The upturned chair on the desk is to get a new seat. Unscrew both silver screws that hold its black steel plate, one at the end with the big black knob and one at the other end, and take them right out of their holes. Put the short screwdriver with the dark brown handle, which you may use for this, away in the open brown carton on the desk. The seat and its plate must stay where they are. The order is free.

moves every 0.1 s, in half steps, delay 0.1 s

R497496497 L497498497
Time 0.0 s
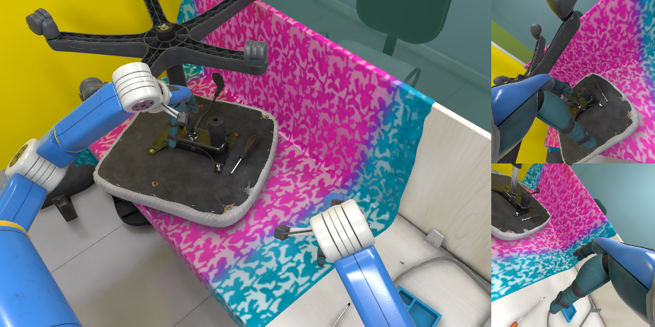C552 R531680344500600500532500595096t515488623i521606624m504606625e553676257 L455675412500600500468500405096t515512623i521394624m504394625e379675382

R497490497 L497492497
R497476497e502480501 L496478499e503480500
R496460499e500464500 L496460499e501462498
R496452499e500454500 L497450497e500452497
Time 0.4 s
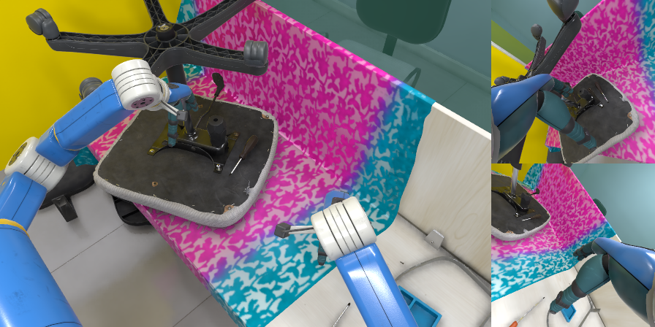C552 R531677344500600500532500595096t515488623i521606624m504606625e553674257 L455672413500600500468500405096t515512623i521394624m504394625e379674382

R497456497e500458500 L497456497e500458500
R497468497e500470500 L497468497e500470500
hold
L497494500
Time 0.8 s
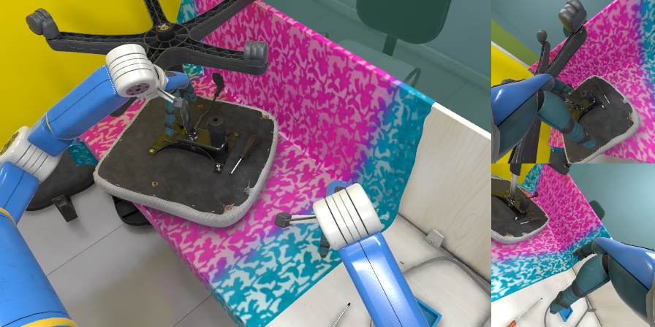C552 R530670344500600500532500595096t515488623i521606624m504606625e553666257 L455665412500600500468500405096t515512623i521394624m504394625e379665382

hold
hold
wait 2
Ri499500500m500496500
Ri497500500m500476497
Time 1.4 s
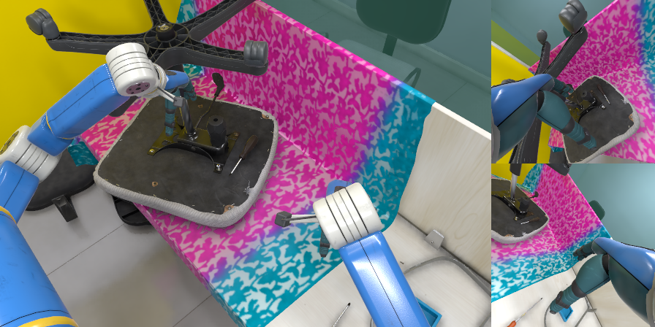C552 R531670344500600500532500595096t515488623i521606624m504606625e553666257 L455665412500600500468500405096t515512623i521394624m504394625e379665382

Ri496500500m501450480
Ri495500500m502446456
Rm502467457
Rm501488474
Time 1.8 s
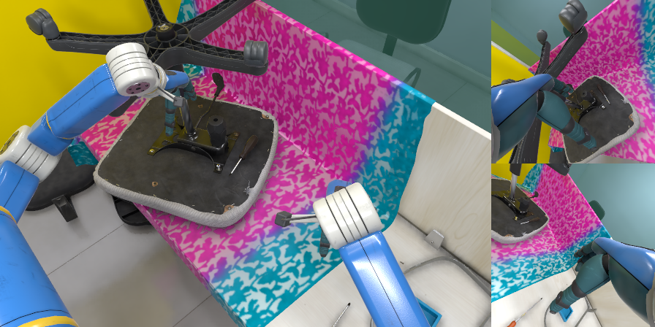C552 R531670344500600500532500595077t515488623i517605624m505555604e553666257 L455665412500600500468500405096t515512623i521394624m504394625e379665382

hold
Rm500499495
hold
hold
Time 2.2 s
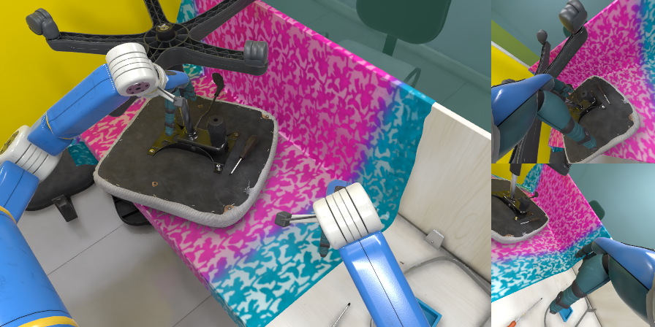C552 R531670344500600500532500595072t515488623i515605624m506544577e553666257 L455665412500600500468500405096t515512623i521394624m504394625e379665382

R486512507500498500500t500505502i500490502 L497520492e489508501
R476530519500494500500t500512501i500483498 L495548485e472514502
R461552533500490500500t500512501i500484497 L493582478e448518503
R452564541501486498500t500511501i500487488 L491604474e443518502
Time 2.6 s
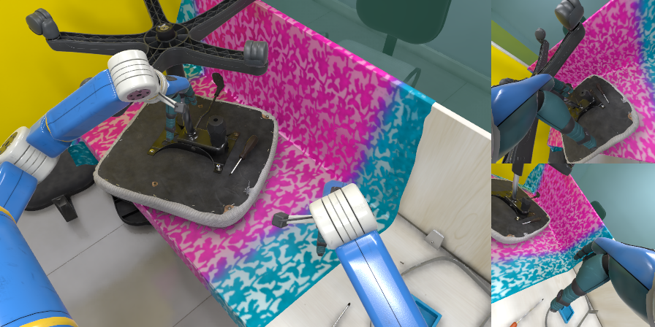C552 R529673345500600500530500595062t515492624i515595625m506544574e554667258 L455669411500600500468500405096t515512623i521394624m504394625e376666382

R445572545501486498500t500506499i501488485 L489616470e452536498
R445574545500486500500t500503498i501490488 L490620468e466558494
R445574545500486500500t500505493i501491494 L493618468e474568491
R447574544502484501500t500510486i501491499 L493616468
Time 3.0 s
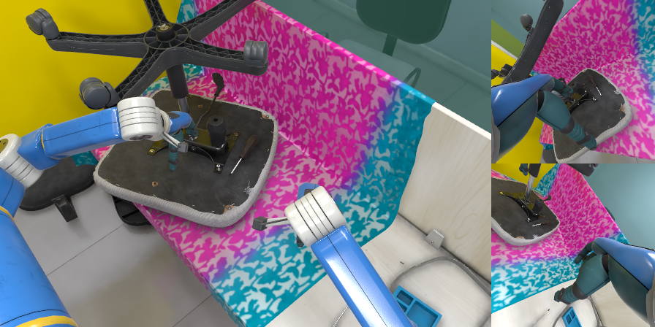C552 R519687354500600500522500598042t515504625i516576609m506544574e554673266 L453692406500600500468500405096t515512623i521394624m504394625e366673382

R447574544502484501500t501511484i501495500 L493614468
R447574544500486500500t501510488i501496500 L492616467
R447574544501486498500t501509494 L490616468
R445574545503486500500t501509498 L486614470e477558478
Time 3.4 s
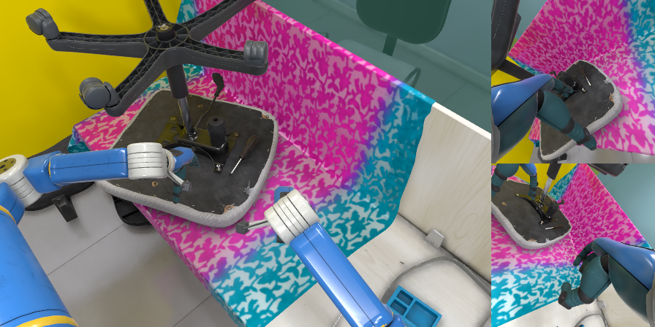C552 R509703364500600499511501599025t516516609i517569608m506544574e552683275 L452716400500600500468500405096t515512623i521394624m504394625e362687379

R445574545502484501500t500500499i500497499 L474600475500506500500e461554475
R447574544500484500500t500504498i501492496m500500497 L455580482500512500500e442546472
R447574544501486498500t500503500i499501500m500499500 L428556491500518500500
R445574545501486498500i499503501m500500501 L409536499501522498500
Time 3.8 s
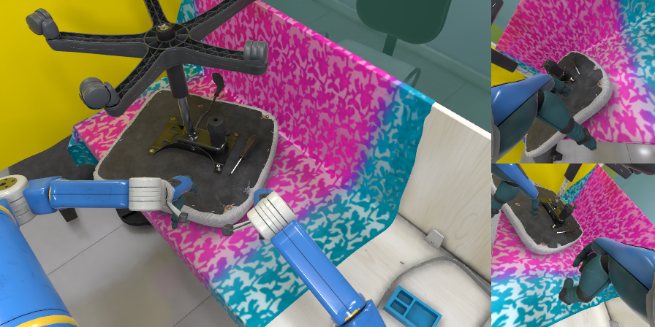C552 R499718373500600499501501600017t517522606i518564607m506544574e547693285 L448737395499600500464500407096t515512623i521394624m504394625e355698374

R445572545502486501500 L398524502501524498500
R445574545502486501500 L397522501498526499500
R447572544503486500500 L398522499498526499500
R451572542501486498500 L401522499500524500500e395452450
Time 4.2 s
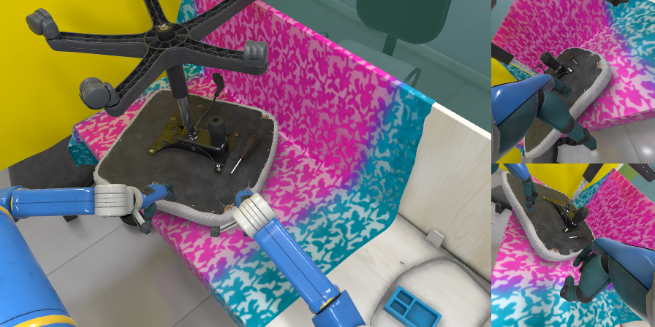C552 R488734383500600500491500600015t517526607i517567608m506544574e540703293 L429743395500600500449500414096t515512623i521394624m504394625e332696367

R460558534501488498500 L416518499500520500500
R471542525500492500500 L439510500500516500500
R484522513502496501500 L469504500
L489500498
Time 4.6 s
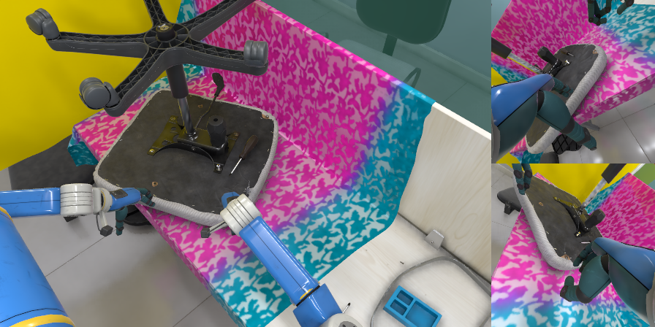C552 R480746390501600499483501598015t517526607i517567608m506544574e533709299 L412748395501600500437501422096t515512623i521394624m504394625e315688358

hold
hold
hold
hold
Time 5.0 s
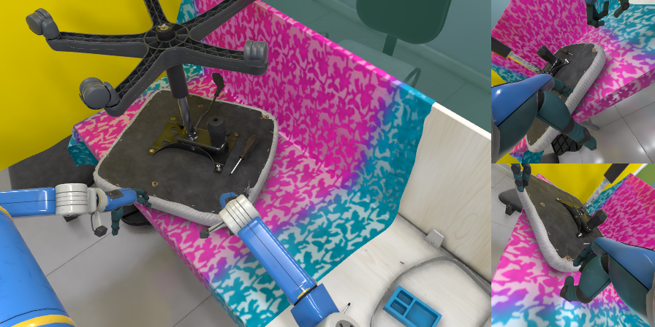C552 R479748391500600500482500598015t517526607i517567608m506544574e532709299 L410748395500600500436500423096t515512623i521394624m504394625e314687357

L501496498
R501494496 L503496497
hold
L501496496
L500496497
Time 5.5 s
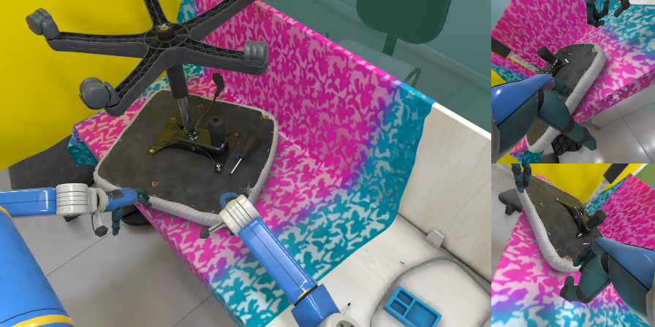C552 R479747391500600500482500598015t517526607i517567608m506544574e532709299 L411748395500600500437500423096t515512623i521394624m504394625e314687357

hold
hold
B503502500
B511506500
B523513500
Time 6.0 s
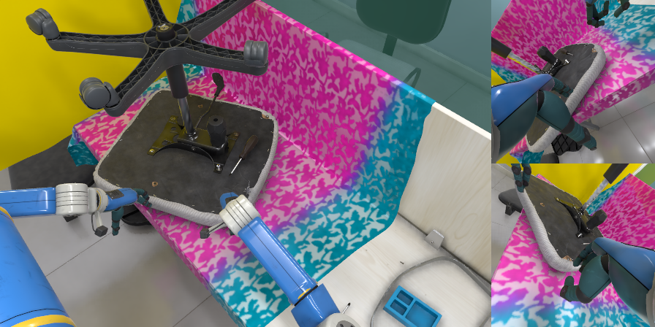C552 R479747391500600500482500598015t517526607i517567608m506544574e532709300 L411747395500600500437501423096t515512623i521394624m504394625e314687357

B535519500
B545525500
B552529499
B555531499
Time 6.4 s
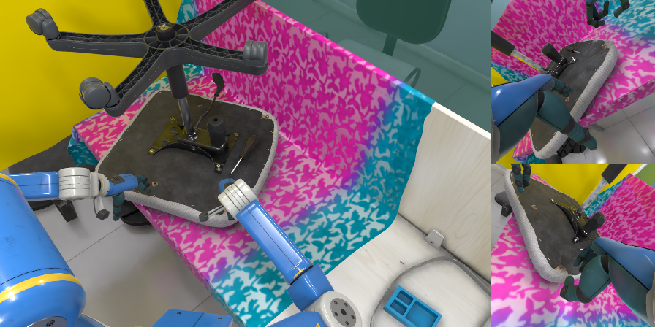C552 R477747405500600501482499598015t517526607i517567608m506544574e530709315 L409747409500600501437501423096t515512623i521394624m504394625e311687372

B556531500
B554530500
B547526500
B539522500
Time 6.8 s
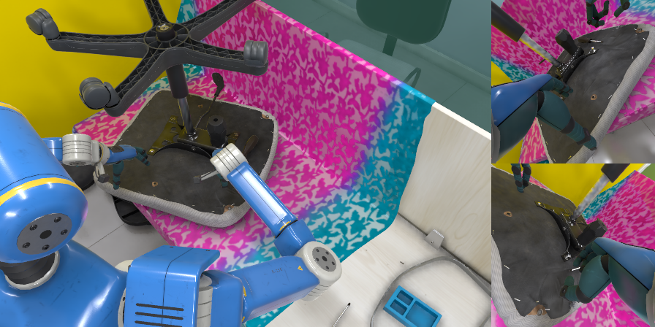C552 R472747432500600500482500598015t517526607i517567608m506544574e525709340 L403748436500600500436500423096t515512623i521394624m504394625e306687398

B528515500
B516509500
hold
hold
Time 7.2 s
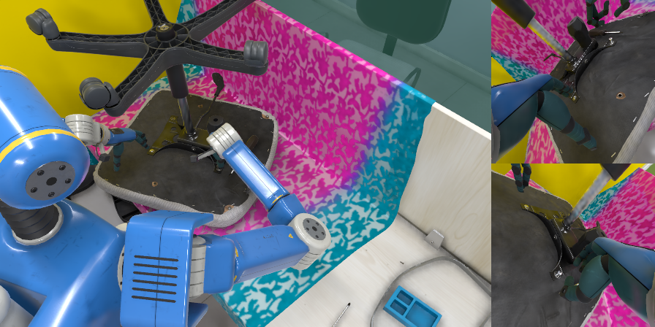C552 R469748446500600500482500598015t517526607i517567608m506544574e523709354 L400748451501600500436500423096t515512623i521394624m504394625e304687412

hold
hold
hold
hold
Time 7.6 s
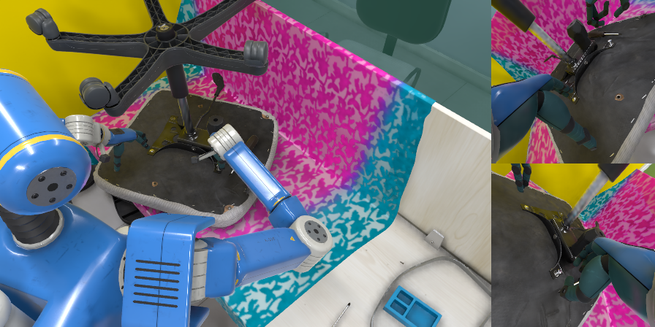C552 R470747445500600500482500598015t517526607i517567608m506544574e523709354 L401747449500600501436501423096t515512623i521394624m504394625e304687412

hold
hold
hold
hold
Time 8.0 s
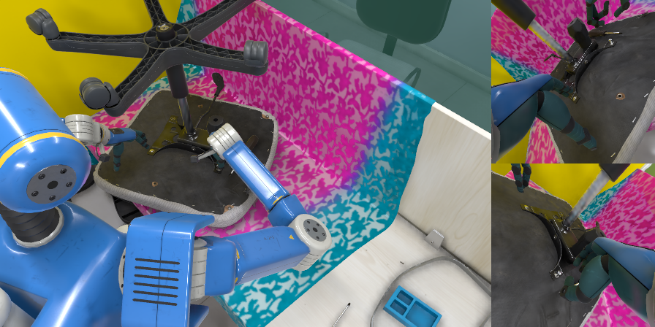C552 R469747445500600500482500598015t517526607i517567608m506544574e522709354 L401748450500600500436500423096t515512623i521394624m504394625e304687412

R500502500500514500500
R500506500500530500500t500503499i500497499m500500499
R497512500500548500500t500501500i500499500m500499500
R497516500500560500500t501504499i501496499m500500499
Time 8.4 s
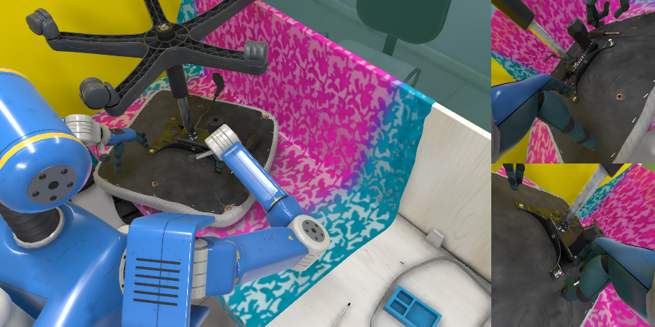C552 R469748446500600500491500600014t517527606i517567607m506544574e521711354 L401748450500600500436500423096t515512623i521394624m504394625e304687412

R497518500500568500500t501500500i500500501m500500501
R499520502501570498500t500503499i500497499m500500499
R499518502501570498500t500499501i500501501m500500501
R497518500501570498500i500501500
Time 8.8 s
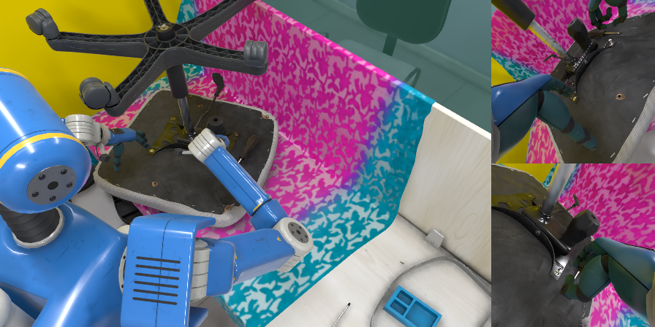C552 R469752446499600500535500594010t518529606i518565607m506543574e512718358 L401748450500600500436500423096t515512623i521394624m504394625e304687412

R497518500498570499500e439520535
R499518502498566499500
R499514502500556497500
R500510500501542498500
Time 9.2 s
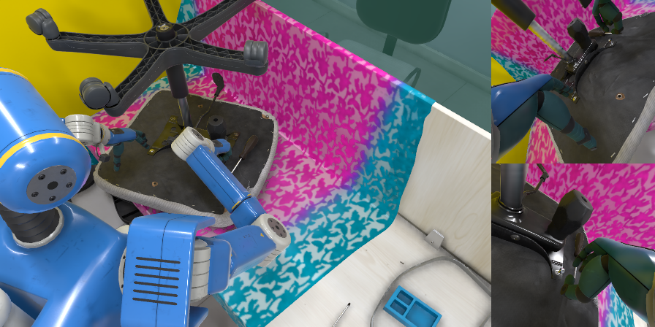C552 R468756447500600500575500566012t518528607i518566608m506543575e500723364 L401748450500600500436500423096t515512623i521394624m504394625e304687412

R498504499500522500500
hold
hold
R503498497
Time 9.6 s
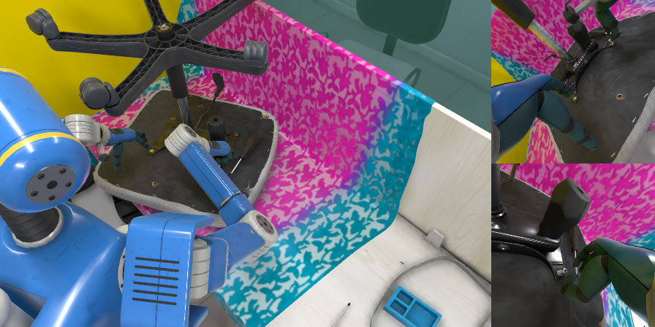C552 R468758447500600500586500551012t518528607i518566608m506543575e494724366 L401748450500600500436500423096t515512623i521394624m504394625e304687412

hold
hold
R502500501
R500506506
R501510508
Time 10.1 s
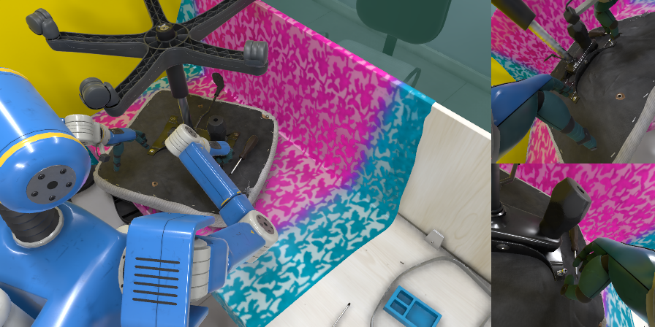C552 R468758447500600500586500551012t518528607i518566608m506543575e494724366 L401748450500600500436500423096t515512623i521394624m504394625e304687412

R499512507
R499514504
R502514501
R501510498
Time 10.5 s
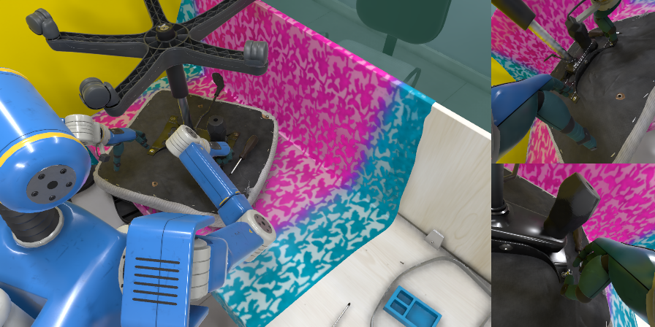C552 R468762449500600500586500551012t518528607i518566608m506543575e493725367 L401748450500600500436500423096t515512623i521394624m504394625e304687412

R501506498t500505499i500495500
hold
Ri500495500
Rt500502500i501495500
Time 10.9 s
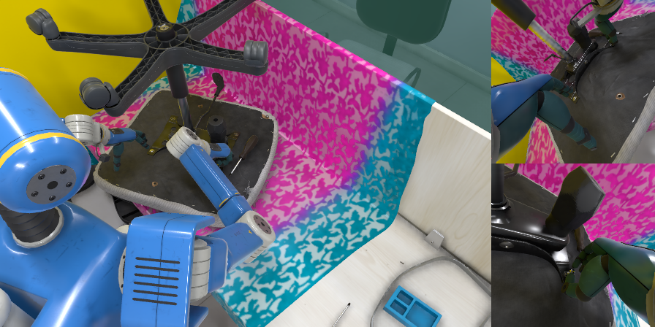C552 R468763449500600500586500551006t518532606i518562608m506543575e492725367 L401748450500600500436500423096t515512623i521394624m504394625e304687412

Ri501495500
Rt500502500i501495500
Rt500498500i500495500
Rt500501499i500498499m500500499
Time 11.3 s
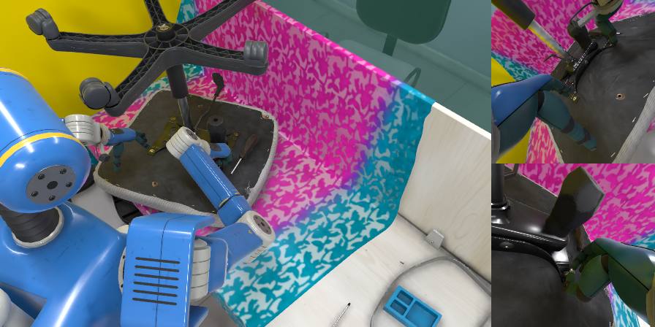C552 R468763449500600500586500551002t517534606i519557608m506543575e492725367 L401748450500600500436500423096t515512623i521394624m504394625e304687412

Rt501504498i501497497m500500497
Rt501507497i501495496
Rt501504498i501497498m500500497
Rt500502500i500498500m500500497
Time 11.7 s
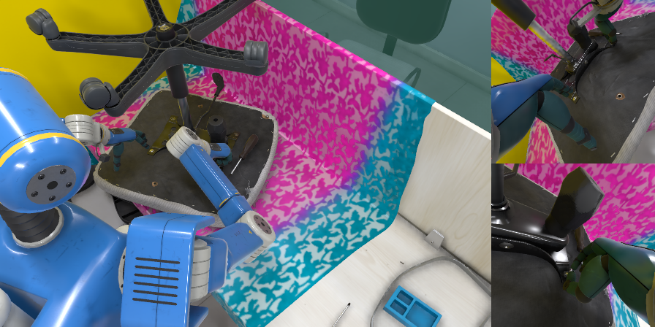C552 R468763449500600500586500551000t518535605i519555607m506543572e493725367 L401748450500600500436500423096t515512623i521394624m504394625e304687412

Rm500500497
Rm500500497
hold
hold
R503500497500462500500
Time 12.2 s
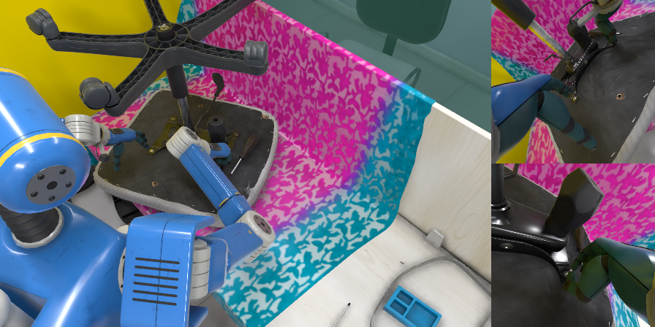C552 R468763449500600500586500551000t518535605i519555607m506544568e493725367 L401748450500600500436500423096t515512623i521394624m504394625e304687412

R503498500500424500500e573484467
R504498498500400500500t501503499i501497499
R503496500500398500500
R501496498502398501500
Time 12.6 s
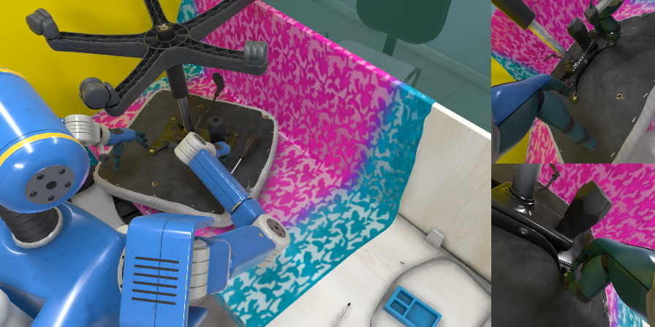C552 R468763450501600500558500582000t518535605i519555607m506543568e504722362 L401748450500600500436500423096t515512623i521394624m504394625e304687412

R500494500500398503500e573448476
R500494500499398502500
R500494500500404500500
R500494500502438501500
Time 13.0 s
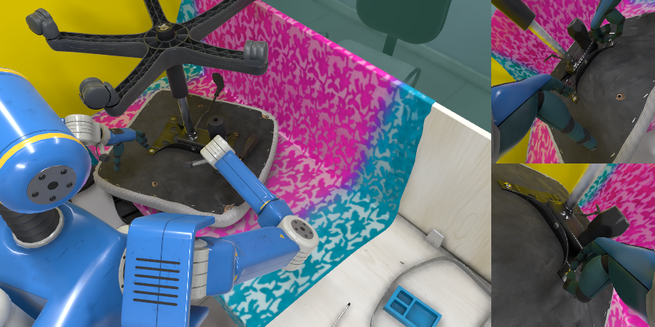C552 R468762450501600499492501600000t518536605i519555608m506543568e518713357 L401748450500600500436500423096t515512623i521394624m504394625e304687412

R500494500502474504500
hold
hold
R501496498
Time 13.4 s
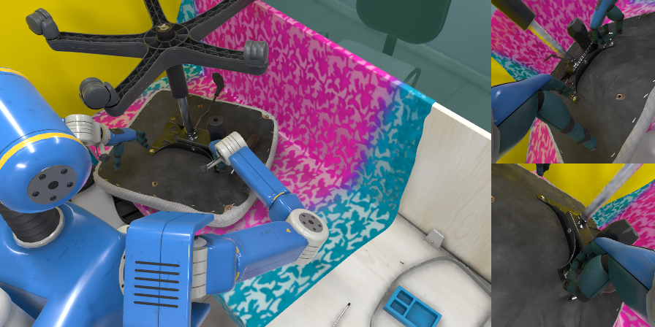C552 R468762450500600500465500594000t518536605i519555608m506543568e521708357 L401748450500600500436500423096t515512623i521394624m504394625e304687412

R501494498
R501492498
R500488497
R500484497
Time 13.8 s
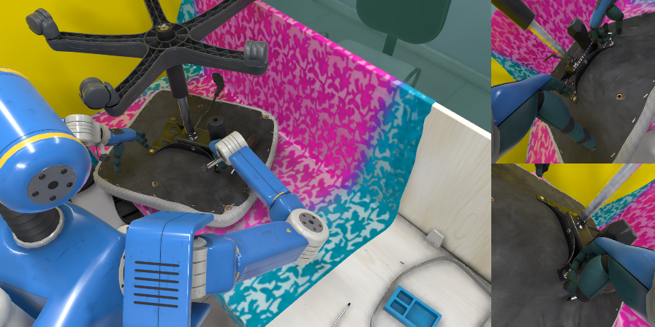C552 R468761450500600500465500594000t518536605i519555608m506543568e521708357 L401748450500600500436500423096t515512623i521394624m504394625e304687412

R495478496501502498500
R488476492501508498500
R470482482500518500500
R445492472499532502500
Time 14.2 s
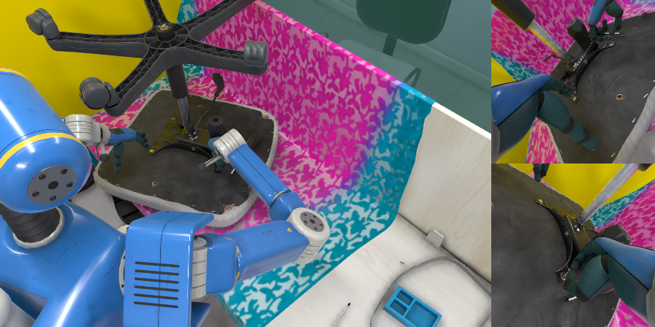C552 R467758450500600500467500594000t518536605i519555608m506543568e522708357 L401748450500600500436500423096t515512623i521394624m504394625e304687412

R428500462500544500500
R420504458500550500500
R428504462501546498500
R438508468500540500500
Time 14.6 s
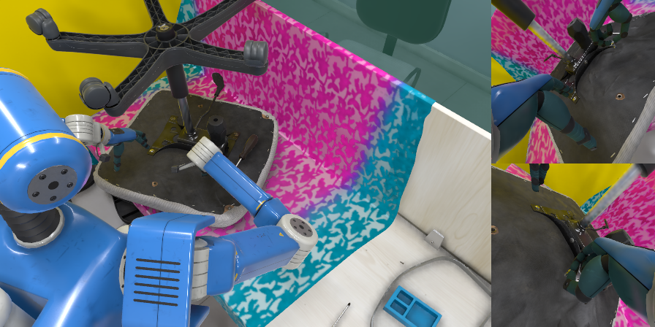C552 R455758443500600500493500600000t518536605i519555608m506543568e514716358 L401748450500600500436500423096t515512623i521394624m504394625e304687412

R454510477500530500500e457526513
R473514485500518500500e474514509
R488512492e486508504
R497512495498502499500
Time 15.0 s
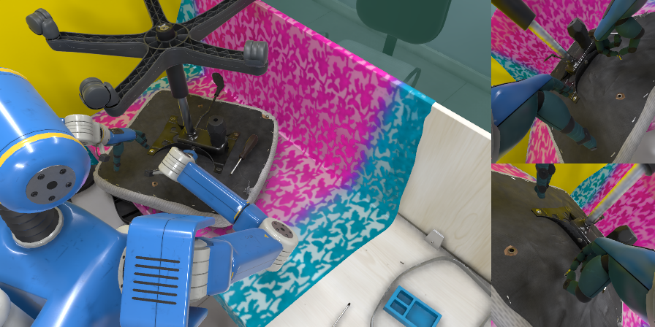C552 R445760439500600500515500599000t518536605i519555608m506543568e505722360 L401748450500600500436500423096t515512623i521394624m504394625e304687412

R494508498
R487506500
R480504502i500496498
R479508500
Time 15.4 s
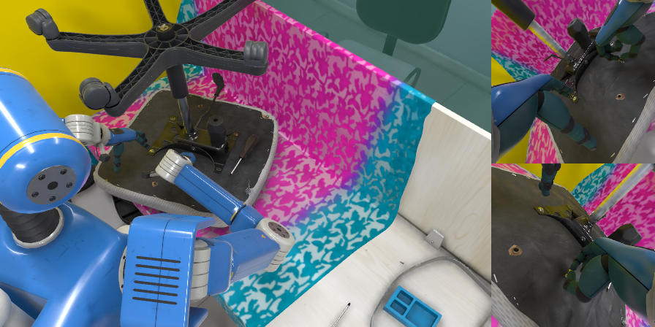C552 R443762439500600500516500599000t518536605i519555608m506543568e503723360 L401748450500600500436500423096t515512623i521394624m504394625e304687412

R482514500
R484518500
R490514499t500501500i501498499
R496506499t500501500i500501501
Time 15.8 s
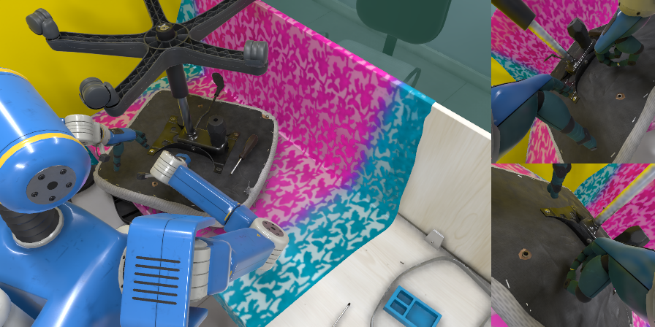C552 R439765439500600499516501599000t518537605i519555608m506543568e500725361 L401748450500600500436500423096t515512623i521394624m504394625e304687412

Rt500498500i499503501
R501496498502500501500t500496500i499505500
R501496498t499490501i498512499m500500502
Rt499491502i499510499m500499503
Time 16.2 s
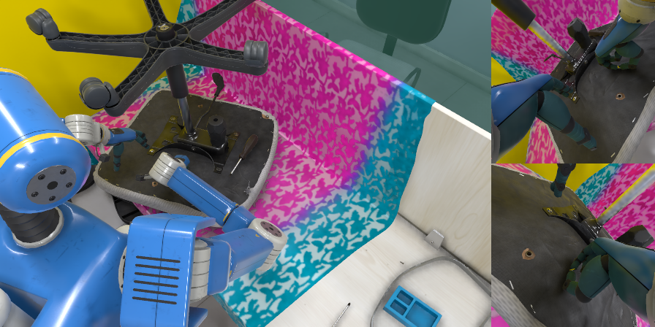C552 R439766439500600500516500599001t518535605i518557609m506543568e499725361 L401748450500600500436500423096t515512623i521394624m504394625e304687412

Rt499496501i499506500m500500505
Ri500501500
Rm500501503
hold
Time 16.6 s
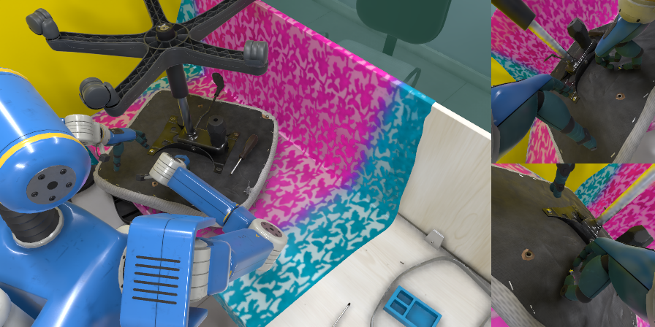C552 R439766439500600500516500599013t517527606i517567608m506543572e500725361 L401748450500600500436500423096t515512623i521394624m504394625e304687412

hold
R501476498m500500501
R501454498
R501440498
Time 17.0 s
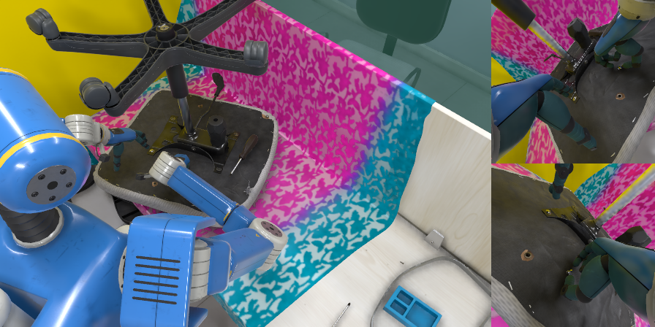C552 R439764439500600500516500599013t517528606i517567608m506544574e500725361 L401748450500600500436500423096t515512623i521394624m504394625e304687412

R500444497
R500462497
hold
hold
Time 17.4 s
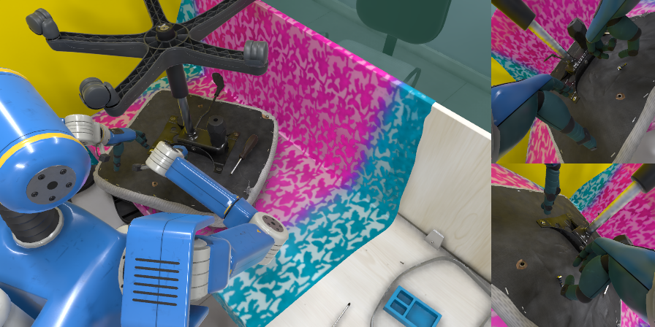C552 R439755439500600500516500599012t517528606i517567608m506543574e500723364 L401748450500600500436500423096t515512623i521394624m504394625e304687412

hold
Rt500499501i500501502m500500501
Rt501493509i499509511m499501512
Rt502479517i500523517m498509532
Rt501471516i502531513m498538546
Rt499471508i504524505m499559536
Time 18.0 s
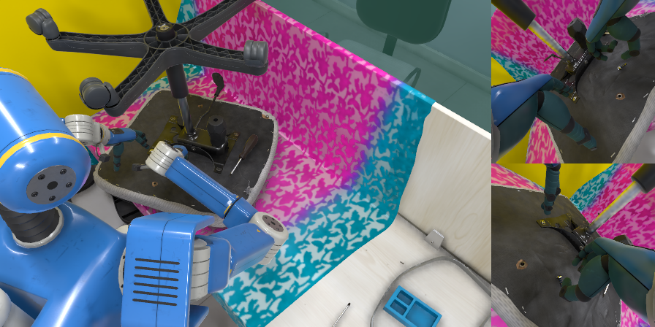C552 R438755439500600500516500599027t518520616i516578620m506544589e500723364 L401748450500600500436500423096t515512623i521394624m504394625e304687412

Rt497479500i504512500m500552517
Ri503506499m500525502
Rm500510499
hold
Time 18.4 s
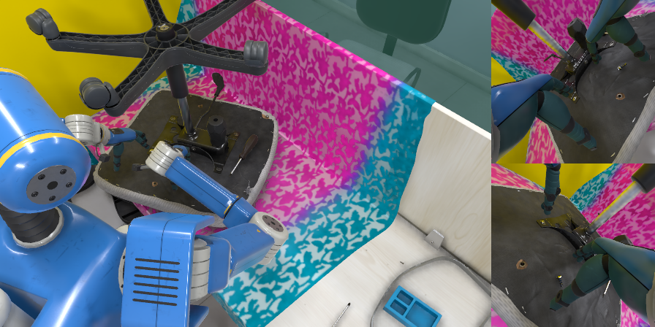C552 R438755439500600500516500599096t516489623i521604625m504603626e500723364 L401748450500600500436500423096t515512623i521394624m504394625e304687412

R512496495501494498500t499511501i500489500m500489500
R531494492501480498500m500488500
R559492487501464498500t500514501i500489500m500488500e573468467
R585490483501448498500t500512500i500489500m500488500e600448451
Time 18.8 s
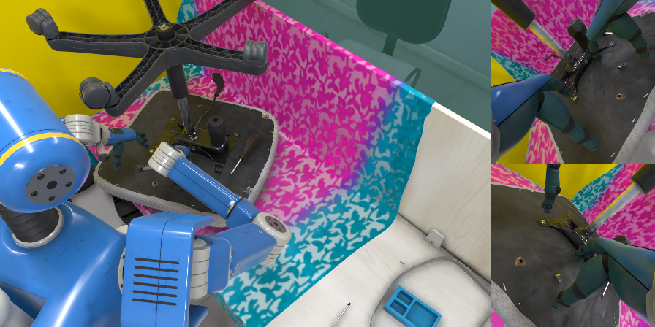C552 R441755439501600500511500599084t515496624i521594626m504596625e503722363 L400748450500600500436500423096t515512623i521394624m504394625e304687412

R602488479501438496500t500512500i500487500m500488500
R606488478501434496500t500512500i500489500m500488500
R605488479503432497500t500506500i500499500m500493500
R603488481503432497500t500504500i500498500m500499500
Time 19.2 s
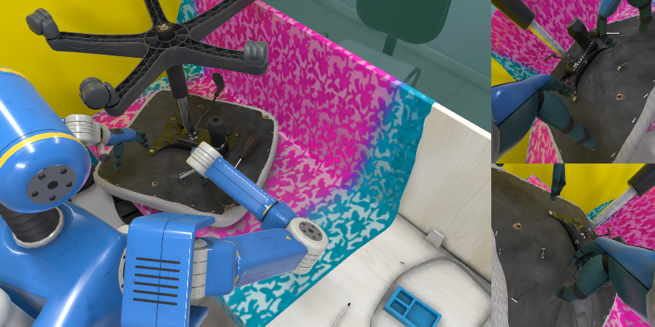C552 R459753435503600502471499596056t515511625i521580625m504582625e523710352 L401748450500600500436500423096t515512623i521394624m504394625e304687412

R597488494503436497500t500502500i500495500m500496500
R585490515501444498500t500503500i500495500
R567494542501452498500t500504500i500497500
R549496569501460498500t500505499i500497499
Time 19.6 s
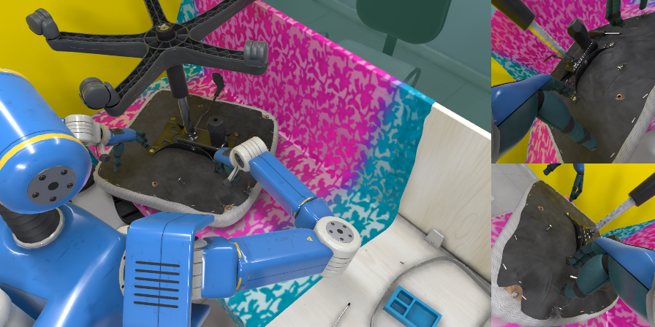C552 R478752435504600505433499574047t515515625i521576626m504577625e535694345 L401747450500600500436501423096t515512623i521394624m504394625e304687412

R535498588500466497500t500502500i500499500
R529498598501468496500
R522498588503472497500
R518498568503478497500
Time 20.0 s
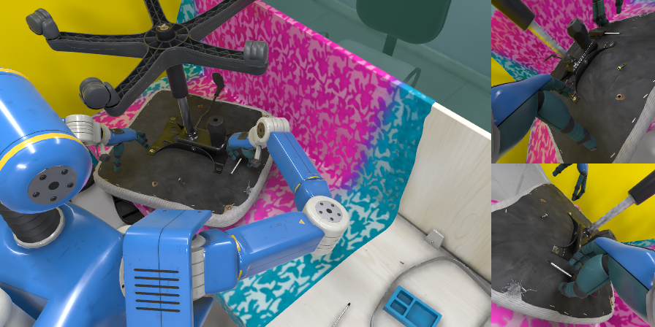C552 R487752451504600506417500555042t515518624i521575625m504576625e528694358 L401748450500600500436500423096t515512623i521394624m504394625e304687412

R515496541501486498500
R507496516
R503496503501498498500
hold
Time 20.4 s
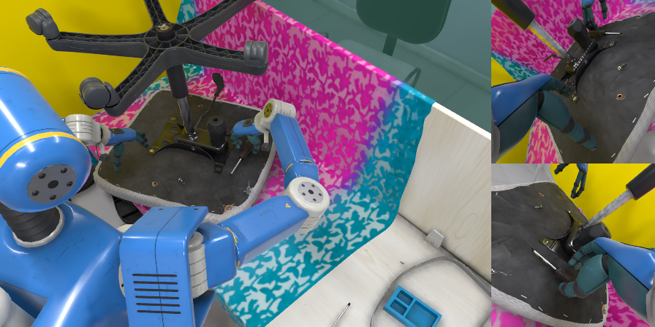C552 R490752461503600507411500545042t515518624i521575626m504576625e521694369 L401748450500600500436500423096t515512623i521394624m504394625e304687412

hold
R497504500500502500500t500501500i500499500m500499500
R495512506500504500500
R492520509500504500500m500499500
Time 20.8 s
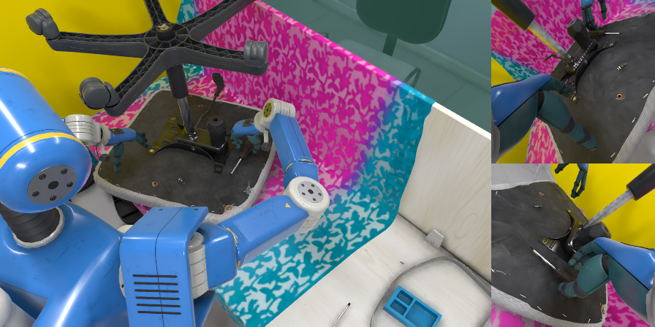C552 R490752462504600508411500545042t515518624i521575626m504576625e521694369 L401748450500600500436500423096t515512623i521394624m504394625e304687412

R492524509500504500500
R493524505
R496522502
R498520499
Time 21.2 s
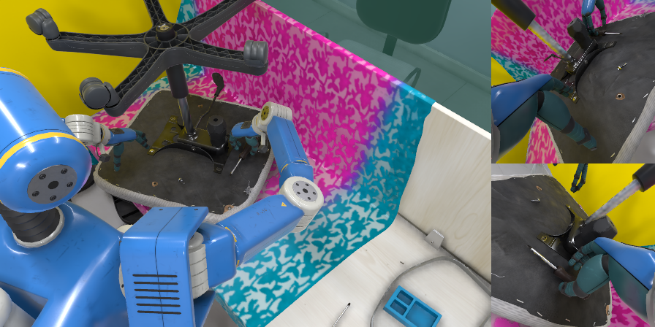C552 R488757464504600507412500548041t515519624i521574626m504575625e518697371 L401748450500600500436500423096t515512623i521394624m504394625e304687412

R500518497
R501514498
R500510497
hold
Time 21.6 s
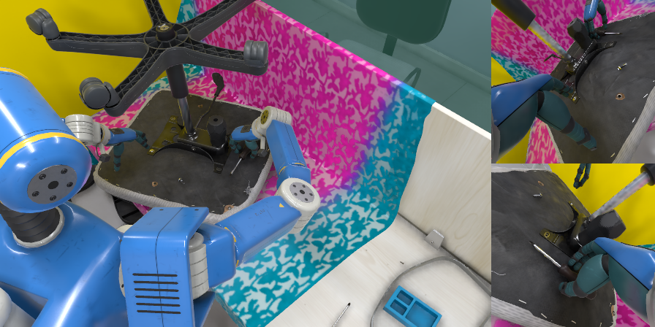C552 R488761464504600507412500548041t515519624i521574626m504575625e517699371 L401748450500600500436500423096t515512623i521394624m504394625e304687412

R500500497
hold
hold
Rt500505500i500495500m500495500
hold
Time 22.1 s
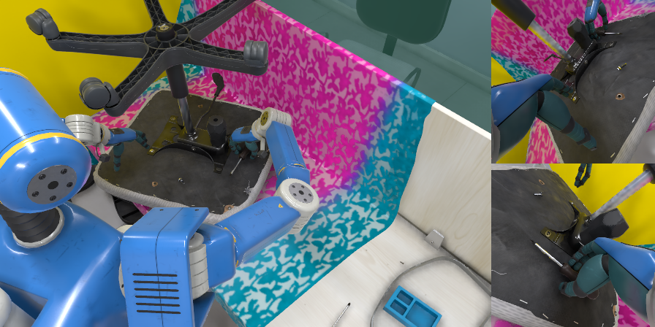C552 R488762464504600508412500548040t515519624i521574626m504574625e516699371 L401748450500600500436500423096t515512623i521394624m504394625e304687412

Rt500505500i500494500m500495500
Rt500505500i500494500m500495500
Rt500504500i500494500m500495500
Rt500505500i500494500m500495500
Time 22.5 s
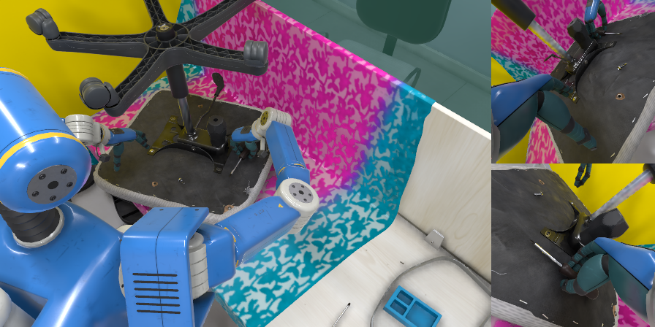C552 R488762464504600508412500548027t515525625i521567626m504567625e516699371 L401748450500600500436500423096t515512623i521394624m504394625e304687412

Rt500505500i500494500m500495500
Rt500505500i500494500m500495500
Rt499500500m500497500
Rt500507498i500495498m500498499
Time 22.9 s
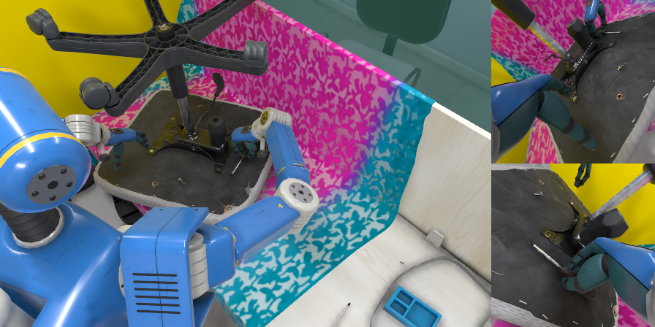C552 R488762464504600508412500548018t515529625i521561626m504562626e516699371 L401748450500600500436500423096t515512623i521394624m504394625e304687412

Rt501515495i499491496m500496498
Rt502522493i499488495m500495497
R500496497t502520493
R503486497i499487496m500493498
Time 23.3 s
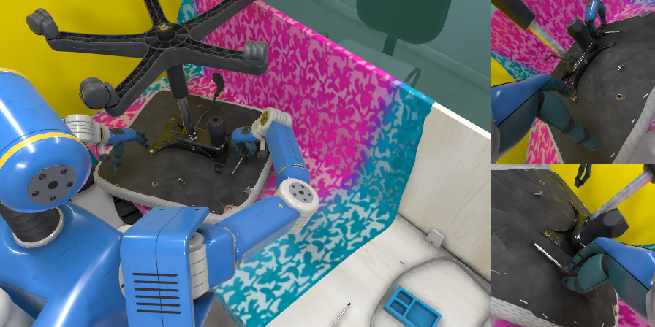C552 R488762464504600507412500548015t515531624i521560625m504562625e516699371 L401748450500600500436500423096t515512623i521394624m504394625e304687412

R505476494t502519494m500493498
R508460494i499486495
R511454491
R511456493e517476496
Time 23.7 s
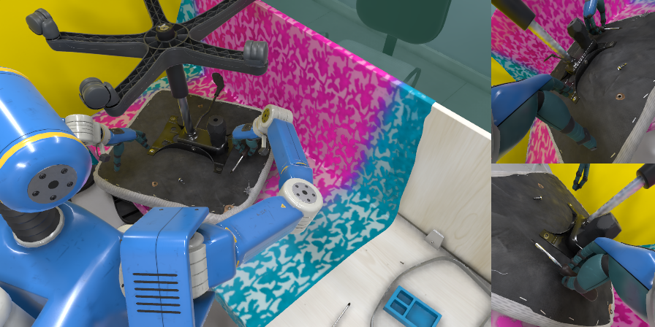C552 R489757463504600508412500548015t515531624i520560626m504561625e518698370 L401748450500600500436500423096t515512623i521394624m504394625e304687412

R508466494
hold
R503490497
hold
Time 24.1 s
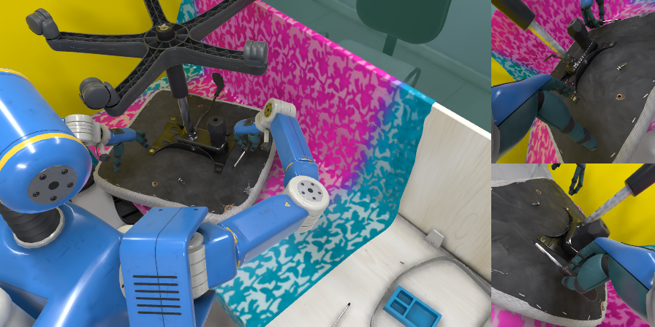C552 R491752462504600508412500548015t515531624i520560626m504561625e521694369 L401748450500600500436500423096t515512623i521394624m504394625e304687412

R500496497
hold
Lt504498501i501497499m500499500
Lt525483503i503486493m500491499
Lt551449493i508473484m501475493
Lt551420472i511468476m501463484
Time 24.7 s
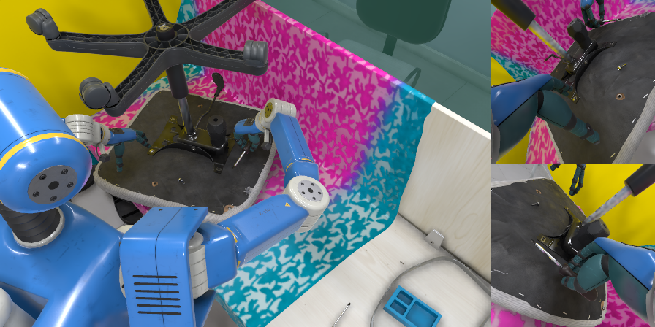C552 R491752462504600508412500548015t515531624i520560626m504561625e521694369 L401748450500600500436500423096t532503625i523387621m504388625e304687412

Lt528422463i510472475m501462475
Lt503448470m501475479
Lt495478487
Rt501519494m501494497 Lt494491495
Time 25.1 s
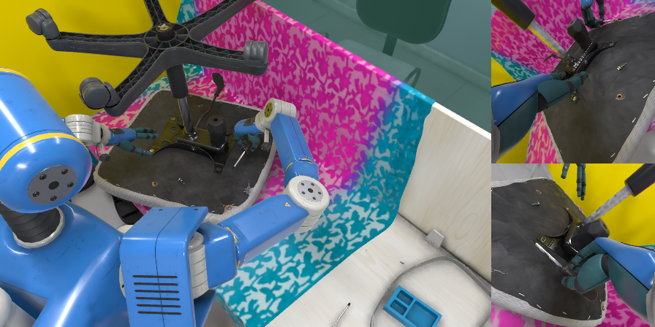C552 R491752462504600508412500548015t515531624i520560626m504561625e521694369 L401748450500600500436500423052t573418590i534356596m505345600e304687412

Lt497496498
R496492486506498500500 L500492497497500495500t498497498
R487486466514492502500 L502484494492498488500
R475478439527482505500 L505474491484498476500
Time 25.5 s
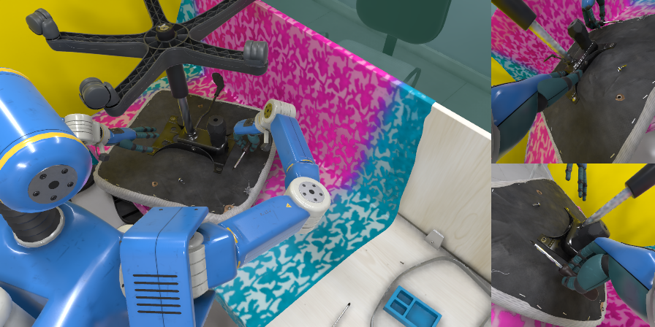C552 R490751461504599510412499547015t515531624i520560625m504561625e522694368 L401747450503600499436501423048t569413587i534355595m506343598e304687412

R463468413539474507500 L509464487476496466500
R452462409546468508500 L509456487471496460500
R440460425550466509500 L510454485471496457500
R431464454550466509500 L510458488470494456500
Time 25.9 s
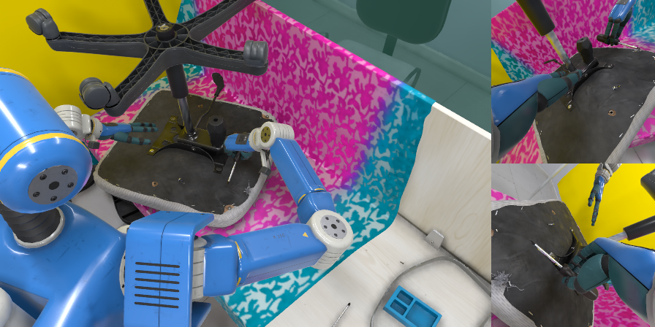C552 R482745447496593536405485528015t515531624i520560625m504561625e531698350 L404740447526595483439502421048t569413587i534355595m506343598e299682408

R423468476550466509500e492538464 L512460489468494454500
R418468488549466508500 L512460489468494454500
R418470488549468508500 L510460488470496456500
R419472484549466508500 L511460484470496456500
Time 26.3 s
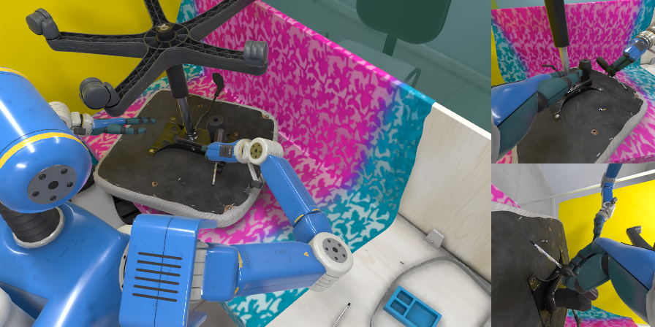C552 R466738443480575563403476498015t515531624i520560625m504561625e531705340 L407731444554577466443503418048t569413587i534355595m506343598e295679404

R422476481549466508500 L514460483470494456500
R426478479550466509500 L514460483470494456500
R427480477550466509500 L514460483470496456500
R431484476550468509500 L518462482470496456500
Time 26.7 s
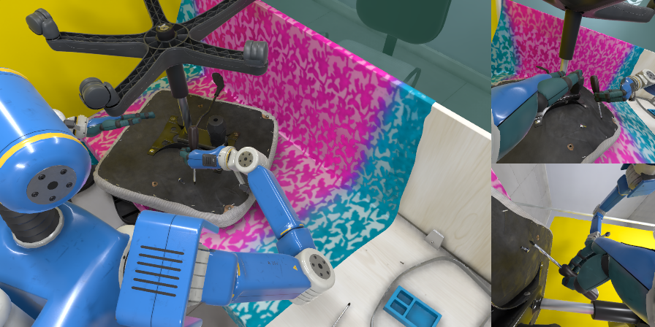C552 R450733440460549578409476467015t515531624i520560625m504561625e523718338 L411723441574549455446503416048t569413587i534355595m506343598e293687399

R433486474552468507500 L524466478471496457500
R436492474552466507500 L538474472473496458500
R438494474550466506500e451536514 L555482463476496464500
R447498476544470506500 L562490461479496472500
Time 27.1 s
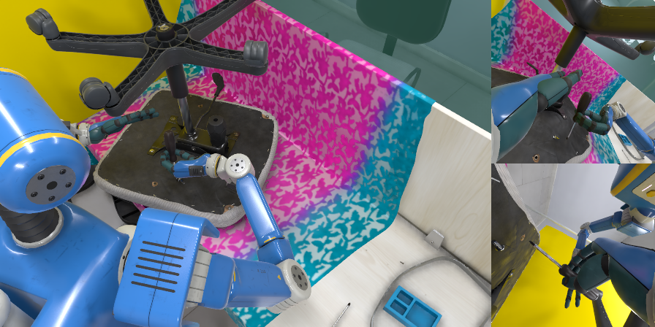C552 R435730435440518578420488441015t515531624i520560625m504561625e511729337 L417716437585516450450502414048t569413587i534355595m506343598e296705391

R459498481534476506500 L558496466486498480500
R476498488523486504500 L541498474492498488500
R488498492 L520498486
R498498496503498500500
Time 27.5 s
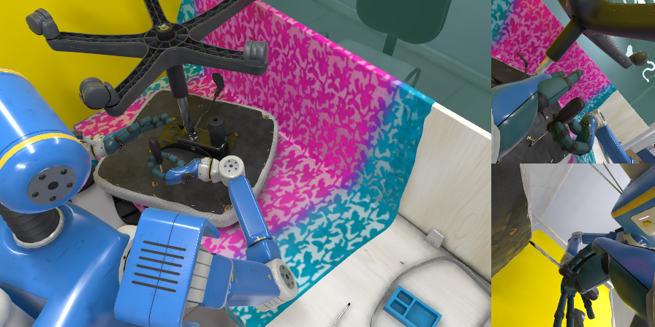C552 R427729432429500570430500429015t515531624i520560625m504561625e504733339 L427715431587500451451500413048t569413587i534355595m506343598e303717388

hold
hold
hold
hold
L505496491
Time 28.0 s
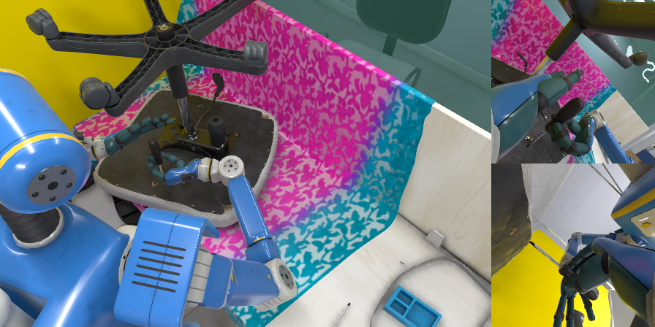C552 R427729432428500570430500428015t515531624i520560625m504561625e504733340 L427715431587500451451500413048t569413587i534355595m506343598e304717388

L510496485
L517496477501500498500
R500498497 L523498473
L526498467
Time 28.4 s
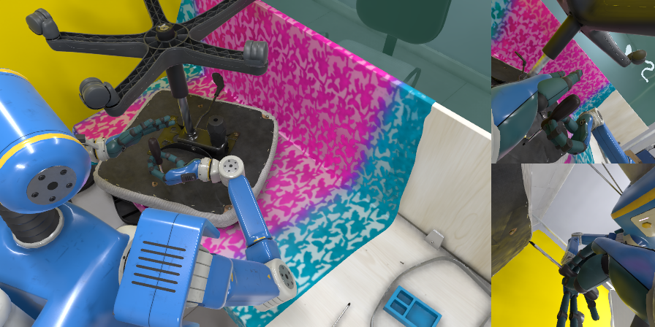C552 R427729432428500570430500428015t515531624i520560625m504561625e504733340 L429715428587500451451500413048t569413587i534355595m506343598e304717389

L524496468503500500500
L519496474
L515496479
hold
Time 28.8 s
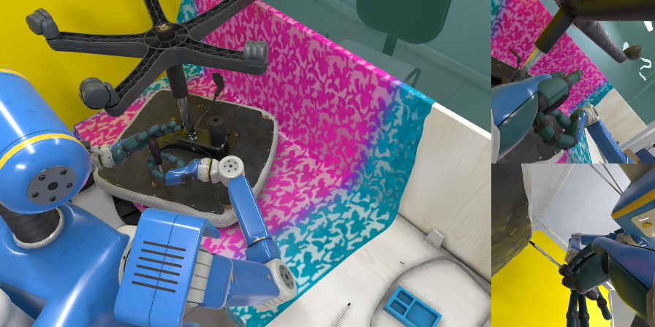C552 R427729432428500570430500428015t515531624i520560625m504561625e504733340 L434714423587500451451502413048t569413587i534355595m506343598e305717390

hold
L501498498
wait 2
Lt500499499i500498498
Lt498495496i498499499m500500501
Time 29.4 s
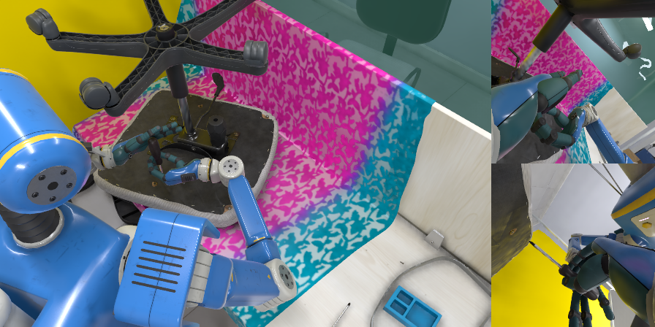C552 R427729432428500570430500428015t515531624i520560625m504561625e504733340 L434714422587500451451502413048t569413587i534355595m506343598e305717391

Lt496492494i495501501m499501502
Lt491488491i493502503m499503504
Lt490489492m499503504
Lt493493495i497501501
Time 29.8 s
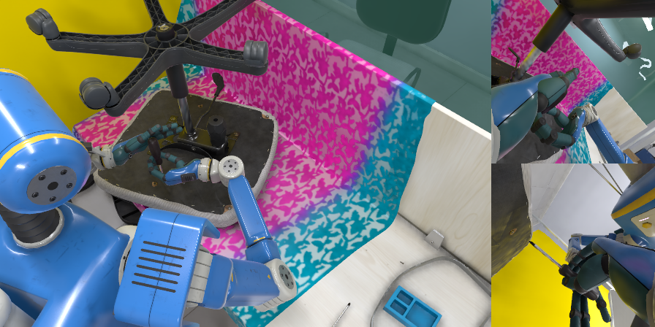C552 R427729432428500570430500428015t515531624i520560625m504561625e504733340 L434714422587500451451502413039t565405580i530356596m505344600e305717391

Lt494496498
Li499503503
Lt500501501i499518513m500510508
Lt505504502i497542515m500535518
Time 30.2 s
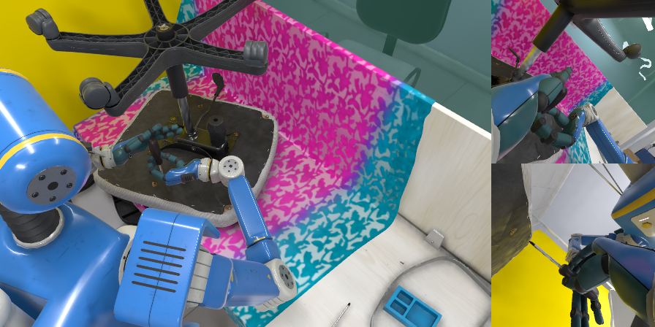C552 R427729432428500570430500428015t515531624i520560625m504561625e504733340 L434715422587500451451501413030t556397575i526357597m505346602e305717391

Lt507506503i497550506m500556512
Lt506505502i498541495m500551500
Lt505503501i499520494m500531494
Li500508497
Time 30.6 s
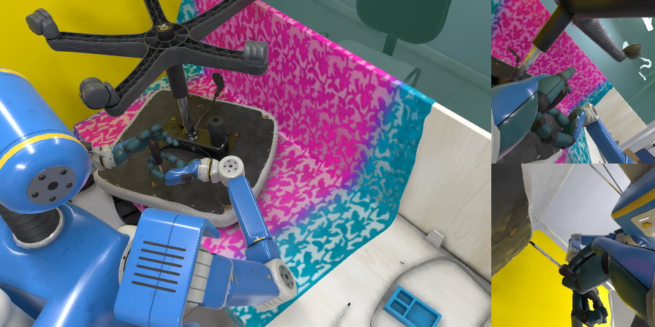C552 R427729432428500570430500428015t515531624i520560625m504561625e504733340 L434715422587500451451501413000t562402578i523411609m505402617e305717391

Lt501502501i500503498m500506497
Lt500501501i500502499
Li500514492m500516490
hold
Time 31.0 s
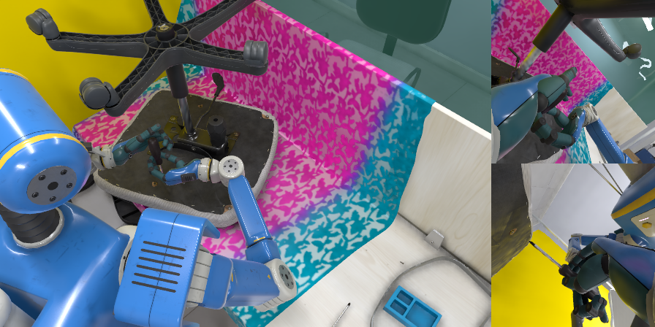C552 R427729432428500570430500428015t515531624i520560625m504561625e504733340 L434715422587500451451501413000t564404579i523419605m505415612e305717391

Li499512492m500513491
Li500502498m500503498
Lt499500500i500503498m500503498
Lt497499500i500503497m500504497
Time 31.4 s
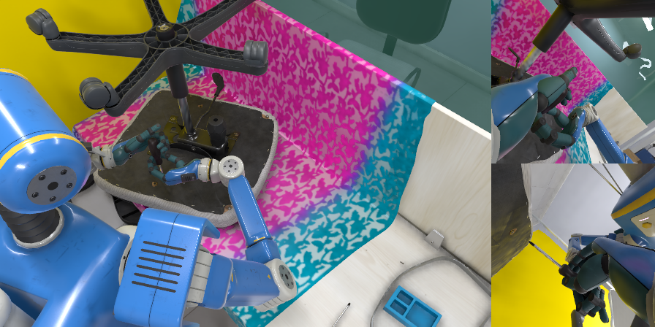C552 R427729432428500570430500428015t515531624i520560625m504561625e504733340 L434715422587500451451502413000t565404579i522434596m505431602e305717391

Lt495498500i500504497m500505496
Lt495497499i500504496m500505496
Lt495498499i500504496m500504496
L506498500t495498499m500503497
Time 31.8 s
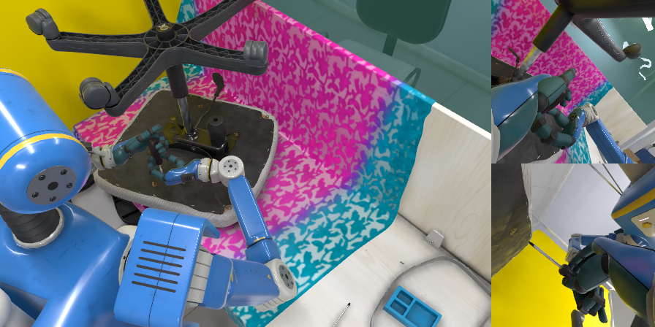C552 R427729432428500570430500428015t515531624i520560625m504561625e504733340 L434715422587500451451502413000t560402579i523438593m505436598e305717391

L508498499
L510498501t497499499i500501499m500502498
L510496501i500501499
L510496501i500501499
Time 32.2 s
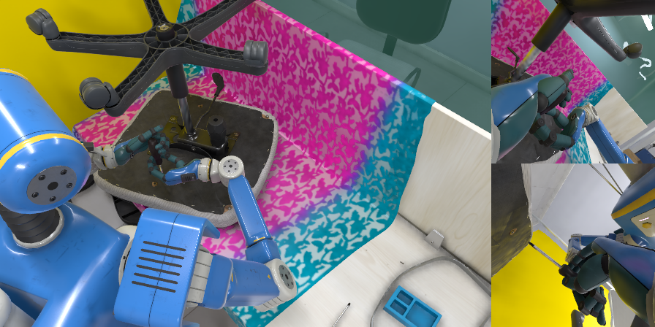C552 R427729432428500570430500428015t515531624i520560625m504561625e504733340 L436715422587501451451501413000t555400578i523440590m505439595e306717392

L509496502i500501499m500501498
L509498502i500502497m500502497
L508498499i500502497m500502497
Li500502497m500502496
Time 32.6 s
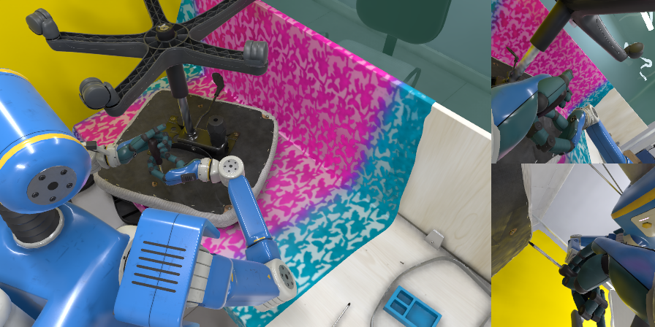C552 R427729432428500570430500428015t515531624i520560625m504561625e504733340 L437714423587500451451501413000t554400577i523442588m505441592e307717394

L501496498i500502496m500503496
Rt502519494i501486495m499495498 Li500502496m500503496
Li500502496m500502496
Lm500502497
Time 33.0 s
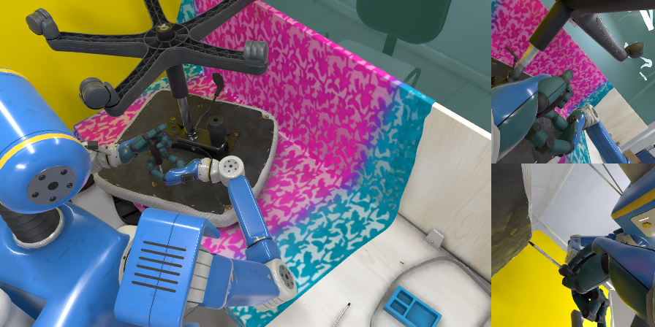C552 R427729432428500570430500428015t515531624i521560625m504561625e504733340 L438714423587500451451502413000t554400577i523445583m505445587e308717395

Ri499488496m500495498
Rt501514496i499491497m500496499 Li500501498m500501498
Rt500505499i499497499m500499500
Rt500499500i500501500m500501500 Lm500501498
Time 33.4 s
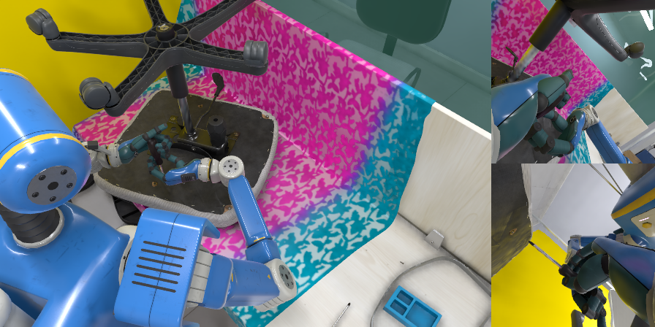C552 R427729432428500570430500428015t515531624i523560626m503561625e504733340 L438714423587500451451502413000t554400577i523446581m505446584e308717395

Rt500497500i500503500m500503500 Li500501498
Rt500495500i500505500m500505500 Lm500501498
Rt500487499i500515499m500513499
Rt500490500i499513500 Li500501498m500501498
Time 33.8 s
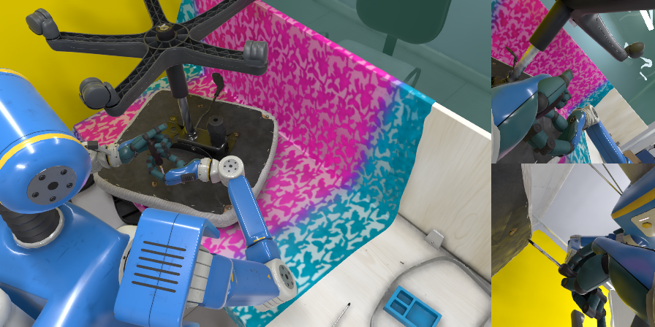C552 R427729432428500570430500428022t515528624i523563626m503565626e504733340 L438714423587500451451501413000t554400577i523447579m505447582e308717395

Rt500494500i499508500m501507500
Li500501498m500501498
Li500501498m500501498
R503498497 Li500501498m500501497
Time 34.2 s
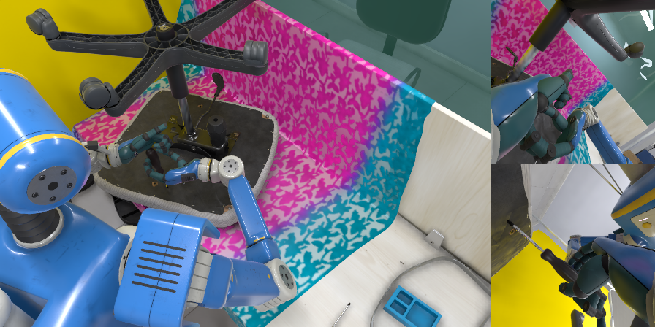C552 R427729432428500570430500428043t515518624i522575626m504576625e504733340 L438714423587500451451502413000t554400577i523448577m505448580e308717395

R510498488 Li500501497m500501497
R522498477 Lm500501497
R537496463 Li500500497m500500497
R545496454 Li500501497m500501496
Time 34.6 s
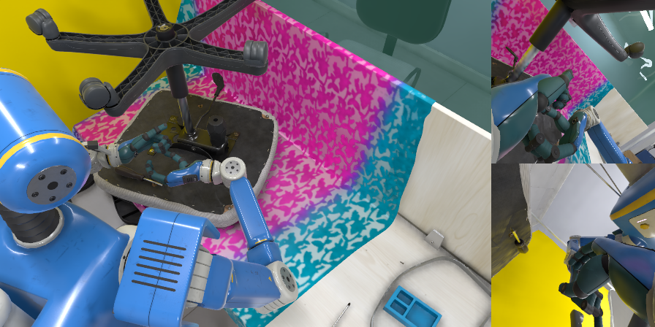C552 R429729430428500570430500428043t515518624i522575626m504576625e505733337 L438714424587500451451501413000t554400577i523449573m505450576e308717395

R535498462e523492461 Li500500497
R517498480 Li500500497m500500497e500496503
Li500500497m500500497
Li500500497m500500497
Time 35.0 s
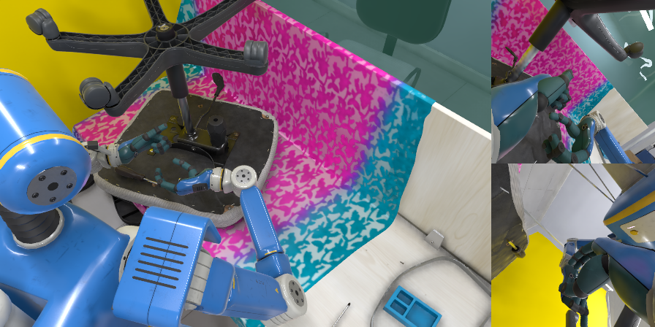C552 R436729423429500570430500429043t515518624i522575626m504576625e509732330 L438714423587500451451502413000t554400577i523449570m505450572e308717395

Li500500497m500500497
Li500500497m500500497
Rt500504500i500496500m500496500 Li500500497m500500497
R506500500493506502500t500505500i500495500m500495500 L499498504500494500500
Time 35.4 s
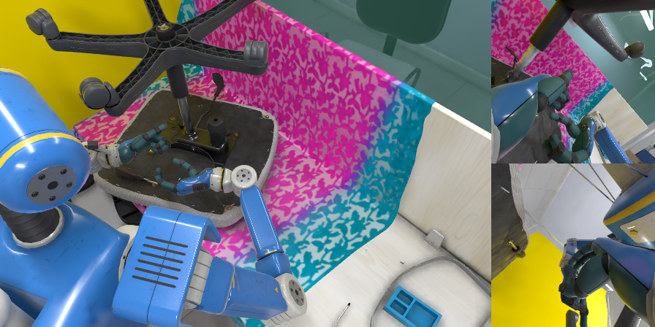C552 R436729423428500570430500428043t515518624i522575626m504576625e509732330 L438714423587500451451501413000t554400577i523449566m505450568e308716395

R513504500485514505500t500505500i500494500m500495500 L497498516500486500500i500500498m500500498
R521510500472524511500t500504500i500494500m500495500 L495498530501474498500m500500498
R528514501464530514500t500504500i500494500m500495500 L495498540501466498500
R534516503459536517500t500504500i500494500m500495500 L491498548501460498500i500500499m500500498
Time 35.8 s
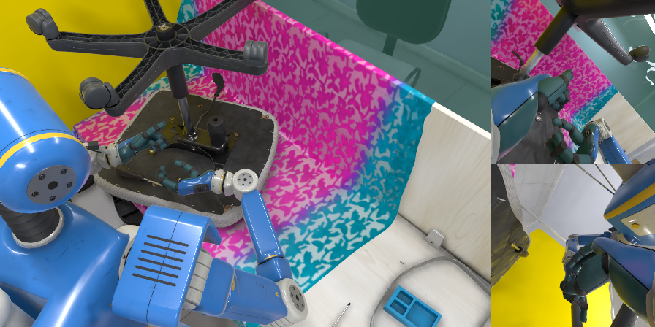C552 R438731424435505575424491435031t515523624i522569626m504570625e509733326 L438715427591500459459502409000t554400577i523450563m505450565e307715396

R533516505459536517500t500504500i500494500m500495500e508496454 L491498550500460500500
R534516506457538516500t500504500i500494500m500495500 L490498552498460499500i500500499
R533516507457536516500t500504500i500494500m500495500 L488498551500460497500
R533514507459536517500t500504500i500494500m500495500 L487500549501458498500i500500499m500500499
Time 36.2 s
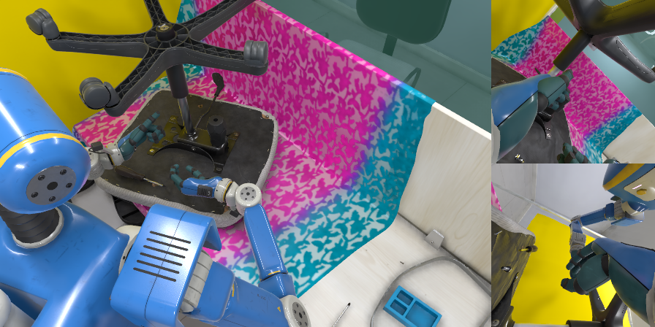C552 R446735426453522586414466462020t515528624i522561626m504563626e511732317 L436714439599499486486502401000t554400577i523450563m505451564e307710401

R533516507459538517500t500504500i500494500m500494500 L487498549501458498500
R533516507457538516500t500505500i500493500m500494500e547460488 L487498549500458500500
R533514507457536516500t500505500m500494500e567438508 L484500549500460500500i500500499m500500499
R532512509460534516500t500505500m500494500 L484500547501462498500
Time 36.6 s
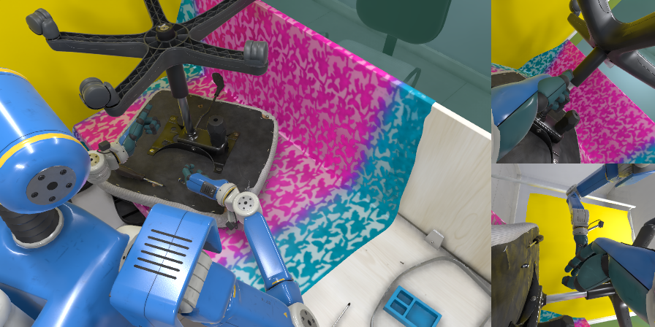C552 R453740428472544586414450497008t515533624i522554626m504556626e516728312 L434715450599498514514502401000t554400577i523450562m505451563e310713402

R526512509464530514500t500505500 L485498542501466498500m500500499
R523510510466530515500t500505500e592358584 L485498539500466497500i500500499m500500499
R531510510463532516500t500505500e576346596 L484498544500464497500
R541514511459536515500t500501499i499499499m500499499 L481502547500462500500m500500499
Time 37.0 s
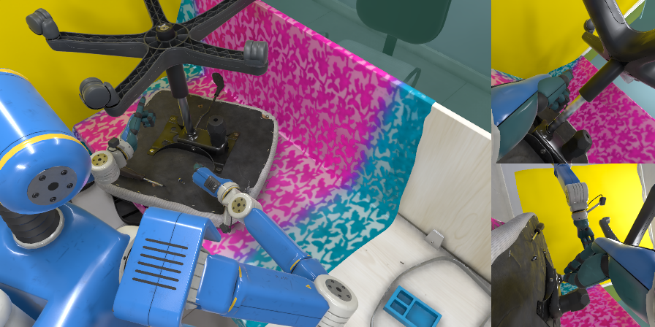C552 R459743429484562576422444529000t516539625i522551626m504551626e533707322 L430715460593497538538502407000t554400577i523451562m505451563e316718402

R541518511456538515500t500505498i499496498m500498499 L479502546500464500500i500500499m500500499
R538518511456538515500t501509497i499493497m500497498 L480504538500466500500
R535518511456536515500t500506499i500496499m500499500e505424562 L481508534501470498500m500500499
R535516511457534516500t500503499i500497499e497422566 L483510533501472498500
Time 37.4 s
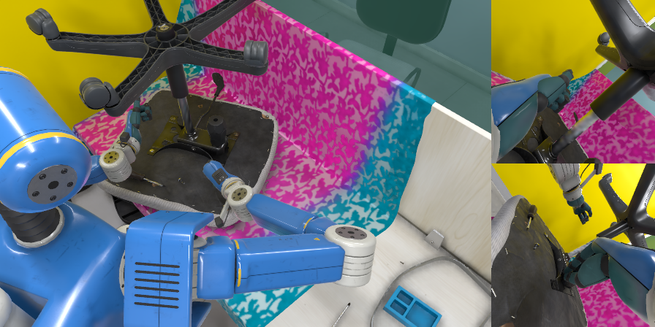C552 R468748431493581558441450563000t515541624i521550625m504549625e540685337 L426716470581497559559502419000t554400577i522451561m505452562e324723401

R531516510460532516500e488404579 L484512531500476500500i500500499m500500499
R526514512464530514500e472386594 L488508526500478500500m500500499e520508501
R525510511470526511500e458384598 L487510521500482500500e530514499
R523506510474522506500e451396587 L490508518500484500500m500500499e527514499
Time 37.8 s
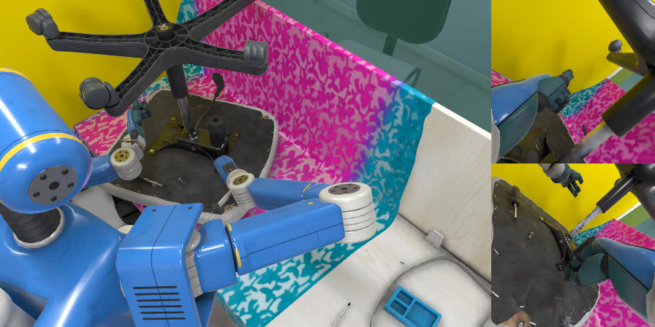C552 R474752433494593535463465586000t515540624i521550625m504549625e538667352 L423719477569497572572502431000t554400577i522452561m505452562e331727401

R517504504480516504500e459430560 L491506511500488500500i500500499m500500499
R508500499e477464530
Lm500500499
hold
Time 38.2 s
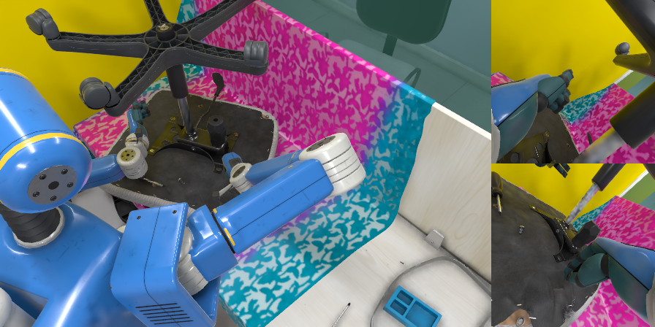C552 R478754434493597524474476593000t515540624i521550625m504549625e531652363 L421720480563497577578502437000t554400577i522452560m505453561e334729401

Li501500499m500500499
Lm500500499
Li500500499
R496498499 L497498500m500500499
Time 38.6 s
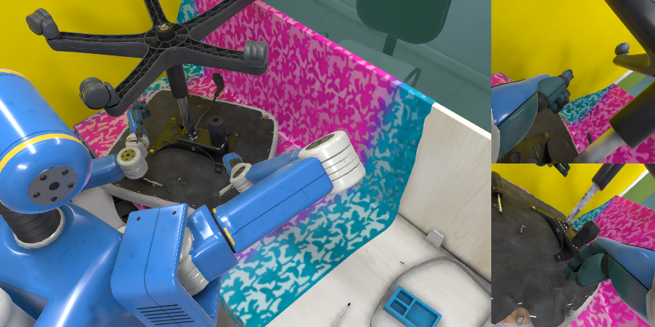C552 R478754434493597523474476593000t515540624i521550625m504549625e531651364 L421720480563497578578502437000t554400577i523453559m505453560e334729401

Li500500499
L497496500m500500499
hold
Ri500498499 Li500500499m500500499
hold
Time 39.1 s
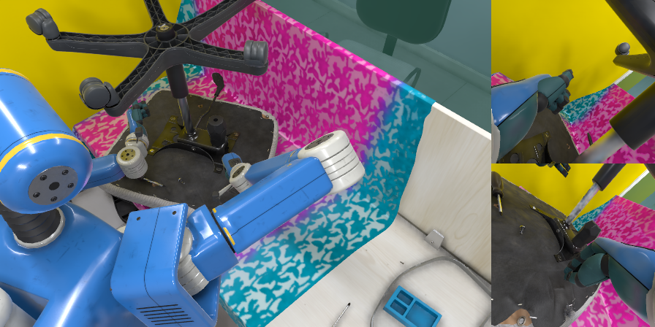C552 R478754434493597523474476593000t515541624i521550625m504549625e530651364 L421720480563497577578502437000t554400577i523453559m505453559e334729401

R487496500500496503500t500502499m500501499 L494498498500502500500
R448488505495484515500t500496501i500505501m500507501 L481496494500510500500t503501501i499500513m500501514
R403482509492468528500t500485501i501517501m500516501e484506528 L464494493500518500500t506502502i499487536m500485540
R364478499483450535500t500479501i500520501m500524501e477516539 L445490490500528500500t509504502i500468543m500464549
R343480484473440538500t500482500i499519500m500518500e484556531 L434490488499534502500t507503501
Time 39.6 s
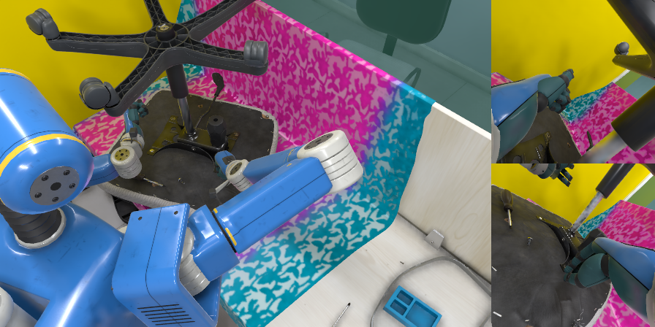C552 R468752435482596520467475591006t515536625i522556626m504556626e529652366 L418720480568497574574502432000t557401578i522454574m505455576e328727400

R351484465465438528500i499511499m500511499e492584522 L425490486497540500500m500476513
R368484448460440519500e482584524 L422488486497544500500i501491503m500490502
R392480442461444506500 L421486485499546502500
R412482443462452492500 L424488485499544502500
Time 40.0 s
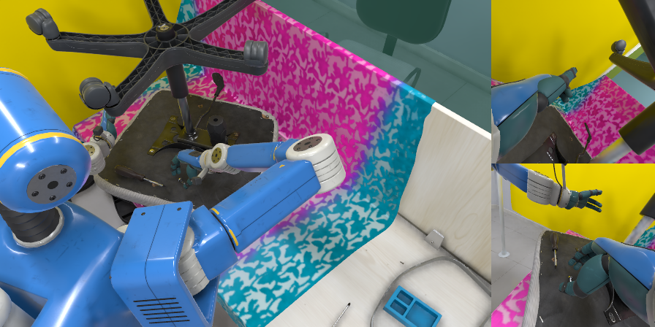C552 R438749428462591486436485575041t515519625i521575625m504575625e525664373 L405718477585498553553501415000t564404579i523422604m505418611e305712396

R437484459472466484500e434468565 L435488487499538502500
R461492477484482481500e440458551 L451492490500530500500
R475494489492492482500 L464492490500524500500
R482496490494494482500 L469492490500520500500
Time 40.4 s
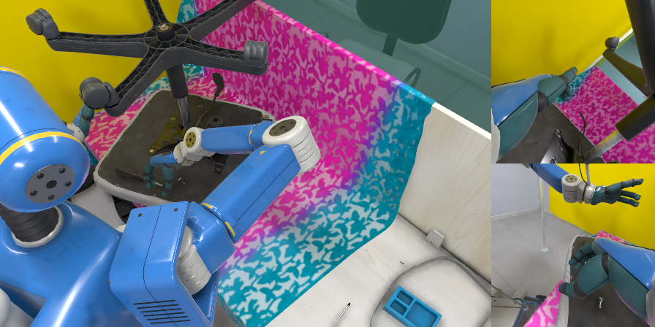C552 R425747419476588459419504558042t515518625i521575625m504575625e513660384 L392716474596499529529501404000t564404579i523420605m505416611e291700387

R478494495496498480500 L468492494499518502500e489502472
R469498505499506470500 L466496494499518502500e482458500
R462498517504514464500 L468494494499518502500e477412530
R473498516506512474500 L478494492498514499500e485426530
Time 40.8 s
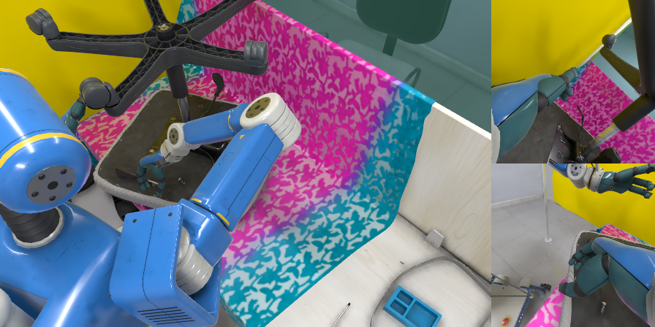C552 R420747418490589456420519557042t515518625i521575625m504575625e501650392 L385716472599500516516500401000t564404579i523420605m505416611e288698382

R489498507503506490500 Le495468515
L504496495500502500500
L508492497
hold
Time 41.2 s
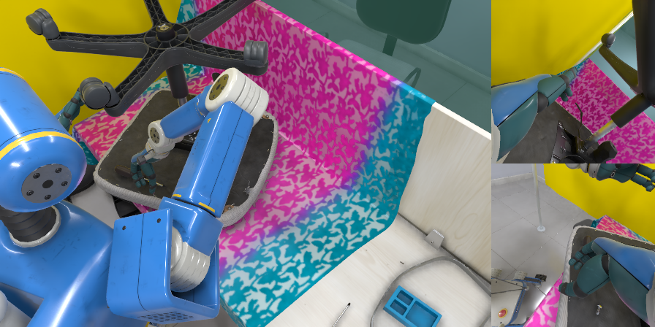C552 R417747421498591458426527562042t515518625i521575625m504575625e489641395 L382716472599500510510500401000t564404579i523420605m505416611e286689385

hold
hold
L500498497
hold
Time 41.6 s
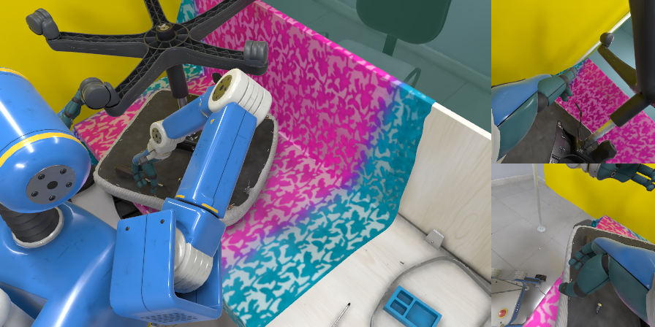C552 R417747421498591458426526562042t515518625i521575625m504575625e489641395 L383716471599500510510500401000t564404579i523420605m505416611e286689385

hold
hold
R501496496e506506500 L501496496
Re523526498 L501496496
Re538544496
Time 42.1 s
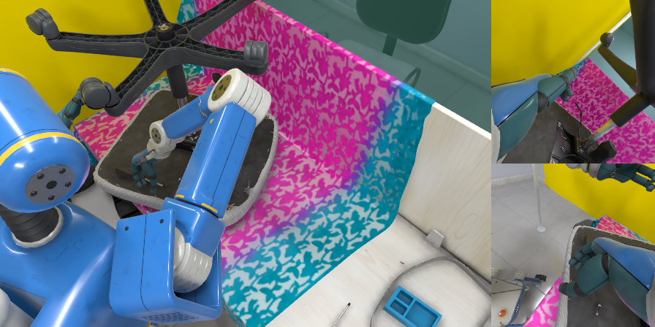C552 R417747421498591458426526562042t515518625i521575625m504575625e489641395 L382716471599500510510500401000t564404579i523420605m505416611e286689385

Re549558492
Re547568491
Re549576486
Re541584485
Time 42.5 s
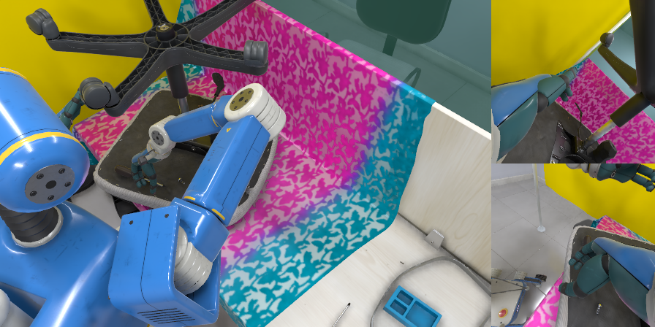C552 R417747421498591458426526562042t515518625i521575625m504575625e498651393 L382716471599500510510500401000t564404579i523420605m505416611e286689385

R500498497e537592482 Le500498503
Re532598478
Re524600475
Re516602472
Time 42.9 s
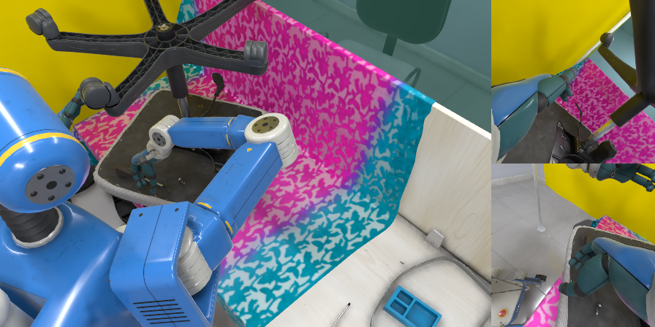C552 R417747421498591458426526562042t515518625i521575625m504575625e506669390 L382716471599500510510500401000t564404579i523420605m505416611e286688385

Re503604471
Re495604469
Re486598470
Re486566480
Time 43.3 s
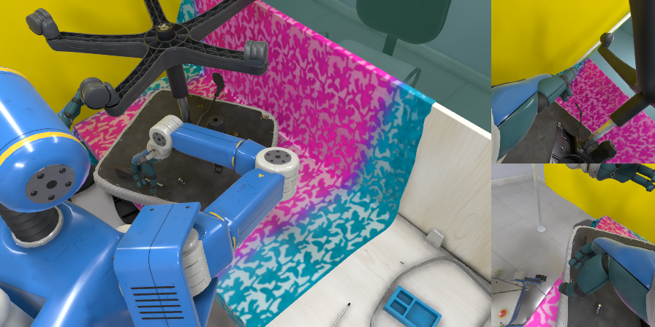C552 R417747421498591458426526562042t515518625i521575625m504575625e508689384 L383716471599500510510500401000t564404579i523420605m505416611e286688386

hold
R501496498
hold
hold
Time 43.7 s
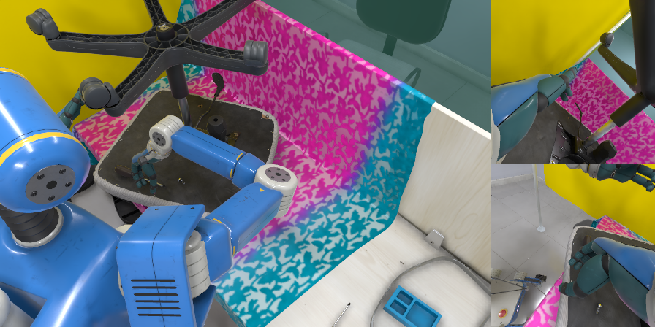C552 R417747421498591458426526562042t515518625i521575625m504575625e506698381 L382716471599500510510500401000t564404579i523420605m505416611e286688386

R496500505504514498500
R491502513510528495500
R483504523514546493500
R478504531518560492500
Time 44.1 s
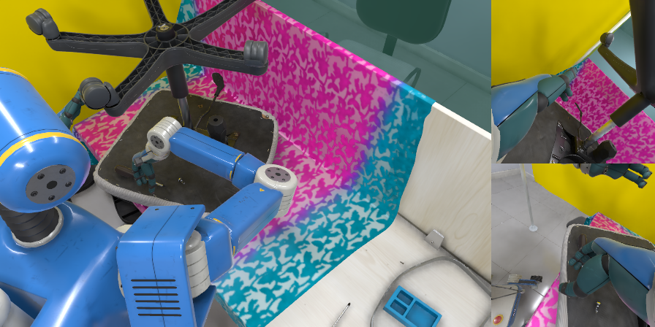C552 R416748423495593462435525571042t515518625i521575625m504575625e506698381 L383716471599500510510500401000t564404579i523420605m505416611e286688386

R474504536519568490500
R473504538520570488500
R473506535520568488500
R473506535522568490500
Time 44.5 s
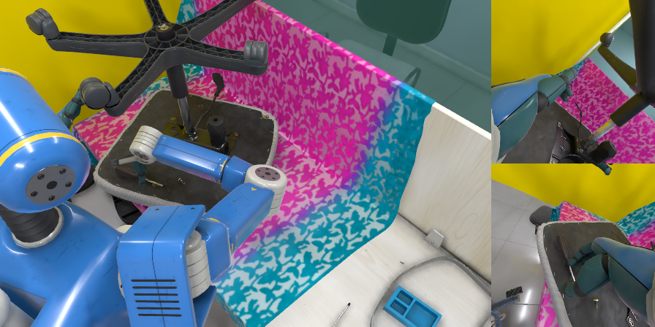C552 R411749431488597479476518595043t515518625i521575625m504575625e501700383 L383716471599500510510500401000t564404579i523420605m505416611e286688386

R473506535522568490500
R473506535520568488500
R477504527516556490500
R483502520512542492500
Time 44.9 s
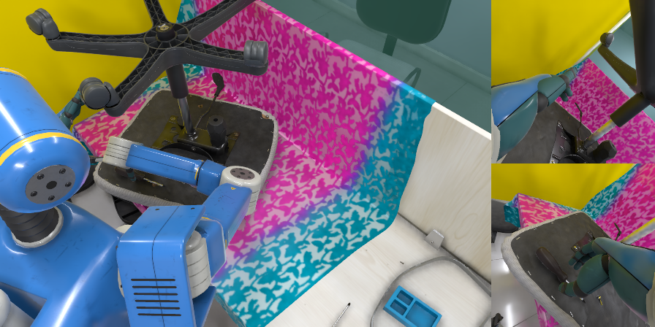C552 R405751440489599498522505597043t515518625i521575625m504575625e486705387 L382716471599500510510500401000t564404579i523420605m505416611e286688386

R492500509507522495500
hold
R503498497
hold
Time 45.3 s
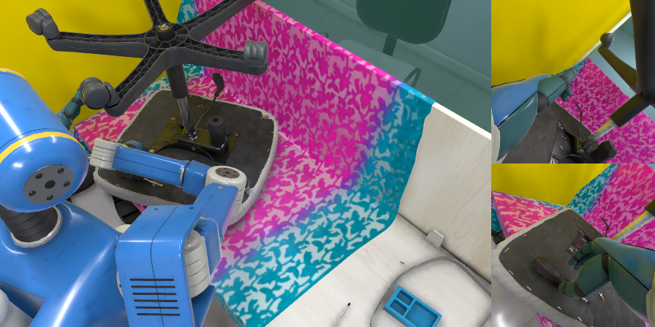C552 R403751442492600503536500593043t515518625i521575625m504575625e478707388 L382716471599500510510500401000t564404579i523420605m505416611e286689386

hold
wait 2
R504498498
hold
hold
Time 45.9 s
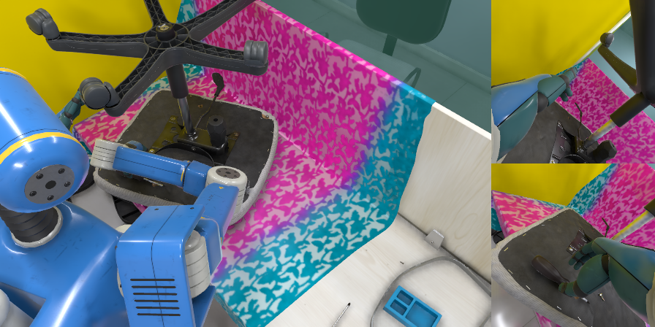C552 R404752442492600503536500593043t515518625i521575625m504575625e478707388 L382716471599500510510500401000t564404579i523420605m505416611e286689385

hold
R500506497t500501500i500499500m500499500
R500514497501502498500
R501522498e496504499
R501524498e496504499
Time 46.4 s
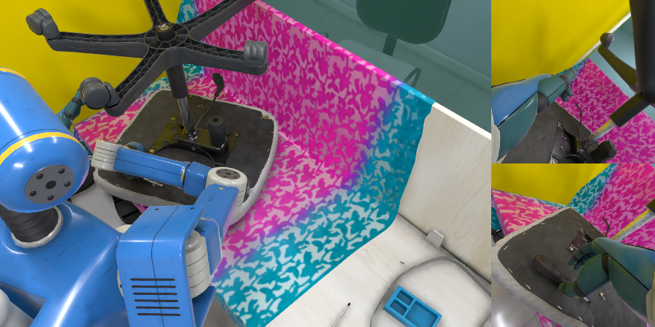C552 R404753442492600503536500593041t515519625i521575625m504575625e478708388 L382716471599500510510500401000t564404579i523420605m505416611e286689385

R501524498
R500522497
R500518497
R500516497
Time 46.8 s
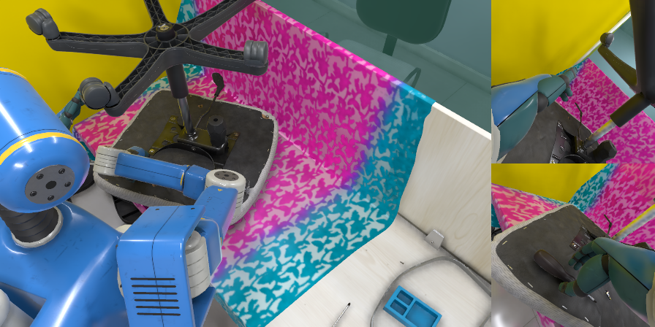C552 R404759442493600503536500593041t515519625i521575625m504575625e477709387 L382716471599500510510500401000t564404579i523420605m505416611e286689385

R501514498
R501510498
hold
hold
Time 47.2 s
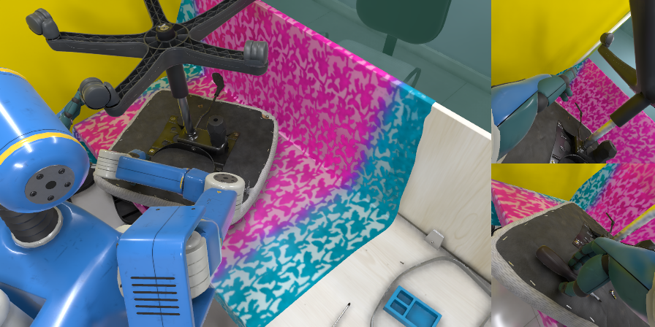C552 R404762442493600503536500593041t515519625i521575625m504575625e477710386 L382716471599500510510500401000t564404579i523420605m505416611e286689385

hold
Rt500506500i500495500m500496501
hold
Rt500505500i500495500m500495500
Rt500505500i500495500m500494500
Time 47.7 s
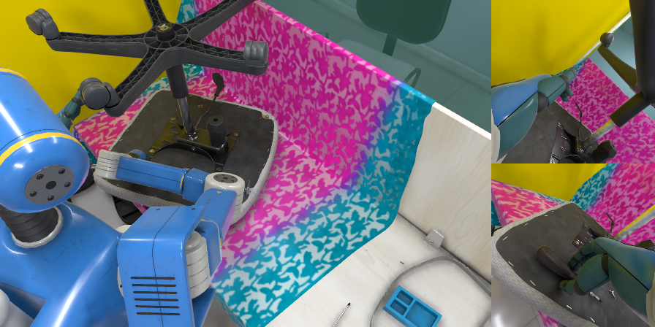C552 R404762442493600504536499593032t515524625i521570625m504572626e477710386 L382716471599500510510500401000t564404579i523420605m505416611e286689386

Rt500505500i500495500m500494500
Rt500505500i500495500m500495500
Rt500505500i500495500m500495500
Rt500505500i500495500m500495500
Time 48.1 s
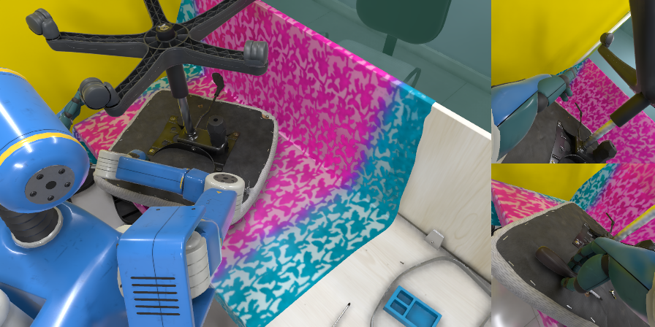C552 R404762442493600503536499593021t515529625i521564625m504565625e477710386 L382716471599500510510500401000t564404579i523420605m505416611e286689386

Rt500503500i500495500m500495500
Rt500504498i500497499m500499499
Rt501512496i500494497m500497498
Rt502520493i499490496m500496498
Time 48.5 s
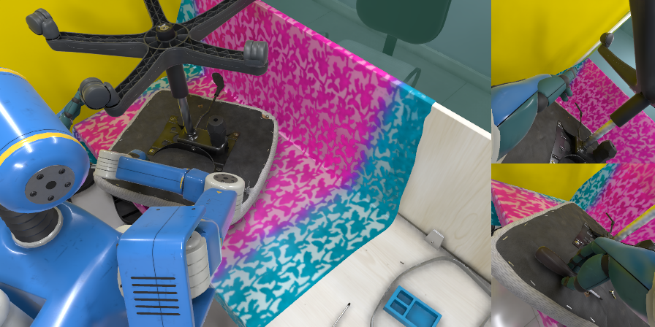C552 R404762442493600503536499593017t515530625i521562626m504563625e477710386 L382716471599500510510500401000t564404579i523420605m505416611e286689386

R500494497t502520493i499488496m500494498
R500484497
R501468498t502517494
R503456497
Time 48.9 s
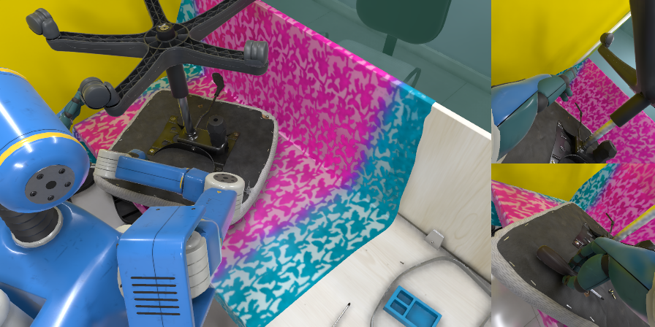C552 R403761442493600503536500593014t515533624i521562625m504563625e477710386 L382716471599500510510500401000t564404579i523420605m505416611e286689386

R503454497
R501462498e502482510
R501474498
R501486498
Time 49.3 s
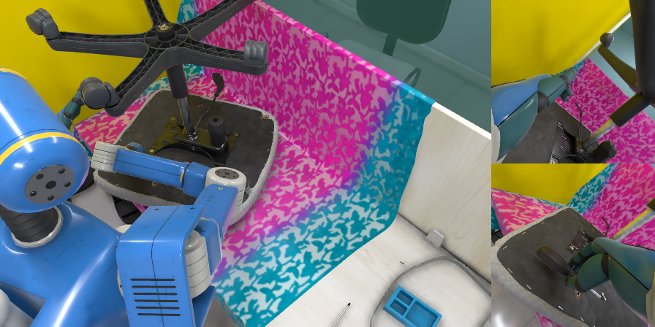C552 R404753442492600503536500593014t515533624i521562625m504563625e478707388 L382716471599500510510500401000t564404579i523420605m505416611e286689385

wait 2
Li500497502m500499501
Lt502502502i502481508m500489506
Lt503505504i506456504m500464508
Lt505506504i509446490m500441495
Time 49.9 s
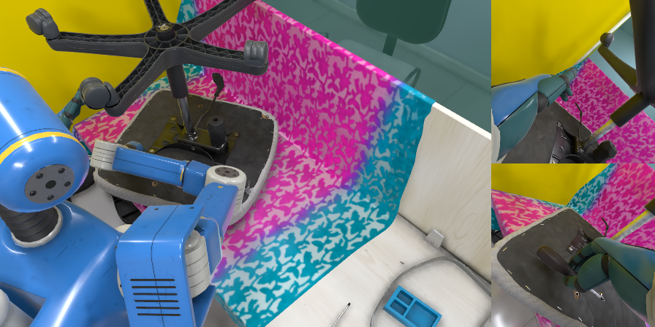C552 R404752442493600503536500593014t515533624i521562625m504563625e478707388 L382716471599500510510500401000t565404580i524414609m505413613e286688385

Lt504505503i508459482m501445483
Lm501467482
Lt501502502i502491491m500488489
Lt500502502m500495494
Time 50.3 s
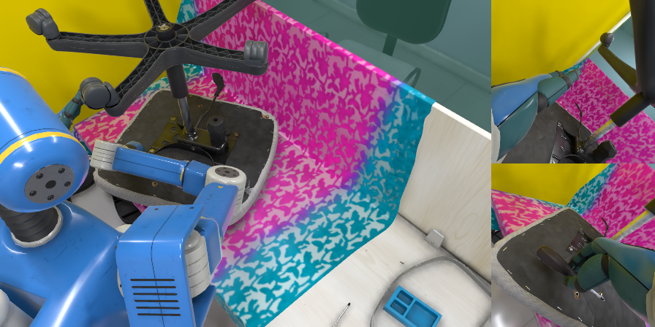C552 R404752442493600503536500593014t515533624i521562625m504563625e478707388 L382716471599500510510500401042t569410584i533358597m506348603e286688385

Li501498498
R503490497503502508500 L507496492500502500500
R505480497508502518500 L514496483500506500500
R512468495517504530500 L528496471500514500500
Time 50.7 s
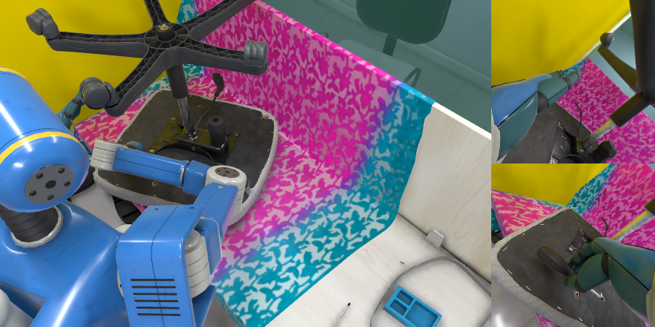C552 R404752442491600504537500593014t515533624i521562625m504563625e478707388 L383716471600500510510500400047t569412586i534354593m506345601e286688386

R521456491522506542500 L539496460500520500500
R528452489527508552500t501517495e580532447 L547494454500522500500
R532452488530508554500e579534436 L549494452500522500500
R534456485530508554500 L547496451500524500500
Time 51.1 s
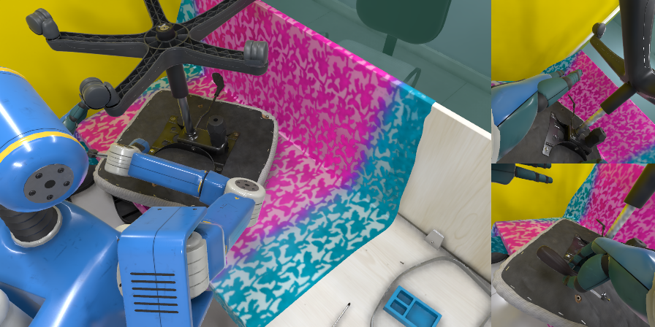C552 R406744442466592518541497591014t515533624i521562625m504563625e491712380 L389716464600500498498500400047t569412586i534354593m506345601e287686389

R537458482530508554500 L547496451500524500500
R538464480528506553500 L546498452500524500500
R542470478527506555500e550546393 L546496452500524500500
R544476477528508556500e536548384 L546496452502524501500
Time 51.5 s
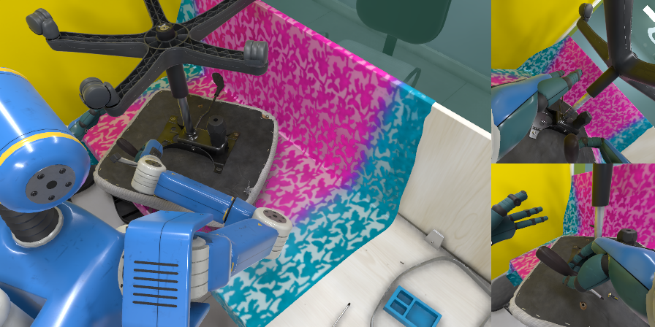C552 R412735439437568537547495588015t515533624i521562625m504563625e504720363 L399716454598500482482500402047t569412586i534354593m506345601e288684393

R548480475528508556500 L547496451502524501500
R546484474530508554500 L549496452500522500500
R547490472530508554500 L550496454500522500500
R543498474527508549500 L551496456500520500500
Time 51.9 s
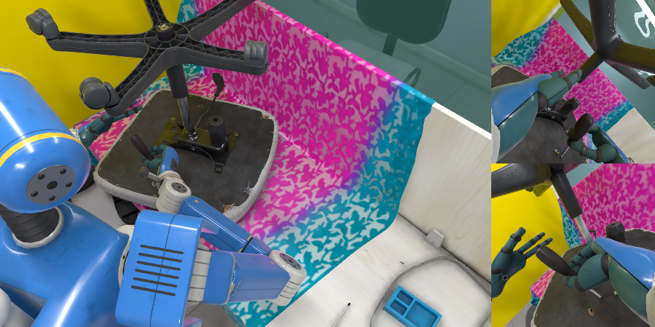C552 R420730436420532551553497585015t515533624i521562625m504563625e509730339 L408715445594500467467500406047t569412586i534354593m506345601e291684398

R534502479522506539500 L552496458500516500500
R522502487515504526500 L555498460500514500500
R511500493 L557498464502512501500
R504498498502502504500 L552496470500508500500
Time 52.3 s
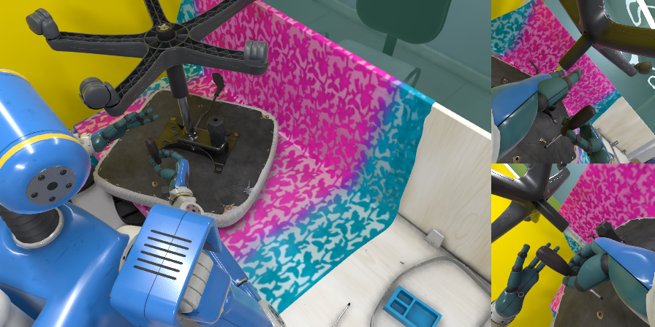C552 R427729432417501556556500583015t515533624i521562625m504563625e497740316 L418715436590500455455500410047t569412586i534354593m506345601e296687403

L542498475500506500500
L527498484
L513496490
L504496495
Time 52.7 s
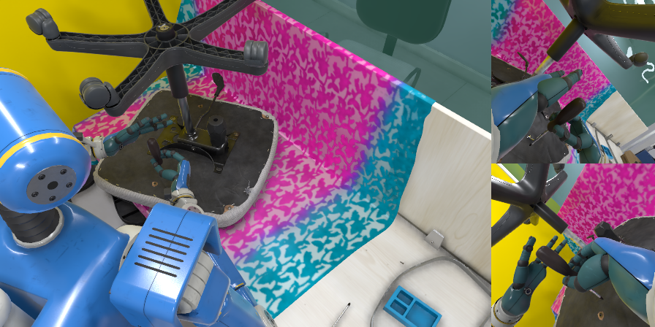C552 R428729432418499557557500582015t515533624i521562625m504563625e495741315 L426715431587500451451500413047t569412586i534354593m506345601e300691406

hold
R500498497
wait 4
L503498497
hold
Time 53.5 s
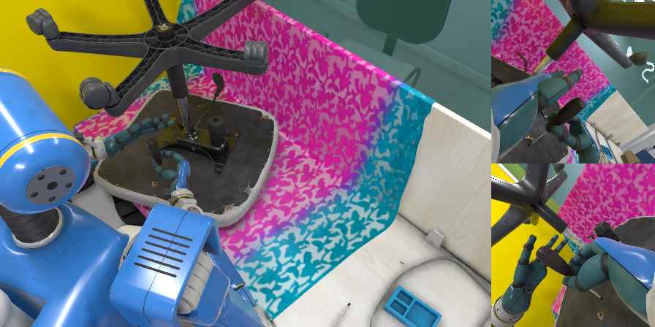C552 R427729432418500557557500582015t515533624i521562625m504563625e495741314 L427715431587500451451500413047t569412586i534354593m506345601e300692406

hold
hold
L505496491
L510496485
L518498479501502498500
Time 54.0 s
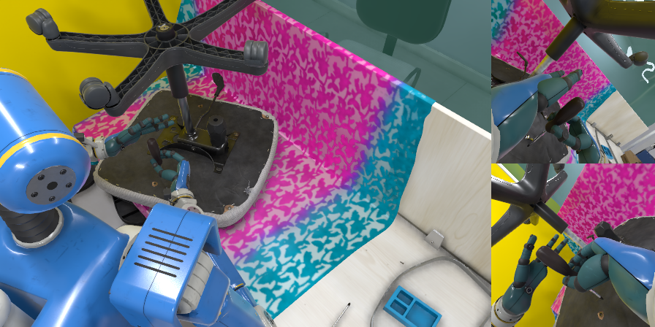C552 R427729432418500557557500582015t515533624i521562625m504563625e495741314 L427715430587500451451500413047t569412586i534354593m506345601e300692406

L523498473
L526498467501500498500
L524498468501500498500
L521498473501500498500
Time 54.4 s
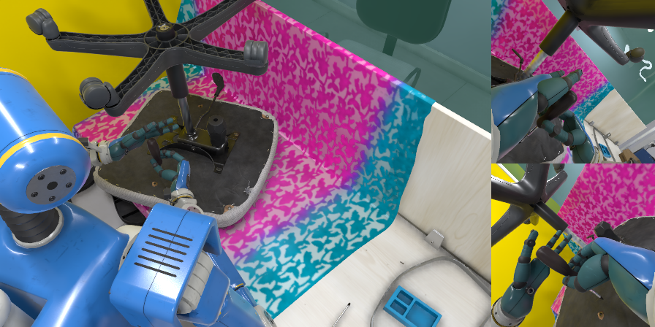C552 R427729432418500557557500582015t515533624i521562625m504563625e495741314 L431715426587499451451501413047t569412586i534354593m506345601e302697405

L514496480
L508498488
hold
hold
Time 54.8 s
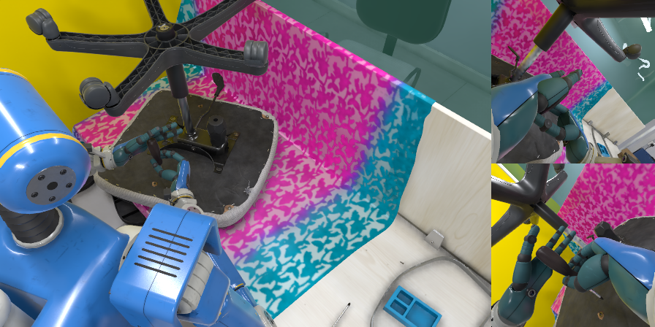C552 R427729432418500557557500582015t515533624i521562625m504563625e495741314 L434715422587499451451501413047t569412586i534354593m506345601e303702403

hold
Lt499499500i499500500
Lt498495497i498500501m500498498
Lt497492493i495501502m499499498
Lt494489490i494501502m499499498
Lt491490493m499502502
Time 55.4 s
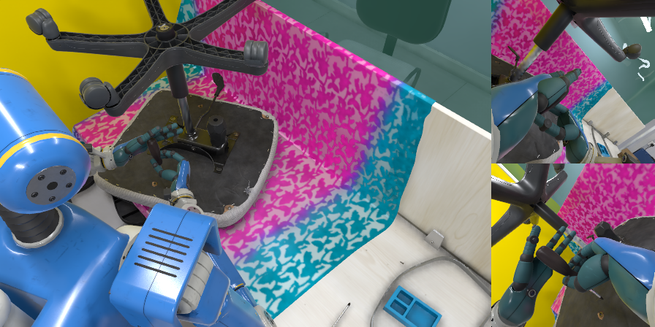C552 R427729432418500557557500582015t515533624i521562625m504563625e495741314 L434716422587499451451502413043t568408583i532354594m505344600e303702403

Lt491493496i497500500
Lt492496499
Li499502502m500502502
Lt500500501i499517512m500511509
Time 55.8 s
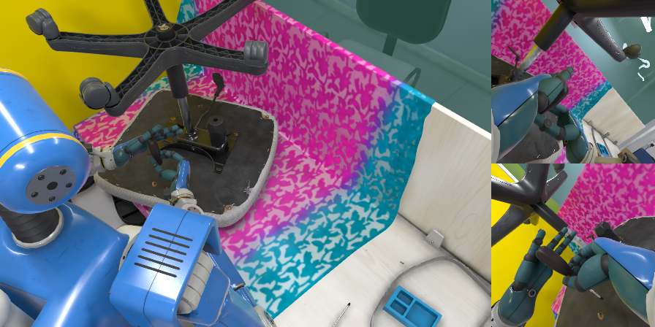C552 R427729432418500557557500582015t515533624i521562625m504563625e495741314 L434715422587499451451502413032t558398576i527356596m505346601e303702403

Lt505504502i497542516m500535518
Lt506504502i497553507m500554512
Lt505504502i498541496m500550501
Lt505503501m500531495
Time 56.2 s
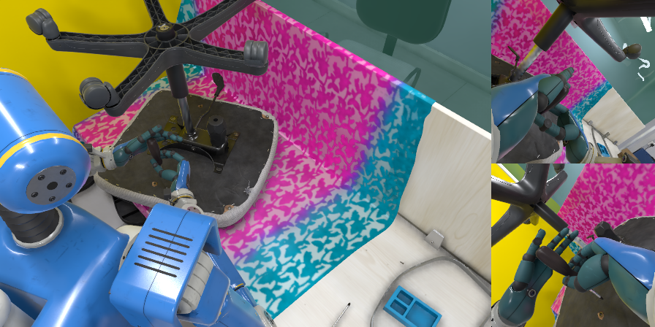C552 R427729432418500557557500582015t515533624i521562625m504563625e495741314 L434716422587499451451502413000t560400577i524398613m505383619e303702403

Li500508496
Lt502502501i500503497m500507496
Li500502498
Lt500501501i499514492m500516490
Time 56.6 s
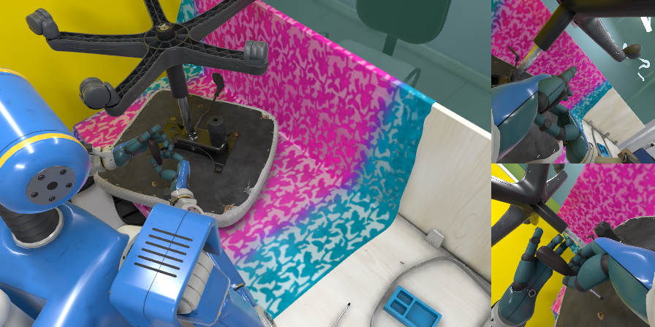C552 R427729432418500557557500582015t515533624i521562625m504563625e495741314 L434716422587499451451502413000t564403579i523419606m505414613e303702403

Lt500501501
Li500512492m500514492
Li500503498m500503498
Lt499500500i500503498m500503498
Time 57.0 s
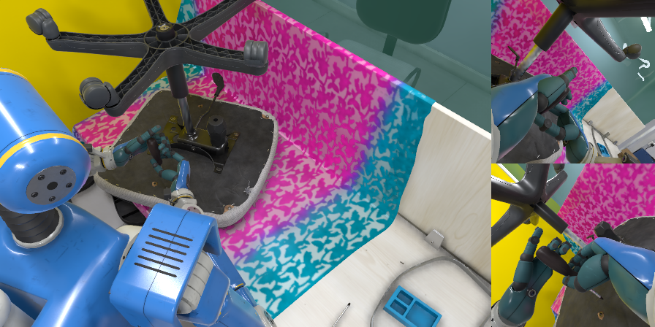C552 R427729432418500557557500582015t515533624i521562625m504563625e495741314 L434716422587499451451502413000t564404580i522433597m505430603e303702403

Lt497499500i500503497m500504497
Lt496498499i500504497m500504496
Lt495497499i500504497m500504496
L504496498t495498499i500504496m500504496
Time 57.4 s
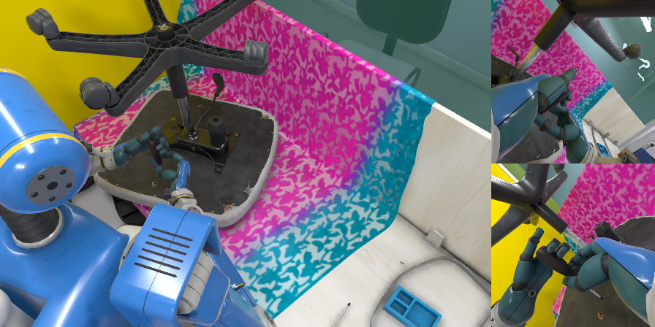C552 R427729432418500557557500582015t515533624i521562625m504563625e495741314 L434716422587499451451502413000t562403580i523437594m505435599e303702403

L507496498t496498499i500504496m500505495
L510498501t497499499i500504496m500504495
L510498501t497499499i500503497m500503496
L510498501i500503497m500503496
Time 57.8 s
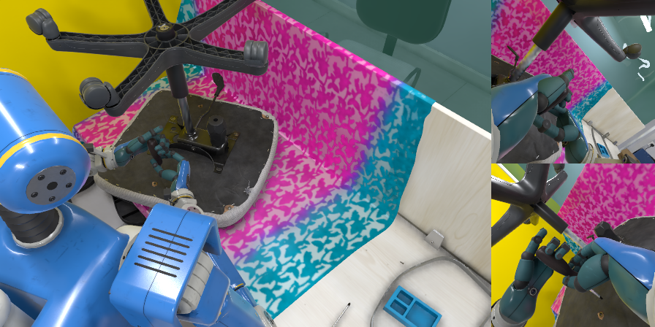C552 R427729432418500557557500582015t514533624i521561625m504563625e495741314 L435715422587499451451502413000t557401578i523442589m505440593e304703404

Rt502517494i499487495 L510496501i500502497m500503496
L510496501
L510498501t499500500
L507498501i500501498m500501498
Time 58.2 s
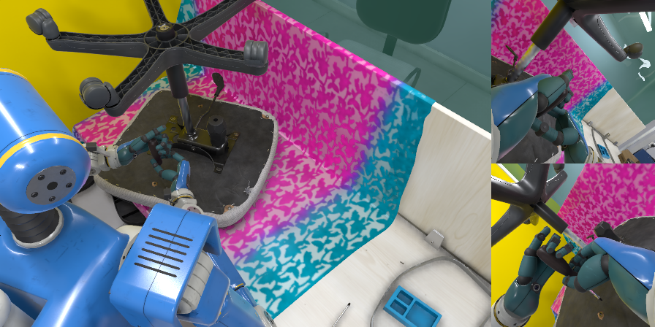C552 R427729432418500557557500582014t515533624i520561625m504562625e495741314 L437715423587499451451502413000t554400578i523445586m505444589e306704405

hold
hold
Li500501498m500501498
hold
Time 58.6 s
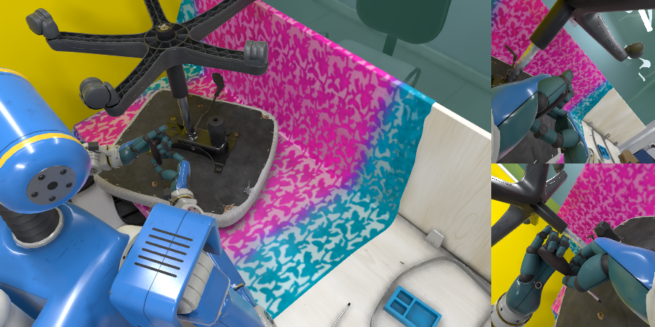C552 R427729432418499557557500582014t515533624i520562625m504562625e495741314 L438715423587499451451502413000t554400578i522445584m505445587e306704405

Lt501500500m500501498
Lt504501501i500501498m500501498
Rt501513496i500490497m501496498 Lt507502502m500501498
Rt500504499i500497499m500499499 Lt508503502m500501498
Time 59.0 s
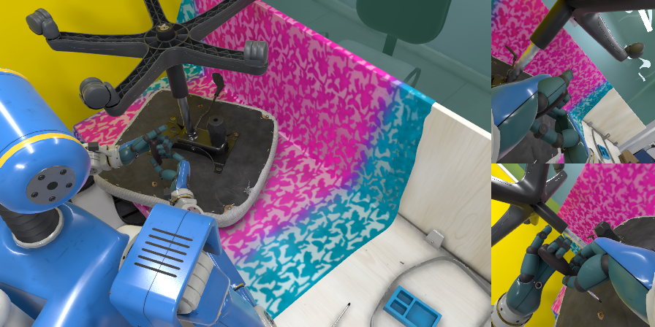C552 R427729432418499557557500582014t515533624i520562625m504562625e495741314 L438715423587499451451502413000t555401578i522446583m505446584e306704405

Rt500499500i500501500m500501500 Lt506503501i500501498m500501498
Rt500497500i500503500m500503500 Lm500501498
Rt500497500i500503500m500504500 Li500501497m500501497
Rm500503500 Lt499499500i500501497
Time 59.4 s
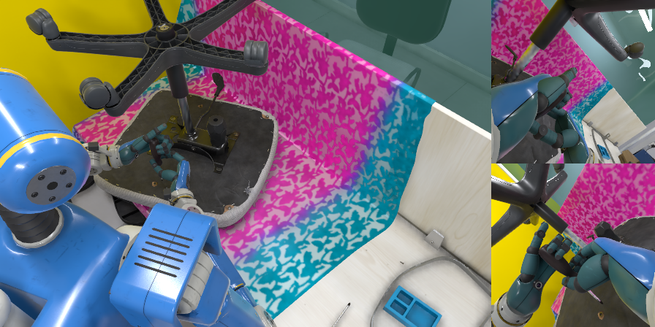C552 R427729432418499557557500582018t515531624i520563625m504564625e495741314 L438715423587499451451502413000t564404580i522447581m505447582e306704405

Rt500498500 Lt495498499m500501498
Li500501498m500501498
Ri500501500 Lt496498499i500501497m500501497
Lt495498499i500501497m500501497
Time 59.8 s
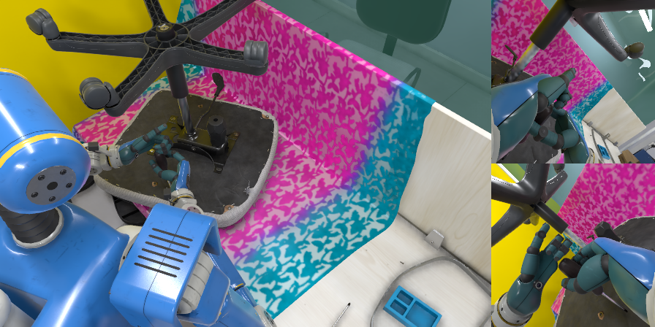C552 R427729432418500557557500582023t515528624i520565625m504566625e495741314 L438715423587499451451502413000t560402579i522448578m505448579e306704405

Li500501497m500501497
Li500501497m500501497
Lt498499500i500501497m500501496
Li500501497
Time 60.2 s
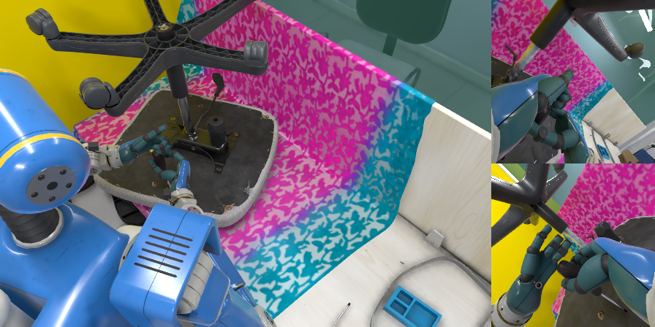C552 R427729432418500557557500582024t515528624i520566625m504566625e495741314 L438715423587499451451502413000t556401578i522449574m505449575e306704405

Li500501497m500500497
Lm500500497
Lt502501500i500499503m500499504
Lt507503501i500496511m500496515
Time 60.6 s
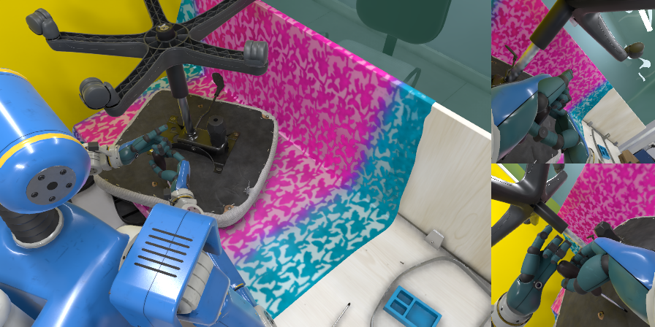C552 R427729432418500557557500582024t515528624i520566625m504566625e495741314 L438715423587499451451502413000t554400578i522451571m505450571e306704405

Lt509504502i500490519m500493522
Lm500492516
Lt504502501i500492509m500491511
hold
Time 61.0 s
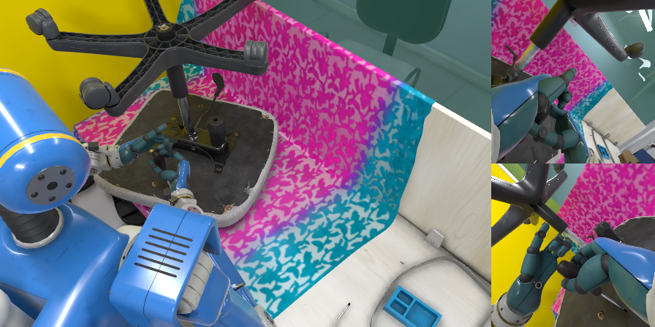C552 R427729432418500557557500582024t515528624i520566625m504566625e495741314 L438715423587499451451502413000t563403580i522443588m505444592e306704405

hold
L500498497
L496506499498500499500
L492514501495500496500
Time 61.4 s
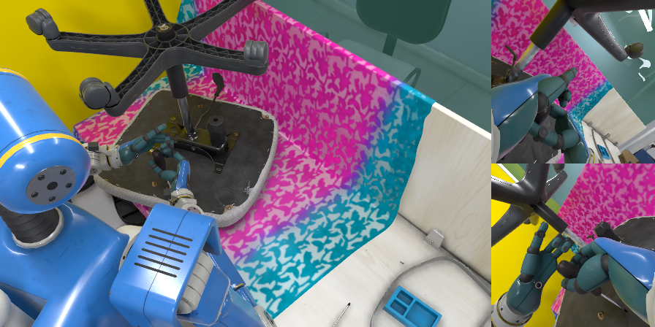C552 R427729432418500557557500582024t515528624i520566625m504566625e495741314 L438715423587499451451502413000t564404580i522439591m505438597e306704405

R503506497497500497500 L493518502494500495500
R504514495497500495500 L498518499495500493500
R507520495495500493500 L503518497495500493500
R508520494495500493500 L502518494494500495500
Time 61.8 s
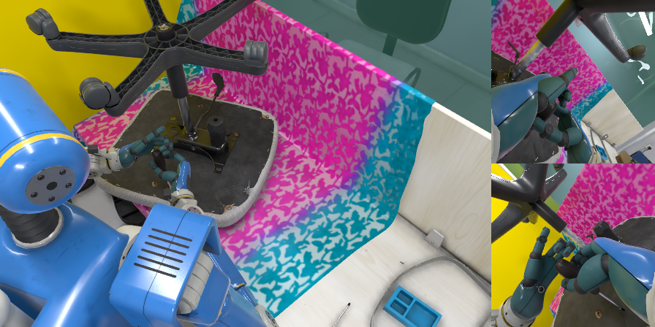C552 R428731432418502557557500582024t515527624i520566625m504566625e496741315 L437719424587494451451500413000t564404580i522439591m505438597e307705405

R508520494494500492500 L504516495494500495500
R507520495494500492500 L504516495494500495500
R507520495495500493500 L505518494495500493500
R507520495495498493500 L505516494495500493500
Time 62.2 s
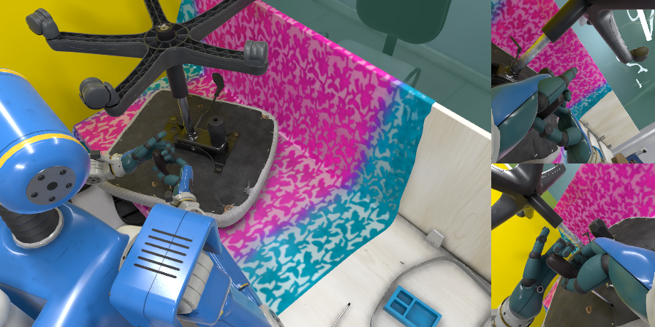C552 R429735431418508557557501582024t515527624i520566625m504566625e499739315 L437723423587489451451499413000t564404580i522439591m505438597e308708404

R505520494495498493500 L504510495495500496500
R505516494495500493500t500505500i501496500m500496500
R504510495497500495500
Ri500496500m500496500
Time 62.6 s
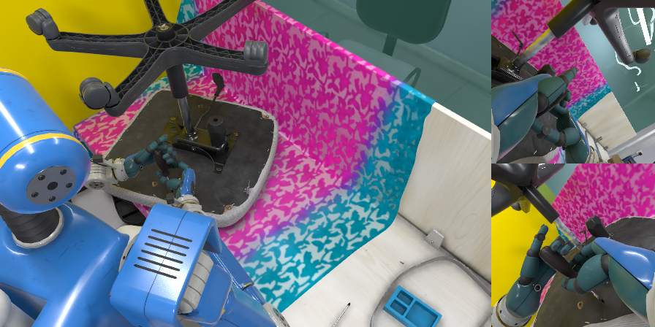C552 R430740430418514556556501583022t515528624i521566625m504566625e501738315 L438725423586485452451497413000t564404580i522439591m505438597e310711403

Rt500499500i500495500m500498500
R500498497t501506498i500496499
Rt502514496i500493498m500497499
Rt502521493i499490496m500495498
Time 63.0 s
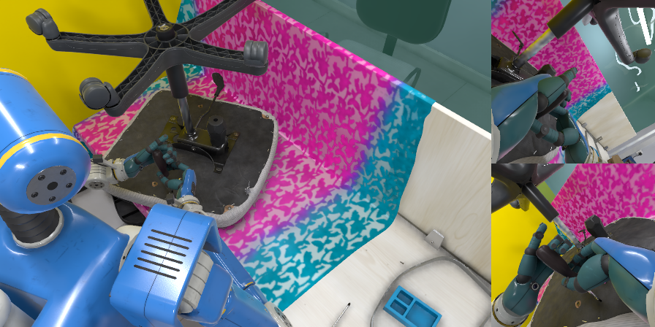C552 R430741430418515556556501583017t515530624i521562626m504563625e502738315 L438725423586485452451497413000t564404580i522439591m505438597e310711403

Rt502519494
Ri499488496m500493498
hold
Rm501494497
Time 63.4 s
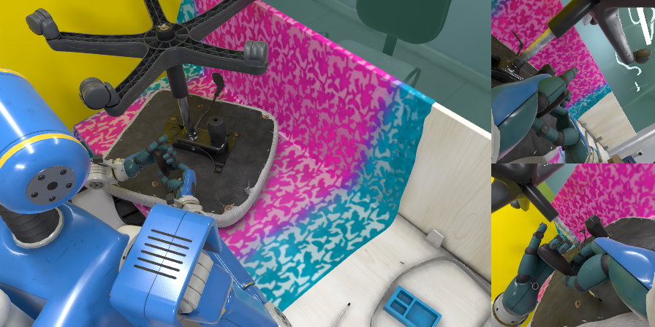C552 R430741430418515556556501583014t515533624i521562625m504562625e502738315 L438725423586485452451497413000t564404580i522439591m505438597e310711403

Rt501518494m501494497
Li500506490m500506489
hold
Lm500506489
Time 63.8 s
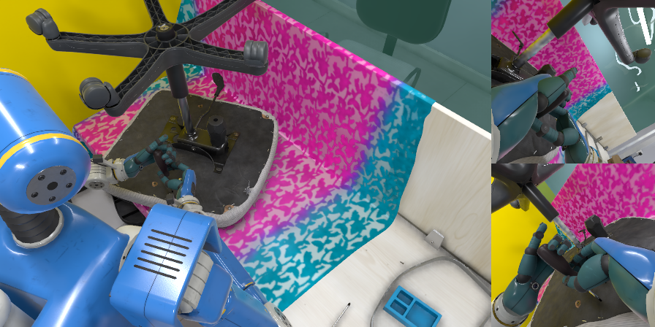C552 R430741430418515556556501583014t515533624i521562625m504562625e502738315 L438725423586485452451497413000t564404580i523443586m505442590e310711403

Li500498504m500507488
Lm500507488
Li500501499m500501499
Li500502497m500501498
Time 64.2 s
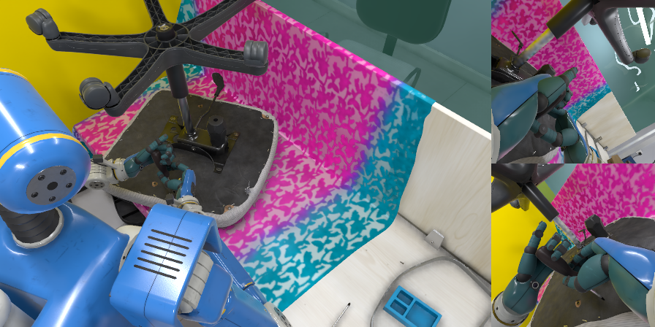C552 R430741430418515556556501583013t514533624i521561625m504561624e502738315 L438725423586485451451498413000t565405580i523442587m505449579e310711403

Li499502496m500501497
Li499502495
Li500503495m500501495
Rt504518493 Li500502495m500501495
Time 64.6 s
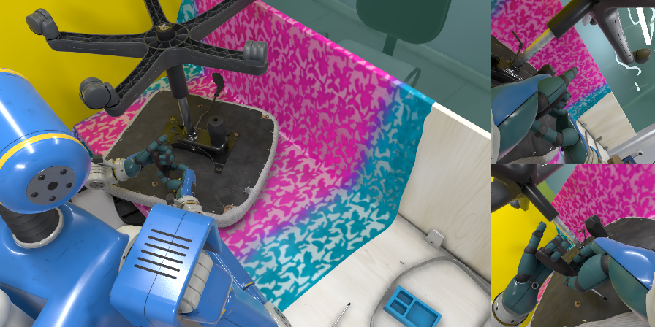C552 R430741430418515556556501583013t513533624i521561625m504561624e502738315 L438725423586485452451498413000t565405580i522445581m505449580e310711403

Li500502495m500502494
Li500502495
Li500502495m500502494
Li500501495
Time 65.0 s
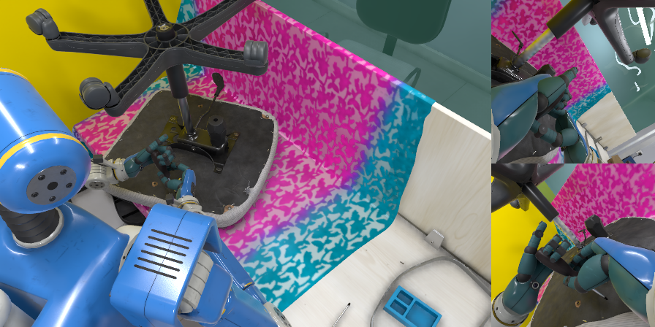C552 R430741430418515556556501583013t513533624i521560625m504561624e502738315 L438725423586485452451498413000t565405580i522448577m505451578e310711403

Li500501495m500501494
Rt505518494 Li500501495m500501494
Li500501495m500501494
Li500501495m500501494
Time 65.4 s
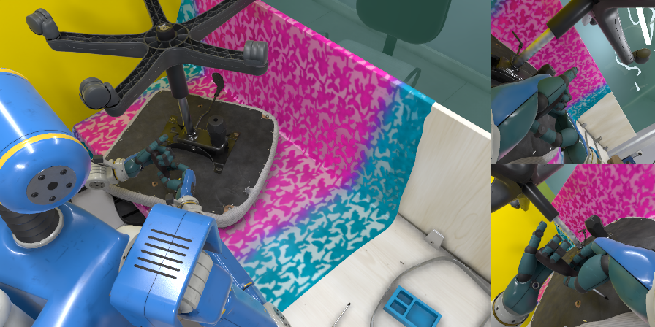C552 R430741430418515556557501582013t513533624i521560625m504561624e502738315 L438725423586485452451498413000t565405580i522450575m505452577e310711403

Rt504514496i500493498m500497499 Li500501495m500501494
Rt502505499i500498499m500499500 Lm500501494
Rt500499500i500501500m500501500 Li500501495m500501494
Rt500497500i500504500m500503500 Lm500501494
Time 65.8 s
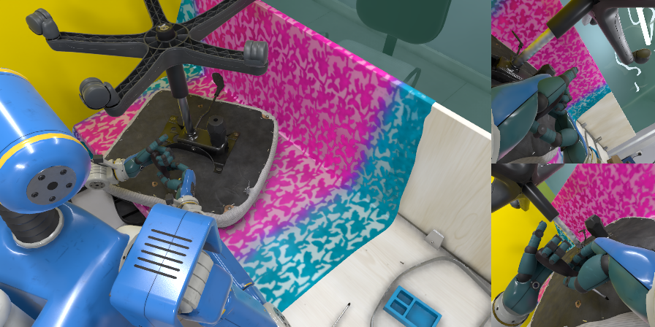C552 R430741430418515556557501582014t513531624i521560625m504561624e501738315 L438725423586484452451497413000t565405580i522451574m505453576e310711403

Rt500497499i500504500m500504500 Li500501495m500501494
Li501501494m500501494
Rm500501500
Lm500500494
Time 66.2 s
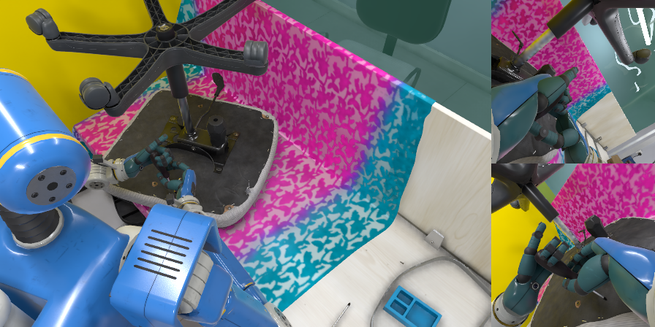C552 R430741430418515556556501583022t512528623i521564625m504565624e502738315 L438725423586484452451497413000t566405580i522453573m505455575e310711403

Li500500494m500500494
hold
Li500500494m500500494
Lm500500493
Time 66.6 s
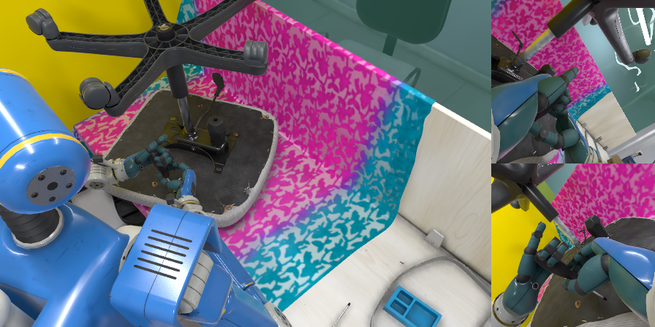C552 R430741430418515556556501583022t513528623i521564625m504565624e502738315 L438725423586485451451498413000t566405580i522454572m505456574e310711403

Li500500494
hold
R504498495t502494501i500507501m500506501 Lm500500493
R511496491t502492501 Li501500494
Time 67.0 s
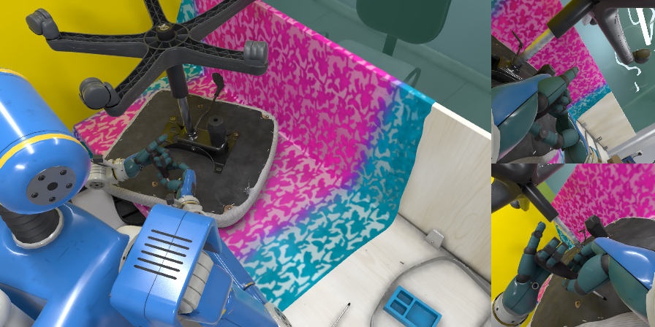C552 R430741430418515556556501583023t513527623i521565625m504565624e502738315 L438725423586485451451498413000t567406580i522456572m505457573e310711403

R521494484t502494501m500506501e522486487
R532490478t501498500i500503500 Li501499494
R539490473 L498496499i500499493m501500493
R542490470 L498490499
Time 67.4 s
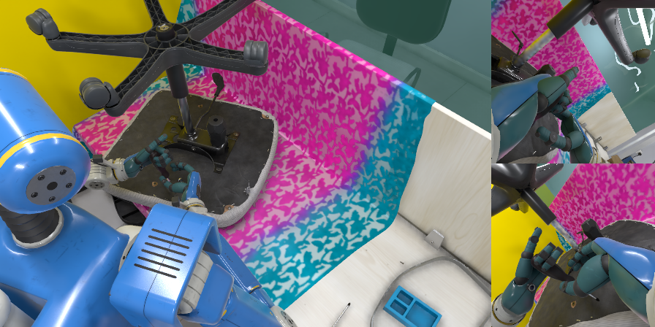C552 R435740427418516556556501583036t515521624i521572626m504572626e506735312 L438725423586484451451498413000t567406580i522456571m505458572e310711403

R536492473 L498484499
R528492479 L500482497i501499493m500499493
R516494485 L500484497m500499493
Li501499493
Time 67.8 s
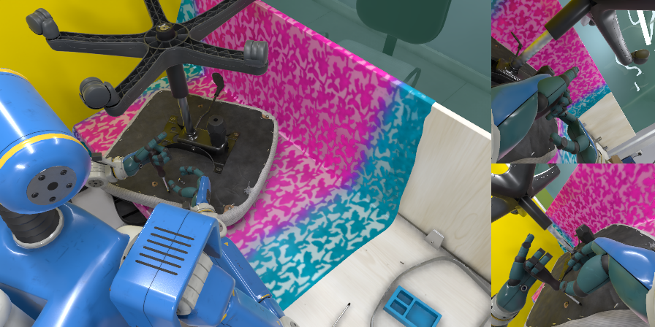C552 R442739422418515556556501583036t515521624i521572626m504572626e510732305 L438723423586485452451497413000t567406580i522458570m505460570e309710403

Lm500499493
hold
R500498500
Li500499493m501499493
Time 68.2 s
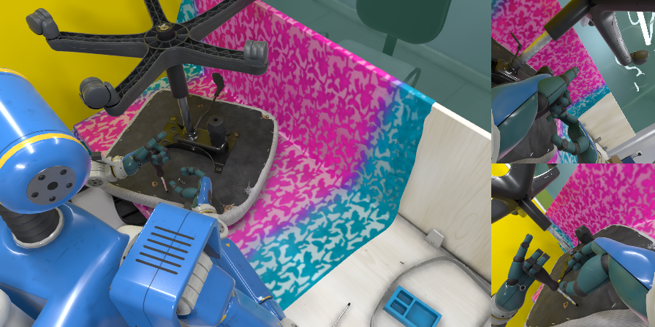C552 R442738422418515556556501583036t515521624i521572626m504572626e510731304 L438722423586485452451497413000t567406580i522459569m504461568e309710403

L501496498i500499494m501499494e501488511
Le503476524
Le505464534
Li501498495e507462535
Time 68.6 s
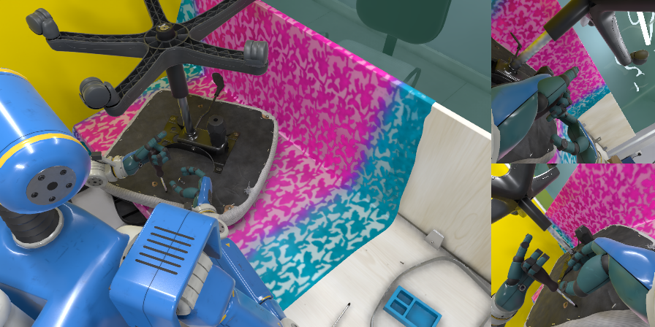C552 R443738422418515556556501583036t515521624i521572626m504572626e510731304 L438722423586485452451497413000t567406580i521460569m505462567e309708405

Lm500499495e510458538
Rt500502501i500497500m500497500 Lm500499496e512456539
R506498500501498493500t500505501i500494500m500494500 L497496503502494501500
R516502503499494483500t500505500 L495496512502486504500
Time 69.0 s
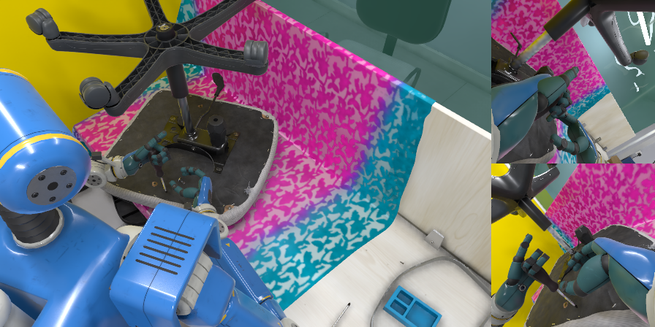C552 R443739422418515556556501583034t515522625i521571626m504571626e510731304 L438722423586485452451497413000t567406580i522460569m505463568e311700412

R526504509500488469500t500506500i500494500m500494500 L493498523502474504500
R536508513500484457500t500506500i500494500m500494500 L491496532502464504500
R542510515499480449500t500505500i500494500m500494500e591402572 L487498539500456506500e486570427
R544510516499480449500t500505500i500494500m500494500e582394573 L486498541502456507500i500498496
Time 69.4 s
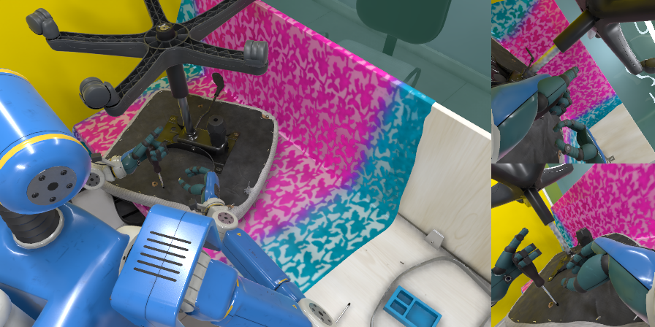C552 R448741424420534548548489587019t515529625i521563626m504563626e522722311 L437722429594488469469497405000t567406580i522460569m504463568e308706405

R544510516500480448500t500506500i500494500m500494500 L488498542502456507500
R542512515499480446500t500506500i500494500m500494500 L486500544502456507500
R541510517499480446500t500506500i500494500m500494500 L485500545501456508500
R541510517497480448500t500506500i500493500m500494500 L484500544501454508500
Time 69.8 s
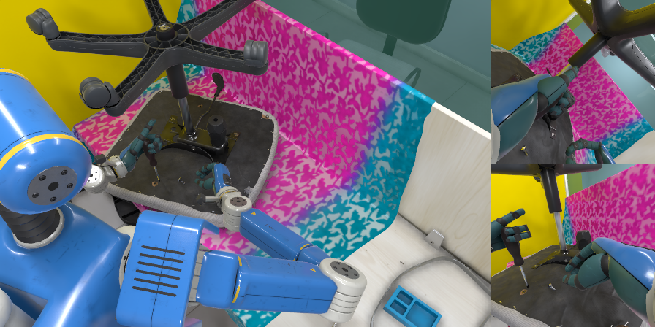C552 R457745427432562538528475593005t515536625i521556626m504555626e535702325 L435722439600492499499497400000t567406580i521460569m504463568e308712400

R539512515499480449500t500506499 L484498544501454508500
R538512514499480449500t500503499m500498499 L482498543502456507500
R538512514500480448500t501507498i499495498m500497499 L482498545502456507500
R537512516499480446500t501512496i499491497m500496498e500424558 L479498546502456507500
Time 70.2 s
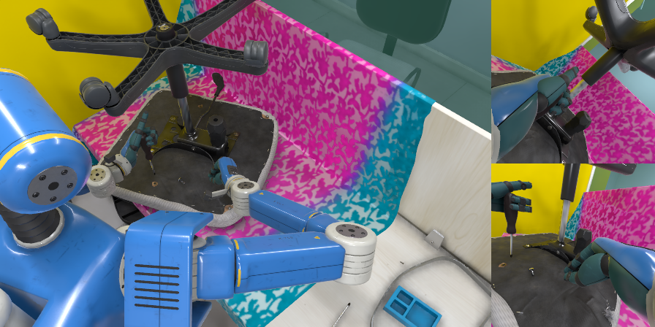C552 R466749430453583529505469595000t515540624i522551626m504550625e540685336 L431723450596497529529498404000t567406580i521460569m504463568e312716401

R535514514499480446500t501510497i499493498m500497499e495428559 L479498546502456507500
R535514514497480448500t501503499i500497499m500500499e489434559 L478498547502456507500
R532512512498484456500i499498499e488448548 L481498541500460506500
R525508508499488465500t501503499 L485498530500470506500
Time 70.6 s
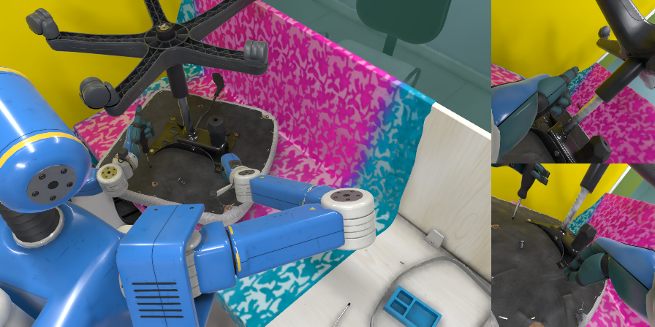C552 R475753433482595524482473594000t514541624i521550625m504549625e539672347 L427723461583501556556502417000t567406580i521460569m504463568e320722401

R513504503500492479500i500499499 L491496516500482503500
R504500501
hold
Rt501504499i500501500
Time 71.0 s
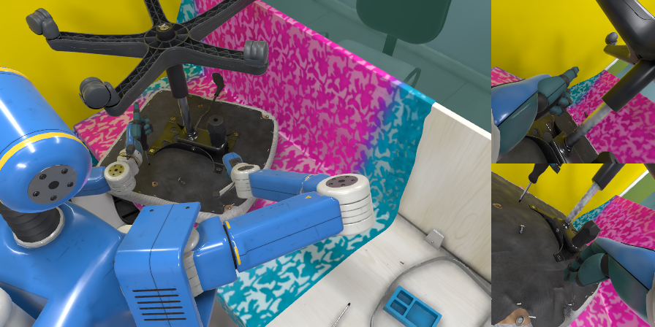C552 R478754434493597523474476593000t514540625i521549625m504550624e538667352 L425723464576503565565502424000t567406580i521460569m504463568e325725401

hold
Rt500503499
hold
R497496497
Rt501504498
R497496497
hold
Ri501501500
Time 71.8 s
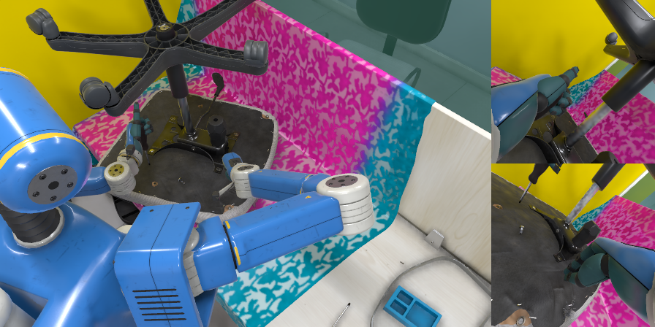C552 R478754434493597523474476593000t514540624i521549625m504549624e538667352 L425723464576503565565502424000t567406580i521460569m504463568e325725401

R498498499
L496494502500498500500
L495490512501496498500
L493486523503492497500
L492482538502486494500
L488480548502484494500
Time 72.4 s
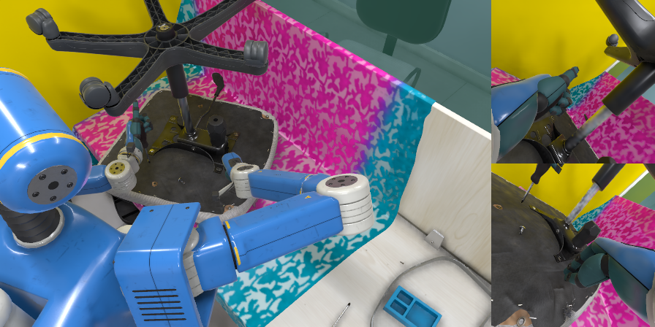C552 R478754434493597523474476593000t514540624i522548625m504549624e538667352 L424722467574501567567502426000t567406580i521460569m504463568e326725401

Rt500504499 L487484552501482496500e527496521
L486490551500484497500
L490496542500486497500
L492500530
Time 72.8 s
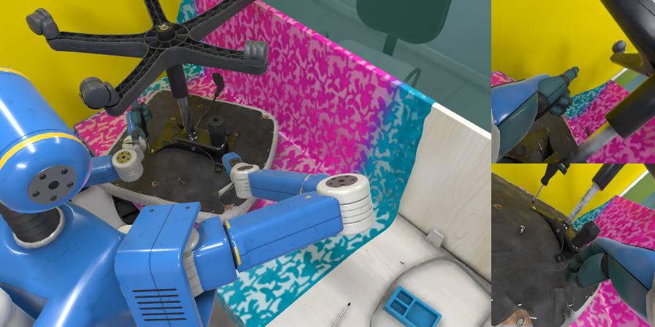C552 R478754434493597523474476593000t514540624i522548625m504549624e538667352 L422719477566498575575501434000t567406580i521460569m504463568e331724405

L495498515500496500500
hold
Ri500502500
Ri500502500
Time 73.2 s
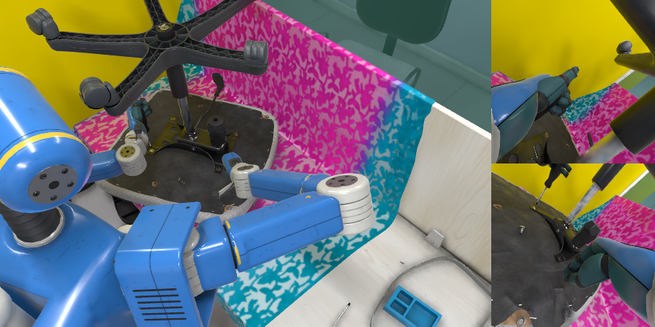C552 R478754434493597523474476593000t514540624i522548625m504549624e538667352 L421720482563498577577500437000t567406580i521460569m504463568e333724406

Rt500503499
R498500499 L501498496500510500500
R498504499 L505498491502524501500
R498510499 L509498484502542501500
R497514497 L513500479502558501500e424448506
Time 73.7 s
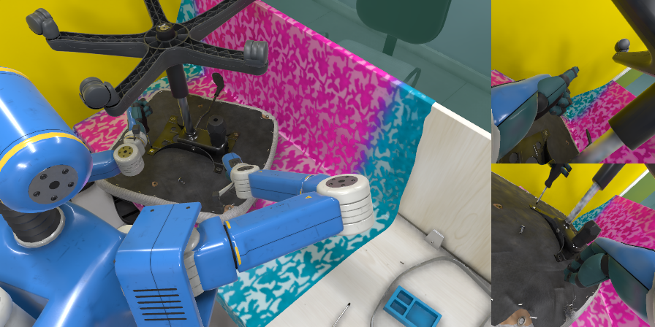C552 R478754434493597523474476593000t514540624i522549625m504549624e538667352 L422720481569498573573501431000t567406580i521460569m504463568e330723405

R497516497 L511500475503570500500e418436506
R498518499 L509500471503574500500
R498516499 L506502471502568501500
R498514499 L504500474500560503500
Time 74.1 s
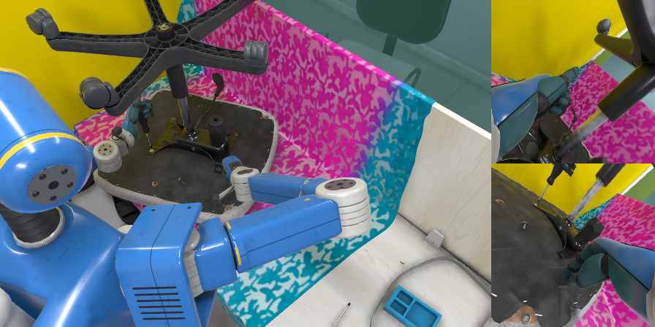C552 R478758434493597523474476594000t514540624i522549625m504549624e537670352 L425720475593497537537502407000t567406580i521460569m504463568e315713406

R500512497 L502500476502554501500
R501510498 L498498480500544500500
L496504486499530502500
R498502499 L498502490500522503500
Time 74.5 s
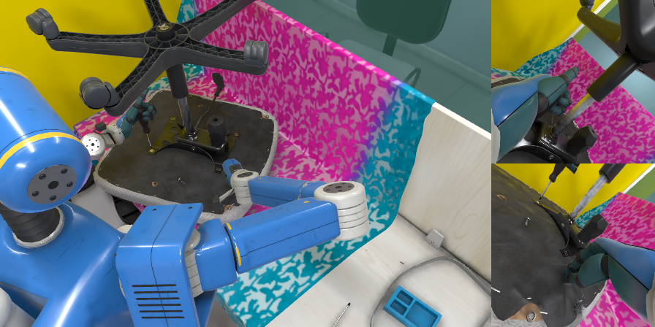C552 R478761434493597523474476593000t514540624i522549625m504549624e537673352 L427721469600497500501503400000t567406580i521460569m504463568e310713401

R498504499 L498500490502520501500
R500506497 L497496492500520500500
R501506498t501504498i500501500m500499500 L495498490500520500500
R501508498t501510496i500497498m500497499 L498498490500520500500e504448535
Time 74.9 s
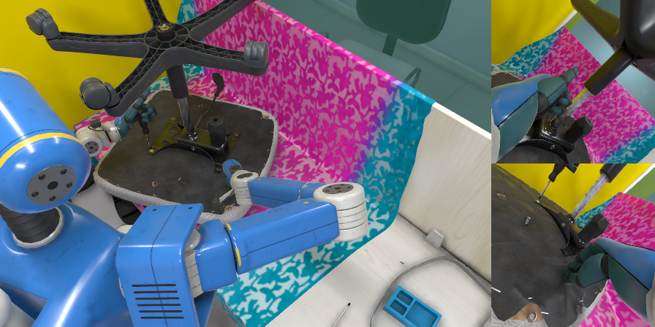C552 R477762434493597524474476593000t514540624i522549625m504550624e537674352 L426722467599498486487503401000t567406580i521460569m504463568e308702408

R500510500t502514494i500494496m500496498 L499500489502524501500e510450535
R500514500 L498500487502530501500
Ri499495497 L497498492500526503500
Rt501510496 L497500495499516502500
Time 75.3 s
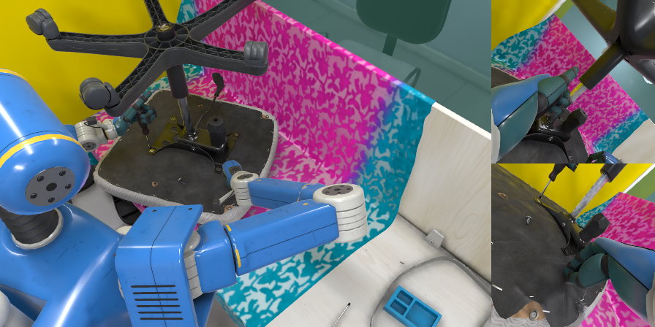C552 R478762434493597524474475593000t514543622i523549624m504549624e537675352 L425722464595498470470504405000t567406580i521460569m504463568e310692415

R500510500t501510496
Ri498493497 L500498500
Rt502511497i498492497
hold
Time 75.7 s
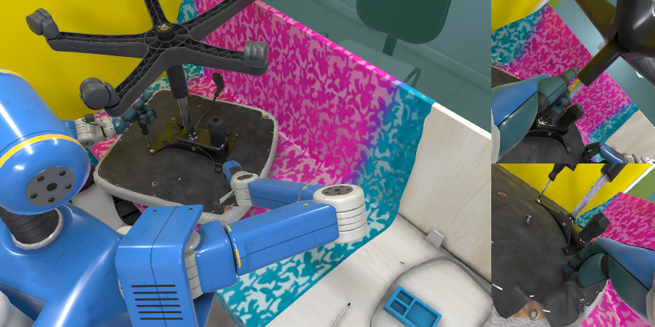C552 R478763434493597524474475593000t514545621i523550625m504549624e537675352 L424722463593498464464504407000t567406580i521460569m504463568e311688418

Rt502511497
Ri497491496 L502500504
Rt502511496
L502500504
Rt503511496i498490496m501495498 L500500503
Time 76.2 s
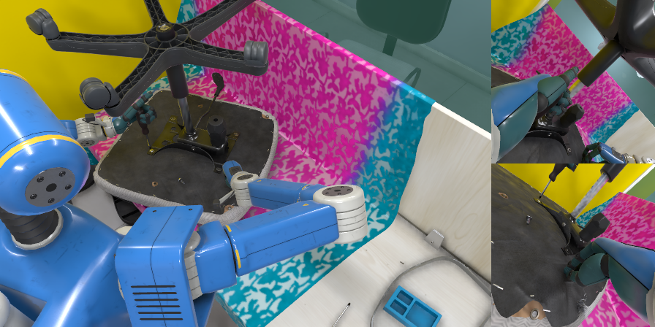C552 R478762434493597524474475593000t514546622i522550625m504550625e537675352 L425722463593499464464504407000t567406580i521460569m504463568e312688418

hold
Rt503511496
hold
L503502500
L503504500
L503504500
L502502501
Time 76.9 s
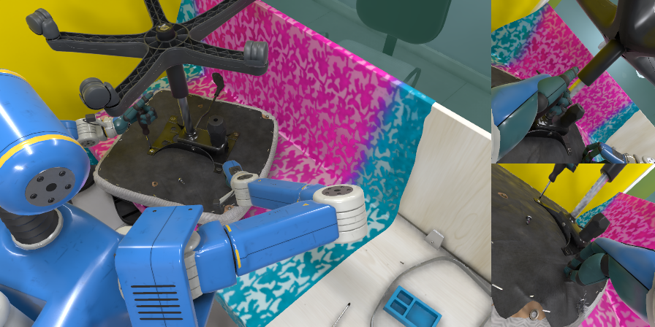C552 R478762434493597524474475593000t514546622i522551625m504550625e537675352 L425723463593498464464504407000t567406580i521460569m504463568e312689418

L502502501
L500504503
L499506502
L500506500
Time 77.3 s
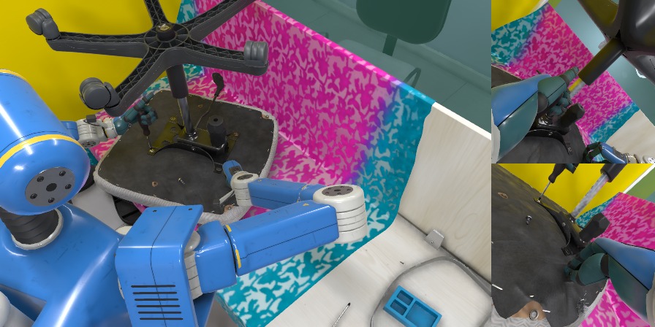C552 R478762434493597524474475593000t514546622i522551625m504550625e537675352 L425723463593498464464504407000t567406580i521460569m504463568e312689418

L500506500
L502506501
hold
hold
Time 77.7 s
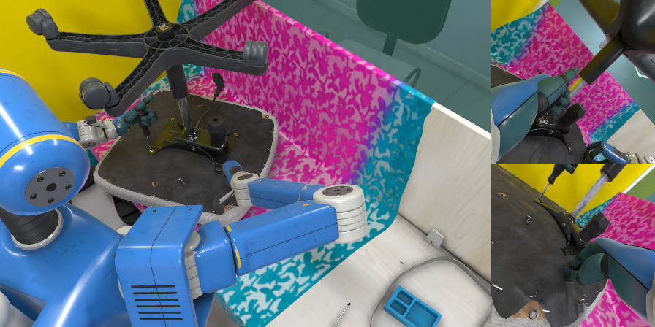C552 R478762434493597524474475593000t514546622i522551625m504550625e537675352 L425724463593499464464504407000t567406580i521460569m504463568e312690418

hold
L497508503i501499498m501499498
L499514504i501499497m501499497
L499518504i501499496m500498496
L499522504
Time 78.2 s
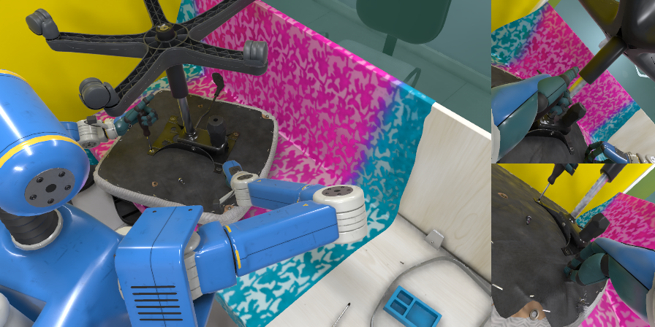C552 R478762434493597524474475593000t514546622i522551626m504550625e537675352 L425725464593499464464505407000t568406580i522460570m505463568e313690418

L496526505i500498492m500498492
L496530505
hold
Lm500497492
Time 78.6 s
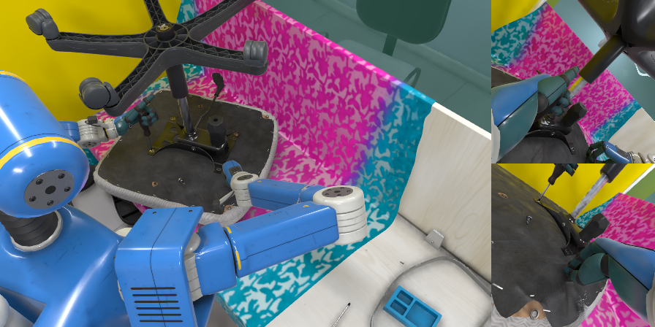C552 R478762434493597524474475593000t514547622i522551626m504550625e537675352 L425725464593501463463505407000t569407579i522460568m505463567e313690419

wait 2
L493532505i501498493
L492536506
L492540506
L492544506
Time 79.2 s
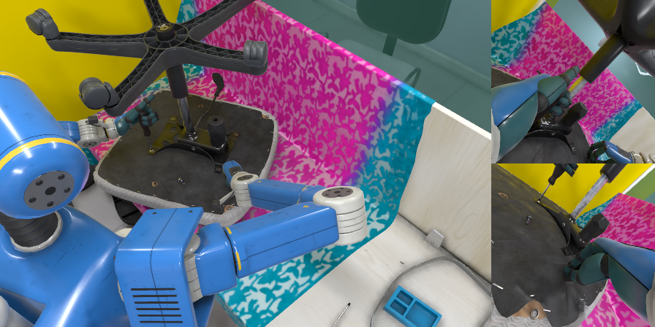C552 R478762434493597525474475593000t514547622i522551626m504550625e537675352 L426725464593502464464506407000t569407579i523460568m505463567e314690419

L492548506
L491550508
L489550507
L489550507
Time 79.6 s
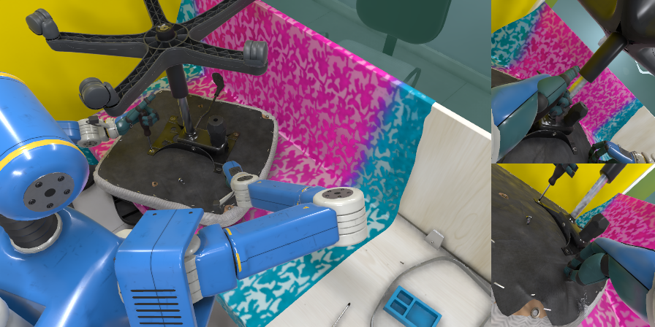C552 R478762433493597525474474593000t514547622i522551626m504551625e537675353 L426726464593503464463506407000t570407579i523460568m506463567e314690419

hold
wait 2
Le514522502
Le518514507
L490550512491492489500e513522500
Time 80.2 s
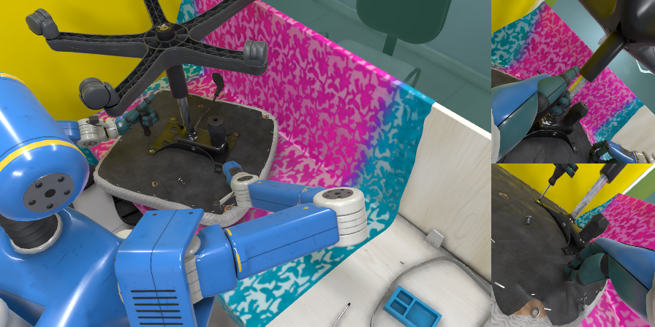C552 R478762433493597525474474593000t514547622i522551626m504551625e537676352 L426726464593504464463506407000t570407579i523460568m506463568e314689420

L494548519491472489500e497554476
L495548525492454488500e486594449
L494550526492446488500i500498492
L492550528492446488500m500497492e505654402
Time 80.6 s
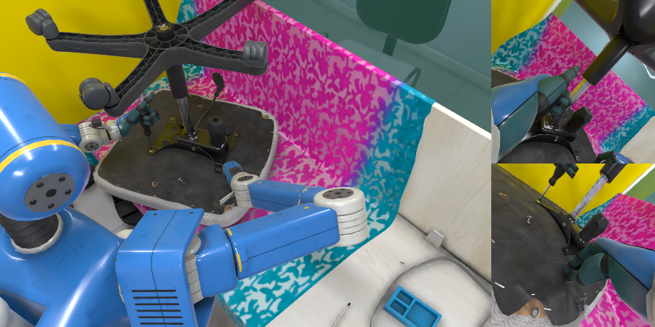C552 R478762433493597525474474593000t514547622i522551626m504551625e537676352 L427726466598503478478507403000t570407579i523461568m506464567e312693417

L489550528491448489500
L486548525492448488500i500497493m499496492
L489548525493446489500i500497493m499496492
L489548528493442489500i500496493m499496492
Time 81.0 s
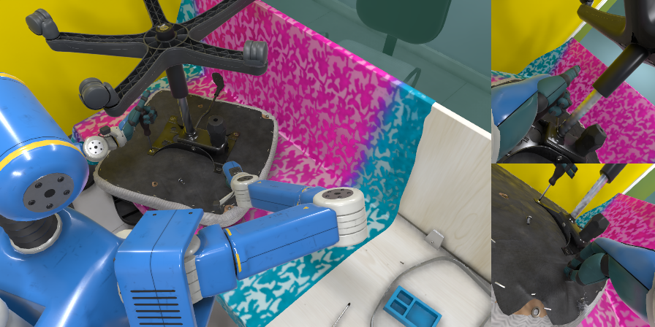C552 R478762433493597525474474593000t514547622i522551626m504551625e537676352 L427726472599502510510508401000t571408579i523463565m506466564e313715402

L487546531492440485500i499496493m499495492
L484544528494440482500
L482542527499440483500
L479540524500440484500
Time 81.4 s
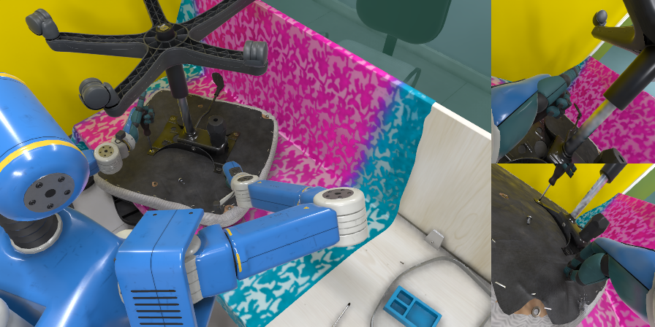C552 R478762433493597525474474593000t514547622i522551626m504551625e537675352 L426726477589504545544508411000t570408579i523465562m506468559e320721401

L478536523502438486500i500494496
L476532522502438489500e592556473
L473530519502436489500e596546480
L474524518503436490500e598536484
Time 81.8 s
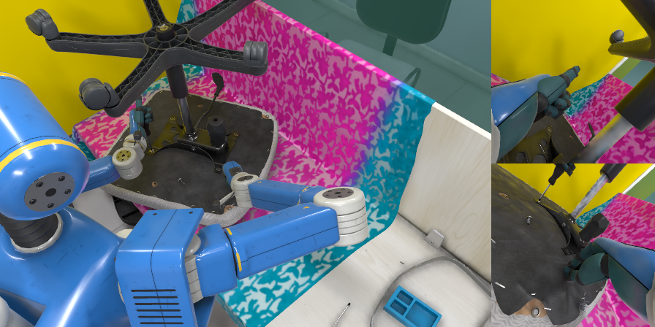C552 R478762433493597524474475593000t514547622i522551626m504550625e537675352 L422725482568502573573507432000t570407579i522466561m506468557e334731397

L475520513505436491500e601526489
L475514510505436491500e602516495
L474510509504438493500e599506501
R499512504498500499500 L478506507505440494500m500495497e590492514
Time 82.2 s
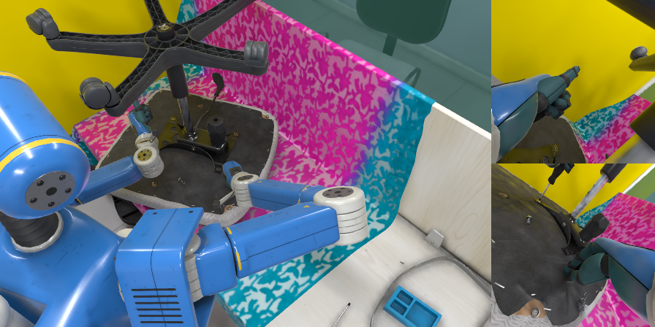C552 R478762433493597524474475593000t514547622i522551626m504550625e537675352 L417725485537500593593506463000t569407580i522465561m505467558e350736396

L486506504505458497500e562488516
L493506502e531492510
L496506502503492497500
L496506502
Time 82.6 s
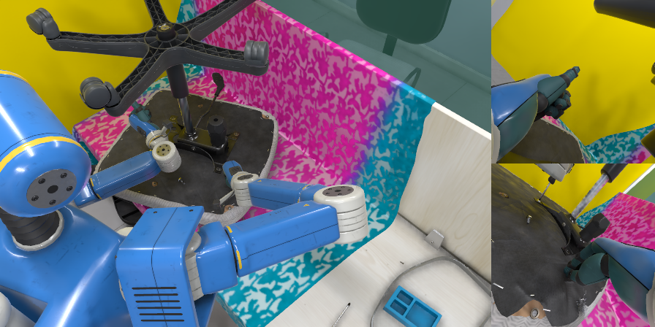C552 R478762434493597524474475593000t514547622i522551626m504550625e537675352 L413724486511499599599505489000t569407580i522465562m505467558e361735399

hold
L499504502
L499502502i501495496m500496497
L496498502
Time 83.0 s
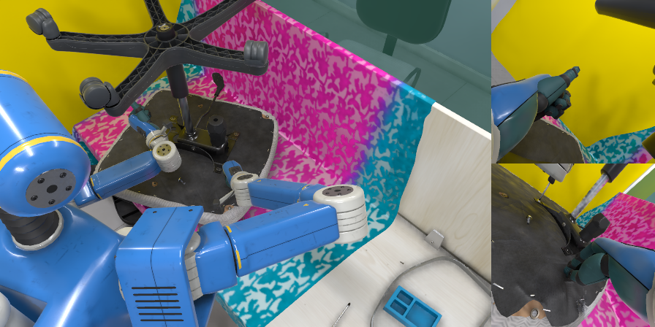C552 R478762434494597524474475593000t514547622i522551626m504550625e537675352 L413724486510499599599505490000t569407580i522465562m505467558e362734399

L496494502
L499492502i501496496
L500490503m500497497
L500492503
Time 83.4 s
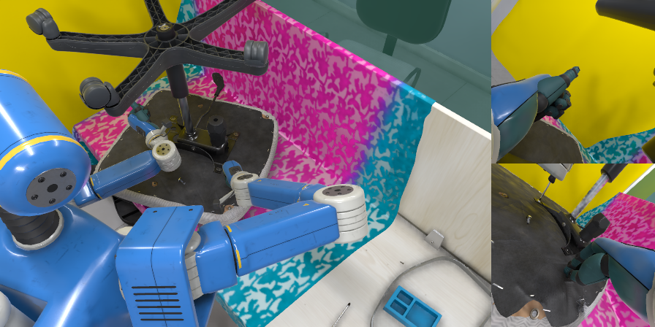C552 R478762434493597524474475593000t514547622i522551626m504550625e537675352 L412724485509498600599504491000t569407580i522465562m505467558e362734399

L499494502
hold
hold
L499500502
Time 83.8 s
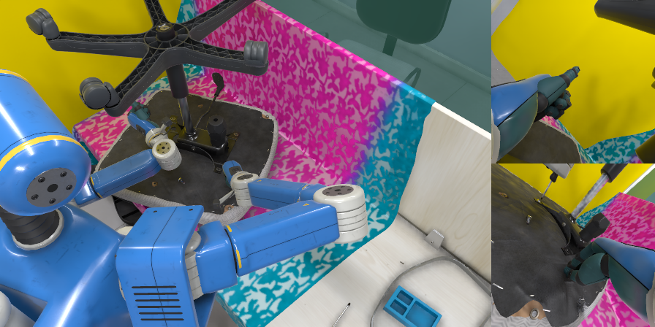C552 R478762434493597524474475593000t514547622i522551626m504550625e537675352 L412722485509498600600504491000t569407580i522465562m505467559e362734399

hold
hold
hold
L499500502497500500500
L497502503
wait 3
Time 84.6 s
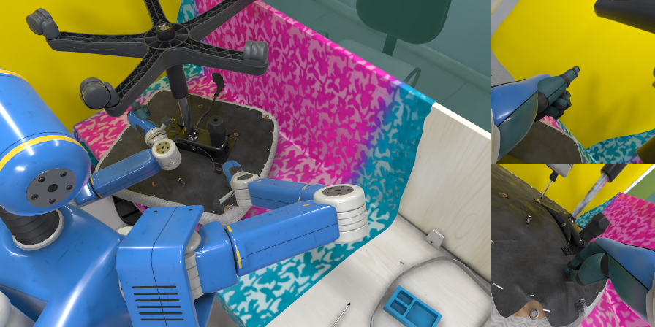C552 R478762434493597524474475593000t514547622i522551626m504550625e537675352 L412722486509499600600504491000t569407580i522465562m505467559e362734399

L504500501500518500500
L513500500500538500500
L521502494500564500500e400500494
L528500489500580500500e371484497
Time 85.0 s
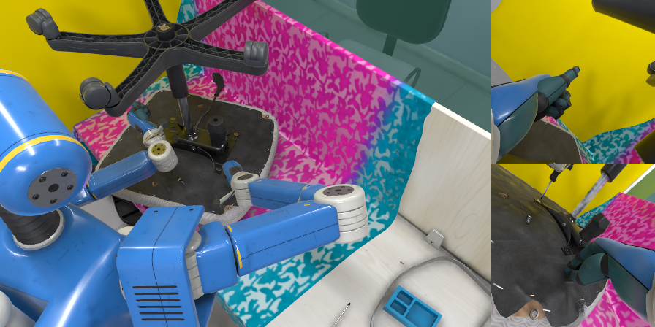C552 R478762434493597524474475593000t514547622i522551626m504550625e537675352 L414722485521498598598504479000t569407580i522465562m505467559e357735398

L528502482500590503500e356466503
L527502478500594503500e357446507
L523502473500596503500e365430513
L519500469499594502500
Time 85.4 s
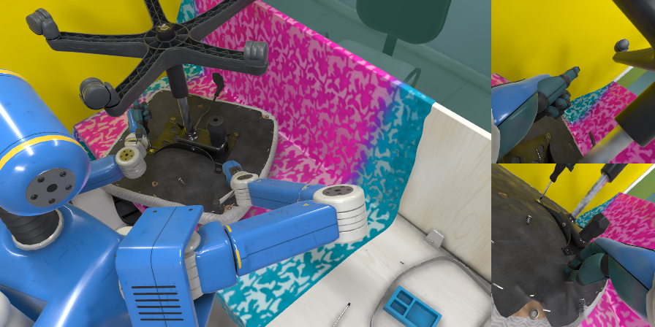C552 R478762434494597524474475593000t514547622i522551626m504550625e537675352 L422723481571498571571505429000t569407580i522465562m505467559e331729398

L512500468499586502500
L506498471499576502500i500496496
L508498472499568502500
L505502478499556504500
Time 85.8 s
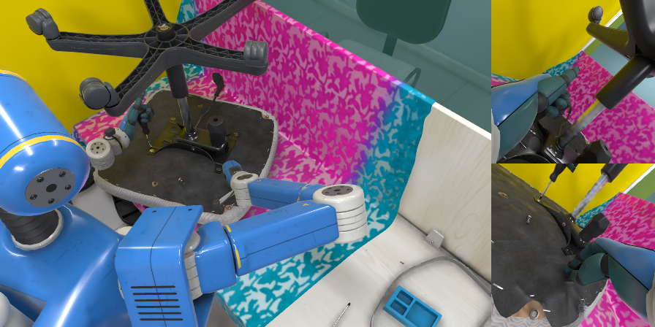C552 R478762434494597524474475593000t514547622i522551626m504550625e537675352 L426722473598499520520506402000t569407580i522465562m505467559e314718399

L499508486499542504500
L494508492499526502500
hold
L500498500
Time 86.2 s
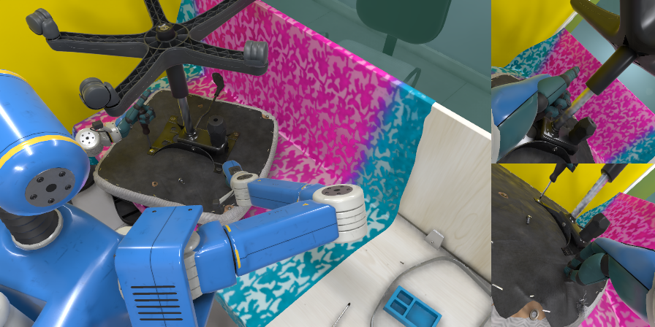C552 R478762434494597524474475593000t514547622i522551626m504550625e537675352 L426723468599500489489505401000t569407580i521465562m505467559e323733387

hold
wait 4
L502498501
hold
hold
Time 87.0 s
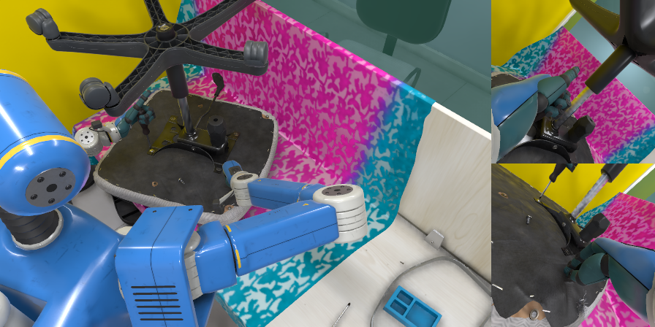C552 R478762434494597524474475593000t514547622i522551626m504550625e537675352 L426723468599500488488505401000t569407580i521465562m505467559e323733387

L500502500
hold
hold
L502502501
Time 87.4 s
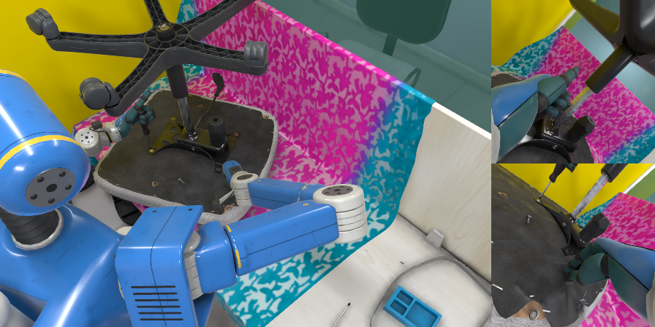C552 R478762434494597524474475593000t514547622i522551626m504550625e537675352 L426723468599500488488505401000t569407580i521465562m505467559e323733386

L502504501
hold
L499506502
L499508502
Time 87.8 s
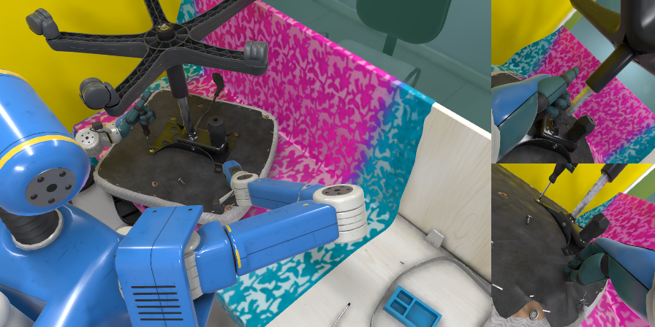C552 R478762434494597524474475593000t514547622i522551626m504550625e537675352 L426724467599500488488505401000t569407580i521465562m505467559e323733386

L499508502
L502506501
hold
hold
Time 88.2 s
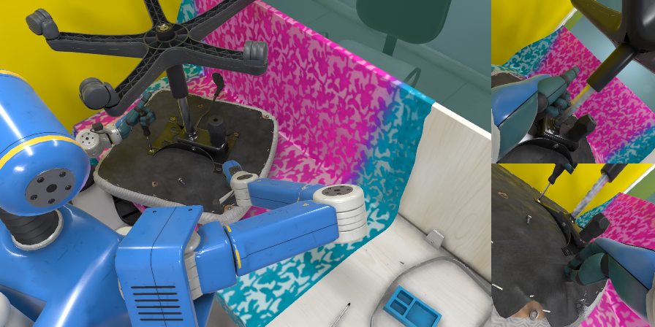C552 R478762434494597524474475593000t514547622i522551626m504550625e537675352 L426725467599500488488505401000t569407580i522465562m505467559e324734385

hold
L497510503i501498499m500498500
L499514504i501498498m500498499
L499518504m500497497
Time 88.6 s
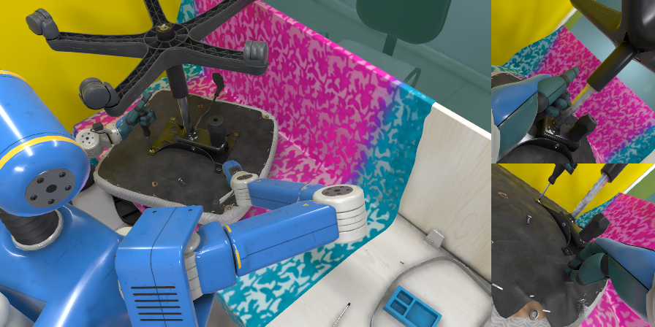C552 R478762434494597524474475593000t514547622i522551626m504550625e537675352 L426725468599501488488506401000t569407580i522465563m505468560e324734386

L499522504m500497497
L499526504i500494494m500494495
L499528504
L498530509497490495500
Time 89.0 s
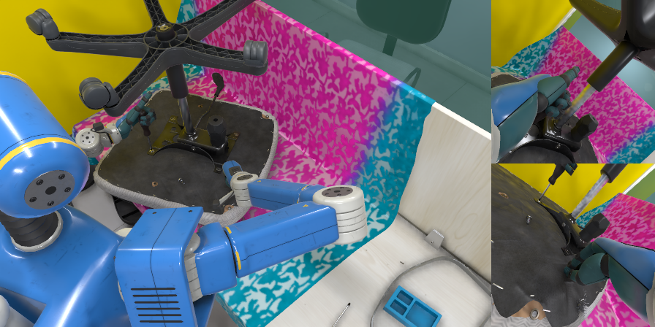C552 R478762434494597524474475593000t514547622i522551626m504550625e537675353 L426725468599502488488507401000t569407580i522465563m506467559e325734386

L497530513497478495500
L497530516495472496500
L504524514495474493500
L504524517497468492500e472452548
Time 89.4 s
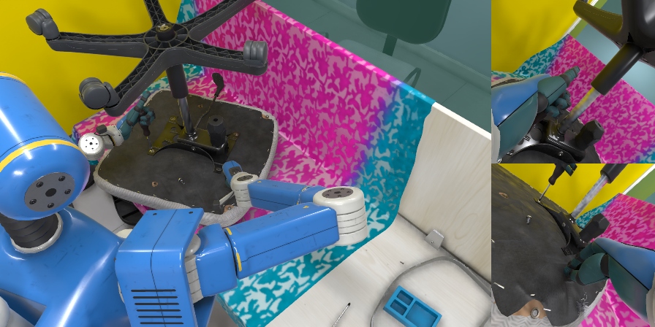C552 R478762433494597525474474593000t514547622i523551626m504551625e537675353 L426726471600503502502508400000t569407580i522465562m506468559e320730389

L506524518497452492500e509490523
L507524516498440487500m499494496e543544490
L495524525499430489500
L485522527501426490500
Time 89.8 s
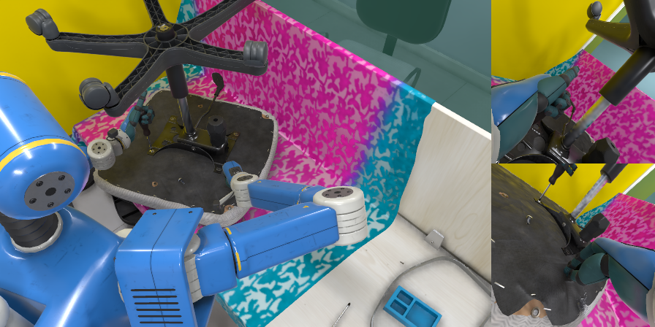C552 R478762433494597524474475593000t514547622i522551626m504550625e537675352 L426725475595503532532508405000t569407579i522465561m506468557e315719400

L481520526499426492500
L479518524501426490500
L478514523501426493500
L477512520501426493500
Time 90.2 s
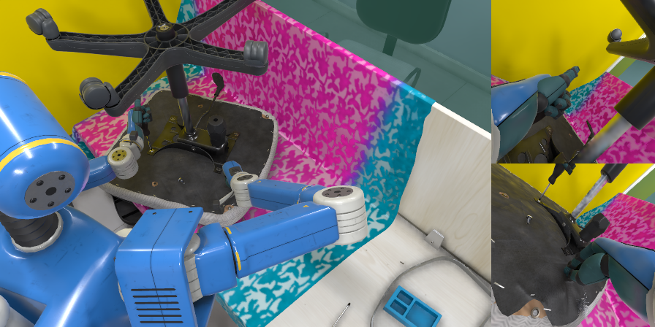C552 R478762433494597524474475593000t514547622i522551626m504550625e537675352 L422725481571502570570508429000t569407580i522465561m505468557e330730397

L474510518502426494500e617530492
L473506513502426494500e618514501
L472506511504426495500e614502508
L476504506504438495500
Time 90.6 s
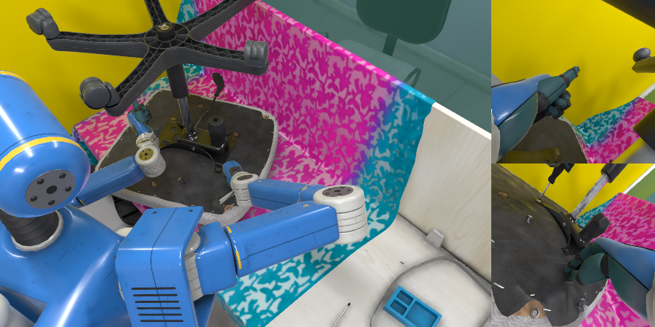C552 R478762434494597524474475593000t514547622i523551626m504550625e537675352 L415725485531501595595506469000t569407580i522465562m505467558e350737395

L487504502503462497500
hold
hold
hold
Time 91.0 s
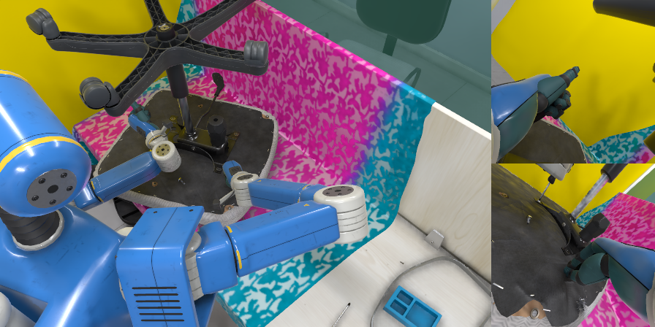C552 R478762434493597524474475593000t514547622i523551626m504549625e537675352 L412725485510501599599506490000t569407580i522465562m505467558e363736396

L499502502
L499498502500498500500i501495496m500496497
L499494502
L500490503
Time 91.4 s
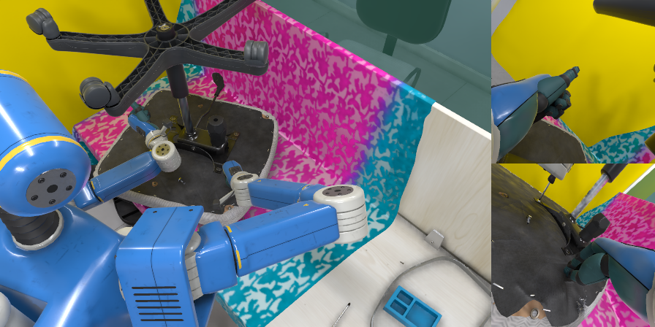C552 R478762434493597524474475593000t514547622i523551626m504549625e537675352 L412725485510501600599506490000t568407580i522465562m505467558e363736396

L500490503i501496496
L499492502
hold
L499498502m500496497
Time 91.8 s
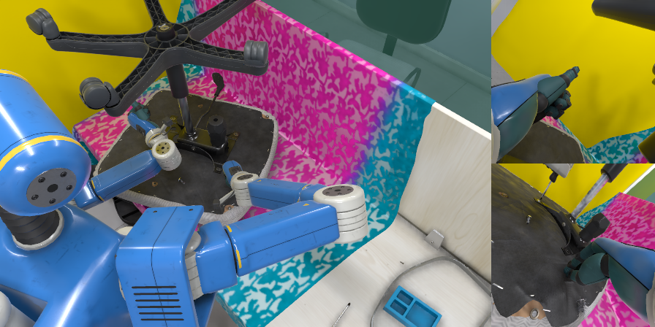C552 R478762434493597524474475593000t514547622i523551626m504549625e537675352 L412723485509500600599506491000t568407580i522465562m505467559e363736396

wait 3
L499500502
L496500502
Lm500497497
hold
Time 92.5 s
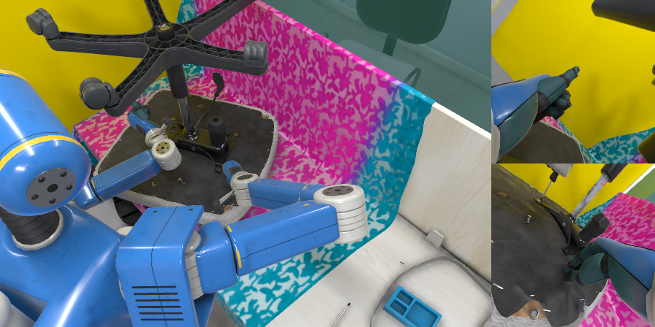C552 R478762434494597524474475593000t514547622i523551626m504549625e537675352 L412723485509500600599506491000t568407580i522465562m505467559e363736396

hold
L506500502500518500500
L513500500499538502500
L521502494499562502500e402502492
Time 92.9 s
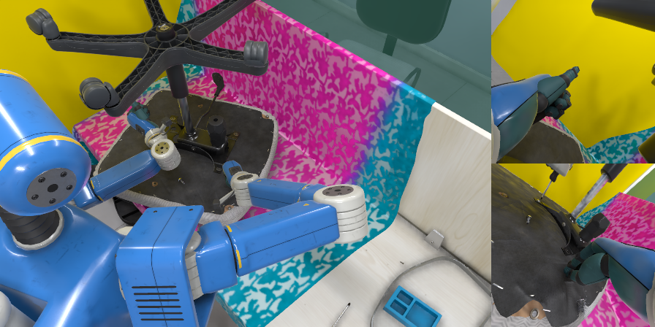C552 R478762434493597524474475593000t514547622i523551626m504549625e537675352 L413723486513500599599506487000t568407580i522465562m505468559e361736396

L528502489499580502500e372488496
L528502482500592500500e354470501
L527500478500594500500e355450510
L522500471499594502500
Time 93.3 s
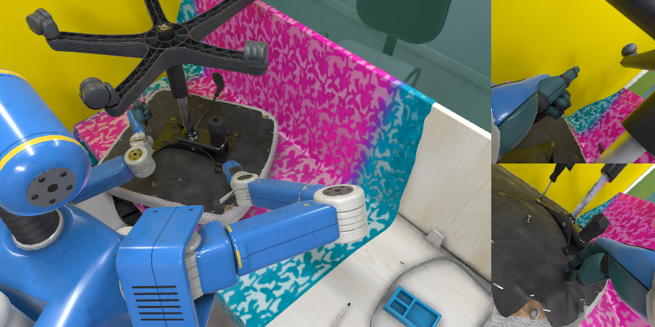C552 R478762434494597524474475593000t514547622i523551626m504549625e537675352 L420723483559501581581507441000t568407580i522465562m505468559e339734395

L519500469500594503500
L512500468499588502500
L508500470500582500500e447464497
L505498473499574502500e493520465
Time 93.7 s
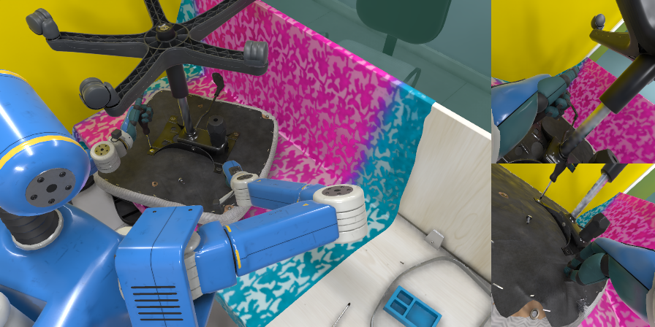C552 R478762434494597524474475593000t514547622i523551626m504549625e537675352 L425723474595501531531508405000t568407580i522465562m505468559e316722398

L503506479499560504500e543572437
L496504486500540503500e554572443
L495506493e536538470
L498500499499506502500e511510493
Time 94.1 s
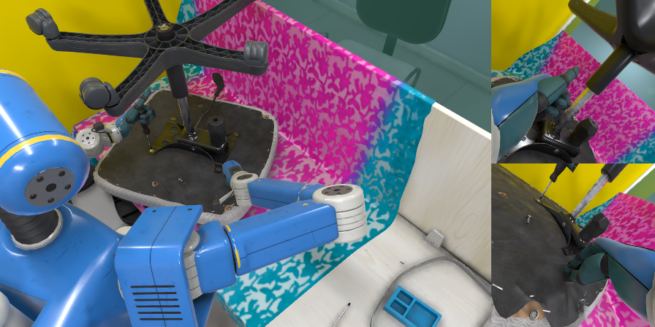C552 R478762434494597524474475593000t514547622i523551626m504549625e537675352 L426723468599502490490508401000t568407580i522465562m505468559e320730389

Le503500500
hold
hold
hold
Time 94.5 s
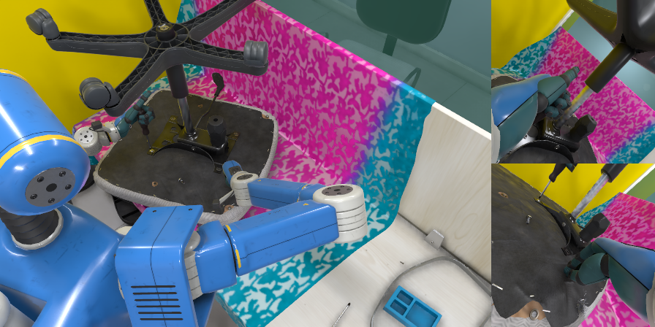C552 R478762434494597524474475593000t514547622i523551626m504549625e537675352 L426724468599503488487507401000t568407580i522465562m505468559e321731388

L502502501
hold
hold
L499502502
L499504502
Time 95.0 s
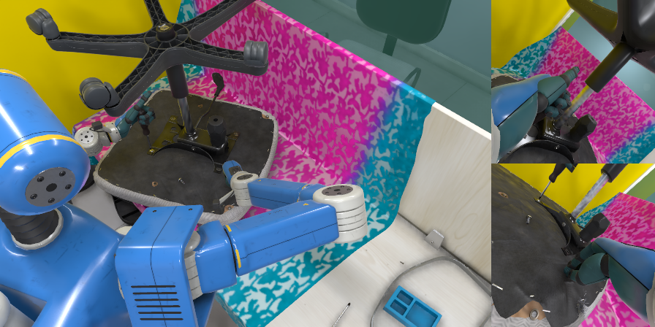C552 R478762434494597524474475593000t514547622i523551626m504549625e537675352 L426724468599503488487507401000t568407580i522465562m505468559e322732387

L499506502
L500506503
L500508503500500500500
L502510501
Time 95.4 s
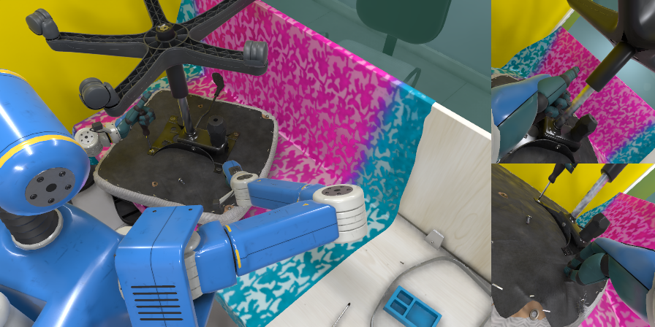C552 R478762434494597524474475593000t514547622i523551626m504549625e537675352 L426725468599503487487508401000t568407580i522465562m505468559e322732387

L499510502i500496496
L499510502
hold
hold
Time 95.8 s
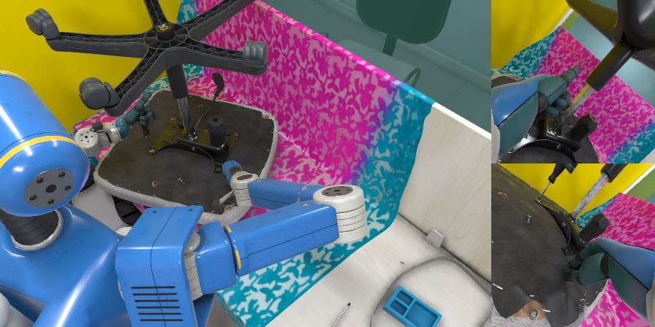C552 R478762434494597524474475593000t514547622i523551626m504549625e537675352 L426725468599504487487508401000t568407580i522465562m505468559e322732387

L503500503
L503492503
L503492503
hold
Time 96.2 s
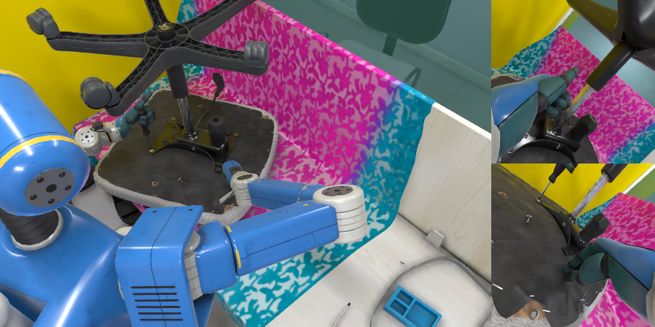C552 R478762434494597524474475593000t514547622i523551626m504549625e537675352 L426724468599504488487507401000t568407580i522465562m505468559e322731388

L502500501500500497500
hold
L500506500
L500506500
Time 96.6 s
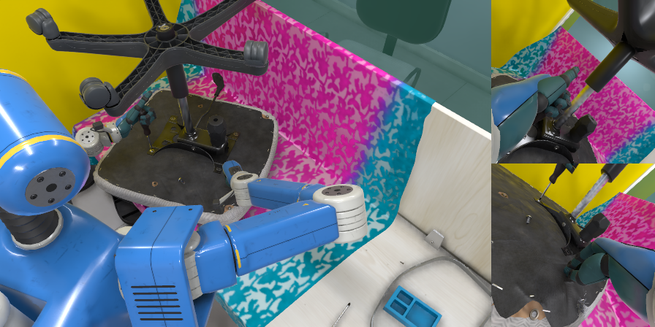C552 R478762434494597524474475593000t514547622i523551626m504549625e537675352 L426724468599502487487508401000t568407580i522465562m505468559e323732387

L502508501
L500506503
hold
hold
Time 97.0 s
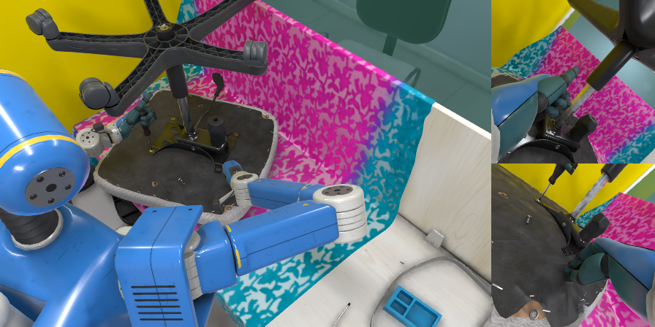C552 R478762434494597524474475593000t514547622i523551626m504549625e537675352 L426725468599502488487508401000t568407580i522465562m505468559e324733386

hold
L501506508500486500500e482488508
L504504514500472500500
L504502514500464497500
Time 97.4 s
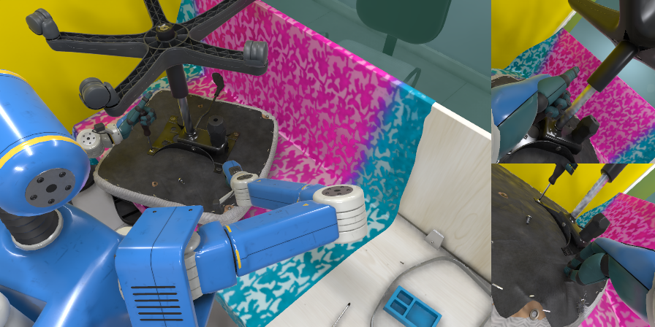C552 R478762434494597524474475593000t514547622i523551626m504549625e537675352 L427725469600503493493508401000t568407580i522465562m505468559e322732387

L498502517500462497500
L493502523500448497500
L492504528498434499500
L489506528500426500500
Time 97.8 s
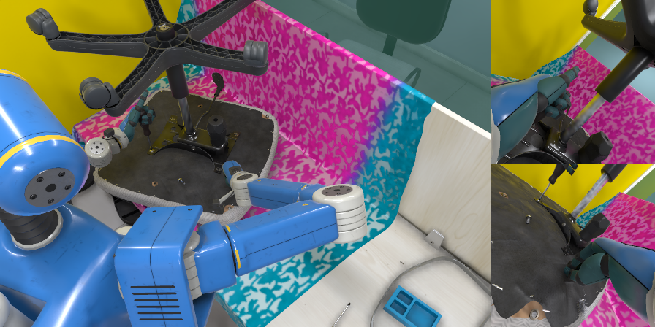C552 R478762434494597524474475593000t514547622i523551626m504549625e537675352 L426725474597502524524508403000t568407580i522465562m505468558e314717401

L489506528500426500500
L492506519500448500500
L494506510
hold
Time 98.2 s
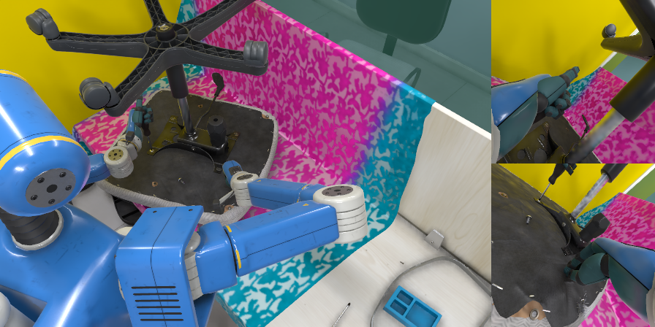C552 R478762434494597524474475593000t514547622i523551626m504549625e537675352 L424725479580503560560508420000t568407580i522465562m505468558e325725401

hold
hold
L491506511500468497500
L482506518500440497500
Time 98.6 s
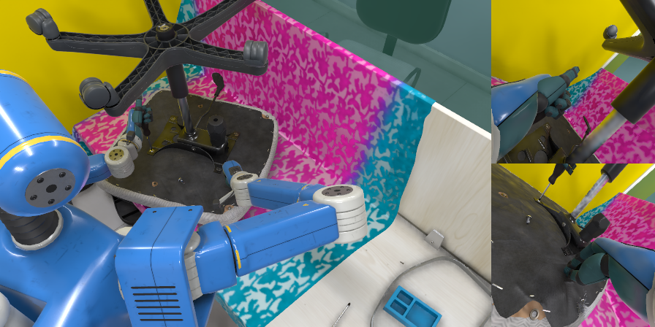C552 R478762434494597524474475593000t514547622i523551626m504549625e537675352 L423725480579503562561508421000t568407580i522465562m505468558e326725401

L477506520501424498500
L473506519500422500500
L471504515501420498500
L472502511501426498500e617504508
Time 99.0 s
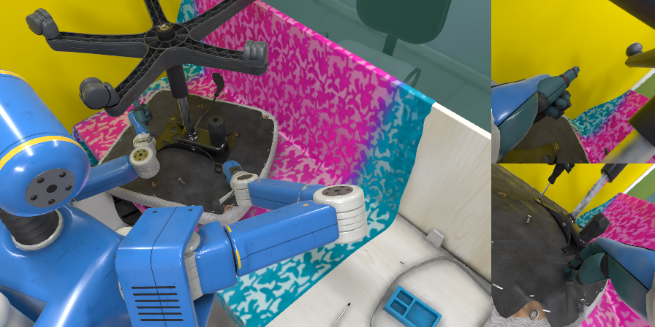C552 R478762434494597524474475593000t514547622i523551626m504549625e537675352 L417725485540503591591508459000t568407580i522465562m505468558e344734398

L483498504501450498500e577496511
L492492501501476498500
L494486500
L497480500
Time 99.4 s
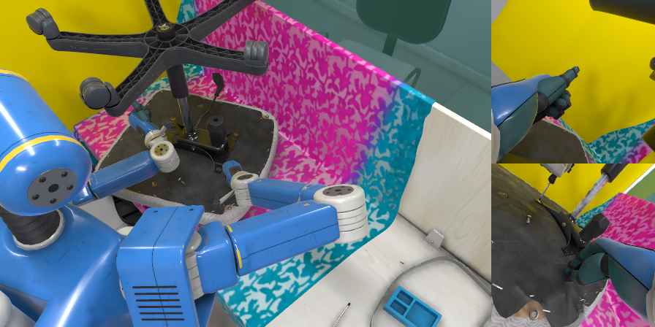C552 R478762434493597524474475593000t514547622i523551626m504549625e537675352 L413725486513503599599508487000t568407580i522465562m505468559e359734399

L499486502
hold
hold
hold
R500490500 L504486495500506500500
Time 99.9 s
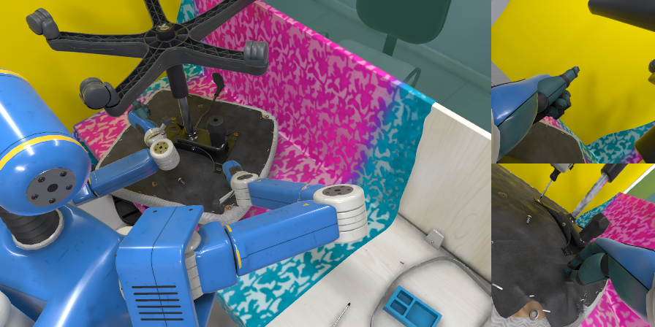C552 R478762434494597524474475593000t514547622i523551626m504549625e537675352 L413722486513502599599507487000t568407580i522465562m505468559e360734400

R498468499499502504500m500496498 L512474489500516500500
R487446497500504516500t502501499i498497498m500503499e508470488 L523472473500536500500
R475436489502510531500t501484502i499512501m500513501e512486471 L533478455500554500500
R462440486502514547500t501475502i500521500m500523501 L539486439500568500500e404496486
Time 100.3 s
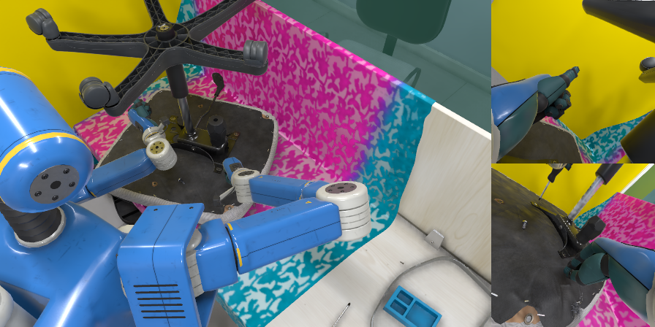C552 R477758434490597523476475594000t514546622i522551625m504551625e538671351 L417719484524502597597507476000t568407580i522465562m505468559e356734399

R455454482502518557500t501474502i501521500m500518501 L542490433500572500500e397488491
R451464484502518562500i499514500m500513500 L543494431500574500500e396478495
R451468484504520564500 L541494430500574500500e401466499
R451470484505520565500i499502500 L538496428500574500500e404454505
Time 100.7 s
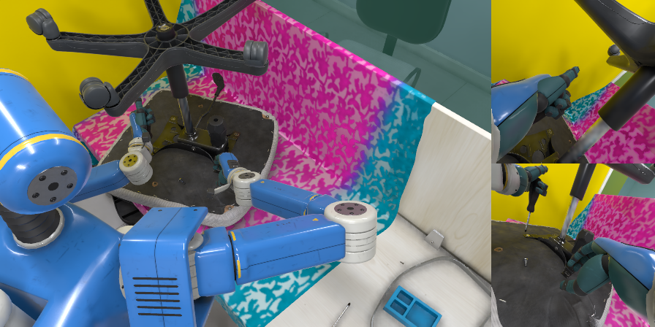C552 R468747431459587528497469595037t515521624i522573626m504572626e540678341 L427717470566502575575507434000t568407580i522465562m505468559e336733397

R449470483504520566500 L535494422500576500500e409446511
R449470483502520565500 L531494421500576500500
R447470481502520565500 L528494421500576500500
R445470482504520566500 L524494423500576500500
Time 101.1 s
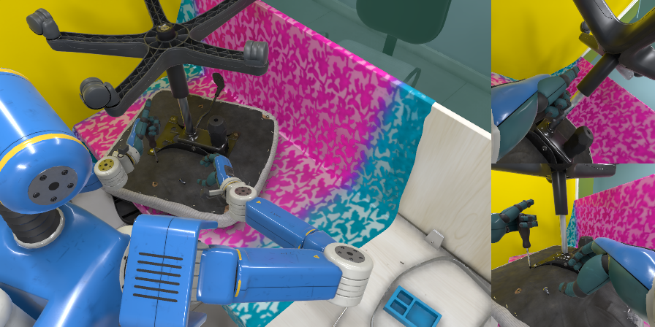C552 R457741429430561536524472593042t515518624i521575626m504575626e537698328 L436716454594502534533508406000t568407580i522465562m505468559e319723398

R445470482505522565500 L519492422500574500500
R445470482505522565500 L515492421500574500500
R447472481504520564500 L513494424500572500500
R455478485503516552500 L506498437502562501500
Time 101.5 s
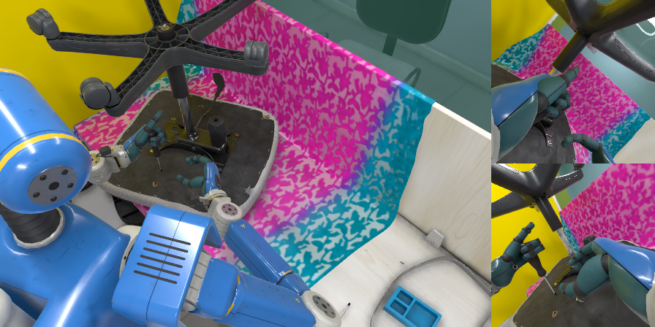C552 R446733426416525549546486587042t515518624i521575626m504575626e520724313 L441715436599502483483507402000t568407580i522465562m505468559e310715399

R467482490502512538500 L502498457502546501500
R481488494500508521500 L501498477500526500500
R493496496501504508500
hold
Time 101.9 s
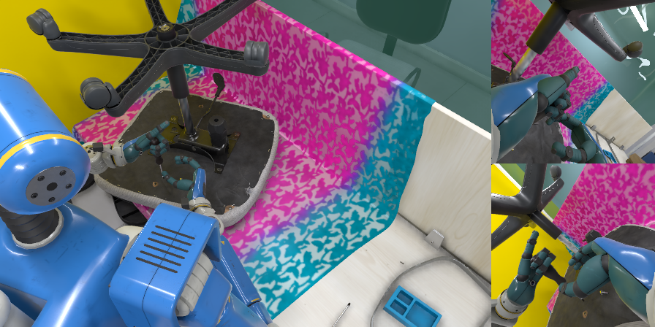C552 R439729424417501556556500583042t515518624i521575626m504575626e501737303 L441715425588502452452508413000t568407580i522465562m505468559e311719396

R501498498 L500496500502500501500
hold
hold
hold
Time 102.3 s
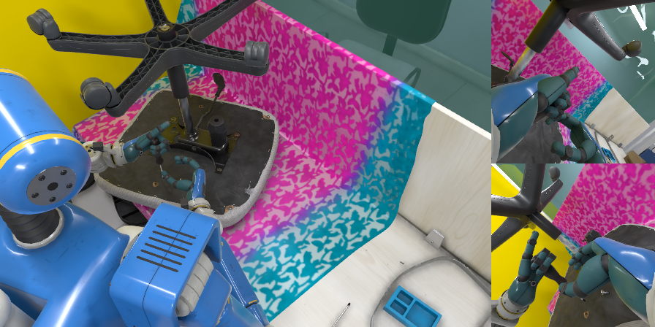C552 R439729424418500557557500582042t515518624i521575626m504575626e500738303 L441715425587502451451508413000t568407580i522465562m505468559e311719396

hold
L501496496
hold
L501496496
hold
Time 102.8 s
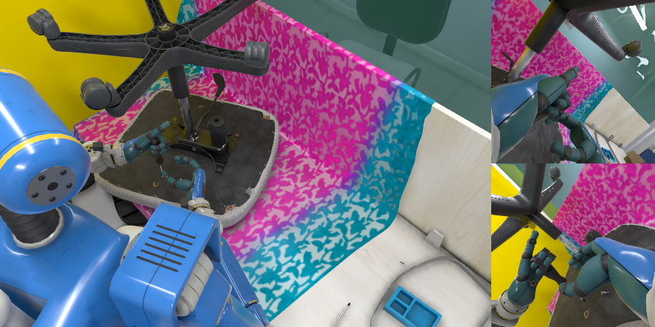C552 R439729424418500557557500582042t515518624i521575626m504575626e500738303 L441715425587502451451508413000t568407580i522465562m505468559e311719396

hold
R495498503
R485498508e500502518
R474498518e492508530
R468496522
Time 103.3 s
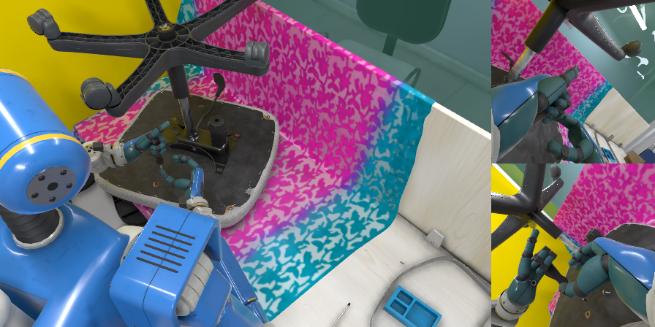C552 R437729425418500557557500582042t515518624i521575626m504575626e500738304 L441715425587502451451508413000t568407580i522465562m505468559e311719396

R465496525
R465498525
R470498519 L500496497
R478498513t500506500i500494500m500494500
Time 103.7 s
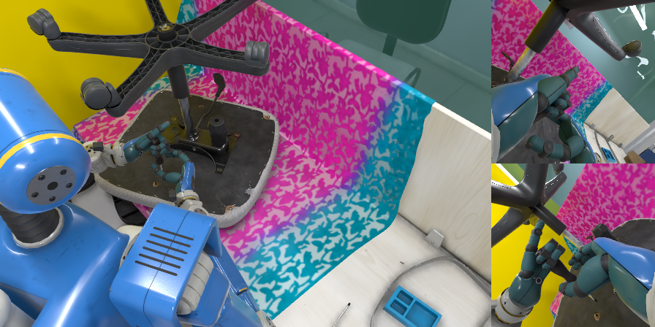C552 R430729431418500557557500582042t515518624i521575626m504575626e496741311 L441715425587502451451508413000t568407580i522465562m505468559e311719396

R489496507
Rt500506500i500494500m500494500
Rt500505500i500494500m500494500
Rt500504500i500494500m500494500
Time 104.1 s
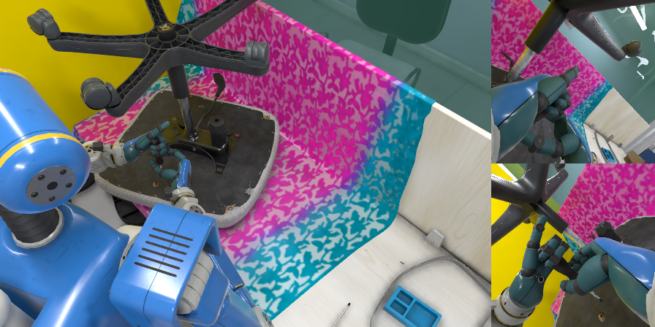C552 R428729433418500557557500582029t515524624i521568626m504569626e494742314 L441715425587502451451508413000t568407580i522465562m505468559e311719396

Rt500504500i500493500m500494500
Rt500504500i500493500m500494500
Rt500505500i500493500m500494500
Rt500505500i500499499m500499499
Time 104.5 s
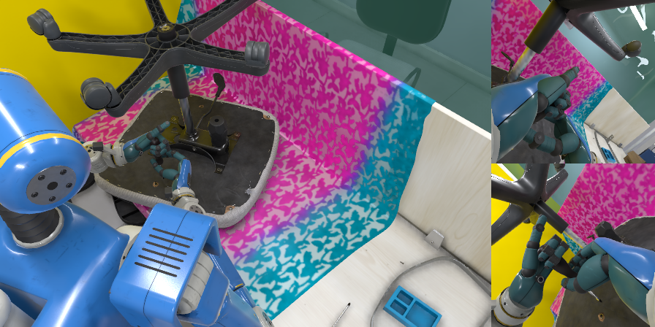C552 R428729433418500557557500582018t515529624i521561626m504562626e494742314 L441715425587502451451507413000t568407580i522465562m505468559e311719396

Rt500503499i500495498m500498498
Rt501510497i500490497m500495498
Rt502516494i499485495m500492497
Rt502518493i499485494
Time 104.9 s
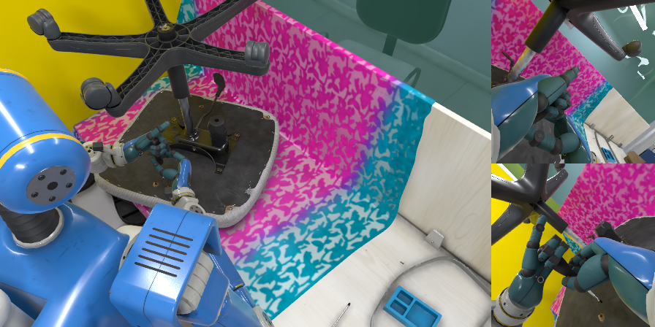C552 R428729433418500557557500582014t515531624i522560626m504560625e494742314 L441715425587502452452507413000t568407580i522465562m505468559e311718396

Rt502519494i499485495m501492497
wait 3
Li500498497m500498497
Lt497499500i500501507m500500501
Lt499500501i500484543m500496536
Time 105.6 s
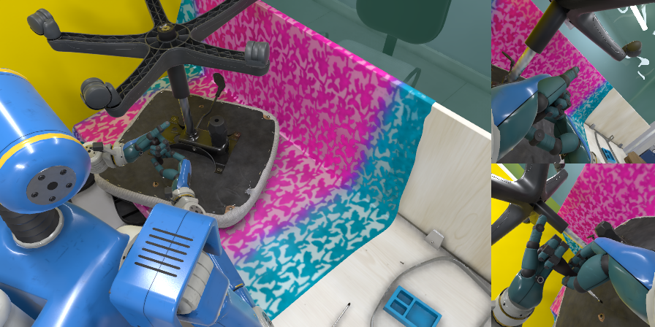C552 R428729433418500557557500582013t515531624i522558626m505559625e494742314 L441715425588502452452507413000t568407580i522465563m505468559e311718396

Lt501503503i505434556m500454567
Lt501505506i512392521m501392548
Lt502505505i512410491m501380500
Lt501503503
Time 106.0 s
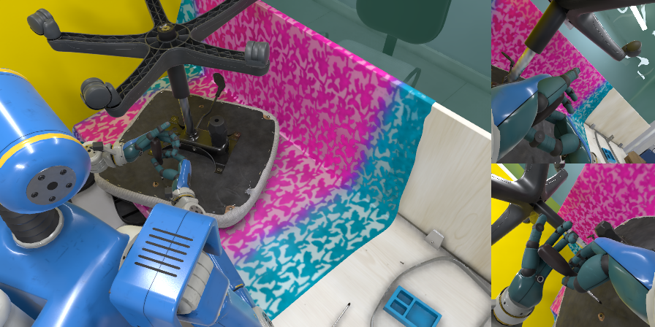C552 R428729432418500557557500582012t515531624i522558626m505559625e494742314 L441715425587503452451508413000t568409583i527403622m505423628e311718396

Lt500502502i503486486
Li501493492m500493492
R504496495 L498498499
R519496484 L486498504
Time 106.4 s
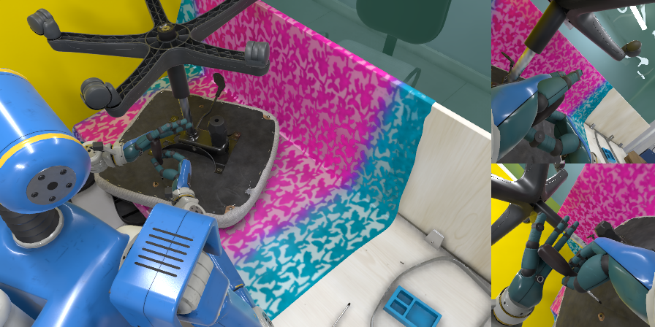C552 R428729432418500557557500582012t515531624i522558626m505559625e494742314 L441715425587503451451508413048t569413587i534355595m506344599e311718396

R538498472 L471498512
R557498464501496493500 L454496523
R564498465500490484500 L443496530502500501500e473492477
R552500482498482472500 L443502536505500507500t500499499e469478490
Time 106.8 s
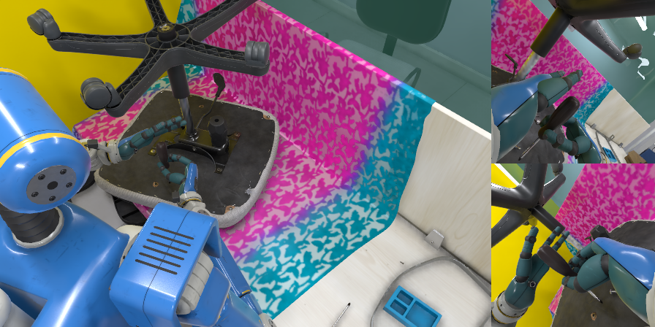C552 R435729428417501556556499583012t515531624i522558626m505559625e499739309 L436715427587503451451508413049t569413587i534354594m506343598e309719393

R537502500497478461500 L452508535507502514500e472468502
R525504514496474452500 L462514536512502520500
R521508518497472448500 L470518532516502527500
R520512517496470446500 L477524530521502531500
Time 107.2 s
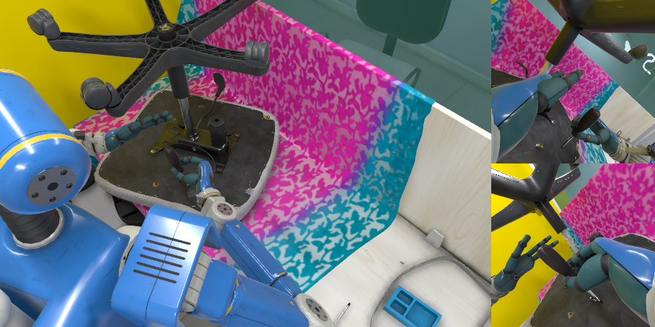C552 R443731426413523544542488590012t515531624i522558626m505559625e523721317 L426717435586512451450508414048t569412586i534354594m506343598e303713392

R520512514496470446500 L482526530521502534500
R522514514496472446500 L484526528521502534500
R522516514496472446500e529352598 L484526528523502535500
R522518511496470446500 L484528528523502535500
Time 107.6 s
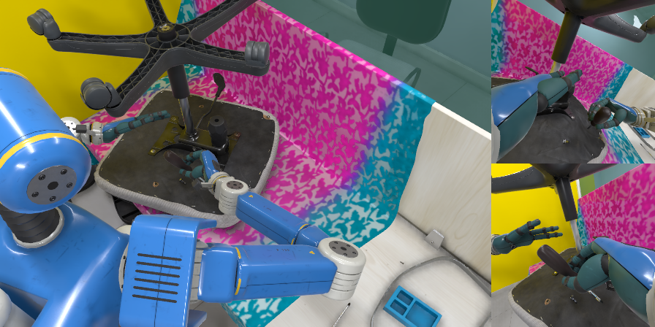C552 R447735429421555526517480596012t515531624i522558626m505559625e537695336 L422724441580538453447508416048t569412586i534354594m506343598e300700401

R523518510496470446500 L484526528523502535500
R525522508496470446500 L484526528523502535500
R526522506496470444500t503519493i498486494m500494497 L484526528523502535500e516430540
R529524506496472444500 L485528527523502535500
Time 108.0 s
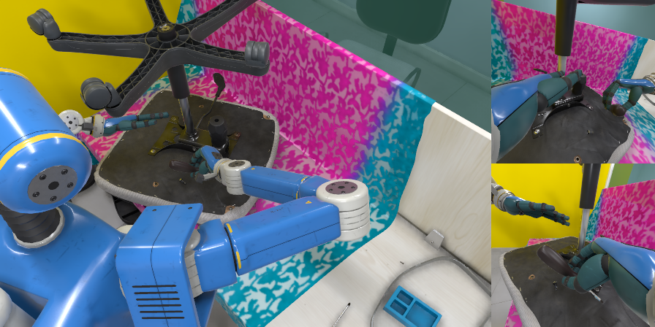C552 R452741431443581510490481598012t515531624i522558626m505559625e537668354 L418731448567562460444508418048t569412586i534354594m506343598e300685409

R530524508496472446500 L485528527523502535500
R532528506496472449500 L485530527521502537500
R530528505496476455500 L487530528521502537500
R523530501497482466500 L488528526523502535500
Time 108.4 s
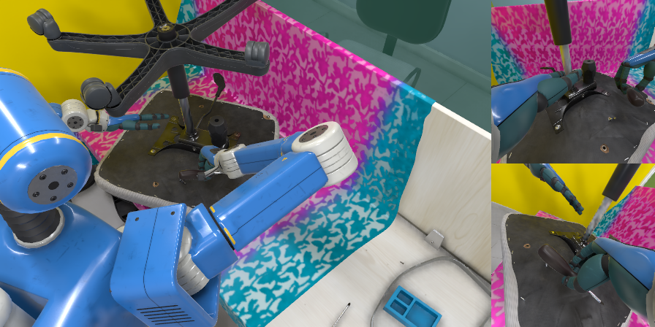C552 R460748432475597499466492594012t516531624i522558626m504559625e526648369 L414738454549582470441506420048t569412586i534354594m506343598e304677415

R516530500498490477500 L488528526523502535500
R508532497499494489500 L489530525523502535500
R503532497 L491530526523502535500
R500534497 L491532526523502535500
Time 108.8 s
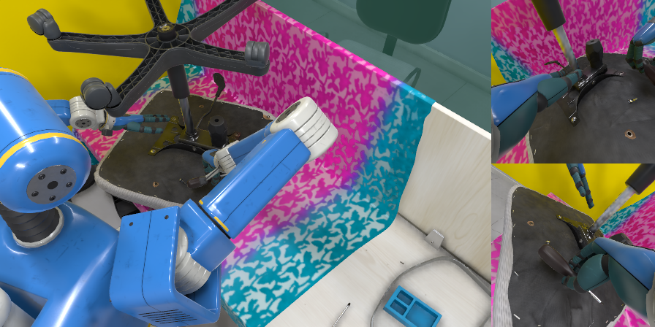C552 R464755433492600497457500590012t516531624i522558626m504559625e519644377 L411745460527595483439503421048t569412586i534354594m506343598e308678418

R500532497 L489530525521502534500
R500526497 L490524521518502528500
R500518497 L493516515513502522500
L498508506508502512500
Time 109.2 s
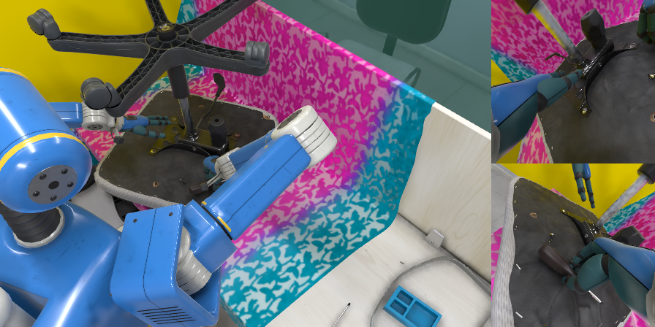C552 R464762433493600496456500590012t516531624i522558626m504559625e519650378 L408752466505600496437500422048t569412586i534354594m506343598e314681422

Rm500496500
hold
hold
Lt501503502i499501501m500501501
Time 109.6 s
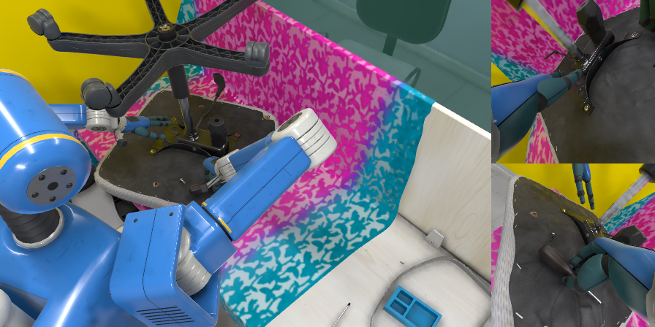C552 R464762433493600497456499590012t516531624i521558625m504558625e519651378 L407753468500600500437500423048t569412586i534354594m506343598e315682423

Lt506519512i494509511m499521519
Lt497551530i488518518m498568527
Lt467578536i488532524m499601497
Lt448577524i490530518m501586460
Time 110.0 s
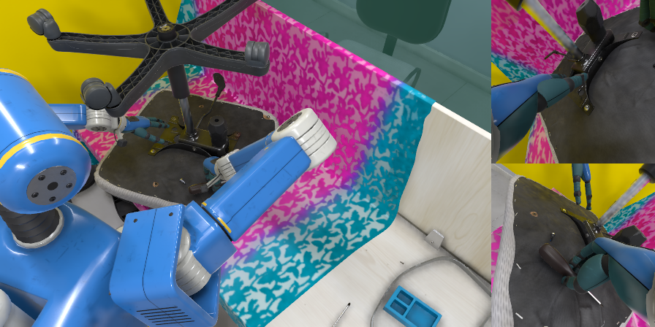C552 R464762433493600497456499590012t516531624i521558625m504558625e519651378 L407753467500600500437500423050t573432600i527364605m505371620e315682423

Lt455550508i493520510m504543455
Rt501520493m500497499 Lt477524498
Lt490511497i498503501m500503492
Lt492505498m500500495
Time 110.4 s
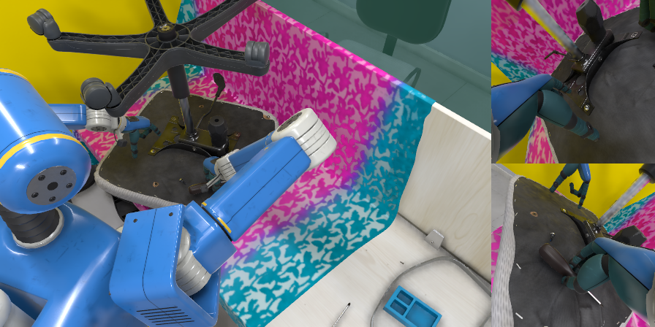C552 R464762433493600497456499590012t516531624i521558625m504558625e519651378 L407753467500600500437500423067t523507625i516393623m506456580e315682423

Lt494503499m500499496
hold
Lm500500499
hold
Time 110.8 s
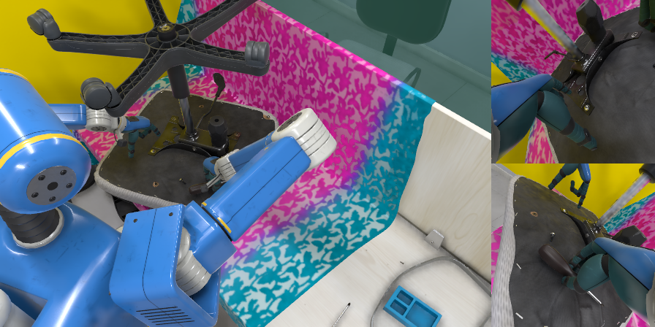C552 R464762433493600497456499590012t516531624i521558625m504558625e519651378 L407753467500600500437500423072t515513623i516395624m506456575e315682423

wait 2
L501502498500516500500t500495502i500510502
L503504500500532500500t500488502i500518498
L504508501500554500500t500489501i500516496
L506508502500568500500t500489499i500513487e520460520
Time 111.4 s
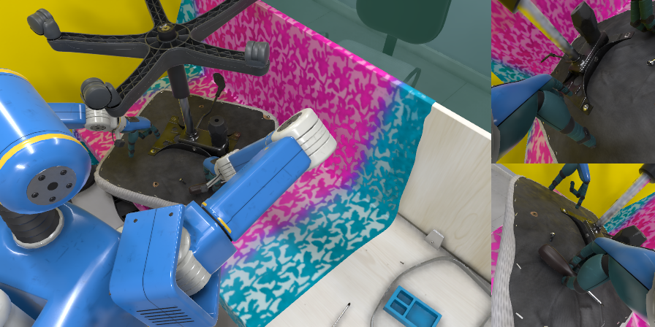C552 R464762433493600497456499590012t516531624i521558625m504558625e519651378 L407754467500600500429499430061t515507624i516406625m506456574e315681423

L505508507500570500500t499491494i500511485e526462522
Rt500520494 L505506510500564500500t500489488i501510489
L506508505500566500500t500488484i501510495
L509510502500572500500t501489487i501509499
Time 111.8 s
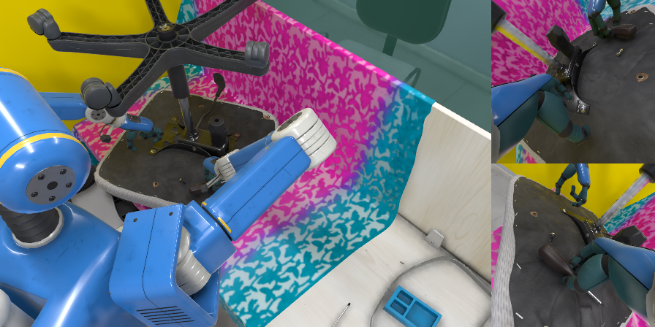C552 R464762433493600497456499590012t516531624i521558625m504558624e519651378 L408756469499600500405499468037t515492619i516423609m506456574e319675426

L507510501498578499500t501488493i500506500
L509510502498580499500t501490498i501505500
L507510504500580497500t501489500i500505500
L509512502500580500500t500502499i501502499
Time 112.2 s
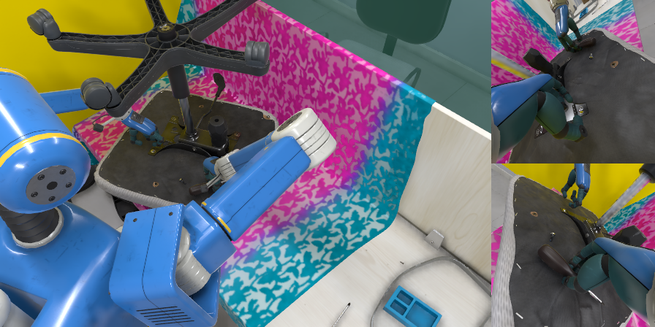C552 R464762433493600497456500590012t515531624i521558625m504558625e519651378 L409758470499600500402500519018t517478607i517432608m506456574e327684428

L507512504502578501500t500502500i500502500e593516524
L509510505502578501500t500500499e602508522
L506508505502570501500e596504517
L504506501500556500500t501496500e583504511
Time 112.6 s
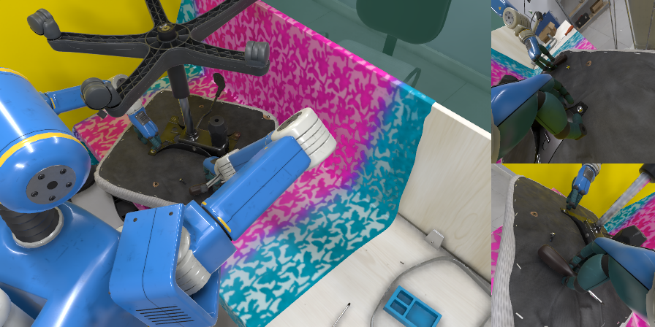C552 R464762433493600497456500590012t515531624i521558625m504558625e519651378 L411761471500600500426500567015t517476607i517435608m506457574e344688432

Rt501520493m501498500 L503502500502536501500t500499500i500502499
Lt500496499i501505498m500500498
L500498500502504501500t500499499i500502499m500500499
Lt501496499i501503499m500500498
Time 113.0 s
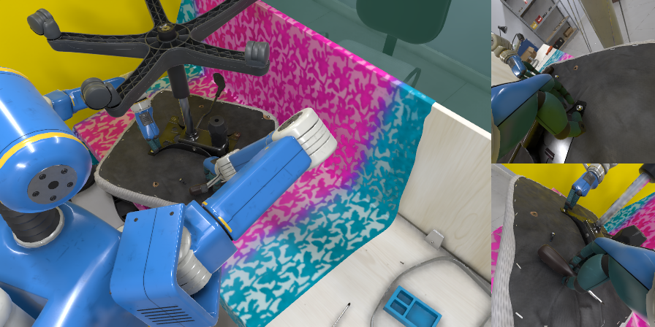C552 R464762433493600497456500590012t515531624i521558625m504558625e519651378 L412762471500600500447500585010t517472606i518437607m506457574e355689434

R500504497 Lt500499501i499498501m500500501
hold
L501502496i499497501m500500502
L500506494i500499500
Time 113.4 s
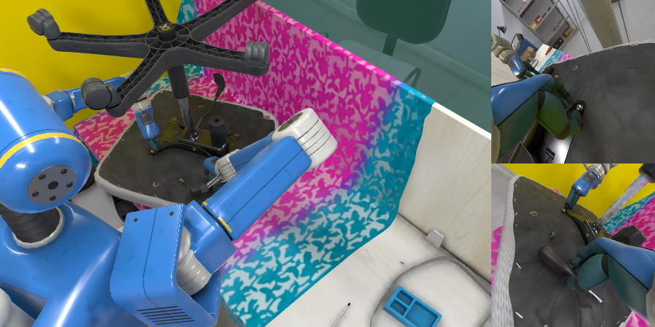C552 R464762433493600497456499590012t515531624i521558625m505558625e520651378 L412762471500600500447500585008t517470606i518437608m506457574e355689434

L501508493
L501510493
L501510493
L501510496
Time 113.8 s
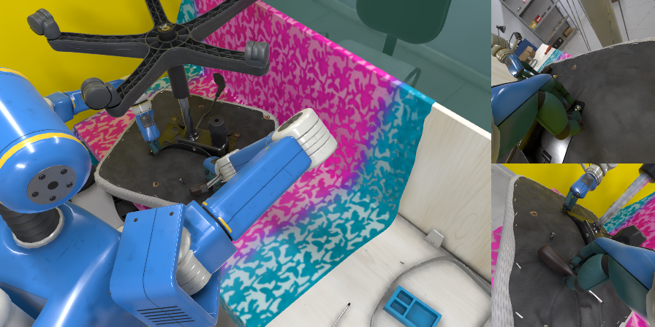C552 R464762433493600497456499590012t515531624i521558625m505558625e520651378 L412764470500600500447500585008t517470607i518436608m506457574e355690433

L501508496
L500506497t500495500i500505500
hold
hold
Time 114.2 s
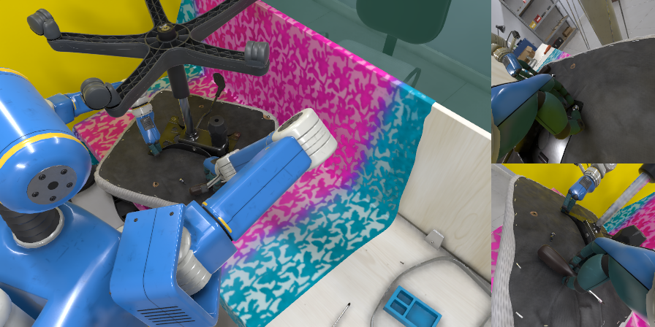C552 R464762433493600497456499590012t515531624i521558625m505558625e520651378 L412766470500600500447500585005t517468607i518439607m506457574e355691433

Li500504501
Lt500499500i500505501
Lt500498500
Lt500502499i500501499
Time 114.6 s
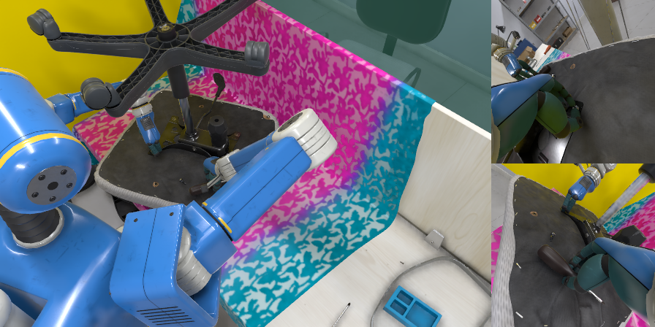C552 R464762433493600497456499590012t515531624i521558625m505558625e520651378 L412766469500600500447500585000t517465607i518443608m506457574e355691433

Lt501499498i501503498m500500499
Lt501496497i501505497m500500497
Lt501494497i501507496
Rt502521493m500498501 L497500500500492500500m500500497
L497502503500452500500t501493497m500500497
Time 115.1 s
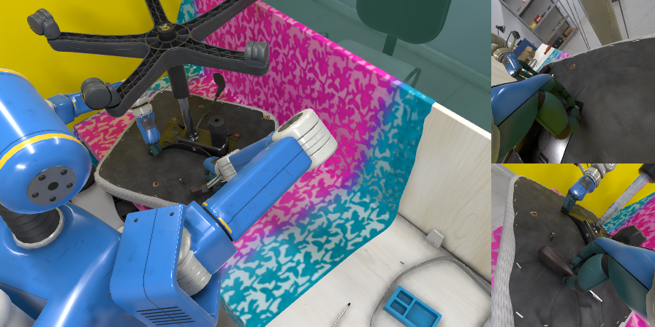C552 R464762433493600497456499590012t515531624i521558625m505558625e520651378 L412766469500600500447500585001t518465606i518443608m506457572e355691433

L497502503502406501500m500500497e397502485
L495500503500380500500i501507497m500500497
L493500502500378500500t501494497i501506498m500500497e385476475
L494502500500396497500t501498499i500503500m500500497
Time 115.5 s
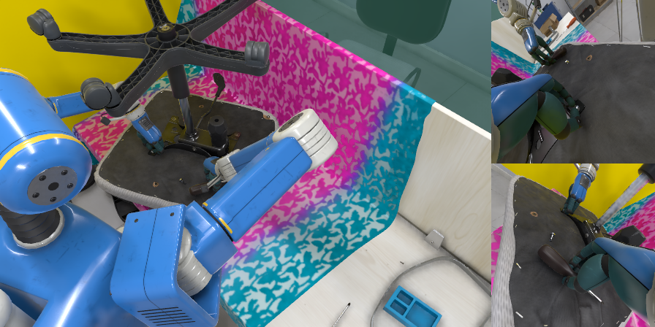C552 R464762433493600497456499590012t515531624i521558625m505558625e520651378 L412766470499600501412499548000t517465606i519444606m506457568e339690430

L494502500500420497500e451460492
L494504500498434499500m500499500
L493504502500440500500t500499500i500502500m500499501
L493504499500442500500m500500502
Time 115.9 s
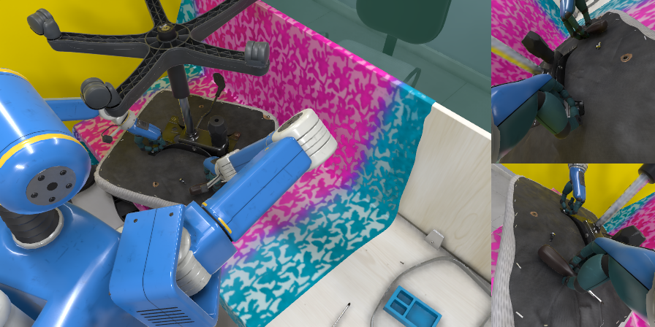C552 R464762433493600497456499590012t515531624i521558625m505558625e520651378 L412766470499600500401499488000t518462605i519446606m506456566e326682428

L494504498500444500500e487490497
L495504496500446500500e479528485
L495504496500446500500t500498500i500502500
L494504498500444500500i500502500m500500499
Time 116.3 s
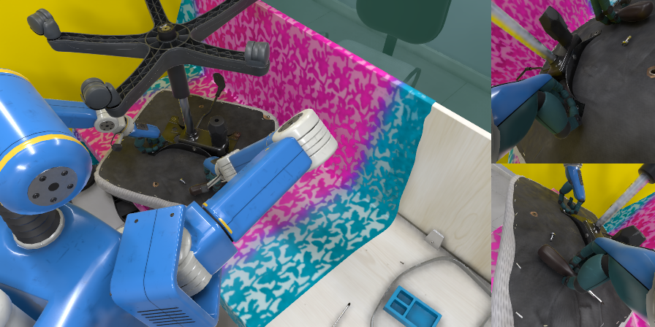C552 R464762433493600497456499590012t515531624i521558625m505558625e519651378 L411766470499600500412499452000t518461604i519448606m507456567e323680428

L496504499500428500500t500498500i500503500m500499499
L496504499500408500500t501497499i501504499m500499498
L496504499500390500500t501496499m500499498
L496504499502380501500t501496498i501504499e559572498
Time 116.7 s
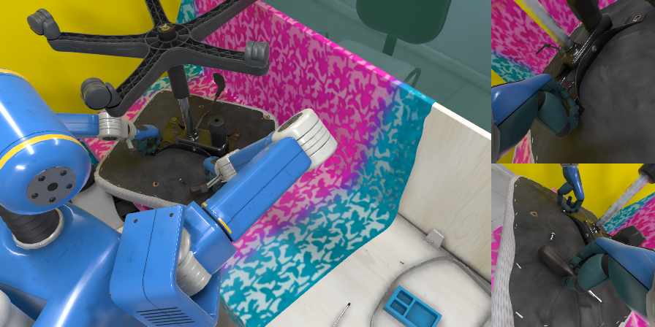C552 R464762433493600497456499590012t515531624i521558625m505558625e519651378 L411766470500600499445499417000t518460604i520449605m507456566e322690424

L497504497502374501500t500495498m500500498
L500502497502370501500i500504499e604562505
L500504494500390503500
L500504494500436503500t501495498
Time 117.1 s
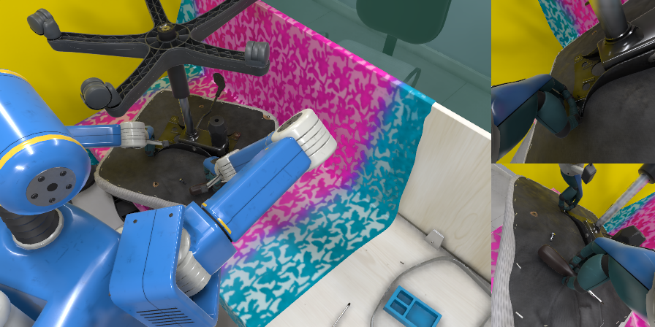C552 R464762433493600497456499590012t515531624i521558625m505558625e519651378 L410766470501600499525499403000t518460605i520450606m507455564e336704424

L498504496i501505498
Lm500499499
hold
L498504499500506500500
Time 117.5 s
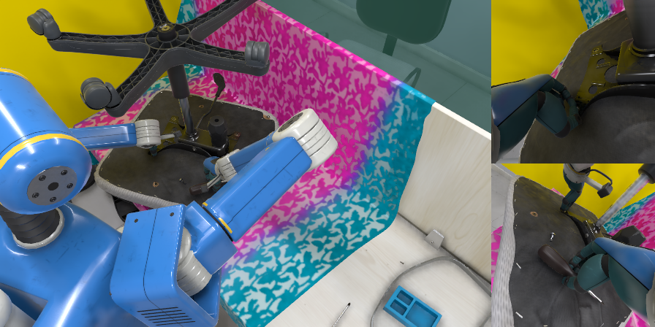C552 R464762433493600497456499590012t515531624i521558625m505558625e519651378 L410766469500600500551500414000t518460605i520450606m507455563e343707424

L500504500500544500500t500498499i499502499m500501502
L500502503499592502500t500504501i499494501m500502507e425460502
L497502503499622502500t500509502i498487502m500501507
Rt503521492m500499500 L496502502500628500500t500510503i498487502m500501505e409434496
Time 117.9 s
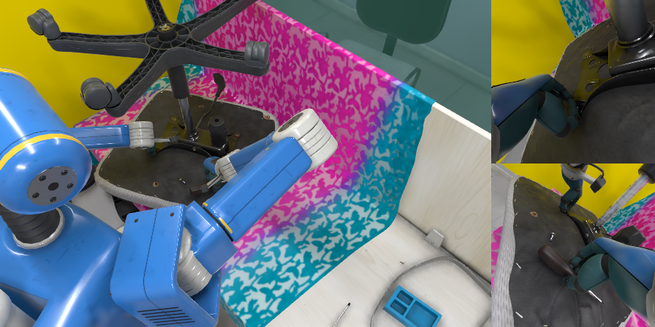C552 R464762433493600497456499590012t515531624i521558625m505558625e519651378 L411766470500600500524500403000t517461605i520449606m507456565e336704424

L498502499498622499500t500509503i498490501m500500506
L501502498498616499500t500507502i499497500
L503500500498600499500t500503500e480430514
L502498501500576497500i500500501e502430523
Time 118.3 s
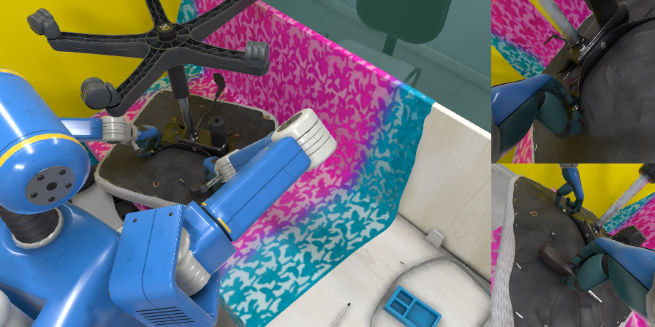C552 R464762433493600497456499590012t516531624i521558625m504558625e520651378 L411766470499600500443499418009t518470607i518436607m507457573e322691424

L499498502500560497500
L499500502498554499500t500498499i500501500
L499500502500554500500t500499500i500500501
L502498501500556500500t500499500e513514503
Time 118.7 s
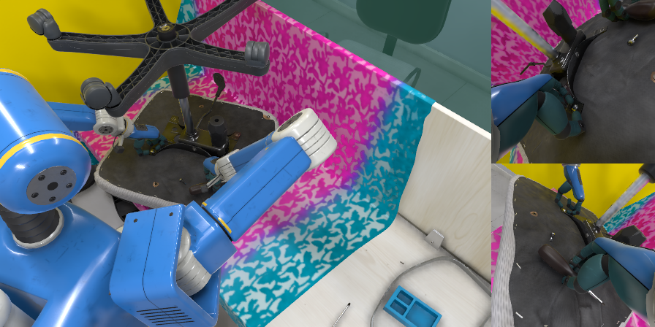C552 R464762433493600497456499590012t516531624i521558625m504558625e519651378 L411766470500600500412500452010t518471606i518436607m507456574e323679428

L503498500500558500500e507552492
L503500497498562499500i500499500e512578486
L505500491498564499500e523576488
L505504491499576502500e548564499
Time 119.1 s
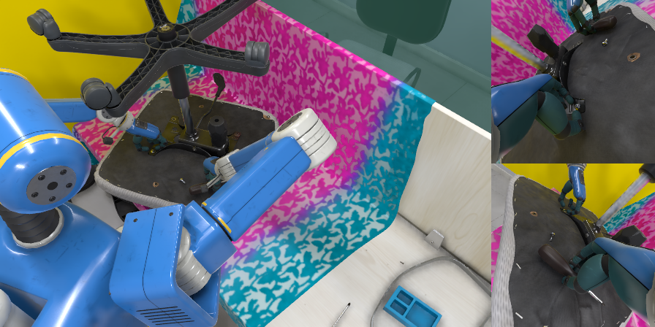C552 R464762433493600497456499590012t516531624i521558625m504558625e520651378 L411765471500600500401500490008t518470606i518437608m507456574e325685427

L505504497500598503500e584542516
L507502492500618503500
L506500490499628502500
L506498490499608502500i499496502
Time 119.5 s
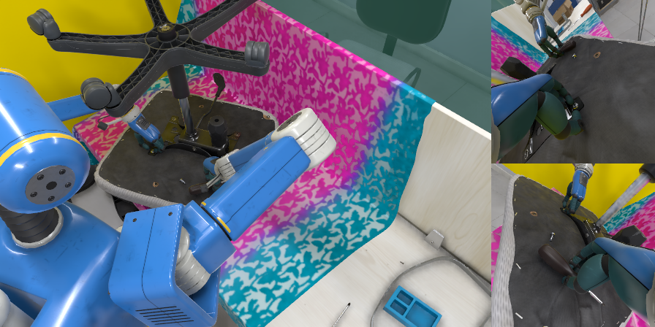C552 R464762433493600497457500590012t516531624i521558625m504558625e520651378 L411766471500600501414500550008t518470606i518438606m507456574e339694429

L505496494499560502500
Li499497502
hold
hold
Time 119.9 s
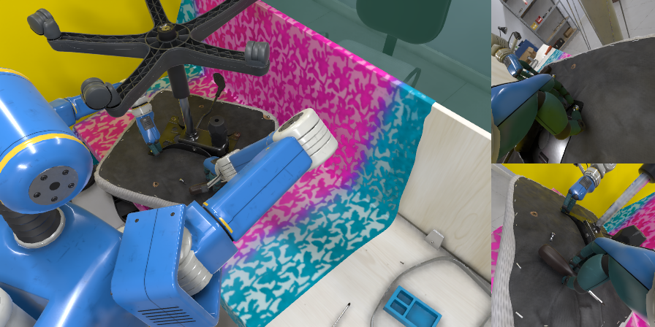C552 R464762433493600497456499590012t516531624i521558626m505558625e519651378 L412766470501600499447501585009t518470606i517435608m507456574e355694432

L498502499
L501504498t500495500i501505500
hold
L498504499502500501500i501505500
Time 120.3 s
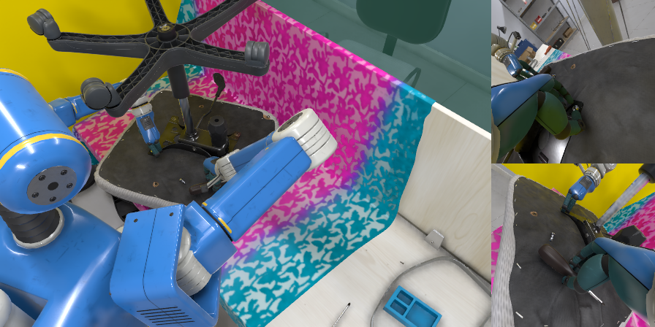C552 R464762433493600497456499590012t516532624i521558626m504558625e520651378 L412766470501600499447501585008t518469606i518436608m507456574e355694432

Li500505500
Lt500504500i500505500
hold
Lt500502500i500500501
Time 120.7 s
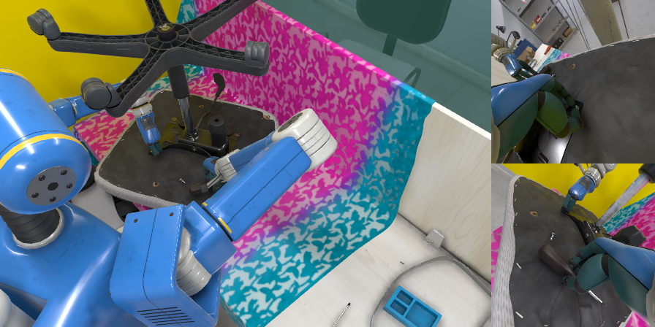C552 R464762433493600497456499590012t516532624i521558626m504558625e520651378 L412766469500600500447500585001t518466606i518443607m507456574e355694432

Lt500498499i500501499m500500499
Lt500495498i500503498m500500497
Lt501495498i501503498
Li501504499m500500497
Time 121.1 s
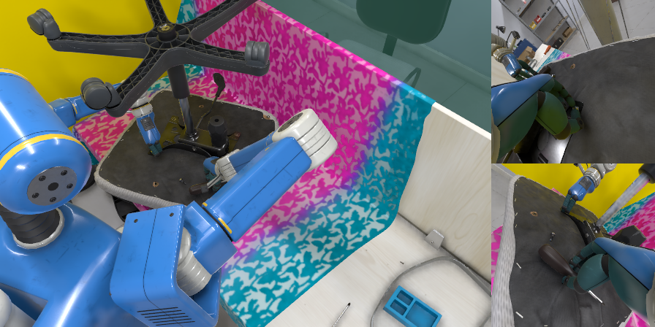C552 R464762433493600497456499590012t516532624i521558626m504558625e520651378 L412766469500600500447500585001t518467605i519443607m507456573e355694432

Lm500500497
Lm500500497
Lm500500497
Lm500500497
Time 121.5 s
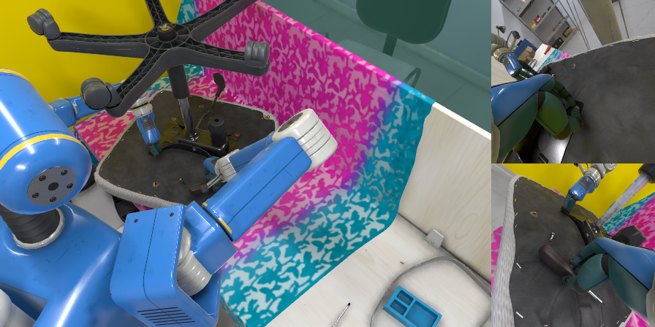C552 R464762433493600497456499590012t516532624i521558626m504558625e520651378 L412766469500600500447500585001t518466606i519443607m507456569e355694432

hold
Lm500500497
hold
L496502502500478500500
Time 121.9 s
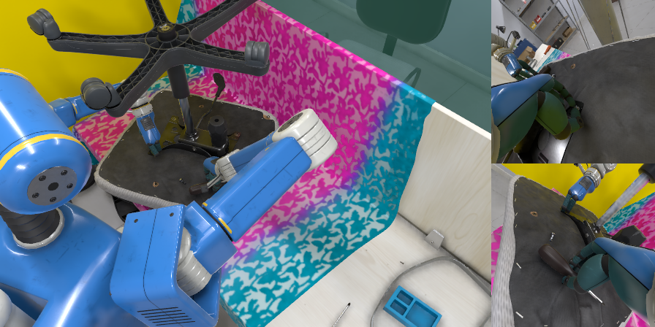C552 R464762433493600497456499590012t516532624i521558626m504558625e520651378 L412766469500600500447500585001t518466606i519443607m507456565e355694432

L496504502502436501500t500497498m500499498e428502491
Rt501521493i499485494m500499501 L495504503502400501500
L495502503500386500500t500496498i500505498
L493502502498390499500e397492473
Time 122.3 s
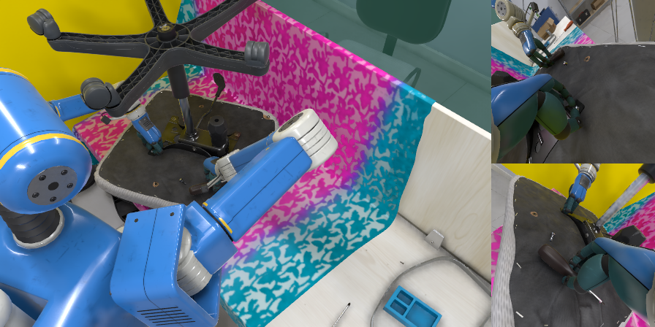C552 R464762433493600497456499590012t515532624i522558626m504559625e520651378 L412766470499600501415499552001t517465606i519444607m507455563e343694430

L493504502498400499500t501498499i500503499m500500501
L493506502500408500500
L494506500500416500500i500503500m500500502
L496506499500424500500t501498500m500501502e469492487
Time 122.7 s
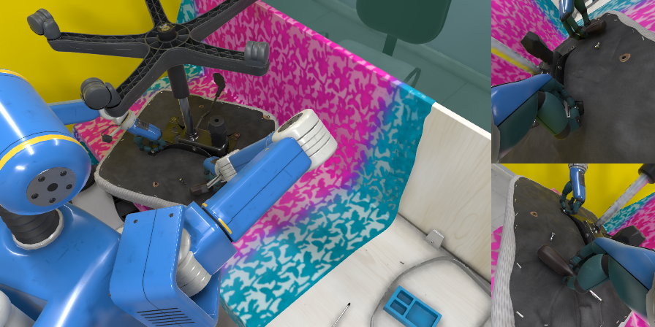C552 R464762433493600497456499590012t515532624i522558626m504559625e520651378 L411766470499600500401499488000t518464605i519446606m507455564e326690426

L497506497500428500500t500498500i500502501e475528476
L498506496500422500500i500501501e480572459
L497506497501412498500m500500501e495602448
L496506499501404498500
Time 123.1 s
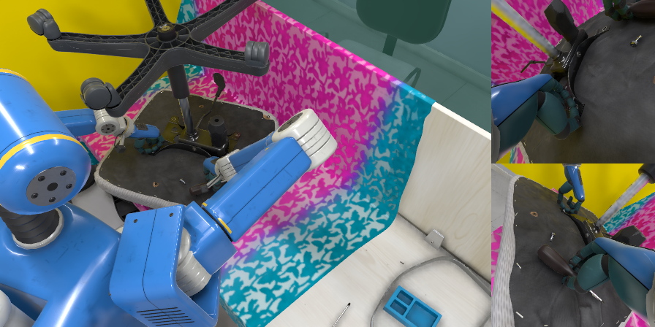C552 R464762433493600497456499590012t515531624i522558625m504558625e520651378 L411766470499600499420499440000t517464605i519448605m507456565e320694421

L496506499502394501500
L497504500502402501500t501498499i500500501
L500504500502440501500t501498500
L499504502502478501500
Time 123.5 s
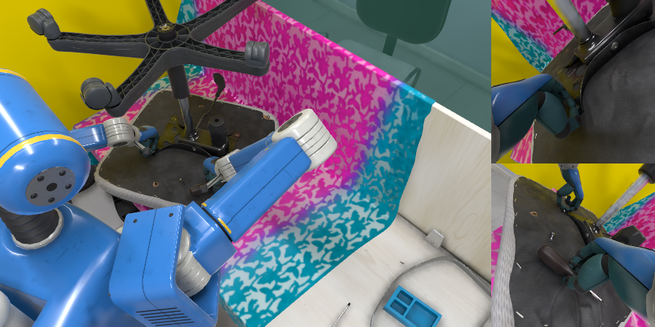C552 R464762433493600497456499590012t515531624i522558625m504559625e520651378 L411766470500600499473499404000t517463605i520450604m507456566e325711414

hold
Lt501498500i500500502
L499504502500502500500
L499502502500534500500t500499500i499497502m500500502
L500502503499576502500t500503500i498491502m500500505
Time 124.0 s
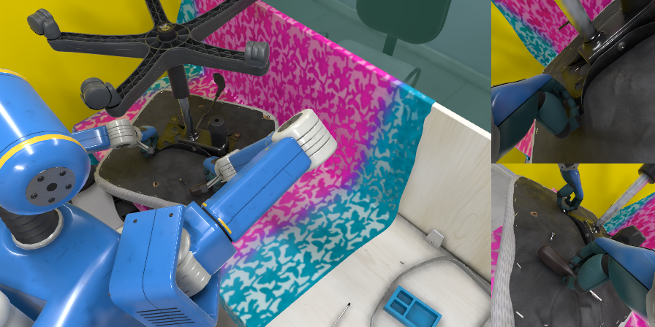C552 R464762433493600497456499590012t515531624i522558625m504559625e519651378 L411766470500600500476500403000t518463606i520450605m507456566e327712414

Rt503521492 L500502503499598502500t500506501i498487503m499500506
L500500503500598500500t500507502i498487503m499500505e473424532
L499500502498592499500t500505501i498489503
L500498503498586499500m500500502
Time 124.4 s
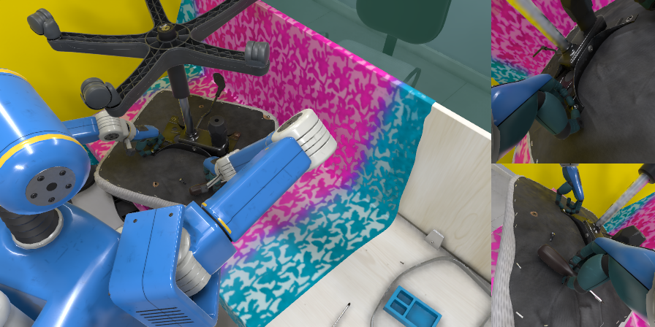C552 R464762433493600497456499590012t516532624i522558626m504558625e520651378 L411766470499600500427499431005t518468606i518439607m506456572e320702418

L500498503498580499500
L502500501498580499500
L504500498498584499500
L508502491498592499500
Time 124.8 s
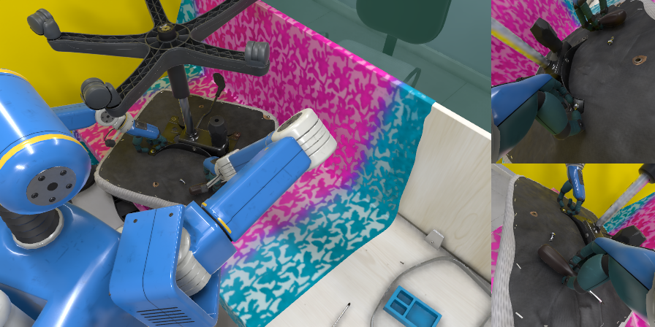C552 R464762433493600497456499590011t516531624i522558625m504558625e519651378 L410766471499600500402499481010t517470607i517434608m506456574e323694423

L507504492500602500500i500500501
L509502492499610502500i500500501
L509500489499614502500
L506498490500612503500
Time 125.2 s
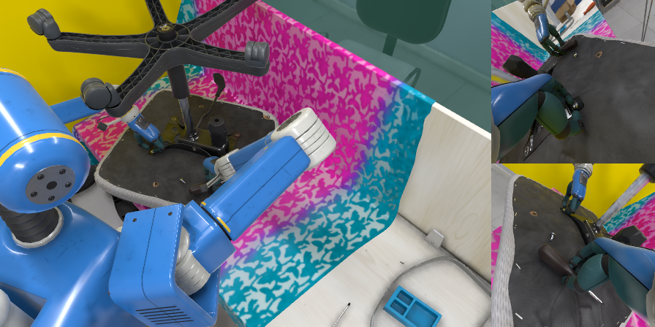C552 R464762433493600497457500590011t516531624i522558625m504557625e519651378 L411766471501600500411500546008t518471607i518437607m506456574e337698427

L505498491500576503500i499496502
L504498495500532503500
hold
hold
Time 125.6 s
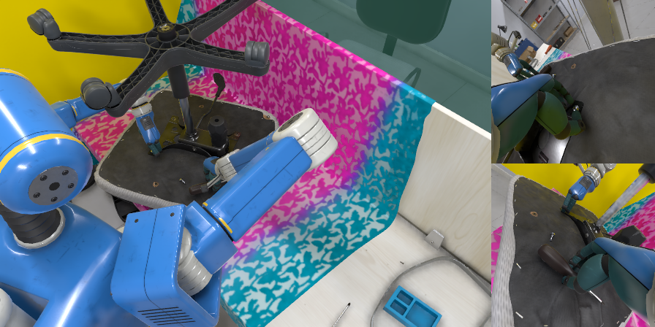C552 R464762433493600497456499590012t516532624i522558625m505558625e519651378 L412766470500600500447501585009t518470607i517435608m506456574e355696431

L498504499
L498508499t500495500i500504500
Li501505500
Li501505500
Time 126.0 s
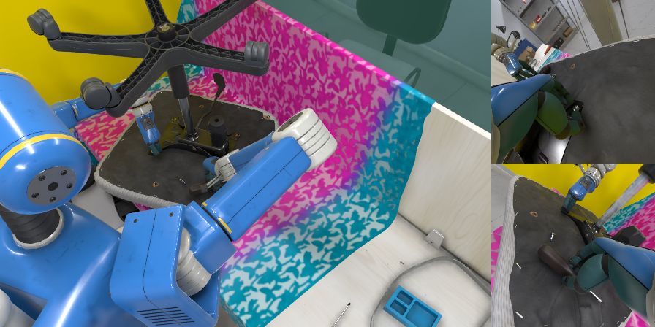C552 R464762433493600497456499590012t516532624i522558625m504558625e520651378 L412766470500600500447500585008t518469607i518436608m506456574e355696431

Li500505501
Lt500504500i500504501
Li500504501
Li500504501
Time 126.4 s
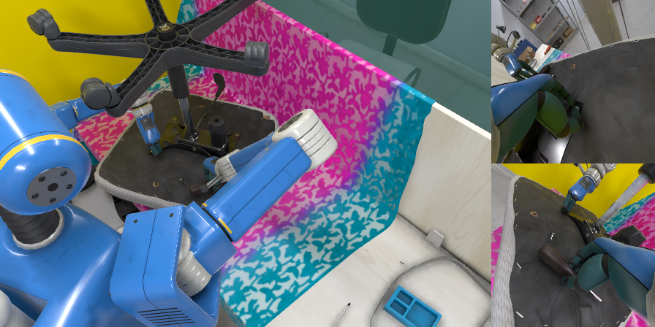C552 R464762433493600497456499590012t516532624i522558625m504559625e520651378 L412766469500600500447500585002t517467607i518441607m506456574e355696431

Lt500501500i500500501
Lt500496499i500502499m500500499
Lt501493497i501505497m500500497
L497504503502496501500t501491496i501507496
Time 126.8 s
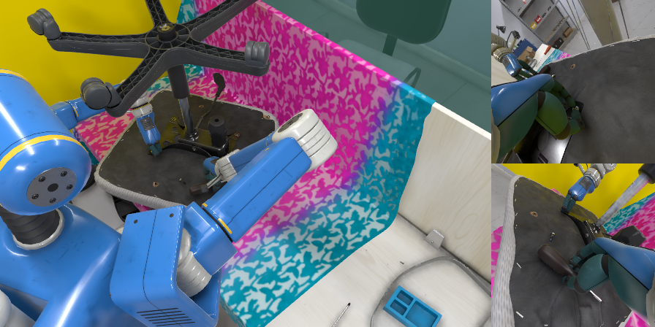C552 R464762433493600497456499590012t516532624i522558625m504559625e519651378 L412766469500600500447500585002t517467606i519444607m506456573e355696431

L497504503502474501500m500500497e474500499
L496504505500450500500t501492497i502508497m500500497
L495504503500436500500m500500497
L496504502500432500500i501507497m500500497
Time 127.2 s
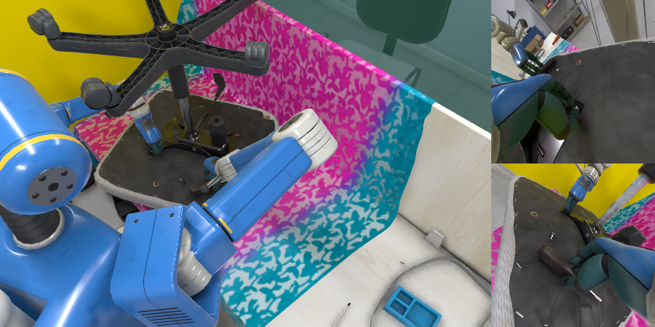C552 R464762433493600497456499590012t516532624i522558625m504559625e519651378 L412766470500600500431500572001t517466606i520444607m506456569e350696430

L496504502500430500500t502493496m500500497
L495506503500434500500m500500497
L494506500500458500500
L494506500498482499500i501506498m500500497
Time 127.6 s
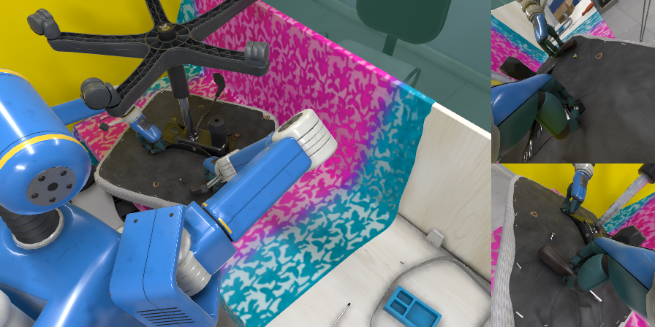C552 R464762433493600497456499590012t516532624i522558625m504558625e520651378 L412766470500600500406500535000t516466607i519445606m506456566e336698427

hold
L496506499
Lt503492495m500499499
Lt502496498i501503499m500499500
Lt500501500i500501500m500500501
L496502499500498503500t500502500i500498500m500501501
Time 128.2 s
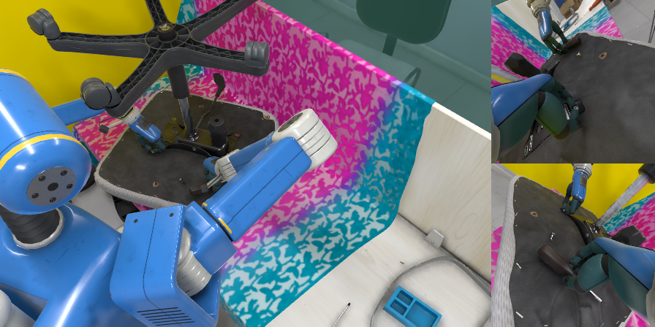C552 R464762433493600497456499590012t516532624i522558625m504558625e520651378 L412766470501600500405501532001t516466607i519445606m506455563e334698426

L496498499t500505501i499496500e497490503
L496494499t500505500i499493501m500501503
Lt501503500i499492501m500500506
Li499495501m500500506
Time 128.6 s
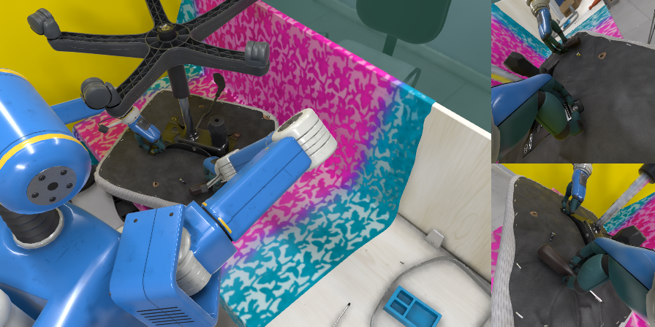C552 R464762433493600497456499590011t516532624i522558625m504558625e519651378 L411766470499600500405499532007t516471607i518439606m506457565e333697426

Lt501499500i499498501m500500506
Li500500501m500500505
Lm500500502
L500498500m500499502
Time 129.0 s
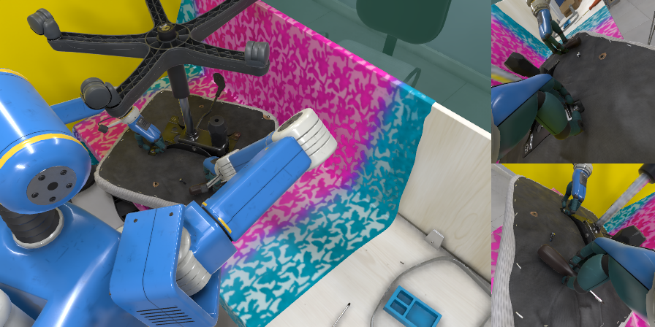C552 R464762433493600497456499590011t516532624i522558625m504558625e520651378 L412765470499600500405499531009t517470607i518436607m506457573e333697426

hold
L500498503m500500501
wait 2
Ri498484493
hold
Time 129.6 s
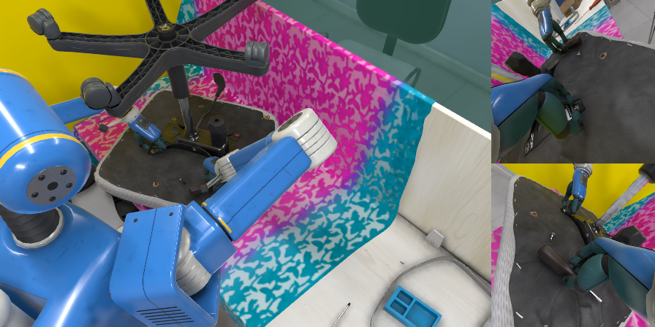C552 R464762433493600497456499590011t516532624i522558625m504558625e520651378 L412765470499600500405499531008t517470607i518436608m506457574e333697426

hold
hold
Re505512497
Re513520490
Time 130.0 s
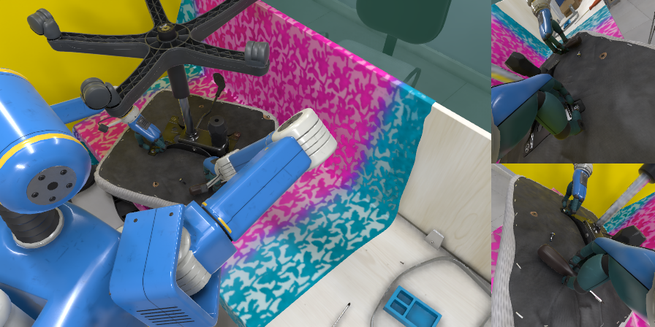C552 R464762433493600497456499590011t516531624i522557625m504558625e520651378 L412765470499600500405499531008t517470607i518436608m506457574e333697426

R500500497e517520486 L501496498
R500482497 L501484498
R500460497498502506500 L500468497498500499500
R496436502496506520500t504521493i497485494m500496499 L500452497491494495500
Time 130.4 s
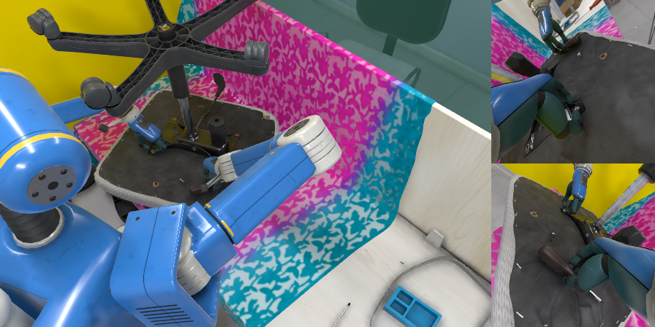C552 R464761433493600497457500590012t515532623i522557625m504559626e522653376 L412765470499600500405499531008t517470607i518436608m506457574e333697426

R489426501494512537500 L501448493482488493500
R486432504493518554500 L505450491472482489500
R488442505491522566500 L508456491466478487500
R495452506489524572500 L508464491462474486500
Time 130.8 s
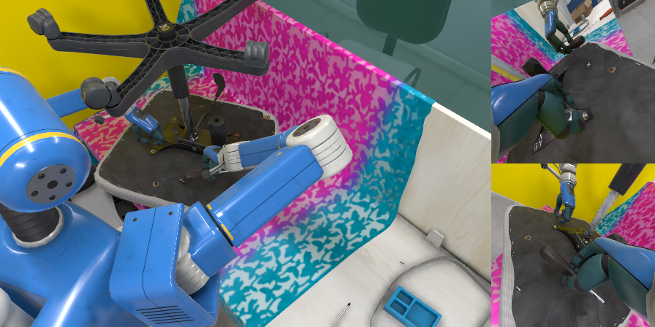C552 R461748433470595495464494593011t515533623i520559626m504559626e527649369 L412755469504599489403507524008t517470607i518436608m506457574e331694427

R496456507490524573500 L508468491461472485500
R500460506490524573500 L506468490461472485500
R500464503490524573500 L505468488459472483500
R503468503490524573500 L505470488459472483500
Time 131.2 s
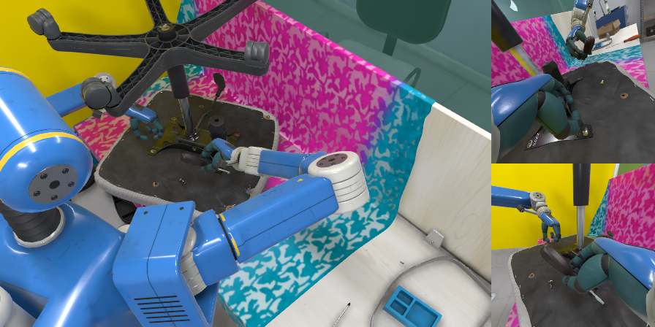C552 R459739435428569497485488598011t515533623i519559626m504559626e535662358 L414748467518592465402520502008t517470607i518436608m506457574e330697425

R503472503490524573500 L505470488459472483500e488514487
R503478503491526569500 L506472487461472485500e483514486
R500484500492530564500 L505470485459472483500e480516483
R493490502498540551500 L505472485459472483500
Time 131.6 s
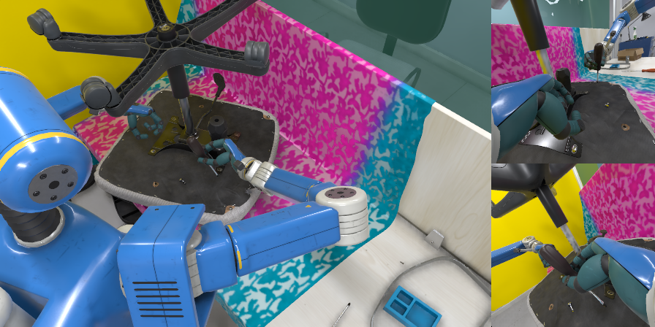C552 R459731437404526508506493600011t515533623i519559626m504559627e538677350 L416742464537576447407528476008t517470607i518436608m506457574e327700422

R483492504501550535500 L505472485461472485500
R482496503502550520500e467634419 L503476487466478487500
R480496502501546508500t503519493i501484494m500496498e463608439 L502480489474482488500
R480496504502542501500e465574470 L502482491478484489500e491524479
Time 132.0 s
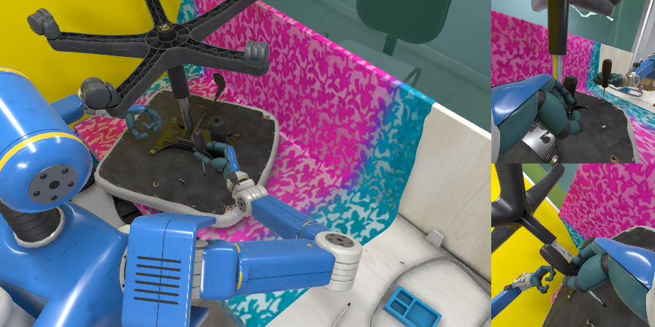C552 R457729439407500537537499593011t515533623i519559626m504559627e534701336 L418736461554556437416527452008t517470607i518436608m506457574e322703418

R478498507500544500500 L502486491477484490500e491530474
R471500512501558498500 L505480488471480488500e487536466
R464502514501570498500 L506476484462474486500e481540457
R461502514500576500500 L506472481459472483500e481542452
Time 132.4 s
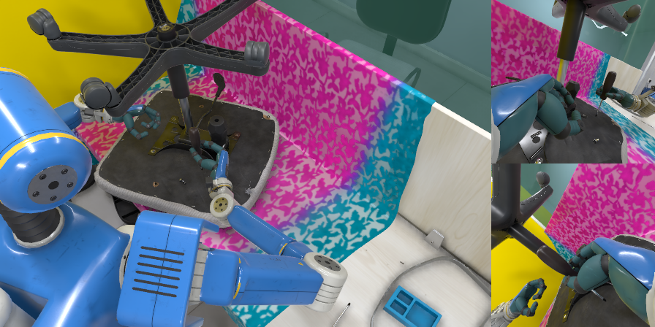C552 R454729442424498565565499576011t515533623i522558626m504559627e527714333 L419733460565540436425523438008t517470607i518436608m506457574e320709413

R460500516500576500500m500494497 L506470481459472483500e482542448
R459500517500578500500 L506472481461472485500e482536450
R460498519503574500500 L507474482463474484500e483532452
R466496515503560500500 L505478485469478487500e490528460
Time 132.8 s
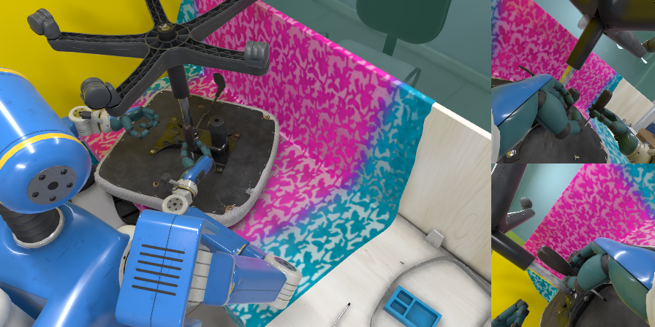C552 R449730447467499595595499533011t515533623i522558626m504559626e503733342 L421726457580515442441510420008t517470607i518436608m506457574e315716403

R474494512503542500500e407514550 L505484488477484490500
R488494505502522501500e456498533 L504490493488492495500
hold
hold
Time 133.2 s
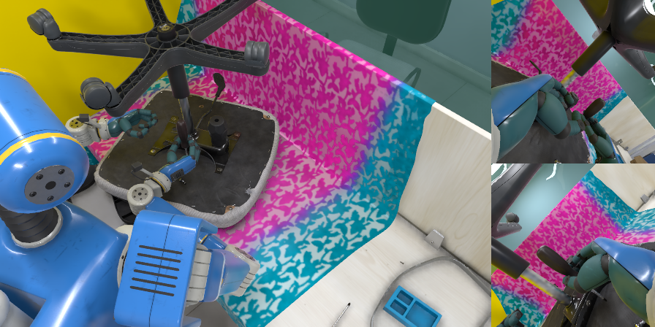C552 R444730450498498600600499501011t515533623i522558626m504559626e483738351 L422723455587500451451500413008t517470607i518436608m506457574e313720397

hold
hold
hold
hold
L501496496
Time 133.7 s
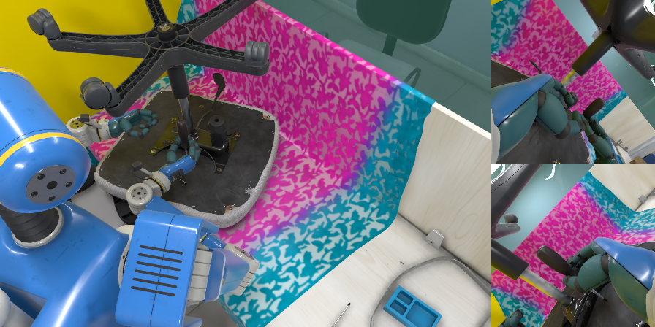C552 R444730450499498600600499501011t515533623i522558626m504559626e483738352 L422723455587500451451500413008t517470607i518436608m506457574e313720396

hold
hold
hold
L503496497 B500502500
Rt505519494m501494497 B500512500
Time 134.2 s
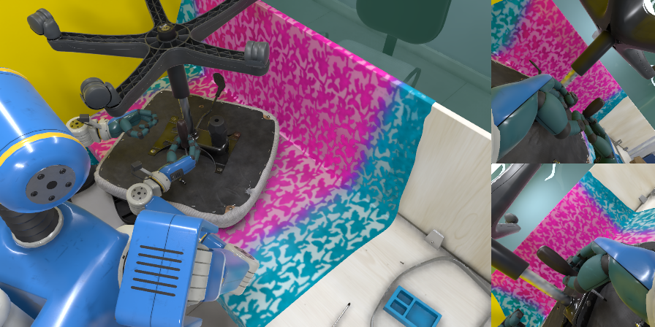C552 R444730450499498600600499501011t515533623i522558626m504559626e483738352 L422723455587500451451500413008t517470607i518436608m506457574e313720396

B500527500
B500542500
L480500504 B500552500
B500556500
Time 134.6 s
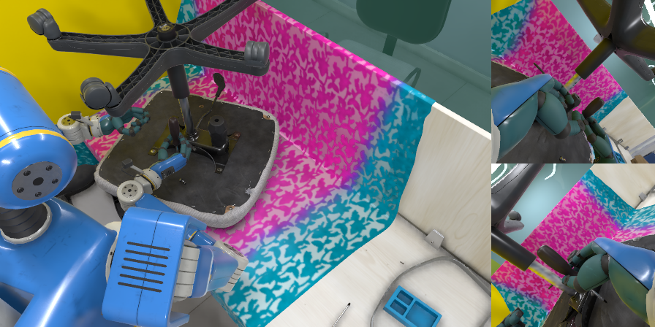C552 R435730453499498600600500501011t516532624i522558626m505559626e474738355 L413722458587501451451499413008t517470607i518436608m506457574e304720399

B500551500
B500539500
B500523500
hold
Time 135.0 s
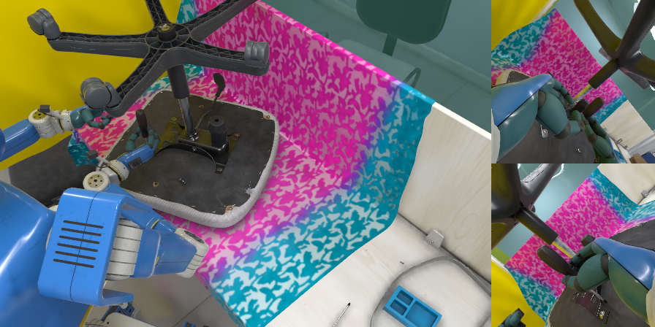C552 R412730461499498600600498501011t516532624i522558626m505559626e454738362 L390723466587499451451500413008t517470607i518436608m506457574e284720406

hold
hold
hold
hold
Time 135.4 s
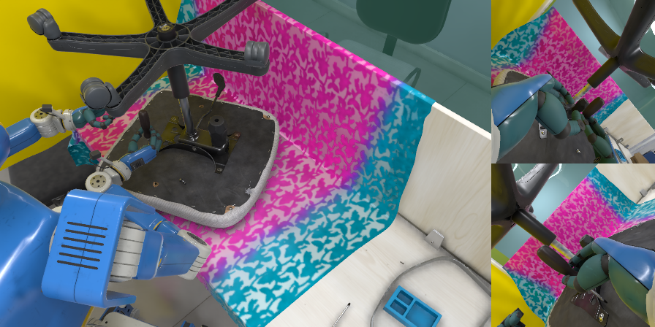C552 R415730460499498600600500501011t516532624i522558626m505559626e453738361 L393722465587501451451500413008t517470607i518436608m506457574e283720407

R489496501500500497500
hold
hold
hold
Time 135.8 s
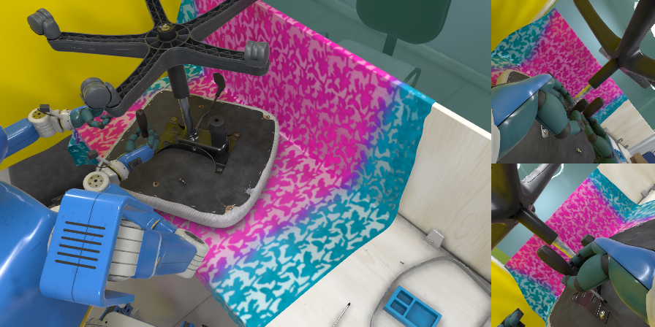C552 R413730460499498600600499501011t516532624i522558626m505559626e452738362 L391723466587500451451500413008t517470607i518436608m506457574e282720407

hold
Lt507496502i499491505m500500505
Lt530483503i500466511m498490531
Lt545466495i505437500m497449551
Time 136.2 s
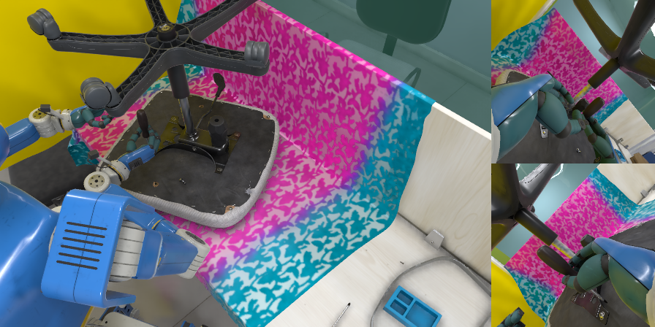C552 R414730460499498600600499501011t516532624i522558626m505559626e452738362 L392723465587500451451500413009t522468608i517430612m506457578e282720407

Lt542452480i514436484m499397525
Lt521457476i515456477m501399490
Lt505472482i511479482m503444476
Lt499489492i505492491m501481481
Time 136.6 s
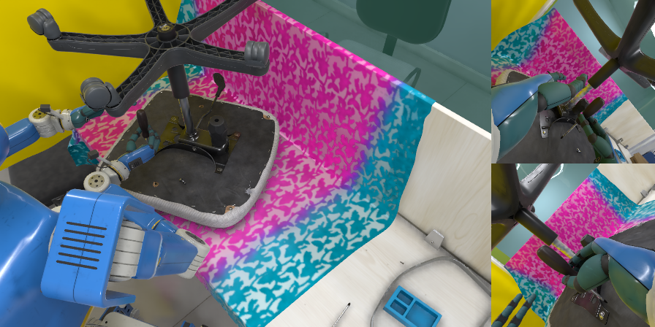C552 R414730460499498600600499501011t516532624i522558626m505559626e452738362 L392723465587500451451500413048t571419591i531359599m505353609e282720407

Lt499496498
Lt499499500i501500499
R500500503 L511496499m500498498
R498504509 L523496501
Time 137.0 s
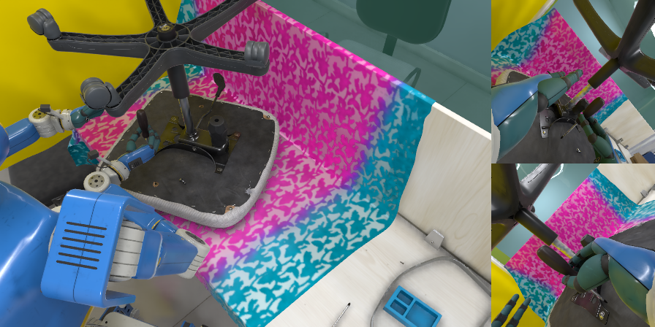C552 R414730460499498600600499501011t516532624i522558626m505559626e452738362 L392723465587500451451500413047t569412587i534356596m505344598e282720407

R497510516 L541496504
R497514521 L553498506
R498516524 L560496507
R498516524 L557496507
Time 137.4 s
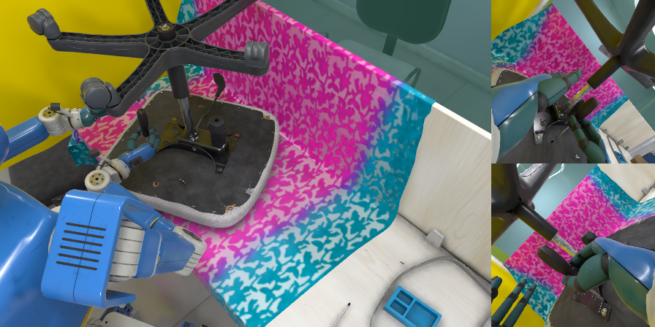C552 R413733464499498600600499501011t516532624i522558626m505559626e450737364 L400723467587500451451500413047t569412587i534357597m505343597e287721410

R499512520 L549494505
R498508514 L537496503
R499502507 L521496500
hold
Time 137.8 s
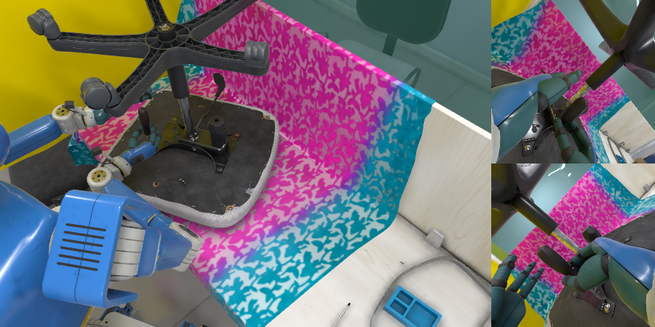C552 R412736468499498600600499501011t516532624i522558626m505559626e448737366 L409722468587500451451500413047t569412587i534357597m505343597e294722415

hold
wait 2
R502500501499500502500
R500502506
R499502510499500502500
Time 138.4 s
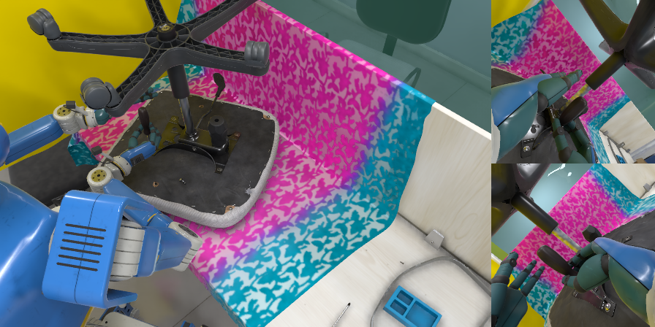C552 R412736469499498600600499501011t516532624i522558626m505559626e447737367 L409722468587500451451500413047t569412587i534357597m505343597e295722415

R501504511499500502500
R502504510
R503504505499500502500
R502502501
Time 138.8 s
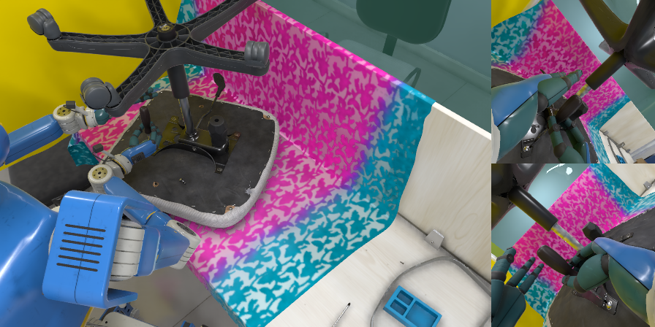C552 R412737471499499600600500501011t516532624i522558626m505559626e446736368 L409722468587500451451500413047t569412587i534357597m505343597e294722415

R501502498
R500502497
R500502497
R500504497
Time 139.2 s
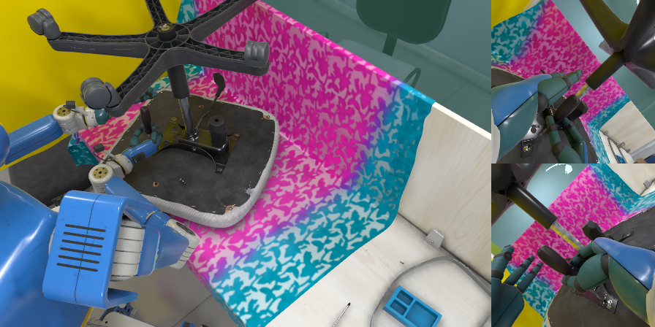C552 R412738472499500600600500501011t516532624i522558626m505559626e446736368 L409722468587500451451500413047t569412587i534357597m505343597e294722415

R503504497
R503504497
R503506497e502498504
Re502498504
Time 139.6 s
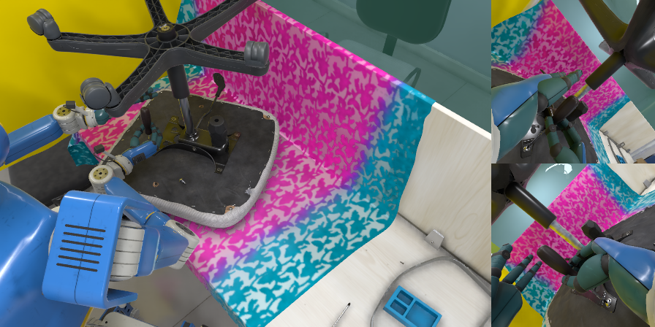C552 R412739472499499600600500501011t517533624i522558626m505559626e445736368 L409722468587500451451500413047t569412587i534357597m505343597e294722415

Rt502518493i497483493m500494496
hold
hold
Rt502518494i500484494m500494498
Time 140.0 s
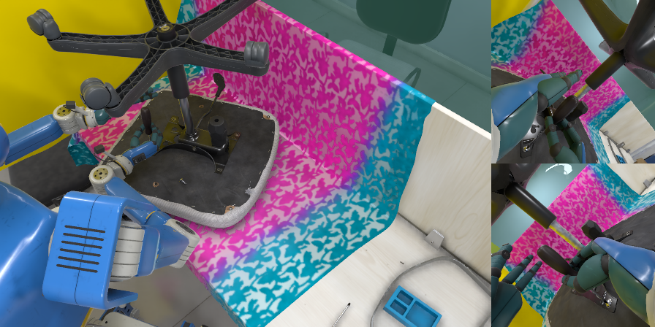C552 R412739472499499600600500501010t517533623i520558626m505558625e446736368 L409722468587500451451500413047t569412587i534357597m505343597e295722415

Rt499509497i501493497
hold
Rt500509497i500491497m499498500
Rt500510497
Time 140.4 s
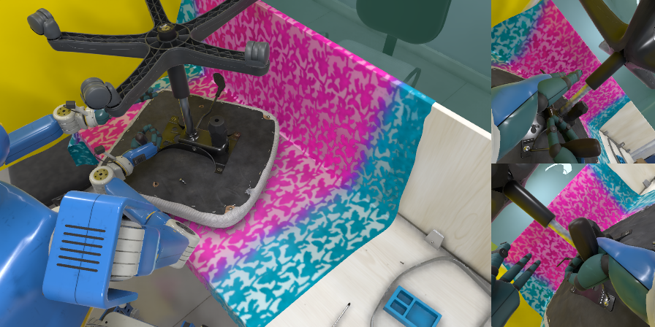C552 R412740472499500600600500501000t517542621i521551623m505552623e446736368 L409722468587500451451500413047t569412587i534357597m505343597e294722415

hold
Rt500511496i499489496m500498499
R500498500500498500500t500506498i499492497m500499500 L503498497
R497498503500492500500t499498501i500498500m500502502 L504498495
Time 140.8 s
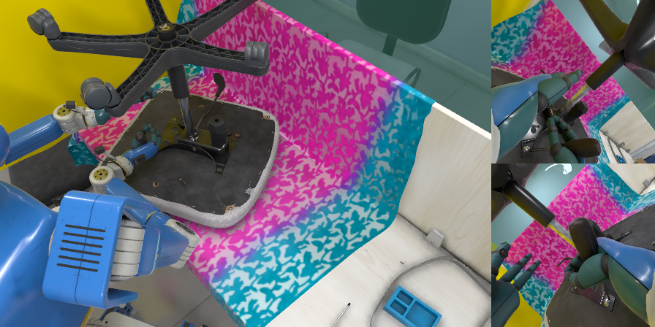C552 R412740472499500600600500501000t516542622i521551625m504550622e446736368 L409722468587500451451500413047t569412587i534357597m505343597e294722415

R497498503500492500500t499496501i500499500m500503502 L502498494
R500496500500494500500i500499500
R501496498t500501499i500497499m500500501
Rt501509497i499493497m500497499 L501498498
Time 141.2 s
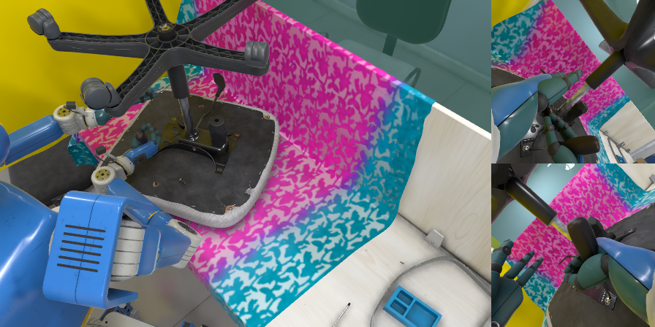C552 R412740473494500600600500506000t515538623i521551625m504553624e447736368 L409722468587500451451500413047t569412587i534357597m505343597e294722415

Rt500500502i500500501m500498501
hold
Rt500500502m500500501
Rt501504498i499495498m500499499
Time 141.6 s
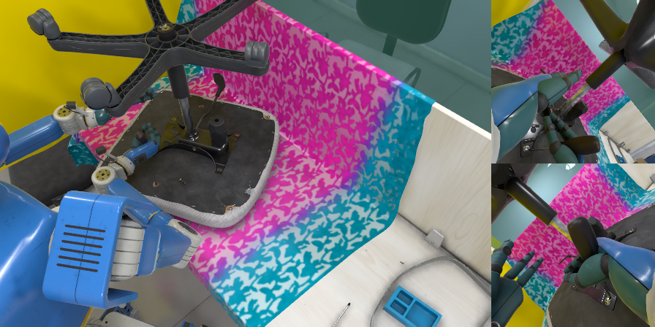C552 R412740473494500600600500506000t515538625i521551626m504551626e447736368 L409723468587500451451500413047t569412587i534357597m505343597e295722415

Rt501512495i499490496m500496498
Rt502516493i499488494m501495497
R500496500500496500500t501507497i499494497m500499499 L501498496
R497496503500490500500t501500500i499499500m500501501 L502498494
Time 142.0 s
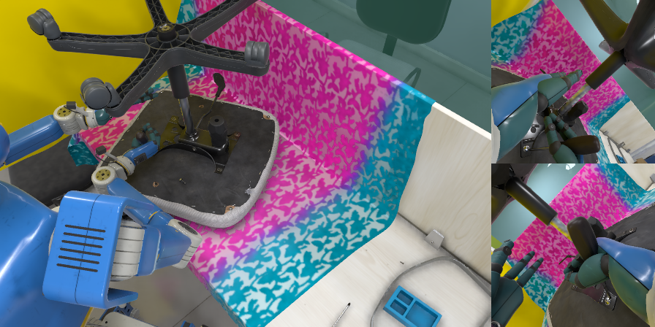C552 R412740473494500600600500506000t515541623i522548625m504548624e447736368 L409723468587500451451500413047t569412587i534357597m505343597e295722415

R495496509500482500500t500499500i499499500 L505500491500502500500
R493496515500474500500i500499499 L508500488500504500500
R493496518500470500500 L509500487500504500500
R493496518500468500500 L509500487500504500500
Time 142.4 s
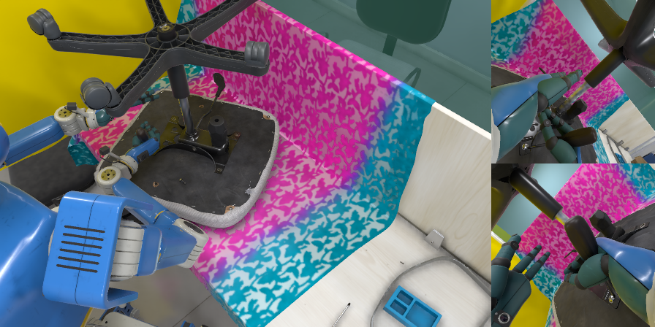C552 R410740475480500598598500520000t514538624i521548625m504549625e451735368 L410723467586500449449500414047t569412587i534357597m505343597e295722415

R491496516500468500500 L507502485500504500500
R493496515500470500500e542478510 L507502485500504500500
R492494512500474500500 L507500485500504500500
R494496510500480500500 L507500485500506500500
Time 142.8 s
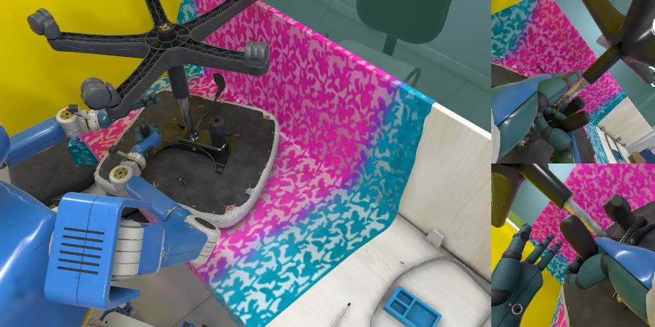C552 R407740479460500592592500540000t514538624i521547625m504549625e459732369 L411724464585500447447499415047t569412587i534357597m505343597e296723414

R495496509500488500500 L507500485
R496496507 L509502487500504500500
R496496505 L508502488
R497498503 L505500491503504500500
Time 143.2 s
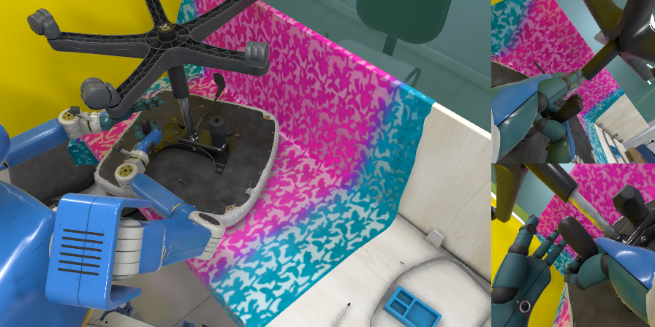C552 R406739481454500589589500546000t514538624i521547625m504549625e462730370 L413725462583500445445499417047t569412587i534357597m505343597e297723414

L502498491
hold
hold
hold
L507498495
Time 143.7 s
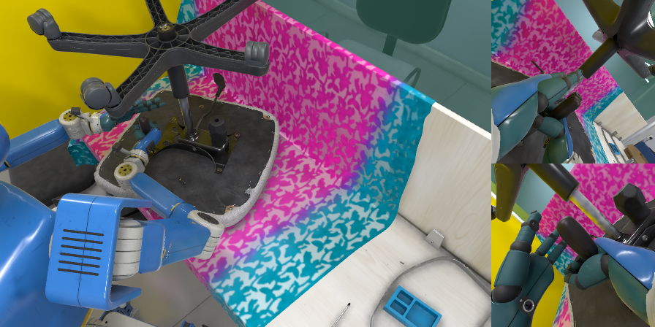C552 R405740481454500589589500546000t514538624i521547625m504549625e462730371 L413725461582500443443500418047t569412587i534357597m505343597e297724414

L515496489
L526496482
L529496478
Ri501502500 L534496476
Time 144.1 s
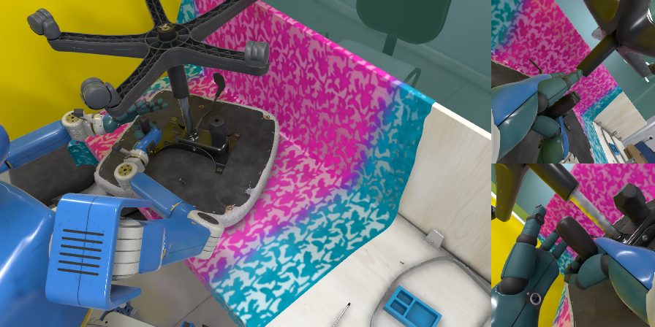C552 R405740481454500589589500546000t514538624i521547625m504549625e462730371 L416725459582500443443500418047t569412587i534357597m505343597e298724414

L531496476
L527496481
L520496486
L512498489
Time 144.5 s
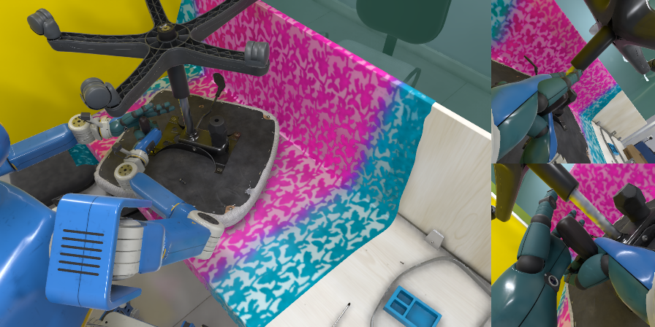C552 R405740481454500589589500546000t514538624i522547625m504549625e462730371 L422725455582500443443500418047t569412587i534357597m505343597e301725415

hold
L500498497
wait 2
Lt500499499i500498498
Lt498495496i498498498m500501501
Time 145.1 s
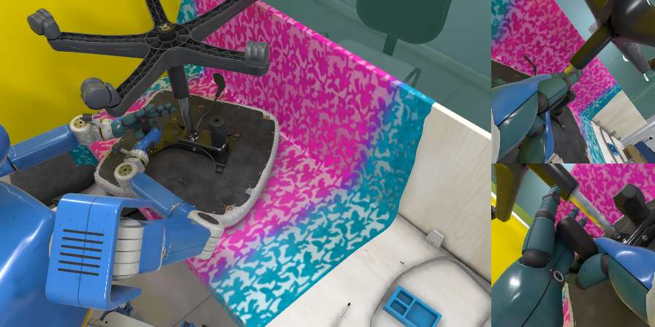C552 R405740481454500589589500546000t514538624i522547625m504549625e462730371 L423725454582500443443500418047t569412587i534357597m505343597e301725415

Lt495491493i496499499
Lt493489491i494501501m499502502
Lt489489492i495502502m499503503
Lt490492495i497501501
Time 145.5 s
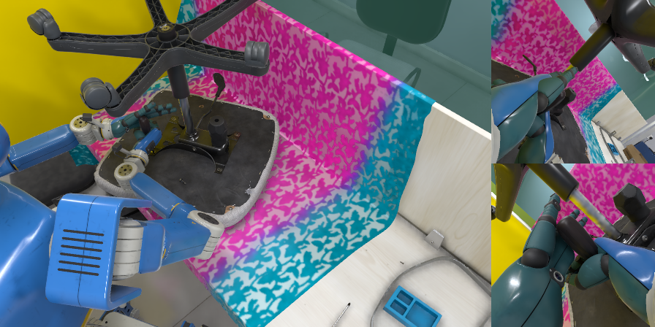C552 R405740481454500589589500546000t514538624i522547625m504549625e462730371 L423725454582500443443500418036t564402578i529356596m505345600e301725415

hold
Lt499499499i499503503m500501501
Lt504502501i498518513m500510509
Ri500502500 Lt502502502i497542515m500534518
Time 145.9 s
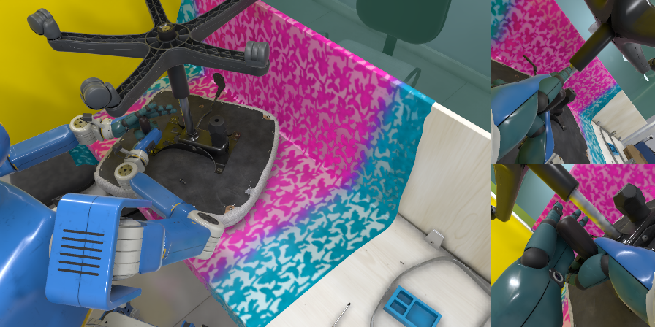C552 R405740481454500589589500546000t514538624i522547625m504549625e462730371 L423725454582500443443500418028t556397575i526359599m504347602e301725415

Lt504504503i497551506m500554512
Lt503504503i498541495m500552501
Li499519494m500531494
Lt504503501i500508496
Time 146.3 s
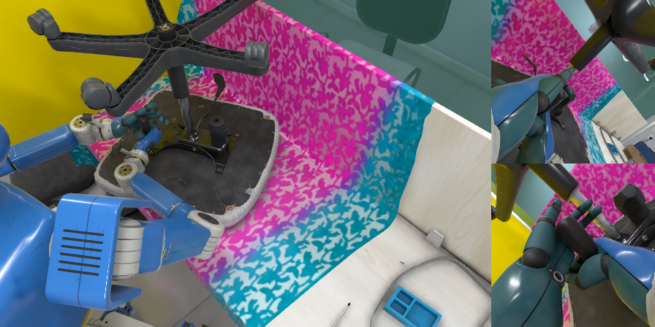C552 R405740481454500589589500546000t514538624i521547625m504549625e462730371 L423725454582500443443500418000t561401578i523415607m505407616e301725415

Lt503503501m500506497
hold
Li500513493m500517491
hold
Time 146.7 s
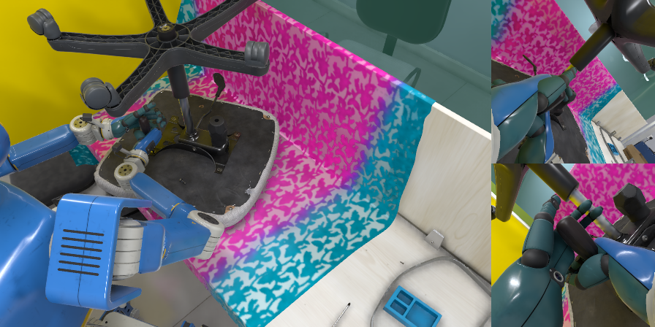C552 R405740481454500589589500546000t514538624i521547625m504549625e462730371 L423725454582500443443500418000t564404579i523420605m505416611e301725415

Li499512492m500513491
Li499510491m500511490
Li500502498m500503498
Lt499499500i500503498m500503497
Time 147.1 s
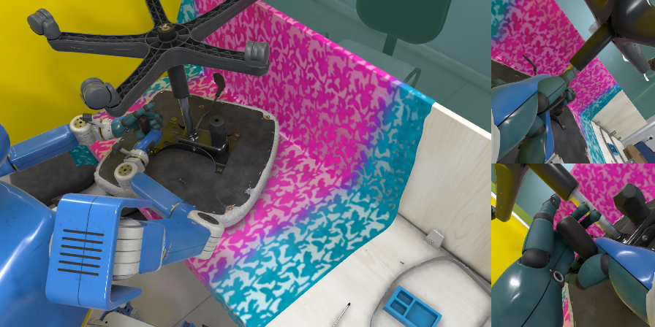C552 R405740481454500589589500546000t514538624i521547625m504549625e462730371 L423725454582500443443500418000t564404579i522437593m504436598e301725415

Lt497499500i500503497m500503497
Lt495498500
Lt495498499i500503496m500504496
Lt503501501i500501499m500501499
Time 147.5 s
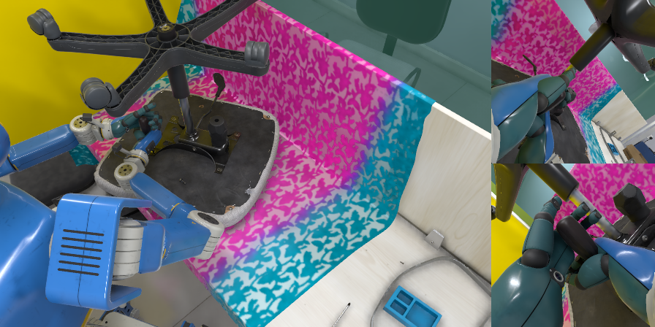C552 R405740481454500589589500546000t514538624i521547625m504549625e462730371 L423725454582500443443500418000t560403579i522440590m504439596e301725415

Li500506490m501506489
Li500506490m501506489
Lt501501500i500506490m501506488
Rt501502499i500501500m500499499 Li500504494m500506488
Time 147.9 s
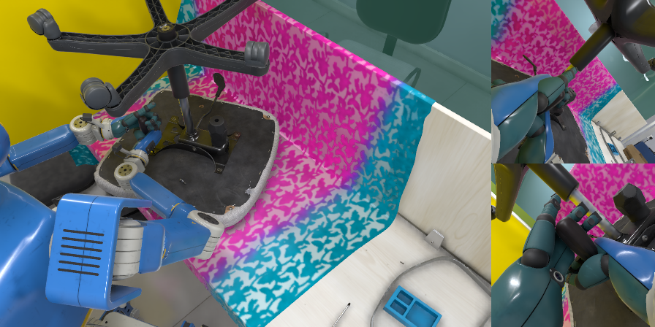C552 R405740481454500589589500546000t514538624i521547625m504549625e462730371 L423725454582500443443500418000t564404580i522446581m505445584e301725415

Li500498502m500506488
Rm500499500 Li500500499m499500500
Lm500500499
Li500501498m500500498
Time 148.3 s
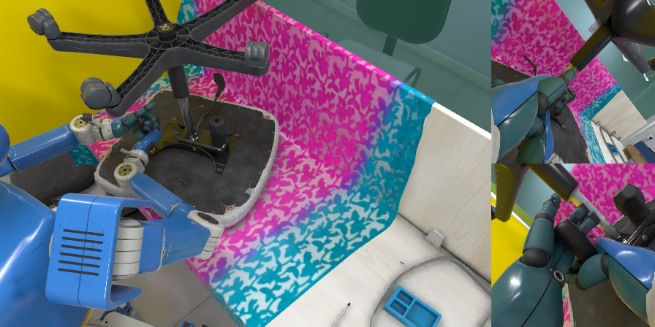C552 R405740481454500589589500546000t514537623i521547624m504548625e462730371 L423725454582500443443500418000t564404580i523447579m505450578e301725415

Lt496498499i500501498m500500498
Lt495497499i500501498m500501497
Lt495497499i500501498m500500498
Lt495498499i500501497m500500497
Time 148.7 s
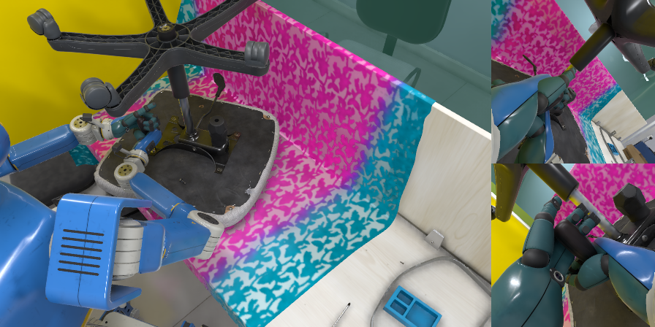C552 R405740481454500589589500546000t514537623i521546624m504548625e462730371 L423725454582500443443500418000t561402579i522448577m505451577e301725415

Lt497499500i500501497m500500497
Lt501501500i500501497
Lt505502501i500501496m500501496
Lt507503501
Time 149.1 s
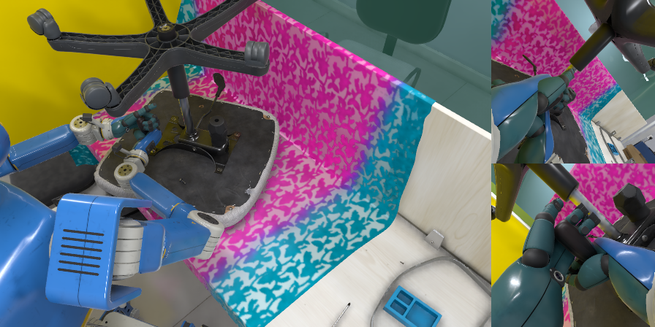C552 R405740481454500589589500546000t514537623i521546624m504548625e462730371 L423725454582500443443500418000t559402579i522450576m505452576e301725415

Li500501496m500501496
Lt502501500
Lm500501496
Rm500501500 Li500501496
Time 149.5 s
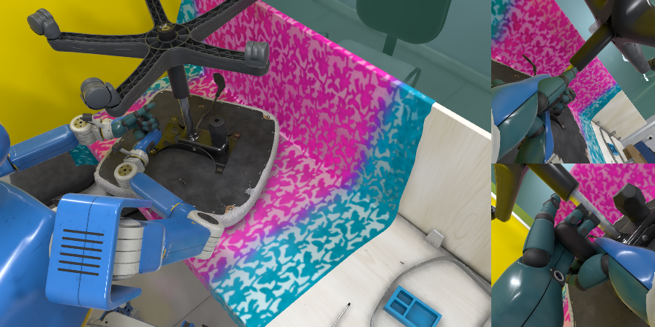C552 R405740481454500589589500546000t514537623i521546624m504548625e462730371 L423725454582500443443500418000t565404580i522451574m505453574e302725415

Rt501497500i501509502m500507501 Lm500500496
Rt500487501i501521503m500514501 Lm500500496
Rt501481500i502526502m500524501 Li500501496m500500496
Rt500482500i500522499m500518499 Lm500500496
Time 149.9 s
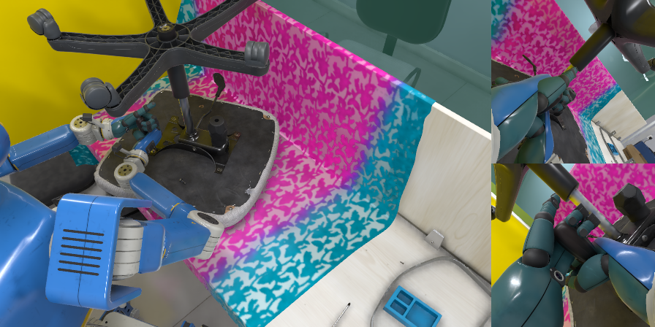C552 R405740481454500589589500546014t514530624i522559627m504558626e462730371 L423725454582500443443501418000t565404580i522453573m505455573e302725415

Rt500490500m500513499 Lm500500496
Rt500497500i499506499 Li500500496m500500495
hold
Li500500496
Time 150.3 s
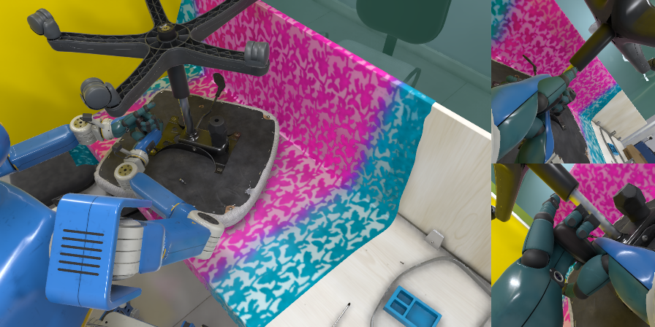C552 R405740481454500589589500546044t514517624i522576626m504575625e462730371 L423725454582500443443501418000t565405580i522454572m505456572e301725415

Rt501501501i500499500
hold
R502496491 Li500500496m500499496
R505496485t500501500
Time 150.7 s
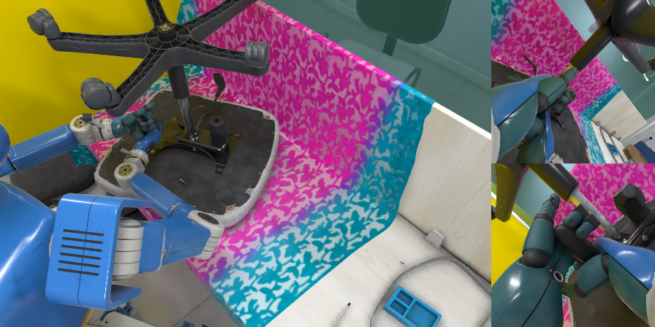C552 R405740481454500589589500546043t515518625i522575626m504576625e462730371 L423725454582500443443501418000t565405580i522455572m505457571e301725415

R508496478 Li500500494m500499494
R511494472 L500496497
R512494468 L500492497m500499494
R512494468 L501488498i501500494m500499494
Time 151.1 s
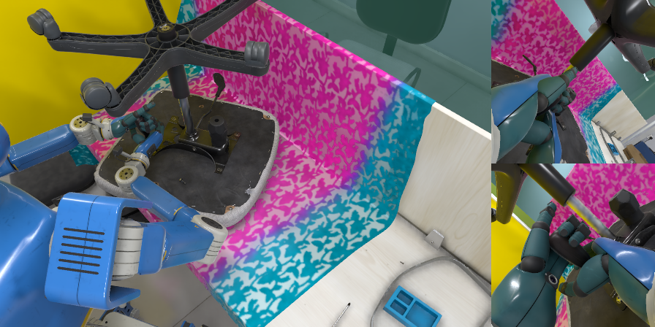C552 R407739477454500589589500546042t515518625i522575626m504576625e464730368 L423725454582500443443501418000t565405580i522456570m505458570e301725415

R510496469 L500484503
R509494471 L501484508i500500495m501499495
R509496474e518496489 L500488516
R507496480e514496493 L501492517i500499497m500499497
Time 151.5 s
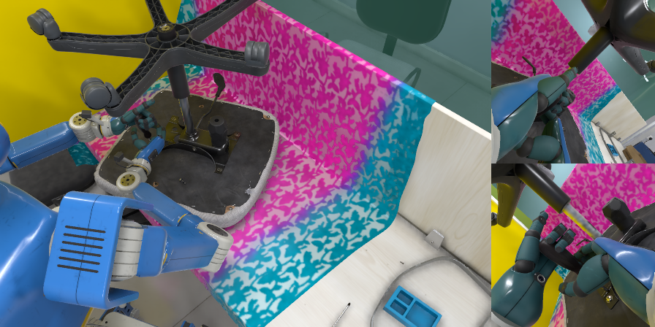C552 R409739471454500589589500546042t515518625i522575626m504576625e467731363 L423722456582500443443500418000t565405580i522458569m505459569e301724416

L501494511
Li500499496m500499496
hold
Li500499493m500498493
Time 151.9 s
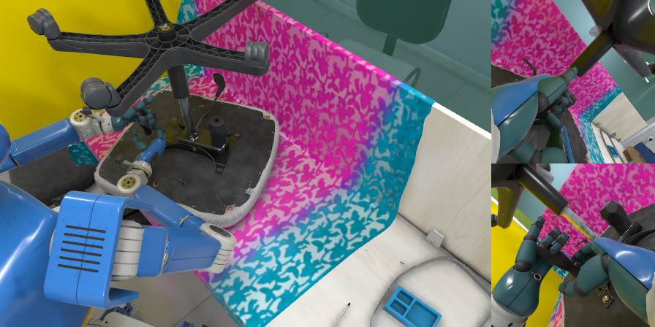C552 R410739470454500589589500546042t515518625i522575626m504576625e469731362 L423722458582500443443500418000t565405580i522458570m505460569e302724417

Lm500498493
L501498498499500502500m500498493
L500498500497500503500i500499493m500498493
L502498501496500505500e494482516
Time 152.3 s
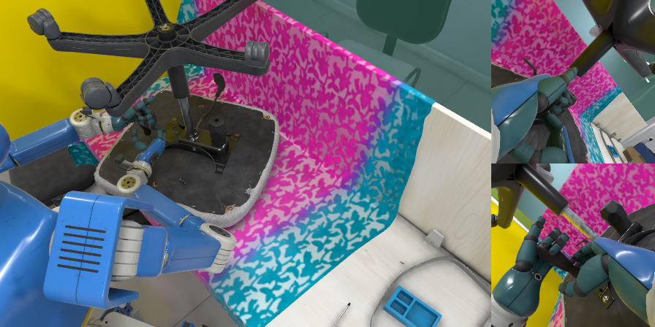C552 R410739470454500589589500546042t515518625i522575626m504576625e469731362 L423722458582500443443499418000t565405580i522459568m505461568e302723417

L503498503493500508500m500498493
L503498503492500509500m501498493
L503500503492500509500i500498493
L503500503493500508500m500497493
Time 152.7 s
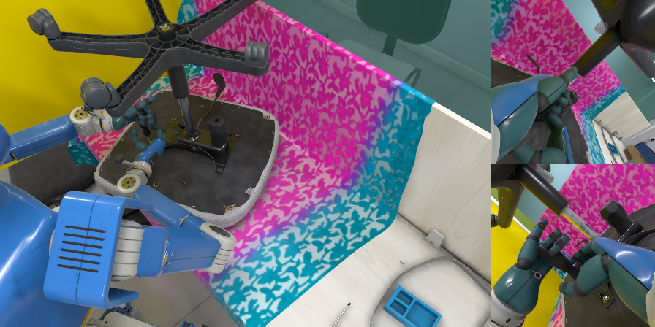C552 R410739470454500589589500546042t515518625i522575626m504576625e469731362 L424722459582501443444493418000t566405579i522460567m505462566e301719421

L503500503495500506500m500497492
L502498501496498505500i500498493
hold
hold
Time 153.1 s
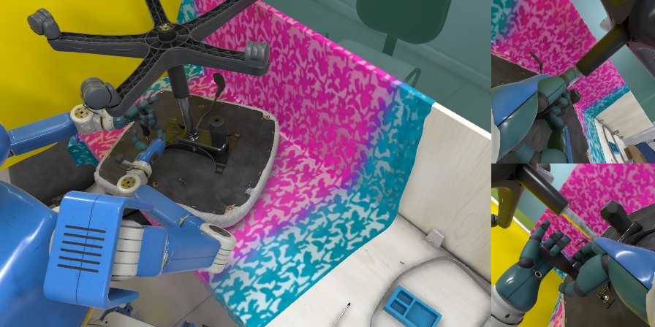C552 R410739470454500589589500546042t515518625i522575626m504576625e469731362 L424723460583502444444488418000t566405579i522461566m505463565e300716423

hold
L501496496503502500500i500498494m501497493
L503498497504502498500m501497494
L503498497504500495500i500498495
L501498498m500497495
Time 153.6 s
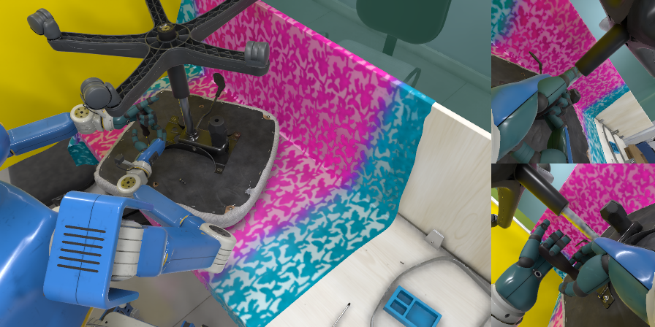C552 R410739470454500589589500546042t515518625i522575626m504576625e469731362 L424723460582502443444489418000t566405579i522461566m505463565e300717423

L501496498503500497500
hold
Li500498496
hold
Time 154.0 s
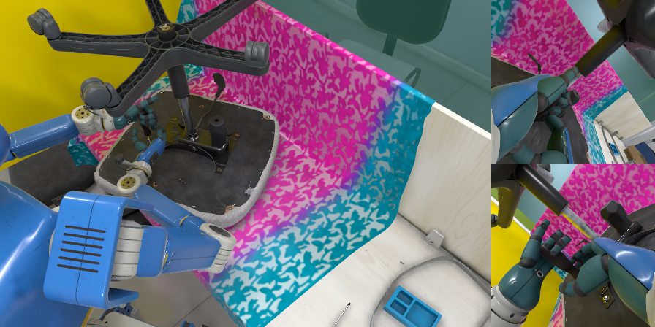C552 R410739470454500589589500546042t515518625i522575626m504576625e469731362 L424723460582501443444491418000t566405579i522461566m505463566e301719422

hold
L498498496
L498500496
L498502496
L500502497
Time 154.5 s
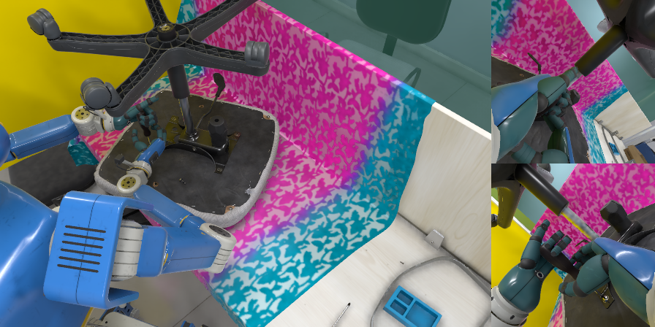C552 R410739470454500589589500546042t515518625i522575626m504576625e469731362 L424723460582501443444491418000t566405579i522461567m505463566e301719422

L501502498
L501504498
L500506497
L500508497
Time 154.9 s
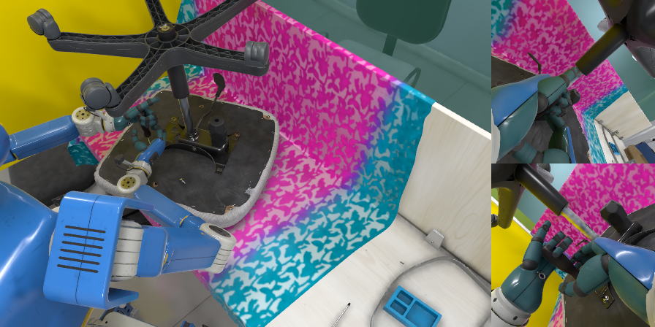C552 R410739469454500589589500546042t515518625i522575626m504576625e469731362 L424724459582502443444492418000t566405579i522461567m505463566e302719421

hold
Lm500498495
hold
hold
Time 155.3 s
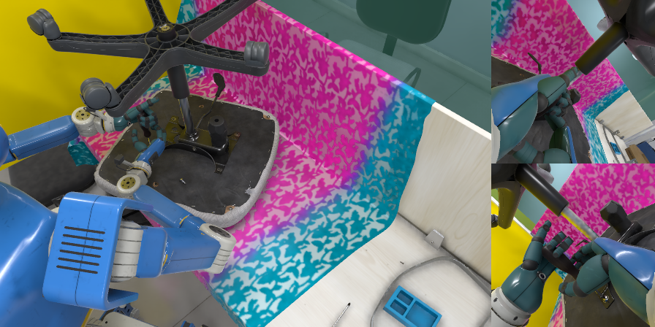C552 R410739469454500589589500546042t515518625i522575626m504576625e469731362 L424724459582503443444492418000t566405579i522461567m505463566e302719422

L500510500i500499498m500499499
L499514502i500499497m500498497
L499518502i500499496
L497522503
L497524503i500498492m500497491
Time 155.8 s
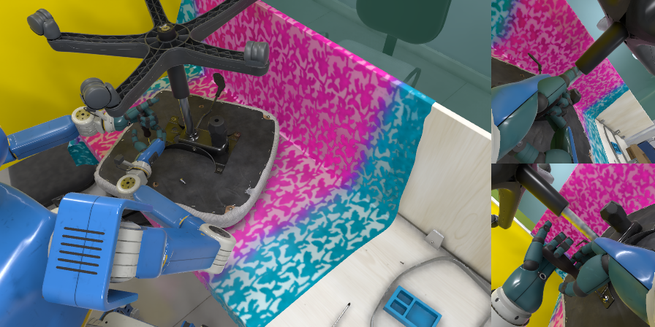C552 R410738469454500589589500546042t515518625i522575626m504576625e469730362 L424725459582503443444492418000t567406579i522461567m505463567e302719422

L497526503
L497528503
Lm500496492
Li500497493
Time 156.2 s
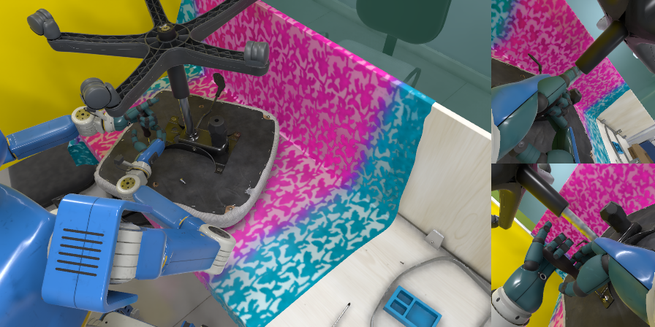C552 R410738469454500589589500546042t515518625i522575626m504576625e469730362 L424725459582505444444493417000t567406579i522462566m505464565e302719422

hold
hold
R498502511 L497530503
R495502522 L497532503
R493504533 L496536505
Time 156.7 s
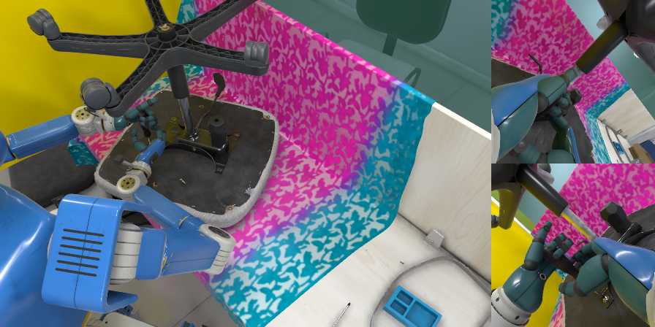C552 R409738469454500589589500546042t515518625i522575626m504576625e469731363 L424725460583505444444493417000t568406579i523461566m505464565e302719422

R489506541t500505500i500494500m500496501 L496540507
R487506546 L496542507
R487506549t500505500i500494500m500495500 L496546507
R488508548t500505500i500494500m500494500
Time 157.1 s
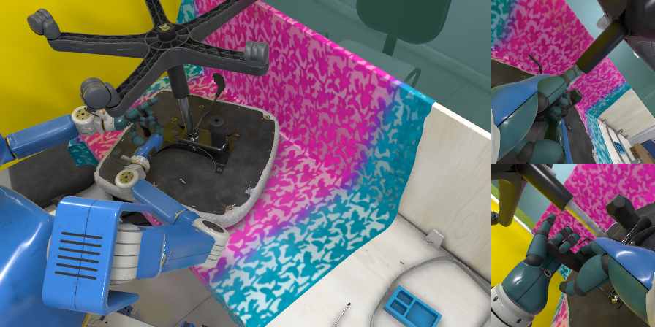C552 R407739475454499589589500546035t515522625i522571626m504573626e465730367 L424725460583506444444493417000t568406579i523461566m505464565e303719422

R491508545t500505500i500494500m500494500
R493508536t500505500i500494500m500494500
R494508529t500505500i500494500m500494500
R496506523t500505500i500494500m500494500
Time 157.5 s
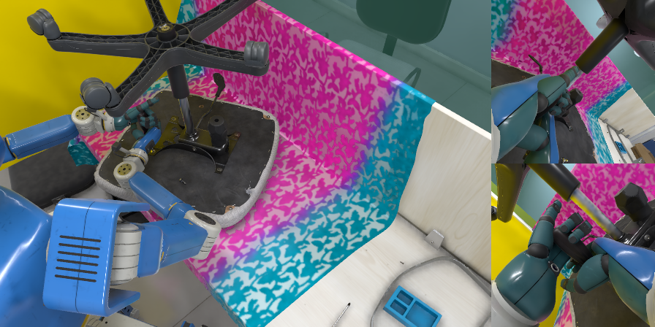C552 R405739483454499589589500546023t515527625i521564626m504566626e460729372 L424725460583507444444493417000t568406579i523462566m506464565e302718423

R499506520t500505500i500494500m500494500
R498508517t500505500i500494500m500494500
R497508516t500505500i500493500m500494500
R498506514t500506499i500494499m500494499
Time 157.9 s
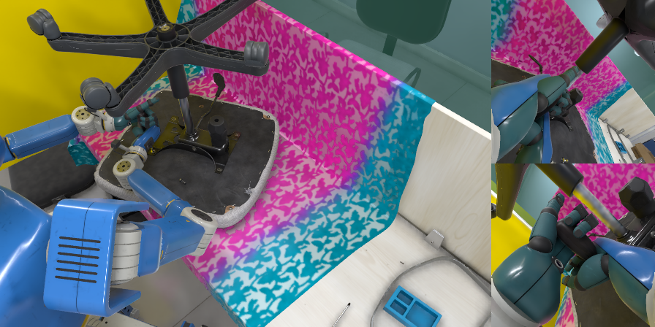C552 R404740485454499589589500546009t515533625i522556626m504558626e458729374 L424725460583507444444493417000t568406579i523462566m506464565e302718423

R498506514t500506499m500494499
Rt500505500
Rt500502500
Rt501507497i499495498m500499499
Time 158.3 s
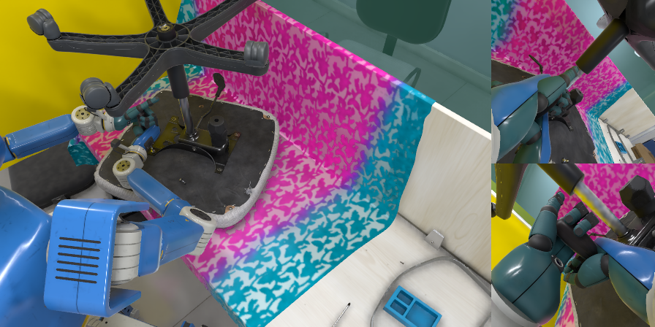C552 R403740486454500589589500546000t515539624i522551625m504551625e457729375 L424725460583507444444493417000t568406579i523462566m506464565e302718423

Rt502519491i498486494m500495497
Rt504530484i497479489m501491495
R498506514t503521490i498484492m501494497 L497546503
R497508516t502512495i499489496m500498499
R494508519t501504498i499495498m499500500 L497548503
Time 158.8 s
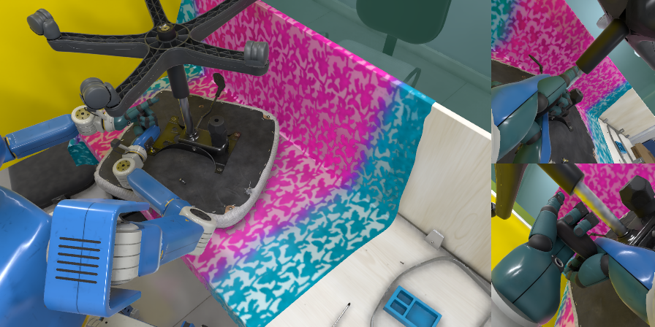C552 R403740486454500589589500546000t514544622i522550625m505548623e457729375 L424725460583507444444493417000t568406579i523462566m506464565e302718423

R495508522t500497501i499499500m499503502 L498550506
R490508521500490500500t500497500m500502501e505490512 L501550508489492491500
R483508514500476500500i500499500e526484509 L505550512489478491500
R477506509499462502500 L508550512489466491500
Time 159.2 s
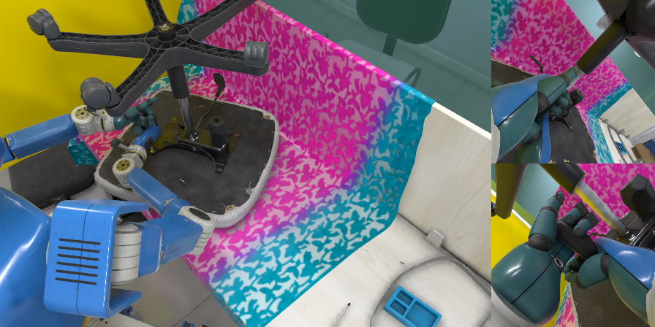C552 R403740486453500588588499547000t514541623i522550626m504551625e457728375 L424725461584507446446494416000t568406579i523462566m506464565e302719422

R476506506499458502500t501507498i499495498m500498499 L508550515489462491500
R476506503499458502500t503521492i498486493m500493497 L510550516489460491500i499497493
R477506502500458500500t504525489i498483492m500492496 L511550518491458489500i499497493m499496492
R480506499500458500500t503515493i497490495m501495497 L514548515491460489500m499496492e521550466
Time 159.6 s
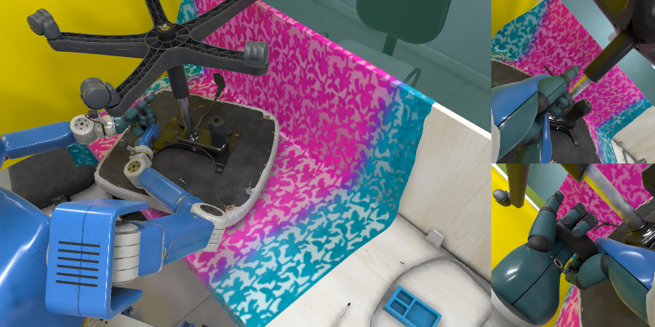C552 R399740484432500573573499568000t514543622i523548625m504549624e466724375 L425726465595507468469494405000t570407579i523463564m506465564e298713425

R484508494500458500500t502503498i498498499m501498499 L521548500492464488500m499495492e531566458
R486504488499458502500t502495501i501503501m501501500 L518548494492464488500m499494492e532580451
R486504488499458502500t501494502i500504502m500501501e526472512 L516546500493460484500e537594442
R487506497499466502500t501495501i500503501e518472518 L511546509486466480500
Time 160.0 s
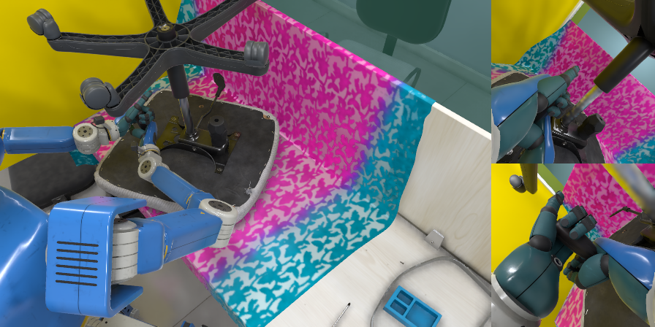C552 R395740480414500552552499586000t513545621i523547624m504550625e472720375 L426726469599510494495497400000t570407579i524465561m506467561e299708429

R488508505 L505546510486478480500
hold
Rt501505499i500496499m500498499
Rt503519492i498486494m500493496 L500548503
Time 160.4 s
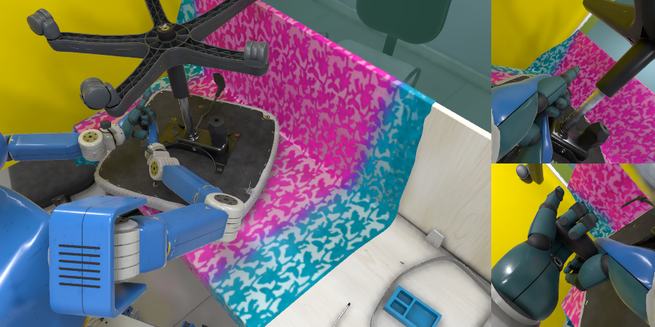C552 R394740478408500539539499592000t513540622i523550625m504551625e475716377 L427726471599509507507497400000t570408579i523466560m506468559e302712427

R489506509499498502500t505531484i497478488m501489493
R491508508t503523488i495486492m501492495 L502548504493492486500
R491510508t502511495i498495498m501495498 L502546501495492488500
R491512508t502502499i501499500m501497499
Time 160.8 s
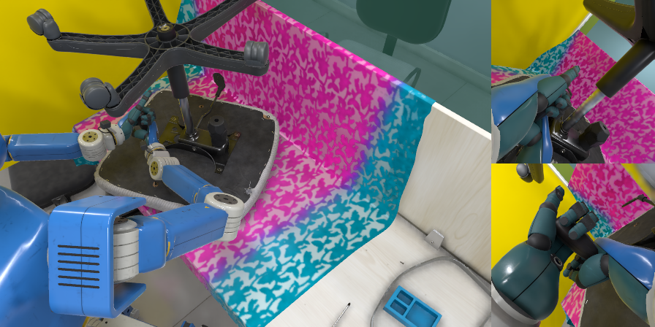C552 R394740478408500538538499592000t513549619i521543623m503550624e476716377 L427726471599509507507497400000t570408579i523466561m506468559e302712428

Rt500495501i502503502m501499500
Rt499491502i500506502m501501500
L500546506495494485500
Rt499492502i501505502
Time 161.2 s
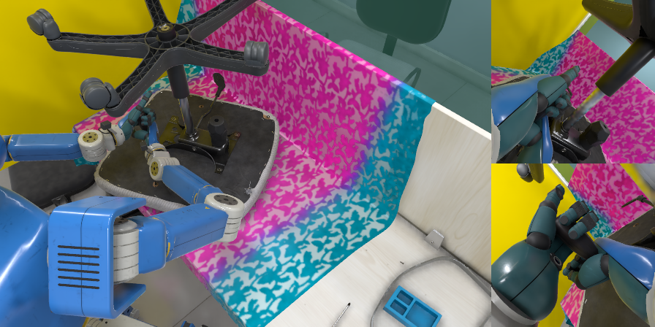C552 R394741477408501538538499592000t513547619i523546624m504550625e476716377 L427726470599510507507498400000t570408579i523466561m506468559e302712428

Rt498493502m500501501
Ri501503501 L499546504492492485500
hold
Rt501512496i498491497m500495498
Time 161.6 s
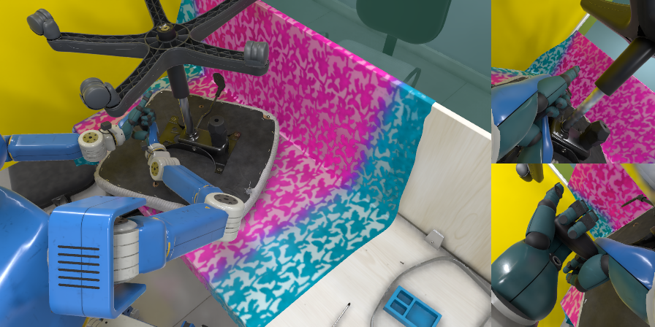C552 R394741477408501538538499592000t512540621i524551626m504551625e476716377 L427726470599510507507499400000t570408579i523466561m506468559e302712428

R488508505500494503500t504525488i497482491m501490494 L498546509492486485500
R484508500500482503500t505531484i496479488m501488493 L498546514492476485500
R483508496500472503500t504521489i499486492m501491495 L497546519493466484500
R481508492499466502500t505513494i503494497m499493496 L497546521494460482500
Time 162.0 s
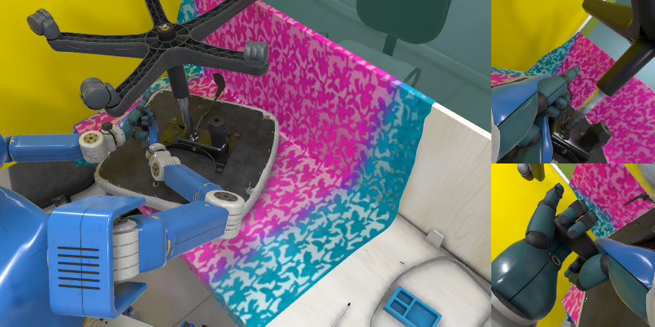C552 R394741476406501534534499594000t510546619i518543622m505551625e477713379 L427726471599511511512498401000t570408579i523466560m506468559e303713427

R479508490497464503500t503505497i504499500m498495497 L495546522496456483500
R481508489497464503500t502497501i503505503m500498499 L493546523497454485500
R479508490499470502500t501492502i501509504m500499500 L494546519497462485500
R481506497499482502500 L493546515499474486500
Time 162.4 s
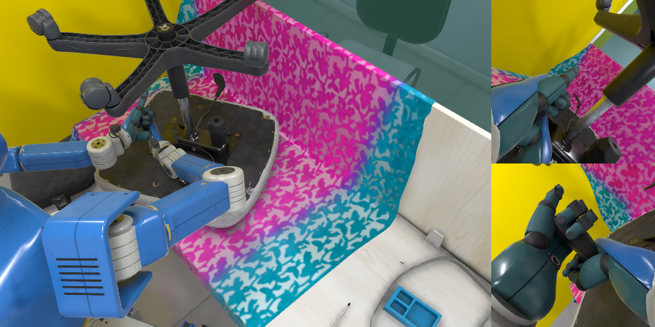C552 R393741473401501512512499599000t511546619i524543623m504552626e478701388 L427726474594509533534497406000t569407579i524466560m505467557e310721423

R480506502
Rt501504500i499496499m500498499
Rt503519493i497487494m501493496
R483504501500496503500t506531485i496479488m501489493
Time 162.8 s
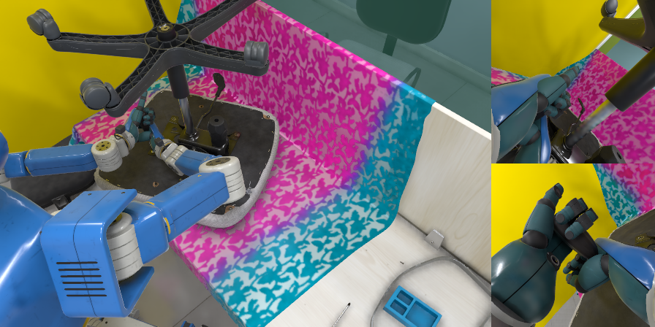C552 R393742471400501505505500600000t512540621i524549625m503551626e477698391 L427726475591509540540497409000t569407579i523466559m505467557e313723421

R483504498500488503500t505526487i496485492m501490494 L493548515500482487500
R481504494499480502500t503515493i498494497m502493496 L490550518500472487500
R481502492499478502500t502505497i501497499m503496498 L489550519500468487500
R481502492499478502500t502497501i504501501m503496499 L487550518502468489500
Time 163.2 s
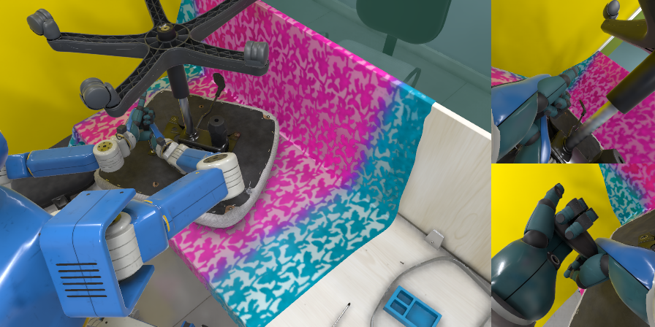C552 R393742470400501499499499600000t511552617i518543622m501552625e475695392 L426726476589509545545497411000t569407579i524467559m505467556e315725420

R481500492500478503500t501490503i505507503m502496498 L487550518503468487500e543530468
R481500492499478502500t499490503i503507503m501497499 L487550518503470487500
R481500494 L488550514502476489500
Rt499492502i502506502 L490550512502482489500
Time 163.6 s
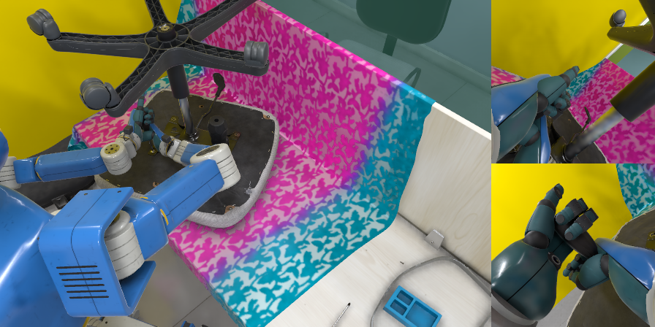C552 R393741467401500485485500599000t512548618i522544623m503553626e472692396 L425726478582508556557497418000t569406579i524467559m505467555e320727418

Rt499496501
Rt500504498i499497499m500497498
Rt502519492i497488495m501493496 L489550509
R484500500t502515494i498490496m501496497 L489546509
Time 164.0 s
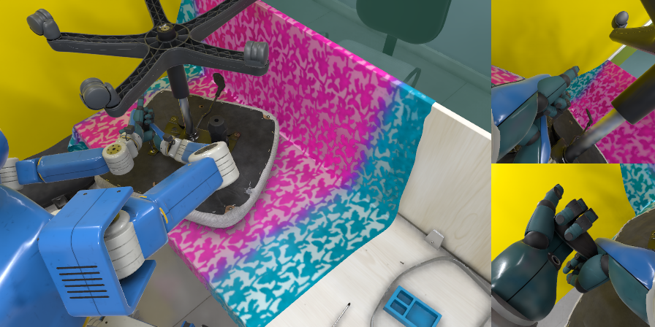C552 R393741467401500483483500599000t511541620i524549625m504551625e472692396 L425726478581509558558496419000t569406579i524467559m505467555e321728418

R489496501t500497500i499506501m500507500 L491542508
R494492500t499478503i500524504m499520502 L491536508
R502490501t499472504i500529504m500516501 L492530506
R507490501t500477503i500522502m500516500 L490524505
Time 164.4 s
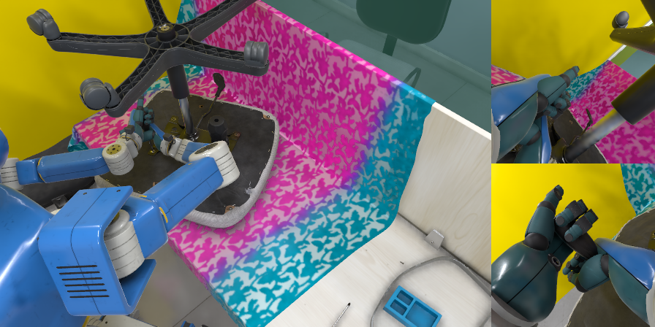C552 R394741467402500482482500598000t512541620i524551625m504559626e472692396 L425726478581508558559496419000t569406579i523467559m505467555e321728418

R513492500t501489502i499512500 L492520503
R517494502t502497501i498505499 L493514502
R519494503i498502499m500501500 L493510502
R523496504t502500500 L494506500
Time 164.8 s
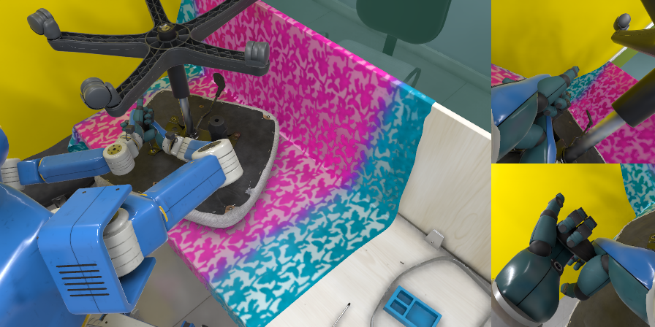C552 R396739467402500482482500598041t512518623i523574627m504575626e475690396 L425725478580507560560495420000t568406579i523466560m505467556e322728417

R524496502 L496502499
R531498503500502500500t501500501i499500500 L497500497
R539496504500506500500
R544496504500510500500t501501501
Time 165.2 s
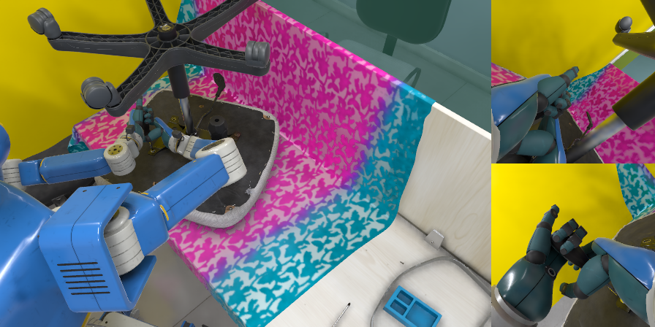C552 R401738468402500483483500598041t514519623i522575626m504574626e477688395 L425725479579506561562495421000t567406580i523466561m505466557e323729417

R544496504502512501500i500500499
R536498501500510500500e514496493
R518500500500506500500e505496497
R503498500
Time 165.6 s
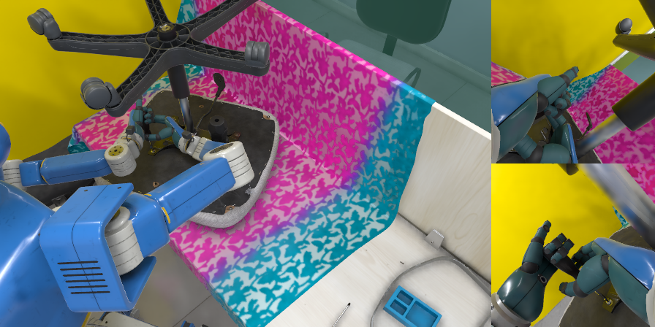C552 R410738469401500490490500599040t515519624i521574625m504574626e481688392 L425725478578505562562495422000t567406580i523466561m504466558e323729416

hold
hold
hold
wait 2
R498500499
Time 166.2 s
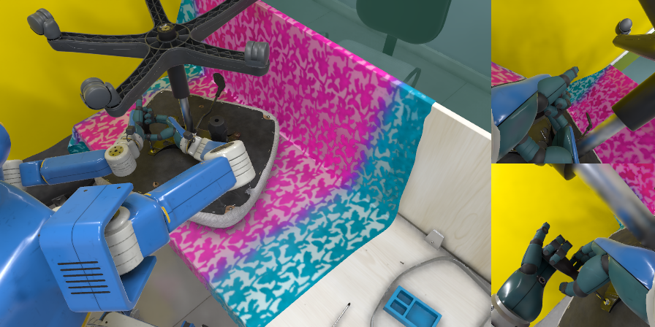C552 R410738469400500491491500600040t515520624i521574625m504574626e481687391 L424725479578505562562495422000t567406580i523466561m504466558e323729416

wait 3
R498498499 L498498499i500494497m501495497
L498494499m501496497
L498490499i500495497
L498486499
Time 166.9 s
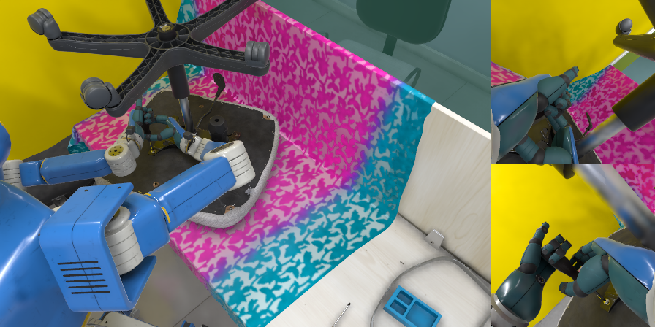C552 R410738469400500491491500600040t515520624i521574625m504574626e481687392 L424725479578505562562494422000t567406580i523466561m505466558e323729416

L500484497
L500486497
Li499495497
hold
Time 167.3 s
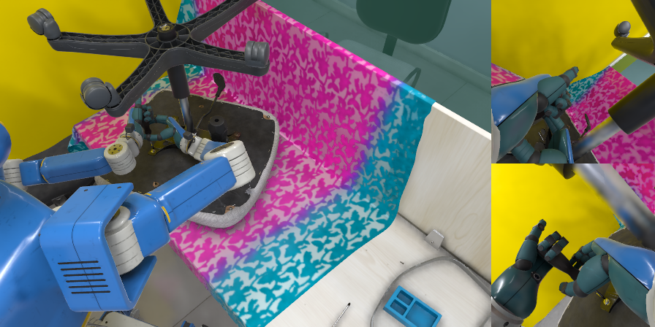C552 R410738469400500491491500600040t515520624i521574625m504574626e481687392 L424722479578504562563494422000t567406580i523466561m505466558e323729416

Lm500497497
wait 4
L496498499
hold
hold
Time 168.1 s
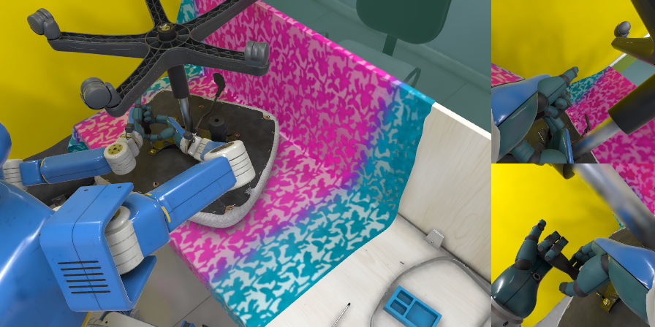C552 R410738469400500491491500600040t515520624i521574625m504574626e481687392 L424722479578504563563494422000t567406580i523466561m504466558e323729416

hold
R498498496500514500500t501503499i500499500m500498499 L502496494500510500500
R500498494500530500500t501511498i500494499m500496498 L503498490500522500500e469484515
R501498490500548500500t500503500i500499500m500498500 L505498485500534500500
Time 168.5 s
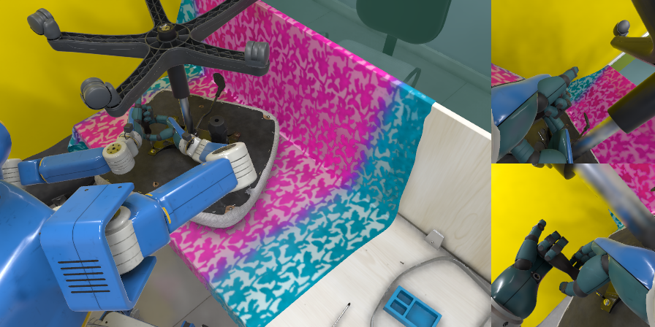C552 R410739469400500496496500600037t515521624i521574625m504573625e482688391 L425722478581504559559494420000t567406580i523466561m504466558e322729417

R500496487500558500500t500498501m500500501 L506496484500542503500
R499498486500558500500t500501500i500499500m500499500e526600401 L504498483500542503500
R500498487500554500500t500498500i500501500m500499500e502600415 L502498483502540501500
R498498490503552500500i500499500e485580440 L502498483500538500500
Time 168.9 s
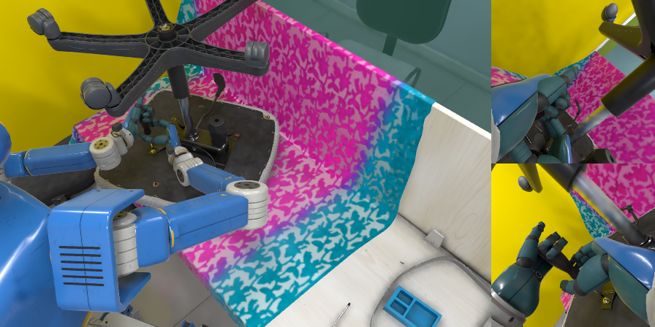C552 R411738469406500533533500594032t515525624i521572625m504572625e491701374 L427723474593505536536495407000t567406580i523466562m504466558e312724421

R497498492503558500500e473564464 L502498483499542502500
R494500492501568498500e458562485 L501498480499548502500
R494502492498574499500e439568495 L498498477502552501500
R491502492498574499500e418572504 L495498478502554501500
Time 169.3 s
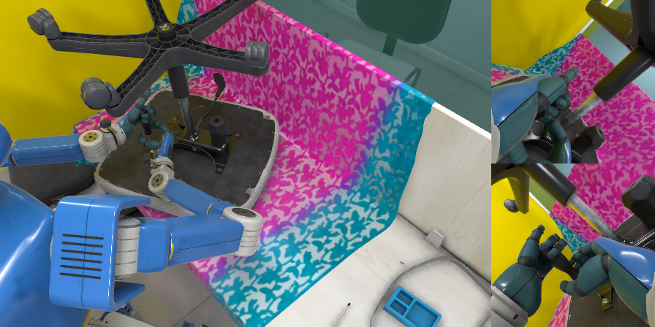C552 R411738469427499569569500573034t515522624i521571625m504571625e486715365 L428723470600505506507495400000t567406580i523466562m504466558e303717424

R491502492500576500500e397572509 L493498478502554501500
R491500495500574500500e384566516 L493498478499552502500
R491498495500564500500e391550520 L493500481499546502500
R493496496501550498500 L493498486502536501500
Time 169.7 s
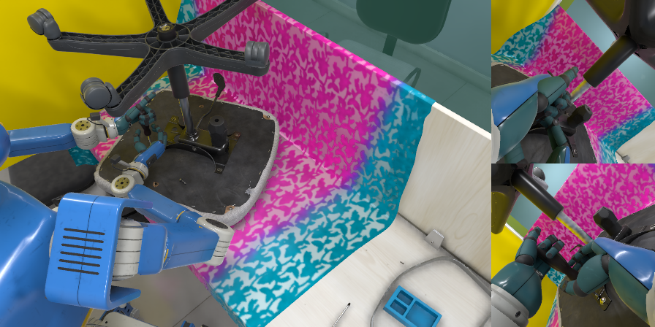C552 R411739469469500595595501531034t515522624i521571625m504571625e468729366 L426723464595506471471495404000t567406580i523466562m504466558e297712425

R497498497501530498500 L496498489502520501500
R500496497
R503496497
hold
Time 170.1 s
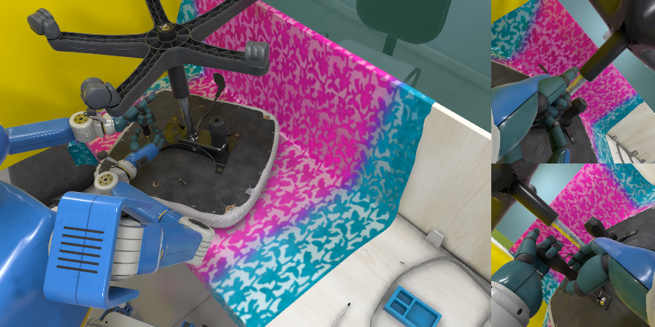C552 R411739469487500599599500513034t515522624i521571625m504571625e456733368 L425723462591506459459495409000t567406580i523466562m504466558e297712425

hold
hold
L501498498500502500500
R501494498
R503494497 L504496498
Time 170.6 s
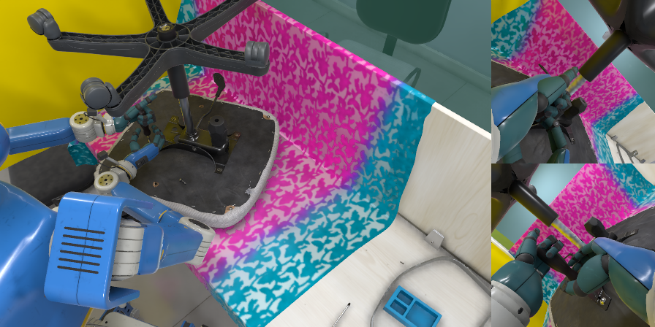C552 R411739469486500599599500514034t515522624i521571625m504571625e456733369 L425723462591506459459495409000t567406580i523466562m504466558e297712425

hold
hold
L500498497
hold
hold
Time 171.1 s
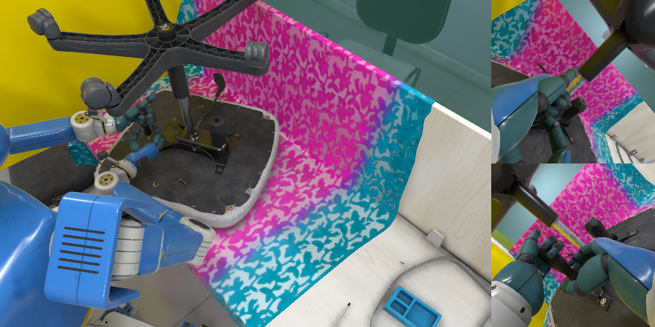C552 R411739469486500599599500514034t515522624i521571625m504571625e456733368 L426723462591506458459495409000t567406580i523466562m504466558e298712426

L500498497502498501500
L500500497
L500500497
L500500497
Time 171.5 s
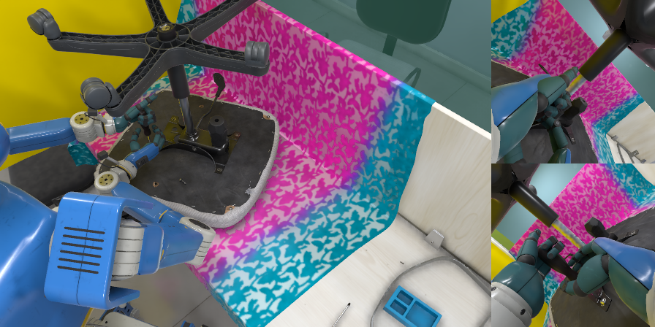C552 R412739469486500599599500514034t515522624i521571625m504571625e456733368 L426724462591507459460495409000t567406580i523466562m504466558e297712426

L500500497
L500502497
L501504498
L501504498
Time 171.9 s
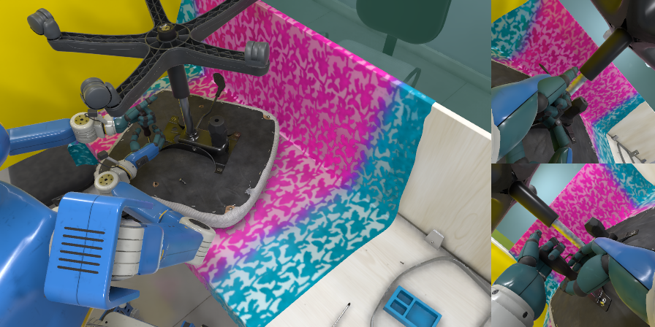C552 R412739469486500599599500514034t515522624i521571625m504571625e456733368 L425725462591506459460495409000t567406580i523466562m504466558e297713425

L500504497
L501504496
hold
L501504498
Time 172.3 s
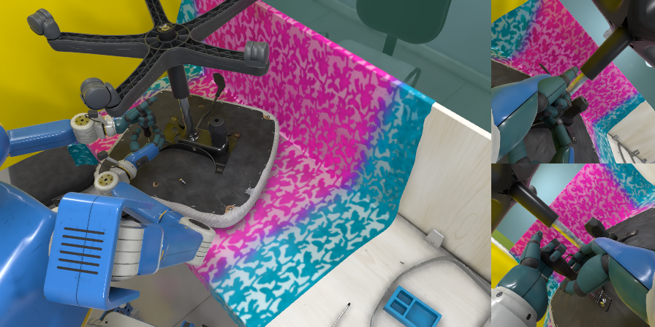C552 R411739469486500599599500514034t515522624i521571625m504571625e456733368 L426725462591507459459495409000t567406580i523466562m504466558e298714425

hold
hold
R503500497t500502500i500498500m500497500
R504502495t500504500i500497500m500495500
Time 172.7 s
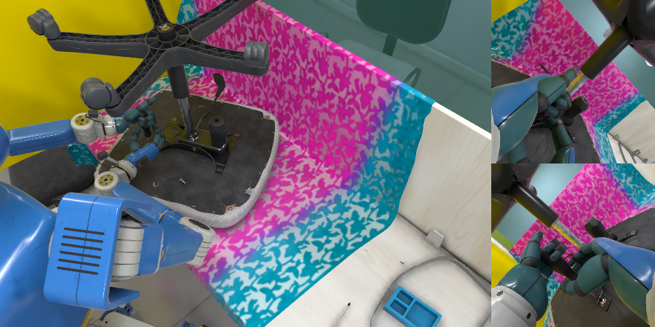C552 R412739469486500599599500514034t515522624i521571625m504571625e456733368 L426725462591508459460496409000t567406580i523466562m504466558e298713425

Rm500495500
Rt500503500i500497500m500495500
Rt500503500i500497500m500495500
Rm500495500
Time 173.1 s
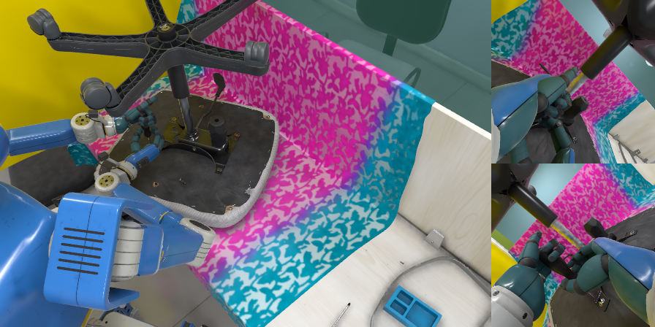C552 R412739468486500599599500514025t515526624i521568625m504565625e456733368 L426725462591508459460496409000t567406580i523466562m504466558e298713425

Rt500503500i500497500m500495500
Rt500503501i500497501m500499500
Rt500503501i500497501m500501500
Rt500498500i500496500
Ri500494500
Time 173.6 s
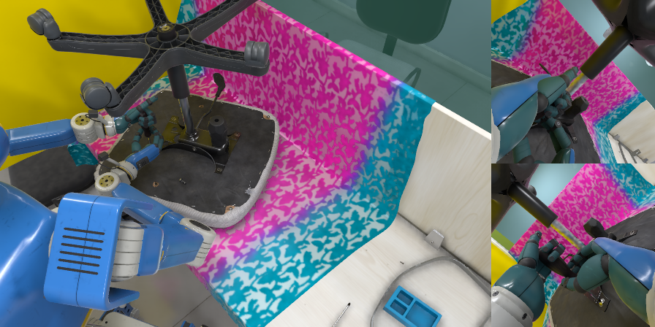C552 R412739468486500599599500514019t515529625i521564626m504562626e456733368 L426725462591508459460496409000t567406580i523466562m504466558e298713425

Ri500494500
Rt501515496i499492497m500495498
Rt503529491i499485493m500491496
Rt504539483i498477488m501487494
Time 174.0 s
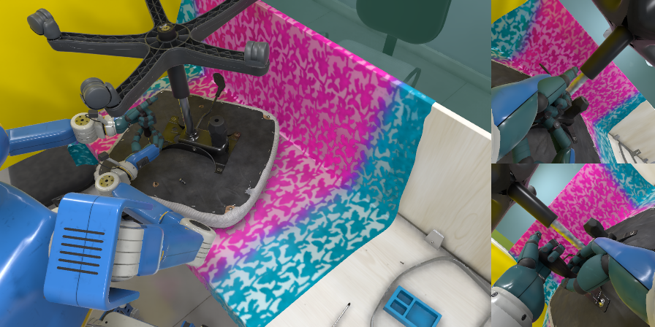C552 R412739468487500599599500513017t515529624i521560626m504562625e456733368 L426725462591508459460495409000t567406580i523466562m504466558e298713425

Rt503531487i499480491m501490495
Rt502526490i497483493m500491496
Rt502530488i495482492m500490496
Rt503533485i496479490m500488495
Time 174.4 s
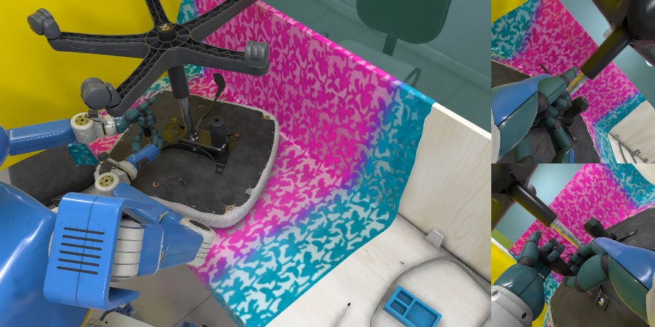C552 R412739468486500599599500514014t516532624i524560625m505561625e456733368 L426725462591508459460495409000t567406580i523466561m504466558e298713425

Rt503527490i497483493m500491496
Rt504526490
Rt506529488i501481492m501489495
Rt506533485i499479490m501488494
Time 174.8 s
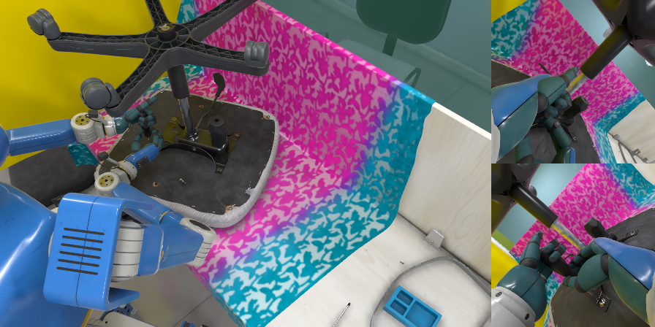C552 R412739468486500599599500514014t514532624i521560625m504561625e457733368 L426725462591508459459496409000t567406580i523466561m504466558e298713425

Rt506536483i498476489m501487494 Li499498500m501498500
R502504501 L499510502i499498499m501498499
R503508503 L499514502m501497498
R502506504t504533485i496479490m500488494 L499518502
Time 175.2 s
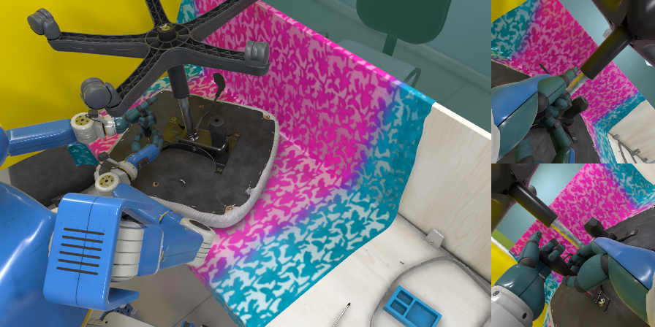C552 R412739468486500599599500514014t516532624i524560625m505561625e456733368 L426725462591508459459496409000t567406580i523466562m505467559e298713425

R502506504t504536483i495477489m500487494 L499522502i500493495m500494495
R503510505 L499528504
R502516507 L499532504
R503516508 L498534506
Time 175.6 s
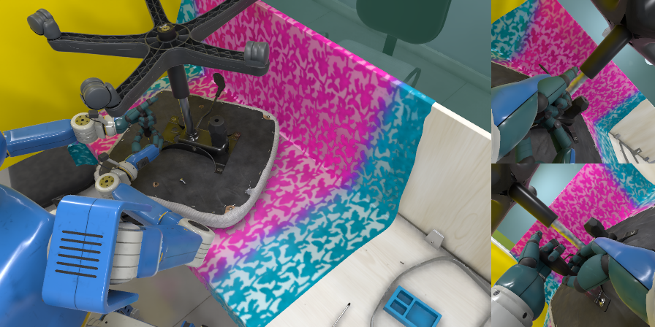C552 R412739468486499599599499514014t516532624i523560625m504561625e456733368 L426726462591509459459497409000t567406579i523466562m505466558e299714425

R502516510 L496536505
hold
L498536506
hold
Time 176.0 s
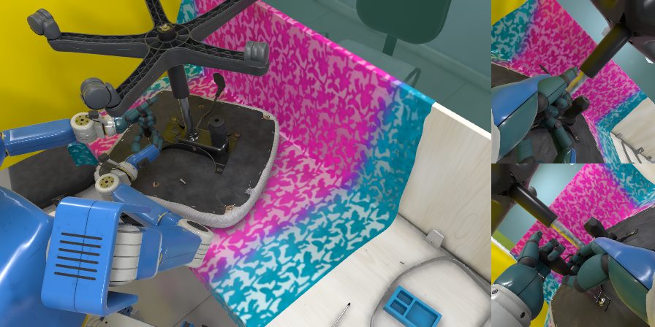C552 R412740468486498599599499514014t517532624i523560625m505561625e455733369 L425726462591511459459497409000t567406579i524466562m505466558e299713425

hold
R502518510 L498538506
R502520510 L498540506
R502522510 L498542506
R504524511496498502500 L496544507491498492500
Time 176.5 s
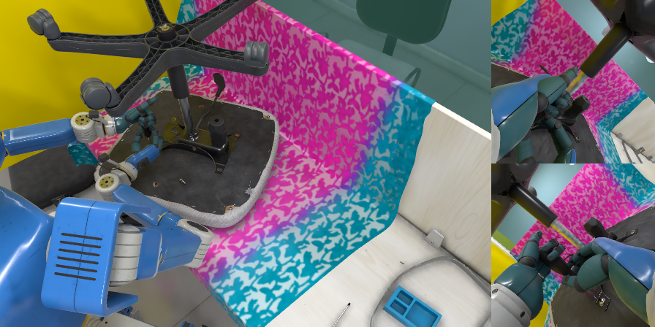C552 R412740468486498599599499514014t517532624i523560625m505561625e455733369 L426726462591511459459498409000t567406579i524466562m505466558e299713426

R505524512496486502500 L500544513491484492500
R510524513494470500500e556484490 L502544520491468492500
R512524513494460500500e576474488 L506544524491458492500
R514524515494456500500e577468490 L505544525489456491500
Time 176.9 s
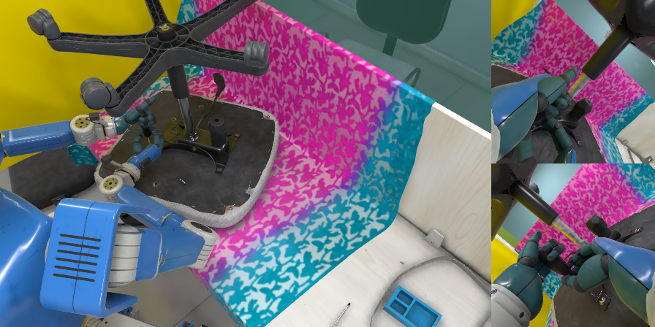C552 R411740468477498597597499523014t517532624i524560625m505561625e460732368 L426726463594512468468499405000t567406579i524466561m505466558e298712426

R513524516494458500500e570466489 L505544525491454489500e519560459
R511522515494456500500e566462491 L502544525492452488500e528570452
R508522515494456500500e562458492 L499542526492452488500e533582446
R508522515494458500500t502537482i496478490m500489495e554460496 L494542526492452488500e535586441
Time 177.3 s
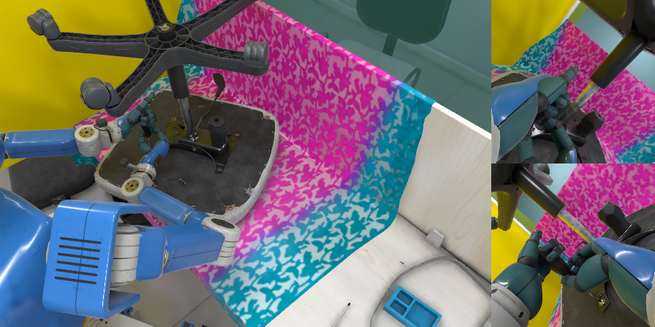C552 R412740469450498587587499550013t518531624i524559625m505560624e474725366 L427726468599512495495499400000t568406579i524466560m505467556e301712427

R502524513494472500500e533474499 L492544522493466489500e527572447
R499522510 L491544516496478489500e518556455
Rt500539481i493481491m500492496
hold
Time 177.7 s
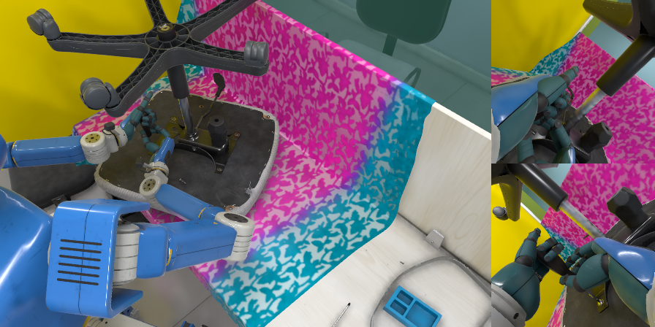C552 R413741469435498576576499565013t520530625i527558624m505559624e481719366 L428726470599512513513498401000t568406579i524466559m505467555e304717425

hold
R504520511496476499500 L489544522496470489500
R507520511497456500500 L487544531498450487500
R508520512497446500500 L487546534498438487500
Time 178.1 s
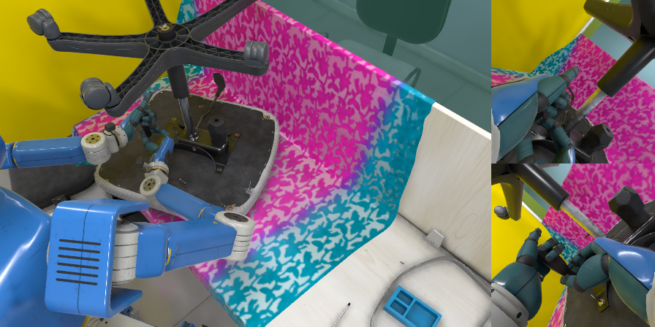C552 R413740469431498572572499569014t519531625i520559624m504559623e483718366 L428726471598512517518498402000t568406579i524467559m505468555e306718424

R511518512496446499500t499536482i500478490m500490497e531452516 L483544535498436487500
R514518512497446497500e524434539 L479544534500436487500
R512520513495450496500 L477544533500440487500
R511520509494466498500 L478544526500456487500
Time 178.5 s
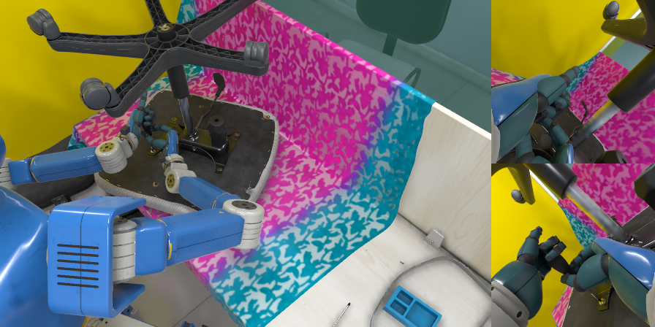C552 R412740470410498544544498590012t519533624i517559624m504559624e488709370 L426726476586511550551498414000t569407579i524466559m505469553e319729417

hold
Rt497535482i503478490 L484544513
R510520503496498499500
hold
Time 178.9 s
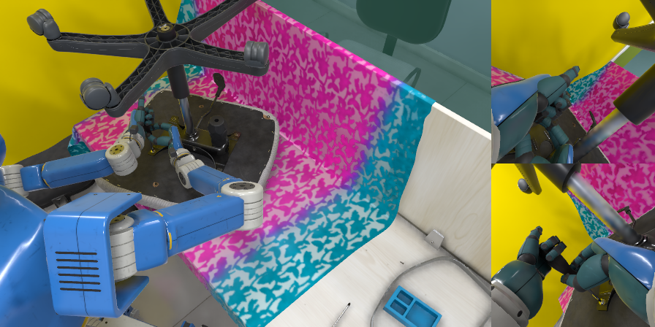C552 R412740470405499530530498595011t519533624i518559624m504559624e489702376 L425726479578511562563498422000t569407579i524466559m505469553e325731414

R512520505496498499500
L487544512503490490500
Rt495535482
hold
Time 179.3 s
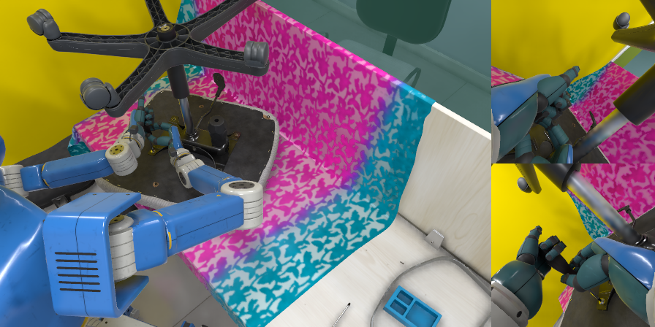C552 R412741470404499530530499596011t519533624i520559624m504559624e489702376 L425726479577511562563498422000t570407579i524466559m505469554e325731414

R510518503 L487542512
R509514505 L488536511
R510510503 L489532509
R509506502 L488526508
R508502499t496519493i500489496m501495498 L489520507
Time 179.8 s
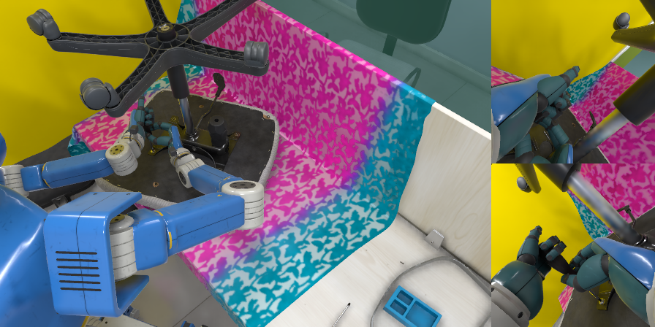C552 R412740470404500530530499596011t519533624i520559624m504559624e489701376 L425726479577511563563497422000t569407579i524466559m505469554e325731414

R510498498t501500500i500499500m500499500 L490514505
R508496497t501498500i500502500m500502500 L492510503
R507494495t500496500i500503500m500503500 L490506502
Rt499493499i500507499m500507499 L493502499
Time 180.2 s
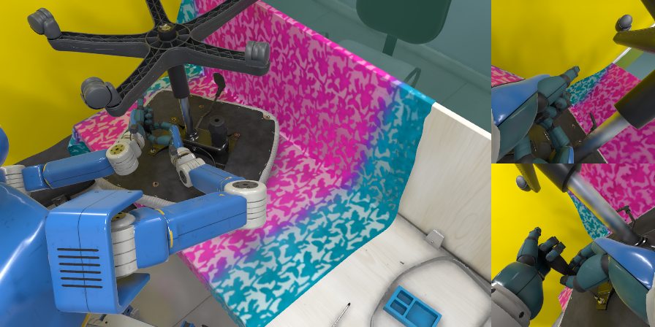C552 R412740470404500529529500596017t519530625i519562625m504562625e490701375 L425726479576510564565497424000t569407580i524466560m505468555e326732413

R501494496t497494500i501508500m500507500 L496500499
Rt497496500m500504500
Rt498500501i501501501 L497500500
Rt499501500
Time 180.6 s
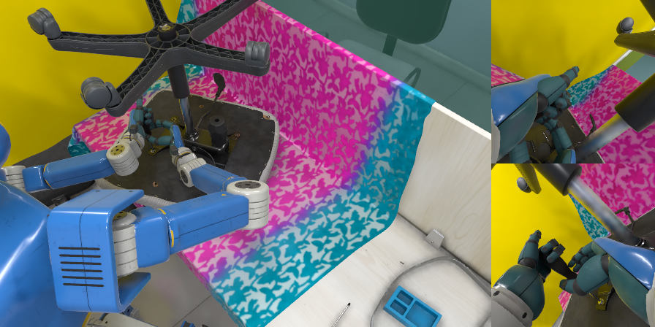C552 R413739469404500529529500596031t516524624i520570625m504569625e491700374 L424725479575508565566496425000t568406580i523465561m504468556e325732413

Rt499501500 L498500499
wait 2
R498498499
hold
R498500499
hold
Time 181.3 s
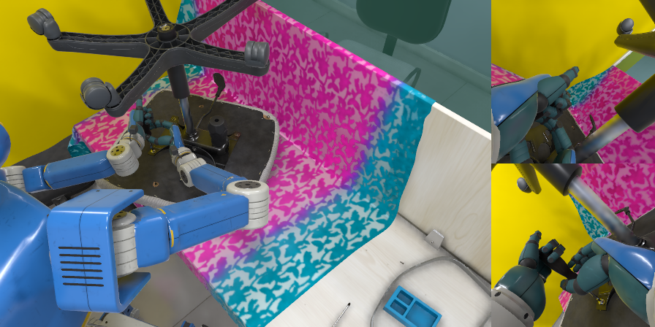C552 R413739469404500529529500596029t515525624i521568625m504569625e491700374 L424725479575508565566496425000t568406580i523465561m504468556e326732412

hold
hold
L498496499
L498494499i499495497m501494498
L500490500
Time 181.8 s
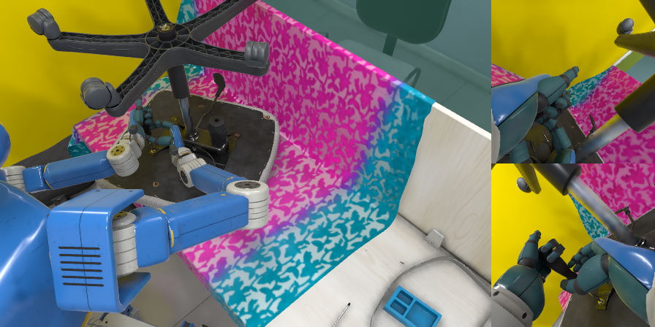C552 R413739469404500529529500596029t515525624i521568625m504569625e491700374 L424725479575508565566496425000t568406580i523465561m504468556e326732412

L500486500m501494498
L498484499
L498486499m501495498
L498490499e501496508
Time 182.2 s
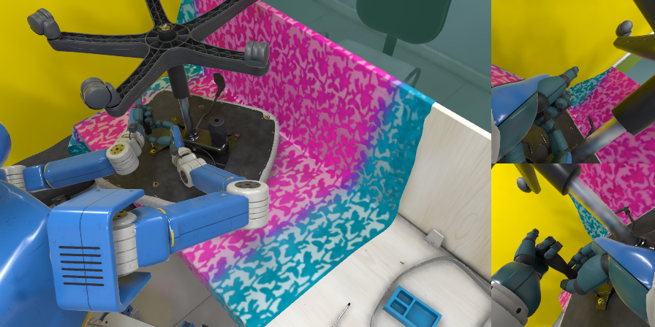C552 R413739469404500529529500596029t515525624i521568625m504569625e491700374 L424723479575507566566496425000t567406580i523465562m504468557e326732412

Le501496508
hold
Li499496497
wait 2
L497498497
L494498498
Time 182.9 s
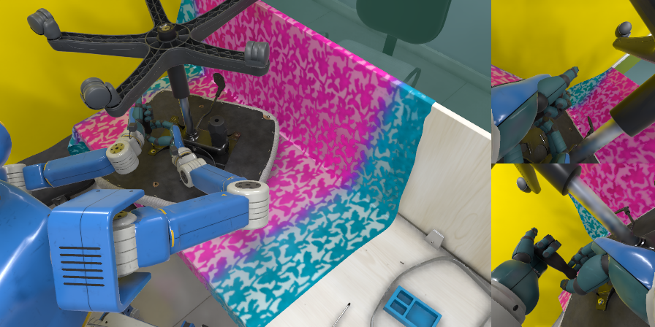C552 R413739469404500529529500596029t515525624i521568625m504569625e491700374 L424723479575507566566496425000t567406580i523465562m504468558e326732414

hold
hold
hold
R495496496500512500500 L502498494500514500500
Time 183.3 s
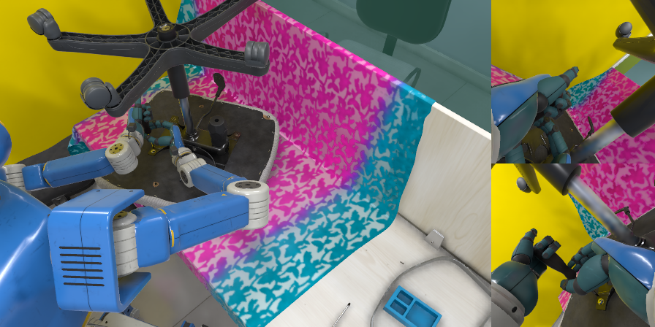C552 R413739469404500529529500596029t515525624i521568625m504569625e491700374 L424723479575507566566496425000t567406580i523465562m504468558e325732413

R495496493500526500500 L505498488499532502500
R493498489500540500500e484576442 L504498483499548502500
R493496489503546500500e477570454 L504498477500556503500
R491496489503552500500e468558473 L504498474500564503500
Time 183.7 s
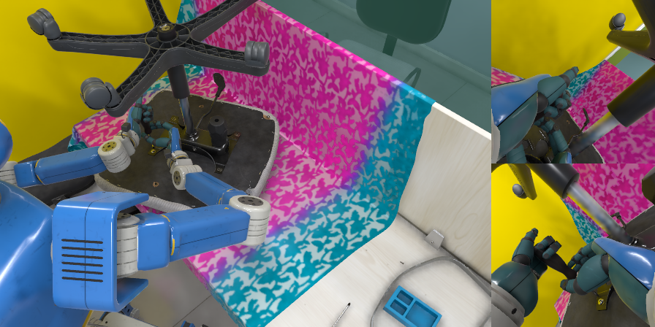C552 R413739469410500544544500590029t515525624i521568625m504569625e490709366 L425723477586508551551496414000t567406580i523465562m504468558e317729415

R491498492500558500500 L503500471500572503500
R488500492498564499500 L500500469500578503500
R489500491498566499500 L497500466500580503500e440418546
R489498491500568500500 L493498465500580503500e461428540
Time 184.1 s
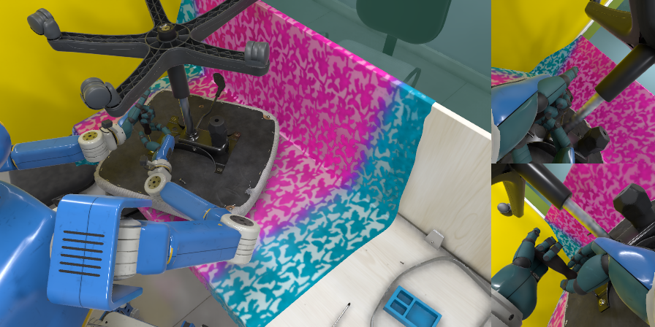C552 R413739469433499574574500567029t515525624i521568625m504569625e482721362 L427724470599509507507497400000t567406580i523465562m504468558e302718422

R488496492500568500500 L489498467499580504500e485462521
R487498494500562500500 L486502470499574504500e505496504
R490496497501550498500 L485506477499560507500
R494496498503532500500 L489498482500540503500
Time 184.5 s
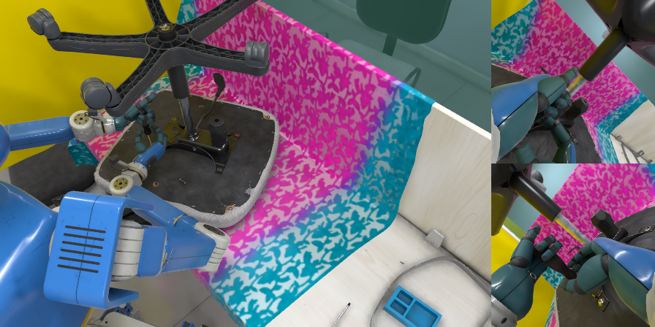C552 R412739468472501596596500528029t515525624i521568625m504569625e463733364 L425724462589511455456496411000t567406580i523465562m504468558e297710427

R500494497502516501500 L495496490502520501500
R501496496
hold
hold
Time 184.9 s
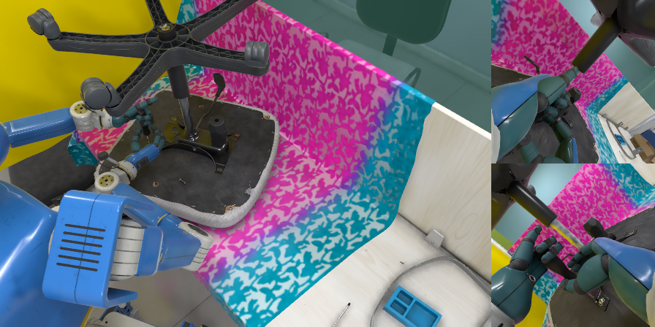C552 R412739468487500599599500513029t515525624i521568625m504569625e455735366 L423724459579512440440496420000t567406580i523465562m504468558e299710427

hold
hold
L503498497
R503496497 L505496497
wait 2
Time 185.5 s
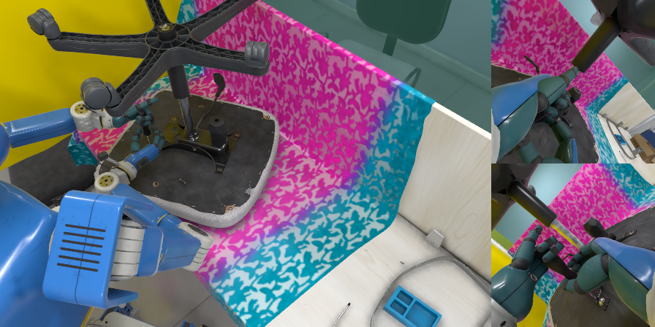C552 R412739468487500599599500513029t515525624i521568625m504569625e455735366 L423724459579512440440496420000t567406580i523465562m504468558e299710428

hold
L500500497499500502500
L501500498
L501502498
L503502497
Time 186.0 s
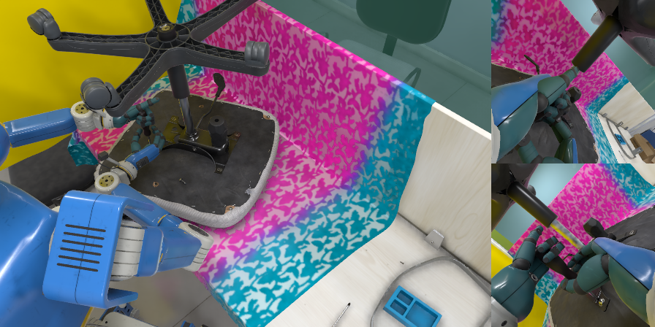C552 R412739468487500599599500513029t515525624i521568625m504569625e455735366 L423725459579512440440495420000t567406580i523465562m504468558e299710428

L500504497
L500504497
L500504497
L503504497
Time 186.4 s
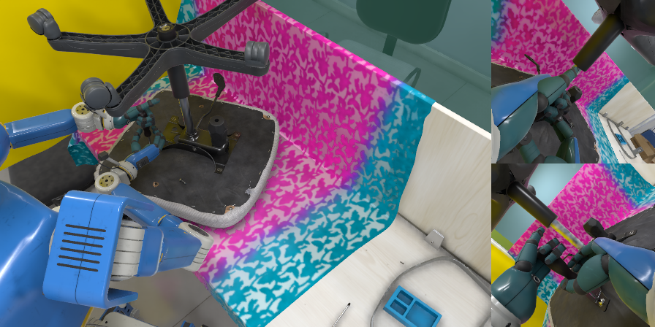C552 R412739468487500599599500513029t515525624i521568625m504569625e455735366 L423726459579512440440495420000t567406580i523465562m504468558e300711427

hold
hold
hold
Rt500505500i500495500m500496501
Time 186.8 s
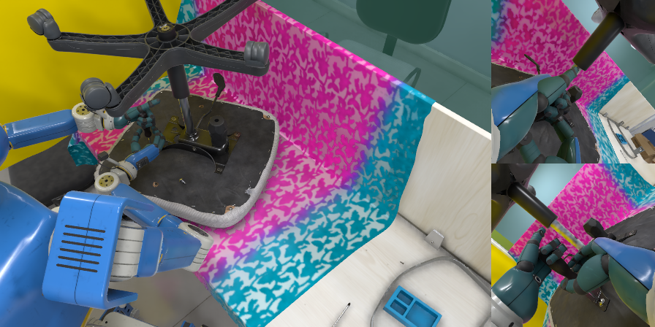C552 R412739468487500599599500513029t515525624i521568625m504569625e455735366 L424726459579512440440495420000t567406580i523465562m504468558e300711427

hold
R500498500t500505500i500495500m500495500
Rt500504500i500495500m500494500
Rt500504500i500495500m500494500
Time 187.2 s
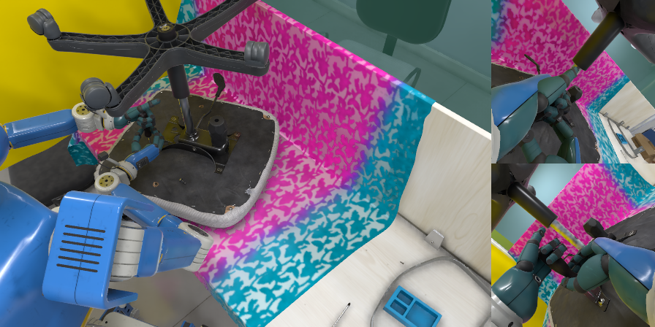C552 R412739468487500599599500513020t515529625i521564625m504565626e455735366 L424726459579513440440495420000t567406580i523465562m504468558e300711428

Rt500501499i500498499m500499499
Rt501515495i500491496m501496497
Rt503529488i499483492m501491495
Rt504537482i499476489m501487494
Rt504535483
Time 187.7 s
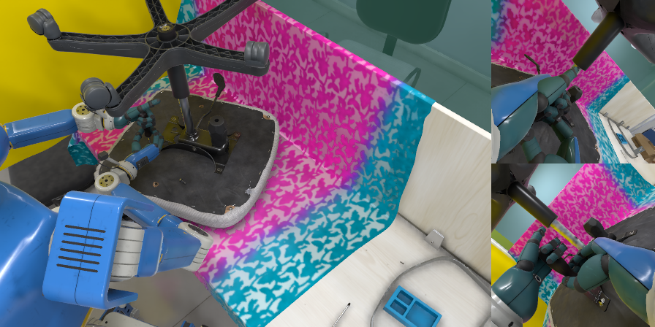C552 R412739468487500599599500513015t515532624i521561625m504562625e455735366 L424726459579513440440495420000t567406580i523465562m504468558e300711428

hold
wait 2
R503504500 L499508502i499498500m501498501
R503508500 L497514503i499498499m501498500
R503514503500500500500 L497520503i499498498m501497498
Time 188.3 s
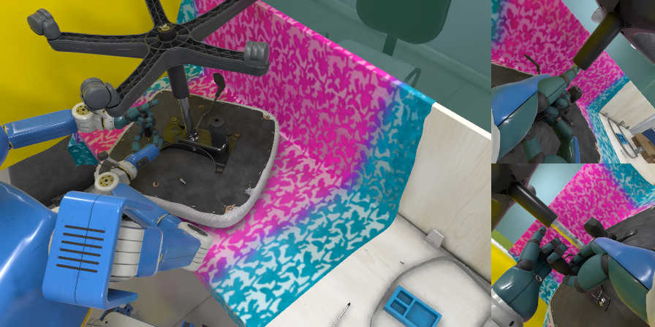C552 R412739468487500599599500513014t516533624i521561625m505562625e454735366 L424726459579513440440496420000t567406580i523466563m505468559e300711428

R503518503 L497524503
R505522504 L499528504
R505526507 L498534506i500494495m500492495
R503528508 L496536507
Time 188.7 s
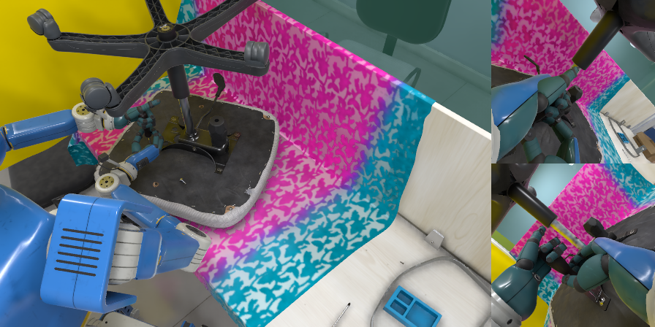C552 R412740468487498599599500513013t517533624i521561625m505562625e454735366 L424727459579514440440497420000t567406579i523466563m505468559e301711427

R503532508e499500504 L496540507m500493496
R505534510 L495544509i499494496
R505534510 L497546510
R505532510
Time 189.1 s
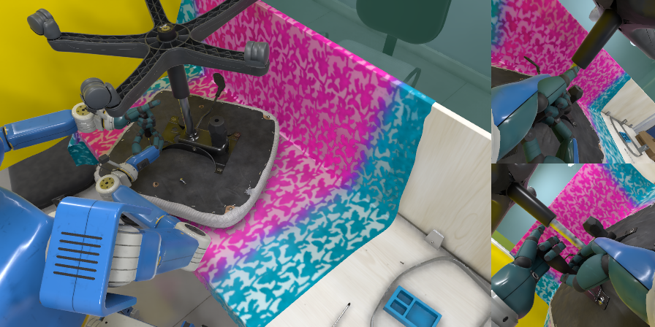C552 R412741468487497599599499513013t521533623i521562625m505562625e454735367 L424727459579516440440498420000t567406579i524465562m505468558e301711428

hold
R504530511
hold
hold
L498546517487486494500
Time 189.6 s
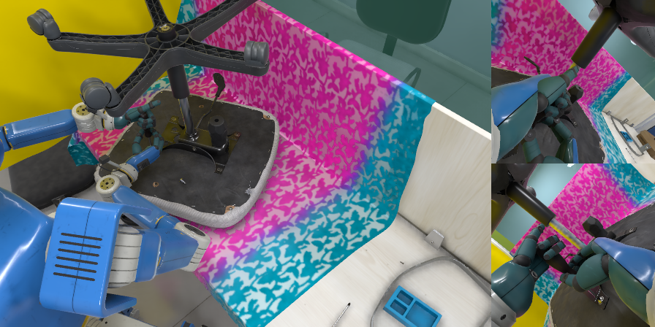C552 R412741468487497599599499513013t522534623i521561625m505562625e453735367 L424727459578518441440498420000t567406579i524465562m505468558e301711428

L502546520485474493500
L502546523487466491500
R505526507494498500500 L503544524488464492500
R509524508494486500500 L503546527488460492500
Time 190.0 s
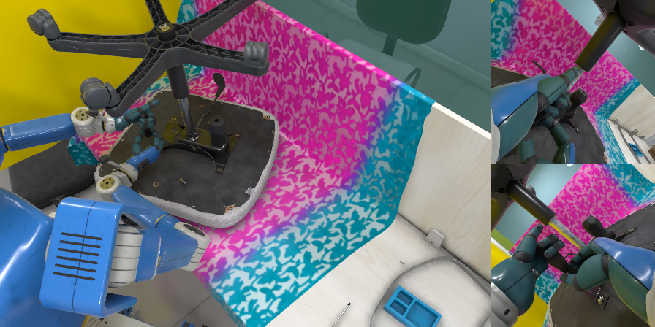C552 R412742469487498599599499513012t522534623i521561625m505561625e453735367 L425727460586517452451498413000t568406579i524465562m505468558e299711427

R512524510494470500500 L502544528487458491500
R515524507496462502500 L503544527488456490500
R516524509496460502500 L505544525489456491500e511560462
R516524509494460500500 L503544524491454489500e516574456
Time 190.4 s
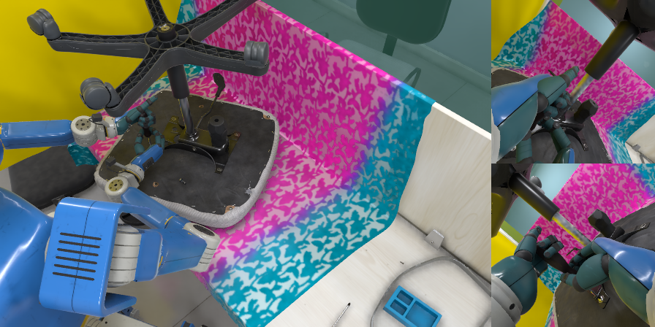C552 R411742469470498595595498530012t522534623i521561625m505561625e461733366 L426727465595517475475498403000t569406579i524466560m505469556e298705431

R516524509494458500500 L499544526490452487500e520582452
R513524509494458500500 L498544527492452485500e526584451
R513524509494462500500 L495544527493454486500e530584449
R512524508494474500500 L493544520492466488500
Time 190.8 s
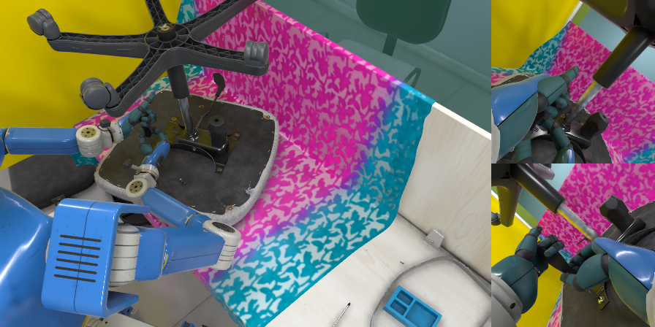C552 R412742469445498584584498555012t522534623i521561625m505561625e475726364 L428727469599517501501499400000t569407579i524466560m505469556e302708430

hold
hold
hold
R511524509494478500500 L490544521496470486500
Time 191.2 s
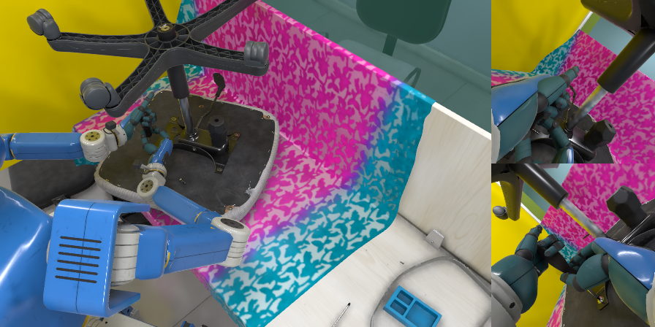C552 R412742469436498577577498564012t522534623i521561625m505561625e479723364 L428727470598517512512498401000t569407579i524466560m505469556e304711429

R515524510494458500500e544458504 L491544529496450486500
R518524513496446499500e546448511 L488546532496438486500
R517524514496444499500e536446523 L485546532498436487500
R514524515496444499500e527434542 L481546531498434487500
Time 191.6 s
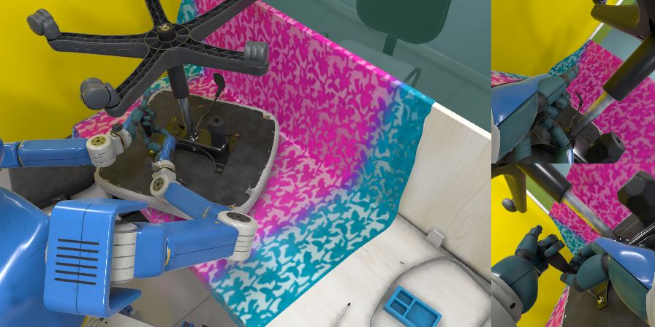C552 R412742469421498561561498579012t522534623i521561625m505561625e485717366 L427727474593516533533498406000t569407579i524466560m505469556e311718426

R514524515493448499500 L480546530499438486500
R514526512491464498500 L483546523500456487500
hold
R512526508
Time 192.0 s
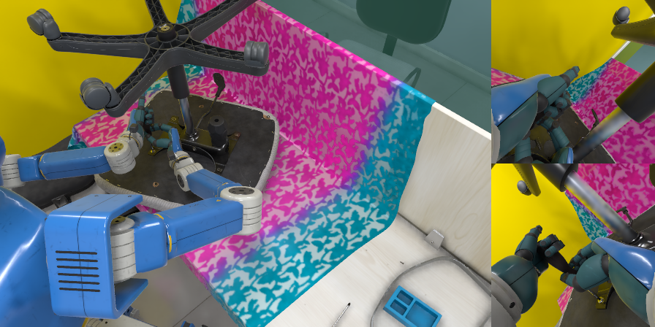C552 R412742469405498531531498595012t522534623i521561625m505561625e488704375 L425727479577516562563498423000t569407579i524465561m505468557e324726420

hold
hold
R512520508 L492540509
R510514506 L493536508
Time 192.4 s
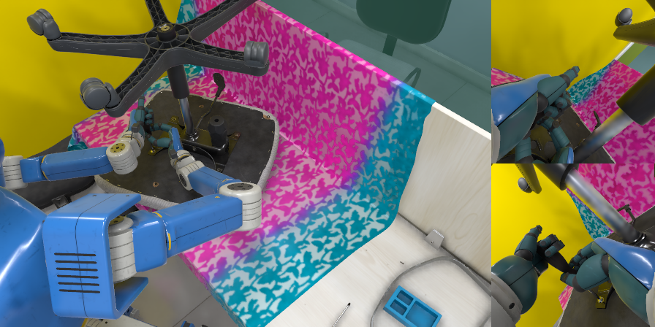C552 R412742469404498529529498596012t522534623i521561625m505561625e488703376 L424727479575516564565498424000t569407579i524465561m505468557e325727419

R512508505 L493530508
R511502502t499525489i500482493m500491496 L495524506
R510498501t500509497i500494498m500497499 L495518503
R508496499t501499500i500501500m500501500 L494514500
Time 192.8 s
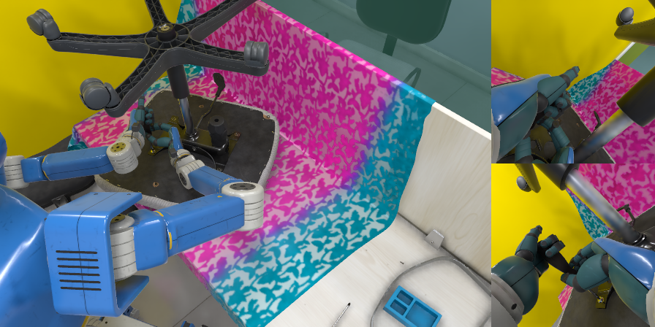C552 R412741469404499529529499596012t521535623i521561625m505562625e489702375 L424727479575516564566497425000t569407580i524465561m505468557e325727419

R508492499t500497500i499503500m500503500 L494510500
R507488498t500495500i499504500m500504499 L496506499
R505488497t497493500i500505499m500505499 L496502499
R500490497t495493501i500505500 L497500497
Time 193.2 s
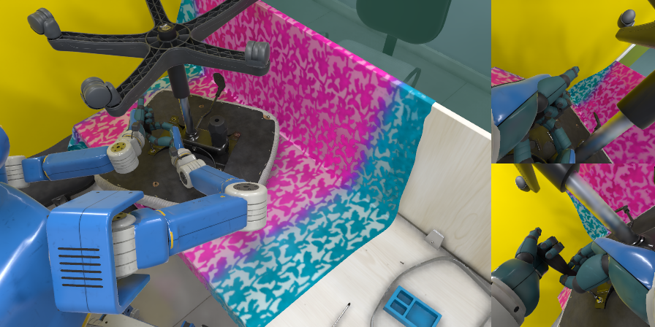C552 R413740469405500530530500595020t521530623i520565625m505565625e491702374 L424726479574515565566496425000t568406580i523465561m505468558e325727419

Rt495497501i501502500m500502500
R497496497
Ri500499500
hold
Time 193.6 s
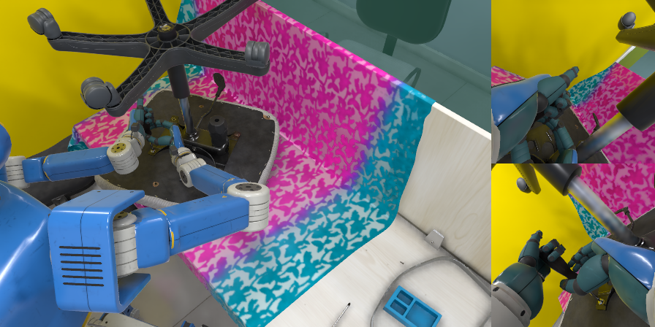C552 R413739469405500530530500595029t516525624i521569625m505569625e492701373 L424726479574513565566496425000t567406580i523465562m505468558e325728418

hold
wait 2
R497500500
R497502500
hold
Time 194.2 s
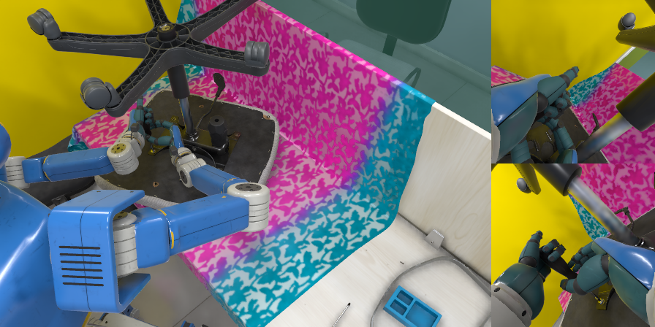C552 R413739469405500530530500595029t516525624i521569625m505569625e492701373 L424726479574513566566496425000t567406580i523465562m504468558e325728418

hold
R498498499
hold
L498498499i499495496
L498496499m501494497
L498492499
L498488499m501495497
L498486499i499496497e502492507
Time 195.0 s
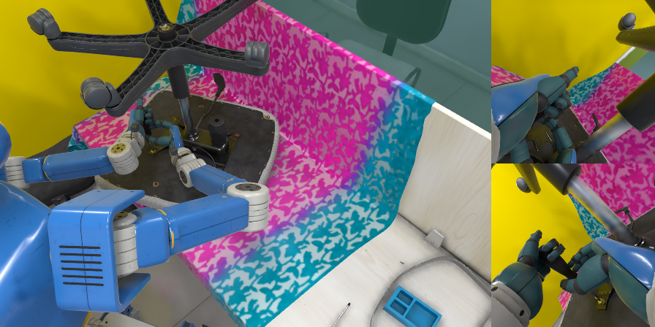C552 R413739469405500530530500595029t516525624i521569625m505569625e491701373 L424726479574513566567495426000t567406580i523465562m505468558e325728418

L498486499
L498488499
hold
hold
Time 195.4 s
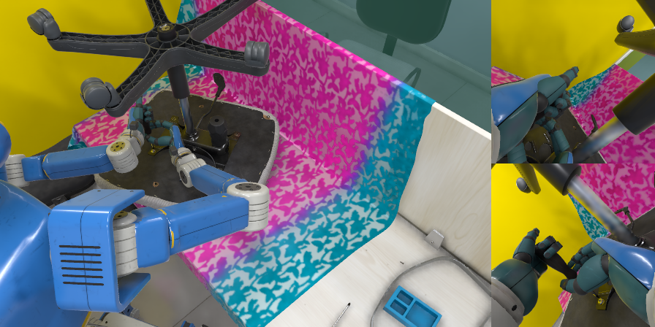C552 R413739469405500530530500595029t516525624i521569625m505569625e491701373 L424724479574512566567495426000t567406580i523465562m505468558e325727419

hold
hold
hold
L497498497
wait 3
R497498497500514500500 L501498493500514500500
R497496495500526500500 L505498488500532500500
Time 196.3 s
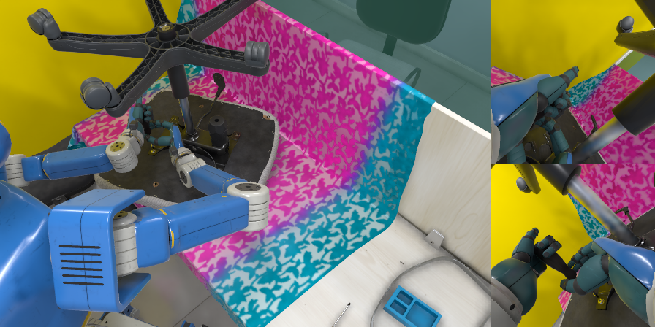C552 R413739469405500530530500595029t516525624i521569625m505569625e491701373 L424724479574512566567495426000t567406580i523465562m505468558e325727419

R493496489502538501500e486568449 L504498483500548500500
R492494488503546500500e479558463 L505498475499558502500
R489498491501554498500e469554478 L505498473499566502500
R491500492498562499500e455554491 L503498471500574500500
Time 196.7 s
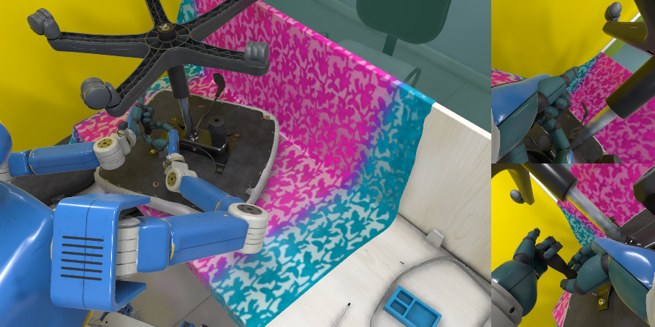C552 R413739469414499551551500586028t516525624i521568625m505569625e489713364 L426724475590512542543495410000t567406580i523465562m505468558e313723422

R489500491498566499500 L499498467500580500500
R488500490498566499500 L496498465502582501500e442420534
R488498492500566500500 L492496464502582501500e462436528
R490496494502566501500 L486498467500580503500e485478508
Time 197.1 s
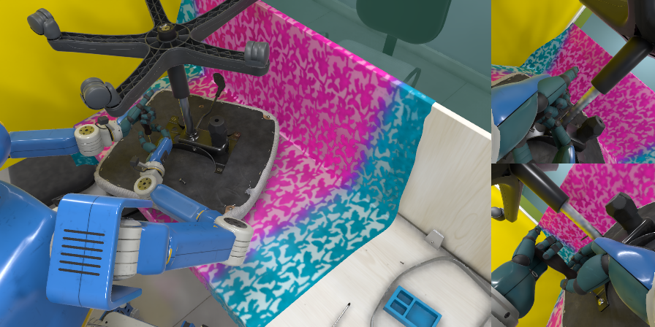C552 R412740468444500583583500556028t516525624i521568625m505569625e478724363 L427724467599512492492496400000t567406580i523465562m505468558e299710428

R490498494501560498500 L485504471499572504500e505512494
R491496495501548498500 L484504479499558504500
R494496498503532500500 L489498485499538502500
L497496492500518500500
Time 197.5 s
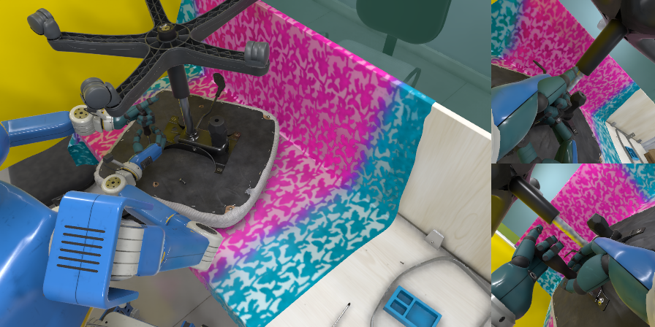C552 R412740468480501598598500520028t516525624i521568625m505569625e459734366 L424725460583513446446495416000t567406580i523465562m505468558e298708428

hold
hold
R501496496500500500500 L503496497502500501500
R500496497 L500498497
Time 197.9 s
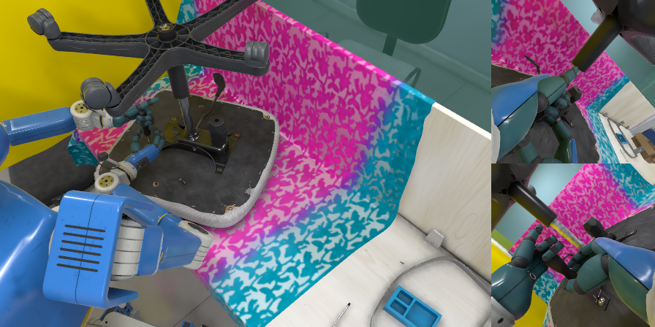C552 R412740468487500599599500513028t516525624i521568625m505569625e455735366 L423725459579513440440495420000t567406580i523465562m505468558e299709428

hold
R501496498
hold
R503496497 L503496497
R504494495 L504496495
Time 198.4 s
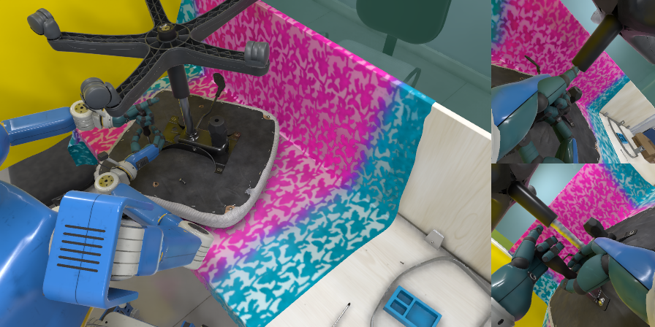C552 R412739468487500599599500513028t516525624i521568625m505569625e455735366 L423725459579514440440495420000t567406580i523465562m505468558e299709428

hold
L503496497
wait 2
L501498498
R501496498 L501500498502500501500
hold
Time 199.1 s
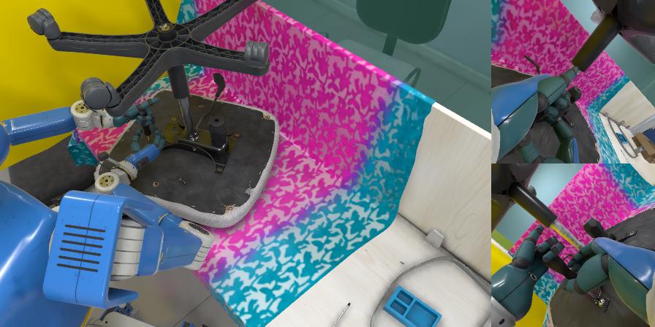C552 R412739468487500599599500513028t516525624i521568625m505569625e455735366 L424725459579514440440495420000t567406580i523465562m505468558e299709429

L500502497
L500504497
L500506497
L501504498
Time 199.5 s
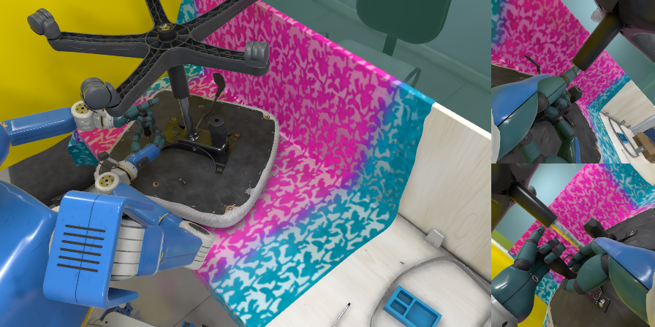C552 R412739468487500599599500513028t516525624i521568625m505569625e455735366 L424726459579514440440495420000t567406580i523465562m505468558e299709428

L501504498
hold
L500502497
hold
hold
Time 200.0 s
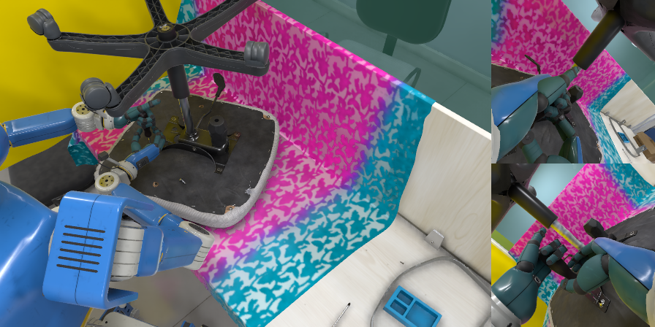C552 R412739468487500599599500513028t516525624i521568625m505569625e455735366 L424727459579515440440495420000t567406580i523465562m505468558e300710428

L500508500i499498499m501498500
L499514502i499498498m501497499
L499522504498496499500m500497498
L500526506498490499500
L507528511496472499500i500494495m500493495
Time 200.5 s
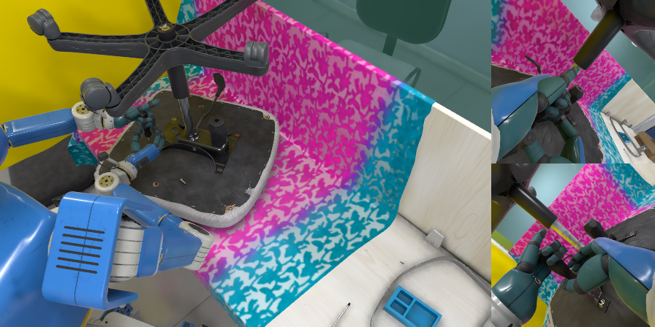C552 R412739468487500599599500513028t516525624i521568625m505569625e455734366 L424727460579516441440496420000t567406580i523466562m505468559e300710428

R502502504500496500500 L510526519496452499500
R508502507500472500500 L510524525495438496500
R512500508500448500500e600466485 L511522528494432495500e503498505
R518500507500434500500 L511518528494428492500e521518500
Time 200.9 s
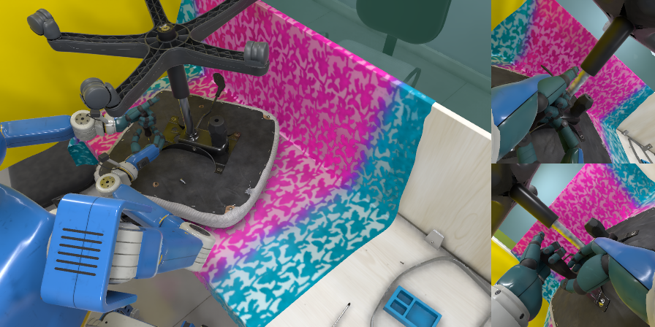C552 R412739467480499598598500520028t516525624i521568625m505569625e459734365 L426727464592517465465498406000t567406579i524465561m505468558e298705430

R515500507499430502500 L509516526495428493500e537546487
R513500509500428500500 L501512527495428493500e548564478
R511498509498428499500 L495508527497428492500e560572473
R509500508498434499500 L492504522498434493500
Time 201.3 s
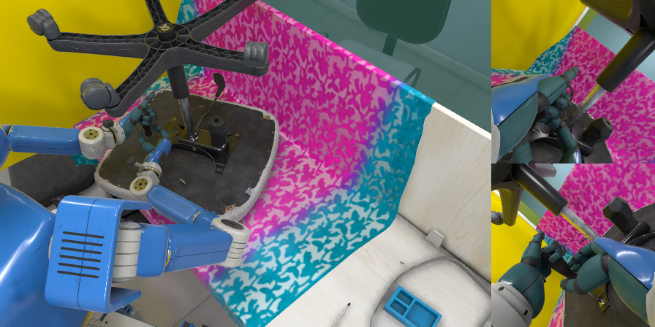C552 R413738468438499579579500562028t516525624i521568625m505569625e480722363 L428727471598517512512497401000t567406579i524465561m505468558e304707432

R506500505498446499500 L491500516500446494500
R503502503498468499500 L492500509500466494500
hold
hold
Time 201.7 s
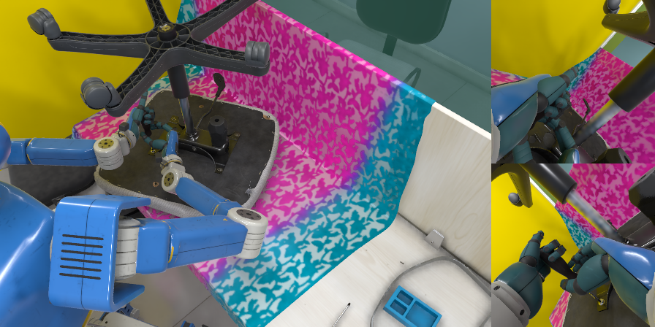C552 R413739469414500552552500586028t516525624i521568625m505569625e489713363 L426727476588516545546496411000t567406579i523465561m505468558e315716428

hold
L497502500500498497500
hold
R497498500
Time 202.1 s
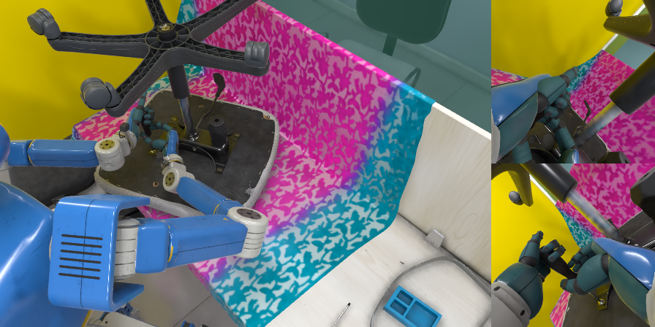C552 R413739468414500551551500586028t516525624i521568625m505569625e489713363 L426726476587515547548496412000t567406580i523465561m505468558e315717428

hold
R497498500
hold
hold
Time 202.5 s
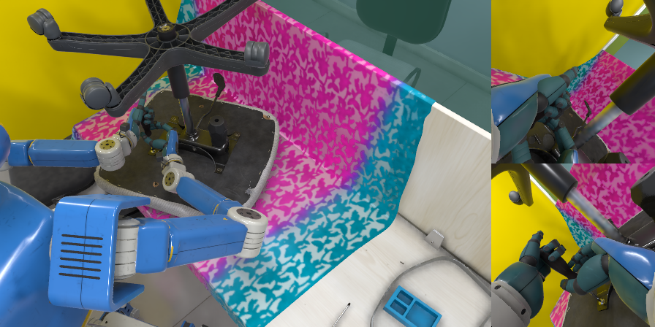C552 R413739469414500551551500586028t516525624i521568625m505569625e489713363 L426726476587515547548496412000t567406580i523465562m504468558e315717428

L500498497i499495497
L500496497
L498490499m501494497
R498498499 L498486499m501495497
L498484499
L500484497i499496497
hold
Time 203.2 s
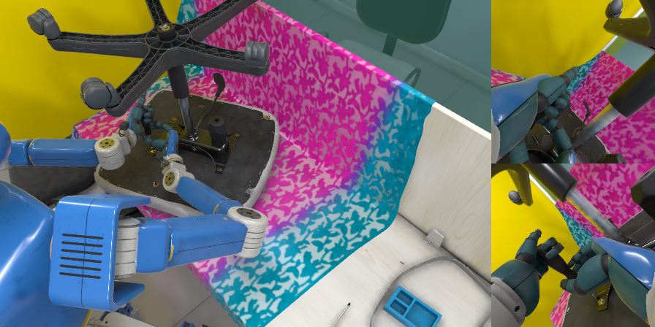C552 R413739469414500551551500586028t516525624i521568625m505569625e489713363 L426725477587514547548495412000t567406580i523465562m505468559e315717428

hold
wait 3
L497498497
hold
hold
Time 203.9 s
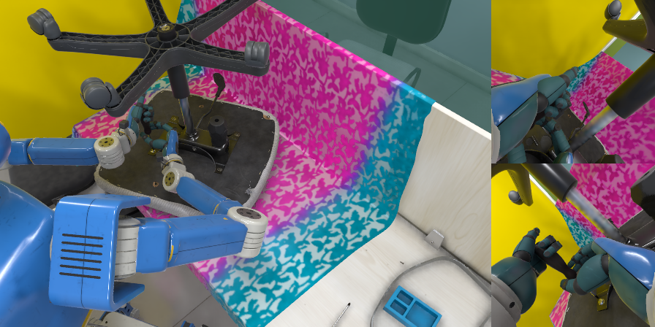C552 R413739469414500551551500586028t516525624i521568625m505569625e489713363 L426724476587514547548495412000t567406580i523465562m505468559e315716428

hold
R498488499500498500500
R500480500t499505500i500496500m499496500 L498496499
R500482500
Rt500505500i500496500m500496500
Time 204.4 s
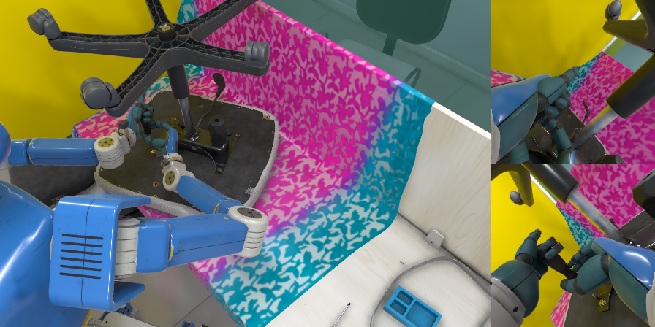C552 R413738469414500550550500586027t516526624i521568625m504568625e490712364 L426724476587514547548495412000t567406580i523465562m505468559e315716428

Rt500504500i500496500m500496500
Rt500504500i500496500m500496500
Rt500501500i501500500m500501500
Rt501508497i500496498m500499499
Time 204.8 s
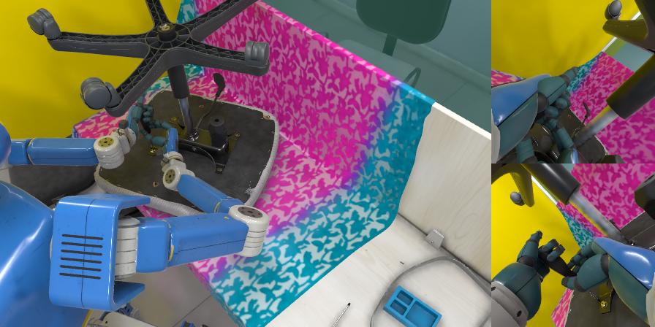C552 R413737469414500550550500586018t515530625i521564626m504563625e490712364 L426724476587514547548495412000t567406580i523465562m505468559e315716428

Rt501515495i500491497m500497498
Rt502519493i499488496m500494498
hold
Ri499488496
Rm501494498
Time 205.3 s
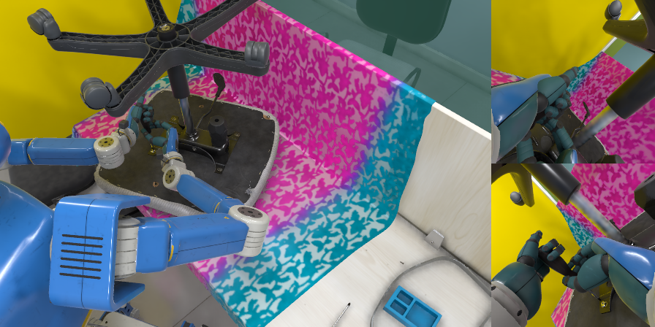C552 R413737469414500550550500586016t515533624i521563625m504564625e490712364 L426724477587514547548495413000t567406580i523465562m505468559e315716428

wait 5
Rt502524491i499484494m500492497
Rt502525490i499483494m500491497
Rt503526490
Ri500483494
hold
hold
Li499500498m501499493
Lt499500501i498497527m501503511
Lt500503504i500459557m500485552
Lt502505504i509402540m501431569
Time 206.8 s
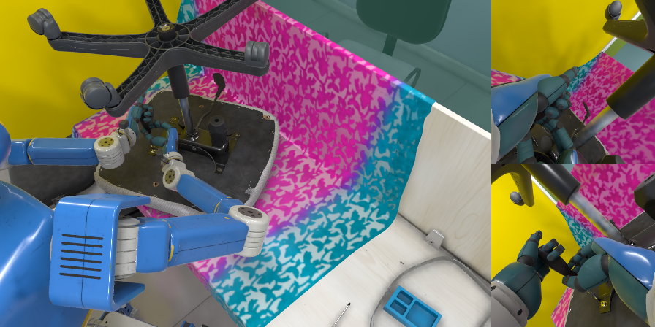C552 R413737469414500550550500586015t515533624i521563625m504563625e490712364 L426724477587514547548495413000t567406580i522467568m505470560e315716428

Lt502505505i513397505m499374523
Lt502504504i511431475
Lt500503503
L498498499t499502503i502492490m501486486
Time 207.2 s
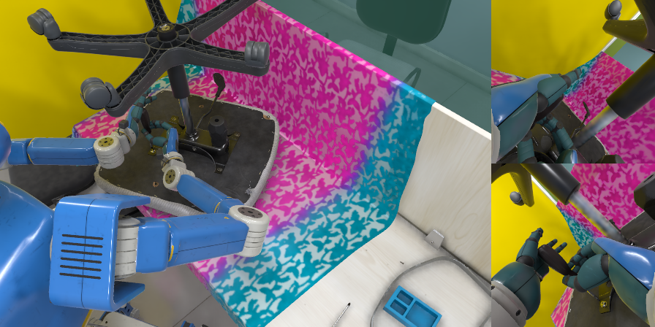C552 R413737469414500550550500586015t515533624i521563625m504563625e490712364 L426724476587514547548495412036t569411585i533362603m505358613e315716428

Lt499501501m501495494
Lt501500500
L487496491
L467492480
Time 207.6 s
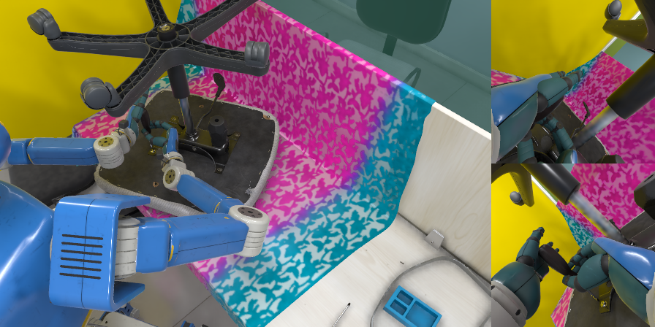C552 R413737469414500550550500586015t515533624i521563625m504563625e490712364 L426724477587515547548495412048t569413588i534355595m506344598e315716428

R503492490 L447490470501506498500t500499499e441490492
R514486475 L433490464503516497500t499499499e414478490
R528480455500500497500 L436494467504530493500e398464487
R542474439499496492500m500490496 L454500474505548488500
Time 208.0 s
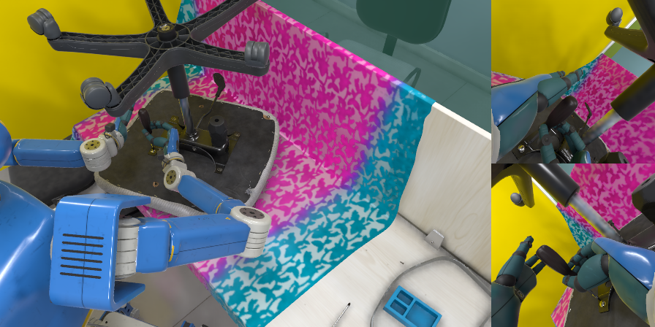C552 R414736467414500550550500586015t515533624i521563625m504563625e491711362 L417723472589514543544496410048t569412587i534355595m506343598e304714427

R553476429500492484500 L473504482506562487500
R557484430500486476500 L483508486506570487500
R554492441499484470500 L488510490507564492500
R543496455498484472500 L491512492508548499500
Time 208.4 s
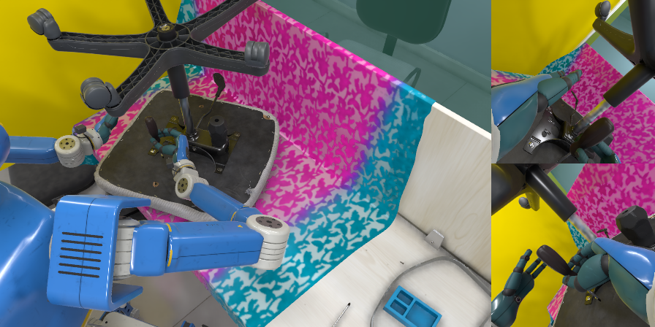C552 R424733454412509546546496589015t515533624i521563625m504563625e502702350 L411723466600504506507497400048t568412586i534355595m506343597e286707423

R534498463498486475500 L497508495509536505500
R531500466500486476500 L500508497509532508500e528600424
R538502462500484469500 L495516503516530521500e528578442
R542504457500480463500 L490526505527528536500
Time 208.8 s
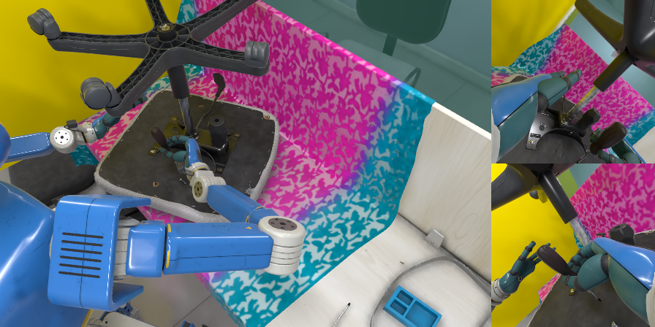C552 R432734446411527537535489593015t515533624i521563625m504563625e508691344 L410725464597507477477503403048t568412586i534355595m506343597e285717413

R541506464500476457500 L498522506536528547500
R536508476498476453500 L502524504540528552500
R533510489498476453500 L502526507540526555500
R529512491498476453500 L502526504541526554500
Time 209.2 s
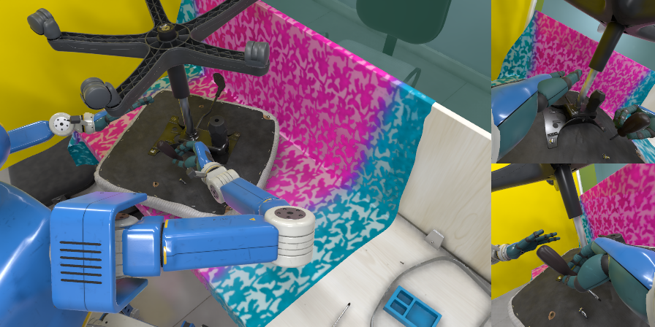C552 R441737439418551524517482597015t515533624i521563625m504563625e512676342 L409732464584541464456513411048t568412586i534355595m506343597e286713418

R531512492498476453500 L503526503543526555500
R529514491498476453500 L504528501543526555500
R531514492498476453500 L504528501541526556500
R532516490498476453500 L506530500540526555500
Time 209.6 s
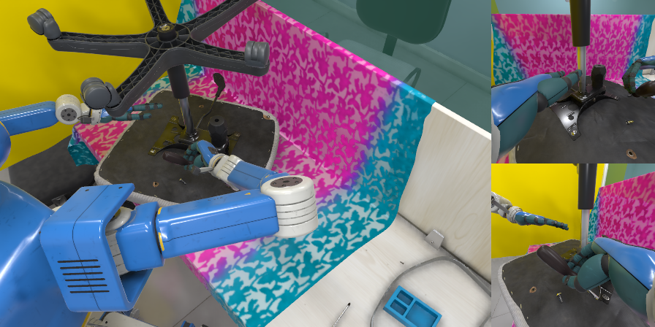C552 R448741437435575511495481598015t515533624i521563625m504563625e511661349 L408740466555578469435516425048t568412586i534355595m506343597e290701429

R535518490498476453500 L507530498541526554500
R536520489498476453500 L507530498541526554500
R539520488498474451500 L505524497536522547500
R537520487498474453500 L504518498527516536500
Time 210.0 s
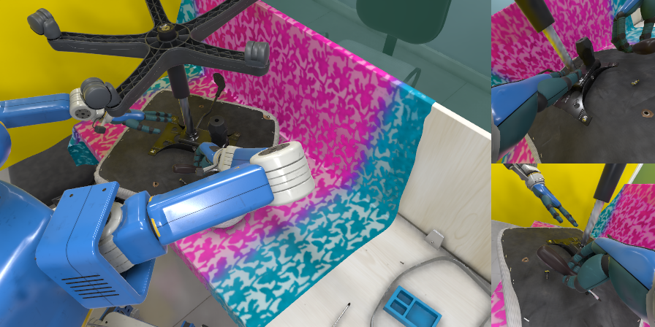C552 R456746435462592501474488596015t515533624i521563625m504563625e507648358 L408748467517598488419507442048t568412586i534355595m506343597e300695436

R533518489498480459500 L501510498514510520500
R525512492498486469500 L498502499506504508500
R514506496500490482500
hold
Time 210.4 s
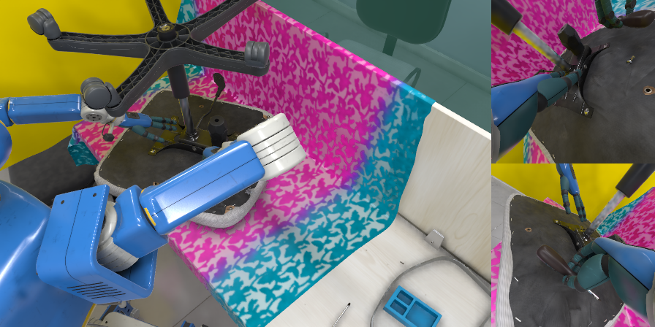C552 R464750432489599496458499591015t515533624i521563625m504563625e502639365 L408751468500600500414500449048t568412586i534355595m506343597e306694439

R500498497498500499500
hold
L498498499
hold
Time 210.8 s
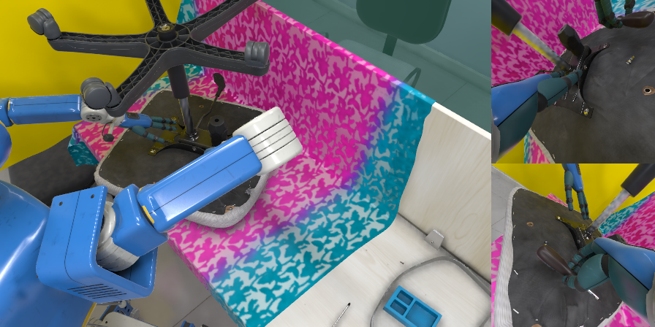C552 R465751432492600496457500590015t515533624i521563625m504563625e501638366 L408751467500600500414500449048t568412586i534355595m506343597e306694439

R497496497
hold
Rt503525490m501490495 Lt503506504i497502503m499504505
Lt506528518i491512513m498532524
Lt490561534i487522520m498583522
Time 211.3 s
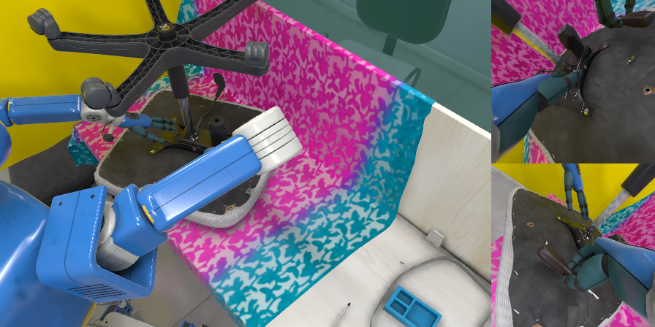C552 R465751432492600496457501590015t516533624i521563625m504563625e501638366 L408751467500600500414500449049t570415589i532357597m505346601e306694439

Lt455584533i488529522m501603482
Lt445571518i491525514m502575455
Li494516507m503529457
Lt482517497m501505481
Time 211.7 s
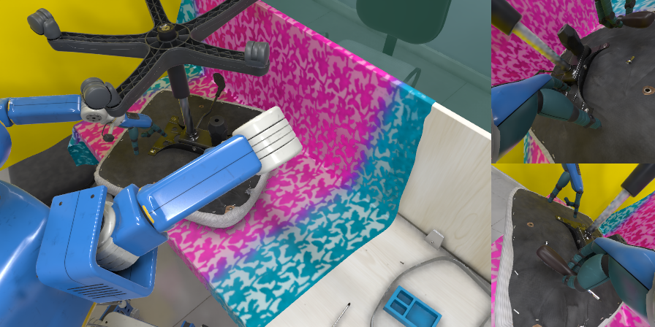C552 R465751432492600496457501590015t516533624i521563625m504563625e501638366 L408751467500600500414500449063t528501626i518390622m506455586e306694439

Lt493507498m500500493
Lt496504499
Lm500500499
hold
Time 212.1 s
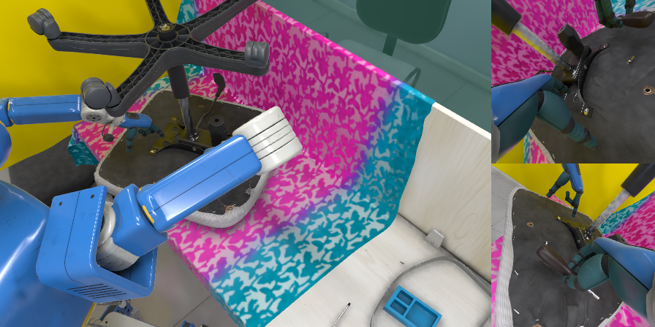C552 R465751432492600496457501590015t516533624i521563625m504563625e501638366 L408751467500600500414500449072t516512623i515394623m506456574e306694439

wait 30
R498500499 L500498500500510500500t500491502i500508502
R498504499 L502498501500520500500t500484501i500518498
R498510499 L503498503500534500500t500485500i500517497
R498514499 L503500503500544500500t500489495i500513489
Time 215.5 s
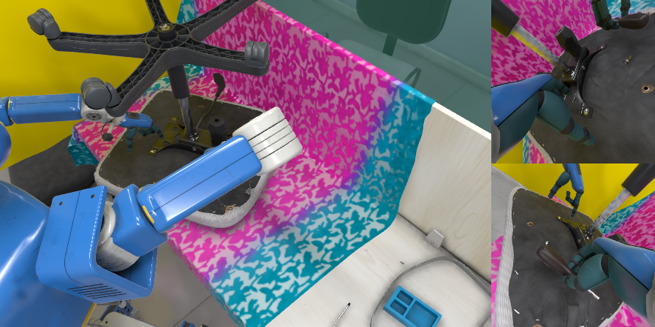C552 R465751432492600496457501590015t516533624i521563625m504563625e501639366 L409751468500600500411500455058t515504625i515404625m506456575e306693439

R498516499 L505500504501548498500t500491489i501512485
R498516499 L505500504501550498500t500489484i501511488
R497516497 L505500504500550500500t500490487i501510494
R497514497 L505500504500550500500t501488492i501509498
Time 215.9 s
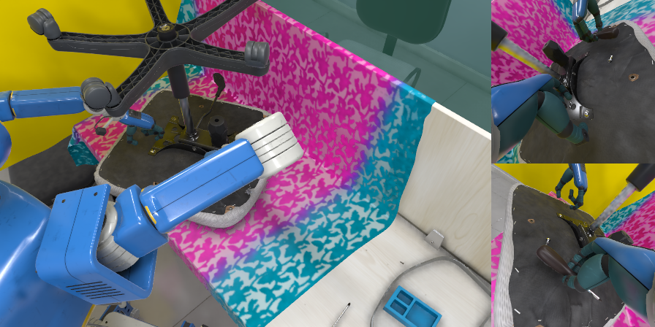C552 R465755432492600495457501590015t516533624i521563625m504563625e502642367 L410751469500600500401500485033t516488614i516423609m506456575e308690441

R500514497 L505500504500550500500t501490497i500506499
R500512500 L505500504500550500500t502489499i501505500
R498510499 L505500504500550500500t501494500
R497506497 L505500504500550500500t499504499i500502499m500500499
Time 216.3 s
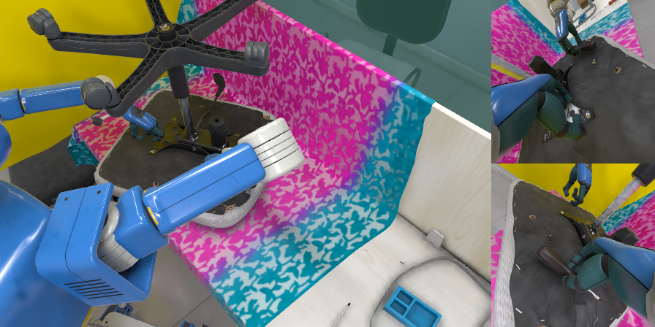C552 R465759432492600496457501590015t516533624i521563625m504563625e503646367 L411752470500600500402500520015t517475606i517432608m506456575e315692442

R497504497 L505500504500550500500t500502500i500503500m500500499
R498502499 L503504503500550500500t500499500m500501500
R498502499 L503510503500548500500m500500501
R498502499 L502516501502548501500t500496500
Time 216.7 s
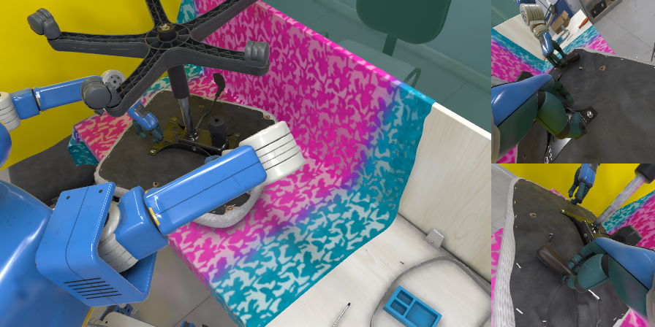C552 R465760432492600496457501590015t516533624i521563625m504563625e503648367 L412753471500600499414500552013t517474606i518435608m506457574e325693443

R498504499 L500524500502550501500t500498499i500503499m500499500
R498504499 L498526499503548500500t500498500i500500499
L497524497500540500500t500498499i500502499m500500499
R498500499 L497516497500530500500t501500500i500499500m500500501
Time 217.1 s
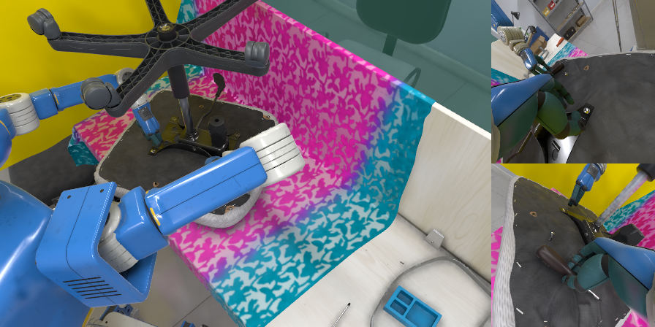C552 R465761432492600496457500590015t516533624i521563625m504563624e503649367 L413758471500600500437500577009t517471606i518437607m506456574e339694442

L498508499500516500500i500499501
hold
L497496500502500501500
Lm500500499
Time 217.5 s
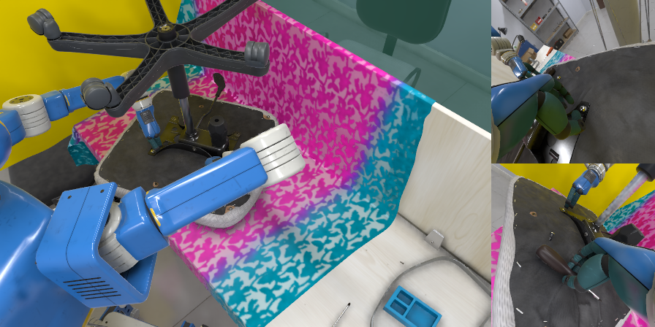C552 R465761432492600496457500590015t516533624i521563625m504563624e503649367 L413760471500600500448501585009t518470606i518436608m506456575e346693440

hold
hold
L497502497
L495506496
L495510493
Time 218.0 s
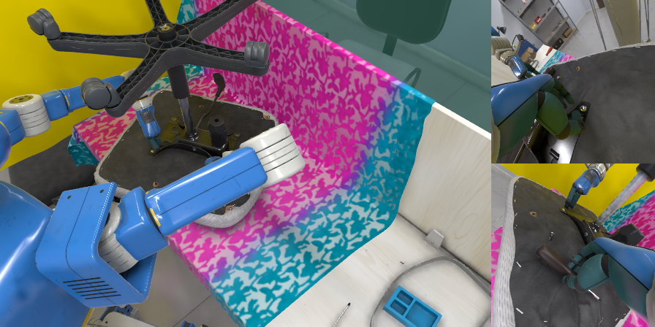C552 R465761432492600496457500590015t516533624i521563625m504563624e503649367 L413760471500600500448500585009t518470606i518436608m506456574e346693440

L495514493
L495514493
L497514495
L498512496
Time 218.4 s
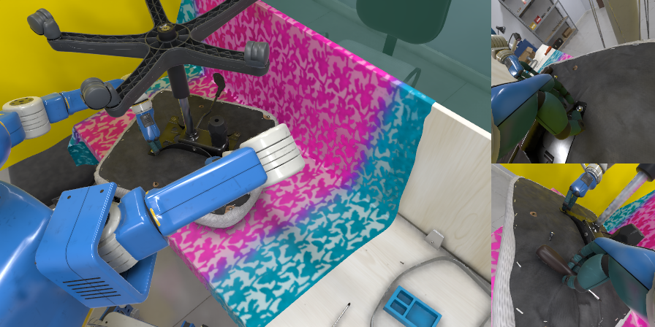C552 R465761432492600496457500590015t516533624i521563625m504563624e503649367 L412763470500600500448500585009t518470606i518436608m506456574e345695440

L497512497
L497508497
Lt499495501i500505500
R498502499 L497502500
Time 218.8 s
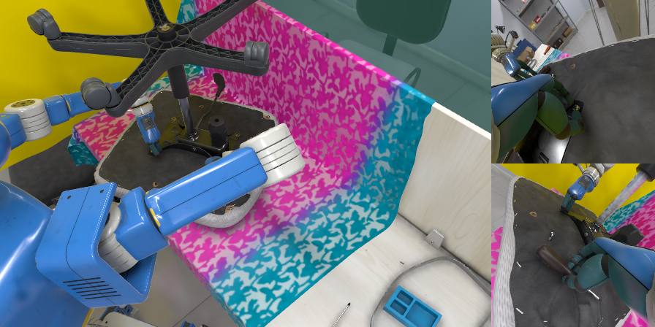C552 R465761432492600496457500590015t516533624i521563625m504563624e503649367 L412766470500600500448500585009t518470606i518436608m506456574e346696439

L497502500t500496500
Lt500498500i500504501
Li500504501
Lt500503500i500505501
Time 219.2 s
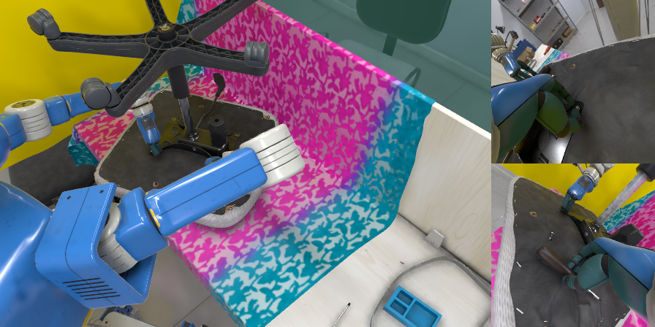C552 R465761432492600496457500590015t516533624i521563625m504563624e503649367 L412766469500600500448500585002t518466607i518441607m506457574e346696439

R498502499500500500500 Li500502500
Lt500499499i500502499
Lt501494497i501504497m500500497
Lt501492496i501506496
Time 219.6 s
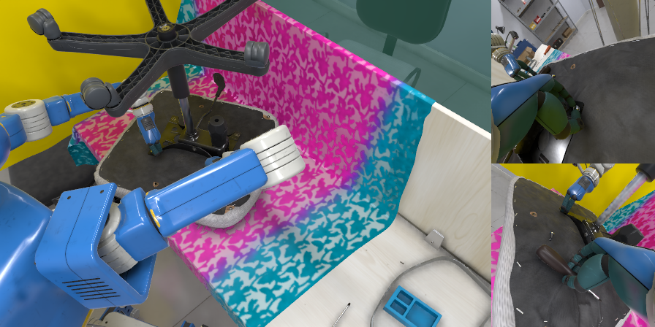C552 R465761432492600496457500590015t516533624i521563625m504563624e504650367 L412766469500600500448500585002t517468607i519444608m506457574e346696439

Li501506497m500500497
Lt501493497i501507497m500500497
Lm500500497
Lm500500497
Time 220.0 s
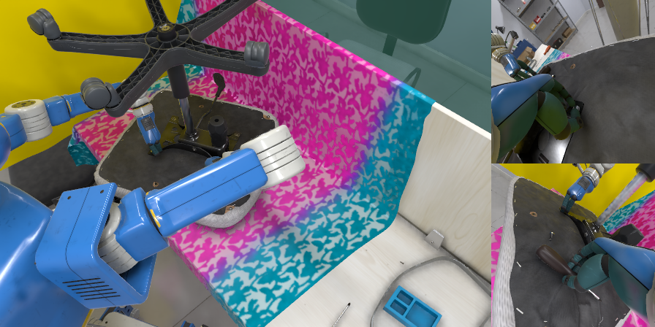C552 R465761432492600496457500590015t516533624i521563625m504563624e504650367 L412766469500600500448500585001t518466606i519444607m506456570e346696439

Rt502525490i498482493 Lm500500497
hold
Lm500500497
hold
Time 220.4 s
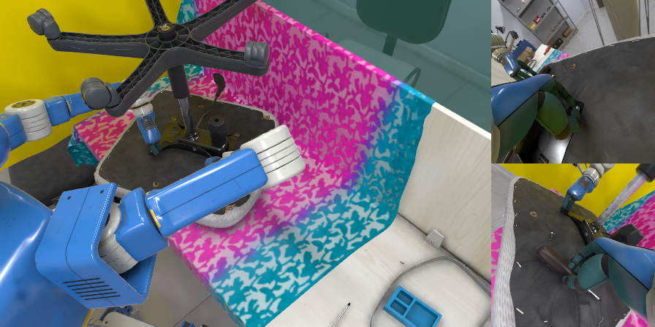C552 R465761432492600496457500590015t515533624i520563625m504563624e504650367 L412766469500600500448500585001t518466606i519444608m507456566e346696439

L495502503500476500500e468502507
L495502503500436500500m500499498
L493502505500404500500
L492502503500392500500e377512500
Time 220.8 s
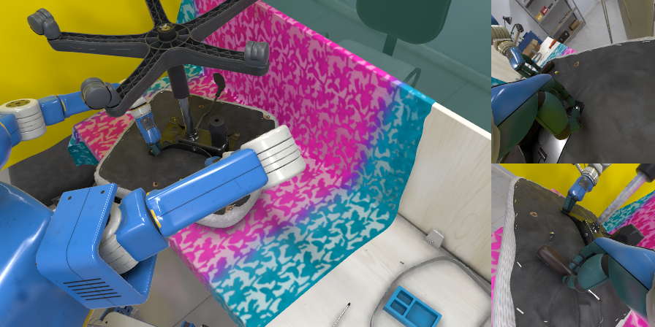C552 R465761432492600496457500590015t515533624i519563625m504563624e504650367 L412766470500600500433500575001t518466606i519444608m507456564e339697440

L492502503500394500500
L493504502500402500500
L493504502500412500500
L493504499500418500500e458500493
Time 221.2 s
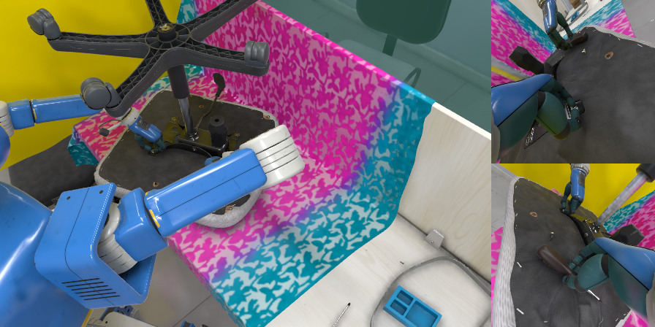C552 R465761432492600496457500590015t515533624i519563625m504562624e504650367 L412766470500600500401500513001t517466607i519444608m507455563e318697440

L493506499500420500500
L494506498500418500500t500497499i500503499m500500501
Rt501525490i501483494 L494506498500416500500m500500503
L495506496500408500500
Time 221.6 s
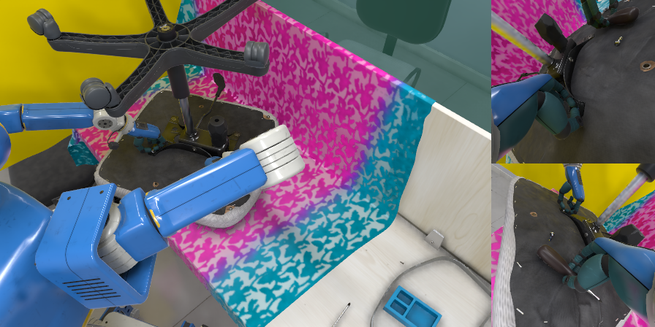C552 R465761432492600496457500590015t515533624i519563625m504562624e504650367 L411765470500600500409500459000t518465606i519445607m507455563e311699439

L495506496500392500500m500501503
L495506496500378500500
L495506496500368500500
L498506496500368500500e610548467
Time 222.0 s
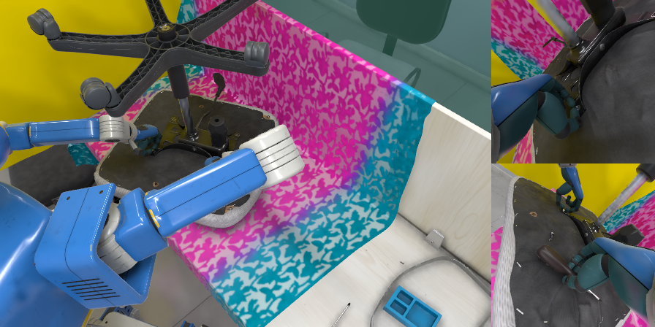C552 R465761432492600496457500590015t515533624i521563625m504562624e504650367 L411765470500600500458500409000t517465606i519445607m507456566e318711433

L498506496502370501500
L500506494502388501500t501497499m500500501
L500506494502434501500
hold
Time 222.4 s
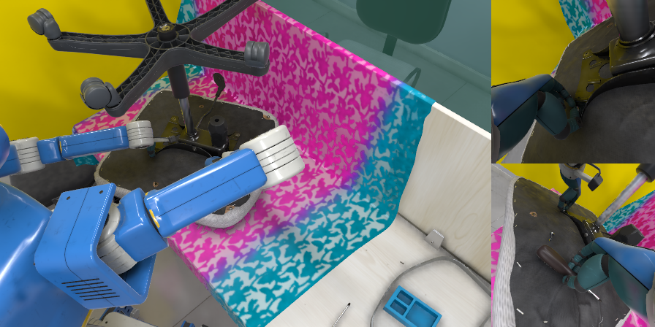C552 R465761432492600496457500590015t515533624i521563625m504563624e504650367 L410765470501600500541500409000t516465606i519445607m507457567e339719426

hold
L499506502499548502500e454492516
L500504503499598502500t500499500i500501500
L499504502500626500500t500501500i500499500
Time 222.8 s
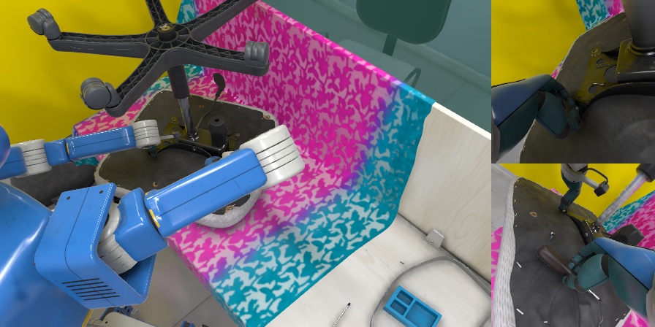C552 R465761432492600496457500590015t515533624i521563625m504563624e504650367 L411765470500600500542500409000t517465606i519444607m507457567e339719426

L497504500500630500500t500503500i500497500e386460529
L497504500500632500500t500505500i500495500
L499502502497628500500t500506501i499493500m500500502
L500500500498614499500t500503501i498492501m500500505
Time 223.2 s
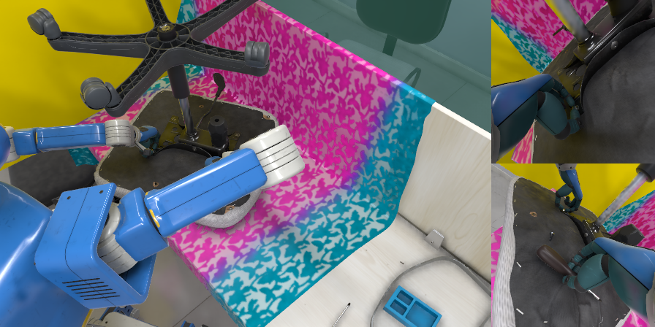C552 R465761432492600496457500590015t515533624i521563625m504563624e504650367 L411766470499600501456500410003t517468605i519442606m507456567e318711433

L500500500498598499500t501501501m500500505
L500500500498588499500t501496501i500502502m500500505
L499500502498584499500t500495500i500503501
L499500502498580499500i500504501
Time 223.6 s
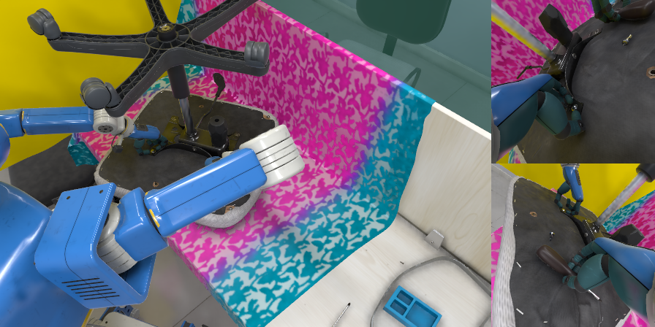C552 R465761432492600496457500590015t515533624i521563625m504563624e504650367 L411766470499600500408499461008t518470606i518436607m507457573e312699438

L501502496497580500500t500497500i501505500
R500500497 L505504491499586502500i500505500
L502504494500592500500i500504501
L501504496500600500500t500502499i500501499
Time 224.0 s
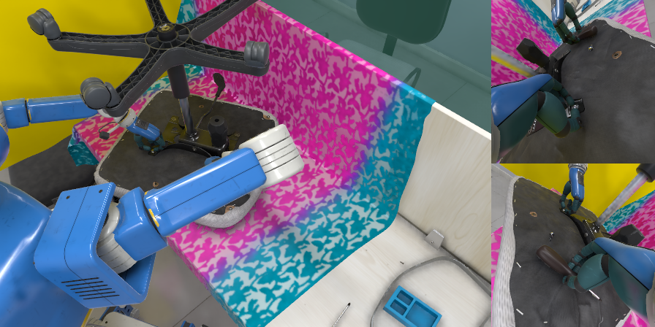C552 R465761432492600496457500590015t515533624i521563625m504563624e504649367 L411766471500600501401500515001t517465607i518441608m507457574e318697441

L500504494499608502500t500499498i500502498m500500497
L498502493499606502500i501503498
L497500495499536502500t501496498i501505498m500500497
L496500499500452503500t501496498m500500497e444504504
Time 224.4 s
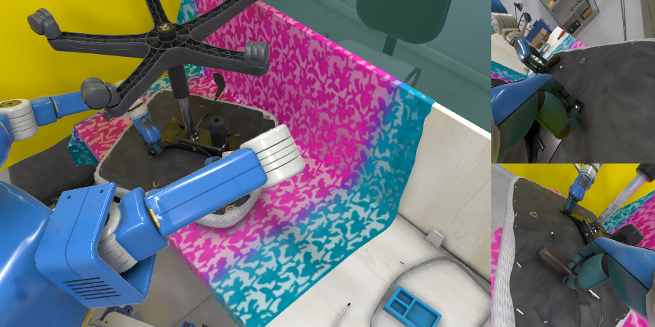C552 R465761432492600496457500590015t515533624i521563625m504563624e504649367 L412766470501600500434500575000t518465605i519442607m507457572e339697440

L490500502502402501500t501494498i501505498m500500497
L490500502501396498500t501493497i501506498m500500497
R498502499 L493502502498400499500m500500497e410488497
L494502500498406499500m500500497
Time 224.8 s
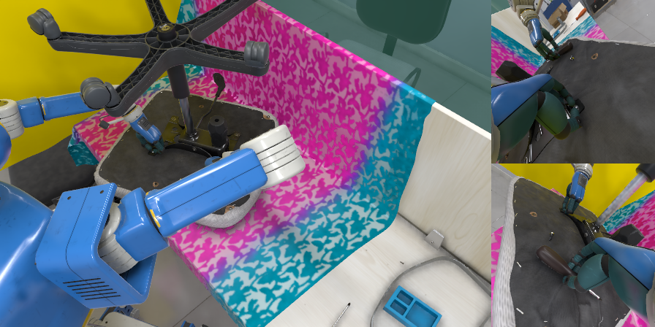C552 R465761432492600496457500590015t515533624i521563625m504563624e504649367 L412766470499600501408499538000t517465606i519443607m507457569e323698441

L496502499500414500500m500500497e451498492
L494504498500420500500m500500497e464530480
L494506498498418499500t501498499i500503500m500499498
L494506498500414500500i500502500m500499501
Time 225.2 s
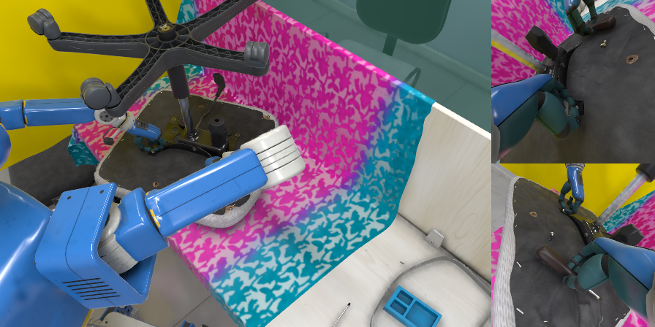C552 R465761432492600496457500590015t515533624i521563625m504563624e504650367 L411766470499600500402499479000t517464605i519444606m507456565e313697440

L497504497500412500500
L495506496500398500500m500500503
L495506496500382500500
L497504497503372500500
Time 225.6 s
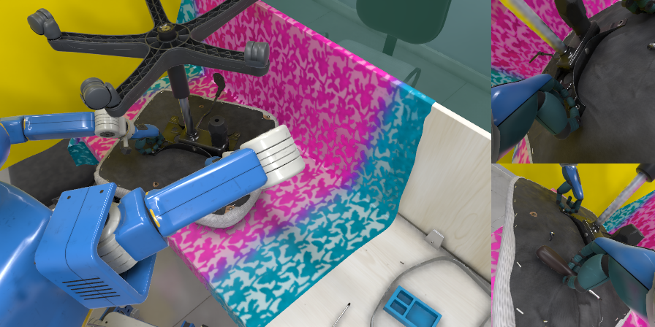C552 R465761432492600496457500590015t515533624i521563625m504563624e504650367 L411766470500600499433499426000t517464605i519444607m507456566e313707434

L498504496502368501500
L498504496502368501500e620540468
L500504494502378501500t501498500m500500501
L500504497502458501500t500499500i500501500
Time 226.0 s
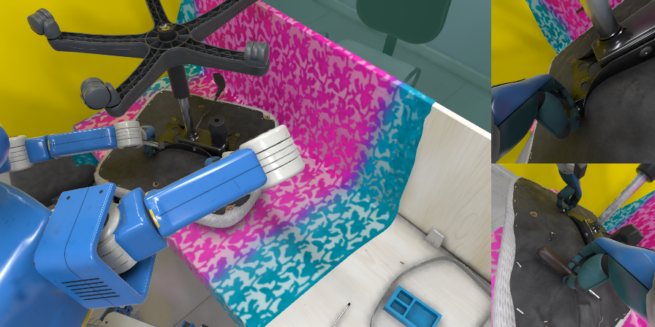C552 R465761432492600496457500590015t515533624i521563625m504563624e504650367 L410766470501600499514499401000t517464605i519444607m507456567e331718428

L500504500500552500500t500501500i500499500m500500499e451490514
L497504503500614500500t500503500i500497500m500500499
L496502502500628500500t500505501i500495500
L497502503500632500500t500507502i499493501m500500503e400448530
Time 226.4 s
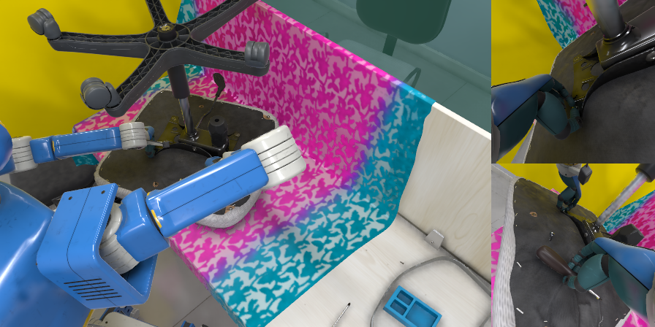C552 R465761432492600496457500590015t515533624i521563625m504563624e504649367 L411766470500600500502500400001t517466605i519443607m507456567e328717429

L500498500500628500500t500503501i499493501m500501505
L500498500498614499500i498494501m499500505
Rt503525490i499482493 L501500498498600499500m499500504
L502500501498590499500t500496500i500502501m500500503
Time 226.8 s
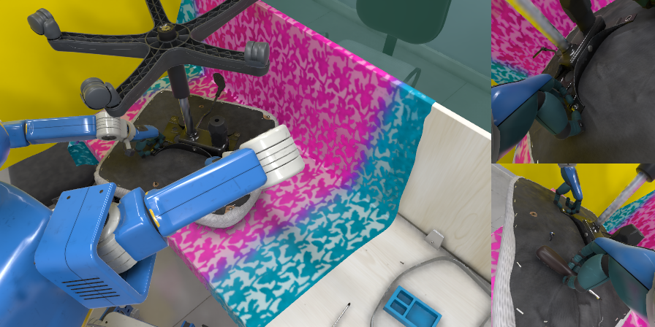C552 R465761432492600496457500590015t515533624i521563625m504563624e504649367 L411766470499600500426499433009t518470606i518435607m507457571e312706435

L501500498498584499500t500495500i500499501
L499500502498580499500
L503500497498580499500
L506502490497586500500
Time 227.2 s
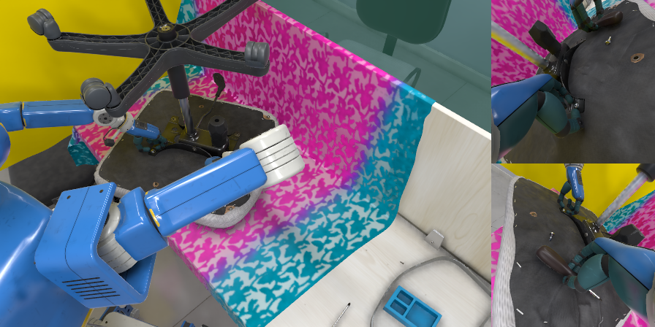C552 R465761432492600496457500590015t515533624i520562625m504563624e504649367 L410766471500600501401500485005t518466606i517434608m507457574e313696440

L506504490499592502500
L507502492499600502500t500503499i500501500
L508502488499610502500t500499499i500503500m500500498
L505500488502610501500t501496497i501504499m500500497
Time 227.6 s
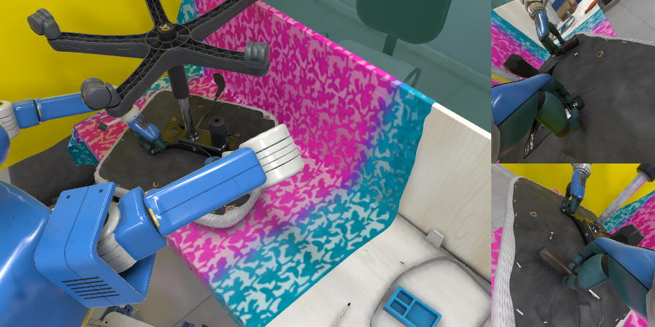C552 R465761432492600496457500590015t515533624i520562625m504563624e504649367 L411766471500600500411500545004t518466606i518437606m507457574e325698440

L504498493502544501500t501494498i501504499m500500497
L500498497500458503500t501495498i501504499m500500497e452504504
L496498499499406502500i500503500m500500497
L493498499498396499500t500495498m500500497
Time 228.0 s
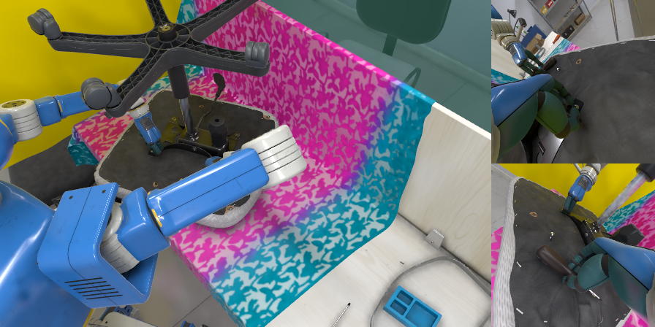C552 R465761432491600496456500590015t515533624i520562625m504563624e504649367 L412766470500600501428499569000t518464605i519441605m507457571e335697440

L496498499500400497500t501494497i500503499m500500497
L496500499500406500500i500504499m500500497e429482500
L497500497500412500500t501494498m500500497e450494494
L498502499500416500500t501495498m500500497e466524481
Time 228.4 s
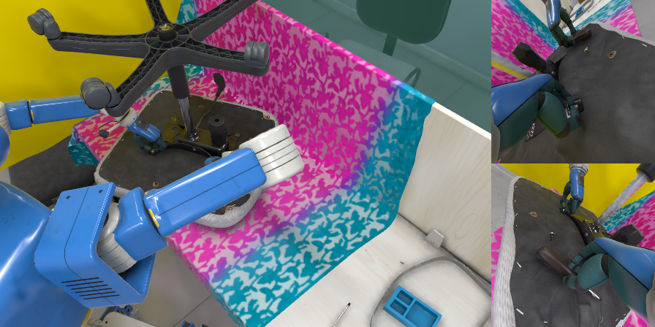C552 R465761432492600496457500590015t515533624i520562625m504563624e504650367 L411766470500600500400500508000t517463605i519442605m507456567e316697440

L500504497500416500500t501499501i500500501m500499498
L500504497500416500500t501499500m500499501
L500504497500412500500m500500502
L498504499502398501500
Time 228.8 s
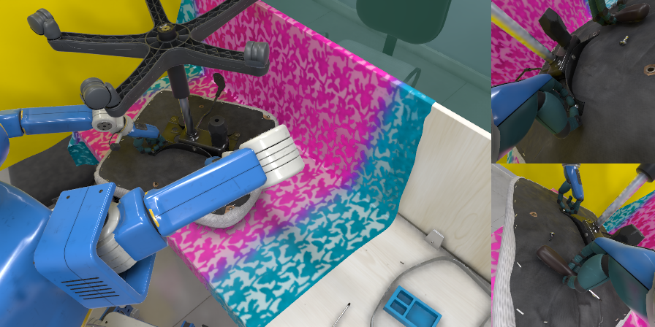C552 R465761432492600496457500590015t515533624i520562625m504563624e504650367 L411766470500600500412500452000t517462605i519442606m507456564e311702437

L498502499502380501500m500500502
L498502499502370501500
L500502500502370501500m500500502
L500502500500370503500i500501499e623536471
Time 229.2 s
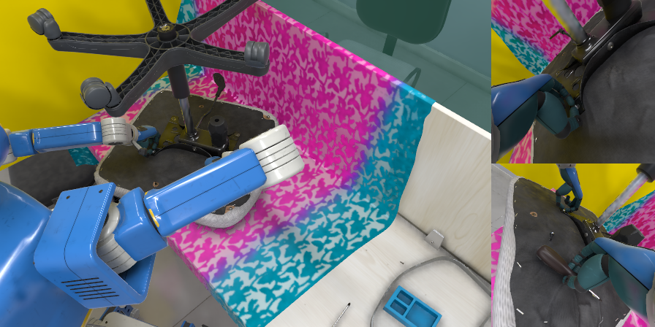C552 R465761432492600496457500590015t515533624i520562625m504563624e504650367 L411766470501600499471500404000t517463605i519441607m507456567e320715430

L498502499500376503500
L498502499502414504500
L496502499502460504500
L494502500500490503500i500501500
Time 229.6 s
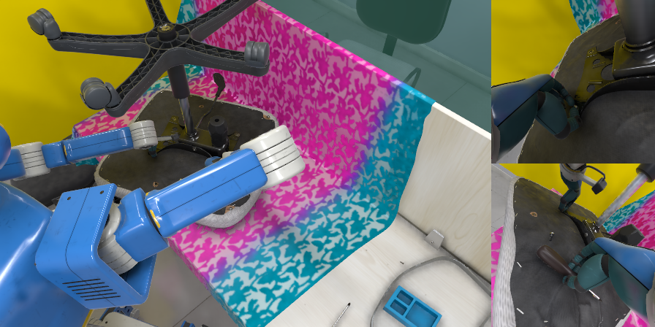C552 R465761432492600496457500590015t515533624i520562625m504563624e504650367 L411766469501600500547500412000t517463605i519442606m507456568e341721424

hold
hold
L497500503499550502500t500498500
L496500505499598502500t500499500i500500499e404484529
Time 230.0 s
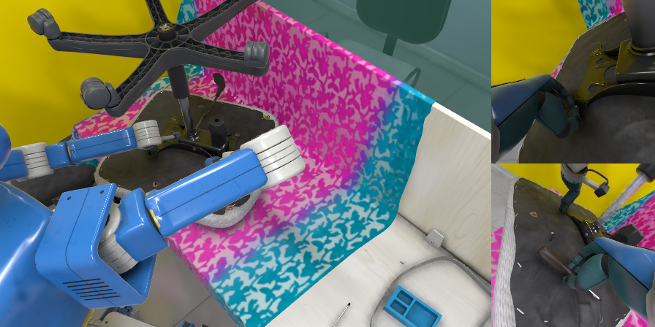C552 R465761432492600496457500590015t515533624i520562625m504563624e504650367 L411766469501600501551500414000t518463605i519442606m507456568e342721424

L493502505500626503500t500502500i500498500
L493502505500630503500t500504500i499496500
L495502503499630502500e402446532
L497500503499628502500i500498500
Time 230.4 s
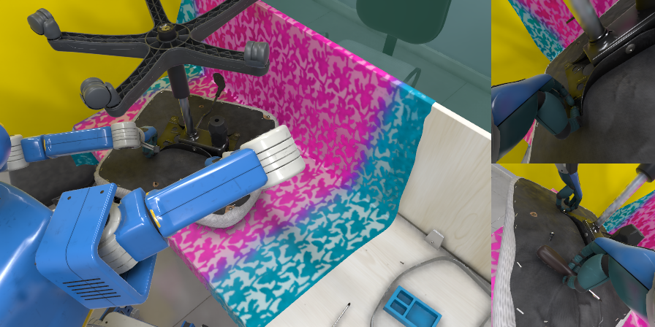C552 R465761432492600496457500590015t515533624i520562625m504563624e504650367 L411766470500600501478501403002t518465605i518440606m507456568e322716429

L500498503498616499500t500502501i500499501m500500502
L500498503498602499500t500502500
L500498503498590499500t500496501i500503502m499500506
L499498504500586500500
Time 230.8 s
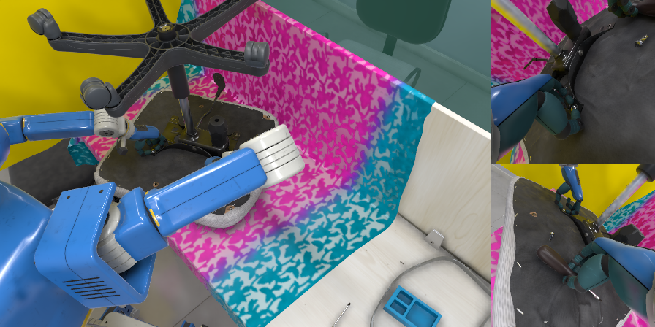C552 R465761432492600496457500590015t515533624i520562625m504563624e504649367 L411766470500600500415500448006t518468606i518438606m507456570e311704436

L499498502500582500500t500496501i500504501m500500503
L501500496500584500500t500498500i501505500
L504502493500590500500i500505500
L503504497499596502500t500499500i500500499
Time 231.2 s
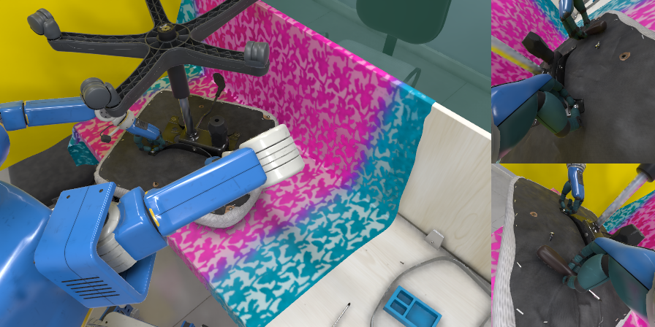C552 R465761432492600496457500590015t515533624i520562625m504563624e504649367 L411766471500600501400500503000t518464607i518441608m506456574e315697440

L501502496499602502500t500502499i500502499
L500502494499610502500t501498498i501504498m500500498
L500500494499596502500t501496497i501507497m500500497
L497500497500518503500t501495497m500500497e527490502
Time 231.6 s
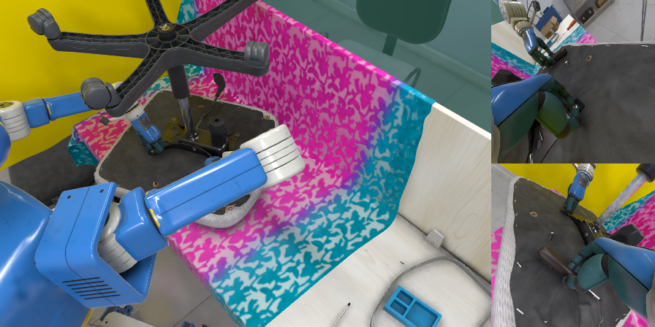C552 R465761432492600496457500590015t515533624i520562625m504563624e504649367 L412766470501600500424500565000t518465606i518442608m506456573e333698440

L494500500500436503500t500494497i501508497m500500497
L490500502500396500500i501507497m500500497
Rt501525490i501482493m500491496 L490500502500394497500m500500497e392502497
L493502502500400500500t502493496m500500497e415488498
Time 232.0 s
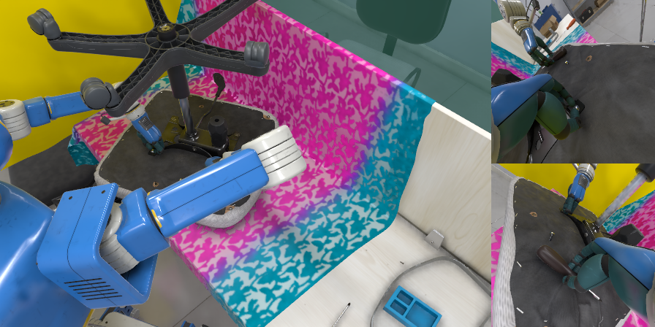C552 R465761432492600496457500590015t515533624i520562625m504563624e504649367 L412766470499600500413499550000t516465606i519443608m507456569e327698441

L494502500500408500500
L494502498500418500500m500500497e455506491
L494504498500420500500
L496504499498418499500i502508496m500500497
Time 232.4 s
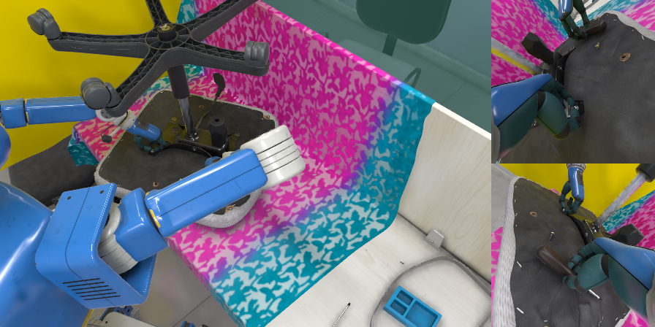C552 R465761432492600496457500590015t515533624i522562625m504563624e504650367 L411765470500600501401500489000t517464605i518443608m507456566e313696440

L497504497498414499500
L497504497500408500500
L497504497500394500500t501494498m500499499
L498504496500378500500
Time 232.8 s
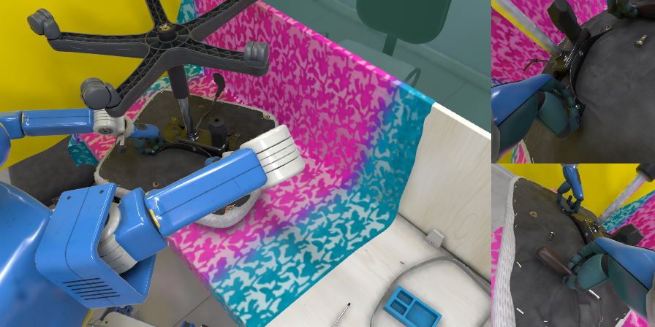C552 R465761432492600496457500590015t515533624i522562625m504563624e504649367 L411766470499600500422499437000t517464605i520443608m507456563e312703436

L498502496501368498500
L498502496503366500500
L500504497503368500500e622540465
L501504496502392501500t500496499i500506497
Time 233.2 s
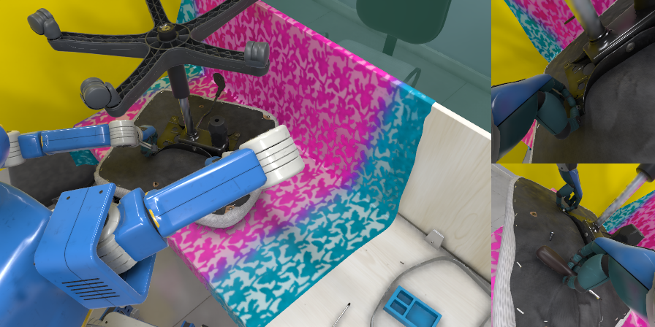C552 R465761432492600496457500590015t515533624i522562625m504563624e504650367 L410765470500600500497500400000t518464605i520444609m507455563e326716429

L501502498502478501500t500499500i500502499
L500502503500566500500t500501500i500499500e438486518
Rt503525490 L497502503500618500500t501504502i500497500
L497502503500628500500t501506502i500493500m500500501
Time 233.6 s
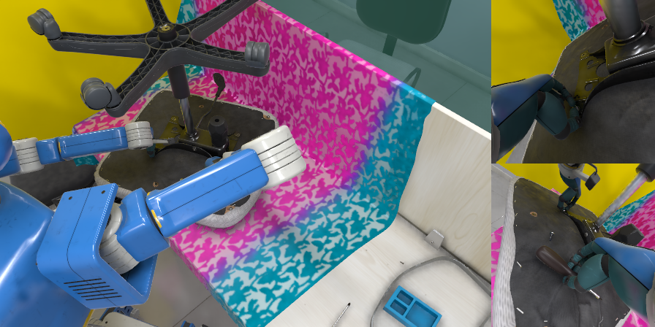C552 R465761432491600496457500590015t515533624i522562625m504563624e504649367 L411766470500600500519500402001t517465605i519443609m507455563e332718428

L499500502498630499500t500507501i499492499m500501505e403446530
L502500501498626499500t500503500m500502507
L502498501500612497500i498495501m500502507
L503498500498596496500m500500506
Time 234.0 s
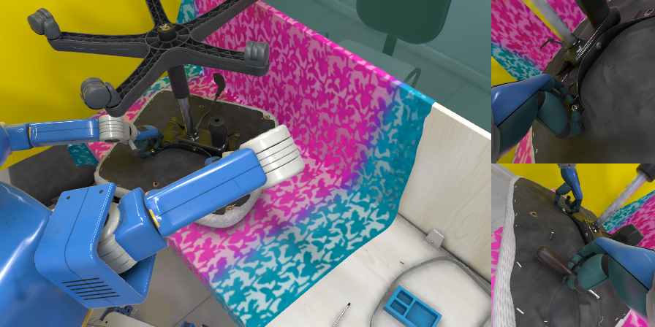C552 R465761432492600496457500590015t515533624i522562625m504563624e504650367 L411766470498600500436499423009t517471606i519436607m507457567e314708434

L501498498497586497500t500499499i499501500m500499504
L502498501498582499500t500496499i500505499m500499500
L502498501498580499500t500494498i501507498m500500497
L504500495498580499500t501494498i501507498
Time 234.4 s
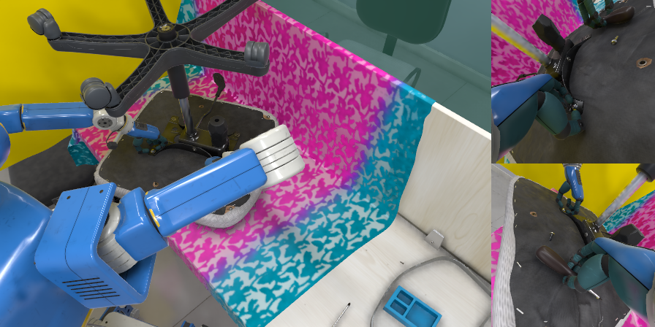C552 R465761432492600496457500590015t515533624i522562625m504563624e504649367 L411766471499600501403499475008t518469606i518436607m507457573e312697439

L504500493500586500500t501495498m500500497
L503500497500594500500t500497499i500502500m500500497
L503500497499600502500t500501501i500500501m500500497
L503500497500608500500i500501501m500499498
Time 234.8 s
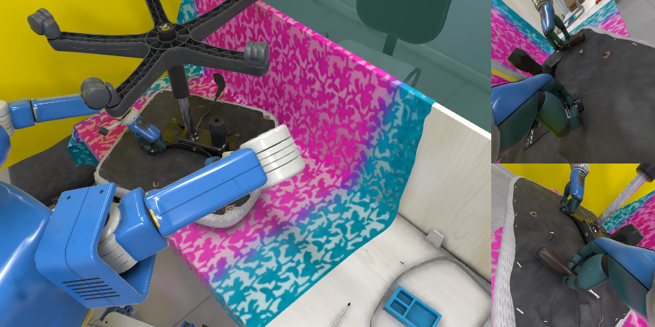C552 R465761432492600496457500590015t515533624i522562625m504563624e504649367 L411766470500600500406500533000t518463604i519441605m507457568e322698440

L501498496500600500500t500500501
L500498497500524500500t500498500i500502501m500500501
L497498500500440503500t500497500i500503500m500500501e429508503
L492498501502396501500t500495498i500503499m499500500
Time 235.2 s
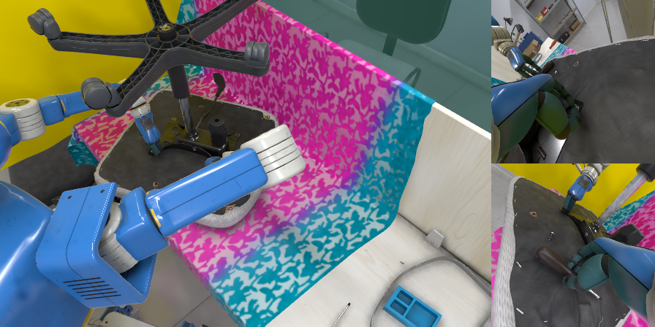C552 R465762432491600496457500590015t515533624i522562625m504563624e504649367 L412766470500600500437500577001t518465605i519442606m507456566e340697440

L492498501501394498500i501503499m500500499e389498500
L494498500501400498500t502494498i501504499m500500498
L494500500500408500500t502494497i501505498
Rt504525490m501491497 L496500499498416499500m500499498e455510488
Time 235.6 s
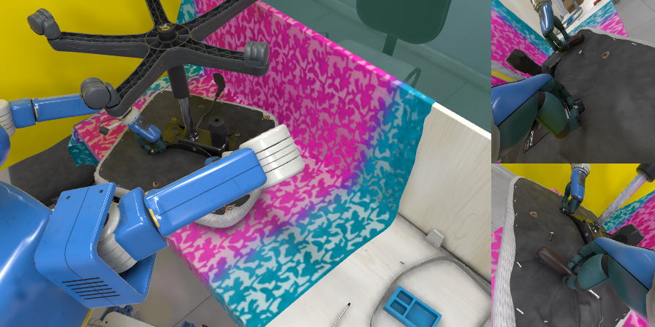C552 R465761432492600496457500590015t515533624i522562625m504563624e504649367 L412766470499600501402499519000t517464606i519442607m507456566e319696441

L495502496498418499500e468550470
L495502496500412500500t502496498i500501501m500499500e481582455
L497502497500406500500m500501502
L497502497500396500500
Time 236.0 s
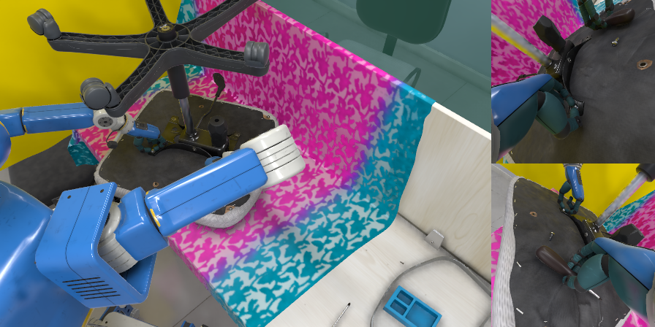C552 R465761432492600496457500590015t515533624i522562625m504563624e504649367 L411766470500600500408499462000t516464607i519443606m507455564e311703436

L497502497502386501500
L498502496503376500500t501497498i500502500m500500502
L498500496503370500500
L500500497503366500500t501498499i500501500m500500501
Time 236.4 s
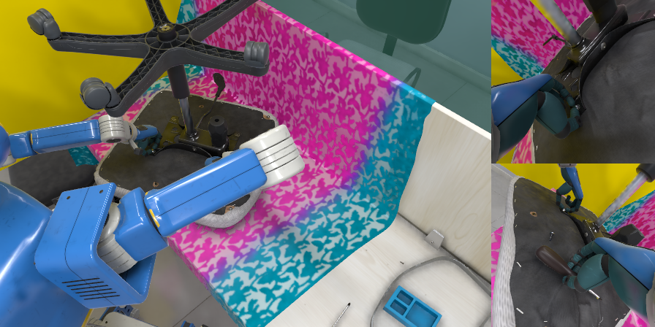C552 R465761432492600496457500590015t515533624i522562625m504563624e504650367 L410766470500600499459499409000t517464607i519443606m507456567e318717428

L500500497502368501500t500499500i501500500m500500499e629524469
L501500496502394501500t500502500i500497500
L500500497502438501500t500504500i499495500
Lt501506500i499494501m500500501
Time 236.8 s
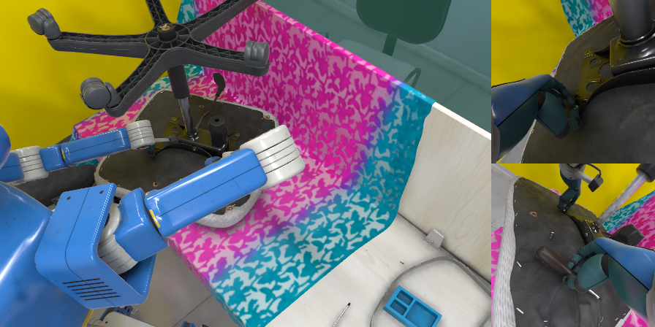C552 R465761432492600496457500590015t515533624i522562625m504563624e504650367 L410766469500600500542499409000t516465606i520443606m507456567e340723422

Li499494501m500500504
Lt501504500i499497501m500500506
Lt501503501m500500505
Lm500500503
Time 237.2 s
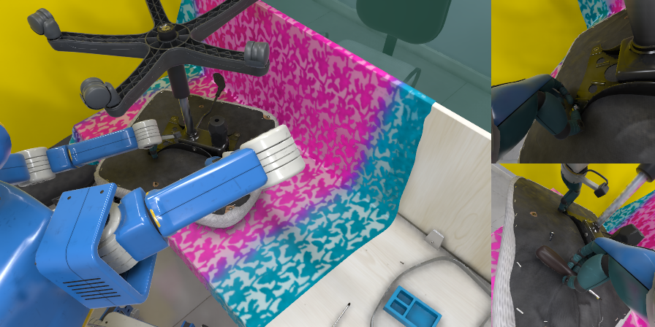C552 R465761432492600496457500590015t515533624i522562625m504563624e504649367 L410766469500600500550500414008t517470606i518436607m507456570e343723421

L500498500m500500502
L502498501
Lt501500500
Rt505525490
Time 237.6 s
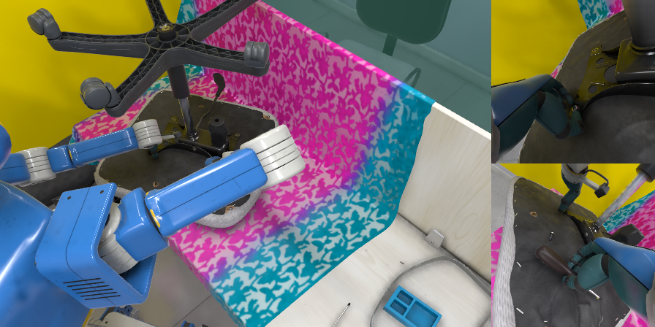C552 R465761432492600496457500590015t515533624i522562625m504563624e504649367 L411766469500600500550500414010t517471606i518436607m507456574e343723421

hold
hold
L497498503500548500500
L497498503500598500500e401492526
L495498503500628500500t500499500
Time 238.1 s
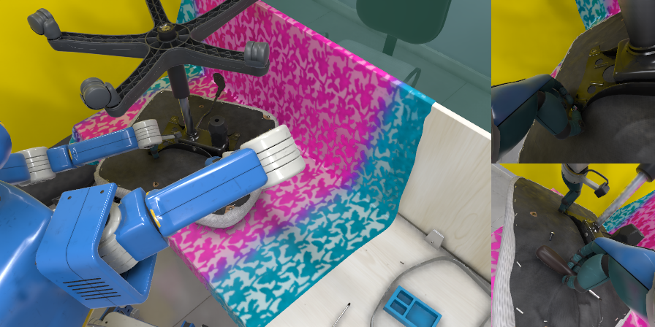C552 R465761432492600496457500590015t516533624i522562625m504563624e504649367 L411766470500600500542500409009t518471606i518436607m507456574e341723422

L496498502498630499500
L499498502498630499500t499499500e398450533
L500496500498628499500
L500496500500616497500i500500501
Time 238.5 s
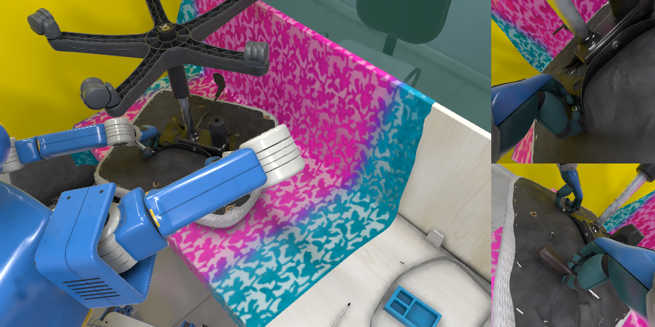C552 R465761432492600496457500590015t516533624i522562625m504563624e504649367 L411766470499600500457499410009t518470606i518436607m507456574e319717428

L500498500500602497500
L502498501498594499500t500495500i500504501
L502498501498590499500i500500501
L502498501498588499500i500499500e530464526
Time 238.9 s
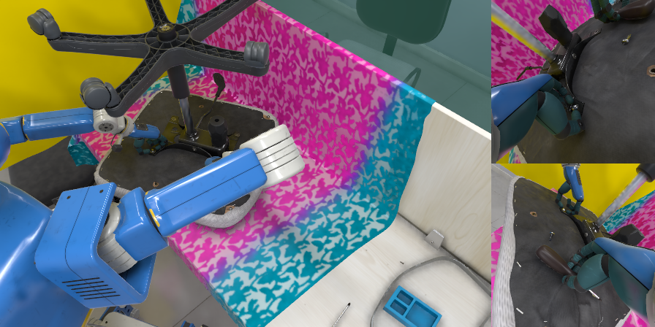C552 R465761432492600496457500590015t516533624i522562625m504563624e504649367 L411766470499600500407499463007t517469606i518437608m507456574e312705435

L502500494498588499500
L505500491500594500500t500499500
L504500495500602500500t500499500
L505500494499608502500t500501499i500501500
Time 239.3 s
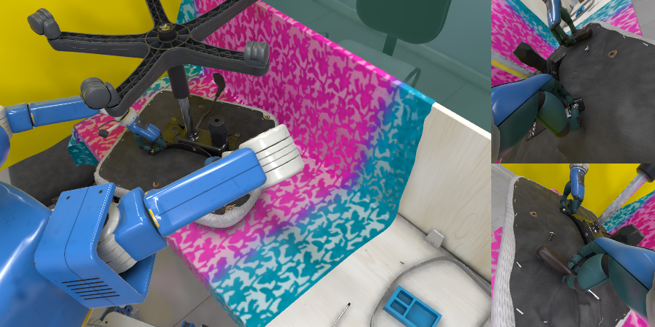C552 R465761432492600496457500590015t516533624i522562625m504562624e504649367 L411766471500600501403500523003t517465606i518437607m507456574e319700439

L505498491499614502500t501499498i501503499m500500498
L502496491499570502500t501496497i501505498m500500497
L501496496499484502500t501495497i501506498m500500497
L494498500500416503500t500495498m500500497e399516501
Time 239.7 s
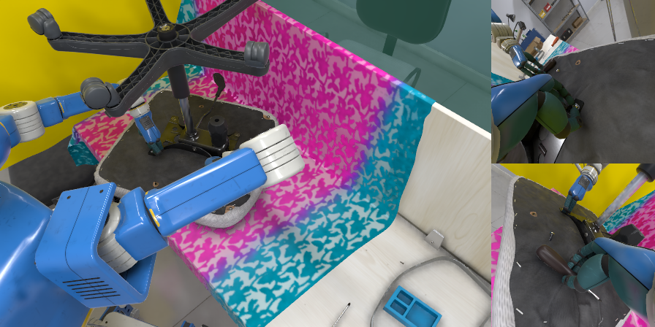C552 R465761432492600496457500590015t516533624i522562625m504562624e504649367 L412766470501600500438501579001t518464605i519441606m507456572e341698440

Ri497481493 L492498501500394500500m500500497
L493498499500394500500t500494498m500500497
L496500499500404500500t501496499i500503500m500500497e423494495
Ri500482493 L497502497500412500500t501499500i500501501m500500497e443478502
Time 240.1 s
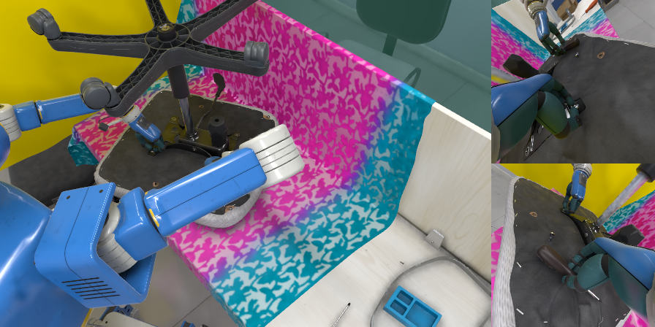C552 R465761432492600496457500590015t516533624i520562625m504562624e504649367 L412765471499600500404499527000t517463605i519442605m507456568e321700439

L498502496501420498500
L498502496501422498500m500500501
L498502496498418499500
L500502497498416499500
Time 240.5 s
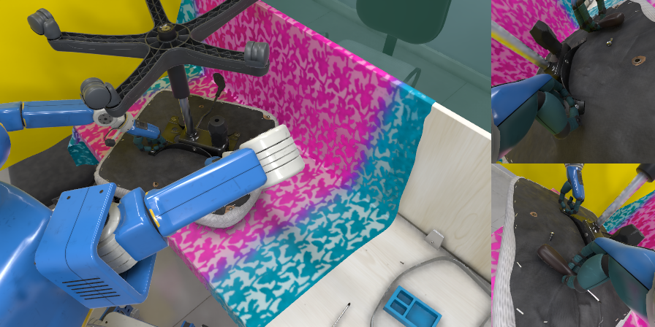C552 R465761432492600496457500590015t517533624i520562625m504562624e504649367 L411765471499600500405499470000t517463605i519443606m507456566e312697439

L500502497500408500500t501498500i500502500
L500502497502392501500
L501502498502376501500m500500501
Rt503525490 L501502498503370500500
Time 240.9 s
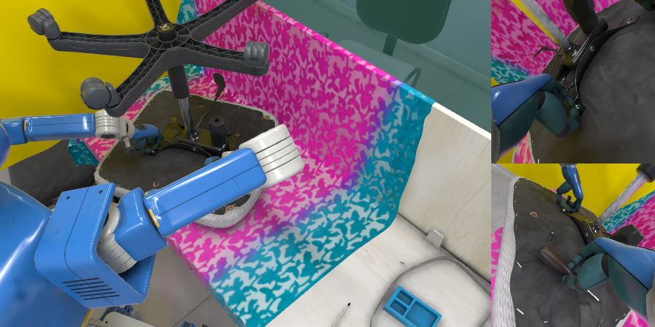C552 R465761432492600496457500590015t516533624i521563625m504562624e504649367 L410765470500600499441499419000t517463605i519443607m507456567e314707434

L501502498503368503500e615546470
L501502498503368503500t502497499
L501502498502414504500t501498500i500501500
L500502503502508501500t500499500i500499500
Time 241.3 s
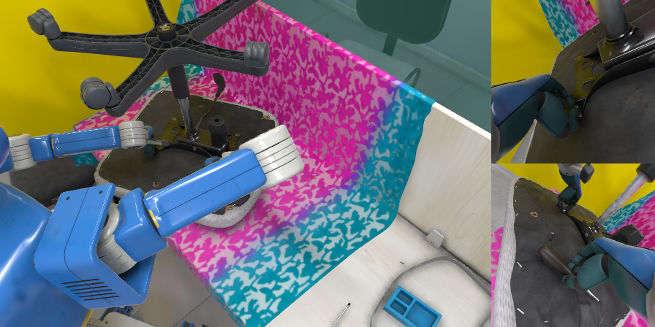C552 R465761432492600496457500590015t516533624i521563625m504562624e504650367 L411765470501600500525499403000t517464606i519443607m507456568e334718428

L498500506502588501500t500502500i500498500e420480523
L493500505502622501500t500504501i500496500
Rt502525490 L493502505500628503500t500505500i499496500e395450531
L497502503499628502500e410440531
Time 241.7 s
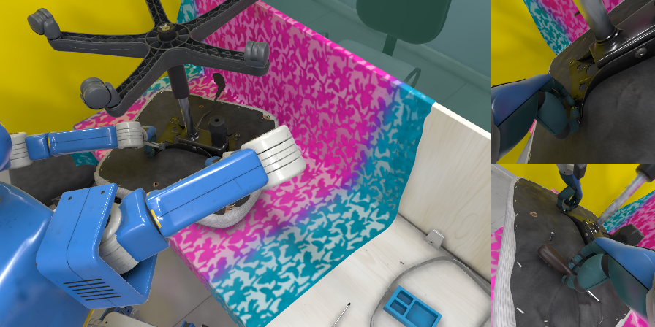C552 R465761432492600496457500590015t517533624i521563625m504562624e504649367 L411765470500600500490500400002t517466606i519441607m507456568e325715430

L500496503498624499500i499498500m500500502
L502496501500608497500i499498500m500500503
L500496503500594497500i500498501m500500503
L500496503498586499500t501496501i500504501m499500504
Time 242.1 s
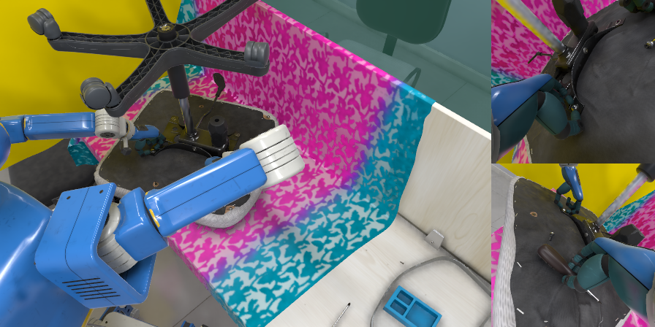C552 R465761432492600496457500590015t516533624i521562625m504562624e504649367 L411766470499600500420499440008t517470606i518437607m507456570e312703436

L502496504500582500500i500504501
L503496503500578500500i501505500
L503500497500580500500t500497500i500505500m500500501
Rt501525490 L503500497498588499500i500504501
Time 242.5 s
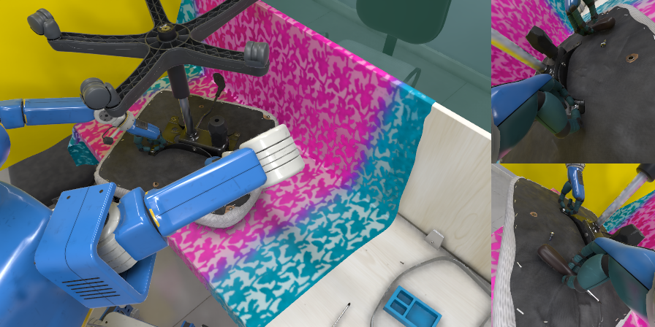C552 R465761432492600496457500590015t516533624i521562625m504562624e504649367 L411765471499600501400499492002t518466607i518441607m506457573e314695441

L503500497498596499500t500501500i500501500
L501500498500604500500t500501499i500502498
L500500497502610501500t501500498i501503497m500500498
L500498497502582501500t501498498i501504498m500500497
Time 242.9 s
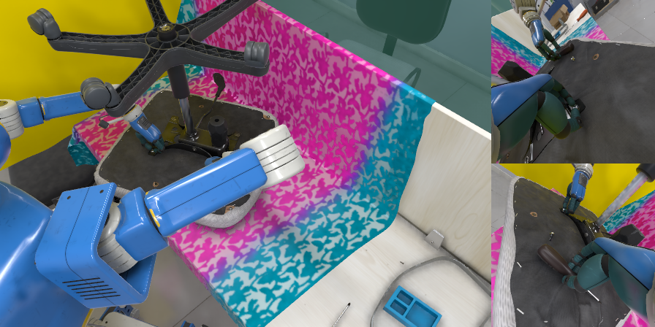C552 R465761432492600496457500590015t516533624i521562625m504562624e504649367 L412766470501600500416500554001t517466606i518442608m506457574e329698441

L498498499502500501500t500498499m500500497
L493498502502426501500m500500497e411508506
L490498502500396500500t500497499i500504499
L492498501498396499500i500503499m500499498
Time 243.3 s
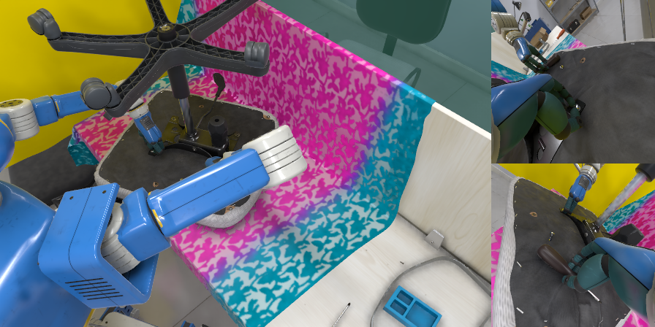C552 R465761432491600496457500590015t516533624i521563625m504562624e504649367 L412766470499600501422499563000t517465606i519443607m506457570e333697441

L494498500500402497500t501497499i501504498
L494500500501408498500t501496499i501505498m500500498
L496500499501416498500t501495498i501506497m500500498e454508489
L497502497498418499500t501494497m500500497e469550471
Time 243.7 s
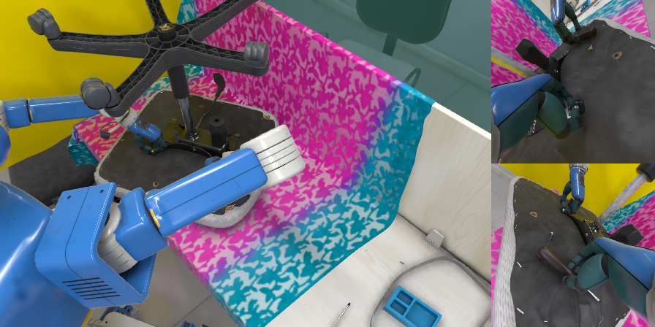C552 R465761432492600496457500590015t516533624i521563625m504562624e504649367 L412765470499600500400499501001t517465606i519443608m506456568e316696441

L497502497498412499500t501493497i501507497e482580456
L497500497501404498500m500499498
L497500497501394498500i501508496m500499498
L497500497501382498500
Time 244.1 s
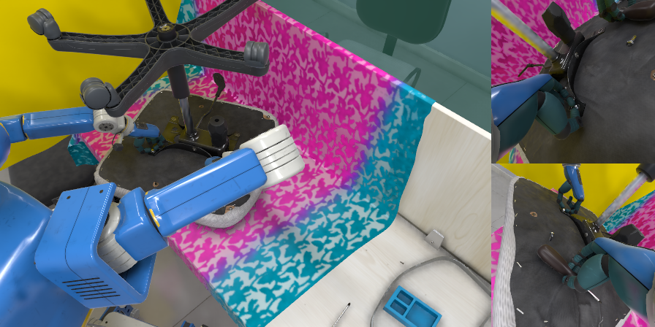C552 R465761432492600496457500590015t516533624i521562625m504562624e504649367 L411765470499600499417499445001t517465606i518443608m506456565e312707434

L500500497501372498500
L500500497503370500500m500500499
L500500497503370500500t501496498i501503498e618538467
L503500497503368500500t501500500i500499500m500500501
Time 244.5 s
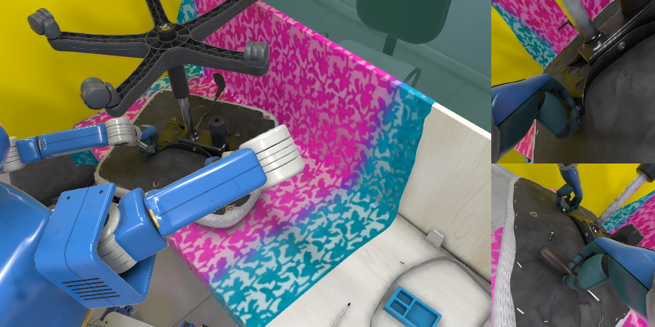C552 R465761432492600496457500590015t516533624i521562625m504562624e504649367 L410765470500600499485499401001t517466606i519444608m506455563e325720427

L503500497503400500500t501502500i500497500m500500501
L503498497502448501500t501505501i499495500
Lt500506501i499492500m500501503
Lt500505501m500501505
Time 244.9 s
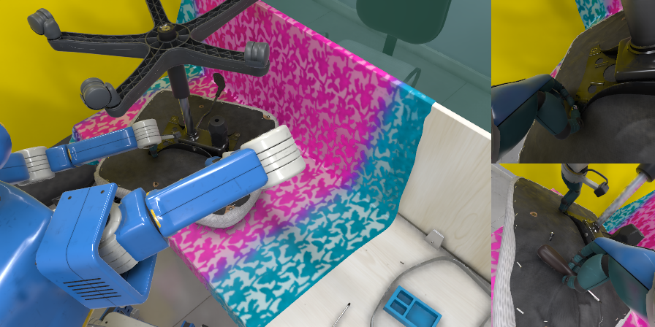C552 R465761432492600496457500590015t516533624i521562625m504562624e504649367 L411766469500600499550500413004t517468606i518441608m506455564e343723421

L497498500t500503500i500497500m500500506
Lt500502499m500500506
Rt501524490 Lt500500499m500501505
L499498502501530498500t500498500
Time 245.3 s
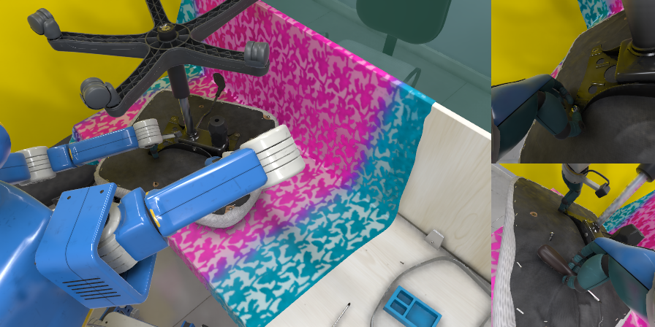C552 R465761432492600496457500590015t516533624i521562625m504562624e504649367 L411766469500600500551500414012t517473607i518436608m506456571e344723421

L497498503501578498500m500500502e420492523
L497498503500616500500t500498500
L496498502500628500500
L499498502498630499500e392458534
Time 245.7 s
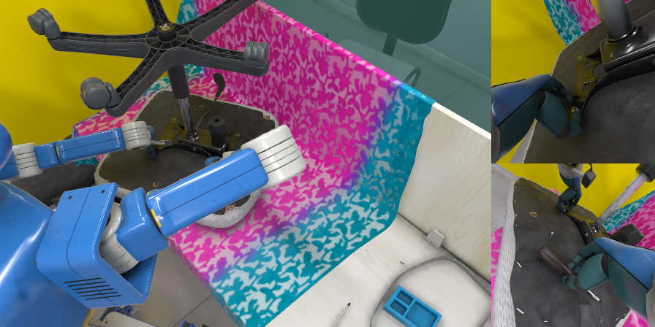C552 R465761432492600496457500590015t515533624i521562625m504562624e504649367 L411766470499600500509500400010t518471607i518436608m506456574e331721425

L500496500498628499500
L502496501498622499500
L503496500498608499500
L502496501497598497500t500497500i500503500
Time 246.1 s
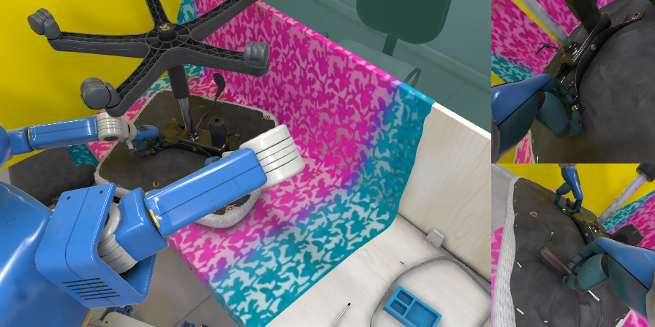C552 R465761432492600496457500590015t515533624i521562625m504562624e504649367 L411766470498600500429499430009t518471606i518436608m506456574e313711432

L502496501497590497500t500496500i499500500
L500496503498588499500t500496500i500499500e523456528
L504496498498586499500t500497500
L505500494498592499500t500498500
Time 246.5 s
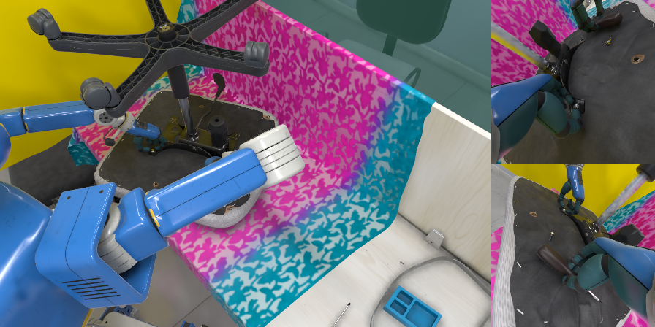C552 R465761432492600496457500590015t515533624i521562625m504562624e504649367 L411766471499600500401499486005t518467606i518437607m506456574e313701438

L504500495498598499500t500498500
L504500495500606500500t500502500i500500501
L503498497500612500500t500500499i500503500m500500499
L503498497500594500500t501497497i501505498m500500497
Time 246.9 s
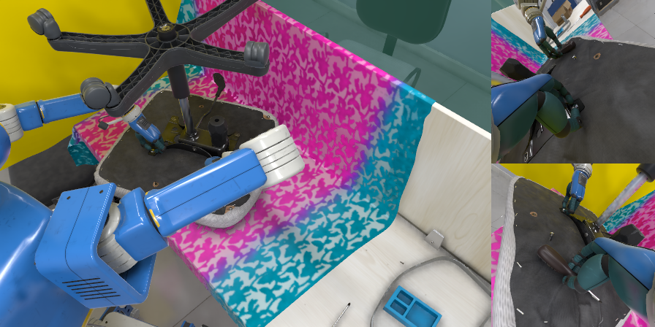C552 R465761432492600496457500590015t515533624i521562625m504562624e504649367 L412766470500600500414500550004t518465606i518436607m506456574e327700440

L500498497502518501500t501494497i501506498e527490502
L497498500500438503500i501505498m500500497
L492498501499398502500t500503501i500502502m500500503
L493496499500392500500t500501500i499499501m500500503
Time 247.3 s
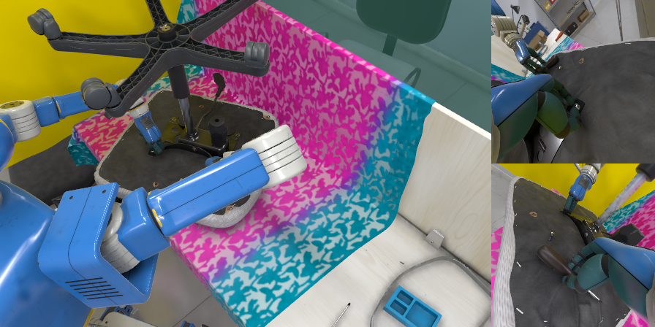C552 R465761432491600496457500590015t515533624i521562625m504562624e504649367 L412766471499600500425499566000t518464605i519441606m506456571e334698440

L496496499501398498500t501498499i500502499m499500500
L497498500501408498500t500495498i500504498m500500497e433478501
L498498499501418498500t501494498i501505498m500500497
L497498497501422498500i501505498m500500497
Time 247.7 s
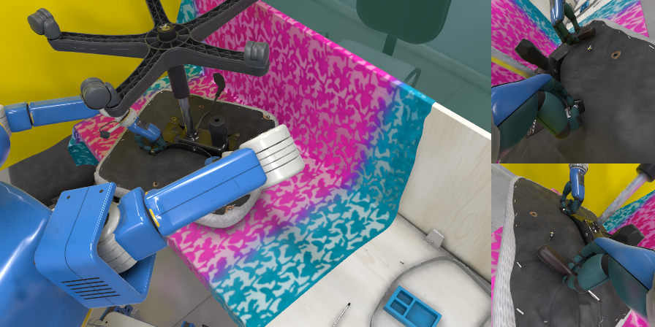C552 R465761432492600496457500590015t515533624i521562625m504562624e504649367 L411766471499600500400499502000t518464605i519442606m506456572e316698439

L497500497500420497500t501494498m500500497
L500500497498418499500m500500497
L500500497500414500500t501494497m500500497
L500500497500398500500t501493497i501506498m500500497
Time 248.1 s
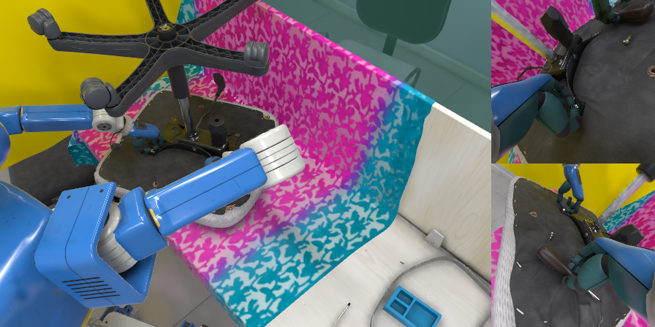C552 R465761432492600496457500590015t515533624i521562625m504562624e504649367 L411766470500600500414500450000t517464606i519442607m506456568e311700438

L500500497500382500500m500500497
L500498497502370501500e586564471
L501500498502370501500m500499498
L501500498502368501500
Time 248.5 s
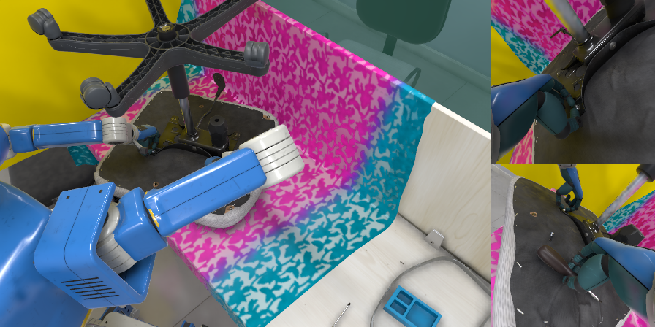C552 R465761432492600496457500590015t515533624i521562625m504562624e504650367 L410765470500600499472499404000t517465606i519443607m506456564e320712432

L503500497502386501500t502494497i501503498e613522473
L501500498500468503500t501497499i500501500
L502498504500560503500t501501500i500499500m500501501
L496498505499616502500t500503500i499497500e394470528
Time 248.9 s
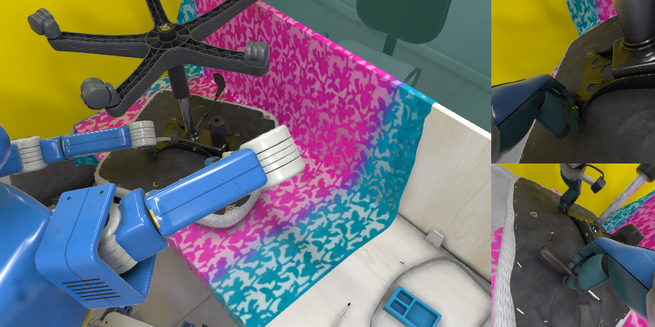C552 R465761432492600496457500590015t515533624i521562625m504562624e504650367 L411765469501600500537500407001t516465606i519442608m506455563e337717428

L495498503500630500500t500505500i499494500
L496498502500630500500t500504500e403444530
L500498500500626500500t500502500i500497500m500500502
L500496500498614499500i500498500m500500506
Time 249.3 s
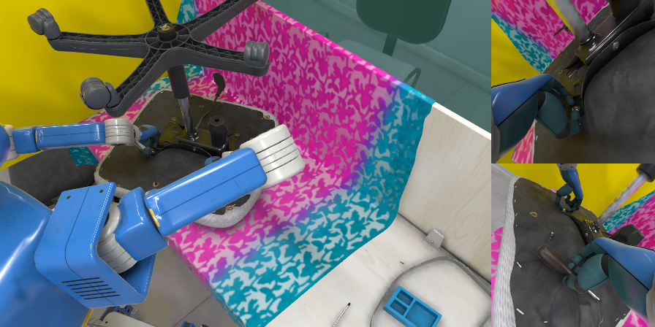C552 R465761432492600496457500590015t515533624i521562625m504562624e504650367 L411766470499600500457500410007t517469606i518438607m506456564e318710433

L500498500498600499500t501500500m500500506
L502496501498590499500t501495500i500505500m500500508
L502496501498584499500i500505500m500500505
L502494501498578499500i500505500
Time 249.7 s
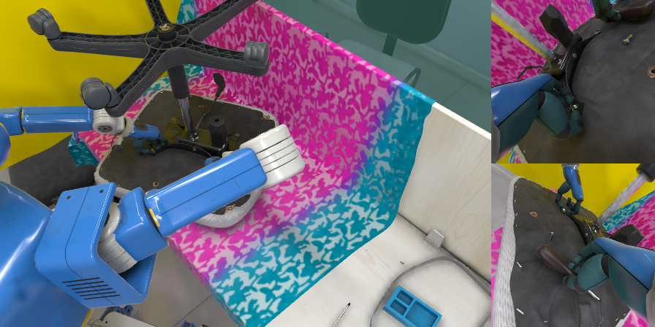C552 R465761432492600496457500590015t515533624i521562625m504562624e504649367 L411766470499600501408499461007t517469606i518437607m506457571e311698439

L501498498498578499500t500498500i501505500
L504498498500584500500
L503498497500594500500t500498500i500499500
L501498498500600500500t500498500
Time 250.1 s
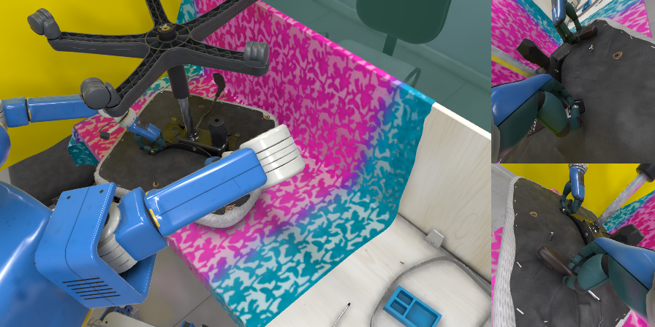C552 R465761432492600496457500590015t515533624i521562625m504562624e504649367 L412765471500600500401500515000t518465606i519443608m506457574e318696441

L500500497500608500500t500500499i500503499
L501498496500604500500t500500498i500506498m500500498
L500498497500536500500i501505498m500500497
L496498502500452503500t501498499i501504499m500500497e445506503
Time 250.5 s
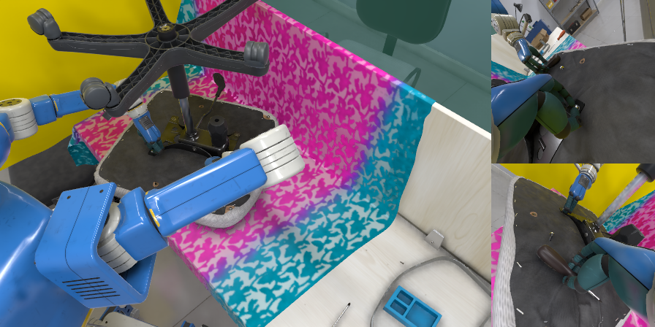C552 R465761432492600496457500590015t515533624i521562625m504562624e504649367 L412766470501600500435500576000t518464606i518442608m506457574e339696441

L490498502502402501500t501495498i501504499m500500497
L490498502501394498500m500500497e385496502
L492498501500398497500t501494498i501505498m500500497e408488500
L494500500500406500500i501506497m500500497
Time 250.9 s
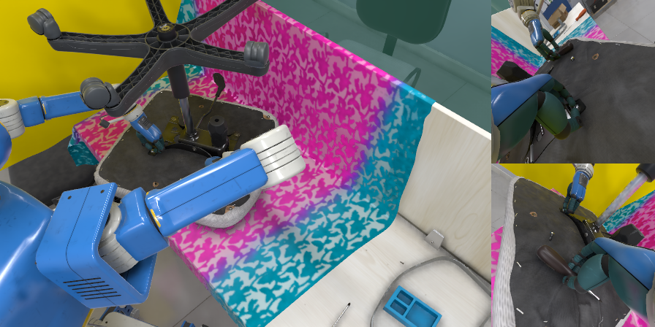C552 R465761432492600496457500590015t515533624i521562625m504562624e504649367 L412765470499600501408499539000t518465606i519443608m506456569e324697441

L494500498500414500500t501494497i501507496m500500497e451500492
L495500496500418497500t501493497i501508496m500500497e461536477
L497502495500414497500t501493496e474576459
L498502496501408498500m500499498
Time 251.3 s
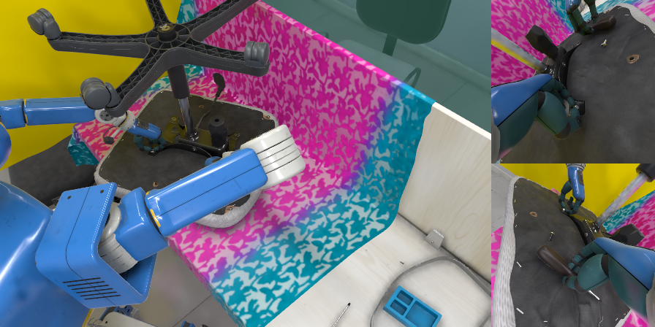C552 R465761432492600496457500590015t515533624i521562625m504562624e504649367 L411765471499600500402499478000t517465606i519443608m506456566e313697440

L498500496501400498500
L498500496501388498500
L498500496501376498500
L501500496501370498500
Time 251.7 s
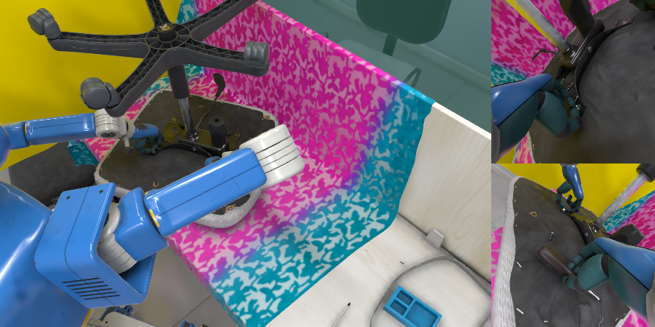C552 R465761432492600496457500590015t515533624i521562625m504562624e504649367 L411765470499600499437499422001t517465606i519443608m506455564e314711432

L501500496503368500500t501495498i500505498m500500499
L503500497503370500500t500498500i500501500m500500499
L503500497502384501500t500501500i500498500m500500501e618512472
L503500497502428501500t500503500i500495500m500500501
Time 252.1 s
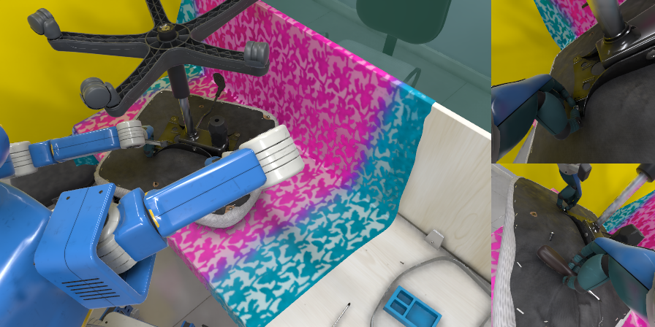C552 R465761432492600496457500590015t515533624i521562625m504562624e504650367 L410765470500600499521499402001t517466607i519444608m506455563e334722424

Lt501506500i499491500m500500502
Lt501504500m500501505
Li499496500m500500506
Rt502524491i500481492 Lm500500506
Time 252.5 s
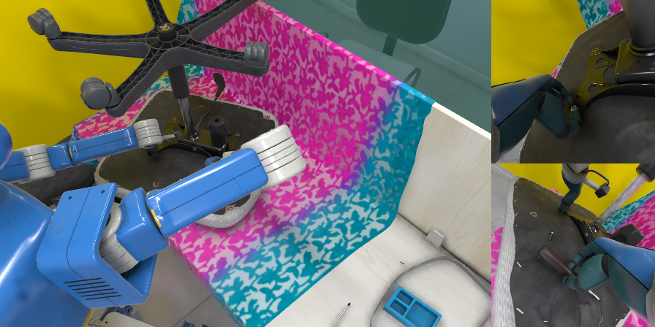C552 R465761432492600496457500590015t515533624i521562625m504562624e504649367 L411766469500600500550500414009t517471606i518436608m506456566e343722422

Lm500500505
L500496500500514500500i500501500m500501504
L499496502500558500500m500500502
L497498503500602500500m500500501e398488526
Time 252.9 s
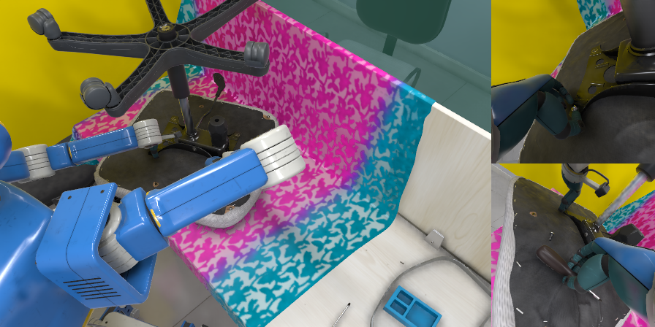C552 R465761432492600496457500590015t515532624i523561625m504562624e504649367 L411766470500600500548500412010t517471606i518435608m506456573e342722423

L495498503500624500500
L496496502498628499500
L500498500498630499500e400446533
L503498500500626497500
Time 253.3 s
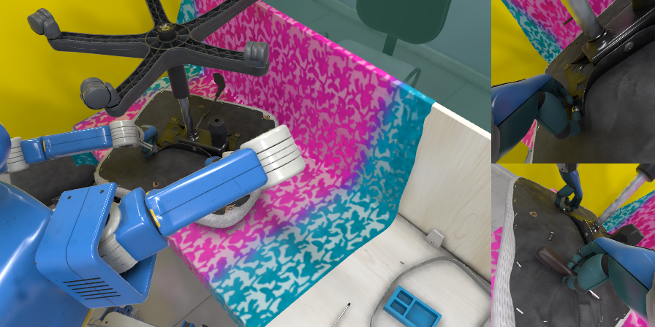C552 R465761432492600496457500590015t515532624i523561625m504562624e504649367 L411766470499600500474500404009t517471606i518436608m506457574e322718428

L502496501498614496500
L500496500497600497500
L500496503498592499500t500495500i500505500
L502496501498588499500
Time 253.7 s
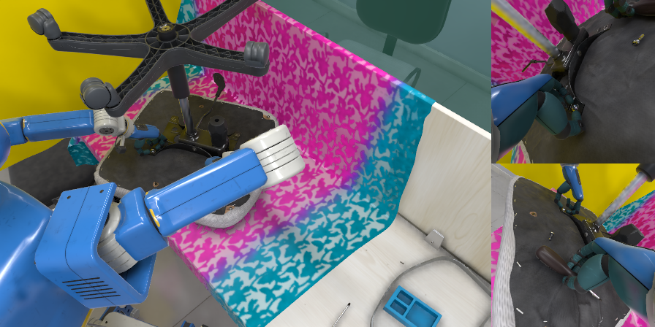C552 R465761432492600496457500590015t515532624i523561625m504562624e504649367 L411766470499600500412499452009t517471606i518436608m506457574e311705435

L502496501498584499500i501505500
Rt503525491m500491496 L503498497498586499500t500498500i501505500
L503498497498594499500t500498500i500505500
L503498497498600499500t500498500i500499500
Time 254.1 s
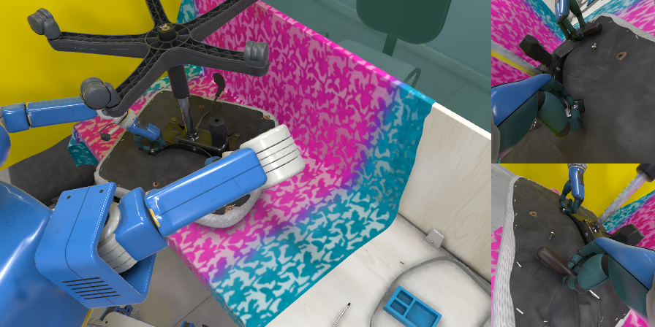C552 R465761432492600496457500590015t515532624i523561625m504562624e504649367 L411765471499600500400499509001t517466606i519442608m506457574e316699439

L501500496500608500500t500497500i500499500
L500500497500614500500t500501499i500502499
L500498497500560500500t501499498i501506498m500500499
L498498499502474501500m500500497e468500504
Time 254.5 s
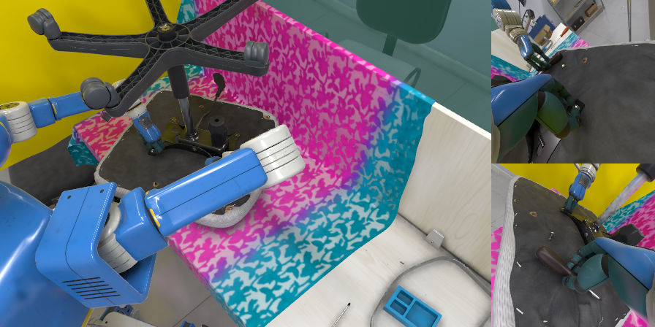C552 R465761432492600496457500590015t515532624i523561624m504562624e504649367 L412766470500600500432500573000t518464606i518441608m506456574e338698440

L493498502502410501500
L489498501501394498500t500496498m500500497
L490498502501396498500m500500497
L494498500501404498500t500497499m500500497e423486497
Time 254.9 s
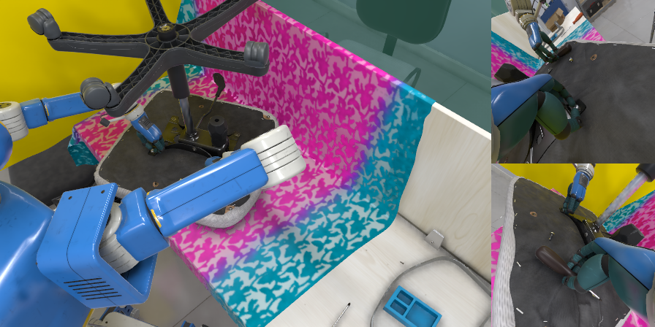C552 R465761432492600496457500590015t515532624i523561624m504562624e504649367 L412765470499600500409499542000t518465606i519444608m506456571e325699440

L496498499501414498500e446472504
Rt504526490 L496498499500422497500
L495500496500422497500
L495500496500420497500
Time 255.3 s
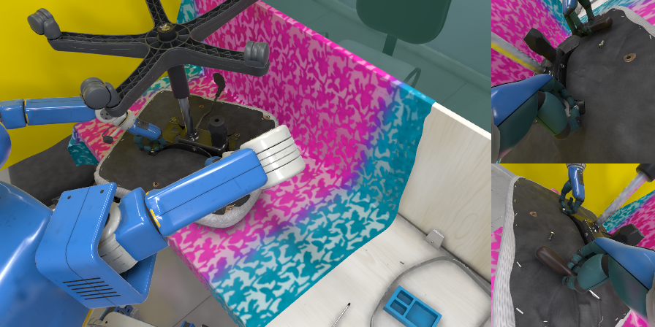C552 R465761432492600496457500590015t515532624i523561624m504562624e504650367 L411765471499600500401499483000t517465606i519443608m507456568e313695440

L498500496500418500500
L498500496500410500500
L498500496501392498500
L498498496501376498500
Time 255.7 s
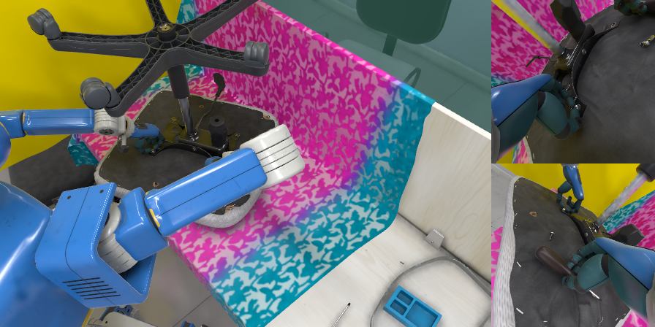C552 R465761432492600496457500590015t515532624i523561624m504562624e504649367 L411765471499600499426499432001t517465606i519444608m507456568e312702437

L501498496503370500500t502496498i501504498e593560471
L501498496503370500500
L504498495503370500500
L504498495502416501500t501498499i500502499
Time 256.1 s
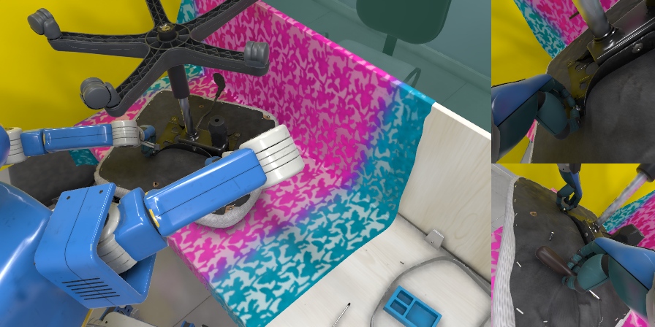C552 R465761432492600496457500590015t515532624i523561624m504562624e504650367 L410765470500600499504499400000t516466606i519444607m506456568e328715431

L504496501502508501500t500499500i499500500e499492504
L505496504500588500500t501502500i500498500e421472527
L502498504500624500500t501505501i500496500
L499498502500630500500t501507501i499493500m500500501
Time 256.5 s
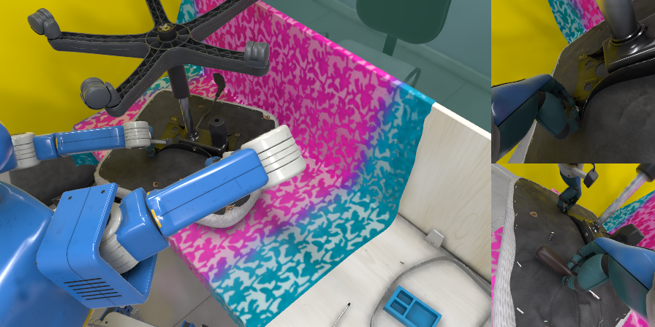C552 R465761432492600496457500590015t516532624i523561624m504562624e504649367 L411765470500600500513500401001t515466606i519444607m506456568e331715430

L500498500498630499500t501506501m500500504e410440528
L502496501500624497500t501501499i499496500m500500505
L502494501500608497500t501498499m500500504e463420537
L501494498500594497500
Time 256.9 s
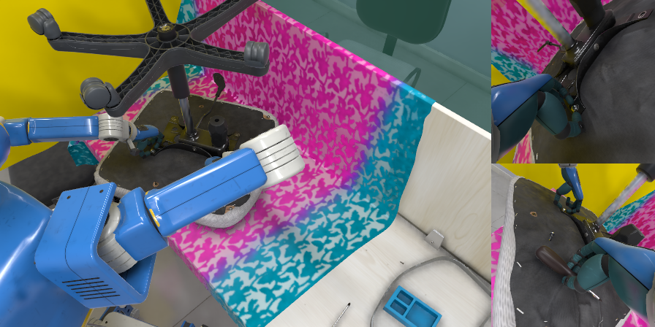C552 R465761432492600496457500590015t516532624i523561624m504562624e504649367 L411766470499600500433499426011t517473607i518437608m507457571e313704436

L502494501498584499500t500495500i500504500m500500502
L502494501498580499500t500495500
L503494503500574497500i500505500
L503496497500576497500i500504500
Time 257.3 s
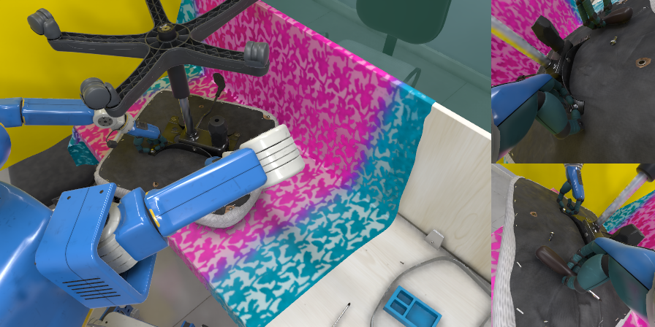C552 R465762432492600496457500590015t516532624i523561624m504562624e504649367 L411766471499600500403499477004t517468606i518439607m507457574e313692442

L501498498498582499500t500499500i500504500
Rt505526490i497482492 L503498497500592500500t500498500i500505500e573538491
L503498497500600500500t500497500i500499500
L501500496500608500500t500497500i500499500
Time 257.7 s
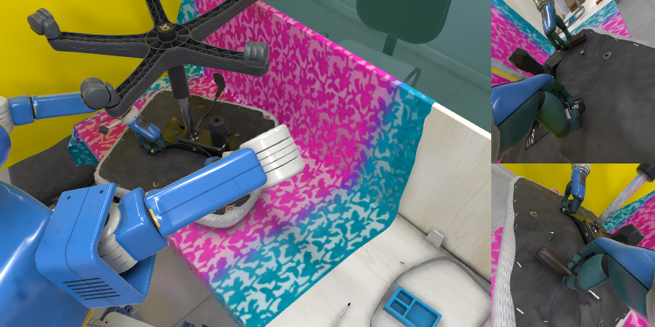C552 R465761432492600496457500590015t516532624i522561624m504562624e504649367 L412765471500600500406500533000t517465606i518442608m507457574e322696441

Ri500483493m501493497 L500498497500600500500t500500499i500503499
L500498497500526500500t501499498i501506498m500500498
L497498500502444501500m500500497e431508504
L490498502502400501500t500497498m500500497
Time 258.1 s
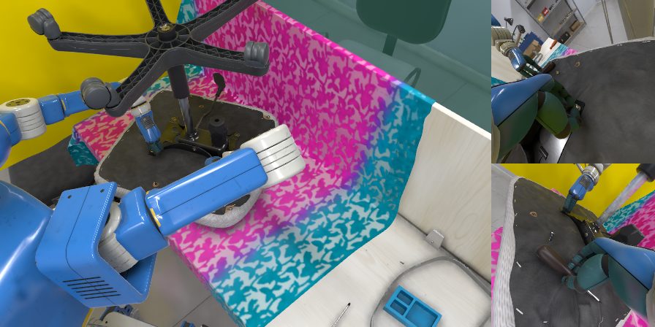C552 R465762432492600496457500590015t517532624i521561624m505561624e504649367 L413765470500600499437501578000t518465606i519444608m507457574e341696440

L489496501500394500500m500500497
L492498501501400498500m500500497
L493498499501406498500
L495498496501414498500e450502491
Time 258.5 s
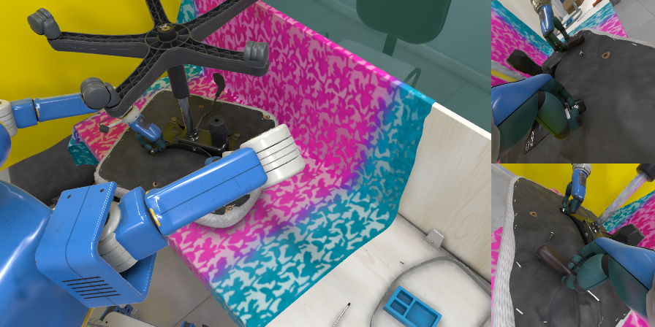C552 R465761432492600496457500590015t517532624i522561624m505561624e504649367 L412765471499600500402499520000t517465606i519444607m507457570e319697440

L497498495498416499500e464542474
L497498495498412499500e478576458
L497498495501406498500
Rt503526490i498482493 L497498495503396500500
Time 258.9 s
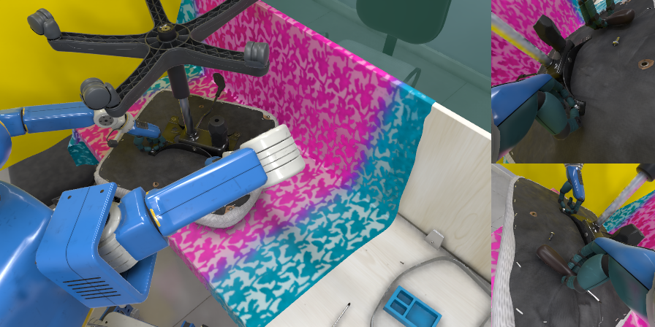C552 R465762432492600496457500590015t517532624i522561624m505561624e504649367 L411765471499600499407499462000t516465606i519444607m507457569e311703436

L500498494503386500500
L500498494501374498500
L501496496504372498500
Ri500483493 L502496494503370500500t501498499i500501500
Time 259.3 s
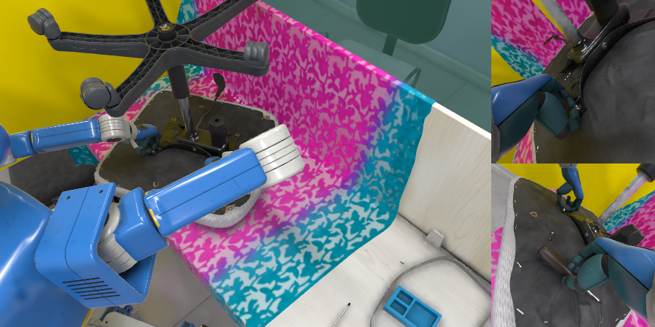C552 R465761432492600496457500590015t516532624i519562624m505561624e504649367 L410765470499600499460499408000t516465606i519444607m507457569e319717429

L504496495503370500500t500499500i500500499e627522469
L504498495503392500500t500502500i500498500
L504496498504440501500t501505501i500496500
Lt501507501i499492500m500500501
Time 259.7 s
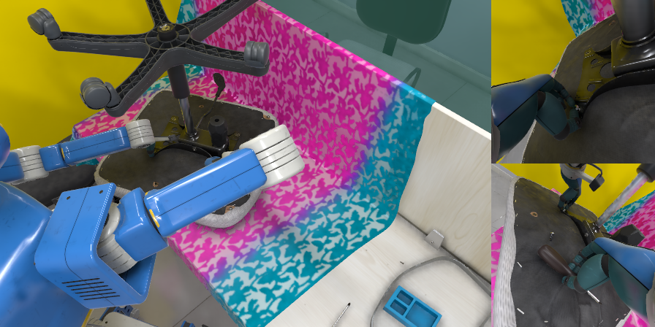C552 R465761432492600496457500590015t516532624i519562624m505561624e504649367 L410765469500600499542499409000t515465606i519444607m507457569e340723422

L499496502502496501500t501504500i499493500m500500503
Lt501501500i499496501m500500504
Rt502526490i501483494 Lt501499500m500500504
L500496500501506498500
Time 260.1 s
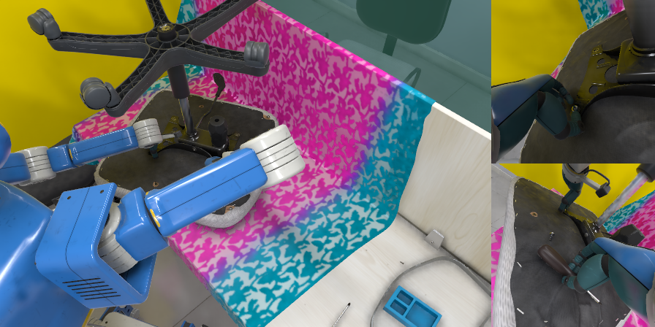C552 R465761432492600496457500590015t516532624i519562624m505561624e504649367 L410765469500600500551500414009t517471606i518436607m507457571e344723421

L500496503501546498500
L497498503500592500500e408492524
L495498503500622500500
L496498502498628499500
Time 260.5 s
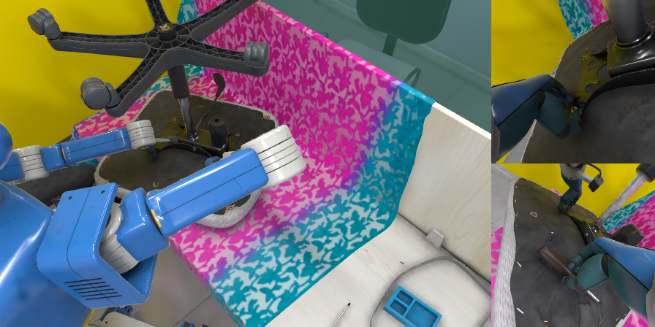C552 R465761432491600496457500590015t516532624i520562625m505561624e504649367 L411765470500600500523500403009t517470606i518436608m507457574e335722423

L500498500498630499500e396452535
L503496500498628499500
L502496501500618497500
L502496501500602497500
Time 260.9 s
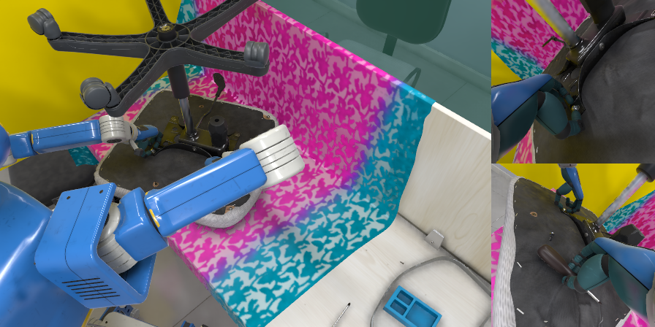C552 R465761432492600496457500590015t516532624i520562625m505561624e504649367 L411766470498600500439499421009t517470606i518436608m507457574e315714430

L500496503498594499500t501495500i501505500
L502496501498590499500
L500494503498588499500t500496500i500505500
L503496500497586497500i501505500
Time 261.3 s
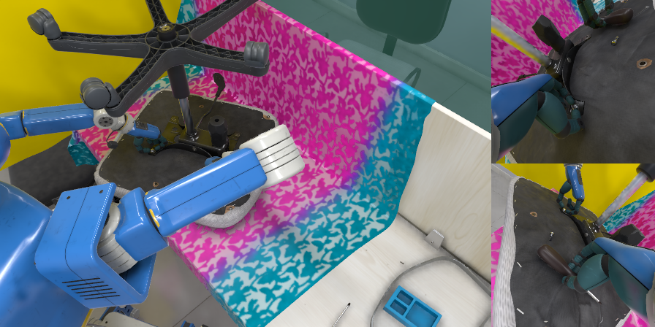C552 R465761432492600496457500590015t516532624i520562625m505561624e504649367 L411765471499600501403499477003t518467606i518439608m507457574e312702437

L503498500498592499500t500499500i501505500
L503498497498600499500t500498500i500500499
L501500496500608500500t500497500
L500498497500612500500t500497500
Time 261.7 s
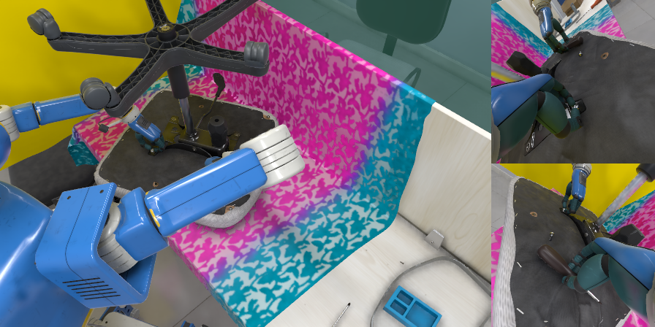C552 R465761432492600496457500590015t516532624i520562625m505561624e504649367 L412765470499600500408500539000t518465607i519442608m507457574e324701439

L500498497500574500500t500500499i500503499
L498498499500488500500t500500498i501506498m500500498e487496502
L496500502502418501500t500499498i501505499m500500497
L490498502503390500500t500497498m500500497
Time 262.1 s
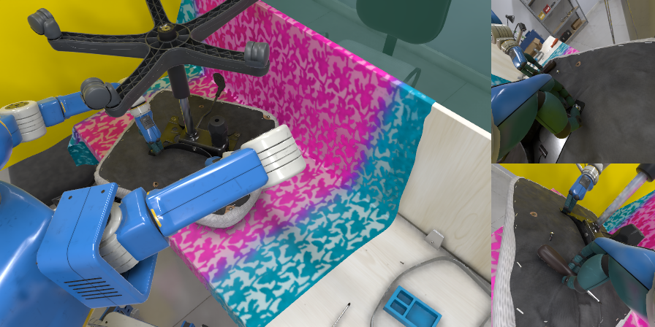C552 R465762432491600496457500590015t516532624i520562625m505561624e504649367 L413765470500600500433500574000t518464606i518443607m507457573e338698440

Rt501526490i500482493m500494498 L492498501501392498500m500500497
L494498500501402498500e419492496
L496498499500412500500m500500497e443478502
L494498498500420497500
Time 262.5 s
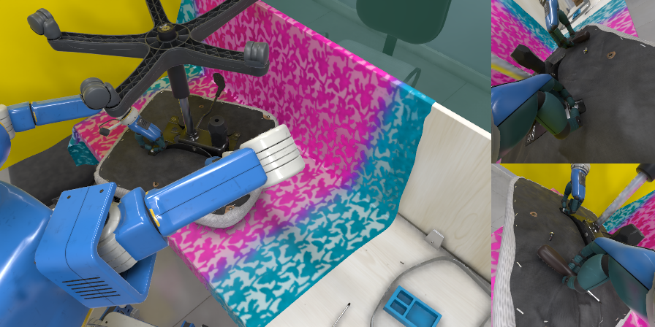C552 R465761432492600496457500590015t515532624i519562625m505562624e504649367 L412765471499600500401499511000t517465606i519443607m507457569e317699439

L495498496500420497500
L497498495500420497500
L498498496501418498500
L498498496501408498500
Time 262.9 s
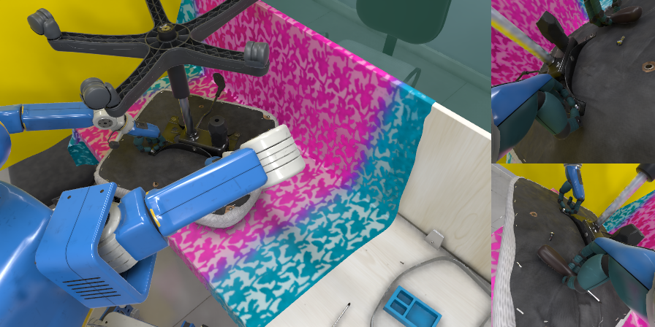C552 R465761432492600496457500590015t515532624i519562625m505562624e504649367 L411765471499600500410499457000t517464606i519443607m507457567e311699438

L498498496501392498500
L501498496501376498500e570566470
L501498496503370500500
L503496497503368500500
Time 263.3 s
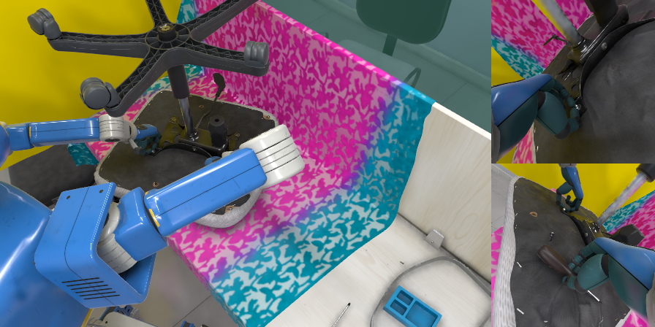C552 R465761432492600496457500590015t515532624i519562625m505562624e504649367 L410765470500600499460499409000t517465606i519444607m507457567e318711433

L503496497503368500500e625532468
L503496497503414500500t502498499i500501499
L504496501503508500500t501500500i500499500
L503498505503588500500t501502500i500498500e420480523
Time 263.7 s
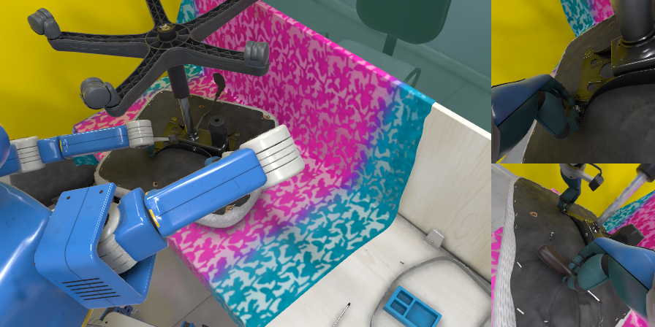C552 R465761432492600496457500590015t515532624i519562625m505562624e504649367 L410765469500600499539499408000t516465606i519444607m507457567e338718427

L502498504501624498500t501505501i500496500
L497498503500630500500t500507501i499494500m500500501
L500496500498632499500t500506500i499494500m500500504e407440531
L502494501500622497500t501501500m500500505
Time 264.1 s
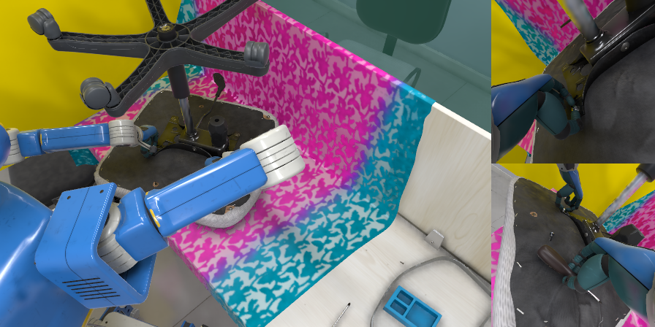C552 R465761432492600496457500590015t515532624i519562625m505562624e504649367 L411766470499600500469499405006t517470607i519440607m507457567e320713432

L503494503500606497500m499500505
L502494501500594497500t501498500
L502494501500586497500t500495500i500504501m500500502
L500494503500582497500t500495500
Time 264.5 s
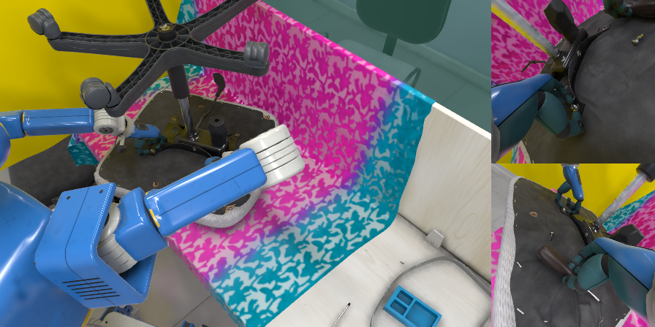C552 R465761432492600496457500590015t515532624i519562625m505562624e504649367 L411766470498600500412498452009t517471607i518436607m506457573e311700438

L503494503500580497500i500505500
L504496498498580499500t500498500i501505500
L504496498498588499500t500498500i501505500
L503498497498596499500t500498500i500500499
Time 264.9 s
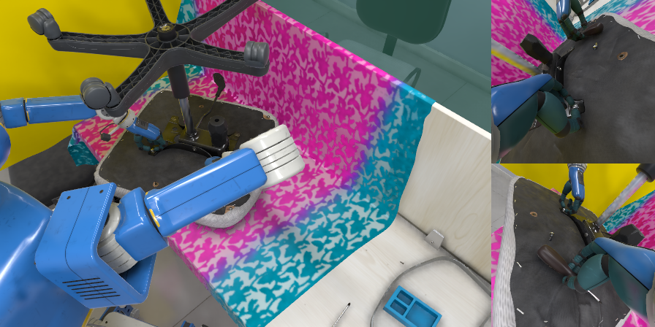C552 R465761432492600496457500590015t515532624i519562625m505562624e504649367 L411765471499600500400499506002t517466607i518441608m507457574e316696441

L501498496500604500500t500497500i500499499
L501500496500610500500
L500498497500580500500t500501499i500502500
L498498499500498500500t500499498i500504499m500500498
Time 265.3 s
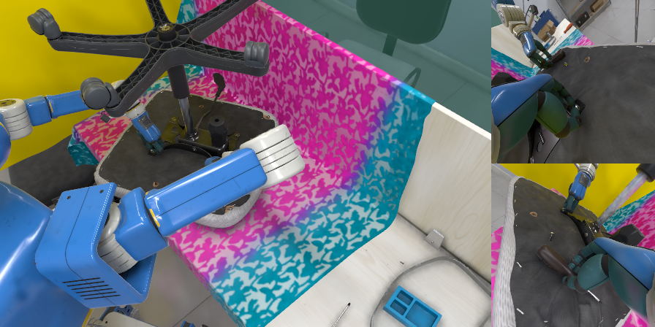C552 R465761432492600496457500590015t515532624i519562625m505562624e504649367 L412765470500600500428500569000t517464607i518441608m507457574e335697441

L496498502502424501500m500500497e407508504
L490498502502394501500t501497498i501504498m500500497
L492498501501394498500m500500497
L494498500501404498500t501496498i501505498m500500497
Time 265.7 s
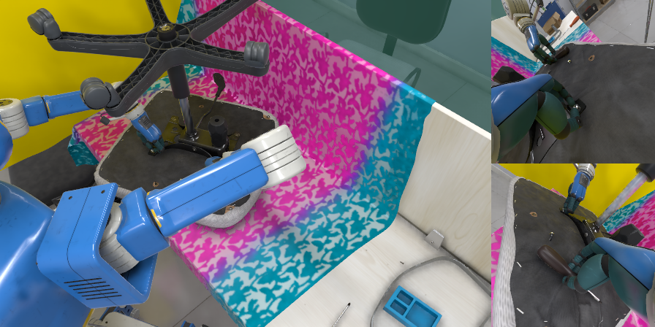C552 R465761432492600496457500590015t515532624i519562625m505562624e504649367 L412765470499600500411499546000t517464606i518443608m507457571e326697441

L496498499501412498500m500500497
L497500497500418497500t501495498i501506497m500500497e458512488
L498500496500416497500t501494498i501506497m500500497e470558467
L498500496500410497500t501493497i501507497m500500497e484584454
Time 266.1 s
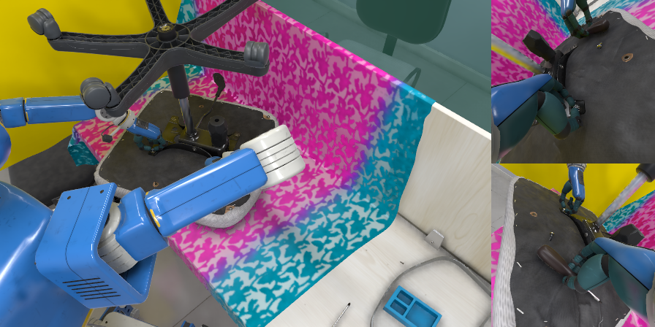C552 R465761432492600496457500590015t515532624i519562625m505562624e504649367 L411765471499600500401499486000t517465606i519443608m507457568e313696440

L498498496501404498500
L498498496503396500500m500499498
L500500497502382501500
L500500497501374498500
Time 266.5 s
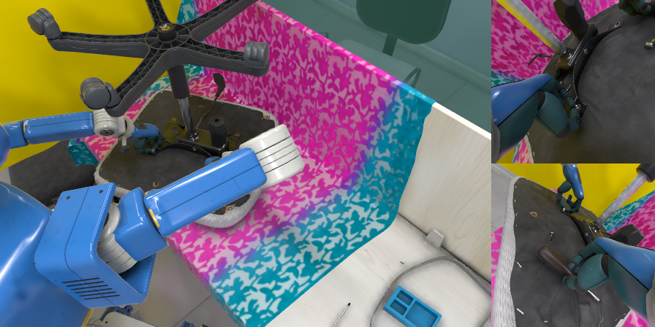C552 R465761432492600496457500590015t515532624i519562625m505562624e504649367 L411765470499600500430499428000t517465606i518443608m507456565e313710432

L500500497501368498500i501506497m500499499
L503500497503368500500t501497499i501503499e620536468
L503498497502370501500t501500500i500499500m500500501
L503498497502406501500t501503500i500497500m500501501
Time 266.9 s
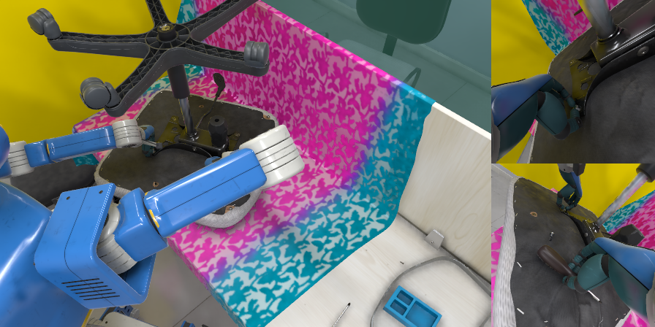C552 R465761432492600496457500590015t515532624i519562625m505562624e504650367 L410765470501600499511499401001t516465606i519444608m507455563e331721425

L503498497502454501500t501505501i499494500
Li499493500m500501503
Lt500502500m500500506
L497498500m500500506
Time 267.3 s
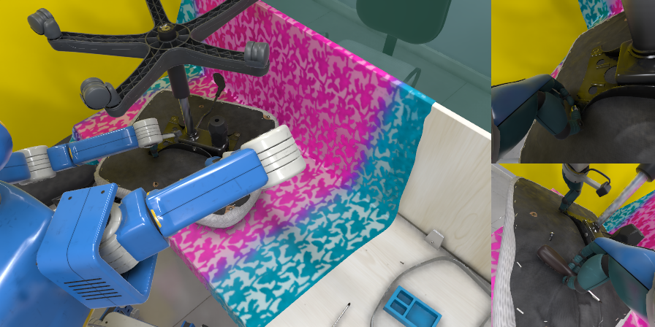C552 R465761432492600496457500590015t515532624i519562625m505562624e504649367 L411765469500600500551500414007t517470607i518438608m507456565e344722422

Lm500500506
L498498499500502500500
L499498502500536500500m499500503
L497498503500584500500e417492524
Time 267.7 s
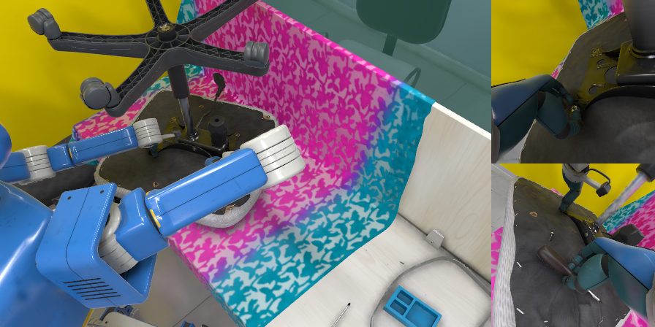C552 R465761432492600496457500590015t515532624i519562625m505562624e504649367 L411765469500600500550500414008t517470607i518436608m507457573e343722422

L496498505500616500500m500500501
L496498502500628500500
L499498502498630499500e393454532
L500498500498632499500
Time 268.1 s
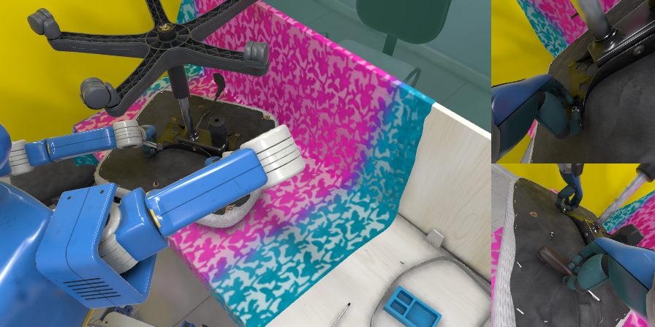C552 R465761432492600496457500590015t515532624i519562625m505562624e504649367 L411765470499600500485500401008t517470607i518436608m506457574e325720427

L502496501498620499500
L502496501500606497500
L502496501497596497500t501495500i501505500
L502496501497590497500
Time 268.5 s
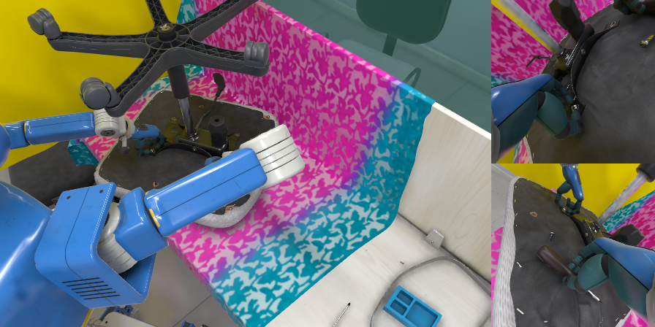C552 R465761432492600496457500590015t515532624i519562625m505562624e504649367 L411766470498600501417499445008t517470607i518436608m506457574e312708434

L500494503498586499500i500505500e525458526
L503496500500588497500t500498500i500505500
L503496500498594499500i500502500
L504498498498598499500t500499500i500500499
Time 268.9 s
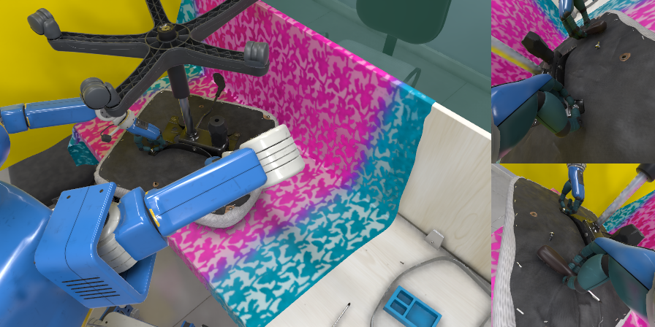C552 R465761432492600496457500590015t515532624i519562625m505562624e504649367 L411765471499600501400499503001t518465607i518441608m506457574e315699439

L503498497500604500500t500501499i501502499
L501498496500610500500t500500498i501504498m500500498
L501496496500588500500m500500497
L498498499500508500500t500498499i500504499m500500497
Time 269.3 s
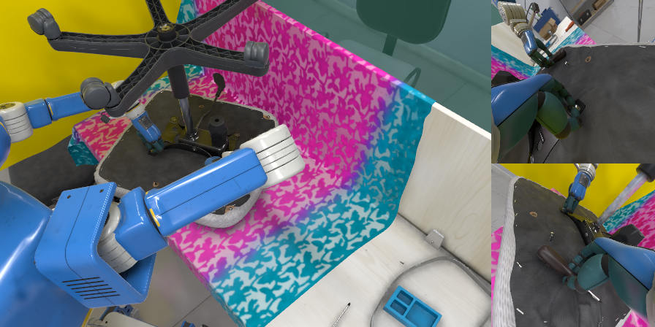C552 R465761432492600496457500590015t515532624i519562625m505562624e504649367 L412765470500600500426500567001t518465606i519442607m507457574e335699440

L495498503502428501500i500504499m500500497e411514503
L490498502500394500500t500496499i500504499m500500497
L490498502501390498500t501495498i501505498m500500497
L493500499501400498500t501494497i501506497m500500497
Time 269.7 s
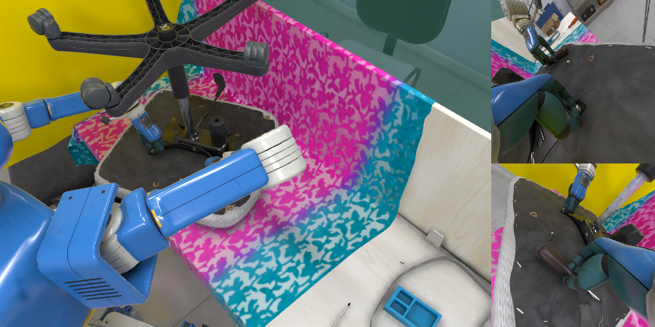C552 R465761432492600496457500590015t515532624i519562625m505562624e504649367 L412765470499600500412499548000t517465606i518443608m507456569e327699440

L496500499501412498500m500500497e438482499
L496500499500420497500m500500497
L497500497500422497500m500499498
L495500496498422499500i501507497m500499498
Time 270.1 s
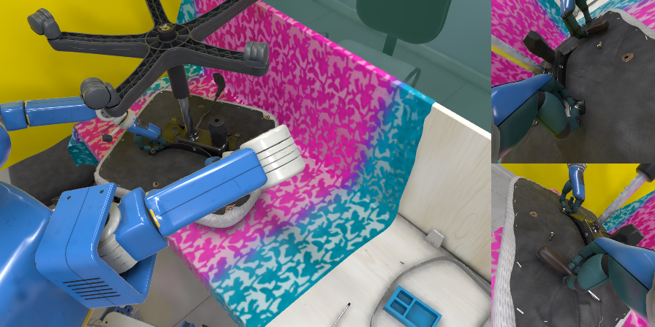C552 R465761432492600496457500590015t515532624i519562625m505562624e504649367 L411765471499600500401499487000t517465606i519443608m507456566e313697440

L498500496498420499500
L498500496501412498500
L498500496501396498500
L498500496501380498500e560564473
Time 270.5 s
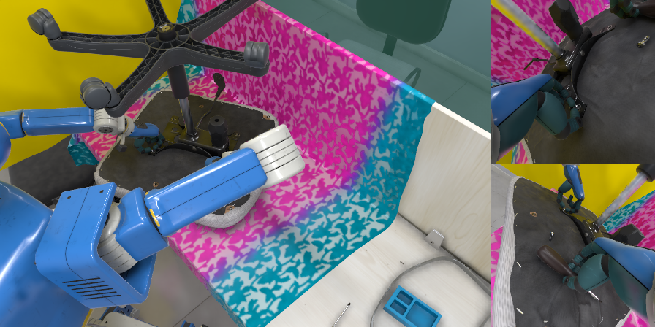C552 R465761432492600496457500590015t515532624i519562625m505562624e504649367 L411765471499600499423499436001t517465606i519444608m507455564e312703436

L501500496501370498500
L501500496503370500500
L503500497502372501500e621536469
L503500497502392501500t502495498i501505498m500500499
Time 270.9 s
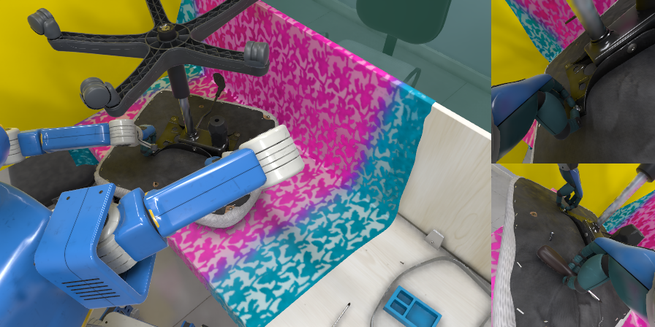C552 R465761432492600496457500590015t515532624i519562625m505562624e504650367 L410765470500600499497499400001t516466606i519444608m507455564e326715431

L503498500502478501500t500498499i500501499m500500499
L503500503503568500500t500501500i500499500m500500501e439484519
L502500504501618498500t500504501i500497499m500500501
L499498504500630500500t500506502i499493500
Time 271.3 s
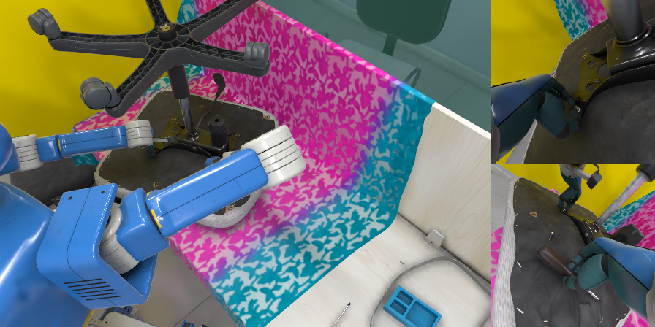C552 R465761432491600496457500590015t515532624i519562625m505562624e504649367 L411765470500600500520500402001t516466606i519444608m507455563e332716429

L499498502500632500500t501507500i499492500m500501505e403446527
L502496501500628497500t501502499i499495500m500501507
L501496498498614496500t501499499m500501507
L502494501500598497500m500500505
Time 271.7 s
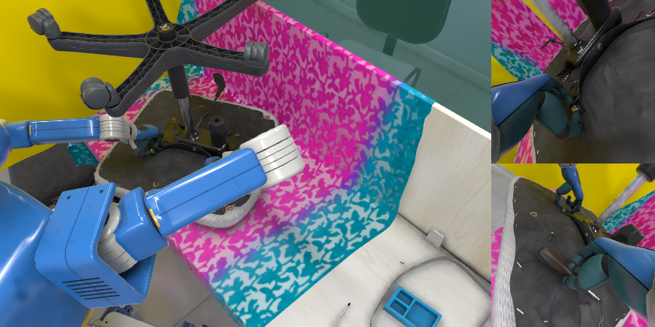C552 R465761432492600496457500590015t515532624i519562625m505562624e504649367 L411766470498600500437499423011t517473607i518436608m507457568e314706435

L502494501498588499500t500495500i500505500m499500504
L502494501498582499500t500495500
L502496501500580497500i500505500
L502496501500580497500i500505500
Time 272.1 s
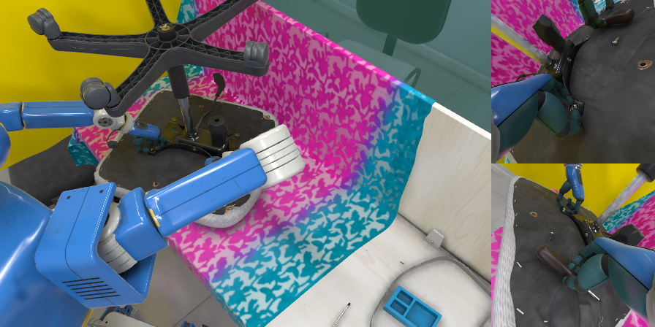C552 R465761432492600496457500590015t515532624i519562625m505562624e504649367 L411765470498600500403498475004t517468606i518439608m506457574e312695440

L503496500498584499500t500499500i500505500
L503496497498590499500t500498500i500500499
L503498497500596500500t500497500i500499499
L501498496500606500500t500497500
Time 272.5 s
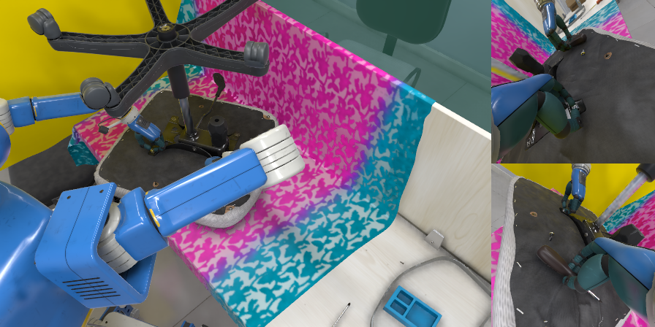C552 R465761432492600496457500590015t515532624i519562625m505562624e504649367 L412765471500600500405500532001t517465606i518442608m506457574e322697441

L501496496500604500500t500497500
L500498497500534500500t500501499i500501499
L500498500502448501500t501499498i501503499m500500498e436504504
L493500502502398501500m501500497
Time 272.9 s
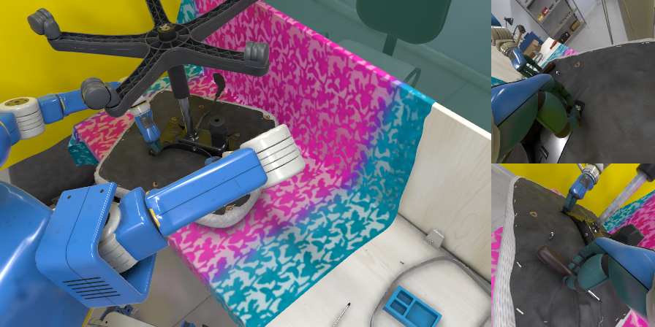C552 R465761432492600496457500590015t515532624i519562625m505562624e504649367 L412765470500600499437501578000t517464607i518441607m506457574e340696440

L492498501501392498500i500503499m501500497
L493498499501400498500t501497499m500500497
L496496499501408498500m500500497
L497498497501416498500i501503499e453496494
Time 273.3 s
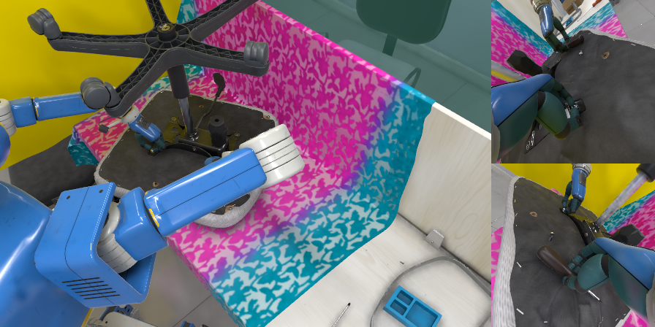C552 R465761432492600496457500590015t515532624i519562625m505562624e504649367 L412765471499600500402499520000t517464606i518442607m507457571e319696441

L498498496500418497500m500500498e466534479
L500498494500414497500t501496498i501504498m500499498e478572461
L498498496501408498500
L498498496501400498500t501497499i500503499m500500498
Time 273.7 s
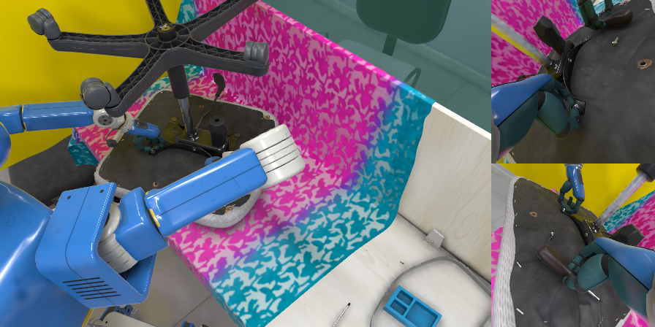C552 R465761432492600496457500590015t515532624i519562625m505562624e504649367 L411765471499600499407499463000t517464606i519442607m506456568e311701437

Ri501483493m499493497 L500498497503386500500
L501498496503376500500
L501496496503370500500
Ri500484494m500494497 L503498497503370500500t501498499i500501499m500500501
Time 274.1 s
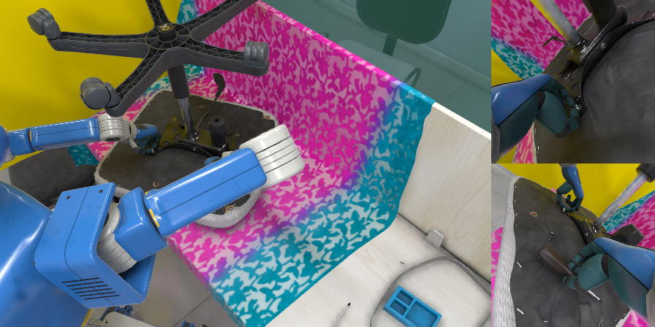C552 R465761432492600496457500590015t514532624i521562625m503562624e504649367 L410765470499600499458499409000t517464606i519443607m507456566e318715430

L505498497503370500500t501500500i500500499m500500501
L504498495504388501500t501501500i500498500m500499500e616510475
Ri498486495 L503498497503434503500t501503501i499495501m500500499
Lt500505500i499495500
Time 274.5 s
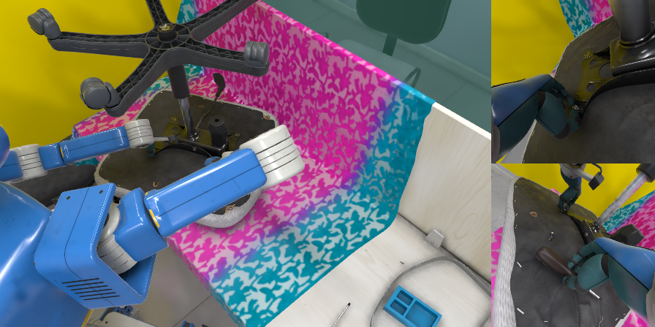C552 R465761432492600496457500590015t514532624i523561625m503562624e504650367 L410765469501600499541499409000t516465606i519443607m507456567e340722423

L499496502t500504500
Ri499485494 Li500497500m500500503
Lt501501500m500500506
Li500499501m500500506
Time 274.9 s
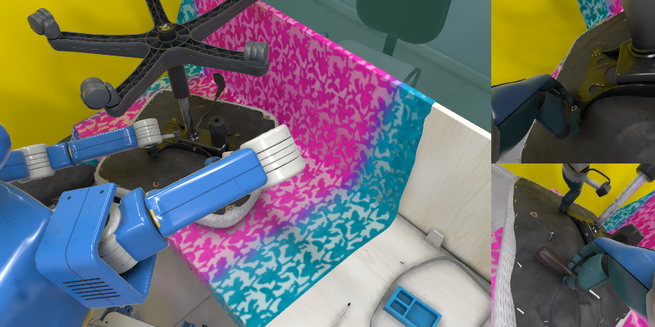C552 R465761432492600496457500590015t514533624i522562625m503563624e504649367 L411765469500600500550500414007t517469606i518437607m507456566e343721423

L499498502501518498500m500500505
L497498503501564498500
L496498505500606500500
L496498502500626500500e382472533
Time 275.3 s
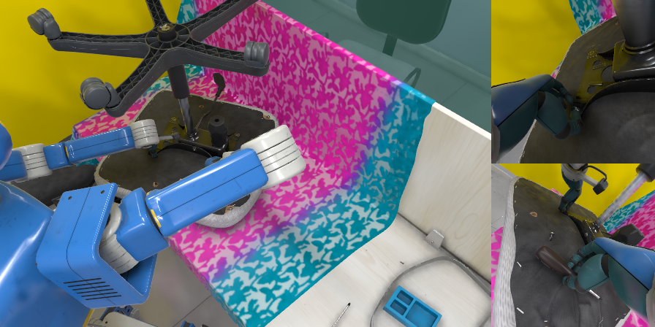C552 R465761432491600496457500590015t514533624i523562625m503563624e504649367 L411765470500600500535500406008t517470606i518436608m507457573e338722424

L499498502498628499500m500500501
L500498500498630499500
L502496501498624499500
L502494501498610499500
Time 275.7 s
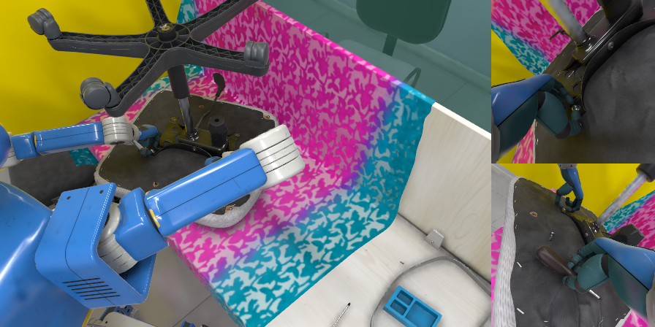C552 R465761432492600496457500590015t514533624i523562625m503563624e504649367 L411765470499600500450499413008t517470606i518436608m507457574e317715430

L502496501498600499500
Rt504525490 L502496501497594497500t500495500i500505500
L500496503497588497500e519450530
L503494503500586497500i500505500
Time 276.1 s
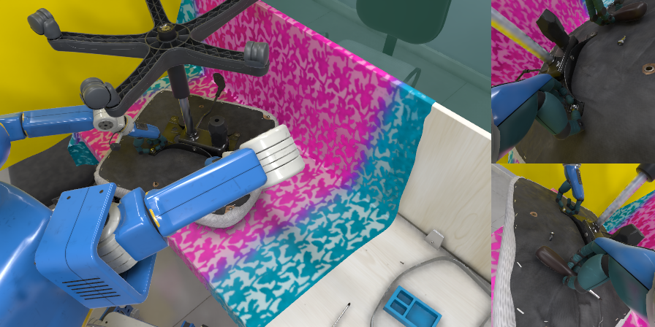C552 R465761432492600496457500590015t514533624i523562625m503563624e504649367 L411765470498600500405498468006t517469606i518437608m507457574e312703437

L504496501500588497500i501505500
L504496498498596499500i500500499
L503496497498602499500t500503500i500501499
L501498496500610500500t500500499i500503498m500500499
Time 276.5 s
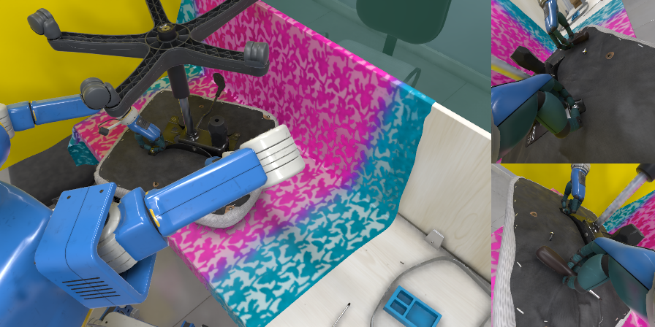C552 R465761432492600496457500590015t515533624i523562625m503563624e504649367 L412765471500600500404499529000t517465606i518442608m507457574e321699440

L501498496500608500500i501504499m500500497
L500498497500538500500t501498499i501504499
L496498502502450501500t501498499i501505498m500500497e439506503
L489498504502398501500t500495498m500500497
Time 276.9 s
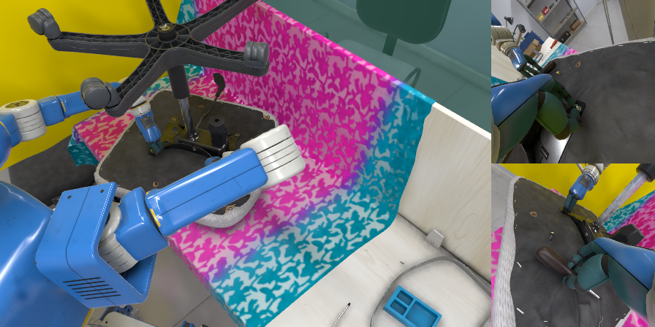C552 R465762432491600496457500590015t515533624i523562625m503563624e504649367 L413765470500600500437500578001t518466606i519444607m507456572e340697440

Ri498484494 L489498501500390500500i500505498m500500497
L492498501500396497500t501494498i501506498m500500497
L496498499501408498500i501507497m500500497e431480501
L496498499501418498500t501494497m500500497
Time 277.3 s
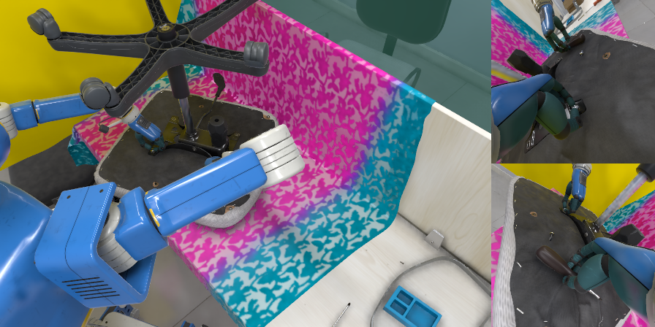C552 R465761432492600496457500590015t515533624i523562625m503563624e504649367 L412765471499600500402499519000t517465606i519444608m507456568e319699440

L497498497500420497500m500500497
L495500496500420497500t502493496i502507496
L497500495500418497500t502493497m500499498
L498500496501414498500
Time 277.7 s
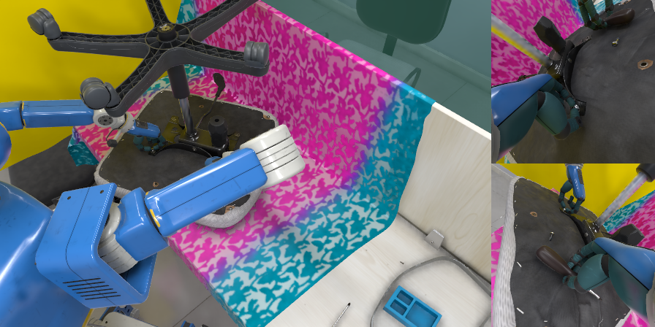C552 R465761432492600496457500590015t515533624i523562625m503563624e504649367 L411765471499600500407499463000t517465606i519444608m507456565e312697440

L500500494501400498500t501496498i500504498m500499500
L500500494501384498500m500500502
L500498494501374498500e580562471
L501498496501370498500i500504499m500501503
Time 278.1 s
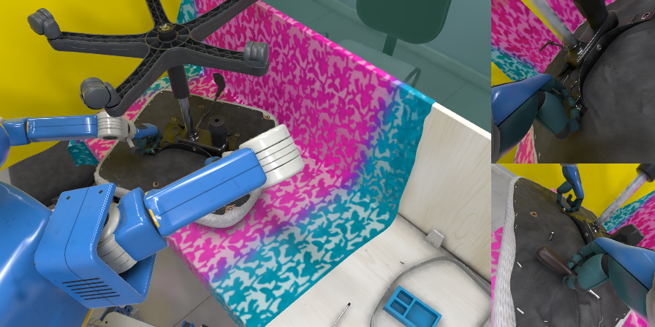C552 R465761432492600496457500590015t515533624i523562625m503563624e504649367 L410765470499600499450499413001t517465606i519444608m507455564e316708434

Rt505525490i498483493m501492497 L504498495503368500500
L504498495503380500500t501496498i500503499e617526471
L504498498503460500500t501498499i500501499m500500499
L503500503502554501500t500501500i500499500
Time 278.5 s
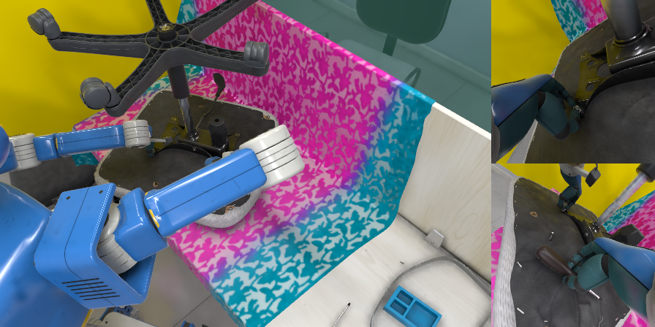C552 R465761432492600496457500590015t515533624i522562625m503563624e504650367 L410765470500600499535499406001t516466607i519444608m507456567e336717428

L499500504500614500500t500504501i500497499m500499499e397470528
L496498502500628500500t500506501i500495500
L497498503498630499500t500507502i499493500m500500503
L500498500498630499500t501502500m500501505e420436529
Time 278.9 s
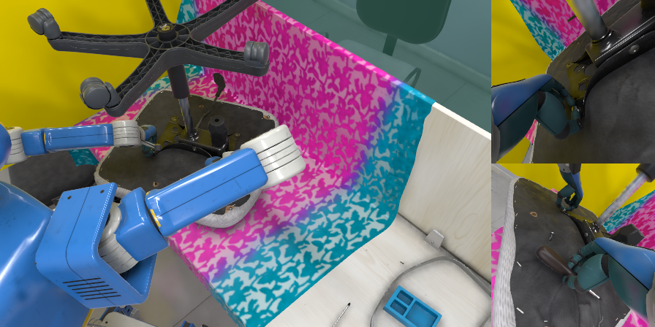C552 R465761432492600496457500590015t515533624i522562625m503563624e504649367 L411765470499600500480500402005t516469607i518441608m507456566e323712432

L503494500500614497500t501499499m500500506e449422535
L502494501498598496500m499500505
L502494501497586497500t500496499i500504500m499500504
L502496501498580499500t500495500i500505500e510446525
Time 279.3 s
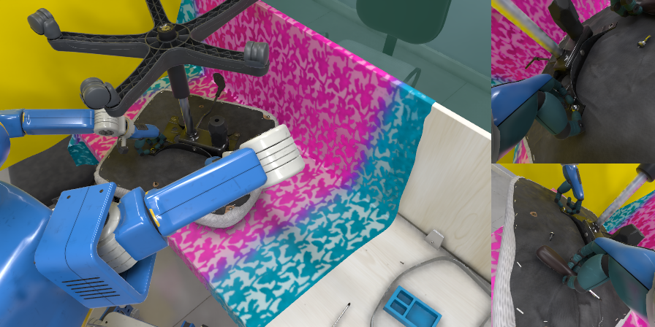C552 R465761432492600496457500590015t515533624i522562625m503563624e504649367 L411765470498600500416499446009t517471607i518436608m507456572e312698439

L502494501500574497500i500505500m500500501
L502494501500572497500i501505500
L503496500498574499500t501498500i501505500
L503498500498584499500i501506500e558534494
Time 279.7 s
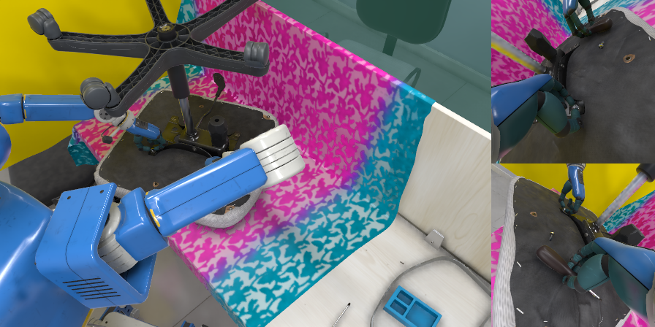C552 R465761432492600496457500590015t515533624i522562625m503563624e504649367 L411765470499600501400499495002t517466607i518441608m506457574e315692442

L503498497500594500500t500497499i500500499e580540490
L500500494500606500500t500497500
L498500496500614500500t500500499i501504498
L500498497500570500500t500499498i501507498m500500497
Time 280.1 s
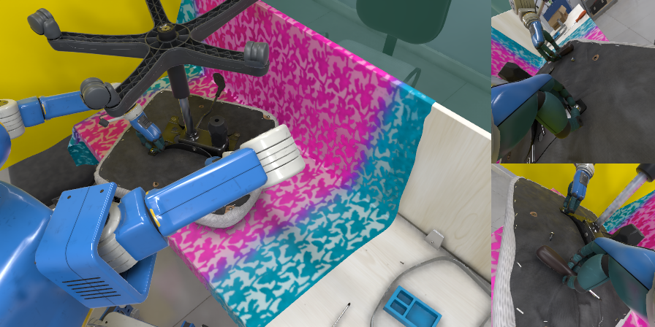C552 R465761432492600496457500590015t515533624i522562625m503563624e504649367 L412765470500600500417500555000t518464607i519442608m506456574e329698441

L498498499502482501500
L492500503502414501500t500497498m500500497e394512504
L489498504500392500500i500504498m500500497
L490498502500392500500m500500497
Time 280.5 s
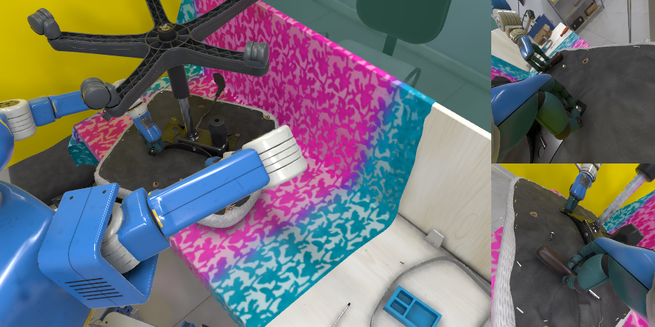C552 R465761432491600496457500590015t516533624i522562625m503563624e504649367 L413765470500600501419499559001t518466607i519444608m506456571e330698441

L493500502500398500500e421502491
L494500498500406497500e440528478
L495500496500410497500e460564461
L495500496501406498500e480588446
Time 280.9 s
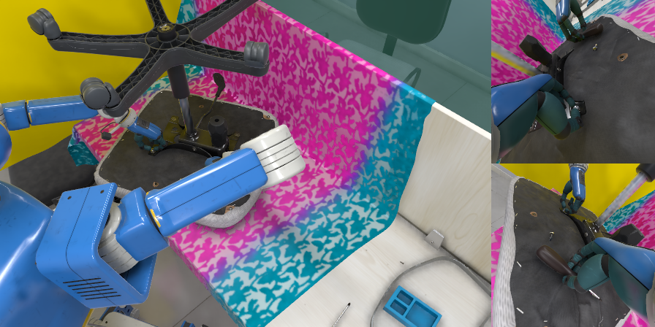C552 R465761432492600496457500590015t515533624i522562625m503563624e504649367 L412765471499600500400499493000t517466606i519444608m506456569e314699439

L495500496501402498500
L495500496501394498500
L498500496501382498500
L498498496501374498500
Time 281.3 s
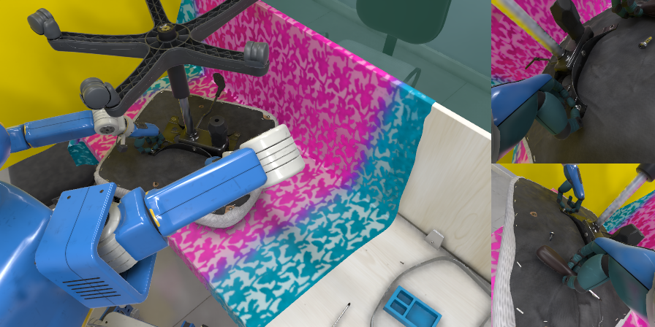C552 R465761432492600496457500590015t515533624i522562625m503563624e504649367 L411765471499600499426499433000t517466606i519444608m506456568e313714430

L498498496503370500500
L501498496503370500500t500498499i500502499
L501498496503368500500t500499500i500501500
L503498497502392501500t500502500i500498500
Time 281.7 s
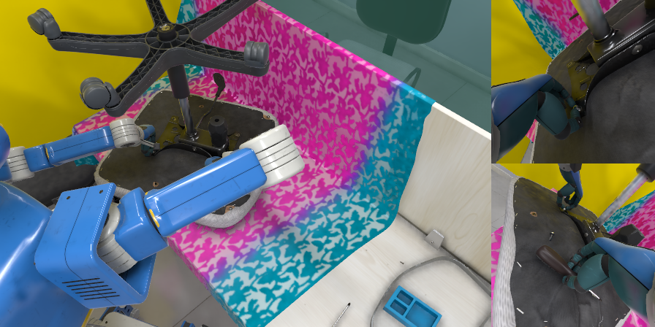C552 R465761432492600496457500590015t515533624i522562625m503563624e504649367 L410765470500600499503499400000t517466606i519444608m506456568e330725422

L503498497502438501500t501505501i500496500
Lt501507501i499492500m500500501
Lt501503500i499492500m500500502
Li499495500
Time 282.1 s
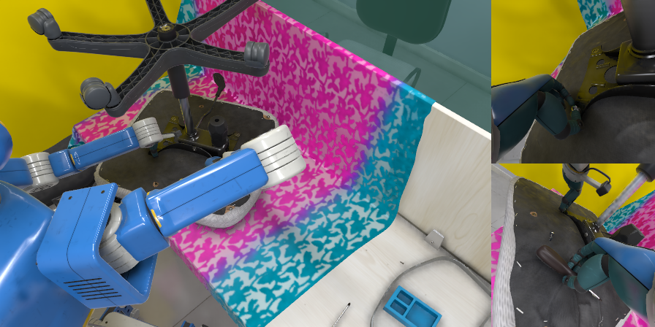C552 R465761432492600496457500590014t516533624i522562625m503563624e504649367 L411765469500600500551500414007t517470607i518440608m506456569e345726418

Lm500500504
Lt500499500i500501500m500500504
Ri498482493m501492497 L499498502500522500500t500499500i500501500e478496510
L497498503500568500500
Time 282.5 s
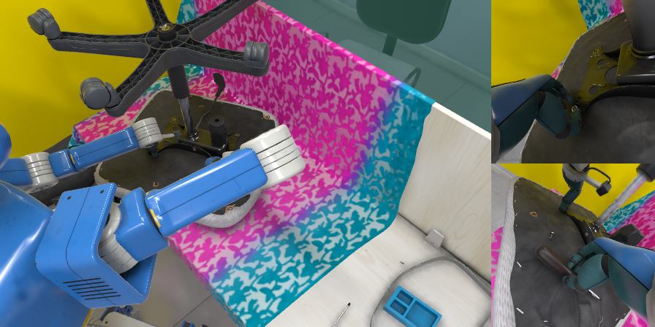C552 R465761432492600496457500590014t516533624i522562625m503563624e504649367 L411765469500600500550500414010t518471607i518435608m506457573e345726418

L496498505500608500500
L496498502500626500500e379480531
L499498502498630499500
L500498500498630499500
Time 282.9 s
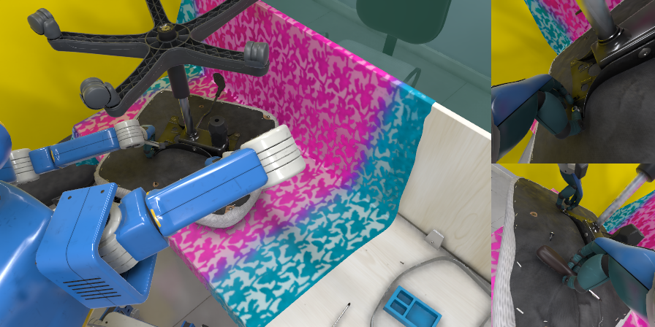C552 R465761432492600496457500590015t516533624i522562625m504563624e504649367 L411765470499600500491500400009t518470607i518436608m506457574e328724422

L503496500500626497500
L503494500498614496500
L502494504497604497500t500497500i500504500
L502496504498596499500t500496500i501505500
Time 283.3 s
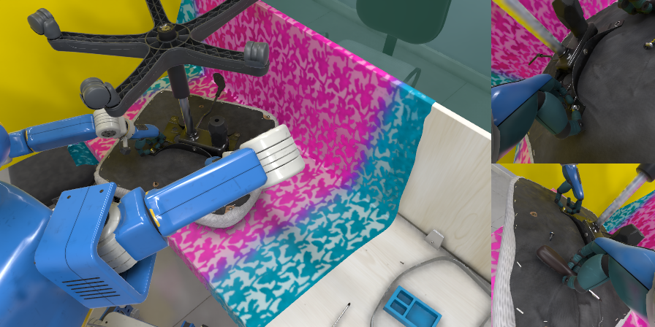C552 R465761432492600496457500590015t516533624i522562625m504563624e504649367 L411765470499600500419499442009t518470607i518436608m506457574e312713430

L503496503500594497500t500496500i501505500e523452535
L503496500498594499500t500497500i501505500
L503494500498598499500i500505500
L503496497498604499500t500498500i500500499
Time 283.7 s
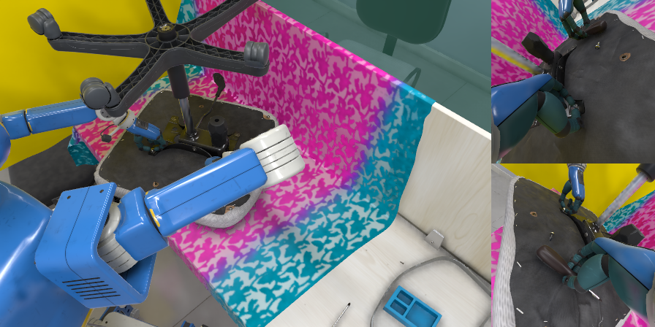C552 R465761432492600496457500590015t516533624i522562625m504563624e504649367 L411765471499600501400499503002t518466607i519441608m506457574e316704437

L501498498498612499500t500498499i500499499
L500498497500618500500t500497500
L500496497500572500500t500500499i500504499
L498498499500482500500t500500498i500505498m500500498
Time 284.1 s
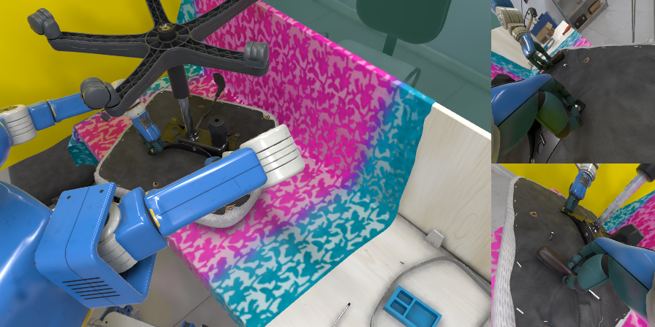C552 R465761432492600496457500590015t516533624i522562625m504562624e504649367 L412765470500600500430500571000t518464606i518441608m506456574e337700439

L494500500502412501500m500500497e396524498
L490498502500388500500t500498498m500500497
L492496501501390498500t501497499m500500497
L494496500501400498500i500504499m500500497e418500491
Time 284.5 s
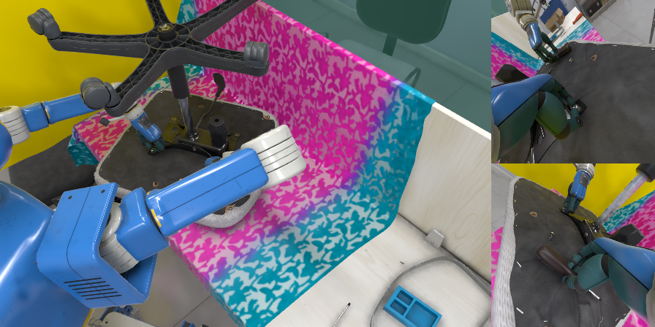C552 R465761432492600496457500590014t516533624i522562625m504562624e504649367 L412765470499600500409499542000t517465606i519443607m506456571e325702439

L496496499501406498500t501496499i501504499m500500497
L497498497500412497500
L495498496500412497500t501496498i501505498m500500498
L497500495501412498500t501497498i500503499
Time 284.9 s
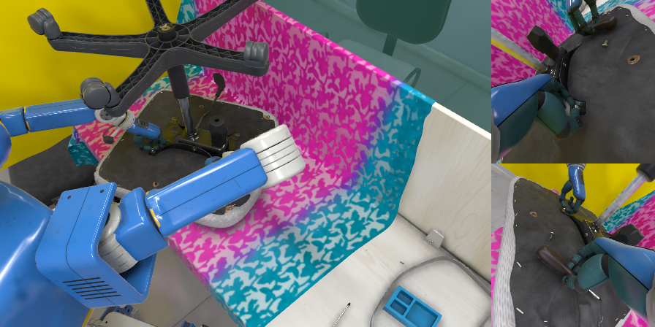C552 R465761432492600496457500590014t516533624i522562625m504562624e504649367 L411765471499600500403499478000t517465606i519443607m506456568e312702437

L498498496501408498500
L498498496501394498500
L500498494501380498500m500500501e564562468
L501498496503370500500
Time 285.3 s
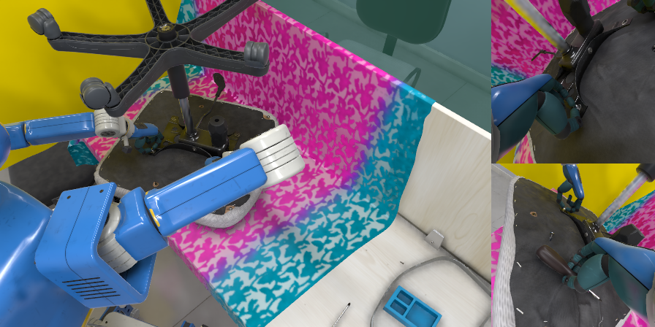C552 R465761432492600496457500590014t516533624i522562625m504562624e504649367 L410765471499600499436499423000t517465606i519443607m506456567e314711432

L503498497503368500500
L503498497503370500500e624530469
L504498495503394500500t501497499i500502499
L504498501503478500500t501499500i500501500
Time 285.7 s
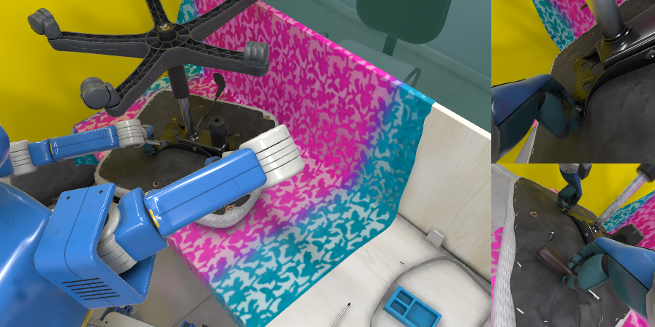C552 R465761432492600496457500590015t516533624i522562625m504563624e504649367 L410765470500600499519499402000t516465606i519444607m506456567e333721425

L505498504503568500500t501501500i500499500e438488518
L499498504501618498500t501504502i500497500
L497498503500630500500t500506501i499493499
L499498502500630500500t500507502i499494500m500500502e400448533
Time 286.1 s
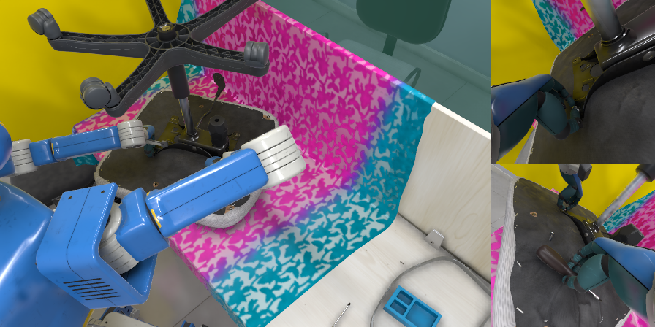C552 R465761432492600496457500590015t516533624i522562625m504562624e504649367 L411765470500600500498500400002t517467606i519443608m506456567e328719427

L502494501500628497500t500502499i499496500m500500505
L503494500500616497500t501499499m500500505
L502494501500602497500m500500504
L502496501500594497500t501495499i501505500m500500503
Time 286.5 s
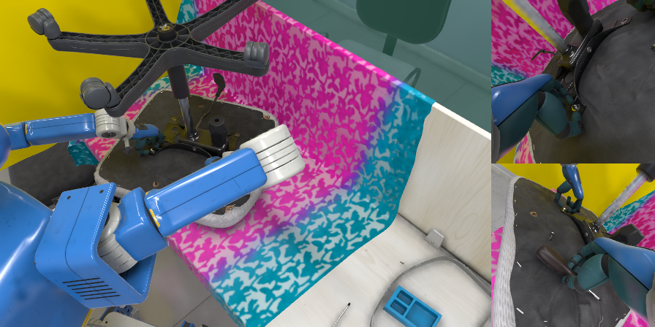C552 R465761432492600496457500590014t516533624i522562625m504562624e504649367 L411765470498600500423499436010t517471607i518436607m506457572e312708434

L503494503498588496500t500495500
L504494501500584497500
L504494501500586497500i500505500
L503496500498594499500t500498500
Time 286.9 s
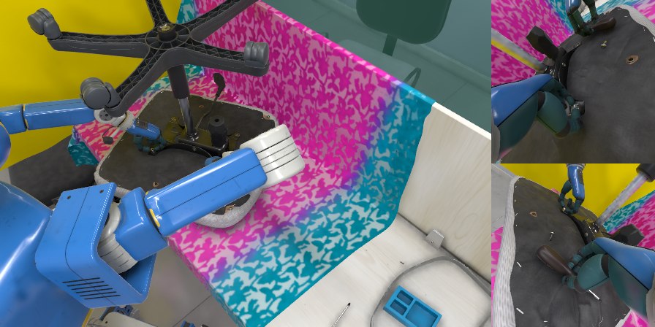C552 R465761432492600496457500590014t516533624i522562625m504562624e504649367 L411765470499600500400499492002t517467607i519441608m507457574e314699439

L503496497498600499500t500498500i499499500
L501498496500610500500t500497500i500499500
L501500496500614500500t500497500
L500498497500564500500t500501499i500502499
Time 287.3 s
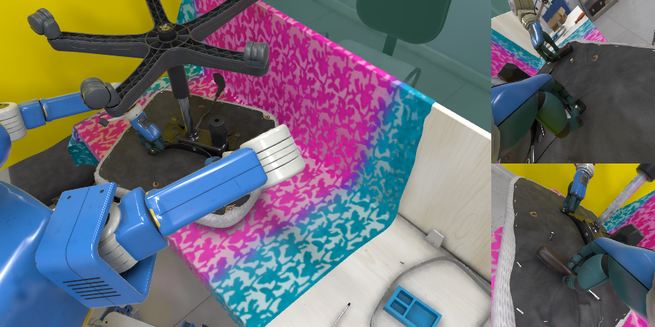C552 R465761432492600496457500590014t516533624i522562625m504562624e504649367 L412765470500600500418500557000t517464607i518441608m507457575e330699440

L498498499502474501500t501499498i501505498m500500498e466498503
L493498502502408501500i501504498m500500497
L490498499501392498500t501497499m500500497
L492498501501394498500m500500497
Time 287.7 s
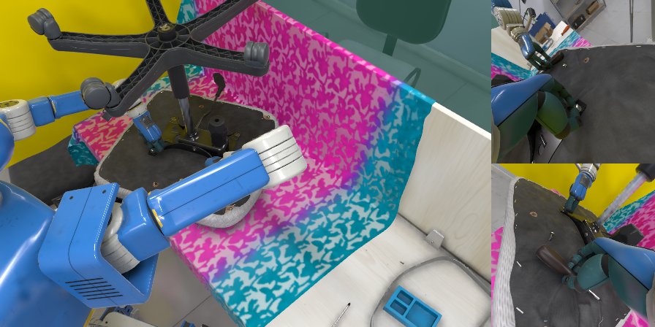C552 R465761432491600496457500590015t516533624i522562625m504562624e504649367 L412765470499600500418499557000t517464606i519443607m507457573e330698441

L494498498501402498500i500503499m500500497
L495498496500406497500e445520482
L497498495500408497500m500500498e463562460
L498500496500406497500e486590446
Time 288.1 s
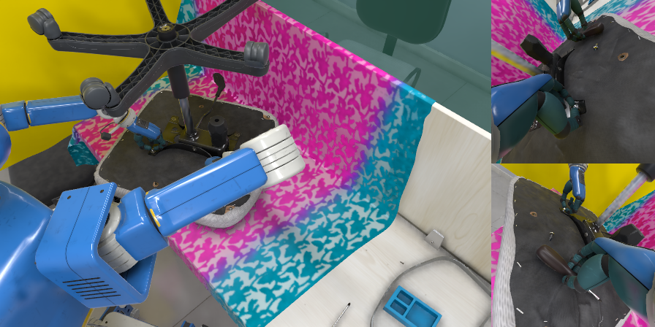C552 R465761432492600496457500590014t516533624i522562625m504562624e504649367 L411765471499600500400499492000t517464606i518443607m507456569e314699439

L498498496501402498500
L498498496501394498500
L501498496503382500500
L501498496503374500500
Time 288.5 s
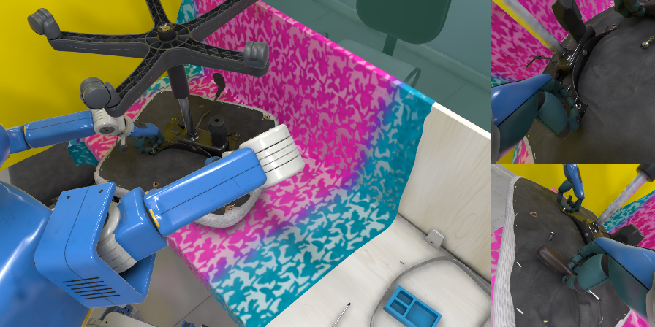C552 R465761432492600496457500590014t516533624i522562625m504562624e504649367 L410765471499600499427499432000t517464606i519443607m507456568e313714429

L501498496503368500500
L503498497503368500500t501498499i500501499
L504498498503370500500t500499500i500499500
L505498497503398500500t501502500i500497500e608500479
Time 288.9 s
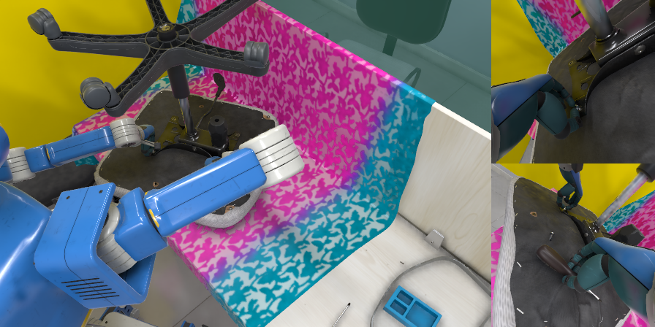C552 R465761432492600496457500590014t516533624i522562625m504562624e504649367 L410765470500600499506499400000t517465606i519444607m507457568e331725421

L503498497503444503500t501504501i499495500
Lt501506500i499493500m500500502
Ri498481492m501492497 Lt500504500m500500504
Li500497501m500500504
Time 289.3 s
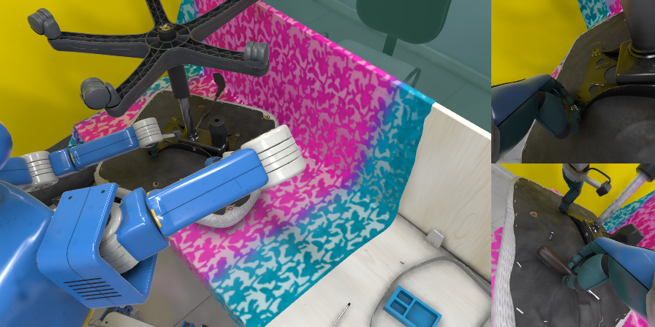C552 R465761432492600496457500590014t516533624i522562625m504562624e504649367 L411765469500600500551500414006t517469607i518439607m507457568e345725418

Lm500500504
Lt501500500
L499498502501526498500
L499498504501574498500
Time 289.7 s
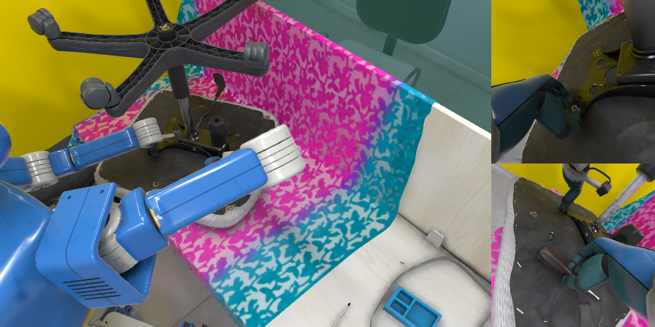C552 R465761432492600496457500590015t516533624i520562625m505562624e504649367 L411765469499600500551500414009t517470606i518436608m507457574e345725418

L497498503500612500500e390494527
L497496503498628499500
L499498502498628499500
L500498500498630499500e404446539
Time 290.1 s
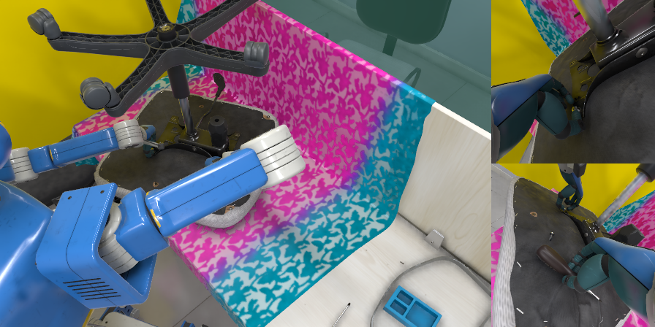C552 R465761432492600496457500590015t516533624i520562625m505562624e504649367 L411765470499600500488500401009t518470606i518436608m507457574e327724423

L500496500498624499500
L502494501498614499500
L502496501497602497500t500495500i500505500
L502496501498596496500
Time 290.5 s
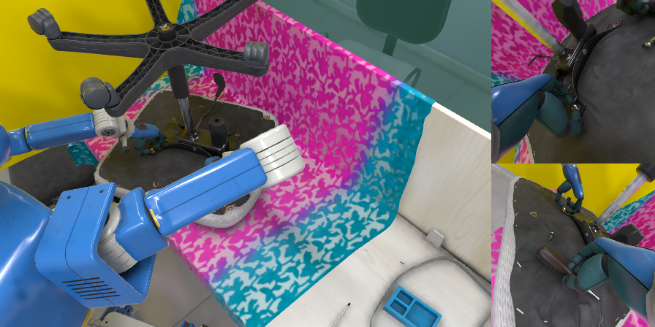C552 R465761432492600496457500590015t516533624i520562625m505562624e504649367 L411765470498600500418499443009t518470606i518436608m507457574e312712431

L502496501500594497500i501505500
L504496501498594499500i501505500
L503496500498600499500t500499500i500503500
L503496500498604499500t500499500i500500499
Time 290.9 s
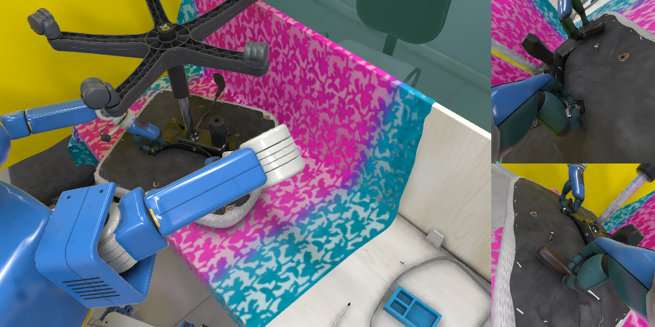C552 R465761432492600496457500590015t516533624i520562625m505562624e504649367 L411765470499600501400499505001t518465606i519441608m507457574e316704436

L503496497500612500500t500498500
L501498496500618500500t500497500
L501496496500564500500t500497500
L498498499500474500500t500501500e469504502
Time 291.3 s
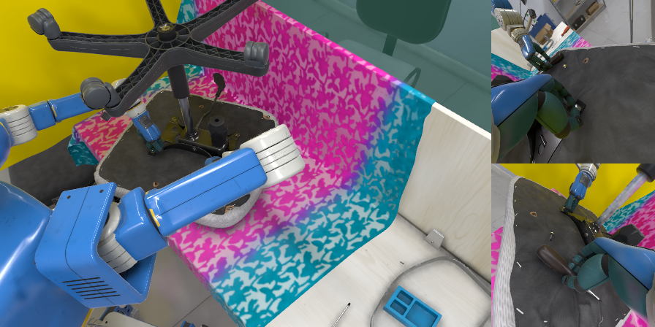C552 R465761432492600496457500590015t516533624i520562625m505562624e504649367 L412765470500600500431500572000t518464606i519441608m507457574e337700439

L494500500502406501500t500499498i500503499m500500499
L490500499500388500500t500498498m500500497
L494498500501390498500i500503499
L497496500501400498500m500500497e423498492
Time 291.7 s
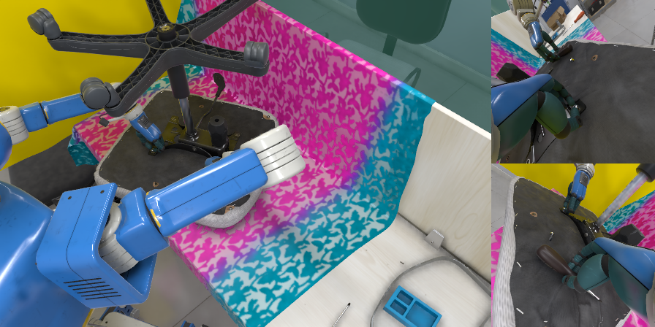C552 R465761432492600496457500590014t516533624i520562625m505562624e504649367 L412765470499600500408499540000t517464606i518442607m507457573e324702439

L497496500500408497500m500500497
L497498497500412497500t501497499
L497498497501414498500
L498498496501412498500
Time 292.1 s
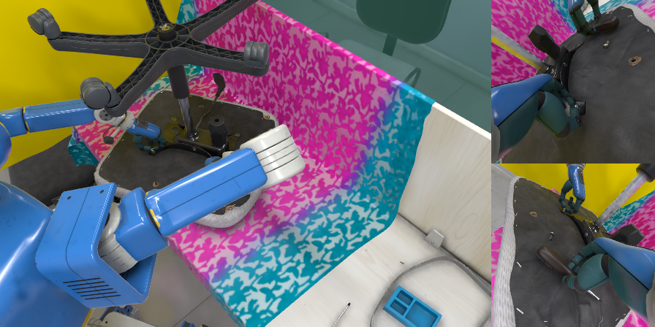C552 R465761432492600496457500590014t516533624i520562625m505562624e504649367 L411765471499600500403499476000t517464606i518443607m507457569e312702437

L500498497501406498500
L500498497500394500500t501496498i501504499m500499498
Rt503525490i500482493m500493497 L500498497502380501500t501497498i501503499
L500498497502372501500e594554470
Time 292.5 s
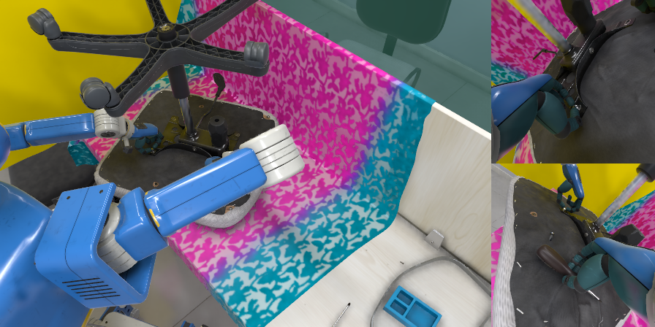C552 R465761432492600496457500590014t516533624i520562625m505562624e504649367 L411764470500600499438499422000t517464606i519443607m507456568e314712432

L501498496503370500500
L503498497502368501500i500501499m500501501
L503498497502400501500t502497499m500500501
L503498500502488501500t501499500i500499500m500499500e518496500
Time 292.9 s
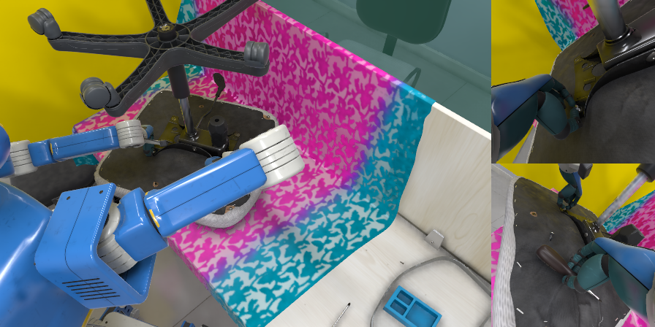C552 R465761432492600496457500590014t516533624i522562625m505562624e504649367 L410764470501600499521499402000t516465606i519444607m507456567e333721425

L502498504502576501500t501502500i500499500m500499499
L499498504500620503500t501504501i500497500
L497498503499630502500t501505500i500494500m500501501e390460533
L499498502500632500500t501505501i499494501m500501504
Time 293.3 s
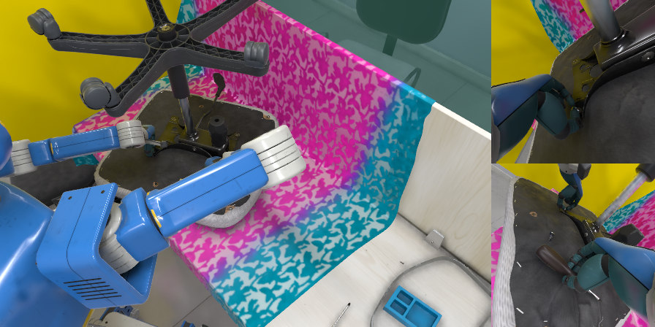C552 R465761432492600496457500590014t516533624i522562625m505562624e504649367 L411764470500600500496500400003t516467606i519442607m507455567e327719427

L500496500498628499500t501502500m500501505
L500496500498614499500m499500505
L500496503498602499500
L502496501500594497500t500495500i500505500m500500503
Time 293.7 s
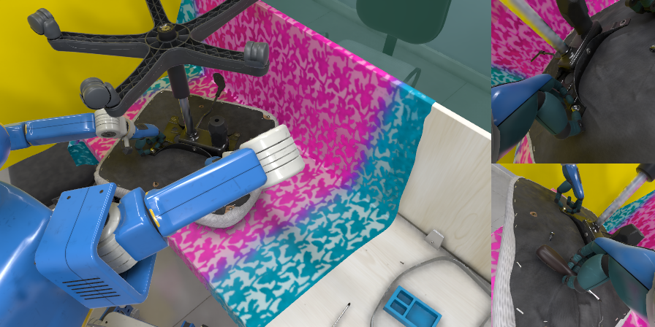C552 R465761432492600496457500590014t516533624i522562625m505562624e504649367 L411765470499600500422499437009t517471607i518436608m507456572e312708433

L502496501500592497500e517448530
L502496501498588499500i500505500m500500501
L502494504498590499500t500498500i500505500
L504494498498596499500i500501500
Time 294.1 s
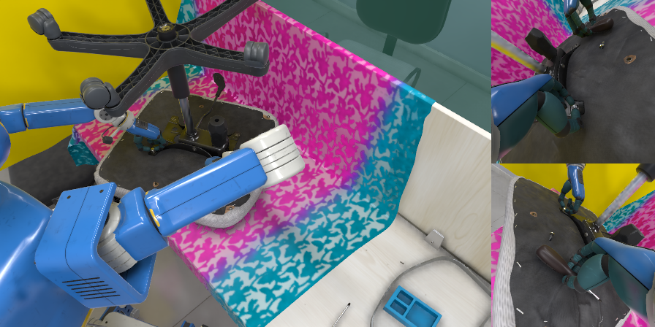C552 R465761432492600496457500590014t516533624i522562625m505562624e504649367 L411765470499600500400499495002t517466607i518440608m506456574e314699439

L503496497500604497500t500498500
L503498497501610498500t500497500
L500498497500612500500t500497500
L500496497500546500500t500502499
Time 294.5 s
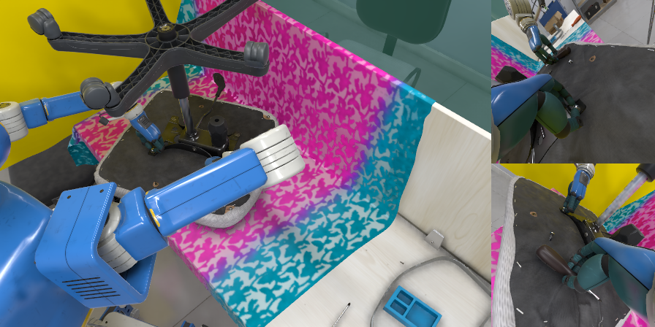C552 R465761432492600496457500590014t516533624i522562625m505562624e504649367 L412765470500600500420500560000t517464607i518441608m506456574e331699440

L498498499502456501500t501500498i501504498m500500499e449506504
L492500501502400501500t501498498i501504498m500500497
L489498501500390500500m500500497
L492496501500394497500m500500497
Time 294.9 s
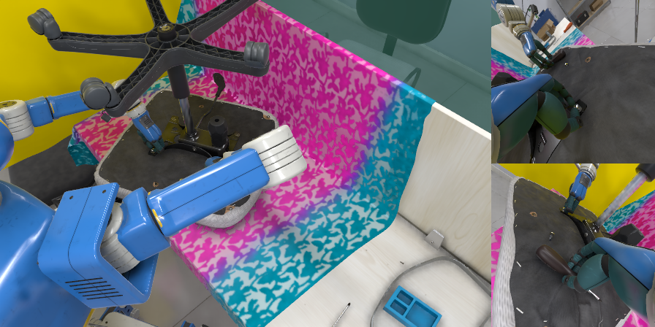C552 R465761432491600496457500590014t516533624i522562625m505562624e504649367 L412765470499600501416499554000t517465606i519443607m506456573e329698440

L496498499501402498500i500503499m500500497
L497498497501410498500t500497499m500500497e449524480
L498498496501410498500e468570457
L497498497500406497500e488594443
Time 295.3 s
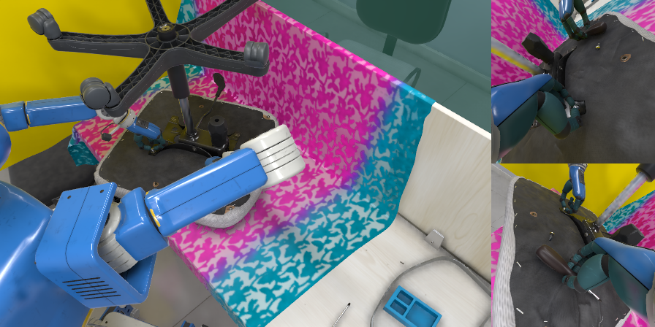C552 R465761432492600496457500590014t516533624i522562625m505562624e504649367 L411764471499600500401499489000t517464606i518443607m506456569e313700439

L497498497501400498500
L498498499501392498500
L500498497503380500500
L500498497503372500500
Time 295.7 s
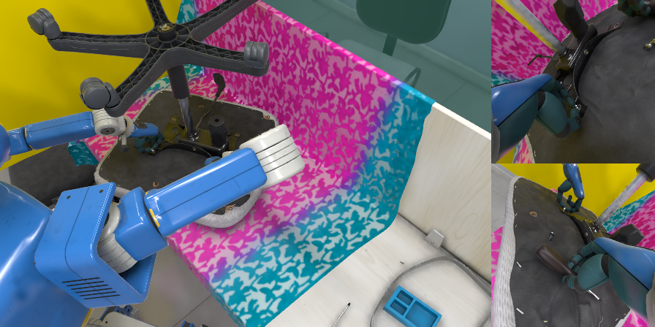C552 R465761432492600496457500590014t516533624i522562625m505562624e504649367 L411764470499600499430499429000t517464606i518443607m506456568e314715429

L501498496503368500500
L503498497503368500500t501499499i500501499e621528469
L503498497503370500500t501500500i500499500
L504498498504406501500t501503500i500497500
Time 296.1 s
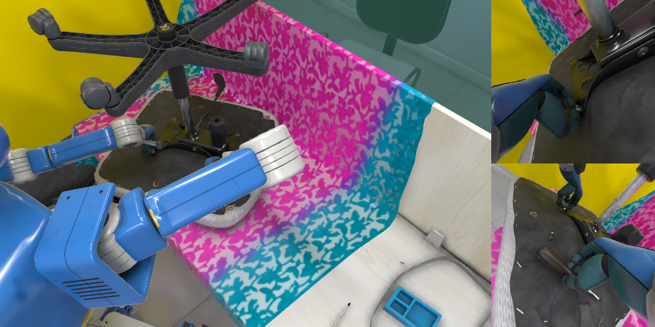C552 R465761432492600496457500590014t516533624i522562625m505562624e504650367 L410764470500600498510498401000t516465606i519443607m506456568e332725421

L501498498503454503500t501505502i499495500
Lt500504501i499494500m500500501
Lt500503500m500500502
Ri498481492 Lm500501503
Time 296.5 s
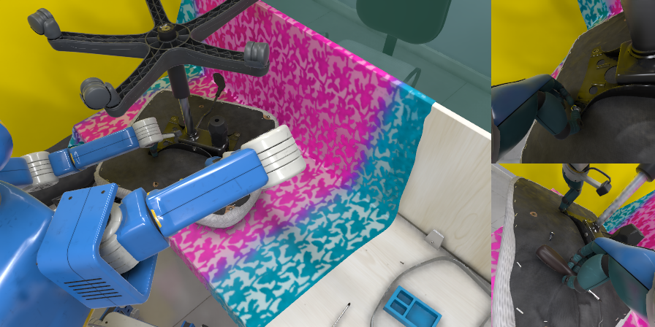C552 R465761432492600496457500590014t516533624i522562625m505562624e504649367 L411765469500600500551500414006t517469607i518439607m506456568e345725418

L500496500t501501499m500500504
Lt501500500m500500502
L500496500m500500502
Lm500500502
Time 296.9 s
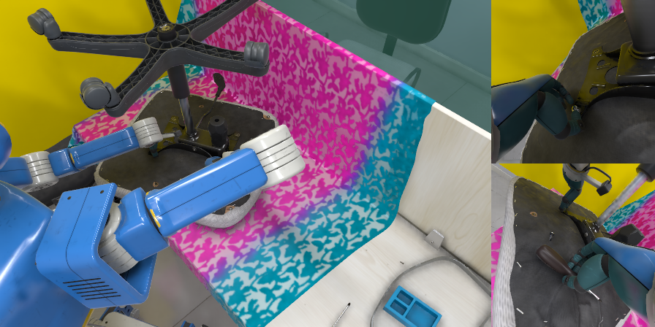C552 R465761432492600496457500590014t516533624i522562625m505562624e504649367 L411764469500600500550500414008t517470606i518436607m506457572e345725418

hold
hold
L499498502500548500500
L499498504500598500500e401496523
L496498502500626500500
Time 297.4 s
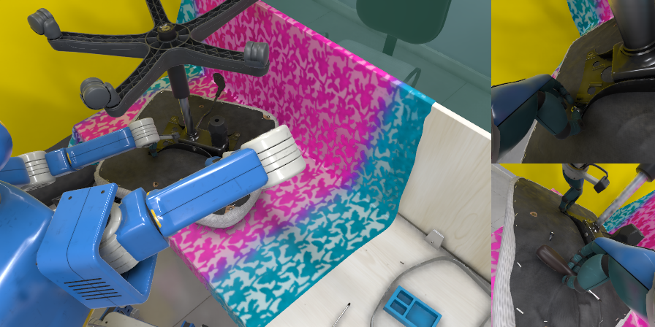C552 R465761432491600496457500590014t516533624i522562625m505562624e504649367 L411764470499600500532500405008t518470607i518436607m506457574e342725419

L496498502498630499500
L500498500498630499500e395458537
L502498501498628499500
L502496501500618497500
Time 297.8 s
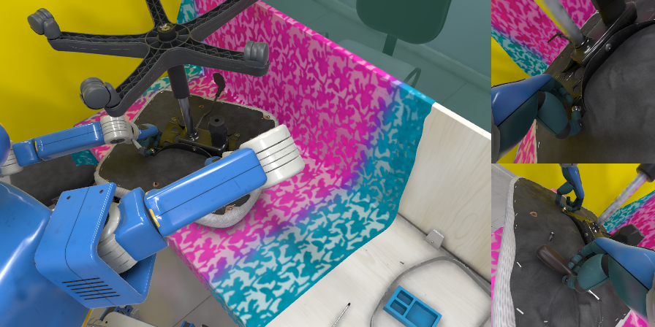C552 R465761432492600496457500590014t516533624i522562625m505562624e504649367 L411764470499600501447500415008t518470607i518436607m506457574e320721425

L500496500497608497500
L500496500497602497500t500495500i500504501
L502494501497596497500
L503496503500594497500i501505500
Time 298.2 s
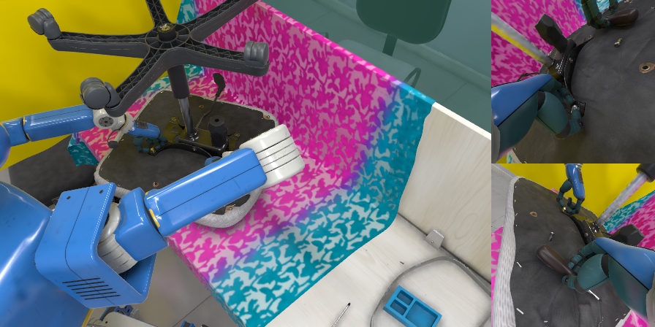C552 R465761432492600496457500590014t516533624i522562625m505562624e504649367 L411764470499600500404499473005t518468607i518438608m506457574e312709433

L503496500498596499500i501506500
L501496498498602499500t500499500i501506500
L503496497498608499500t500503500i500501500
L501500496500616500500t500501499i500502498m500500499
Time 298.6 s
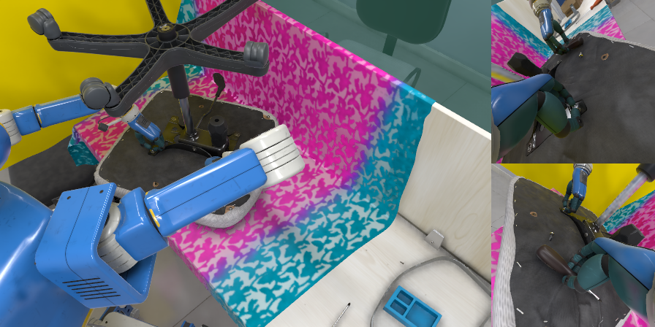C552 R465761432492600496457500590014t516533624i522562625m505562624e504649367 L412764470500600500408500539000t518465607i519443609m506457574e322704438

L501500496500600500500t500499498i500503497m500500498
L498498499500520500500i501504498m500500497e527486502
L496498502502434501500t501497499m500500497
L490496502502392501500i501504499m500500497
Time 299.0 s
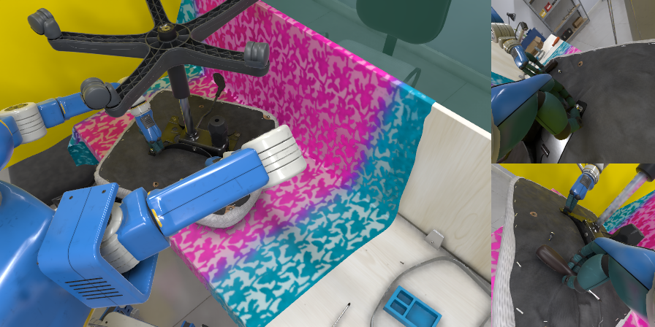C552 R465762432491600496457500590014t516533624i522562625m505562624e504649367 L413764470500600500430500572000t517465605i519444607m506457572e340699439

L490496502501388498500t501496499m500500497
L494496500500396497500t501495498i501505497m500500497
L496498499500404497500t500496499i500505498m500500497e429492494
L497498497500410497500t500497499m500499499
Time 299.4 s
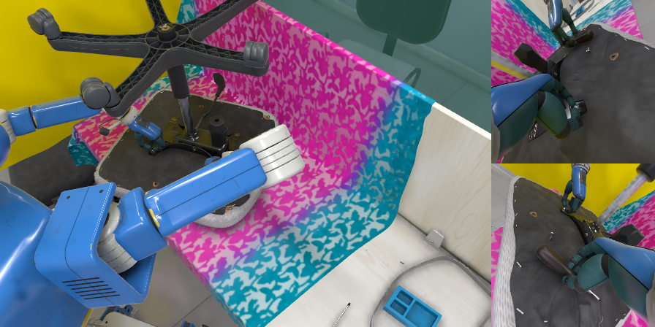C552 R465761432492600496457500590014t516533624i522562625m505562624e504649367 L412764471499600500400499506000t518465606i519444608m506457568e318703438

L497498497501412498500
L498500496501410498500
L498498496501408498500
L498500496501396498500
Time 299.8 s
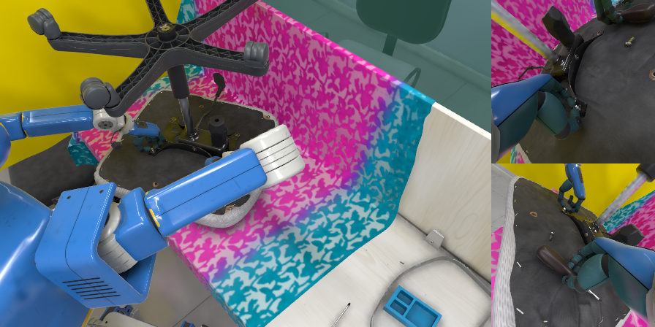C552 R465761432492600496457500590014t516533624i522562625m505562624e504649367 L411764471499600500415499447000t517466606i519444608m506456567e311704436

L498500496501382498500
L501498496501372498500
L501498496501370498500
L503498497503370500500e621534469
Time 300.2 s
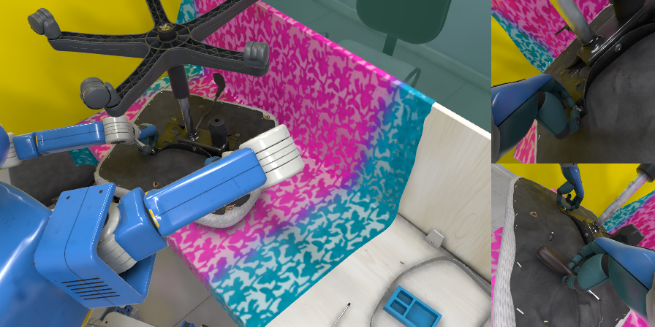C552 R465761432492600496457500590014t516533624i522562625m505562624e504649367 L410764470500600499479499402001t516466607i519445608m506456567e320716429

L503498497502376501500t502496498i501503498
L503498497502450501500t501498499i500501499
L503498500500544500500t501501500i500499500
L500498503500610500500t501504501i500497500e396478529
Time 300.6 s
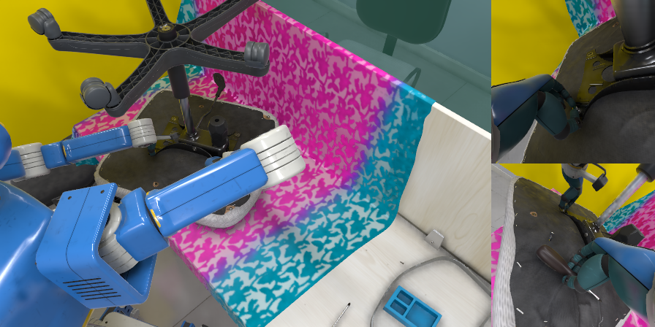C552 R465762432492600496457500590014t516533624i522562625m505562624e504649367 L411764470500600500534500406000t516466606i519444608m506456567e339721424

L497496503500628500500t500506501i499495500
L497498500500632500500t500507500i499492500m500500502
L501496498498630499500t500504500e413440534
L503496500498620499500t501499500m500499503
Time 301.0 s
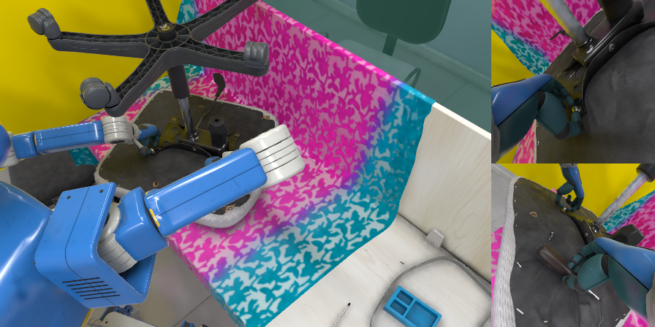C552 R465761432492600496457500590014t516533624i522562625m505562624e504649367 L411765470499600500451500413010t516473607i518438608m506456568e319716429

L500494503498606499500t501497500m500501505
L500496500500596497500t501494500i501505500m500501505
L502494501500592497500t501495500
Rt504525490 L502496501500588497500i500505500
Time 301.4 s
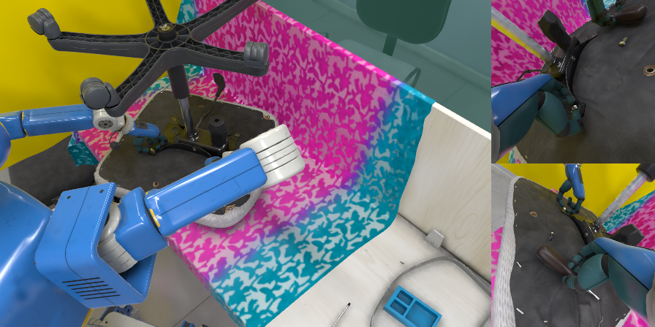C552 R465761432492600496457500590014t516533624i522562625m505562624e504649367 L411765470499600501405499467006t517469607i518438608m506457574e311703436

L502494501498588499500i500505500
L504496498498592499500t500498499i500505500
L504496498498598499500t500498499i500500499
L501498496498608499500t500497499i500499499
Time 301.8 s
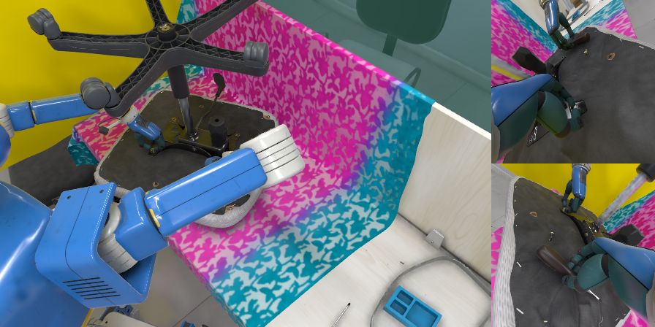C552 R465761432492600496457500590014t516533624i522562625m505562624e504649367 L412764470500600500404499529000t518465607i518443609m507457574e319699439

L500498497500614500500t500501499i501502499
L501496496500578500500t500499498i501506498m500500498
L498498499502492501500t500499499m500500497e496496505
L493498502502418501500m500500497e402512503
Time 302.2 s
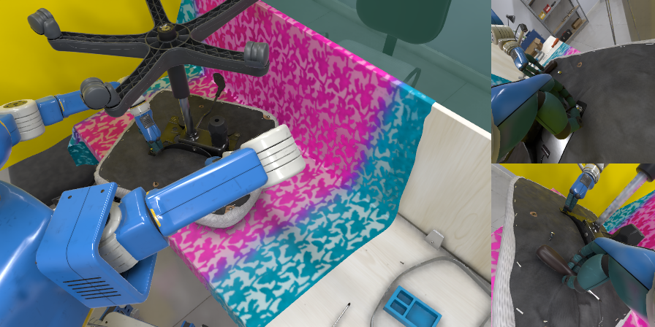C552 R465762432492600496457500590014t516533624i522562625m505562624e504649367 L413764470500600500437500578000t518466606i519444608m507457573e340697440

L490498502500392500500t501496498i501505498m500500497
L490498502500394497500t501495498m500500497
L494498500501400498500i501506497m500500497
L494498498501406498500t501494497i501507497m500500497e438500492
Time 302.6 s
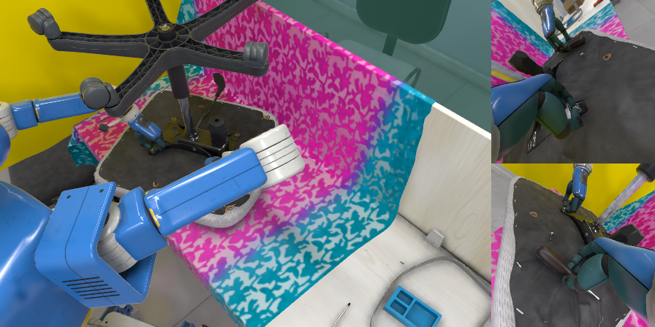C552 R465761432492600496457500590014t516533624i522562625m505562624e504649367 L412764471499600500402499519000t518465606i519444608m507456569e321699440

L495500496500412497500m500500497e460536476
L497500495500410497500t501493496i502508496m500500497e477568459
L497500495501404498500m500500497
L498498496501396498500
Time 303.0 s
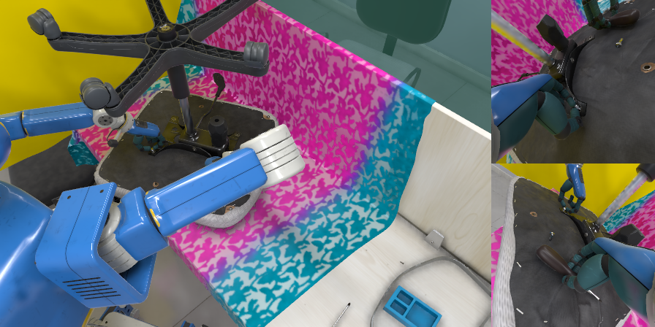C552 R465761432492600496457500590014t516533624i522562625m505562624e504649367 L411764471499600500409499458000t517465606i519444608m507456565e311704436

L500498494501386498500
L501498496501376498500t501492497m500499499
L502498494503370500500
L504498495503368500500t501495498i500505498
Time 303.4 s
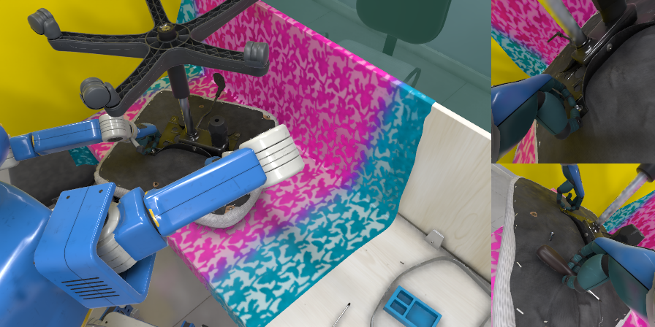C552 R465761432492600496457500590014t516533624i522562625m505562624e504649367 L410764470500600499466499406000t517465606i520444608m507456564e318717428

L505498497503368500500t501499499i500501499m500501500e629526469
L505498497503384500500t501501499i500498500m500501501
L505496497504430501500t501504499i500495500
L504496498t502507500i500491500m500500501
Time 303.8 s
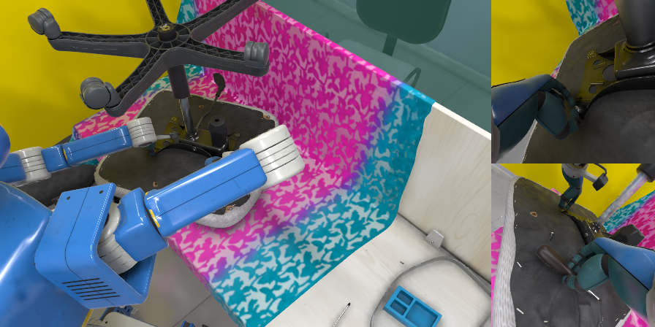C552 R465761432492600496457500590014t516533624i522562625m505562624e504650367 L410764469501600499546499411001t516466606i520443608m507456564e340723422

L499498502502494501500t501505501i499492500m500500505
L497496500t500501501i498496500m500500506
L497496500t500499500m500500506
Lm500500505
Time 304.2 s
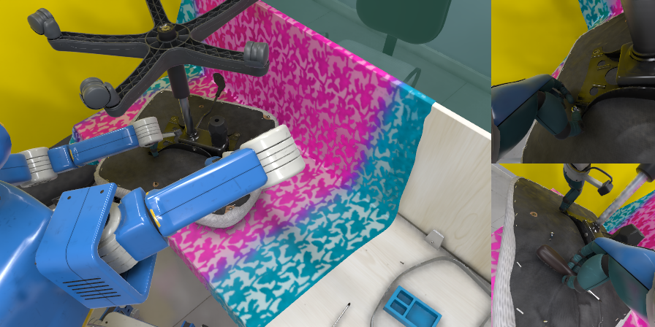C552 R465761432492600496457500590014t516533624i522562625m505562624e504649367 L411764469500600500551500414010t517471606i518436608m507457569e344723421

Lm500500504
hold
L496500499
hold
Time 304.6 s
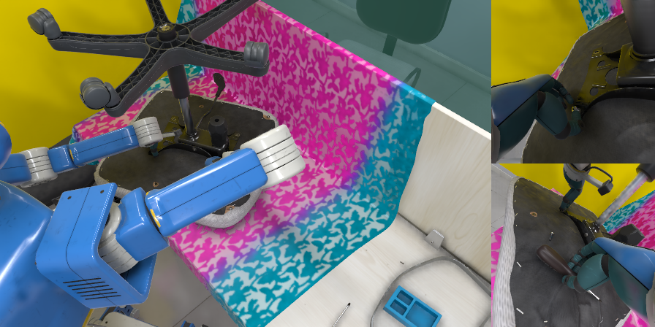C552 R465761432492600496457500590014t516533624i522562625m505562624e504649367 L411764470500600500551500414009t517471606i518436608m507457574e344723421

hold
hold
L499498502500550500500
L499496504500600500500e400492528
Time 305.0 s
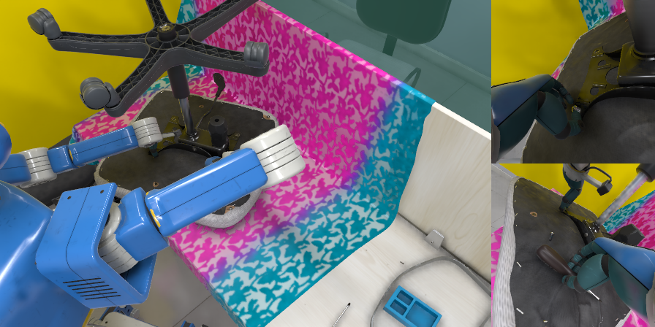C552 R465761432492600496457500590014t516533624i522562625m505562624e504649367 L411764470500600500549500413009t517471606i518436608m507457574e344723420

L495498503500626500500
L496496502498630499500
L500498500498630499500e396452532
L502498501498628499500
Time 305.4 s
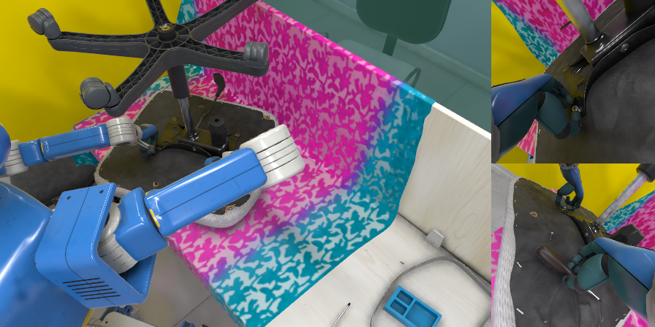C552 R465761432492600496457500590014t516533624i522562625m505562624e504649367 L411764470499600500467500406009t517471606i518436608m507457574e323721426

L502496501500618497500
L500496500498604496500
L502494501498596499500t500495500i500505500
L502494501498592499500
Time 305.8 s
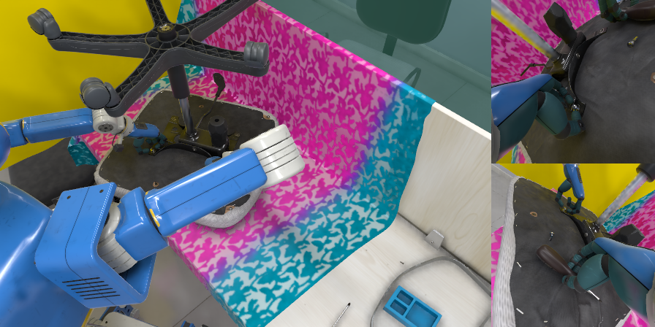C552 R465761432492600496457500590014t516533624i522562625m505562624e504649367 L411765470499600500410499457009t517470606i518436608m507457574e311708433

L503494503500590497500i500505500
L502496501498592499500i500505500
L503496500498596499500t500499500i501505500
L503496497498602499500t500498500i500500499
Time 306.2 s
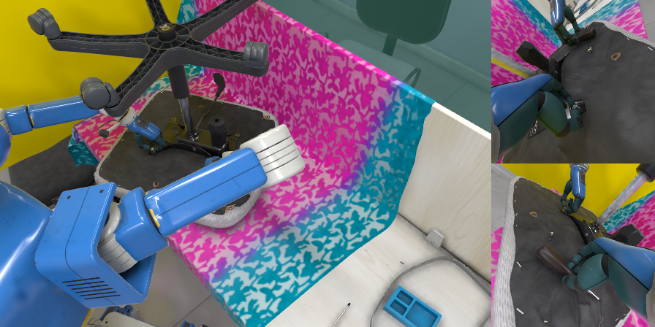C552 R465761432492600496457500590014t516533624i522562625m505562624e504649367 L411764471499600500402499519001t517466606i518442609m507457574e316702438

L501500496500610500500t500497500
L500498497500612500500t500497500
L498498499500548500500t500497500e563480504
L497498500502456501500t500501499i500502499
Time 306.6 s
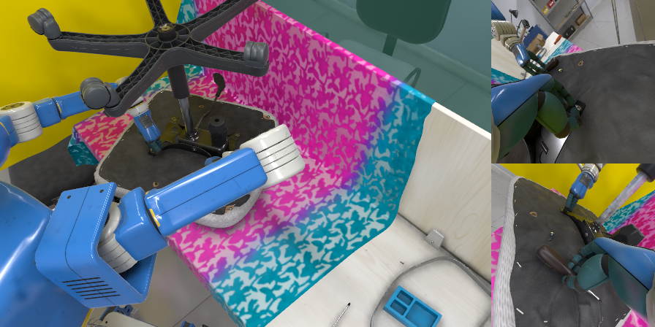C552 R465761432492600496457500590014t516533624i522562625m505562624e504649367 L412764470500600500439500579000t517463606i518441607m507457574e338699440

L492500501502400501500t501499498i501503499m500500498
L492496501501390498500m500500497
L494496500500396497500t501498499m500500497
L497496500500406497500m500500497e429486497
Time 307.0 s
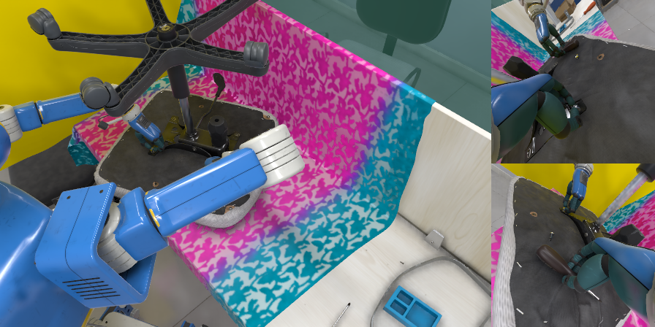C552 R465761432492600496457500590014t516533624i522562625m505562624e504649367 L412764471499600500404499529000t517464606i519442607m507457572e323701439

L496498499501414498500
L497498497501418498500m500500498
L498498496501418498500i500503499
L498498496501416498500t501497499
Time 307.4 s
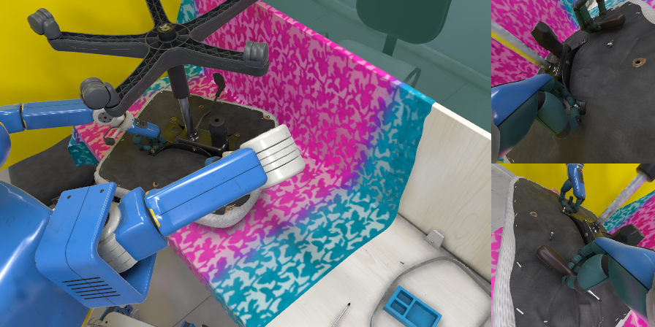C552 R465761432492600496457500590014t516533624i522562625m505562624e504649367 L411764471499600500405499470000t517464606i519442607m507457569e312699439

L500498497501410498500
L500498497501396498500
L500498497501382498500
L500498497501372498500e587560472
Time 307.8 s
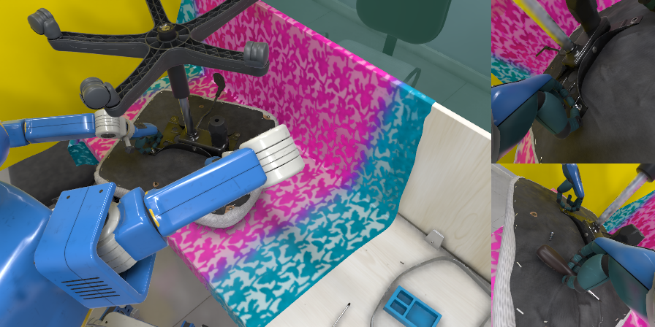C552 R465761432492600496457500590014t516533624i522562625m505562624e504649367 L410764470500600499443499418000t517464606i519443607m507457568e313707434

L501498498502370501500
L501498498502370501500
L503498497502386501500t501497499i500501500
L503498500502468501500t501499499i500499500e536502494
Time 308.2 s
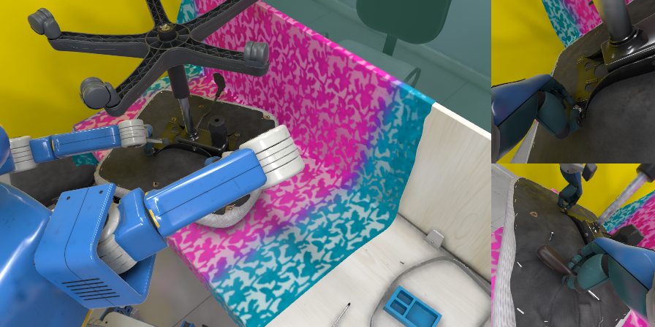C552 R465761432492600496457500590014t516533624i522562625m505562624e504650367 L410764470501600500527499404000t516465606i519444607m507457568e331718428

L502498504500560503500t501501500i500498500
L498498506500616503500t501503500i500497499
L495498503500628500500t501505500i500495500e387460530
L496498502500630500500t500504500i499496500
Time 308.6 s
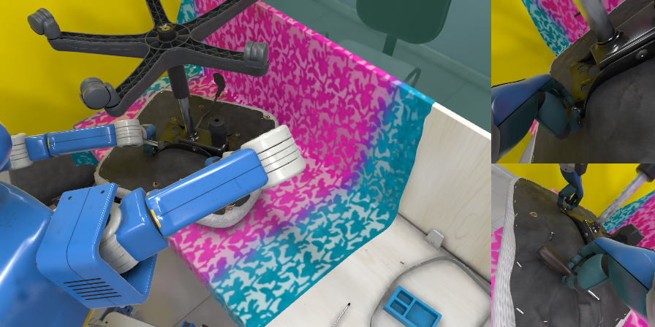C552 R465761432492600496457500590014t516533624i522562625m505562624e504649367 L411764470499600500489500401003t517467606i519441607m507457568e328717429

L500498500498630499500t500502500i499497500
L503498500498616499500i499498500m500500503
L502494501500600497500i500499501m500500504e476432532
L502494501500592497500t500495500i500504501m499500505
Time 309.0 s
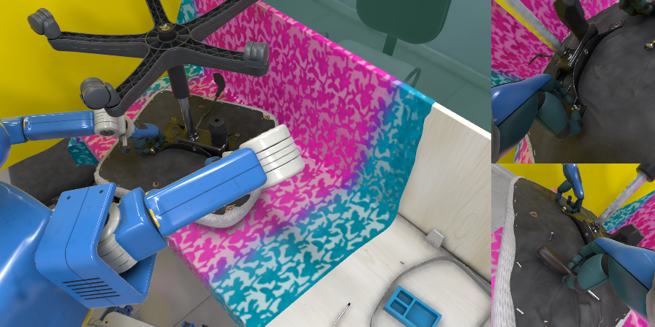C552 R465761432492600496457500590014t516533624i522562625m505562624e504649367 L411765470499600500419499441008t517470606i518437607m507457570e312706435

L500494503500588497500
L500496503498584499500i501505500
L502496501498582499500i501505500
L503496500498588499500t500499500i500501500
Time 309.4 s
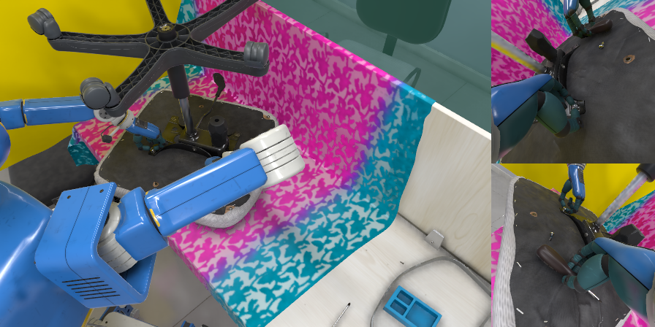C552 R465761432492600496457500590014t516533624i522562625m505562624e504649367 L411764471499600500400499496001t517466606i518441608m506457574e313696440

L503498497501594498500t501498500
L501498496501602498500t501497500
L501498496500612500500t500497500
L501496496500590500500t500502500i500501499
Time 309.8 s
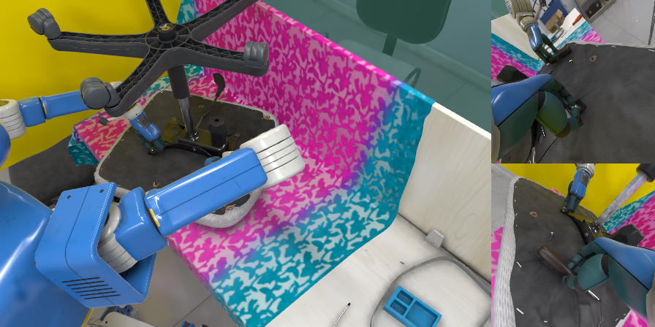C552 R465761432492600496457500590014t516533624i522562625m505562624e504649367 L412764470500600500419500559000t518463607i518440608m506457574e327697441

L498498499500510500500t500500499i501504498m500500499e516492503
L496500502502430501500t500498498i501504498m500500497
L490498502502394501500
L492498501500392500500i500503499m500500497
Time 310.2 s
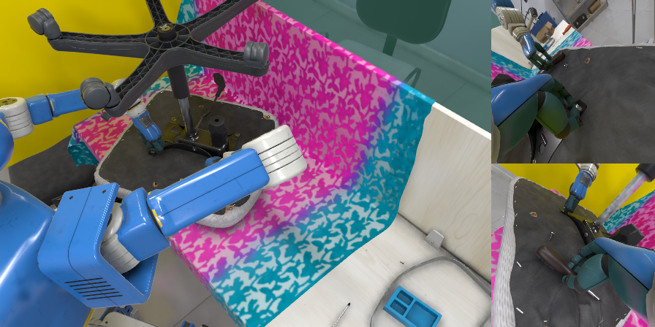C552 R465761432491600496457500590015t516533624i522562625m505562624e504649367 L412764470499600500417499556000t517464606i519442607m506457572e332696441

L494498500500396497500t501498499m500500497
L496498499500402497500t501497499e434512485
L495498496501408498500m500499498e454548468
L495498496501408498500e472576455
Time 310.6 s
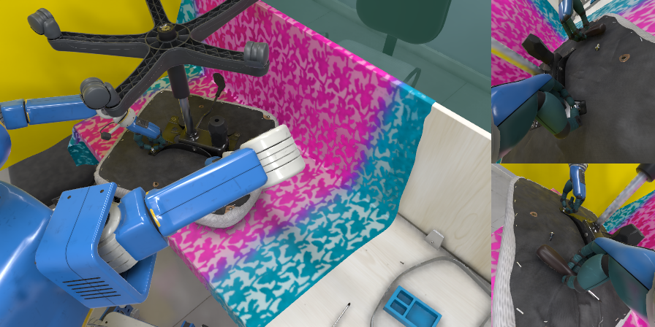C552 R465761432492600496457500590014t516533624i522562625m505562624e504649367 L411764471499600500400499490000t517464606i519443607m506457569e315697440

L497498497501404498500
Rt502526490m500494498 L498498496501398498500
L498498496501386498500
L500498497503376500500
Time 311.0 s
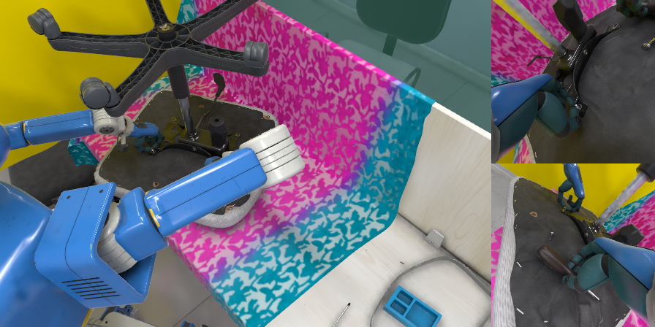C552 R465761432492600496457500590015t516533624i522562625m505562624e504649367 L410764470499600499428499431000t517463606i519443607m506456568e312710432

L500498497503370500500
L503498497503368500500t501498499
L503498497503368500500t501499500i500501500
L503498497504380501500t501501500i500498500
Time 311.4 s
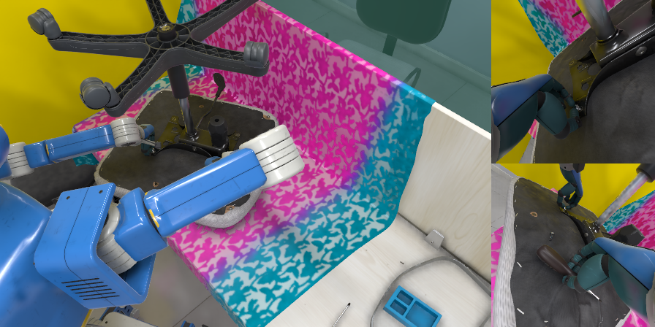C552 R465761432492600496457500590015t515533624i522562625m505562624e504650367 L410764470500600498508498400000t516464606i519444607m506456568e328722425

L503498497504424501500t501503501i499496500
Lt501505501i499494500
hold
Lm500500502
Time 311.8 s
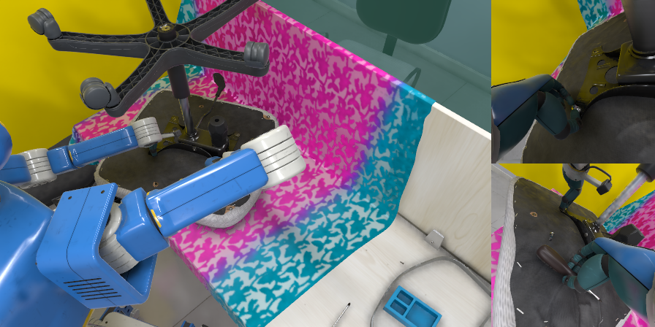C552 R465761432492600496457500590015t516533624i522562625m505562624e504649367 L411764469500600500550500413005t516468607i518439607m506456568e344724420

Li500498500
L499496502500530500500t501501500m500500502e470494514
L499496504500578500500m500500502
L496498505500614500500m500500502
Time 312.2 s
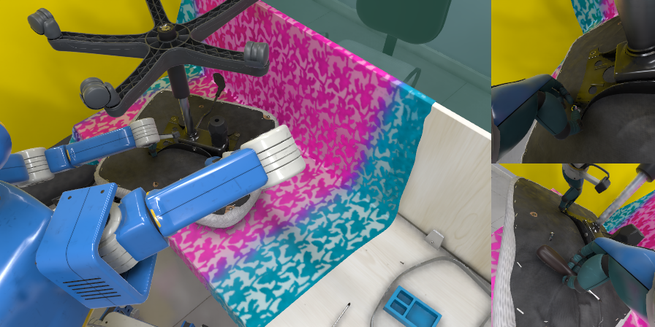C552 R465761432492600496457500590015t516533624i522562625m505562624e504649367 L411764470500600500538500408008t517469607i518436607m506456570e342723421

L496498502500628500500m500500502e379474531
L499498502498630499500t500501500m500500502
L500498503498630499500m500500502
L502496501500620497500m500500502
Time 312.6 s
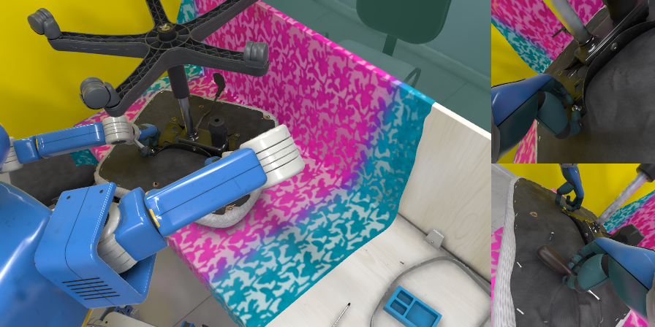C552 R465761432492600496457500590014t515533624i522562625m505562624e504649367 L410764470498600500454499411009t517470607i518436607m506456572e320719427

L502494501498608496500
L502496501497600497500t500495500i500504501
L503494503500594497500e507442538
L503494503500592497500i500505500
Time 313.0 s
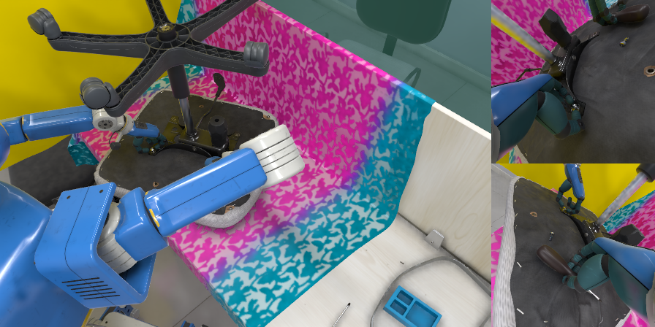C552 R465761432492600496457500590014t515533624i522562625m505562624e504649367 L411765470499600500406499466006t517468607i518438608m506456574e311707434

L502494501500590497500i500506500
L503496500498594499500t500499500i501505500
L504496498498600499500t500498500i500500499
L503498497500608500500t500498500
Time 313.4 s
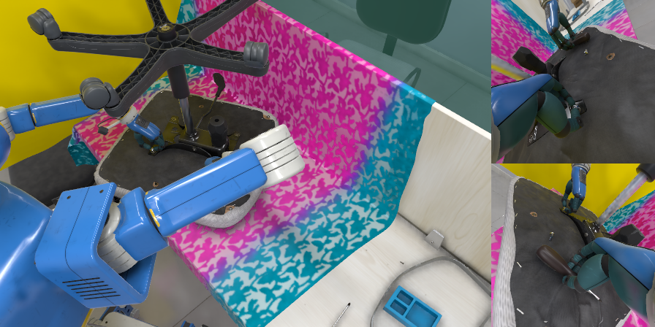C552 R465761432492600496457500590015t515533624i522562625m505562624e504649367 L412764471500600500404500528001t517465607i518442609m506456574e318701438

L500500497500616500500t500497499
L500498497500578500500t500501499i500503499
L498498499500490500500t501499498i501505498m500500498e490498502
Rt504526490m501493498 L494498500502418501500m500500497
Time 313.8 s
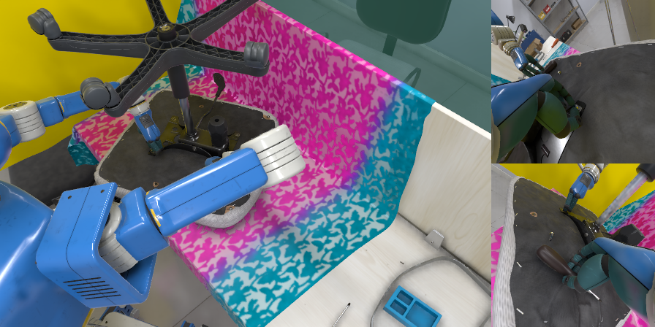C552 R465762432491600496457500590015t516533624i522562625m505562624e504649367 L412764470500600500437500578000t517464606i518442607m506456574e340698440

L489498501500392500500i501504499m500500497
L492498501500392500500i500503499m500500497
L494498500501402498500t501497499m500500497e419496494
L496496499501410498500i501504499m500500497e440484499
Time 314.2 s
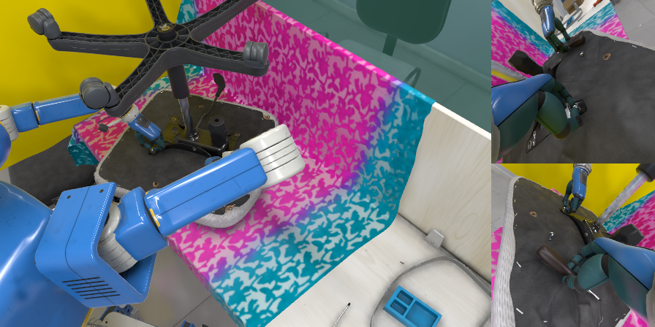C552 R465761432492600496457500590015t516533624i522562625m506562625e504649367 L412764471499600500402499519000t518464606i519443607m506456570e321701439

L494498498500416497500m500500497
L495498496500418497500
L497500495501416498500
L498498496501414498500
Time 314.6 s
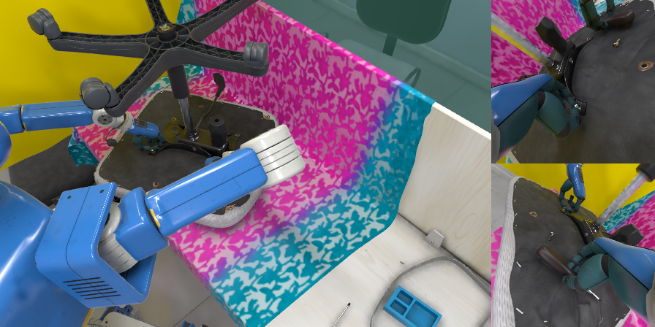C552 R465761432492600496457500590015t516533624i522562625m506562625e504649367 L411764471499600500407499462000t517464606i519443608m506456566e311699438

L498498496501402498500
L498498496501386498500
L500498497501374498500t501498499i500502499m500500501e576562470
L501498496503370500500
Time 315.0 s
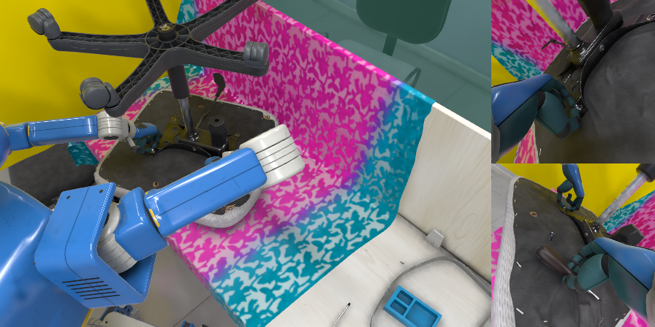C552 R465761432492600496457500590015t516533624i522562625m506562625e504649367 L410764470499600499454499411000t517464606i519443607m506456566e315710433

L503498497503368500500
L503498497503370500500m500500501e627528469
L504498498503432500500t501499500i500501500
L503498503504528501500t501500500i500499500m500500499
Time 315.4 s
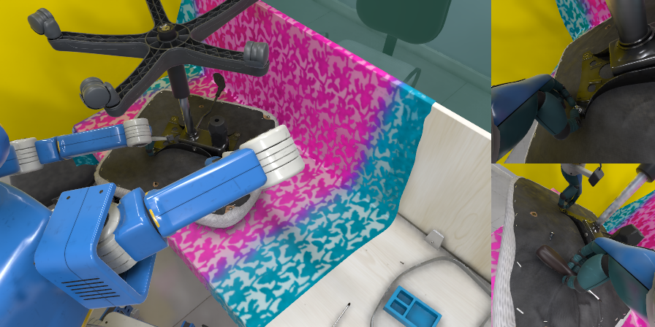C552 R465761432492600496457500590015t516533624i522562625m506562625e504650367 L410764469500600499538499408000t516465606i519444607m506456567e335719427

L500498506503600500500t501503501i500498500m500500499e407478526
L497498503500624500500t501505502i500496500
L497498503500628500500t500506501i499494500m500500502
L502498501500632497500t500505500i499495500m500500505e410440531
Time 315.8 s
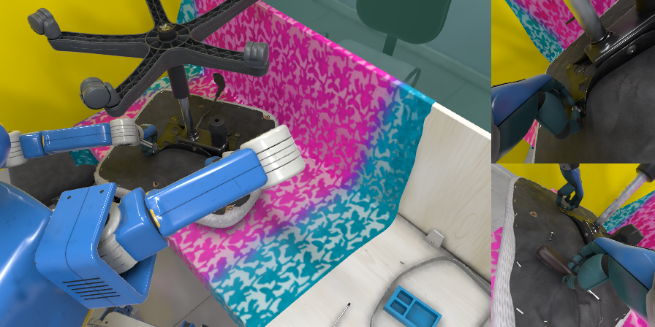C552 R465761432492600496457500590015t516533624i522562625m506562625e504649367 L411764470499600499476499403005t517469607i519440608m506456567e324715430

L502494501500622497500t501501499m500500506
L502494501500606497500t501499499
L502494501500594497500t501497499i500502500m500500503
L502496501498588496500t500495500i500505500
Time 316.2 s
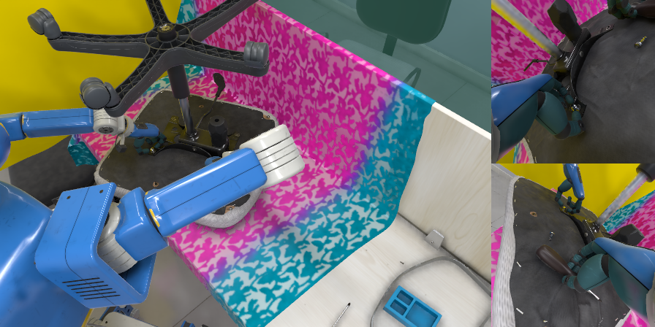C552 R465761432492600496457500590015t516533624i522562625m506562625e504649367 L411764470498600500413499450009t517471606i518436608m506456573e311703436

L502494501500582497500t500495500
L502494501498580499500i500505500
L503496500498584499500t500498500i501505500
L501498498498592499500t500498500i500499500
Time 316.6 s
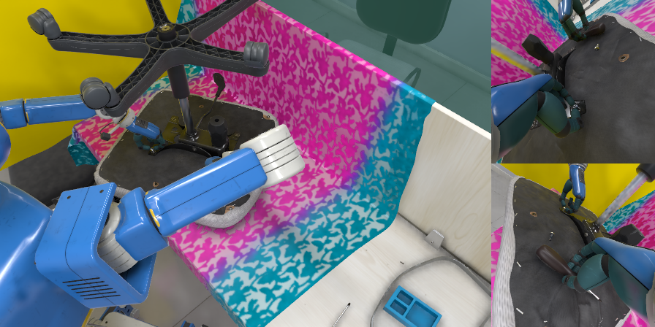C552 R465761432492600496457500590015t516533624i522562625m506562625e504649367 L411764471499600500400499505002t518466606i518441608m506456574e314696440

L501498496500600500500t500502500i500501499
L500498497500608500500t500500499i500504498m500500499
L501498496501610498500i501505498m500500497
L500498497500546500500t501498499e562486501
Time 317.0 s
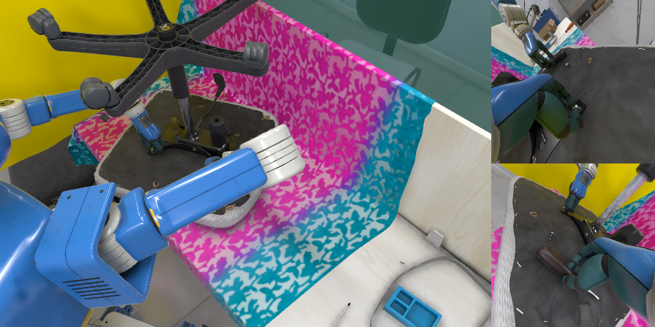C552 R465761432492600496457500590015t516533624i522562625m506562625e504649367 L412764470500600500427500568001t518466606i518442608m506456573e331697441

L494498500502456501500i501504498m500500497
L489498504502400501500t500497499i500503499m500500497
L487498502500390497500i500504499e384504498
L493498502500394497500m500500498e406492496
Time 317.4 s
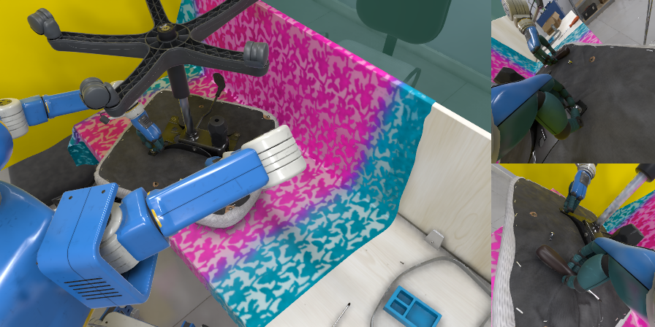C552 R465761432492600496457500590015t516533624i522562625m506562625e504649367 L412764470499600500411499546001t518465606i519443607m506456569e328697441

L494500500500402497500t501496498i501506498m500500498e428504489
L496500499500406497500i501506497m500500497e446538474
Rt505526490i498482493m499493497 L494500498501410498500t501495498i501506497e467572459
L494500498500406500500t501494497i501507496m500499498
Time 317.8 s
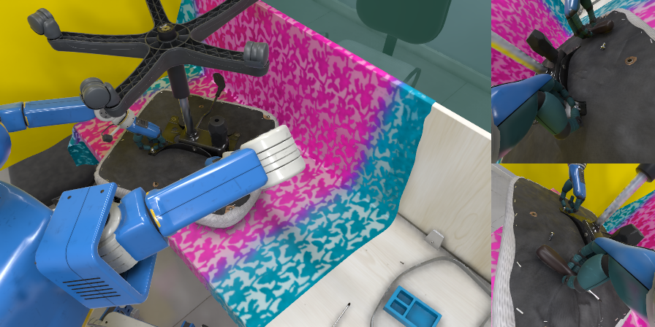C552 R465761432492600496457500590015t516533624i522562625m506562625e504649367 L411764471499600500402499481001t518465606i519444608m506456566e313698439

L496500499501400498500m500499498e502572457
L497500497501390498500
L497500497501378498500
L498500496501372498500
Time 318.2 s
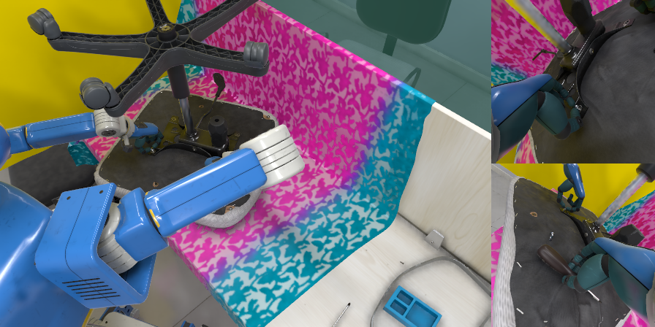C552 R465761432492600496457500590014t516533624i520562625m504562624e504649367 L411764470499600499437498422001t518465606i519444608m506455564e313713431

L500500497504368498500i501506497m500500499
L500500497503368500500t500497499i500503499e618530470
L501498498503370500500t500501500i500499500m500500501
L501498498503404500500t501503500i500497500m500500501
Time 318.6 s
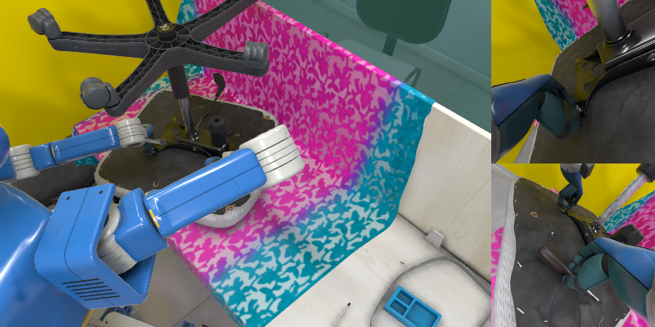C552 R465761432492600496457500590014t516533624i520562625m504562624e504649367 L410764470500600499521499402001t517466606i519444608m506455563e331723424

L501498498504454501500t501505500i499495500
Rt503526490m501493497 Li499493500m500501503
Lt500502500m500501506
L497498500500500500500m500501507
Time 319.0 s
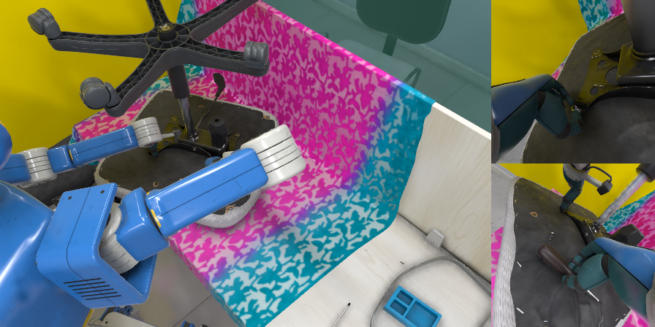C552 R465761432492600496457500590014t516533624i520562625m505562624e504649367 L411764469500600500550500414008t518470606i518438607m506456566e344723421

Lm500500506
hold
L500496500501514498500m500500502
L499496502501558498500
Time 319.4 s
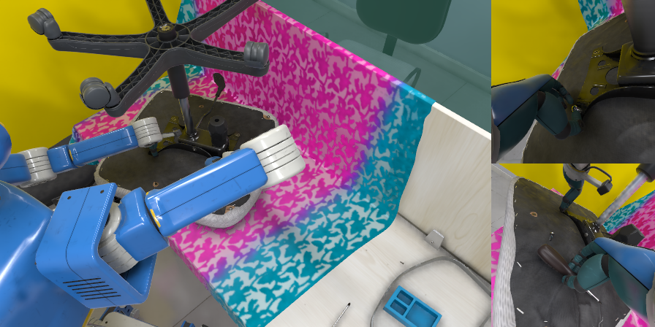C552 R465761432492600496457500590014t516533624i520562625m505562624e504649367 L411764470500600500550500413009t518471606i518436608m507456573e344723421

L496498505500602500500m500500501e397490528
L495498503499624502500
L497498503498628499500
L500498500498632499500
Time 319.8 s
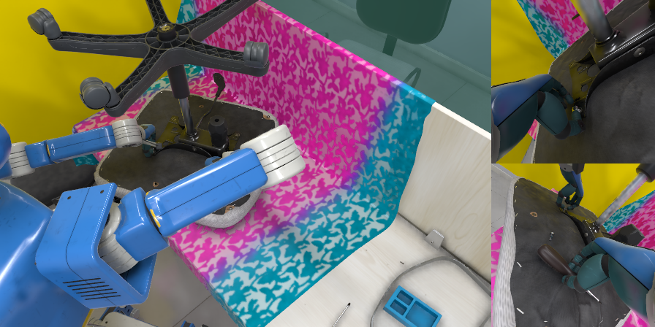C552 R465761432492600496457500590014t516533624i520562625m505562624e504649367 L411764470499600500485500401009t518471606i518436608m507457574e328722425

L500498500498628499500e422436539
L502496501498616499500
L500494503497602497500
L502494501498594496500t500495500i501505500
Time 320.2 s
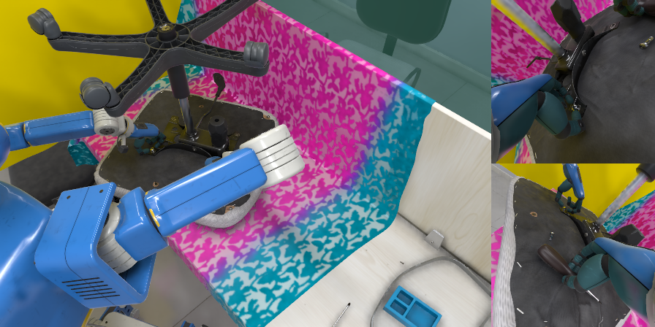C552 R465761432492600496457500590014t516533624i520562625m505562624e504649367 L411764470498600500416499446009t518471606i518436608m507457574e312710432

L503494503500590497500
Rt502526489i500483493 L503496503500590497500i501505500
L503496500498594499500i500505500
L501496498498600499500t500499500i500505500
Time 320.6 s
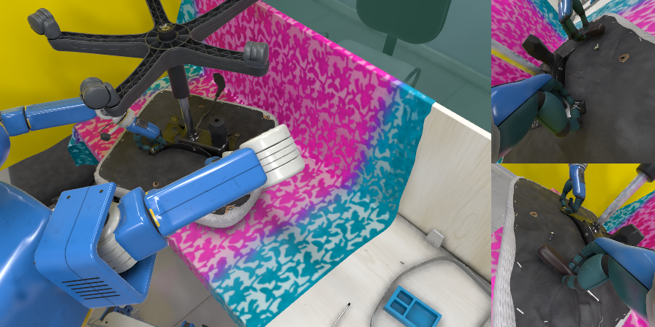C552 R465761432492600496457500590014t516533624i520562625m505562624e504649367 L411764471500600501400500505002t518466606i519441608m507457574e314702437

L503498497500608500500t500498501i499500500
L500500497500614500500t500497500i500499499
L500500497500598500500t500497500
L498498499500520500500t500502500e529488503
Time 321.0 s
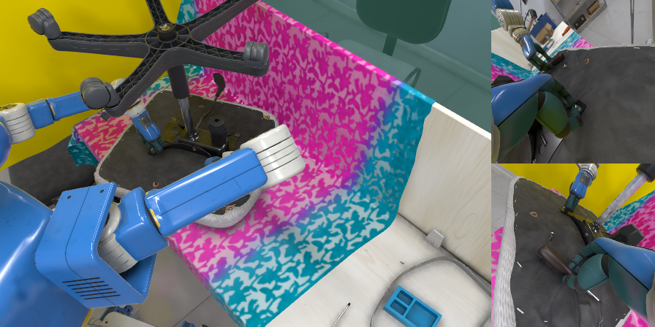C552 R465761432492600496457500590014t516533624i520562624m505562624e504649367 L412764470500600500430500572000t518464607i518441608m507456574e333700440

L497498500502436501500t500500499i500503499m500500499
L490500502502394501500t500498498i500504499m500500497
Rt502525490 L492498501501390498500
L494498500500398497500i501503499m500500497
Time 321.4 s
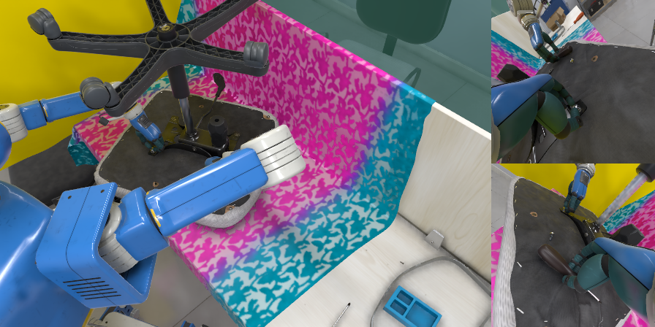C552 R465761432492600496457500590014t516533624i520563624m505562624e504649367 L412764470499600500409499541000t517464606i518442607m507456572e327700440

L497498500500408497500m500500497e433486498
L496498499501414498500
L496498499501418498500
L497498497500416497500
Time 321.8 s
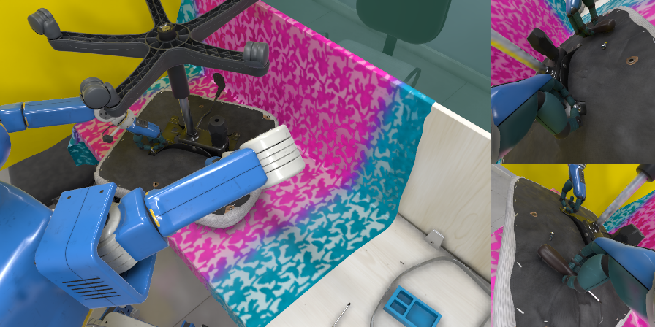C552 R465761432492600496457500590014t516533624i520562624m505562624e504649367 L411764471499600500402499479000t517464606i519443607m507456569e313699439

L497498497500416497500
L498498496501408498500
L498498496501392498500
L500498497501378498500
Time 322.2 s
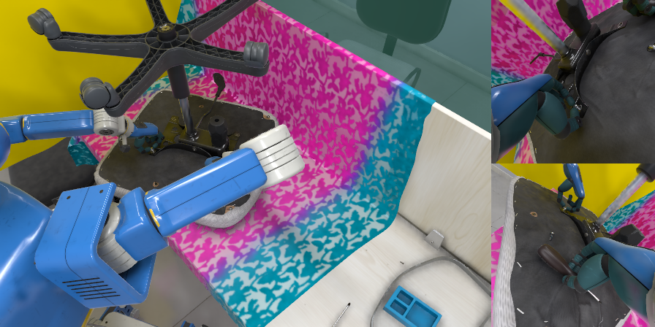C552 R465761432492600496457500590014t516533624i520562624m505562624e504649367 L410764470499600499431499427000t517464606i519443607m507456569e312705435

L500498497503370500500e594558470
L500498497502370501500
L503498497502368501500t502497499m500500499
L503498497502406501500t502498500i500501500
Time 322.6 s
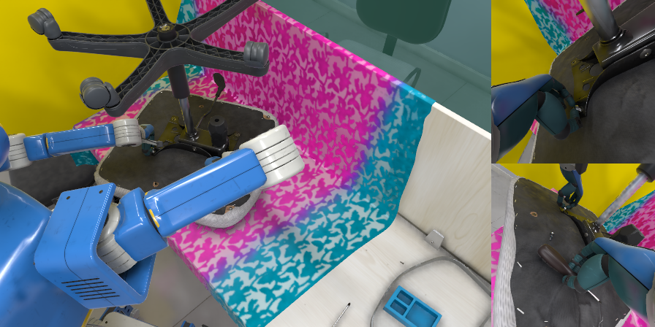C552 R465761432492600496457500590014t516533624i520563624m505562624e504650367 L410764470500600499513499401000t516465606i519444607m507456569e327717429

L503498500503498500500t501499500i500499500m500500501e505496504
L500498506503582500500t500502500i500498500m500500501e423478526
L496498505500622500500t500504501i500496500
L495498503500630500500t500505500i500495500
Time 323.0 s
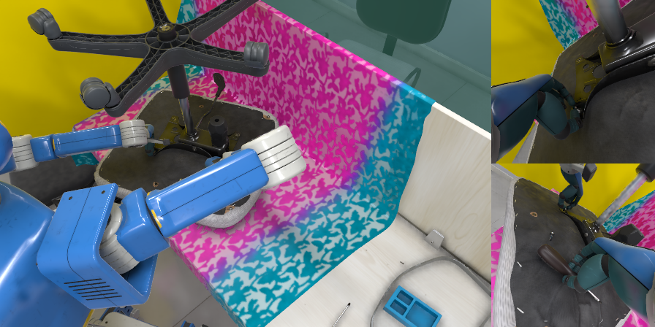C552 R465761432491600496457500590014t516533624i520563624m505562624e504649367 L411764470500600500504500400002t516467606i519442607m507456569e331717428

L499498502498632499500e404444529
L503496500500626497500t500501500i499497500m500500502
L503494500500612497500t501500500m500500503
L502496501500598497500m500500504
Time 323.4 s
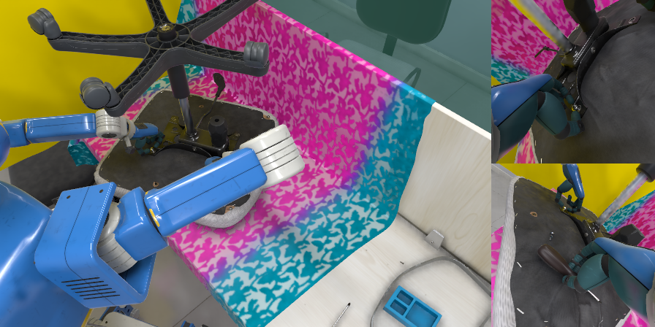C552 R465761432492600496457500590014t516533624i520562624m505562624e504649367 L411764470499600500427499432008t516470606i519437607m507456570e313707434

Rt501525491m499492497 L502494501500590497500t501495500i500504501m500500504
L502494501500586497500
L502494501500582497500i500505500
L503496500498582499500t500498500i500505500
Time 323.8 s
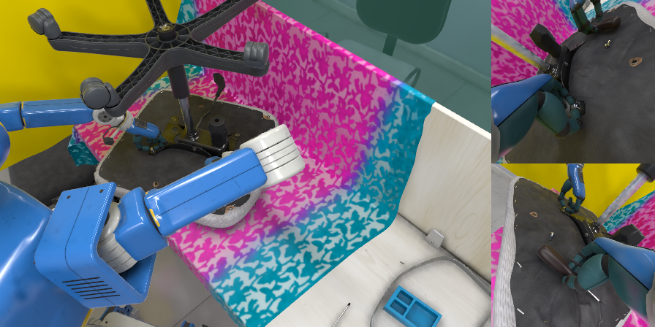C552 R465761432492600496457500590015t515533624i520562624m504562624e504649367 L411764470499600501401499487003t517466606i518440608m507457574e312697439

L503496500498590499500i500501500
L503498497498596499500t500501500i500501499
L503498497500604500500t501501499i501503498m500500499
L501498498500614500500t501499499i501505498m500500497
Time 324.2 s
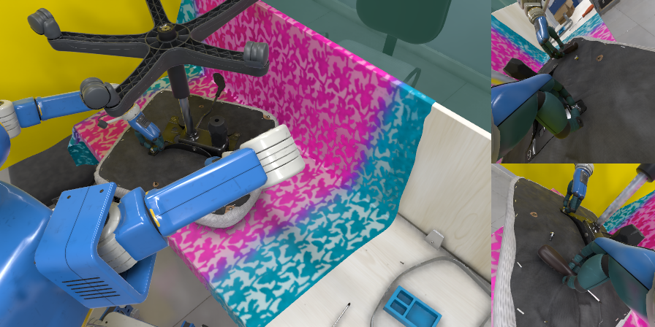C552 R465761432492600496457500590015t515533624i520562624m504562624e504649367 L412764470500600500412500547001t517466606i518441608m507457575e323698441

L500498497500570500500i501505498
L496498499500482500500t500498499m500500497e478498505
L490498502502412501500t500498499i501504499m500500497
L487498502500392500500t500497499m500500497
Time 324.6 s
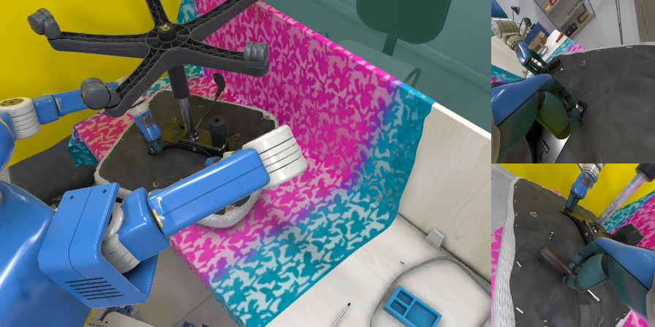C552 R465761432491600496457500590014t515533624i520562624m504562624e504649367 L413764470499600500425500566001t518466606i519444607m507456571e337696441

L490498502501394498500t500496498i500504498m500500497
L494500500501400498500t501496498i501505497m500500497
L496500499500406497500i501506497e440522481
L496500499500408497500t501495498i501507497m500499498e459564462
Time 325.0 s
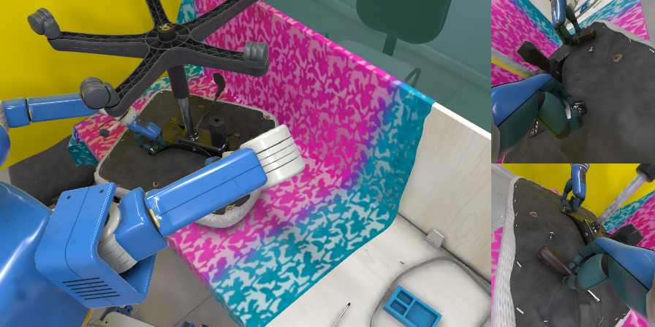C552 R465761432492600496457500590015t515533624i520562624m504562624e504649367 L412764470499600500400499501000t518465606i519443608m507456567e316696441

L494500498500406497500t501494497m500499498e479582453
L496500499501402498500t501493497i501508496m500499498
L497500497501394498500
L497500497501384498500m500500498
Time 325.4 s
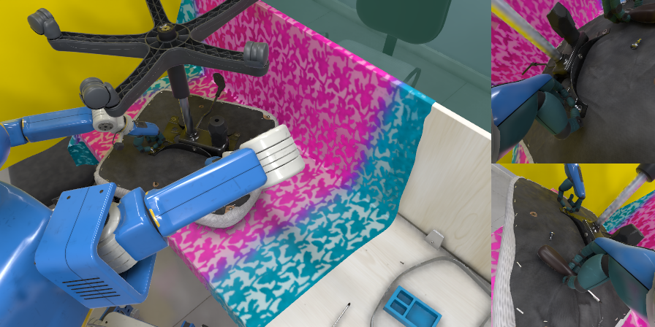C552 R465761432492600496457500590015t515533624i520562624m504562624e504649367 L411764470499600499420499440001t518465606i518443608m507455565e311708433

L497500497501374498500
L497500497503368500500
L500500497502368501500t501496498i501504498
L500500497502370501500t500499500i500501500m500500501e628520470
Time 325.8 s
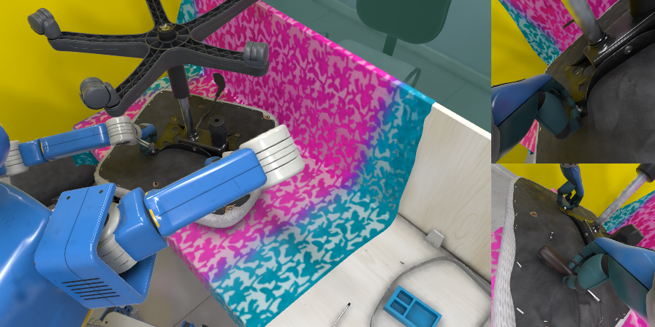C552 R465761432492600496457500590015t515533624i520562624m504562624e504649367 L410763470500600499492499400001t517466606i519444608m507455563e324721426

L500500497502392501500t500502500i499498500
L501498498504438501500t500504501i499495500
Lt500506501i499492500m500500502
Lt500503500m500501505
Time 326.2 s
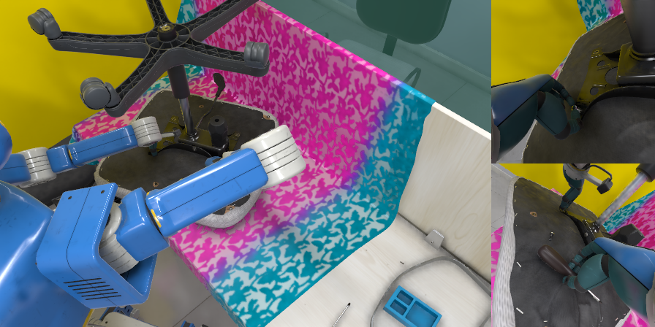C552 R465761432492600496457500590015t515533624i520562624m504562624e504649367 L411764469500600500551500414005t517469607i518440608m507455564e344723421

Lm500500506
L497498500500506500500m499500506
Rt502526489i501483494 L499498502498544499500m499500505
L497498503498592499500e408494524
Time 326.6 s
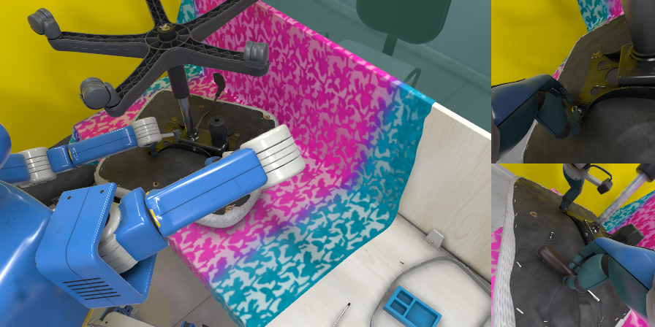C552 R465761432492600496457500590015t515533624i520562624m504562624e504649367 L411764470500600500548500412010t517471607i518436608m506456571e344723421

L497498503500622500500m500500502
L496498502500628500500
L499498502498630499500m500500501e395454534
L500496500498628499500
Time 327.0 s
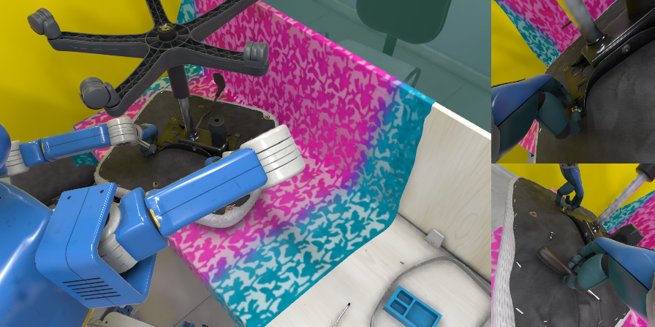C552 R465761432492600496457500590014t515533624i522562625m504562625e504649367 L411764470499600500469500405010t517471606i518435608m506456573e324721426

L502494501500618497500
L502496501498606496500
L500496503498598496500t501495500i501505500
L502494501498592499500
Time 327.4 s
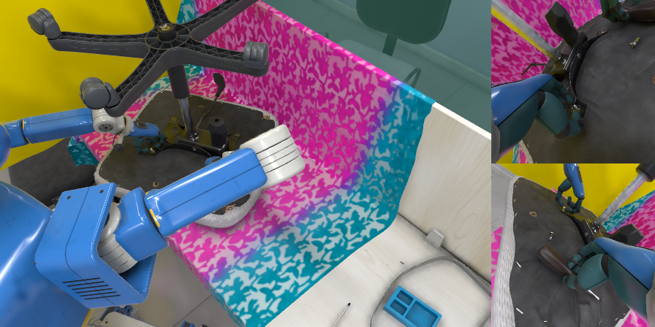C552 R465761432492600496457500590014t515533624i522562625m504562625e504649367 L411764470499600500410499456009t517471606i518435608m506456574e311709433

L502494501498590499500i500505500e532462527
L503494500498592499500t500498500i500505500
L503496500498598499500i501505500
L503496497498606499500t500498500i500500499
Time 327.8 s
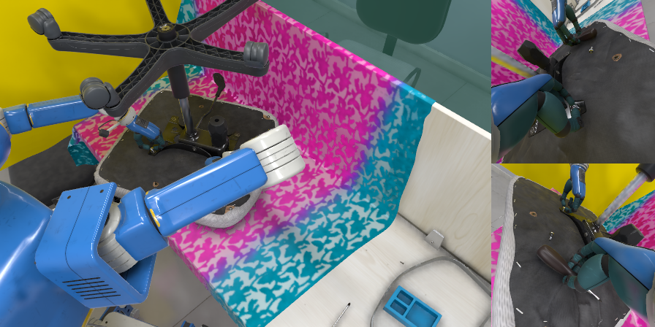C552 R465761432492600496457500590014t515533624i522562625m504562625e504649367 L411764470499600500401499517001t518465607i518441609m506456574e316701438

L501498498500614500500t500498500
L500498497501614498500t500497500
L500498497501546498500t500497500
L498498499500456500500t499500500e448510500
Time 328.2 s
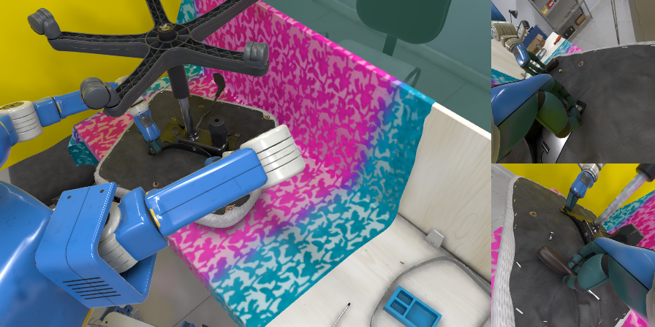C552 R465761432492600496457500590014t515533624i522562625m504562625e504649367 L412764470501600500439500579000t518463607i518440607m506456574e338698440

L492500501502400501500t500499498i500502499
Rt503525490i498483494m501491496 L490500499500390500500t501498498i501503499m500500498
L494498500500396497500m500500497
L497498500500404497500m500500497e427490496
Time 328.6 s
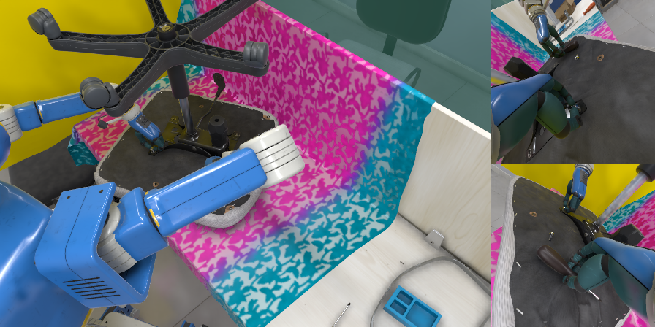C552 R465761432492600496457500590014t515533624i522562625m504563625e504649367 L411764471499600500404499529000t517463606i519441607m506456573e323701439

L497498497501414498500m500500497
L497498497501418498500m500500497
L498498496501416498500i500502499
L498498496501414498500
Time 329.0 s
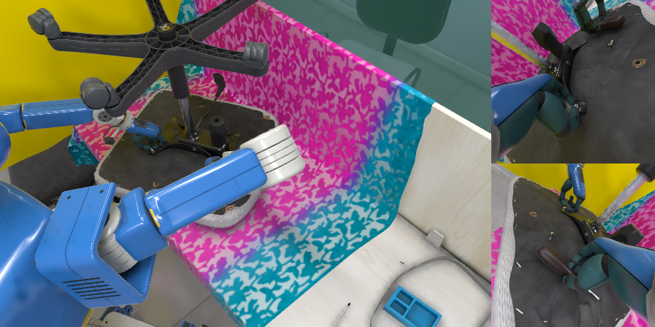C552 R465761432492600496457500590014t515533624i522562625m505563625e504649367 L411764471499600500405499470000t518463606i519442607m506456569e312699439

L501498496501408498500
L501498496501394498500
L501498496501378498500
L501498496501372498500e588558470
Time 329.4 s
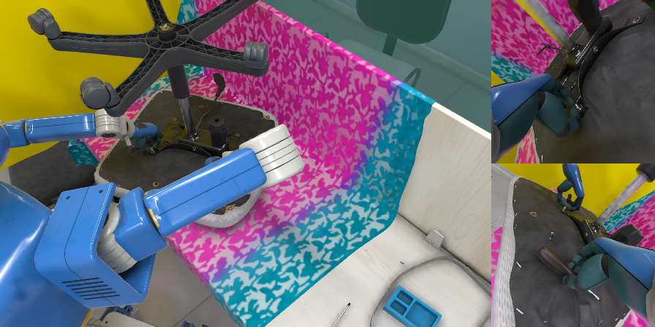C552 R465761432492600496457500590014t515533624i522562625m505563625e504649367 L410764470499600499445499417000t517464606i519442607m506456568e313708434

L503498497503370500500
L504498498504370501500i500501500
L504498498504392501500t501498499
L502496501502478501500t501499500e525500498
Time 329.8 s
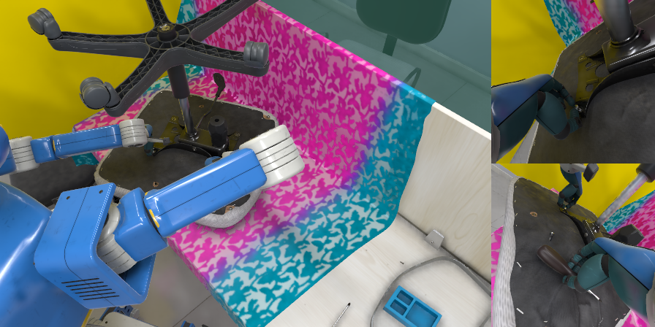C552 R465761432492600496457500590014t515533624i522562625m505563625e504650367 L410764469500600499529499404000t516465606i519443607m506456568e332718428

L500498506502568501500t501501500i500498500
L496498505500618500500t501504501i500497499
L495498503500628500500t501504501i500495500e387458530
L497498503498630499500
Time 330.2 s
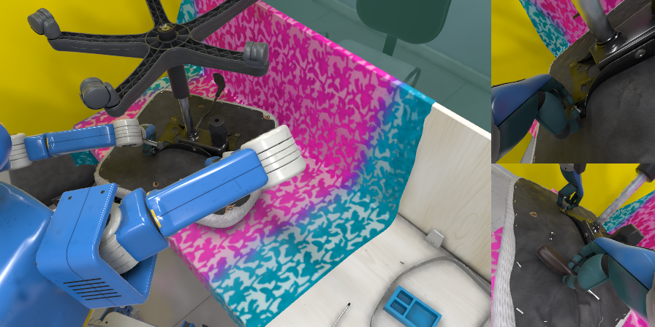C552 R465761432492600496457500590014t515533624i522562625m505563624e504649367 L411764470499600500487500401004t517467606i519440606m506456568e327717429

L502496501500628497500t500501499i499498500m500500502
L503496500500616497500t500501499i499498500m500500504
L502494501500602497500i499499501m500500504
L503494500500592497500t501495500i500504501m500500504
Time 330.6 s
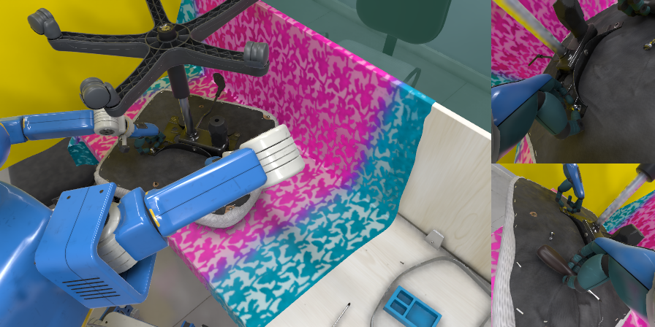C552 R465761432492600496457500590014t515533624i522562625m505563624e504649367 L411764470498600500418499443008t517470606i518437607m506456571e312706435

L502494501500584497500t501495501e511446528
L502496501500582497500i501505500
L502494501498582499500t500498500i501505500
L503496497498590499500i500501500
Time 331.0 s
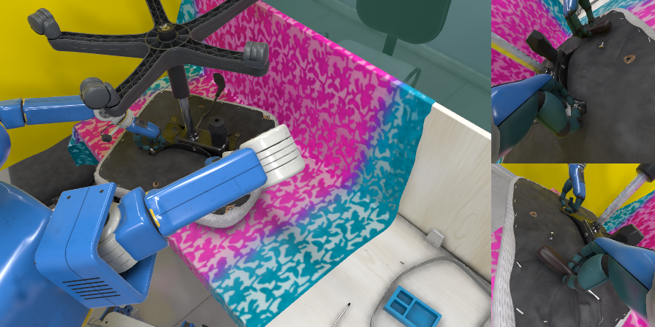C552 R465761432492600496457500590014t515533624i522562625m505563624e504649367 L411764471499600501400499497001t518465607i518441608m506457574e313696440

L501496498498596499500t500498500
L501498496498602499500t500498500
Rt504525490 L501498496500612500500t500497500
L501498496500586500500
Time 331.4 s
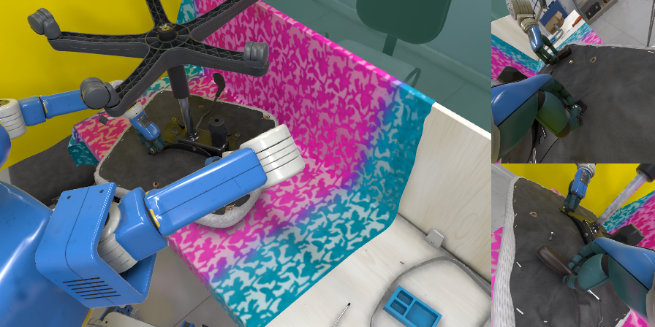C552 R465761432492600496457500590014t515533624i522562625m505563624e504649367 L412763470500600500420500560000t518463607i518441608m506456574e327697441

L498498499500502500500t500500499i500503499
L496500502502424501500t500499498i500504498m500500498e408508503
L492500501502392501500i501503498m500500497
L492498501501392498500t501497499m500500497
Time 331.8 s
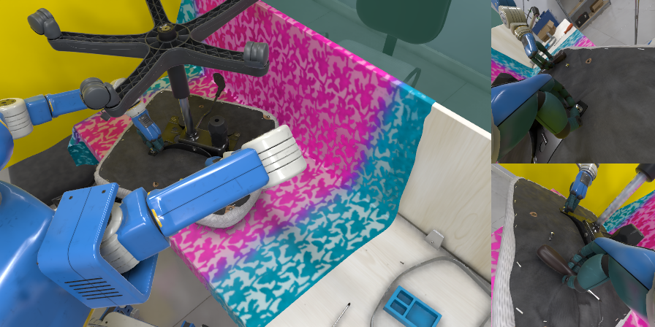C552 R465761432491600496457500590014t516533624i522562625m505562624e504649367 L412764470499600500416499554000t517464606i518442607m506457573e331697441

L493498499501398498500t501497498i500503499m500500497
L495498496501404498500t501497498i500504499m500500497e436518482
L498498496500410497500t501496498m500500497e457558464
L497498497500408497500i501505498m500500497e475582452
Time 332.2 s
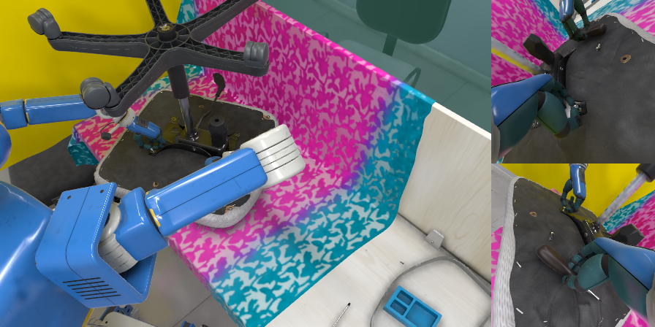C552 R465761432492600496457500590014t516533624i522562625m505562624e504649367 L411764471499600500401499489000t517464606i519443607m506456569e314697440

L495498496501402498500
L497498497503396500500t502495497m500499498
L498498496503386500500
L500498497501376498500t502494497i501505498m500499498
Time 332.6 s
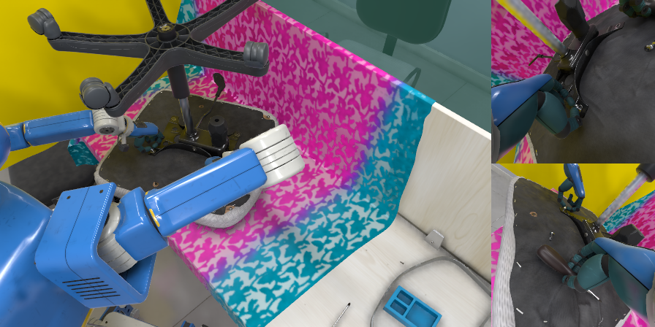C552 R465761432492600496457500590014t516533624i522562625m505562624e504649367 L410764471499600499430499429000t517463606i519443607m506456566e312711432

L501498496503370500500t501496499i500503499
L503498497503370500500t501498499i500502499
L503498497503368500500t500499500i500500499m500500501
L503498497503384500500t501501500i500498500e617508474
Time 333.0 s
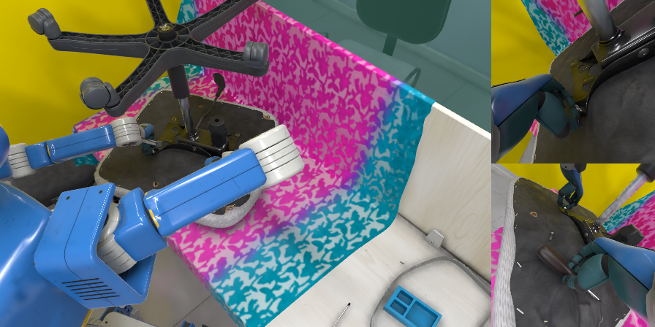C552 R465761432492600496457500590014t516533624i522562625m505562624e504649367 L410764470500600498510498401000t516464606i519444607m506455565e329722424

L503498497504428501500t501503501i500496500
Lt501506501i499494500m500501501
Lt501507501m500501504
Lt500503500i499496501m500500506
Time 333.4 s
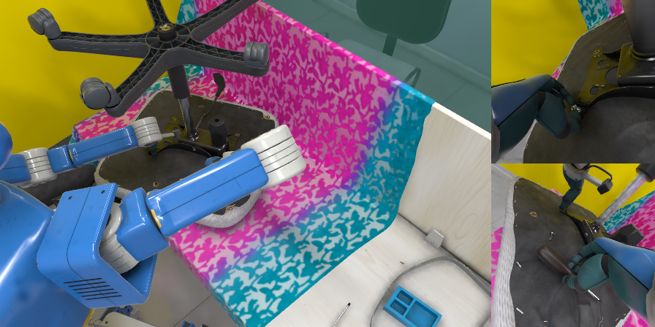C552 R465761432491600496457500590014t516533624i522562625m505562624e504649367 L411764469500600500551500414006t517468607i518439607m506456566e344723420

Lm500500506
Lm500501504
L499496502500514500500m500500502
L499496504500558500500m500500502
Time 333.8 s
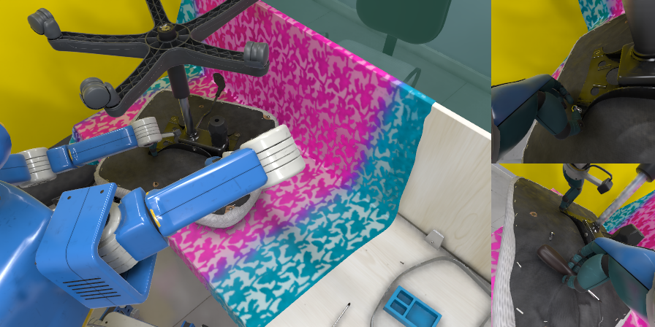C552 R465761432492600496457500590014t516533624i522562625m505562624e504649367 L411764469500600500550500413009t517470607i518436608m506457573e344723421

L497498503500602500500e398492526
L496498502500624500500
L496498502498630499500
L499498502498630499500e400450533
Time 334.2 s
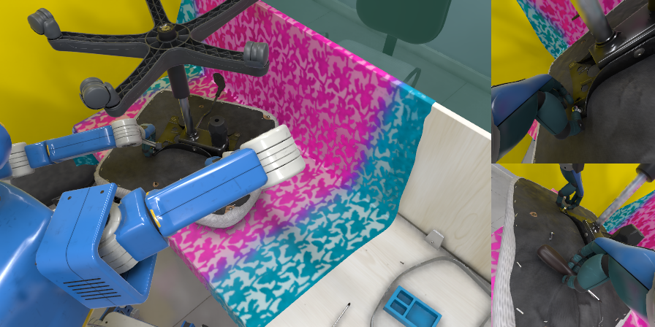C552 R465761432492600496457500590014t516533624i522562625m505562624e504649367 L411764470499600500484500401009t517470607i518436608m506457574e328722425

L502496501498626499500
L503494500500614497500
L502496501497604497500
L502496501497596497500t501495500i501505500
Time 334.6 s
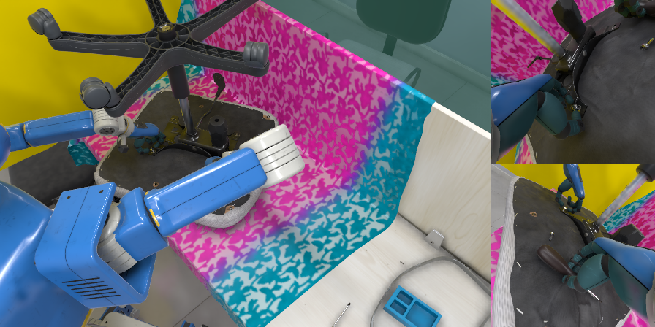C552 R465761432492600496457500590014t516533624i522562625m505562624e504649367 L411764470499600500416499445009t517470607i518436608m506457574e312711432

L503494503500590497500e518452531
L502494501500590497500i500505500
L502496501498594499500t500498500i500505500
L504496498498600499500i500501500
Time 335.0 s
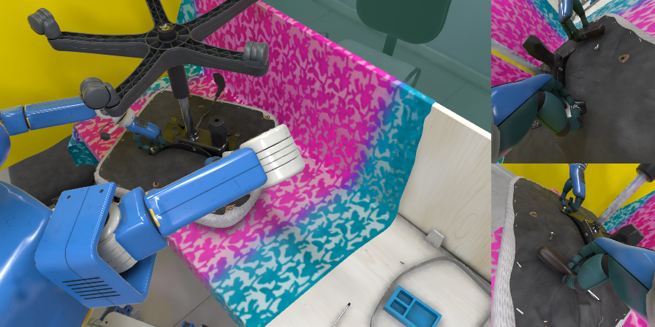C552 R465761432492600496457500590014t516533624i522562625m505562624e504649367 L411764470499600500400499506002t518466607i518440608m506457574e314701438

L503498497500606500500t499502499i500501499
L501498496500614500500t500501499i501503498m500500499
L501498496500600500500t500500498i501504498m500500497
L498498499500520500500t501498499i501505498
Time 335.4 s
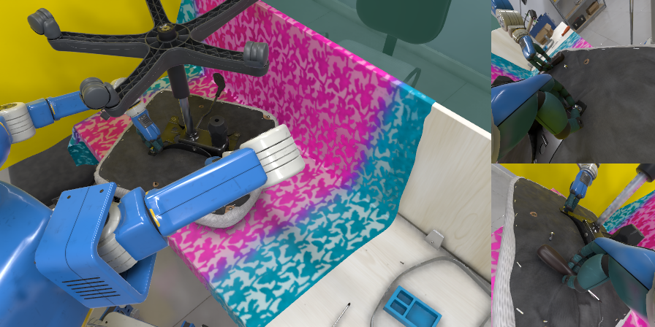C552 R465761432492600496457500590014t516533624i522562625m505562624e504649367 L412763470500600500431500572001t518466606i519442607m506457574e333699440

L495498503502434501500t500498499m500500497e421514501
L489498504500392500500t500497499i500504499m500500497
L489498501501388498500t500496499m500500497
L493498502500396497500i501506498m500500497
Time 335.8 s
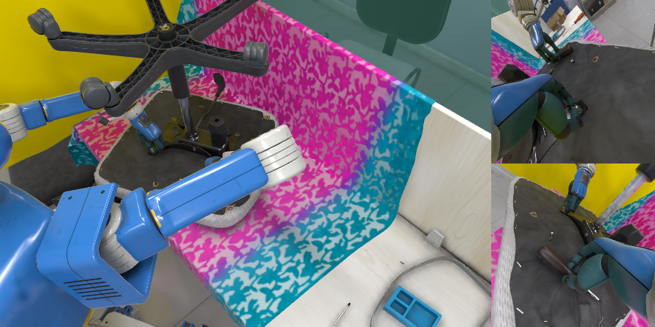C552 R465761432492600496457500590014t516533624i522562625m505562624e504649367 L412763470499600500409499541000t517465605i518443608m506456570e327700440

L494498500500404497500t501496498i501507497m500500497e432486497
L494500500500412497500t501495497m500500497
L494500498500414500500m500500497
L495500496500412500500
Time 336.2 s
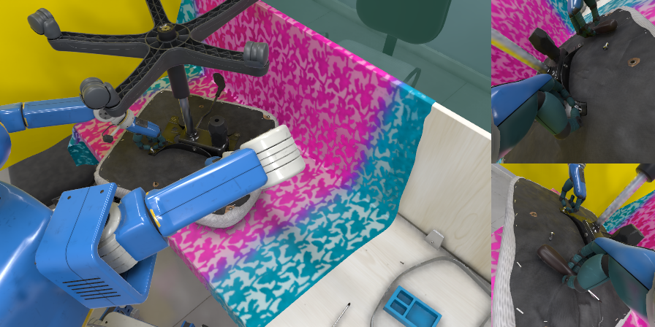C552 R465761432492600496457500590014t516533624i522562625m505562624e504649367 L411763471499600500403499477000t518465606i518443608m507456566e313699439

L497500497501412498500m500499498
L497500497503400497500
L497500497501386498500
L498500496501372498500
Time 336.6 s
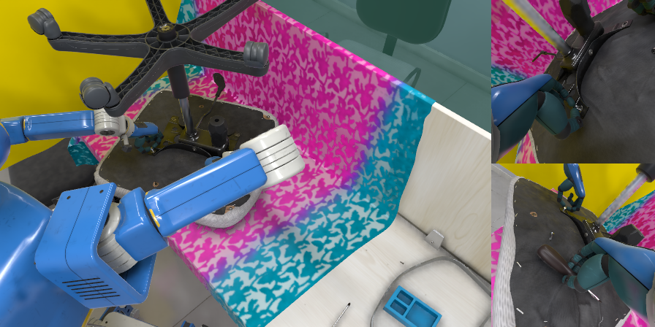C552 R465761432492600496457500590014t516533624i522562625m505562624e504649367 L411763470499600500436499424001t518465606i518443608m507455564e312706435

L500500497501368498500
L500500497504368498500e615542470
L501500498503370500500m500500499
Ri498482493 L501498498503432500500t501497499i501503499
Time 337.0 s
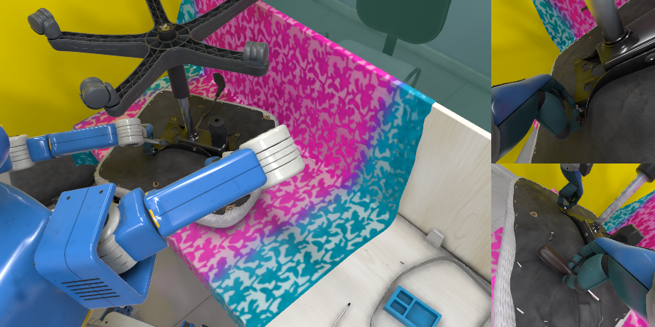C552 R465761432492600496457500590014t516533624i522562625m505562624e504649367 L410763470500600499519499402001t517465606i519444608m507455563e329717428

L502498501503526500500t501500500i500499500m500500501
L500500506501600498500t501503500i500497500m500500501e406478527
L498498506500626500500t500505501i499495500
L497496503500630500500t499506500i499493500m500501503
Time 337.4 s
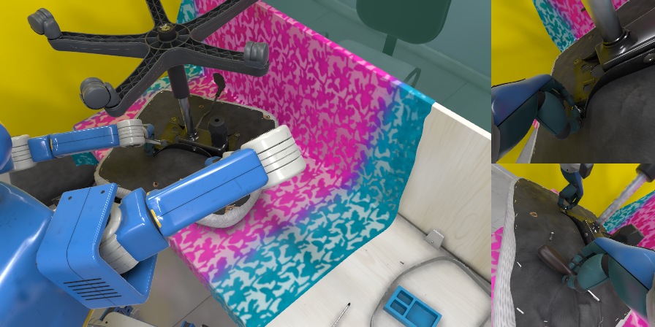C552 R465761432492600496457500590014t516533624i520563625m505562624e504649367 L411764470499600500498500400003t518467606i519442608m507455564e330717428

L502496501500632497500i499495500m500501506e409440530
L503496500498620496500t500501500m500501507
L503494500498604496500t500499500m500500506
L503494500500594497500i500503500m500500505
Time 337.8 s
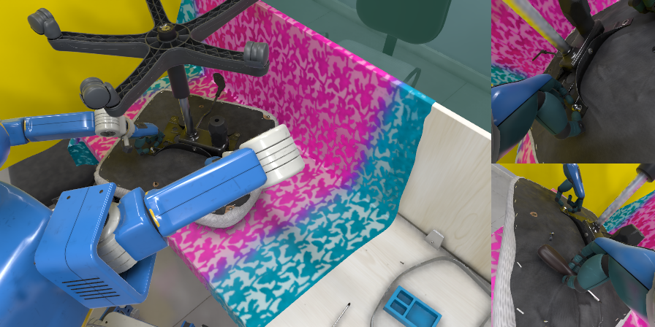C552 R465761432492600496457500590014t516533624i520562625m505562624e504649367 L411764470498600500423499436010t517472606i518436608m507457570e313707435

L503494500500588497500t501495500i501505500
L502496501500584497500i501505500e522460524
L502496501498582499500t500496500i500505500
L503494500498584499500i500501500
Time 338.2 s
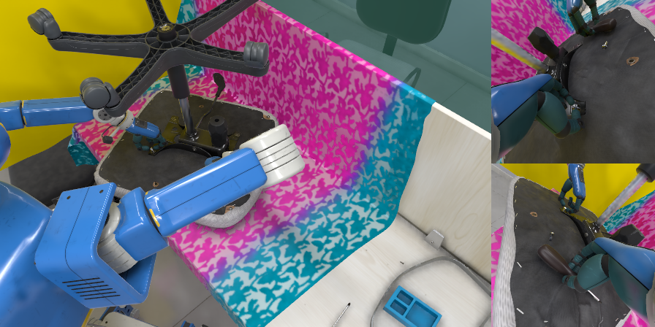C552 R465761432492600496457500590014t516533624i520562625m505562624e504649367 L411764471499600501400499491003t518467606i518440608m507457574e312697440

L503496497498592499500t500498500
L503498497498598499500t500502500i500502499
L503498497498608499500t500500499i501505498m500500499
L501498496500610500500m500500497
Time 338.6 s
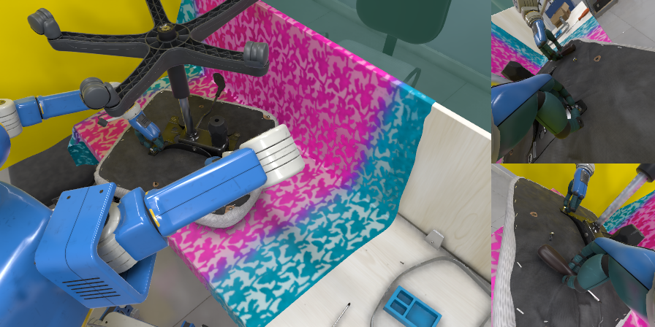C552 R465761432492600496457500590014t516533624i520563625m505562624e504649367 L412763470500600500415500552002t518466606i518441608m507457574e325697441

L498498499500542500500t500498499i501505498
L494498500502454501500m500500497e446506504
L489500504502398501500t500497499i500504499m500500497
L487498502501390498500t501496499m500500497
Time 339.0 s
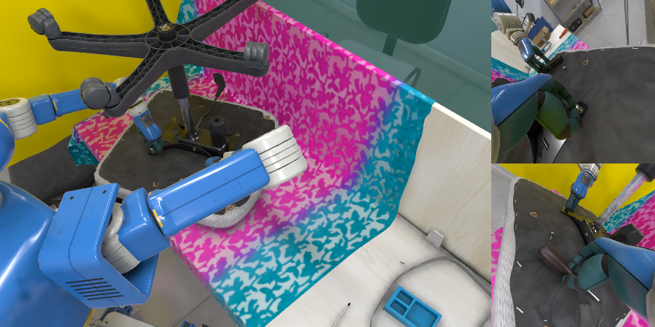C552 R465761432491600496456500590014t516533624i520563625m505562624e504649367 L412763470499600500421499561001t517466606i519444607m507457570e334697441

L492498503500394497500i501506498m500500497e408490497
L494500500500404497500t501496498i501507497m500500497e430482498
L496500499500414497500t501495497i502507496e451506490
L495502496500418497500i501507496m500499498e465550470
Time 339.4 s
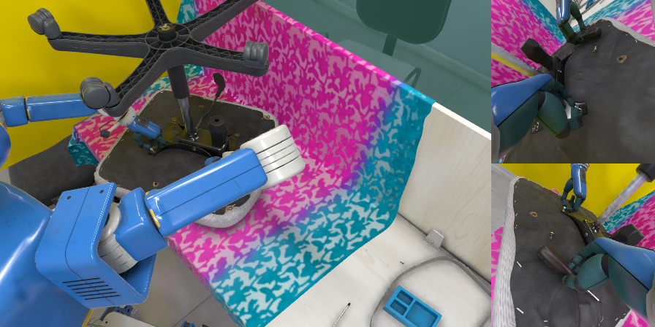C552 R465761432492600496457500590014t516533624i520563625m505562624e504649367 L412763471499600500400499497000t518465606i518444608m507457567e315695441

L495502496501412498500m500499498e482590450
Rt502525490 L495500496501404498500m500499498e501594446
L495500496501392498500
L497500497501380498500
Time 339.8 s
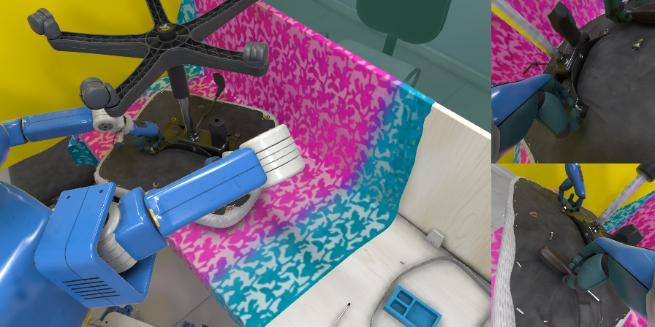C552 R465761432492600496457500590014t516533624i520563625m505562624e504649367 L411763471499600500420499439001t518465606i518444608m507455564e311708433

L498500496501372498500
L498500496501370498500
L500500497503368500500t500497499i501504498e617534471
L501500498503368500500t500499500i500501500
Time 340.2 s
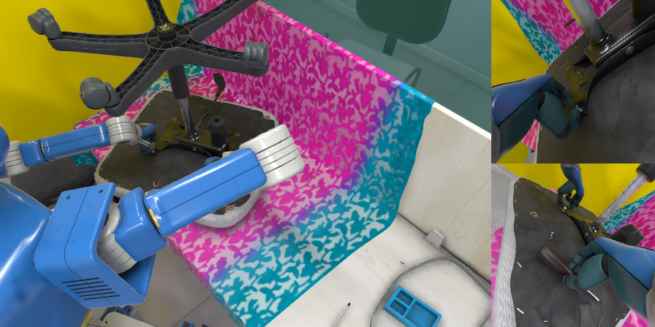C552 R465761432492600496457500590014t515533624i520563625m505562624e504649367 L410763470500600499494499400001t518465606i518444608m507455564e324721425

L503500497503396500500t500502500i500498500
L501498498502444501500t500505501i499495500
L500498500t501507501i499491500m500501503
Lt500503500m500501506
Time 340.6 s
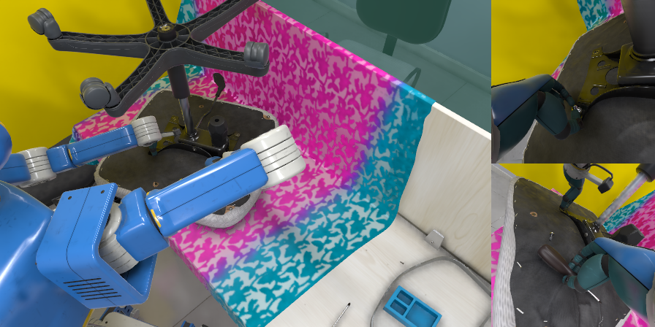C552 R465761432491600496457500590014t515533624i520563625m505562624e504649367 L411763469500600499551499414006t517469607i518441608m507455564e344723421

Li499497500m500500506
Lm500500506
Lt500499500m499500505
L499498502501526498500
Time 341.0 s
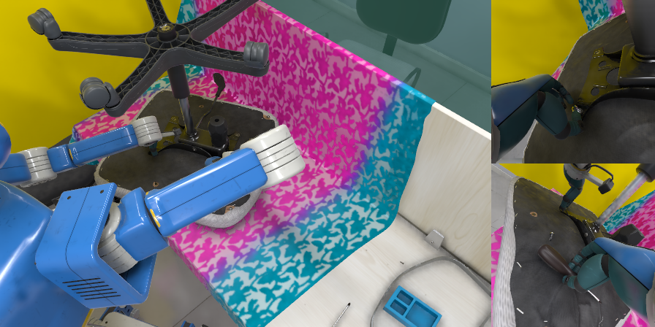C552 R465761432492600496457500590014t515533624i520563625m505562624e504649367 L411763470500600500551500414010t517471606i518436608m507456572e344723421

L497498503501574498500e424496522
L495498503500612500500m500500501
L496498502500628500500
L500498500498630499500e392460531
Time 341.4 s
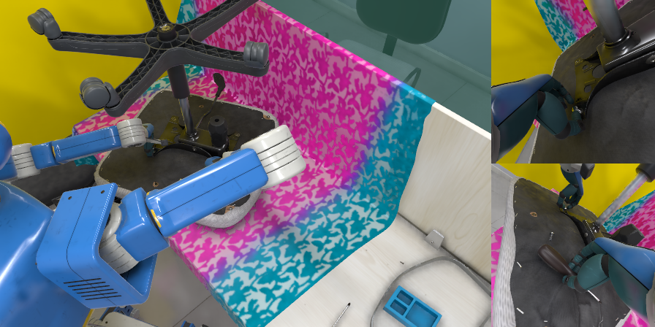C552 R465761432492600496457500590014t515533624i520563625m505562624e504649367 L411763470499600500499500400009t517470606i518436608m506457574e332722424

L500498500498630499500
L502496501498622499500
L502496501498610499500
L502496501497600497500t500497500i500504500
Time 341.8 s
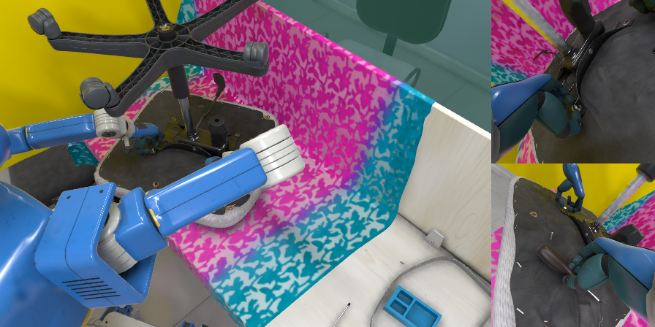C552 R465761432492600496457500590014t515533624i520563625m505562624e504649367 L411764470498600500424499435009t517470606i518436608m506457574e313713430

L502494501498594496500t500495500i500505500
L503494503498590496500i500505500e522456529
L503496503498590499500i501505500
L503496500498596499500i501505500
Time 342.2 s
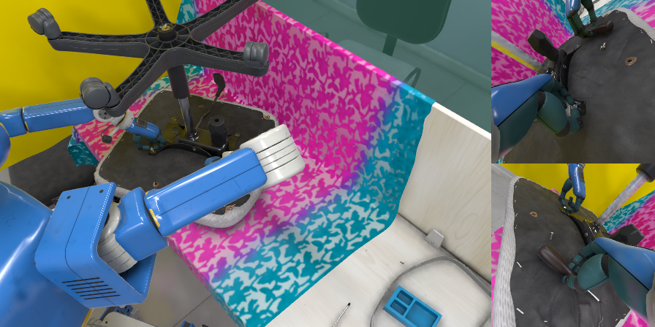C552 R465761432492600496457500590014t515533624i520563625m505562624e504649367 L411763470499600501400499495002t517466607i518440608m506457574e312702437

L501496498498602499500t500499500i500501500
L501498498500610500500t500498500
L500500497500616500500t500497500
L500498497500578500500t500497500i500500499
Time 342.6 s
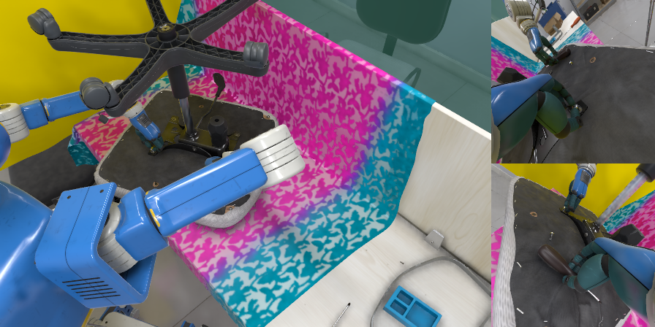C552 R465761432492600496457500590014t515533624i520563625m505562624e504649367 L412763470500600500422500562000t517464607i518441608m506457574e328700440

L498498499500488500500t500502499i500501499
Rt501524491i501482493m499492497 L494500500502414501500t501499498i501504498m500500499e398520499
L490500502500388500500t501498498m500500497
L492496501501392498500
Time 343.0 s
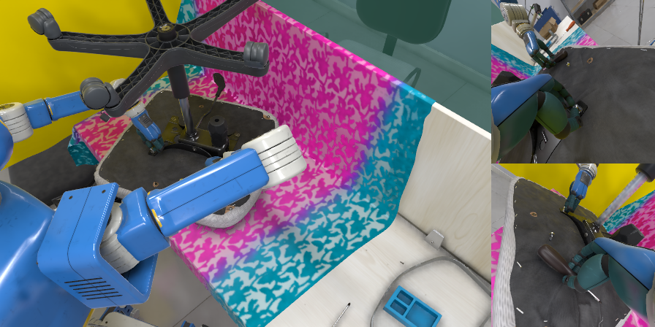C552 R465761432492600496457500590014t515533624i522562625m504562624e504649367 L412763470499600500414499551000t517464606i519442607m506457574e330700440

L494498500501400498500m500500497
L497498500501408498500i500504498m500500497e442486497
L496498499500416497500t500496498i500505498m500500497
L497498497500416497500i501505498m500500497
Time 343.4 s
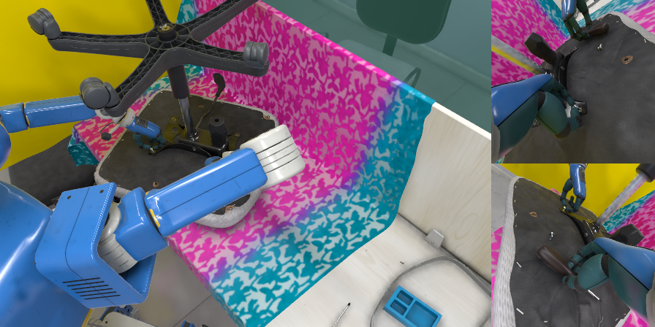C552 R465761432492600496457500590014t515533624i522562625m503562624e504649367 L411763471499600500401499487000t518464606i518442607m506456570e314699439

L498500496501414498500t501495498m500500497
L498498496501410498500t501494497i501506497m500500497
L498498496501398498500t501493497m500500497
L500500497501382498500i501507497
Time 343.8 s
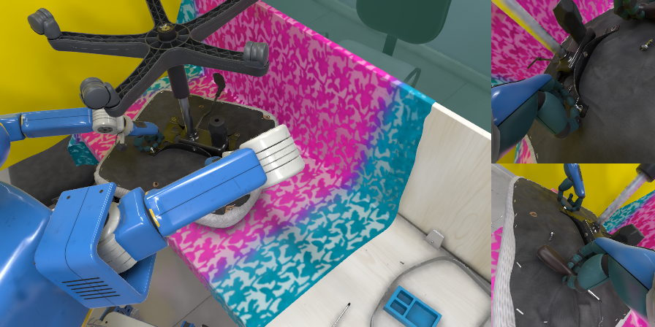C552 R465761432492600496457500590014t515533624i523562625m503562624e504649367 L410763470500600499426499433000t517464606i518443608m506456566e311704436

L500498497502372501500m500499498e587560472
L501498498502368501500
Rt503525490 L501498498502370501500
L503500497502380501500t502494497i501504498e620522471
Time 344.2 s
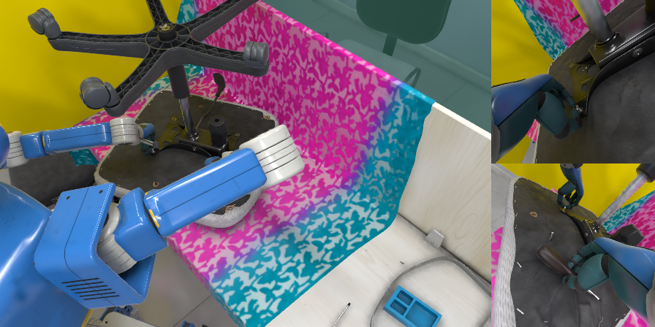C552 R465761432492600496457500590014t515533624i523562625m503562624e504650367 L410763470500600499504499400000t516465606i519444608m506455563e325716430

L501498498502460501500t502498499i500501499
L503498503502552501500t502501500i500498500
L500498503500614500500t501504500i499496500e396474529
L497498503500628500500t501506500i499494500
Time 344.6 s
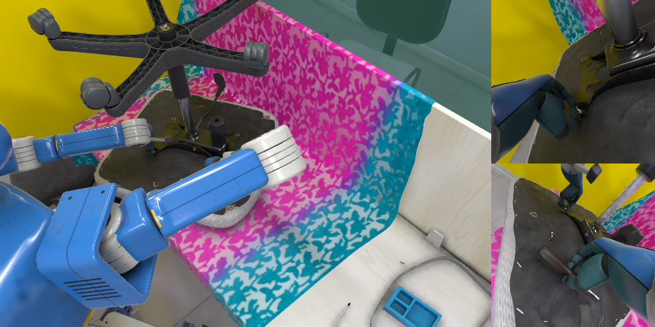C552 R465761432492600496457500590014t515533624i523562625m503562624e504649367 L411763470500600500514500401001t515465606i519443607m506455563e334718428

L499498502500632500500t501506501i499494500m500501505
L502498501500630500500t501502500m500500506e419436530
L503496500498618499500i500498500m500500506
L500496500498602499500t501499500m500500506
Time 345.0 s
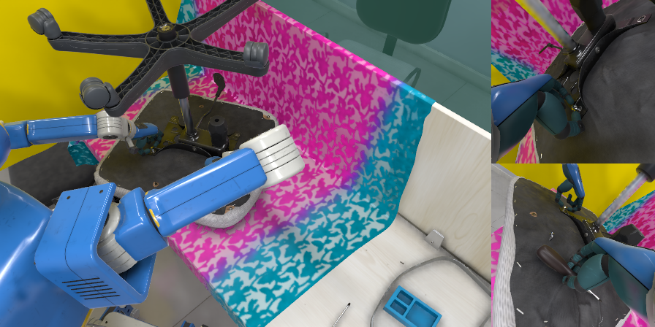C552 R465761432492600496457500590014t515533624i523562625m503562624e504649367 L411763470499600500432499427009t517471606i518437607m506456568e314709434

L500496500498592499500t501495500i501505500m500501505
L502494501500586497500
L503494503500584497500
L502496501498582499500t500498500i500505500
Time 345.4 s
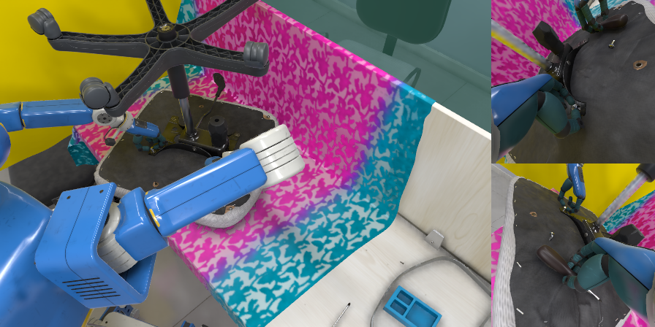C552 R465761432492600496457500590014t515533624i523562625m503562624e504649367 L411763470499600500402499481003t518467606i519441608m506457574e312697439

L503496500498588499500t500498500i499500500
L501496498498594499500t500498500
L500498497498602499500t500497500i500499500
L503498497500610500500t500497500
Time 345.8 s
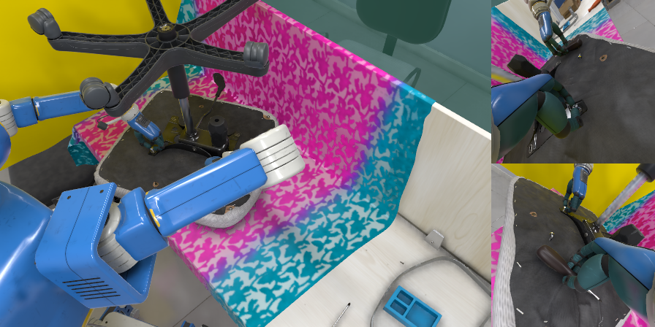C552 R465761432492600496457500590014t515533624i523562625m503562624e504649367 L411763470499600500409500541000t518464606i518440608m506457574e321697441

L501498496500596500500t500497500
L500498497500516500500t500502500e523492501
L497498500502432501500t500500498i500503498
L490500502502392501500t500498498i500504498m500500497
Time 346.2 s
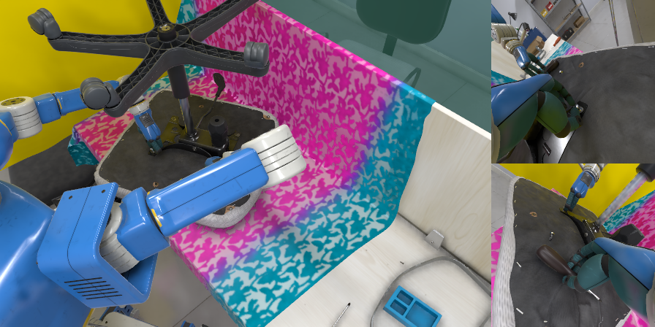C552 R465761432491600496457500590014t515533624i523562625m503562624e504649367 L412763470500600500429500571000t518464607i518440608m506457574e338696441

L492498501501390498500i501503498e390500496
L494496500501400498500m500500497
L496498499501408498500m500500497
L497498497500416497500t501497499i500504499m500500497e453518484
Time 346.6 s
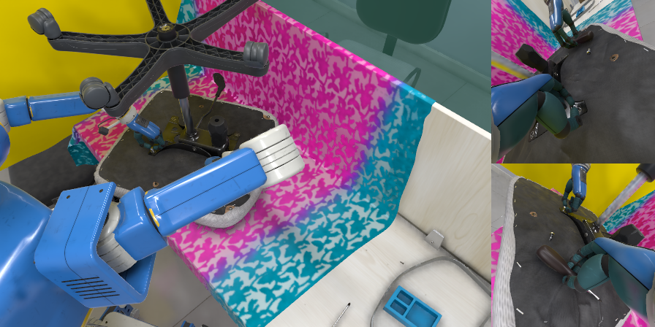C552 R465761432492600496457500590014t515533624i523562625m503562624e504649367 L411763471499600500400499507000t517463606i519442607m506457571e317696441

L498498496500416497500i500503499m500500497e470566464
L498498496501410498500e489596448
L498498499503402500500
L500498497503390500500
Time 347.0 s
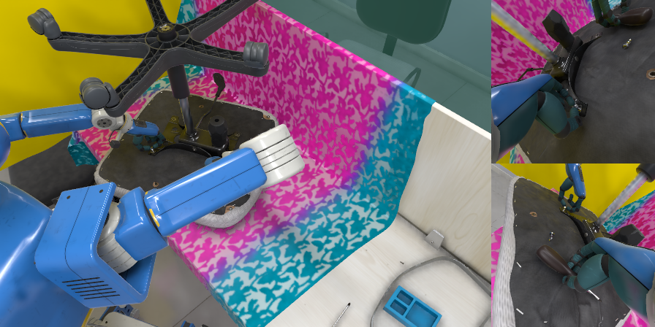C552 R465761432492600496457500590014t515533624i523562625m503562624e504649367 L411763470499600499414499449000t517463606i518442607m506457567e311705435

L500498497503378500500
L500498497503372500500
L501498498503370500500t501498499i500502500m500499501
Rt503525490i497482493m501491496 L503498500503368500500t501499500i500501500m500500501
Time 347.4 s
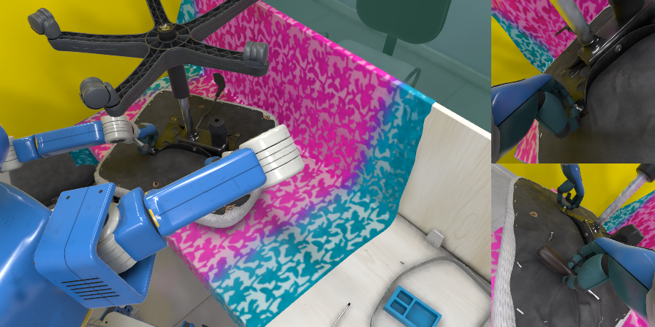C552 R465761432492600496457500590014t515533624i523562625m503562624e504649367 L410763470500600499479499402000t517464606i519443607m506457567e320718427

L504498498503374500500t501500500i500499500m500501500
L503498497503410503500t501502501i500496500m500500499e594500483
L501498498503456503500t501504500i499494500
Lt500504501m500499500
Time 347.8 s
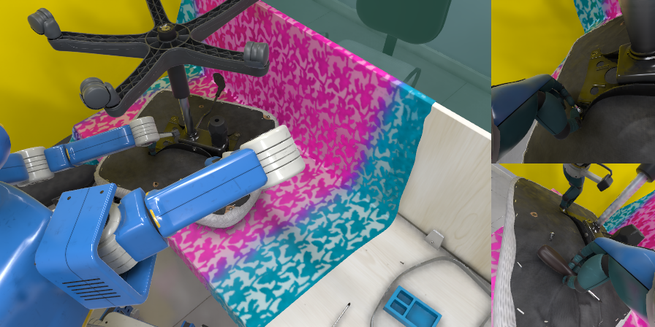C552 R465761432492600496457500590014t515533624i520562625m504562624e504650367 L411763469500600500549500413002t516466607i519441607m506457567e342723421

Lt500503500m500500501
Li500498500m500500504
Lt501501499m500500505
L499498502500518500500m500500505
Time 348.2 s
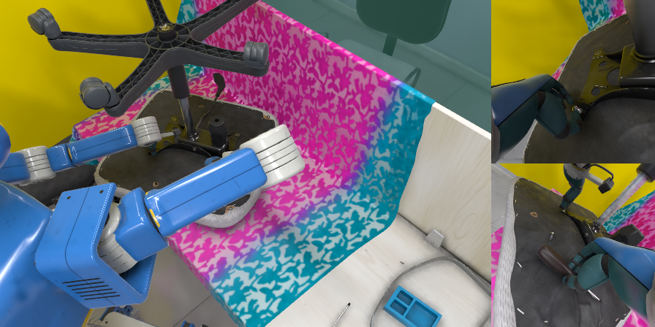C552 R465761432492600496457500590014t515533624i520562625m504562624e504649367 L410763469500600500551500414007t516469607i518437607m506457570e344723421

L500498503500564500500t501501500i500500501
L497498503500606500500m500500502
L496498502500626500500e379478531
L496498502498630499500
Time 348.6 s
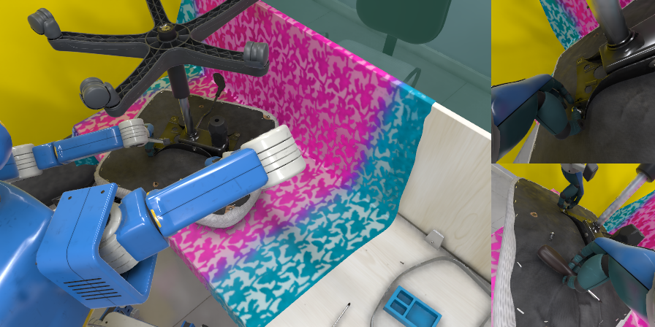C552 R465761432492600496457500590014t515533624i520562625m504562624e504649367 L411763470499600501505501400008t518470606i518436608m506457574e333722424

L500498503498632499500
L502496501498626499500
L502496501498614499500
L502496501498602499500t500499500i500502500
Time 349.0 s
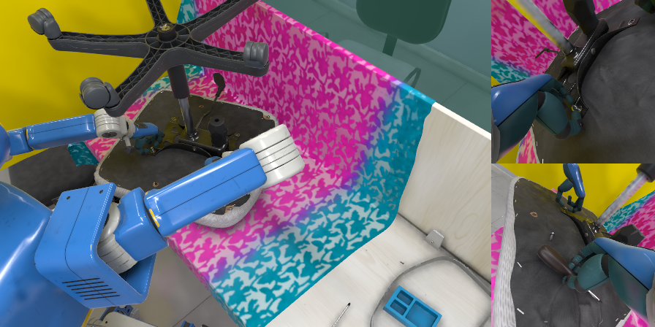C552 R465761432492600496457500590014t515533624i520562625m504562624e504649367 L411763470499600500426499433008t518470606i518436608m506457574e314714430

L502496501498594496500t500495500i500505500
L502494501498592496500i500505500e518450531
L502496501498590499500i501505500
L504496501500594500500t500498500i500501500
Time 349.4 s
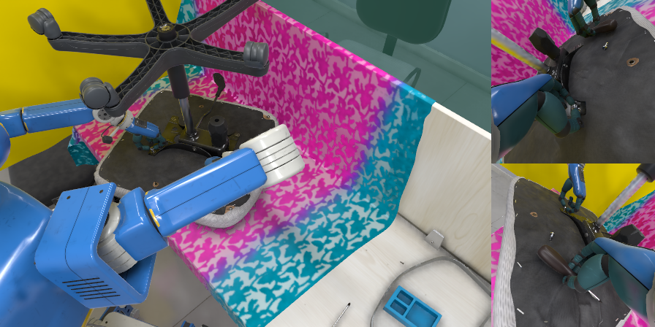C552 R465761432492600496457500590014t515533624i520562625m504562624e504649367 L411763470500600500400500492002t518466606i518440608m507457574e312703437

L504498498498602499500i500500499
L503498497498610499500t500498500
L501498496500620500500t500498500
L501496496500588500500t500497500
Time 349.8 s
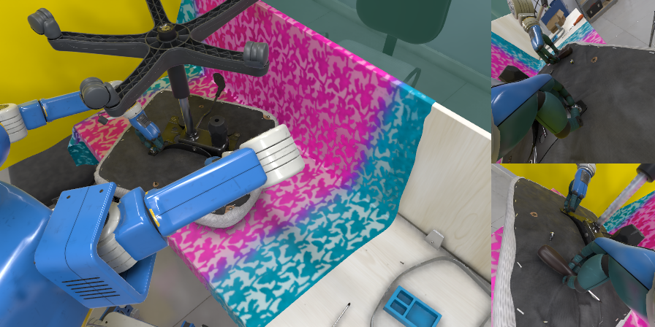C552 R465761432492600496457500590014t515533624i520562625m504562624e504649367 L412763470500600500419500559000t518464607i518440608m507457574e327700440

L498498499502500501500t500497500
L496498502502422501500t500500498i500502499e408518500
L492498501500390500500t500499498i500503499m500500498
L493498499500390497500m500500497
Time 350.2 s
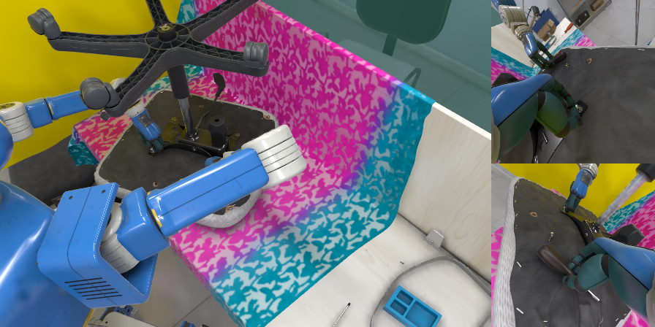C552 R465761432492600496457500590014t515533624i520562625m504562624e504649367 L412763470499600500415499553000t517463606i518441607m507457574e331699440

L497498500501400498500t501498499m500500497e420496492
L497496500501410498500i501503499m500500497e440482499
L498498499501418498500m500500497
L497498497500418497500
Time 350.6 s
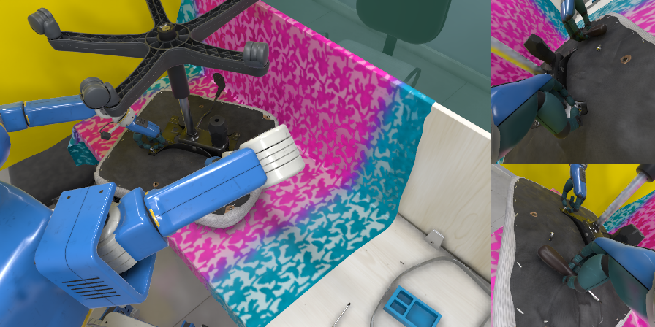C552 R465761432492600496457500590014t515533624i520562625m504562624e504649367 L411763471499600500401499489000t517464606i519442607m507457570e314699439

L498498496500416497500
L498498496501412498500
L498498496500400500500
L500498497500384500500
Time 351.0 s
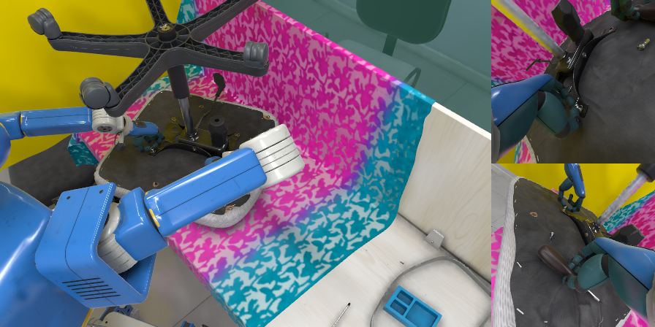C552 R465761432492600496457500590014t515533624i520562625m504562624e504649367 L410763471499600500424500435000t517464606i519442607m507457568e311703436

L501498496501374498500i500502499
L501498496503370500500t502497499e603552472
L504498495502370501500
L505498497502374501500t502497499
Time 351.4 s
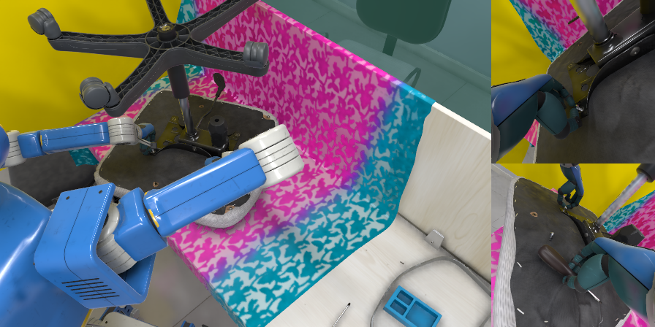C552 R465761432492600496457500590014t515533624i520562625m504562624e504649367 L410763470501600499500499400000t516464606i519444606m507457568e324715430

L504498498502442501500t501498499i500499500
L503498503500538503500t501500500e468488512
L499498504500604503500t501502500i500498500
Rt502525490i500482493m501492497 L496498505499626502500t501504500i500496500
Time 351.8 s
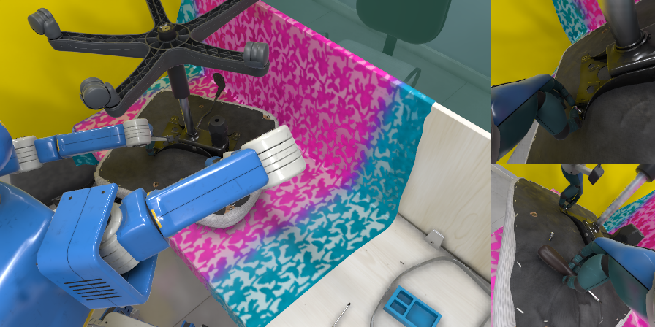C552 R465761432491600496457500590014t515533624i520562625m504562624e504649367 L411763470500600500518500402001t515465607i519443607m507457568e334718428

L496500502499632502500t500504500e394452528
L499498502500634500500
L500496500498622499500t500501500i499498500m500500502
L500496500497606497500t501500500i499498501m500500504
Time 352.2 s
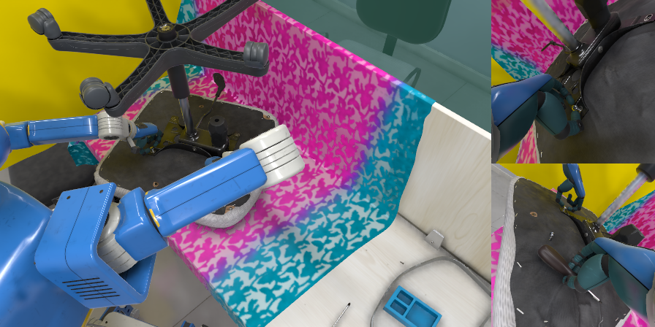C552 R465761432492600496457500590014t515533624i520562625m504562624e504649367 L411763470499600501435500424007t516470607i519439607m507457568e315709434

L500496500498594499500t502497500i500502501m500500506
L502496501500588497500t501495500i500504501e508446528
L502496501500584497500t501495500i500505500
L503496503498582499500i500505500
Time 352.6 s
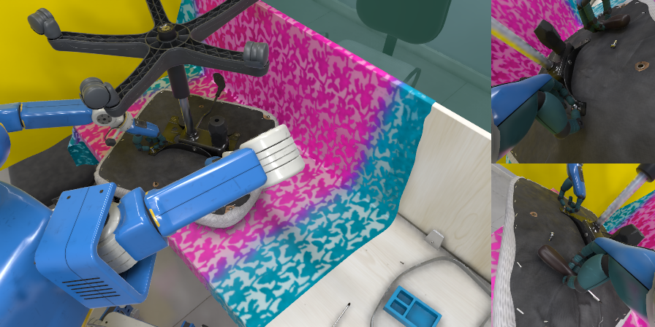C552 R465761432492600496457500590014t515533624i520562625m504562624e504649367 L411763470499600500402499478003t517466607i518440608m507457574e311698439

L503496500498586499500t500498500i500500499
L503496497498592499500
L501498496498600499500t500502499i500503499
L503498497500612500500t501500498i501505499m500500498
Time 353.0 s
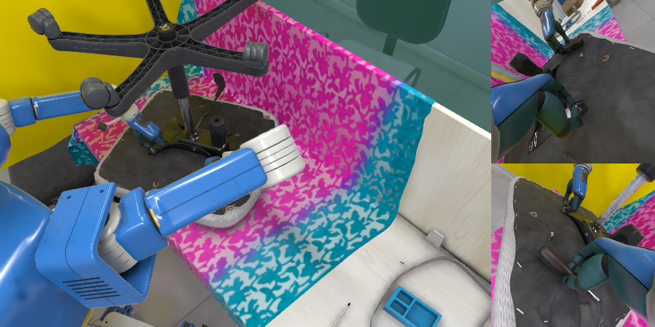C552 R465761432492600496457500590014t515533624i520562625m504562624e504649367 L411763470500600500407500538000t517464607i518441607m507457575e320697441

L501498498500606500500t501499498i501506498m500500497
L498498499500528500500i501505498m500500497e536490501
L493498502502440501500t500498499m500500497
L487498502502394501500t500496498i501504498m500500497
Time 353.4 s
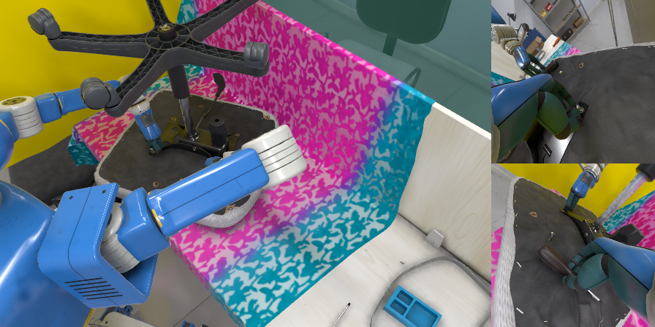C552 R465762432491600496457500590014t515533624i520562625m504562624e504649367 L413763470500600500430500572000t518465606i519444607m507457571e339695441

L489498501501390498500t500495498i501505498m500500497
L492500501500396497500i501506497m500500497
L494500498500402497500t501495498i501507497m500500497e432508487
L496500499500408497500t501494497i501508496m500500497e454544471
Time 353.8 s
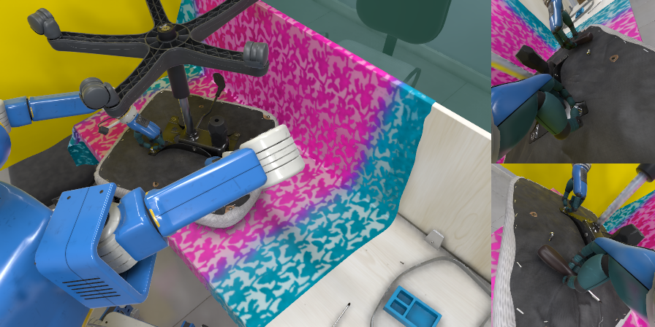C552 R465761432492600496457500590014t515533624i520562625m504562624e504649367 L412763471499600500400499508000t517465606i519443608m507457568e317696441

L495500496501408498500m500500497e472576455
L494500498501404498500
L497500497501398498500
L497500497501388498500m500499499
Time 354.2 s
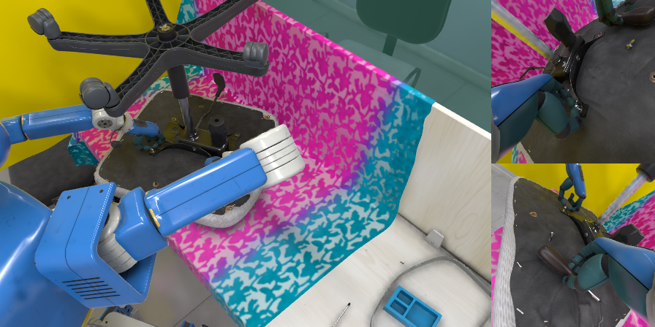C552 R465761432492600496457500590014t515533624i520562625m504562624e504649367 L411763471499600500415499447000t518465606i518443608m507456564e311707434

L498500496501376498500
L498500496501368498500
L500500497503368500500t501495498i501505498
L501500498503370500500t500498499i500502499
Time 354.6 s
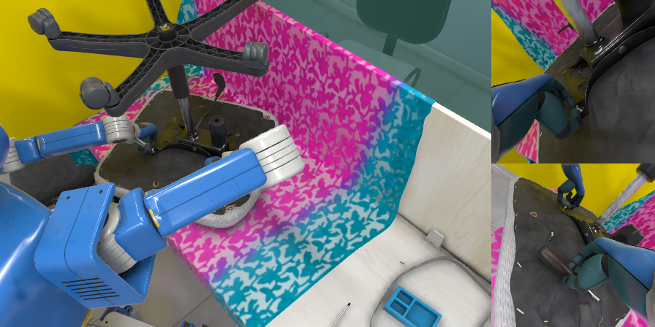C552 R465761432492600496457500590014t515533624i520562625m504562624e504649367 L410763470500600499484499401001t518465606i519444608m507456564e322719427

L503498497503378500500t500501500i500499500e621510472
L503498497503418500500t500503500i499496500
L501498498503464503500t500505500i499494500
L497498500502492501500t500503500i499493500m500501505
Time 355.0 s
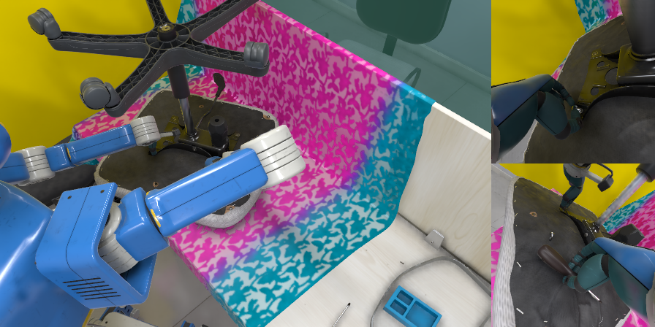C552 R465761432492600496457500590014t515533624i520562625m504562624e504649367 L411763469500600499550499413004t517468606i518441608m507456564e343723421

Lm500500506
L496496502501500498500i500498500m500500506
L499498502m499500506
L499498502501526498500
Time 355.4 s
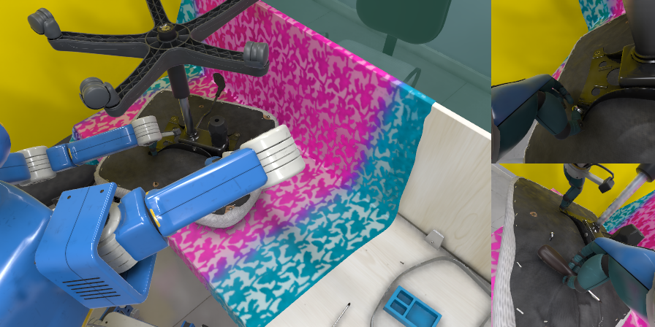C552 R465761432492600496457500590014t515533624i520562625m504562624e504649367 L410763469500600500551500414009t517470606i518436608m507456570e344723421

L500498503500574500500
L497498503500612500500e389488529
L496498502500628500500m500500501
L497498500498628499500
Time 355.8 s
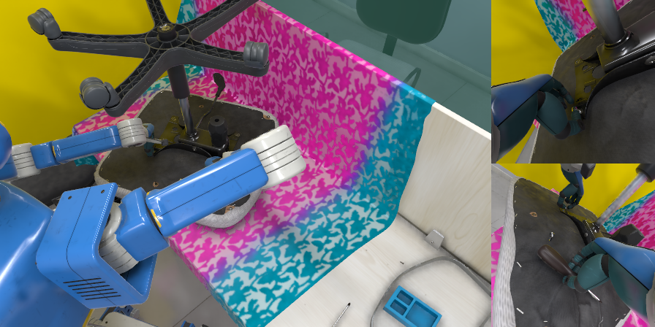C552 R465761432492600496457500590014t515533624i520562625m504562624e504649367 L411763470499600500500500400008t517470606i518436608m506456573e332722424

L500498500498630499500
L502496501498622499500e431436538
L502494504500610497500
L500496503497600497500t500497500i500503500
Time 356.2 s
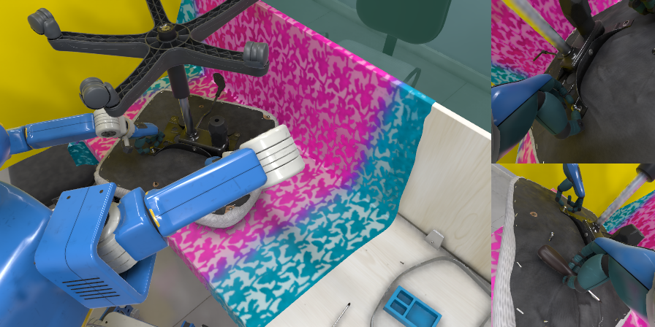C552 R465761432492600496457500590014t515533624i520562625m504562624e504649367 L411763470498600501424499435008t517470606i518436608m506457574e313713431

L502496501497594497500t500495500i500505500
L503494503500590497500
L504496501500590497500i500505500
L503496500498596499500i500505500
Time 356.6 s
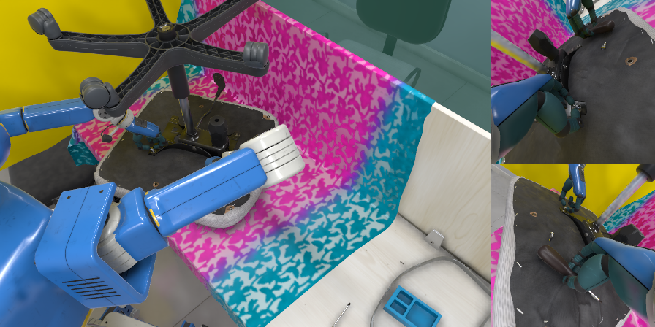C552 R465761432492600496457500590014t515533624i520562625m504562624e504649367 L411763471499600501400499494002t517466606i518440608m506457574e312702437

L501496498500602500500t500499500i500503500
L503498497500610500500t500498500i500500499
L501500496500620500500t500498500
L500498497500574500500t500497500
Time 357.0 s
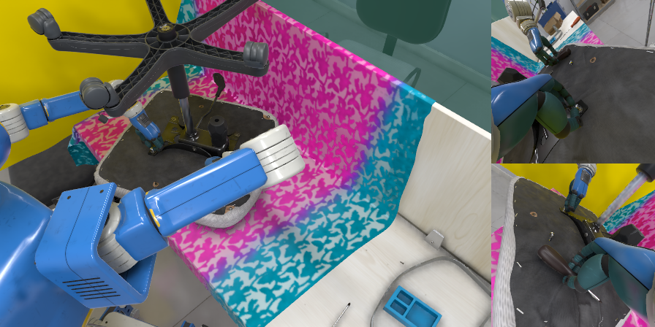C552 R465761432492600496457500590014t515533624i520562625m504562624e504649367 L412763470500600500421500562000t517464606i518441608m506457574e328700440

L498498499500482500500t500500501e480498502
L494500500502410501500t500499499i500502499
L490498499500386500500t501499498i501503498m500500497
L493498499498390499500t501498498i501503499
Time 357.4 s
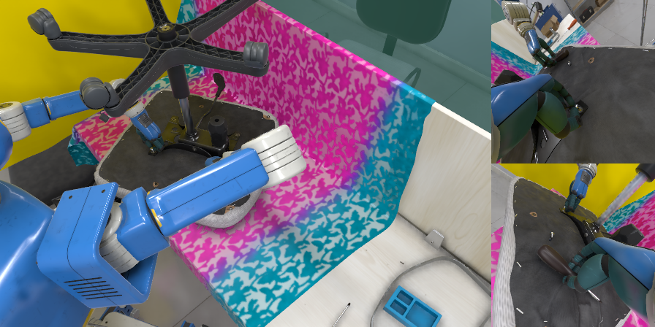C552 R465761432492600496457500590014t515533624i520562625m504562624e504649367 L412763470499600501413499549000t517463606i518441607m506457574e329699440

L497498500500402497500m500500497e425492496
L497498500501412498500i500504499m500500497
L496498499501416498500t501497499m500500497
L497498497501414498500m500500497
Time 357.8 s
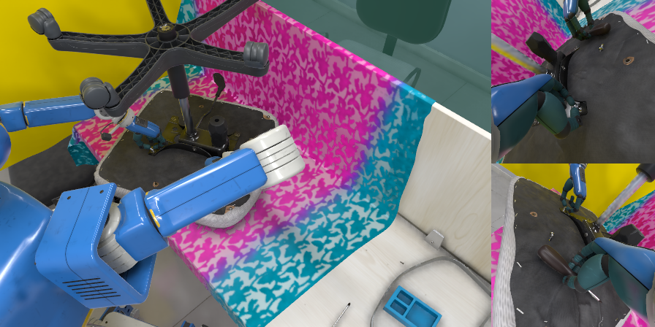C552 R465761432492600496457500590014t515533624i520562625m504562624e504649367 L411763471499600500401499485000t517464606i519442607m506456570e313699439

L497498497501412498500
L497498497501408498500
L498498499500394500500
L500498497500380500500
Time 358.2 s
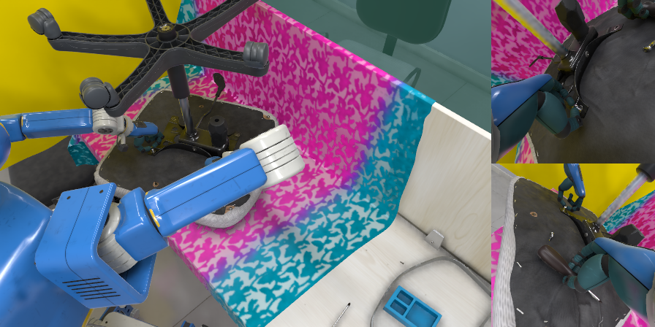C552 R465761432492600496457500590014t515533624i520562625m504562624e504649367 L411763470500600500428500430000t518464606i518442607m506456567e311704436

L500498497501370498500
L500498497503370500500e608546472
L503498497502370501500t501497498i500501499m500500501
L503498497500392503500t501498499
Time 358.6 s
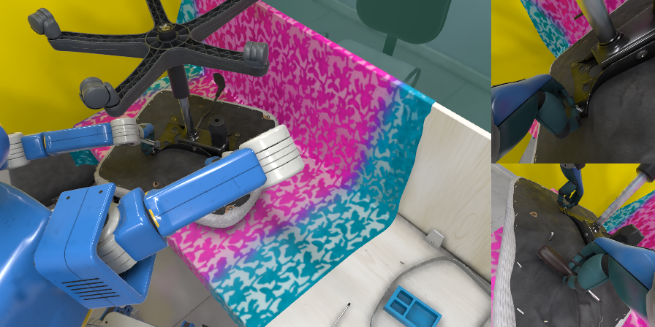C552 R465761432492600496457500590014t515533624i520562625m504562624e504649367 L410763470501600500508500400000t517464606i519444607m506457567e326716430

L503498500500478503500t501499499i500499500m500499500e527500497
L500498503502570501500t501501500i500499500m500500499
L496498505500620500500t501504501i499497500
L495498503499630502500t501505501i499495500e387458530
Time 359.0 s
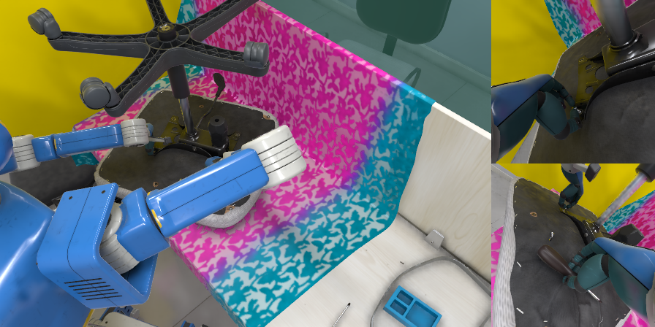C552 R465761432491600496457500590014t515533624i520562625m504562624e504649367 L411763470500600501509501400001t516466606i519443607m506456567e333717428

L499498502499632502500
L503498500498628499500t500501499i499497500m500500502
L501498498498614499500t501500499i500498500m500500505e451434529
L500496500500600497500i500498501m500500506
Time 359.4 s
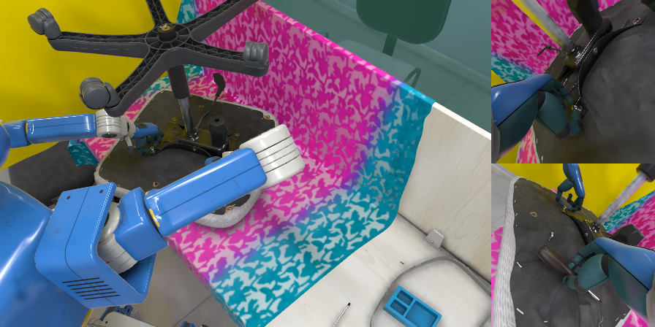C552 R465761432492600496457500590014t515533624i520562625m504562624e504649367 L411763470499600500429499430007t517470607i518438607m506457568e314708434

L502496501498592499500t501495500i500504501m500500505
L500496503498586499500
L503494503498582499500i500505500
L502494501500582497500t500498500i501505500
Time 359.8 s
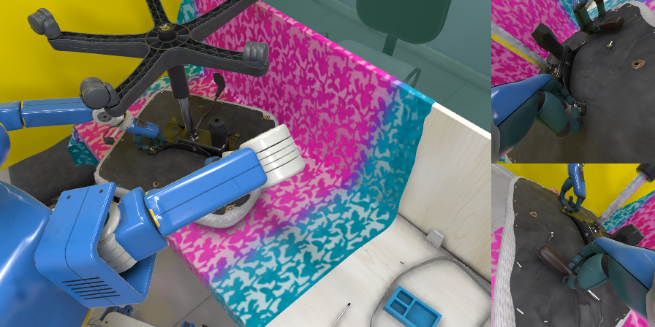C552 R465761432492600496457500590014t515533624i520562625m504562624e504649367 L411763470499600500401499484002t518466606i518440608m506457574e312697439

L503494500498588499500i500501500
L501496498498596499500t500499500
L503500497500604500500t500498500i500499499
L501500496500616500500t500497500
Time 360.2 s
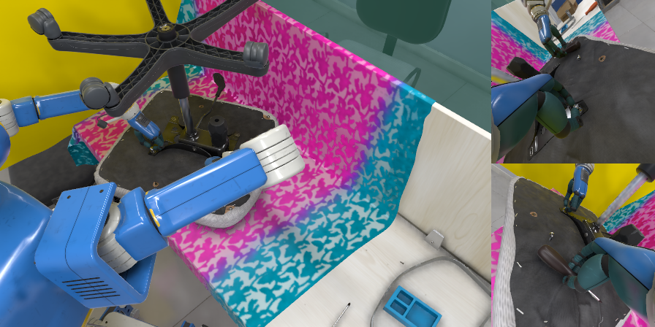C552 R465761432492600496457500590014t515533624i520562625m504562624e504649367 L412763471500600500411500545000t518464606i518441608m506457574e322697441

L501498496500580500500t500497500
L498496499500490500500t500501499i500502499e489494504
L496500502502414501500t500499498i500504498m500500498
L490500499500388500500t500498498m500500497
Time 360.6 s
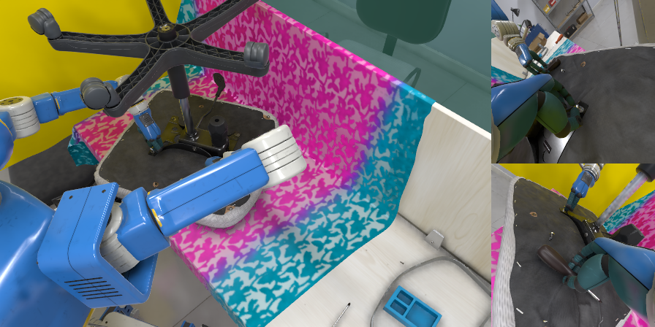C552 R465761432491600496457500590014t515533624i520562625m504562624e504649367 L412763470499600500425500566000t517463606i518441607m506457574e337695441

L493498499501394498500m500500497
L496498499501402498500m500500497
L497496497501410498500e442508487
L498498496500412497500m500500497e459548471
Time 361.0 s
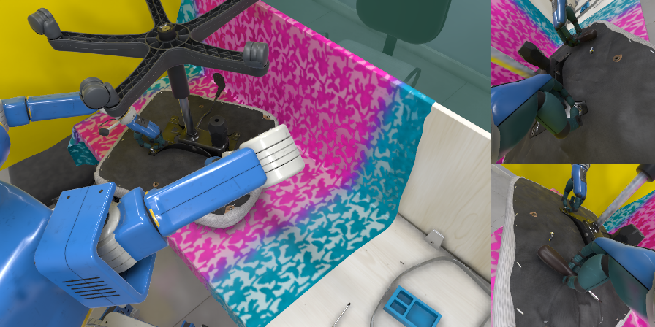C552 R465761432492600496457500590014t515533624i520562625m504562624e504649367 L411763471499600500400499502000t517463606i518442607m506457570e316695441

L498498496500408497500e477582454
L497498497501402498500e496584452
L497498497503396500500t502498499
L500498497503384500500
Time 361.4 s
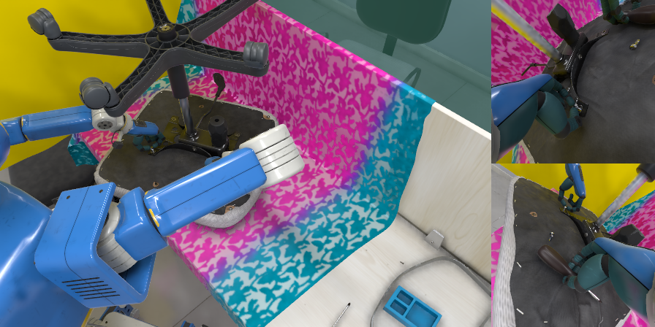C552 R465761432492600496457500590014t515533624i520562625m504562624e504649367 L410763470499600499419498442000t517463606i518442607m506457567e311707434

L500496497504376498500i500502500m500499501
L503496497504368498500
L503496497503370500500t501498500i500501500e615538470
Rt504525490 L504496498503370500500t500499500i500500499m500501499
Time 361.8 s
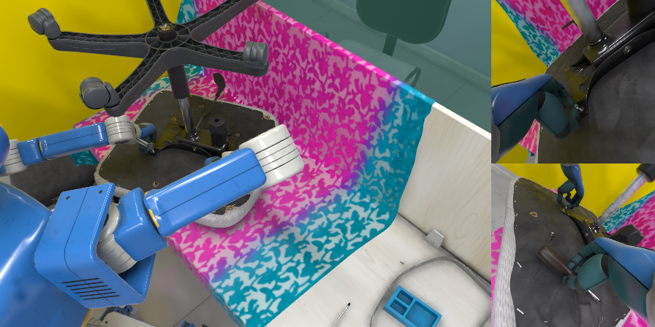C552 R465761432492600496457500590014t515533624i520562625m504562624e504649367 L410763470500600499490499400000t517464606i519443607m506456568e323720426

L503496500504388501500t501501500i500498500m500501499
L501498498504434501500t501504501i499495500
L500498500503476500500t501504500i499495500
hold
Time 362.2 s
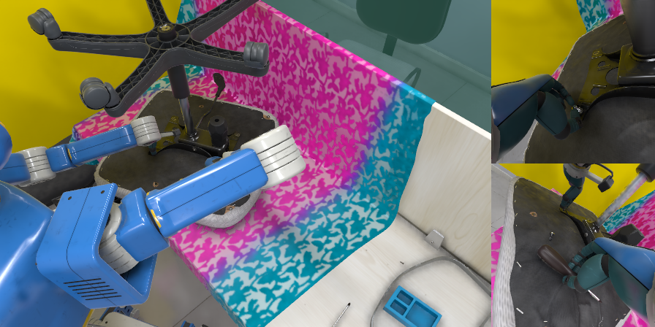C552 R465761432491600496457500590014t515533624i520562625m504562624e504649367 L411763469500600500550500413003t517467606i518440607m506457567e343723421

Li500498500m500500503
L499496502502500501500t501501500i500498501m500500505
Lm500500505
L499498502500518500500t500501500m500499504
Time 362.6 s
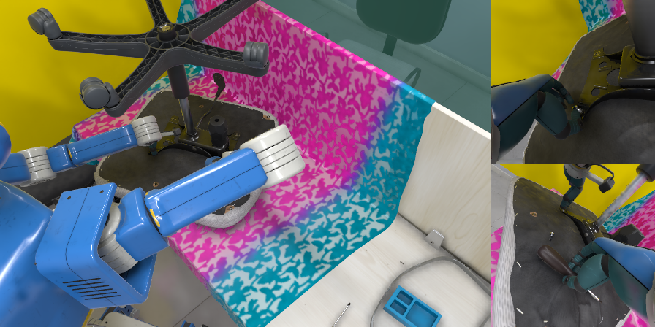C552 R465761432492600496457500590014t515533624i520562625m504562624e504649367 L411763470500600500551500414007t517469606i518437607m506457571e344723421

L497498503500564500500e433496519
L497498503500606500500t500501500
L496498502500626500500
L497498500498630499500e385462530
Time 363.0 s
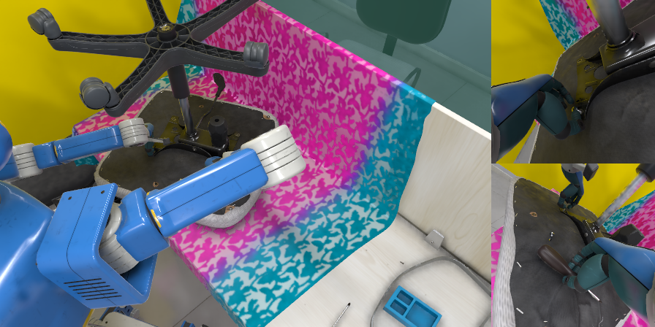C552 R465761432492600496457500590014t515533624i520562625m504562624e504649367 L411763470499600500504500400008t517470606i518436608m506456574e333722424

L499498502498630499500
L502496501498626499500
L502496501497614497500
L502496501497602497500t500499500i500501500
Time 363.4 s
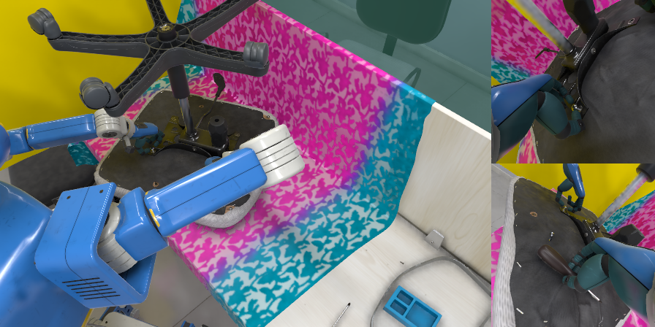C552 R465761432492600496457500590014t515533624i520562625m504562624e504649367 L411763470498600500426499433009t518470606i518436608m506456574e314713430

L502494501498594496500t500495500i500505500
L503494500500592497500e518452531
L502494501500590497500i500505500
L504496501498594499500i501505500
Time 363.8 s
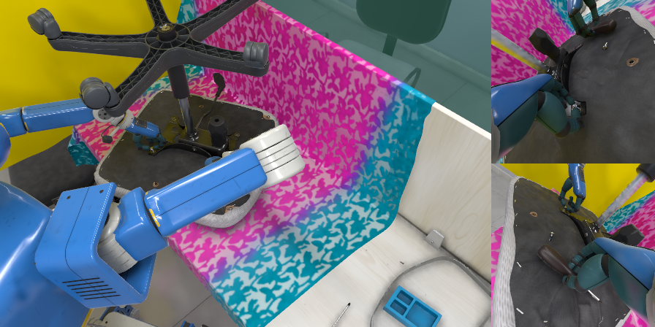C552 R465761432492600496457500590014t515533624i520562625m504562624e504649367 L411763470499600501400499492003t518466606i518440608m506456574e312702437

L503498500498600499500t500499500i500499500
L503498497500608500500t500503500i500501499
L501498496500618500500t500501499i500503498m500500499
L501496496500588500500t500499499m500500497
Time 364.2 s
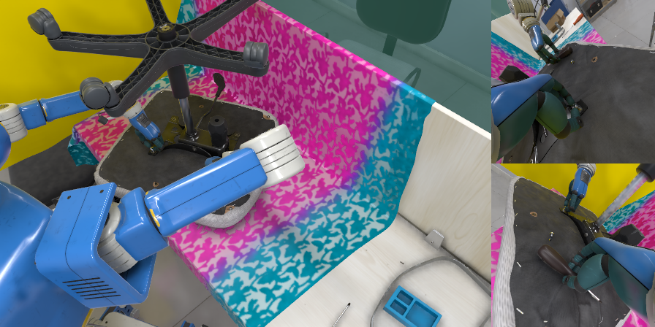C552 R465761432492600496457500590014t515533624i520562625m504562624e504649367 L412763470500600500419500559002t518466606i518441608m506456574e327700440

L498498499500502500500
L493498502502422501500t500498499i500504499m500500497e411518500
L487498502500390500500t500497499m500500497
Rt502524490 L490498502500392497500t501498499m500500497
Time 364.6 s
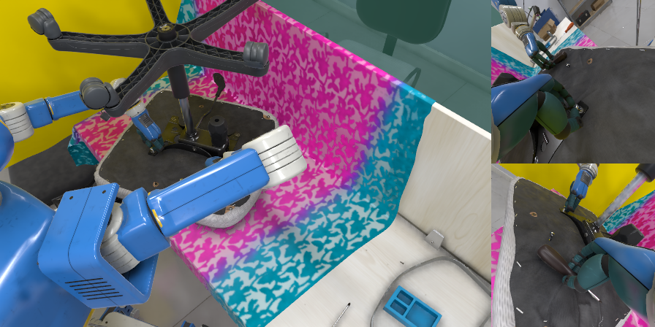C552 R465761432491600496457500590014t516533624i520562625m504562624e504649367 L412763470499600501415499552001t517465605i519443607m507456570e331699440

L494498500500402497500t501498499i501504498e421496493
L497498500501410498500m500500498
L496498499500416500500t500497499i501505498e459484499
L496500499500416497500t500496499i501505498
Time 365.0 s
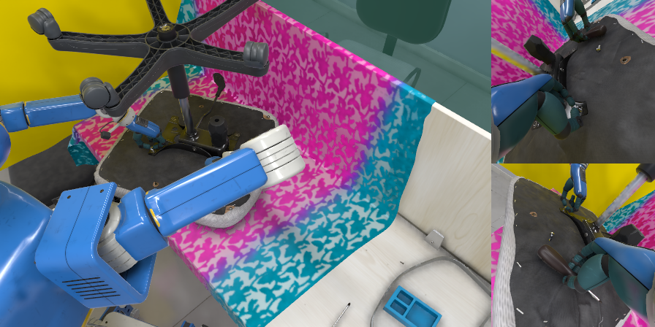C552 R465761432492600496457500590014t515533624i520562625m504562624e504649367 L411763471499600500401499489000t518465605i519443607m507456567e314699439

L495500496500414497500i501505498m500500499
L497498497501412498500t500497499i500504498
L498500496501400498500t501497499m500500501
L498500496501384498500
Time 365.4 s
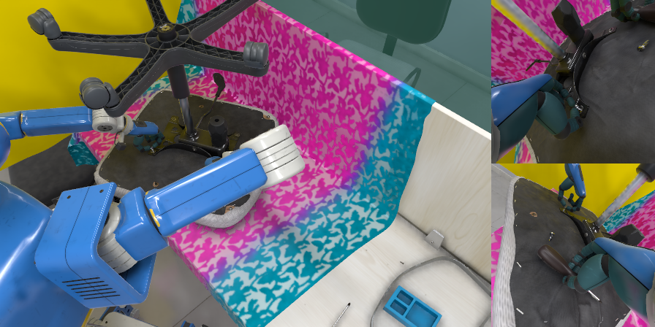C552 R465761432492600496457500590014t515533624i520562625m504562624e504649367 L411763471499600499424499435000t517465606i519444608m507456566e311703436

L498498496501374498500
L500498497502370501500e602552474
L500498497502370501500
L503498497502372501500t501497499i501503499
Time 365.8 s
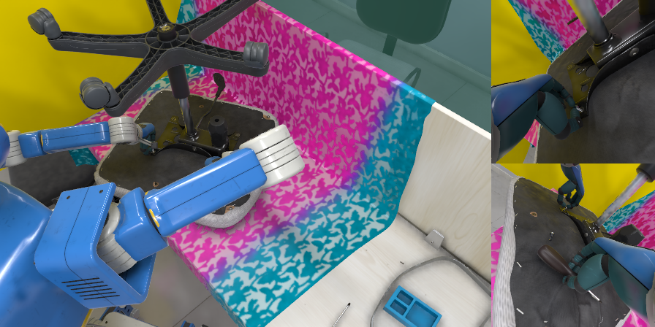C552 R465761432492600496457500590014t515533624i520562625m504562624e504650367 L410763470500600499499499400000t517465606i519444607m507456567e324715430

L501500498503440500500t500499499i500501499e561508487
L502500501503536500500t501500500i500499500
L500500506500606500500t501503501i499497500
L499500504500628500500t501505501i499496500e387464530
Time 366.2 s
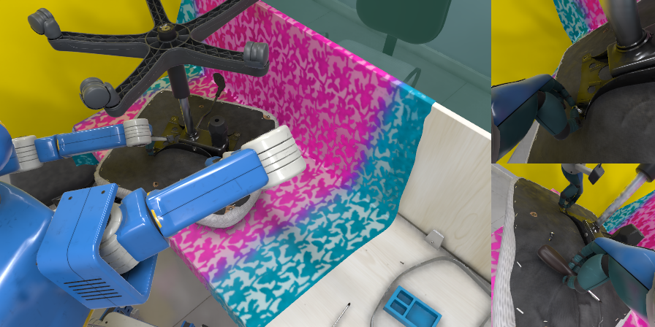C552 R465761432491600496457500590014t515533624i520562625m504562624e503649367 L411763470500600500518500402001t516466606i519443608m507456567e335718428

L497500503500632500500t501507502i499493500m500500502
L500498500498632499500
L503496500498622499500t501501499m500500505
L503494500500606497500t500498499m500500505
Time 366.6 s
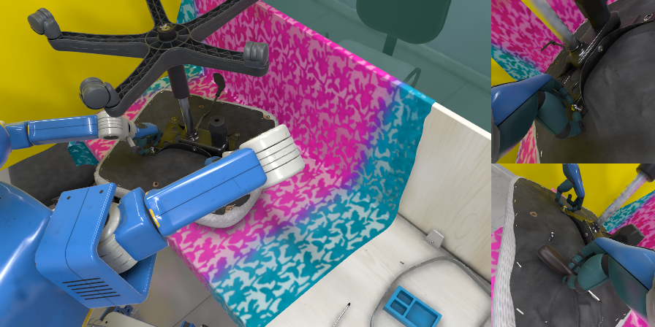C552 R465761432492600496457500590014t515533624i520562625m504562624e504649367 L411763470498600500435499424011t517473608i518436608m507456569e315709434

L501496498500594497500t500495499i500503500
L502496501498588496500t500495500i501505500e507440529
L502494501498582499500t500496500
L503494503498580499500t500497500i501505500
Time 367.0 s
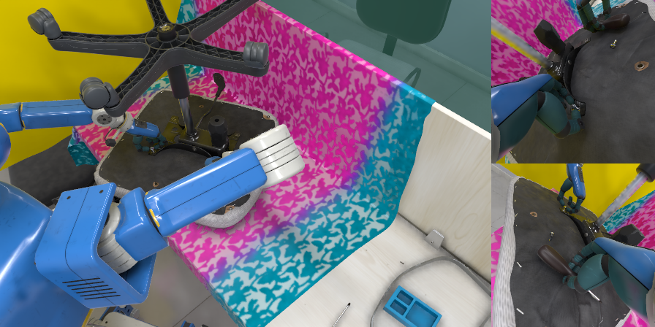C552 R465761432492600496457500590014t515533624i520562625m504562624e504649367 L411763470499600500402499478005t518468607i518439608m507456574e311698439

L503496497498586499500i500505500
L503496497500594497500t500498500i499500500
L501496498500600497500t500498500
L500498497500610500500t500497499i500499499
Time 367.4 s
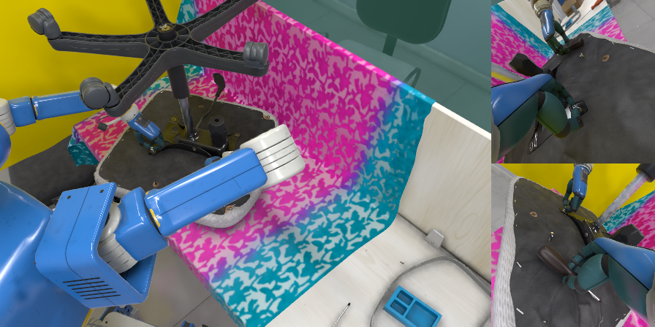C552 R465761432492600496457500590014t515533624i520562625m504562624e504649367 L412763470500600500408500538001t518465607i518441608m507456574e320696441

L501498496500606500500t500497500
L500496497500532500500t500497500
L497496500502444501500t500500499i500503499e435504505
L492498501502396501500t501498498i501504499m500500498
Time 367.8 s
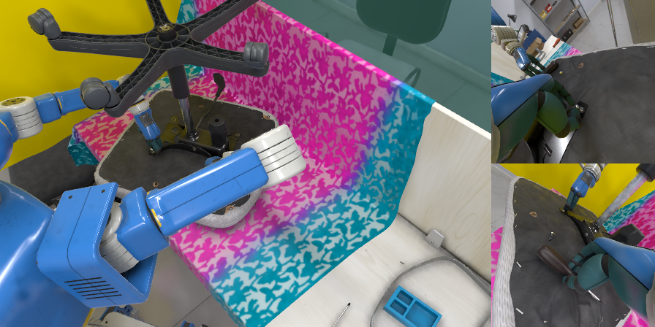C552 R465762432491600496457500590014t515533624i520562625m504562624e504649367 L412763470500600500431500572000t517463607i518440608m507456574e339696441

L493496499501392498500t501499498m500500497
L494496500501400498500m500500497
L496496499501412498500t501498499i500503499m500500497e439470503
L497496497501420498500t500497499m500500497
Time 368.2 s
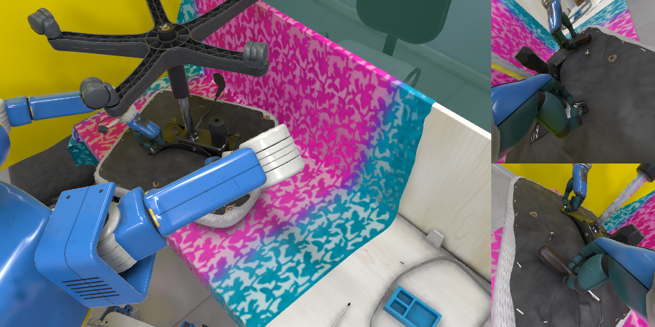C552 R465761432492600496457500590014t515533624i520562625m504562624e504649367 L411763471499600500401499510000t518464606i519442608m507456571e318696441

L497496497500426497500i500504498m500500497
L498496496500424497500t501496498m500500497
L500496497500422497500t501495497i501505497
L500494497501420498500t501494497i501506497m500500498
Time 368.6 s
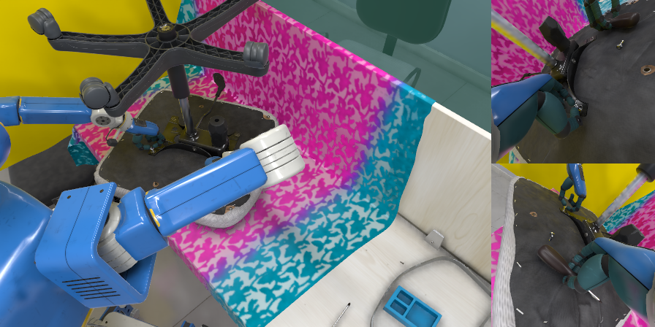C552 R465761432492600496457500590014t515533624i520562625m504562624e504649367 L411763471499600500409499458000t518463606i518442608m507456567e311692441

L500494497500406500500m500500498
L500492497500388500500m500499498e548558481
L501492498501374498500t500493496i501507496m500499498e577558481
L501490498503370500500e598552481
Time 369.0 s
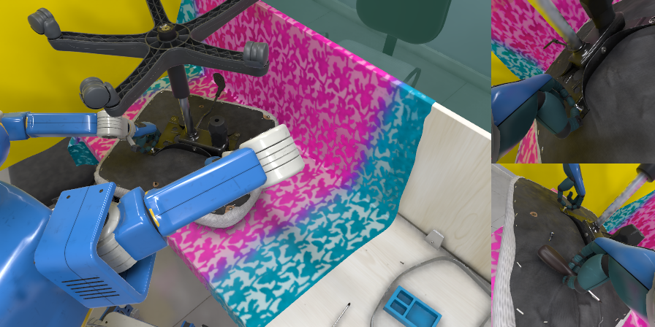C552 R465761432492600496457500590014t515533624i520562625m504562624e504649367 L410762470500600499456499410000t518464606i518443608m507455565e315702437

L501490498503370500500e615544477
L503490500502370501500e626532473
L503490500502406501500e595516478
L502490501502454501500
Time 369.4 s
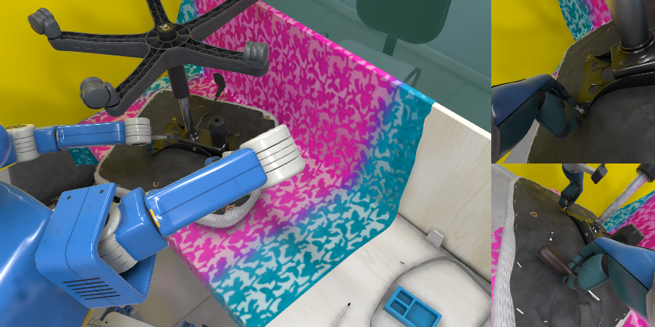C552 R465761432492600496457500590014t515533624i520562625m504562624e504649367 L410762469501600500541499409001t516465607i518443608m507455564e335712433

L499492502
Lt503491496m500500499
hold
hold
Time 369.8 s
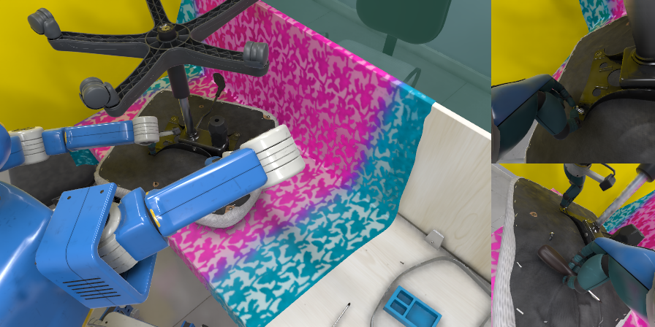C552 R465761432492600496457500590014t515533624i520562625m504562624e504649367 L410762469500600500551500414001t515465607i518443608m507455563e340713431

L500498503500550500500t503494497i501504497
L500504506500598500500t500499499i500501499
L498504506500628500500t500502500i500499500e387464530
L499504504499630502500t499504501i499496500
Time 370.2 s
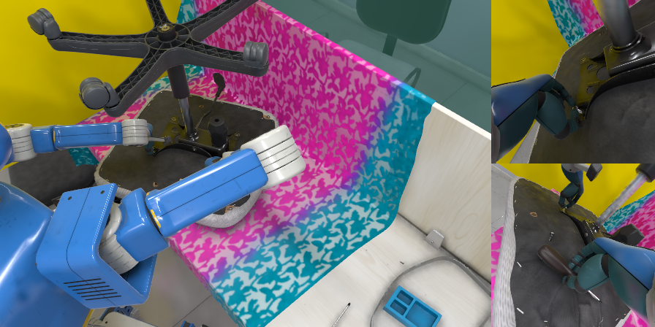C552 R465761432492600496457500590014t515533624i520562625m504562624e504649367 L411762470500600501511501401001t516466607i518443608m507455563e332711433

L497502503499632502500t500506501i499492500m500500502
L497502500497628500500t500506500i499494500m500501505e425436523
L500496500498612499500t502502499m500502507e457422529
L500494500498592499500m499501507
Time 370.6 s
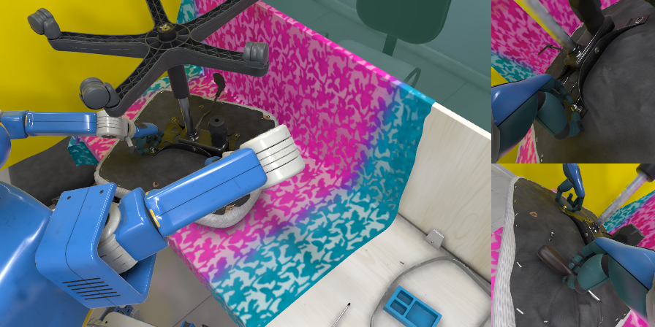C552 R465761432492600496457500590014t515533624i520562625m504562624e504649367 L411763470499600500431499428010t516472607i518436608m507456566e314701438

L500496500498582499500t502497500i501503500m499500507
L500496500498578499500t501495500i501505500e512448520
L502494501500572497500i501505500
L502494504500568497500t500496500i500505500
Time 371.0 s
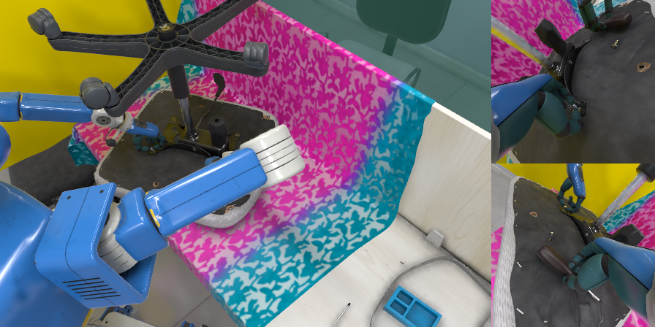C552 R465761432492600496457500590014t515533624i520562625m504562624e504649367 L411763470499600500403499476005t518468607i518439608m506456574e312688443

L503496500498570499500i500505500
L501498498498580499500t500498500i500500499e545544491
L501500496500594500500t500498500i500499499
L501500496500606500500t500497499
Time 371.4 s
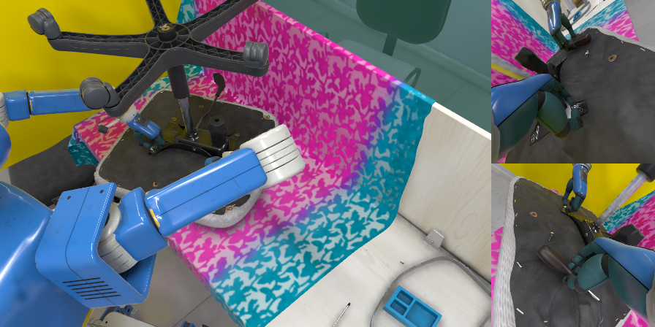C552 R465761432492600496457500590014t515533624i520562625m504562624e504649367 L412763471500600500404500527001t518465607i518441608m506456574e318691443

L503498497500618500500t500499500
L501496496500582500500t500500499i500503499m500500499
L498496499502494501500t500499498i500505498m500500497
L493496502502418501500t500498498e404502507
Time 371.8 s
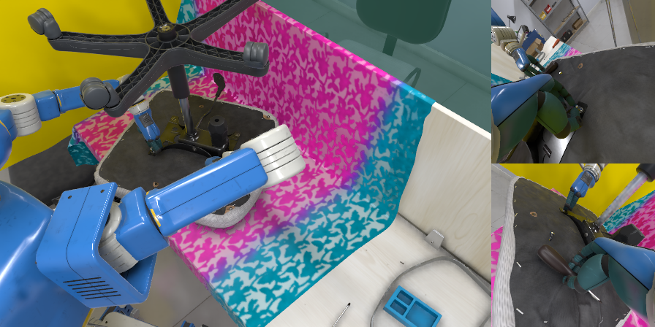C552 R465762432492600496457500590014t515533624i520562625m504562624e504649367 L412763470500600500437501578000t518464606i518442608m506456574e339694442

L490496502500390500500m500500497e383484508
L493494502501392498500t501497499m500500497e408442516
L496494499501412498500i500503499m500500497e446418520
L496494499501434498500m500500497e477420517
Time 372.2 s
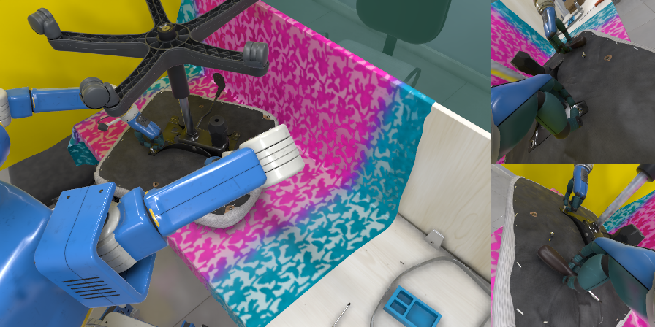C552 R465761432492600496457500590014t515533624i520562625m504562624e504649367 L412763471499600501402499519000t517464606i519443607m506456570e321689444

L497494497498448499500
L498494499500452497500e507442511
L497494497501454498500e519440511
L497494497500452500500
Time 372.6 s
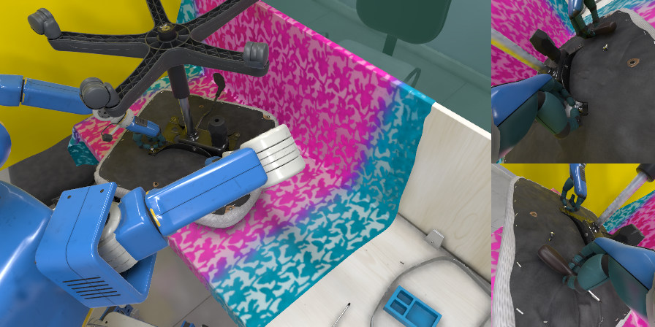C552 R465761432492600496457500590014t515533624i520562625m504562624e504649367 L411763471500600500402500482000t517464606i518443607m506456567e318675447

L498494496500448500500
L498494496498444499500
L498494496500442497500
L500494497501438498500
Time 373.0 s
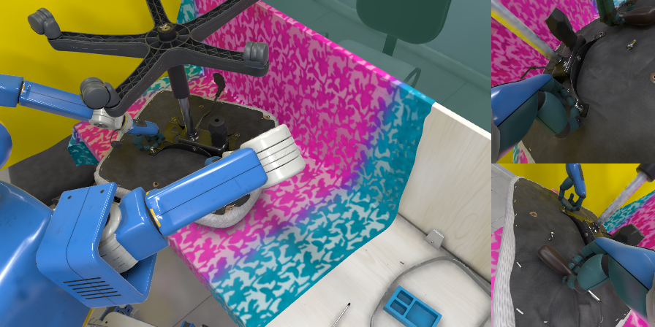C552 R465761432492600496457500590014t515533624i520562625m504562624e504649367 L411762471499600500414499449000t517464606i518443608m506456567e317674447

L500492497500418500500e515550492
L500492497500392500500e541552493
L501492496501374498500t501496498m500500501e570554492
L501490496503370500500e591554489
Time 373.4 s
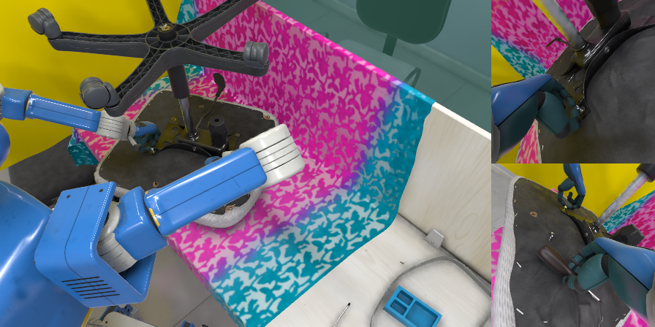C552 R465761432492600496457500590014t515533624i520562625m504562624e504649367 L410762470500600499460499408000t517465607i519444607m506456567e319684445

L501490496502370501500t502495497e604546483
L503490497500374500500t502495497i501503499e607544476
L503490497500414500500t502494496
L503492497499462502500t502493496i500503499m500500499
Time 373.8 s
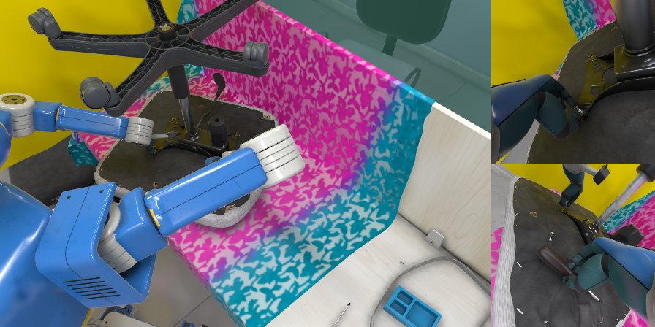C552 R465761432492600496457500590014t515533624i520562625m504562624e504649367 L410762470501600500544500410000t516466608i519446606m506456568e337694442

Lt502494497i500502500
hold
hold
L500498500500550500500t501497498i500501499
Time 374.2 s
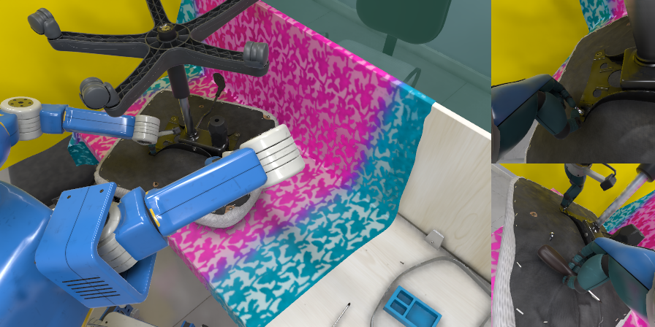C552 R465761432492600496457500590014t515533624i520562625m504562624e504649367 L410762470500600500551500414000t516465608i519446607m506456567e342696440

L500504503500600500500t500500499i500500499e421468522
L497506503499628502500t500502500i499498500
L496504502499630502500t500504500i499496500e403450517
L496504502499632502500t500507501i499492501m500500502
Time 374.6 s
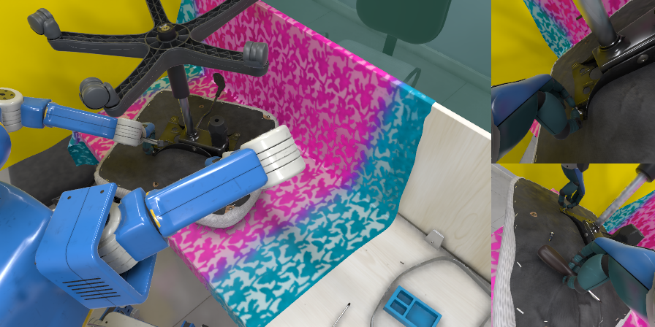C552 R465761432492600496457500590014t515533624i520562625m504562624e504650367 L411762470500600501489501401001t516467608i519445607m506456567e330691444

L497500500497626500500t501506500i499493500m500501503e438438510
L498498499497604500500t501502499i499495501m500500505
L500496500498578499500t502498498m500500505
Rt503524492m500491496 L501498498498564499500m500500502
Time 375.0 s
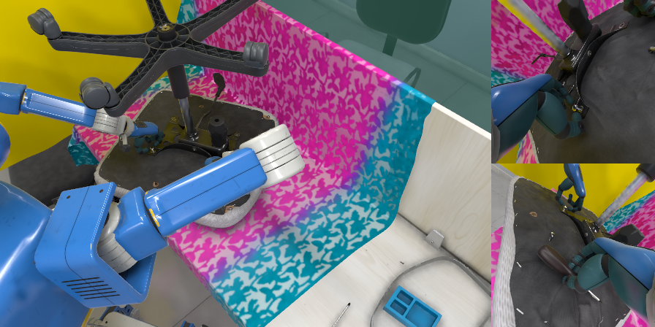C552 R465761432492600496457500590014t515533624i520562625m504562624e504649367 L411763470499600500422500437010t517473608i518437608m506457571e317679446

L501498498498560499500i500501500m500500502
L500496500498554499500t500495500i501505500
L500496503498546499500
L500496503500540500500i501505500e501516498
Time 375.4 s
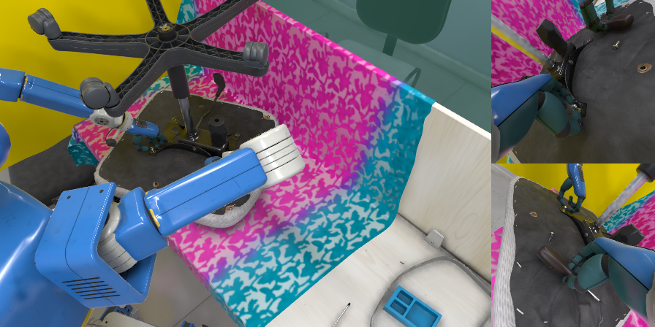C552 R465761432492600496457500590015t515532624i520562625m504562624e504649367 L411763470500600500404500472005t518469607i518439608m506457574e321669447

L501498498500540500500t500498500i500505500e482560493
L498498496500542500500t500498500i500505500e476578488
L498498496500542500500t500503500i500505500
L500498497500552500500t500500499i500502498e504576483
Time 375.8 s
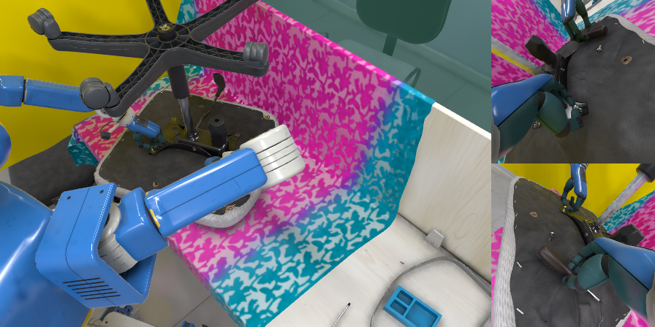C552 R465761432492600496457500590015t515532624i520562625m504562624e504649367 L412762471500600500400500500000t518465607i518443609m506457574e319677446

L500500497500574500500t500499498i501503497m500500498e531590479
L497502497500596500500m500500497
Rt503525490m501492496 L498502496500612500500t501497499i501504498m500500497
L498500496500614500500m500500497
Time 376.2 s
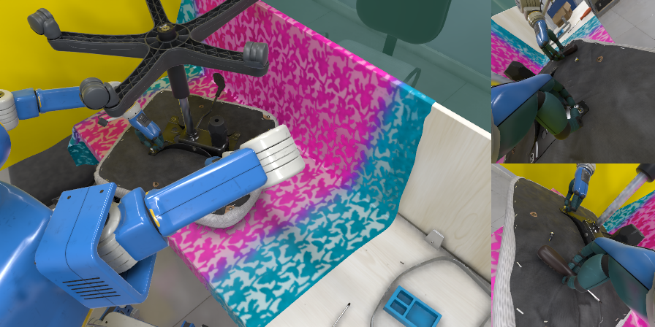C552 R465761432492600496457500590015t515532624i520562625m504562624e504649367 L412762471500600500414500551000t518465605i519443608m506457572e324691443

L495500496500540500500t500498500
L494498500502448501500m500499498
L489498504503394503500e380496508
L489496504502388501500e394462510
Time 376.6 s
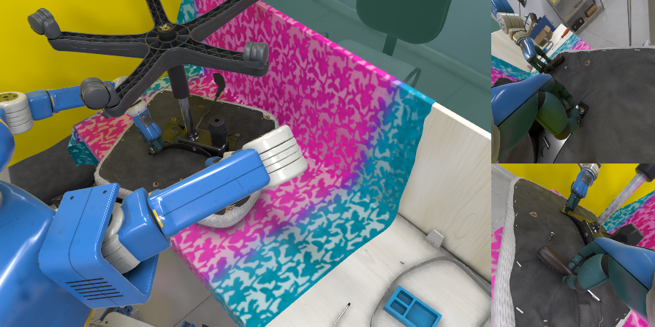C552 R465761432491600496457500590014t515533624i520562625m504562624e504649367 L413762470500600500419500558000t517465606i519444607m506456569e333693442

L492496501500404500500e433428517
L493496499500424497500
L494496498501442498500e484436513
L494496498501448498500
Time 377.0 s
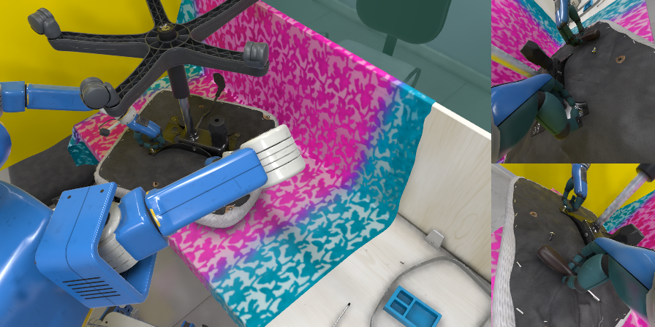C552 R465761432492600496457500590014t515532624i520562625m504562624e504649367 L412762471499600500400499501000t517465606i519444608m506456568e318683445

L494496498500450500500e514438512
L495496496498450499500
L495494496498448499500
L494494495500444497500
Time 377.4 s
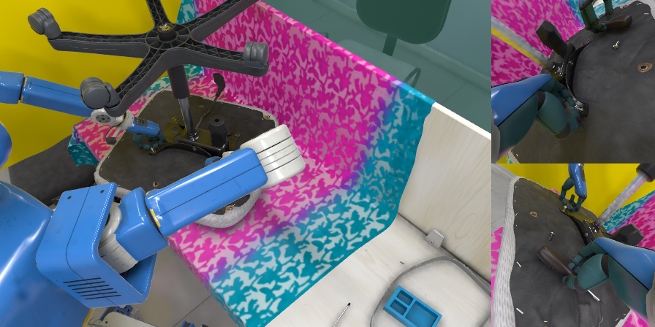C552 R465761432492600496457500590014t515532624i520562625m504562624e504649367 L411762471499600500406499467000t517465606i519444608m506456568e319672447

L495494496501442498500
L497494495501440498500
L497494495501420498500e512548492
L498492496501394498500t501497498i500503499
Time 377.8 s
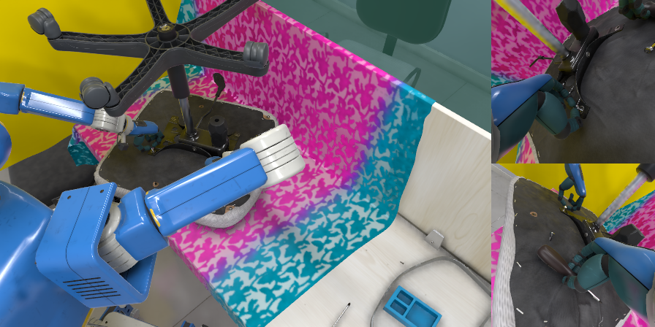C552 R465761432492600496457500590014t515532624i520562625m504562624e504649367 L411762471499600500427499432000t517465606i519444608m506456568e316680446

L500490494501376498500e567554492
Rt502525490m500493497 L500490494501370498500e588552489
L502490494503370500500e604546483
L502494494502374501500t501495498i501504499e607544476
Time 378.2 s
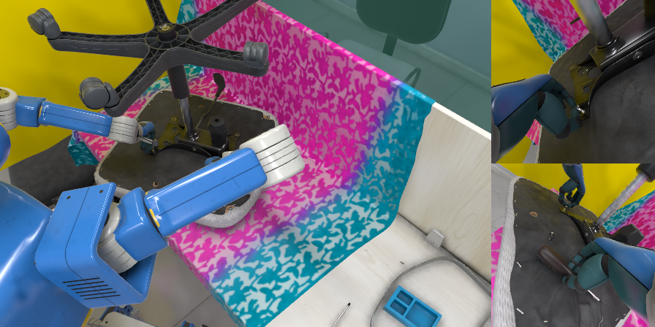C552 R465761432492600496457500590014t515532624i520562625m504562624e504649367 L410761470500600499502499400000t518465606i519445608m506456568e327690444

L501496493502412501500t501495498m500500499
L500496494502458501500i501505498m500500498
Lt501494497i501507496m500500498
hold
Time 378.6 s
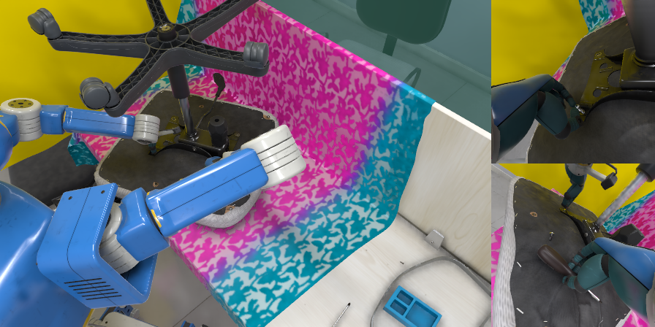C552 R465761432492600496457500590014t515533624i520562625m504562624e504649367 L411761469500600500551500414000t518464606i519445609m506456567e341697440

Lt501493497i501508496m500500498
hold
L500494500i502508495m500499498
L499490502
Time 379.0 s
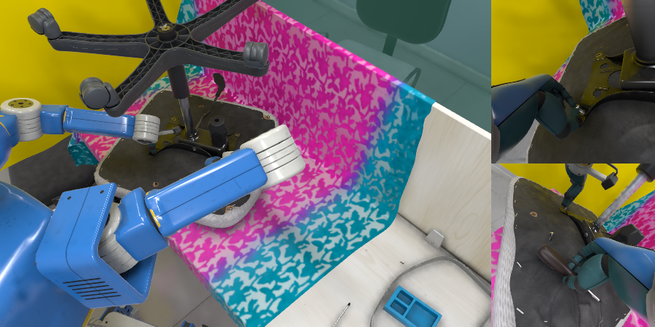C552 R465761432492600496457500590014t515533624i520562625m504562624e504649367 L411761469500600500551500414000t518464606i518445610m506456565e341696440

L497486500
L498484499
L500484494500504500500
L500486487500512500500
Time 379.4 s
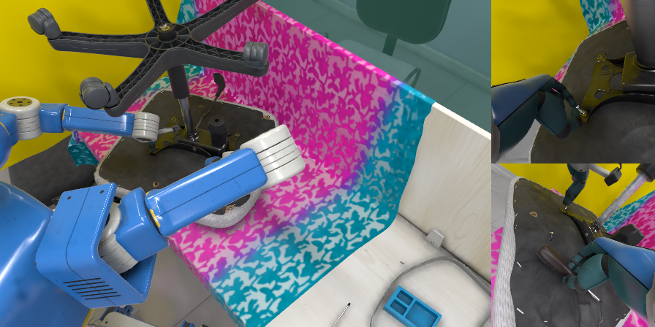C552 R465761432492600496457500590014t515533624i520562625m504562624e504649367 L411759469500600500550500414000t518464606i519445610m506455564e341696441

L504492474500524500500
L506496466500534500500
L507500461500538500500
L508500460498540499500e479490506
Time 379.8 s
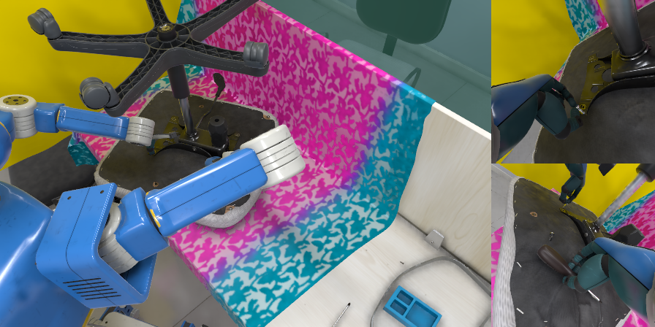C552 R465761432492600496457500590014t515533624i520562625m504562624e504649367 L412757464500600500534500406000t518464606i519445610m506455564e338695441

L508502460498540499500e482488506
L507502461500536500500
L506506468500530500500
L504508477500522500500
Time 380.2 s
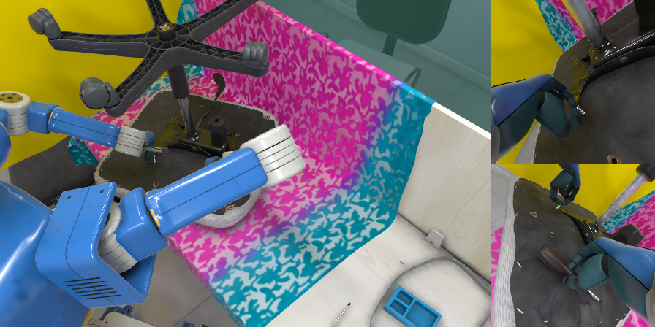C552 R465761432492600496457500590014t515533624i520562625m504562624e504649367 L414758457500600500509500400000t518464606i519445610m506455564e335693442

L500512487498512499500
L500512494
L498510499
L497508500500500500500
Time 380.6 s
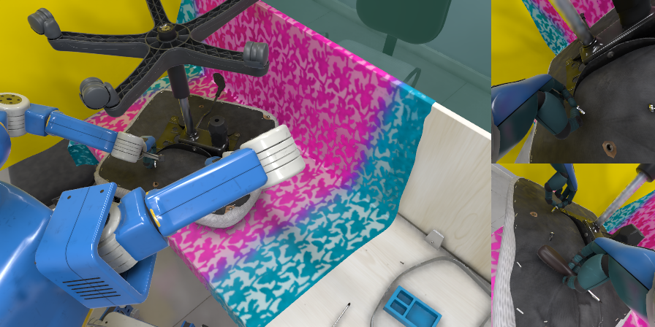C552 R465761432492600496457500590014t515533624i520562625m504562624e504649367 L414761454500600500501500400000t518464606i519445610m506455564e333694442

L489506501
L482506500
L480508499
L480514499
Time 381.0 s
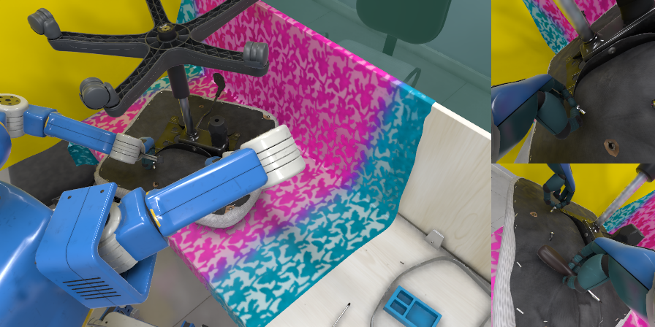C552 R465761432492600496457500590014t515533624i520562625m504562624e504649367 L412762454500600500501500400000t518464606i519445610m506455564e332695442

L483518498i501509494m500500499
L489516498
L496508499m500500499
Lt500496499
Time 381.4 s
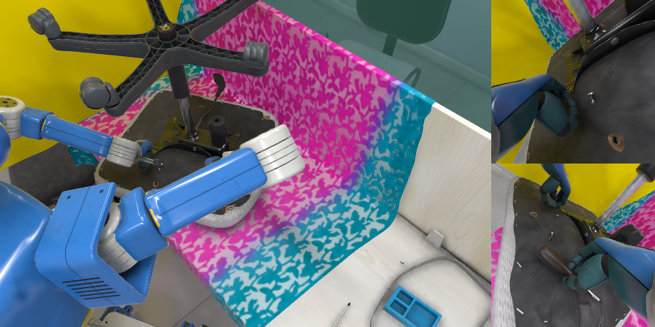C552 R465761432492600496457500590014t515533624i520562625m504562624e504649367 L409765454500600500501500400000t518460604i520450606m506455563e329696441

L498498499i501505498
Rt503525490m500494498
Lt501496498
Lt501495498i500506497
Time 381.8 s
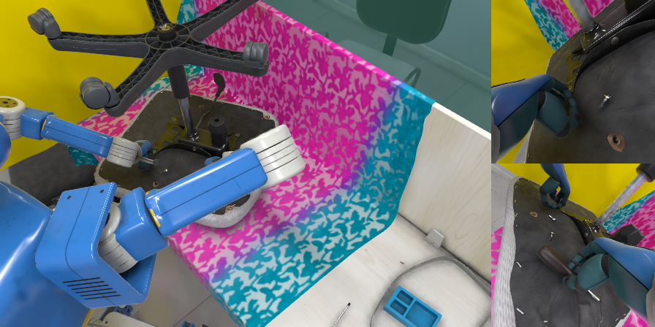C552 R465761432492600496457500590014t515533624i520562625m504562624e504649367 L409766454500600500501500400000t518460605i521450607m506455563e329696441

Lt500497499i499503498m500499498
Lt500499501i498501500m500500499
R498500499 Lt500500501i499500500m500501502
R498486499 L498488499t500503501i500497500m500501504
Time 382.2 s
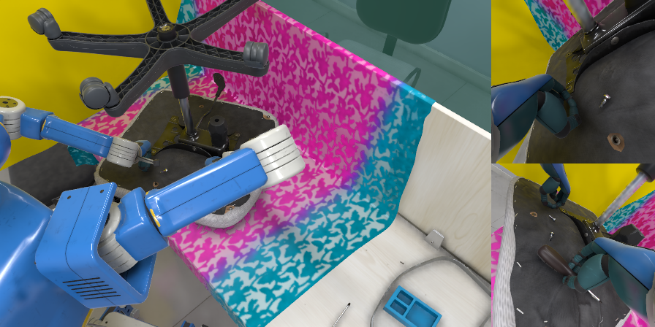C552 R465761432492600496457500590014t515533624i520562625m503562624e504649367 L409766454500600500501500400000t517461605i519450608m506455562e329696441

R500468497 L498474499t500509502i499489500m500501506
R507446495503502500500 L495462493500506500500t500512501i498483500m500502508e494476510
R516432485504506498500 L487456484500512500500t500512500i498484500m500501508e484468513
R532432472507510498500 L481458470500518500500i499491500m500500506
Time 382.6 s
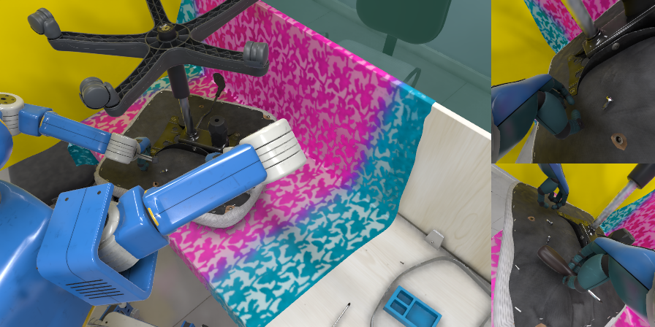C552 R466755432492600497458499591014t515533624i520562625m503562624e503644365 L409761454500600500498500400009t517470607i518436608m506457570e328694442

R547438461510516498500 L477464462501524498500i499497500
R559448453511520499500 L474474454500530500500
R563452451513520498500 L470480448500534500500
R564456452513520498500 L467482446500536500500
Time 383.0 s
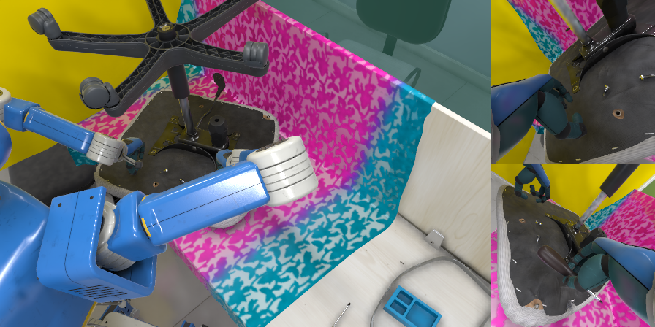C552 R476743424493600505468493595014t515533624i520562625m503562624e507637349 L405755446500600500481500402017t517476606i517430608m506457574e322689444

R563456454513520498500 L465484446500538500500e453476499
R554460459511518499500 L469486453500534500500e462476502
R541466464508516499500 L474488462500526500500
R536472470508514499500 L480490467499522502500
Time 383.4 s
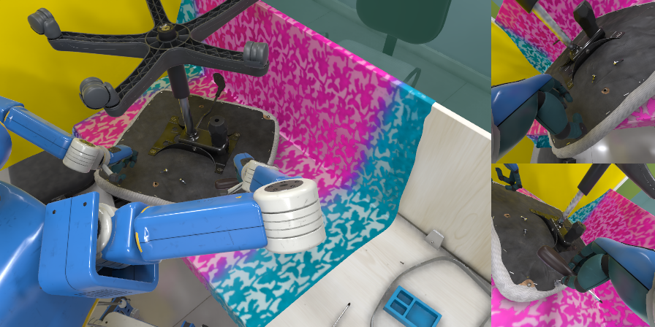C552 R488735416495599514481485597014t515533624i520562625m503562624e508636328 L399752436500600501458501409017t517476606i517430608m506457574e313685444

R535474472507512498500 L481492470499520502500
R533474473506510500500 L482490472500520500500
R527476478506508500500 L482492474498516499500
R515484486 L487494484498510499500
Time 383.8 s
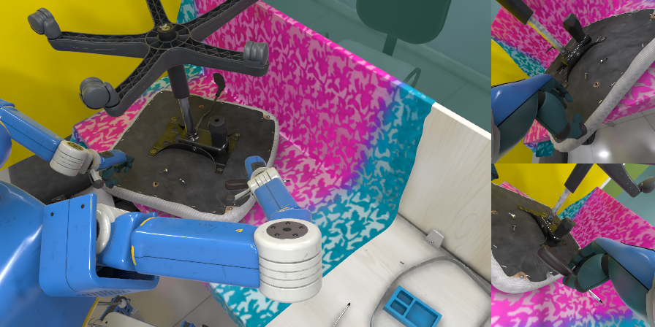C552 R496731411497598520489480597014t515533624i520562625m503562624e507641312 L396750430500600501445500416017t517476606i517430608m506457574e308682443

hold
hold
hold
hold
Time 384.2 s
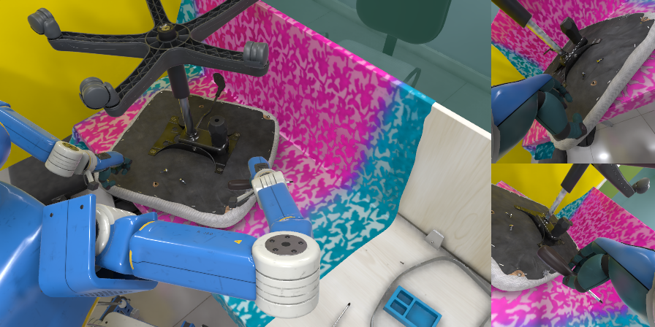C552 R497730410498598521490479597014t515533624i520562625m503562624e506643307 L395750429500600500443500418017t517476606i517430608m506457574e306682443

B499498499
R497496497 B498494498
L500496497 B496489497
B494483495
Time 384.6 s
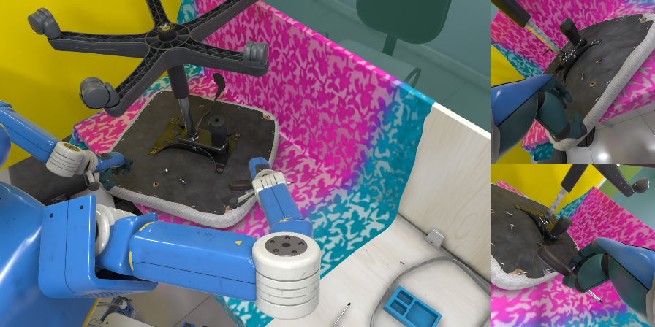C552 R498730409498598521491479597014t515533624i520562625m503562624e507643306 L396750428500600500443500418017t517476606i517430608m506457574e307682442

B492477493
B490471491
B488466489
B486462488
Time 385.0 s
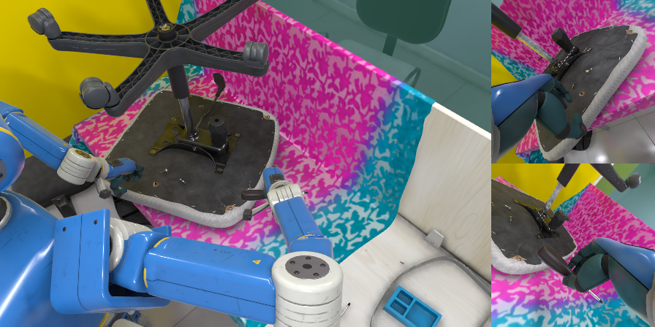C552 R508730399499598521493479598014t515533624i520562625m503562624e514643298 L406750421500600500441500419017t517476606i517430608m506457574e317682438

B485457486
B483452485
B481448483
B480445482
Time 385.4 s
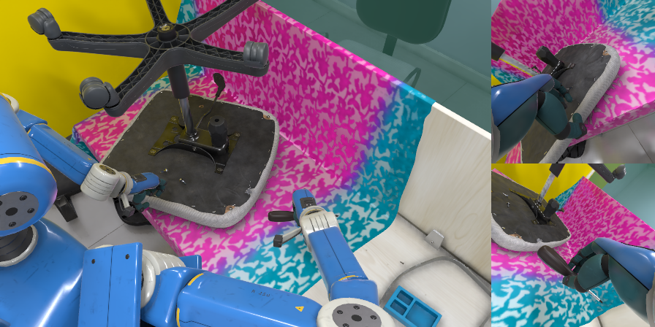C552 R526730382499598521497479598014t515533624i520562625m503562624e527643281 L425750408500600500438500422017t517476606i517430608m506457574e336682428

B478441481
B477438480
B476434479
B476432479
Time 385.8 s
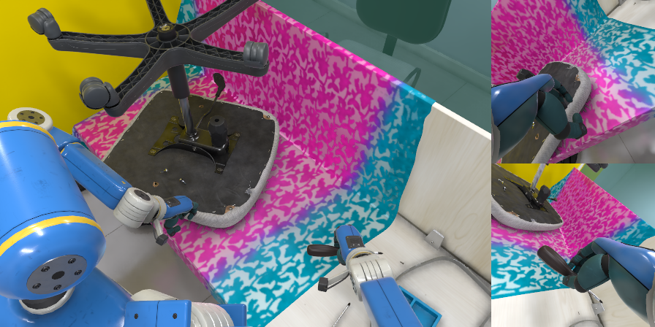C552 R550730356500598521502479598014t515533624i520562625m503562624e544643256 L450750387500600500434500425017t517476606i517430608m506457574e361682414

B475431478
B474429477
B473428477
B473428477
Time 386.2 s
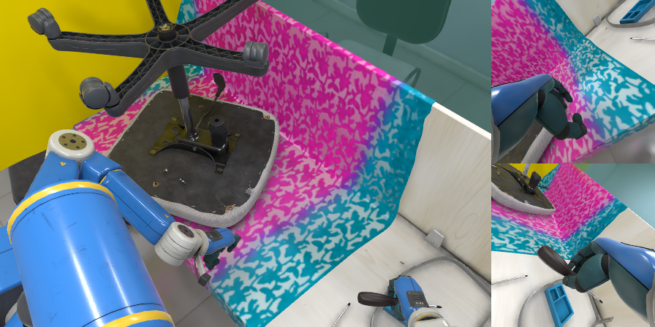C552 R575730325502598521509479597014t515533624i520562625m503562624e562643226 L478750362500600500429500430017t517476606i517430608m506457574e390682395

B473428476
B473427476
B473428477
B474429478
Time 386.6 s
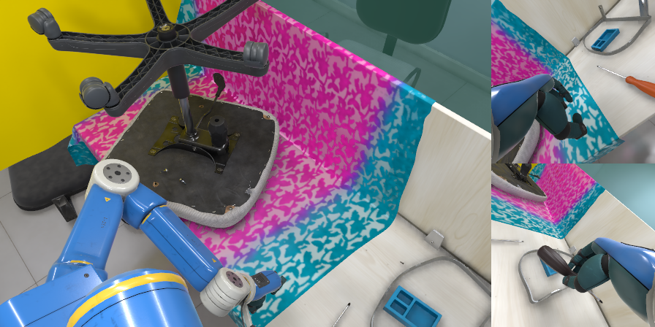C552 R599730290503598521515479597014t515533624i520562625m503562624e580643193 L505750334500600500424500435017t517476606i517430608m506457574e419682373

B475432478
B476433478
B476436479
B477438480
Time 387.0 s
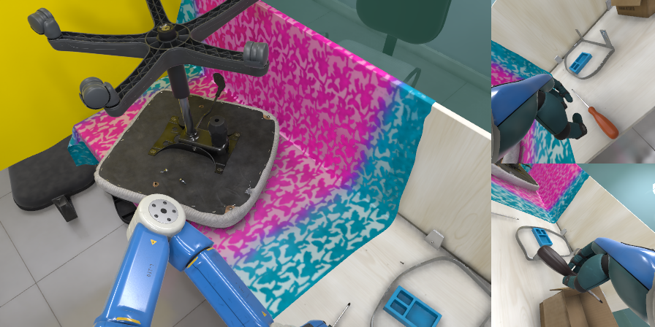C552 R620730256504598520521479595014t515533624i520562625m503562624e594643160 L529750306500600500420500440017t517476606i517430608m506457574e445682350

B479442481
B480444482
B482449484
B483453485
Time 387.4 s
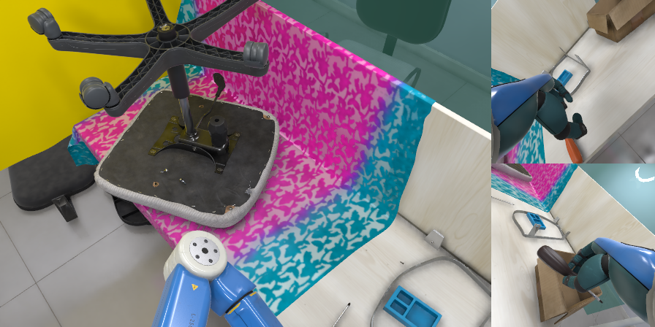C552 R635730226505598520527479594014t515533624i520562625m503562624e605643131 L547750282500600500417500444017t517476606i517430608m506457574e467682330

B485458487
B486463488
B488467489
B490473491
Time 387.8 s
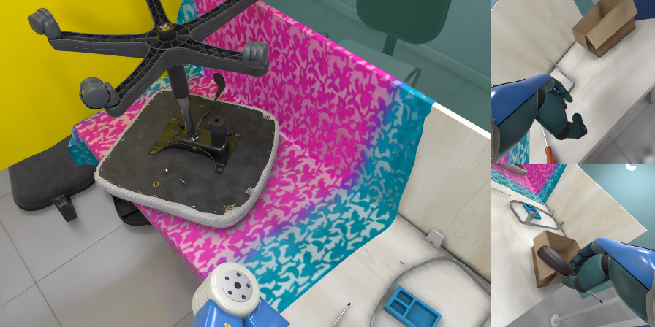C552 R645730205506598520530479593014t515533624i520562625m503562624e611643110 L559750264500600500415500447017t517476606i517430608m506457574e481682314

B493479493
B495484495
B496489497
hold
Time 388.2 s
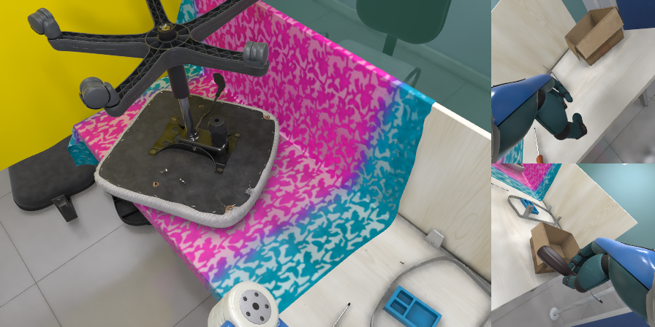C552 R650730194506598520532479592014t515533624i520562625m503562624e615643099 L565750255500600500414500449017t517476606i517430608m506457574e489682305

hold
hold
hold
hold
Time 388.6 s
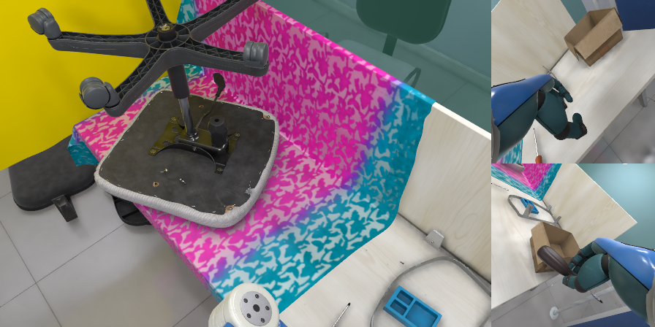C552 R650730194507598520532479592014t515533624i520562625m503562624e615643097 L565750254500600500414500449017t517476606i517430608m506457574e489682304

hold
hold
hold
hold
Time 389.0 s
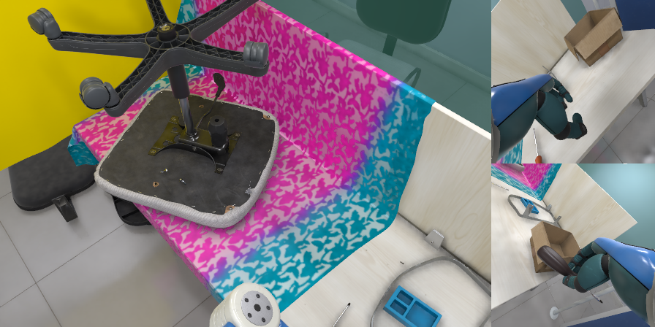C552 R650730194507598520532479592014t515533624i520562625m503562624e615643097 L565750254500600500414500449017t517476606i517430608m506457574e490682304

hold
R500496521496498502500
R504496548492498503500
R511494583486496507500e562464600
R512496605482494508500e566476623
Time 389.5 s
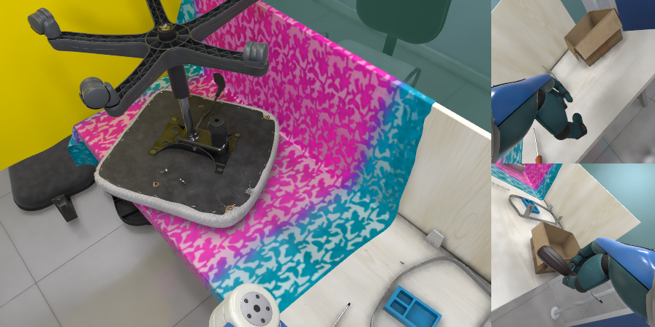C552 R651730198505598517531482593014t515533624i520562625m503562624e619640103 L565750254500600500414500449017t517476606i517430608m506457574e490682304

R513496617479494509500e561488629
R513496617479494509500e552506624
R513494617481494510500
R513494614481494510500
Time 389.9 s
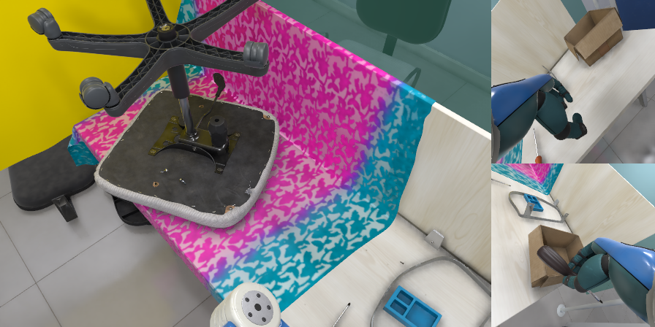C552 R654730219498600504528497596014t515533624i520562625m503562624e631637127 L565750254500600500414500449017t517476606i517430608m506457574e490682304

R513494617481494510500
R512498613481494510500
R509508603484494507500
R508522589486496507500
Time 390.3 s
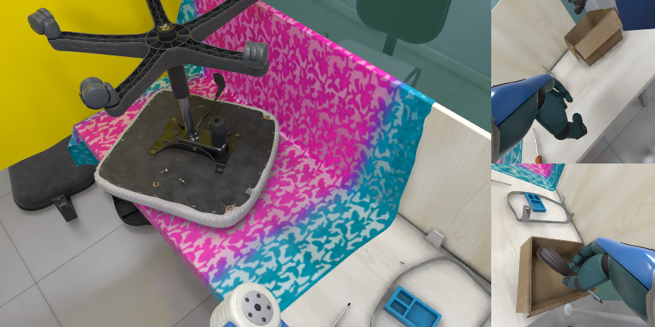C552 R657730242490599489524513596014t515533624i520562625m503562624e636642152 L565750254500600500414500449017t517476606i517430608m506457574e490682304

R505550559492498503500e496552588
R502576531496498502500e495556561
R501596508
R500606500
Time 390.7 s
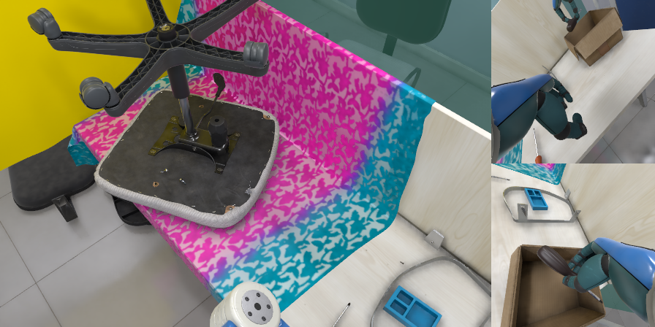C552 R658740255487597482520521596014t515533624i520562625m503562624e636652170 L565750254500600500414500449017t517476606i517430608m506457574e490682304

R500608497
R500606497
R498590499e488568526
R498572499
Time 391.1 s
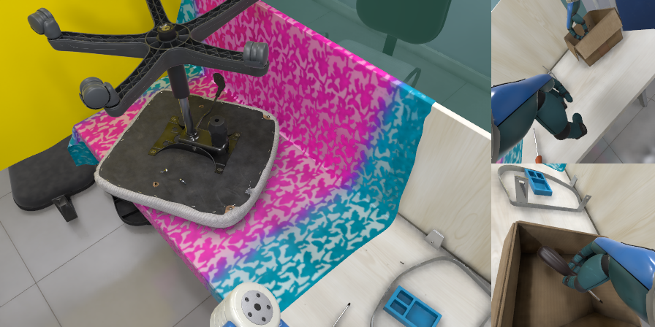C552 R658762256486597482520521596014t515533624i520562625m503562624e635668175 L565750254500600500414500449017t517476606i517430608m506457574e490682304

R498548499
R497530497
R498518499
R498514499
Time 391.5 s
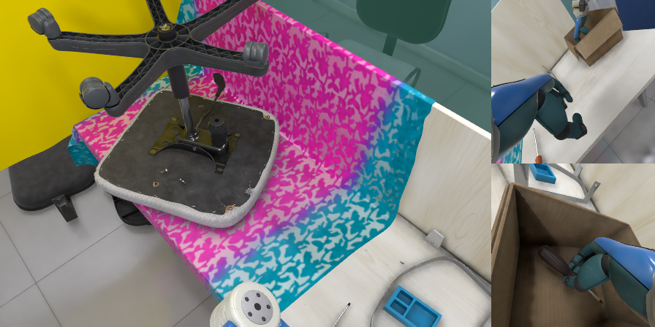C552 R658774256487597482520521596014t515533624i520562625m503562624e633677178 L565750254500600500414500449017t517476606i517430608m506457574e490682304

R497512500
R497506500
R498502499
hold
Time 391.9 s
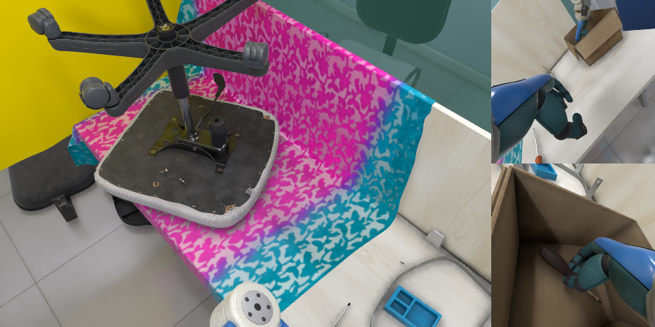C552 R658777256487597482520520596014t514533624i520562625m503562624e632679179 L565750254500600500414500449017t517476606i517430608m506457574e490682304

R497500497
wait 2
Rt501513496i500491497m501496499
Rt501500500i500499500m500499500
Rt500498500i500502500m500502500
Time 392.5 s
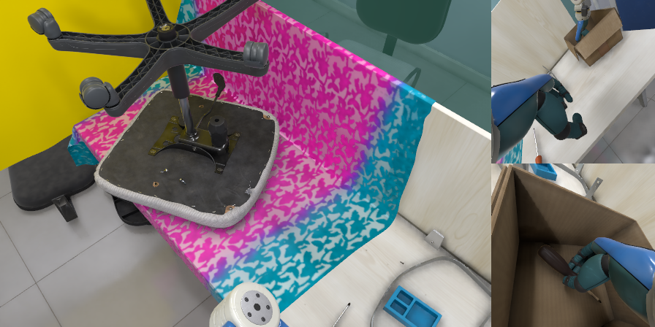C552 R658777256487598482520520596015t514533624i520562625m503563625e632680179 L565750254500600500414500449017t517476606i517430608m506457574e490682304

Rt500496500i500504500m499504500
Rt500490500i500510500m500510500
Rt501490500i500511501m500512501
Rt501494500i500512501m501512501
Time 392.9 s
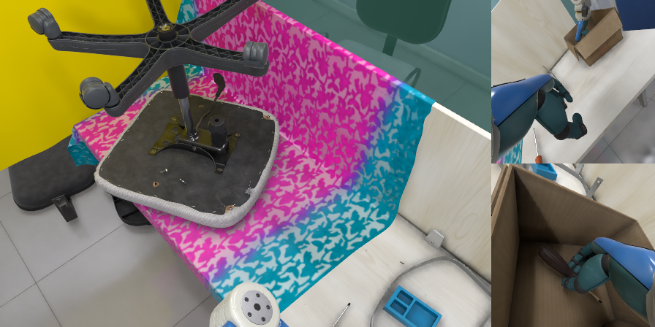C552 R658777256487597482520520596024t514527624i520566624m503566624e632680179 L565750254500600500414500449017t517476606i517430608m506457574e490682304

Ri501510500m501510501
R500490500i501508500
R500472500
R500444500i500499500m501503501
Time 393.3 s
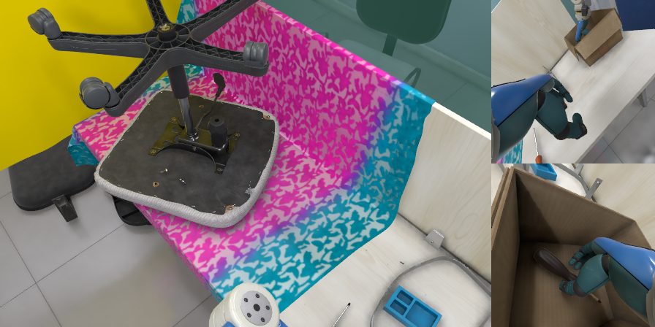C552 R658777256487598482520520596041t515521624i521577625m504576624e632679178 L565750254500600500414500449017t517476606i517430608m506457574e490682304

R497414500i500494500m500495500e513436488
R496396499m500494500e513424488
R496392499
R497396497i500498500m500497500
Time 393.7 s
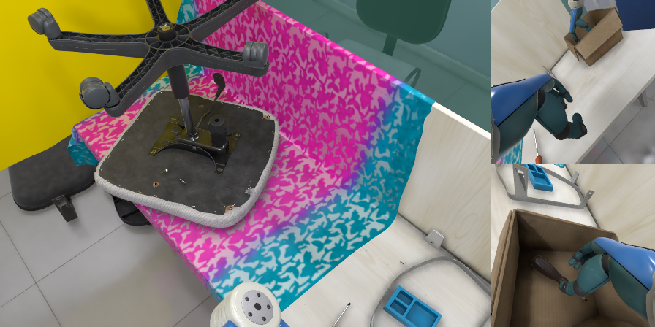C552 R658762256487598482520520596039t515521624i521574625m504575625e635667175 L565750254500600500414500449017t517476606i517430608m506457574e490682304

R498394499
R498398493e501440480
R494406482e499440473
R490414465
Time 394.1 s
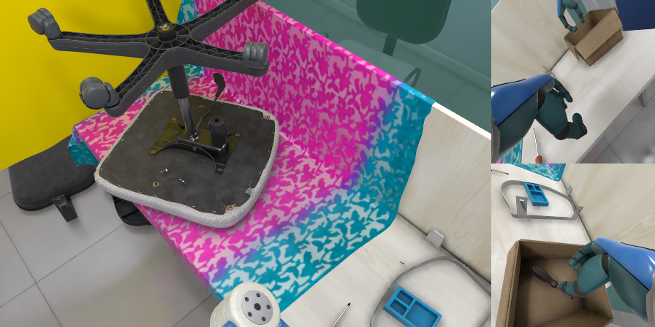C552 R658742255487598482520520596036t515521624i521572625m504572625e636654170 L565750254500600500414500449017t517476606i517430608m506457574e490682304

R486428443
R485444435
R487460441
R490474460
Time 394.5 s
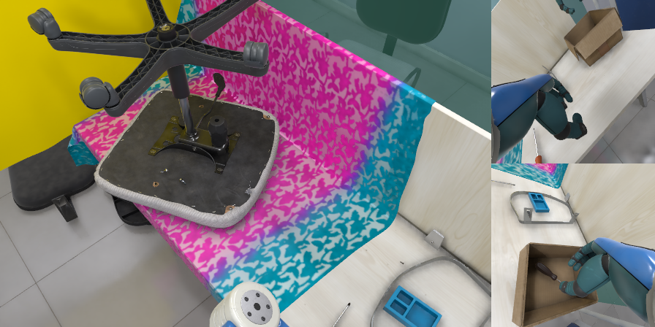C552 R656728246487598482520520596036t515521624i521572625m504572625e636643158 L565750254500600500414500449017t517476606i517430608m506457574e490682304

R494486482
hold
hold
hold
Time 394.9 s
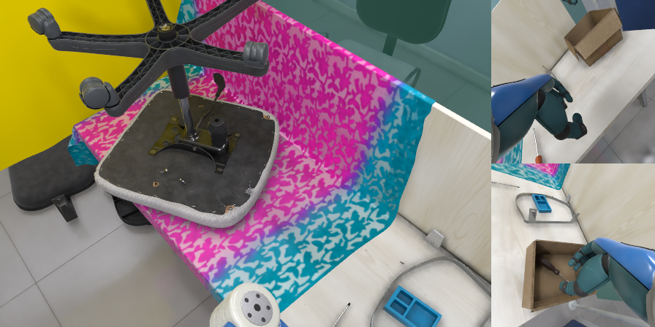C552 R655725241487598482520520596036t515521624i521572625m504572625e636641153 L565750254500600500414500449017t517476606i517430608m506457574e490682304

hold
hold
hold
hold
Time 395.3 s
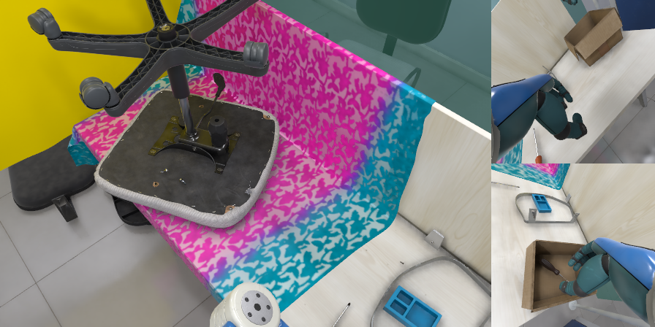C552 R655725241487597482520520596036t515521624i521572625m504572625e636641153 L565750254500600500414500449017t517476606i517430608m506457574e490682304

hold
hold
hold
hold
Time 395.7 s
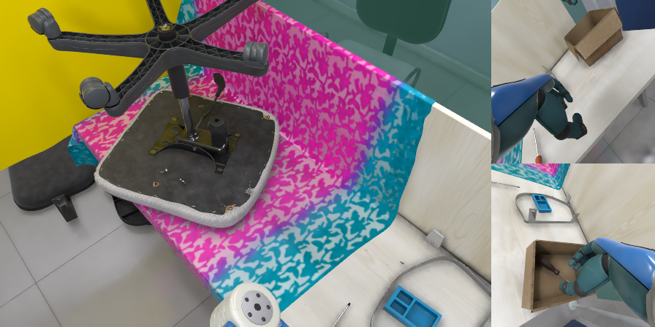C552 R655725241487597482520520596036t515521624i521572625m504572625e636641153 L565750254500600500414500449017t517476606i517430608m506457574e490682304

done
